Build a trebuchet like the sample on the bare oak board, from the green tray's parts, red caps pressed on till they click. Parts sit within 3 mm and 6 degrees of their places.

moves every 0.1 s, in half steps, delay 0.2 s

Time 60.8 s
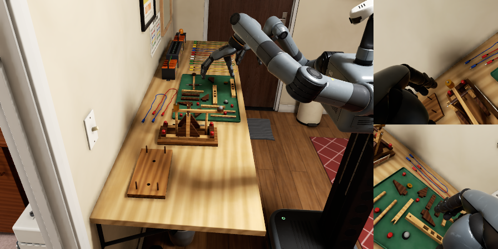C532 R584641632499600500400499506096t517487622i529606624m506607625r482607621e669657649 L534622543500600499600500493096t517513622i529394623m506393625r482393621e591595461

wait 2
Lr501511502
Lr504542495
Lr505563468
Lr503550450
Lr501522458
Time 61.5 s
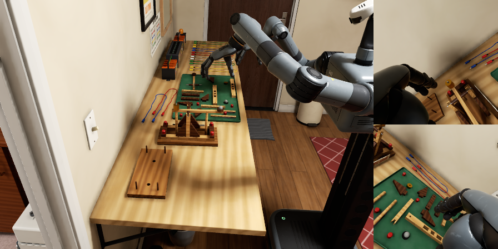C532 R584641632499600500400499506096t517487622i529606624m506607625r482607621e669657649 L534622543500600499600500493096t517513622i529394623m506393625r485425620e591595461

hold
Lr500501493
Lr500499495
hold
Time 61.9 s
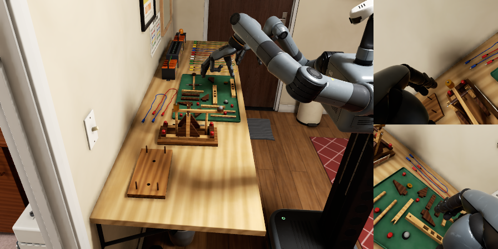C532 R584641632499600500400499506096t517487622i529606624m506607625r482607621e669657649 L534622543500600499600500493096t517513622i529394623m506393625r487461571e591595461

Rr501490501
Rr504458495
Rr505437468
Rr503450449
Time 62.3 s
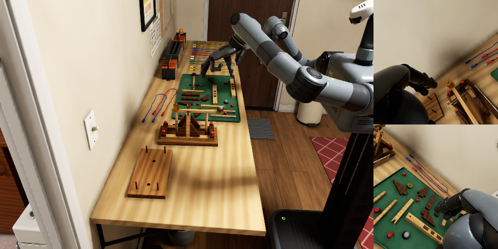C532 R584641632499600500400499506096t517487622i529606624m506607625r482604621e669657649 L534622543500600499600500493096t517513622i529394623m506393625r487460567e591595461

Rr501479455
hold
Rr500500493
Rr500500498
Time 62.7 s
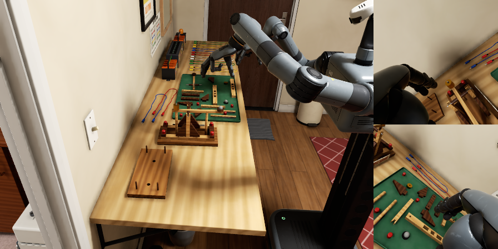C532 R584641632499600500400499506096t517487622i529606624m506607625r487540574e669657649 L534622543500600499600500493096t517513622i529394623m506393625r487460567e591595461

L502500501
L503502506506498497500
L508504514517498494500
L512508523528496491500e501512482
L519506532540492486500e502510480
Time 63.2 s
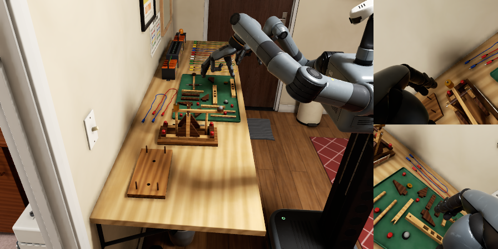C532 R584641632499600500400499506096t517487622i529606624m506607625r487540567e669657649 L534622544501600501600499494096t517513622i529394623m506393625r487460567e591596461

L525504540551488479500e501514478
L529496545561482471500e502522473
L532484549570478462500e503528467
L531472546578472453500e506532462
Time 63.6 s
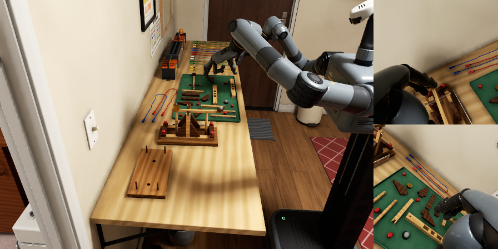C532 R584641632499600499400499506096t517487622i529606624m506607625r487540567e669657649 L537623550508597524600492497096t517513622i529394623m506393625r487460567e591599456

L531456539587466442500e509536457
L523438525591462430500e512536456
L508424509594458418500e514538455
L492416491595456407500e517538454
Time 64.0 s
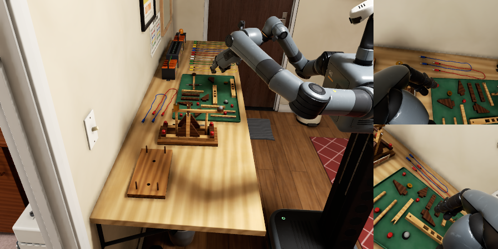C532 R584641632499600499400499506096t517487622i529606624m506607625r487540567e669657649 L546616563525558578590457503096t517513622i529394623m506393625r487460567e593605449

L472416468596454398500e522540450
L450422443596452389500e526540448
L432440419598454383500e531540451
L419462400598454379500e532536449
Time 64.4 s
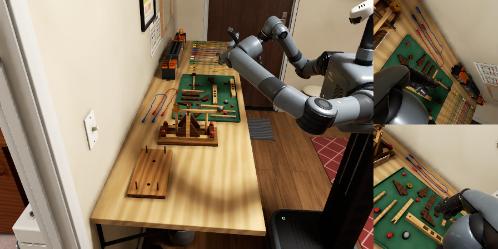C532 R584641632499600499400499506096t517487622i529606624m506607625r487540567e669657649 L544596563506481598546414480096t517513622i529394623m506393625r487460567e596612439

L410494388595456380500e531534455
L411516382592458385500
L418548378589460390500
L430568378586460395500
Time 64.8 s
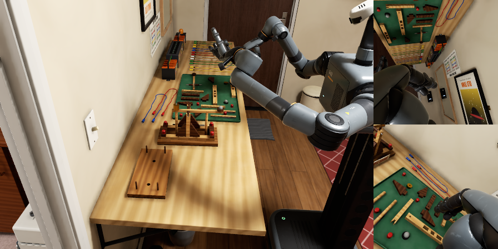C532 R584641632499600500400499506096t517487622i529606624m506607625r487540567e669657649 L525586541439446558488434426096t517513622i529394623m506393625r487460567e603619429

L442586385581458404500
L457594394575458410500
L472598405568460419500
L485592418558462432500e526502478
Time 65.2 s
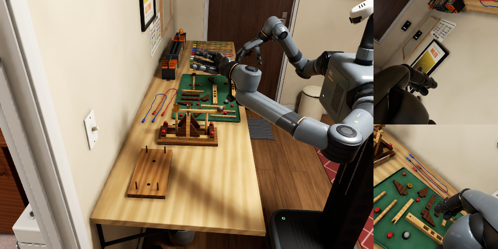C532 R584641632499600499400499506096t517487622i529606624m506607625r487540567e670657649 L508601514401492510489504401096t517513622i529394623m506393625r487460567e610624422

L496586431550464441500e525500480
L503576444541468452500e520506486
L506560457530474464500e515506490
L505542471521482475500e511502493
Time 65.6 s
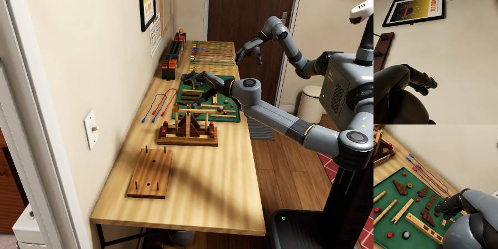C532 R584641632499600500400499506096t517487622i529606623m506607625r487540567e669657649 L504623495411544491530543415096t517513622i529394623m506393625r487460567e616625417

L506526482513488485500e507500495
L502510492
L501502498
L500500500498500499500
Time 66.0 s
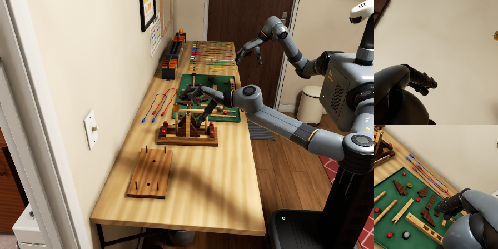C532 R584641632499600500400499506096t517487622i529606624m506607625r487540567e670657649 L505634488423563489551549429096t517513622i529394623m506393625r487460567e619626415

hold
R500498500 L500500500500500500500
R490486494e493478512
R474472485e488448525
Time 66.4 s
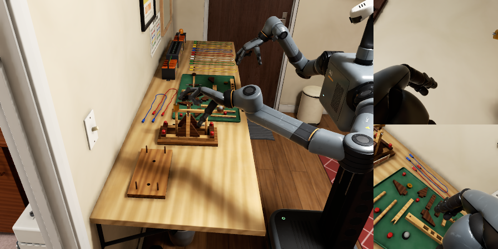C532 R584641632499600500400499506096t517487622i529606624m506607625r487540567e670657649 L505634488424564489552549429096t517513622i529394623m506393625r487460567e619626415

R456454477e467426529
R441438470
R431426464
R426422460
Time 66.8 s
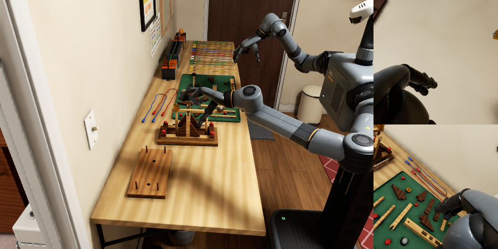C532 R579636629500600500400500506096t517487622i529606623m506607625r487540567e666647654 L506634488424564489551549429096t517513622i529394623m506393625r487460567e619626415

R432424463
R437428468e436428491
R450444475
R463460481
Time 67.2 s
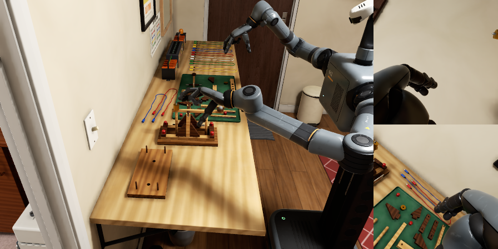C532 R565622622501600500400501506096t517487622i529606623m506607625r487540567e652625656 L505634488424564488552549429096t517513622i529394623m506393625r487460567e619626415

R479480488
hold
L502498501
hold
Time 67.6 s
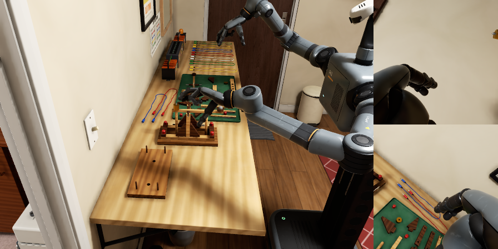C532 R555611617500600500400500506096t517487622i529606623m506607625r487540567e642618653 L505634488424564489552549429096t517513622i529394623m506393625r487460567e619626415

R500498500
R498492499 L500492500
R498478499e500478500 L500478500e500476500
R501462498e502460501 L500462500e500460500
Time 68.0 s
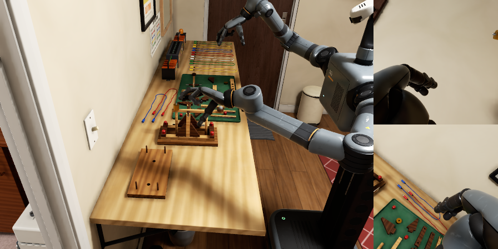C532 R555611617500600500400500506096t517487622i529606623m506607625r487540567e642619653 L506634488424564489551549429096t517513622i529394623m506393625r487460567e619626415

R503448499e502450501 L501448498e500450500
R503446499e498452499 L503446499e500450500
R502446501e498452499 L500444500e500448500
R499454502e500454500 L500452500e500452500
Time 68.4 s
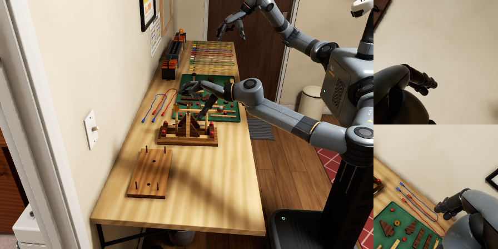C532 R555603617500600500400500506096t517487622i529606623m506607625r487540567e641611653 L505627488424564489551549429096t517513622i529394623m506393625r487460567e619618415

R499462502e503458502 L500462500e500458500
R500476500e506470501 L500478500e499472502
hold
L500500500
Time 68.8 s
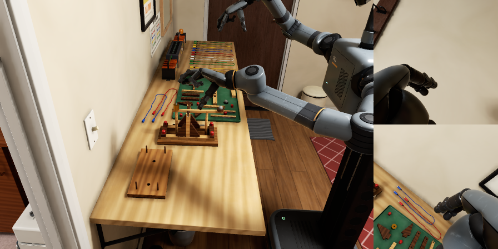C532 R555594617500600500400500506096t517487622i529606623m506607625r487540567e641601653 L505617488424564488551549429096t517513622i529394623m506393625r487460567e619608415

hold
hold
hold
B500500502
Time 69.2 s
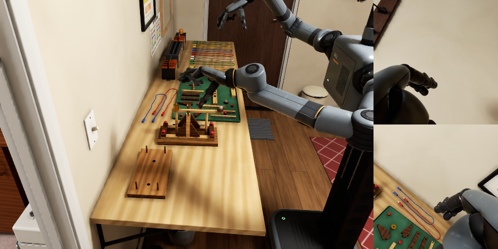C532 R555592617500600500400500506096t517487622i529606623m506607625r487540567e642600653 L506615488424564489551549429096t517513622i529394623m506393625r487460567e619607415

B500500509
B500500520
R499500497 L499500497 B500500533
B500500544
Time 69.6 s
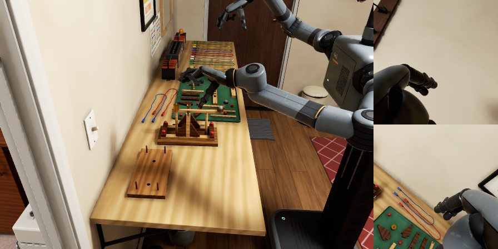C532 R555592616500600500400500505096t517487622i529606623m506607625r487540567e641600653 L506615487424564488552549430096t517513622i529394623m506393625r487460567e620607414

R500498493 L501500494 B500500553
L503500495 B500500560
R499498497 B500500566
B500500572
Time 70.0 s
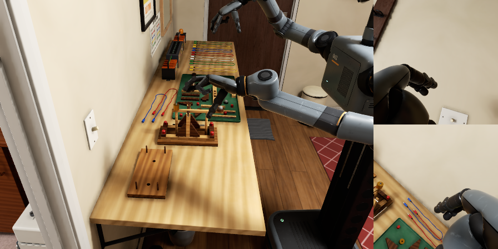C532 R545592599500600500400500493096t517487622i529606623m506607625r487540567e626600646 L512615465426564479560549437096t517513622i529394623m506393625r487460567e634607407

R500500500 L500498500 B500500578
B500500579
L502500497 B500500580
B500500580
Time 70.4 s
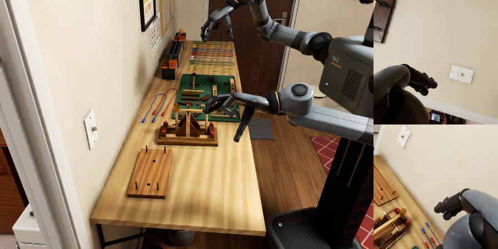C532 R534592573500600499403500475096t517487622i529606623m506607625r487540567e602600631 L527615435431564466571549448096t517513622i529394623m506393625r487460567e661606399

B500500578
B500500574
B500500567
B500500561
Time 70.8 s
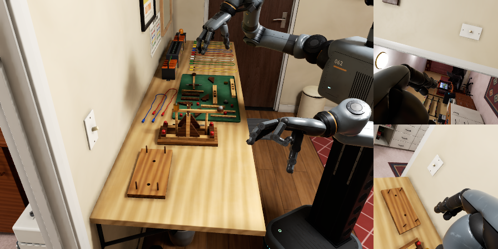C532 R528592535500600500412500453096t517487622i529606623m506607625r487540567e580600609 L553615400441564451581549467096t517513622i529394623m506393625r487460567e692606397

B500500552
R501500503 L498498503 B500500543
R500500504 B500500532
B500500521
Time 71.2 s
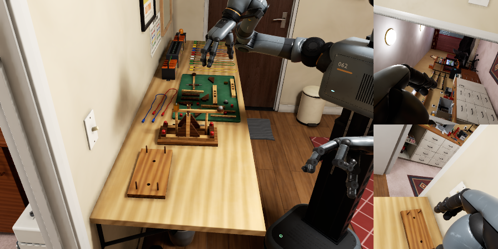C532 R530592502500600500424500435096t517487622i529606623m506607625r487540567e567600588 L584615375453564439586549485096t517513622i529394623m506393625r487460567e716606401

L498500503 B500500510
R498500503 L495500504 B504500502
B515500499
B528500499
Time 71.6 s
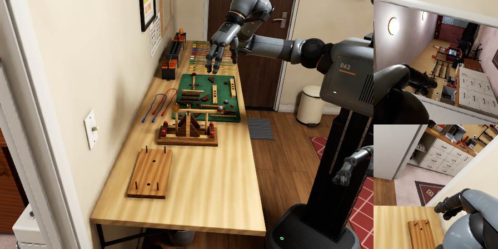C532 R533592491500600500429500430096t517487622i529606623m506607625r487540567e563600580 L595615368457564436587549491096t517513622i529394623m506393625r487460567e725607403

B540500499
R490506490 B550500499
B556500500
B560500500
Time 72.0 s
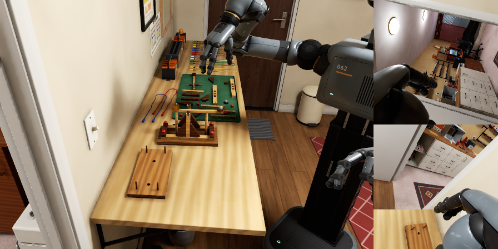C532 R526591486499600499429499430096t517487622i529606623m506607625r487540567e556600573 L587614362457563436587549490096t517513622i529394623m506393625r487460567e717607396

B558500500
B555500499
B548500499
B539500499
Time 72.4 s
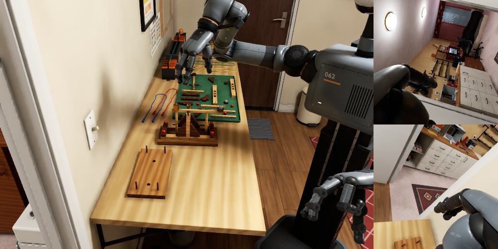C532 R506592467500600500428500430096t517487622i529606623m506607625r487540567e538600556 L568615344457564436587549491096t517513622i529394623m506393625r487460567e699607379

B527500500
B513500500
B503500494
B499500480
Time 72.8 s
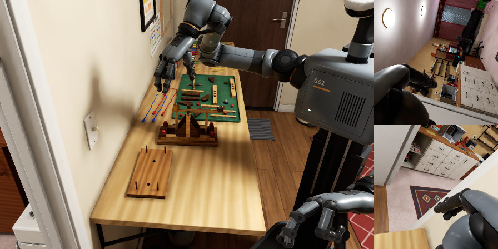C532 R493592455500600500428500430096t517487622i529606623m506607625r487540567e526600544 L555616331457564436587548491096t517513622i529394623m506393625r487460567e686607367

L503494506 B499500462
R495502504 B500500446
R489506503498502499500 B500500436
L492502502 B500500433
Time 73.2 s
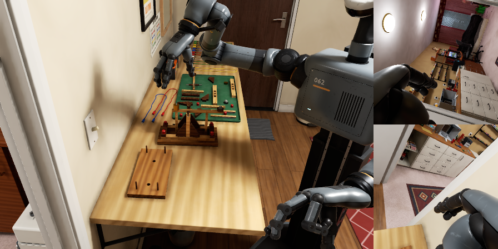C532 R493591463499600500425499434096t517487622i529606623m506607625r487540567e528599550 L548614337453564439586549486096t517513622i529394623m506393625r487460567e679607364

L500498504 B500500436
B500500443
B500500457
B500500474
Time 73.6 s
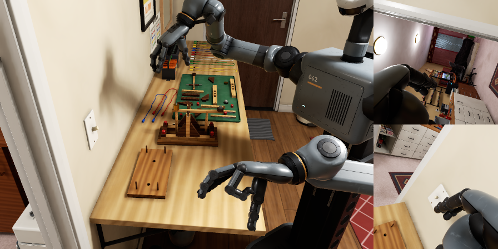C532 R489592494500600499413499450096t517487622i529606623m506607625r487540567e542600572 L518615359443564448582549470096t517513622i529394623m506393625r487460567e654607360

R500500493 L501502494
R501500491 L502502492
hold
hold
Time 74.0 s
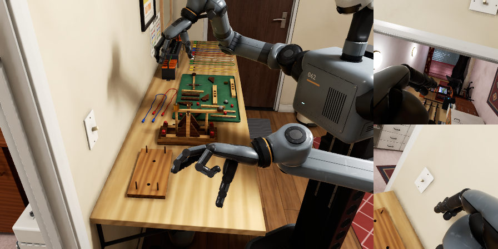C532 R490592509500600499409499459096t517487622i529606623m506607625r487540567e550600581 L507615372438564454579548462096t517513622i529394623m506393625r487460567e642607360

hold
R498500503
hold
hold
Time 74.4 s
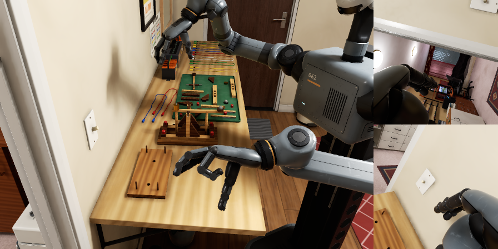C532 R491592507500600499409499458096t517487622i529606623m506607625r487540567e549600580 L508615370439564454579549463096t517513622i529394623m506393625r487460567e643607360

hold
hold
hold
R497504498
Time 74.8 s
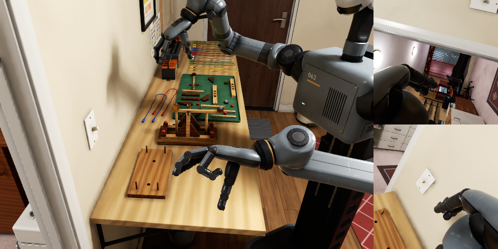C532 R490592507500600499409499458096t517487622i529606623m506607625r487540567e549600580 L508615370439564454579549463096t517513622i529394623m506393625r487460567e643607360

R492510491499500502500e504494505
R486518480497500505500e506490506
R481526473496502507500e508484507
R477538468496502507500e512480511
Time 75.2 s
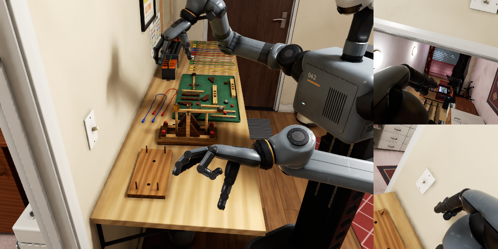C532 R490592507499600499409499458096t517487622i529606623m506607625r487540567e549599580 L508615370439564454579549463096t517513622i529394623m506393625r487460567e643607360

R472548468493500508500e514482512
R470560469491500508500e517478514
R469572473491500508500e520474516
R473582479487498506500e524474519
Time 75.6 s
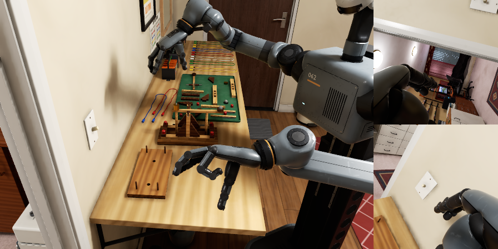C532 R484600500494600496409493459096t517487622i529606623m506607625r487540567e551596582 L508615370439564454579549463096t517513622i529394623m506393625r487460567e643607360

R478590490485498503500e529470522
R485594503484498500500e530468520
R493598517482498499500e535472523
R503596527479500497500e539476525
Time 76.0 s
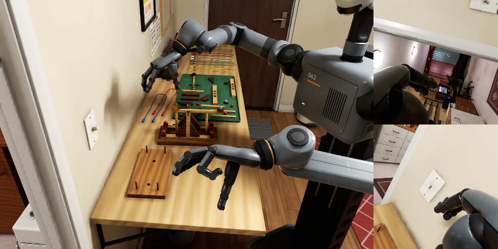C532 R479617494491599487410487459096t517487622i529606623m506607625r487540567e556590586 L508615370439564454579549463096t517513622i529394623m506393625r487460567e643607360

R512592535476500493500e538476522
R522584543475500490500e537478519
R528574544477500489500e537480517
R532564544478502490500
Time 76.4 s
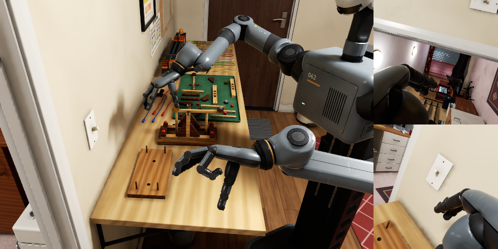C532 R479638499494596473410483460096t517487622i529606623m506607625r487540567e563585590 L508615370439564454579549463096t517513622i529394623m506393625r487460567e643607360

R533550540478502490500
R532542537481502489500
R529530530484504491500
R522522522488502493500
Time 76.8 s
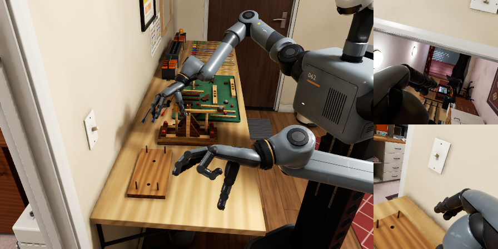C532 R485650506500591459408484463096t517487622i529606623m506607625r487540567e570581594 L508615370439564454579549463096t517513622i529394623m506393625r487460567e643607360

R515514513493500496500
R507506504497500498500
R503502499
hold
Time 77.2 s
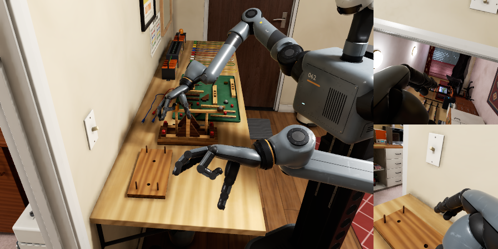C532 R490656512505586449407486467096t517487622i529606623m506607625r487540567e574579595 L508615370439564454579549462096t517513622i529394623m506393625r487460567e643607360

hold
L501502503
L497512517507502495500
L493528533517506491500
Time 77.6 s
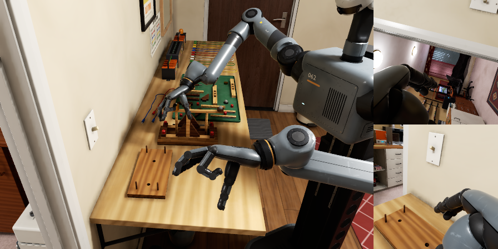C532 R491657512506586449407486467096t517487622i529606623m506607625r487540567e574579595 L508615370439564454579549463096t517513622i529394623m506393625r487460567e643607360

L486544552527510486500
L483558569536512482500
L480564579540514479500
L480572583541516477500
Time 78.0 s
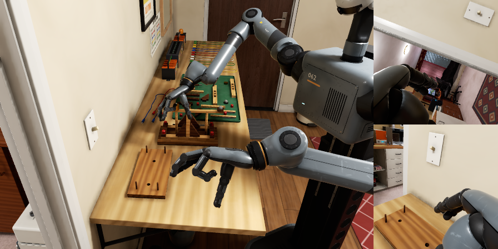C532 R491656512506586449407486467096t517487622i529606623m506607625r487540567e574579595 L506623379442575467581548465096t517513622i529394623m506393625r487460567e640607361

L480570583543514478500
L479572585544514477500
L479574585544516477500
L478572582543516478500e450508519
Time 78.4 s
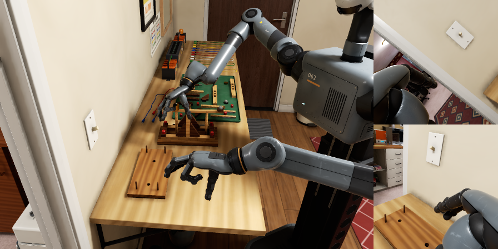C532 R491656512506586449407486467096t517487622i529606623m506607625r487540567e574579595 L503636396452588494585544470096t517513622i529394623m506393625r487460567e631610362

L479568576540514479500
L482560566534512481500
L488548553528508484500
L491532539519506490500
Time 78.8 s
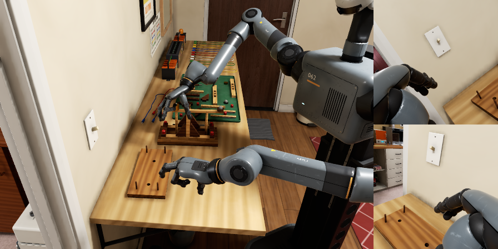C532 R491656512506586449407486467096t517487622i529606623m506607625r487540567e574579595 L498654416471591530589537473096t517513622i529394623m506393625r487460567e620613367

L498516520510504494500
L501504505
hold
L500500500
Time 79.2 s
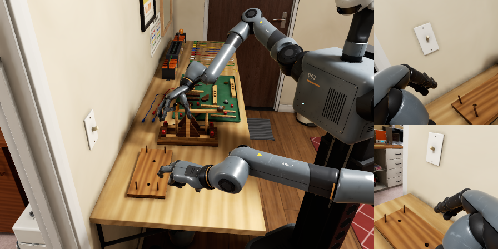C532 R491656512506586449407486467096t517487622i529606623m506607625r487540567e574579595 L497660424478588542590534474096t517513622i529394623m506393625r487460567e614617371

R500496500
R499480502
R500462500
R501444498
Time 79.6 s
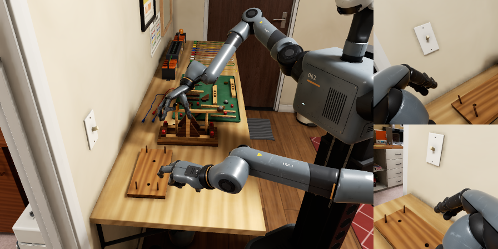C532 R491656512505586449407486467096t517487622i529606623m506607625r487540567e574579595 L497660424478588542590534474096t517513622i529394623m506393625r487460567e614617371

R504434498
R503442499
R501458498
R500478500
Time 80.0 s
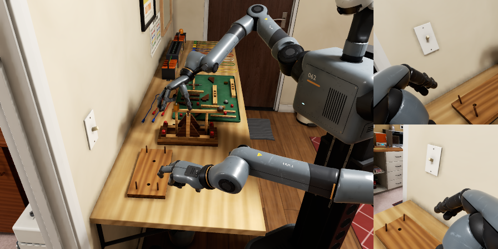C532 R491644512505586449407486467096t517487622i529606623m506607625r487540567e578576595 L497660424478588542590534474096t517513622i529394623m506393625r487460567e614617371

hold
hold
hold
hold
R501498498500498500500
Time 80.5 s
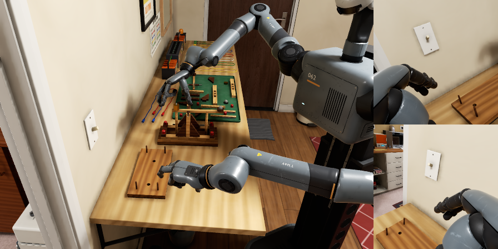C532 R491640512505586449407486467096t517487622i529606623m506607625r487540567e580574595 L497660424478588542590534474096t517513622i529394623m506393625r487460567e614617371

R499498495500496500500
R500498488502496501500
R498498483503494502500
R500498477505490503500
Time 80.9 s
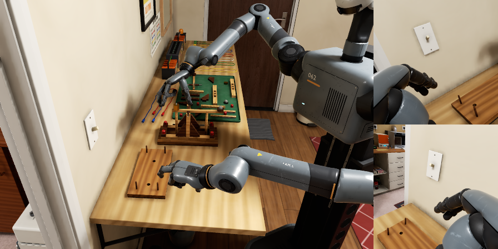C532 R491640512506586449407486465096t517487622i529606623m506607625r487540567e580575595 L497660424478588542590534474096t517513622i529394623m506393625r487460567e614617371

R500496472507486504500
R501494466509486505500
R500492463508484507500
R501492459506482506500
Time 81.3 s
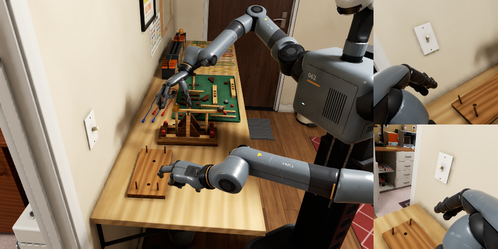C532 R491639506508588453411485457096t517487622i529606623m506607625r487540567e576576595 L497660424478588542590534474096t517513622i529394623m506393625r487460567e614617371

R501490454508480507500
R502486453507480508500e469526494
R501482454504480509500e472534496
R502480457504480509500e471542495
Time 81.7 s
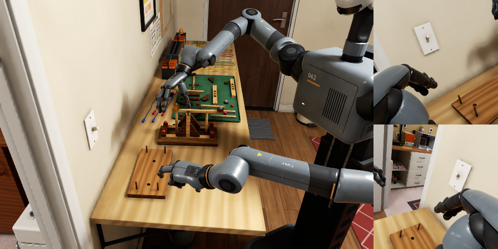C532 R491637497509591460418484444096t517487622i529606623m506607625r487540567e570579593 L497660424478588542590534474096t517513622i529394623m506393625r487460567e614617371

R501472459501480510500e474544497
R498468467498482511500e477546496
R495466476497484512500e480550495
R491462488496488511500e487558499
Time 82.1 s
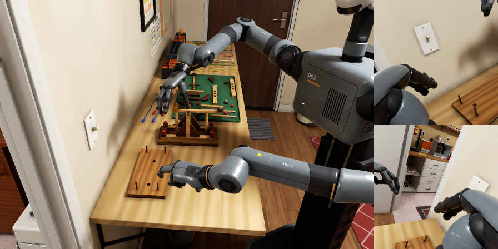C532 R491632489509592463428480433096t517487622i529606623m506607625r487540567e564587591 L497660424478588542590534474096t517513622i529394623m506393625r487460567e614617371

R486462504494492510500e491560499
R482462522494494510500e500564504
R480462539491498511500e509568505
R474464561491502511500e515572506
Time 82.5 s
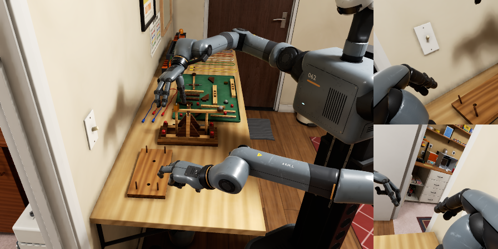C532 R488625488504592460436471428096t517487622i529606623m506607625r487540567e561599591 L497660424478588542590534474096t517513622i529394623m506393625r487460567e614617371

R471470582492506509500e525570510
R473478602492510507500e530570508
R474484624493516505500e539566509
R481494644494520503500e548564509
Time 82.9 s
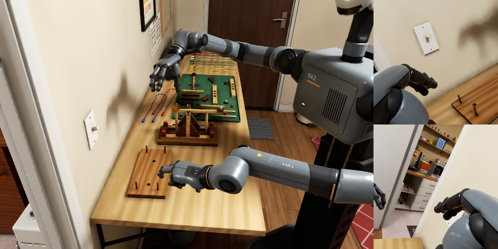C532 R482617502496589454437462432096t517487622i529606623m506607625r487540567e564614593 L497660424478588542590534474096t517513622i529394623m506393625r487460567e614617371

R492504662496522502500e554558510
R504514673496524502500e560550512
R517524686499526502500e567546511
R537530692501528498500e571542509
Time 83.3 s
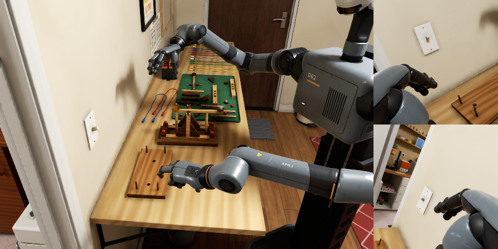C532 R479617535485586451429457445096t517487622i529606623m506607625r487540567e575628595 L497660424478588542590534474096t517513622i529394623m506393625r487460567e614617371

R554534691502528497500
R573536690503530495500
R588536683506530494500
R603536673506530494500
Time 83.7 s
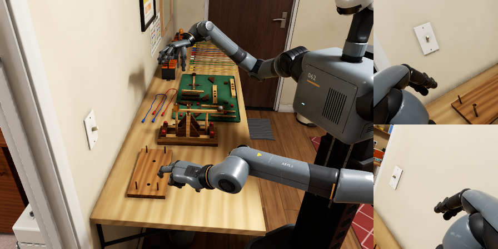C532 R487624576476586455418457462096t517487622i529606623m506607625r487540567e590638597 L497660424478588542590534474096t517513622i529394623m506393625r487460567e614617371

R614532658506528494500
R621526642507526492500
R622520624507524492500
R621516610507524492500
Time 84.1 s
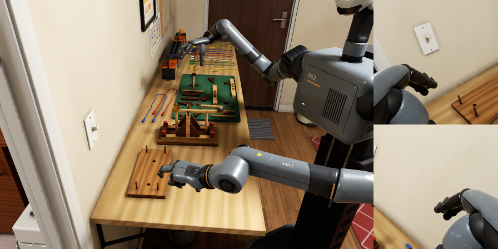C532 R510632613470588464410461480096t517487622i529606623m506607625r487540567e608643597 L497660424478588542590534474096t517513622i529394623m506393625r487460567e614617371

R616510591507522492500
R609506575507518492500
R600502563506516494500
R585500549505514496500e530498492
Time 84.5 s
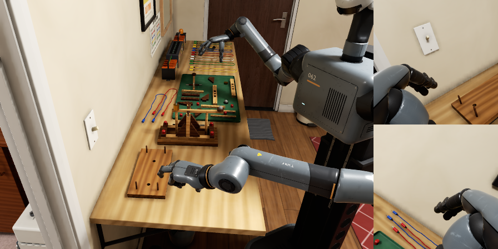C532 R536635637469591474406466495096t517487622i529606623m506607625r487540567e622643595 L497660424478588542590534474096t517513622i529394623m506393625r487460567e614617371

R569500536505510496500
R552500526503508495500
R537498517502506497500
R518498508
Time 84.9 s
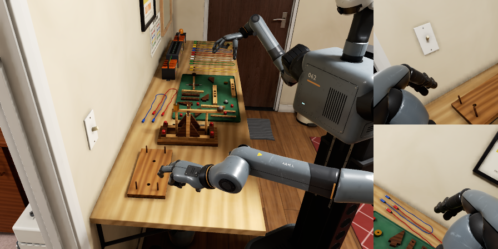C532 R552635646469593480405469502096t517487622i529606623m506607625r487540567e630642593 L497659424478588542590534474096t517513622i529394623m506393625r487460567e614617371

hold
hold
R498500499
hold
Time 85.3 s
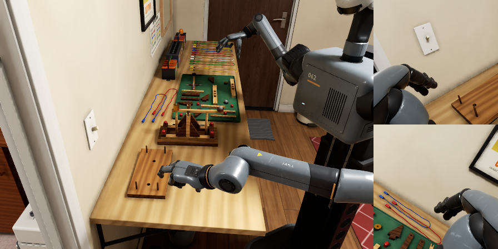C532 R558635649470593481405470504096t517487622i529606623m506607625r487540567e632642593 L497660424478588542590534474096t517513622i529394623m506393625r487460567e614617371

R498506499501500498500t500504501i500497501m500496500
R492530502503502495500t500509502i499491501m500491500
R481558505506502490500t500510501i499489501m500488500
R471588511509502484500t500512501i499488500m500488500
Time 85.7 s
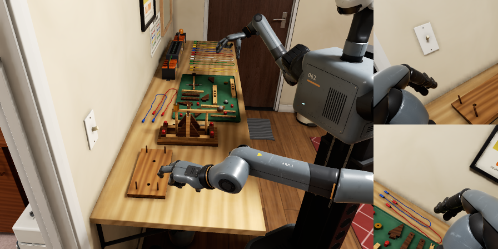C532 R557636649470594481404471504096t517488622i529605624m506606625r487540567e632642593 L497660424478588542590534474096t517513622i529394623m506393625r487460567e614617371

R463610511511502481500t500512500i499489500m500488500
R461622512512502479500t500511500i499489500m500488500
R461622512515504479500t500511500i499489500m500488500
R463618511515504479500t500511500i499489500m500488500
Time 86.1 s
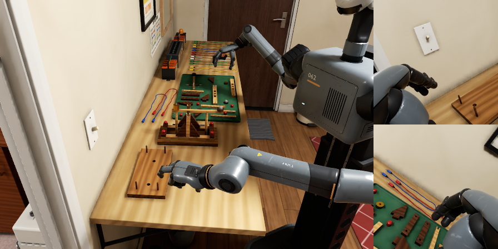C532 R551656651482598488402483504067t517505624i527588625m506589625r487540567e631645591 L497660424478588542590534474096t517513622i529394623m506393625r487460567e614617371

R467606509513502482500t500510500i499494500m500493500
R473580507510502487500t500508500i500495500m500495500
R483554506508502491500t500502500i500496500m500497500
R492526502t500499500i500499500m500499500
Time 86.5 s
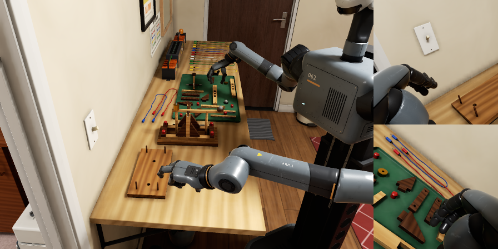C532 R544681653496600497400497505042t517517624i526576625m506576625r487540567e626649590 L497660424478588542590534474096t517513622i529394623m506393625r487460567e614617371

Rt500508498i500495499m500495499r500500498
Rt500501500i500499500m500499500r500500499
hold
R502506501t500498500r500500501
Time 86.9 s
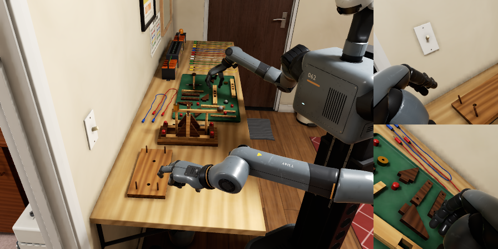C532 R542686654499600499400499505033t517522623i526572624m506572624r487540566e624650590 L497660424478588542590534474096t517513622i529394623m506393625r487460567e614617371

R504528505
R505546507500502500500
R504554509
R503550506
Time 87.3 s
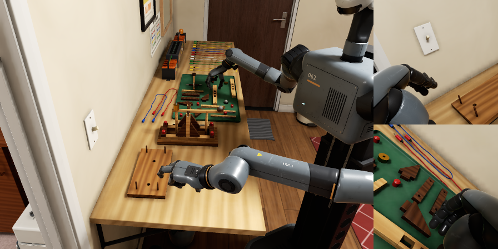C532 R543690655499600499400499506035t517521623i526572625m506573625r487540567e624650589 L497660424478588542590534474096t517513622i529394623m506393625r487460567e614617371

R502540504
R502528501
R501514498
hold
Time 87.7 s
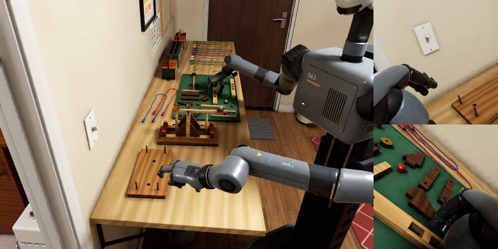C532 R543699656499600499400499506035t517521623i526572625m506573625r487540567e622652588 L497660424478588542590534474096t517513622i529394623m506393625r487460567e614617371

hold
R500502500
Rt500503501i500496500m500496500
Rt500504501i499495500m500495500
Rt500504500i499494500m500495500
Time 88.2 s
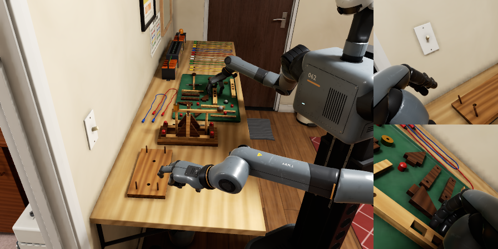C532 R543700656499600500400499506035t517521623i526572625m506573625r487540567e622652588 L497660424478588542590534474096t517513622i529394623m506393625r487460567e614617371

Rt500506500i499494500m500495500
Rt500506500i499494500m500495500
Ri499494500m500495500
Rt500506500i499494500m500495500
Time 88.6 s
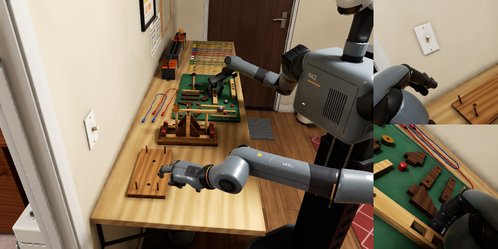C532 R543700656499600500400499506025t517524624i525565625m506566625r487540567e622652588 L497660424478588542590534474096t517513622i529394623m506393625r487460567e614617371

Rt500505499i500497499m500499499
Rt502522493i499490496m500492496r500500498
Rt504536485i499483493m500485493r500500497
Rt506543480i498479491m500481491r500500497
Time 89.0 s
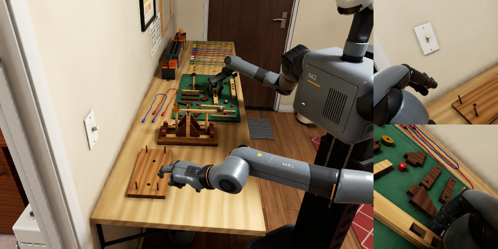C532 R543700656500600500400500506021t517525624i525562625m506563625r487540567e622652588 L497660423478588542590534474096t517513622i529394623m506393625r487460567e614617371

Ri498478491r500500497
Ri498477490m500480490r500500497
Rr500500497
Rr500500497
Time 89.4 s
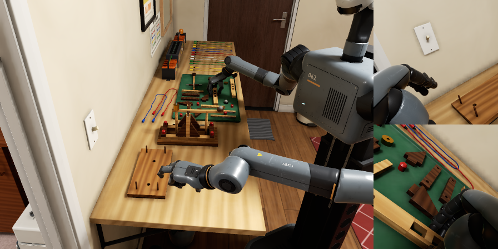C532 R543700656499600500400499506017t516528624i525562625m506562624r487540563e622652588 L497660424478588542590534474096t517513622i529394623m506393625r487460567e614617371

R500494500
R500472500r500501497
R499440502
R500406500
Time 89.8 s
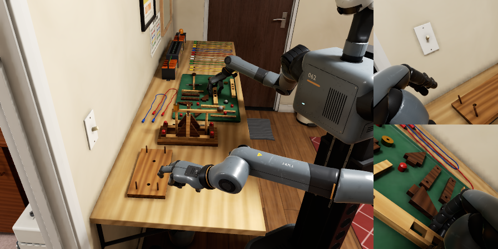C532 R543699656499600499400499506017t516528624i525562625m506562624r487540559e622652588 L497660424478588542590534474096t517513622i529394623m506393625r487460567e614617371

R501382498r500501499
R499372497
R498370496500500500500
R495372493
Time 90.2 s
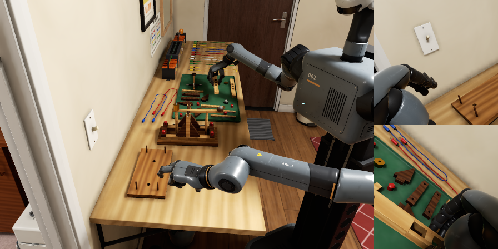C532 R543682656499600500400499507017t516528624i525562625m506562624r487541557e625648591 L497660424478588542590534474096t517513622i529394623m506393625r487460567e614617371

R492378474
R481404438
R472434405
R467464386
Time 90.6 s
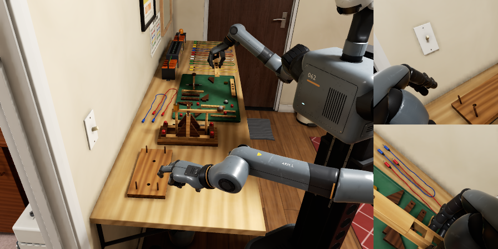C532 R542652652499600500400499507017t516528624i525562625m506562624r487542557e625640596 L497660424478588542590534474096t517513622i529394623m506393625r487460567e614617371

R465486378
R463496372
R462494374
R462494374498500499500
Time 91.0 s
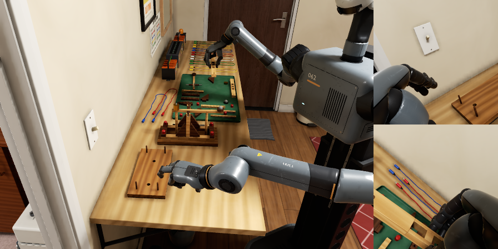C532 R535645627499600501400499507017t516528624i525562625m506562624r487542557e627643594 L497660424478588542590534474096t517513622i529394623m506393625r487460567e614617371

R462494374
R462494374
R462492374
R464492375
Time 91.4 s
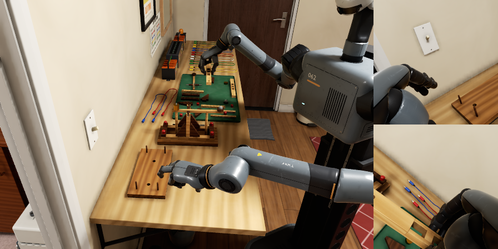C532 R527643600500600500400500507017t516528624i525562625m506562624r487542557e625646592 L497660424478588542590534474096t517513622i529394623m506393625r487460567e614617371

R461492376
R456492377e424492511
R447494379e403496504
R438494383e392484502
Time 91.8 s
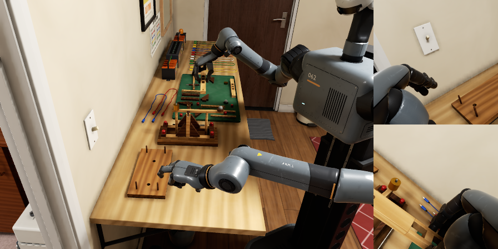C532 R519642573500600500400500507017t516528624i525562625m506562624r487542557e616645595 L497660424478588542590534474096t517513622i529394623m506393625r487460567e614617371

R431492388
R426492392
R424492396
R422492395
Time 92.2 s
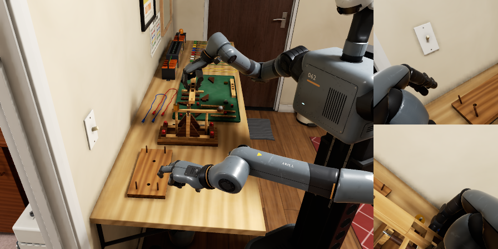C532 R505640548500600500400500507017t516528624i525562625m506562624r487542557e593641596 L497660424478588542590534474096t517513622i529394623m506393625r487460567e614617371

R421492397
R420492396497500501500
R420492396
R422492395496500502500
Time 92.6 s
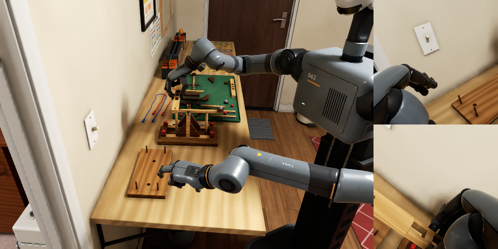C532 R489639525501600500400500507017t516528624i525562625m506562624r487542557e568629590 L497660424478588542590534474096t517513622i529394623m506393625r487460567e614617371

R422492392
R422492392
R423498393
R430514402
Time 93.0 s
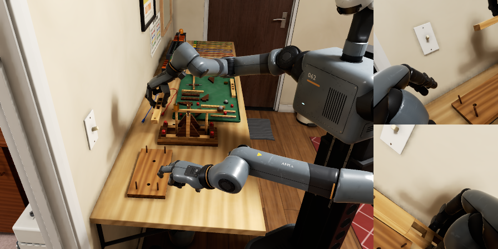C532 R472637503500600500400500508017t516528624i525562625m506562624r487542557e548625573 L497660424478588542590534474096t517513622i529394623m506393625r487460567e614617371

R441532415
R461554443
R480572467
R492576486
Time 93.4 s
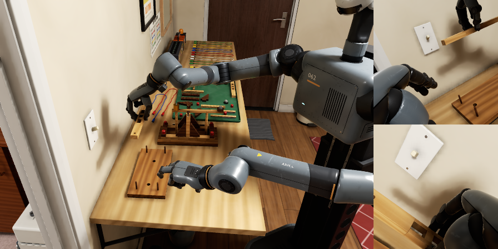C532 R459640485500600500400500507017t516528624i525562625m506562624r487542557e537624551 L497660423478588542590534474096t517513622i529394623m506393625r487460567e614617371

R498574496
R500570500
R501570498t508541480r500501499
R501570498
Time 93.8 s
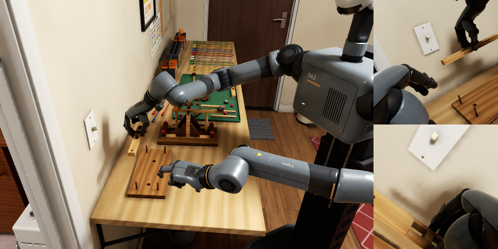C532 R456657481500600499400500507017t516528624i525562625m506562624r487542557e538629547 L497660424478588542590534474096t517513622i529394623m506393625r487460567e614617371

R502568501e510520503
R502566501
R501564503
R500558500
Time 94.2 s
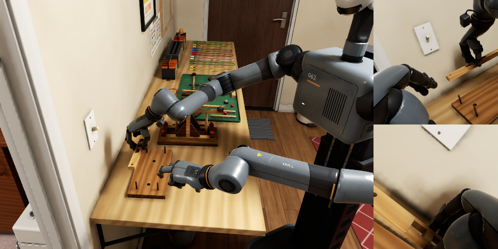C532 R456672480500600499400500507017t518528624i525562625m506562624r486543556e541635548 L497660424478588542590534474096t517513622i529394623m506393625r487460567e614617371

R500546500
R503526499
hold
R500498500
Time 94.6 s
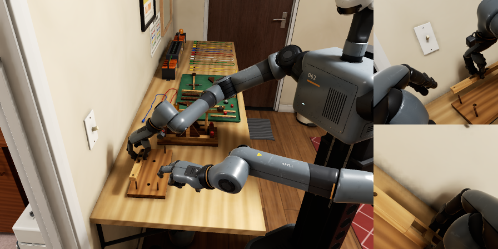C532 R456683480500600499400500507017t518528624i525562625m506562624r486543556e543639547 L497660424478588542590534474096t517513622i529394623m506393625r487460567e614617371

hold
hold
Rt505541480m500482491
Rt506541480r500497504
hold
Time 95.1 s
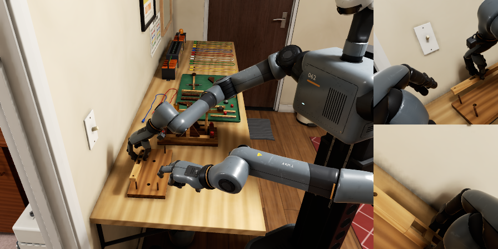C532 R456683480500600499400500507017t518528624i525562625m506562624r486543556e543639547 L497660424478588542590534474096t517513622i529394623m506393625r487460567e614617371

Rr500497504
Rr500497504
Rr500497504
Rr500497504
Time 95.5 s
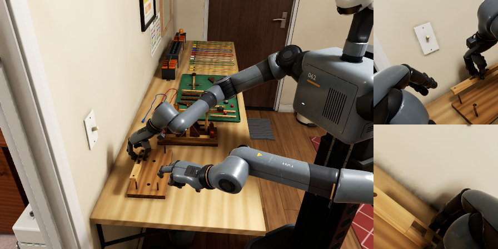C532 R456683480500600499400500507017t518528624i525562625m506562624r487539560e543639547 L497660424478588542590534474096t517513622i529394623m506393625r487460567e614617371

Rr500497503
hold
hold
hold
R502508501500496500500
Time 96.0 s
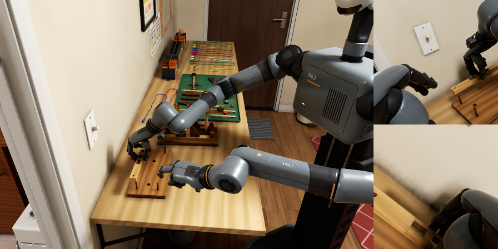C532 R456683480500600499400500507017t518528624i525562625m506562624r487535566e543639547 L497660424478588542590534474096t517513622i529394623m506393625r487460567e614617371

R503516502500492500500
R503516502
R502512501500496500500
R500510500
R501508498
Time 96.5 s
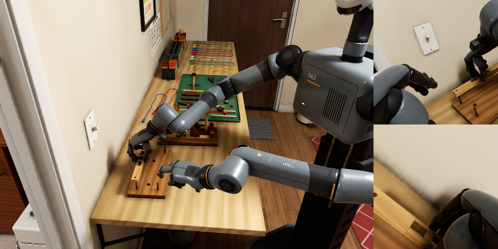C532 R456685480500600499400500503017t518528624i525562625m506562624r487535566e544640548 L497660424478588542590534474096t517513622i529394623m506393625r487460567e614617371

hold
R502502501
hold
hold
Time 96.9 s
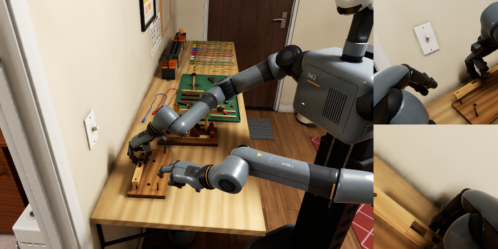C532 R456687480500600499400500502017t518528624i525562625m506562624r487535566e544640547 L497660424478588542590534474096t517513622i529394623m506393625r487460567e614617371

R500510500
R500522500
R500528500
R500526500
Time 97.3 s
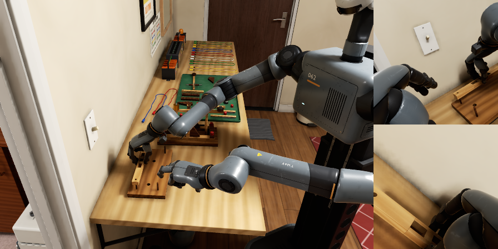C532 R456688480500600499400500502017t518528624i525562625m506562624r487535566e544641547 L497660424478588542590534474096t517513622i529394623m506393625r487460567e614617371

R500524500
R500520500
R502510501
hold
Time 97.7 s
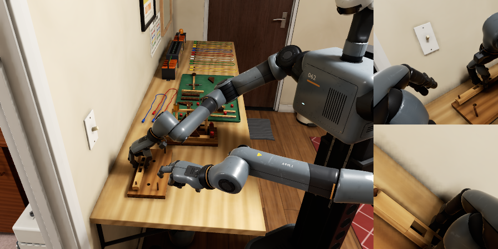C532 R456694481500600499400500502017t518528624i525562625m506562624r487535566e545642546 L497660424478588542590534474096t517513622i529394623m506393625r487460567e614617371

hold
R500500500
Rt504532487i499482493m500486494r500499501
Rt501511497i499494498m500495498
Rt500499500i500501500m500501500r500500499
Rt500499500i500501500m500501500r500501499
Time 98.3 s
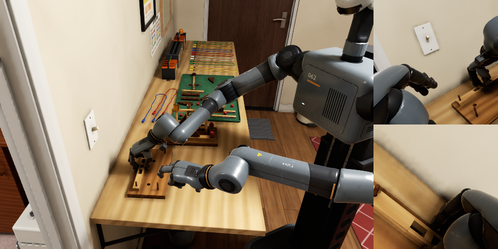C532 R456696480500600499400500502017t518528624i525562625m506562624r487534566e545643546 L497660424478588542590534474096t517513622i529394623m506393625r487460567e614617371

Rt500499500i500502500m500502500
Rt500499500i500502500m500502500
Rt500496500i501506500m500506500r500501500
Rt500493499i501510499m500509500r500503501
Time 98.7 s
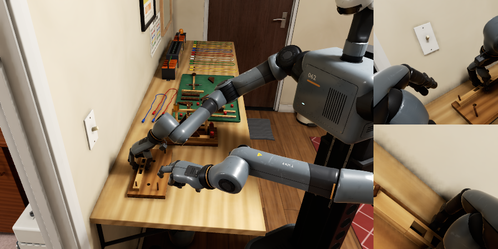C532 R456696480500600499400500502023t518525624i525565625m506564624r487535566e545643546 L497660424478588542590534474096t517513622i529394623m506393625r487460567e614617371

Ri501507499m500506500r500504501
Rt499497500i500503500r500504501
Rt499501500
hold
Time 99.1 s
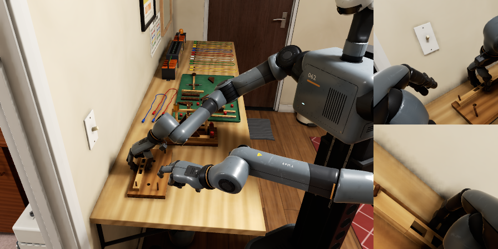C532 R456696480500600499400500502037t517519623i526573624m506572625r487538566e545643546 L497660424478588542590534474096t517513622i529394623m506393625r487460567e614617371

Rt500502500
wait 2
R500472500e493486508
R500442500e488478514
R500408500e485470514
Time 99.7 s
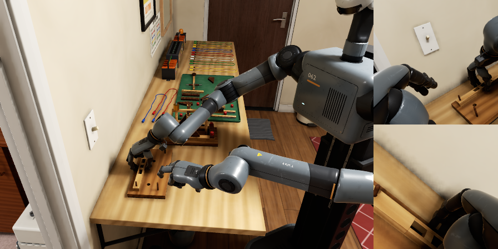C532 R456695480500600499400500502035t517521623i526573625m506572625r487540567e545643546 L497660424478588542590534474096t517513622i529394623m506393625r487460567e614617371

R500386500e481464512
R500370500
R500366500
R504364505
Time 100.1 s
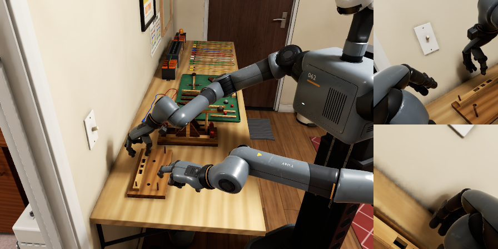C532 R456678481499600499400499502035t517521623i526573625m506572625r487540567e542637549 L497660424478588542590534474096t517513622i529394623m506393625r487460567e614617371

R511370518501502498500
R531398550499504497500e500464544
R550430585498504496500
R564466609499504495500
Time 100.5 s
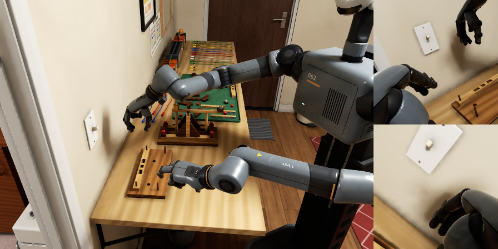C532 R457650482499600499400499503035t517521623i526573625m506572625r487540567e538628550 L497660424478588542590534474096t517513622i529394623m506393625r487460567e614617371

R568488618499506495500
R569500616497506494500
R569500616498506492500
R570500615500506493500
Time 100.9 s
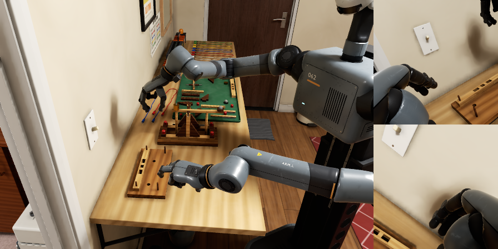C532 R471640506502600497400502507035t517521623i526573625m506572625r487540567e546626570 L497660424478588542590534474096t517513622i529394623m506393625r487460567e614617371

R570500615500506493500 L501500498
R570500615499506495500
R569502616499506495500
R568504618500506493500
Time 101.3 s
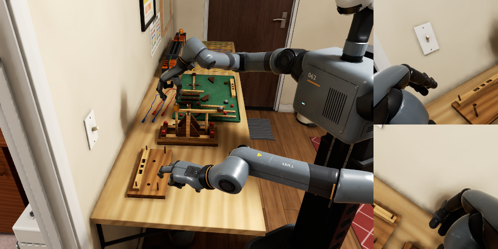C532 R486640531505600495401506511035t517521623i526573625m506572625r487540567e565625590 L497660423478588542590534474096t517513622i529394623m506393625r487460567e614617371

R568506618500506493500 L500500500
R568514618500506493500
R569524621500506493500
R566532617499506495500
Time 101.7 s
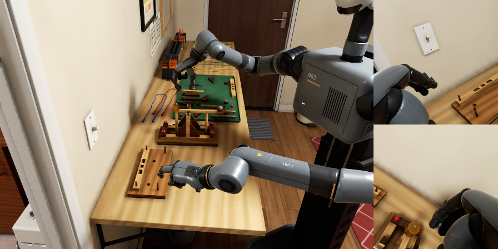C532 R501641556508599492402509515035t517521623i526573625m506572625r487540567e586633598 L497660424478588542590534474096t517513622i529394623m506393625r487460567e614617371

R566538617
R565542616500504496500
R564544613500504496500
R566544614500506496500
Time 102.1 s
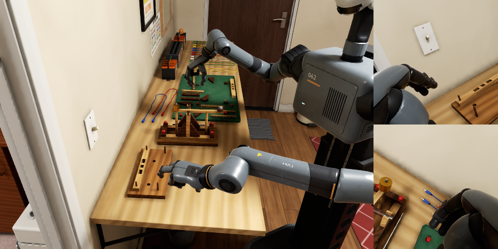C532 R515648580510599491402512518035t517521623i526573625m506572625r487540567e607642597 L497660424478588542590534474096t517513622i529394623m506393625r487460567e614617371

R566542614500506496500
R564542613500504496500
R562542612499504497500
R563540611498504496500
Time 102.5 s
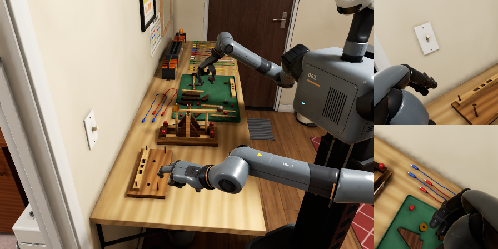C532 R528657605513599490403515522035t517521623i526573625m506572625r487540567e623646593 L497660424478588542590534474096t517513622i529394623m506393625r487460567e614617371

R563540611499504497500
R563540611499504497500
R563540611499504497500
R563540611500504496500
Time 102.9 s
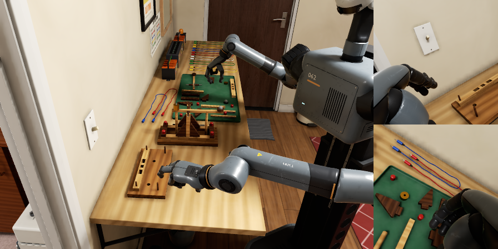C532 R542666629515598488404517524035t517521623i526573625m506572625r487540567e631645591 L497660424478588542590534474096t517513622i529394623m506393625r487460567e614617371

R563540611500504496500
R563540611499504497500
R563540611501504498500
R559538606501504498500
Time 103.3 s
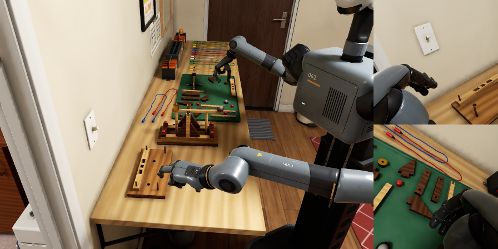C532 R555675653517598486406520526035t517521623i526573625m506572625r487540567e632642593 L497660424478588542590534474096t517513622i529394623m506393625r487460567e614617371

R553534596502504497500
R542528575
R529518554501502498500
R514508527
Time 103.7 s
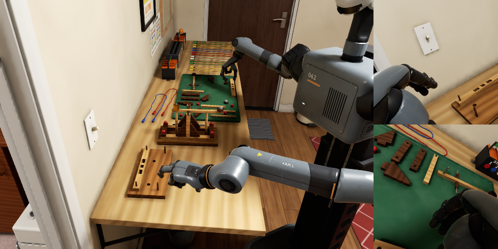C532 R568683675518597485407522529035t517521623i526573625m506572625r487540567e625636599 L497660424478588542590534474096t517513622i529394623m506393625r487460567e614617371

hold
hold
hold
hold
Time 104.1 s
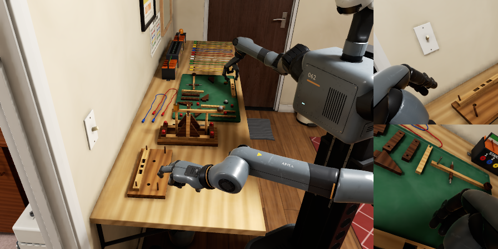C532 R571685680519597485407522529035t517521623i526573625m506572625r487540567e620632602 L497660424478588542590534474096t517513622i529394623m506393625r487460567e614617371

R499500502t500496501i500504501m500496498
Rt500486502i502515502m500483487
Rt500475501i502523501m500474470
Rt500473498i502526498m500478462
Rt501481496m500490469
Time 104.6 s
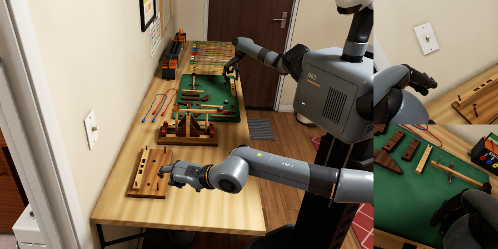C532 R571685680519597485407522529040t517516625i526579626m506565620r487540567e620632602 L497660424478588542590534474096t517513622i529394623m506393625r487460567e614617371

Rm500497484
Rt500496499m500499494
Rm500500496
hold
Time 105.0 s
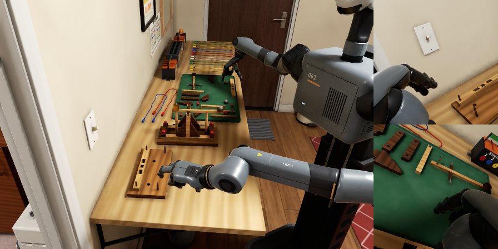C532 R571685680519597485407522529069t517489622i529604624m506543579r487540567e620632602 L497660424478588542590534474096t517513622i529394623m506393625r487460567e614617371

hold
Rt500503501i499494501
Rt500508502i499488501
Rt500511502i499486501
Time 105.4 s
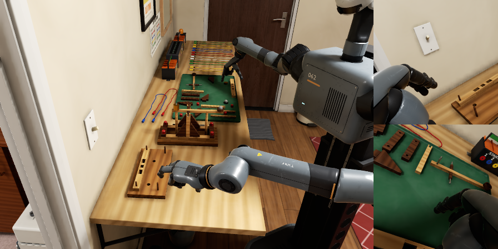C532 R571685680519597485407522529070t517487622i529604624m506543575r487540567e620632602 L497660424478588542590534474096t517513622i529394623m506393625r487460567e614617371

Rt500511501i499488500
Rt500511500i499489500
Rt500510500i499489500
Rt500510500i499489500
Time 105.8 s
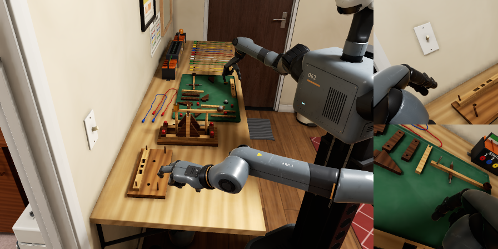C532 R571685680519597485407522529049t517500624i527587625m506543575r487540567e620632602 L497660424478588542590534474096t517513622i529394623m506393625r487460567e614617371

Rt500510500i499490500
Rt500509500i500495500
Rt500508500i500497500
Rt500498500i500498500
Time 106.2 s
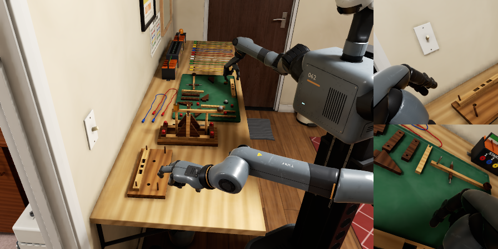C532 R571685680519597485407522529030t517512624i526574625m506543575r487540567e620632602 L497660424478588542590534474096t517513622i529394623m506393625r487460567e614617371

Rt500500499i500494499m500500499r500501499
Rt500502500i500499500r500501500
Rt500506500i500501500
R501504498t500502500i500501500
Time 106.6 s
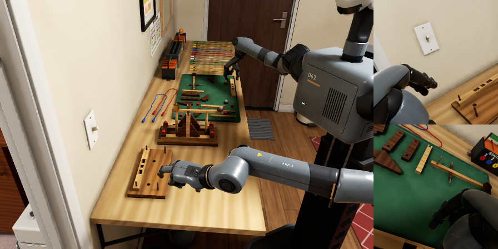C532 R571685680519597485407522529025t517515624i526569625m506544575r487540566e620632602 L497660424478588542590534474096t517513622i529394623m506393625r487460567e614617371

R505522496t499503500i500501500
R508544493i500501500
R509554492t500502500
R508552493501500498500
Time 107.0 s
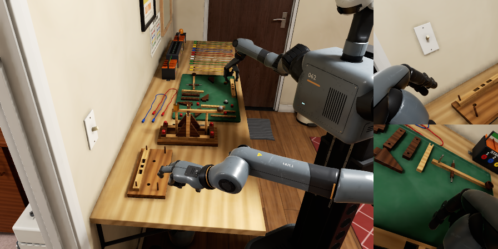C532 R571688679519597485407522529021t517520624i526571625m506543574r487541567e620633601 L497660424478588542590534474096t517513622i529394623m506393625r487460567e614617371

R508542493
R507530495
R504516498
hold
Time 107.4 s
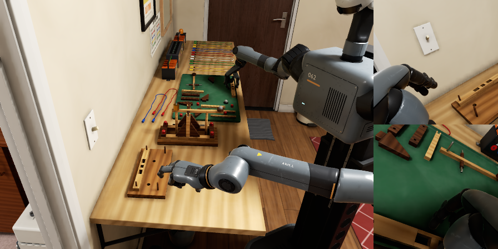C532 R573698678520597485407523529020t517521624i526572625m506543574r487541567e620636599 L497660424478588542590534474096t517513622i529394623m506393625r487460567e614617371

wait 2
R503504499t500506500i500496501
R503504499
Rt500505500i500495500
Rt500505500i499493500
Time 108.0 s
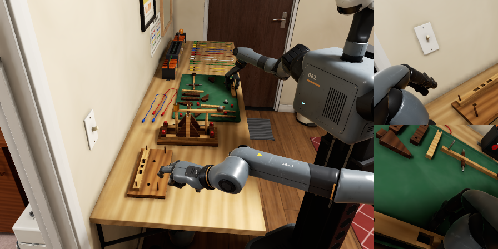C532 R573699678519597486407523529019t517521624i526571625m506543574r487541567e620637599 L497660424478588542590534474096t517513622i529394623m506393625r487460567e614617371

Ri500493500
Rt500501499i500498499
Rt501505498i500495498m500500499r500500499
Rt501510497i499492497m500500497r500500497
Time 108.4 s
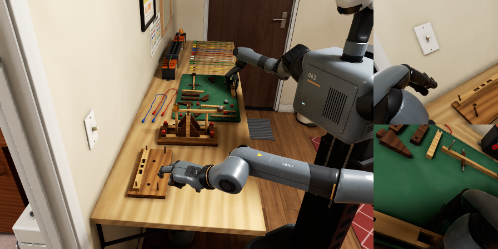C532 R573699677519597486407523529010t517527624i525564626m506543574r487541567e620637599 L497660423478588542590534474096t517513622i529394623m506393625r487460567e614617371

Rt501511497i499491497
Rt501511498i499490497m500500497r500500497
Rm500500497r500500497
Rm500500497r500500497
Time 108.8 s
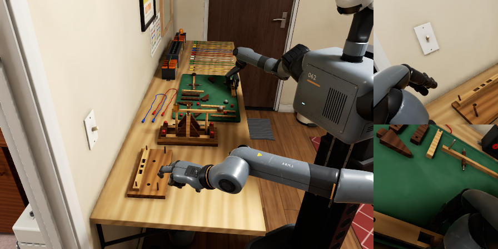C532 R573700677519597486407523529009t517528623i525563625m506544572r487541565e620637599 L497660424478588542590534474096t517513622i529394623m506393625r487460567e614617371

Rm500500497r500500497
R500488500
R500466500m500500497r500501497
R484450491
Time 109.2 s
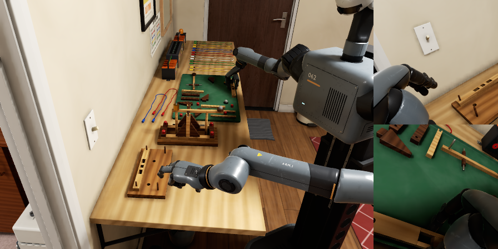C532 R573700677519597486407523529009t516528623i525563625m506544569r487541561e620637599 L497660424478588542590534474096t517513622i529394623m506393625r487460567e614617371

R457446470
R429464452500502500500t503510498m500501498r500501498
R408494440 L499500497
R403518437
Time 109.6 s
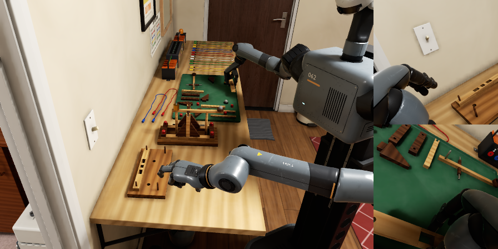C532 R569691675519597486407523529009t516528623i525563625m506544566r487542558e623637599 L497660424478588542590534474096t517513622i529394623m506393625r487460567e614617371

R415530444498500499500
R438532459
R465534477 L502500501
R487528490499502502500
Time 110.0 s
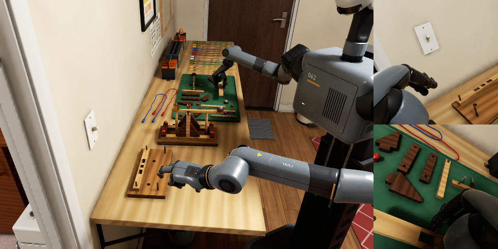C532 R550693662520597485408524530009t516528624i525563625m506545564r486543556e620643596 L497660423478588542590534474096t517513622i529394623m506393625r487460567e614617371

R499516497
hold
hold
R500498500
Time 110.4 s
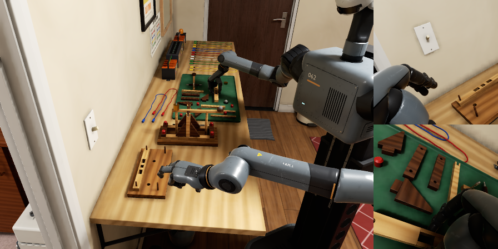C532 R545698659520597484408524531009t516528624i525563625m506545564r486543556e617645594 L497660424478588542590534474096t517513622i529394623m506393625r487460567e614617371

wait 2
R500502500
R500504500
R501506498
hold
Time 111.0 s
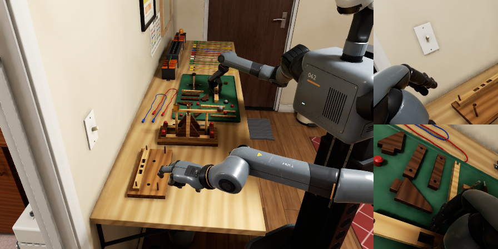C532 R545699659519597484408523531009t516528624i525563625m506545564r486543556e617645594 L497660424478588542590534474096t517513622i529394623m506393625r487460567e614617371

R500502500
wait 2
Rt502508498i499492498
Rt501503499i500497499
Rt500499500i500501500
Rt500499500i500501500
Rt500498500i500502500
Rt500498500i500503500
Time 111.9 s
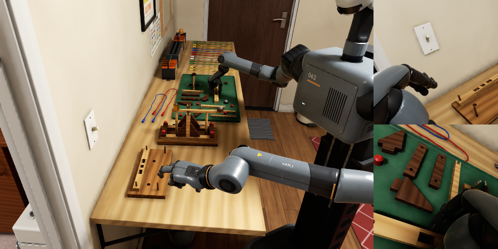C532 R545699659519597484408523531010t516527624i525564625m506545564r486543556e617645594 L497660424478588542590534474096t517513622i529394623m506393625r487460567e614617371

Rt501495500i501506500m500500502r500499502
Ri501508500m500499505r500499505
Ri501509500m500499507r500498507
Ri501508501m500499507r500498506
Rm500500505r500499505
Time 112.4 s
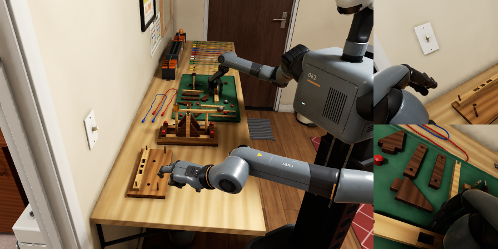C532 R546699659519597485408523531018t517522624i526569624m506544568r487541560e617645594 L497660424478588542590534474096t517513622i529394623m506393625r487460567e614617371

Rm500500503
R500504500r500500502
Rm500500501
hold
R499500502
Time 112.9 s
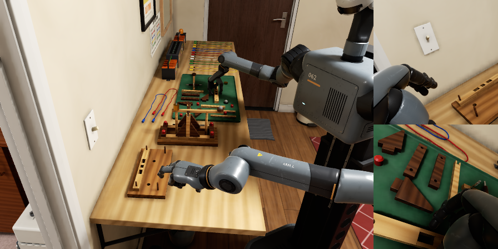C532 R546699659519597485408523531020t517521624i526572625m506543574r487540566e617645594 L497660423478588542590534474096t517513622i529394623m506393625r487460567e614617371

R495482504
R487458506502500501500
R465436505506498510500i500498500
R443426502510498519500i500496500
R420430495515498530500
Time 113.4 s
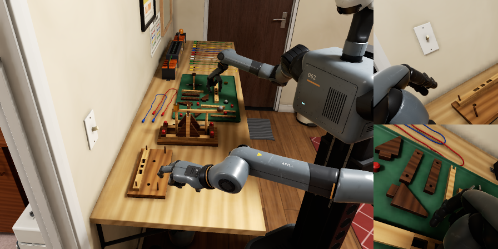C532 R543693660518597485407522531022t517521624i526576625m506543574r487540566e617644595 L497660424478588542590534474096t517513622i529394623m506393625r487460567e614617371

R406440491519496539500e489516491
R406450491521496540500
R414456492520498537500
R434466494515498530500
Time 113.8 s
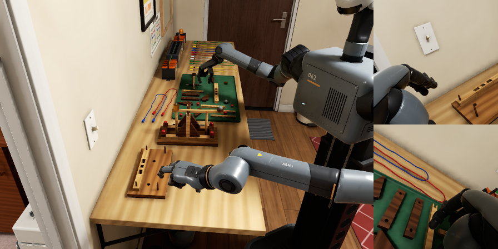C532 R525679659495600497405496530020t517521624i526572625m506543574r487540566e614645595 L497660423478588542590534474096t517513622i529394623m506393625r487460567e614617371

R455476495511498520500
R477488496
R494496499502500504500
hold
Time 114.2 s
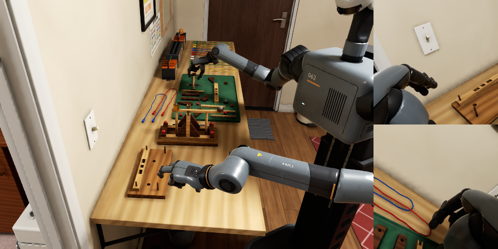C532 R511672658476597507407475527020t517521624i526572625m506543574r487540566e611649592 L497660424478588542590534474096t517513622i529394623m506393625r487460567e614617371

R502500501499500502500
hold
hold
L500498500
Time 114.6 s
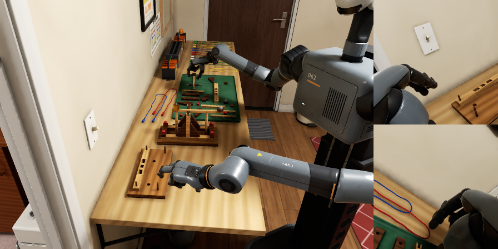C532 R511672659475597507407474527020t517521624i526572625m506543574r487540566e611649592 L497660424478588542590534474096t517513622i529394623m506393625r487460567e614617371

R500492500e500490500 L500490500e500486500
R500474500e500474500 L500474500e500470500
R500458500e499460502 L500458500e501458498
R500448500e501456503 L501448498e501454498
R501452498e501456503 L501452498e501458498
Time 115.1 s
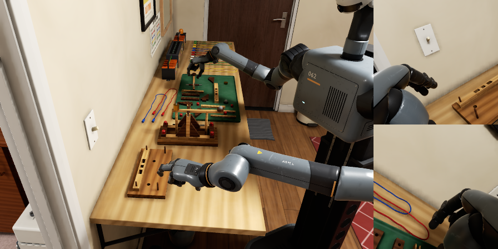C532 R511670659475597507407474527020t517521624i526572625m506543574r487540566e611646592 L497657424478588542590534474096t517513622i529394623m506393625r487460567e614614371

R501456498e500458500 L500458500e503460499
R500458500e500458500 L500460500e500458500
R500462500e498460499 L500462500e500460500
R502478501e499468497 L500478500e502470501
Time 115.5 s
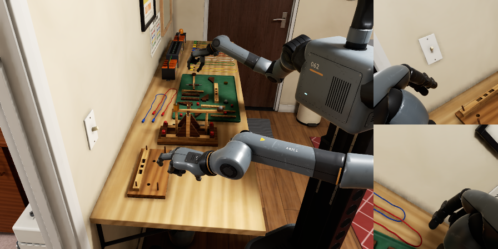C532 R511659658475597507407474527020t517521624i526572625m506543574r487540566e611637592 L497647424478588542590534474096t517513622i529394623m506393625r487460567e614605370

hold
hold
hold
hold
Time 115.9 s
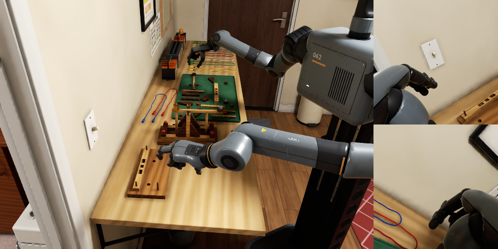C532 R511654659475597507407474527020t517521624i526572625m506543574r487540566e611631592 L497642424478588542590534474096t517513622i529394623m506393625r487460567e614598371

hold
B500500504
B500500514
B500500523
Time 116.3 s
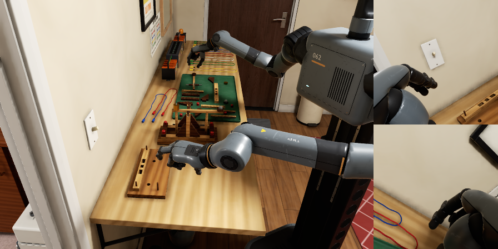C532 R511654659475597507407474527020t517521624i526572625m506543574r487540566e611631592 L497642424478588542590534474096t517513622i529394623m506393625r487460567e614598371

R498500496 L502500497 B500500521
R499498497 L502500497
hold
L500498504
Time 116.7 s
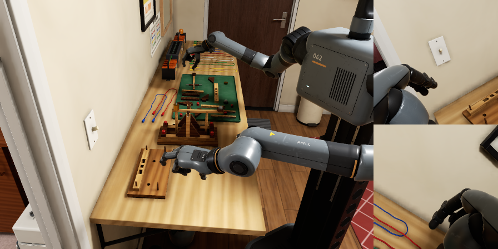C532 R503654651475597506406474522020t517521624i526572625m506543574r487540566e606631590 L500642416476588541591534479096t517513622i529394623m506393625r487460567e620598369

hold
hold
hold
hold
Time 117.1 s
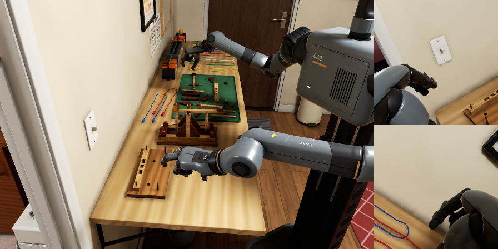C532 R503654652475597506406474522020t517521624i526572625m506543574r487540566e605631590 L500642416476588541591534479096t517513622i529394623m506393625r487460567e620598369

hold
hold
hold
Rt500499500i500501500m500500501
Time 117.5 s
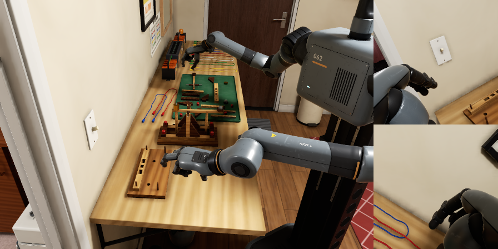C532 R503654652475597506406474522020t517521624i526572625m506543574r487540566e606631590 L500642416476588541591534479096t517513622i529394623m506393625r487460567e620598369

Rt500493501i501509501m500501510
Rt500481502i502520502m500512531
Rt500473499i503529499m500539545
Rt500475497m500553537
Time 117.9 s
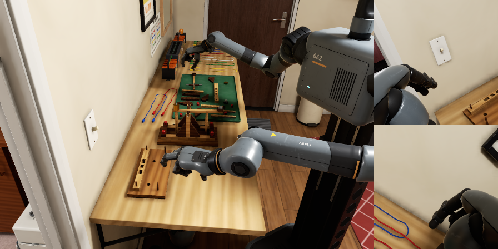C532 R503654652475597506406474522023t517519624i526575626m506543578r487540566e606631590 L500642416476588541591534479096t517513622i529394623m506393625r487460567e620598369

Ri501513496m500543517
Rm500526502
Rm500514499
hold
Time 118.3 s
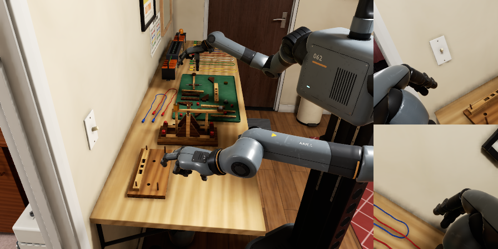C532 R503654652475597506406474522092t517490623i529602625m506593626r487540566e606631590 L500642416476588541591534479096t517513622i529394623m506393625r487460567e620598369

hold
hold
hold
hold
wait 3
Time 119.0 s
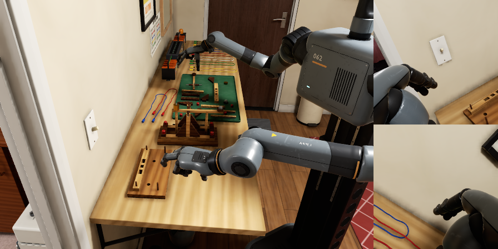C532 R503654652475597506406474522096t517488622i529602625m506607625r487540566e606631590 L500642416476588541591534479096t517513622i529394623m506393625r487460567e620598369

hold
R522516506499498497500t500509502i500499500m500497500
R547534511498496492500t500514502i499493500m500491500
R573552517498492487500t500516501i499491500m500488500
R589564522497490485500t500511500i499492499m500488500
R602572524497490482500t500509500i499492499m500488500
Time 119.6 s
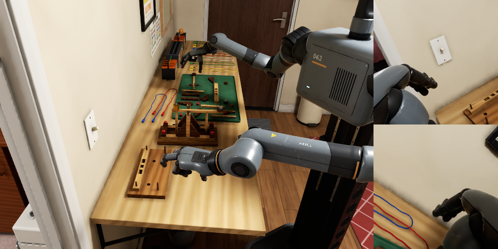C532 R510659653478598505405478520083t517498624i528596626m506601625r487540566e608631590 L500642416476588541591534479096t517513622i529394623m506393625r487460567e620598369

R605576526497490482500t500511500i499491500m500488500
R600572523497490482500t500513500i499489500m500488500
R592568521496490484500t500511500i499489500m500488500
R573554517498492487500t500498500i500497500m500496500
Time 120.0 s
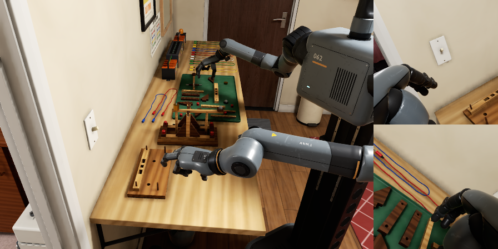C532 R532675658491600502401491513056t517512624i527584625m506585625r487540566e617630590 L500642416476588541591534479096t517513622i529394623m506393625r487460567e620598369

R550536513499494490500t500503499i500498499m500497499
R527518506t500500499i500497500m500497500
Rt500504500i500495500m500495500
Ri500499500m500499500
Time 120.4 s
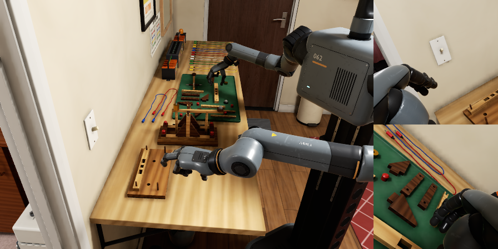C532 R545685661499600500400499508044t517517624i526578625m506577625r487540566e620629590 L500642416476588541591534479096t517513622i529394623m506393625r487460567e620598369

Rt500507499i500497499m500497499r500501498
R500504500t500500499i500499500m500499500r500500501
R499524497t500503500i500497500m500497500r500501500
R499544497t500498501i500500501m500500501r500500501
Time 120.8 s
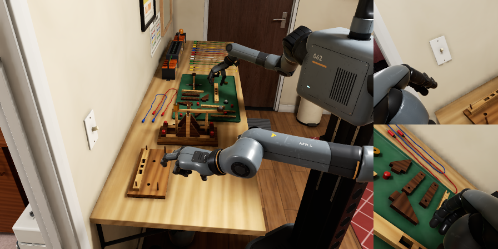C532 R546686662500600500400500508034t517523623i526573624m506573624r487540565e620629590 L500642416476588541591534479096t517513622i529394623m506393625r487460567e620598369

R498554499500498500500
R498552499t500498500i500501500m500501500
R500544500
R502532501
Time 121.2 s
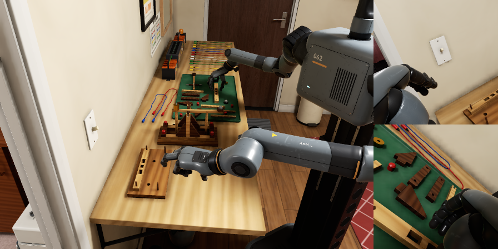C532 R546695661500600500400500507034t517522624i526573625m506572625r487540566e618630590 L500642416476588541591534479096t517513622i529394623m506393625r487460567e620598369

R500514500
hold
R501502498
hold
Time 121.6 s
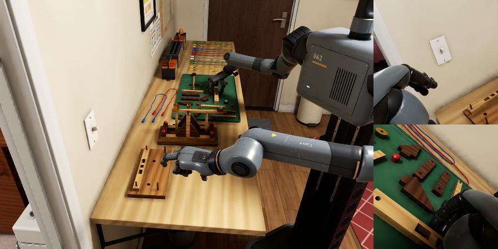C532 R546700661500600500400500507035t517521623i526573625m506573625r487540566e614631589 L500642416476588541591534479096t517513622i529394623m506393625r487460567e620598369

Rt500503500i500497500m500497500
Rt500505500i500495500m500495500
Rm500495500
Rt500504500i500495500m500495500
Rt500504500i500495500m500495500
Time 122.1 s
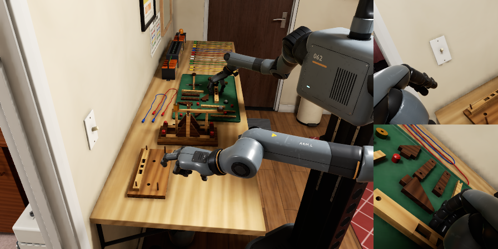C532 R546700661500600500400500507033t517522623i526572625m506571625r487540566e615632589 L500642416476588541591534479096t517513622i529394623m506393625r487460567e620598369

Rt500504500i500495500m500495500
Rt500504500i499495500m500495500
Rt500499500i499494500m500500499
Rt501509498i500496499m500496498
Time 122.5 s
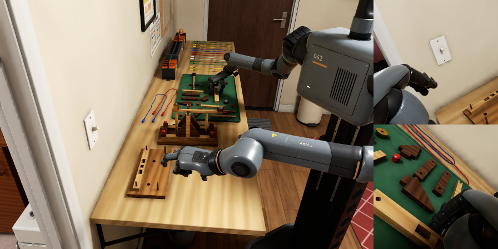C532 R546700661500600500400500507022t517526624i525565625m506564625r487540566e615632589 L500642416476588541591534479096t517513622i529394623m506393625r487460567e620598369

Rt503525492i499489496m500489495r500500498
Rt505539483i499483492m500483492r500500497
Rt505540481i498480491m500481491r500500497
Rt505540481i498479491m500480490r500500497
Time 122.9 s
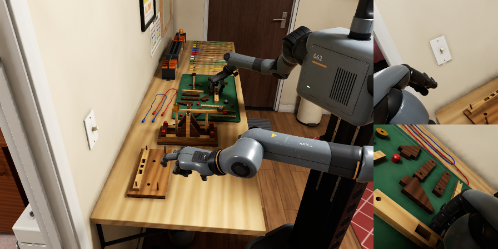C532 R546700661499600500400500507018t517528623i525563625m506563624r487540565e615632589 L500642416476588541591534479096t517513622i529394623m506393625r487460567e620598369

Rt505539482r500500497
Rr500500497
Rr500500497
hold
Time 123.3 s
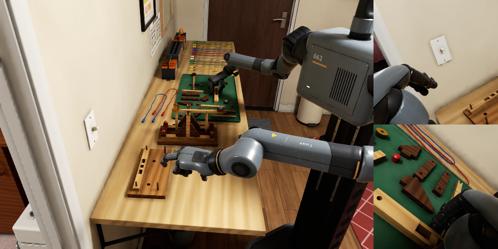C532 R546700661499600500400499507017t516529623i525563624m506563624r487540561e615632589 L500642416476588541591534479096t517513622i529394623m506393625r487460567e620598369

R500498500m500480491r500501498
R500474500
R496448495
R482428471m500480490r500501498
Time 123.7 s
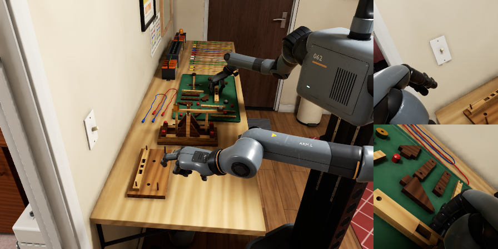C532 R546700661500600500400500507017t516529623i525563624m506563624r487541559e615632589 L500642416476588541591534479096t517513622i529394623m506393625r487460567e620598369

R466420443
R450424418
R442432404
R438438399
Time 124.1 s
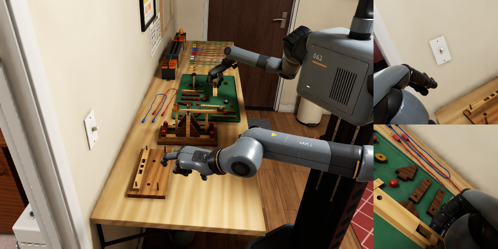C532 R541684653500600500400500507017t516529623i525563624m506563624r486542556e622631588 L500642416476588541591534479096t517513622i529394623m506393625r487460567e620598369

R438438399
R439438398498498499500
R438436399
R439438402
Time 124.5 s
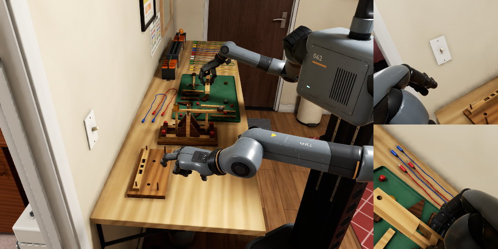C532 R528671631500600500400500507017t516529623i525563624m506563624r486542556e626634584 L500642416476588541591534479096t517513622i529394623m506393625r487460567e620598369

R438438399
R439438398e454508503
R438436399
R438436399500498500500
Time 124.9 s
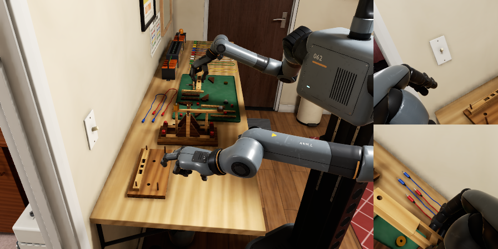C532 R515657610500600500400500506017t516529623i525563624m506563624r486542556e622635585 L500642416476588541591534479096t517513622i529394623m506393625r487460567e620598369

R440438400
R442442397
R445446392
R451458386
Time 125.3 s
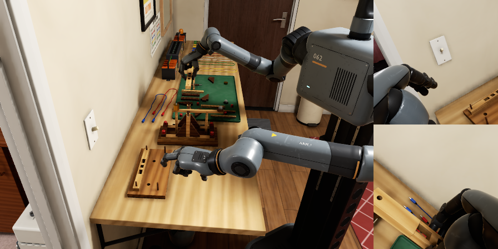C532 R502644588500600500400500506017t516529623i525563624m506563624r486542556e608635587 L500642416476588541591534479096t517513622i529394623m506393625r487460567e620598369

R457472378
R465486373
R472496373
R476498370499498502500
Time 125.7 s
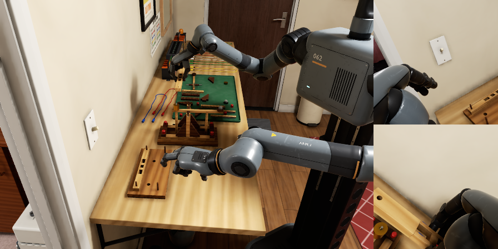C532 R492636562500600500400500506017t516529623i525563624m506563624r486542556e592633586 L500642416476588541592534479096t517513622i529394623m506393625r487460567e620598369

R477500369
R476500370t507539482r500501500
R473500371498498499500
R473500371
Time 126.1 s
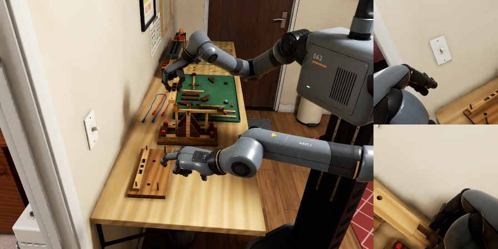C532 R486636534500600500400500505017t516529623i525563624m506563624r486542556e577632581 L500642416476588541591534479096t517513622i529394623m506393625r487460567e620598369

R474500369
R475500368
R476502373
R477514380
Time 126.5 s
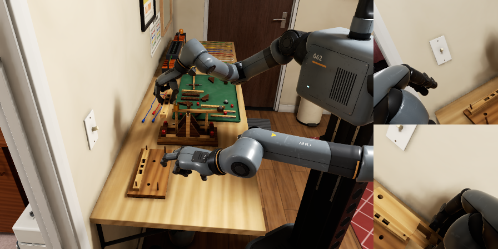C532 R481636506501600500400501504017t517529623i525563624m506562624r486543556e560631568 L500642416476588541592534479096t517513622i529394623m506393625r487460567e620598369

R479530393
R485552422
R494568455
R498576480e514518499
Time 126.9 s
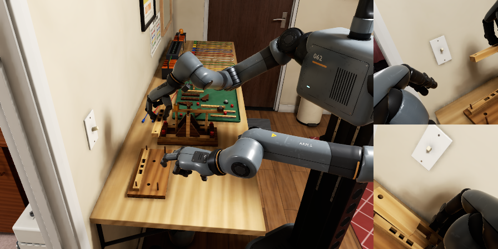C532 R476639483501600500400501504017t517529623i525563624m506562624r486543556e548629550 L500642416476588541592534479096t517513622i529394623m506393625r487460567e620598369

R499576497
R501572503
R501570503
R502568501
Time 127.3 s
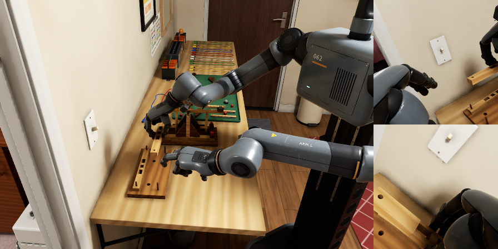C532 R475656477501600499400501504017t517529623i525563624m506562624r486543556e550633548 L500642416476588541591534479096t517513622i529394623m506393625r487460567e620598369

R502568501
R502568501
R501568503
R502560501
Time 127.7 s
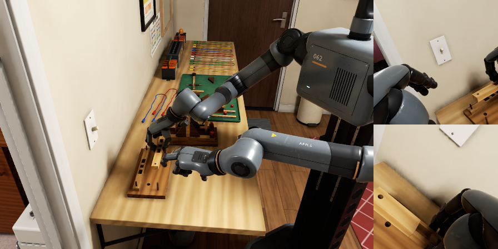C532 R475670477501600499400501504017t517529623i525563624m506562624r486543556e555637548 L500642416476588541591534479096t517513622i529394623m506393625r487460567e620598369

R502552501
R502530501
Re498496503
R500498500
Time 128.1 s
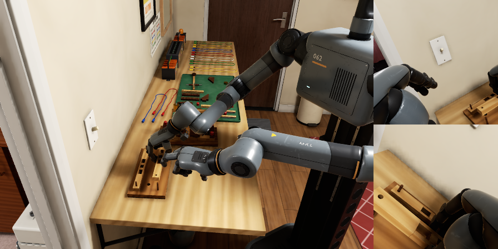C532 R475683477501600499400501504017t517529623i525563624m506562624r486543556e558640548 L500642416476588541591534479096t517513622i529394623m506393625r487460567e620598369

hold
hold
hold
hold
hold
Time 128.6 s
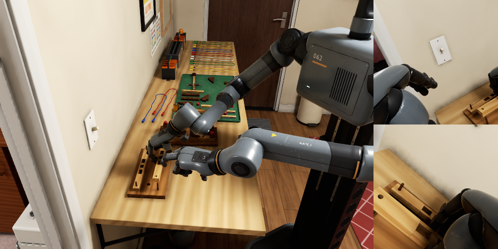C532 R475683477501600499400501504017t517529623i525563624m506562624r486543556e557639548 L500642416476588541591534479096t517513622i529394623m506393625r487460567e620598369

hold
R499498502i498479492m500479489r500497504
hold
R500498500r500497504
Rr500497503
Rr500497503
Rr500497503
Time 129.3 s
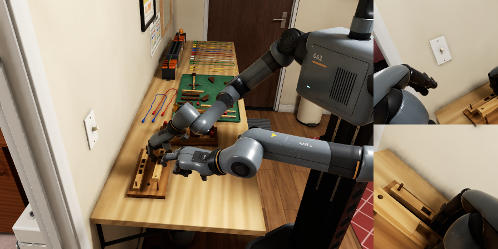C532 R475683477500600499400501504017t517529623i525563625m506562624r487540560e557639548 L500642416476588541591534479096t517513622i529394623m506393625r487460567e620598369

hold
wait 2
R502508501502498501500
R504518500503496502500
R504518500
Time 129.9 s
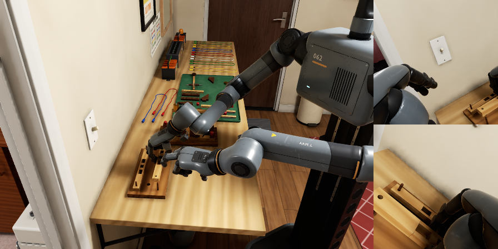C532 R475683477500600499400501504017t517528623i525563625m506562624r487536564e557639548 L500642416476588541591534479096t517513622i529394623m506393625r487460567e620598369

R502512501
R500508500
R500508500
hold
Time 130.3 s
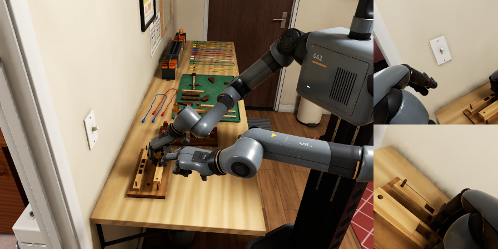C532 R476686477500600501400500502017t517528623i525563625m506562624r487536564e558640548 L500642416476588541591534479096t517513622i529394623m506393625r487460567e620598369

hold
hold
R500490500
R500482500
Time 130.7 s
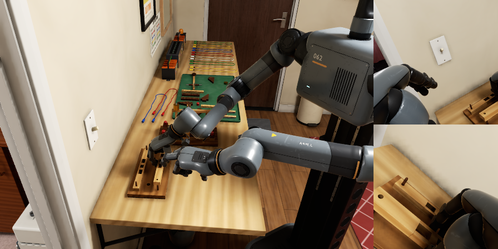C532 R476687477500600500400500502017t517528623i525563625m506562624r487536564e558640548 L500642416476588541591534479096t517513622i529394623m506393625r487460567e620598369

R500484500
hold
hold
hold
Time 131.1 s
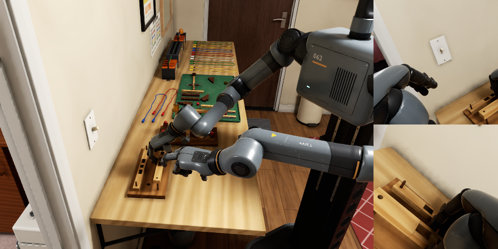C532 R476685477500600500400500502017t517528623i525563625m506562624r487536564e558640548 L500642416476588541591534479096t517513622i529394623m506393625r487460567e620598369

R500506500
R502512501502500501500
R502512501
R502510501
hold
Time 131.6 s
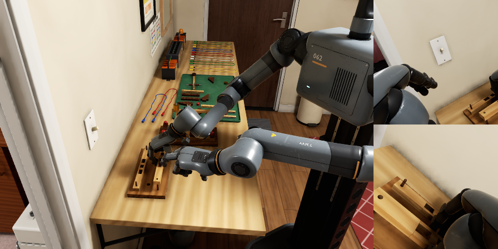C532 R476686477499600501400499502017t517528623i525563625m506562624r487536564e558640548 L500642416476588541591534479096t517513622i529394623m506393625r487460567e620598369

hold
hold
R500510500
R500522500
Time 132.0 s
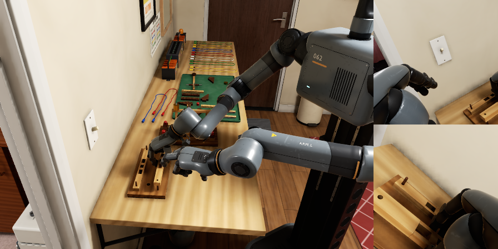C532 R476687477499600501400499502017t517528623i525563625m506562624r487536564e558640548 L500642416476588541591534479096t517513622i529394623m506393625r487460567e620598369

R500528500
R500528500
R500526500
R500520500
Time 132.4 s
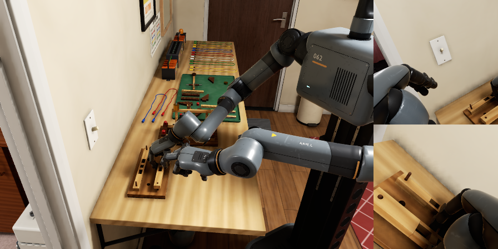C532 R476692477499600501400499502017t517528623i525562625m506562624r487536564e559641547 L500642416476588541591534479096t517513622i529394623m506393625r487460567e620598369

R500510500
hold
hold
Rt504531488i499484494m500484492r500498503
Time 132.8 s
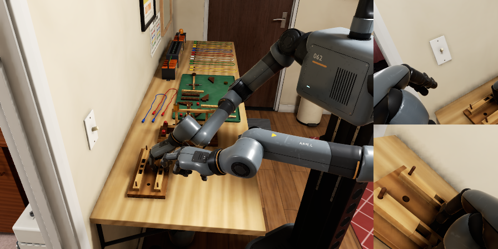C532 R476696477499600501400499502017t517528623i525562625m506562624r487536564e560642546 L500642416476588541591534479096t517513622i529394623m506393625r487460567e620598369

Rt501511498i500495499m500494498r500499501
Rt500499500i500501500m500501500r500501499
Rt500499500i500501500
Rt500499500i500502500m500502500
Rt500499500i500502500m500502500
Rt500496500i501505500m500506500r500500501
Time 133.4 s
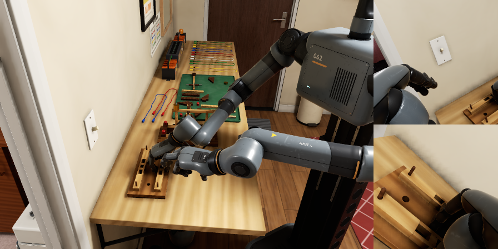C532 R476695477499600501400499502022t517525624i525565625m506564625r487536564e560642546 L500642416476588541591534479096t517513622i529394623m506393625r487460567e620598369

Rt500493500i501507500m500508500r500502502
Rt500495500r500503502
Rt500498500
Rt500501500r500502501
hold
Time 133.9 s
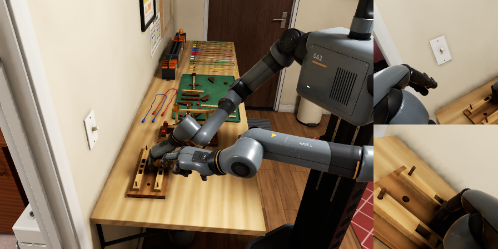C532 R476695477499600501400499502033t517521624i526571625m506571625r487537565e560642546 L500642416476588541591534479096t517513622i529394623m506393625r487460567e620598369

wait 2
R500474500
R500442500
R500408500e481482517
R500384500e475474515
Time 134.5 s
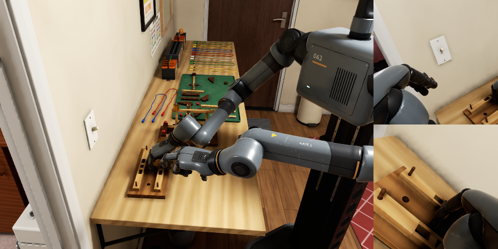C532 R476695477499600501400499502035t517521624i526572625m506573625r487540567e559641547 L500642416476588541591534479096t517513622i529394623m506393625r487460567e620598369

R501370498e473472507
R500364500e470470499
R500364507501502498500e467470497
R502372520499506497500e469470501
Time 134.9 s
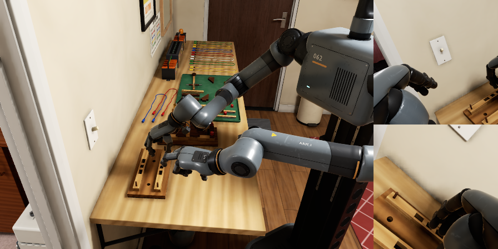C532 R476671477499600501400499502035t517521624i526572625m506573625r487540567e555637549 L500641416476588541591534479096t517513622i529394623m506393625r487460567e620598369

R511398557500516500500
R518430596500528500500
R523466624501534498500
R524488634501536498500
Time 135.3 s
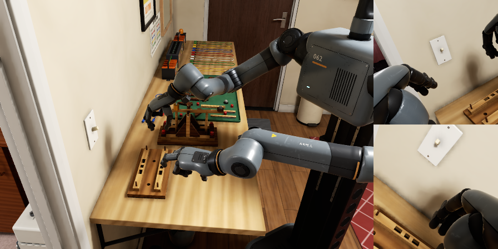C532 R477645483499600501400499507035t517521624i526572625m506573625r487540567e550631551 L500642416476588541591534479096t517513622i529394623m506393625r487460567e620598369

R524498634501538498500
R522500633501538498500
R524500634500538500500e554502559
R524500634502538501500e554500554
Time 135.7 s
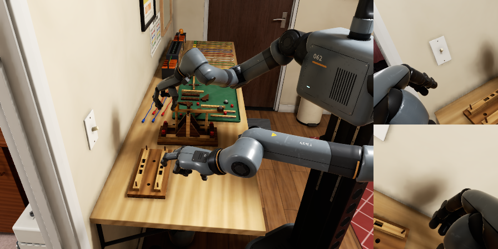C532 R482640510499600500406499533035t517521624i526572625m506573625r487540567e559633564 L500642416476588541591534479096t517513622i529394623m506393625r487460567e620598369

R524500634503540499500e553500544
R524502634501540498500e552500537
R523512636500538500500
R524522634503538499500
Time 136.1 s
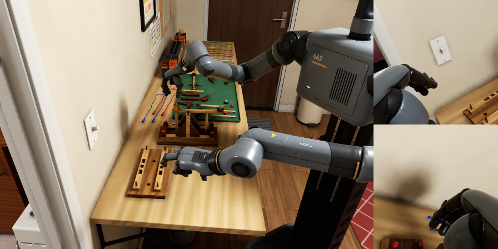C532 R486640535499600500416499555035t517521624i526572625m506573625r487540567e570634575 L500642416476588541591534479096t517513622i529394623m506393625r487460567e620598369

R523536629503536499500
R523550624500536500500
R523560624500536500500e553506517
R522564621502534501500
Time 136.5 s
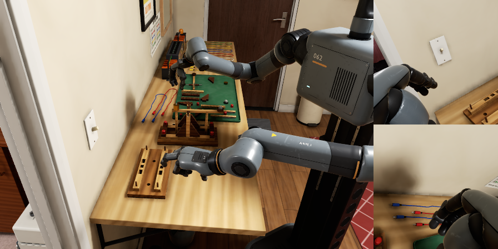C532 R491645567500600500437500578035t517521624i526572625m506573625r487540567e582635581 L500642416476588541591534479096t517513622i529394623m506393625r487460567e620598369

R520564620502534501500
R521564619502534501500
R522564617502534501500
R522564617502532501500e510496506
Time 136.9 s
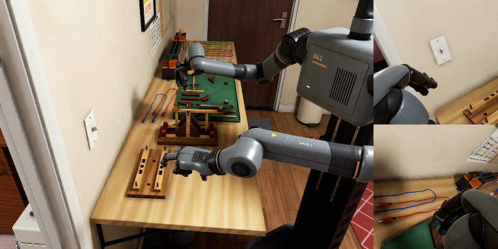C532 R496658593500600499459501591035t517521624i526572625m506573625r487540567e592636583 L500642416476588541591534479096t517513622i529394623m506393625r487460567e620598369

R521564619500532500500e500492507
R521562616500534500500e488494505
R521560612502532501500
R519556603502530501500
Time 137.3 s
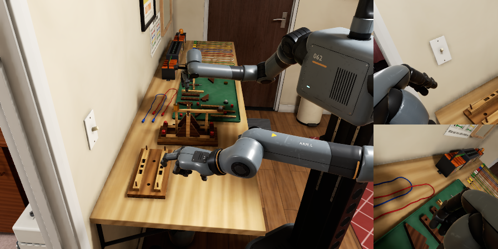C532 R499670615500600499479500598035t517521624i526572625m506573625r487540567e594636584 L500642416476588541591534479096t517513622i529394623m506393625r487460567e620598369

R514542580502524501500
R511530557502516501500
R506514529502508501500
R502504508
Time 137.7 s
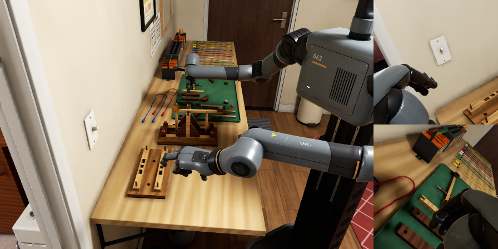C532 R504683640500600499504501600035t517521624i526572625m506573625r487540567e589635584 L500642416476588541591534479096t517513622i529394623m506393625r487460567e620598369

hold
hold
hold
hold
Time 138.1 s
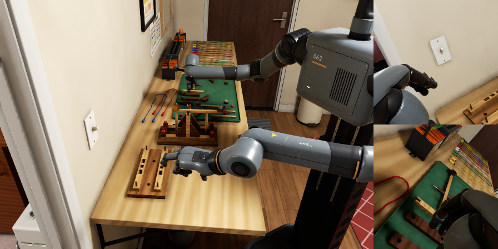C532 R504685643500600499507501600035t517521624i526572625m506573625r487540567e587634584 L500642416476588541591534479096t517513622i529394623m506393625r487460567e620598369

R500502500
hold
hold
hold
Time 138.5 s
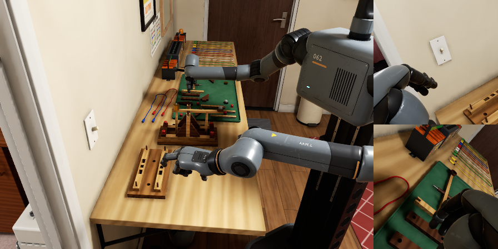C532 R504685643500600500507501600035t517521624i526572625m506573625r487540567e587634584 L500642416476588541591534479096t517513622i529394623m506393625r487460567e620598369

R500524500t500501500m500499500
R498548499
R498560499
R497556498
R500546500
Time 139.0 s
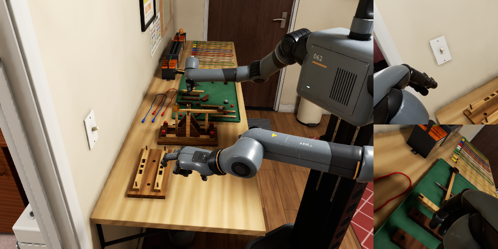C532 R504691643500600499507501600034t517521624i526572625m506572625r487540567e586635583 L500642416476588541591534479096t517513622i529394623m506393625r487460567e620599369

R501530498
R503514499
R501508498
Ri500499500
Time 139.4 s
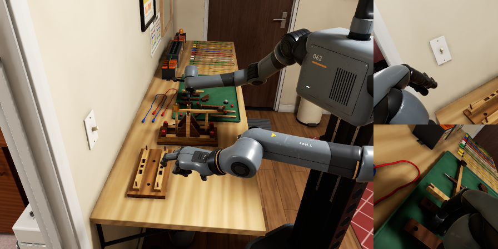C532 R504700643500600499507501600034t517522624i526572625m506572625r487540567e584636580 L500642416476588541591534479096t517513622i529394623m506393625r487460567e620598369

hold
Rt500503500i500496500m500497500
R502504501t500505500i499494500m500495500
R502502501i499494500m500495500
Rt500505500i499494500m500495500
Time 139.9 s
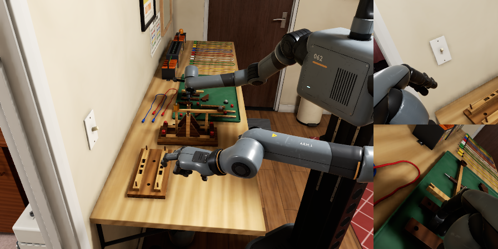C532 R504700643499600500507500600032t517522624i526571625m506571625r487540567e584637580 L501642416476588541591534479096t517513622i529394623m506393625r487460567e620598369

Rt500505500i499494500m500495500
Rt500505500i499493500m500495500
Rt500501500m500495500
R501502498t501508498i500495498m500497498r500500499
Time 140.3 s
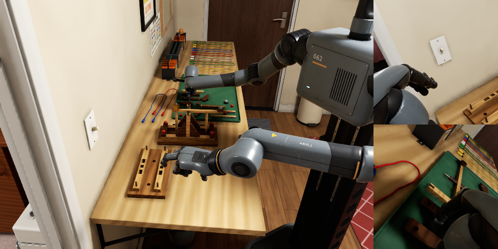C532 R504700643499600500507500600021t517527624i525564625m506564625r487540567e584637580 L500642416476588541591534479096t517513622i529394623m506393625r487460567e620599369

Rt502517495i499492497m500494497r500500497
Rt502524492i499490496m500492496
Rr500500497
Ri499488496m500490496r500500497
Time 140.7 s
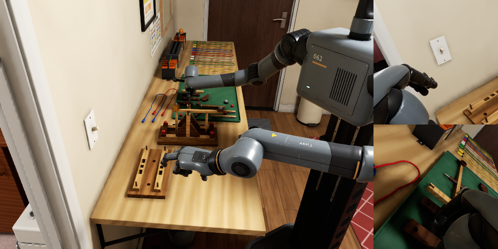C532 R504700643499600500507500600018t517527624i525562625m506562625r487540566e584637580 L500642416476588541591534479096t517513622i529394623m506393625r487460567e620599369

Rr500500497
R500496500t503521493r500500497
R500476500
R500448500r500501497e513488517
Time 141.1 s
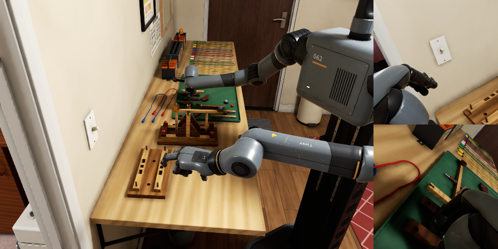C532 R504700643499600500507500600016t516529623i525562625m506563624r487540562e584637580 L500642416476588541591534479096t517513622i529394623m506393625r487460567e620598369

R500414500
R500390500
R500378500r500501499
R498372499
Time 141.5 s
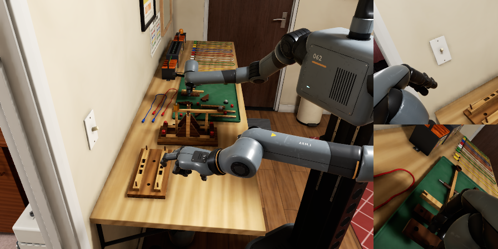C532 R504690643499600500507500600016t516529623i525562625m506562624r487541558e587635583 L500642416476588541591534479096t517513622i529394623m506393625r487460567e620598369

R497370498e495466525
R499372497r500501499e492462526
R498370487498494499500e489464523
R495378472498488499500e488470516
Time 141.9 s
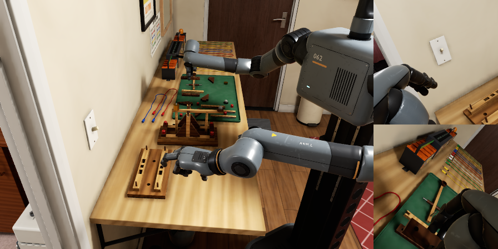C532 R504663643499600500507500600016t516529623i525562625m506562624r487542557e588629588 L500642416476588541591534479096t517513622i529394623m506393625r487460567e620598369

R487406439500472500500e499486509
R480444407500456500500e513504501
R479474388500446500500e521516496
R478492383500444500500e522518494
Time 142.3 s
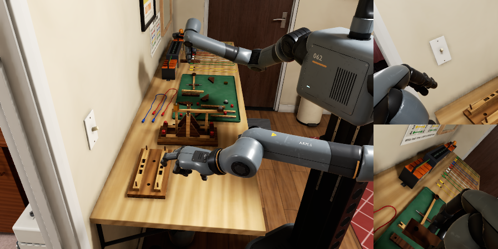C532 R502639636499600500496500600016t516529623i525562625m506562624r486543556e586624592 L500641416476588541591534479096t517513622i529394623m506393625r487460567e620598369

R476500382498444499500e516516493
R476502382498442499500e510512494
R476502382498442499500e506510494
R476502382497444501500e500508496
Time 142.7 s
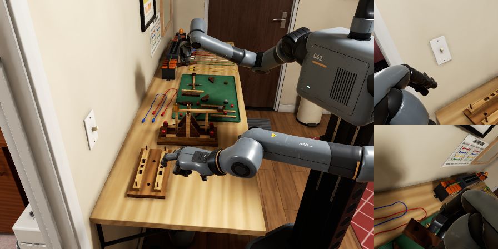C532 R498635612499600500457499591016t516529623i525562625m506562624r486543556e591627591 L500642416476588541591534479096t517513622i529394623m506393625r487460567e620598369

R474502381497444501500
R475502379499442502500
R475500379499442502500
R474502381497442501500t504521493
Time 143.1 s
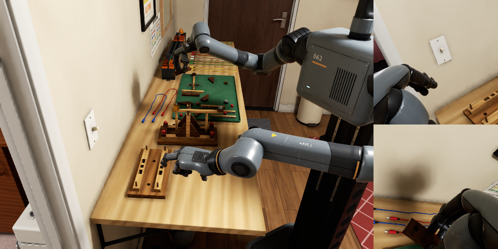C532 R493635587499600500424500565016t516529623i525562625m506562624r486543556e591629590 L500642416476588541591534479096t517513622i529394623m506393625r487460567e620599369

R474504381497442501500
R476508382499444502500e469492494
R475516379499444502500
R476526382497444501500
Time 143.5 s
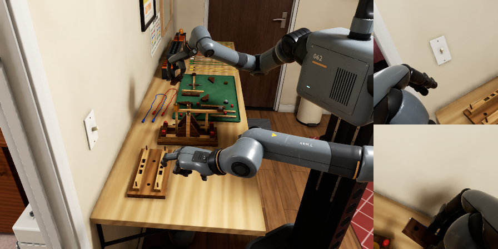C532 R489636564499600499406499533016t517529623i525562625m506562624r486543556e586629588 L500642416476588541591534479096t517513622i529394623m506393625r487460567e620598369

R475538384498442499500
R474548381499442502500
R475552384499444502500
R475554384497444501500
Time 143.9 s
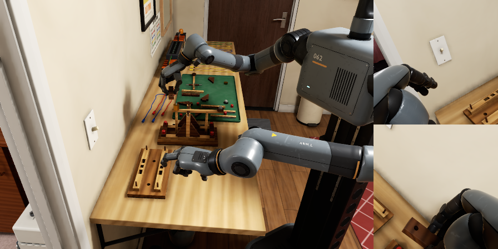C532 R484640539499600499400499492016t517529623i525562625m506562624r486543556e578627586 L500642416476588541591534479096t517513622i529394623m506393625r487460567e620598369

R475552384497444501500
R476554382497444501500
R476552382497444501500
R475552384498444503500
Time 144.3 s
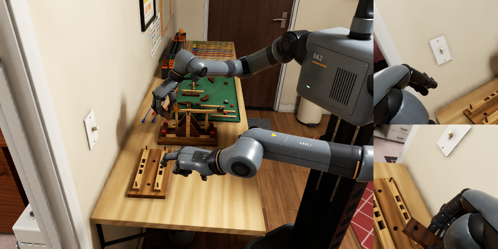C532 R478652511500600499415499448016t517529623i525562625m506562624r486543556e567628578 L500642416476588541591534479096t517513622i529394623m506393625r487460567e620598369

R475552384498444503500
R475554384497446501500
R475552384497446501500
R475550384499446502500
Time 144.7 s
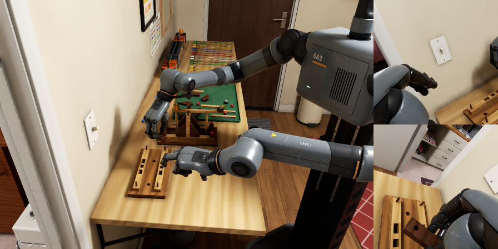C532 R473664486499600499444499417016t517529623i525562625m506562624r486543556e554628564 L500642416476588541591534479096t517513622i529394623m506393625r487460567e620598369

R477548387499448502500
R481546401499454502500
R488546437499470502500
R495544472499486502500
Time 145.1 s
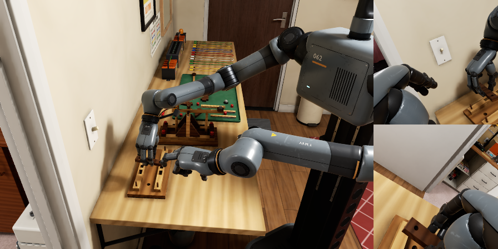C532 R469673464500600498476499403016t517529623i525562625m506562624r486543556e542625539 L500642416476588541591534479096t517513622i529394623m506393625r487460567e620598369

R500528496
hold
R499500502
hold
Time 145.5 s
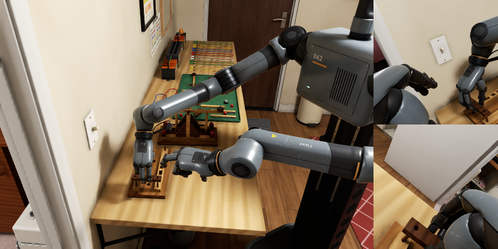C532 R467683452500600498495498400016t517529623i525562625m506562624r486543556e540621524 L500642416476588541592534479096t517513622i529394623m506393625r487460567e620598369

hold
hold
hold
R502508501500498500500t502521493
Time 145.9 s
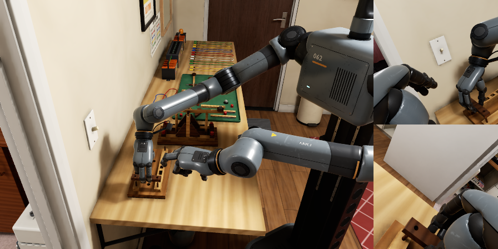C532 R467683453500600498495498400016t517529623i525562625m506562624r486543556e540621524 L500642416476588541591534479096t517513622i529394623m506393625r487460567e620598369

R502516501500496500500
R501516498500496500500
R499510497
R498508499
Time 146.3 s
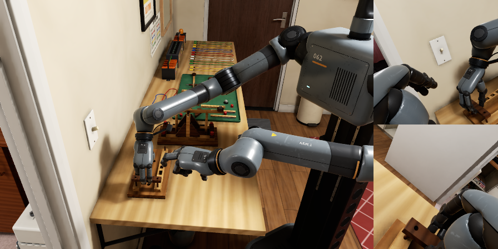C532 R467685453500600498496498400016t517529623i525562625m506562624r486543556e540621522 L500642416476588541591534479096t517513622i529394623m506393625r487460567e620598369

R500508500
R502504501
hold
hold
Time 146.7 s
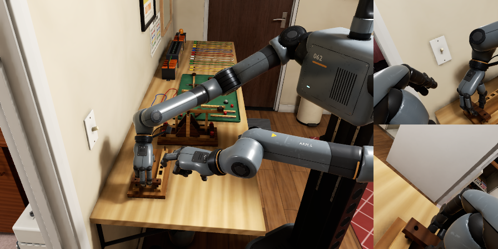C532 R467687453500600498497498400016t517529623i525562625m506562624r486543556e540620520 L500642416476588541591534479096t517513622i529394623m506393625r487460567e620598369

hold
R500510500
R502518501
R502520501
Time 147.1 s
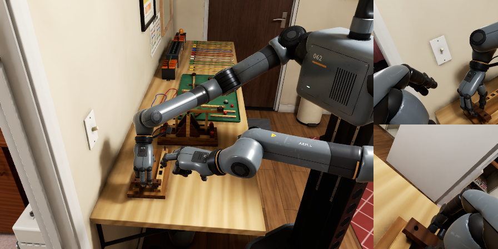C532 R467687453500600498497498400016t517529623i525562625m506562624r486543556e540620521 L500642416476588541592534479096t517513622i529394623m506393625r487460567e620598369

R499516502
hold
R500502500
hold
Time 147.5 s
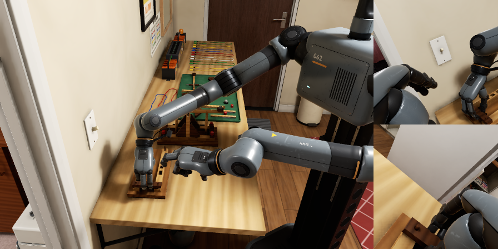C532 R467691453500600498497498400016t517529623i525562625m506562624r486543556e540620518 L500642416476588541591534479096t517513622i529394623m506393625r487460567e620598369

hold
Rt501516495i499491497m500493497
Rt500506499i500497499m500497499
R500500500t500499500i500501500m500501500
Rt500499500i500501500m500501500
Rt500499500i500502500m500502500
Rt500498500i500502500m500502500
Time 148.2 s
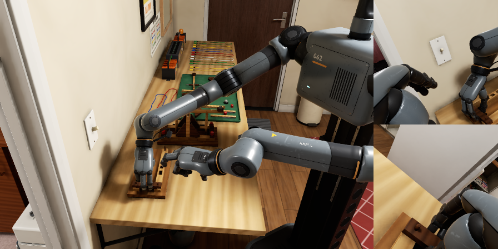C532 R467692453500600498497498400019t517528624i525564625m506563625r486543556e540620517 L500642416476588541591534479096t517513622i529394623m506393625r487460567e620598369

Rt500495500i501507500m500506500r500499502
Rt500494500i501507500m500507500r500499505
Rt500497500m500505500r500498506
Rr500498506
Rr500499505
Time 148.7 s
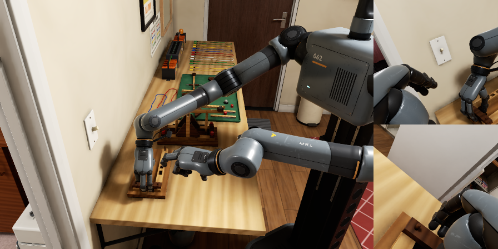C532 R467692453500600498497498400032t516522624i526571625m506570625r487541560e540620517 L500642416476588541591534479096t517513622i529394623m506393625r487460567e620598369

hold
Rr500500502
hold
hold
R500472500
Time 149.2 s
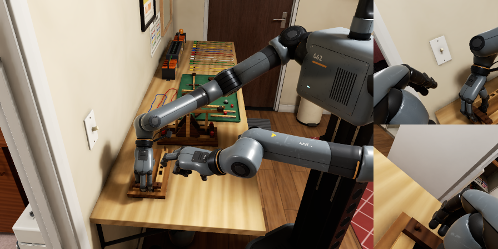C532 R467692453500600498497498400033t516522624i526572625m506571625r487540566e540620517 L500642416476588541591534479096t517513622i529394623m506393625r487460567e620598369

R501446505500502500500
R505432528500512500500
R511432553500522500500
R516434581500534500500
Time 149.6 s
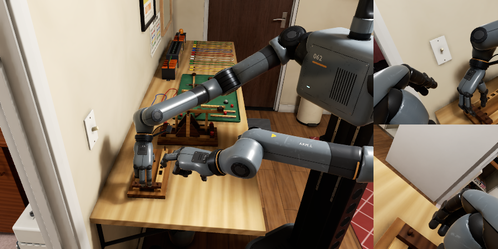C532 R467684453500600498495498400033t516522624i526572625m506571625r487540566e540621522 L500642416476588541591534479096t517513622i529394623m506393625r487460567e620598369

R522442605500546500500
R524450618498552499500
R525450621499554497500
R525450621499554497500
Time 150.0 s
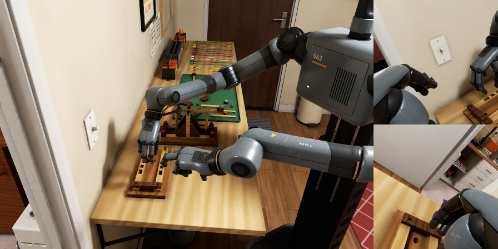C532 R471671472498600498468498405033t516522624i526572625m506571625r487540566e546627548 L500642416476588541591534479096t517513622i529394623m506393625r487460567e620598369

R526450619501554498500
R525450621501554498500
R523450620501554498500
R523450620501556498500
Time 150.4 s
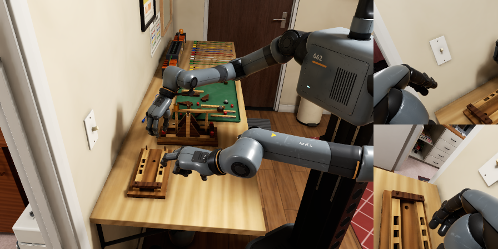C532 R476660498499600498433498426033t516522624i526572625m506571625r487540566e559627571 L500642416476588541591534479096t517513622i529394623m506393625r487460567e620598369

R523450620500554500500
R523450620500554500500
R522452621501554498500e556498530
R522456621501554498500
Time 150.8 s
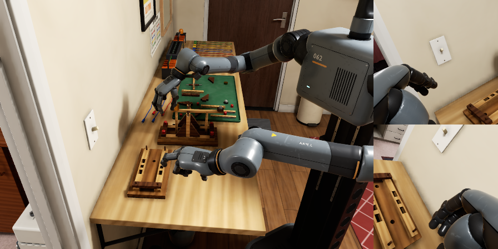C532 R481649524498600498409497458033t516522624i526572625m506571625r487540566e573624585 L500642416476588541591534479096t517513622i529394623m506393625r487460567e620598369

R525460625501556498500
R525478628501558498500
R524502630501558498500
R524528627501556498500
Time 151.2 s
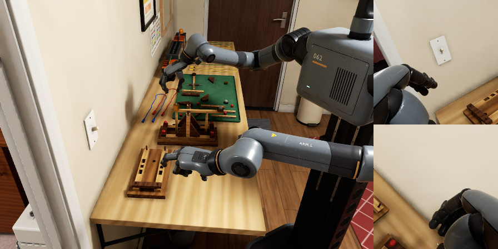C532 R485641546498600498400498491033t516522624i526572625m506571625r487540566e585624591 L500642416476588541591534479096t517513622i529394623m506393625r487460567e620598369

R523546624501556498500
R524556622501556498500
R525558621501554498500e537514496
R526560623501554498500e528512495
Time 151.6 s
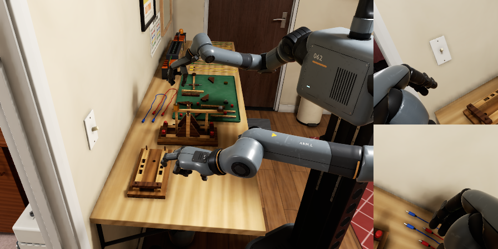C532 R491646576498600499407498537033t516522624i526572625m506571625r487540566e596628592 L500642416476588541591534479096t517513622i529394623m506393625r487460567e620598369

R526560623501554498500e518514492
R525558621501554498500e509514489
R525558621501554498500e500512488
R525560621501554498500e492510491
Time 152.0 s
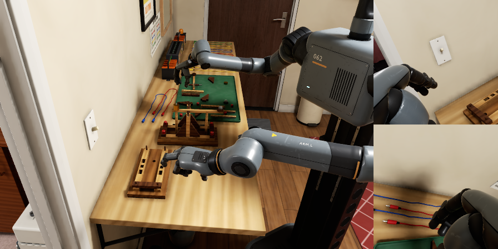C532 R496659601498600499429500570033t516522624i526572625m506571625r487540566e603631590 L500642416476588541591534479096t517513622i529394623m506393625r487460567e620599369

R526560619501554498500
R525560621503554499500
R526558619502554501500
R526556615500552500500
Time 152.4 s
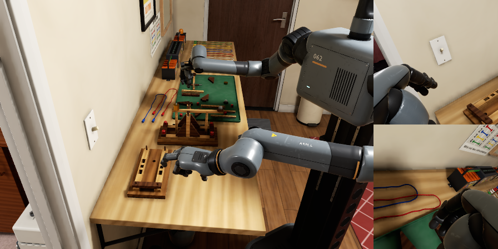C532 R501671627499600499461501592033t516522624i526572625m506571625r487540566e601633588 L500642416476588541591534479096t517513622i529394623m506393625r487460567e620598369

R525554609501550498500
R521544588503540499500
R516532565503530499500
R511520537502518501500
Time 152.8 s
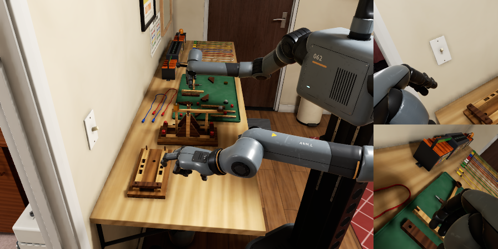C532 R505682650500600499497501600033t516522624i526572625m506571625r487540566e590632587 L500642416476588541591534479096t517513622i529394623m506393625r487460567e620598369

R505508515
R503504502
hold
hold
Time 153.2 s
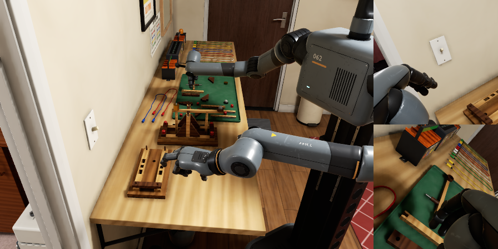C532 R507685657499600500507500600033t516522624i526572625m506571625r487540566e584630586 L500642416476588541591534479096t517513622i529394623m506393625r487460567e620598369

hold
R500526500
R500550500
R500560500498498499500
R499556502
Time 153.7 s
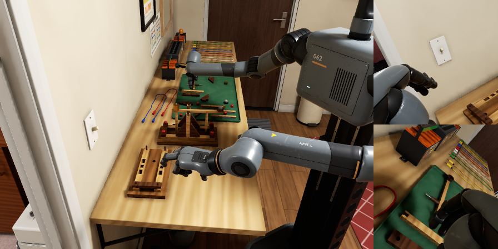C532 R507687657499600500507500600033t516522624i526572625m506571625r487540566e584631586 L500642416476588541591534479096t517513622i529394623m506393625r487460567e620598369

R500546500
R500532500
R500516500
hold
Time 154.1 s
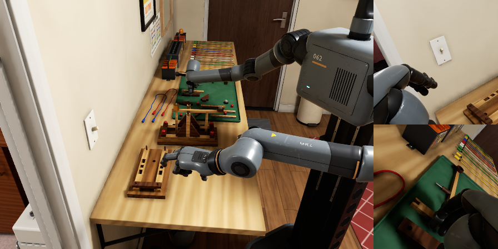C532 R506699657500600499506501600033t516522624i526572625m506571625r487540566e579632583 L500642416476588541591534479096t517513622i529394623m506393625r487460567e620598369

hold
hold
hold
hold
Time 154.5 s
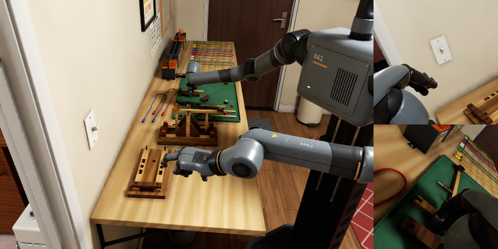C532 R506700657499600500506500600033t516522624i526572625m506571624r487540566e578632582 L501642416476588541591534479096t517513622i529394623m506393625r487460567e620598369

R503506499t500504500i500495500m500498501
R503502499t500506500i499493500m500496501
Ri499493500m500495500
Rt500505500i499493500m500494500
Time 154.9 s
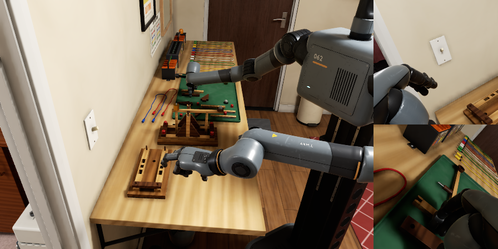C532 R506700657499600500506500600032t516523624i526571625m506571625r487540566e578632582 L501642416476588541591534479096t517513622i529394623m506393625r487460567e620598369

Rt500504500i499493500m500495500
Rt501500500i500498499m500495500
Rt501505498i500495498m500498499
Rt502514496i499492497m500496497r500501498
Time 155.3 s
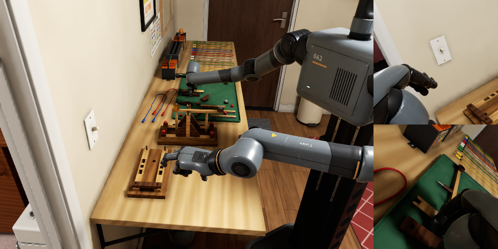C532 R506700657499600500506500600019t516528624i525563626m506564625r487540566e579632582 L500642416476588541591534479096t517513622i529394623m506393625r487460567e620598369

Rt502522493i499489497m500493496r500500497
Rt502522493m500492497r500500497
Ri499488496m500492497r500500497
Rr500500497
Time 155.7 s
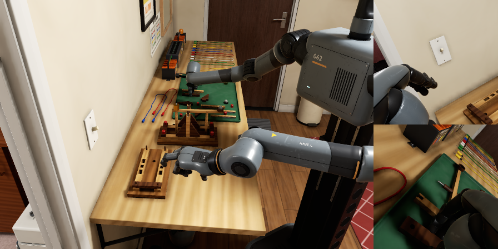C532 R507700657499600499506501600017t516529623i525562625m506563624r487540564e579632582 L500642416476588541591534479096t517513622i529394623m506393625r487460567e620598369

R500496500r500500497
R500474500r500500497
R498448496500498500500e526492520
R492428474500484500500r500501498
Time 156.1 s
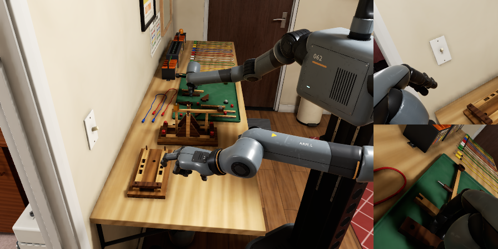C532 R507700657499600499506501600017t516529623i525562625m506563624r487540561e579632582 L500642416476588541591534479096t517513622i529394623m506393625r487460567e620598369

R486420448500468500500
R481422424500456500500
R476428410500446500500r500501499
R475432404498442499500
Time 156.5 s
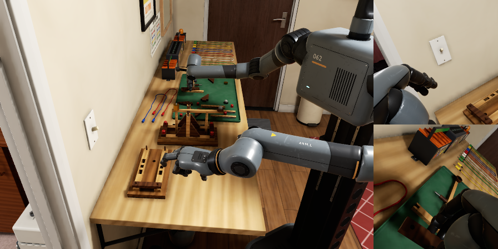C532 R505686652499600500495500600017t516529623i525562625m506563624r487541558e588632586 L500642416476588541591534479096t517513622i529394623m506393625r487460567e620598369

R475432404497442501500e543486518
R474434406497442501500
R474434406497442501500
R474434406498442499500
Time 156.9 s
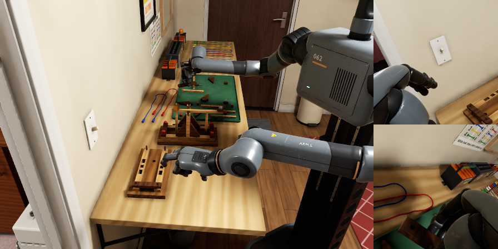C532 R500671632499600500456500590017t516529623i525562625m506563624r487542557e600631589 L500642416476588541591534479096t517513622i529394623m506393625r487460567e620598369

R474432406498442499500
R474432406497442501500
R474432406497442501500e490472517
R474432406497442501500e481470517
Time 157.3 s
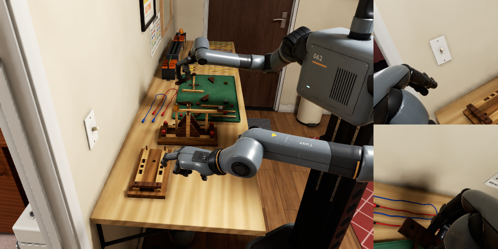C532 R495657612499600499423500563017t516529623i525562625m506563624r487542557e603627593 L500642416476588541591534479096t517513622i529394623m506393625r487460567e620598369

R474436406497442501500e471472513
R474444406499442502500
R472456405499442502500
R474472406497444501500
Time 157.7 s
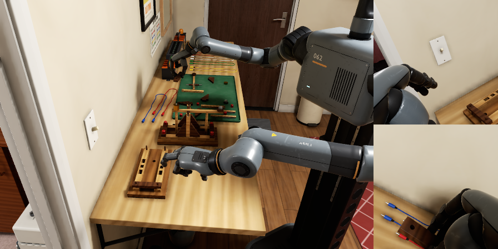C532 R490643592499600498403500526017t516529623i525562625m506563624r487542557e600622596 L500642416476588541591534479096t517513622i529394623m506393625r487460567e620598369

R472482405497442501500t504521493r500501499
R474492406497444501500
R475498407497444501500
R474500409497442501500
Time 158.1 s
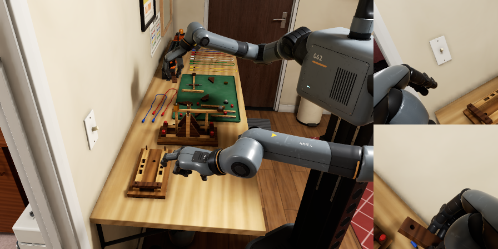C532 R484636572499600498401499483016t516529623i525562625m506563624r486542557e591618597 L500642416476588541591534479096t517513622i529394623m506393625r487460567e620598369

R474498406499442502500
R472498405499442502500
R473498408497444501500
R473498408497444501500
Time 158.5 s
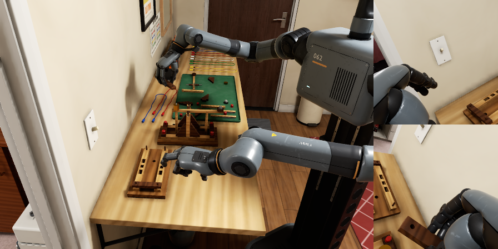C532 R479636552500600498417499444016t516529623i525562625m506563624r486543556e579614594 L500642416476588541591534479096t517513622i529394623m506393625r487460567e620598369

R473500408499444502500
R473498408498444503500
R474500409497444501500
R478516414497448501500
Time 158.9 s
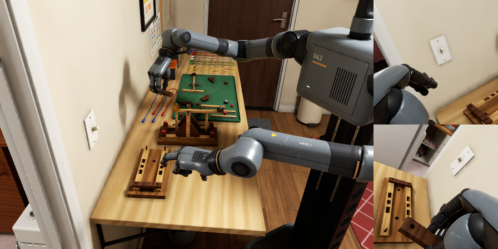C532 R474636532501600498447499415016t516529623i525562625m506563624r486543556e563611587 L500642416476588541591534479096t517513622i529394623m506393625r487460567e620598369

R481536422499454502500
R485556445499468502500
R491570472499482502500
R499574490
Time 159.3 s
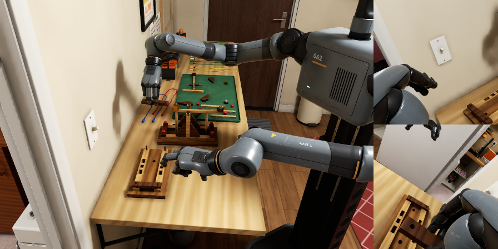C532 R469640513501600498484498401016t516529623i525562625m506563624r486543556e549611572 L500642416476588541592534479096t517513622i529394623m506393625r487460567e620598369

R501570498499498502500
R502568501
R500566500500500500500
R500566500
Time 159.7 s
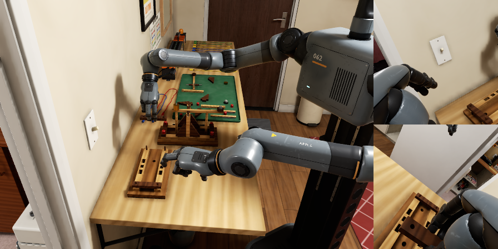C532 R468655509501600497493497400016t516529623i525562625m506563624r486543556e548616567 L500642416476588541591534479096t517513622i529394623m506393625r487460567e620598369

R500566500
R502566501
R502564501
R502558501
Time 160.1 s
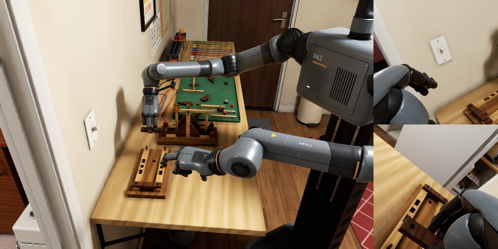C532 R468669509501600497493497400016t516529623i525562625m506563624r486543556e549621564 L500642416476588541591534479096t517513622i529394623m506393625r487460567e620598369

R500550500
R500530500
hold
hold
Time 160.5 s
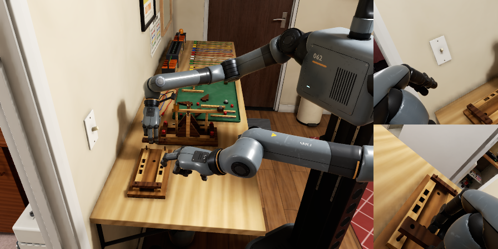C532 R468682509501600497493497400016t516529623i525562625m506563624r486543556e550625561 L500642416476588541591534479096t517513622i529394623m506393625r487460567e620598369

hold
hold
R503508499
R503518499
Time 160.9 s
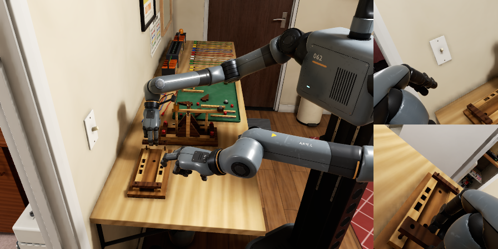C532 R468683509501600497493497400016t516529623i525562625m506563624r486543556e550625560 L500642416476588541591534479096t517513622i529394623m506393625r487460567e620598369

R503518499
R500510500
R500508500
R500508500
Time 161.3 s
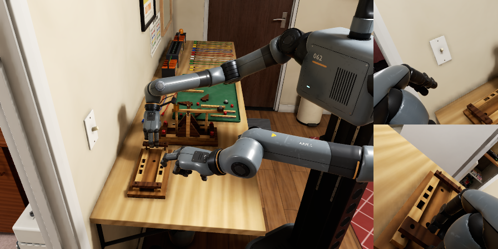C532 R468686509501600497493497400016t516529623i525562625m506563624r486543556e550626560 L500642416476588541591534479096t517513622i529394623m506393625r487460567e620598369

hold
hold
hold
hold
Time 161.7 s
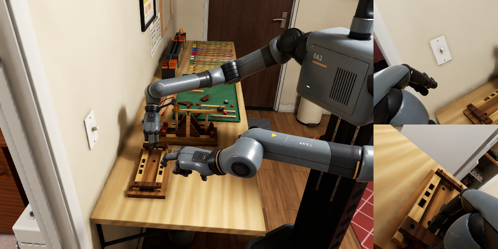C532 R468688509501600497493497400016t516529623i525562625m506563624r486543556e550626559 L500642416476588541591534479096t517513622i529394623m506393625r487460567e620598369

hold
hold
R502498501
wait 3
R500510500
R500520500
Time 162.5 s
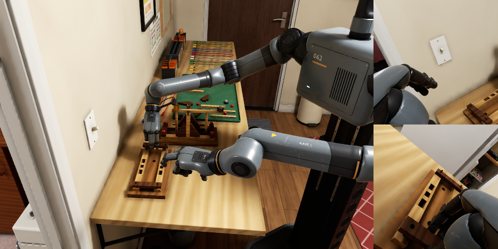C532 R468687509501600497493497400016t516529623i525562625m506563624r486543556e550626559 L500642416476588541591534479096t517513622i529394623m506393625r487460567e620598369

R501520498
R501516498
R500508500
hold
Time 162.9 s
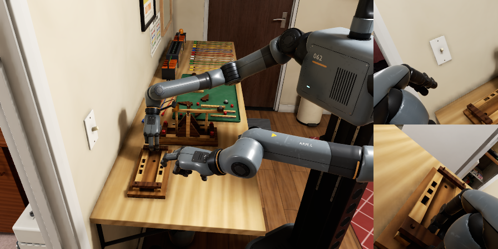C532 R468691509501600497493497400016t516529623i525562625m506563624r486543556e550627558 L500642416476588541591534479096t517513622i529394623m506393625r487460567e620598369

hold
Rt503515496i499491497m500493497
R500500500t501505499i500497499m500498499
Rt500499500i500501500m500501500
Rt500499500i500501500m500501500
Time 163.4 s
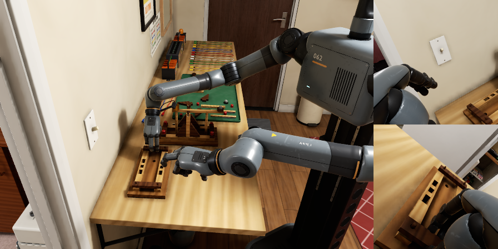C532 R468692509501600497493497400017t517529623i525562625m506563624r486543556e550627558 L500642416476588541591534479096t517513622i529394623m506393625r487460567e620598369

Rt500499500i500502500m500502500
Rt500498500i500502500m500502500
Rt500495500i501507500m500505500r500499502
Rt500494500i501507500m500506500r500499505
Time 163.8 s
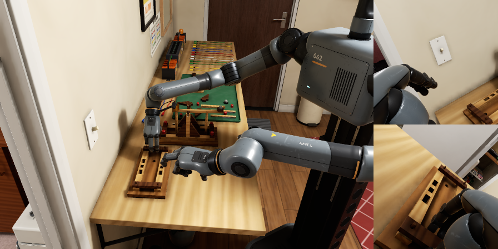C532 R468692509501600497493497400021t516527623i525565625m506565624r486543556e550627557 L500642416476588541591534479096t517513622i529394623m506393625r487460567e620598369

Rt500497500r500499505
Rr500499505
Rr500499505
Rr500499504
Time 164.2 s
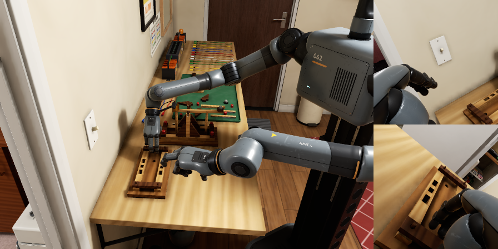C532 R468692509501600497493497400033t516522623i526572625m506571624r487542561e550627557 L500642416476588541591534479096t517513622i529394623m506393625r487460567e620598369

Rr500499503
hold
hold
R500474500
R500444500
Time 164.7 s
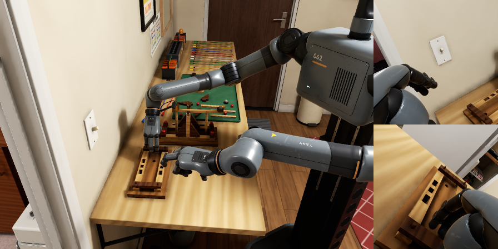C532 R468692509501600497493497400033t516522623i526572625m506571624r487540566e550627557 L500642416476588541591534479096t517513622i529394623m506393625r487460567e620598369

R500414500
R502394501
R501380503e494462534
R500374507500502500500e492456534
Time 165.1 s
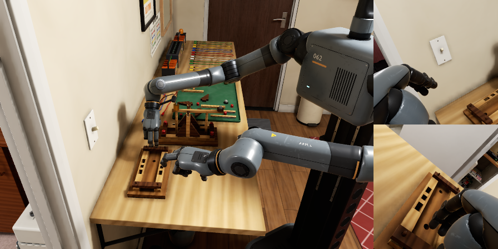C532 R468681509500600497493497400033t516522623i526572625m506571624r487540566e550625561 L500642416476588541591534479096t517513622i529394623m506393625r487460567e620598369

R506384529498508499500
R515402557499514497500
R526438591501520498500
R531470615500524500500
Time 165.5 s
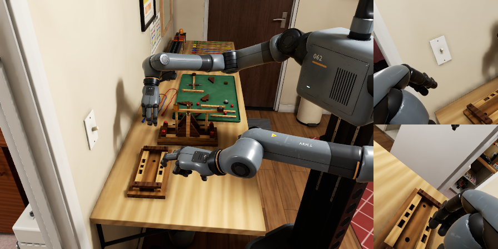C532 R469655512500600497490497401033t516522623i526572625m506571624r487540566e550617570 L500642416476588541591534479096t517513622i529394623m506393625r487460567e620598369

R533492626500528500500
R533500626501528498500
R533502623501528498500
R533502623501530498500
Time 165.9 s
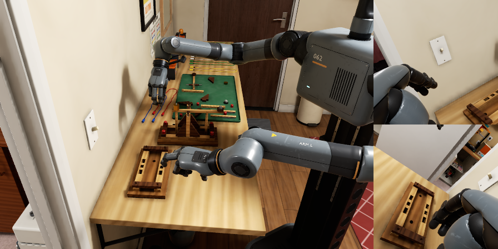C532 R474647534499600497472497404033t516522623i526572625m506571624r487540566e562613585 L500642416476588541591534479096t517513622i529394623m506393625r487460567e620598369

R534508621501530498500
R534522621501532498500
R534548610501536498500
R532574600503542499500
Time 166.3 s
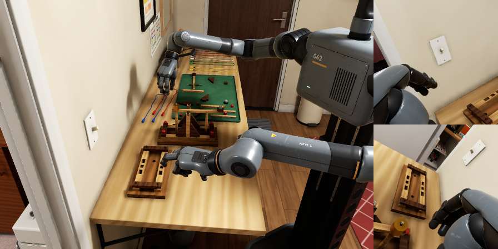C532 R482647561499600497452497412033t516522623i526572625m506571624r487540566e578612595 L500642416476588541591534479096t517513622i529394623m506393625r487460567e620598369

R529596582503544499500
R526604566503544499500
R527604557503542499500
R526598550503538499500
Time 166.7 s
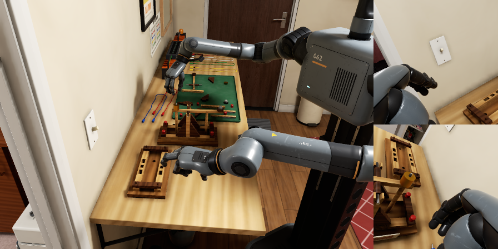C532 R488661582499600498428498430033t516522623i526572625m506571624r487540566e592618597 L500642416476588541591534479096t517513622i529394623m506393625r487460567e620598369

R519576539502528501500
R513556526502520501500
R506530513
R502512504500504500500
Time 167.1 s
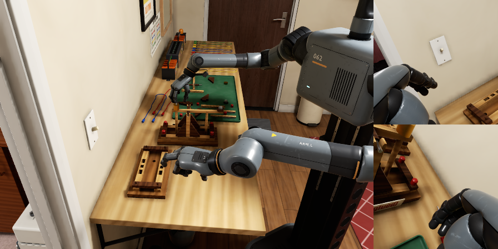C532 R493679593500600499413499451033t516522623i526572625m506571624r487540566e601624594 L500642416476588541591534479096t517513622i529394623m506393625r487460567e620598369

hold
hold
R500522500t500503500i500495499m500498500
R500546500t501502500i500497499m500499500
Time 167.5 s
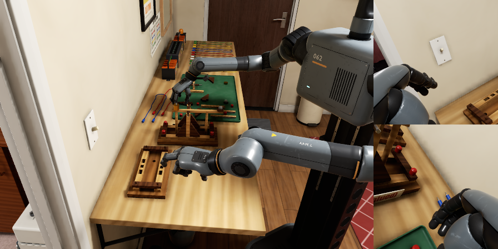C532 R494685595499600499410499457033t516522623i526572625m506571624r487540566e602626594 L500642416476588541591534479096t517513622i529394623m506393625r487460567e620598369

R500558500503500499500t501506499i500496499m500497499r500500499
R498554499t500499500i500501500m500499500r500500501
R500544500t500503500i500499500m500498500r500501500
R500530500t500500501r500500501
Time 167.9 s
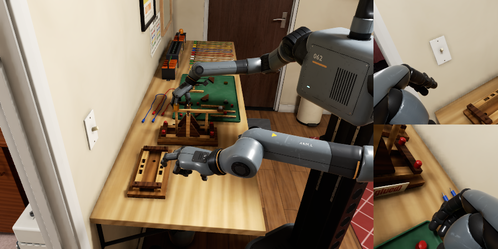C532 R494693595500600500410500457027t517525623i525568624m506570624r487540566e600628592 L500642416476588541591534479096t517513622i529394623m506393625r487460567e620598369

R502516501t500502500i500499500
R501504498t500507498i500497499m500497499r500500498
Rt499500500i500500501m500499500r500500499
Rt500498501r500500501
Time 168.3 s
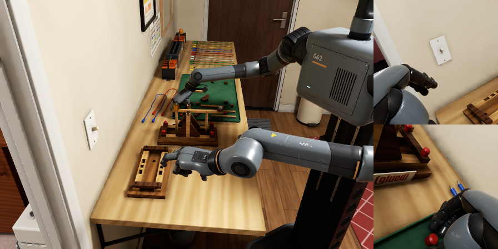C532 R494700595500600500410500457025t517526624i525567624m506568624r487540567e599631590 L500642416476588541591534479096t517513622i529394623m506393625r487460567e620598369

Rt500499501i500500501m500499501r500500501
Rt500504500i500495500m500496501
Rt500505500i499494500
Rt500505500i499494500m500495500
Rt500504500i499494500m500494500
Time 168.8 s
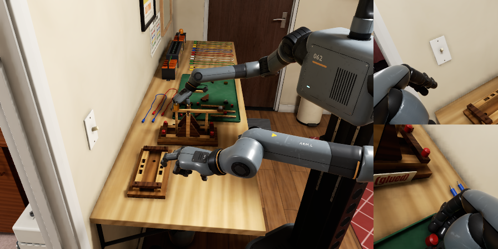C532 R494700595500600500410500457020t517529624i525565625m506565625r487540567e599631590 L500642416476588541591534479096t517513622i529394623m506393625r487460567e620598369

Rt500505500i499494500m500494500
Rt500499500i500498500m500494500
Ri500499499
Rt501507498i500494498m500498498
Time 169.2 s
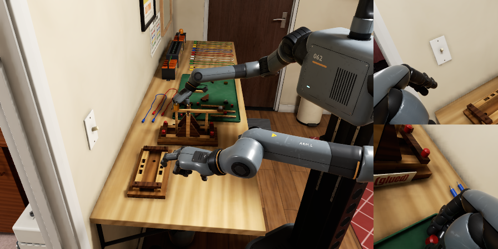C532 R494700595500600500410500457010t516533624i525560626m506559625r487540567e599631590 L500642416476588541591534479096t517513622i529394623m506393625r487460567e620598369

Rt501514497i499492498m500498498r500500497
Rt501514496m500497498
Rt502514496m500496498r500500497
Rt503514496i499492497m500495498r500500497
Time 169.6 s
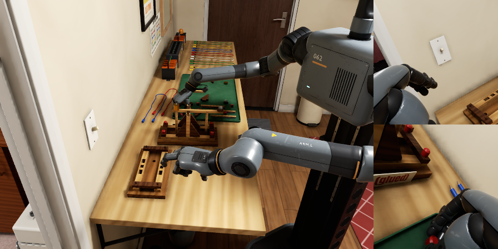C532 R494700595500600500410500457009t516532624i524558625m506556625r487540566e599631590 L500642416476588541591534479096t517513622i529394623m506393625r487460567e620598369

Ri499491496m500494497r500500497
Rr500500497
R500498500t502514495i499491497r500500497
R500474500m500495498
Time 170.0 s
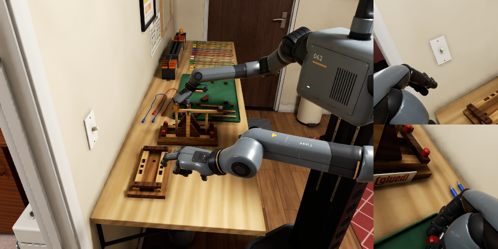C532 R494700595500600500410500457007t516534624i524558625m506557625r487540562e599631590 L500642416476588541591534479096t517513622i529394623m506393625r487460567e620598369

R496446495r500501498
R483422474500498500500e500472521
R467412449500494500500
R454412425500492500500r500501499
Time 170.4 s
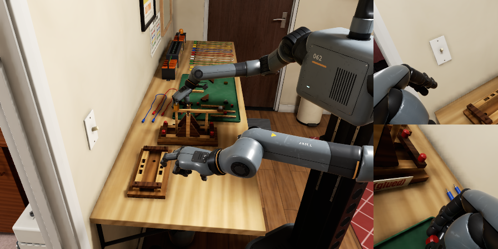C532 R494696595500600500410500457007t516534623i524558625m506557624r487540559e600629591 L500642416476588541591534479096t517513622i529394623m506393625r487460567e620598369

R446418413498492499500
R441420406498490499500
R442422409499490502500
R446422406499490502500
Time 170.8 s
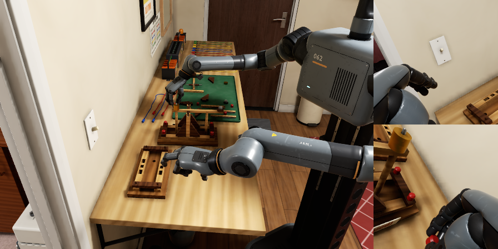C532 R485676580500600500412500452007t516534623i524558625m506557624r487542557e594624594 L500642416476588541591534479096t517513622i529394623m506393625r487460567e620598369

R453426401498490499500
R467440389498490499500
R484458375499490502500
R505478371499488502500
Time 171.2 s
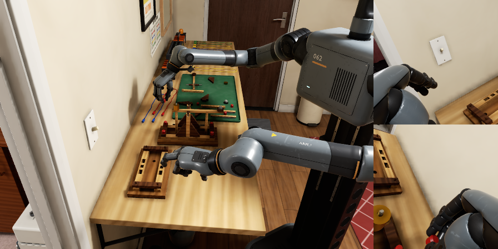C532 R474661562499600499416499446007t516534623i524558625m506557624r487542557e579620591 L500642416476588541591534479096t517513622i529394623m506393625r487460567e620598369

R520492370497488501500
R526504372497488501500
R526514379499490502500
R520538401500492500500
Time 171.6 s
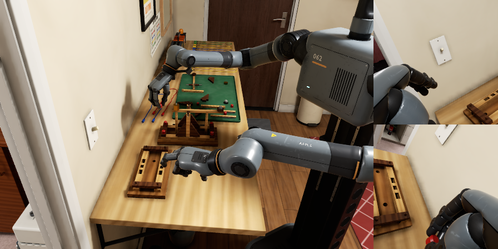C532 R472653536500600499420499440007t516534623i524558625m506557625r487542557e571621587 L500642416476588541592534479096t517513622i529394623m506393625r487460567e620598369

R514560427498492499500
R508572458
R505574484
R504574498
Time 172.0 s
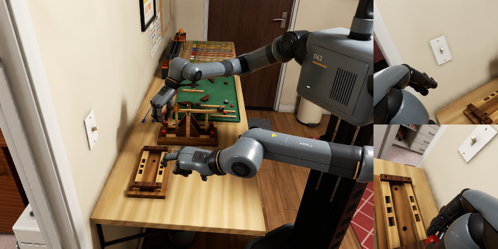C532 R478661510500600499425499434007t516534623i524558625m506557625r487542557e567626580 L500642416476588541591534479096t517513622i529394623m506393625r487460567e620598369

R503570502
R501562503
R500552500
R500528500
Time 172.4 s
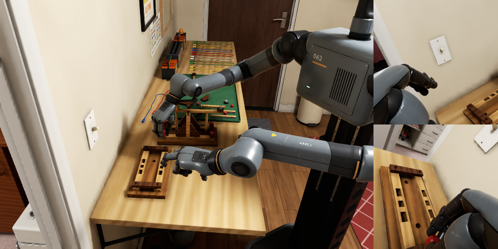C532 R478674508500600498426499433007t516534623i524558625m506557625r487542557e569631577 L500642416476588541591534479096t517513622i529394623m506393625r487460567e620598369

R502510501
R500500500
hold
R500500500
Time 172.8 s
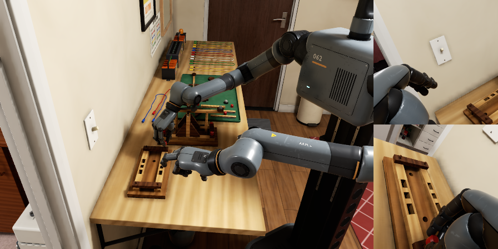C532 R478684508500600498426499433007t516534623i524558625m506557625r487542557e571633576 L500642416476588541591534479096t517513622i529394623m506393625r487460567e620598369

R499506502495500504500
R501512503490500506500
R502514504
R501512503496500502500
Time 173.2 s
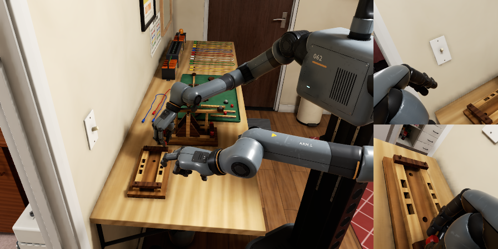C532 R478684508499600497426497433007t516534623i524558625m506557625r487542557e571634576 L500642416476588541591534479096t517513622i529394623m506393625r487460567e620598369

R500512500
R500512500t503513496i499490496r500501499
hold
R500502500
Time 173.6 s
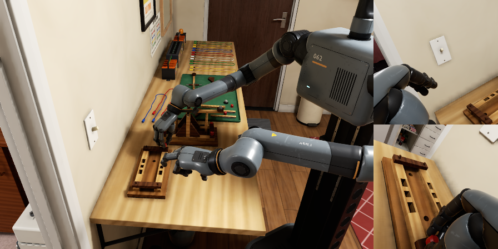C532 R478687509497600493426492433007t516534623i524558625m506557625r487542557e573635576 L500642416476588541591534479096t517513622i529394623m506393625r487460567e620598369

hold
hold
Rt501507498i500495499m500498499
Rt499500500i500499500m500499500
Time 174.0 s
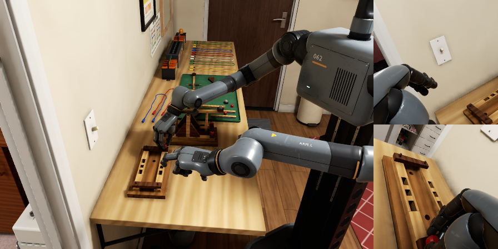C532 R478688509497600493426493433007t517534623i524558625m506556624r486543556e573635575 L500642416476588541591534479096t517513622i529394623m506393625r487460567e620598369

Rt500499500i500501500m500501500
Rt500499500i500501500m500502500
Rt501499500i500502500m500503500
Rt500498500i500503500m500503500
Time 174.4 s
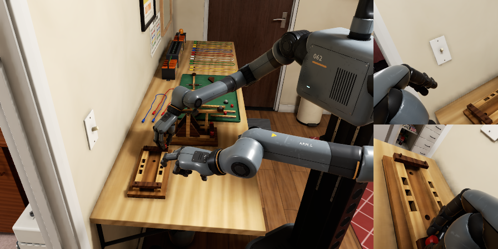C532 R478688509497600493426493433009t516532624i525559626m506557625r486543556e573635575 L500642416476588541591534479096t517513622i529394623m506393625r487460567e620598369

Rt500493500i501508499m500508500r500498504
Rt500495500i501507499r500497506
Ri500504500r500498507
Ri500501500r500499506
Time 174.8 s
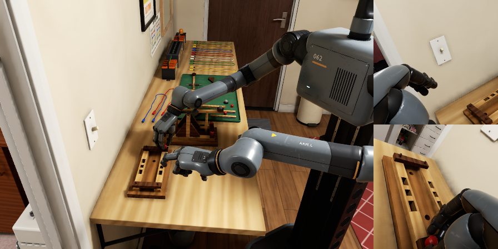C532 R478688509496600493426492433017t516529624i525563625m506562625r486542557e573635575 L500642416476588541591534479096t517513622i529394623m506393625r487460567e620598369

Rr500500504
hold
Rr500500501
Rr500500501
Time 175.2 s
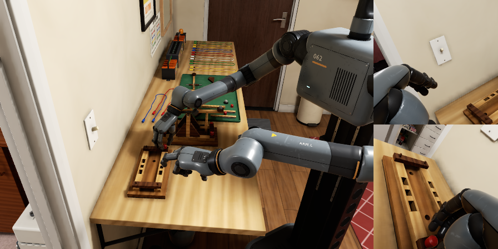C532 R478688509496600493426493433025t516526624i525567625m506567625r487540565e573635575 L500642416476588541591534479096t517513622i529394623m506393625r487460567e620598369

hold
R500490500
R500474500
R504472509
R511482529
R512496535
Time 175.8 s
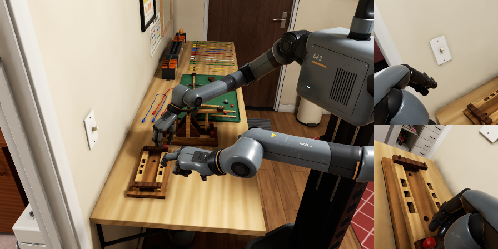C532 R478685509496600493426492433025t516526624i525567625m506567625r487540567e573635576 L500642416476588541591534479096t517513622i529394623m506393625r487460567e620598369

R507506520
R502514504
R500518500
R498516499
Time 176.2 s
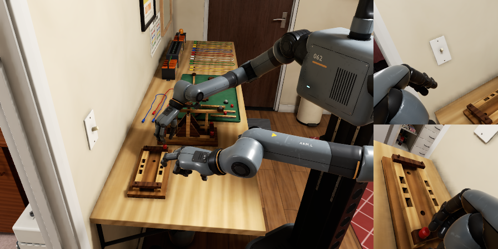C532 R480684514496600493426492433025t516526624i525567625m506567625r487540567e576633580 L500642416476588541591534479096t517513622i529394623m506393625r487460567e620598369

R502520501
R502522501
hold
Ri500503501
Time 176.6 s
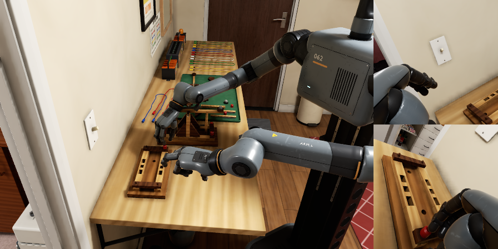C532 R480685514495600492426491433024t516526624i525565624m506567625r487540567e576633579 L501641416476588541591534479096t517513622i529394623m506393625r487460567e620598369

hold
R502520504i500504502
R502506504i500505502
R503480502
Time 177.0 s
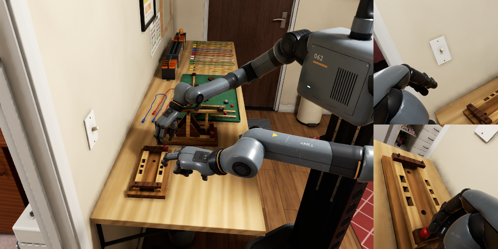C532 R479685513495600491426491434023t516526624i525565623m506567625r487540567e576634579 L501641416476588541591534479096t517513622i529394623m506393625r487460567e620598369

R500440500i500504501
R498398499i500500499
R501374498i500498499
R503366502
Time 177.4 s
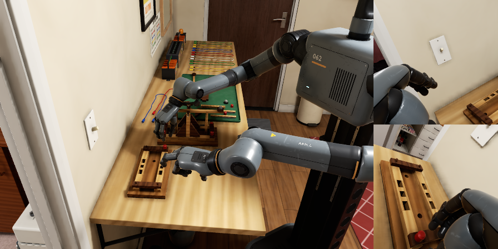C532 R479677514496600492426492433026t516526624i526570625m506567625r487540567e575632581 L500642416477588541592534479096t517513622i529394623m506393625r487460567e620599369

R509376524501504498500
R519396555501508498500
R529430589501512498500
R539464613501514498500
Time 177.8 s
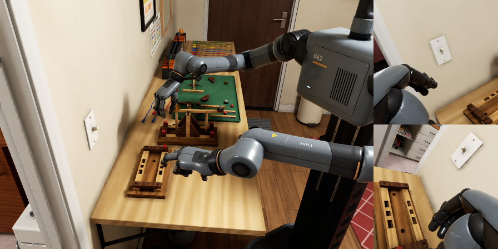C532 R481650517496600493424493435025t516526624i525568624m506567625r487540567e573623586 L500642416476588541591534479096t517513622i529394623m506393625r487460567e620598369

R544488627502516497500
R545498630502518497500
R543504629502518497500
R543508629502518497500
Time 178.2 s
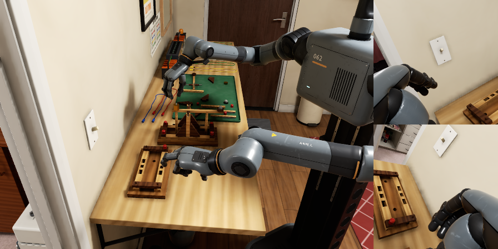C532 R488643538496600494419493442025t516526624i525567624m506567625r487540567e586619595 L500642416476588541591534479096t517513622i529394623m506393625r487460567e620598369

R542518626504518498500
R542534626504518498500
R541550621504518498500
R539566615502516497500
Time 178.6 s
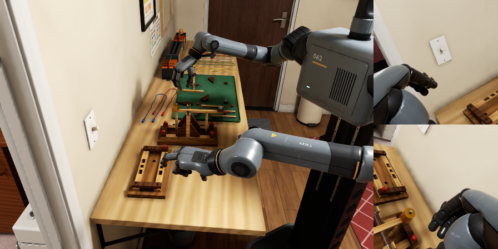C532 R498646569497600496411495455025t516526624i525567624m506567625r487540567e604621597 L500642416476588541591534479096t517513622i529394623m506393625r487460567e620598369

R535574611502514497500
R536576606503514499500
R537576604503516499500
R537576604503516499500
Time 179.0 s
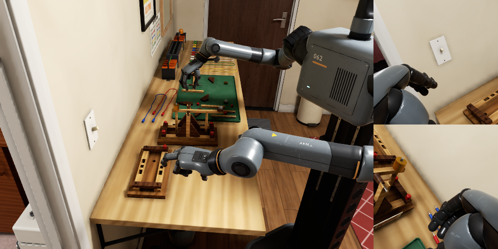C532 R505658590498600497407497464025t516526624i525567624m506567625r487540567e616623595 L500642416476588541591534479096t517513622i529394623m506393625r487460567e620598369

R535574603503514499500
R532570597503514499500
R527558581503512499500
R520544560503508499500
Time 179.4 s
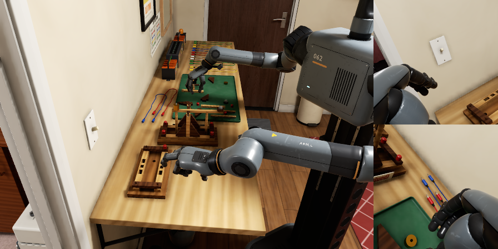C532 R514676616499600499403498476025t516526624i525567624m506567625r487540567e620626593 L500642416476588541591534479096t517513622i529394623m506393625r487460567e620598369

R514526536501506498500
R505510515
hold
hold
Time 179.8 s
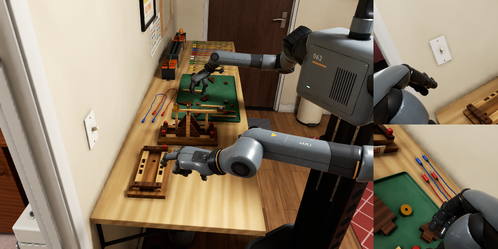C532 R518685627500600499402499482025t516526624i525567624m506567625r487540567e619627592 L500642416476588541591534479096t517513622i529394623m506393625r487460567e620598369

hold
hold
R500524500
R499548502502500501500
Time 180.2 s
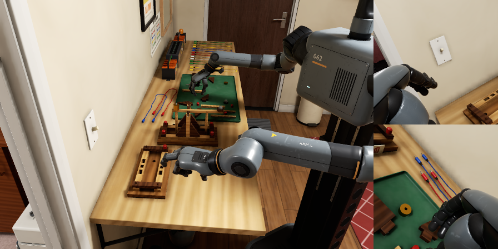C532 R517685627499600499402499482025t516526624i525567624m506567625r487540567e618627592 L500642416476588541591534479096t517513622i529394623m506393625r487460567e620598369

R499560502
R499558502
R500546500
R500532500
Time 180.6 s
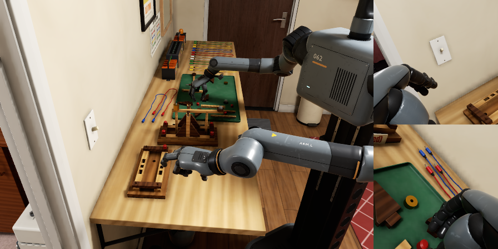C532 R517695627499600500402499482025t516526624i525567624m506567625r487540567e616629591 L500642416476588541591534479096t517513622i529394623m506393625r487460567e620598369

R501516498
R503506499
hold
hold
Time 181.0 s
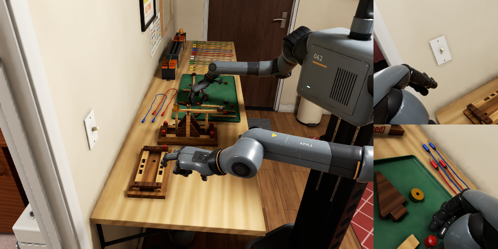C532 R517700627498600500402498482025t516526624i525567624m506567624r487540567e614632589 L501642416476588541591534479096t517513622i529394623m506393625r487460567e620598369

R502504501t500503500i500498500m500498500
R502502501t500505500i500496500m500496500
Rt500505500i500496500m500495500
R502502501t500505500i500496500m500495500
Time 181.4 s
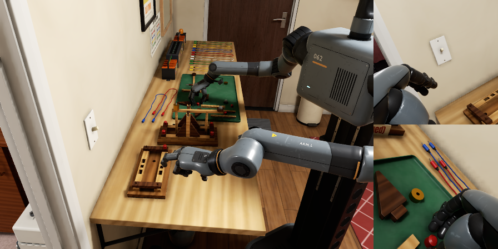C532 R517700627498600500402498482022t516527624i525566624m506566624r487540567e615632589 L500642416476588541591534479096t517513622i529394623m506393625r487460567e620598369

Rt500505500i500496500m500495500
Rt500505500i500496500m500496500
Rt500505500i500495500m500495500
Rt500500499i500501500m500495500
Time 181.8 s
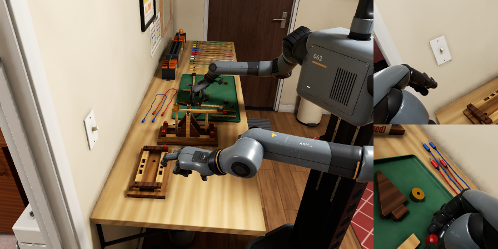C532 R517700627499600500402499482011t516533624i525562625m506559624r487540567e615632589 L500642416476588541591534479096t517513622i529394623m506393625r487460567e620598369

Rt501505498i500498499m500499499
Rt501510497i500495498m500498498r500500498
Rt501512497r500500497
Rt501510497m500497498r500500497
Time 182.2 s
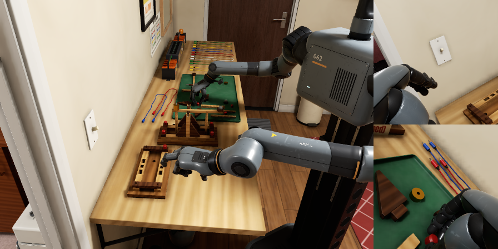C532 R517700627499600500402499482009t517534624i525561625m506557625r487540567e615632589 L500642416476588541591534479096t517513622i529394623m506393625r487460567e620598369

R500494500i500494498r500500497
R500474500r500500497
R499450495r500500497
R488430472t502510497r500500497
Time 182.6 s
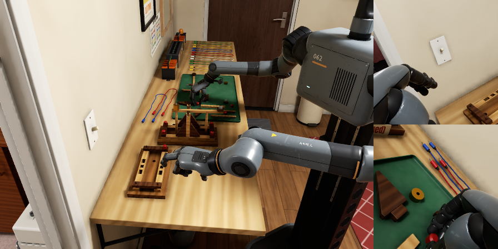C532 R517699627499600500402499482007t516536623i525561625m506557624r487540562e615632589 L500642416476588541591534479096t517513622i529394623m506393625r487460567e620598369

R476420447500502500500i499493498m500497499
R465424422t502511497m500496499r500501497
R458432404500504500500t502512497i499492498
R454436399498504499500t502512496m500495498
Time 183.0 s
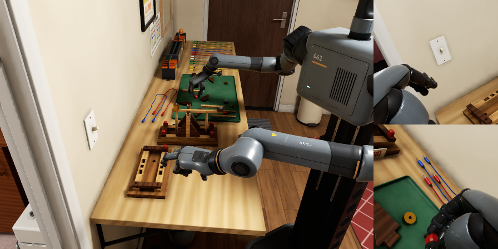C532 R514684620499600501401499483007t516536623i525561625m506557624r487540559e618629591 L500642416476588541591534479096t517513622i529394623m506393625r487460567e620598369

R454436399498504499500r500501499
R456436401500504500500t502512496
R455434398499504502500
R455434398499504502500
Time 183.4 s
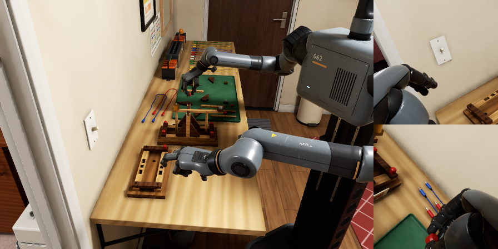C532 R504670598499600500401499486006t516536623i525561625m506556624r487542557e617629591 L500642416476588541592534479096t517513622i529394623m506393625r487460567e620598369

R456436401500504500500
R454436399498504499500
R454436399498504499500
R454436399500504500500
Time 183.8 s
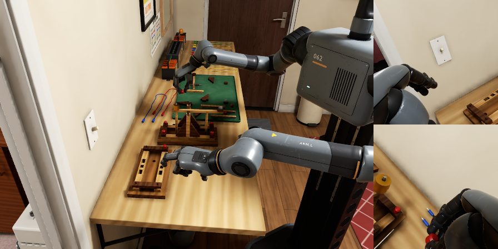C532 R495655576499600500401499489006t516536623i525561625m506556624r487542557e607629591 L500642416476588541591534479096t517513622i529394623m506393625r487460567e620598369

R455440398499504502500
R450462395499504502500
R446492394500506500500
R445534403500508500500
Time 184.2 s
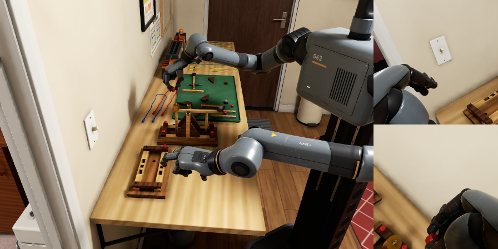C532 R485642554499600500400499492006t516536623i525561625m506556624r487542557e590628590 L500642416476588541591534479096t517513622i529394623m506393625r487460567e620598369

R448566414499508502500
R449584420499506502500
R453590422499506502500
R455592423499506502500
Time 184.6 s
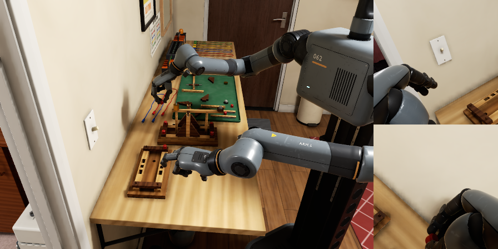C532 R473651534499600500400499498006t516536623i525561625m506556624r487542557e573628583 L500642416476588541592534479096t517513622i529394623m506393625r487460567e620598369

R455594423499506502500
R456588428499506502500
R461584436499506502500
R476570461i499491496m500496498r500501500
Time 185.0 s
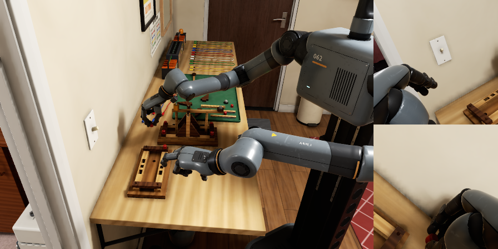C532 R463670517499600500400499503006t516536623i525561625m506556624r487542557e564634569 L500642416476588541591534479096t517513622i529394623m506393625r487460567e620598369

R491556483
R501534498
hold
hold
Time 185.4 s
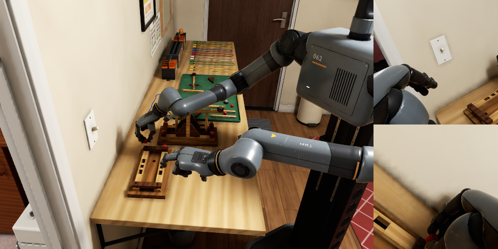C532 R458683509499600500400499505006t516536623i525561624m506556624r486543557e560638558 L500642416476588541591534479096t517513622i529394623m506393625r487460567e620598369

R501502498
hold
hold
hold
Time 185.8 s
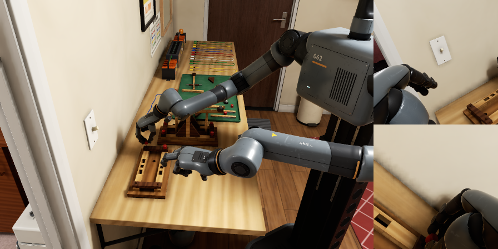C532 R458684510498600500400498505006t516536623i525561624m506556624r486543557e561638558 L500642416476588541591534479096t517513622i529394623m506393625r487460567e620598369

R500500500500502500500
hold
hold
hold
R502510501498500499500
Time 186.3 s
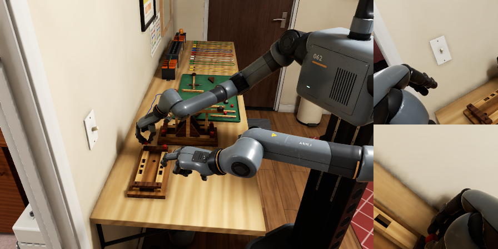C532 R458684509498600500400498505006t516536623i525561624m506556624r486543557e561638557 L500642416476588541591534479096t517513622i529394623m506393625r487460567e620598369

R501516503
R501516503498500499500
R500510500
R500510500
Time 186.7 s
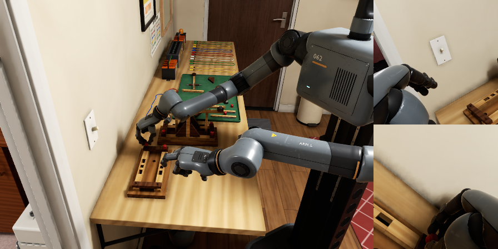C532 R458686510499600499400499505006t516536623i525561624m506556624r486543557e561639557 L500642416476588541591534479096t517513622i529394623m506393625r487460567e620598369

R500508500
hold
R500502500
hold
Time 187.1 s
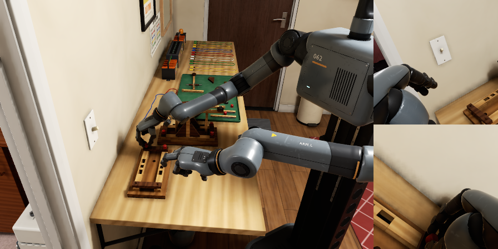C532 R458688510499600499400499505006t516536623i525561624m506556624r486543557e561639557 L500642416476588541591534479096t517513622i529394623m506393625r487460567e620598369

hold
hold
hold
hold
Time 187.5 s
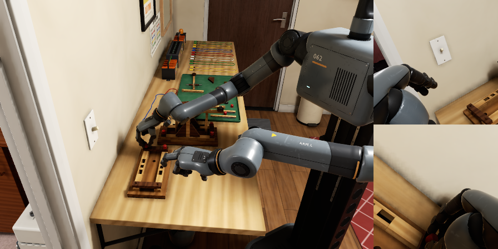C532 R458688510499600499400499505006t516536623i525561624m506556624r486543557e561639557 L500642416476588541591534479096t517513622i529394623m506393625r487460567e620598369

R500498500
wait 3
Rt501506498i500496499m500498499
Rt500499500i500499500m500499500
Ri500501500m500501500
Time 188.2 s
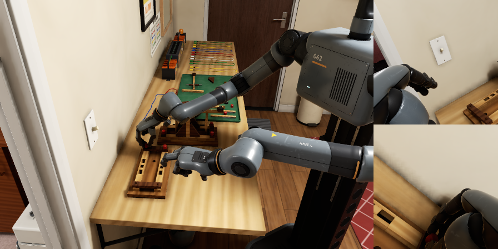C532 R458688510499600499400499505006t516536623i525561624m506556624r486543557e561639557 L500642416476588541591534479096t517513622i529394623m506393625r487460567e620598369

Rt500499500i500502500m500502500
Rt500499500i500502500m500503500
Rt500498500i500503500m500503500
Rt500493500i501506500m500508500r500499504
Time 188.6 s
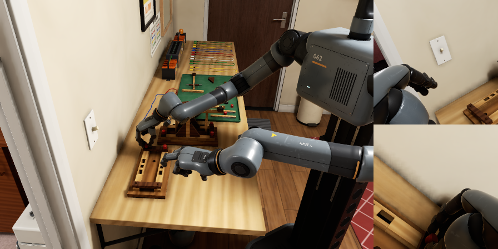C532 R458688510499600499400499505009t516534624i525562624m506557624r486543557e561639557 L500642416476588541591534479096t517513622i529394623m506393625r487460567e620598369

Rt501494500r500498506
Ri500502500r500498507
Ri500499500r500499505
Rr500499504
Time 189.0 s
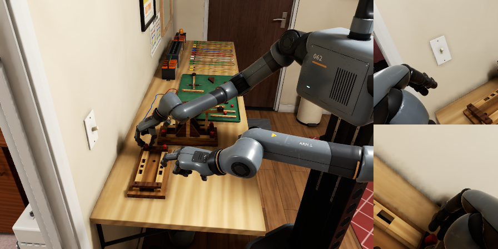C532 R458688510499600499400499505022t516528624i525568624m506565624r487542560e561639557 L500642416476588541591534479096t517513622i529394623m506393625r487460567e620598369

hold
hold
R500482500
R503466502
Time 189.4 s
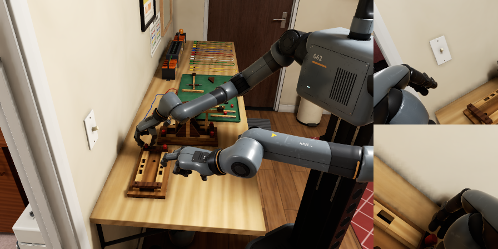C532 R458688510499600499400499505023t517527624i525567624m506566624r487540566e561639557 L500642416476588541591534479096t517513622i529394623m506393625r487460567e620598369

R517470507
R530488513
R525502510
R509510505
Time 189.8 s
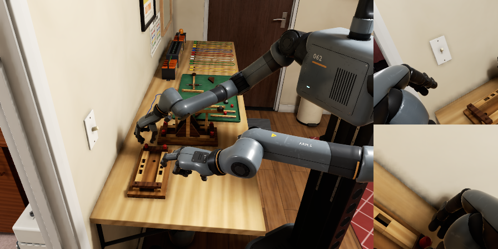C532 R460683510499600499400499505023t517527624i525567624m506566624r487540566e562639559 L500642416476588541591534479096t517513622i529394623m506393625r487460567e620598369

R500514500
R498518499
R500518500e499498502
R504522500m500501501
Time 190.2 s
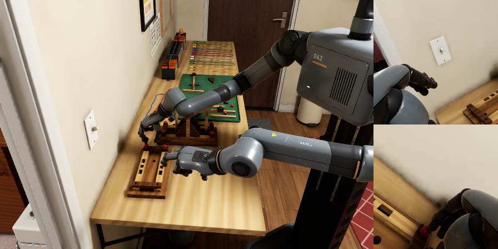C532 R463685512499600499400499506023t517527624i525567624m506566624r487540566e564640561 L500642416476588541591534479096t517513622i529394623m506393625r487460567e620598369

R504522500
Ri500502501
hold
hold
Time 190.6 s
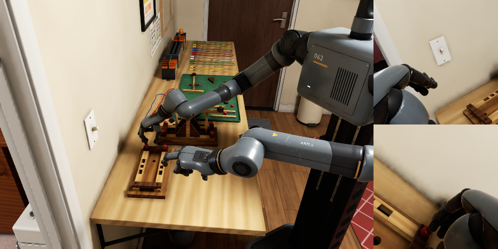C532 R463685512497600498400497506023t517527624i525566624m506567625r487540566e564639561 L501641416476588541591535479096t517513622i529394623m506393625r487460567e620598369

R503494499i500502502
R503462499i500503502
R498416499
R499384497i500499499
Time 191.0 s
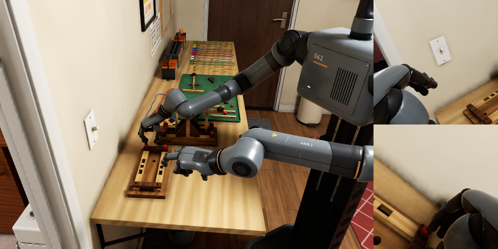C532 R463685512498600498400498506024t517527624i525568625m506567625r487540566e564639561 L501642416476588541591534479096t517513622i529394623m506393625r487460567e620598369

R503368499
R508368507500502500500e471466513
R529384530501512498500
R552408558501524498500 L499500502
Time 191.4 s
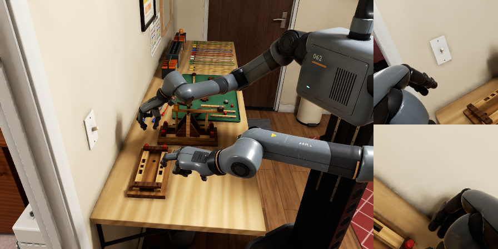C532 R463663512499600498400499506024t517527624i525567625m506567625r487540566e560635563 L500642416476588541591534479096t517513622i529394623m506393625r487460567e620598369

R576448581501534498500
R589478593500540500500
R595494599501542498500
R595498599501542498500 L501500498
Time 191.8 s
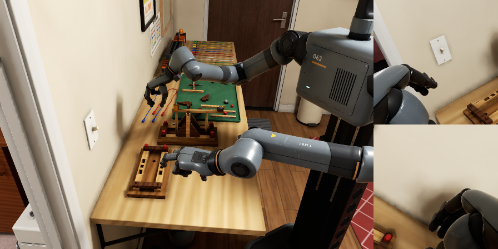C532 R473644523498600499402499521024t517527624i525567625m506567625r487540566e563632571 L500642416476588541592534479096t517513622i529394623m506393625r487460567e620598369

R593500598501542498500e587512537
R593502598501542498500e589510531
R591504599501542498500e590510524
R592508600501542498500
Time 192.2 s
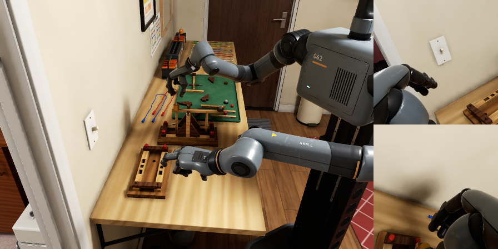C532 R493643544498600499413499550024t517527624i525567625m506567625r487540566e582636579 L500642416476588541591534479096t517513622i529394623m506393625r487460567e620598369

R594518601502542497500
R590532596502540497500
R588548592501538498500e614500494 L500500500
R584558590501538498500e614494487
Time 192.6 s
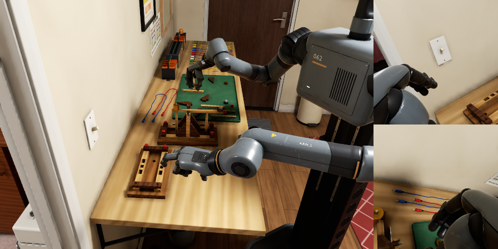C532 R512645565498600499432499573024t517527624i525567625m506567625r487540566e602639583 L500642416476588541591534479096t517513622i529394623m506393625r487460567e620598369

R584564590501538498500e608490477
R582568589501538498500e599490469
R582566587500536500500e586488467
R582566587500536500500e576488465
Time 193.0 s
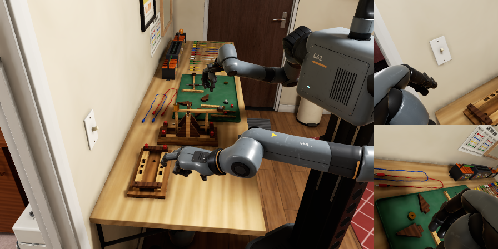C532 R530657584499600499455500589024t517527624i525567625m506567625r487540566e626638580 L500642416476588541591534479096t517513622i529394623m506393625r487460567e620598369

R582564587503536499500e562490464
R582564587503536499500e550492466
R576560581500534500500e537494473
R570556575500532500500e525498477
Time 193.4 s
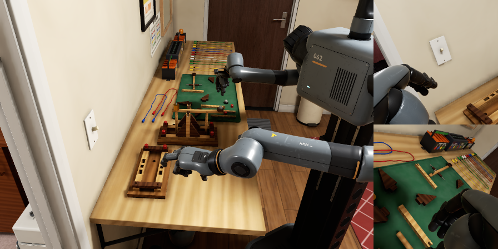C532 R545669601499600499477501597024t517527624i525567625m506567625r487540566e643636572 L500642416476588541591534479096t517513622i529394623m506393625r487460567e620598369

R555544560501524498500e514500483
R539530541503518499500e509500489
R518516520
hold
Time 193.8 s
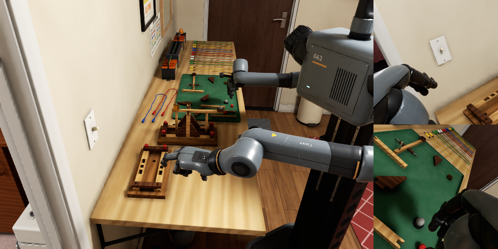C532 R562683619499600499503501600024t517527624i525567625m506567625r487540566e649635567 L500642416476588541591534479096t517513622i529394623m506393625r487460567e620598369

R500500500500500500500
hold
R500502500
R500522500
R498546499
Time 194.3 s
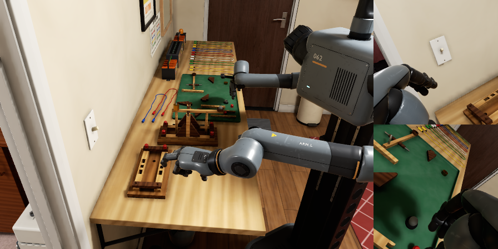C532 R565685622499600500507500600024t517527624i525567625m506567625r487540566e649635567 L500642416476588541591534479096t517513622i529394623m506393625r487460567e620598369

R499556497
R499554497
R500544500
R500530500
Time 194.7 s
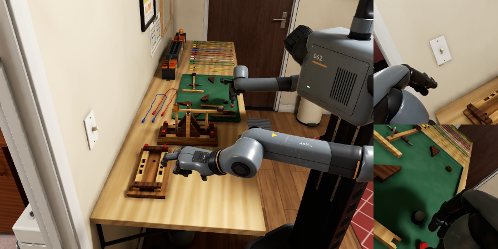C532 R564691622499600500507500600024t517527624i525567625m506567625r487540566e648637565 L500642416476588541591534479096t517513622i529394623m506393625r487460567e620598369

R501516498
hold
hold
Rt500502500i500497500m500496500
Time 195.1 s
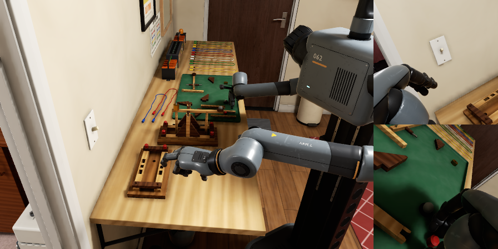C532 R564700621499600500507500600024t517527624i525567625m506567625r487540566e647638564 L500642416476588541591534479096t517513622i529394623m506393625r487460567e620598369

Rt500504500i500495500m500494500
R501500503t500505500m500494500
Rt500504500i500495500m500494500
Rt500504500i500495500m500494500
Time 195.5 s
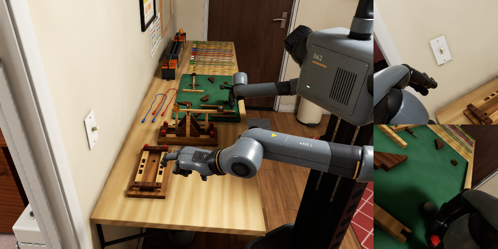C532 R564700621499600500507500600018t517529624i525564625m506563625r487540566e647638564 L500642416476588541591534479096t517513622i529394623m506393625r487460567e620598369

R500500500t500504500i500495500m500494499
Rt500499500i499495500m500499499
Rt500501500i500498500m500498499
Rt500507498i500498499m500496498
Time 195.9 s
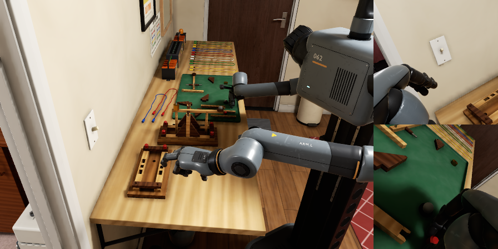C532 R564700622499600500507500600010t517532624i525559625m506558625r487540566e647638564 L500642416476588541591534479096t517513622i529394623m506393625r487460567e620598369

Rt501513497i500497498m500494498r500500497
Rt501512497
Rt501510497i500495498r500500497
Rr500500497
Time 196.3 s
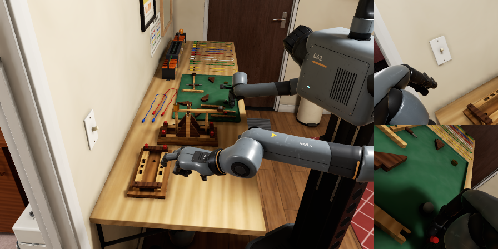C532 R564700622499600500507500600008t517533624i525558625m506557625r487540565e647638564 L500642416476588541591534479096t517513622i529394623m506393625r487460567e620598369

Rr500500497
hold
R500496500r500500497e503496506
R500472500e507490508
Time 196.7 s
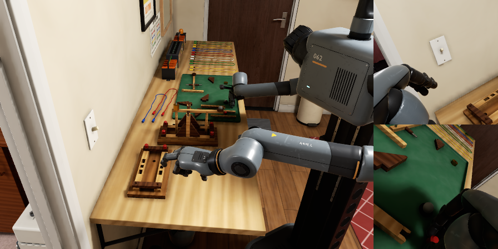C532 R564700622499600500507500600008t517533623i525558624m506557625r487540561e647638564 L500642416476588541591534479096t517513622i529394623m506393625r487460567e620598369

R500444500e510486510
R498412499r500501498e511484513
R499388497e511482518
R500372500e507478525
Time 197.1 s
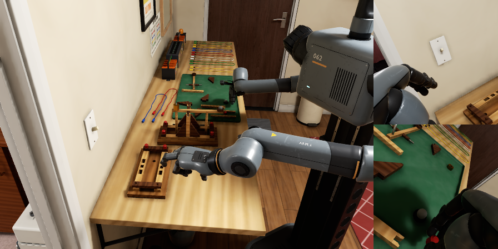C532 R564694622499600500507500600008t517533623i525558624m506557625r487540559e648637565 L500642416476588541591534479096t517513622i529394623m506393625r487460567e620598369

R498370499t501511497i500494498m500493497r500502499e498478531
R494370494498498499500t501512496e491482536
R487374483498494499500t501513496i499493498e482484538
R465398452500482500500m500493497e473490538
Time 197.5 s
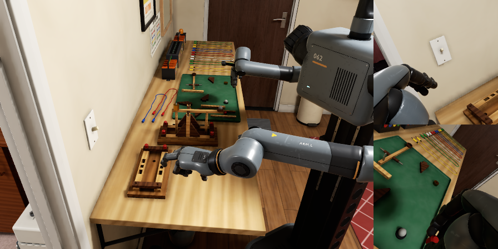C532 R564668622499600500507500600007t517534623i525558624m506557625r487542557e650632570 L500642416476588541591534479096t517513622i529394623m506393625r487460567e620598369

R444430426500470500500e459508527
R437464417500466500500e424574472
R439488421500468500500e390622411
R439502421500468500500e378618379
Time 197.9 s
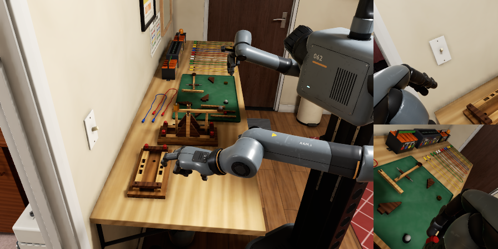C532 R556645610498600500491500600007t517534623i524558625m506557625r486543556e644631577 L501642416476588541591534479096t517513622i529394623m506393625r487460567e620599369

R432504410501464498500e384586377
R426504397501458498500e408550403
R422502392500456500500e441522447
R421500394500456500500t500511497i500494498m500494497e457508482
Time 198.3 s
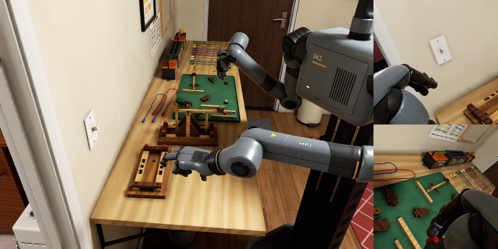C532 R544645595498600500470499595007t517534623i524558625m506557625r486543556e620654555 L500642416476588541592534479096t517513622i529394623m506393625r487460567e620598369

R421500394500456500500t500512496m500493497e458504497
R421502394500456500500t501513496
R418502395499456502500
R419502393499456502500i499493498
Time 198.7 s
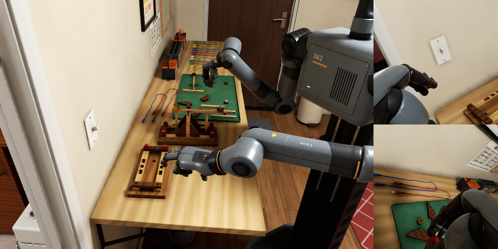C532 R525645568499600501437498578007t517534623i524558625m506557625r486543556e609657548 L500642416476588541591534479096t517513622i529394623m506393625r487460567e620598369

R421502389499456502500
R426502388497454501500e442494492
R434502386498452499500
R443502384500452500500
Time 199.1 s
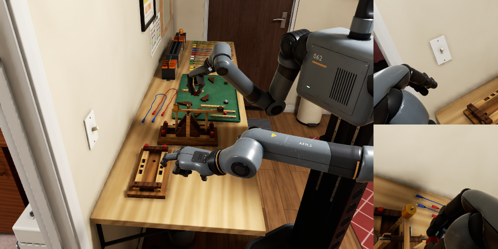C532 R508645545498600501415498553007t517534623i524558625m506557625r486543556e597657546 L500642416476588541591534479096t517513622i529394623m506393625r487460567e620598369

R448502378499450502500
R454502372497448501500
R459504372497448501500
R459504372499448502500
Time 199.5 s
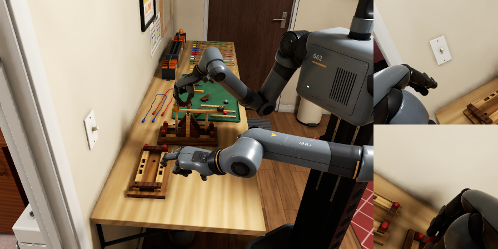C532 R497645523498600501403497524007t517534623i524558625m506557625r486543556e585655542 L500642416476588541591534479096t517513622i529394623m506393625r487460567e620598369

R459504375499450502500
R458502376498450499500
R458502374498448499500
R459504372498448499500
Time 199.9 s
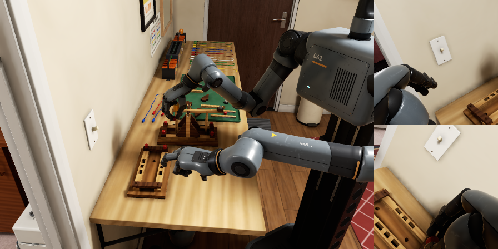C532 R488645492497600501402497482007t517534623i524558625m506557625r486543556e575652536 L500642416476588541591534479096t517513622i529394623m506393625r487460567e620598369

R460510377497450501500
R462518386497454501500
R472542410497464501500
R481564438498474499500
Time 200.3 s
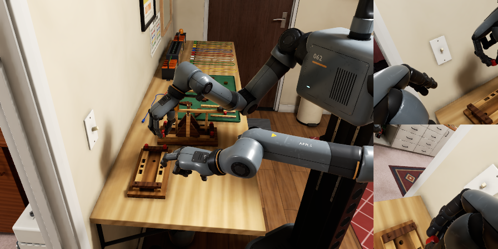C532 R480645468497600501413497450007t517534623i524558625m506557625r486543556e562645526 L500642416476588541591534479096t517513622i529394623m506393625r487460567e620598369

R490576466497486498500
R495578488496494500500
R500578500
R501576503
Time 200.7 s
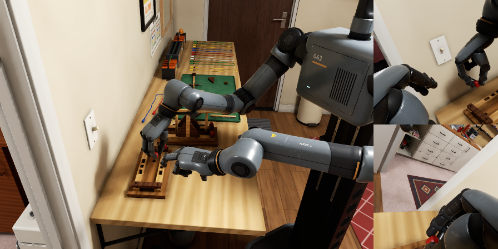C532 R475656453497600501426498433007t517534623i524558625m506557625r486543556e558642521 L500642416476588541591534479096t517513622i529394623m506393625r487460567e620598369

R502572501t501511497i500494498m500494497
R502570501t500509498i500495498m500495498
R500560500
R501550503t501509497
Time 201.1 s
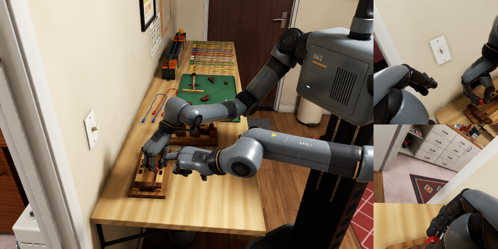C532 R475672452497600499426497432007t517534623i524558625m506557625r486543556e562645523 L500642416476588541591534479096t517513622i529394623m506393625r487460567e620598369

R501528503
hold
hold
R501500498
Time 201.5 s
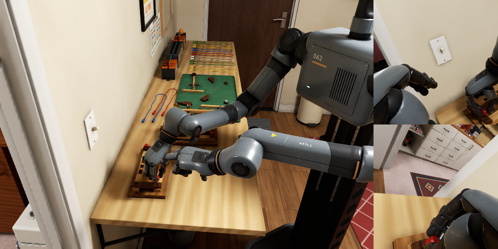C532 R475682453497600499426497433008t517533623i524558625m506557625r486543556e564646523 L500642416476588541591534479096t517513622i529394623m506393625r487460567e620598369

R501510498501500503500
R501520498500500504500
R503520499
R500512500
R500510500
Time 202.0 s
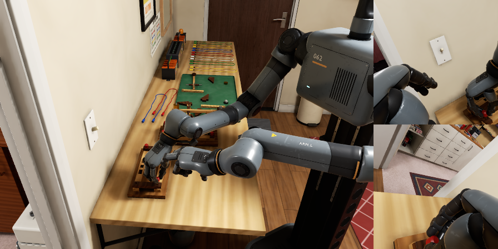C532 R475684452495600499426496433008t517533623i524558625m506557625r486543556e565647523 L500642416476588541591534479096t517513622i529394623m506393625r487460567e620598369

R500508500
R500506500
hold
hold
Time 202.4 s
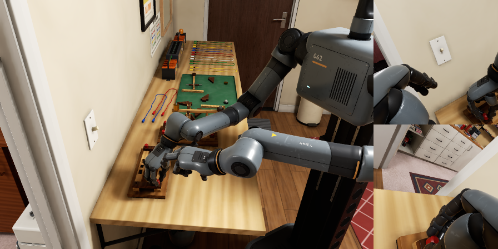C532 R475687452495600499426495433008t517533623i524557625m506557625r486543556e566647523 L500642416476588541591534479096t517513622i529394623m506393625r487460567e620598369

hold
Rt500505499i500498499m500497499
Rt500501500i500500501m500499500
Rt500499500i500501500m500501500
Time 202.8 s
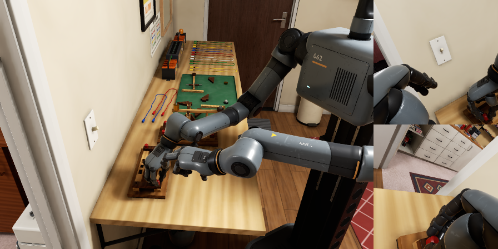C532 R475687452495600499426495433008t517533623i524557624m506557625r486543556e566647523 L500642416476588541591534479096t517513622i529394623m506393625r487460567e620598369

Rt500499500i500501500m500502500
Rt500498499i500502499m500502499
Rt500498500i500503500m500503500
Rt500494500i501508500m500509500r500499504
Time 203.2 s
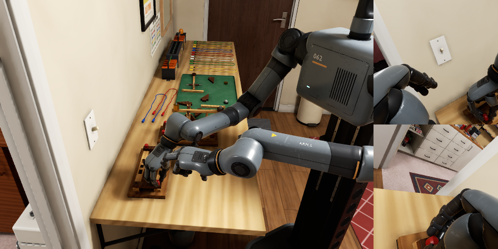C532 R475687452495600499426495433011t517531624i525559625m506558625r486543556e566647523 L500642416476588541591534479096t517513622i529394623m506393625r487460567e620598369

Rt500495500m500508500r500499505
Rt500498500r500499505
Rr500499505
Rr500499505
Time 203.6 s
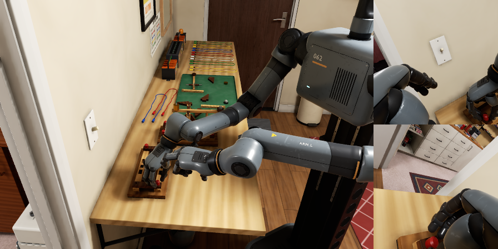C532 R475687452495600499426495433024t517526623i525566625m506567625r487542560e566647523 L500642416476588541591534479096t517513622i529394623m506393625r487460567e620598369

Rr500499504
hold
hold
R500482500
R502466504
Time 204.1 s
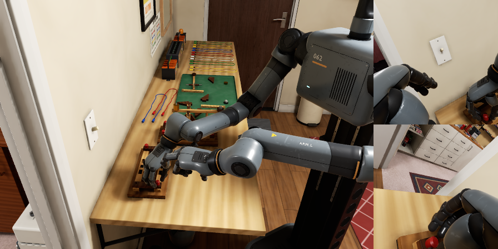C532 R475687452495600499426495433025t517526624i525567625m506568625r487540566e566647523 L500642416476588541591534479096t517513622i529394623m506393625r487460567e620598369

R508470523
R514490540
R511502529
R505510512
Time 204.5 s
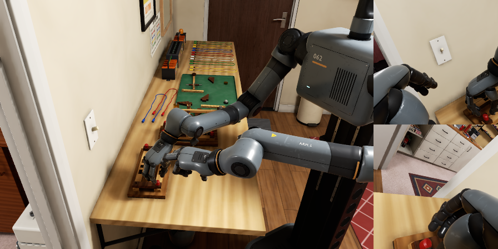C532 R476683454494600499426495433025t517526624i525567625m506568625r487540566e566648525 L500642416476588541591534479096t517513622i529394623m506393625r487460567e620598369

R499514502
R498518499
R501518498
R502522501
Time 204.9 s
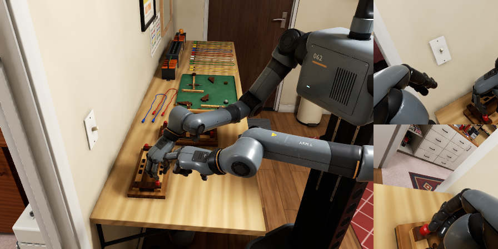C532 R477684458495600498426495433024t517526624i525567625m506568625r487540566e568649528 L500642416476588541591534479096t517513622i529394623m506393625r487460567e620598369

hold
R502520501i500503501
Ri500504501
Ri500504502
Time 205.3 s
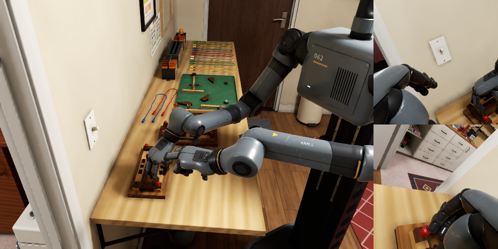C532 R477685458493600497426493433023t517526624i525565624m506568625r487540566e568649528 L501641416476588541591535479096t517513622i529394623m506393625r487460567e620598369

R503516502i500505502
R502492504
R503466506i500506502
R511436529503502499500i500502500
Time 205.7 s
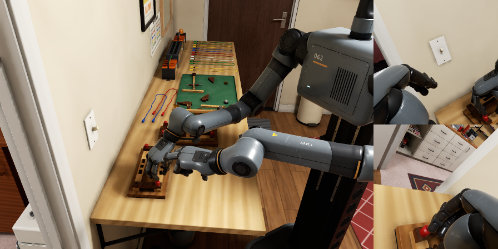C532 R477685458493600497426493433023t517526624i525565624m506568625r487540566e568649528 L501641416476588541591534479096t517513622i529394623m506393625r487460567e620598369

R525422561500506500500i500498499
R539428592500508500500m500499500
R547438610501508498500
R548446616501510498500i500499500
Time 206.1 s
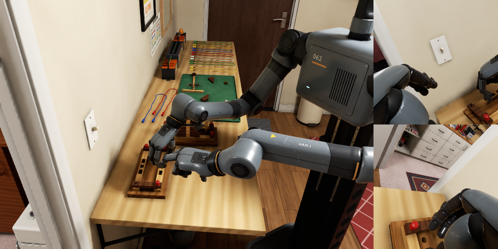C532 R480672467494600498424494435025t517526624i525568625m506568625r487540566e570650532 L500642416476588541592534479096t517513622i529394623m506393625r487460567e620598369

R547448615501510498500
R547448615502510497500
R547448615500508496500
R548446616499510497500
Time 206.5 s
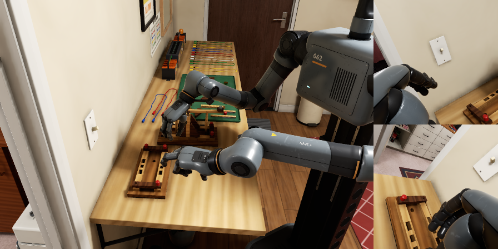C532 R490660492494600499420494441024t517526624i525567625m506567625r487540566e580653546 L500642416476588541591534479096t517513622i529394623m506393625r487460567e620598369

R548446616501510498500
R546446617502510497500
R546448617502510497500
R547448615501510498500
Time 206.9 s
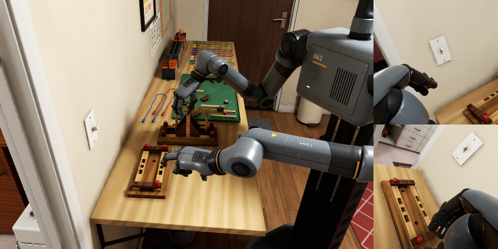C532 R501649516495600499416495446024t517526624i525567625m506567625r487540566e589652557 L500642416476588541591534479096t517513622i529394623m506393625r487460567e620598369

R548450613499510497500
R554464619499510497500e537498517
R559488617501512498500e557498517
R561520607501512498500e553520461
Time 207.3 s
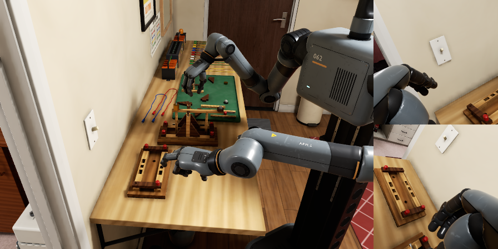C532 R510638541496600499412496453024t517526624i525567625m506567625r487540566e596651564 L500642416476588541591534479096t517513622i529394623m506393625r487460567e620598369

R559548590499512497500e540534415
R559570578500512496500e576514449
R562582577502512497500e626480510
R566586582501512498500e646454539
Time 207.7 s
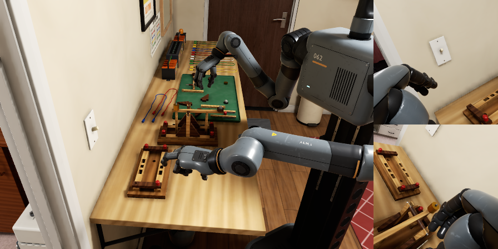C532 R523644563496600498408496461024t517526624i525567625m506567625r487540566e607655556 L500641416476588541591534479096t517513622i529394623m506393625r487460567e620598369

R568586586501514498500e641438540
R569586584500514500500e619436525
R566588582500514500500e584456495
R562584577500514500500e549480475
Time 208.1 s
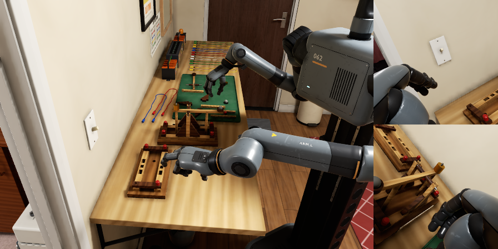C532 R537662580498600500405498470024t517526624i525567625m506567625r487540566e635647561 L501641417476588541591534479096t517513622i529394623m506393625r487460567e620598369

R558576571501512498500e528492475
R549564559501510498500
R535546543500508500500
R522528526
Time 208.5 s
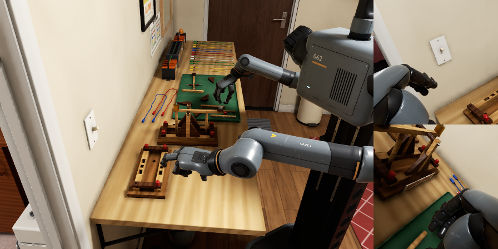C532 R550680596499600500402499479024t517526624i525567625m506567625r487540566e648640559 L500642416476588541591534479096t517513622i529394623m506393625r487460567e620598369

R508508509
R502500501
hold
hold
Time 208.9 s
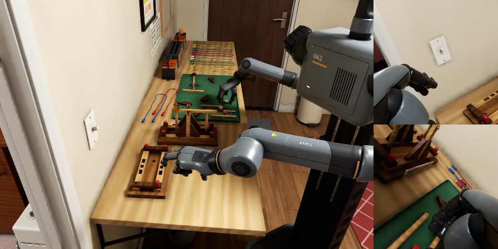C532 R554685601499600500402498481024t517526624i525567625m506567625r487540566e649640557 L500642416476588541591534479096t517513622i529394623m506393625r487460567e620598369

R500518500
R497540501
R497554501
R498556499501500498500
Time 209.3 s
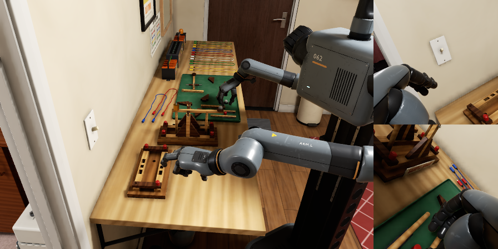C532 R554687601499600500402499481024t517526624i525567625m506567625r487540566e649640557 L500642416476588541591534479096t517513622i529394623m506393625r487460567e620598369

R500548500
R500536500
R500520500
hold
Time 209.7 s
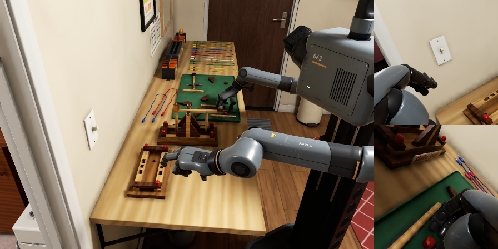C532 R553698601500600500402500481024t517526624i525567625m506567625r487540566e647642556 L500642416476588541591534479096t517513622i529394623m506393625r487460567e620598369

hold
hold
Rt500504500i500496500m500495500
Rt500505500i500495500m500494500
Ri499494500m500494500
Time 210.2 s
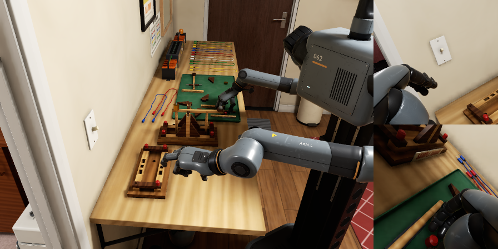C532 R553700601499600500402499481024t517526624i525567625m506566625r487540566e647643556 L500642416476588541591534479096t517513622i529394623m506393625r487460567e620598369

Rt500505500i499494500m500494500
Ri499494500m500494500
Rt500504500i499493499m500494499
R502502501t500501500i500497499m500498499
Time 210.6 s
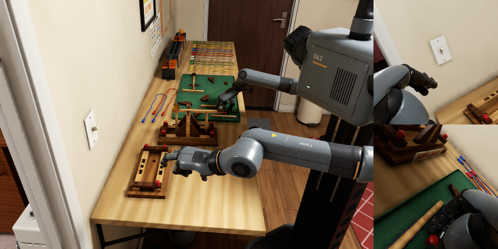C532 R553700601499600500402499481011t517532624i525561625m506558625r487540566e647643556 L500642416476588541591534479096t517513622i529394623m506393625r487460567e620598369

Rt501507498i500497498m500497498r500500499
Rt501512496i500495498m500495497r500500497
Rt502514495i499493498m500494497
Rr500500497
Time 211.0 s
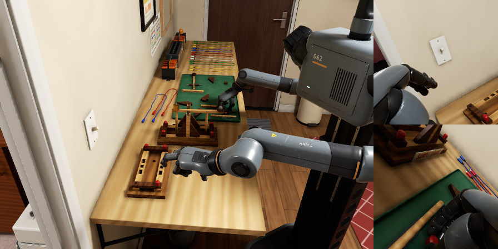C532 R553700601499600500402499481008t517533624i525559625m506556625r487540566e647643556 L500642416476588541591534479096t517513622i529394623m506393625r487460567e620599369

Rr500500497
Ri499492497r500500497
Rr500500497
hold
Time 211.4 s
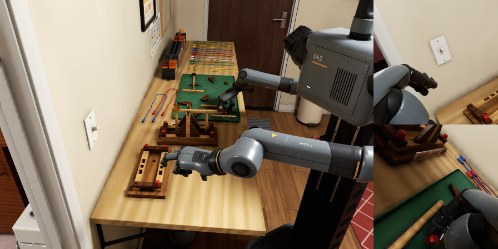C532 R553700601499600500402499481006t517534623i525559625m506555624r487540562e647643556 L500642416476588541591534479096t517513622i529394623m506393625r487460567e620598369

Rr500501497e490508490
Re472528465
R499500502e450544446
Rt501512497r500501499e440546440
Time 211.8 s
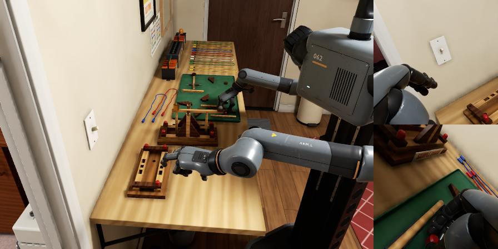C532 R553700601499600500402499481006t517534623i525559625m506555624r487541558e646643555 L500641416476588541591534479096t517513622i529394623m506393625r487460567e620598369

Re435540441
R500500500e430536445
Re425530450
Re423524453
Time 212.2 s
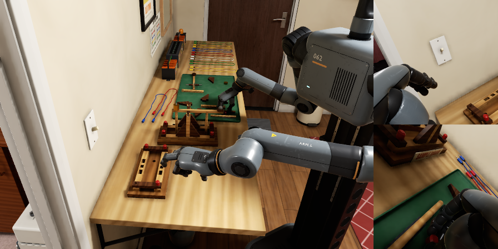C532 R553700601499600500402499481007t516534623i525559625m506555624r487542557e634652543 L500642416476588541591534479096t517513622i529394623m506393625r487460567e620598369

Re420518458
Re417512464
Re415506467
Re415502471
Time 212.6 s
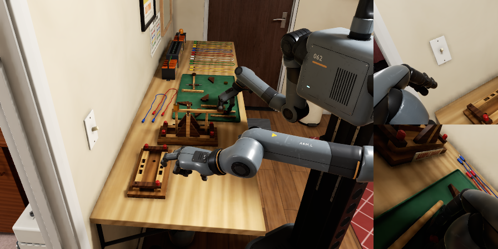C532 R553700601499600500402499481007t516534623i525559625m506555624r487542557e618658532 L500642416476588541591534479096t517513622i529394623m506393625r487460567e620598369

R499500502500500500500e412498477
Re410492480
R498500499m500496499r500501500e411486486
Re413480491
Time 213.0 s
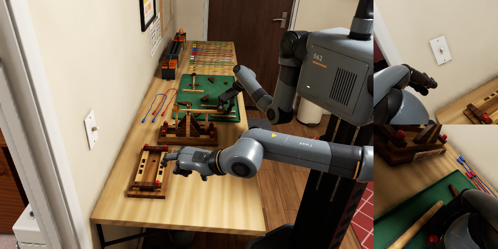C532 R553700601499600500402499481006t516534623i525559625m506555624r487542557e600658526 L500642416476588541591534479096t517513622i529394623m506393625r487460567e620598369

Re412474495
Re414470501
Re415466506
Re417460512
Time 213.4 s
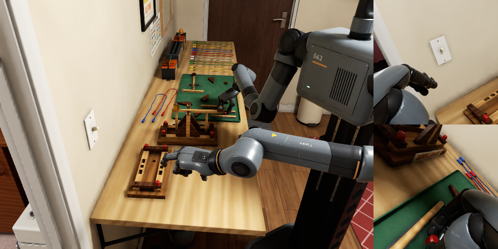C532 R553700601499600500402499481007t516534623i525559625m506556625r486543557e581654523 L500642416476588541591534479096t517513622i529394623m506393625r487460567e620598369

R499492502e427460513
R499470502e455472511
R499440502
R501406503
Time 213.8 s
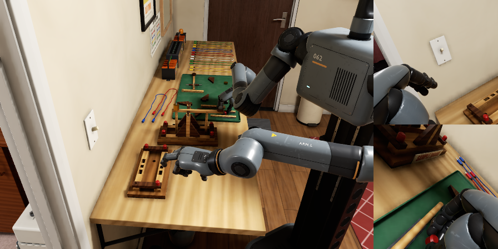C532 R553699601499600500402499481007t516534623i525559625m506556625r486543557e564646525 L500642416476588541591534479096t517513622i529394623m506393625r487460567e620598369

R500394507e439452522
R499418506500502500500e376382546
R498450499497500501500e392380543
R496462495e446426526
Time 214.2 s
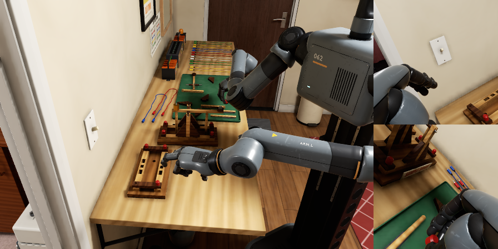C532 R553680602499600501402500482007t516534623i525559625m506556625r486543557e555640527 L501641416476588541591534479096t517513622i529394623m506393625r487460567e620598369

R500462500e473458514
R502460501e473454514
R503458499e472448516
R497440498e467426518
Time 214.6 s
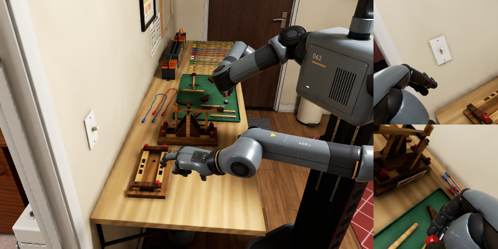C532 R553671601499600500402499481007t516534623i525559625m506556625r486543557e540622533 L500642416476588541592534479096t517513622i529394623m506393625r487460567e620598369

R492406493e460392516
R479394472500496500500e461366491
R461414440498490499500t503512496e470364448
R444444412498486499500e486364413 Le500500500
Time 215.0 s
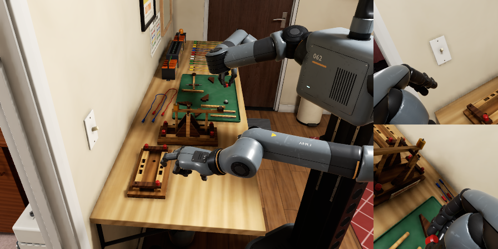C532 R552658600499600500402499481007t516534623i525559625m506556625r486543557e532605537 L500642416476588541591534479096t517513622i529394623m506393625r487460567e620598369

R433474396500484500500e505372396
R427492391500482500500e521406385
R425498390500482500500e533444378
R426500392500482500500e543466377
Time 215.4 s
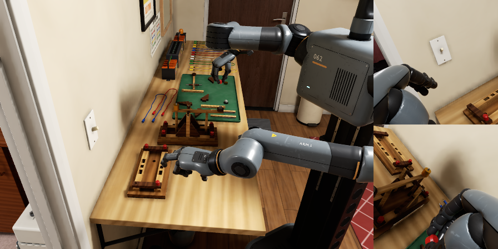C532 R540645581499600500404499471006t517534623i525559625m506555625r486543557e529576521 L500642416476588541591534479096t517513622i529394623m506393625r487460567e620599369

R426500392498482499500e553472389
R425500390497482501500e557450413
R430500390499482502500e560454424
R429500392499482502500e560474428
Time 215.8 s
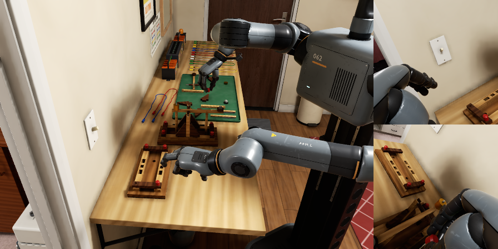C532 R523645557499600500409499458006t517534623i525559625m506555625r486543557e538567495 L500642416476588541592534479096t517513622i529394623m506393625r487460567e620599369

R427504391499482502500e557490438
R428510393499484502500e547482458
R447510423500488500500e527478481
R478504466e509486496
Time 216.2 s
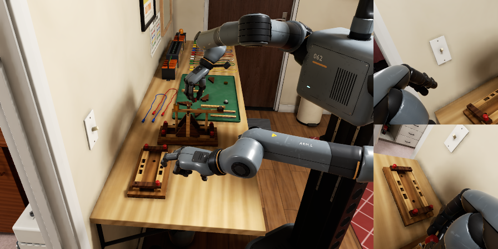C532 R508646533499600499415498447006t517534623i525559625m506555625r486543557e551560480 L500642416476588541591534479096t517513622i529394623m506393625r487460567e620598369

hold
hold
R502500504499500502500
hold
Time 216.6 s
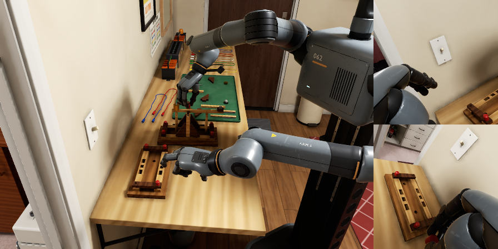C532 R503647526499600499417499444006t517534623i525559625m506555625r486543557e555557477 L500642416476588541591534479096t517513622i529394623m506393625r487460567e620598369

hold
Rt501512496
hold
hold
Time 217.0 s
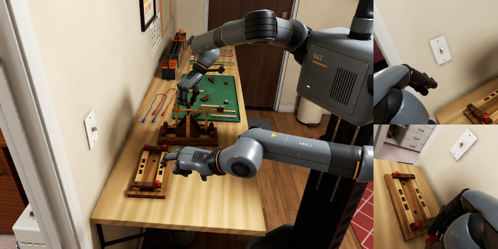C532 R503647526498600499417498444006t517534623i525559625m506555625r486543557e555557478 L500642416476588541591534479096t517513622i529394623m506393625r487460567e620598369

hold
hold
R485508478500496500500e500484507
R469518454500492500500e500468516
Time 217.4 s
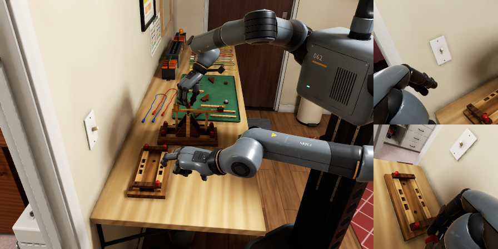C532 R503647526498600499417498444006t517534623i525559625m506555625r486543557e555557478 L500642416476588541591534479096t517513622i529394623m506393625r487460567e620598369

R453528429500490500500e501480510
R442536413500486500500e502502497
R435540400500484500500e501516491
R431542395499484502500e497530489
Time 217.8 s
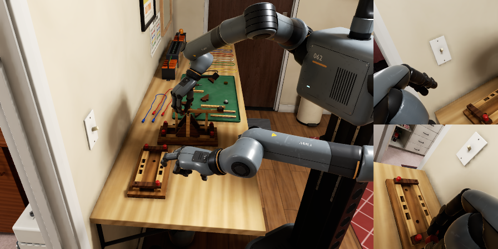C532 R496652515499600499421498439006t517534623i525559625m506555625r486543557e555553480 L500642416476588541591534479096t517513622i529394623m506393625r487460567e620598369

R431544395501484503500
R430544397501484503500
R431544395499484502500
R431544395499484502500
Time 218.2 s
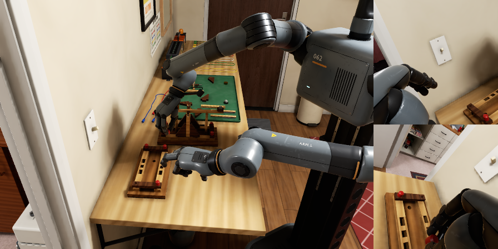C532 R481661493498600499429498429006t517534623i525559625m506555625r486543557e554560478 L500642416476588541591534479096t517513622i529394623m506393625r487460567e620598369

R429544394499482502500
R429542399499484502500
R434540406500486504500e477592524
R441540415500486504500e480606535
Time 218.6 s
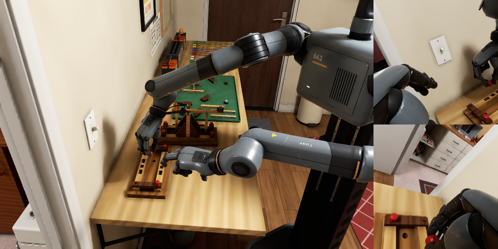C532 R466671470499600499439498421006t517534623i525559625m506555625r486543557e550575478 L500642416476588541591534479096t517513622i529394623m506393625r487460567e620598369

R465546440499490502500e481590540
R488550470
R495534493
hold
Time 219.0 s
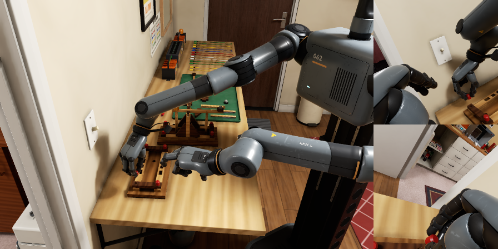C532 R456678455499600499446498416006t517534623i525559625m506555625r486543557e545594485 L500641416476588541591534479096t517513622i529394623m506393625r487460567e620598369

hold
hold
R500512504501500505500
R499524509502500508500
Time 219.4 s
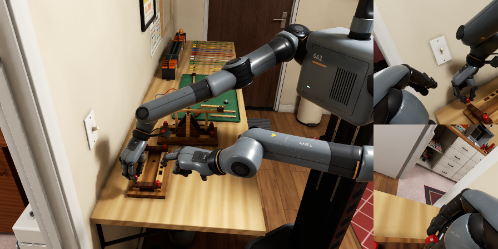C532 R455682454498600498446497416006t517534623i525559625m506555625r486543557e544598488 L500642416476588541591534479096t517513622i529394623m506393625r487460567e620598369

R499524509501500505500
R500516504501500503500
R499510502
R502510501
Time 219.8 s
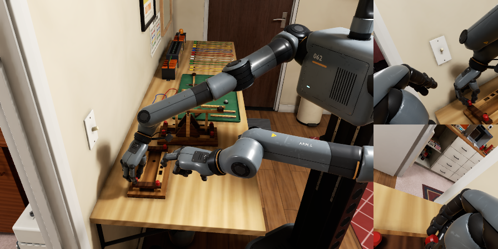C532 R455686455494600499446496416006t517534623i525559625m506555625r486543557e544600488 L500642416476588541591534479096t517513622i529394623m506393625r487460567e620598369

R502506501
hold
hold
Rt501509497i500494498m500497498
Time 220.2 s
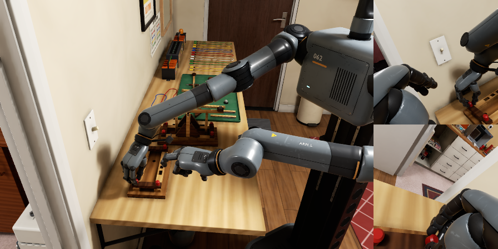C532 R455688455493600499446496416006t517534623i525559625m506555625r486543557e544601489 L500642416476588541591534479096t517513622i529394623m506393625r487460567e620598369

Rt500503499i500498499m500499499
Rt500499500i500501500m500501500
Rt500499500i500501500m500501500
Rt500498500i500502500m500502500
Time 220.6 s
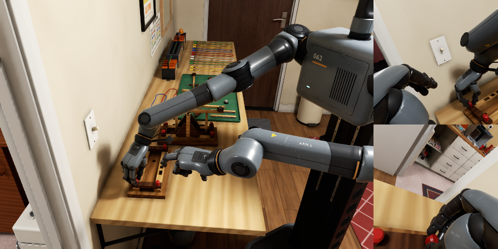C532 R455688455494600499446496416008t516534623i525560625m506556625r486543557e544601489 L500642416476588541591534479096t517513622i529394623m506393625r487460567e620598369

R500500500t500498500i500502500m500502500
Rt500495500i500505500m500507500r500499501
Rt500494500i501505500m500510500r500499505
Rt500496500m500507500r500497507
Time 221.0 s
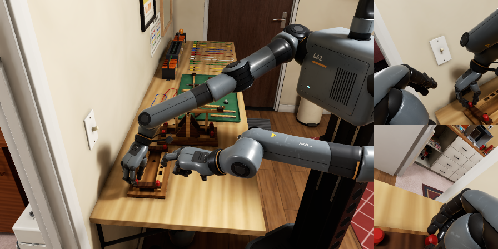C532 R455688455494600499446496416013t516531623i525563625m506559625r486543557e544601489 L500642416476588541591534479096t517513622i529394623m506393625r487460567e620598369

Rr500498507
hold
Rr500500503
hold
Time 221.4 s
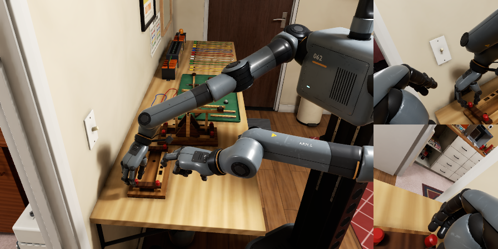C532 R455688455494600499446496416024t516526623i525567625m506567625r487540565e544601489 L500642416476588541591534479096t517513622i529394623m506393625r487460567e620598369

hold
R500480500
R501466503
R505472519
R508490535
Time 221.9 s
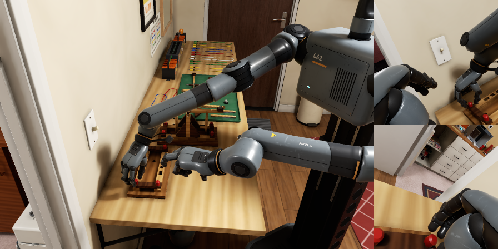C532 R455687455494600499446496416024t516526623i525567625m506567625r487540567e544600488 L500642416476588541591534479096t517513622i529394623m506393625r487460567e620598369

R504502530
R500510512
R498516503
R500516500
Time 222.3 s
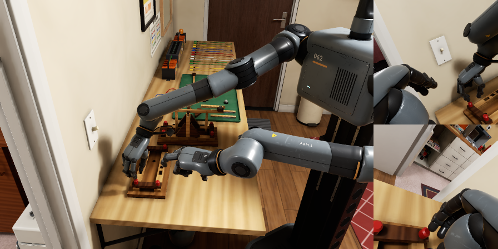C532 R456683460493600499446496416024t516526623i525567625m506567625r487540567e545597485 L500642416476588541591534479096t517513622i529394623m506393625r487460567e620598369

R502518501
R501524503
hold
hold
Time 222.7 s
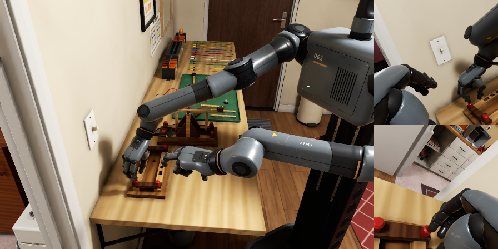C532 R456685460493600499446495416024t516526623i525566624m506567625r487540567e545598487 L501641416476588541591535479096t517513622i529394623m506393625r487460567e620598369

R501522503i500502501
Ri500503501
R501518503
R501496505
R502470508i500504501e510468478
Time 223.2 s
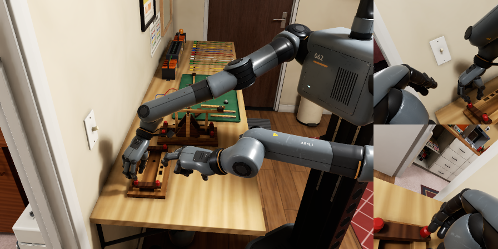C532 R455685460493600498446494416023t516526623i525565624m506567625r487540567e544599487 L501641416476588541591535479096t517513622i529394623m506393625r487460567e620598369

R507438527502506501500i500501500e513432466
R522420554501514503500i500499500e518402462
R541426581498522503500e521398468 Le500500500
R550438601498526503500e522406478
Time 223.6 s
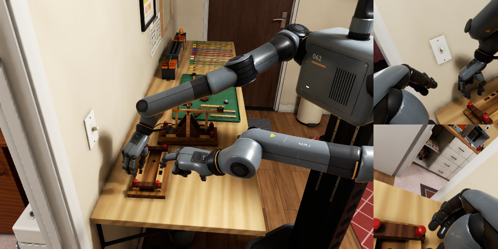C532 R455679463493600499444495417025t516526623i526569625m506567625r487540567e546591483 L500642416477588541592534479096t517513622i529394623m506393625r487460567e620598369

R550448610499528502500e520424486
R546450612499528502500e518438492
R544450611499528502500e515446497
R546448612498528503500e512448503
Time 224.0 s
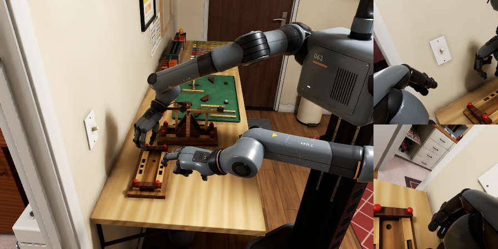C532 R465665483489599499430491429025t516526623i525568625m506567625r487540567e551572477 L501641416476588541591534479096t517513622i529394623m506393625r487460567e620598369

R547446610496528502500e506452510
R548446613496530502500e502450517
R546448612498530503500e498446527
R546452612498528503500e494450531
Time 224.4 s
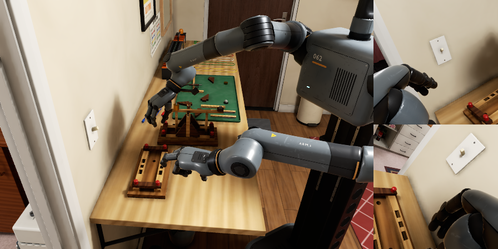C532 R475654507486599499417488445025t516526623i525568625m506567625r487540567e553560478 L500642416476588541591534479096t517513622i529394623m506393625r487460567e620599369

R546462612499526502500e487466534
R546472617499526502500e478478538
R546492619498526503500e466502543
R544510620498524503500e454524547
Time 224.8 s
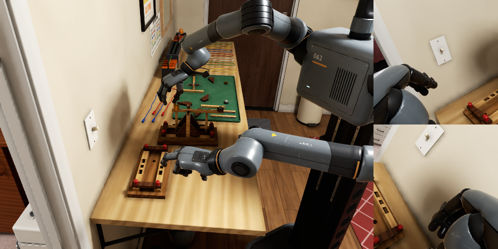C532 R484644531483599501408484464025t516526623i525568625m506567625r487540567e552550484 L500642416476588541591534479096t517513622i529394623m506393625r487460567e620598369

R544524620499520502500e446532561
R542528619499520502500e446530577
R542532619498520503500e449534588
R544532620498520503500e455536590
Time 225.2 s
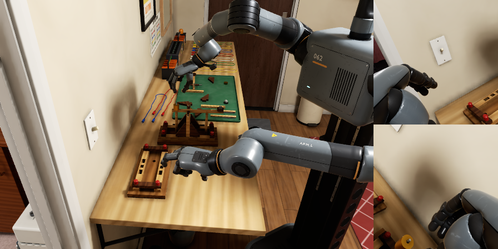C532 R494645556481598502404482480025t516526623i525568625m506567625r487540567e542553495 L500642416476588541591534479096t517513622i529394623m506393625r487460567e620598369

R545532621500520504500e462540594
R543530617500520504500e471542594
R545530618499520502500e480542599
R545532618499520502500e488542600
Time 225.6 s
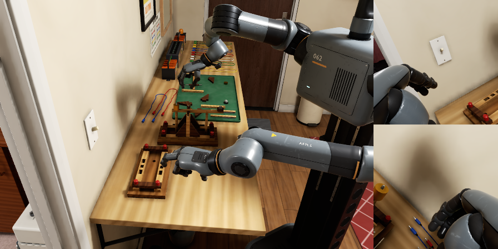C532 R503652582479598504402479495025t516526623i525568625m506567625r487540567e533561515 L500642416476588541591534479096t517513622i529394623m506393625r487460567e620599369

R544532616500520504500e497544600
R545532618500520504500e506544601
R543528617498520503500e516538597
R544530616498520503500e524538595
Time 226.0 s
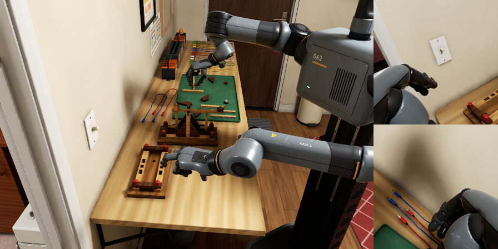C532 R512659607478597506403478510025t516526623i525568625m506567625r487540567e530571537 L500642416476588541591534479096t517513622i529394623m506393625r487460567e620598369

R544530616501520503500e530540591
R544530616501520503500e537540588
R541528609501518503500e542542580 Le500498500
R537524600501516503500e538560559
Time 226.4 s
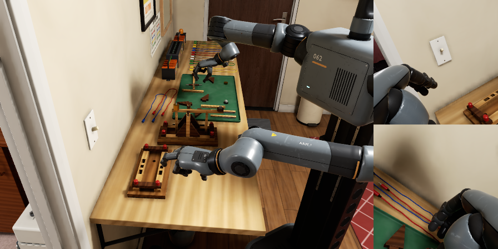C532 R522665633477597507406476524025t516526623i525568625m506567625r487540567e535580558 L500641416476588541591534479096t517513622i529394623m506393625r487460567e620598369

R528520579499514502500e529562538
R518516552499510502500e519550518
R508508523502506501500e509530508
hold
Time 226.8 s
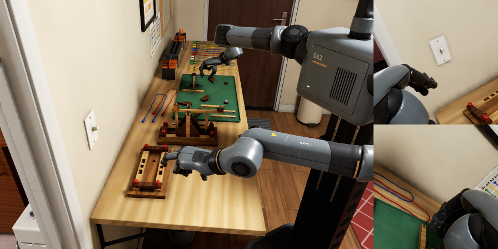C532 R530671654476597509410474535025t516526623i525568625m506567625r487540567e543591572 L500642416476588541591534479096t517513622i529394623m506393625r487460567e620598369

R499502497
hold
hold
hold
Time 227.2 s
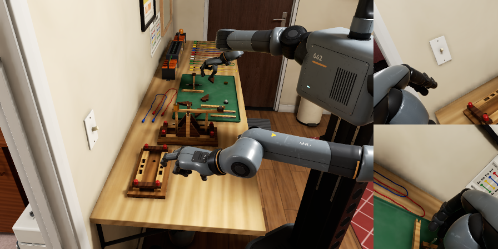C532 R530672658476596510411474537025t516526623i525568625m506567625r487540567e544595573 L500642416476588541591534479096t517513622i529394623m506393625r487460567e620598369

R502502501
hold
hold
R501500498
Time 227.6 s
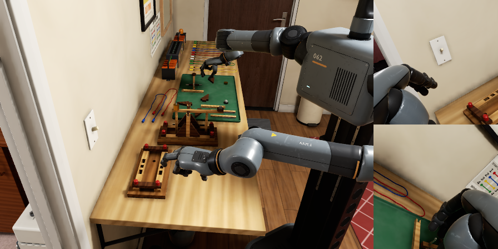C532 R530672658476597510411474537025t516526623i525568625m506567625r487540567e544595573 L500642416476588541591534479096t517513622i529394623m506393625r487460567e620598369

hold
hold
R500472500e493504492 L502486501489496498500
R500440500e484494479 L501470503478492499500
R500408500e482468480 L501454505466490499500
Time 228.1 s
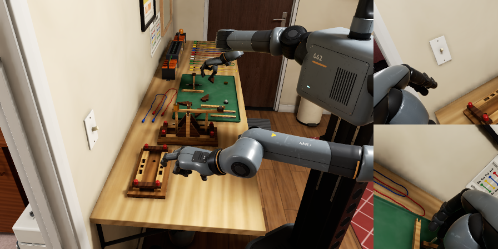C532 R531672657476596510411474537025t516526623i525568625m506567625r487540567e544595573 L500642416477589540592534479096t517513622i529394623m506393625r487460567e620598369

R501386498 L500450507462488499500
R503378499 L500454504465486501500
R501384498 L500466504474490501500
R500406500497500501500 L501482503486496501500
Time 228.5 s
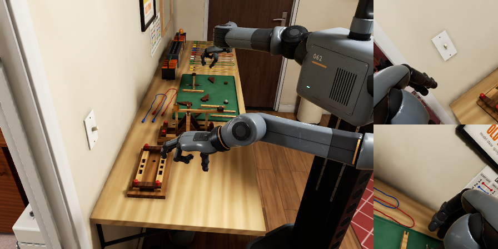C532 R531654658476596511411474537025t516526623i525568625m506567625r487540567e540589569 L500634416475595519593528478096t517513622i529394623m506393625r487460567e619592369

R500434500
R500466500
R500488500500500500500
R500500500
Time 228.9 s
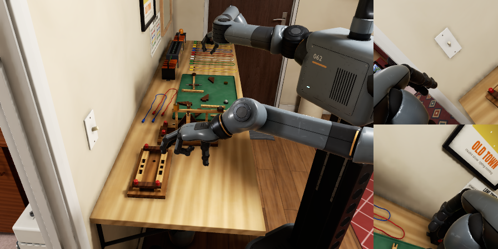C532 R531633657476596510411474538025t516526623i525568625m506567625r487540567e539583567 L500629416474596505594526479096t517513622i529394623m506393625r487460567e617590369

hold
B500500499
B501500492
B503500480
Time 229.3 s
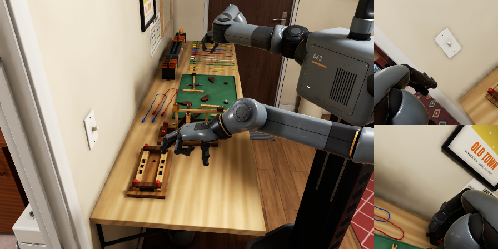C532 R531632657476597510411474537025t516526623i525568625m506567625r487540567e539583566 L500629417474596506594526479096t517513622i529394623m506393625r487460567e617590369

R502500501 L499500502 B505500464
R501502505 L497500505 B507500450
B508499440
R501502505 L499498506 B509499432
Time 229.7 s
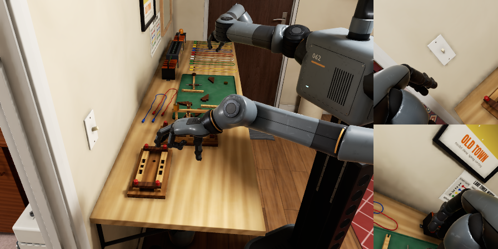C532 R542632664477596512414474544025t516526623i525568625m506567625r487540567e542583571 L494629426475596508592527473096t517513622i529394623m506393625r487460567e610590370

B510499429
B510499426
B510499427
R501500498 B509499430
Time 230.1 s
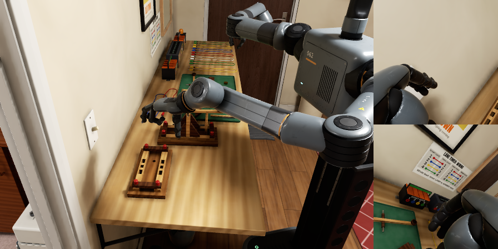C532 R576632681480597516425474560025t516526623i525568625m506567625r487540567e556583589 L480629458477596512585526454096t517513622i529394623m506393625r487460567e583590379

B509499438
B507499448
R499498497 B506499459
L500500496 B504500472
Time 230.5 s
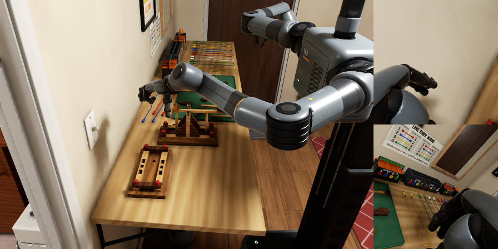C532 R612633690483597520438474574025t516526623i525568625m506567625r487540567e575583604 L473629491480596517574526438096t517513622i529394623m506393625r487460567e557590393

R498498496 B502500487
R495498497 L500500493
hold
hold
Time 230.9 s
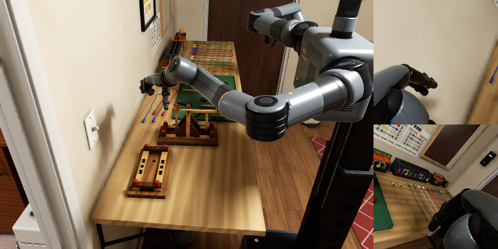C532 R624633691485597521444474578025t516526623i525568625m506567625r487540567e584583610 L472629503481596518569526433096t517513622i529394623m506393625r487460567e547590401

hold
hold
R500502500 L500502500
R500510500e500510500 L500510500e500510500
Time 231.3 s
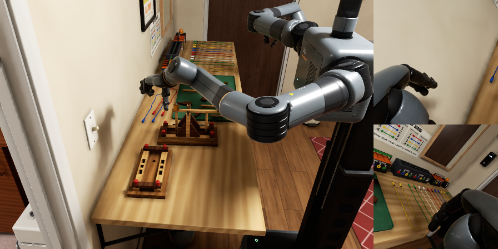C532 R624632691485596521444474578025t516526623i525568625m506567625r487540567e583583609 L472629501481596518569526433096t517513622i529394623m506393625r487460567e547590400

R500524500e500526500 L501524498e500524500
R500538500e500536500 L500538500e500538500
R500550500e500544500 L500550500e500546500
R500552500e500548500 L500552500e500550500
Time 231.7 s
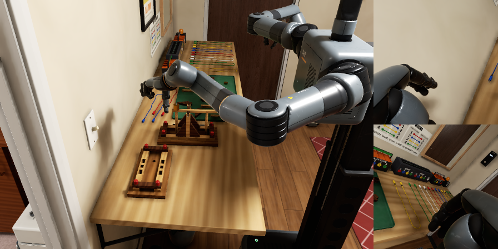C532 R624636691485596521444474578025t516526623i525568625m506567625r487540567e583586609 L472633501481596518569526433096t517513622i529394623m506393625r487460567e547593400

R500548500e500546500 L500548500e500548500
R501544498e500544500 L500544500e499544502
R501540498e500542500 L500542500e500542500
R500542500e500544500 L500542500e500544500
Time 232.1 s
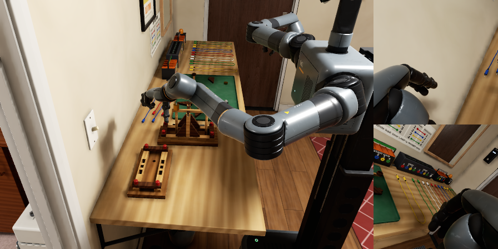C532 R624647691485597521444474578025t516526623i525568625m506567625r487540567e583595609 L472644502481596518569526433096t517513622i529394623m506393625r487460567e547603400

R500544500e500546500 L500544500e500544500
R500544500e500544500 L500544500e500544500
R500536500e500540500 L500536500e500540500
R500524500e500534500 L501524498e501532498
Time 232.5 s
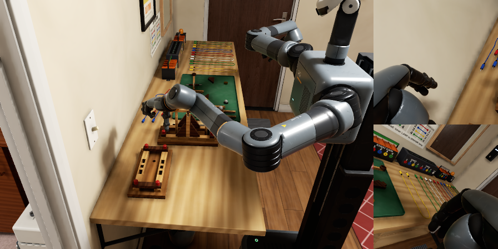C532 R624657691485597521444474578025t516526623i525568625m506567625r487540567e583605609 L472653502481596518569526433096t517513622i529394623m506393625r487460567e547612400

R501510498 L501510498
hold
hold
hold
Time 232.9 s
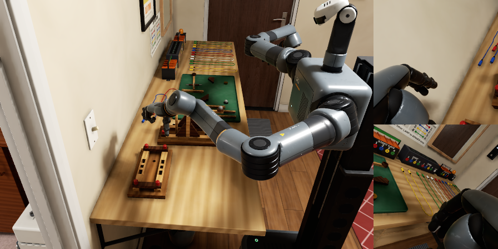C532 R624661691485597521444474578025t516526623i525568625m506567625r487540567e583612609 L472657502481596518569526433096t517513622i529394623m506393625r487460567e547619400

hold
R485504489501490498500t501499501i500501500m500502500
R472508477502476497500
R457512463500464496500t500499500 L500500500
R444516454501456494500
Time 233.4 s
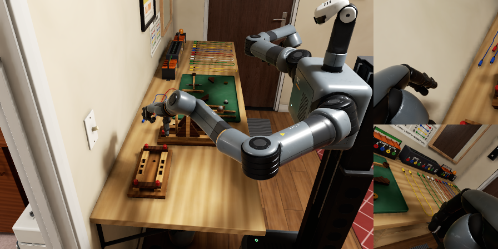C532 R623661690485597521441474577025t516526623i525568625m506567625r487540567e583612609 L472657502481596518569526433096t517513622i529394623m506393625r487460567e547619400

R436518447501448494500
R433520445501444494500
R431520444501444494500e472508481
R433520445500444493500e473490482
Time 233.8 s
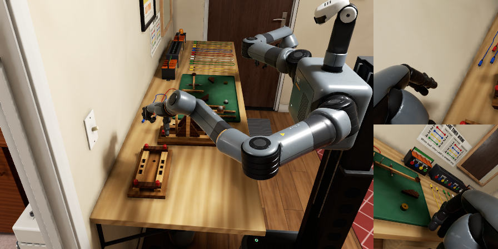C532 R613664682483597518423476558027t517525624i525568625m506569625r487540567e578614607 L472657502481596518569526433096t517513622i529394623m506393625r487460567e547619400

R431518444500444493500e475468483
R431518444501444494500e474458480 Le500500500
R429520443502444492500e474456478
R431518444501444491500e475460476
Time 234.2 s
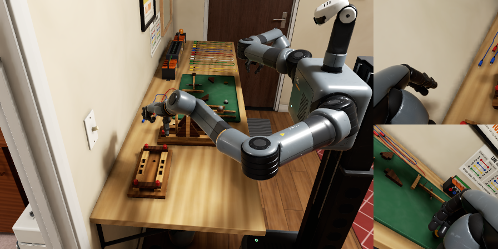C532 R599668670482598512405480522027t517525623i525569625m506569625r487540567e573612603 L472657502481596518569526433096t517513622i529394623m506393625r487460567e547619400

R429518443501442491500e477456475
R430520445501444494500e478462474
R428518444501444494500e469486466
R429518443501444491500e459510455
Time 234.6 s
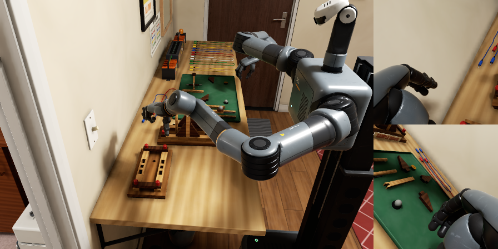C532 R582673656485599506404486476027t517525623i525569625m506569625r487540567e567603597 L472657502481596518569526433096t517513622i529394623m506393625r487460567e547619400

R431518444501446491500e457518450
R429520443502446492500e461520452
R429520443501444494500
R431520444501444494500
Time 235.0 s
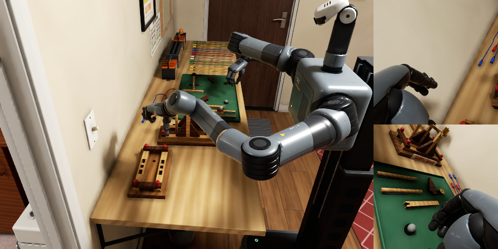C532 R567677644488599502421492439027t517525623i525569625m506569625r487540567e559603588 L472657502481596518569526433096t517513622i529394623m506393625r487460567e547619400

R431518444502444492500
R431518444502446492500
R434518446500450493500
R441516450501454494500
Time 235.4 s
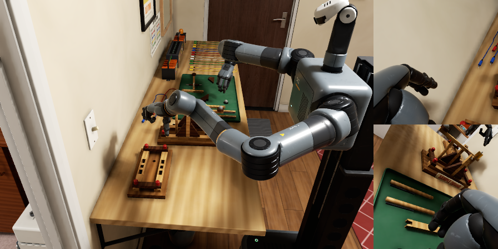C532 R553681632494600500453497412027t517525623i525569625m506569625r487540567e551608576 L472658502481596518569526433096t517513622i529394623m506393625r487460567e547619400

R455512462500464496500
R468508475499476497500
R485504487501486498500e496502491
Re499496495
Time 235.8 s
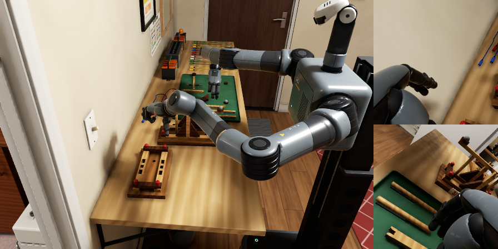C532 R541684622498600500482499402027t517525623i525569625m506569625r487540567e548613566 L472658502481596518569526433096t517513622i529394623m506393625r487460567e547619400

R500500500
hold
hold
Re500482507
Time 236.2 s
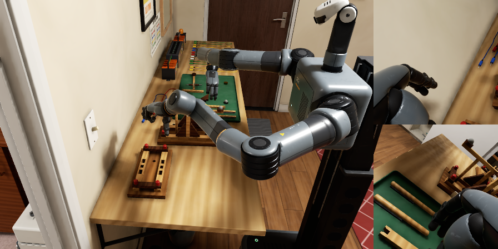C532 R538685620500600500491500400027t517525623i525569625m506569625r487540567e547613565 L472657502481596518569527433096t517513622i529394623m506393625r487460567e547619400

Re502466513 Le501504498
Re505458515
hold
hold
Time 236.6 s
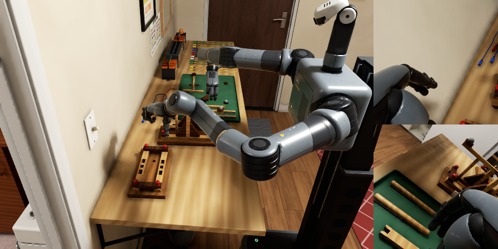C532 R538685620499600500491500400027t517525623i525569625m506569625r487540567e547610566 L472658502481596518569526433096t517513622i529394623m506393625r487460567e547619400

hold
hold
R502522501
R502546504500502500500
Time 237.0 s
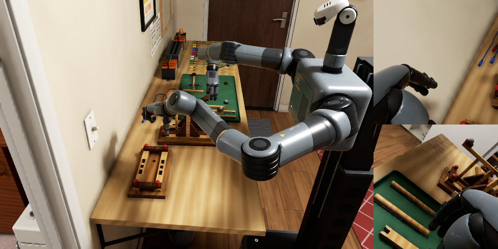C532 R538685620499600500491500400027t517525623i525569625m506569625r487540567e548606567 L472657502481596518569526433096t517513622i529394623m506393625r487460567e547620400

R501556505
R500554504e506524513
R502542501501500498500
R503530499
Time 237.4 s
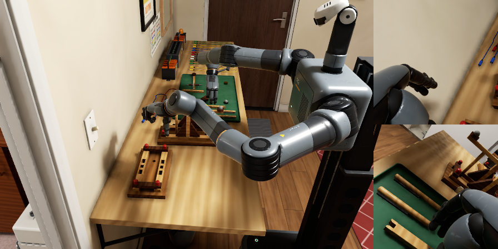C532 R538691620500600500490500401027t517525623i525569625m506569625r487540567e548612569 L472657502481596518569526433096t517513622i529394623m506393625r487460567e547620400

R501516498
hold
hold
hold
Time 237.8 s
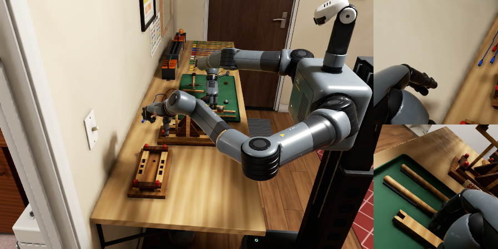C532 R539700620501600500490500401027t516525623i525568625m506569625r487540567e549615571 L472657502481596518569526433096t517513622i529394623m506393625r487460567e547619400

Rt500505500i499494500m500494500
hold
Rt500505500i499493499m500494499
Rt500504500i499493499m500494499
Rt500504500i499494500m500495500
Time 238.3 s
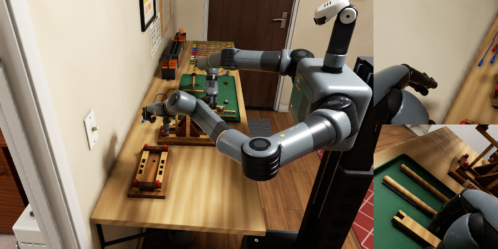C532 R538700620501600500490500400018t517529623i525564625m506564625r487540567e549615571 L472658502481596518569526433096t517513622i529394623m506393625r487460567e547619400

Rt500499500i500498500m500496500
Rt501504499m500499499
Rt502513496i500495497m500496497r500500497
Rt502521493i499492496m500493496
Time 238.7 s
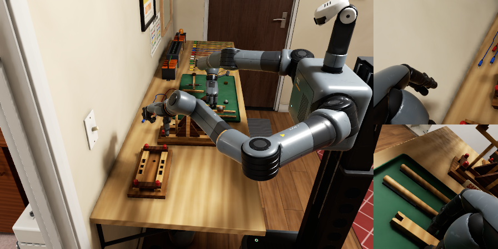C532 R538700620501600500490500401014t516529624i525559625m506559625r487540567e549615571 L472657502481596518569526433096t517513622i529394623m506393625r487460567e547619400

Rt502521493i499491496m500492496r500500497
R500500500r500500497
Rt502519494i499490497r500500497
Rr500500497
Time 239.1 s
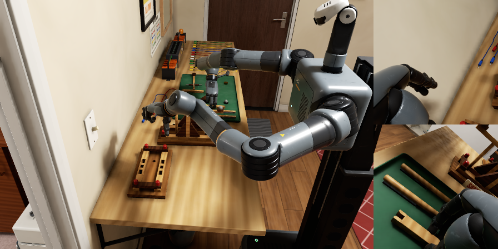C532 R538700621501600500490500401011t517532623i525559624m506559624r487540564e549615571 L472657502481596518569526433096t517513622i529394623m506393625r487460567e547619400

Rr500500497
hold
Rr500501498
hold
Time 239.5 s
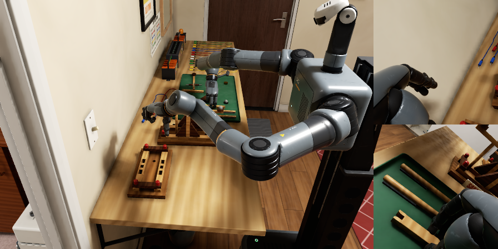C532 R538700621501600500490500401011t517532623i525560624m506560624r487540559e549615571 L472657502481596518569526433096t517513622i529394623m506393625r487460567e547619400

R498500499
Rr500501499
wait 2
R500476500
R500454500
R500444500
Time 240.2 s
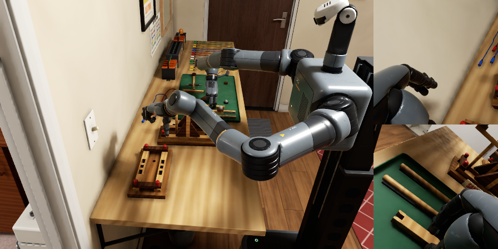C532 R538700620501600500490500401011t517532623i525560624m506560624r487542557e549615571 L472658502481596518569526433096t517513622i529394623m506393625r487460567e547619400

R501452498
R500472500
R500492500
hold
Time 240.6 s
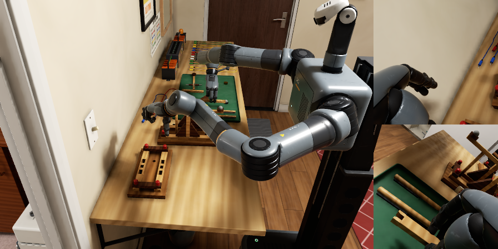C532 R538689620500600500490500401011t517532623i525560624m506560624r487542557e548609569 L472657502481596518569526433096t517513622i529394623m506393625r487460567e547619400

hold
L514490504507506500500
L528480507516514500500
L542470511526520499500
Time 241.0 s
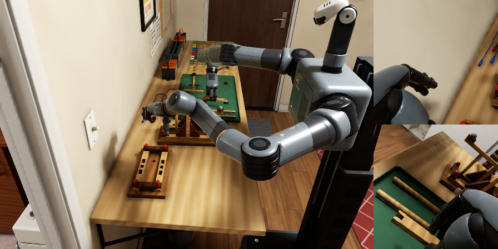C532 R538688620500600500490500401011t517532623i525560624m506560624r487542557e548609568 L472658502481596518569526433096t517513622i529394623m506393625r487460567e547619400

L554464515533524498500e524492463
L562458520538530499500
L564458521540532498500
L565458524541532496500e518500478
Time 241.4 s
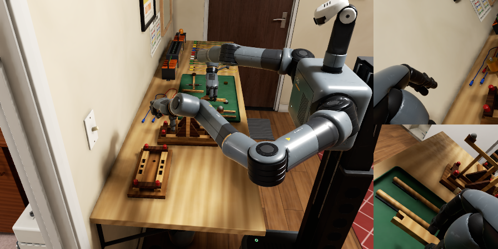C532 R538688620501600500490500401011t517532623i525560624m506560624r487542557e548609568 L479652504484593534562536430096t517513622i529394623m506393625r487460567e551619394

L564458525541532496500e516542488
R500498500 L566458526541534496500e518588501
L568458526543534497500
L568458526543534497500
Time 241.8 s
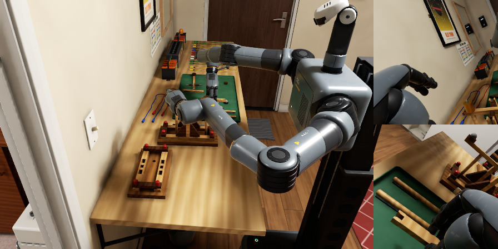C532 R538688620500600500490500401011t517532623i525560624m506560624r487542557e548609568 L495642511498576565544558432096t517513622i529394623m506393625r487460567e555621389

L564458525540532498500
L559460525539532497500
L551464523536528498500
L543472518529522498500
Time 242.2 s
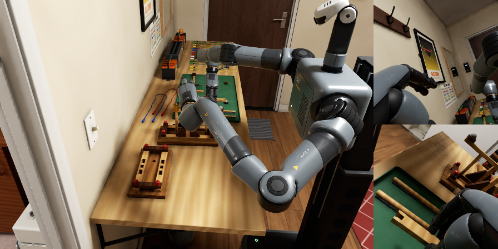C532 R538688620500600500490500401011t517532623i525560624m506560624r487542557e548609569 L510632517517553583530577444096t517513622i529394623m506393625r487460567e559644394

L530482513520516498500
L515492506
L506496501504504500500
hold
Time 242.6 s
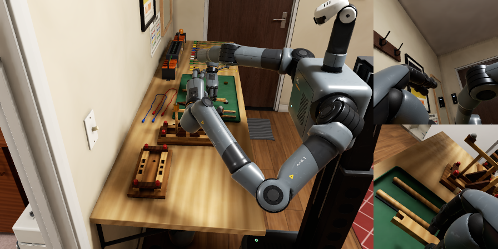C532 R538688620500600500490500401011t517532623i525560624m506560624r487542557e548609568 L519625521531535588523587457096t517513622i529394623m506393625r487460567e562657404

hold
R500474500
R500446500
R501418498e500450488
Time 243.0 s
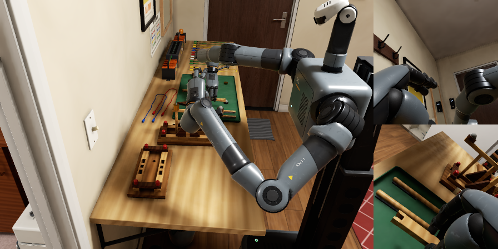C532 R538688620500600500490500401011t517532623i525560624m506560624r487542557e548609568 L520624521533533588522588458096t517513622i529394623m506393625r487460567e562658406

R501396498e503440488
R500382500e507434488 Le497492494
R502382501e516420493
R502386501e524412498
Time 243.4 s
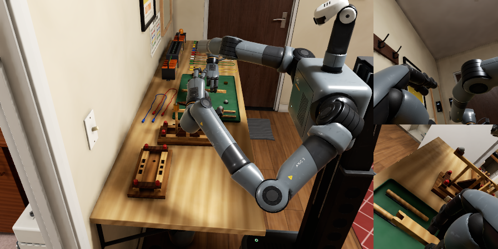C532 R538672620500600500490500401011t517532623i525560624m506560624r487542557e548599566 L520624521533533588522588458096t517513622i529394623m506393625r487460567e562658406

R500394500e533412503
R500416500e532428505
R500442500e521456503
R500472500e507484500
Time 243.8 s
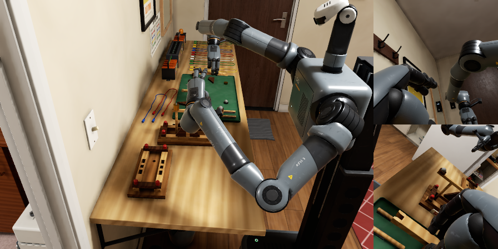C532 R538647620500600500490500401011t516532623i525560624m506560624r487542557e553581565 L520624521533533588522588458096t517513622i529394623m506393625r487460567e562657405

hold
hold
R500500500
hold
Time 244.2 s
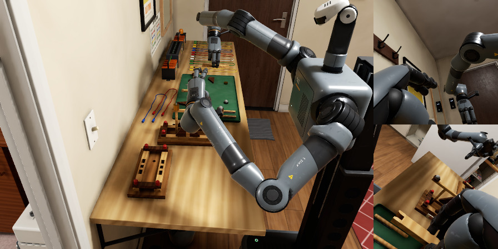C532 R538639620500600500490500401011t516532623i525560624m506560624r487542557e556575565 L520624521533533588522588458096t517513622i529394623m506393625r487460567e562657405

R502500501500502500500
R504502505500506500500
R509504508500512500500
R515508513498520499500e499508509
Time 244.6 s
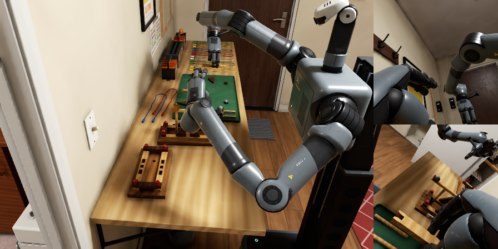C532 R538640621500600500489500401011t516532623i525560624m506560624r487542557e556575565 L520624521533533588522588458096t517513622i529394623m506393625r487460567e562657405

R519510518498526499500e497514512
R524512523499532497500e496518514
R526510527499538497500e498516515
R530510531498546499500e500518521
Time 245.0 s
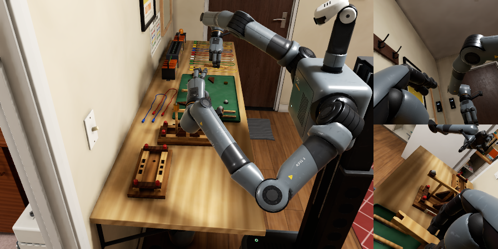C532 R541641623501600499476499403011t516532623i525560624m506560624r487542557e556577567 L520624521533533588522588458096t517513622i529394623m506393625r487460567e562657405

R535510536498552499500e500520523
R540508539497556498500e501524526
R539504544495562497500e501528526
R539498548495566497500e502532529
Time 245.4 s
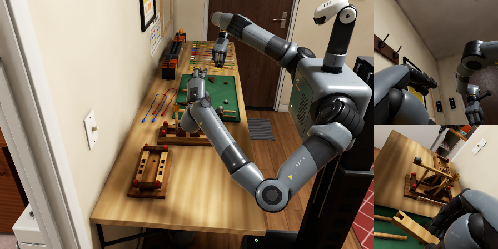C532 R546643629502600498450499414011t516532623i525560624m506560624r487542557e555581571 L520624521533533588522588458096t517513622i529394623m506393625r487460567e562657405

R538492550497568498500e501534526
R534484552496568500500e502532524
R530478552496568500500e500538521
R525472549495566501500e499538518
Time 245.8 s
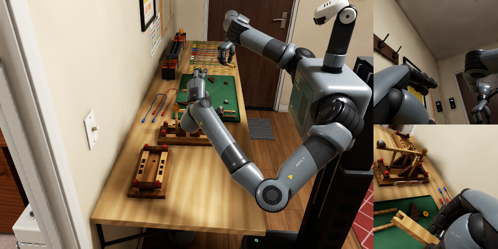C532 R556643640502600493413498452011t516532623i525560624m506560624r487542557e556587577 L520624521533534588522588458096t517513622i529394623m506393625r487460567e562657405

R517464547495564501500e500538516
R508456546495560501500e501536514
R501450542495558504500e498540508
R490444538495556504500e498542508
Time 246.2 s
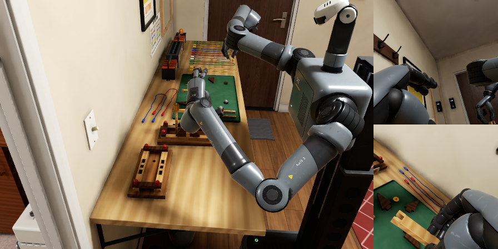C532 R561637651497599488400496500011t516532623i525560624m506560624r487542557e556595582 L520624521533534588522588458096t517513622i529394623m506393625r487460567e562657405

R477440531495550504500e499544509
R462434522494546506500e498546503
R443428511494540506500e498544503
R420428495496534507500e495540493 Le502500501
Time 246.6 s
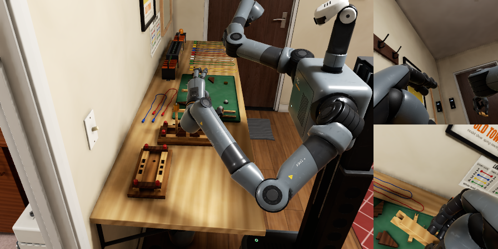C532 R558625659489599487408495539011t516532623i525560624m506560624r487542557e556604584 L520624521533534588522588458096t517513622i529394623m506393625r487460567e562657405

R390434471495526509500e487544479
R355448435494516510500e484556468
R337478403493504512500e491586464
R353506394494492510500e508600479
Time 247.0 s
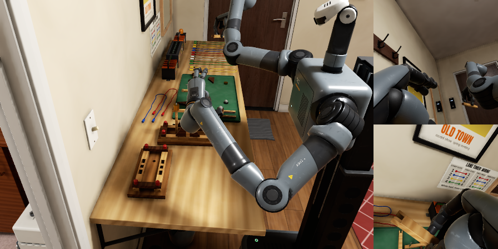C532 R541610658481597487422493562011t516532623i525560624m506560624r487542557e555613583 L520624521533534588522588458096t517513622i529394623m506393625r487460567e562657405

R386516409495482509500e525588505
R414510429493476508500e533558526
R426506441493468508500e535534536
R428516440493462508500e535528536
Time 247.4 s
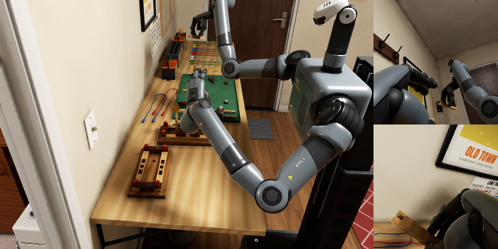C532 R513607640476596484421491561011t516532623i525560624m506560624r487542557e556631579 L520625521533533588523588458096t517513622i529394623m506393625r487460567e562657405

R435536441493460508500e540534535
R443548444492458507500e546534536
R453546438492456507500e543524534
R456534424492450507500e531508530
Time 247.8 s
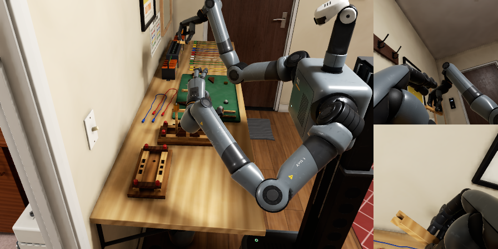C532 R497610626478594474409490540011t516532623i525560624m506560624r487542557e564638587 L520624521533534588522588458096t517513622i529394623m506393625r487460567e562657405

R462522411493448505500e522494526
R469518406493448505500e518490524
R478518402493448505500e515486522
R487520402492450502500e514486520
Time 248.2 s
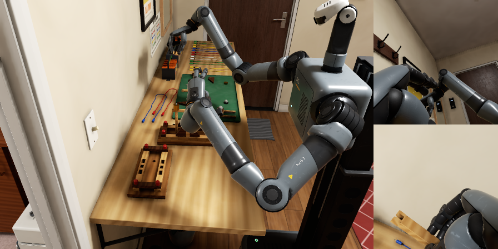C532 R486620607488592462401489503011t516532623i525560624m506560624r487542557e571640593 L520624521533534588522588458096t517513622i529394623m506393625r487460567e562657405

R498520404492452502500e512484519
R507520405493454500500e512482519
R516520405493456500500e515484518
R523520409493460500500e515484518
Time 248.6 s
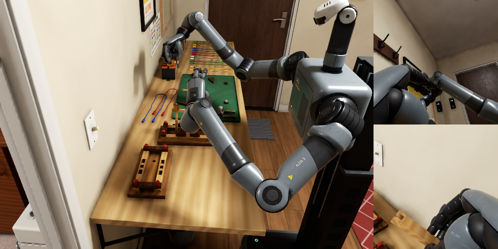C532 R484625586504590456406487467011t516532623i525560624m506560624r487542557e574637598 L520624521533533588522588458096t517513622i529394623m506393625r487460567e562657405

R531518411495462501500e515484518
R535514416495464501500e513482517
R541510422493468500500e513480517
R541504429494472499500e512476516
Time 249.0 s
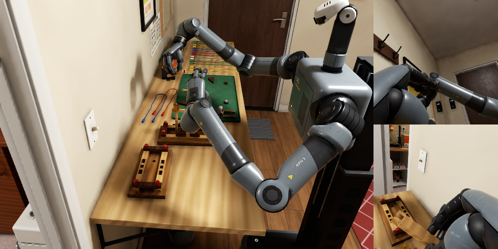C532 R488629568517588455418487444011t516532623i525560624m506560624r487542557e577634602 L520624521533533588522588458096t517513622i529394623m506393625r487460567e562657405

R542502436496476500500e513474517
R541498445496480500500e514476515
R539496453496482500500e509474512
R534494462496486500500e512478511
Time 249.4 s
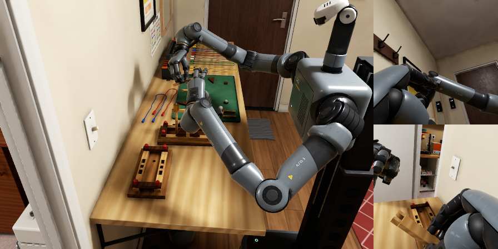C532 R498632550529585457434485426011t516532623i525560624m506560624r487542557e580629605 L520624521533533588522588458096t517513622i529394623m506393625r487460567e562657405

R527494469498490499500e508478509
R520494477498492499500e508484507
R515496486e504488505
R508498493498498499500e501492503
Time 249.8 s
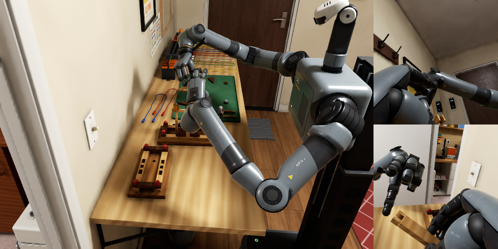C532 R506631542535584459442484420011t516532623i525560624m506560624r487542557e582624608 L520624521533533588522588458096t517513622i529394623m506393625r487460567e562657405

R504498498t502518494i499489496m500493497r500501499
hold
hold
hold
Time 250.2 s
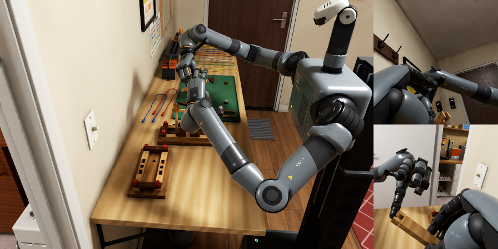C532 R508631540536584459444484419011t516532623i525559624m506560624r486542557e583622608 L520624521533533588522588458096t517513622i529394623m506393625r487460567e562657405

R513500498502508501500
R523500497505516503500
R533498498507524504500
R539498497509528505500
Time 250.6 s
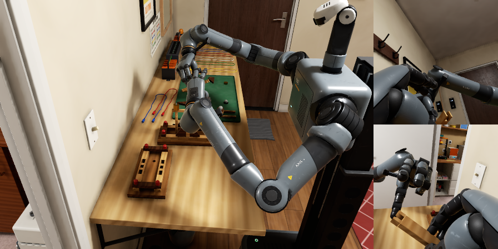C532 R509631539535584458443484420011t516532623i525559624m506560624r486543556e584622609 L520624521533533588522588458096t517513622i529394623m506393625r487460567e562657405

R534500497507524504500
R525500496503518502500
R513500498
hold
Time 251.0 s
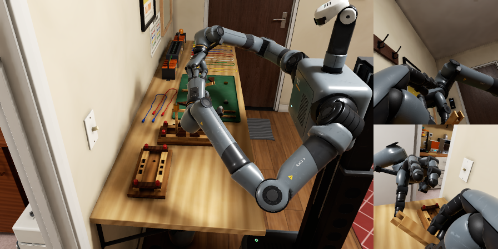C532 R517631539524587457428486432011t516532623i525559624m506560624r486543556e598616615 L520624521533533588522588458096t517513622i529394623m506393625r487460567e562657405

R498502499
R500500500
R502500501502500501500
hold
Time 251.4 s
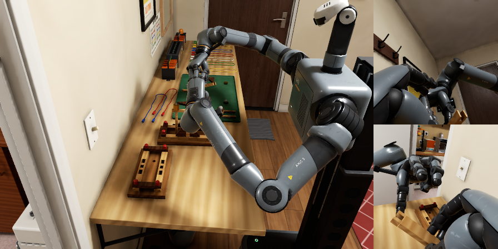C532 R517631539523587457427486434011t516532623i525559624m506560624r486543556e601614616 L520624521533533588522588458096t517513622i529394623m506393625r487460567e562657405

R501500498 L505502507498500499500t500495501i499505501m500506500
L509508521498498499500t500489502i499511501m500511500
L513512533t500486502i499512501m500512500
L516516537t500489501i499512500m500512500
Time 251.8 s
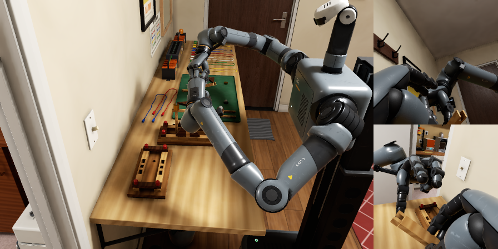C532 R518631539522588458427487433011t516532623i525559624m506560624r486543556e601613616 L520625522533534588523588458096t517512622i529396624m506395625r487460567e561657405

L516514537i499511500m500512500
L511512532i499511500m500512500
L509508521t500497498i499511500m500512500
L504504509t500492499i499512500m500512500
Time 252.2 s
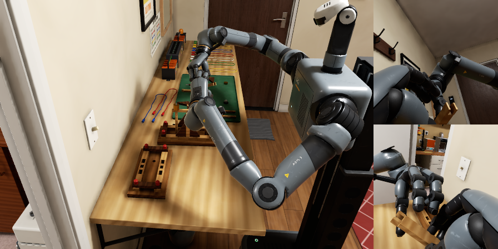C532 R518631539522588458427487433011t516532623i525559624m506560624r486543556e601613616 L523628530532534588523588458067t517497625i527414625m506413625r487460567e561659408

Lt500490500i499512500m500512500
Lt500488500i499506500m500505500
Lt500489500i500505500m500505500
Lt500489500
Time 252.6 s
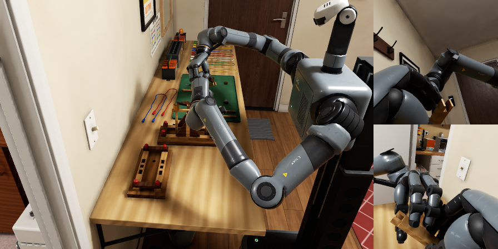C532 R518631539522588458427487433011t516532623i525559624m506560624r486543556e601613616 L524629532532534588523588458044t517488624i526429625m506428625r487460567e560659410

Lt500497499i500504499m500503499
Lt501484496i499509497m500510497r500500498
Lt500497500i500502500m500503500r500500499
Lt499499501i500502501m500503501r500500501
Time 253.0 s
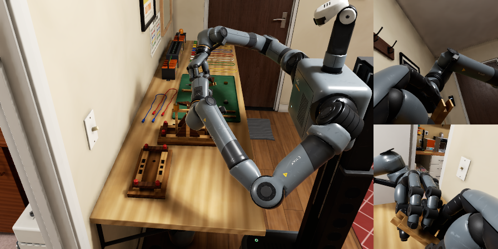C532 R518631539522588458427487433011t516532623i525559624m506560624r486543556e601613616 L524629532532534588523588458030t517478624i525432625m506431624r487460567e560659410

Lt499501502m500502502r500500501
Lt500497500i500504500m500504500
Lt500495500i500505500m500505500
Lt500495500i500505500m500505500
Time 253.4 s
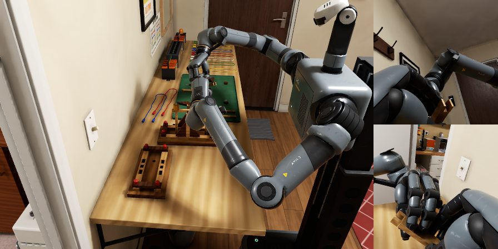C532 R518631539522588458427487433011t516532623i525559624m506560624r486543556e601613616 L524629532532534588523588458020t517473623i525437625m506437625r487460567e560659410

Lt500496500i500505500m500505500
Lt500496500i500505500m500500499
Lt500497499i500502499m500502499
Lt501489497i500505498m500506498r500500498
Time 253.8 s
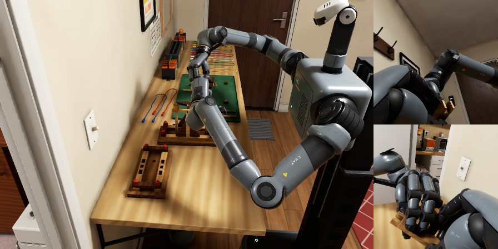C532 R518631539522588458427487433011t516532623i525559624m506560624r486543556e601613616 L524628532532534588523588458010t517468624i524442625m506442625r487460567e560659410

Lt502482494i499509496m500510496r500500497
Lt502480493i499510496m500511495r500500497
Lt502480493i499511496m500511495r500500497
Lr500500497
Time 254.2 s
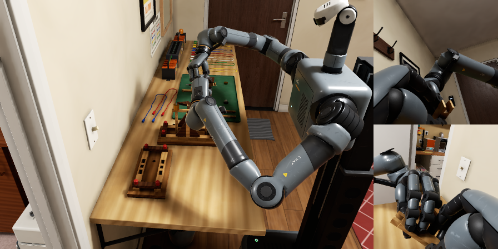C532 R518631539522588458427487433011t516532623i525559624m506560624r486543556e601613616 L524628532532534588523588458007t517467623i524443625m506442625r487460565e560659410

Lr500500497
Lt503480493r500500497
hold
Rt502514496i499491497m500494498 Lr500499497
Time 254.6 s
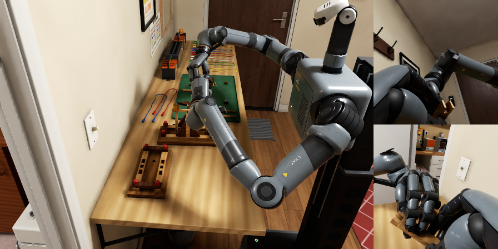C532 R518631539522588458427487433011t516532623i525559624m506560624r486543556e601613616 L524628532532534588523588458007t516466623i524443624m506443625r487460561e560659410

Rt501505499i500497499m500498499
Rt500499500i500501500m500501500
Rt500499500i500501500 Lr500499499
Rt500499500i500502500m500502500
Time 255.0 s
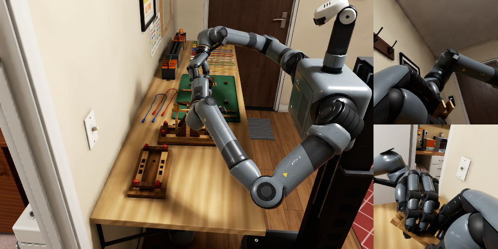C532 R518631539522588458427487433012t516532623i525560624m506560624r486543556e601613616 L524628532532534588523588458007t517466623i524443625m506443625r487459558e560659410

Rt500498500i500502500m500502500
Rt500495500i501506500m500506500r500499502
Ri501506500r500499505
Rm500504500r500499505
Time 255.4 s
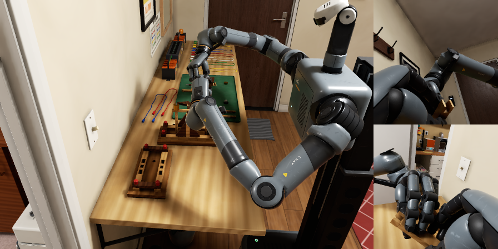C532 R518631539522588458427487433017t516529623i525563625m506563624r486543556e601613616 L524629532532534588523588458006t517466623i524443625m506443625r487458557e560659410

Rt501499500r500499505
Ri500501500r500499505
Rm500501500r500499504
Rr500499503
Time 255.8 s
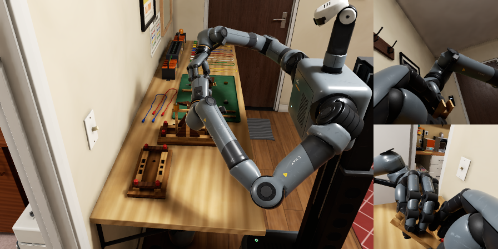C532 R518631539522588458427487433026t516525623i525568625m506568624r487541562e601613616 L524629532532534588523588458006t517466623i524443625m506443625r487458557e560659410

hold
hold
R494478510
R489460526501504498500
R484470555504518498500
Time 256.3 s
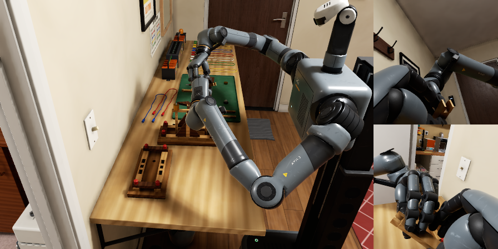C532 R518631539522588458427487433027t517525623i525568625m506569624r487540566e601613616 L524629532532534588523588458006t517466623i524443625m506443625r487458557e560659410

R481496584506532494500 L497500498498500499500
R481522605509544492500e563444507 L485500487495494493500
R482538610510550490500e564430500 L465498473493488484500
R483544608512552491500 L443498455492480474500
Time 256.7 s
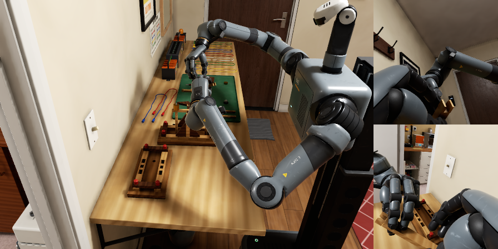C532 R514626550519588457418490443027t517525623i525569625m506569624r487540566e605609617 L524629532532534588523587458006t517466623i524443625m506443625r487458557e560659410

R482546607512552491500 L423500441490474466500e496446440
R479546608512552491500 L410500432486472460500
R479548608512554491500 L405500429485470459500
R480548613512554491500 L407508430485468459500
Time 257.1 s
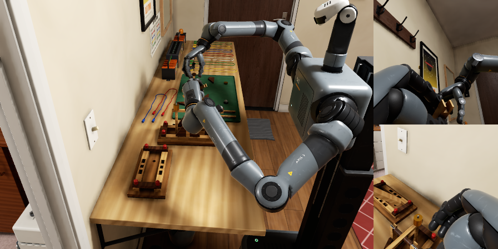C532 R510635574510590458403500477027t517525623i525569625m506569624r487540566e617594616 L512629523526535590544578456006t517466623i524443625m506443625r487458557e560651400

R483548613512554491500 L409520433485470459500
R485548609511554493500 L411536434486470460500
R490550605512554491500 L413552435487472462500e490422485
R497548600512554491500 L418566438486472464500e489436496
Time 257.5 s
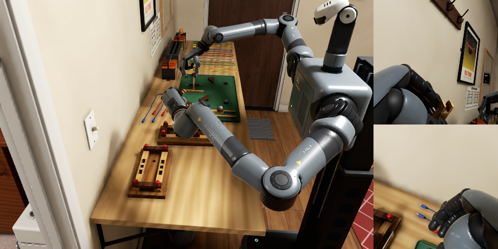C532 R505645598501593464402507517027t517525623i525569625m506569624r487540566e619590614 L492631508518538591575555462006t517466623i524443625m506443625r487458557e559633389

R504548593512554491500 L421570440485474466500e485446505
R516548588512554491500 L423574441487474467500e479452516
R524550583512554491500 L424574444487474467500e474454524
R525550584512554491500 L429570447489476468500e473466531
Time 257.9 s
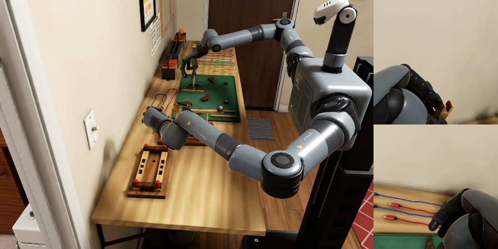C532 R504656620495596472417511554027t517525623i525569625m506569624r487540566e618596616 L473644495511543590593528475006t517466623i524443625m506443625r487458557e557619387

R525548581512552491500 L440564456488480472500
R525548581512554491500 L460558472491486483500
R526550580512554491500 L484548488
R527550581512554491500 L498530496498498499500
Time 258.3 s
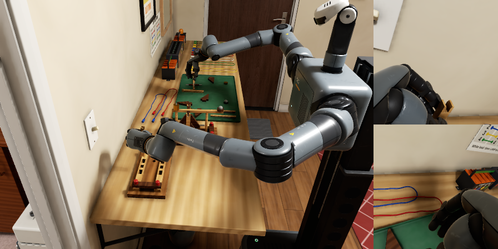C532 R509666638493598483445510583027t517525623i525569625m506569624r487540566e617602617 L458660484507548587599504490006t517466623i524443625m506443625r487458557e551613393

R526548580512552491500
R524546574510550490500 L502500501
R521544568509546492500
R515534550508536493500
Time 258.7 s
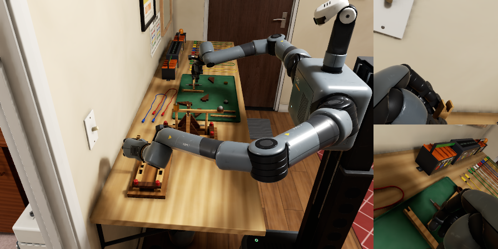C532 R514675654494600492477506597027t517525623i525569625m506569624r487540566e612614618 L456666482506549587600501493006t517466623i524443625m506443625r487458557e550616394

R510524534507526495500
R505512515
R501504503501504498500
hold
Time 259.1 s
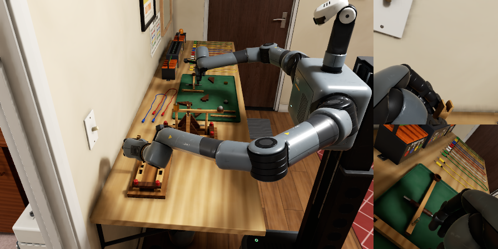C532 R518684669499600500509500600027t517525623i525569625m506569624r487540566e604624616 L456667482506550587600501493006t517466623i524443625m506443625r487458557e550616395

hold
R500500500 Lm500509496r500501503
hold
Lr500501503
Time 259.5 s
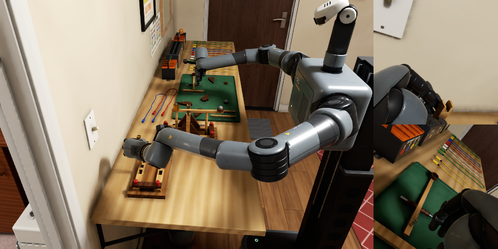C532 R518684669499600500511500599027t517525623i525569625m506569624r487540566e603625616 L456666482506550587600501493006t517466623i524443625m506443625r487458557e550616394

Lr500502502
hold
Lr500502501
Lr500502502
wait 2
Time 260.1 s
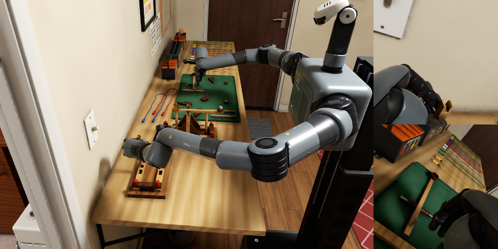C532 R518684669499600500511500599027t517525623i525569625m506569624r487540566e603625616 L456666482506550587600501493006t517466623i524443625m506443625r487462562e550616394

L502508501498500499500
L504516505
L502514504
L502512501
L500508500
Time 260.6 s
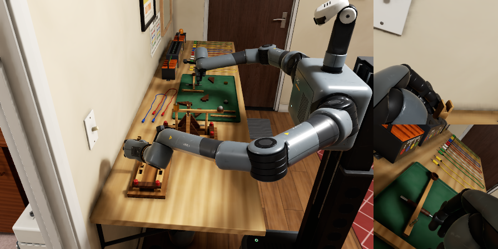C532 R518684669499600500511500599027t517525623i525569625m506569624r487540566e603625616 L456668483506550586600501493006t517466623i524443625m506443625r487462563e550616395

L502508501
hold
L501502498
hold
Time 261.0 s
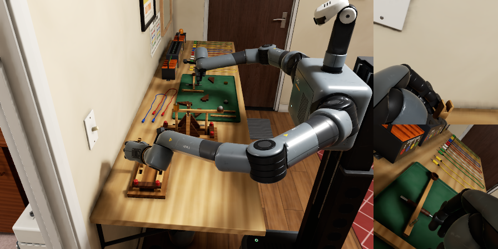C532 R518684669499600500511500599027t517525623i525569625m506569624r487540566e603625616 L456670483506550586600501493006t517466623i524443625m506443625r487462563e550617395

hold
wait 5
L500506500
L500514500
L500514500
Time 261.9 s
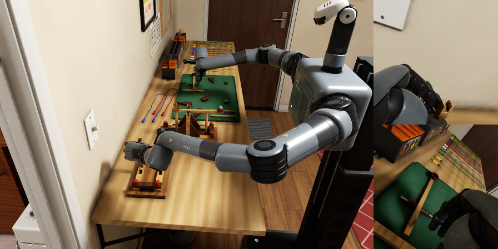C532 R518684669499600500511500599027t517525623i525569625m506569624r487540566e603625616 L457671483506550586600501493006t517466623i524443625m506443625r487462563e550618395

L499510497
L501506498
hold
hold
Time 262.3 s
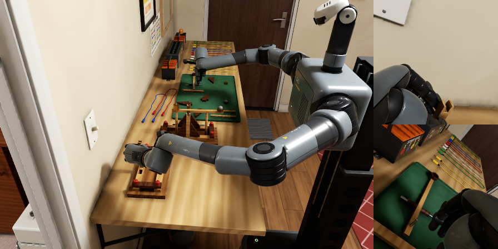C532 R518684669499600500511500599027t517525623i525569625m506569624r487540566e603625616 L456673482506550586600500493006t517466623i524443625m506443625r487462563e550620395

hold
Lt502485495i499508497m500507497r500501501
Lt501495499i500503499m500502499
Lt500501500i500499500m500499500r500499500
Lt500501500i500499500m500499500r500499499
Lt500501500i500498500m500498500
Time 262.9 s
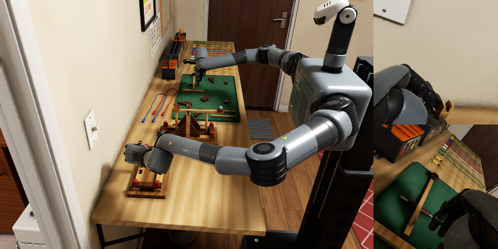C532 R518684669499600500511500599027t517525623i525569625m506569624r487540566e603625616 L457673483506550586600501493007t517467623i524443625m506443625r487463564e550620395

Lt500502500i500498500m500498500
Lt500505500i501493500m500493500r500500501
L500500500t500506500i501493500m500493500r500499502
Lt500503500r500498503
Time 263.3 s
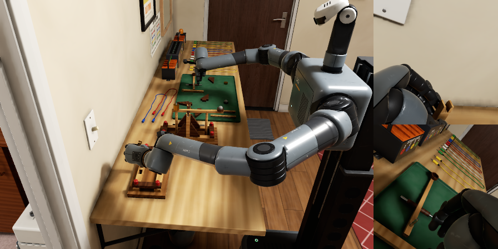C532 R518684669499600500511500599027t517525623i525569625m506569624r487540566e603625616 L457673483506550586600501493011t517469624i525441625m506441625r487462563e550620395

hold
Lt500499500r500499502
Lr500499501
hold
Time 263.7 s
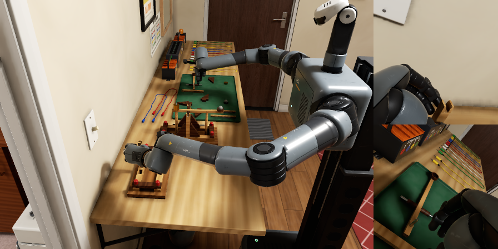C532 R518684669499600500511500599027t517525623i525569625m506569624r487540566e603625616 L456673483506550586600501493023t517474624i525434625m506434625r487461566e550620396

hold
R500524500
R498550499
R498562499
R499560497e491524492
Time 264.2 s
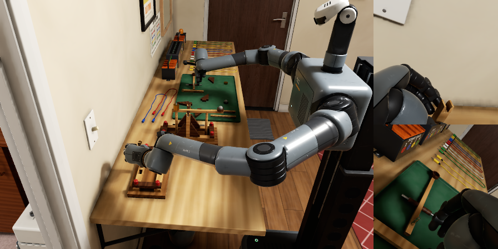C532 R518688669500600500511500599027t517525623i525569625m506569624r487540566e603625616 L457673483506550586600501493023t517473624i525434625m506433625r487460567e550620396

R499548497e492516493
R500532500
R500518500
hold
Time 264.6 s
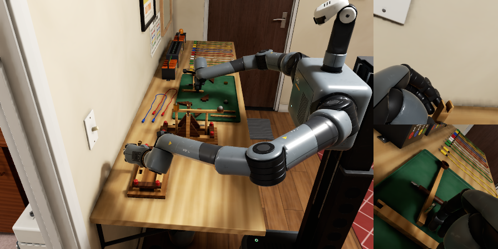C532 R518699669500600500511500599027t517525623i525569625m506569624r487540566e601631614 L456673483506550586600501493023t517473624i525434625m506433625r487460567e550620396

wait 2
Rt500505500i500495500m500496500
R500502500
Ri500495500m500496500
R502502501t500504500i500495500m500496500
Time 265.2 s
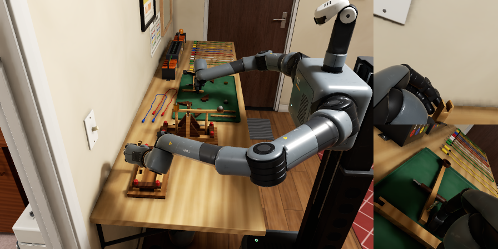C532 R518700669499600500511500599027t517525623i525568625m506569624r487540566e600632613 L457673483506550586600501493023t517473624i525434625m506433625r487460567e550620396

Rt500504500i500495500m500496500
Rt500505500i500495500m500496500
Rt500501500i500499500m500496500
Rm500495500
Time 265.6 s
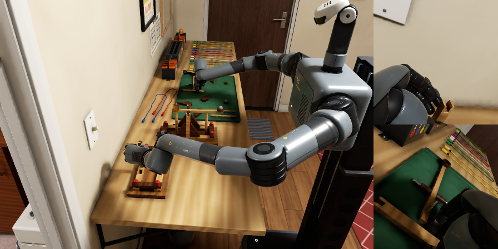C532 R518700668499600500511500599015t517530624i525561625m506562624r487540566e600632614 L457673483506550586600501493023t517473624i525434625m506433625r487460567e550620396

Rt500506498i500496499m500499499
Rt501515496i499492498m500496498r500500498
Rt502522493i499489497m500493496r500500497
Rt503522492i499489496m500491496r500500497
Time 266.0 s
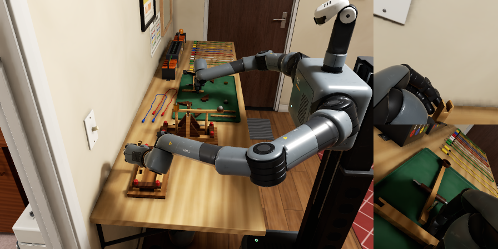C532 R518700669499600500511500599013t517530624i525560625m506559625r487540566e600632614 L457673483506550586600501493023t517473624i525434625m506433625r487460567e550620396

Ri499488496r500500497
Rt503521493r500500497
Rr500500497
Rr500500497
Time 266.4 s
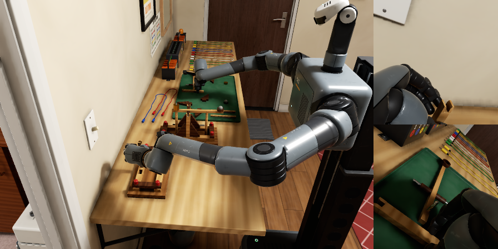C532 R518700669499600500511500599010t517532623i525559625m506560624r487540562e600632614 L457673483506550586600501493023t517473624i525434625m506433625r487460567e550620396

hold
R500488500r500501498 L500492488
R500462500 L498480467
R499430486497494501500 L507454456502504501500
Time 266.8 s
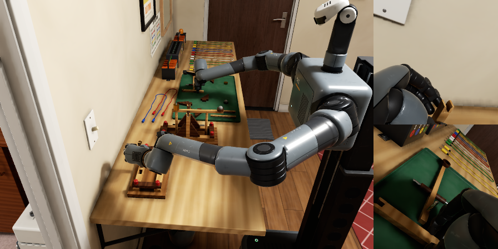C532 R518700669499600500511500599010t516532623i525559625m506560624r487540559e600632614 L457673483506550586600501493023t517473624i525434625m506433625r487460567e550620396

R501410459493484505500i499488495r500501499 L527426462507512504500
R501402434486474508500 L547404483511520509500e533492459
R498404416481466510500 L562398508515526511500e528494468
R497408410478462510500r500501499e553396505 L566394529516530512500e527508474
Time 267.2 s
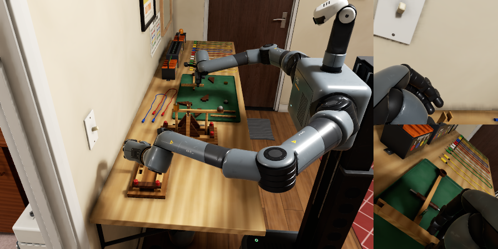C532 R517688665498600498506502600010t516532623i525559625m506560624r487541558e605624616 L458664476508548587599502489023t517473624i525433625m506433625r487460567e555619389

R496410407478462510500 L568394535518532513500e523520481
R496408403478462510500 L565396540520534514500e509534496
R496406399477460512500 L562400548521538515500e494548515
R496408399475460511500 L549424563524544514500e470564547
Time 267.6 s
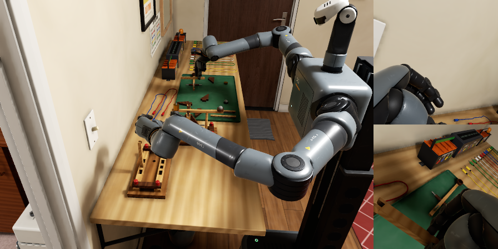C532 R517668646493598483479515597010t516532623i525559625m506560624r486543557e617603618 L473641480522540589595513471023t517473624i525433625m506433625r487460567e561619383

R494408402476460509500 L522456582528548516500
R494410406478462510500 L499488594527546518500
R494412411477462512500 L488506600527544518500e434550646
R496412407475462511500 L488512588521538515500e446524645
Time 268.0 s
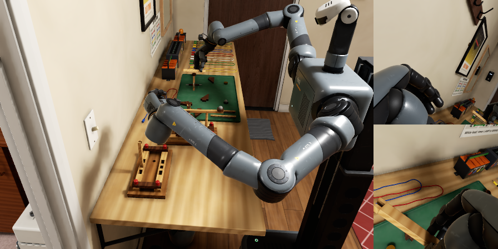C532 R517646621493593464448528581010t516532623i525559625m506560624r486543556e622577608 L483624495548528583576533445023t517473624i525433625m506433625r487460567e555631393

R498410404475460511500 L494510566515528511500
R490418397474458513500 L499504538510518506500
R479440393474454513500 L499504513
R465472389473450514500 L500502500502500501500
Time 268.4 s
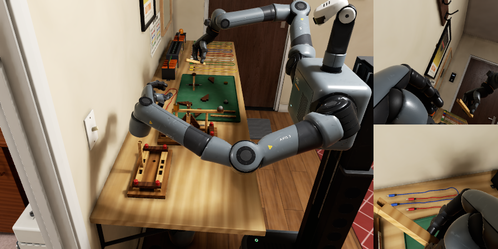C532 R516627601498585448426534558010t516532623i525559625m506560624r486543556e627573605 L482626511566523572556549433023t517473624i525433625m506433625r487460567e543636421

R451506393471450513500
R444528398470450515500
R440540400470450515500
R440544400470452515500e394622499 L499500502
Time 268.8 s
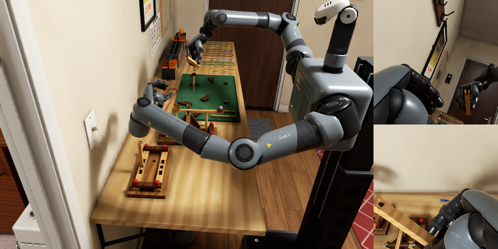C532 R509623577512574434408533521010t516532623i525559625m506560624r486543556e618588614 L482626511566522572555550434023t517473624i525433625m506433625r487460567e542636425

R442544397471452513500e393606477
R441544394473452514500e388592458
R440544396472452516500e387584439
R443544400472454516500e389572424
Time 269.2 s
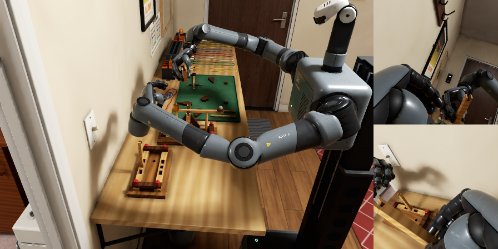C532 R497632555531562428405523479010t516532623i525559625m506560624r486543556e595615615 L482626512566522572555550433023t517473624i525433625m506433625r487460567e542635425

R444540405474456513500e399550411
R454534416478462510500e410528411
R468524435483472509500
R482516459490484506500
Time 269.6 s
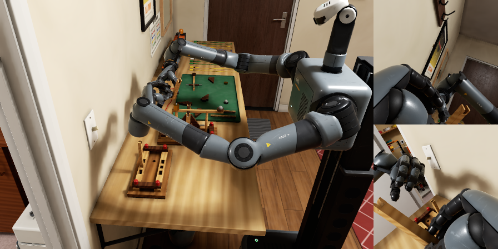C532 R485640534550552431417507445010t516532623i525559625m506560624r486543556e571630598 L482626512566522572555550433023t517473624i525433625m506433625r487460567e542636425

hold
R500500500499500502500
hold
hold
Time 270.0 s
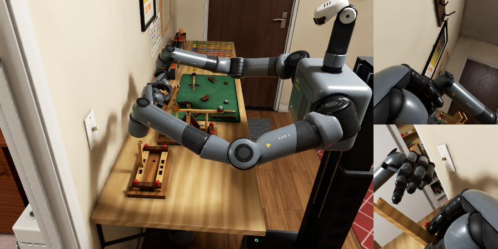C532 R482643527556549433423501436010t516532623i525559625m506560624r486543556e561632587 L482626511566522572555550434023t517473624i525433625m506433625r487460567e542635425

L514508512500498500500t500502500i500498500m500498500
L528516528501494498500
L536516534i500499500
L533510531
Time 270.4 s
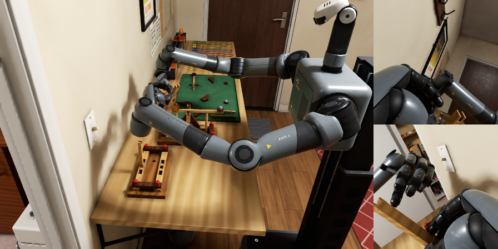C532 R482643527556549433423500436010t516532623i525559625m506560624r486543556e561632587 L484627514566522572556550434025t517474624i525432625m506432625r487460567e543637424

L518504520
L505502507
hold
hold
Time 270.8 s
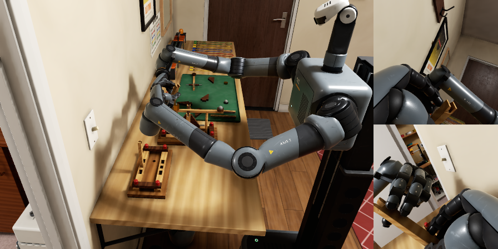C532 R482643527556549433423500436010t516532623i525559625m506560624r486543556e561632587 L489629519565521573557550435026t517475624i525432625m506431625r487460567e545642422

Lt500496500i500503500m500504500
Lt500494500i499506500m500506500
Lm500506500
Lt500495500i499506500m500506500
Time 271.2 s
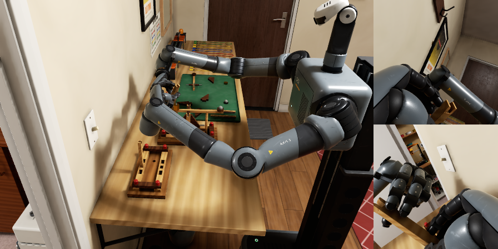C532 R482643527556549433423500436010t516532623i525559625m506560624r486543556e561632587 L489629519565521573557550435023t517473624i525434625m506434625r487460567e545642422

Lt500495500i499506500m500506500
Lt500495500i499506500m500506499
Lt500499500i499507500m500502499
Lt501494498i500503498m500503498
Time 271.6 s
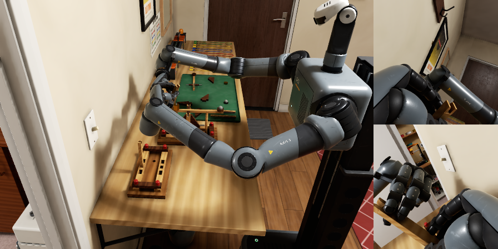C532 R482643527556549433423500436010t516532623i525559625m506560624r486543556e561632587 L489629519565521573557550435010t517467624i525441625m506441626r487460567e545642422

Rt504521493i499487495m500490495 Lt502486495i500506497m500507497r500500498
Lt503478492i499508496m500509496r500500497
Lt502478492i499510496m500510495r500500497
Li499511496r500500497
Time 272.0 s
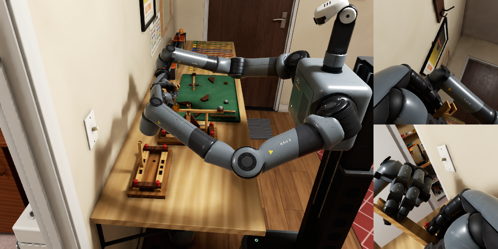C532 R482643527556549433423500436010t517532623i525559625m506560624r486543556e561632587 L489629519565521573557550435008t517467624i524442625m506442625r487460566e545642422

Lr500500497
Lr500500497
hold
Rt503516495i499491497m500493497 Lr500500497
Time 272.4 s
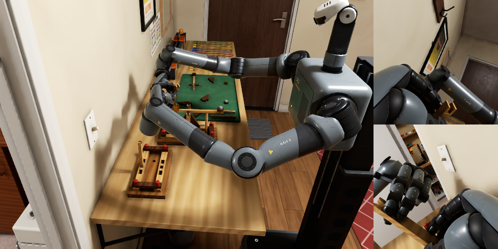C532 R482643527556549433423500436010t517532624i525559625m506559624r486543556e562632587 L489629519565521573557550435006t516465623i524443625m506442624r487460562e545642422

Rt501505499i500497499m500498499
Rt500499500i500501500m500501500
Rt500499500i500501500m500501500 Lm500510496r500499499
Rt500499500i500502500m500502500
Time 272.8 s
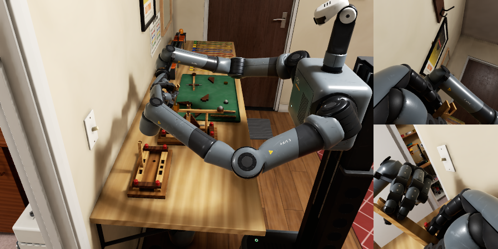C532 R482643527556549433423500436012t517531624i525560625m506560624r486543556e561632587 L489629519565521573557550435006t516465623i524443625m506442624r487460558e545642422

Rt500498500i500502500m500502500
Rt500495500i501507500m500505500r500499502 Lt503479492r500499499
Rt500494500i501507500m500506500r500499505
Rt500497500r500498506
Rr500498506
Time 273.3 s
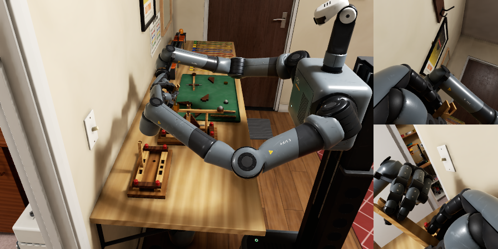C532 R482643527556549433423500436019t517528624i525564625m506563624r486542557e561632587 L489629519565521573557550435006t516465623i524443625m506442625r487458557e545642422

Rr500499505
hold
Rr500500502
hold
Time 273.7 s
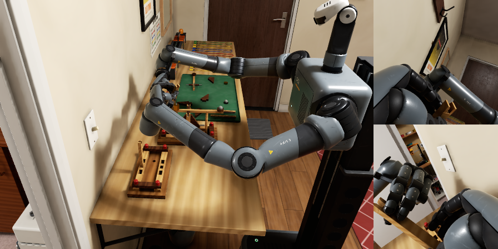C532 R482643527556549433423500436027t517525624i525569625m506568624r487540565e561632587 L489629519565521573557550435006t517465623i524442625m506442625r487458557e545642422

hold
R487486518
R476476542503504499500
R484486572509516496500
R503506599518530492500 L499502497498498499500
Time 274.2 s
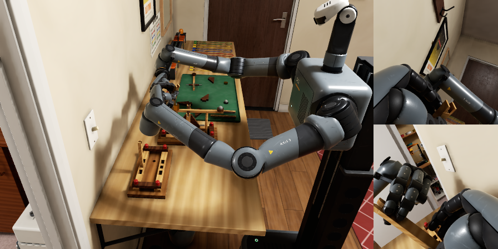C532 R481642529556549433423500436027t517525624i525569625m506568624r487540566e561631587 L489629519565521573557550435006t517465623i524442625m506442625r487458557e545642422

R522522614525540489500 L497512485496490495500
R533530619528546488500e591488587 L496528467493480489500e522516446
R537534616528548488500e596478581 L488546445490470481500e537520420
R535534611529548487500e594470566 L481556424488460477500e549516404
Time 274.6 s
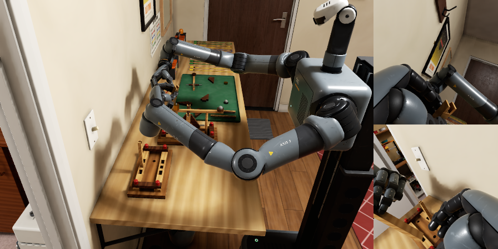C532 R480643548545555429412511453027t517525624i525569625m506568624r487540566e568628596 L488630518563521575560548436006t517465623i524442625m506442625r487458557e546643420

R533536607529548487500 L478566414486454473500e557506397
R532534609529546487500 L478566414486454473500e556488403
R534536612529546487500 L480566419484454472500
R533536611529548487500 L480566423484452472500
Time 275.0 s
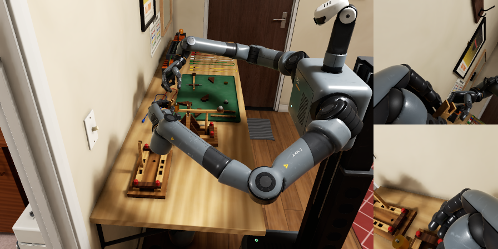C532 R486651573524566429404526492027t517525624i525569625m506568624r487540566e589622611 L484642504543520588582531453006t517465623i524442625m506442625r487458557e556646400

R531536601529548487500 L479562428485454475500
R527536589529548487500 L480560431485460478500
R520534569528548488500 L486554453490474485500
R515538555529548487500 L492550477495488493500
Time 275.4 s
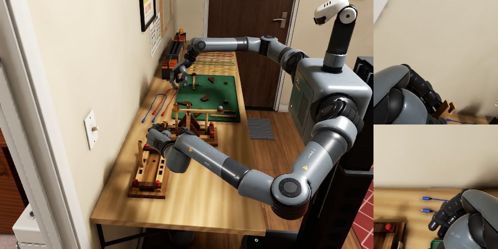C532 R493659597508579439411533532027t517525624i525569625m506568624r487540566e602613617 L478656487515525596598508482006t517465623i524442625m506442625r487458557e565635383

R511538545529548487500 L496532495499496497500
R509540540530548488500
R510538538530548488500
R511538537529550487500
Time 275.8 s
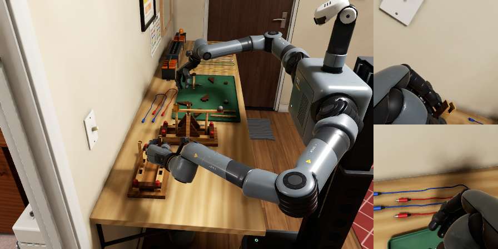C532 R496668610497590456432531567027t517525624i525569625m506568624r487540566e606609617 L476666481505528596600500494006t517465623i524442625m506442625r487458557e566630381

R509538536529550487500
R507540536529548487500 L500500500
R506538534529546487500
R505534531526542487500
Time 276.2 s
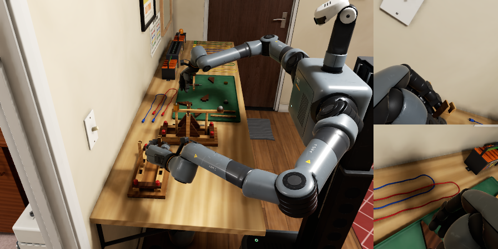C532 R498676619493597478464519591027t517525624i525569625m506568624r487540566e602614616 L476666481505528596600501495006t517465623i524442625m506442625r487458557e566630381

R505526524519534490500
R503518515514524492500e467516485
R502510508507512495500
hold
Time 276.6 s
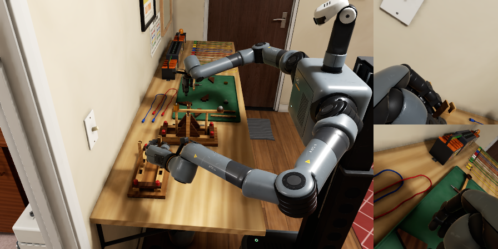C532 R499683627497600497494503600027t517525624i525569625m506568624r487540566e593623613 L476666481505528596600501495006t517465623i524442625m506442625r487458557e566630381

hold
R501500498
Lt504480493r500501503
hold
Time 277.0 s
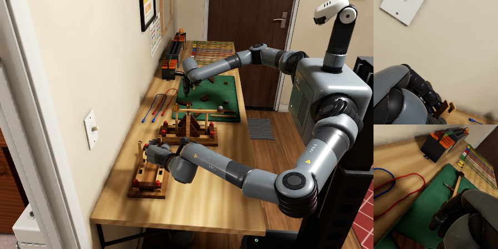C532 R500684628499600500500500600027t517525624i525569625m506568624r487540566e591623612 L476666481505528596600501495006t517465623i524442625m506442625r487458557e566630381

Lr500501503
Lm500509496r500502502
hold
Lt502480493r500502501
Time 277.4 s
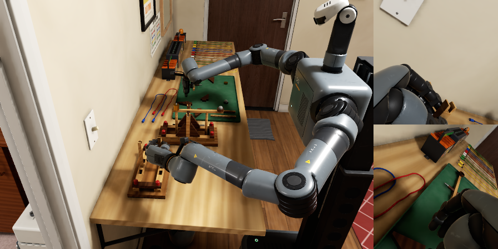C532 R500685628499600500500500600027t517525624i525569625m506568624r487540566e591623612 L476666481505528596600501495006t518465623i524442625m506443625r487460560e566630381

Lr500502502
hold
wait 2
L503504499502496504500
L506510497503494506500
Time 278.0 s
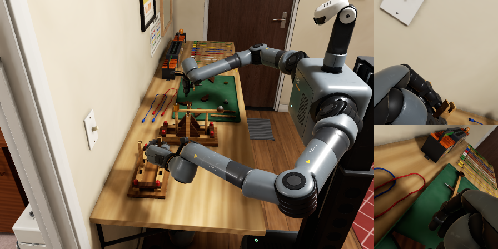C532 R500685628499600500499500600027t517525624i525569625m506568624r487540566e591623612 L476666481505528596600501495006t517465623i524442625m506443625r487462563e566630381

L506514497503494506500
L503510499502496504500
L502512501
L500510500
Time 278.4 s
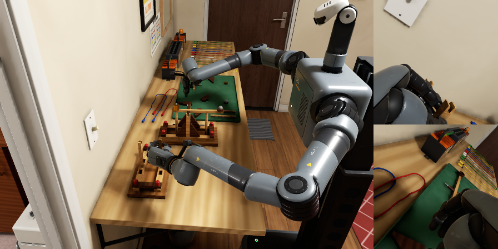C532 R500684628499600500499500600027t517525624i525569625m506568624r487540566e591623612 L477668480501526596600504498006t517465623i524442625m506443625r487462563e568633380

L501506498
hold
hold
hold
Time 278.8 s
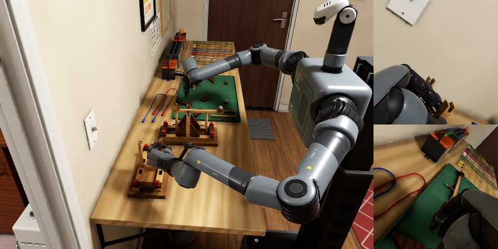C532 R500685628499600500499500600027t517525624i525569625m506568624r487540566e591623612 L477670480500526597600505499006t517465623i524442625m506443625r487462563e569636381

L500512500
L502520501499500502500
L503516499
L499504497
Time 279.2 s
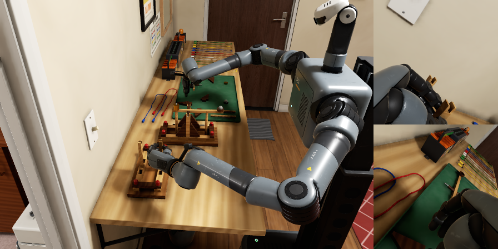C532 R500684628499600500499500600027t517525624i525569625m506568624r487540566e591623612 L477671480500526597600505499006t517465623i524442625m506443625r487462563e569637381

hold
hold
Lt502485495i499508497m500507497r500501501
Lt501495499i500503499m500502499
Lt500501500i500499500m500499500r500499500
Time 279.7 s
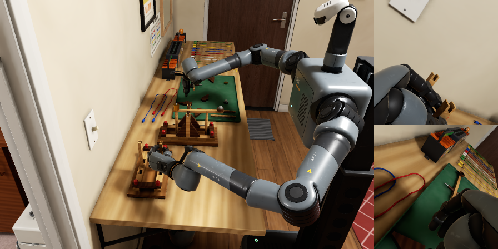C532 R500684628499600500499500600027t517525624i525569625m506568624r487540566e591623612 L477673480500526597600506499006t517465623i524442625m506443625r487462563e570639381

Lt500501500i500499500m500499500r500499499
Lt500501500i500498500m500498500
Lt500502500i500498500m500498500
Lt500505500i501494500m500494500r500500501
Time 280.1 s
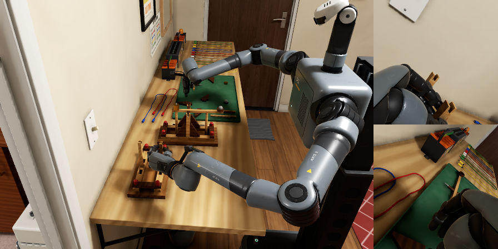C532 R500684628499600500499500600027t517525624i525569625m506568624r487540566e591623612 L477673480500526597600506499010t517468624i525441625m506441625r487462563e570639381

Lt500506500i501494500m500493500r500499502
Lt500503500r500498503
hold
Lr500499502
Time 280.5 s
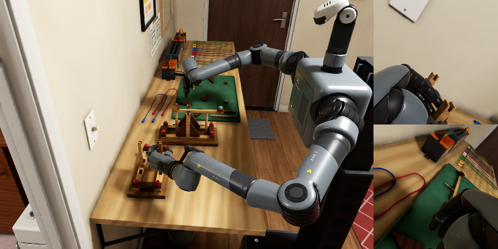C532 R500685628499600500499500600027t517525624i525569625m506568624r487540566e591623612 L477673480500526597600506499022t517473624i525435625m506434625r487462564e570639381

hold
hold
hold
hold
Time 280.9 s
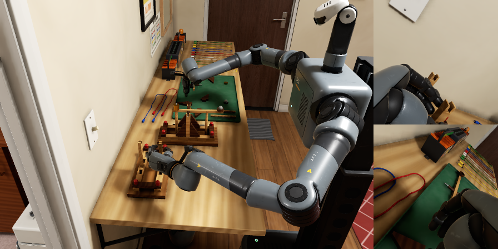C532 R500685628499600500499500600027t517525624i525569625m506568624r487540566e591623612 L477673480500526597600506499023t517473624i525434625m506433625r487460566e570639381

hold
Rt500495500i500505500m500505501
Rt500490500i501510500m500511501
Rt500489500i501510500m500511500
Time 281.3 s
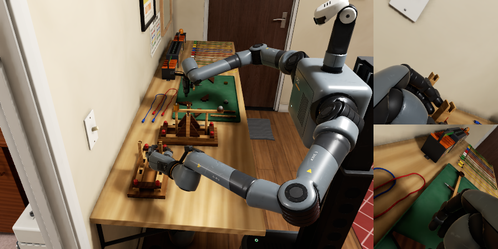C532 R500685628499600500499500600027t517525624i526569625m506568624r487540566e591623612 L477673480500526597600506499023t517473624i525434625m506433625r487460567e570639381

hold
hold
hold
hold
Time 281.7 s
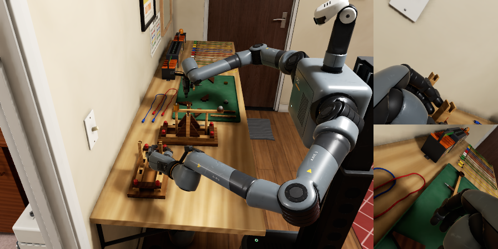C532 R500685628499600500499500600050t516513624i527580625m506580624r487540566e591623612 L477673480500526597600506499023t517473624i525434625m506433625r487460567e570639381

hold
R500512500
R500536500
R499556497
R499560497
R501552498
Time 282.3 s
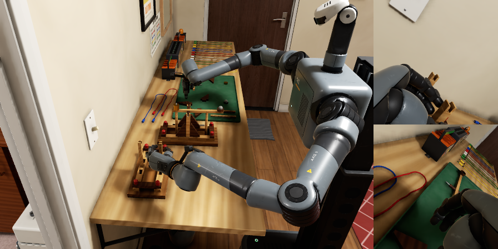C532 R500688628499600500499500600050t516513624i527580625m506580624r487540566e591625612 L477673480500526597600506499023t517473624i525434625m506433625r487460567e570639381

R500538500
R500524500
R502510501
hold
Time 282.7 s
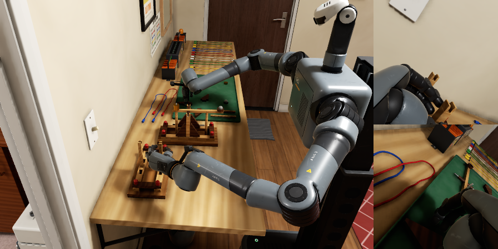C532 R499699628500600500499500600050t516513624i527580625m506580624r487540566e589630610 L477673480500526596600506499023t517473624i525434625m506433625r487460567e570639381

R500504500t500501500
R500504500
Rt500507500i500495500m500495500
R500502500t500506500
Ri499494500m500495500
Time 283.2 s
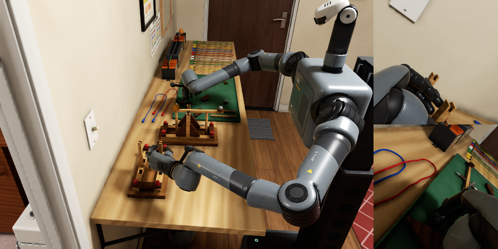C532 R499700628499600500500500600051t517513624i527580625m506580624r487540566e589631610 L477673480500526597600506499023t517473624i525434625m506433625r487460567e570639381

Rt500505500i499494500m500495500
R502502501i499494500m500495500
Rt501505500i499494500m500495500
Rt501506499i499493499m500498500
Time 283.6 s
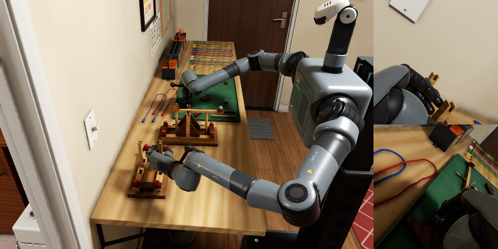C532 R499700627499600500499500600039t516517624i526572625m506573624r487540566e589630610 L477673480500526597600506499023t517473624i525434625m506433625r487460567e570639381

Rt500501500i499493500m500501500
Rt500506499i500498499m500498499
Rt501514498i500496499m500493498r500501498
Rt502522495i499493497m500490497r500500497
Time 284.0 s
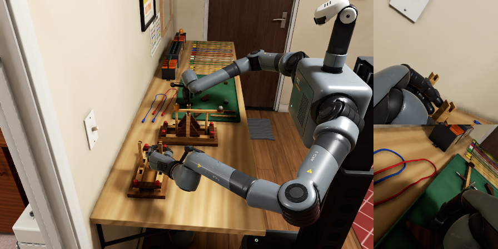C532 R499700627499600500499500600034t517518624i525565625m506572625r487540566e589630610 L477673480500526597600506499023t517473624i525434625m506433625r487460567e570639381

Rt502522494i499491497m500491497r500500497
Rt501520495i499489497m500489497r500500497
R499486502t500509498i499493498m500493498r500500497 L500496488
R500460500i500494499m500493499r500500497 L501490466
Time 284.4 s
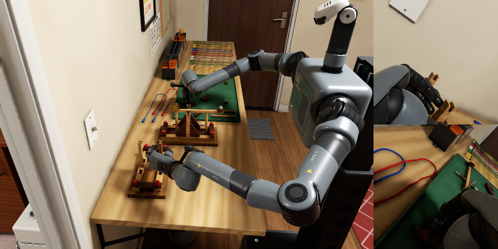C532 R500700628499600500499500600020t517528622i525562624m506567623r487540563e589631610 L477673480500526597600506499023t517473624i525434625m506433625r487460567e570639381

R497434485497498501500t500506499i500495499m500495499r500500497 L501470454497502505500
R492420458493494500500m500496499e504464509 L500442461493508517500e518484481
R484416433489490503500t500505499i500496499m500496499r500501498 L499416486486514529500e501470487
R477422415486486504500t501507498i500496499m500496499r500501498 L496398519479518536500e484460495
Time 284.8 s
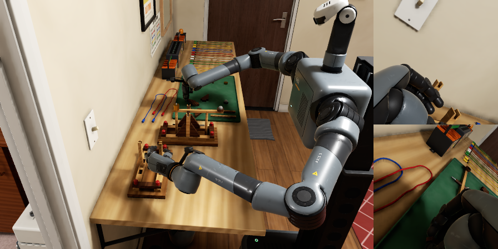C532 R499691625499600498498502600006t517535621i524556622m506560622r487540559e590628611 L477668473500528596600509498023t517473624i525434625m506433625r487460567e573639379

R478428406482484503500t501509498i500496500m500496500 L496392544476520542500e469454505
R482444423485488503500t499495503i500504503m500501503r500499509 L497412542480518535500e472464509
R491470460t499495504i500502503m500501503 L497454521e484484507
Rt500497503i500499502m500499502 L500490504497502505500
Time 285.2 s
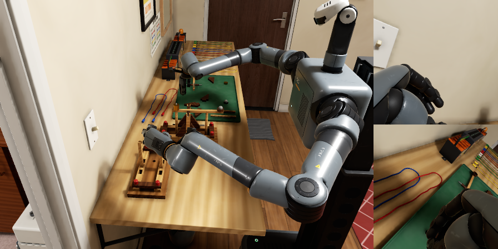C532 R495674607497599488488512599000t517541620i524553623m506555622r487541558e589621612 L476648478503542590592534481023t517473624i525434625m506433625r487460567e571631378

Rt500503501i500496500m500496500
R498500499t500505500m500495500
Rm500498500
Rt501509497i500495498m500497498r500500499
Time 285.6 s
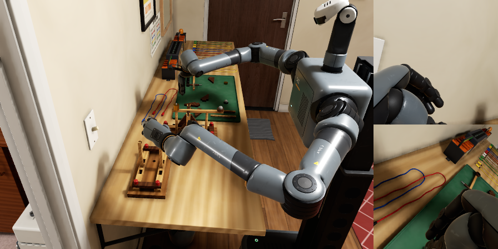C532 R494672604497599486487513598000t517538624i524553625m506554624r487540567e588621611 L476645479503545589590537478023t517473624i525433625m506433625r487460567e569629378

Rt502514495i499492497m500494497r500500497
R508506509503504499500t501508497i500497499m500499499
R523514525505508499500t501491500i501511501m500513501r500500499
R538526543506514497500t500476501i502522501m500525502r500500502
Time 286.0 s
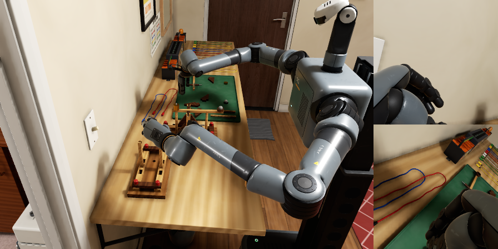C532 R494672604497599486487513598000t516542623i524552625m506551623r487540565e588621611 L476645479503545589590537478023t517473624i525433625m506433625r487460567e569629378

R549536559509520496500t500473501i502523501m500521501
R555540564512524495500i502517499m500516500r500500502
R554540562512524495500
R544532551509518496500
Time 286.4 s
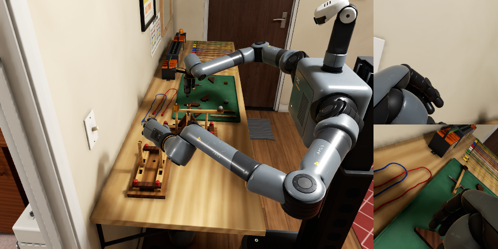C532 R503678614498600493500507600038t517519624i526574626m506574625r487540566e593621613 L476645479503545589590537478023t517473624i525433625m506433625r487460567e569629378

R531524539508514498500
R519514523
hold
hold
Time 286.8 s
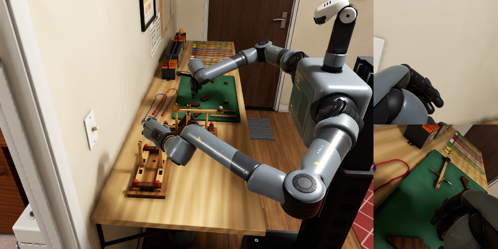C532 R511685625499600499513501599048t516514624i526579624m506580624r487540567e598621615 L476645479503545589590537478023t517473624i525433625m506433625r487460567e569629378

R501522498
R501546498501502498500
R500558500
R497556501e488520493
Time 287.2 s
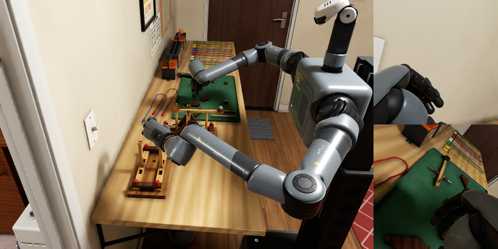C532 R512688625500600500513501599049t516514624i526579624m506580624r487540567e598621615 L476645479503545589590537478023t517473624i525433625m506433625r487460567e569629378

R500544500
R501530498
R501516498
hold
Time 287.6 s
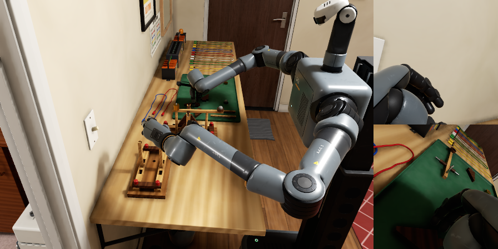C532 R511699625500600500513500599049t516514624i526579624m506580624r487540567e596626613 L476645479503545589590537478023t517473624i525433625m506433625r487460567e569629378

R500502500
hold
Rt501504500i500497500m500497500
Rt501506500i500495500m500495500
R500500500m500495500
Rt500505500i500496500m500495500
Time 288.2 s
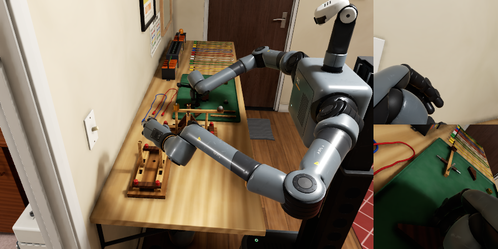C532 R512700625500600500513500599048t516514623i526579624m506580624r487540567e596627613 L476645479503545589590537478023t517473624i525433625m506433625r487460567e569629378

Rt500504500i500496500m500495500
Rt500504500i500496500m500495500
Rt500504500i500496500m500495500
Rt500499500i500501500m500495500
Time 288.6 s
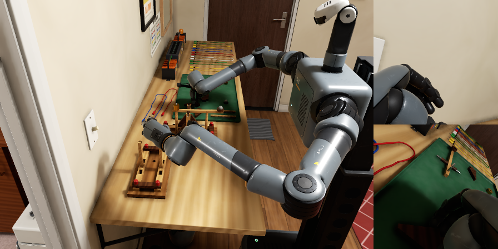C532 R511700625500600500513500599037t517519624i526573624m506573624r487540567e596627613 L476645479503545589590537478023t517473624i525433625m506433625r487460567e569629378

Rt500505499i500498499m500499499
Rt501513497i500494499m500497498r500500498
Rt502521495i499491498m500493497r500500497
Rt502521495i499490498m500491497r500500497
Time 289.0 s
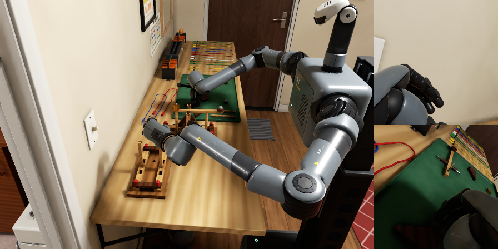C532 R512700625500600500514500599034t517520624i526572625m506568625r487540567e596627613 L476645479503545589590537478023t517473624i525433625m506433625r487460567e569629378

Ri499489498r500500497
Rm500491497r500500497
Rr500500497
Rr500500497
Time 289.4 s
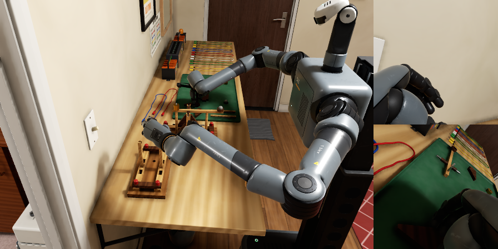C532 R512700625500600500514500599030t517523623i526571624m506568624r487540563e596627613 L476645479503545589590537478023t517473624i525433625m506433625r487460567e569629378

hold
R500496500t502520495r500501497 L502496501499500502500
R500474500 L512476503494502506500
R499448497497498501500 L525450505489504512500
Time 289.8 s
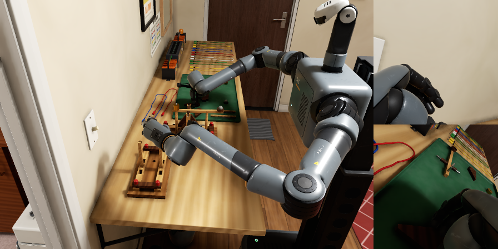C532 R512700625500600500514500599030t517523623i526571625m506568624r487540560e596627613 L476645479503545589590537478023t517473624i525433625m506433625r487460567e569629378

R499420478489490503500r500501499 L540420507482506519500
R496406456479482504500 L552400509477508524500
R493402436468474503500 L561388510473508526500e529390482
R488404421461468503500 L562384513472508528500e532402489
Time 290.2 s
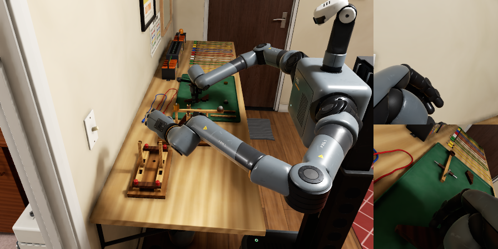C532 R511693624500600498512502599030t517523623i526571625m506568624r487541557e598622615 L479638480502551586587541474023t517473624i525433625m506433625r487460567e570619375

R485404415458464505500 L561380515471510530500e532424493
R486408413458464505500 L558388520469510530500
R485412410459466506500 L546410532467512534500
R482416407460468505500 L529440542463512536500
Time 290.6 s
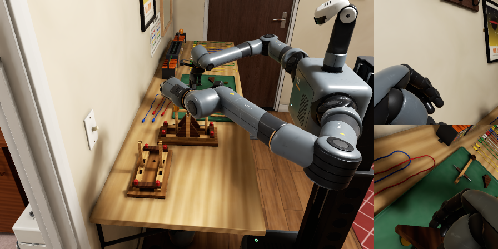C532 R509670607500596471488528595030t517523623i526571625m506568624r487542557e603612617 L493612482493568573574552458023t517473624i525433625m506433625r487460567e577598372

R479426397463470504500 L508476553462512538500
R477436392468472503500e466508492 L491504559462512538500
R476442389473476503500e454510487 L483518557465512537500
R476444386473478503500 L483520553468510535500
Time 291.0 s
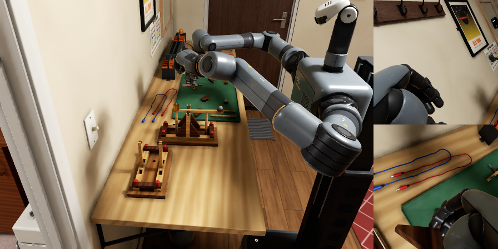C532 R506651586506584447466552578030t517523623i526571625m506568624r487542557e601609616 L500598490478582553555555438023t517473624i525433625m506433625r487460567e573593376

R478448383473480503500 L490516541475508527500
R479448381475480504500 L495510529483506518500
R479448384477480503500 L496504514491502508500
R478448383476480502500 L500502504
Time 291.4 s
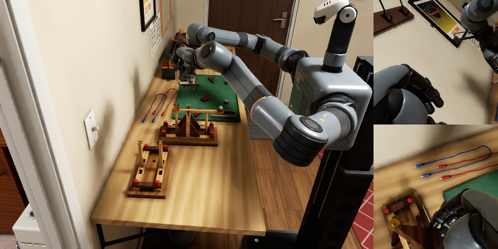C532 R502639561514573433453564560030t517523623i526571625m506568624r487542557e589612612 L496602500461585536536550421023t517473624i525433625m506433625r487460567e561594384

R478448383475480504500
R478450386475480504500
R480452391476480505500
R481456401479482504500
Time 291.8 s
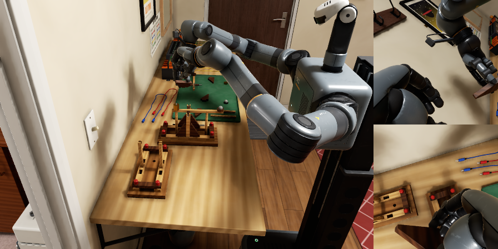C532 R498627536524561425444572541030t517523623i526571625m506568624r487542557e575615604 L495603502458585532534548419023t517473624i525433625m506433625r487460567e559594386

R485466422483488502500
R490476446487492502500
R495488472
R500494493
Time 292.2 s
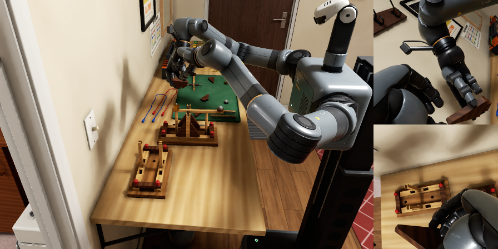C532 R494618514533550420438576522030t517523623i526571625m506568624r487542557e563616593 L495603502458585532534548419023t517473624i525433625m506433625r487460567e559594386

hold
hold
hold
hold
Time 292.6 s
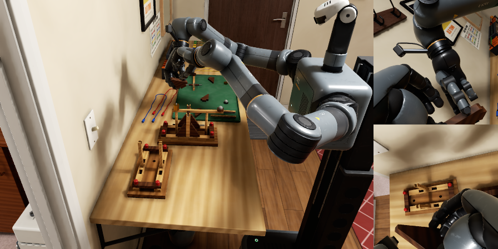C532 R494616511534548419438576519030t517523623i526571625m506568624r487542557e561616591 L495603502458585532534548419023t517473624i525433625m506433625r487460567e559594386

L493516505500498500500t500502500i500498500m500499500
L484534512501496498500
L480540514501496498500
L482534511
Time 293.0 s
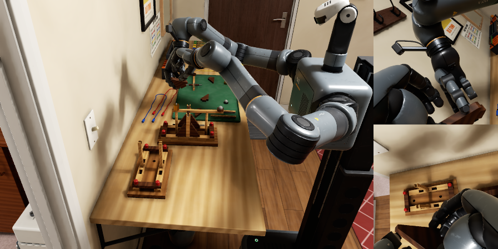C532 R494616511534548419437576519030t517523623i526571625m506568624r487542557e562616592 L494605503458585532535548419025t517474624i525432625m506432625r487460567e559594387

L492520507
hold
hold
hold
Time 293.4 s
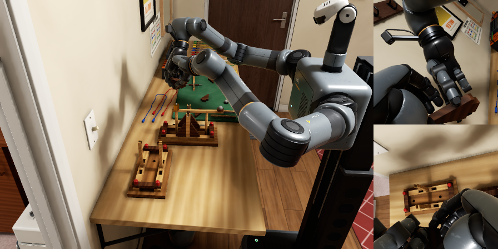C532 R494616511534548419438576519030t517523623i526571625m506568624r487542557e562616592 L491611505458585532536548420026t517475624i525432625m506432625r487460567e556599389

hold
hold
L499500502
hold
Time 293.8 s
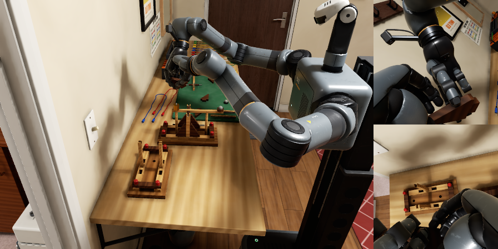C532 R494616511534548419438576519030t517523623i526571625m506568624r487542557e562616592 L492611505458585532536548420026t517475624i525432625m506432625r487460567e556599389

Ri499488497r500501500
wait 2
Lt500494500i499507500m500507500
hold
Lt500494499i499507499m500507499
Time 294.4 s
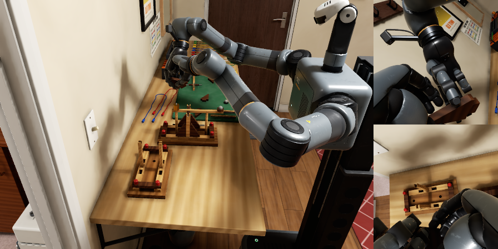C532 R494616511534548419438576519030t517523623i526571625m506568624r486543557e562616592 L491611505458585532536548420026t517475624i525432625m506432625r487460567e556599389

Lt500495499i499507499m500507499
Lt500496500i499506500m500506500
Lt500499500m500503500
Lt500497499i500501499m500502499
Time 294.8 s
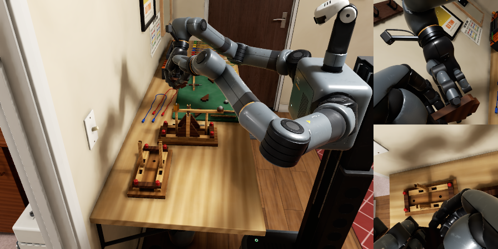C532 R494616511534548419438576519030t517523623i526571625m506568624r486543557e562616592 L491611505458585532536548420012t517468623i525439625m506440625r487460567e556599389

Lt501488496i500504497m500505496r500499498
Lt502481493i499508496m500508495r500500497
Lt502481493m500509495r500500497
Li499510497m500510496r500500497
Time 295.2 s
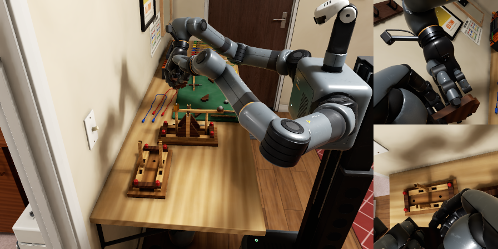C532 R494616511534548419438576519030t517523623i526571625m506568624r486543557e562616592 L491611505458585532536548420008t517467623i524442624m506443624r487460565e556599389

Lr500500497
Lr500500497
Lr500500497
hold
Rt501510498i500494499m500496499 Lt502481493r500499498
Rt499500500i500499500m500499500
Rt500499500i500501500m500501500
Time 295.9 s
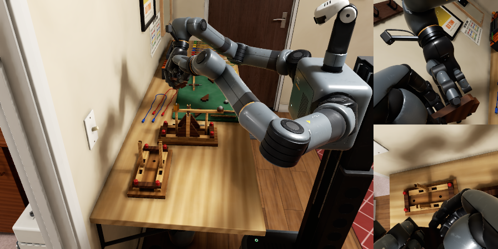C532 R494616511534548419438576519030t517523623i526571625m506568624r486543557e562616592 L491611505458585532536548420007t517466623i524443624m506443625r487460559e556599389

Rt500499500i500502500m500502500 Lr500499498
Rt500499500i500502500m500502500
Rt500498500i500502500m500503500
Rt500493500i501506500m500509500r500499504
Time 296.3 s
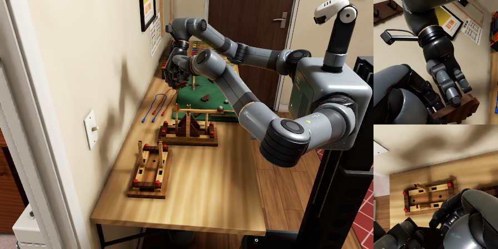C532 R494616511534548419438576519034t516521623i526573625m506570624r486543557e562616592 L491611505458585532536548420006t517466623i524443624m506443625r487458557e556599389

Rt500494500r500499505
Rm500505500r500499505
Ri500501500r500499505
Rr500499504
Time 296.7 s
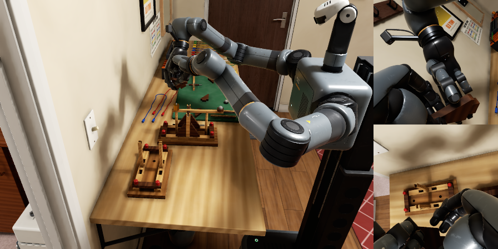C532 R494616511534548419438576519047t516515623i526579625m506579624r487542561e562616592 L491611505458585532536548420006t517466623i524443625m506443625r487458556e556599389

Rr500499503
Rr500499502
hold
hold
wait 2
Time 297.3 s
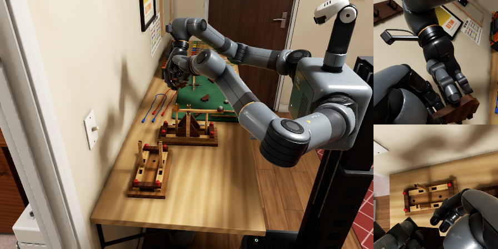C532 R494616511534548419438576519048t516514623i526579625m506579624r487540566e562616592 L491611505458585532536548420006t517466623i524443625m506443625r487458556e556599389

R502500501
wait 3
R492486521
R484474544
R491474564505500503500e513476517
R504488576511500504500 L499502502498498499500
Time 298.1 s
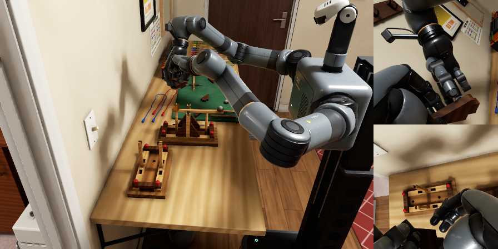C532 R493614514534548419437576519048t516514623i526579625m506579624r487540566e562615592 L491611505458585532536548420006t517466623i524443625m506443625r487458556e556599389

R520516590518502506500 L497518510494490499500e489498515
R530544600523502509500 L492538521488480497500
R535560608526502508500 L485560533479468497500
R534562610526502508500 L479576544472460496500
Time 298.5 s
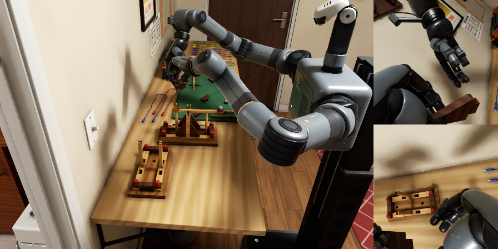C532 R494615531531557424435571527048t516514623i526579625m506579624r487540566e567612598 L491614506457586527541545420006t517466623i524443625m506443625r487458556e555599390

R535564608526502508500 L477588547470454496500
R534562605527500509500 L473592542467450497500
R534562605527502509500e585480537 L466594522467450497500
R535560603526502508500 L458592501467452497500
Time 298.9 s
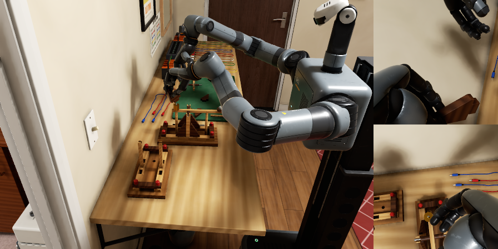C532 R501629555525572436431560540048t516514623i526579625m506579624r487540566e583613609 L486631513457590496565528429006t517466623i524443625m506443625r487458556e544602406

R536560602526502508500 L444590472467452497500
R533562602527502509500 L432590449470452496500e490518573
R533562602527502509500 L425590434470454496500t503482494i499510496r500499500
R533562602525502510500 L426586429471456497500
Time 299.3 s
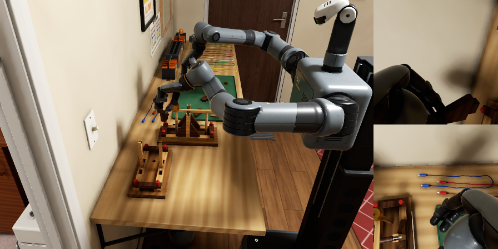C532 R508643579519585450428547552048t516514623i526579625m506579624r487540566e601608616 L476650510467586460587511452006t517466623i524443625m506443625r487458556e538606427

R533560602525502510500 L427584430472458496500
R535560603527502509500 L437578438476464498500
R536564606527502509500 L458568457482476499500
R534564605526502511500 L482554480493490500500
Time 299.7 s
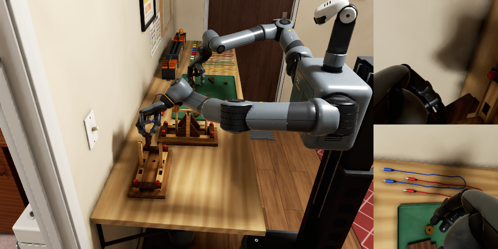C532 R515657602512594467426531560048t516514623i526579625m506579624r487540566e617595616 L461668495487576436598501482006t517466623i524443624m506443624r486457556e537613442

R533562602526504511500 L495532493
R535562603526504511500 L499512497500500500500
R532560600525504510500
R528558590521502508500
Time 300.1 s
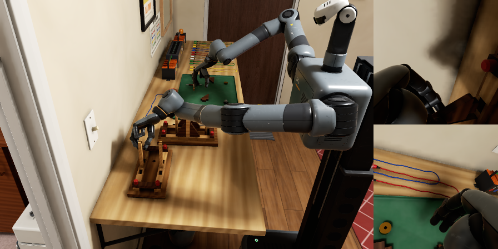C532 R522671625505599485426514565048t516514623i526579625m506579624r487540566e621583612 L457677491492572431599500489006t517466623i524443624m506443624r486457556e539620451

R520554560515502506500
R510546531
R503526511503502502500
hold
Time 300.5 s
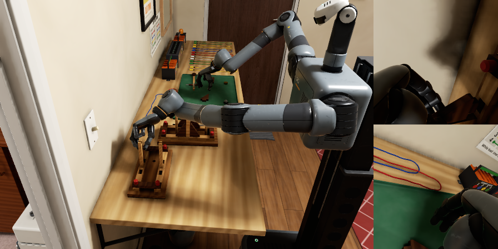C532 R527683641501600498426502567048t516514623i526579625m506579624r487540566e621585613 L457677491492572431599500489006t517466623i524443624m506443624r486457556e539620451

L501500498
hold
hold
hold
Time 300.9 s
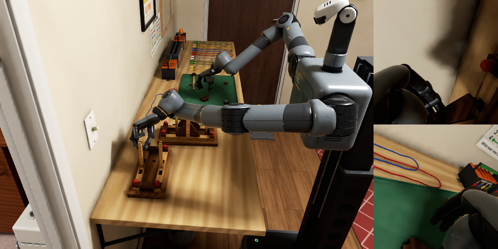C532 R527685642500600499427501568048t516514623i526579625m506579624r487540566e621588614 L457677491492572431599500489006t517466623i524443624m506443624r486457556e539620451

Lr500501503
hold
Lr500501503
Lr500502502
hold
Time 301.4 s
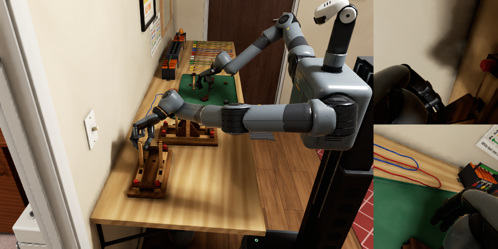C532 R527685642500600499427501568048t516514623i526579625m506579624r487540566e621588614 L457677491492572431599500489006t517466623i524443624m506443624r487458559e539621451

Lr500502501
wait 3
L499508497499500497500
L497518494
L498518496499500497500
L498512499
L500506500
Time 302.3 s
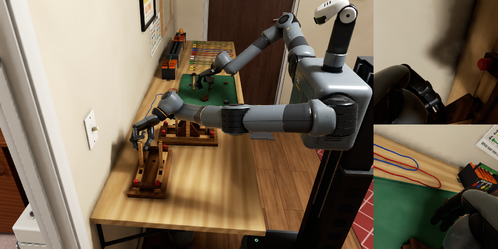C532 R527685642500600499427501568048t516514623i526579625m506579624r487540566e621588614 L457679490493572431599499489006t517466623i524443624m506443624r487461561e539622452

hold
hold
L501510498
L501518498
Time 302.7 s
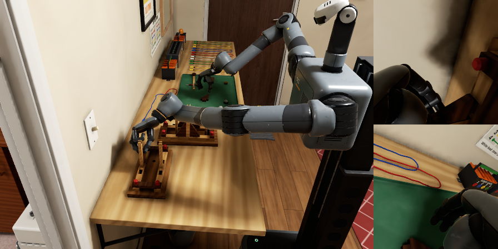C532 R527685642500600499427501568048t516514623i526579625m506579624r487540566e621588614 L457681490494572430599498489006t517466623i524443624m506443624r487461561e540623452

L500514500
hold
L500500500
hold
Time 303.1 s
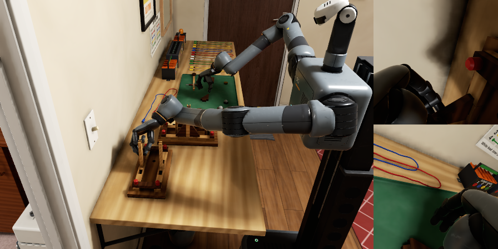C532 R527685642500600499427501568048t516514623i526579625m506579624r487540566e621588614 L457683490494572430599498489006t517466623i524443624m506443624r487461561e540624453

Lt502486496i499507497m500507497r500501501
Lt501495499i500503499m500502499
Lt500501500i500499500m500499500r500499500
Lt500501500i500499500m500499500r500499499
Lt500501500i500498500m500498500
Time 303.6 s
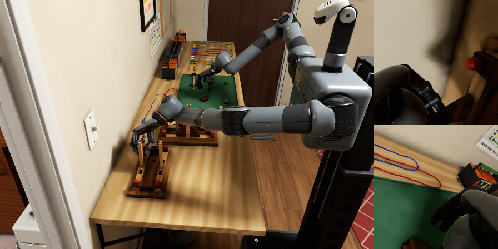C532 R527685642500600499427501568048t516514623i526579625m506579624r487540566e621588614 L457683490494572430599498489008t517467623i524442624m506443625r487462562e540624453

Lt500502500i500498500m500498500
Lt500505500i501494500m500493500r500500501
Lt500506500i501494500m500493500r500500503
Lt500503500r500499504
Lr500499504
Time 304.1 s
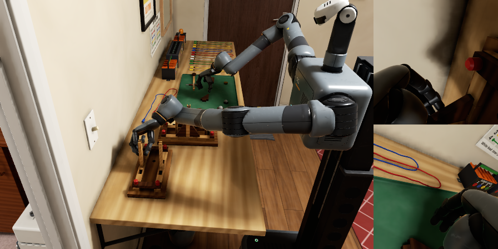C532 R527685642500600499427501568048t516514623i526579625m506579624r487540566e621588614 L457684490494572431599498489015t517470623i525439624m506439625r487461561e540624453

Lt500499500i500499500
hold
Lr500500501
hold
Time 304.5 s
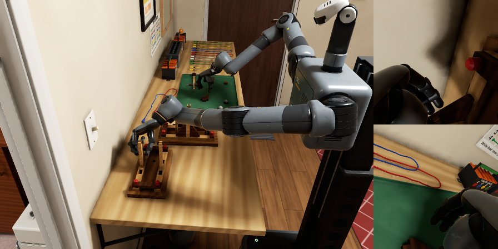C532 R527685642500600499427501568048t516514623i526579625m506579624r487540566e621588614 L457684490494572431599498489022t517473623i525434624m506434625r487460566e540624453

hold
R498524499t500501500
R498548499499498502500
R498560499
R499558502
R500546500
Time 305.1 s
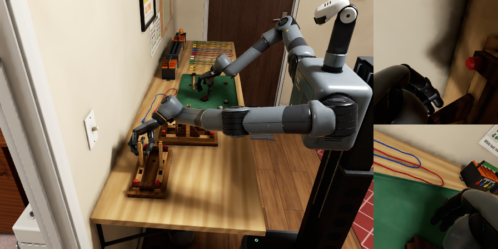C532 R527690642500600499426501568048t516515623i526579625m506579624r487540566e621593615 L457684490494572431599498489022t517473623i525434624m506434625r487460567e540624453

R501532498
R501516498
hold
hold
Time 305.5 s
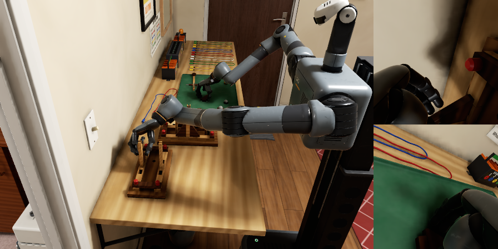C532 R526700642499600499426500567048t516515623i526579625m506579624r487540566e621602618 L457684490494572431599498489022t517473623i525434624m506434625r487460567e540624453

Rt501500500i500499500
Rt501502500i500497500m500497500
R500502500t501505500i500495500m500495500
hold
Rt500504500i499494500m500495500
Rt500504500i499494500m500495500
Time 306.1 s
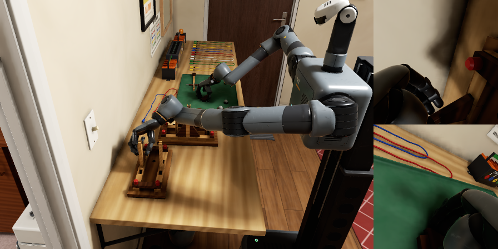C532 R526700642499600499426500567044t517516623i526577625m506576624r487540566e621603618 L457684490494572431599498489022t517473623i525434624m506434625r487460567e540624453

Ri499494500m500495500
R503502499t500504500i499494500m500495500
Rt500499500i499494500m500501500
Ri499493500m500501500
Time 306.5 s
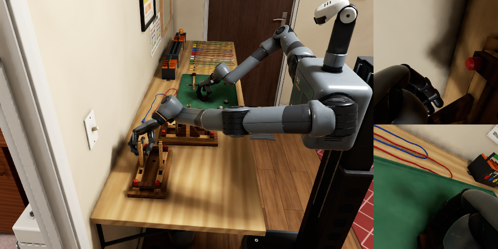C532 R526700642499600499426500567035t517520623i526572625m506571624r487540566e621603618 L457684490494572431599498489022t517473623i525434624m506434625r487460567e540624453

Rt500508499i500496499m500496499r500500499
Rt501518497i500494498m500491498r500500497
Rt502524494i499491496m500489496
Ri499490497r500500497
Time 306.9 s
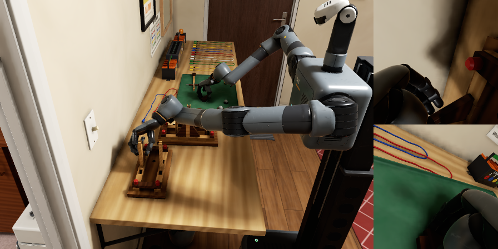C532 R526700642499600499426500567034t517519624i525567626m506571625r487540566e621603618 L457684490494572431599498489022t517473623i525434624m506434625r487460567e540624453

R500498500i499488497m500489497r500500497
R500478500r500500497
R500456500r500500497
R500446500
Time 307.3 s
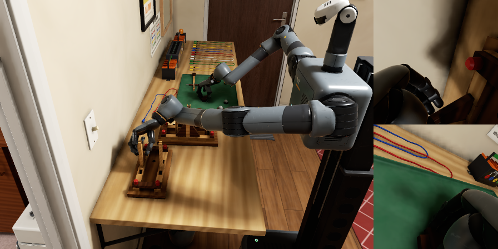C532 R526700642499600499426500567029t517523623i525568625m506568624r487540562e621603618 L457684490494572431599498489022t517473623i525434624m506434625r487460567e540624453

R499448497m500489496r500501497
R499468497
hold
Rr500501499
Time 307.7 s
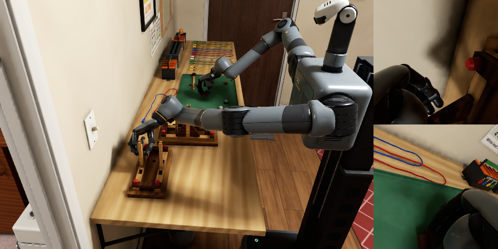C532 R526692642499600499426500567029t517522623i525567625m506568625r487540559e621593615 L457684490494572430599498489022t517473623i525434624m506434625r487460567e540624453

hold
L501496503
L503482515e501486514
L505464531503500499500
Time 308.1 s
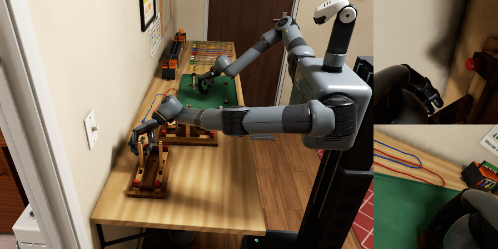C532 R526689642499600499426500567029t517522623i525567625m506568625r487542557e621592615 L457684490494572430599498489022t517473623i525434624m506434625r487460567e540624453

L518440536513498494500
L531422530524496486500
L543416506536492482500
L552420486545490478500e482456404
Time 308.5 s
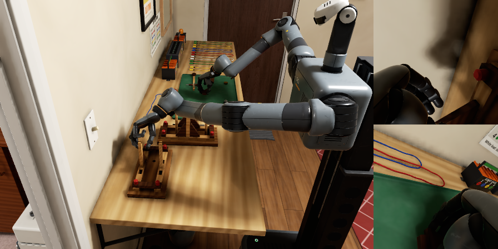C532 R526689642499600499426500567029t517522623i525567625m506568625r487542557e621592615 L457678495495573432599497489022t517473623i525434624m506434625r487460567e540620455

L553418476549490475500e492462394
L556422475550490474500
L555432477550490474500
L555450477547490474500
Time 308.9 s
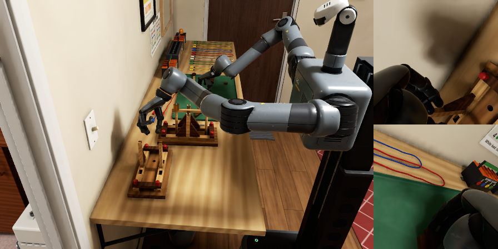C532 R526689642499600499426500567029t517522623i525567625m506568625r487542557e621592615 L469660496511590459599485492022t517473623i525434624m506434625r487460567e537611436

L554464478547490474500
L555480477548490473500
L556492475550490474500
L553500476550490474500
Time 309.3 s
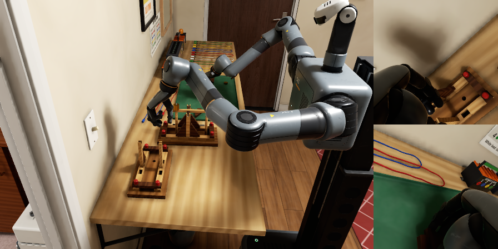C532 R526689642499600499426500567029t517522623i525567625m506568625r487542557e621592615 L481648493529596494595471491022t517473623i525434624m506434625r487460567e540611417

L552504477546490476500e540534426
L548504481541492477500
L539504485532494481500
L527504490524496486500
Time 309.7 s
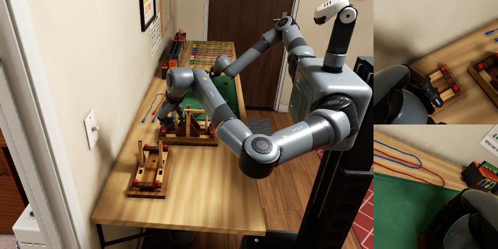C532 R526689642499600499426500567029t517522623i525567625m506568625r487542557e621592615 L492647490543587526590459485022t517473623i525434624m506434625r487460567e547619399

L513502494
L504500498504500498500
L500500500501500498500
hold
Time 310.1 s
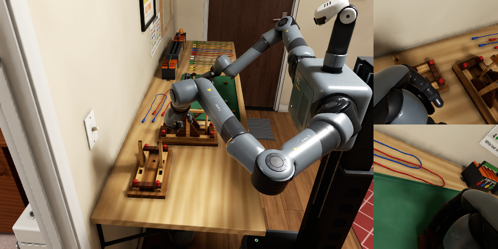C532 R526689642499600499426500567029t517522623i525567625m506568625r487542557e621592615 L500647488551574545586453479022t517473623i525434624m506434625r487460567e553624392

R500494500t503521495i499489497r500501499
R500472500
R500446500
R499416497 L501500498
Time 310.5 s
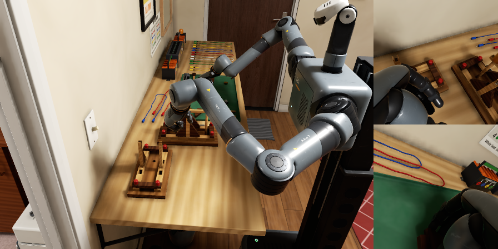C532 R526689642499600499426500567029t517522623i525567625m506568625r486542557e621592615 L500647488551573545586453479022t517473623i525434624m506434625r487460567e553624392

R500394496
R499380497e511418453
R501378498
R501382498
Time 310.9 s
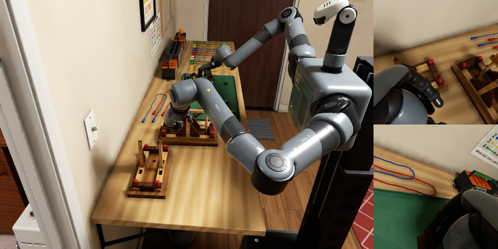C532 R526673642499600499426500567029t517522623i525567625m506568625r486543556e622578609 L500647488551573545586453479022t517473623i525434624m506434625r487460567e553624392

R501390498
R501414498e525484485
R501438498e523500500
R500470500e514506504
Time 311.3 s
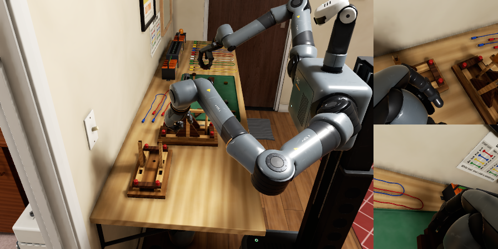C532 R526648642499600499426500567029t517522623i525567625m506568625r486543556e625565599 L500647487551573545586453479022t517473623i525434624m506434625r487460567e553624392

R499490502
hold
R500500500
hold
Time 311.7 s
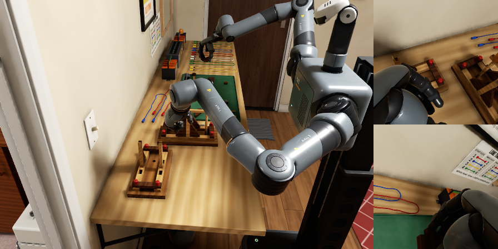C532 R526640642499600499426500567029t517522623i525567625m506568625r486543556e629566599 L500647488551573545586453479022t517473623i525434624m506434625r487460567e553624392

R498500499
R490500497502498504500
R479502492503494506500e499514513
R467502485505490507500e499526522
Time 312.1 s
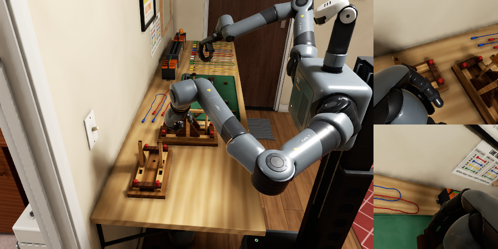C532 R526639642499600499426500567029t517522623i525567625m506568625r486543556e629566600 L500647488551573545586453479022t517473623i525434624m506434625r487460567e553624392

R453502477506488510500e495534529
R441502466508486514500e491542532
R429498452509480517500e486550536
R417494431510474522500e481558537
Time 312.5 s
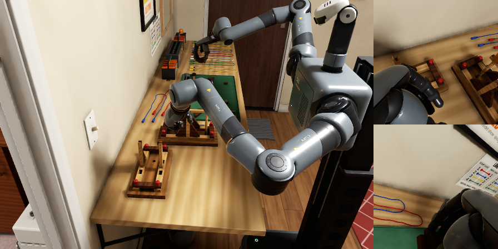C532 R517640638492600503421492561029t517522623i525567625m506568625r486543556e628570604 L500647488551573545586453479022t517473623i525434624m506434625r487460567e553624392

R403486404511466529500e471568539
R392476368509456533500
R387460328507446539500
R400448301504442541500e432564518
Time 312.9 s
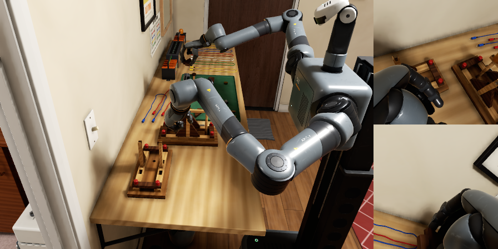C532 R498637620474596507413474542029t517522623i525567625m506568625r486543556e624583612 L500647488551573545586453479022t517473623i525434624m506434625r487460567e553624392

R423440289500440539500e431540507
R451434282497440537500e434524499
R478436279492440534500t501521495e432522493
R501438288489440531500e434520490
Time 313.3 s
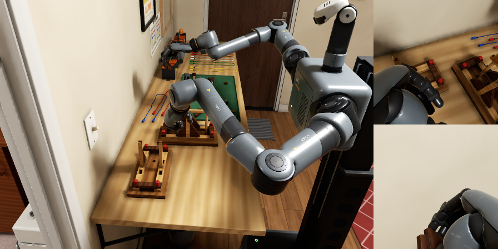C532 R479627583450587495413451508029t517522623i525567625m506568625r486543556e610597616 L500647488551573545586453479022t517473623i525434624m506434625r487460567e553624392

R518448314488446525500e439516485
R529460341487456518500e446520485
R536466362488462514500e451526485
R537472385489466512500e459528488
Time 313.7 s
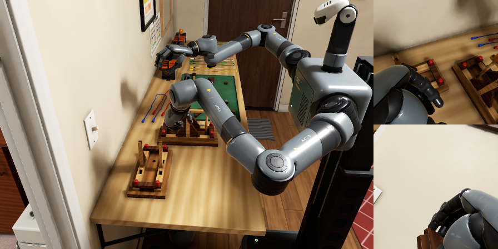C532 R478614538440573467430432478029t517522623i525567625m506568625r486543556e595600614 L500647487551573545586453479022t517473623i525434624m506434625r487460567e554623392

R534480409490472510500e464524486
R528486435492480507500
R519490460495488504500
R509496484
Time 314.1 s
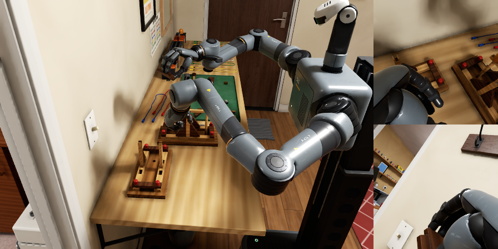C532 R487607509445564446444424467029t517522623i525567625m506568625r486543556e586605610 L500647487551573545586453479022t517473623i525434624m506434625r487460567e553624392

hold
hold
hold
hold
hold
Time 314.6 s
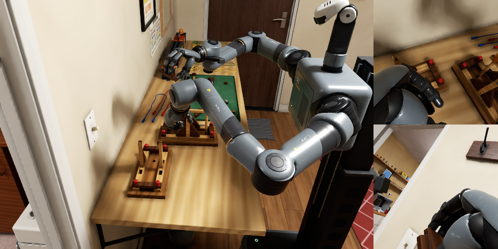C532 R489606506446562443447423466029t517522623i525567625m506568625r486543556e584607610 L500647488551573545586453479022t517473623i525434624m506434625r487460567e553624392

Re499522502
R501500498e496536500
Re495538497 Le500500500
R500502500500500500500e493536496
Re496544495
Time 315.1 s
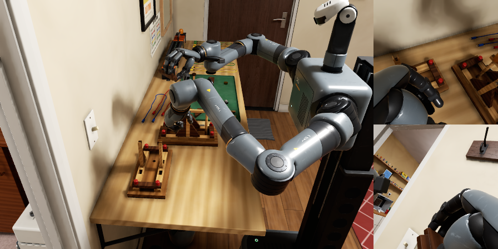C532 R489606506447562443446423466029t517522623i525567625m506568625r486543556e584610610 L500647488551573545586453479022t517473623i525434624m506434625r487460567e553624392

Re493550492
Re493552489
R501502498e489564482
Re488570477
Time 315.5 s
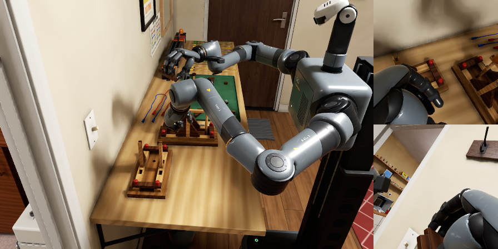C532 R489606506447562442446423466029t517522623i525567625m506568625r486543556e582619609 L500647488551573545586453479022t517473623i525434624m506434625r487460567e553623392

Re488576470
Re486580460
R501500498e486586448
R501502498e484588435
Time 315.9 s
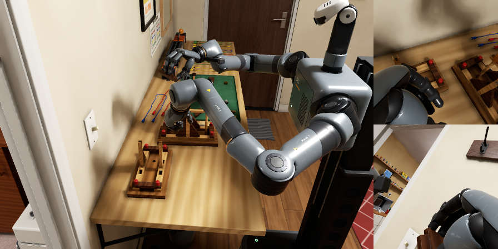C532 R489606506447562442447423466029t517522623i525567625m506568625r486543556e580634604 L500647488551573545586453479022t517473623i525434624m506434625r487460567e553624392

R501502498501498498500e484586424
Re485582410
Re486576400
Re489554415
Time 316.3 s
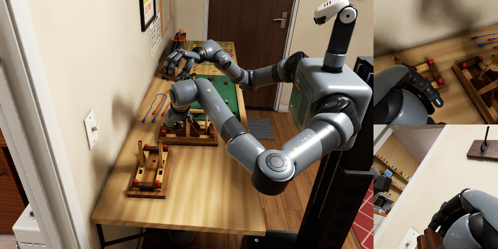C532 R489606506447562442446423466029t517522623i525567625m506568625r486543556e577652591 L500647488551573545586453479022t517473623i525434624m506434625r487460567e553624392

hold
hold
hold
hold
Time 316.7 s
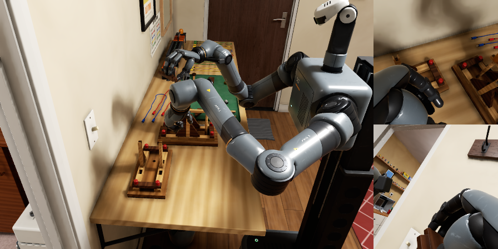C532 R489606505447562442446423466029t517522623i525567625m506568625r486543556e575663575 L500647487551573545586453479022t517473623i525434624m506434625r487460567e553624392

R498500499502502501500
R493498500504506505500e499496506
R485494505508512509500e498486520
R481490510513516514500e495474532
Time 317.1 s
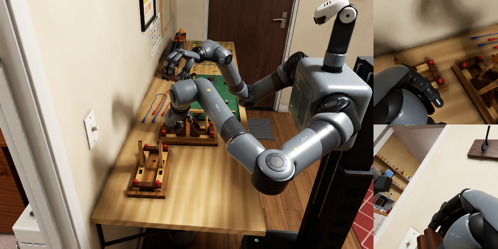C532 R488606506447562443446423466029t517522623i525567625m506568625r486543556e575663575 L500647488551573545586453479022t517473623i525434624m506434625r487460567e553624392

R478488510518518517500e493462544
R480486507522518522500i499490497m500489495e492448553
R485486503527514525500e496434562
R492488498529508526500e500424564
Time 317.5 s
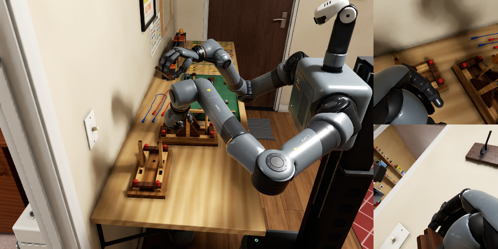C532 R484604508435561455450421464029t517522623i525567625m506568625r486543556e574658581 L500647488551573545586453479022t517473623i525434624m506434625r487460567e553624392

R501494491531502527500e504416565
R506504485532496528500e511408562
R515518479536490530500e518408557
R520534477532484528500e522428543
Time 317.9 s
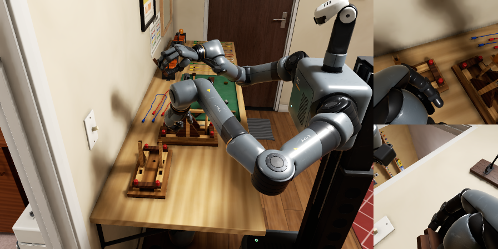C532 R482602507421555473462422451029t517522624i525567625m506567624r486543556e574642595 L500647487551573545586453479022t517473623i525434624m506434625r487460567e553624392

R521544480527482525500e520464525
R519548483520484521500e517490514
R517548487516486516500e517510510
R514544492512488511500e514522504
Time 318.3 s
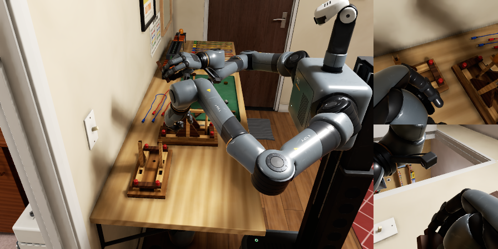C532 R485607504413545477481429432029t517522624i525567625m506567624r486543556e577628604 L500647487551573545586453479022t517473623i525434624m506434625r487460567e553624392

R512538495508490509500e513526501
R510528499507492508500
R505518499
R503510499502498501500
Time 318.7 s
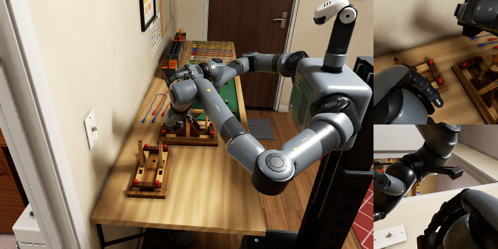C532 R488617501411536473497436423029t517522624i525567625m506567624r486543556e581631605 L500647488551573545586453479022t517473623i525434624m506434625r487460567e553624392

hold
hold
hold
R522510494500504500500 L500482488501498505500
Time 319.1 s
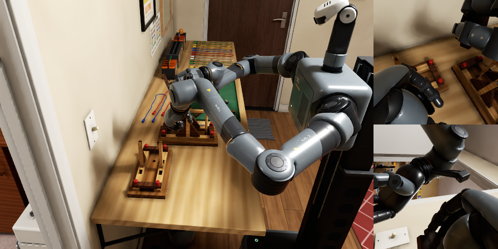C532 R489620501410535472500438422029t517522624i525567625m506567624r486543556e582634605 L500647488551573545586453479022t517473623i525434624m506434625r487460567e553624392

R545524487499510502500 L500462477506498510500
R572536479498516503500e521522503 L501452459509496517500
R590544472498520503500 L501456447510494522500
R597552464498524503500 L500480449510494522500
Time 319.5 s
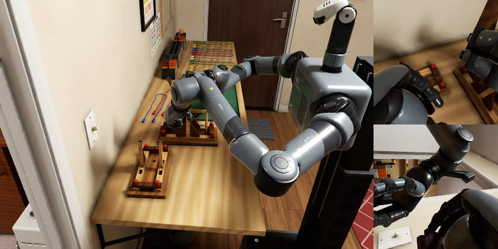C532 R495623500409534477497437422029t517522624i525567625m506567624r486543556e584636605 L499642484547574548588458479022t517473623i525434624m506434625r487460567e555622389

R595560456500526504500 L498506460509496517500
R575568439498530503500 L497514477
R551572421497532505500 L498506492501500503500
R526574404497532505500e466602360
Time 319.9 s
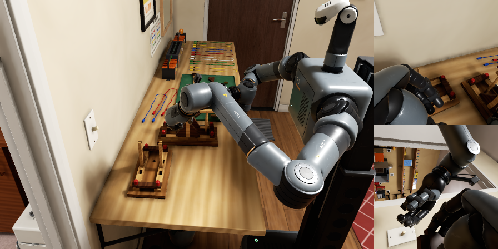C532 R515635492405531493485436425029t517522624i525567625m506567624r486543556e587647602 L499639475534577554594472480022t517473623i525434624m506434625r487460567e565622380

R504570401498530503500e468576356
R470558427499522502500e474538397
R439548465499512502500
R433532496
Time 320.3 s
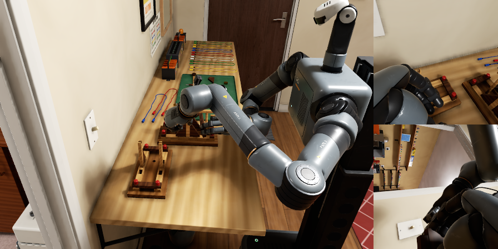C532 R519650474405528514470433432029t517522624i525567625m506567624r486543556e580668575 L498640474534577554594473480022t517473623i525434624m506434625r487460567e566622379

R448518509500500500500
R471508511
hold
hold
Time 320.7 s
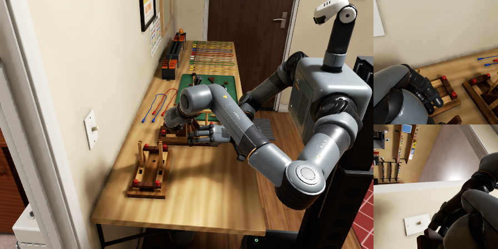C532 R507655472405527518468432433029t517522624i525567625m506567624r486543556e577668568 L498640475534577554594473480022t517473623i525434624m506434625r487460567e566622379

hold
L506514513499498502500t500502500i500498500m500498500
L514530527498498503500
R500500500 L516536528498498503500
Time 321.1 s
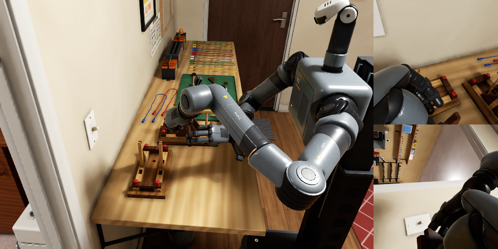C532 R506656472405527517468433433029t517522624i525567625m506567624r486543556e577668568 L499640475533577554594473480022t517473623i525434624m506434625r487460567e566622379

L514532524
L508518514
hold
Rt502522495m500490497
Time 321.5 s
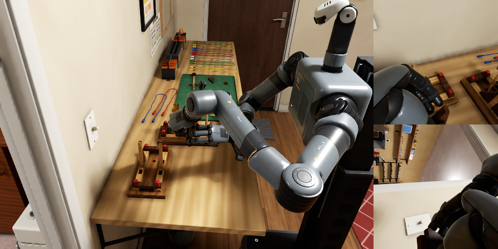C532 R506656472405527517468433433029t517522624i525567625m506567624r486543556e577668568 L502647480532578554595474481026t517475624i525432625m506432625r487460567e566625379

hold
Lt500497500i500502500m500503500
Lt500495500i500504500m500506500
Lt500495500i500504500
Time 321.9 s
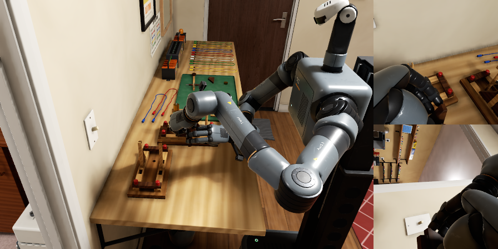C532 R506656472405527517468433433029t517522624i525567625m506568624r486543556e577668568 L502647480531578554595475482026t517475624i525432625m506432625r487460567e566625380

Lt500496500i500505500m500506500
Lt500496500i500505500m500506500
Lt500496500i500505500m500506500
Lt500496500i500505500m500501499
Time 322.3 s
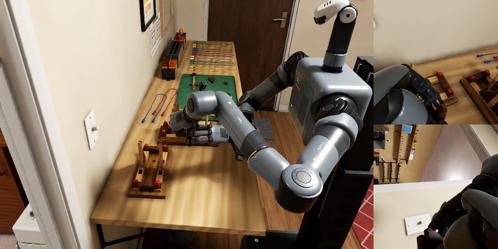C532 R506656472405527517468433433029t517522624i525567625m506568624r486543556e577668568 L502647480531578554595475482014t517469624i525437625m506439625r487460567e566625380

Lt500501500i500505500m500500499
Lt500499500i500501500m500503499
Lt501491497i500503498m500507498r500500499
Lt502482494i500506497m500509496r500500497
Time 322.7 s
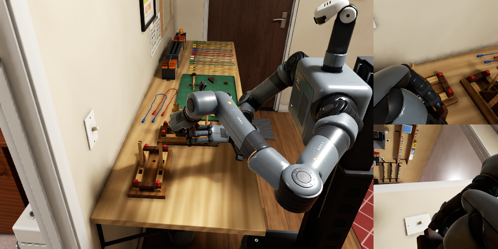C532 R506656472405527517468433433029t517522624i525567625m506568624r486543556e577668568 L502647480531578554595475482010t517468624i524442625m506441625r487460567e566625380

Lt502478492i499510496m500511495
Lr500500497
Lt502480493r500500497
Lr500500497
Lm500511495r500500497
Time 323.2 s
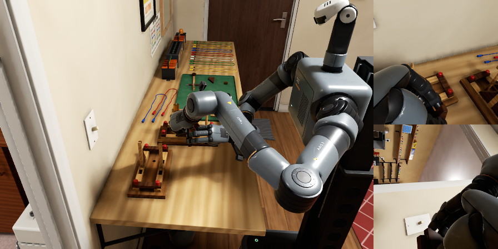C532 R506656472405527517468433433029t517522624i525567625m506568624r486543556e577668568 L502647480531578554595475482006t517465623i524442624m506442625r487460563e566625380

hold
Rt502517496i500493498m500492497 Lr500499497
Rt501506499i500498499m500497499
Rt500499500i500501500m500501500
Rt500499500i500501500m500501500 Lr500499499
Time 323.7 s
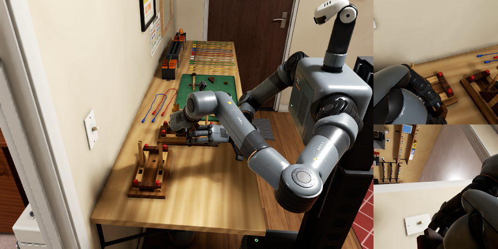C532 R506656472405527517468433433029t517522624i525567625m506568624r486543556e577668568 L502647480531578554595475482006t517465623i524442624m506442625r487459558e566625380

Rt500498500i500502500m500502500
Rt500498500i500502500m500502500
Rt500495500i501507500m500506500r500499502
Rt500493500i501509500m500508500r500499505
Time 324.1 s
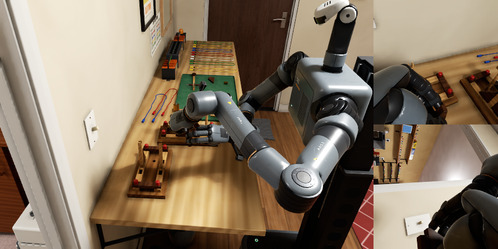C532 R506656472405527517468433433034t517519624i526569625m506570624r486543556e577668568 L502647480531578554595475482006t517465623i524442624m506442625r487458557e566625380

Rt500496500r500499505
Rt500499500r500499505
Rt500502500r500499505
Rr500499505
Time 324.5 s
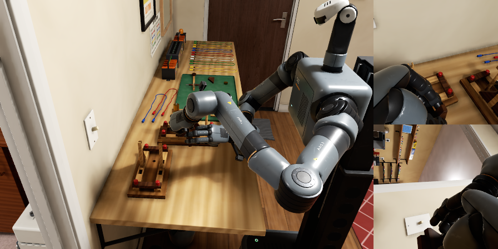C532 R506656472405527517468433433048t517513624i526578625m506578625r487542561e577668568 L502647480531578554595475482006t517465623i524442624m506442625r487458557e566625380

Rt500501500
hold
hold
hold
R504498500
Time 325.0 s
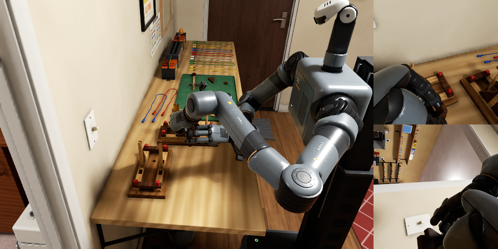C532 R506656472405527517468433433047t517515624i526579625m506578625r487540566e577668568 L502647480531578554595475482006t517465623i524442624m506442625r487458557e566625380

R524492495
R543486497501498498500 L498500496
R546480529504488486500e518490549 L482508483501498503500
R533478567506476473500e523462604 L461516468504498505500
R515478594507466467500e533430639 L435528453507496508500
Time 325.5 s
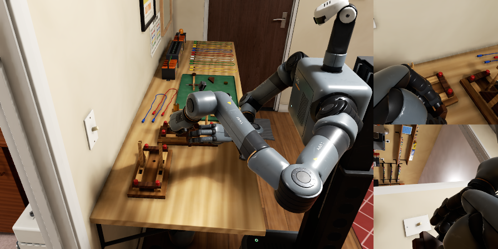C532 R511654472405528517469433433047t517515624i526579625m506578625r487540566e578669568 L501647480531578554595475481006t517465623i524442624m506442625r487458557e566625380

R503480606508462463500e543392652 L415536439507494511500
R499480606508462463500e558368640 L405542436509492512500
R497478600508464466500 L406542443508492514500
R500480604511466469500 L410550476510490515500
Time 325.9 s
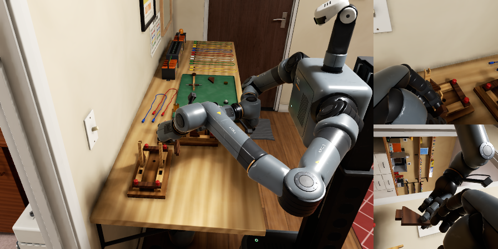C532 R515651486411545501470443424047t517515624i526579625m506578625r487540566e585654595 L491651472527578557596480483006t517465623i524442624m506442625r487458557e568628379

R500480608513466473500 L414554517512490516500
R498482607513470478500 L427552543510490515500
R493482600511478485500 L444542553508492514500
R493482588511482493500 L457534554506492513500
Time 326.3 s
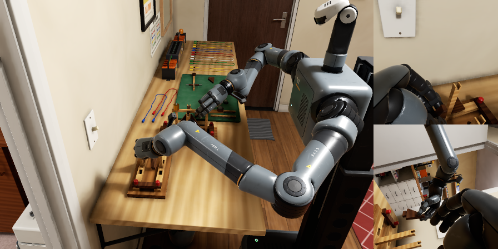C532 R516648510429567481483457411047t517515624i526579625m506578625r487540566e601618616 L468663465514575565599492488006t517465623i524442624m506442625r487458557e564635385

R496482595514482496500 L468536546506494510500
R499484617517480498500 L480544530505496507500
R501492630521476500500 L491540516
R502496633522474501500 L499520509t503481493m500512494r500499499
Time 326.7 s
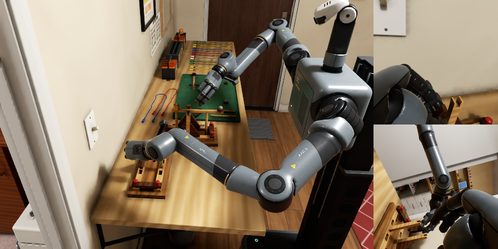C532 R515644529436574477495466406047t517515624i526579625m506578625r487540567e613593616 L458671476505572569600500493006t517465623i524442624m506442625r487458557e558643395

R500510627524470498500
R500532620527466490500 L500500500
R498556612530462480500
R497574600529460473500
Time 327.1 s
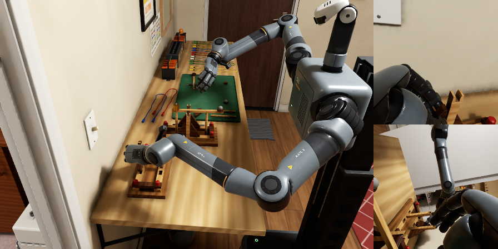C532 R516642557440576476514481403047t517515624i526579625m506578625r487540567e621590615 L457676478503571570600502493006t517465623i524442624m506443625r486457556e558645397

R497582589529460470500e416554505
R499584582529460470500e411554497
R501586582529460470500e414552489
R500586581529460470500e410550480
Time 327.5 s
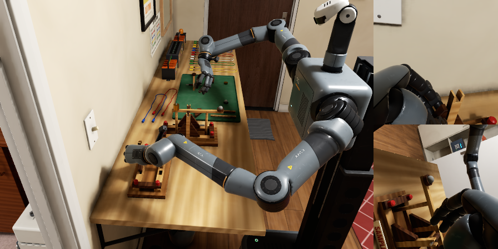C532 R517654576457587477537494407047t517515624i526579625m506578625r487540567e607597616 L456676478503571570600502494006t518465623i525442624m506443624r486457556e558645397

R501586579529462470500e410542471 Le498494496
R500580572529462473500e413536466
R500568560525468477500e429532468
R501554547520476482500
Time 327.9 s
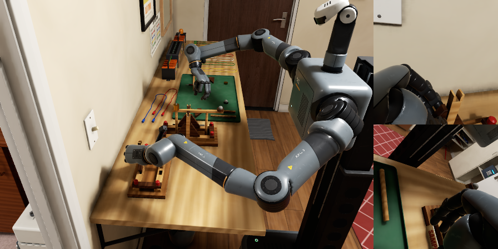C532 R518673596485598487565500424047t517515624i526579625m506578625r487540567e590607612 L456677478503571570600502494006t518465623i525442624m506443624r486457556e558645397

R501534531516484488500
R499518513
hold
hold
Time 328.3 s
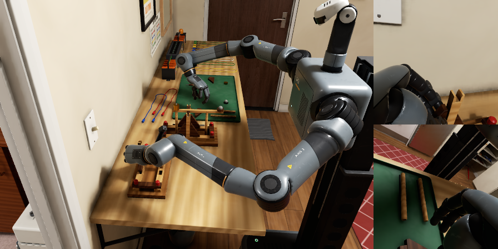C532 R519684606499600498578499438047t517515624i526579625m506578625r487540567e578612606 L456677478503571570600502494006t518465623i525442624m506443624r486457556e558644397

hold
hold
hold
R500502500
R500502500
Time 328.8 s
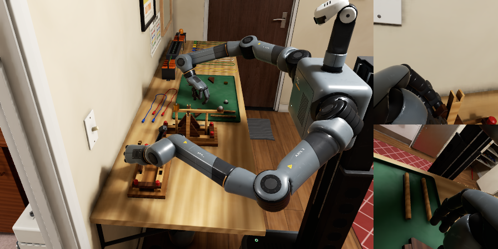C532 R519685607500600500579500438047t517515624i526579625m506578625r487540567e577613606 L456676478503571570600502493006t518465623i525442624m506443624r486457556e558644397

R500502500
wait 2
R500500500 Li499509497r500501503
hold
Lr500501503
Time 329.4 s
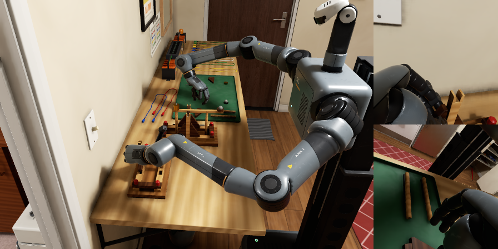C532 R518685607500600500579500438047t517515624i526579625m506578625r487540567e577613606 L456676478503571570600502493006t518465623i525442624m506443624r486457556e558644397

Lr500502502
hold
Lr500502501
Lr500502501
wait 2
L500506500502502504500
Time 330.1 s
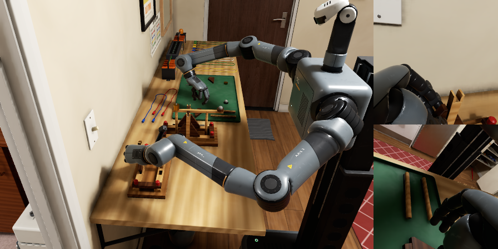C532 R518685607500600500579500438047t517515624i526579625m506578625r487540567e577613606 L456676478503571570600502493006t518465623i525442624m506443624r487461561e558644397

L501512503502504508500
L501514503503504506500
L499510502502504504500
L500510500
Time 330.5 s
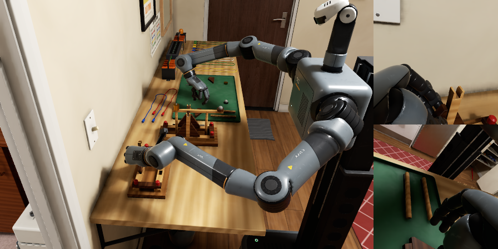C532 R518685607500600500579500438047t517515624i526579625m506578625r487540567e577613606 L456678478502570571599506492006t518465623i525442624m506443624r487461561e559645397

L500510500
hold
hold
hold
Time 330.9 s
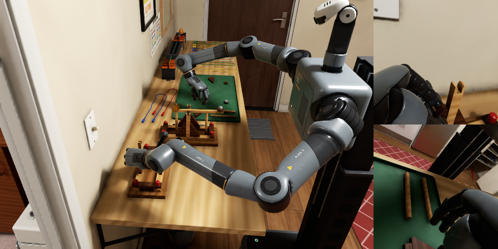C532 R518685607500600500579500438047t517515624i526579625m506578625r487540567e577613606 L456680478502570571599507490006t518465623i525442624m506443624r487461561e559646398

L502510501
L500518500
L501514498
hold
hold
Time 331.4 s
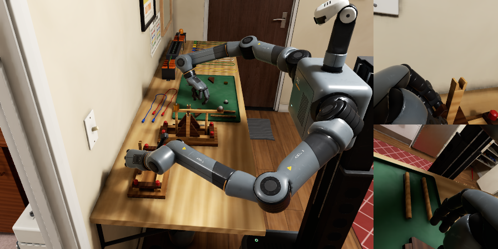C532 R518685607500600500579500438047t517515624i526579625m506578625r487540567e577613606 L456682479502570572599507490006t518465623i525442624m506443624r487461561e559647398

L500500500
hold
hold
hold
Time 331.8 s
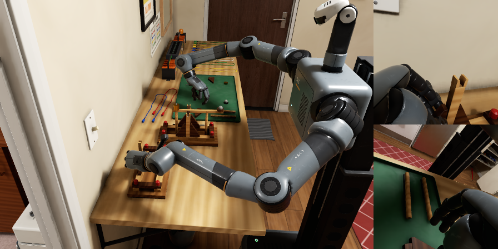C532 R518685607500600500579500438047t517515624i526579625m506578625r487540567e577613606 L456683478502570572599507490006t518465623i525442624m506443624r487461561e559647398

Lt501485495i499507498m500509496r500501501
Lt500495499i500502500m500503499
Lt500501500i500499500m500499500r500499500
Lt500501500m500499500r500499499
Lt500501500i500498500m500498500
Lt500502500i500498500m500498500
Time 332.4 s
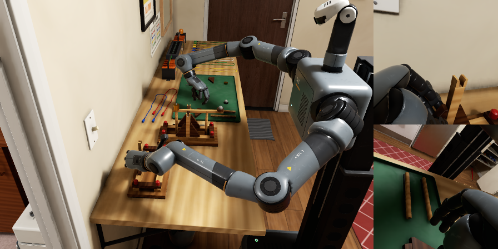C532 R518685607500600500579500438047t517515624i526579625m506578625r487540567e577613606 L456683478502570572599507490009t518467624i525441625m506442625r487462562e559647398

Lt500505500i501494500m500493500r500500501
Lt500506500r500499503
Lt499503500m500495500r500499504
Lt499501500r500499504
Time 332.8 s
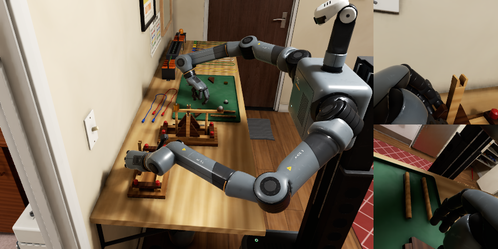C532 R518685607500600500579500438047t517515624i526579625m506578625r487540567e577613606 L456683478502570571599507490013t518469624i525439625m506440625r487461561e559647398

hold
hold
R500524500500498500500
R502546501
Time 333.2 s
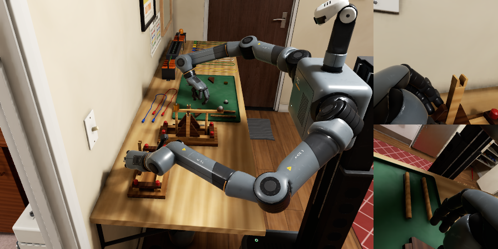C532 R518685607500600500579500438047t517515624i526579625m506578625r487540567e577613606 L456683478502570571599507490022t517473624i525434625m506434625r487460566e559647398

R502558501
R500554500
R501544498
R501530498500500500500
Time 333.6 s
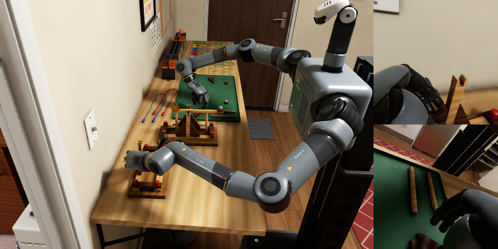C532 R519693607500600500579500439047t517515624i526579625m506578625r487540567e576617604 L456683478502570571599507490023t517473624i525434625m506434625r487460566e559647398

R500516500
hold
R500504500
hold
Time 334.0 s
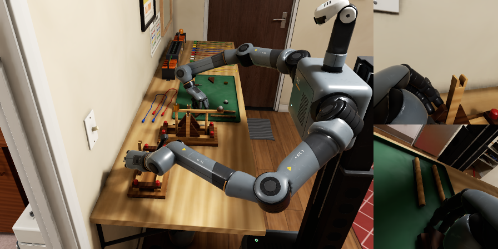C532 R519700607500600500579500439047t517515624i526579625m506578624r487540567e574621603 L456683478502570571599507490023t517473624i525434625m506434625r487460566e559647398

Rt500503500i500497500m500498500
Rt500505500i500495500m500495500
R500502500
Rt500505500i500495500m500495500
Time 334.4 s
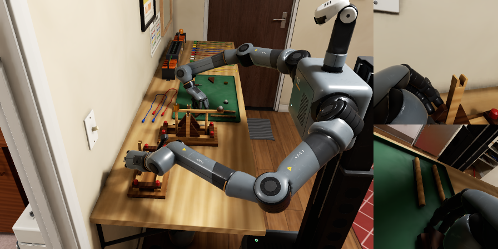C532 R519700607500600500579500439046t517515624i526578625m506577624r487540567e574621603 L456683478502570572599507490023t517473624i525434625m506434625r487460566e559647398

Rt500505500i500495500m500495500
Ri500495500m500495500
R500502500t500505500i500495500m500495500
Rt500501500i500495500m500501500
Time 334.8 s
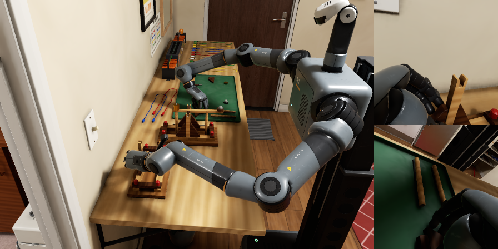C532 R519700607500600500579500439036t517519624i526572625m506571624r487540567e574621603 L456683478502570572599507490023t517473624i525434625m506434625r487460566e559647398

Ri500495500m500501500
Ri500495500
Rt500510498i500497499m500495499r500500499
Rt501519496i500494498m500492498r500500497
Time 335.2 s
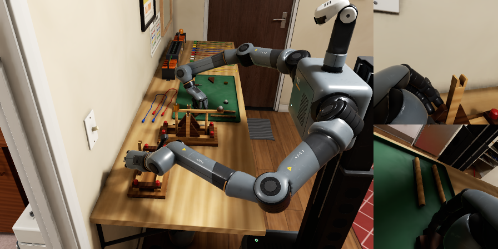C532 R519700607500600500579500439034t517519624i525568625m506570625r487540567e574621603 L456683478502570572599507490023t517473624i525434625m506434625r487460566e559647398

Rt502524494i499491497m500490496
R500498500i499490497r500500497
R500476500i499489497m500489496r500500497
R499446502r500500497
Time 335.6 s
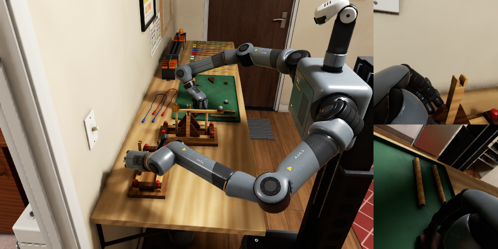C532 R519700607500600500579500439029t517522623i525567624m506569624r487540564e574621603 L456683478502570572599507490023t517473624i525434625m506434625r487460566e559647398

R500412500r500500497
R501388498
R501374498m500490497r500501497
R501372498
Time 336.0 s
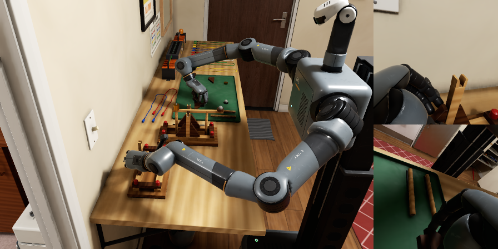C532 R518686607500600500579500439029t517522623i525567624m506568624r487540560e576615605 L456683479502570571599507490023t517473624i525434625m506434625r487460566e559647398

R502370497498500499500
R502376489496502500500r500501499e510444499
R510396459492514502500e527446506
R518418425487526506500e550458517
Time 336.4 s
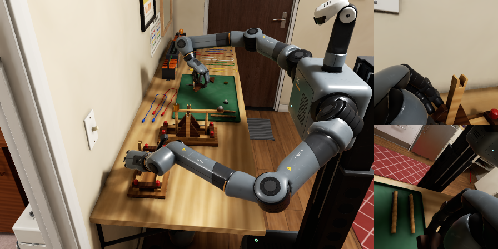C532 R519658606499600499579500439029t517522623i525567624m506569624r487541557e581604608 L456683478502570572599507490023t517473624i525434625m506434625r487460566e559647398

R527450398482534511500
R530482384479538513500
R533498376477540512500
R531500375474542513500
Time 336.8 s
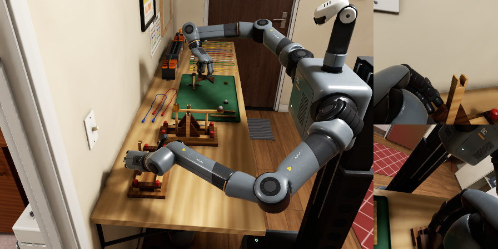C532 R523644589492599491566499425029t517522623i525567624m506569624r487542557e590594611 L456683478502570572599507490023t517473624i525434625m506434625r487460566e559647398

R530502372474542513500
R531502370474542513500
R531504370476542514500
R528506373475542515500
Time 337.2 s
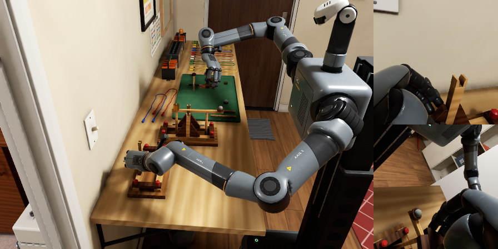C532 R528644565480596481544491411029t517522623i525567624m506569624r487542557e607592615 L456683479502570572599507490023t517473624i525434625m506434625r487460566e559647398

R519512372475540515500
R506522370476540514500 L499498497
R492532370479540513500 L499484481
R481538373479538513500 L500464463
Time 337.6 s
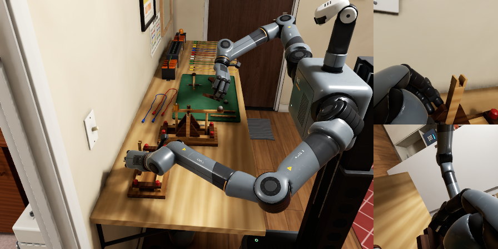C532 R534645534462588473514477404029t517522623i525567624m506569624r487542557e618590615 L456683478502570572599507490023t517473624i525434625m506434625r487460566e559647398

R475542375479538516500 L523438453497498489500
R475544375480538514500e375580488 L549420452491496476500
R476540373480538514500 L576412461486494464500
R476542373480538514500 L597416473482494455500
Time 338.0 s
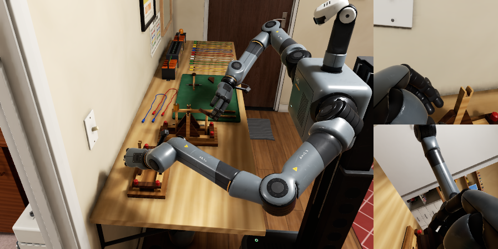C532 R529653507447580473490462408029t517522623i525567624m506569624r487542557e604597615 L460673471505571570600501492023t517473624i525434625m506434625r487460566e561644393

R475542375479538516500e367644407 L607434479481494450500e515428458
R475542375479538516500e386644378 L614456478478494446500
R476540378480536514500e412634361 L614480476478494446500
R481538385481534512500e442616357 L609500475481494450500
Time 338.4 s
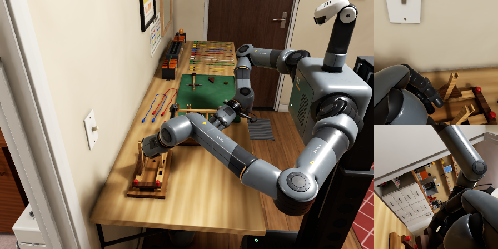C532 R523661481434572478470448420029t517522623i525567624m506569624r487542557e574622603 L481658464525575562595469499023t517473624i525434625m506434625r487460566e565630381

R486530409485528510500e468586380 L587508481485496459500
R491520435491520508500e485556410 L563508488489498468500
R494512466495510504500 L533506496492500482500
L513502501
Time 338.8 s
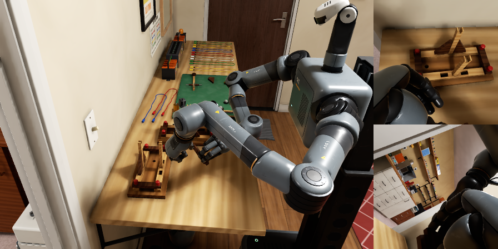C532 R519668459425564486458437435029t517522623i525567624m506569624r487542557e560645575 L502658459546571554580441509023t517473624i525434625m506434625r487460566e570621376

R499500502t503521495m500489496r500501499 L502500501499500497500
hold
L500500500
hold
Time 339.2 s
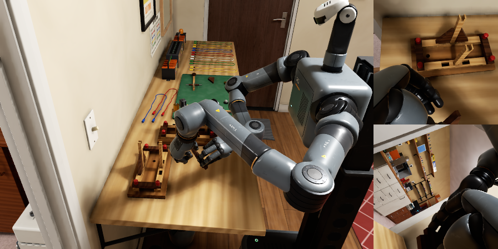C532 R518669457424563487457435437029t517522623i525567624m506568624r486543556e560649569 L505658459549569553576437511023t517473624i525434625m506434625r487460566e570621376

hold
R500498500
hold
hold
hold
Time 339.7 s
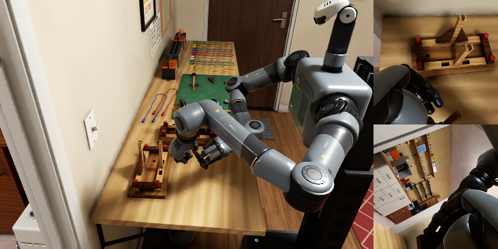C532 R518669457424563487457435437029t517522624i525567624m506568624r486543556e560649569 L505658459550569553576436511023t517473624i525434625m506434625r487460566e570621376

L508512514497502501500t500502500i500498500m500498500
L517522526494504499500
L521528528
L518524520
L512516511
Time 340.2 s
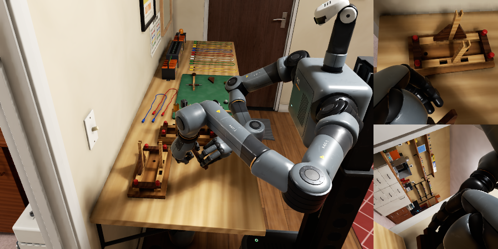C532 R518669457424563487457435437029t517522624i525567624m506568624r486543556e560649569 L506661461551570551576436511025t517474624i525432625m506432625r487460566e568622377

hold
hold
hold
Lt500496500i500504500m500504500
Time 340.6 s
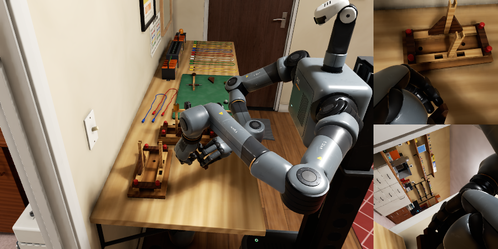C532 R518669457424563487457435437029t517522624i525567624m506568624r486543556e560649569 L509664464551570550576436512026t517475624i525432625m506432625r487460566e568623377

Lt500494500i499506500m500506500
Lt500494500i499506500m500506500
Lt500495500i499506500m500506500
Lt500495500i499506500m500506500
Lt500495500i499506500m500506500
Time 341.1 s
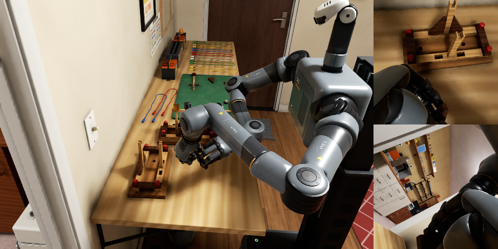C532 R518669457424563487457435437029t517522624i525567624m506568624r486543556e560649569 L509664464551570550576436512018t517470624i525436625m506436625r487460566e568623377

Lt500499499i500503499m500502499
Lt501491497i500505498m500504497r500500499
Lt502483494i499508497m500507496r500500497
Lt503478492i499510496m500510495
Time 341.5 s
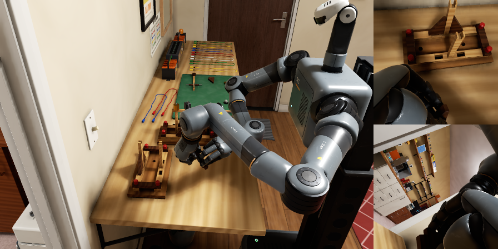C532 R518669457424563487457435437029t518522624i525567624m506568624r486543556e560649569 L509664464551570550576436512009t517468624i524442625m506442626r487460566e568623377

Lr500500497
Li499511496r500500497
Lr500500497
Lr500500497
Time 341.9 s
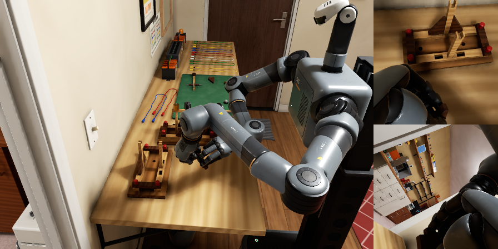C532 R518669457424563487457435437029t517522624i525567624m506568624r486543556e560649569 L509664464551570550576436512007t517465623i524442625m506442624r487460563e568623377

hold
Rt501516497i499492498m500492498 Lr500499497
Rt500505499i500497499m500497499
Rt500499500i500501500m500501500
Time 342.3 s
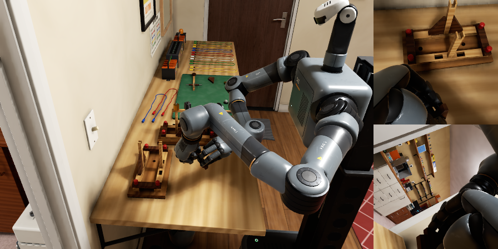C532 R518669457424563487457435437029t517522624i525567624m506568624r486543556e560649569 L509664464551570550576436512007t517465623i524442625m506442624r487460559e568623377

Rt500499500i500501500m500501500 Lr500499499
Rt500499500i500502500m500502500
Rt500498500i500502500m500502500
Rt500495500i501507500m500506500r500499502
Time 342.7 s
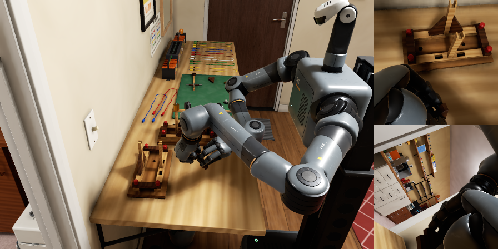C532 R518669457424563487457435437033t517520624i525569624m506570625r486543556e560649569 L509664464551570550576436512006t517465623i524442625m506442624r487459557e568623377

Rt500493500i501508500m500507500r500498506
Rt500496500m500506500r500497506
Rt500499500i500503500r500498506
Rt500501500r500499505
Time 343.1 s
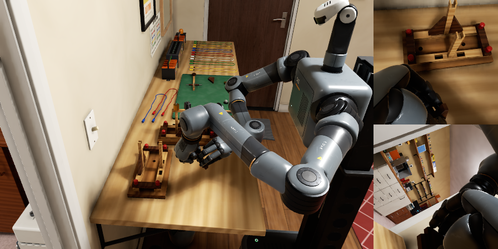C532 R518669457424563487457435437043t517515624i526575625m506576625r487542559e560649569 L509664464551570550576436512006t517465623i524442625m506442624r487458557e568623377

hold
hold
R520484505
R536466514500502500500r500500501
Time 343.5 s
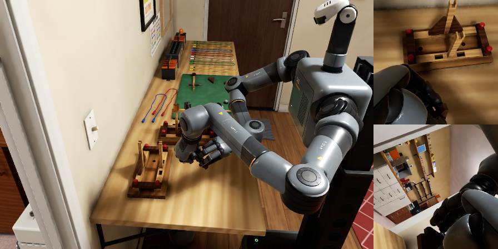C532 R518669457424563487457435437047t517514624i526578625m506579625r487540566e560649569 L509664464551570550576436512006t517465623i524442625m506442624r487458557e568623377

R527456546498506496500
R505454579496510495500e517474566 L499498497
R483456606495512493500e528460588 L482498487504500509500
R468460615494514490500e540454595 L461500475508502518500
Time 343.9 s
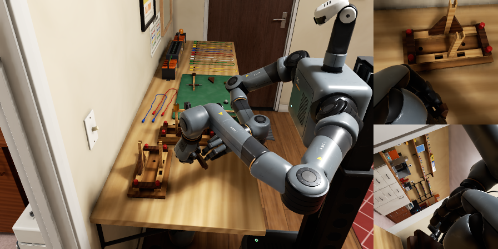C532 R523663461424564488455435438047t517515624i526578625m506579625r487540567e561649573 L509664464551570550576436511006t517465623i524442625m506442624r487458557e568623377

R462462617494516490500e552450595 L439500458512502528500
R463460615493516492500e559440590 L425500450516502537500
R464460618493516492500e568430586 L419506465520504546500
R464462618496516491500e572426574 L421512496520504549500
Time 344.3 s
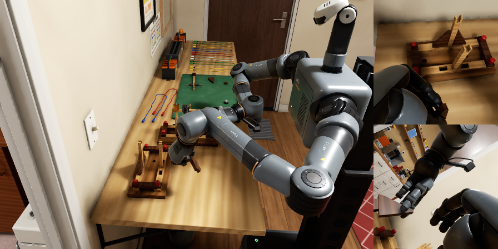C532 R518654485428569492445436446047t517515624i526578625m506579625r487540567e569639593 L501664459543573553583445507006t517465623i524442625m506442624r487458557e571624375

R463462620496516491500e578420564 L434520543521504547500
R463462620493516492500e585418554 L449526579521504544500
R462462621493516492500e587410541 L461530595520502542500
R463462620494516490500 L471530590517502535500
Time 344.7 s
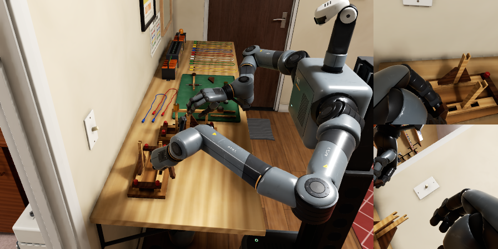C532 R511647507432573497436438454047t517515624i526578625m506579625r487540567e585623610 L485666456522575562596472500006t517465623i524442625m506442624r487458557e574630375

R463460615494514490500 L485536558510502522500
R463460615493514492500 L494540527505500512500
R466464619495516493500 L500528507
R473470623494518490500
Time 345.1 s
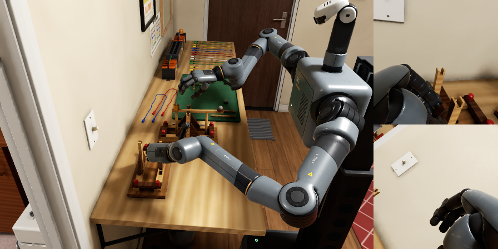C532 R502638536438579501426442465047t517515624i526578625m506579625r487540567e604604616 L477673476504570571600500494006t517465623i524442625m506442624r487458557e571643383

R488486625494518490500
R505504623493516492500
R526524619494516490500
R539538615494516490500
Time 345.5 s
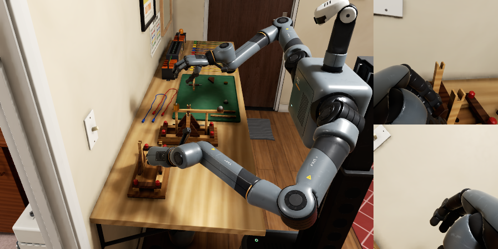C532 R496633562444583505418447477047t517515624i526578625m506579625r487540567e617591615 L476677476502570572600502495006t517465623i524442625m506442624r487458557e571646384

R545546609494516490500
R547548610494516490500
R549550611493516489500
R549550611493516489500
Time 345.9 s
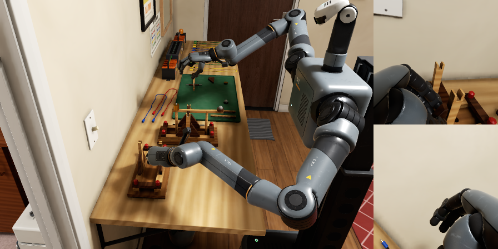C532 R503640587451587507413452489047t517515624i526578625m506579625r487540567e629582611 L477676476502570572600502495006t517465623i524442625m506442624r487458557e571646384

R550550610494516490500
R550550610494516490500
R548550609493514489500
R549552611493516489500
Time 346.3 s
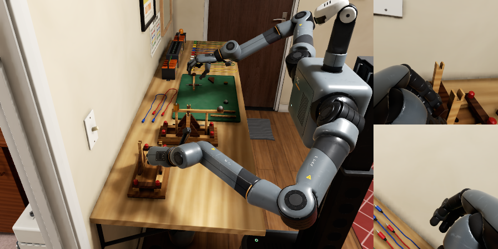C532 R513651611459591508409459502047t517515624i526578625m506579625r487540567e638586610 L476677476502570572600502495006t517465623i524442625m506442624r487458557e571646384

R548552609494516490500
R550550610494516490500
R547546603494514490500
R541542593496514491500
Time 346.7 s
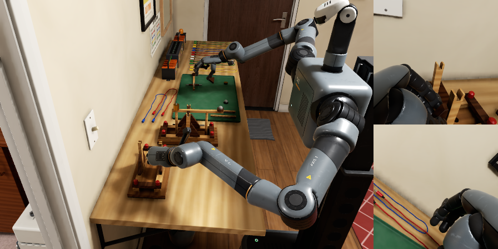C532 R524662635467594508407466514047t517515624i526578625m506579625r487540567e643594611 L476677476502570572600502495006t517465623i524442625m506442624r487458557e571646384

R531532571497510494500
R522524550499508495500
R511512525
hold
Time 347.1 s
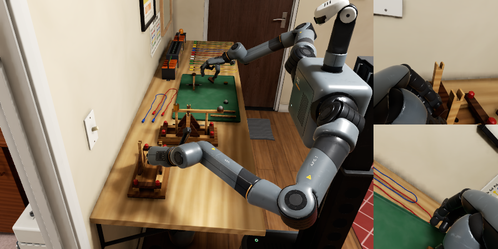C532 R532671655474596507407473524047t517515624i526578625m506579625r487540567e642598612 L477676476502570572600502495006t517465623i524442625m506442624r487458557e571646384

R500498500
Li499512495m500509496r500499500
Lr500501503
hold
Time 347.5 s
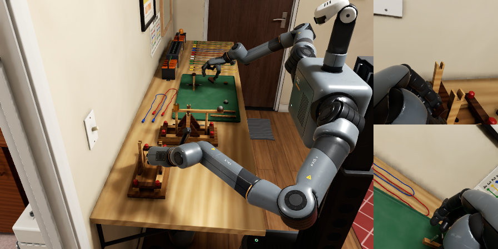C532 R534672658475597507407474526047t517515624i526578625m506579625r487540567e641599612 L476677476502570572600502495006t517465623i524442625m506442624r487458557e571646384

hold
Lr500502502
hold
Lr500502502
Lr500502502
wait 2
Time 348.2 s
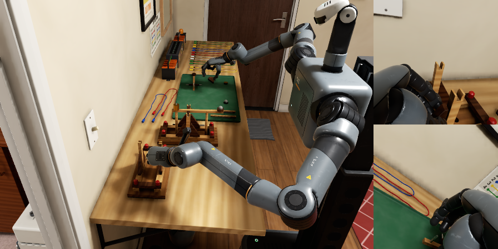C532 R534672658475597507407474526047t517515624i526578625m506579625r487540567e641599612 L476677476502570572600502495006t517465623i524443625m506442624r487462562e571646384

hold
L498508503
L499516506
L500516504
L499512502
L500508500
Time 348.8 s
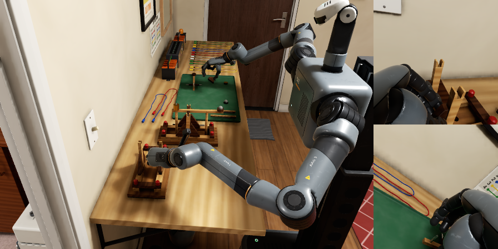C532 R534672658475597507407474526047t517515624i526578625m506579625r487540567e641599612 L476679477502570572600502495006t517465623i524443625m506442624r487462563e571647385

L500508500
hold
hold
hold
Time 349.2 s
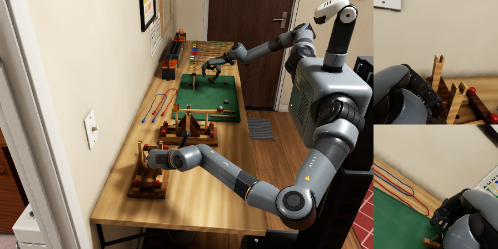C532 R534672658475597507407474526047t517515624i526578625m506579625r487540567e641599612 L476681477502570572600502495006t517465623i524443625m506442624r487462563e571648386

L501508498
L501516498
L500514500
hold
hold
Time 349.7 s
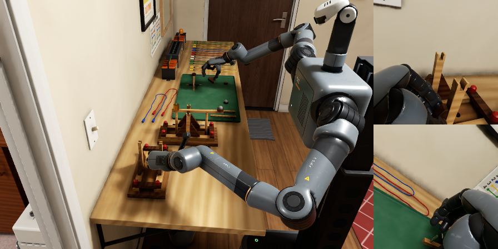C532 R534672658475597507407474526047t517515624i526578625m506579625r487540567e641599612 L476682477502570572600502495006t517465623i524443625m506442624r487462563e572649386

hold
Lt501490497i499506498m500505498r500501501
Lt501500500i500501500m500501500r500499500
Lt500501500i500499500m500499500r500499500
Lt500501500i500498500m500498500
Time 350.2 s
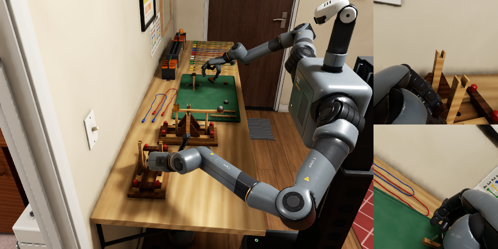C532 R534672658475597507407474526047t517515624i526578625m506579625r487540567e641599612 L476683477502570572600502495007t517466623i524442625m506442625r487463563e572649386

Lt500501500i500498500m500497500r500501500
Lt500502500i500497500m500497500
Lt500506500i501493500m500494500r500499501
Lt500504500r500498503
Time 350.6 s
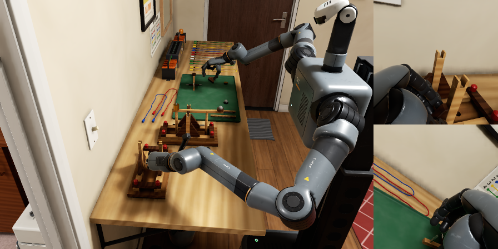C532 R534672658475597507407474526047t517515624i526578625m506579625r487540567e641599612 L476683477502570572600502495012t517468624i525440625m506439625r487462563e572649386

Lt500503500r500498503
Li500499500
Lr500499501
hold
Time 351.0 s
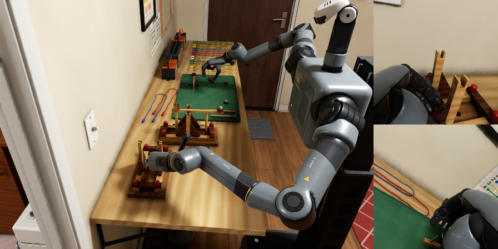C532 R534672658475597507407474526047t517515624i526578625m506579625r487540567e641599612 L476683477502570572600502495022t517473624i525433625m506434625r487461566e572649386

hold
R497488477500494500500 L500484484
R495474453500486500500 L499466469
R492458426500476500500 L500440463
R490446406500470500500 L500418468
R486440392498466499500 L500398493
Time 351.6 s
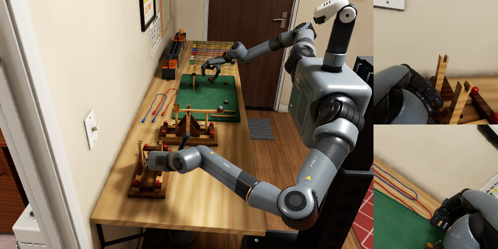C532 R533670654475597506406474521047t517515624i526578625m506579625r487540567e642597612 L476680474502570572600502495023t517473624i525433625m506434625r487460566e572647384

R485440390498464499500e516486488 L501394519e480460495
R484440389498462499500 L501396531e474460501
R483440390498462499500 L500408528
R484438389497462501500 L500430521
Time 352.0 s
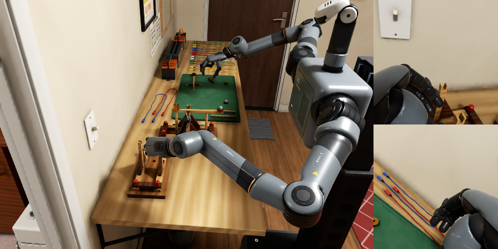C532 R531658631474597500403474498047t517515624i526578625m506579625r487540567e647593609 L476660472502570572600502495023t517473624i525433625m506434625r487460566e571638380

R484436384497462501500 L501452514
R484438384498464499500e485496505 L500476507500500500500
R483440386500464500500e478502510
R483442393500464500500 L500500500
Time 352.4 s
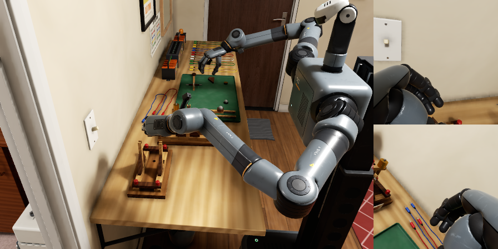C532 R528644607475597493408474472047t517515624i526578625m506579625r487540567e647590608 L476644477502570571600502495023t517473624i525433625m506434625r487460566e566632382

R486446404498468499500
R490460425497476501500
R493470445497482501500
R495484472
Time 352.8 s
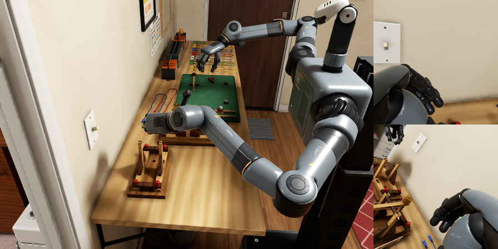C532 R525634587478597488416475452047t517515624i526578625m506579625r487540567e641590610 L476643477502570571600502495023t517473624i525433625m506434625r487460566e566632382

hold
R502500501500500500500
hold
hold
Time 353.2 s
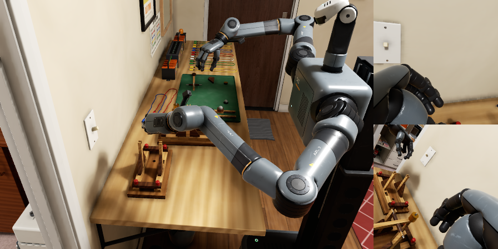C532 R524628577479597485422474443047t517515624i526578625m506579625r487540567e638589611 L476643477502570571600502495023t517473624i525433625m506434625r487460566e566632382

B500500503
B500500510
B499500518
B499500526
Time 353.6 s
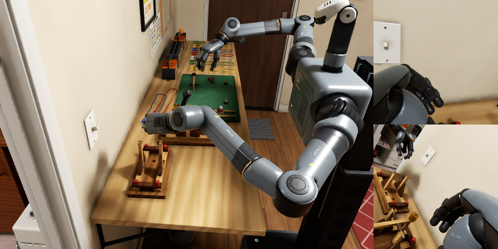C532 R524628577479597485422474443047t517515624i526578625m506579625r487540567e638589611 L476643477502570571600502495023t517473624i525433625m506434625r487460566e566632382

R499500497 L500500496 B499500532
B499500538
R499500497 B498500544
B498500550
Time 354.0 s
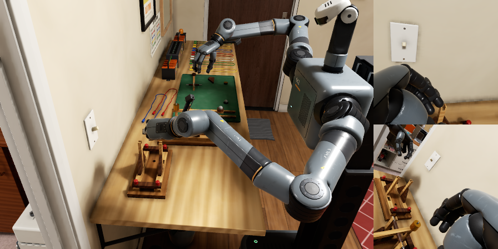C532 R519628569480597483426474438047t517515624i526578625m506579625r487540567e630589611 L478643466497570571600502502023t517473624i525433625m506434625r487460566e574632377

L503498499 B498500556
R499498497 B498500561
L501500498 B498500566
B498500569
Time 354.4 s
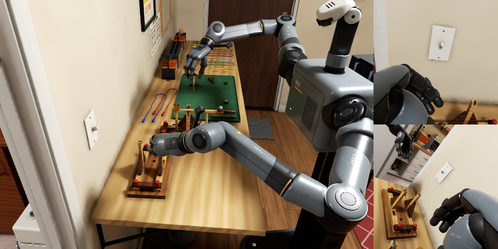C532 R509628551483597481435474428047t517515624i526578625m506579625r487540567e613589609 L484643444487570570599502516023t517473624i525433625m506434625r487460566e591632369

R500500500500498500500 L501500498 B497500574
B497500577
B497500580
B497500583
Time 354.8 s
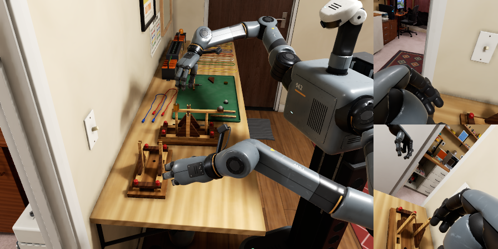C532 R500628527487597478449474418047t517515624i526578625m506579625r487540567e590589602 L495643417475570567594502534023t517473624i525433625m506434625r487460566e618632363

R501500498 L501500498500498500500 B497500585
B497500585
B497500586
B497500587
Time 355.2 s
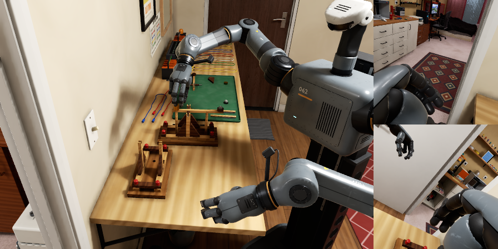C532 R497628489493597475474474407047t517515624i526578625m506579625r487540567e565589587 L521643382457570557581502558023t517473624i525433625m506434625r487460566e651632362

B497500587
B497500585
B497500582
B497500580
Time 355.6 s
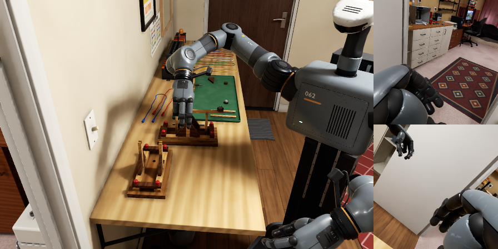C532 R501628458499597474496474403047t517515624i526578625m506579625r487540567e543589566 L549643359446570546566502575023t517473624i525433625m506434625r487460566e684632370

B497500577
B497500574
B497500570
B498500566
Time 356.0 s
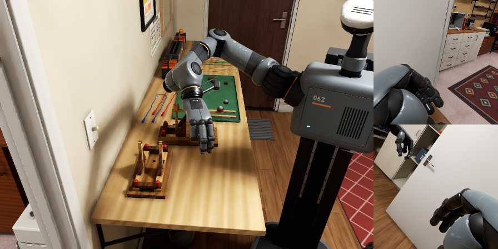C532 R514628427505597475519474405047t517515624i526578625m506579625r487540567e529589542 L585643342436570532546502589023t517473624i525433625m506434625r487460566e712632385

R499500502 B498500561
L497500501 B498500555
B498500549
B498500542
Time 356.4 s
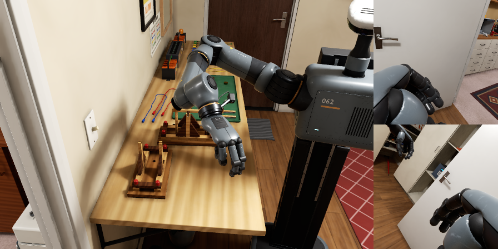C532 R532628401511597477540474412047t517515624i526578625m506579625r487540567e522589520 L620643334430570516525502597023t517473624i525433625m506434625r487460566e732632402

R499500502 B498500537
B499500531
R499500502 L497500501 B500500524
R497500501 L498500499500502500500 B500500516
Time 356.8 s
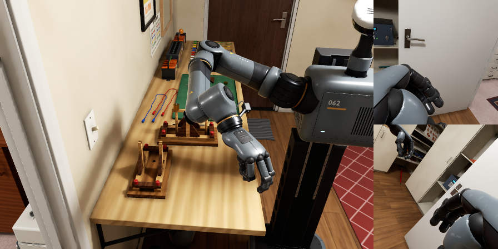C532 R544628390513597478550474417047t517515624i526578625m506579625r487540567e519589505 L639643333429570508513502599023t517473624i525433625m506434625r487460566e743632416

R497500501500502500500 L497500498 B499500508
L497498501 B497500502
B487500500
B471500500
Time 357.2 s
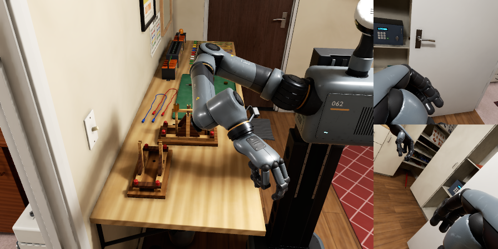C532 R551628384515597479555474421047t517515624i526578625m506579625r487540567e519589499 L650643333429570504507502600023t517473624i525433625m506434625r487460566e747632421

R501496510 B457500500
B449500500
B448500500
B452500501
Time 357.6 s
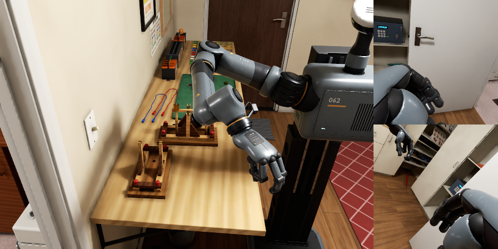C532 R551629393515597480555475420047t517515624i526578625m506579625r487540567e520589510 L650644343429570505508501600023t517473624i525433625m506434625r487460566e748632432

B464500501
B481500500
B495500498
B501500491
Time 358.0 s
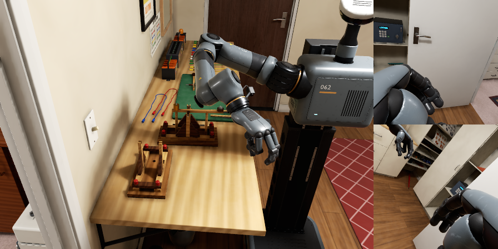C532 R554628416515597478555474420047t517515624i526578625m506579625r487540567e522589530 L652642366429570503507503600023t517473624i525433625m506434625r487460566e750632452

B501500482
B500500472
R497496510 L496494507 B500500464
B500500457
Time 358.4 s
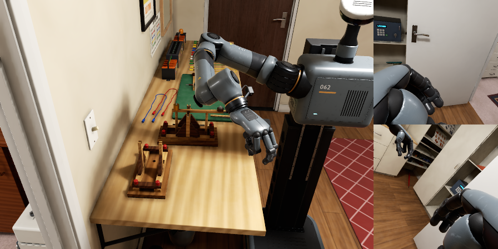C532 R553629416514597479554475420047t517515624i526578625m506579625r487540567e522589533 L651644365429570505509502600023t517473624i525433625m506434625r487460566e748632451

R497500501 B500500451
L498504496 B500500445
B500500438
B500500433
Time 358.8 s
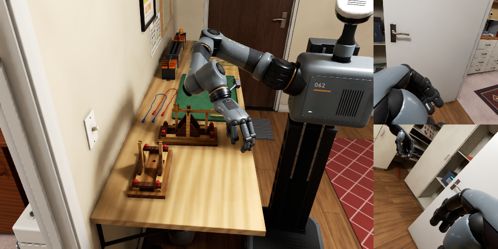C532 R541628428512597477545474414047t517515624i526578625m506579625r487540567e524589548 L632643366430570512520502598023t517473624i525433625m506434625r487460566e738632439

B500500427
R498500503 B500500423
L499500502 B500500420
B500500418
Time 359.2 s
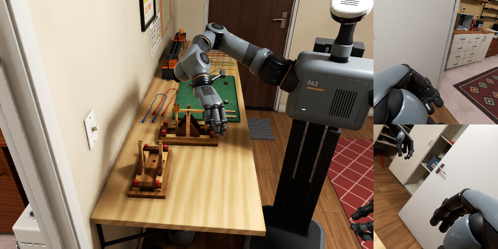C532 R522628453507597475525474407047t517515624i526578625m506579625r487540567e531589571 L598643372434570527540502592023t517473624i525433625m506434625r487460566e719632422

B500500417
B500500416
B500500415
B500500417
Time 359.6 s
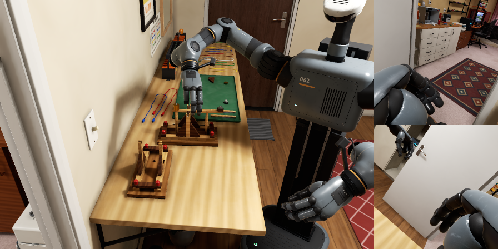C532 R509628480501597474505474403047t517515624i526578625m506579625r487540567e545589597 L567643385441570541558502581023t517473624i525433625m506434625r487460566e692632407

B501500418
B501500422
B500500426
B500500430
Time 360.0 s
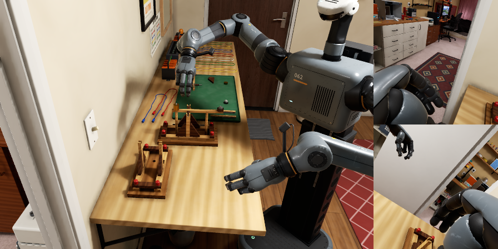C532 R502628519494597475478474406047t517515624i526578625m506579625r487540567e566589619 L531643412455570555579502562023t517473624i525433625m506434625r487460566e661632399

L503498499 B500500435
B500500441
R501500498 B500500448
B500500455
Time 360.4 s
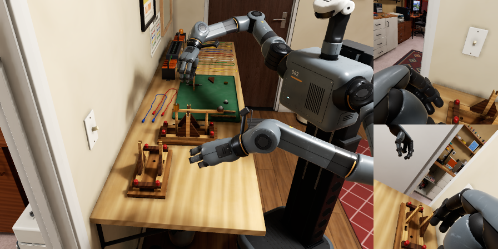C532 R503628546490597476461474412047t517515624i526578625m506579625r487540567e588589634 L512643436466570563589502546023t517473624i525433625m506434625r487460566e634632398

B500500463
L502500497 B500500471
R499500497 B500500479
B500500487
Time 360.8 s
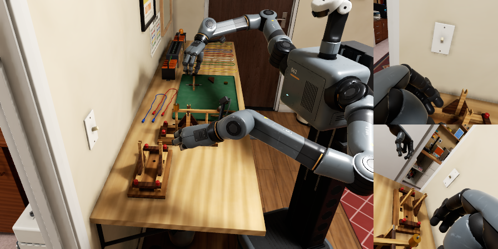C532 R508628568486597478447474419047t517515624i526578625m506579625r487540567e603589640 L499643458477570567595502531023t517473624i525433625m506434625r487460566e617632400

R499500497 L501500498
hold
hold
R501498498 L501500498
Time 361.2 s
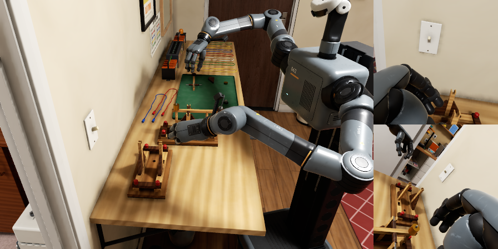C532 R510628574485597479443474422047t517515624i526578625m506579625r487540567e608589642 L496643465480570568596502527023t517473624i525433625m506434625r487460566e611632402

hold
hold
R501502503i500501500
R506508522501504498500m500501500
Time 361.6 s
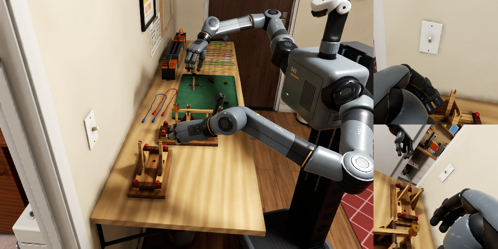C532 R510628574485597479444474422047t517515624i526578625m506579625r487540567e608589642 L497643464480570568596502527023t517473624i525433625m506434625r487460566e612632402

R512518546501510498500i500501500
R519528576502516497500
R524538595502520497500
R526544607503522495500e561508494
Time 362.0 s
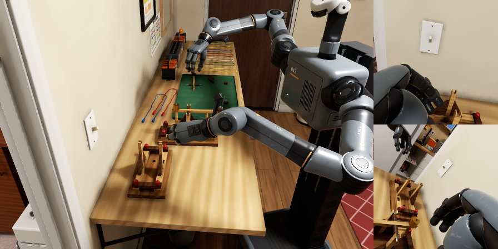C532 R512631580485597480440475424048t517515624i526579625m506579625r487540567e611589642 L496643464480570568596502527023t517473624i525433625m506434625r487460566e612632402

R525546612501522494500e555510493
R525546612502522492500e552504491
R526546615504524493500e543506490
R527544613504524493500
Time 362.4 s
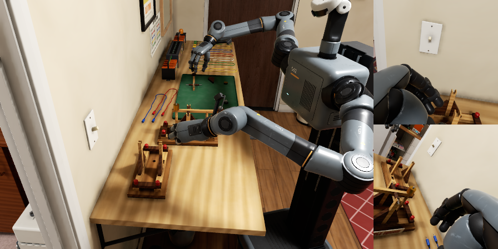C532 R517640603486598484427479435048t517515624i526579625m506579625r487540567e624591641 L497643464479570568596502527023t517473624i525433625m506434625r487460566e612632402

R527544613503524495500
R528546616503524495500
R528546616504524493500e511506497
R525546612504524493500e503502499
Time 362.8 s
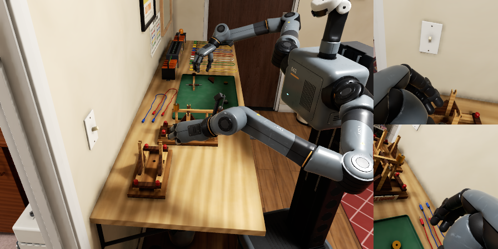C532 R522649625488598487417483447048t517515624i526579625m506579625r487540567e632591639 L497643464479570568596502527023t517473624i525433625m506434625r487460566e612632402

R527546613504524493500e493490500
R527546613503524495500e483482502
R527546613503524495500e473480503
R527544613504522493500e465484505
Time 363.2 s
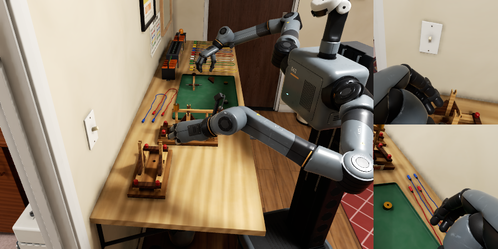C532 R528660653491599491407488464048t517515624i526579625m506579625r487540567e633591639 L497643464479570568596502527023t517473624i525433625m506434625r487460566e612632402

R524544614506522494500e456488509
R523546613505524496500e450494510
R525546612503524495500e438498511
R525544612504524493500e424502511
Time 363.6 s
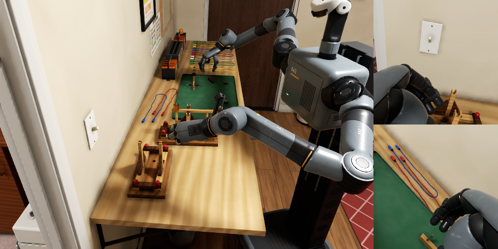C532 R534670677494600494402493480048t517515624i526579625m506579625r487540567e625588640 L497643464479570568596502527023t517473624i525433625m506434625r487460566e612632402

R524544611504524493500e412510509
R522544605506522494500e404524507
R519538594505520496500e406540503
R515530574505516496500e424548504
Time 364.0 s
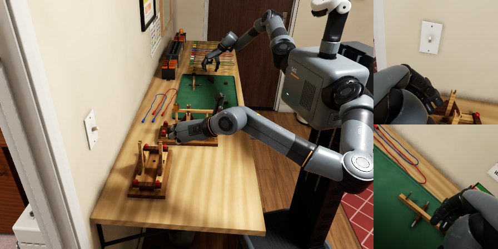C532 R539680702498600496400498498048t517515624i526579625m506579625r487540567e609589642 L497643464479570568596502527023t517473624i525433625m506434625r487460566e612632402

R509522552504512498500e451544501
R504514525e478528501
hold
hold
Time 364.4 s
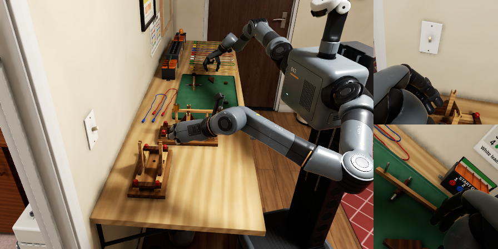C532 R543686716500600499400500508048t517515624i526579625m506579625r487540567e592598643 L496643464479570568596502527023t517473624i525433625m506434625r487460566e612632402

hold
R499522497
R500546496
R500558496
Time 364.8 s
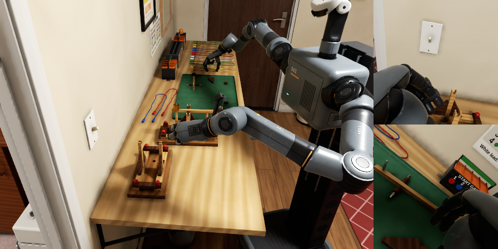C532 R542686717500600499400500509048t517515624i526579625m506579625r487540567e592600643 L497643464479570568596502527023t517473624i525433625m506434625r487460566e612632402

R499554497e489538503
R498544499e501534503
R500530500e499526502
R501516498
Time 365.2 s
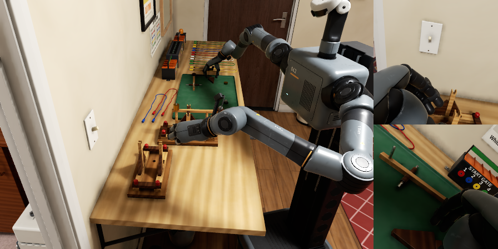C532 R542698716500600498400500509048t517515624i526579625m506579625r487540567e588607643 L496643464480570568596502527023t517473624i525433625m506434625r487460566e612632402

hold
Rt500499500
Rt500499500
Rt500503500i500497500m500497500
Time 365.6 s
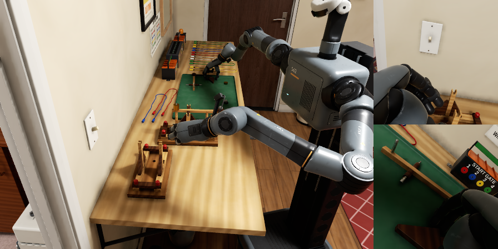C532 R543701716500600499400500509048t517515624i526579625m506579625r487540567e588610643 L497643464479570568596502527023t517473624i525433625m506434625r487460566e612632402

R500500500t500505500i500495500m500495500
Rm500495500
Rt500505500i500495500m500495500
Rt500504500i500495500m500495500
Rt500504500i500496500m500495500
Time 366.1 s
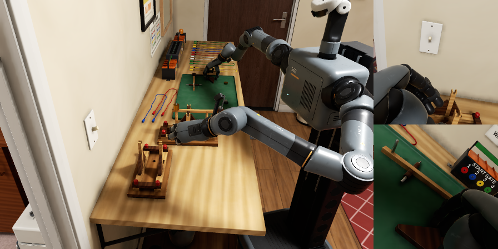C532 R543701716500600499400500509041t517518624i526575625m506575625r487540567e588610643 L497643464479570568596502527023t517473624i525433625m506434625r487460566e612632402

Rt500505500i500495500m500495500
Rt500500499i500501500m500495500
Rt501505499i500498499m500499499
Rt501513498i500494499m500496498r500500498
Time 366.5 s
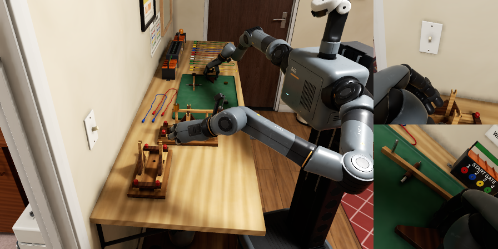C532 R543701716500600499400500509034t517520624i526571625m506569625r487540567e588610643 L497643464479570568596502527023t517473624i525433625m506434625r487460566e612632402

Rt502520496i499491498m500494497r500500497
Ri499491498m500493498r500500497
Rt502518496i499489498m500492498r500500497
R500496500r500500497 L501498503499500502500
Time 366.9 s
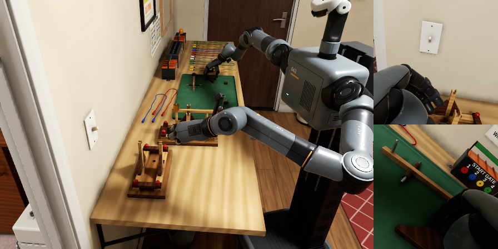C532 R543701716500600499400500509031t517522623i526571625m506568624r487540565e588610643 L497643464479570568596502527023t517473624i525433625m506434625r487460566e612632402

R500474500m500492497r500500497e517476503 L505484515492502507500
R498448496r500500497e526452503 L510468531483506513500
R482428476494498499500t502519495i499489497m500492497r500500497e527436497 L516446548474510522500
R458426445487494499500t502521495m500492497r500501497 L521434563468512528500
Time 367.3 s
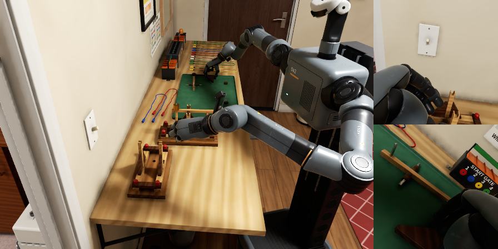C532 R542699715500600499400500509030t517522623i526570625m506568624r487540561e590608644 L497642465478571567596505526023t517473624i525433625m506434625r487460566e612632402

R437434424482494499500i499488497m500491497 L523426571463512532500
R428446412478494499500r500501499 L523424576460514533500
R424452408475492499500r500501499 L524422579460514533500
R424452408475492499500 L524422579460514533500
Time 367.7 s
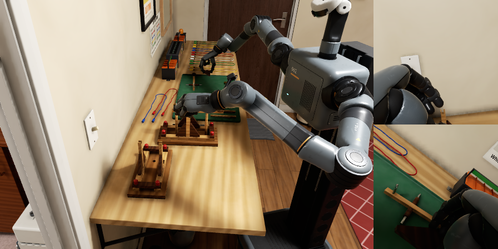C532 R532683703501599490400501505030t517522623i526570625m506567624r487541558e595595643 L501627479466581549594532512023t517473624i525433625m506434625r487460566e607629403

R423450405475492499500 L526424580459514534500
R423450405475494499500 L527428578459514534500
R423452405476494498500 L527440578460514533500e454458527
R423452405476492498500 L525456577460514533500
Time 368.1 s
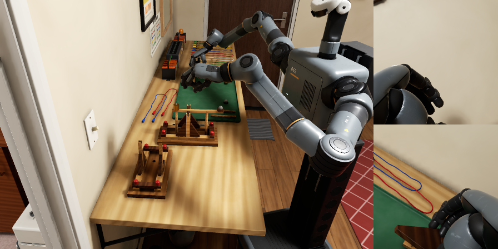C532 R516672682503596473400503499030t517522624i526570625m506567624r487542557e596590642 L506610495450582528583555490023t517473624i525433625m506434625r487460566e596622407

R426452404475492499500 L525474577459516534500
R432454403477492500500 L524490574459514534500
R445452396477494500500 L524498574460514533500
R461452387478494499500 L526502575460514533500
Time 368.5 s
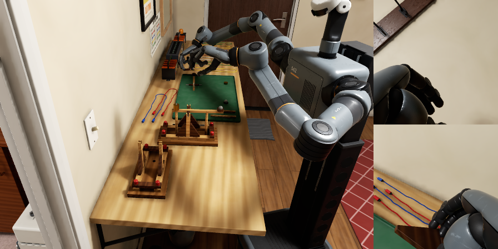C532 R500662661506590457400504493030t517522624i526570625m506567624r487542557e593591641 L511602511432573510565566463023t517473624i525433625m506434625r487460566e587615414

R484454380479494500500 L526504575459516534500e465476537
R502458381479494500500 L525504572460514533500e469472542
R511460377479494500500 L527504573460514533500e468476546
R513462378481494501500e527478497 L525508572462514534500e469478545
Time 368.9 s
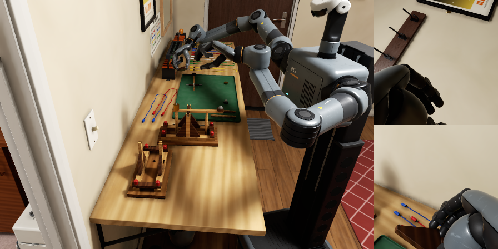C532 R494653639509584446401503488030t516522624i526570625m506567624r487542557e593590641 L515602525418557499546566440023t517473624i525433625m506434625r487460566e578611423

R514462376481494501500e524486498 L519532559468512528500e476492537
R513462374480494498500 L514556543476510518500e485512526
R512462375480494498500 L507560520488506509500e493522512
R512462375482494499500 L501550505
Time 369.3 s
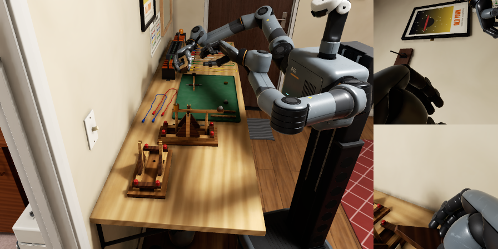C532 R497643609512574434401501483030t516522624i526570625m506567624r487542557e599585640 L520606541406533495524553418023t517473624i525433625m506434625r487460566e572607432

R514462376482494499500 L501530498
R514462376481494501500
R514462376481494501500 L500500500
R513464378482494499500
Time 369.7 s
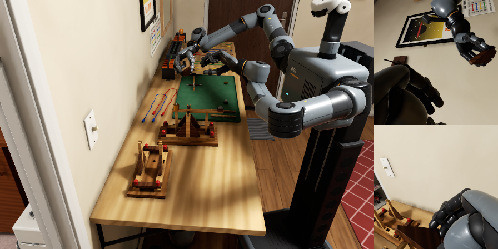C532 R500634582516565426402500479030t516522624i526570625m506567624r487542557e601584640 L521615543405531495521551416023t517473624i525433625m506434625r487460566e571611434

R513464382482494499500
R511468393484496500500
R508474414487496499500
R505482443491498499500
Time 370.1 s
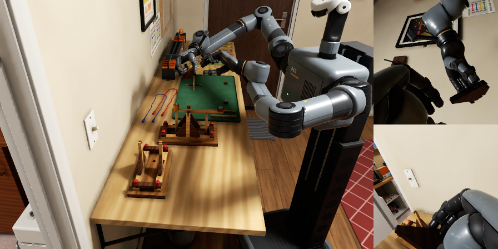C532 R503626556520554419403498474030t516522624i526570625m506567624r487542557e596585640 L520614543405531495521551416023t517473624i525433625m506434625r487460566e571611434

R505490471
R502496492497500501500
hold
hold
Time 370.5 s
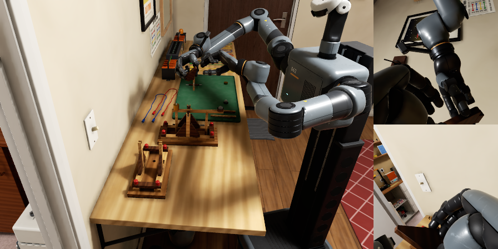C532 R504623545522550416404497473030t516522624i526570625m506567624r487542557e592588640 L520614543405531495521551416023t517473624i525433625m506434625r487460566e571611434

L479506497501500503500t500502500i500499500m500498500
L459512495502502504500
L455514495i500499500
L459512495
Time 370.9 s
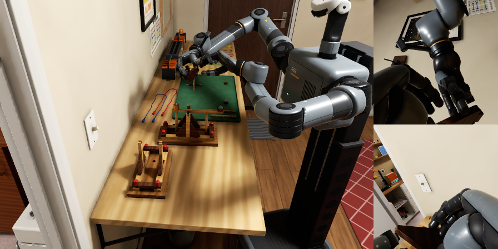C532 R505623545522550416404496473030t516522624i526570625m506567624r487542557e592588640 L518615542405530495520551417024t517474624i525433625m506433625r487460566e571612434

L476508498
L493502500
hold
hold
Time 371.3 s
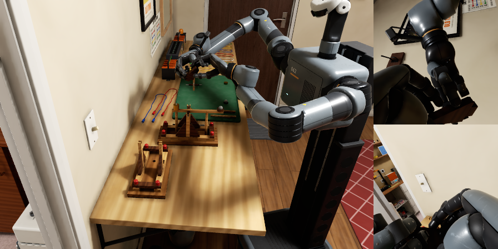C532 R504623545522550416404496473030t516522624i526570625m506567624r487542557e592588640 L510617542405530496519552417026t517475624i525432625m506432625r487460566e572614433

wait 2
Lt500494500i499506500m500505500
hold
Lt500495500i499507500m500506500
Lt500495500i499507500m500506500
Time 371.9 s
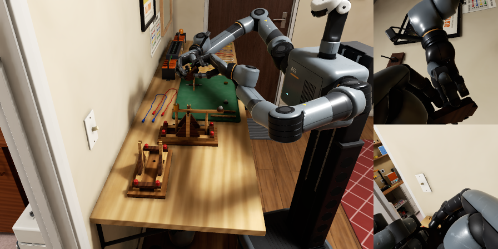C532 R504623545522550416404496473030t516522624i526570625m506567624r487542557e592588640 L511617542405530496519552417024t517474624i525434625m506433625r487460566e572614433

Lt500496500i499507500m500506500
Lt500496500i500503500m500506500
Lt500500499i500501499m500503500
Lt501491498i499507498m500503498
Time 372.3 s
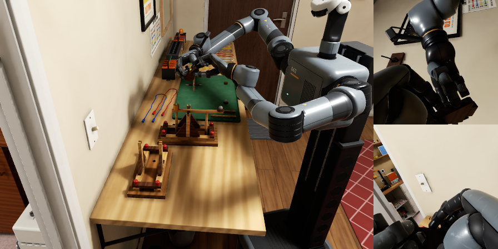C532 R504623545522550416404496473030t517522624i526570625m506567624r487542557e592588640 L511617542405530496519552417010t517467624i525441626m506441625r487460566e572614433

Lt502483495i499511496m500506496r500500497
Lt503478492i499514495m500509495
Lr500500497
Lr500500497
Lr500500497
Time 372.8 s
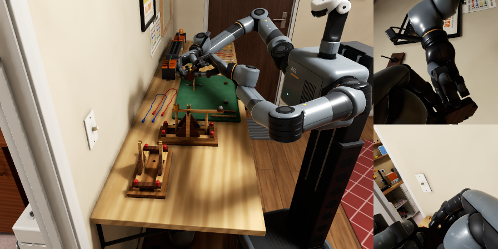C532 R504623545522550416404496473030t516522624i526570625m506567624r487542557e592588640 L511617542405530496519552417007t517466624i524443625m506443625r487460564e572614434

Lr500500497
hold
Rt501511498i500494499m500496499r500501500 Lt502480493r500499497
Rt500501500i500499500m500499500r500500501
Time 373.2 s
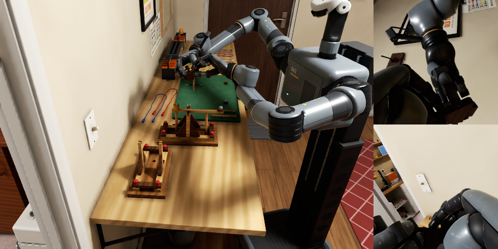C532 R504623545522550416404496473030t516522624i526570625m506567624r487542557e592588640 L511617542405530496519552417006t517466623i524443625m506443625r487460560e572614433

Rt500499500i500501500m500501500r500499500
Rt500499500i500501500m500502500 Lr500499499
Rt500498500i500502500m500502500r500500499
Rt500498500i500502500m500503500
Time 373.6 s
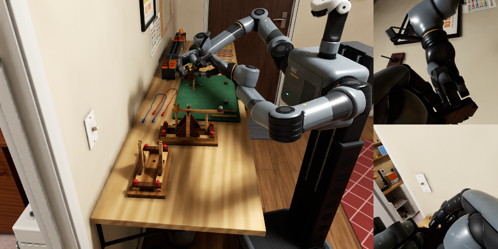C532 R504623545522550416404496473033t516520624i526571625m506568625r487542557e592588640 L511617542405530496519552417006t516466623i524443625m506443625r487459558e572614433

Rt500493500i501508500m500510500r500500504
Rt500495500i501506500r500499505
Rm500506500r500498506
Rm500501500r500499506
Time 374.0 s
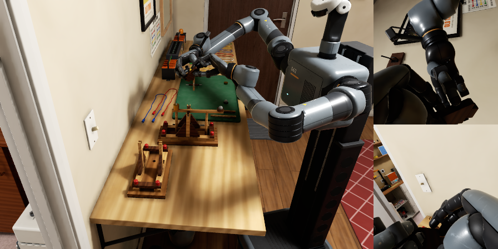C532 R504623545522550416404496473041t516517624i526575625m506574625r487541557e592588640 L511617542405530496519552417006t516466623i524443625m506442625r487458557e572614433

hold
Rr500501503
Rt501500500
Rr500500501
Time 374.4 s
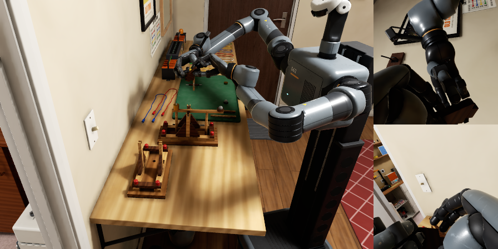C532 R504623545522550416404496473048t516514624i526579625m506579625r487540564e592588640 L511617542405530496519552417006t516466623i524443625m506442625r487458557e572614433

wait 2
R495490516
R492478534
R490476541
R493478535
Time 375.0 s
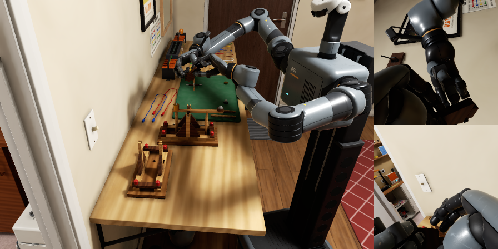C532 R504622546522550416404496473049t517514624i526579625m506579625r487540567e592588640 L511617542405530496519552417006t516466623i524443625m506442625r487458557e572614433

R494488522
R498496508
Lt504480492r500499499
hold
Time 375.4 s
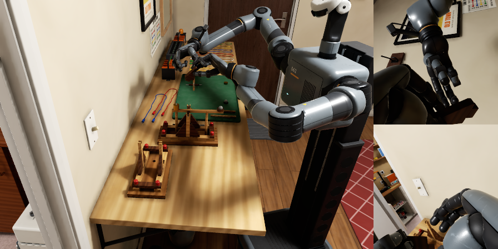C532 R502618554521550416404496473049t517514624i526579625m506579625r487540567e595586640 L511617542405530496519552417006t516466623i524443625m506442625r487458557e572614433

L499500497501498498500
L494496490500494496500e498490503
Re499506502 L486498480502486489500e499484502
L468524459503474479500e497498505
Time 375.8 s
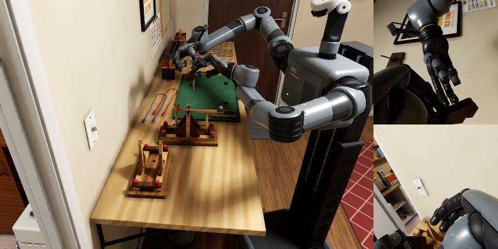C532 R502618554522550416404496473049t517514624i526579625m506579625r487540567e595586640 L510617542405530496520552417006t517466623i524443625m506443624r486457556e572614434

L454558439505462471500e497512505
Re500500500 L447576428506456466500
L446580425504454465500
L446582422505452464500
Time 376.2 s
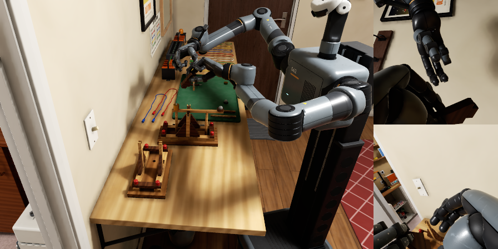C532 R502618554522550416404496473049t517514624i526579625m506579625r487540567e595587640 L504623533412544480542550424006t517466623i524443625m506443624r486457556e571614434

L444586421505452464500
L441584422505452464500
L439584421505452464500
L439584421505454464500
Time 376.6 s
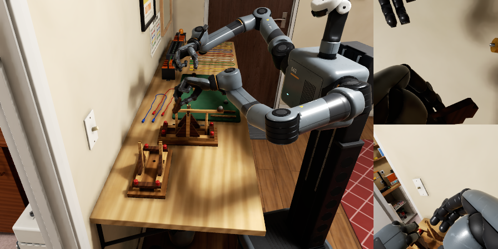C532 R502618554522550416404496473049t517514624i526579625m506579625r487540567e595587640 L493642515438565456576536446006t517466623i524443625m506443624r486457556e570619437

L442586420505454464500e488516541
L449586429505460468500e487514546
L457582443505466475500
L475572467503480488500
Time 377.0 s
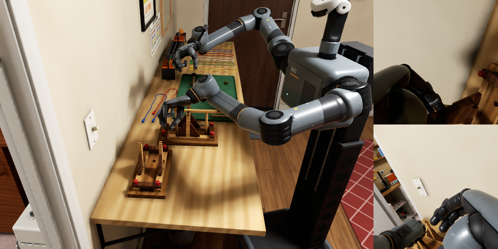C532 R502618554522550416404496473049t517514624i526579625m506579625r487540567e595587640 L482661498476579443597513477006t517466623i524443625m506443624r486457556e568624445

L493556489
L499530497
L501510498500500500500
hold
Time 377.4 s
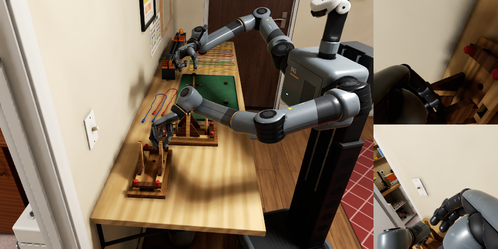C532 R502618554522550416404496473049t517514624i526579625m506579625r487540567e595587640 L476676490495582442600501494006t517466623i524443625m506443624r486457556e567628452

hold
hold
hold
hold
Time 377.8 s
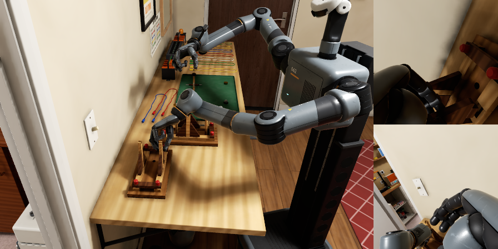C532 R502618554522550416404496473049t517514624i526579625m506579625r487540567e595587640 L477678490495582442600501494006t517466623i524443625m506443624r486457556e567629452

R498498499
R496494500500502504500
R493492500499504506500
R489490503499508509500
R486488504500510512500
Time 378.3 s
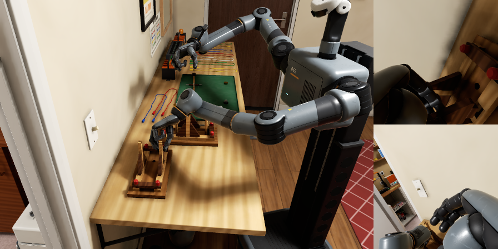C532 R501617554520550416404494474049t517514624i526579625m506579625r487540567e595587640 L476677490495582442600501494006t517466623i524443625m506443624r486457556e568629452

R484486507499510513500
R482486508500512516500
R477488512503516515500e513488498
R477490516505520515500e514486496
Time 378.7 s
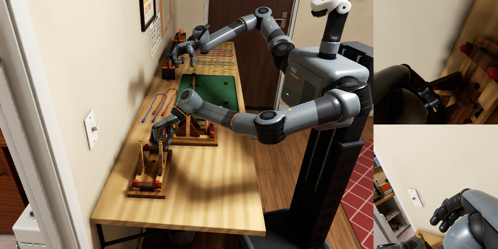C532 R498615555511551414403487480049t517514624i526579625m506579625r487540567e596586640 L476677490495582442600501494006t517466623i524443625m506443624r486457556e567629452

R477496519510522515500e515488497
R478500522513522514500e515490497
R478512529516524512500e515490497
R483520534521524508500e515488497
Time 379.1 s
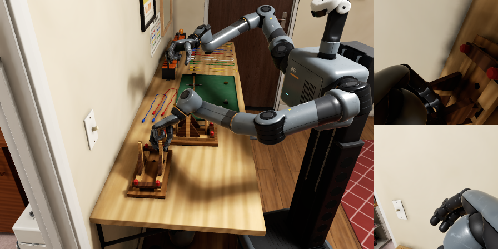C532 R492613559491555417403475494049t517514624i526579625m506579625r487540567e599584640 L476678490495582442600501494006t517466623i524443625m506443624r486457556e567629452

R490534538527524502500e518486497
R499546541533524496500e519484495
R512560544538520490500e519486495
R524568542543514486500e515488495
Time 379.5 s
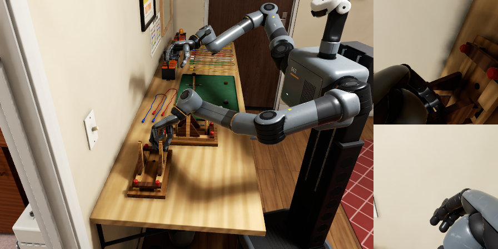C532 R488620567475567430404472506049t517514624i526579625m506579625r487540567e602581639 L476678490495582442600501494006t517466623i524443625m506443624r486457556e567629452

R534574538548504481500e510488494
R541576533551494479500e503490495
R544572528553484480500
R540562523552474482500
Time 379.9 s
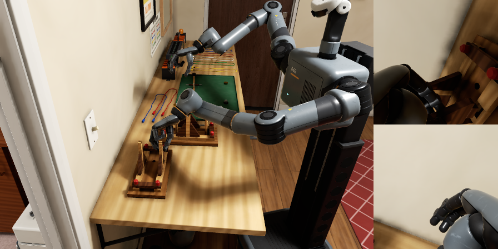C532 R494635577480588458402480505049t517514624i526579625m506579625r487540567e605579638 L476677490495582442600501494006t517466623i524443625m506443624r486457556e567629452

R537554519553466484500
R532546516552458486500
R530540515550452485500
R530538515547446483500
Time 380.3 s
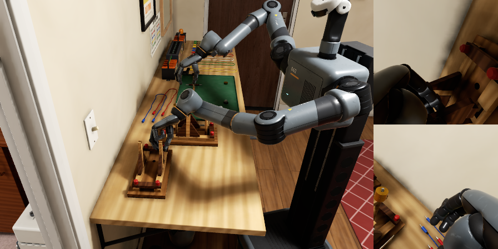C532 R502648582494599488402492484049t517514624i526579625m506579625r487540567e604578637 L476677490495582442600501494006t517466623i524443625m506443624r486457556e567629452

R532536516546442480500
R533530515542440480500
R537528512538436478500e478508499
R538524510535432476500e478508499
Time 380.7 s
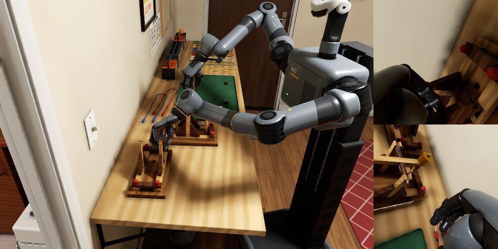C532 R510657588504596527419519445049t517514624i526579625m506579625r487540567e599580638 L476677490495582442600501494006t517466623i524443625m506443624r486457556e567629452

R538522510530430476500e478512501
R537516508526428476500e480516502
R535514507521426473500e480518502
R536514505517424471500
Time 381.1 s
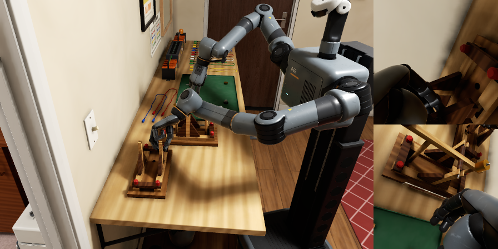C532 R517662591498586551459546421049t517514624i526579625m506579625r487540567e595582638 L476677490495582442600501494006t517466623i524443625m506443624r486457556e567629452

R534512501512424472500
R533508498506422473500
R533506496501422470500 Lt503481493
R532506493496424470500
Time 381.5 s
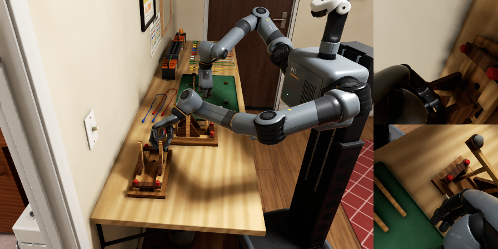C532 R524664592486582556509557418049t517514624i526579625m506579625r487540567e591586639 L476677490495582442600501494006t517466623i524443625m506443624r486457556e567629452

R530506492493426473500
R531504490488426472500
R530502488486428473500
R530502488483432474500e488526505
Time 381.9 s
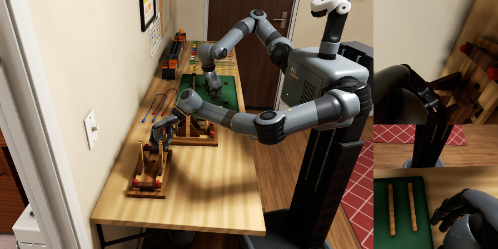C532 R530666590474587542562548439049t517514624i526579625m506579625r487540567e588589639 L476677490495582442600501494006t517466623i524443625m506443624r486457556e567629452

R530500488480434475500
R530500488477436473500
R528496484475440476500
R530496485474444478500
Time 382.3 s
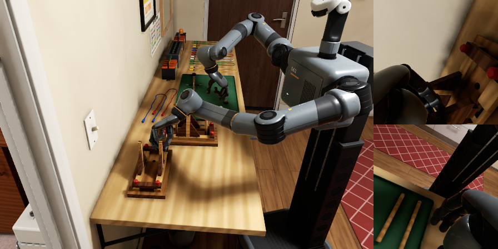C532 R537666587476596517593528475049t517514624i526579625m506579625r487540567e586593640 L476677490495582442600501494006t517466623i524443625m506443624r486457556e568629452

R529496487475448479500
R528494488474452480500e495520501
R525492489474456480500e495520501
R524492491473460482500e498520503
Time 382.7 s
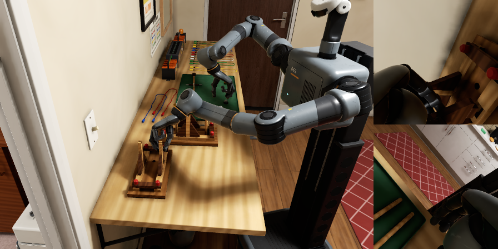C532 R545665583493599488598509518049t517514624i526579625m506579625r487540567e585596640 L476678490495582442600501494006t517466623i524443625m506443624r486457556e568629452

R522492490475462483500e496516502
R523492492479466485500e496510500
R518490492479470488500e497510501
R517492494481476489500
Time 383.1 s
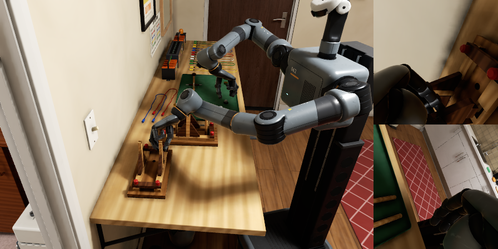C532 R550664580512595471589503545049t517514624i526579625m506579625r487540567e584600640 L476677490495582442600501494006t517466623i524443625m506443624r486457556e567629452

R515494495484480491500
R511494497489484491500
R508494498491488492500
R505496499493492496500
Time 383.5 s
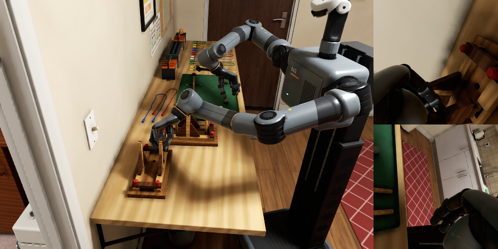C532 R554662578525589462580503560049t517514624i526579625m506579625r487540567e584601641 L476677490495582442600501494006t517466623i524443625m506443624r486457556e568629452

R505498499497494498500
hold
hold
hold
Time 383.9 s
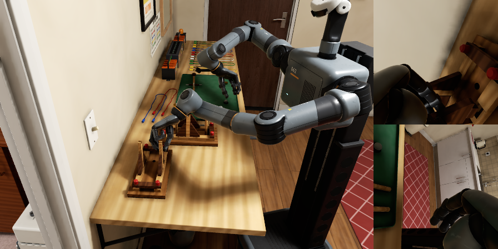C532 R556661578530586460576503565049t517514624i526579625m506579625r487540567e584602641 L476677490495582442600501494006t517466623i524443625m506443624r486457556e567629452

hold
Re501518503
Re501534505
R503506502501498503500
R518518506505492507500e510502503
R528526507510486510500e512486503
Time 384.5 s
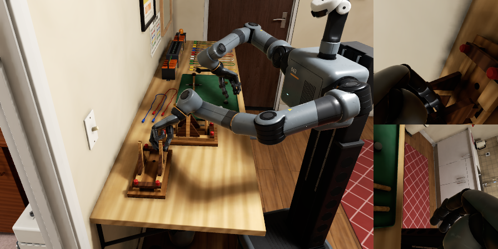C532 R556661578530586460576503564049t517514624i526579625m506579625r487540567e584606641 L476677490495582442600501494006t517466623i524443625m506443624r486457556e567629452

R524520507508490509500e512486503
R514514504506494506500e506488501
R510512503504496505500e503492499
R509512505504496505500
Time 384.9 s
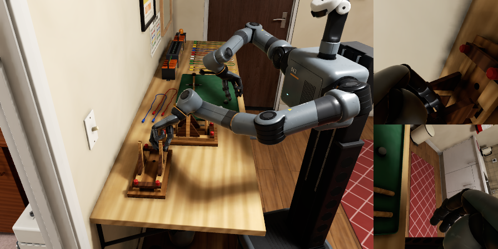C532 R559665580528590466572505570049t517514624i526579625m506579625r487540567e586604642 L476678490495582442600501494006t517466623i524443625m506443624r486457556e567629452

R510510503504496505500
R510510503504496505500e505504503
R510506515506502506500
R510504519506504506500e515402479
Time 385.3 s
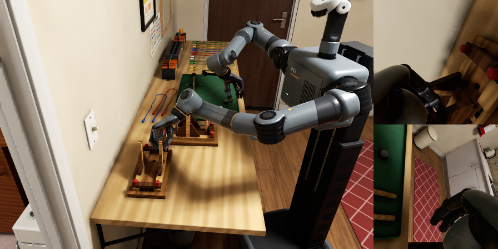C532 R562668581525592470569505572049t517514624i526579625m506579625r487540567e587602642 L476678490495582442600501494006t517466623i524443625m506443624r486457556e567629452

R510508503506496506500e494374450
R512518484503486502500e474416450
R514520480503486499500e476488481
R512516495503492502500e496528511
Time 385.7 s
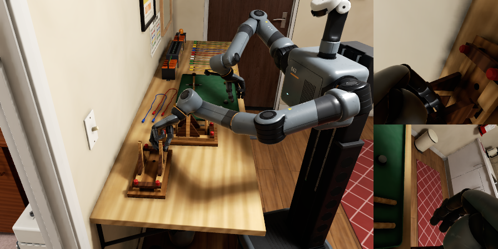C532 R563670584521594473569505572049t517514624i526579625m506579625r487540567e589586637 L476677490495581442600501494006t517466623i524443625m506443624r486457556e567629452

R503516515508504507500e508530518
R491532527516522512500e496508500
R476548530524530514500e471480474
R451550529526518515500e448462449
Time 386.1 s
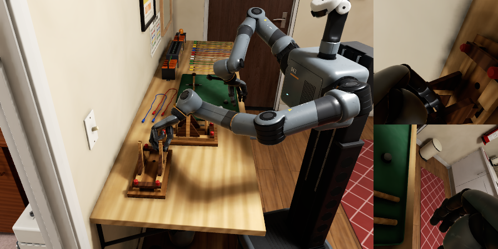C532 R565674582520596478565503576049t517514624i526579625m506579625r487540567e586587636 L476678490495582442600501494006t517466623i524443625m506443624r486457556e568629452

R439542529521496515500e445464443
R451532525514470512500
R467524520507454511500
R477518516505450512500
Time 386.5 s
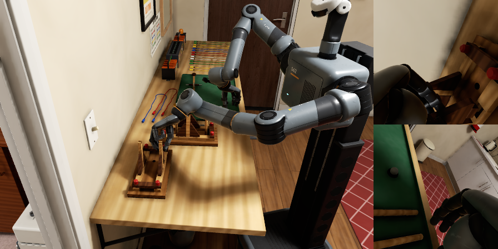C532 R556684589509599493573498568049t517514624i526579625m506579625r487540567e577581627 L476678490495582442600501494006t517466623i524443625m506443624r486457556e568629452

R481514512503456511500
R483512509503466506500
R488508505502478504500
R495502501501490503500
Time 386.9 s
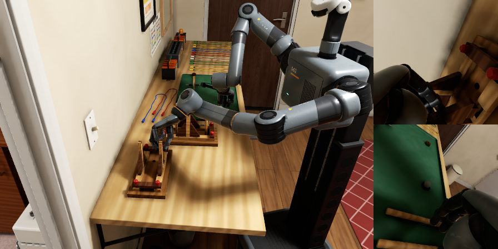C532 R549688593502600499547500588049t517514624i526579625m506579625r487540567e573579623 L477677490495582442600501494006t517466623i524443625m506443624r486457556e568629452

hold
hold
R502500501
Li499514494
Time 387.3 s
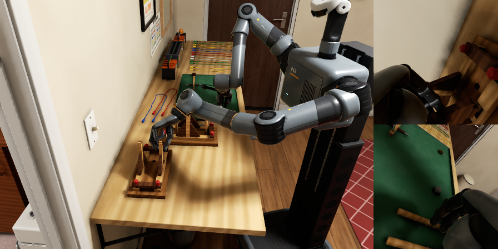C532 R547689594500600500537500593049t517514624i526579625m506579625r487540567e573579622 L476678490495582442600501494006t517466623i524443625m506443624r486457556e568629452

hold
Rt499499500i500503500m500498499
Rt500491501i501511501m500484491
Rt500482500i502519500m500471475
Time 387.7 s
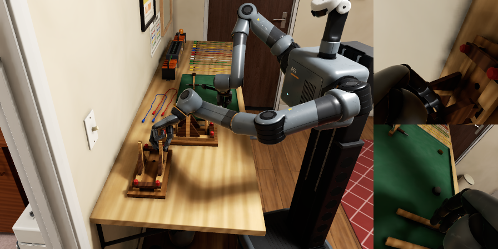C532 R548689594500600500538500593049t517514624i526579625m506579625r487540567e573579623 L476678490495582442600501494006t517466623i524443625m506443624r486457556e568629452

Rt500477498i502521498m500470461
Rt500482497m500483466
Ri501507499m500494481
Rm500498493
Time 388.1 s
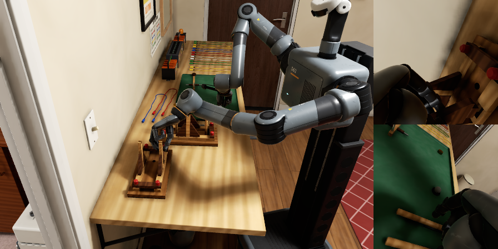C532 R548689594500600500538500593060t517497624i528598625m506549598r487540567e573579623 L476677490495582442600501494006t517466623i524443625m506443624r486457556e568629452

Rm500500495
Rm500500496
hold
Rm500500499
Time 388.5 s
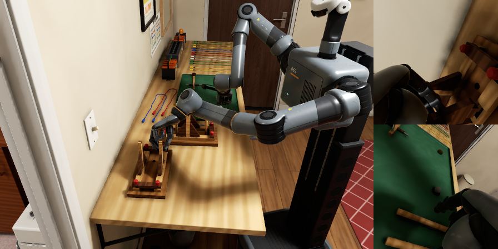C532 R548689594500600500538500593071t517487622i529605624m506543578r487540567e573579623 L476677490495582442600501494006t517466623i524443625m506443624r486457556e568629452

hold
Lt503481494i499511496r500501503
hold
Lr500501503
Lr500502502
hold
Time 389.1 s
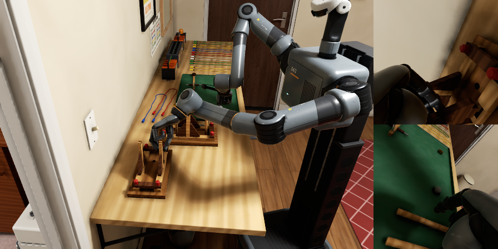C532 R548689594500600500538500593071t517487622i529605624m506544575r487540567e573579623 L476677490495582442600501494006t517466623i524443625m506443624r487458558e568629452

Lr500502501
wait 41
R500498500t500510502i499492501 L499508497500504500500
Rt500516502i499487502 L500516496500506500500
R500496500t500517497i499486498 L500518496
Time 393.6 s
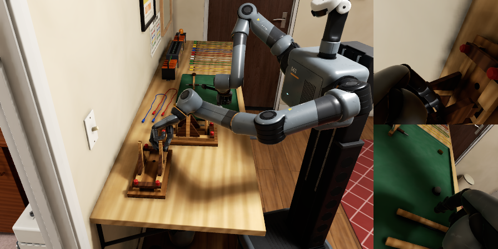C532 R548689594500600500538500593070t517487622i529605624m506544575r487540567e573579623 L476678490495582442600501493006t517466623i524443625m506443624r487461561e568629452

Rt500512493i499488494 L500514496
Rt500512486i499489488
Rt500511488i499489487
Rt500510492i499490491
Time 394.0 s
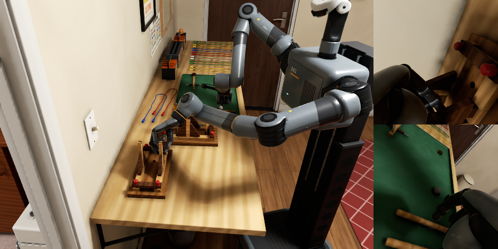C532 R548689594500600500537500593040t517508618i527585621m506544575r487540567e573579623 L476681489494582442600501491006t517466623i524443625m506443624r487461561e568630451

Rt500510497i499490496
R501498498t500506499i499491499
hold
Ri499496500
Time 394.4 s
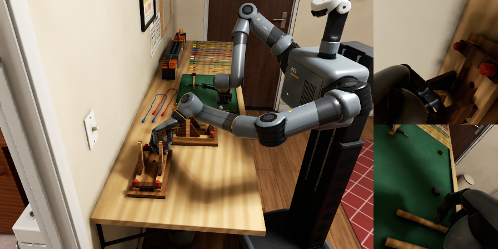C532 R548689594500600500538500593020t517521608i526571609m506544575r487540567e573579623 L476681489494582442600501491006t517466623i524443625m506443624r487461561e568631451

hold
Rt500502500
Rt500501500
Rt501503499i500496498m500500498r500500499 L502504501
Rt500500499i500499499m500500499r500501500 L502514501500502500500
Rt500502500i500501500r500500501 L500516500
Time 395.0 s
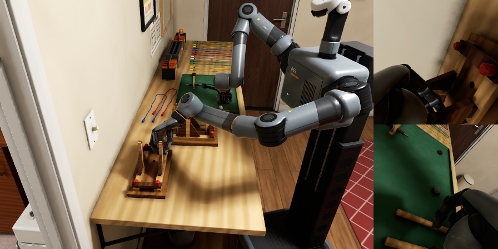C532 R548689594500600500538500593014t517525608i526566609m506544575r487540567e573579623 L476681489494582442600501491006t517466623i524443625m506443624r487461561e568631451

Rm500500501r500500501 L500508500
hold
hold
hold
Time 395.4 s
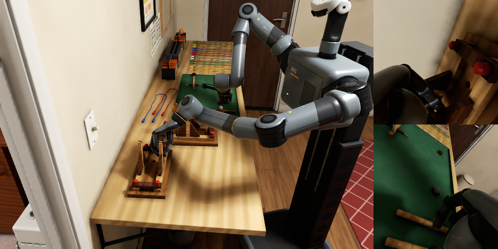C532 R548689594500600500538500593012t517526608i526566609m506544574r487540567e573579623 L476683489493582443600501490006t517466623i524443625m506443624r487461561e568632451

L500500500
Lt502486496i499509497m500507497r500501501
Lt501495499i500503499m500502499
Lt500501500i500499500m500499500r500499500
Lt500501500m500499500r500499499
Lt500501500i500498500m500498500
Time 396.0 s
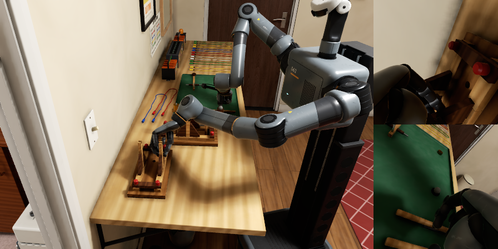C532 R548689594500600500538500593011t517527608i526566609m506544575r487540567e573579623 L476683489493582443600501490008t516467624i524442625m506442625r487462561e569632451

Lt500502500i500498500m500498500
Lt500505500i501493500m500494500r500500501
Lt500506500i501492500m500494500r500500503
Lt500503500i501495500m500495500r500500505
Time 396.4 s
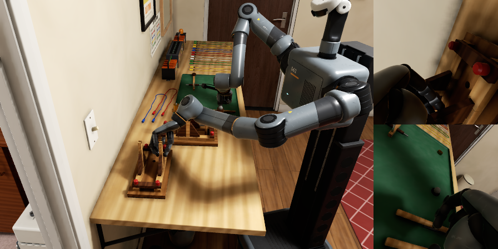C532 R548689594500600500538500593011t517527608i526566609m506544575r487540567e573579623 L476684489493582443600501490013t516469624i525440625m506439625r487461561e569632451

Lr500499504
Li500500499r500499503
hold
hold
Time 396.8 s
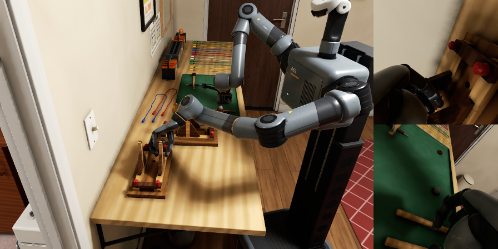C532 R548689594500600500538500593011t517527608i526566609m506544575r487540567e573579623 L476683489493582443600501490023t516473624i525433625m506434625r487460565e569632451

hold
R500526500
R500550500
R500560500497500501500
R498556499497502501500
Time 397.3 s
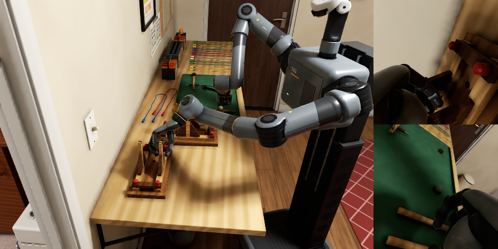C532 R548691594500600500538500593011t517527608i526566609m506544575r487540567e572579621 L476683489493582442600501490023t516473624i525433624m506433625r487460566e568632451

R500546500
R501532498
R501516498
hold
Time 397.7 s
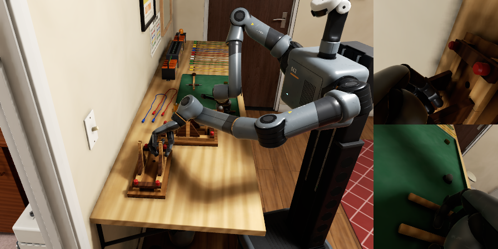C532 R547703594500600500538500592011t517527607i526566609m506544575r487540567e564582614 L476683489493582443600501490023t516473624i525433624m506433625r487460566e569632451

R502512501t499498500
Rt499498501
Rt500502501i500498500
R503506499t500504501i500495500
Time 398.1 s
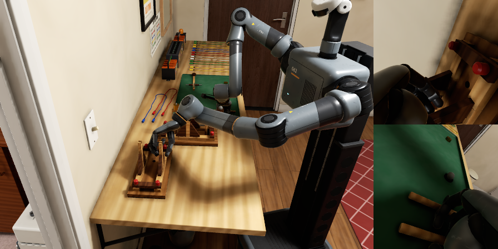C532 R547703594499600497539503592011t517528607i526566609m506544575r487540567e564582615 L477683489493582443600501490023t516473624i525433624m506433625r487460566e568632451

R503504499
R502502501t500503500i500495500
Ri500495500
Rt500501500i500495500
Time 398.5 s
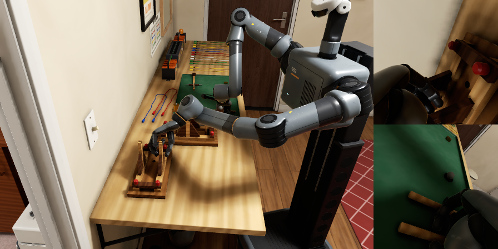C532 R548704594499600498539502592004t518532607i525561609m506544575r487540567e564582615 L476684489493582443600501490023t516473624i525433624m506433625r487460566e569632451

Rt500496500i500495500
R500500500t500499500i500499500
Rt500502499i500499498m500500499r500500499
Rt500504499i500497498m500500497r500500497
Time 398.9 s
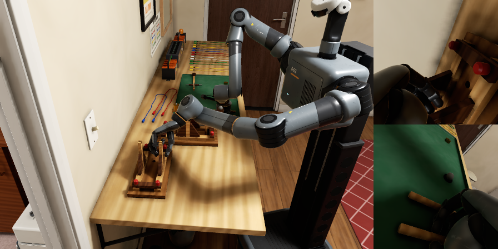C532 R548703594500600499538501592002t518532608i525556609m506544575r487540567e563582614 L476683489493582443600501490023t516473624i525433624m506433625r487460566e569632451

hold
Rm500500497r500500497
Rt500502500i500499500m500500497r500500497
R500498500m500500497r500500497 L501496503
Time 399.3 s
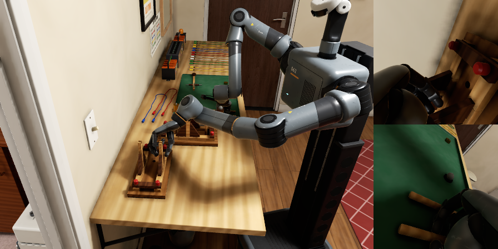C532 R548704594500600499538501592001t517533607i525556608m506544572r487540564e563583613 L476683489493582443600501490023t516473624i525433624m506433625r487460566e569632451

R500492500r500501498 L502480513
R500484500i500497499 L505458528502500501500
R500474500 L508434537504502500500e491470504
R502466501 L518416541509504501500e493464492
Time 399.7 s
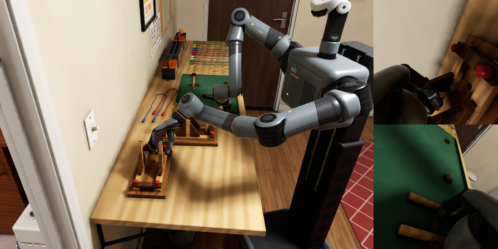C532 R547702594500600499538501592001t517533608i525556609m506544569r487541561e564582614 L477681491493582443600501490023t516473624i525433624m506433625r487460566e568631452

R500452500506510501500 L539414541525512505500
R498442499512522503500 L558422540539520509500
R496446495519536504500 L565426535545522510500
R491458495523548504500t501504499 L567426536547522511500
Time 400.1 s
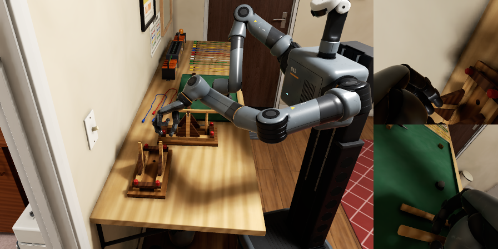C532 R547694595499600502543499590000t517533608i525555609m506544569r487541561e568580618 L482664501487588455599506484023t516473624i525433624m506433625r487460566e568626448

R489466498526554503500i500497498m500500499r500500499 L567428539550524510500e538520434
R488468500526554503500t501504498i500496498m500500498 L566430541550524510500e539520441
R489468498528552504500t501504498m500500498r500501498 L565428543548524509500
R492468498525552505500t501505498m500500497r500501498e485506482 L566430541548524509500
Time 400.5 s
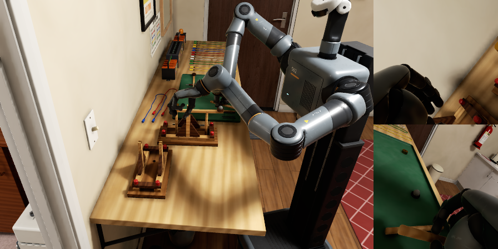C532 R546685594499599517568489573000t517533608i525555609m506544569r487541561e566577613 L495650509476596486594520473023t516473624i525433624m506433625r487460566e575629433

R491468499525552505500r500501498e489514496 L566432541548524509500
R490468501525552505500m500501498r500500498e490510494 L566432541547524511500
R487468502526552503500i499495497m500501498r500500498 L564432542550524510500
R487468502526552503500 L564434542550524510500
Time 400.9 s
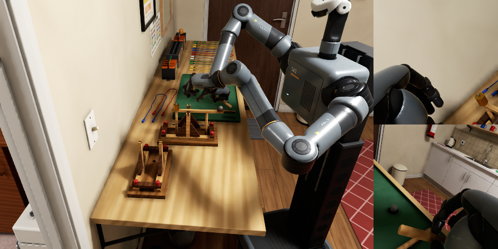C532 R544677595507593536593480533000t517534607i525555609m506544565r487543558e563577609 L511632521469590529585540467023t516473624i525433624m506433625r487460566e583635424

R488468500527552506500 L564434542550524510500
R490468501527552506500 L563434543547524511500
R489468503525552505500 L559438541545524510500
R488468505525552505500e501504505 L552448537541522510500
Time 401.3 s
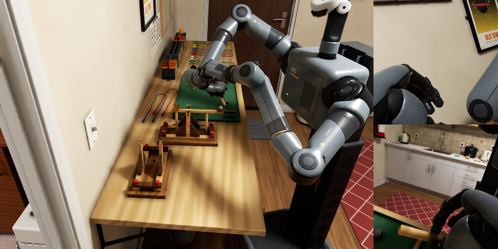C532 R542670595520585549598482491000t517534607i525555609m506545563r486542556e562578607 L524617530470571564576558470023t516473624i525433624m506433625r487460566e589645423

R486468504525552505500e503506511 L535480527528514507500
R486468504526552503500e507510520 L519506515515508502500
R488466497526552503500t502504499i500496498e508506518 L508512507506504501500
R488468493525552505500t502503499m500500501r500500501
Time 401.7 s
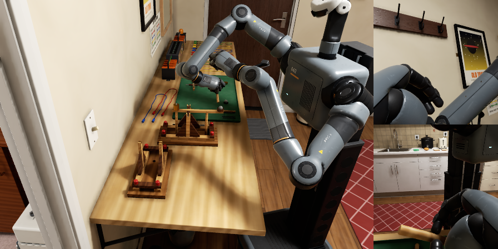C532 R540662596537577553587491451000t517534607i525555609m506545563r486542556e562578607 L534608538476551582568569477023t516473624i525433624m506433625r487460566e593655428

R489466482527552506500t501503499m500500502r500500502
R490466473527552506500e513496517
R489468468525552505500t501504498e514498520
R488468465525554505500i500495497m500500499r500500499
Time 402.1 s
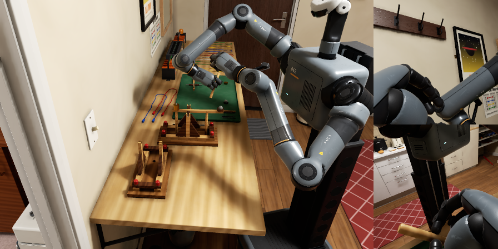C532 R538655594554568549562507422000t518533608i525555609m506545565r487542558e564578610 L535609538477550583568570477023t516473624i525433624m506433625r487460566e595658429

R489466463525552505500e519492518
R490466462525552505500e525496528
R492466463525552505500m500500499
R492466463525554505500
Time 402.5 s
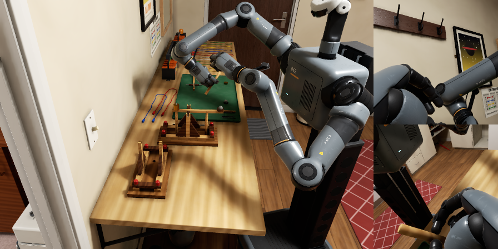C532 R536648585569563537527525407000t517533607i525555609m506545564r486542557e567577614 L535610538477550583568570477023t516473624i525433624m506433625r487460566e595658429

R492466463525554505500
R492466463525552505500e535500532
R492464463527552506500e536504534
R491464464527554506500e535502532
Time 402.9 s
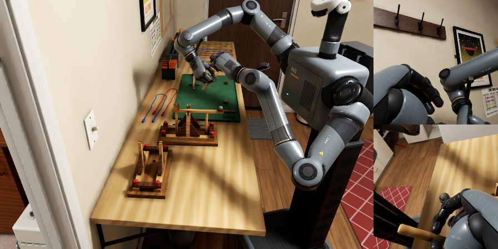C532 R534640577577560519489542410000t517533607i525555609m506545564r486542557e573574619 L535610538477550583568570477023t516473624i525433624m506433625r487460566e595658429

R491464464525554505500
R493464464525554505500
R494464462525552505500
R494466462525552505500
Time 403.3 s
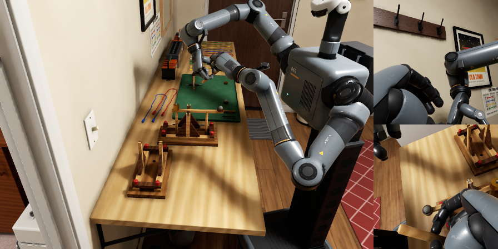C532 R532633568579562499455557431000t517533607i525555609m506545564r486542557e580575626 L535609538477550583568570477023t516473624i525433624m506433625r487460566e595658429

R493466464525550505500
R494468466523546504500
R495474472517538503500
R498484483511526502500
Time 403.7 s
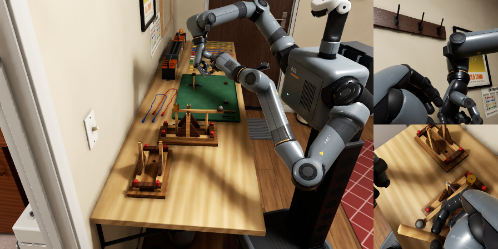C532 R530625560573566482433564464000t517533607i525555609m506545564r486542557e585574629 L535609538477550583568570477023t516473624i525433624m506433625r487460566e595658429

R500492493506512501500
R499498497502504501500i500496498
Rt501502499i500497498m500500501
R500500500i500497499m500500503r500499502
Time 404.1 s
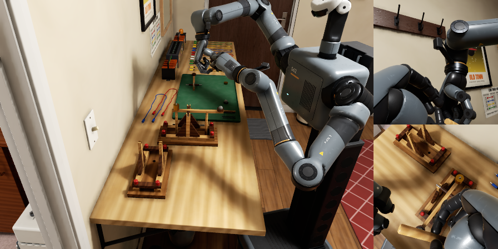C532 R530622556568569476427565480000t517533607i525555609m506545564r486542557e587572628 L535609538477550583568570477023t516473624i525433624m506433625r487460566e595658429

Rm500499504r500499503 L501502503
L498512515502500501500
L495524529
L492528537
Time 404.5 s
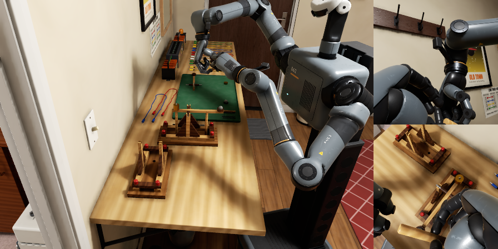C532 R530622556568569476427565480000t518533607i525555609m506544567r487541559e587572628 L535610539477550583568570477023t516473624i525433624m506433625r487460566e595658429

L491522536
L494512522
hold
hold
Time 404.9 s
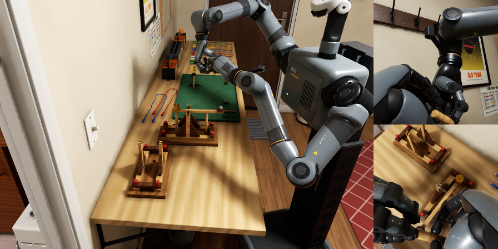C532 R529623556568569476427565480000t518533607i525555609m506544568r487541560e587572628 L533615546477550584567570477023t516473624i525433624m506433625r487460566e594662435

L501500498
Lt501496500i500502500m500503500
Lt501494500i500504500m500505500
Lt500494500i500504500m500506500
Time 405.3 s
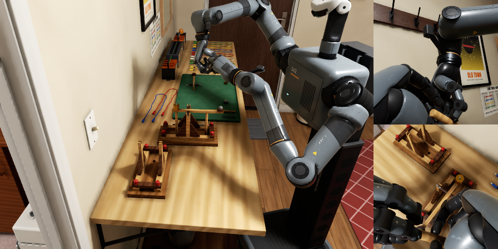C532 R530622556568569476427565480000t518533607i525555609m506544568r487541560e587572628 L533615546477549584567570477023t516473624i525433624m506434625r487460566e594663436

Lt500495500i500504500m500506500
Lt500495500i500504500m500506500
Lt500495500i500504500m500506500
Lt500495500i500505500m500506500
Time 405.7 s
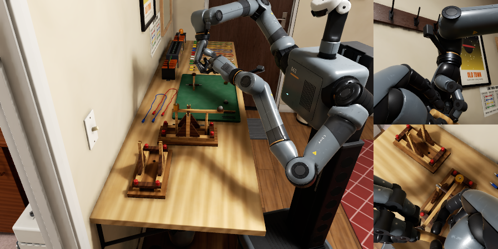C532 R530623556568569476427565480000t518533607i525555609m506544568r487541560e587572628 L533615546477549584567570477010t517466624i525438624m506441625r487460566e594663436

Lt500500499i500505500m500501499
Lt500496499i500501500m500502499
Lt501491497i500501499m500504498r500500498
Lt501491498m500503499r500500497
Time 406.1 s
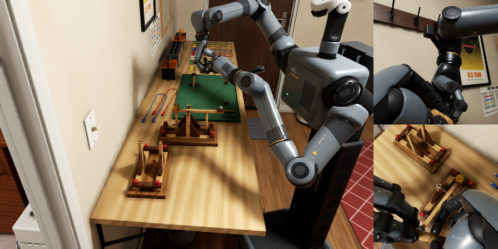C532 R530623556568569476427565480000t518533607i525555609m506544568r487541560e587572628 L533615546477549584567570477005t517465624i524442625m506444625r487460566e594663436

Lt500493498i500502499r500500497
Li500503499m500503498r500500497
Lt500495498r500500497
Lr500500497
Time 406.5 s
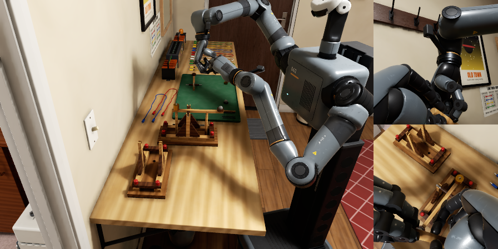C532 R530623556568569476427565480000t518533607i525555609m506544568r487541560e587572628 L533615546477549584567570477003t517462624i525441625m506445625r487460563e594663436

Rt500502500m500500501r500500501
Rt500501500i500499500
Rt500499500i500501500m500500499r500500499 Lm500503499r500499499
Rt500499500i500502500m500500499r500500499
Rt500498500i500502500
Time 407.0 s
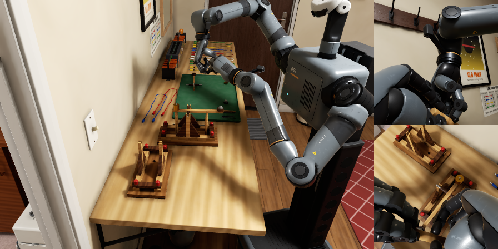C532 R530622556568569476427565480000t517533608i525555610m506544568r487541561e587572628 L533615546477549584567570477003t517463623i525441625m506445625r487460560e594663436

Rt500497500i500503500
Rt500494500i501508500m500500502r500500502
Ri501508499m500500505r500499504
Rt500498500m500500505r500499505
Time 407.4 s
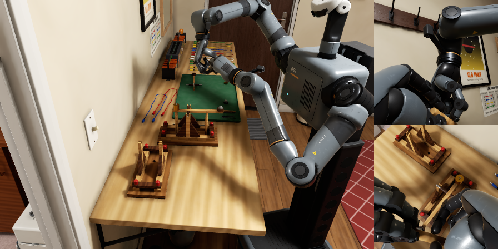C532 R530623556568569476427565480004t517531608i525558610m506544567r487541560e587572628 L533615546477549584567570477003t517463623i525441625m506445625r487459559e594663436

Rm500500504r500499504
Rm500500503r500500503
hold
hold
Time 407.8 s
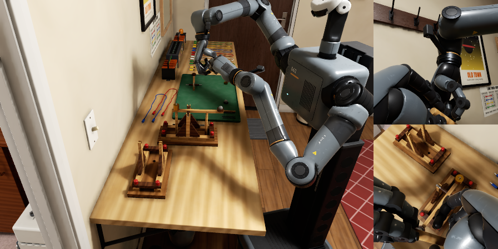C532 R530623556568569476427565480011t517527608i526566609m506544573r487540565e587572628 L533615546477549584567570477003t517463623i525441625m506445625r487459559e594663436

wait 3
R497496501 L498500496
R482482508 L481498485494496494500
R469474517501496503500 L460496470485490489500
R480508539499482513500 L435496453476484486500
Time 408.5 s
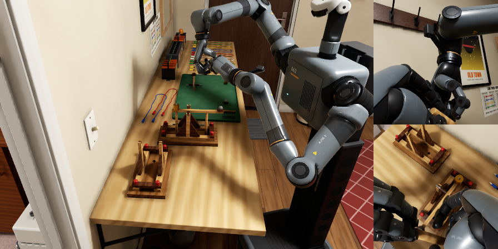C532 R529622556568569476427565480011t517527608i526566609m506544575r487540567e587572628 L532615546477550583568570477003t517463623i525441625m506445625r487459559e594662436

R502556561495468525500 L415496439467478481500
R525588572493460533500 L406496434464476479500
R536604577491456536500e549676591 L405500433460474477500t501494499i500504499r500499499
R540606571493456535500e562678564 L406516434462474478500t501493498i500505498m500504498
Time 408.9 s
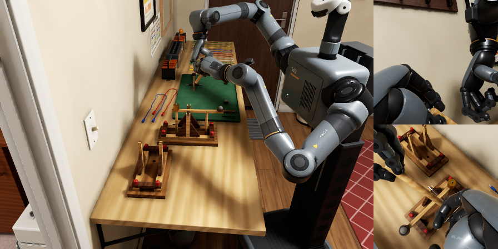C532 R526628566562577485424555467011t517527608i526566609m506544575r487540567e588577632 L517615534474568569579556475003t517463623i525441625m506445625r487459559e587650430

R540608571493458535500e583660536 L408536431464476479500r500499498
R541606565493456535500e598634515 L417564436467478481500
R542610571495456536500e612614498 L425582442471480483500e484478512
R540606571496456535500e613592485 L431588451474482485500r500500499e487486515
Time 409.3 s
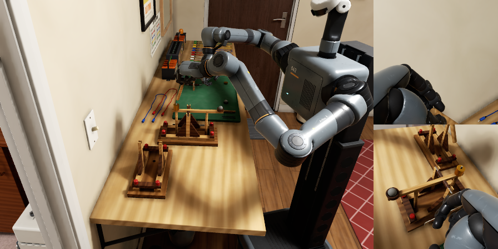C532 R534651582542591496427531439011t517527608i526566609m506544575r487540567e601614647 L497622519477588542591535477003t517462624i525442624m506445625r486457558e579632428

R540606574494456534500e612568475 L432592454474482485500
R540606571493456533500 L432598454474482485500
R536596565494460531500 L432594454474482485500
R526574550497470526500 L437592457475484488500
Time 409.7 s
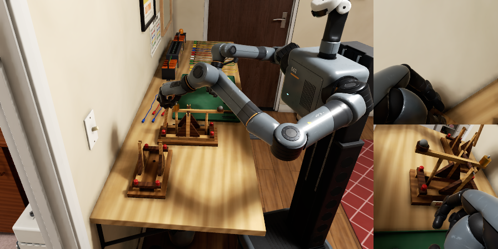C532 R541674598517599501444510418011t517527608i526566609m506544575r487540567e626635644 L482641508485596522597519484003t517462623i525442624m506445625r486457557e575629431

R518552536499478518500 L445584463478486490500
R511528518499488509500 L465570477485492494500
L484554491494496499500
L498534499
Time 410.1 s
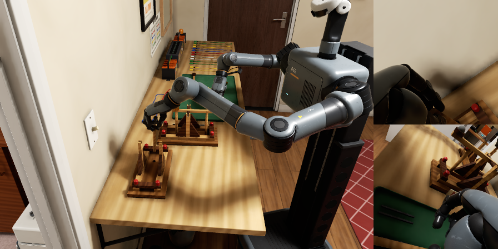C532 R546689607500600500461499408011t517527608i526566609m506544575r487540567e640643638 L469660498493600504599507493003t517462623i525442624m506445625r486457556e571628441

Lt500495498i500503499m500502499
Lr500500501
R499500502 Lr500500502
Lt500495499
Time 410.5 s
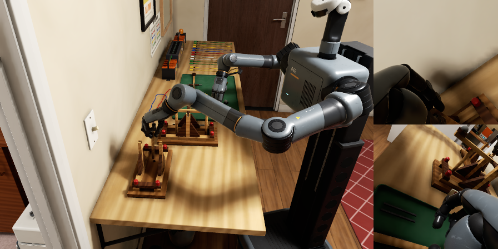C532 R546689607499600500462499408011t517527608i526566609m506544575r487540567e641643637 L468666498493600503600507494003t517463623i525441624m506445625r486457557e570630443

R500500500
L499504497498500499500
L498510496495500497500
L497514498493500496500
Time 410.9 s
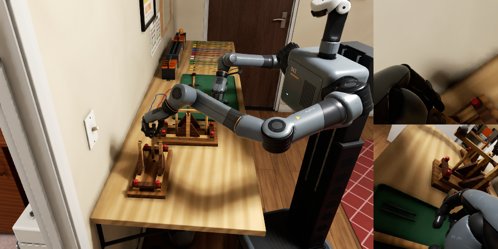C532 R546689608499600500462499408011t517527608i526566609m506544575r487540567e640643637 L468666498493600502600507494003t517463624i525441624m506445625r487457558e571630443

L497512501
L499508502
L500508500
L501508498
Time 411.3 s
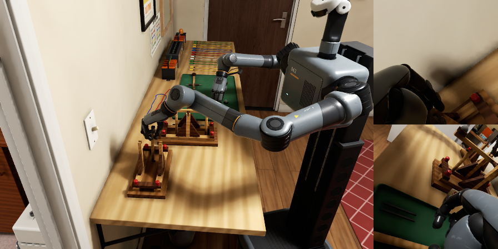C532 R546689608499600500462499408011t517527608i526566609m506544575r487540567e640643637 L468669497495600499600505493003t517463624i525442624m506445625r487457558e570630445

Lt500494498r500501500
Lt500493498
L500506500t500492498i500504499m500503499r500500499
hold
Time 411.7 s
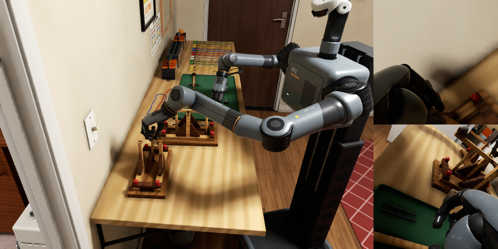C532 R546689608499600500462499408011t517527608i526566609m506544575r487540567e640643637 L468669497495600499600505493003t517463623i525442624m506445624r487458558e570631445

L501500498t501493498r500499499
L499492497r500499499
L498488499
L500490500t500495499i500503499m500502500
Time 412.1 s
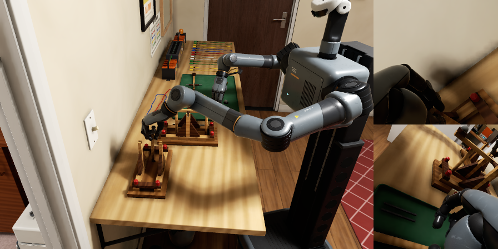C532 R546689608499600500462499408011t517527608i526566609m506544575r487540567e640643637 L468669497495600499600505493002t517462624i525441624m506445625r486458558e570631445

Lr500501501e498490496
hold
Lm500503499r500501502
hold
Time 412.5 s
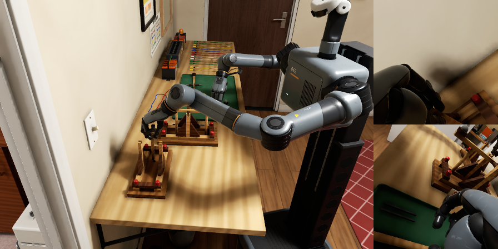C532 R546689608499600500462499408011t517527608i526566609m506544575r487540567e640643637 L468667497495600499600505494003t517463624i525441624m506445625r486457557e570629444

hold
L500502500498500496500
L500504500494500494500
L499506502493500496500
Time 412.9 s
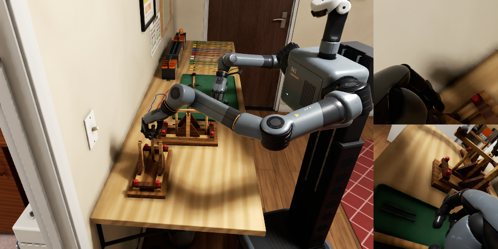C532 R546689608499600500462499408011t517527608i526566609m506544575r487540567e640643637 L468667497495600499600505494003t517463624i525441624m506445625r487458559e570629444

L499508502
L500510500498500499500
L501510498
hold
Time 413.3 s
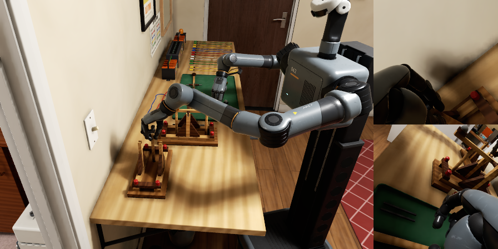C532 R546689608499600500462499408011t517527608i526566609m506544575r487540567e640643637 L468669497498600495600502493003t517463624i525441624m506445625r487458559e569628447

hold
hold
hold
L500508500
L500518500
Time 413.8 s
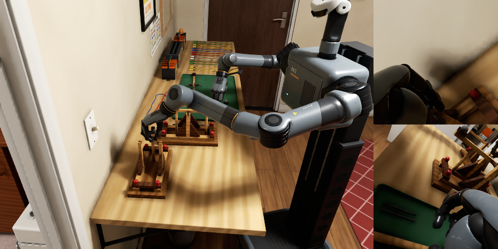C532 R546689608499600500462499408011t517527608i526566609m506544575r487540567e640643637 L468670497498600495600501493003t517463624i525441624m506445625r487458559e569628447

hold
hold
L502502501
hold
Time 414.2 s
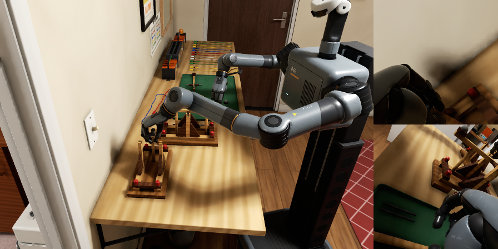C532 R546689608499600500462499408011t517527608i526566609m506544575r487540567e640643637 L468672497498600495600501493003t517463624i525441624m506445625r487458559e569629447

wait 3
L500504500
Lt501494498m500503498
Lt501493498i500504499r500500499
Lt501492497
Lr500499498
Lt500496499i500502499m500502499r500500499
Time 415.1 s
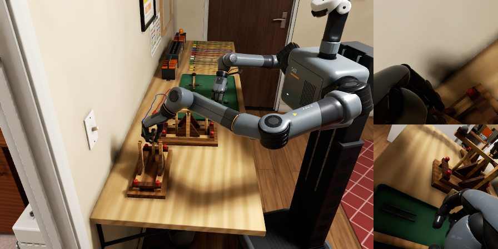C532 R546689608499600500462499408011t517527608i526566609m506544575r487540567e640643637 L468672498498600495600502493002t517462624i525441624m506445625r487458558e569630447

Lt500500501i500500499m500501500r500500501
Lt500501500i500499500m500499500
Lt500501500i500498500m500498500
Lt500502499i500498500m500497500
Lt500503500i500497500m500497500
Lt500507500i501493501m500492500r500501503
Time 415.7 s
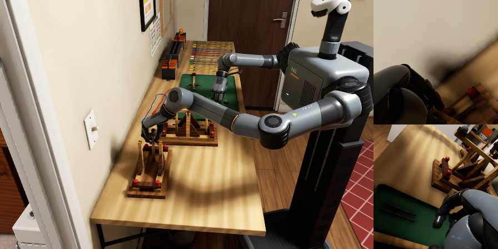C532 R546689608499600500462499408011t517527608i526566609m506544575r487540567e640643637 L468673498498600495600501493006t517464624i525440624m506444625r487458559e569630447

Lt500506500i500495501r500501505
Li500498500r500501505
Li500502500r500501504
Lr500501503
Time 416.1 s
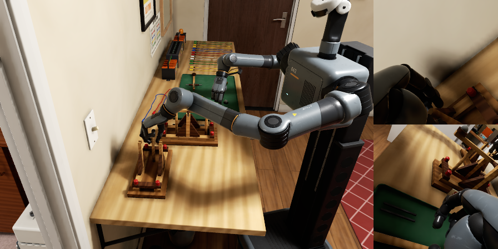C532 R546689608499600500462499408011t517527608i526566609m506544575r487540567e640643637 L468673498498600495600501493018t517470624i525434625m506437625r487459561e569630447

Li500501500
hold
Lr500500501
hold
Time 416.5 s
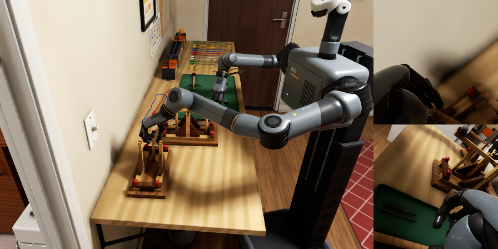C532 R546689608499600500462499408011t517527608i526566609m506544575r487540567e640643637 L468673498498600495600501493019t517471624i525435625m506435625r487460566e569630447

hold
hold
L501498498
hold
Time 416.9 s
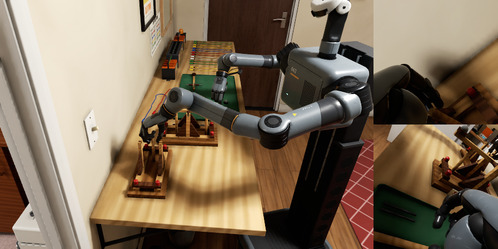C532 R546689608499600500462499408011t517527608i526566609m506544575r487540567e640643637 L468673498498600495600501493019t517471624i525435625m506435625r487460567e569630447

L500498500
hold
hold
R500524500
R500546500
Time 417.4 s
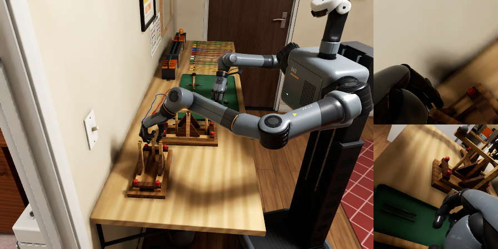C532 R546689608499600500462499408011t517527608i526566609m506544575r487540567e640643637 L468672497498600495600501493019t517471624i525435625m506435625r487460567e569630447

R500556500
R500552500
R501542498
R503532499
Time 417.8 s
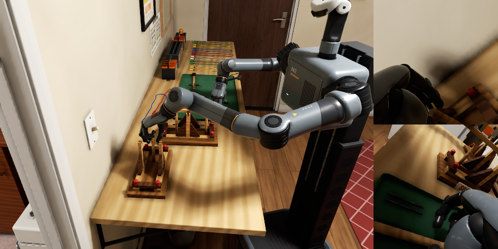C532 R546699608500600499462499408011t517527608i526566609m506544575r487540567e640645637 L468672498498600495600501493019t517471624i525435625m506435625r487460567e569630447

R503516499
R500504500
hold
hold
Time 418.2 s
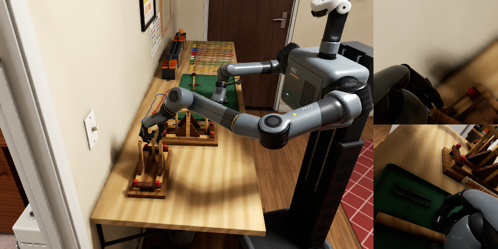C532 R546704607499600499462499408011t517527607i526566609m506544575r487540567e640646636 L468672497498600495600502493019t517471624i525435625m506435625r487460567e569630447

Rt500505500i500496500
hold
Ri500496500
Ri500496500
Ri500496500
Rt500501500i500496500
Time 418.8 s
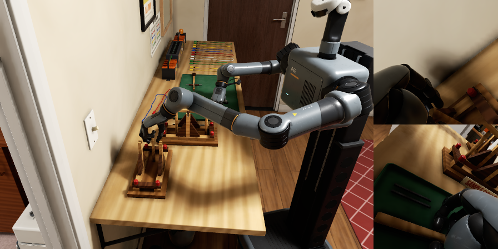C532 R546704607499600500462499408005t517531607i525562608m506544575r487540567e640646636 L468672497498600495600501493019t517471624i525435625m506435625r487460567e569630447

Rt500503500i500496500
Rt500503500i500501500
Rt500499500i500499500
Rt500501499i500497499m500500499r500500499
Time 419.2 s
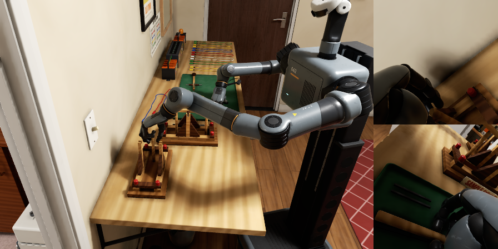C532 R546704607499600500462499408001t517533607i525558609m506544575r487540567e640646636 L468672497498600495600501493019t517471624i525435625m506435625r487460567e569630447

Rt501503499i500495498m500500497r500500497
hold
Rt501504499i500496498m500500497r500500497
Rm500500497r500500497
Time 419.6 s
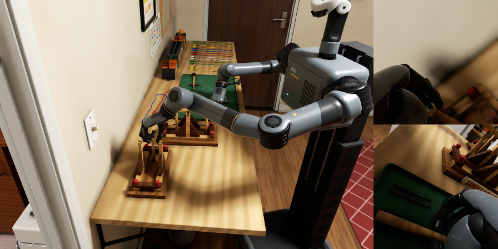C532 R546704607499600500462499408001t517533607i525557609m506544574r487540566e640646636 L468672497498600495600501493019t517471624i525435625m506435625r487460567e569630447

Rm500500497r500500497
Rm500500497r500500497
Rm500500497r500500497
R500496500 L500486500
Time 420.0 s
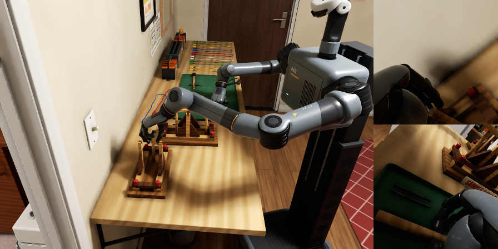C532 R546704607499600500462499408000t518534607i525557608m506544569r487541561e640646636 L468672497498600495600501493019t517471624i525435625m506435625r487460567e569630447

R500490500m500500497r500501498 L501462503
R500482500 L504438500508500498500
R500474500 L508424493522500494500
R500458493500498500500t500504498m500501498r500501499 L513436482536500491500
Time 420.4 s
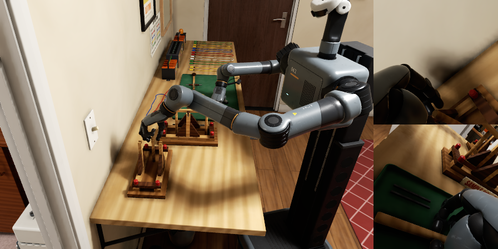C532 R546703607499600500462499408000t518534607i525557608m506544566r487541558e640646636 L468669498498600495600501493019t517471624i525435625m506435625r487460567e569628447

R498438483497496501500 L515458474547500486500
R494424462495490504500e490488510 L514476471556498484500
R489420436491480508500e478496510 L514482471556498484500
R485416418487474511500e466504510 L515482474556500484500
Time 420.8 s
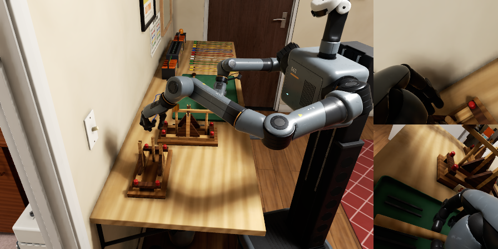C532 R546694606499600499463498407000t517534607i525557608m506545563r487542557e640645637 L471656496505598519600496493019t517471624i525435625m506435625r487460567e570627440

R487416411484474512500e457508510 L517482475555500485500
R487416411484474512500e448508509 L522482474555498485500
R485416410486474513500e438506511 L533484471556498484500
R485414410485474514500 L549484471556500484500
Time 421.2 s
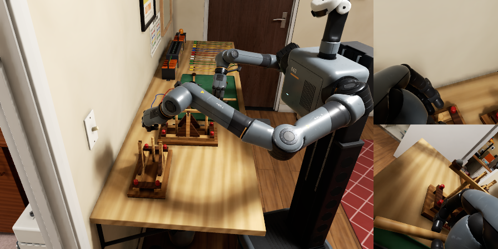C532 R543676590492599490479489403000t517534607i525557608m506545563r486542557e633644639 L474651492515581556599488491019t517471624i525435625m506435625r487460567e575632434

R487416411484474512500 L564486470555500485500
R486416409484472512500 L575486470557500485500e570562459
R485416410484474512500 L585486469556500484500
R482422407483472513500 L590488469556500484500
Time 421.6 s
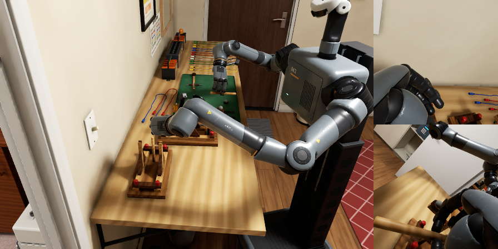C532 R540658570486596478500478403000t517534607i525557608m506545563r486542557e618645641 L485647486522550584597482486019t517471624i525435625m506435625r487460567e585643427

R482434399482470515500 L591488470556502484500
R482454392481468517500 L590488472556502484500
R478476386480468518500 L584488475552502486500
R479494381478466517500 L569492480544502488500
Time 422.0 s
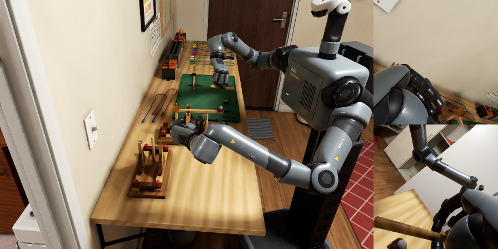C532 R537643552484593466521469407000t517534607i525557608m506545563r486542557e596641640 L501643481524515596596479479019t517471624i525435625m506435625r487460567e603657421

R477504380478464517500 L552494486534502490500
R475510379478464517500 L532498493520502493500
R474512377478466517500 L513500498
R478514383480468518500 L503500499503502499500
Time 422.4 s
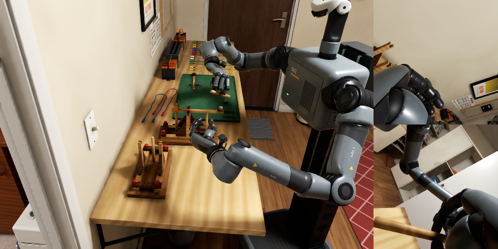C532 R533638524484584448550461423000t517534607i525557608m506545563r486542557e574642630 L518638475523477594593478471019t517471624i525435625m506435625r487460567e618667422

R479512388481468517500e436522403
R482510407485472514500 L500500500500500500500
R488508428487480511500
R494506455492488507500
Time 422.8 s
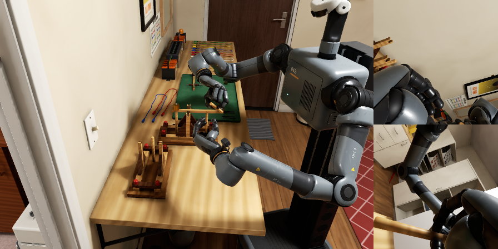C532 R528640498490574433572459444000t517534607i525557608m506545563r486542557e557648610 L520638475524472593593478470019t517471624i525435625m506435625r487460567e620669423

Rt502503499i499495498r500501500
hold
hold
R500500500
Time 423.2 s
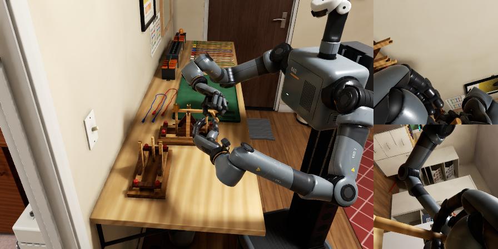C532 R526640487494569428580460455000t517534607i525557608m506545563r486543557e552649599 L520638475524472593593478470019t517471624i525435625m506435625r487460567e620668423

hold
R498500499
hold
hold
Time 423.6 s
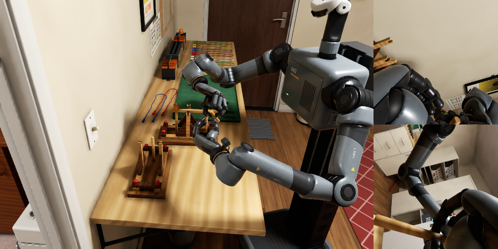C532 R526641487493569428580460455000t517534607i525556609m506545563r486543557e552649599 L520638475524472593593478470019t517471624i525435625m506435625r487460567e620668423

hold
L510496519500496504500t500503500i500496500m500497500
L519492539499492509500
L520488546498494508500
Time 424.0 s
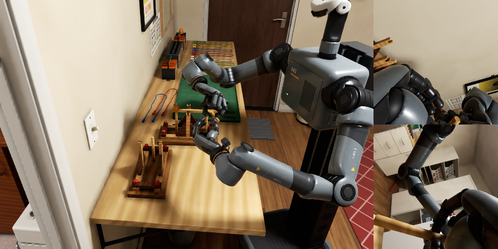C532 R526641488493569428580460455000t517534607i525556609m506545563r486543557e552649599 L520638475523473593593479470020t517471624i525435625m506435625r487460567e620668423

L513488542
L505494524
hold
L500500500
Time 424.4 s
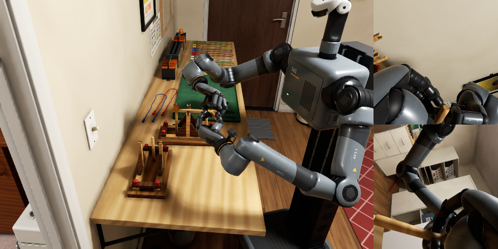C532 R526640488493569428580460455000t517534607i525556609m506545563r486543557e552649599 L523636484521475594595483474026t517474624i525432625m506432625r487460567e623670424

R500500500
Lt500496500i500503500m500503500
Lt500494500i500505500m500506500
Lt500494500i499505500
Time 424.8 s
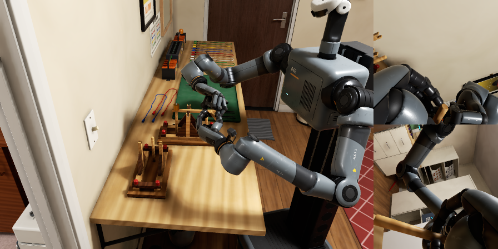C532 R526641487493569428580460455000t517534607i525556609m506545563r486543557e552649599 L523636484521475594595482474026t517474624i525432625m506432625r487460567e623671424

Lt500495500i499506500m500506500
Lt500495500i499506500m500506500
Lt500495500i499506500m500506500
Lt500497500i499506500m500501500
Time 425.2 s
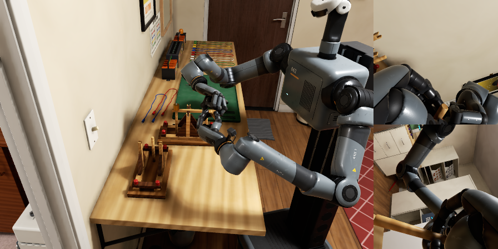C532 R526641488493569428580460455000t517534607i525556609m506545563r486543557e552649599 L523636484521475594595482474013t517468624i525437625m506438625r487460567e623671424

Lt501497499i500502499m500502499
Lt501492497i500503498m500504497r500500498
Lt501490497i500503498m500505498r500500497
Lr500500497
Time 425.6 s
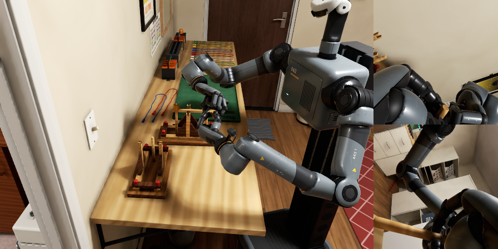C532 R526641488493569428580460455000t517534607i525556609m506545563r486543557e552649599 L523636484521475594595483474008t516466624i524442625m506441625r487460567e623671424

Li500504499r500500497
Lr500500497
Lr500500497
hold
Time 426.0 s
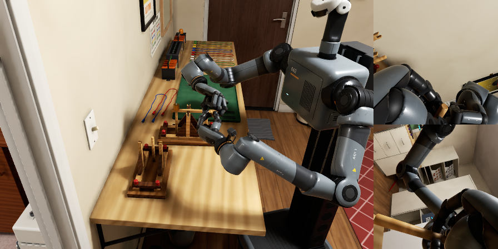C532 R526641488493569428580460455000t517534607i525556609m506545563r486543557e552649599 L523636484521475594595483474007t517465624i525441625m506442625r487460563e623671424

Rt501503499i500497498 Lr500500497
Rt500501500i500499500
Rt500499500i500501500
Rt500499500i500501500 Lr500499498
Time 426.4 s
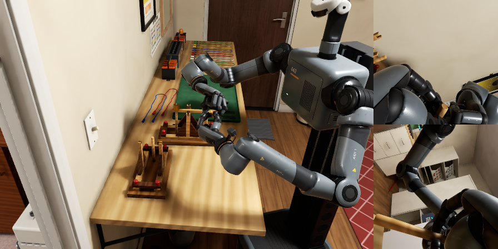C532 R526641488493569428580460455001t517534607i525556609m506545563r486543557e552649599 L523636484521475594595483474007t517465624i525441625m506442625r487460559e623671424

Rt500498500i500502500
Rt500497500i500502500
Rt500494500i500507500m500500502r500499501 Lr500498499
Rm500500506r500499505
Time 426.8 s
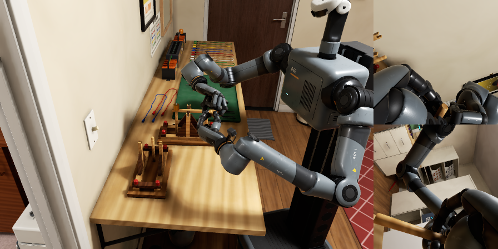C532 R526641488493569428580460455003t517532607i525558609m506545563r486543557e552649599 L523636484521475594595483474007t517465624i525441625m506442625r487459557e623671424

Rt500498500m500498507r500499505
Ri500502500m500499507r500499505
Rm500500506r500499505
Rr500499504
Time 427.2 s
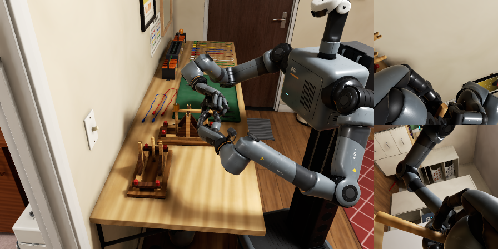C532 R526641488493569428580460455011t517527607i526565609m506544568r487542561e552649599 L523636484521475594595483474007t517465624i525441625m506442625r486457556e623671424

Rr500499503
Rm500500501
hold
hold
hold
R502500501
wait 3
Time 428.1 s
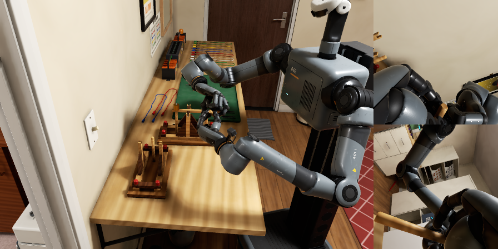C532 R526641488493569428580460455011t517527607i526565609m506544575r487540567e552649599 L523636484521475594595482474007t517465624i525441625m506442625r486457556e623671424

R502482520
R504466544500504500500
R507476576500518493500
R510498603501534487500 L500498500500498500500
R512516618501544482500e603504617 L491498488495490497500
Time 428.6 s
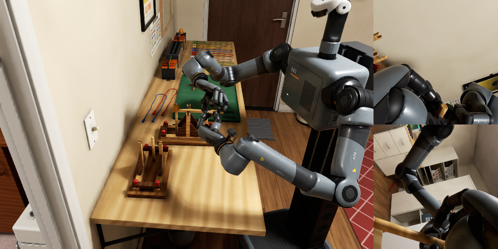C532 R527637492493569428579460454011t517527607i526565609m506544575r487540567e553649602 L523636484521475594595482474007t517465624i525441625m506442625r486457556e623671424

R513528621501550478500e625498616 L478498471489478496500
R511536620501552478500e639496599 L463498448482466492500
R509536616501552478500e647494578 L453498433477458489500
R509536616501552478500 L447494428474452489500
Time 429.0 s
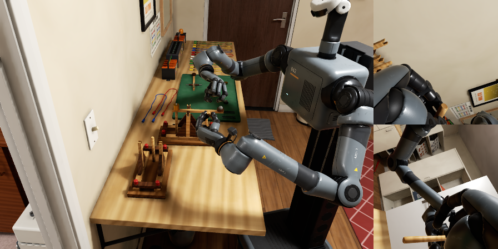C532 R528638513481571432560453435011t517527607i526566609m506544575r487540567e574649626 L521636482516477596596480479007t517465624i525441625m506442625r486457556e625669422

R508536618501552478500 L443494427474450489500
R504534613503552479500 L445494431474452489500
R497532609503550479500e617460522 L448494438475452490500
R486532608503550479500e595436523 L447504448475452490500
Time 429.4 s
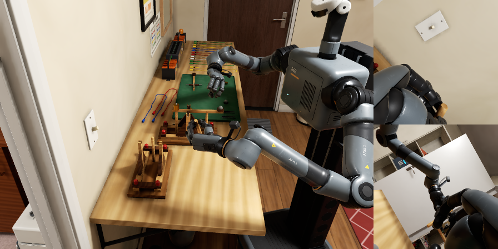C532 R529646539469575442522446419011t517527607i526566609m506544575r487540567e606649639 L510636468484494599595473514007t517465624i525441625m506442625r486457556e627659411

R473536611501552478500e578448513 L443512458474450489500
R458536612501554478500e553464505 L440528479473448487500
R447536615503554479500e531464506 L437540501472446488500
R442536612503554479500e512456511 L439550518472446488500
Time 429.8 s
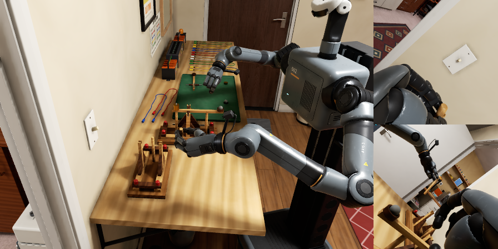C532 R527654565462582458477448418011t517527607i526566609m506544575r487540567e628640642 L496637454448517584579473554007t517465624i525441625m506442625r486457556e623657411

R440534611503554479500e501454514 L442556529472446488500
R439534613503556479500e489456515 L440560535472446488500
R439536613503556479500 L439560537472448488500
R442536608503554479500 L442558536474450489500
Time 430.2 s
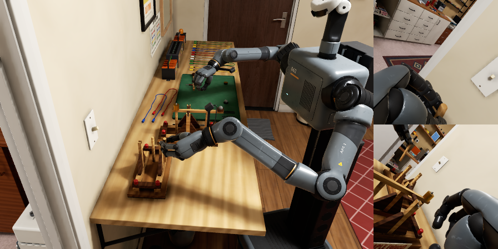C532 R515662590463589474439456434011t517527607i526566609m506544575r487540567e631631644 L482648455424537553550481585007t517465624i525441625m506442625r486457556e608665425

R444530601502550480500 L446554533475452490500
R453524586502542485500 L460552525481464493500
R466518563503532490500 L480550514489482496500
R483510537503520495500 L495538504
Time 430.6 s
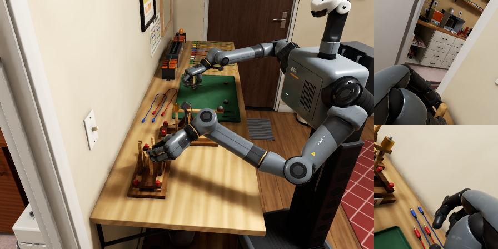C532 R503669613471595488412469463011t517527607i526566609m506544575r487540567e625626647 L469660461415550514515497599007t517465624i525441625m506442625r486457556e591664443

L503514499500498500500
R501500503
hold
hold
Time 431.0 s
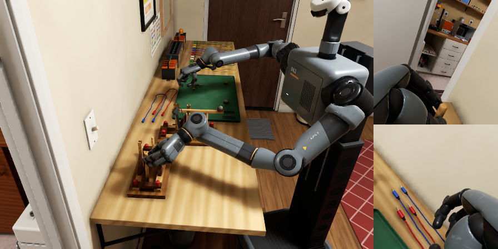C532 R498672622475597493406474476011t517527607i526566609m506544575r487540567e621627647 L467668462415552504506502600007t517465624i525441625m506442625r486457556e588663449

hold
L497510501497500498500
L497518501493500496500
L497518501
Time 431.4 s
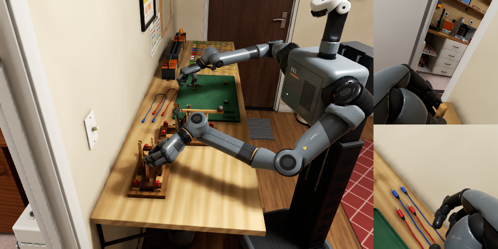C532 R498672622475597494406474477011t517527607i526566609m506544575r487540567e621627647 L467668462415552504506501600007t517465624i525441625m506442625r486457556e588663449

L499514502
hold
hold
hold
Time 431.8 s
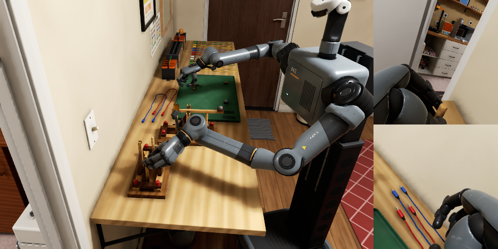C532 R498672622475596494406474477011t517527607i526566609m506544575r487540567e621627647 L466672463416554503506504600007t517465624i525441625m506442625r486457556e588663450

L501508498
L500516500
L500514500
hold
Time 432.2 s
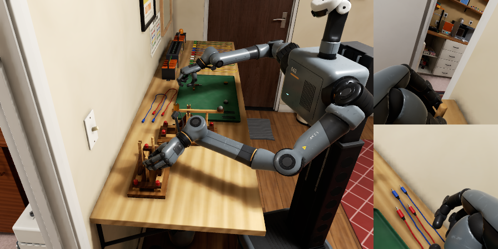C532 R498672622474596494406474477011t517527607i526566609m506544575r487540567e621627647 L466672463416554503506504600007t517465624i525441625m506442625r486457556e588663450

hold
hold
Lt500496499i500503499m500502499
Lt500501500i500501500m500501500
Li500499500m500499500
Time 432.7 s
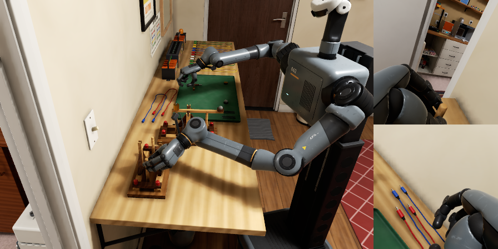C532 R498672622475596494406474477011t517527607i526566609m506544575r487540567e621627647 L466674463416554503506504600007t517465624i525441625m506442625r486457556e588664450

Lt500501500i500498500m500498500
Lt500501500i500497500m500497500
Lt500503500i500497500m500497500
Lt500506500i501494500m500493500r500501504
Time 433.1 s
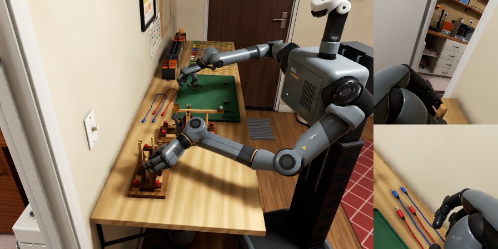C532 R498672622475596494406474477011t517527607i526566609m506544575r487540567e621627647 L466674463416554503506504600010t516467624i525439625m506441625r486457556e588664450

Lr500503506
Lr500503507
Lr500501505
Lr500500504
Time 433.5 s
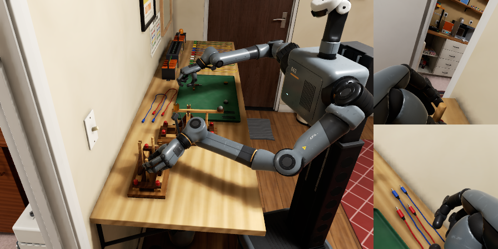C532 R498672622475596494406474477011t517527607i526566609m506544575r487540567e621627647 L466674463416554503506504600022t516472624i525434625m506434625r487459561e588664450

hold
Lr500500502
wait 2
Rt500499501i500501502m500500501
Rt500493508i501510510m500501511
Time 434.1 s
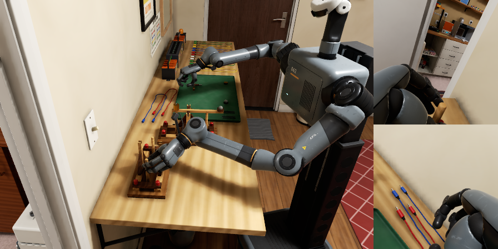C532 R498672622475596494406474477011t517527607i526566609m506544575r487540567e621627647 L466674463416554503506504600023t516473624i525433625m506433625r487460567e588664450

Rt500480515i502524515m500515534
Rt500468513i503532511m500538545
Rt500470506i502526503m500557534
Rt500481500m500542515
Rt500492498i501506499m500526501
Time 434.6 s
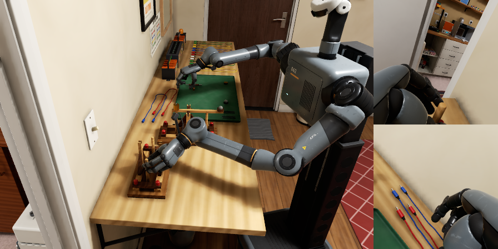C532 R498672622475596494406474477051t517507622i528591625m506558611r487540567e621627647 L466674463416554503506504600023t516473624i525433625m506433625r487460567e588664450

Rt500496499m500511499
Ri500502500
hold
hold
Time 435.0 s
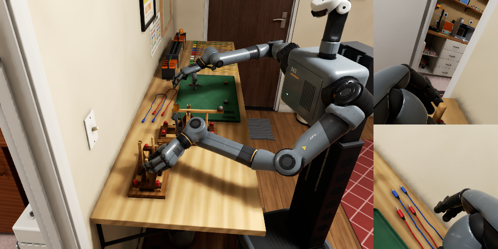C532 R498672622475596494406474476096t516488622i529606623m506605625r487540567e621627647 L466674463416554503506504600023t516473624i525433625m506433625r487460567e588664450

R504504525499502497500t500506502i499495501m500494500
R510508554501506494500t500511502i499490501m500488500
R517514586501508491500t500511501i499489500m500488500
R520516609502510489500t500511500i499491499m500488500
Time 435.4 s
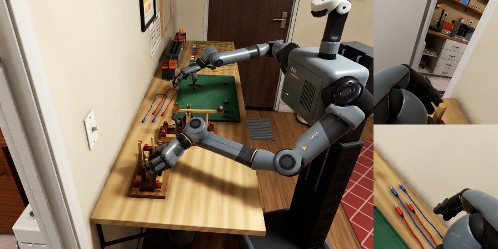C532 R499673626476597494406475478096t516490623i529601625m506603624r487540567e621627647 L466674463416554503506504600023t516473624i525433625m506433625r487460567e588664450

R521518623502512489500t500511500i499491499m500488500e503486502
R521520628502512489500t500512500i499488500m500488500
R523520629503512488500t500513500i499487500m500488500
R523518629503512488500t500511500i499488500m500488500
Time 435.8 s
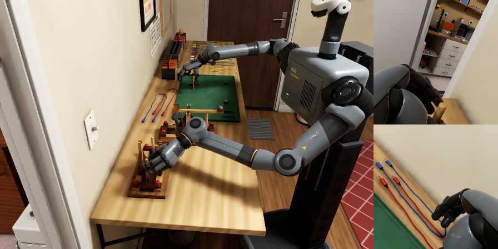C532 R503677650483598496403482485065t517505624i527588625m506586625r487540567e623625647 L466674463416554503506504600023t516473624i525433625m506433625r487460567e588664450

R523518629503514488500t500510500i499488500m500488500
R523520629501514487500t500509500i499490500m500493500e455496502
R522518621503512488500t500509500i500495500m500495500e446496501
R520516613503510490500t500500499i500499500m500498500e438500499
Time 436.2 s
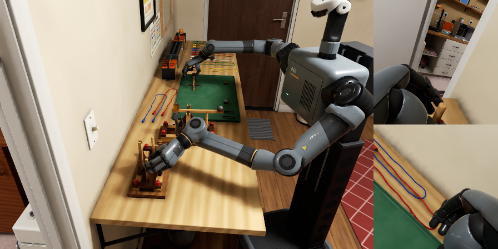C532 R508681677492600498401491494036t517519624i526571625m506571625r487540567e618626647 L466674463416554503506504600023t516473624i525433625m506433625r487460567e588664450

R515512590502508492500t501503499i500496499m500495499r500500498e444504493
R511508564501508494500t500503500i500499500m500498500r500500501
R507504532i500499500m500499500r500501500
Rt500500501r500500501
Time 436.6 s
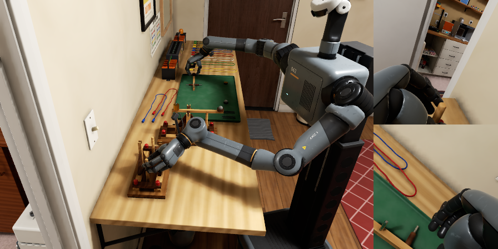C532 R512685699499600498400499500026t517524623i525566624m506566624r487540566e606626647 L466674463416554503506504600023t516473624i525433625m506433625r487460567e588664450

R502498501t500501500
hold
R500504500
R500524500
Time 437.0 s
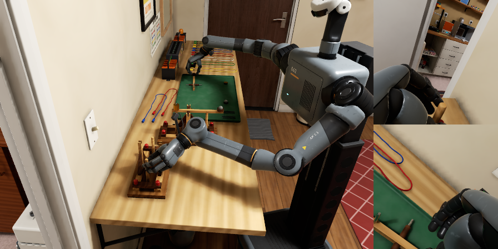C532 R512685702499600499400499502024t517526624i525567624m506566624r487540567e603626646 L466674463416554503506504600023t516473624i525433625m506433625r487460567e588663450

R500546500
R502558501502500501500
R499556502
R502546501
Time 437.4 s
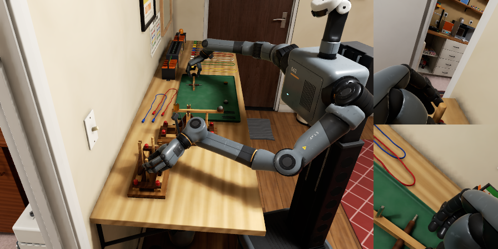C532 R512692702500600499400500502023t517527623i525567624m506566624r487540567e602629645 L466674463416554503506504600023t516473624i525433625m506433625r487460567e588664450

R500530500
R500516500
R500504500
hold
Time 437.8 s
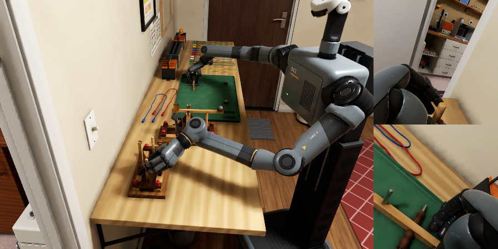C532 R512700702499600500400499502024t517526623i525567624m506566624r487540567e599634644 L466674463416554503506504600023t516473624i525433625m506433625r487460567e588663450

hold
R500502500t500502500i500498500m500498500
R500500500t500504500i500496500m500495500
Rt500504500i500496500
Rt500504500i500496500m500495500
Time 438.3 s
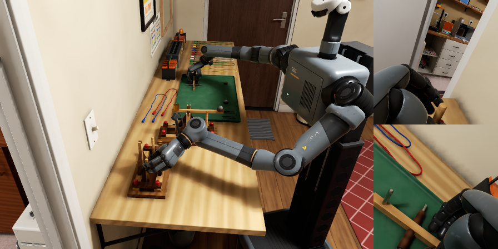C532 R513700702499600500400499502022t517527623i525566624m506565624r487540567e599634643 L466674463416554503506504600023t516473624i525433625m506433625r487460567e588663450

Rt500504500i500496500m500495500
Rt500504500i500496500m500495500
Rt500504500i500495500m500495500
Rt501500500i500495500m500500499
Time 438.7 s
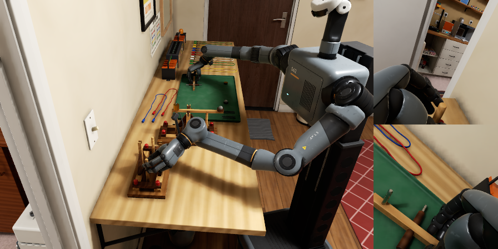C532 R512700702499600500400499502011t517532624i525560625m506559625r487540567e599634644 L466674463416554503506504600023t516473624i525433625m506433625r487460567e588664450

Ri500497500m500501500
Rt501511497i500496498m500495498r500500499
Rt502521493i499492496m500490496r500500497
Rt503528489i499488495m500487494
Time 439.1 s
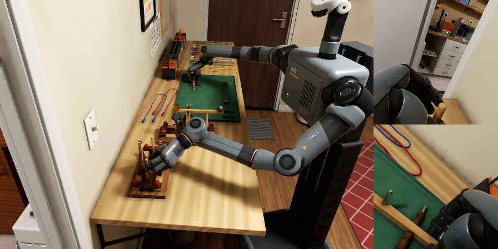C532 R512700702499600500400499502010t517531624i524557625m506558625r487540567e599634644 L466674463416554503506504600023t516473624i525433625m506433625r487460567e588663450

R500496500t503526490r500500497
R500476500r500500497
R499452497500498500500r500500497
R506440485501482498500r500500497
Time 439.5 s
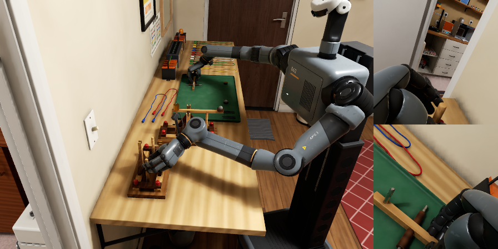C532 R512700702499600500400499502006t517534623i524557625m506557624r487540563e599634644 L466674463416554503506504600023t516473624i525433625m506433625r487460567e588664450

R513442473501466498500
R516456465500454500500i499487495r500501497e503480506
R518474462500446500500e494488503
R519482460498442499500e485494498
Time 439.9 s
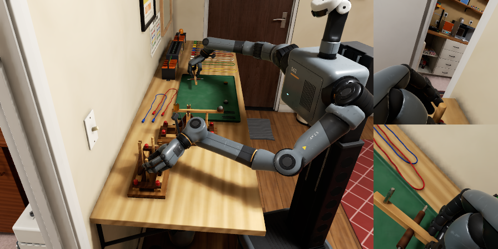C532 R514688698500600501401500485006t517534623i524557625m506557624r487540560e603629645 L466674463416554503506504600023t516473624i525433625m506433625r487460567e588663450

R518482457498442499500r500501498
R518486457500444500500
R520492458500442500500
R520502458498442499500
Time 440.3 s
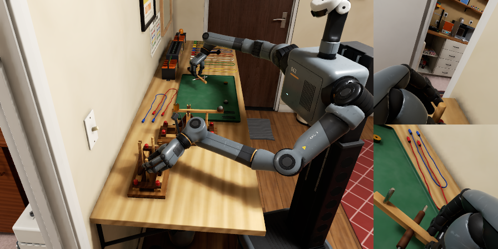C532 R518684690499600501415500447006t517534623i524557625m506557624r487542557e601627646 L466674463416554503506504600023t516473624i525433625m506433625r487460567e588664450

R520512458498442499500
R519524460499444497500
R520530458501442498500
R520532458500442500500
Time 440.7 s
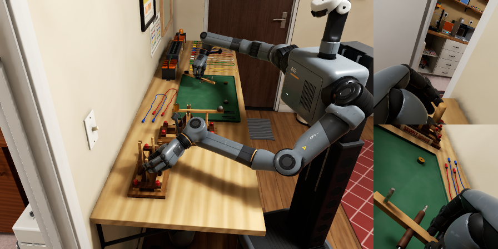C532 R522685681499600501445500417006t517534623i524557625m506557624r486542556e598628645 L466674463416554503506504600023t516473624i525433625m506433625r487460567e588664450

R520532461498444499500
R518528464498448499500e485508494
R515528467500454500500
R510532478501470498500
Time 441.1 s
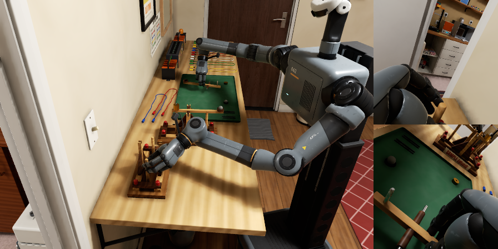C532 R526692673499600500484500401006t517534623i524557625m506557624r486542556e594632643 L466674463416554503506504600023t516473624i525433625m506433625r487460567e588664450

R507532488501486498500
R503520495500494500500
R501508498
hold
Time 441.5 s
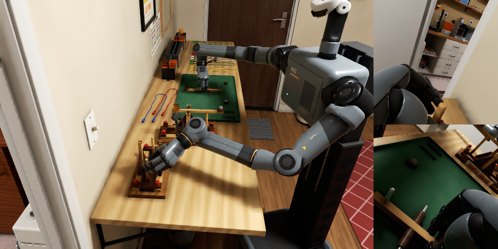C532 R528699669499600501503501400006t517534623i524557625m506557624r486542556e593634642 L466674463416554503506504600023t516473624i525433625m506433625r487460567e588664450

hold
R500502500498502499500
R500506500
hold
hold
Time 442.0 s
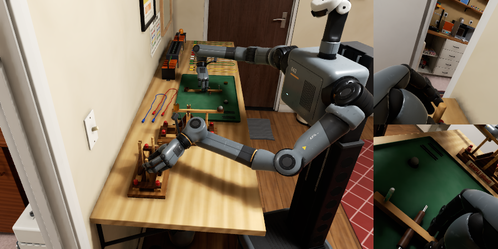C532 R528699669499600500504501400006t517534623i524557625m506557624r486542556e592635641 L466674463416554503506504600023t516473624i525433625m506433625r487460567e588664450

hold
R500500500499500502500t502518493i499490496m500490495
R500500500t500506498i500497499m500497499
Rt500499500i500501500m500501500
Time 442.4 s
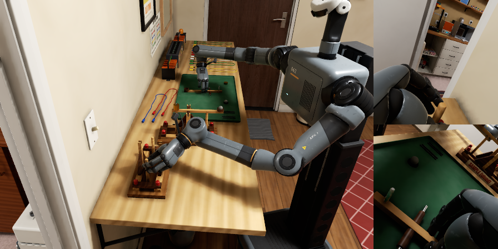C532 R528700669499600500503500400006t517534623i524557625m506557624r486542556e591635641 L466674463416554503506504600023t516473624i525433625m506433625r487460567e588664450

Rt500499500
Rt500499500i500502500m500502500
Rt500499500i500502500m500502500
Rt500495500i501506500m500507500r500499502
Rt500494500i501507500m500507500r500499505
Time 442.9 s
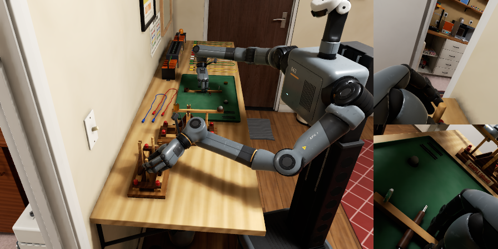C532 R528700669499600499503499400011t517532624i525559625m506559625r486542556e591635641 L466674463416554503506504600023t516473624i525433625m506433625r487460567e588664450

Rt500497500r500498506
Ri500502500r500499506
Rr500500505
Rr500500504
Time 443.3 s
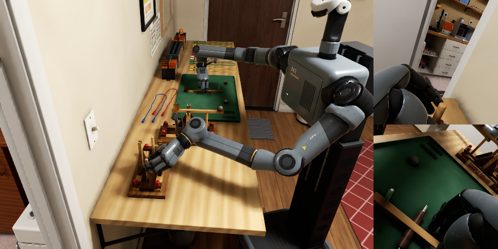C532 R528700669499600499503499400023t517527624i525566625m506566625r487541561e591635641 L466674463416554503506504600023t516473624i525433625m506433625r487460567e588664450

hold
hold
R500474500 L523486500
R500450500500504500500 L546470497501502498500e526514471
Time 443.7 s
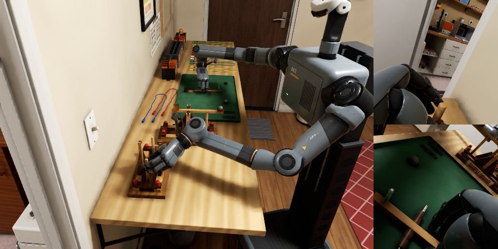C532 R528700669499600499503499400023t517527624i525566625m506566625r487540566e591635641 L466674463416554503506504600023t516473624i525433625m506433625r487460567e588664450

R503442499500518500500 L562458481501514498500
R505452499500534500500 L567452465504528498500
R504470498500546500500 L551460448504542498500
R501488498500554500500e562492513 L529470443504552498500e569488406
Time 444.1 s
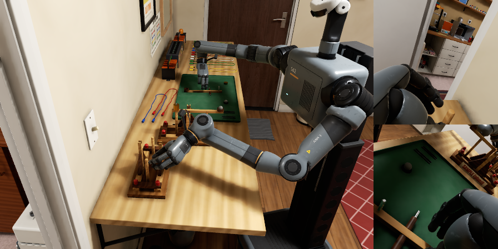C532 R528692669499600499498499400023t517527624i525566625m506566625r487540567e595632643 L474669462416555507510504599023t516473624i525433625m506433625r487460567e594666444

R500498500500556500500 L517478438505556496500e564468401
R500500500500556500500 L516478437506558497500e559452402
R503500499500556500500 L516476437506558497500
R503498499499556502500 L515474439506558497500
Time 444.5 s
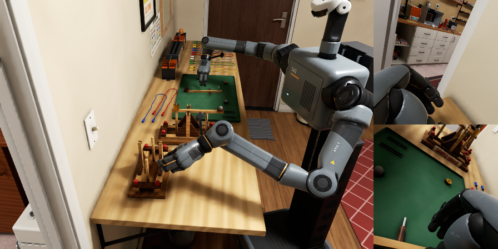C532 R528688669499600500461500408023t517527624i525566625m506566625r487540567e608630646 L482662451426556537544500590023t516473624i525433625m506433625r487460567e609665425

R503498499499550502500 L514474444506554497500
R502500501500544500500 L510478446504546498500e514410444
R499500502500544500500 L508482447504544498500e499438469
R500500500500548500500 L508482447505544496500e482468492
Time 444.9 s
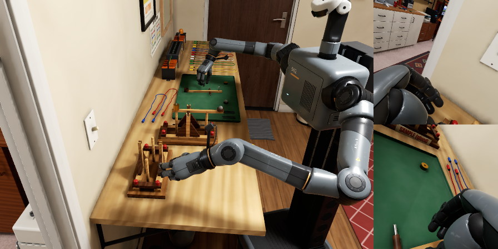C532 R529688669499600500430500428023t517527624i525566625m506566625r487540567e621630646 L486658441446555563574496567023t516473624i525433625m506433625r487460567e618648406

R501500498500552500500 L510480455505542496500e470484504
R501498498500554500500e545506489 L507480467504536498500e465488508
R503498499499556502500e541536482 L506488478503526499500e471490506
R502500501499558502500e537536480 L503494490
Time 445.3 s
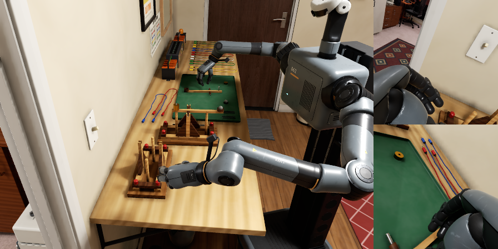C532 R529688669500600500408500461023t517527624i525566625m506566625r487540567e630628645 L489654430473554580593492536023t516473624i525433625m506433625r487460567e615640403

R502500501500556500500e526540478
R503500499500556500500e518540481
R503498499500556500500 L500502500500500500500
R500498500501556498500
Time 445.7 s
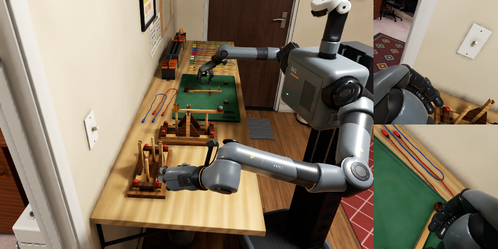C532 R529687669500600500400500497023t517527624i525566625m506566625r487540567e638635641 L490652427483553583596491525023t516473624i525433625m506433625r487460567e611638404

R500498500501556498500 L498500499
R500500500500558500500
R502498501502556501500
R503498499500556500500
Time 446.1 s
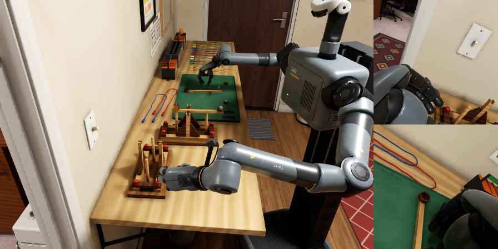C532 R529687669500600499409501542023t517527624i525566625m506566625r487540567e639641639 L490652427483553583596491525023t516473624i525433625m506433625r487460567e611639404

R503498499500556500500
R500498500501556498500
R500500500501556498500
R500498500500556500500
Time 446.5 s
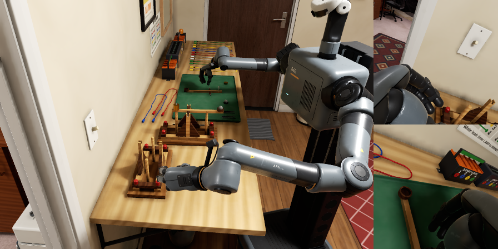C532 R530686669500600499435500576023t517527624i525566625m506566625r487540567e636647637 L490652427483553583596491525023t516473624i525433625m506433625r487460567e611639404

R502498501500556500500e458506505
R502498501501552498500
R502498501501546498500e460502505
R500498500498534499500
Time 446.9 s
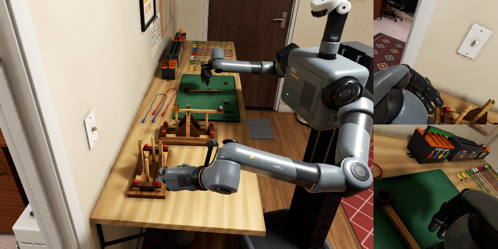C532 R530686669499600499471501596023t517527624i525566625m506566625r487540567e628651637 L490652427483553583596491525023t516473624i525433625m506433625r487460567e611639404

R500498500498522499500
hold
hold
hold
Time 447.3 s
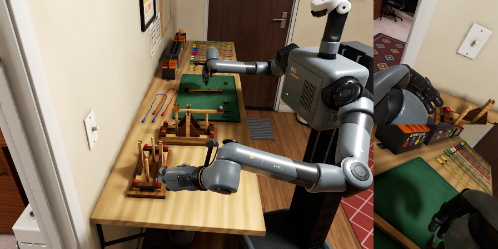C532 R530686669500600499498501600023t517527624i525566625m506566625r487540567e621652637 L490652427483553583596491525023t516473624i525433625m506433625r487460567e611638404

R500524500500502500500m500501500
R499548502502504501500
R498558503
R499554502e503508495
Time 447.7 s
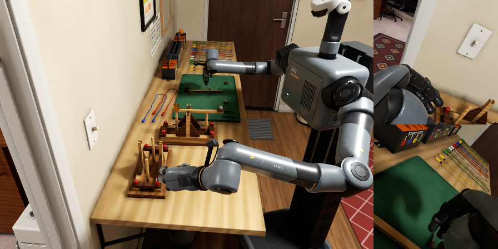C532 R530687669500600499499501600023t517527624i525566625m506566625r487540567e621652637 L490652427483553583596491525023t516473624i525433625m506433625r487460567e611638404

R502544501e502504497
R502530501
R500516500
R501506498500502500500
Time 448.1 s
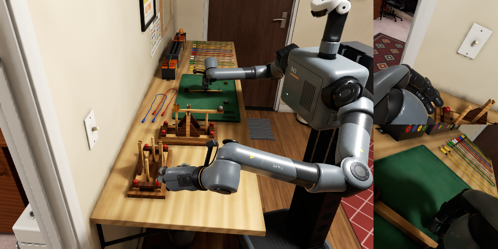C532 R530699669500600499500501600023t517527624i525566625m506567625r487540567e621655635 L490652427483553583596491525023t516473624i525433625m506433625r487460567e611638404

Rt501499500
Ri500501500
Rt500502500i500497500m500497500
R500504500t500504500i500495500m500495500
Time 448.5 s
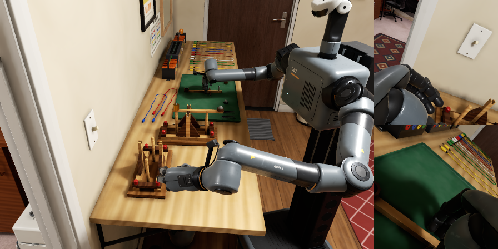C532 R530700669499600500501500600022t516528623i525566625m506567625r487540567e621655635 L490652427483553583596491525023t516473624i525433625m506433625r487460567e611638404

R500502500m500495500
Rt500505500i499495500m500494500
Ri500495500m500494500
Rt501504500i500495500m500494500
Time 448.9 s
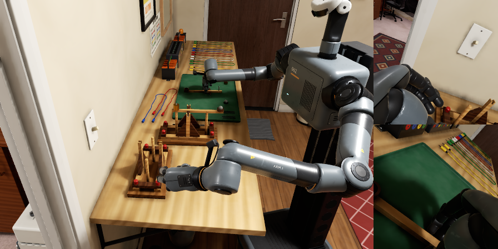C532 R530700669499600499501501600016t516529623i525562625m506563625r487540567e621655635 L490652427483553583596491525023t516473624i525433625m506433625r487460567e611638404

Rt501505500i499494500m500494500
Rt500501500i500496500m500499499
Rt501511497i500496498m500495497r500500499
Rt502520493i499492496m500491495r500500497
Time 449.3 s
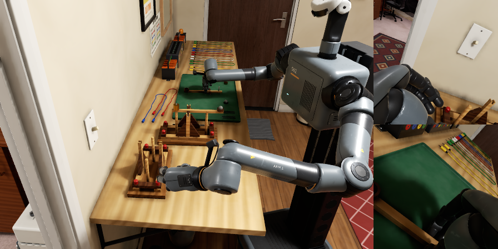C532 R530700669499600500501500600009t516531624i524557625m506557626r487540567e621655635 L490652427483553583596491525023t516473624i525433625m506433625r487460567e611638404

Rt503528489i499488495m500488494
Ri499488495r500500497
Ri499487495m500487494r500500497
R502498501r500500497
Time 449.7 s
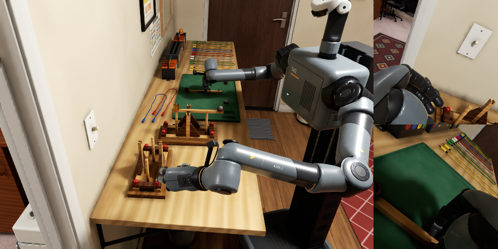C532 R530700669499600499501501600007t516533624i524557625m506556625r487540565e621655635 L490652427483553583596491525023t516473624i525433625m506433625r487460567e611638404

R500476500r500500497
R499448495500498500500
R491428467500494500500r500501497
R483422434500488500500e487486511
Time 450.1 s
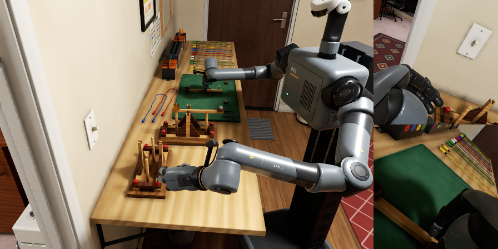C532 R530697669499600500501500600006t516534623i524557625m506556625r487540560e621655635 L490652427483553583596491525023t516473624i525433625m506433625r487460567e611638404

R474426409500482500500e478488510
R470438392500480500500r500501499e469494505
R468442384500478500500e457498503
R468442384498478499500e446490506
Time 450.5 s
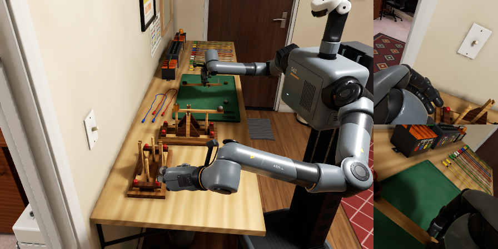C532 R526681654499600500491500600006t516534623i524557625m506556625r487541558e619653637 L490652427483553583596491525023t516473624i525433625m506433625r487460567e611639404

R469442385498478499500e441460519
R468440384500478500500e436426530
R468440384500478500500e427404530
R469442385498478499500e422398519
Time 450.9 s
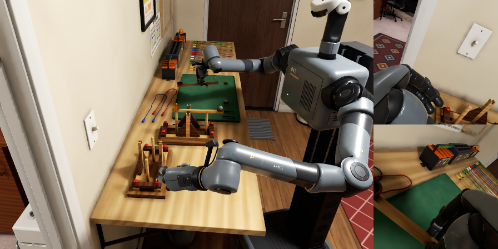C532 R519669629499600500475500597006t516534623i524557625m506556625r487542557e608649639 L490652427483553583596491525023t516473624i525433625m506433625r487460567e611639404

R469440382498478499500e416384509
R470440383498480499500e415370495
R473444394497482501500e423404481
R475448407497482501500e431462472
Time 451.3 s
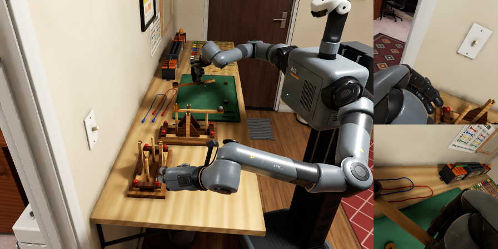C532 R513657605499600501460499591006t516534623i524557625m506556625r487542557e591627643 L490653427483553583596491525023t516473624i525433625m506433625r487460567e611639404

R474452409496482500500e428474465 Le500494500
R475456412496484500500e432460463 Le498498499
R475454412497484501500e438448459
R475450404499482502500e436448451
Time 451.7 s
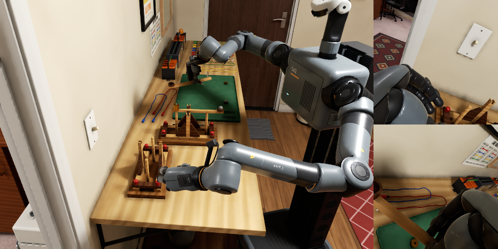C532 R508647586500600500449500586006t516534623i524557625m506556625r487542557e575613637 L490652427483553583596491525023t516473624i525433625m506433625r487460567e611638404

R473448399497480501500e435452441
R470452392497478501500e434462434
R465458385497476501500e434462422
R459478379500472500500e441456418
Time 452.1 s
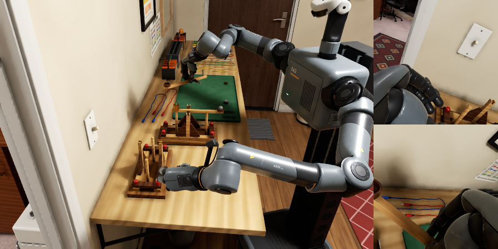C532 R502636563500600500437500578006t516534623i524557625m506556625r487542557e561603627 L490652427483553583596491525023t516473624i525433625m506433625r487460567e611638404

R455500379499470502500e455448418
R452518380497466501500e461462420
R450530383497466501500e463488421
R449538385499464502500
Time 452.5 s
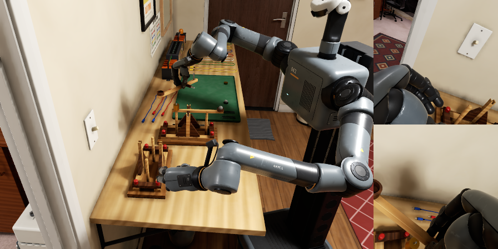C532 R495633541500600501424500565006t516534623i524557625m506556625r487542557e548594609 L490653427483553583596491525023t516473624i525433625m506433625r487460567e611638404

R448540387498464503500
R449540385496464502500
R451540386497466501500
R451540386497466501500
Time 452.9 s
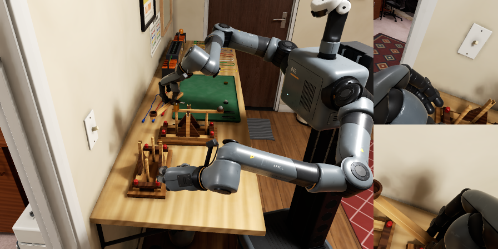C532 R483641513500600501409500541006t516534623i524557625m506556625r487542557e540594591 L490652427483553583596491525023t516473624i525433625m506433625r487460567e611638404

R449540385496464502500
R452540391498466503500
R454540399499468502500t504525490i499486494r500501499
R466542427497476501500
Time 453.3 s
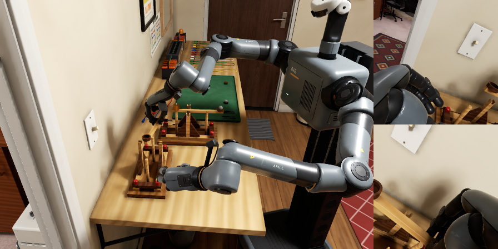C532 R473648491500600501402500519006t516534623i524557625m506556625r487542557e537601570 L490652427483553583596491525023t516473624i525433625m506433625r487460567e611638404

R483546462496488502500
R494536490
R499518502
hold
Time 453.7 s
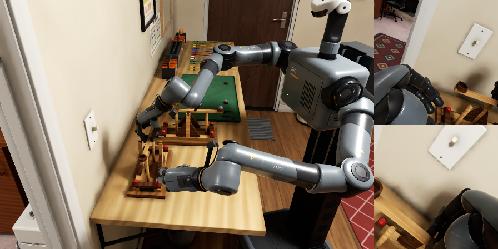C532 R466658474500600501400500502006t516534623i524556625m506556625r486543556e538607554 L490653427483553583596491525023t516473624i525433625m506433625r487460567e611638404

hold
R500510500501500503500
R500520500501498505500
R502520501501498505500
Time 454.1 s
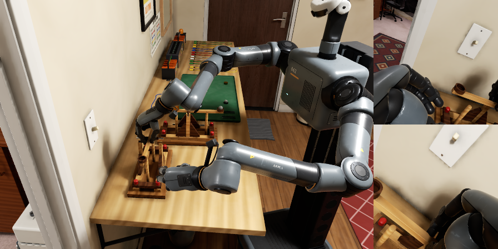C532 R466659474499600500400499502006t516534623i524556625m506556625r486543556e538608554 L490652427483553583596491525023t516473624i525433625m506433625r487460567e611638404

R502514501
R502510501
R500508500
R500504500
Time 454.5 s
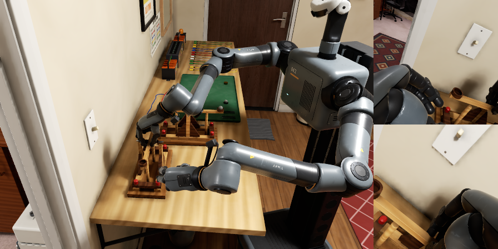C532 R466663475496600501400496501006t516534623i524556625m506556625r486543556e538610555 L490652427483553583596491525023t516473624i525433625m506433625r487460567e611638404

hold
hold
hold
hold
R500506500
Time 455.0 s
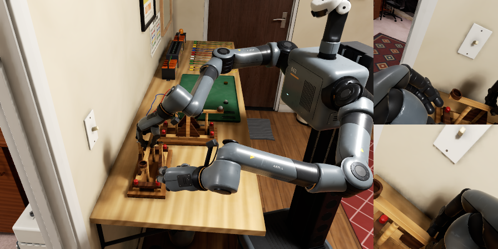C532 R466664475496600501400496501006t516534623i524556625m506556625r486543556e538611555 L490652427483553583596491525023t516473624i525433625m506433625r487460567e611638404

R501514498
Re501500498
R502502501
hold
hold
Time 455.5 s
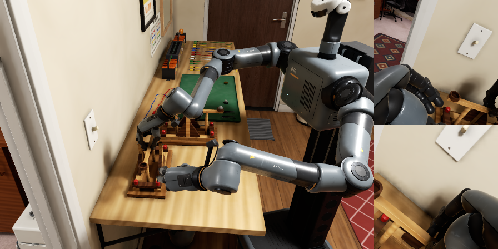C532 R466666474496600501400496501006t516534623i524556625m506556625r486543556e538611554 L490653427483553583596491525023t516473624i525433625m506433625r487460567e611638404

R500500500t502519493i499489496m500491495
Rt501507498i500496499m500497499
Rt500499500i500501500m500501500
Rt500499500i500501500m500501500
Rt500499500i500502500m500502500
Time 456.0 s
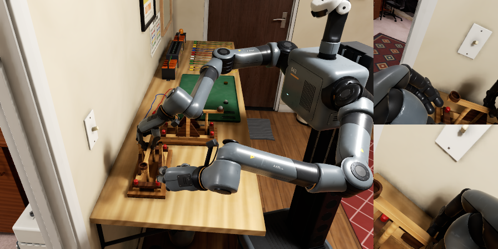C532 R466665474496600501400496501008t516533624i524557625m506556625r486543556e538611554 L490652427483553583596491525023t516473624i525433625m506433625r487460567e611638404

Rt500498500i500502500m500502500
Rt500495500i501507500m500507500r500499502
Rt500494500i501507500m500508500r500499505
Rt500497500r500499505
Rt501500500r500499505
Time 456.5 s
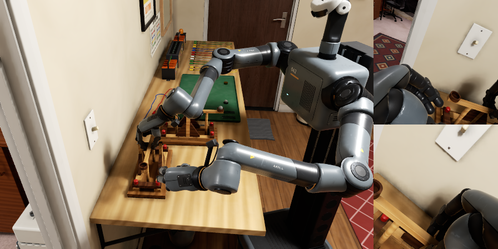C532 R466666474496600501400496501015t516529624i525561625m506560625r486543556e538611554 L490652427483553583596491525023t516473624i525433625m506433625r487460567e611638404

Rr500499505
Rr500499505
hold
hold
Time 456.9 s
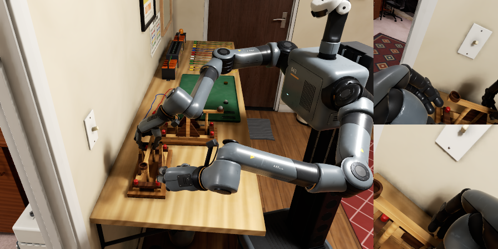C532 R466666474496600501400496501023t517527624i525566625m506567625r487541563e538611554 L490652427483553583596491525023t516473624i525433625m506433625r487460567e611638404

R500472500
R504444505500498500500
R512424530500494500500
R521422563500486500500e488454592
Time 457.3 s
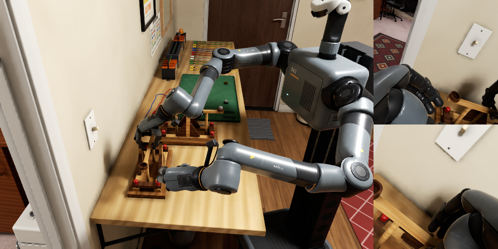C532 R466665474496600501400496501023t517527624i525566625m506567625r487540567e538610555 L490652427483553583596491525023t516473624i525433625m506433625r487460567e611638404

R529436598500480500500e494458630
R535454620499476497500e508466650
R538464630500474496500
R537464628502474497500
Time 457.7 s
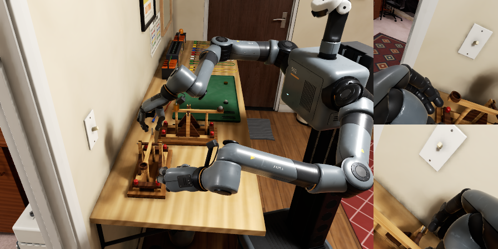C532 R470649486495600500400495492023t517527624i525566625m506567625r487540567e536602572 L490652427483553583596491525023t516473624i525433625m506433625r487460567e611638404

R538464626502472497500
R539466624502472497500
R539470629501472498500e581474616
R539480629499474497500e592470604
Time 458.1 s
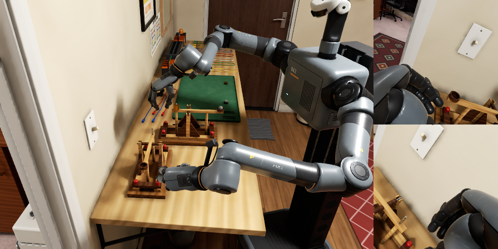C532 R477642510496600500403496476023t517527624i525566625m506567625r487540567e544598603 L490652427483553583596491525023t516473624i525433625m506433625r487460567e611638404

R538500630500474496500
R538526626502474497500
R535554620502474497500
R533572611501476498500
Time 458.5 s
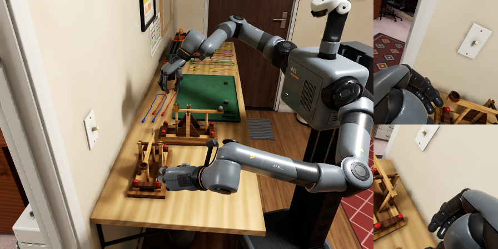C532 R486637540497600499411497455023t517527624i525566625m506567625r487540567e563593626 L490652427483553583596491525023t516473624i525433625m506433625r487460567e611638404

R531578606501478498500
R533580607501478498500
R533580607501478498500
R531580606501478498500
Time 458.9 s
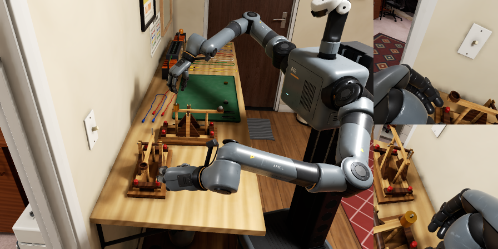C532 R493650565498600499420498439023t517527624i525566625m506567625r487540567e582591637 L490652427483553583596491525023t516473624i525433625m506433625r487460567e611638404

R529580605501478498500
R530580603501478498500
R529576598501478498500
R527570592501480498500
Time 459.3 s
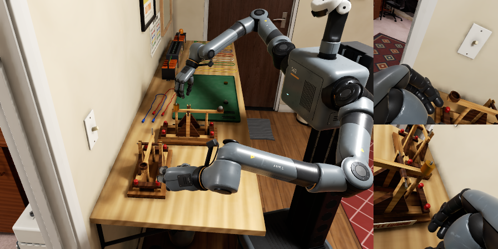C532 R500668587499600499431499427023t517527624i525566625m506567625r487540567e592588640 L490652427483553583596491525023t516473624i525433625m506433625r487460567e611638404

R522554570501484498500
R518538549501488498500
R508518526
hold
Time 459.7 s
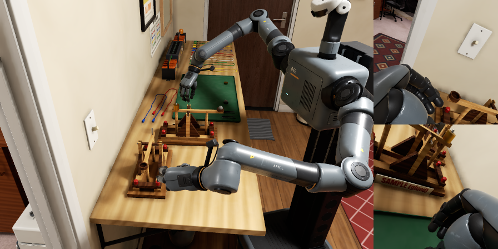C532 R505683606500600499442499419023t517527624i525566625m506567625r487540567e592589640 L490652427483553583596491525023t516473624i525433625m506433625r487460567e611638404

hold
hold
R498524499t500498500i500502500m500502500
R498548499t500494500i501507500m500506500
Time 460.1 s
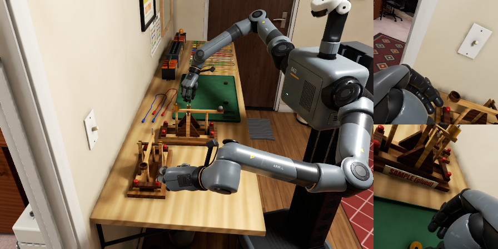C532 R506685610500600499444500417023t517527624i525566625m506567625r487540567e592590640 L490652427483553583596491525023t516473624i525433625m506433625r487460567e611638404

R500560500
R500556500
R500544500
R500530500
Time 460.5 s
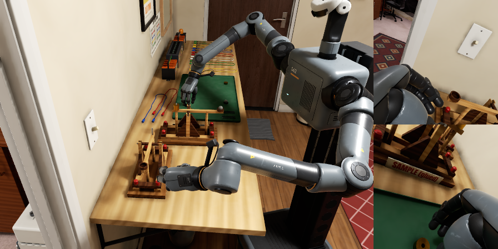C532 R506693609500600499444500417033t517522624i526572625m506571625r487540567e588593640 L490652427483553583596491525023t516473624i525433625m506433625r487460567e611638404

R502514501
R503506499
Rm500501500
hold
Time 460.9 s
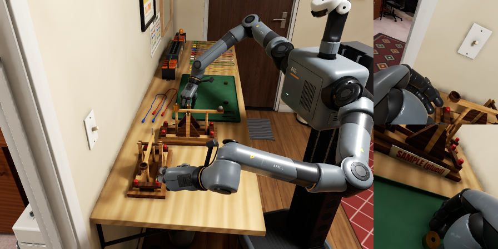C532 R506700609500600499444500417035t517521624i526573625m506572625r487540567e584595639 L490652427483553583596491525023t516473624i525433625m506433625r487460567e611638404

Rt500504500i500496500m500496500
R500502500t500505500i499494500m500494500
hold
R500502500t500505500i499493500m500494500
Rt500504500i499493500m500494500
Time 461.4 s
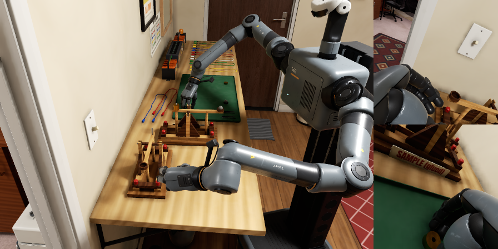C532 R506700609500600499444500417030t517523624i526571625m506569625r487540567e584595640 L490652427483553583596491525023t516473624i525433625m506433625r487460567e611638404

Rt500504500i499493500m500494500
Rt500499500i500497499m500494499
Rt500504499i500495499m500498499
Rt501513496i499492497m500496497r500500498
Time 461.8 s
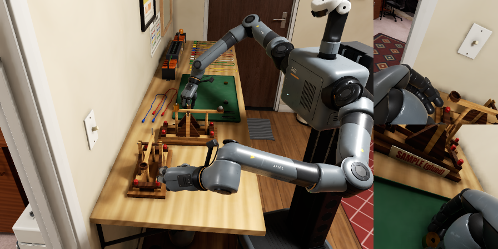C532 R506700609500600499444499417020t517527624i525565626m506563625r487540567e584595639 L490652427483553583596491525023t516473624i525433625m506433625r487460567e611638404

Rt502521494i499489497m500493497r500500497
Rt502522493i499488496m500491496r500500497
Rr500500497
Rr500500497
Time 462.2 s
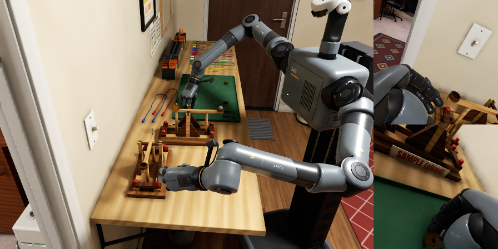C532 R506700609500600499444500417017t516529623i525563625m506561624r487540565e584595639 L490652427483553583596491525023t516473624i525433625m506433625r487460567e611638404

Rt503520494r500500497
Rr500500497
R502498501
R502476501r500501497
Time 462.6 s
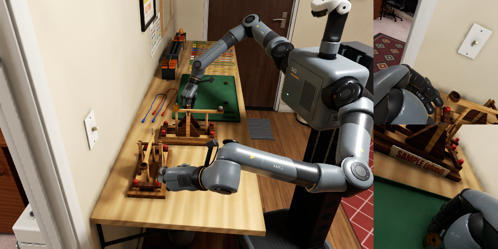C532 R506700609500600499444499417016t516529623i525563625m506561624r487541561e584595639 L490652427483553583596491525023t516473624i525433625m506433625r487460567e611638404

R496448495
R483424474
R469414445r500501499
R455418426500498500500
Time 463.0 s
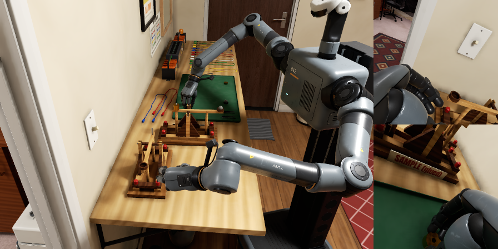C532 R506695609500600500444500417016t516529623i525563625m506561624r487541558e587593640 L490652427483553583596491525023t516473624i525433625m506433625r487460567e611638404

R445424411
R441428406
R441428406e453502482
R443426407499500502500
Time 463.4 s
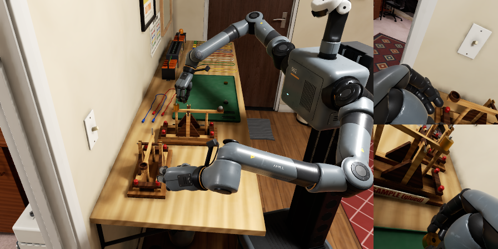C532 R497677594500600500445500417016t516529623i525563625m506561624r486542557e585592639 L490652427483553583596491525023t516473624i525433625m506433625r487460567e611638404

R444428405
R445430408
R444428405
R445432403
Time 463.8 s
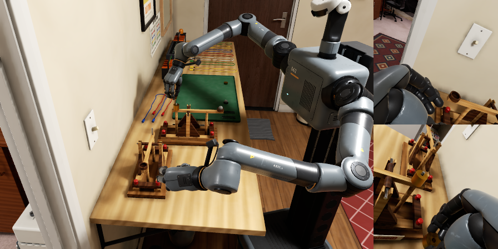C532 R485662574500600500445500417016t516529623i525563625m506561624r486542557e574593634 L490652427483553583596491525023t516473624i525433625m506433625r487460567e611638404

R451440397e435494441
R461454385e435490432
R472472377e441496431
R484490373499498502500e446500429
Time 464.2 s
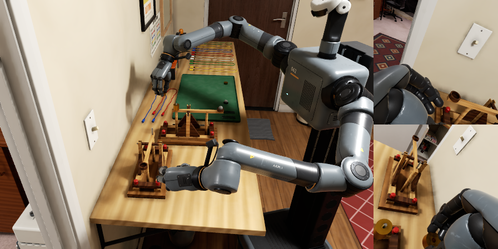C532 R473647553500600500445500416016t516529623i525563625m506561624r486542557e559593623 L490653427483553583596491525023t516473624i525433625m506433625r487460567e611638404

R492502370t504520493i499488496r500501500
R495510370
R496510371
R496510375498500503500e465504413
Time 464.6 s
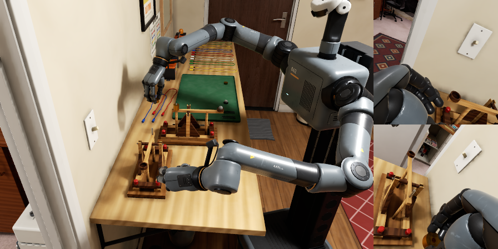C532 R469644526500600500446500416016t516529623i525563625m506561624r486543557e547593607 L490653427483553583596491525023t516473624i525433625m506433625r487460567e611638404

R497512390e472504417
R498526427e482512443
R499536469e491518476
R500530496e496512495
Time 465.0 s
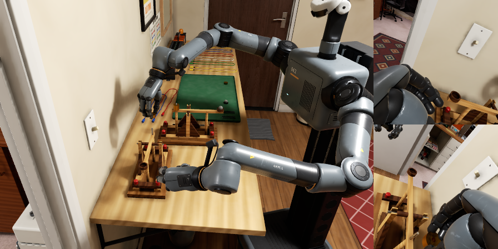C532 R468646499499600499446499416016t517530623i525563625m506561624r486543557e539594589 L490653427483553583596491525023t516473624i525433625m506433625r487460567e611638404

hold
hold
hold
R500510500498500499500
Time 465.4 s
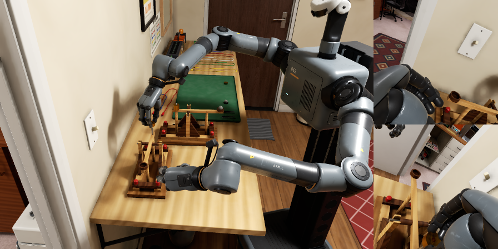C532 R468651495499600499446498416016t517530623i525563625m506561624r486543557e538596585 L490652427483553583596491525023t516473624i525433625m506433625r487460567e611638404

R498518503495500497500
R500518504
R500510504
R502508501
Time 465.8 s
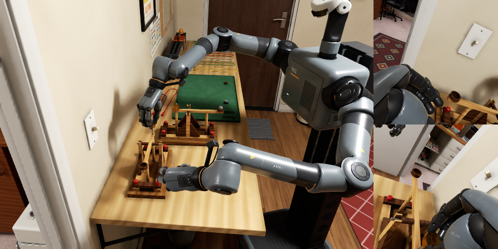C532 R468653495500600497446498416016t517530623i525563625m506561624r486543557e538598586 L490653427483553583596491525023t516473624i525433625m506433625r487460567e611638404

R501508498
hold
hold
hold
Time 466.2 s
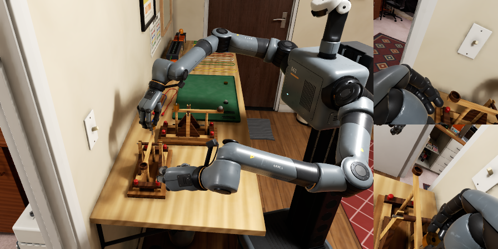C532 R468656495500600497446497416016t517530623i525563625m506561624r486543557e538599586 L490652427483553583596491525023t516473624i525433625m506433625r487460567e611638404

hold
R502510501
R500520500
R500524500
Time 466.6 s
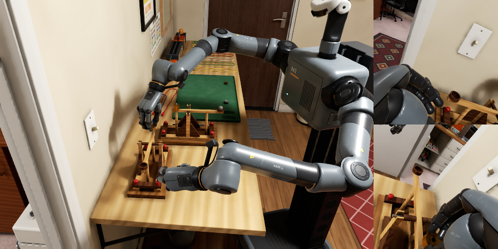C532 R468656495500600497446497416016t517530623i525563625m506561624r486543557e538599586 L490652427483553583596491525023t516473624i525433625m506433625r487460567e611638404

R500522500
R502520501t502519494i499487496
R502516501
R500508500
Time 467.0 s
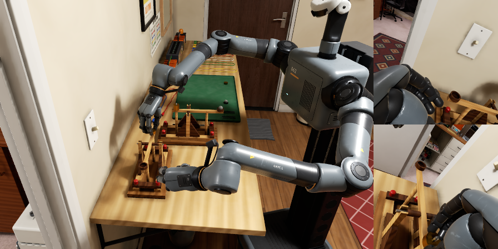C532 R468661495500600497446497416016t517530623i525563625m506561624r486543557e538601586 L490653427483553583596491525023t516473624i525433625m506433625r487460567e611638404

hold
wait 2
Rt501510497i500493498m500496498
Rt501500500i500499500m500499500
Rt500499500i500501500m500501500
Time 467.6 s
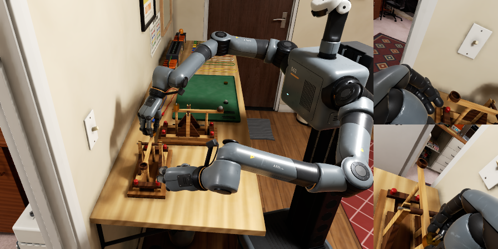C532 R468663495500600497446497416016t517530623i525563625m506561624r486543557e538602586 L490652427483553583596491525023t516473624i525433625m506433625r487460567e611638404

Rt500499500i500502500m500502500
Rt500499500i500502500m500503500
Rt500498500i500503500m500503500
Rt500492500i501509499m500510500r500498504
Rt500493500i501509499r500497506
Rt500497500i500505500m500506500r500498507
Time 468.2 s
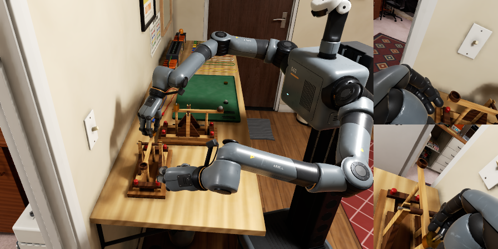C532 R468663495500600497446497416024t517526623i525567625m506565625r486543557e538602586 L490652427483553583596491525023t516473624i525433625m506433625r487460567e611638404

Ri500501500r500499505
Ri500499500r500500504
hold
Ri500499500
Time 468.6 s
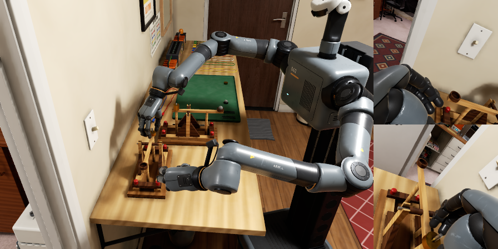C532 R468663495500600497446497416036t517521623i526574625m506573625r487540565e538602586 L490652427483553583596491525023t516473624i525433625m506433625r487460567e611638404

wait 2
R502474501
R503448506500502500500e507472511
R510436534500512500500e516456537
R520442569500526500500
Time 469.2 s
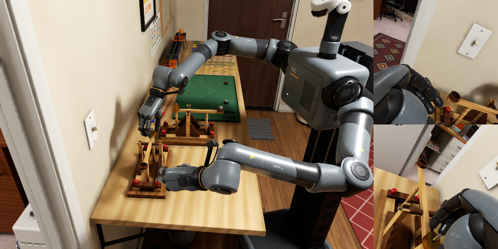C532 R468661495500600497446497416035t517521623i526573625m506573625r487540566e538601586 L490653427483553583596491525023t516473624i525433625m506433625r487460567e611638404

R530460600500538500500
R537482619499544497500
R538492626499548497500
R536494625501548498500
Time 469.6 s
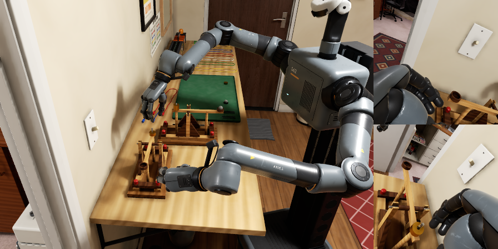C532 R472649508499600497432497427035t517521623i526573625m506573625r487540566e543592600 L490653427483553583596491525023t516473624i525433625m506433625r487460567e611638404

R537492623502548497500e571484581
R539492624502548497500e574486571
R539492624501548498500e579492567
R538492626501548498500
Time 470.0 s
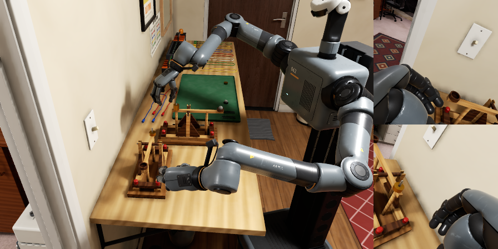C532 R479647535499600496411497455035t517521623i526573625m506573625r487540566e558589620 L490653427483553583596491525023t516473624i525433625m506433625r487460567e611638404

R538492626502548497500
R537494623502548497500
R536492625501550498500
R538492626501550498500
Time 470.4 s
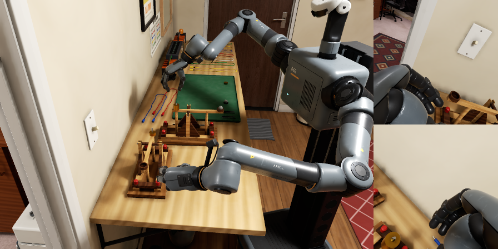C532 R487646559498600496401497485035t517521623i526573625m506573625r487540566e575588633 L490652427483553583596491525023t516473624i525433625m506433625r487460567e611638404

R540494627502548497500
R542498626502548497500
R547510622502548497500
R555520617502548497500e575512511
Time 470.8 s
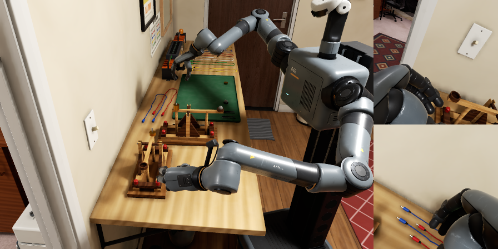C532 R494644585498600497402498521035t517521623i526573625m506573625r487540566e593588640 L490652427483553583596491525023t516473624i525433625m506433625r487460567e611638404

R561530610501546498500e571512504
R564538604501544498500
R569546605502544497500
R568544602501542498500
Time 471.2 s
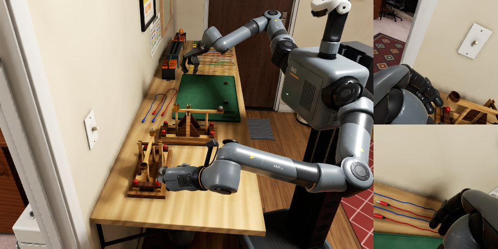C532 R507647614498600498418500557035t517521623i526573625m506573625r487540566e610590642 L490652427483553583596491525023t516473624i525433625m506433625r487460567e611638404

R568546602501544498500
R568544602501544498500e548498489
R569544600501542498500e541500489
R569544600501542498500e534498490
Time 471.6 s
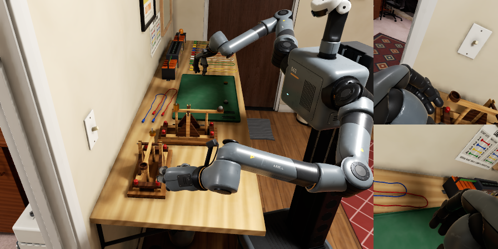C532 R521657636498600498441501581035t517521623i526573625m506573625r487540566e624589640 L490652427483553583596491525023t516473624i525433625m506433625r487460567e611638404

R569544600501544498500e521496491
R568544602501544498500e509486492
R566542601501542498500e493470492
R568544602501542498500e482468494
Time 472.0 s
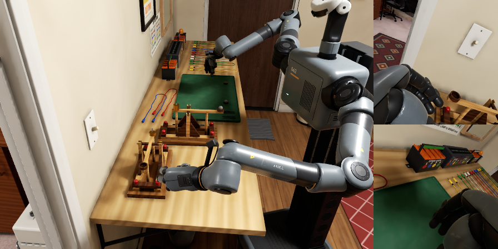C532 R536667658499600499470501595035t517521623i526573625m506573625r487540566e631589638 L490652427483553583596491525023t516473624i525433625m506433625r487460567e611638404

R567544599501544498500e479480500
R567542599501542498500e468486503
R563540594502540501500e466492506
R558536587502538501500
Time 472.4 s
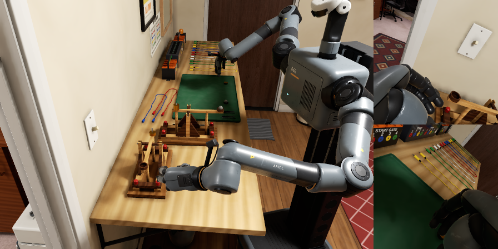C532 R550677680500600498502502600035t517521623i526573625m506573625r487540566e629583637 L490652427483553583596491525023t516473624i525433625m506433625r487460567e611638404

R545528566501528498500
R531520546501520498500
R515508522
hold
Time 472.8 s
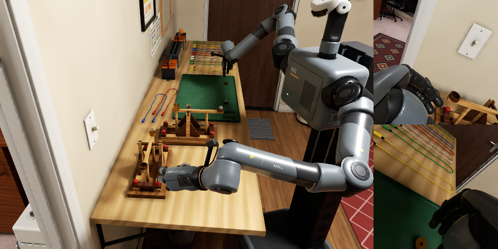C532 R563685698500600498528502596035t517521623i526573625m506573625r487540566e622583639 L490652427483553583596491525023t516473624i525433625m506433625r487460567e611638404

R502498501
R500500500500502500500
R500500500
hold
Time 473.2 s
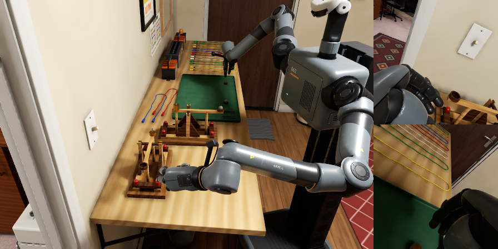C532 R565686701500600499532501595035t517521623i526573625m506573625r487540566e620584639 L490652427483553583596491525023t516473624i525433625m506433625r487460567e611638404

hold
Re490490497
Re480482495
Re476478493
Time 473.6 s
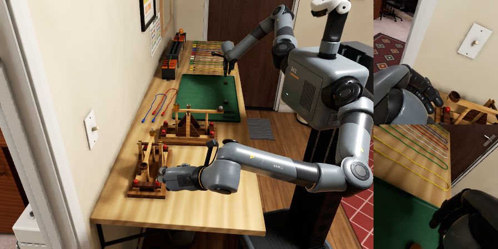C532 R564686701500600499533501594035t517521623i526573625m506573625r487540566e620584639 L490652427483553583596491525023t516473624i525433625m506433625r487460567e611638404

R497498501e474478492
Re474480492
R498500499500498500500e474482492
Re474482492
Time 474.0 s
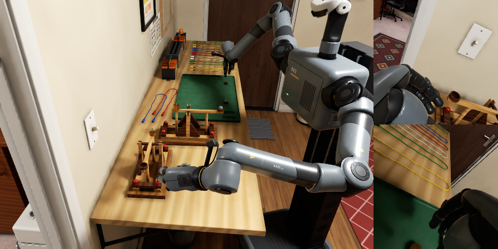C532 R565686701500600499533501594035t517521623i526573625m506573625r487540566e615579638 L490652427483553583596491525023t516473624i525433625m506433625r487460567e611638404

R500498500e477484491
Re477486491
hold
hold
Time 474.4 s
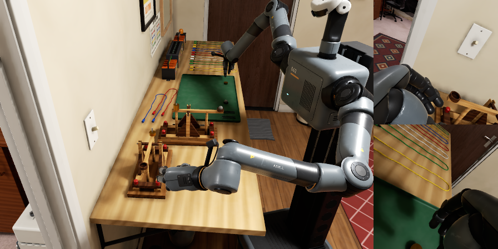C532 R565686701500600499533501595035t517521623i526573625m506573625r487540566e610576636 L490652427483553583596491525023t516473624i525433625m506433625r487460567e611638404

R498500499
hold
hold
R500524500502500501500
R499548497
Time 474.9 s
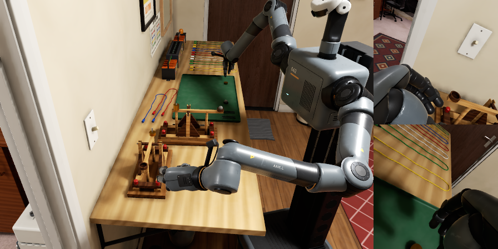C532 R565686701500600499533501595035t517521623i526573625m506573625r487540566e608575636 L490652427483553583596491525023t516473624i525433625m506433625r487460567e611638404

R499558497
R500556500
R500546500
R501532498
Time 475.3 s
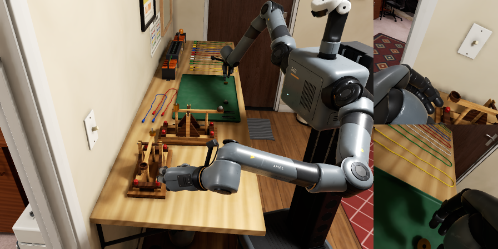C532 R564694701500600499533501595035t517521623i526573625m506573625r487540566e605579638 L490652427483553583596491525023t516473624i525433625m506433625r487460567e611638404

R501514498
hold
R500504500
hold
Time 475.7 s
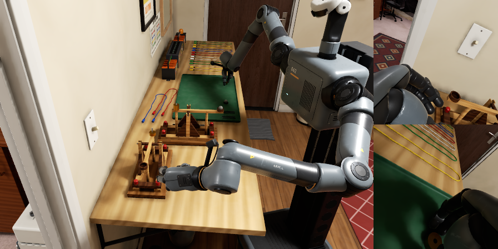C532 R564701701499600499533501594035t517521623i526573625m506573625r487540566e602583639 L490652427483553583596491525023t516473624i525433625m506433625r487460567e611638404

Rt499502500i500497500m500497500
R500502500t500504500i500495500m500495500
R500500500m500495500
Rt500504500i500495500m500495500
Rt500504500i500495500m500495500
Ri500495500m500495500
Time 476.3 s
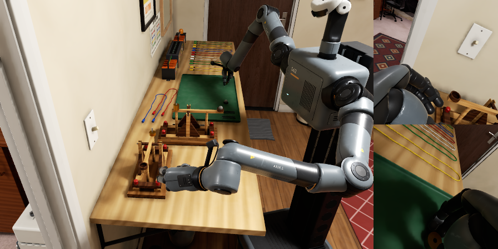C532 R564701700499600499533501594028t517524623i525569625m506568625r487540566e602583639 L490653427483553583596491525023t516473624i525433625m506433625r487460567e611638404

Rt500504500i500495500m500495500
Rt500504500i500495500m500499500
Rt500499500i500495500m500501500
Rt500504499i500498499m500497499
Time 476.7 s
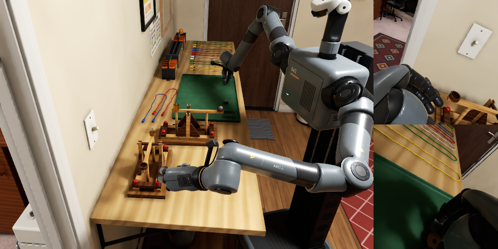C532 R564701700499600499533501594020t517527624i525563625m506563625r487540566e602583639 L490652427483553583596491525023t516473624i525433625m506433625r487460567e611638404

Rt501513497i500495498m500493498r500500498
Rt502520494i499493497m500490496r500500497
Rt501515496i500494498m500493497r500500497
R500496500t501515496i499493498m500492497r500500497
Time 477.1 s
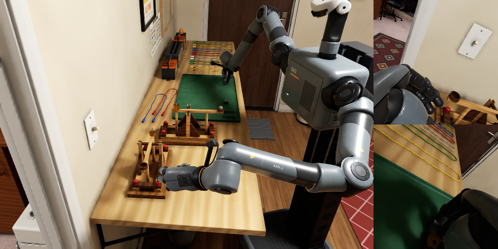C532 R564701701499600499533501594019t517526624i525561625m506563625r487540566e602583639 L490652427483553583596491525023t516473624i525433625m506433625r487460567e611638404

R500474500r500500497
R499450495t501516496r500500497
R489434468496494500500r500500497
R473432436488486500500
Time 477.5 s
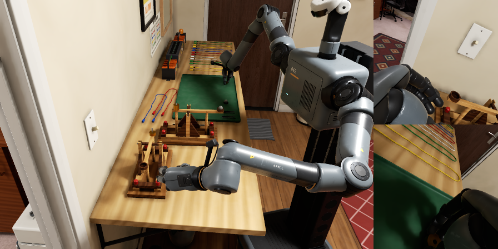C532 R564699700499600499533501595016t517528623i525561625m506562625r487541562e603581639 L490652427483553583596491525023t516473624i525433625m506433625r487460567e611638404

R460442410483480502500t502516495i499492497m500491496r500501498
R453456397480478502500t502518494i499491497m500490495r500501498
R450462390478476501500t502520493m500489495
R449462389478474501500r500501499
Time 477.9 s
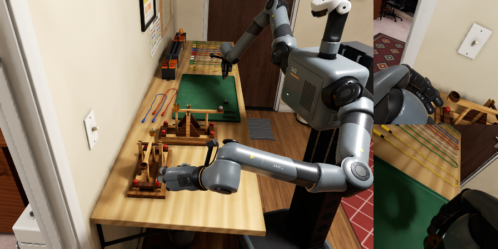C532 R559685688499600492524508597016t517529623i525561625m506562625r487541559e611572634 L490652427483553583596491525023t516473624i525433625m506433625r487460567e611638404

R450462388480476502500t502519494
R451462386483476502500
R449462385487474502500
R446462386490474501500
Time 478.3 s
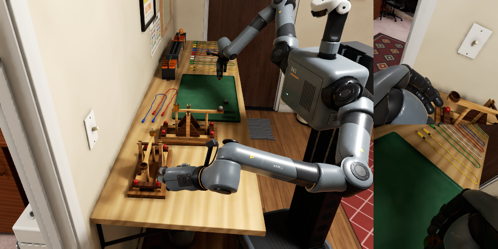C532 R549677664500598478506522597016t517529623i525561625m506562625r487542557e617567630 L490652427483553583596491525023t516473624i525433625m506433625r487460567e611638404

R448462387494476503500
R449462385496476502500
R449460385502476504500
R449460385506476506500
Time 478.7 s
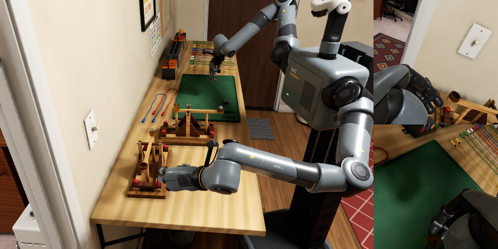C532 R538668640503596473488528595016t517529623i525561625m506562625r487542557e619567630 L490652427483553583596491525023t516473624i525433625m506433625r487460567e611638404

R456466396507478504500
R459468407510480503500e451516513
R459468407511480504500e438508503
R456466396515478506500e419536516
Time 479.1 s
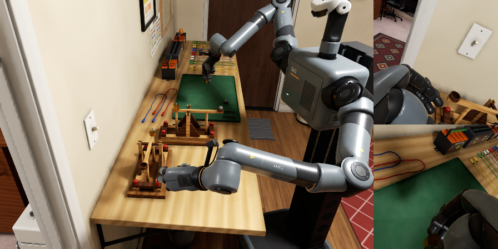C532 R528660616504597477471523593016t517529623i525561625m506562625r487542557e613571633 L490652427483553583596491525023t516473624i525433625m506433625r487460567e611638404

R453466390517478507500
R452466391515478506500
R452470398513478505500e368640504
R449476392510474506500e367620469
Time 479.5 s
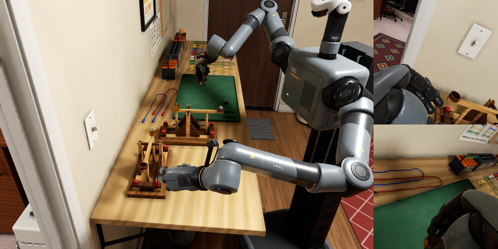C532 R519652594503599489456511589016t517529623i525561625m506562625r487542557e595580637 L490652427483553583596491525023t516473624i525433625m506433625r487460567e611638404

R445480383509468505500e376580439
R443490379505466503500e395536430
R440494380503464502500e414500429
R438498383501462503500e427498427
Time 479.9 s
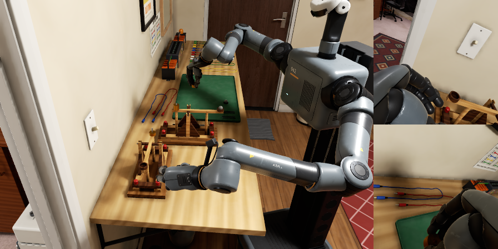C532 R508647572500600498439502580016t517529623i525561625m506562625r487542557e568606633 L490652428483553583596491525023t516473624i525433625m506433625r487460567e611638404

R436502387499460502500e436508426
R437504389499460502500
R437502385499460502500
R437500385499462502500
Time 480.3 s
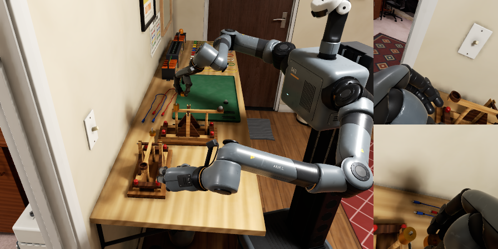C532 R495646546500600500420500560016t517529623i525561625m506562625r487542557e551607616 L490653427483553583596491525023t516473624i525433625m506433625r487460567e611638404

R437500385499462502500
R437502385497462501500
R437502389496462502500t500519494m500490496
R439502393498462503500
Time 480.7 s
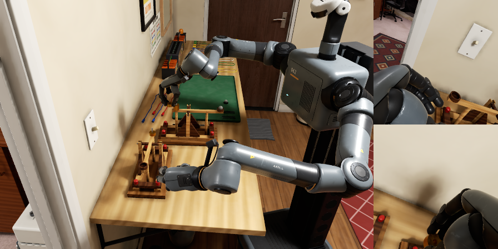C532 R482646521500600501406500535016t517529623i525561625m506562625r487542557e540610597 L490652427483553583596491525023t516473624i525433625m506433625r487460567e611639404

R447504407498466503500
R464520438498478503500
R483534474499490502500
R491526495
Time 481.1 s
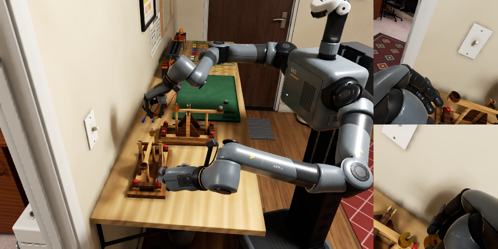C532 R471646501500600500401500512016t516529623i525560625m506562625r487542557e536611578 L490653427483553583596491525023t516473624i525433625m506433625r487460567e611639404

R495510504
hold
hold
R504508498500500504500
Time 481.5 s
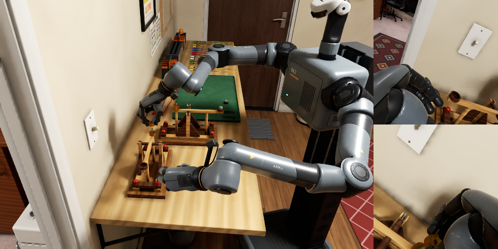C532 R467651495499600500400499505016t516529623i525560624m506563625r487542557e536613575 L490652427483553583596491525023t516473624i525433625m506433625r487460567e611639404

R505516496500498507500
R503516499501500505500t503519494m500489495
R500510500
R500508500
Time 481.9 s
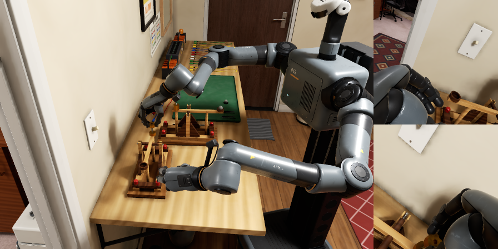C532 R468653494497600500400497504016t516529623i525560624m506563625r487542557e536614576 L490653427483553583596491525023t516473624i525433625m506433625r487460567e611639404

R500506500
hold
hold
R502500501
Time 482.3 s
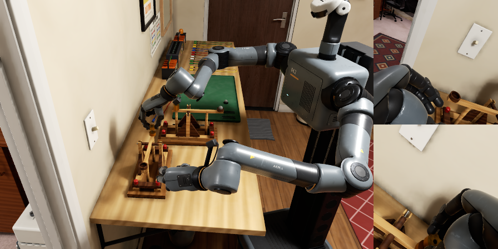C532 R468655494496600500400496505016t517529623i525560625m506562625r487542557e536615576 L490652427483553583596491525023t516473624i525433625m506433625r487460567e611639404

hold
R500502500
R501508498
R501516498
R500518500
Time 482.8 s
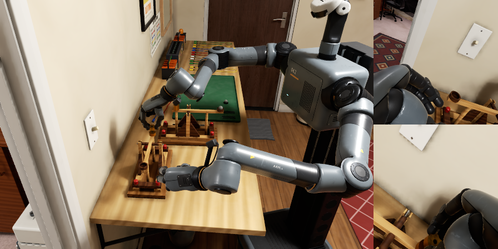C532 R468656494496600500400496505016t517529623i525560625m506562625r487542557e536615576 L490652427483553583596491525023t516473624i525433625m506433625r487460567e611639404

R500516500
hold
hold
hold
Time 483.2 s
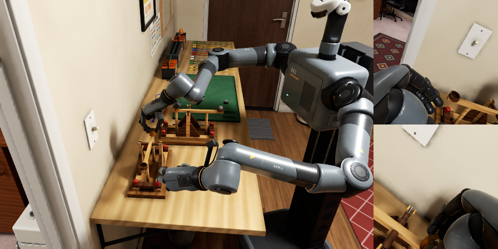C532 R468659494496600500400496505016t517529623i525560625m506562625r487542557e536617575 L490652427483553583596491525023t516473624i525433625m506433625r487460567e611639404

hold
Rt501510498i500495499m500494498
Rt500501500i500499500m500499500
Rt500499500i500501500m500501500
Rt500499500i500502500m500502500
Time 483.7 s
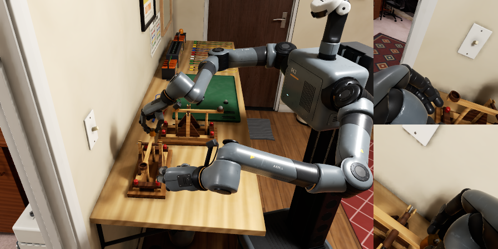C532 R468659494496600500400496505017t517528623i525561625m506562625r487542557e536617575 L490652427483553583596491525023t516473624i525433625m506433625r487460567e611639404

Rt500499500i500502500m500502500
Rt500498500i500503500m500503500
Rt500493500i501509500m500508500r500499504
Rt500494500i501509500r500499505
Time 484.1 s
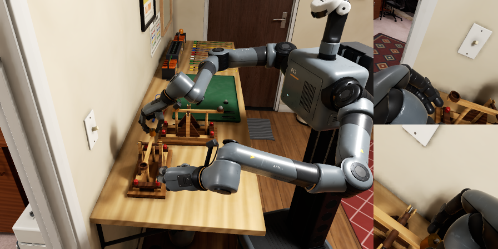C532 R468659494496600500400496505021t517526624i525563625m506565625r487542557e536617575 L490652427483553583596491525023t516473624i525433625m506433625r487460567e611639404

Rt500497500r500499505
Rr500499505
Rm500500499r500499505
hold
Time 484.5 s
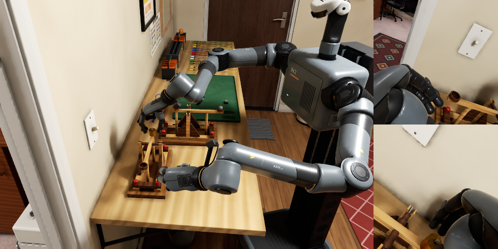C532 R468659494496600500400496505035t517521624i526572625m506572625r487541562e536617575 L490652427483553583596491525023t516473624i525433625m506433625r487460567e611639404

hold
hold
R502476501
R504450505500498500500e499476506
R520438525500490500500e502470540
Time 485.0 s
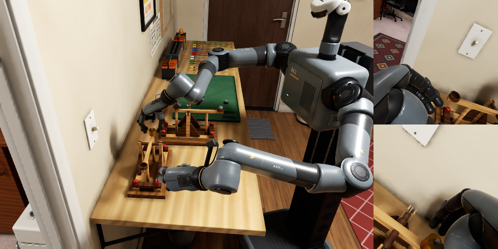C532 R468659494496600500400496505035t517521624i526573625m506572624r487540566e536617575 L490652427483553583596491525023t516473624i525433625m506433625r487460567e611639404

R540444555500482500500e508476581
R557464586501474498500e521484616
R563482603501468498500e537492632
R567492608501466498500e554490638
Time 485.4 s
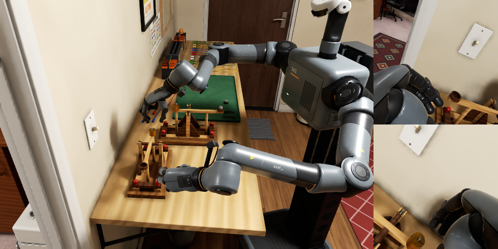C532 R472648499495600500400495498035t517521624i526573625m506572624r487540567e537612584 L490653427483553583596491525023t516473624i525433625m506433625r487460567e611638404

R571496608501466498500e572480634
R572496607502466497500e588468627
R572494607502466497500
R570494607502466497500
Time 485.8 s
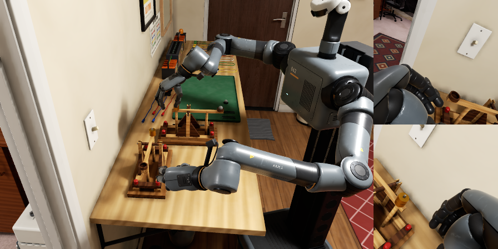C532 R486646522495600499404495474035t517521624i526573625m506572624r487540567e548609613 L490653427483553583596491525023t516473624i525433625m506433625r487460567e611638404

R570496610501466498500
R570498607499466497500
R572500607502466497500
R571510606502466497500
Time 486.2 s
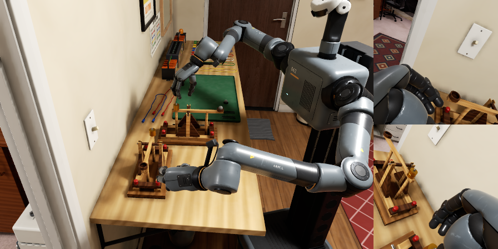C532 R501645545496600499413496451035t517521624i526573625m506572624r487540567e573598635 L490652427483553583596491525023t516473624i525433625m506433625r487460567e611638404

R567522604499466497500e625440496
R564536602499468497500
R562548601501468498500
R561554598501470498500
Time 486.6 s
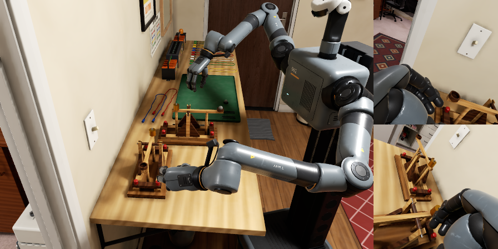C532 R516647567497600499428497431035t517521624i526573625m506572624r487540567e603580638 L490652427483553583596491525023t516473624i525433625m506433625r487460567e611638404

R561556598499470497500
R563556599501468498500
R564558597501468498500
R564558597502470497500
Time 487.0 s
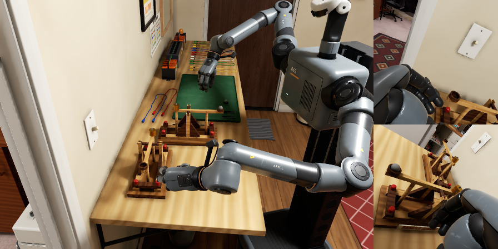C532 R529658588497600498445497416035t517521624i526573625m506572624r487540567e619579637 L490652427483553583596491525023t516473624i525433625m506433625r487460567e611638404

R562558596502470497500
R562556596501470498500
R563556599501470498500
R560554592502470497500
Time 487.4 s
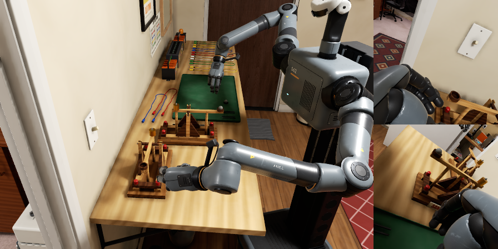C532 R540669606498600499463498407035t517521624i526573625m506572624r487540567e626582637 L490652427483553583596491525023t516473624i525433625m506433625r487460567e611638404

R553550584502472497500
R541540565501480498500
R529528545503486499500
R516514523
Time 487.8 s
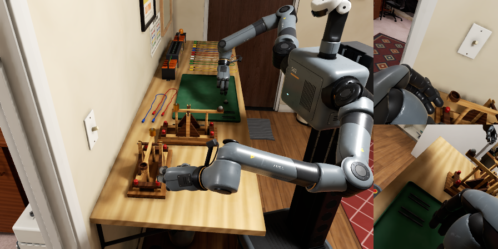C532 R554681628499600498487498401035t517521624i526573625m506572624r487540567e625584639 L490652427483553583596491525023t516473624i525433625m506433625r487460567e611638404

R507504508
hold
hold
R500524500t500503500i500497500m500498500
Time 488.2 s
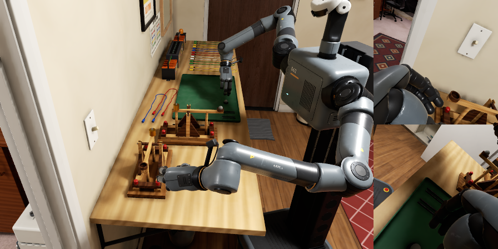C532 R558685634499600499493499400035t517521624i526573625m506572624r487540567e623585639 L490652427483553583596491525023t516473624i525433625m506433625r487460567e611638404

R500548500501500498500m500499500
R497556501t500507499i500496499m500497500r500500498
R497554501t500501500i500499500m500500501r500500501
R500544500m500499500r500500501
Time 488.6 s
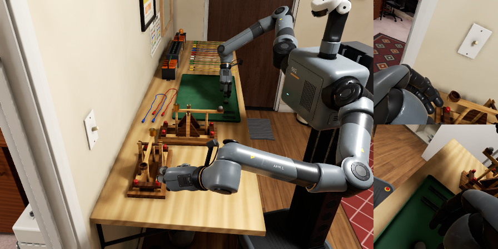C532 R558690634500600499493499400031t517523624i526570625m506571624r487540567e620586640 L490652427483553583596491525023t516473624i525433625m506433625r487460567e611638404

R500530500r500500501
R500516500
Rt500499500
hold
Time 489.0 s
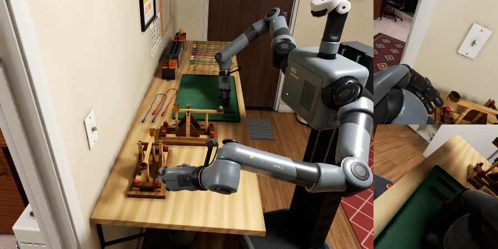C532 R558700634500600500493500400029t517525624i526570625m506570624r487540567e613588642 L490652427483553583596491525023t516473624i525433625m506433625r487460567e611638404

Ri500501500
R502504501
R502498501
R502494501i500501500
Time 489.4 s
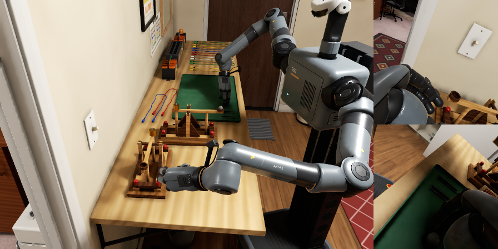C532 R558700634500600500493500400029t517524623i526569625m506570624r487540567e613588642 L490652427483553583596491525023t516473624i525433625m506433625r487460567e611638404

R500494500
hold
hold
hold
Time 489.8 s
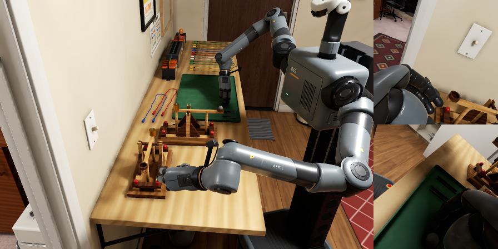C532 R558699634500600500493500400029t517524623i526570625m506570624r487540567e613588642 L490652427483553583596491525023t516473624i525433625m506433625r487460567e611638404

Rt500505500i500495500m500496500
hold
Ri500495500m500496500
Rt500504500i500495500m500495500
Ri500495500
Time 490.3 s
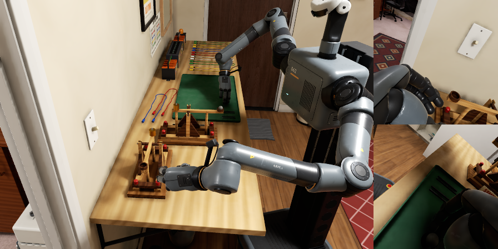C532 R558699634500600500493500400023t517527623i525566625m506567624r487540567e614588642 L490652427483553583596491525023t516473624i525433625m506433625r487460567e611638404

Rt500504500i500495500m500495500
Rt500499500i500499500m500495500
Rm500498500
Rt500505499i500497499m500499499r500500499
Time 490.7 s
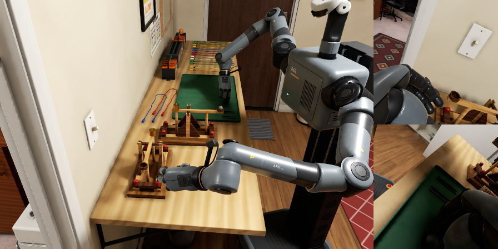C532 R558699634500600500493500400015t517530624i525562625m506562624r487540567e614588642 L490652427483553583596491525023t516473624i525433625m506433625r487460567e611638404

Rt501509498i500495499m500499499r500500497
Rt501507498i500496499
Rt501507498m500498499r500500497
Ri500496499r500500497
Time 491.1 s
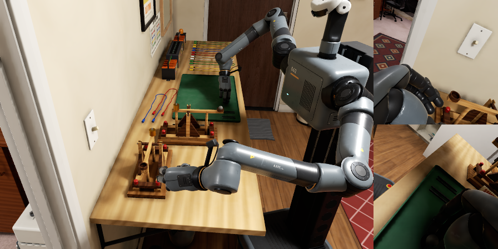C532 R558699634500600500493500400014t517531624i525561625m506561625r487540566e614588642 L490652427483553583596491525023t516473624i525433625m506433625r487460567e611638404

Rr500500497
Ri500495499r500500497
Rm500498499r500500497
R500486500i500495498r500501498
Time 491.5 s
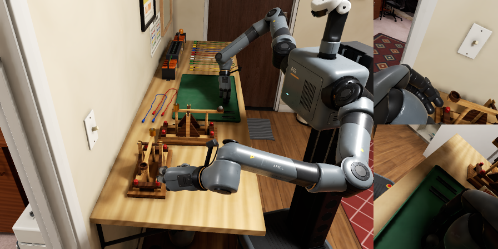C532 R558699634500600500493500400013t517531623i525561625m506560624r487540562e614588642 L490652427483553583596491525023t516473624i525433625m506433625r487460567e611638404

R500464500r500501498
R492440491t501507498
R475422476498502499500r500501498
R457414459498504499500t501508498i500494498
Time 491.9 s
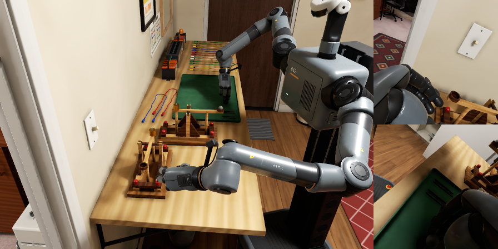C532 R558694634500600500493500400013t517531623i525561625m506560624r487541558e616587641 L490652427483553583596491525023t516473624i525433625m506433625r487460567e611638404

R440418444500506500500m500498499r500501499
R429422436500508500500
R427424435498510499500
R427424435498508499500
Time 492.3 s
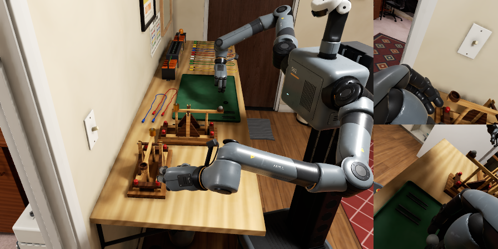C532 R548676625500600500490500401012t516532623i525561625m506560624r487542557e622584639 L490652427483553583596491525023t516473624i525433625m506433625r487460567e611638404

R428424433500508500500
R428422433499508502500
R429424436499508502500
R429426438499508502500
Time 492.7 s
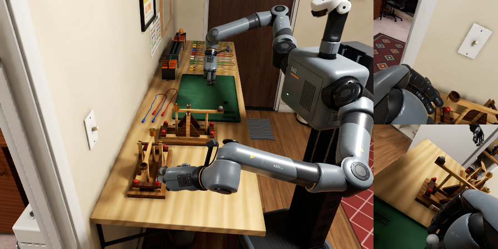C532 R532660610501600500483500401012t516532623i525561625m506560624r486542557e616584640 L490652427483553583596491525023t516473624i525433625m506433625r487460567e611638404

R436432442500508500500
R447442451500506500500
R461458464499504502500
R476474477
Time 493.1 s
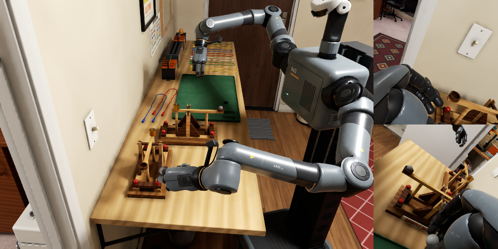C532 R518644597501600500478500403012t516532623i525561625m506560624r486542557e606585641 L490652427483553583596491525023t516473624i525433625m506433625r487460567e611638404

R490488490
hold
hold
hold
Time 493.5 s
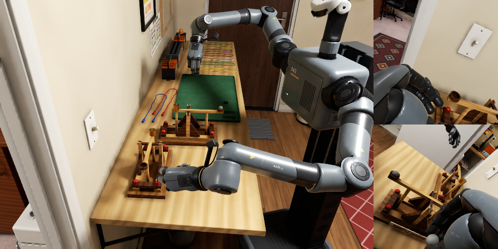C532 R513640593500600500476500403012t516532623i525561625m506560624r486542557e601585640 L490653427483553583596491525023t516473624i525433625m506433625r487460567e611638404

B500500508
Rt502508498 B500500522
L502500497 B500500540
R500500496 B500500555
R500498493 L504502493 B500500565
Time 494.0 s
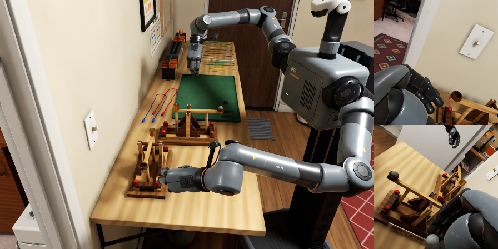C532 R512640592500600500478500403012t516532623i525561625m506560624r486542557e598585639 L491652426482553583596491526023t516473624i525433625m506433625r487460567e614638403

L503500495 B500500570
B500500572
R502500501 B500500570
B500500565
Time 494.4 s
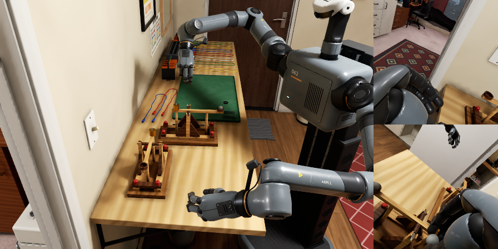C532 R502640564500600500497500400012t517531623i525561625m506560624r486542557e578585629 L514653397466553578589491544023t516473624i525433625m506433625r487460567e637638400

B500500556
B500500544
R501500503 L498500503 B500500528
R500500504 B500500511
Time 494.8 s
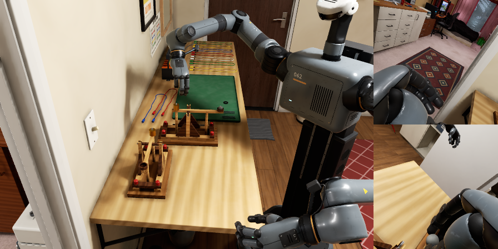C532 R497640536500600500516500401012t517531623i525561625m506560624r486542557e559585614 L541652374452553570579491561023t516473624i525433625m506433625r487460567e662638401

R498500508 L494500506
R499500506498502499500
hold
R501500498500500500500
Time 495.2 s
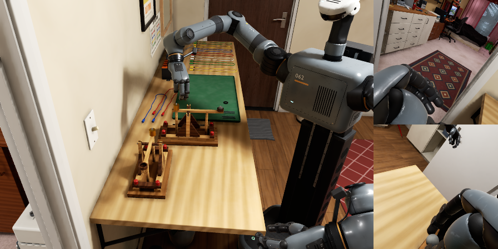C532 R497640529500600500522500402012t517531623i525561625m506560624r486542557e555585610 L549653370448553567576491565023t516473624i525433625m506433625r487460567e668638402

hold
hold
hold
R491504476500502500500
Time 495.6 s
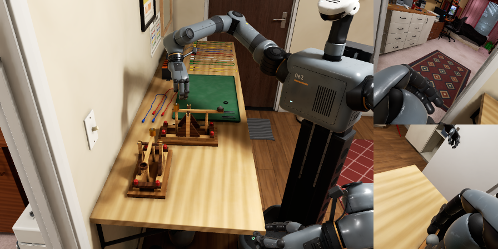C532 R497640529500600500521499402012t517531623i525561625m506560624r486542557e555585610 L548653370448553567576491565023t516473624i525433625m506433625r487460567e668638402

R480506447500504500500
R468510416500508500500
R461512396500510500500
R457514383500510500500
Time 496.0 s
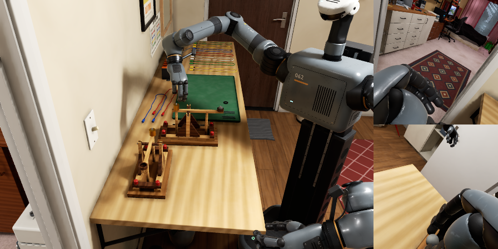C532 R495640524500600499519499402012t517531623i525561625m506560624r486542557e551586608 L549652370448553567576491565023t516473624i525433625m506433625r487460567e668638402

R456516377499510502500
R454516376499510502500
R454514376499512502500e440520405
R455514374499512502500
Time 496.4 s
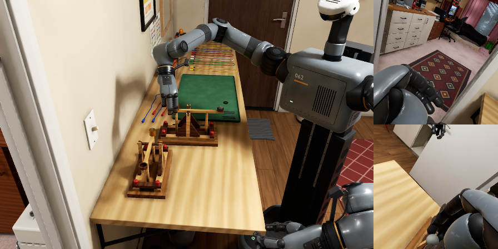C532 R486643500501600500512500401012t517531623i525561625m506560624r486542557e535591593 L548653370448553567576491565023t516473624i525433625m506433625r487460567e668638402

R455512374500510504500
R454514376500510504500
R453514378499512502500e478520374
R456514384499512502500e493516373
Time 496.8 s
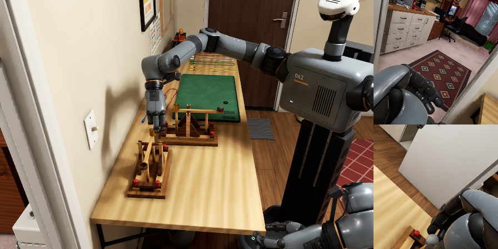C532 R477646473501600500505500400012t517531623i525561625m506560624r486542557e523596571 L549653370448553567576491565023t516473624i525433625m506433625r487460567e668638402

R462516395498510503500
R476528430
R489536468
R492524493499502502500
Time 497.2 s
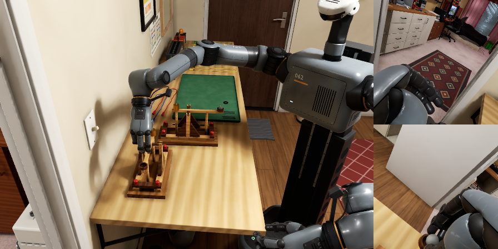C532 R469649451501600501498501400012t517531623i525561625m506560624r486542557e520600543 L548653370448553567576491565023t516473624i525433625m506433625r487460567e668638402

R496508502499502502500 L499496506
L498498503
hold
R501502498 L502502497
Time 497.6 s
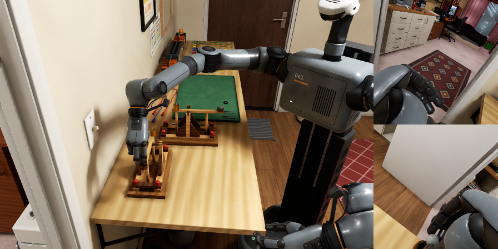C532 R466655444500600500496500400012t517531623i525561625m506560624r486542557e521604537 L548652370448553567576491565023t516473624i525433625m506433625r487460567e668638402

R498514503
R495524509
R495522509
R498516503
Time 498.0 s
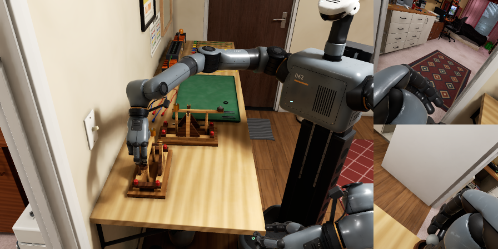C532 R466655444500600500496500400012t517531623i525561625m506560624r486542557e521604538 L548653370448553567576491565023t516473624i525433625m506433625r487460567e668638402

R500508500
R501502498502500501500
hold
hold
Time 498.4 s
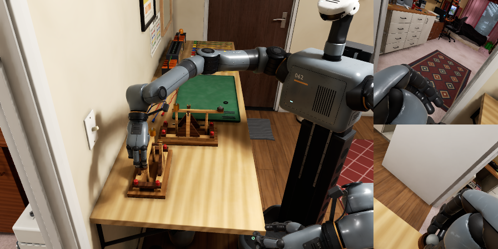C532 R465660445500600500496500400012t517531623i525561625m506560624r486542557e521606538 L548653370448553567576491565023t516473624i525433625m506433625r487460567e668638402

hold
hold
Rt501504499i500497499m500499500
Rt500501500i500499500m500499500
Rt500499500i500501500m500501500
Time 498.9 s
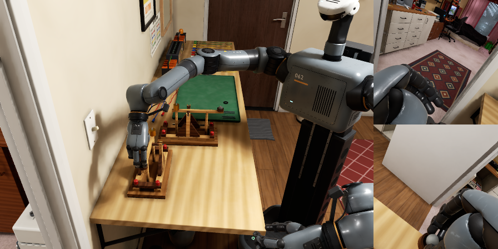C532 R465660445499600501496501400012t517531623i525561625m506560624r486542557e521606538 L548653370448553567576491565023t516473624i525433625m506433625r487460567e668638402

Rt500498500i500502500m500502500
Rt500498500i500502500m500503500
Rt500497500i500503500m500503500
Rt500496500i501506500m500506500r500499504
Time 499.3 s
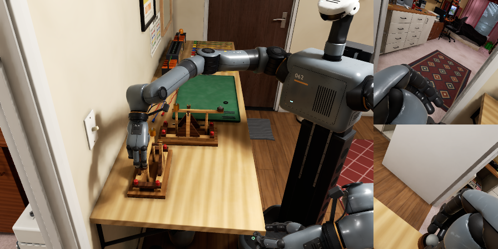C532 R465660445499600501496501400016t517529623i525563625m506561624r486542557e521606538 L548653370448553567576491565023t516473624i525433625m506433625r487460567e668638402

Rt500496500m500506500r500499505
Rr500499505
Rm500502501r500499505
Rr500499505
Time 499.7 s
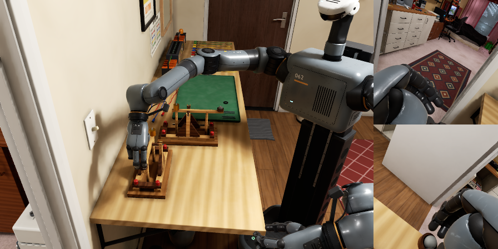C532 R465660445499600501496501400027t517525623i526569625m506568624r487541561e521606538 L548653370448553567576491565023t516473624i525433625m506433625r487460567e668638402

hold
hold
R500474500r500500501
R501448505
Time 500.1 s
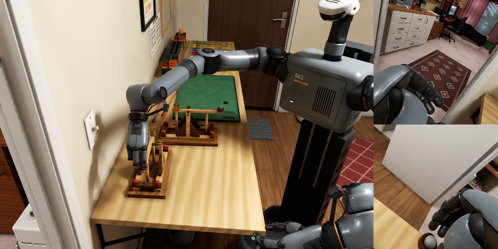C532 R465660445499600501496501400028t517525623i526569625m506569625r487540566e521606538 L548653370448553567576491565023t516473624i525433625m506433625r487460567e668638402

R511430532e498460547 L502498501
R526432563e497454589
R534444596e501462618
R539460615e513468633
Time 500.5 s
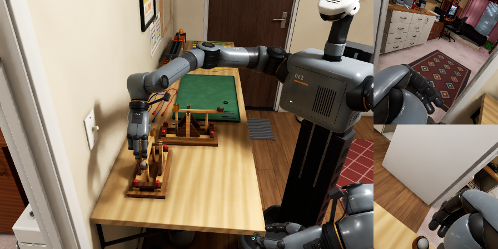C532 R467649449499600501496501400028t517524623i526569625m506569625r487540567e520601542 L548653370448553568576491565023t516473624i525433625m506433625r487460567e668638402

R542470624e526472631 L498500503
R543472625e538476626
R545472618e548476613 L501500498
R545472621
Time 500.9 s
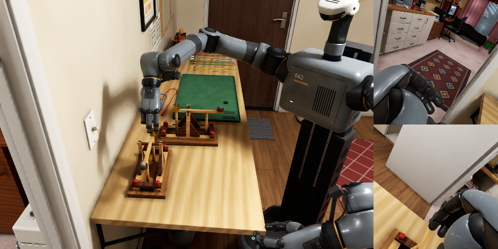C532 R475640474498600500495500400028t517524623i526569625m506569625r487540567e523593569 L548653370449553568576491565023t516473624i525433625m506433625r487460567e668638402

R543472617
R539476608
R529482582
R520488558
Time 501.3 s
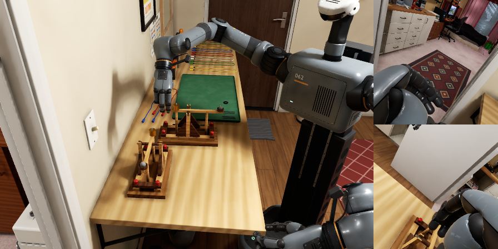C532 R484634499498600500495500400028t517524623i526569625m506569625r487540567e535589592 L549653370448553568576491565023t516473624i525433625m506433625r487460567e668638402

R511494529
hold
hold
hold
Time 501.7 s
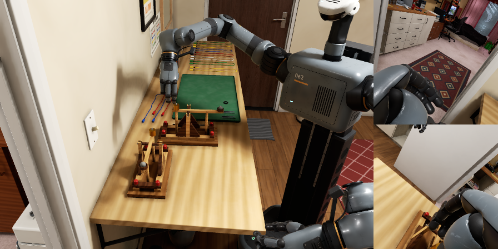C532 R487632509499600500496500400028t517524623i526569625m506569625r487540567e543587601 L549652370448553567576491565023t516473624i525433625m506433625r487460567e668638402

hold
hold
hold
hold
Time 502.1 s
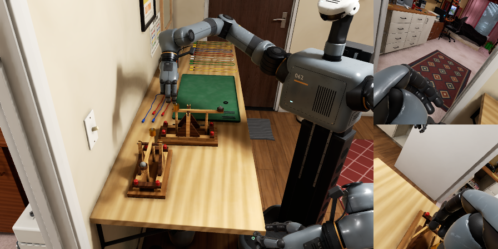C532 R487632509499600501496501400028t517524623i526569625m506569625r487540567e543587601 L548653370448553567576491565023t516473624i525433625m506433625r487460567e668638402

hold
hold
hold
hold
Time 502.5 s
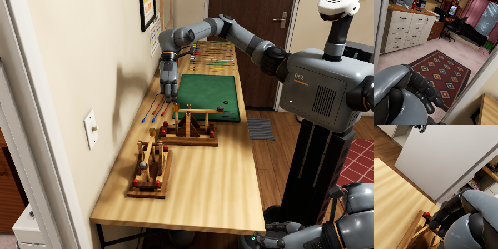C532 R487632509500600501496501400028t517524623i526569625m506569625r487540567e543587601 L548653370448553567576491565023t516473624i525433625m506433625r487460567e668638402

hold
hold
hold
hold
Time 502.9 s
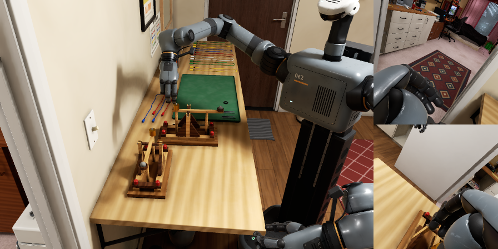C532 R487632509500600501496501400028t517524623i526569625m506569625r487540567e543587601 L548653370448553567576491565023t516473624i525433625m506433625r487460567e668638402

done
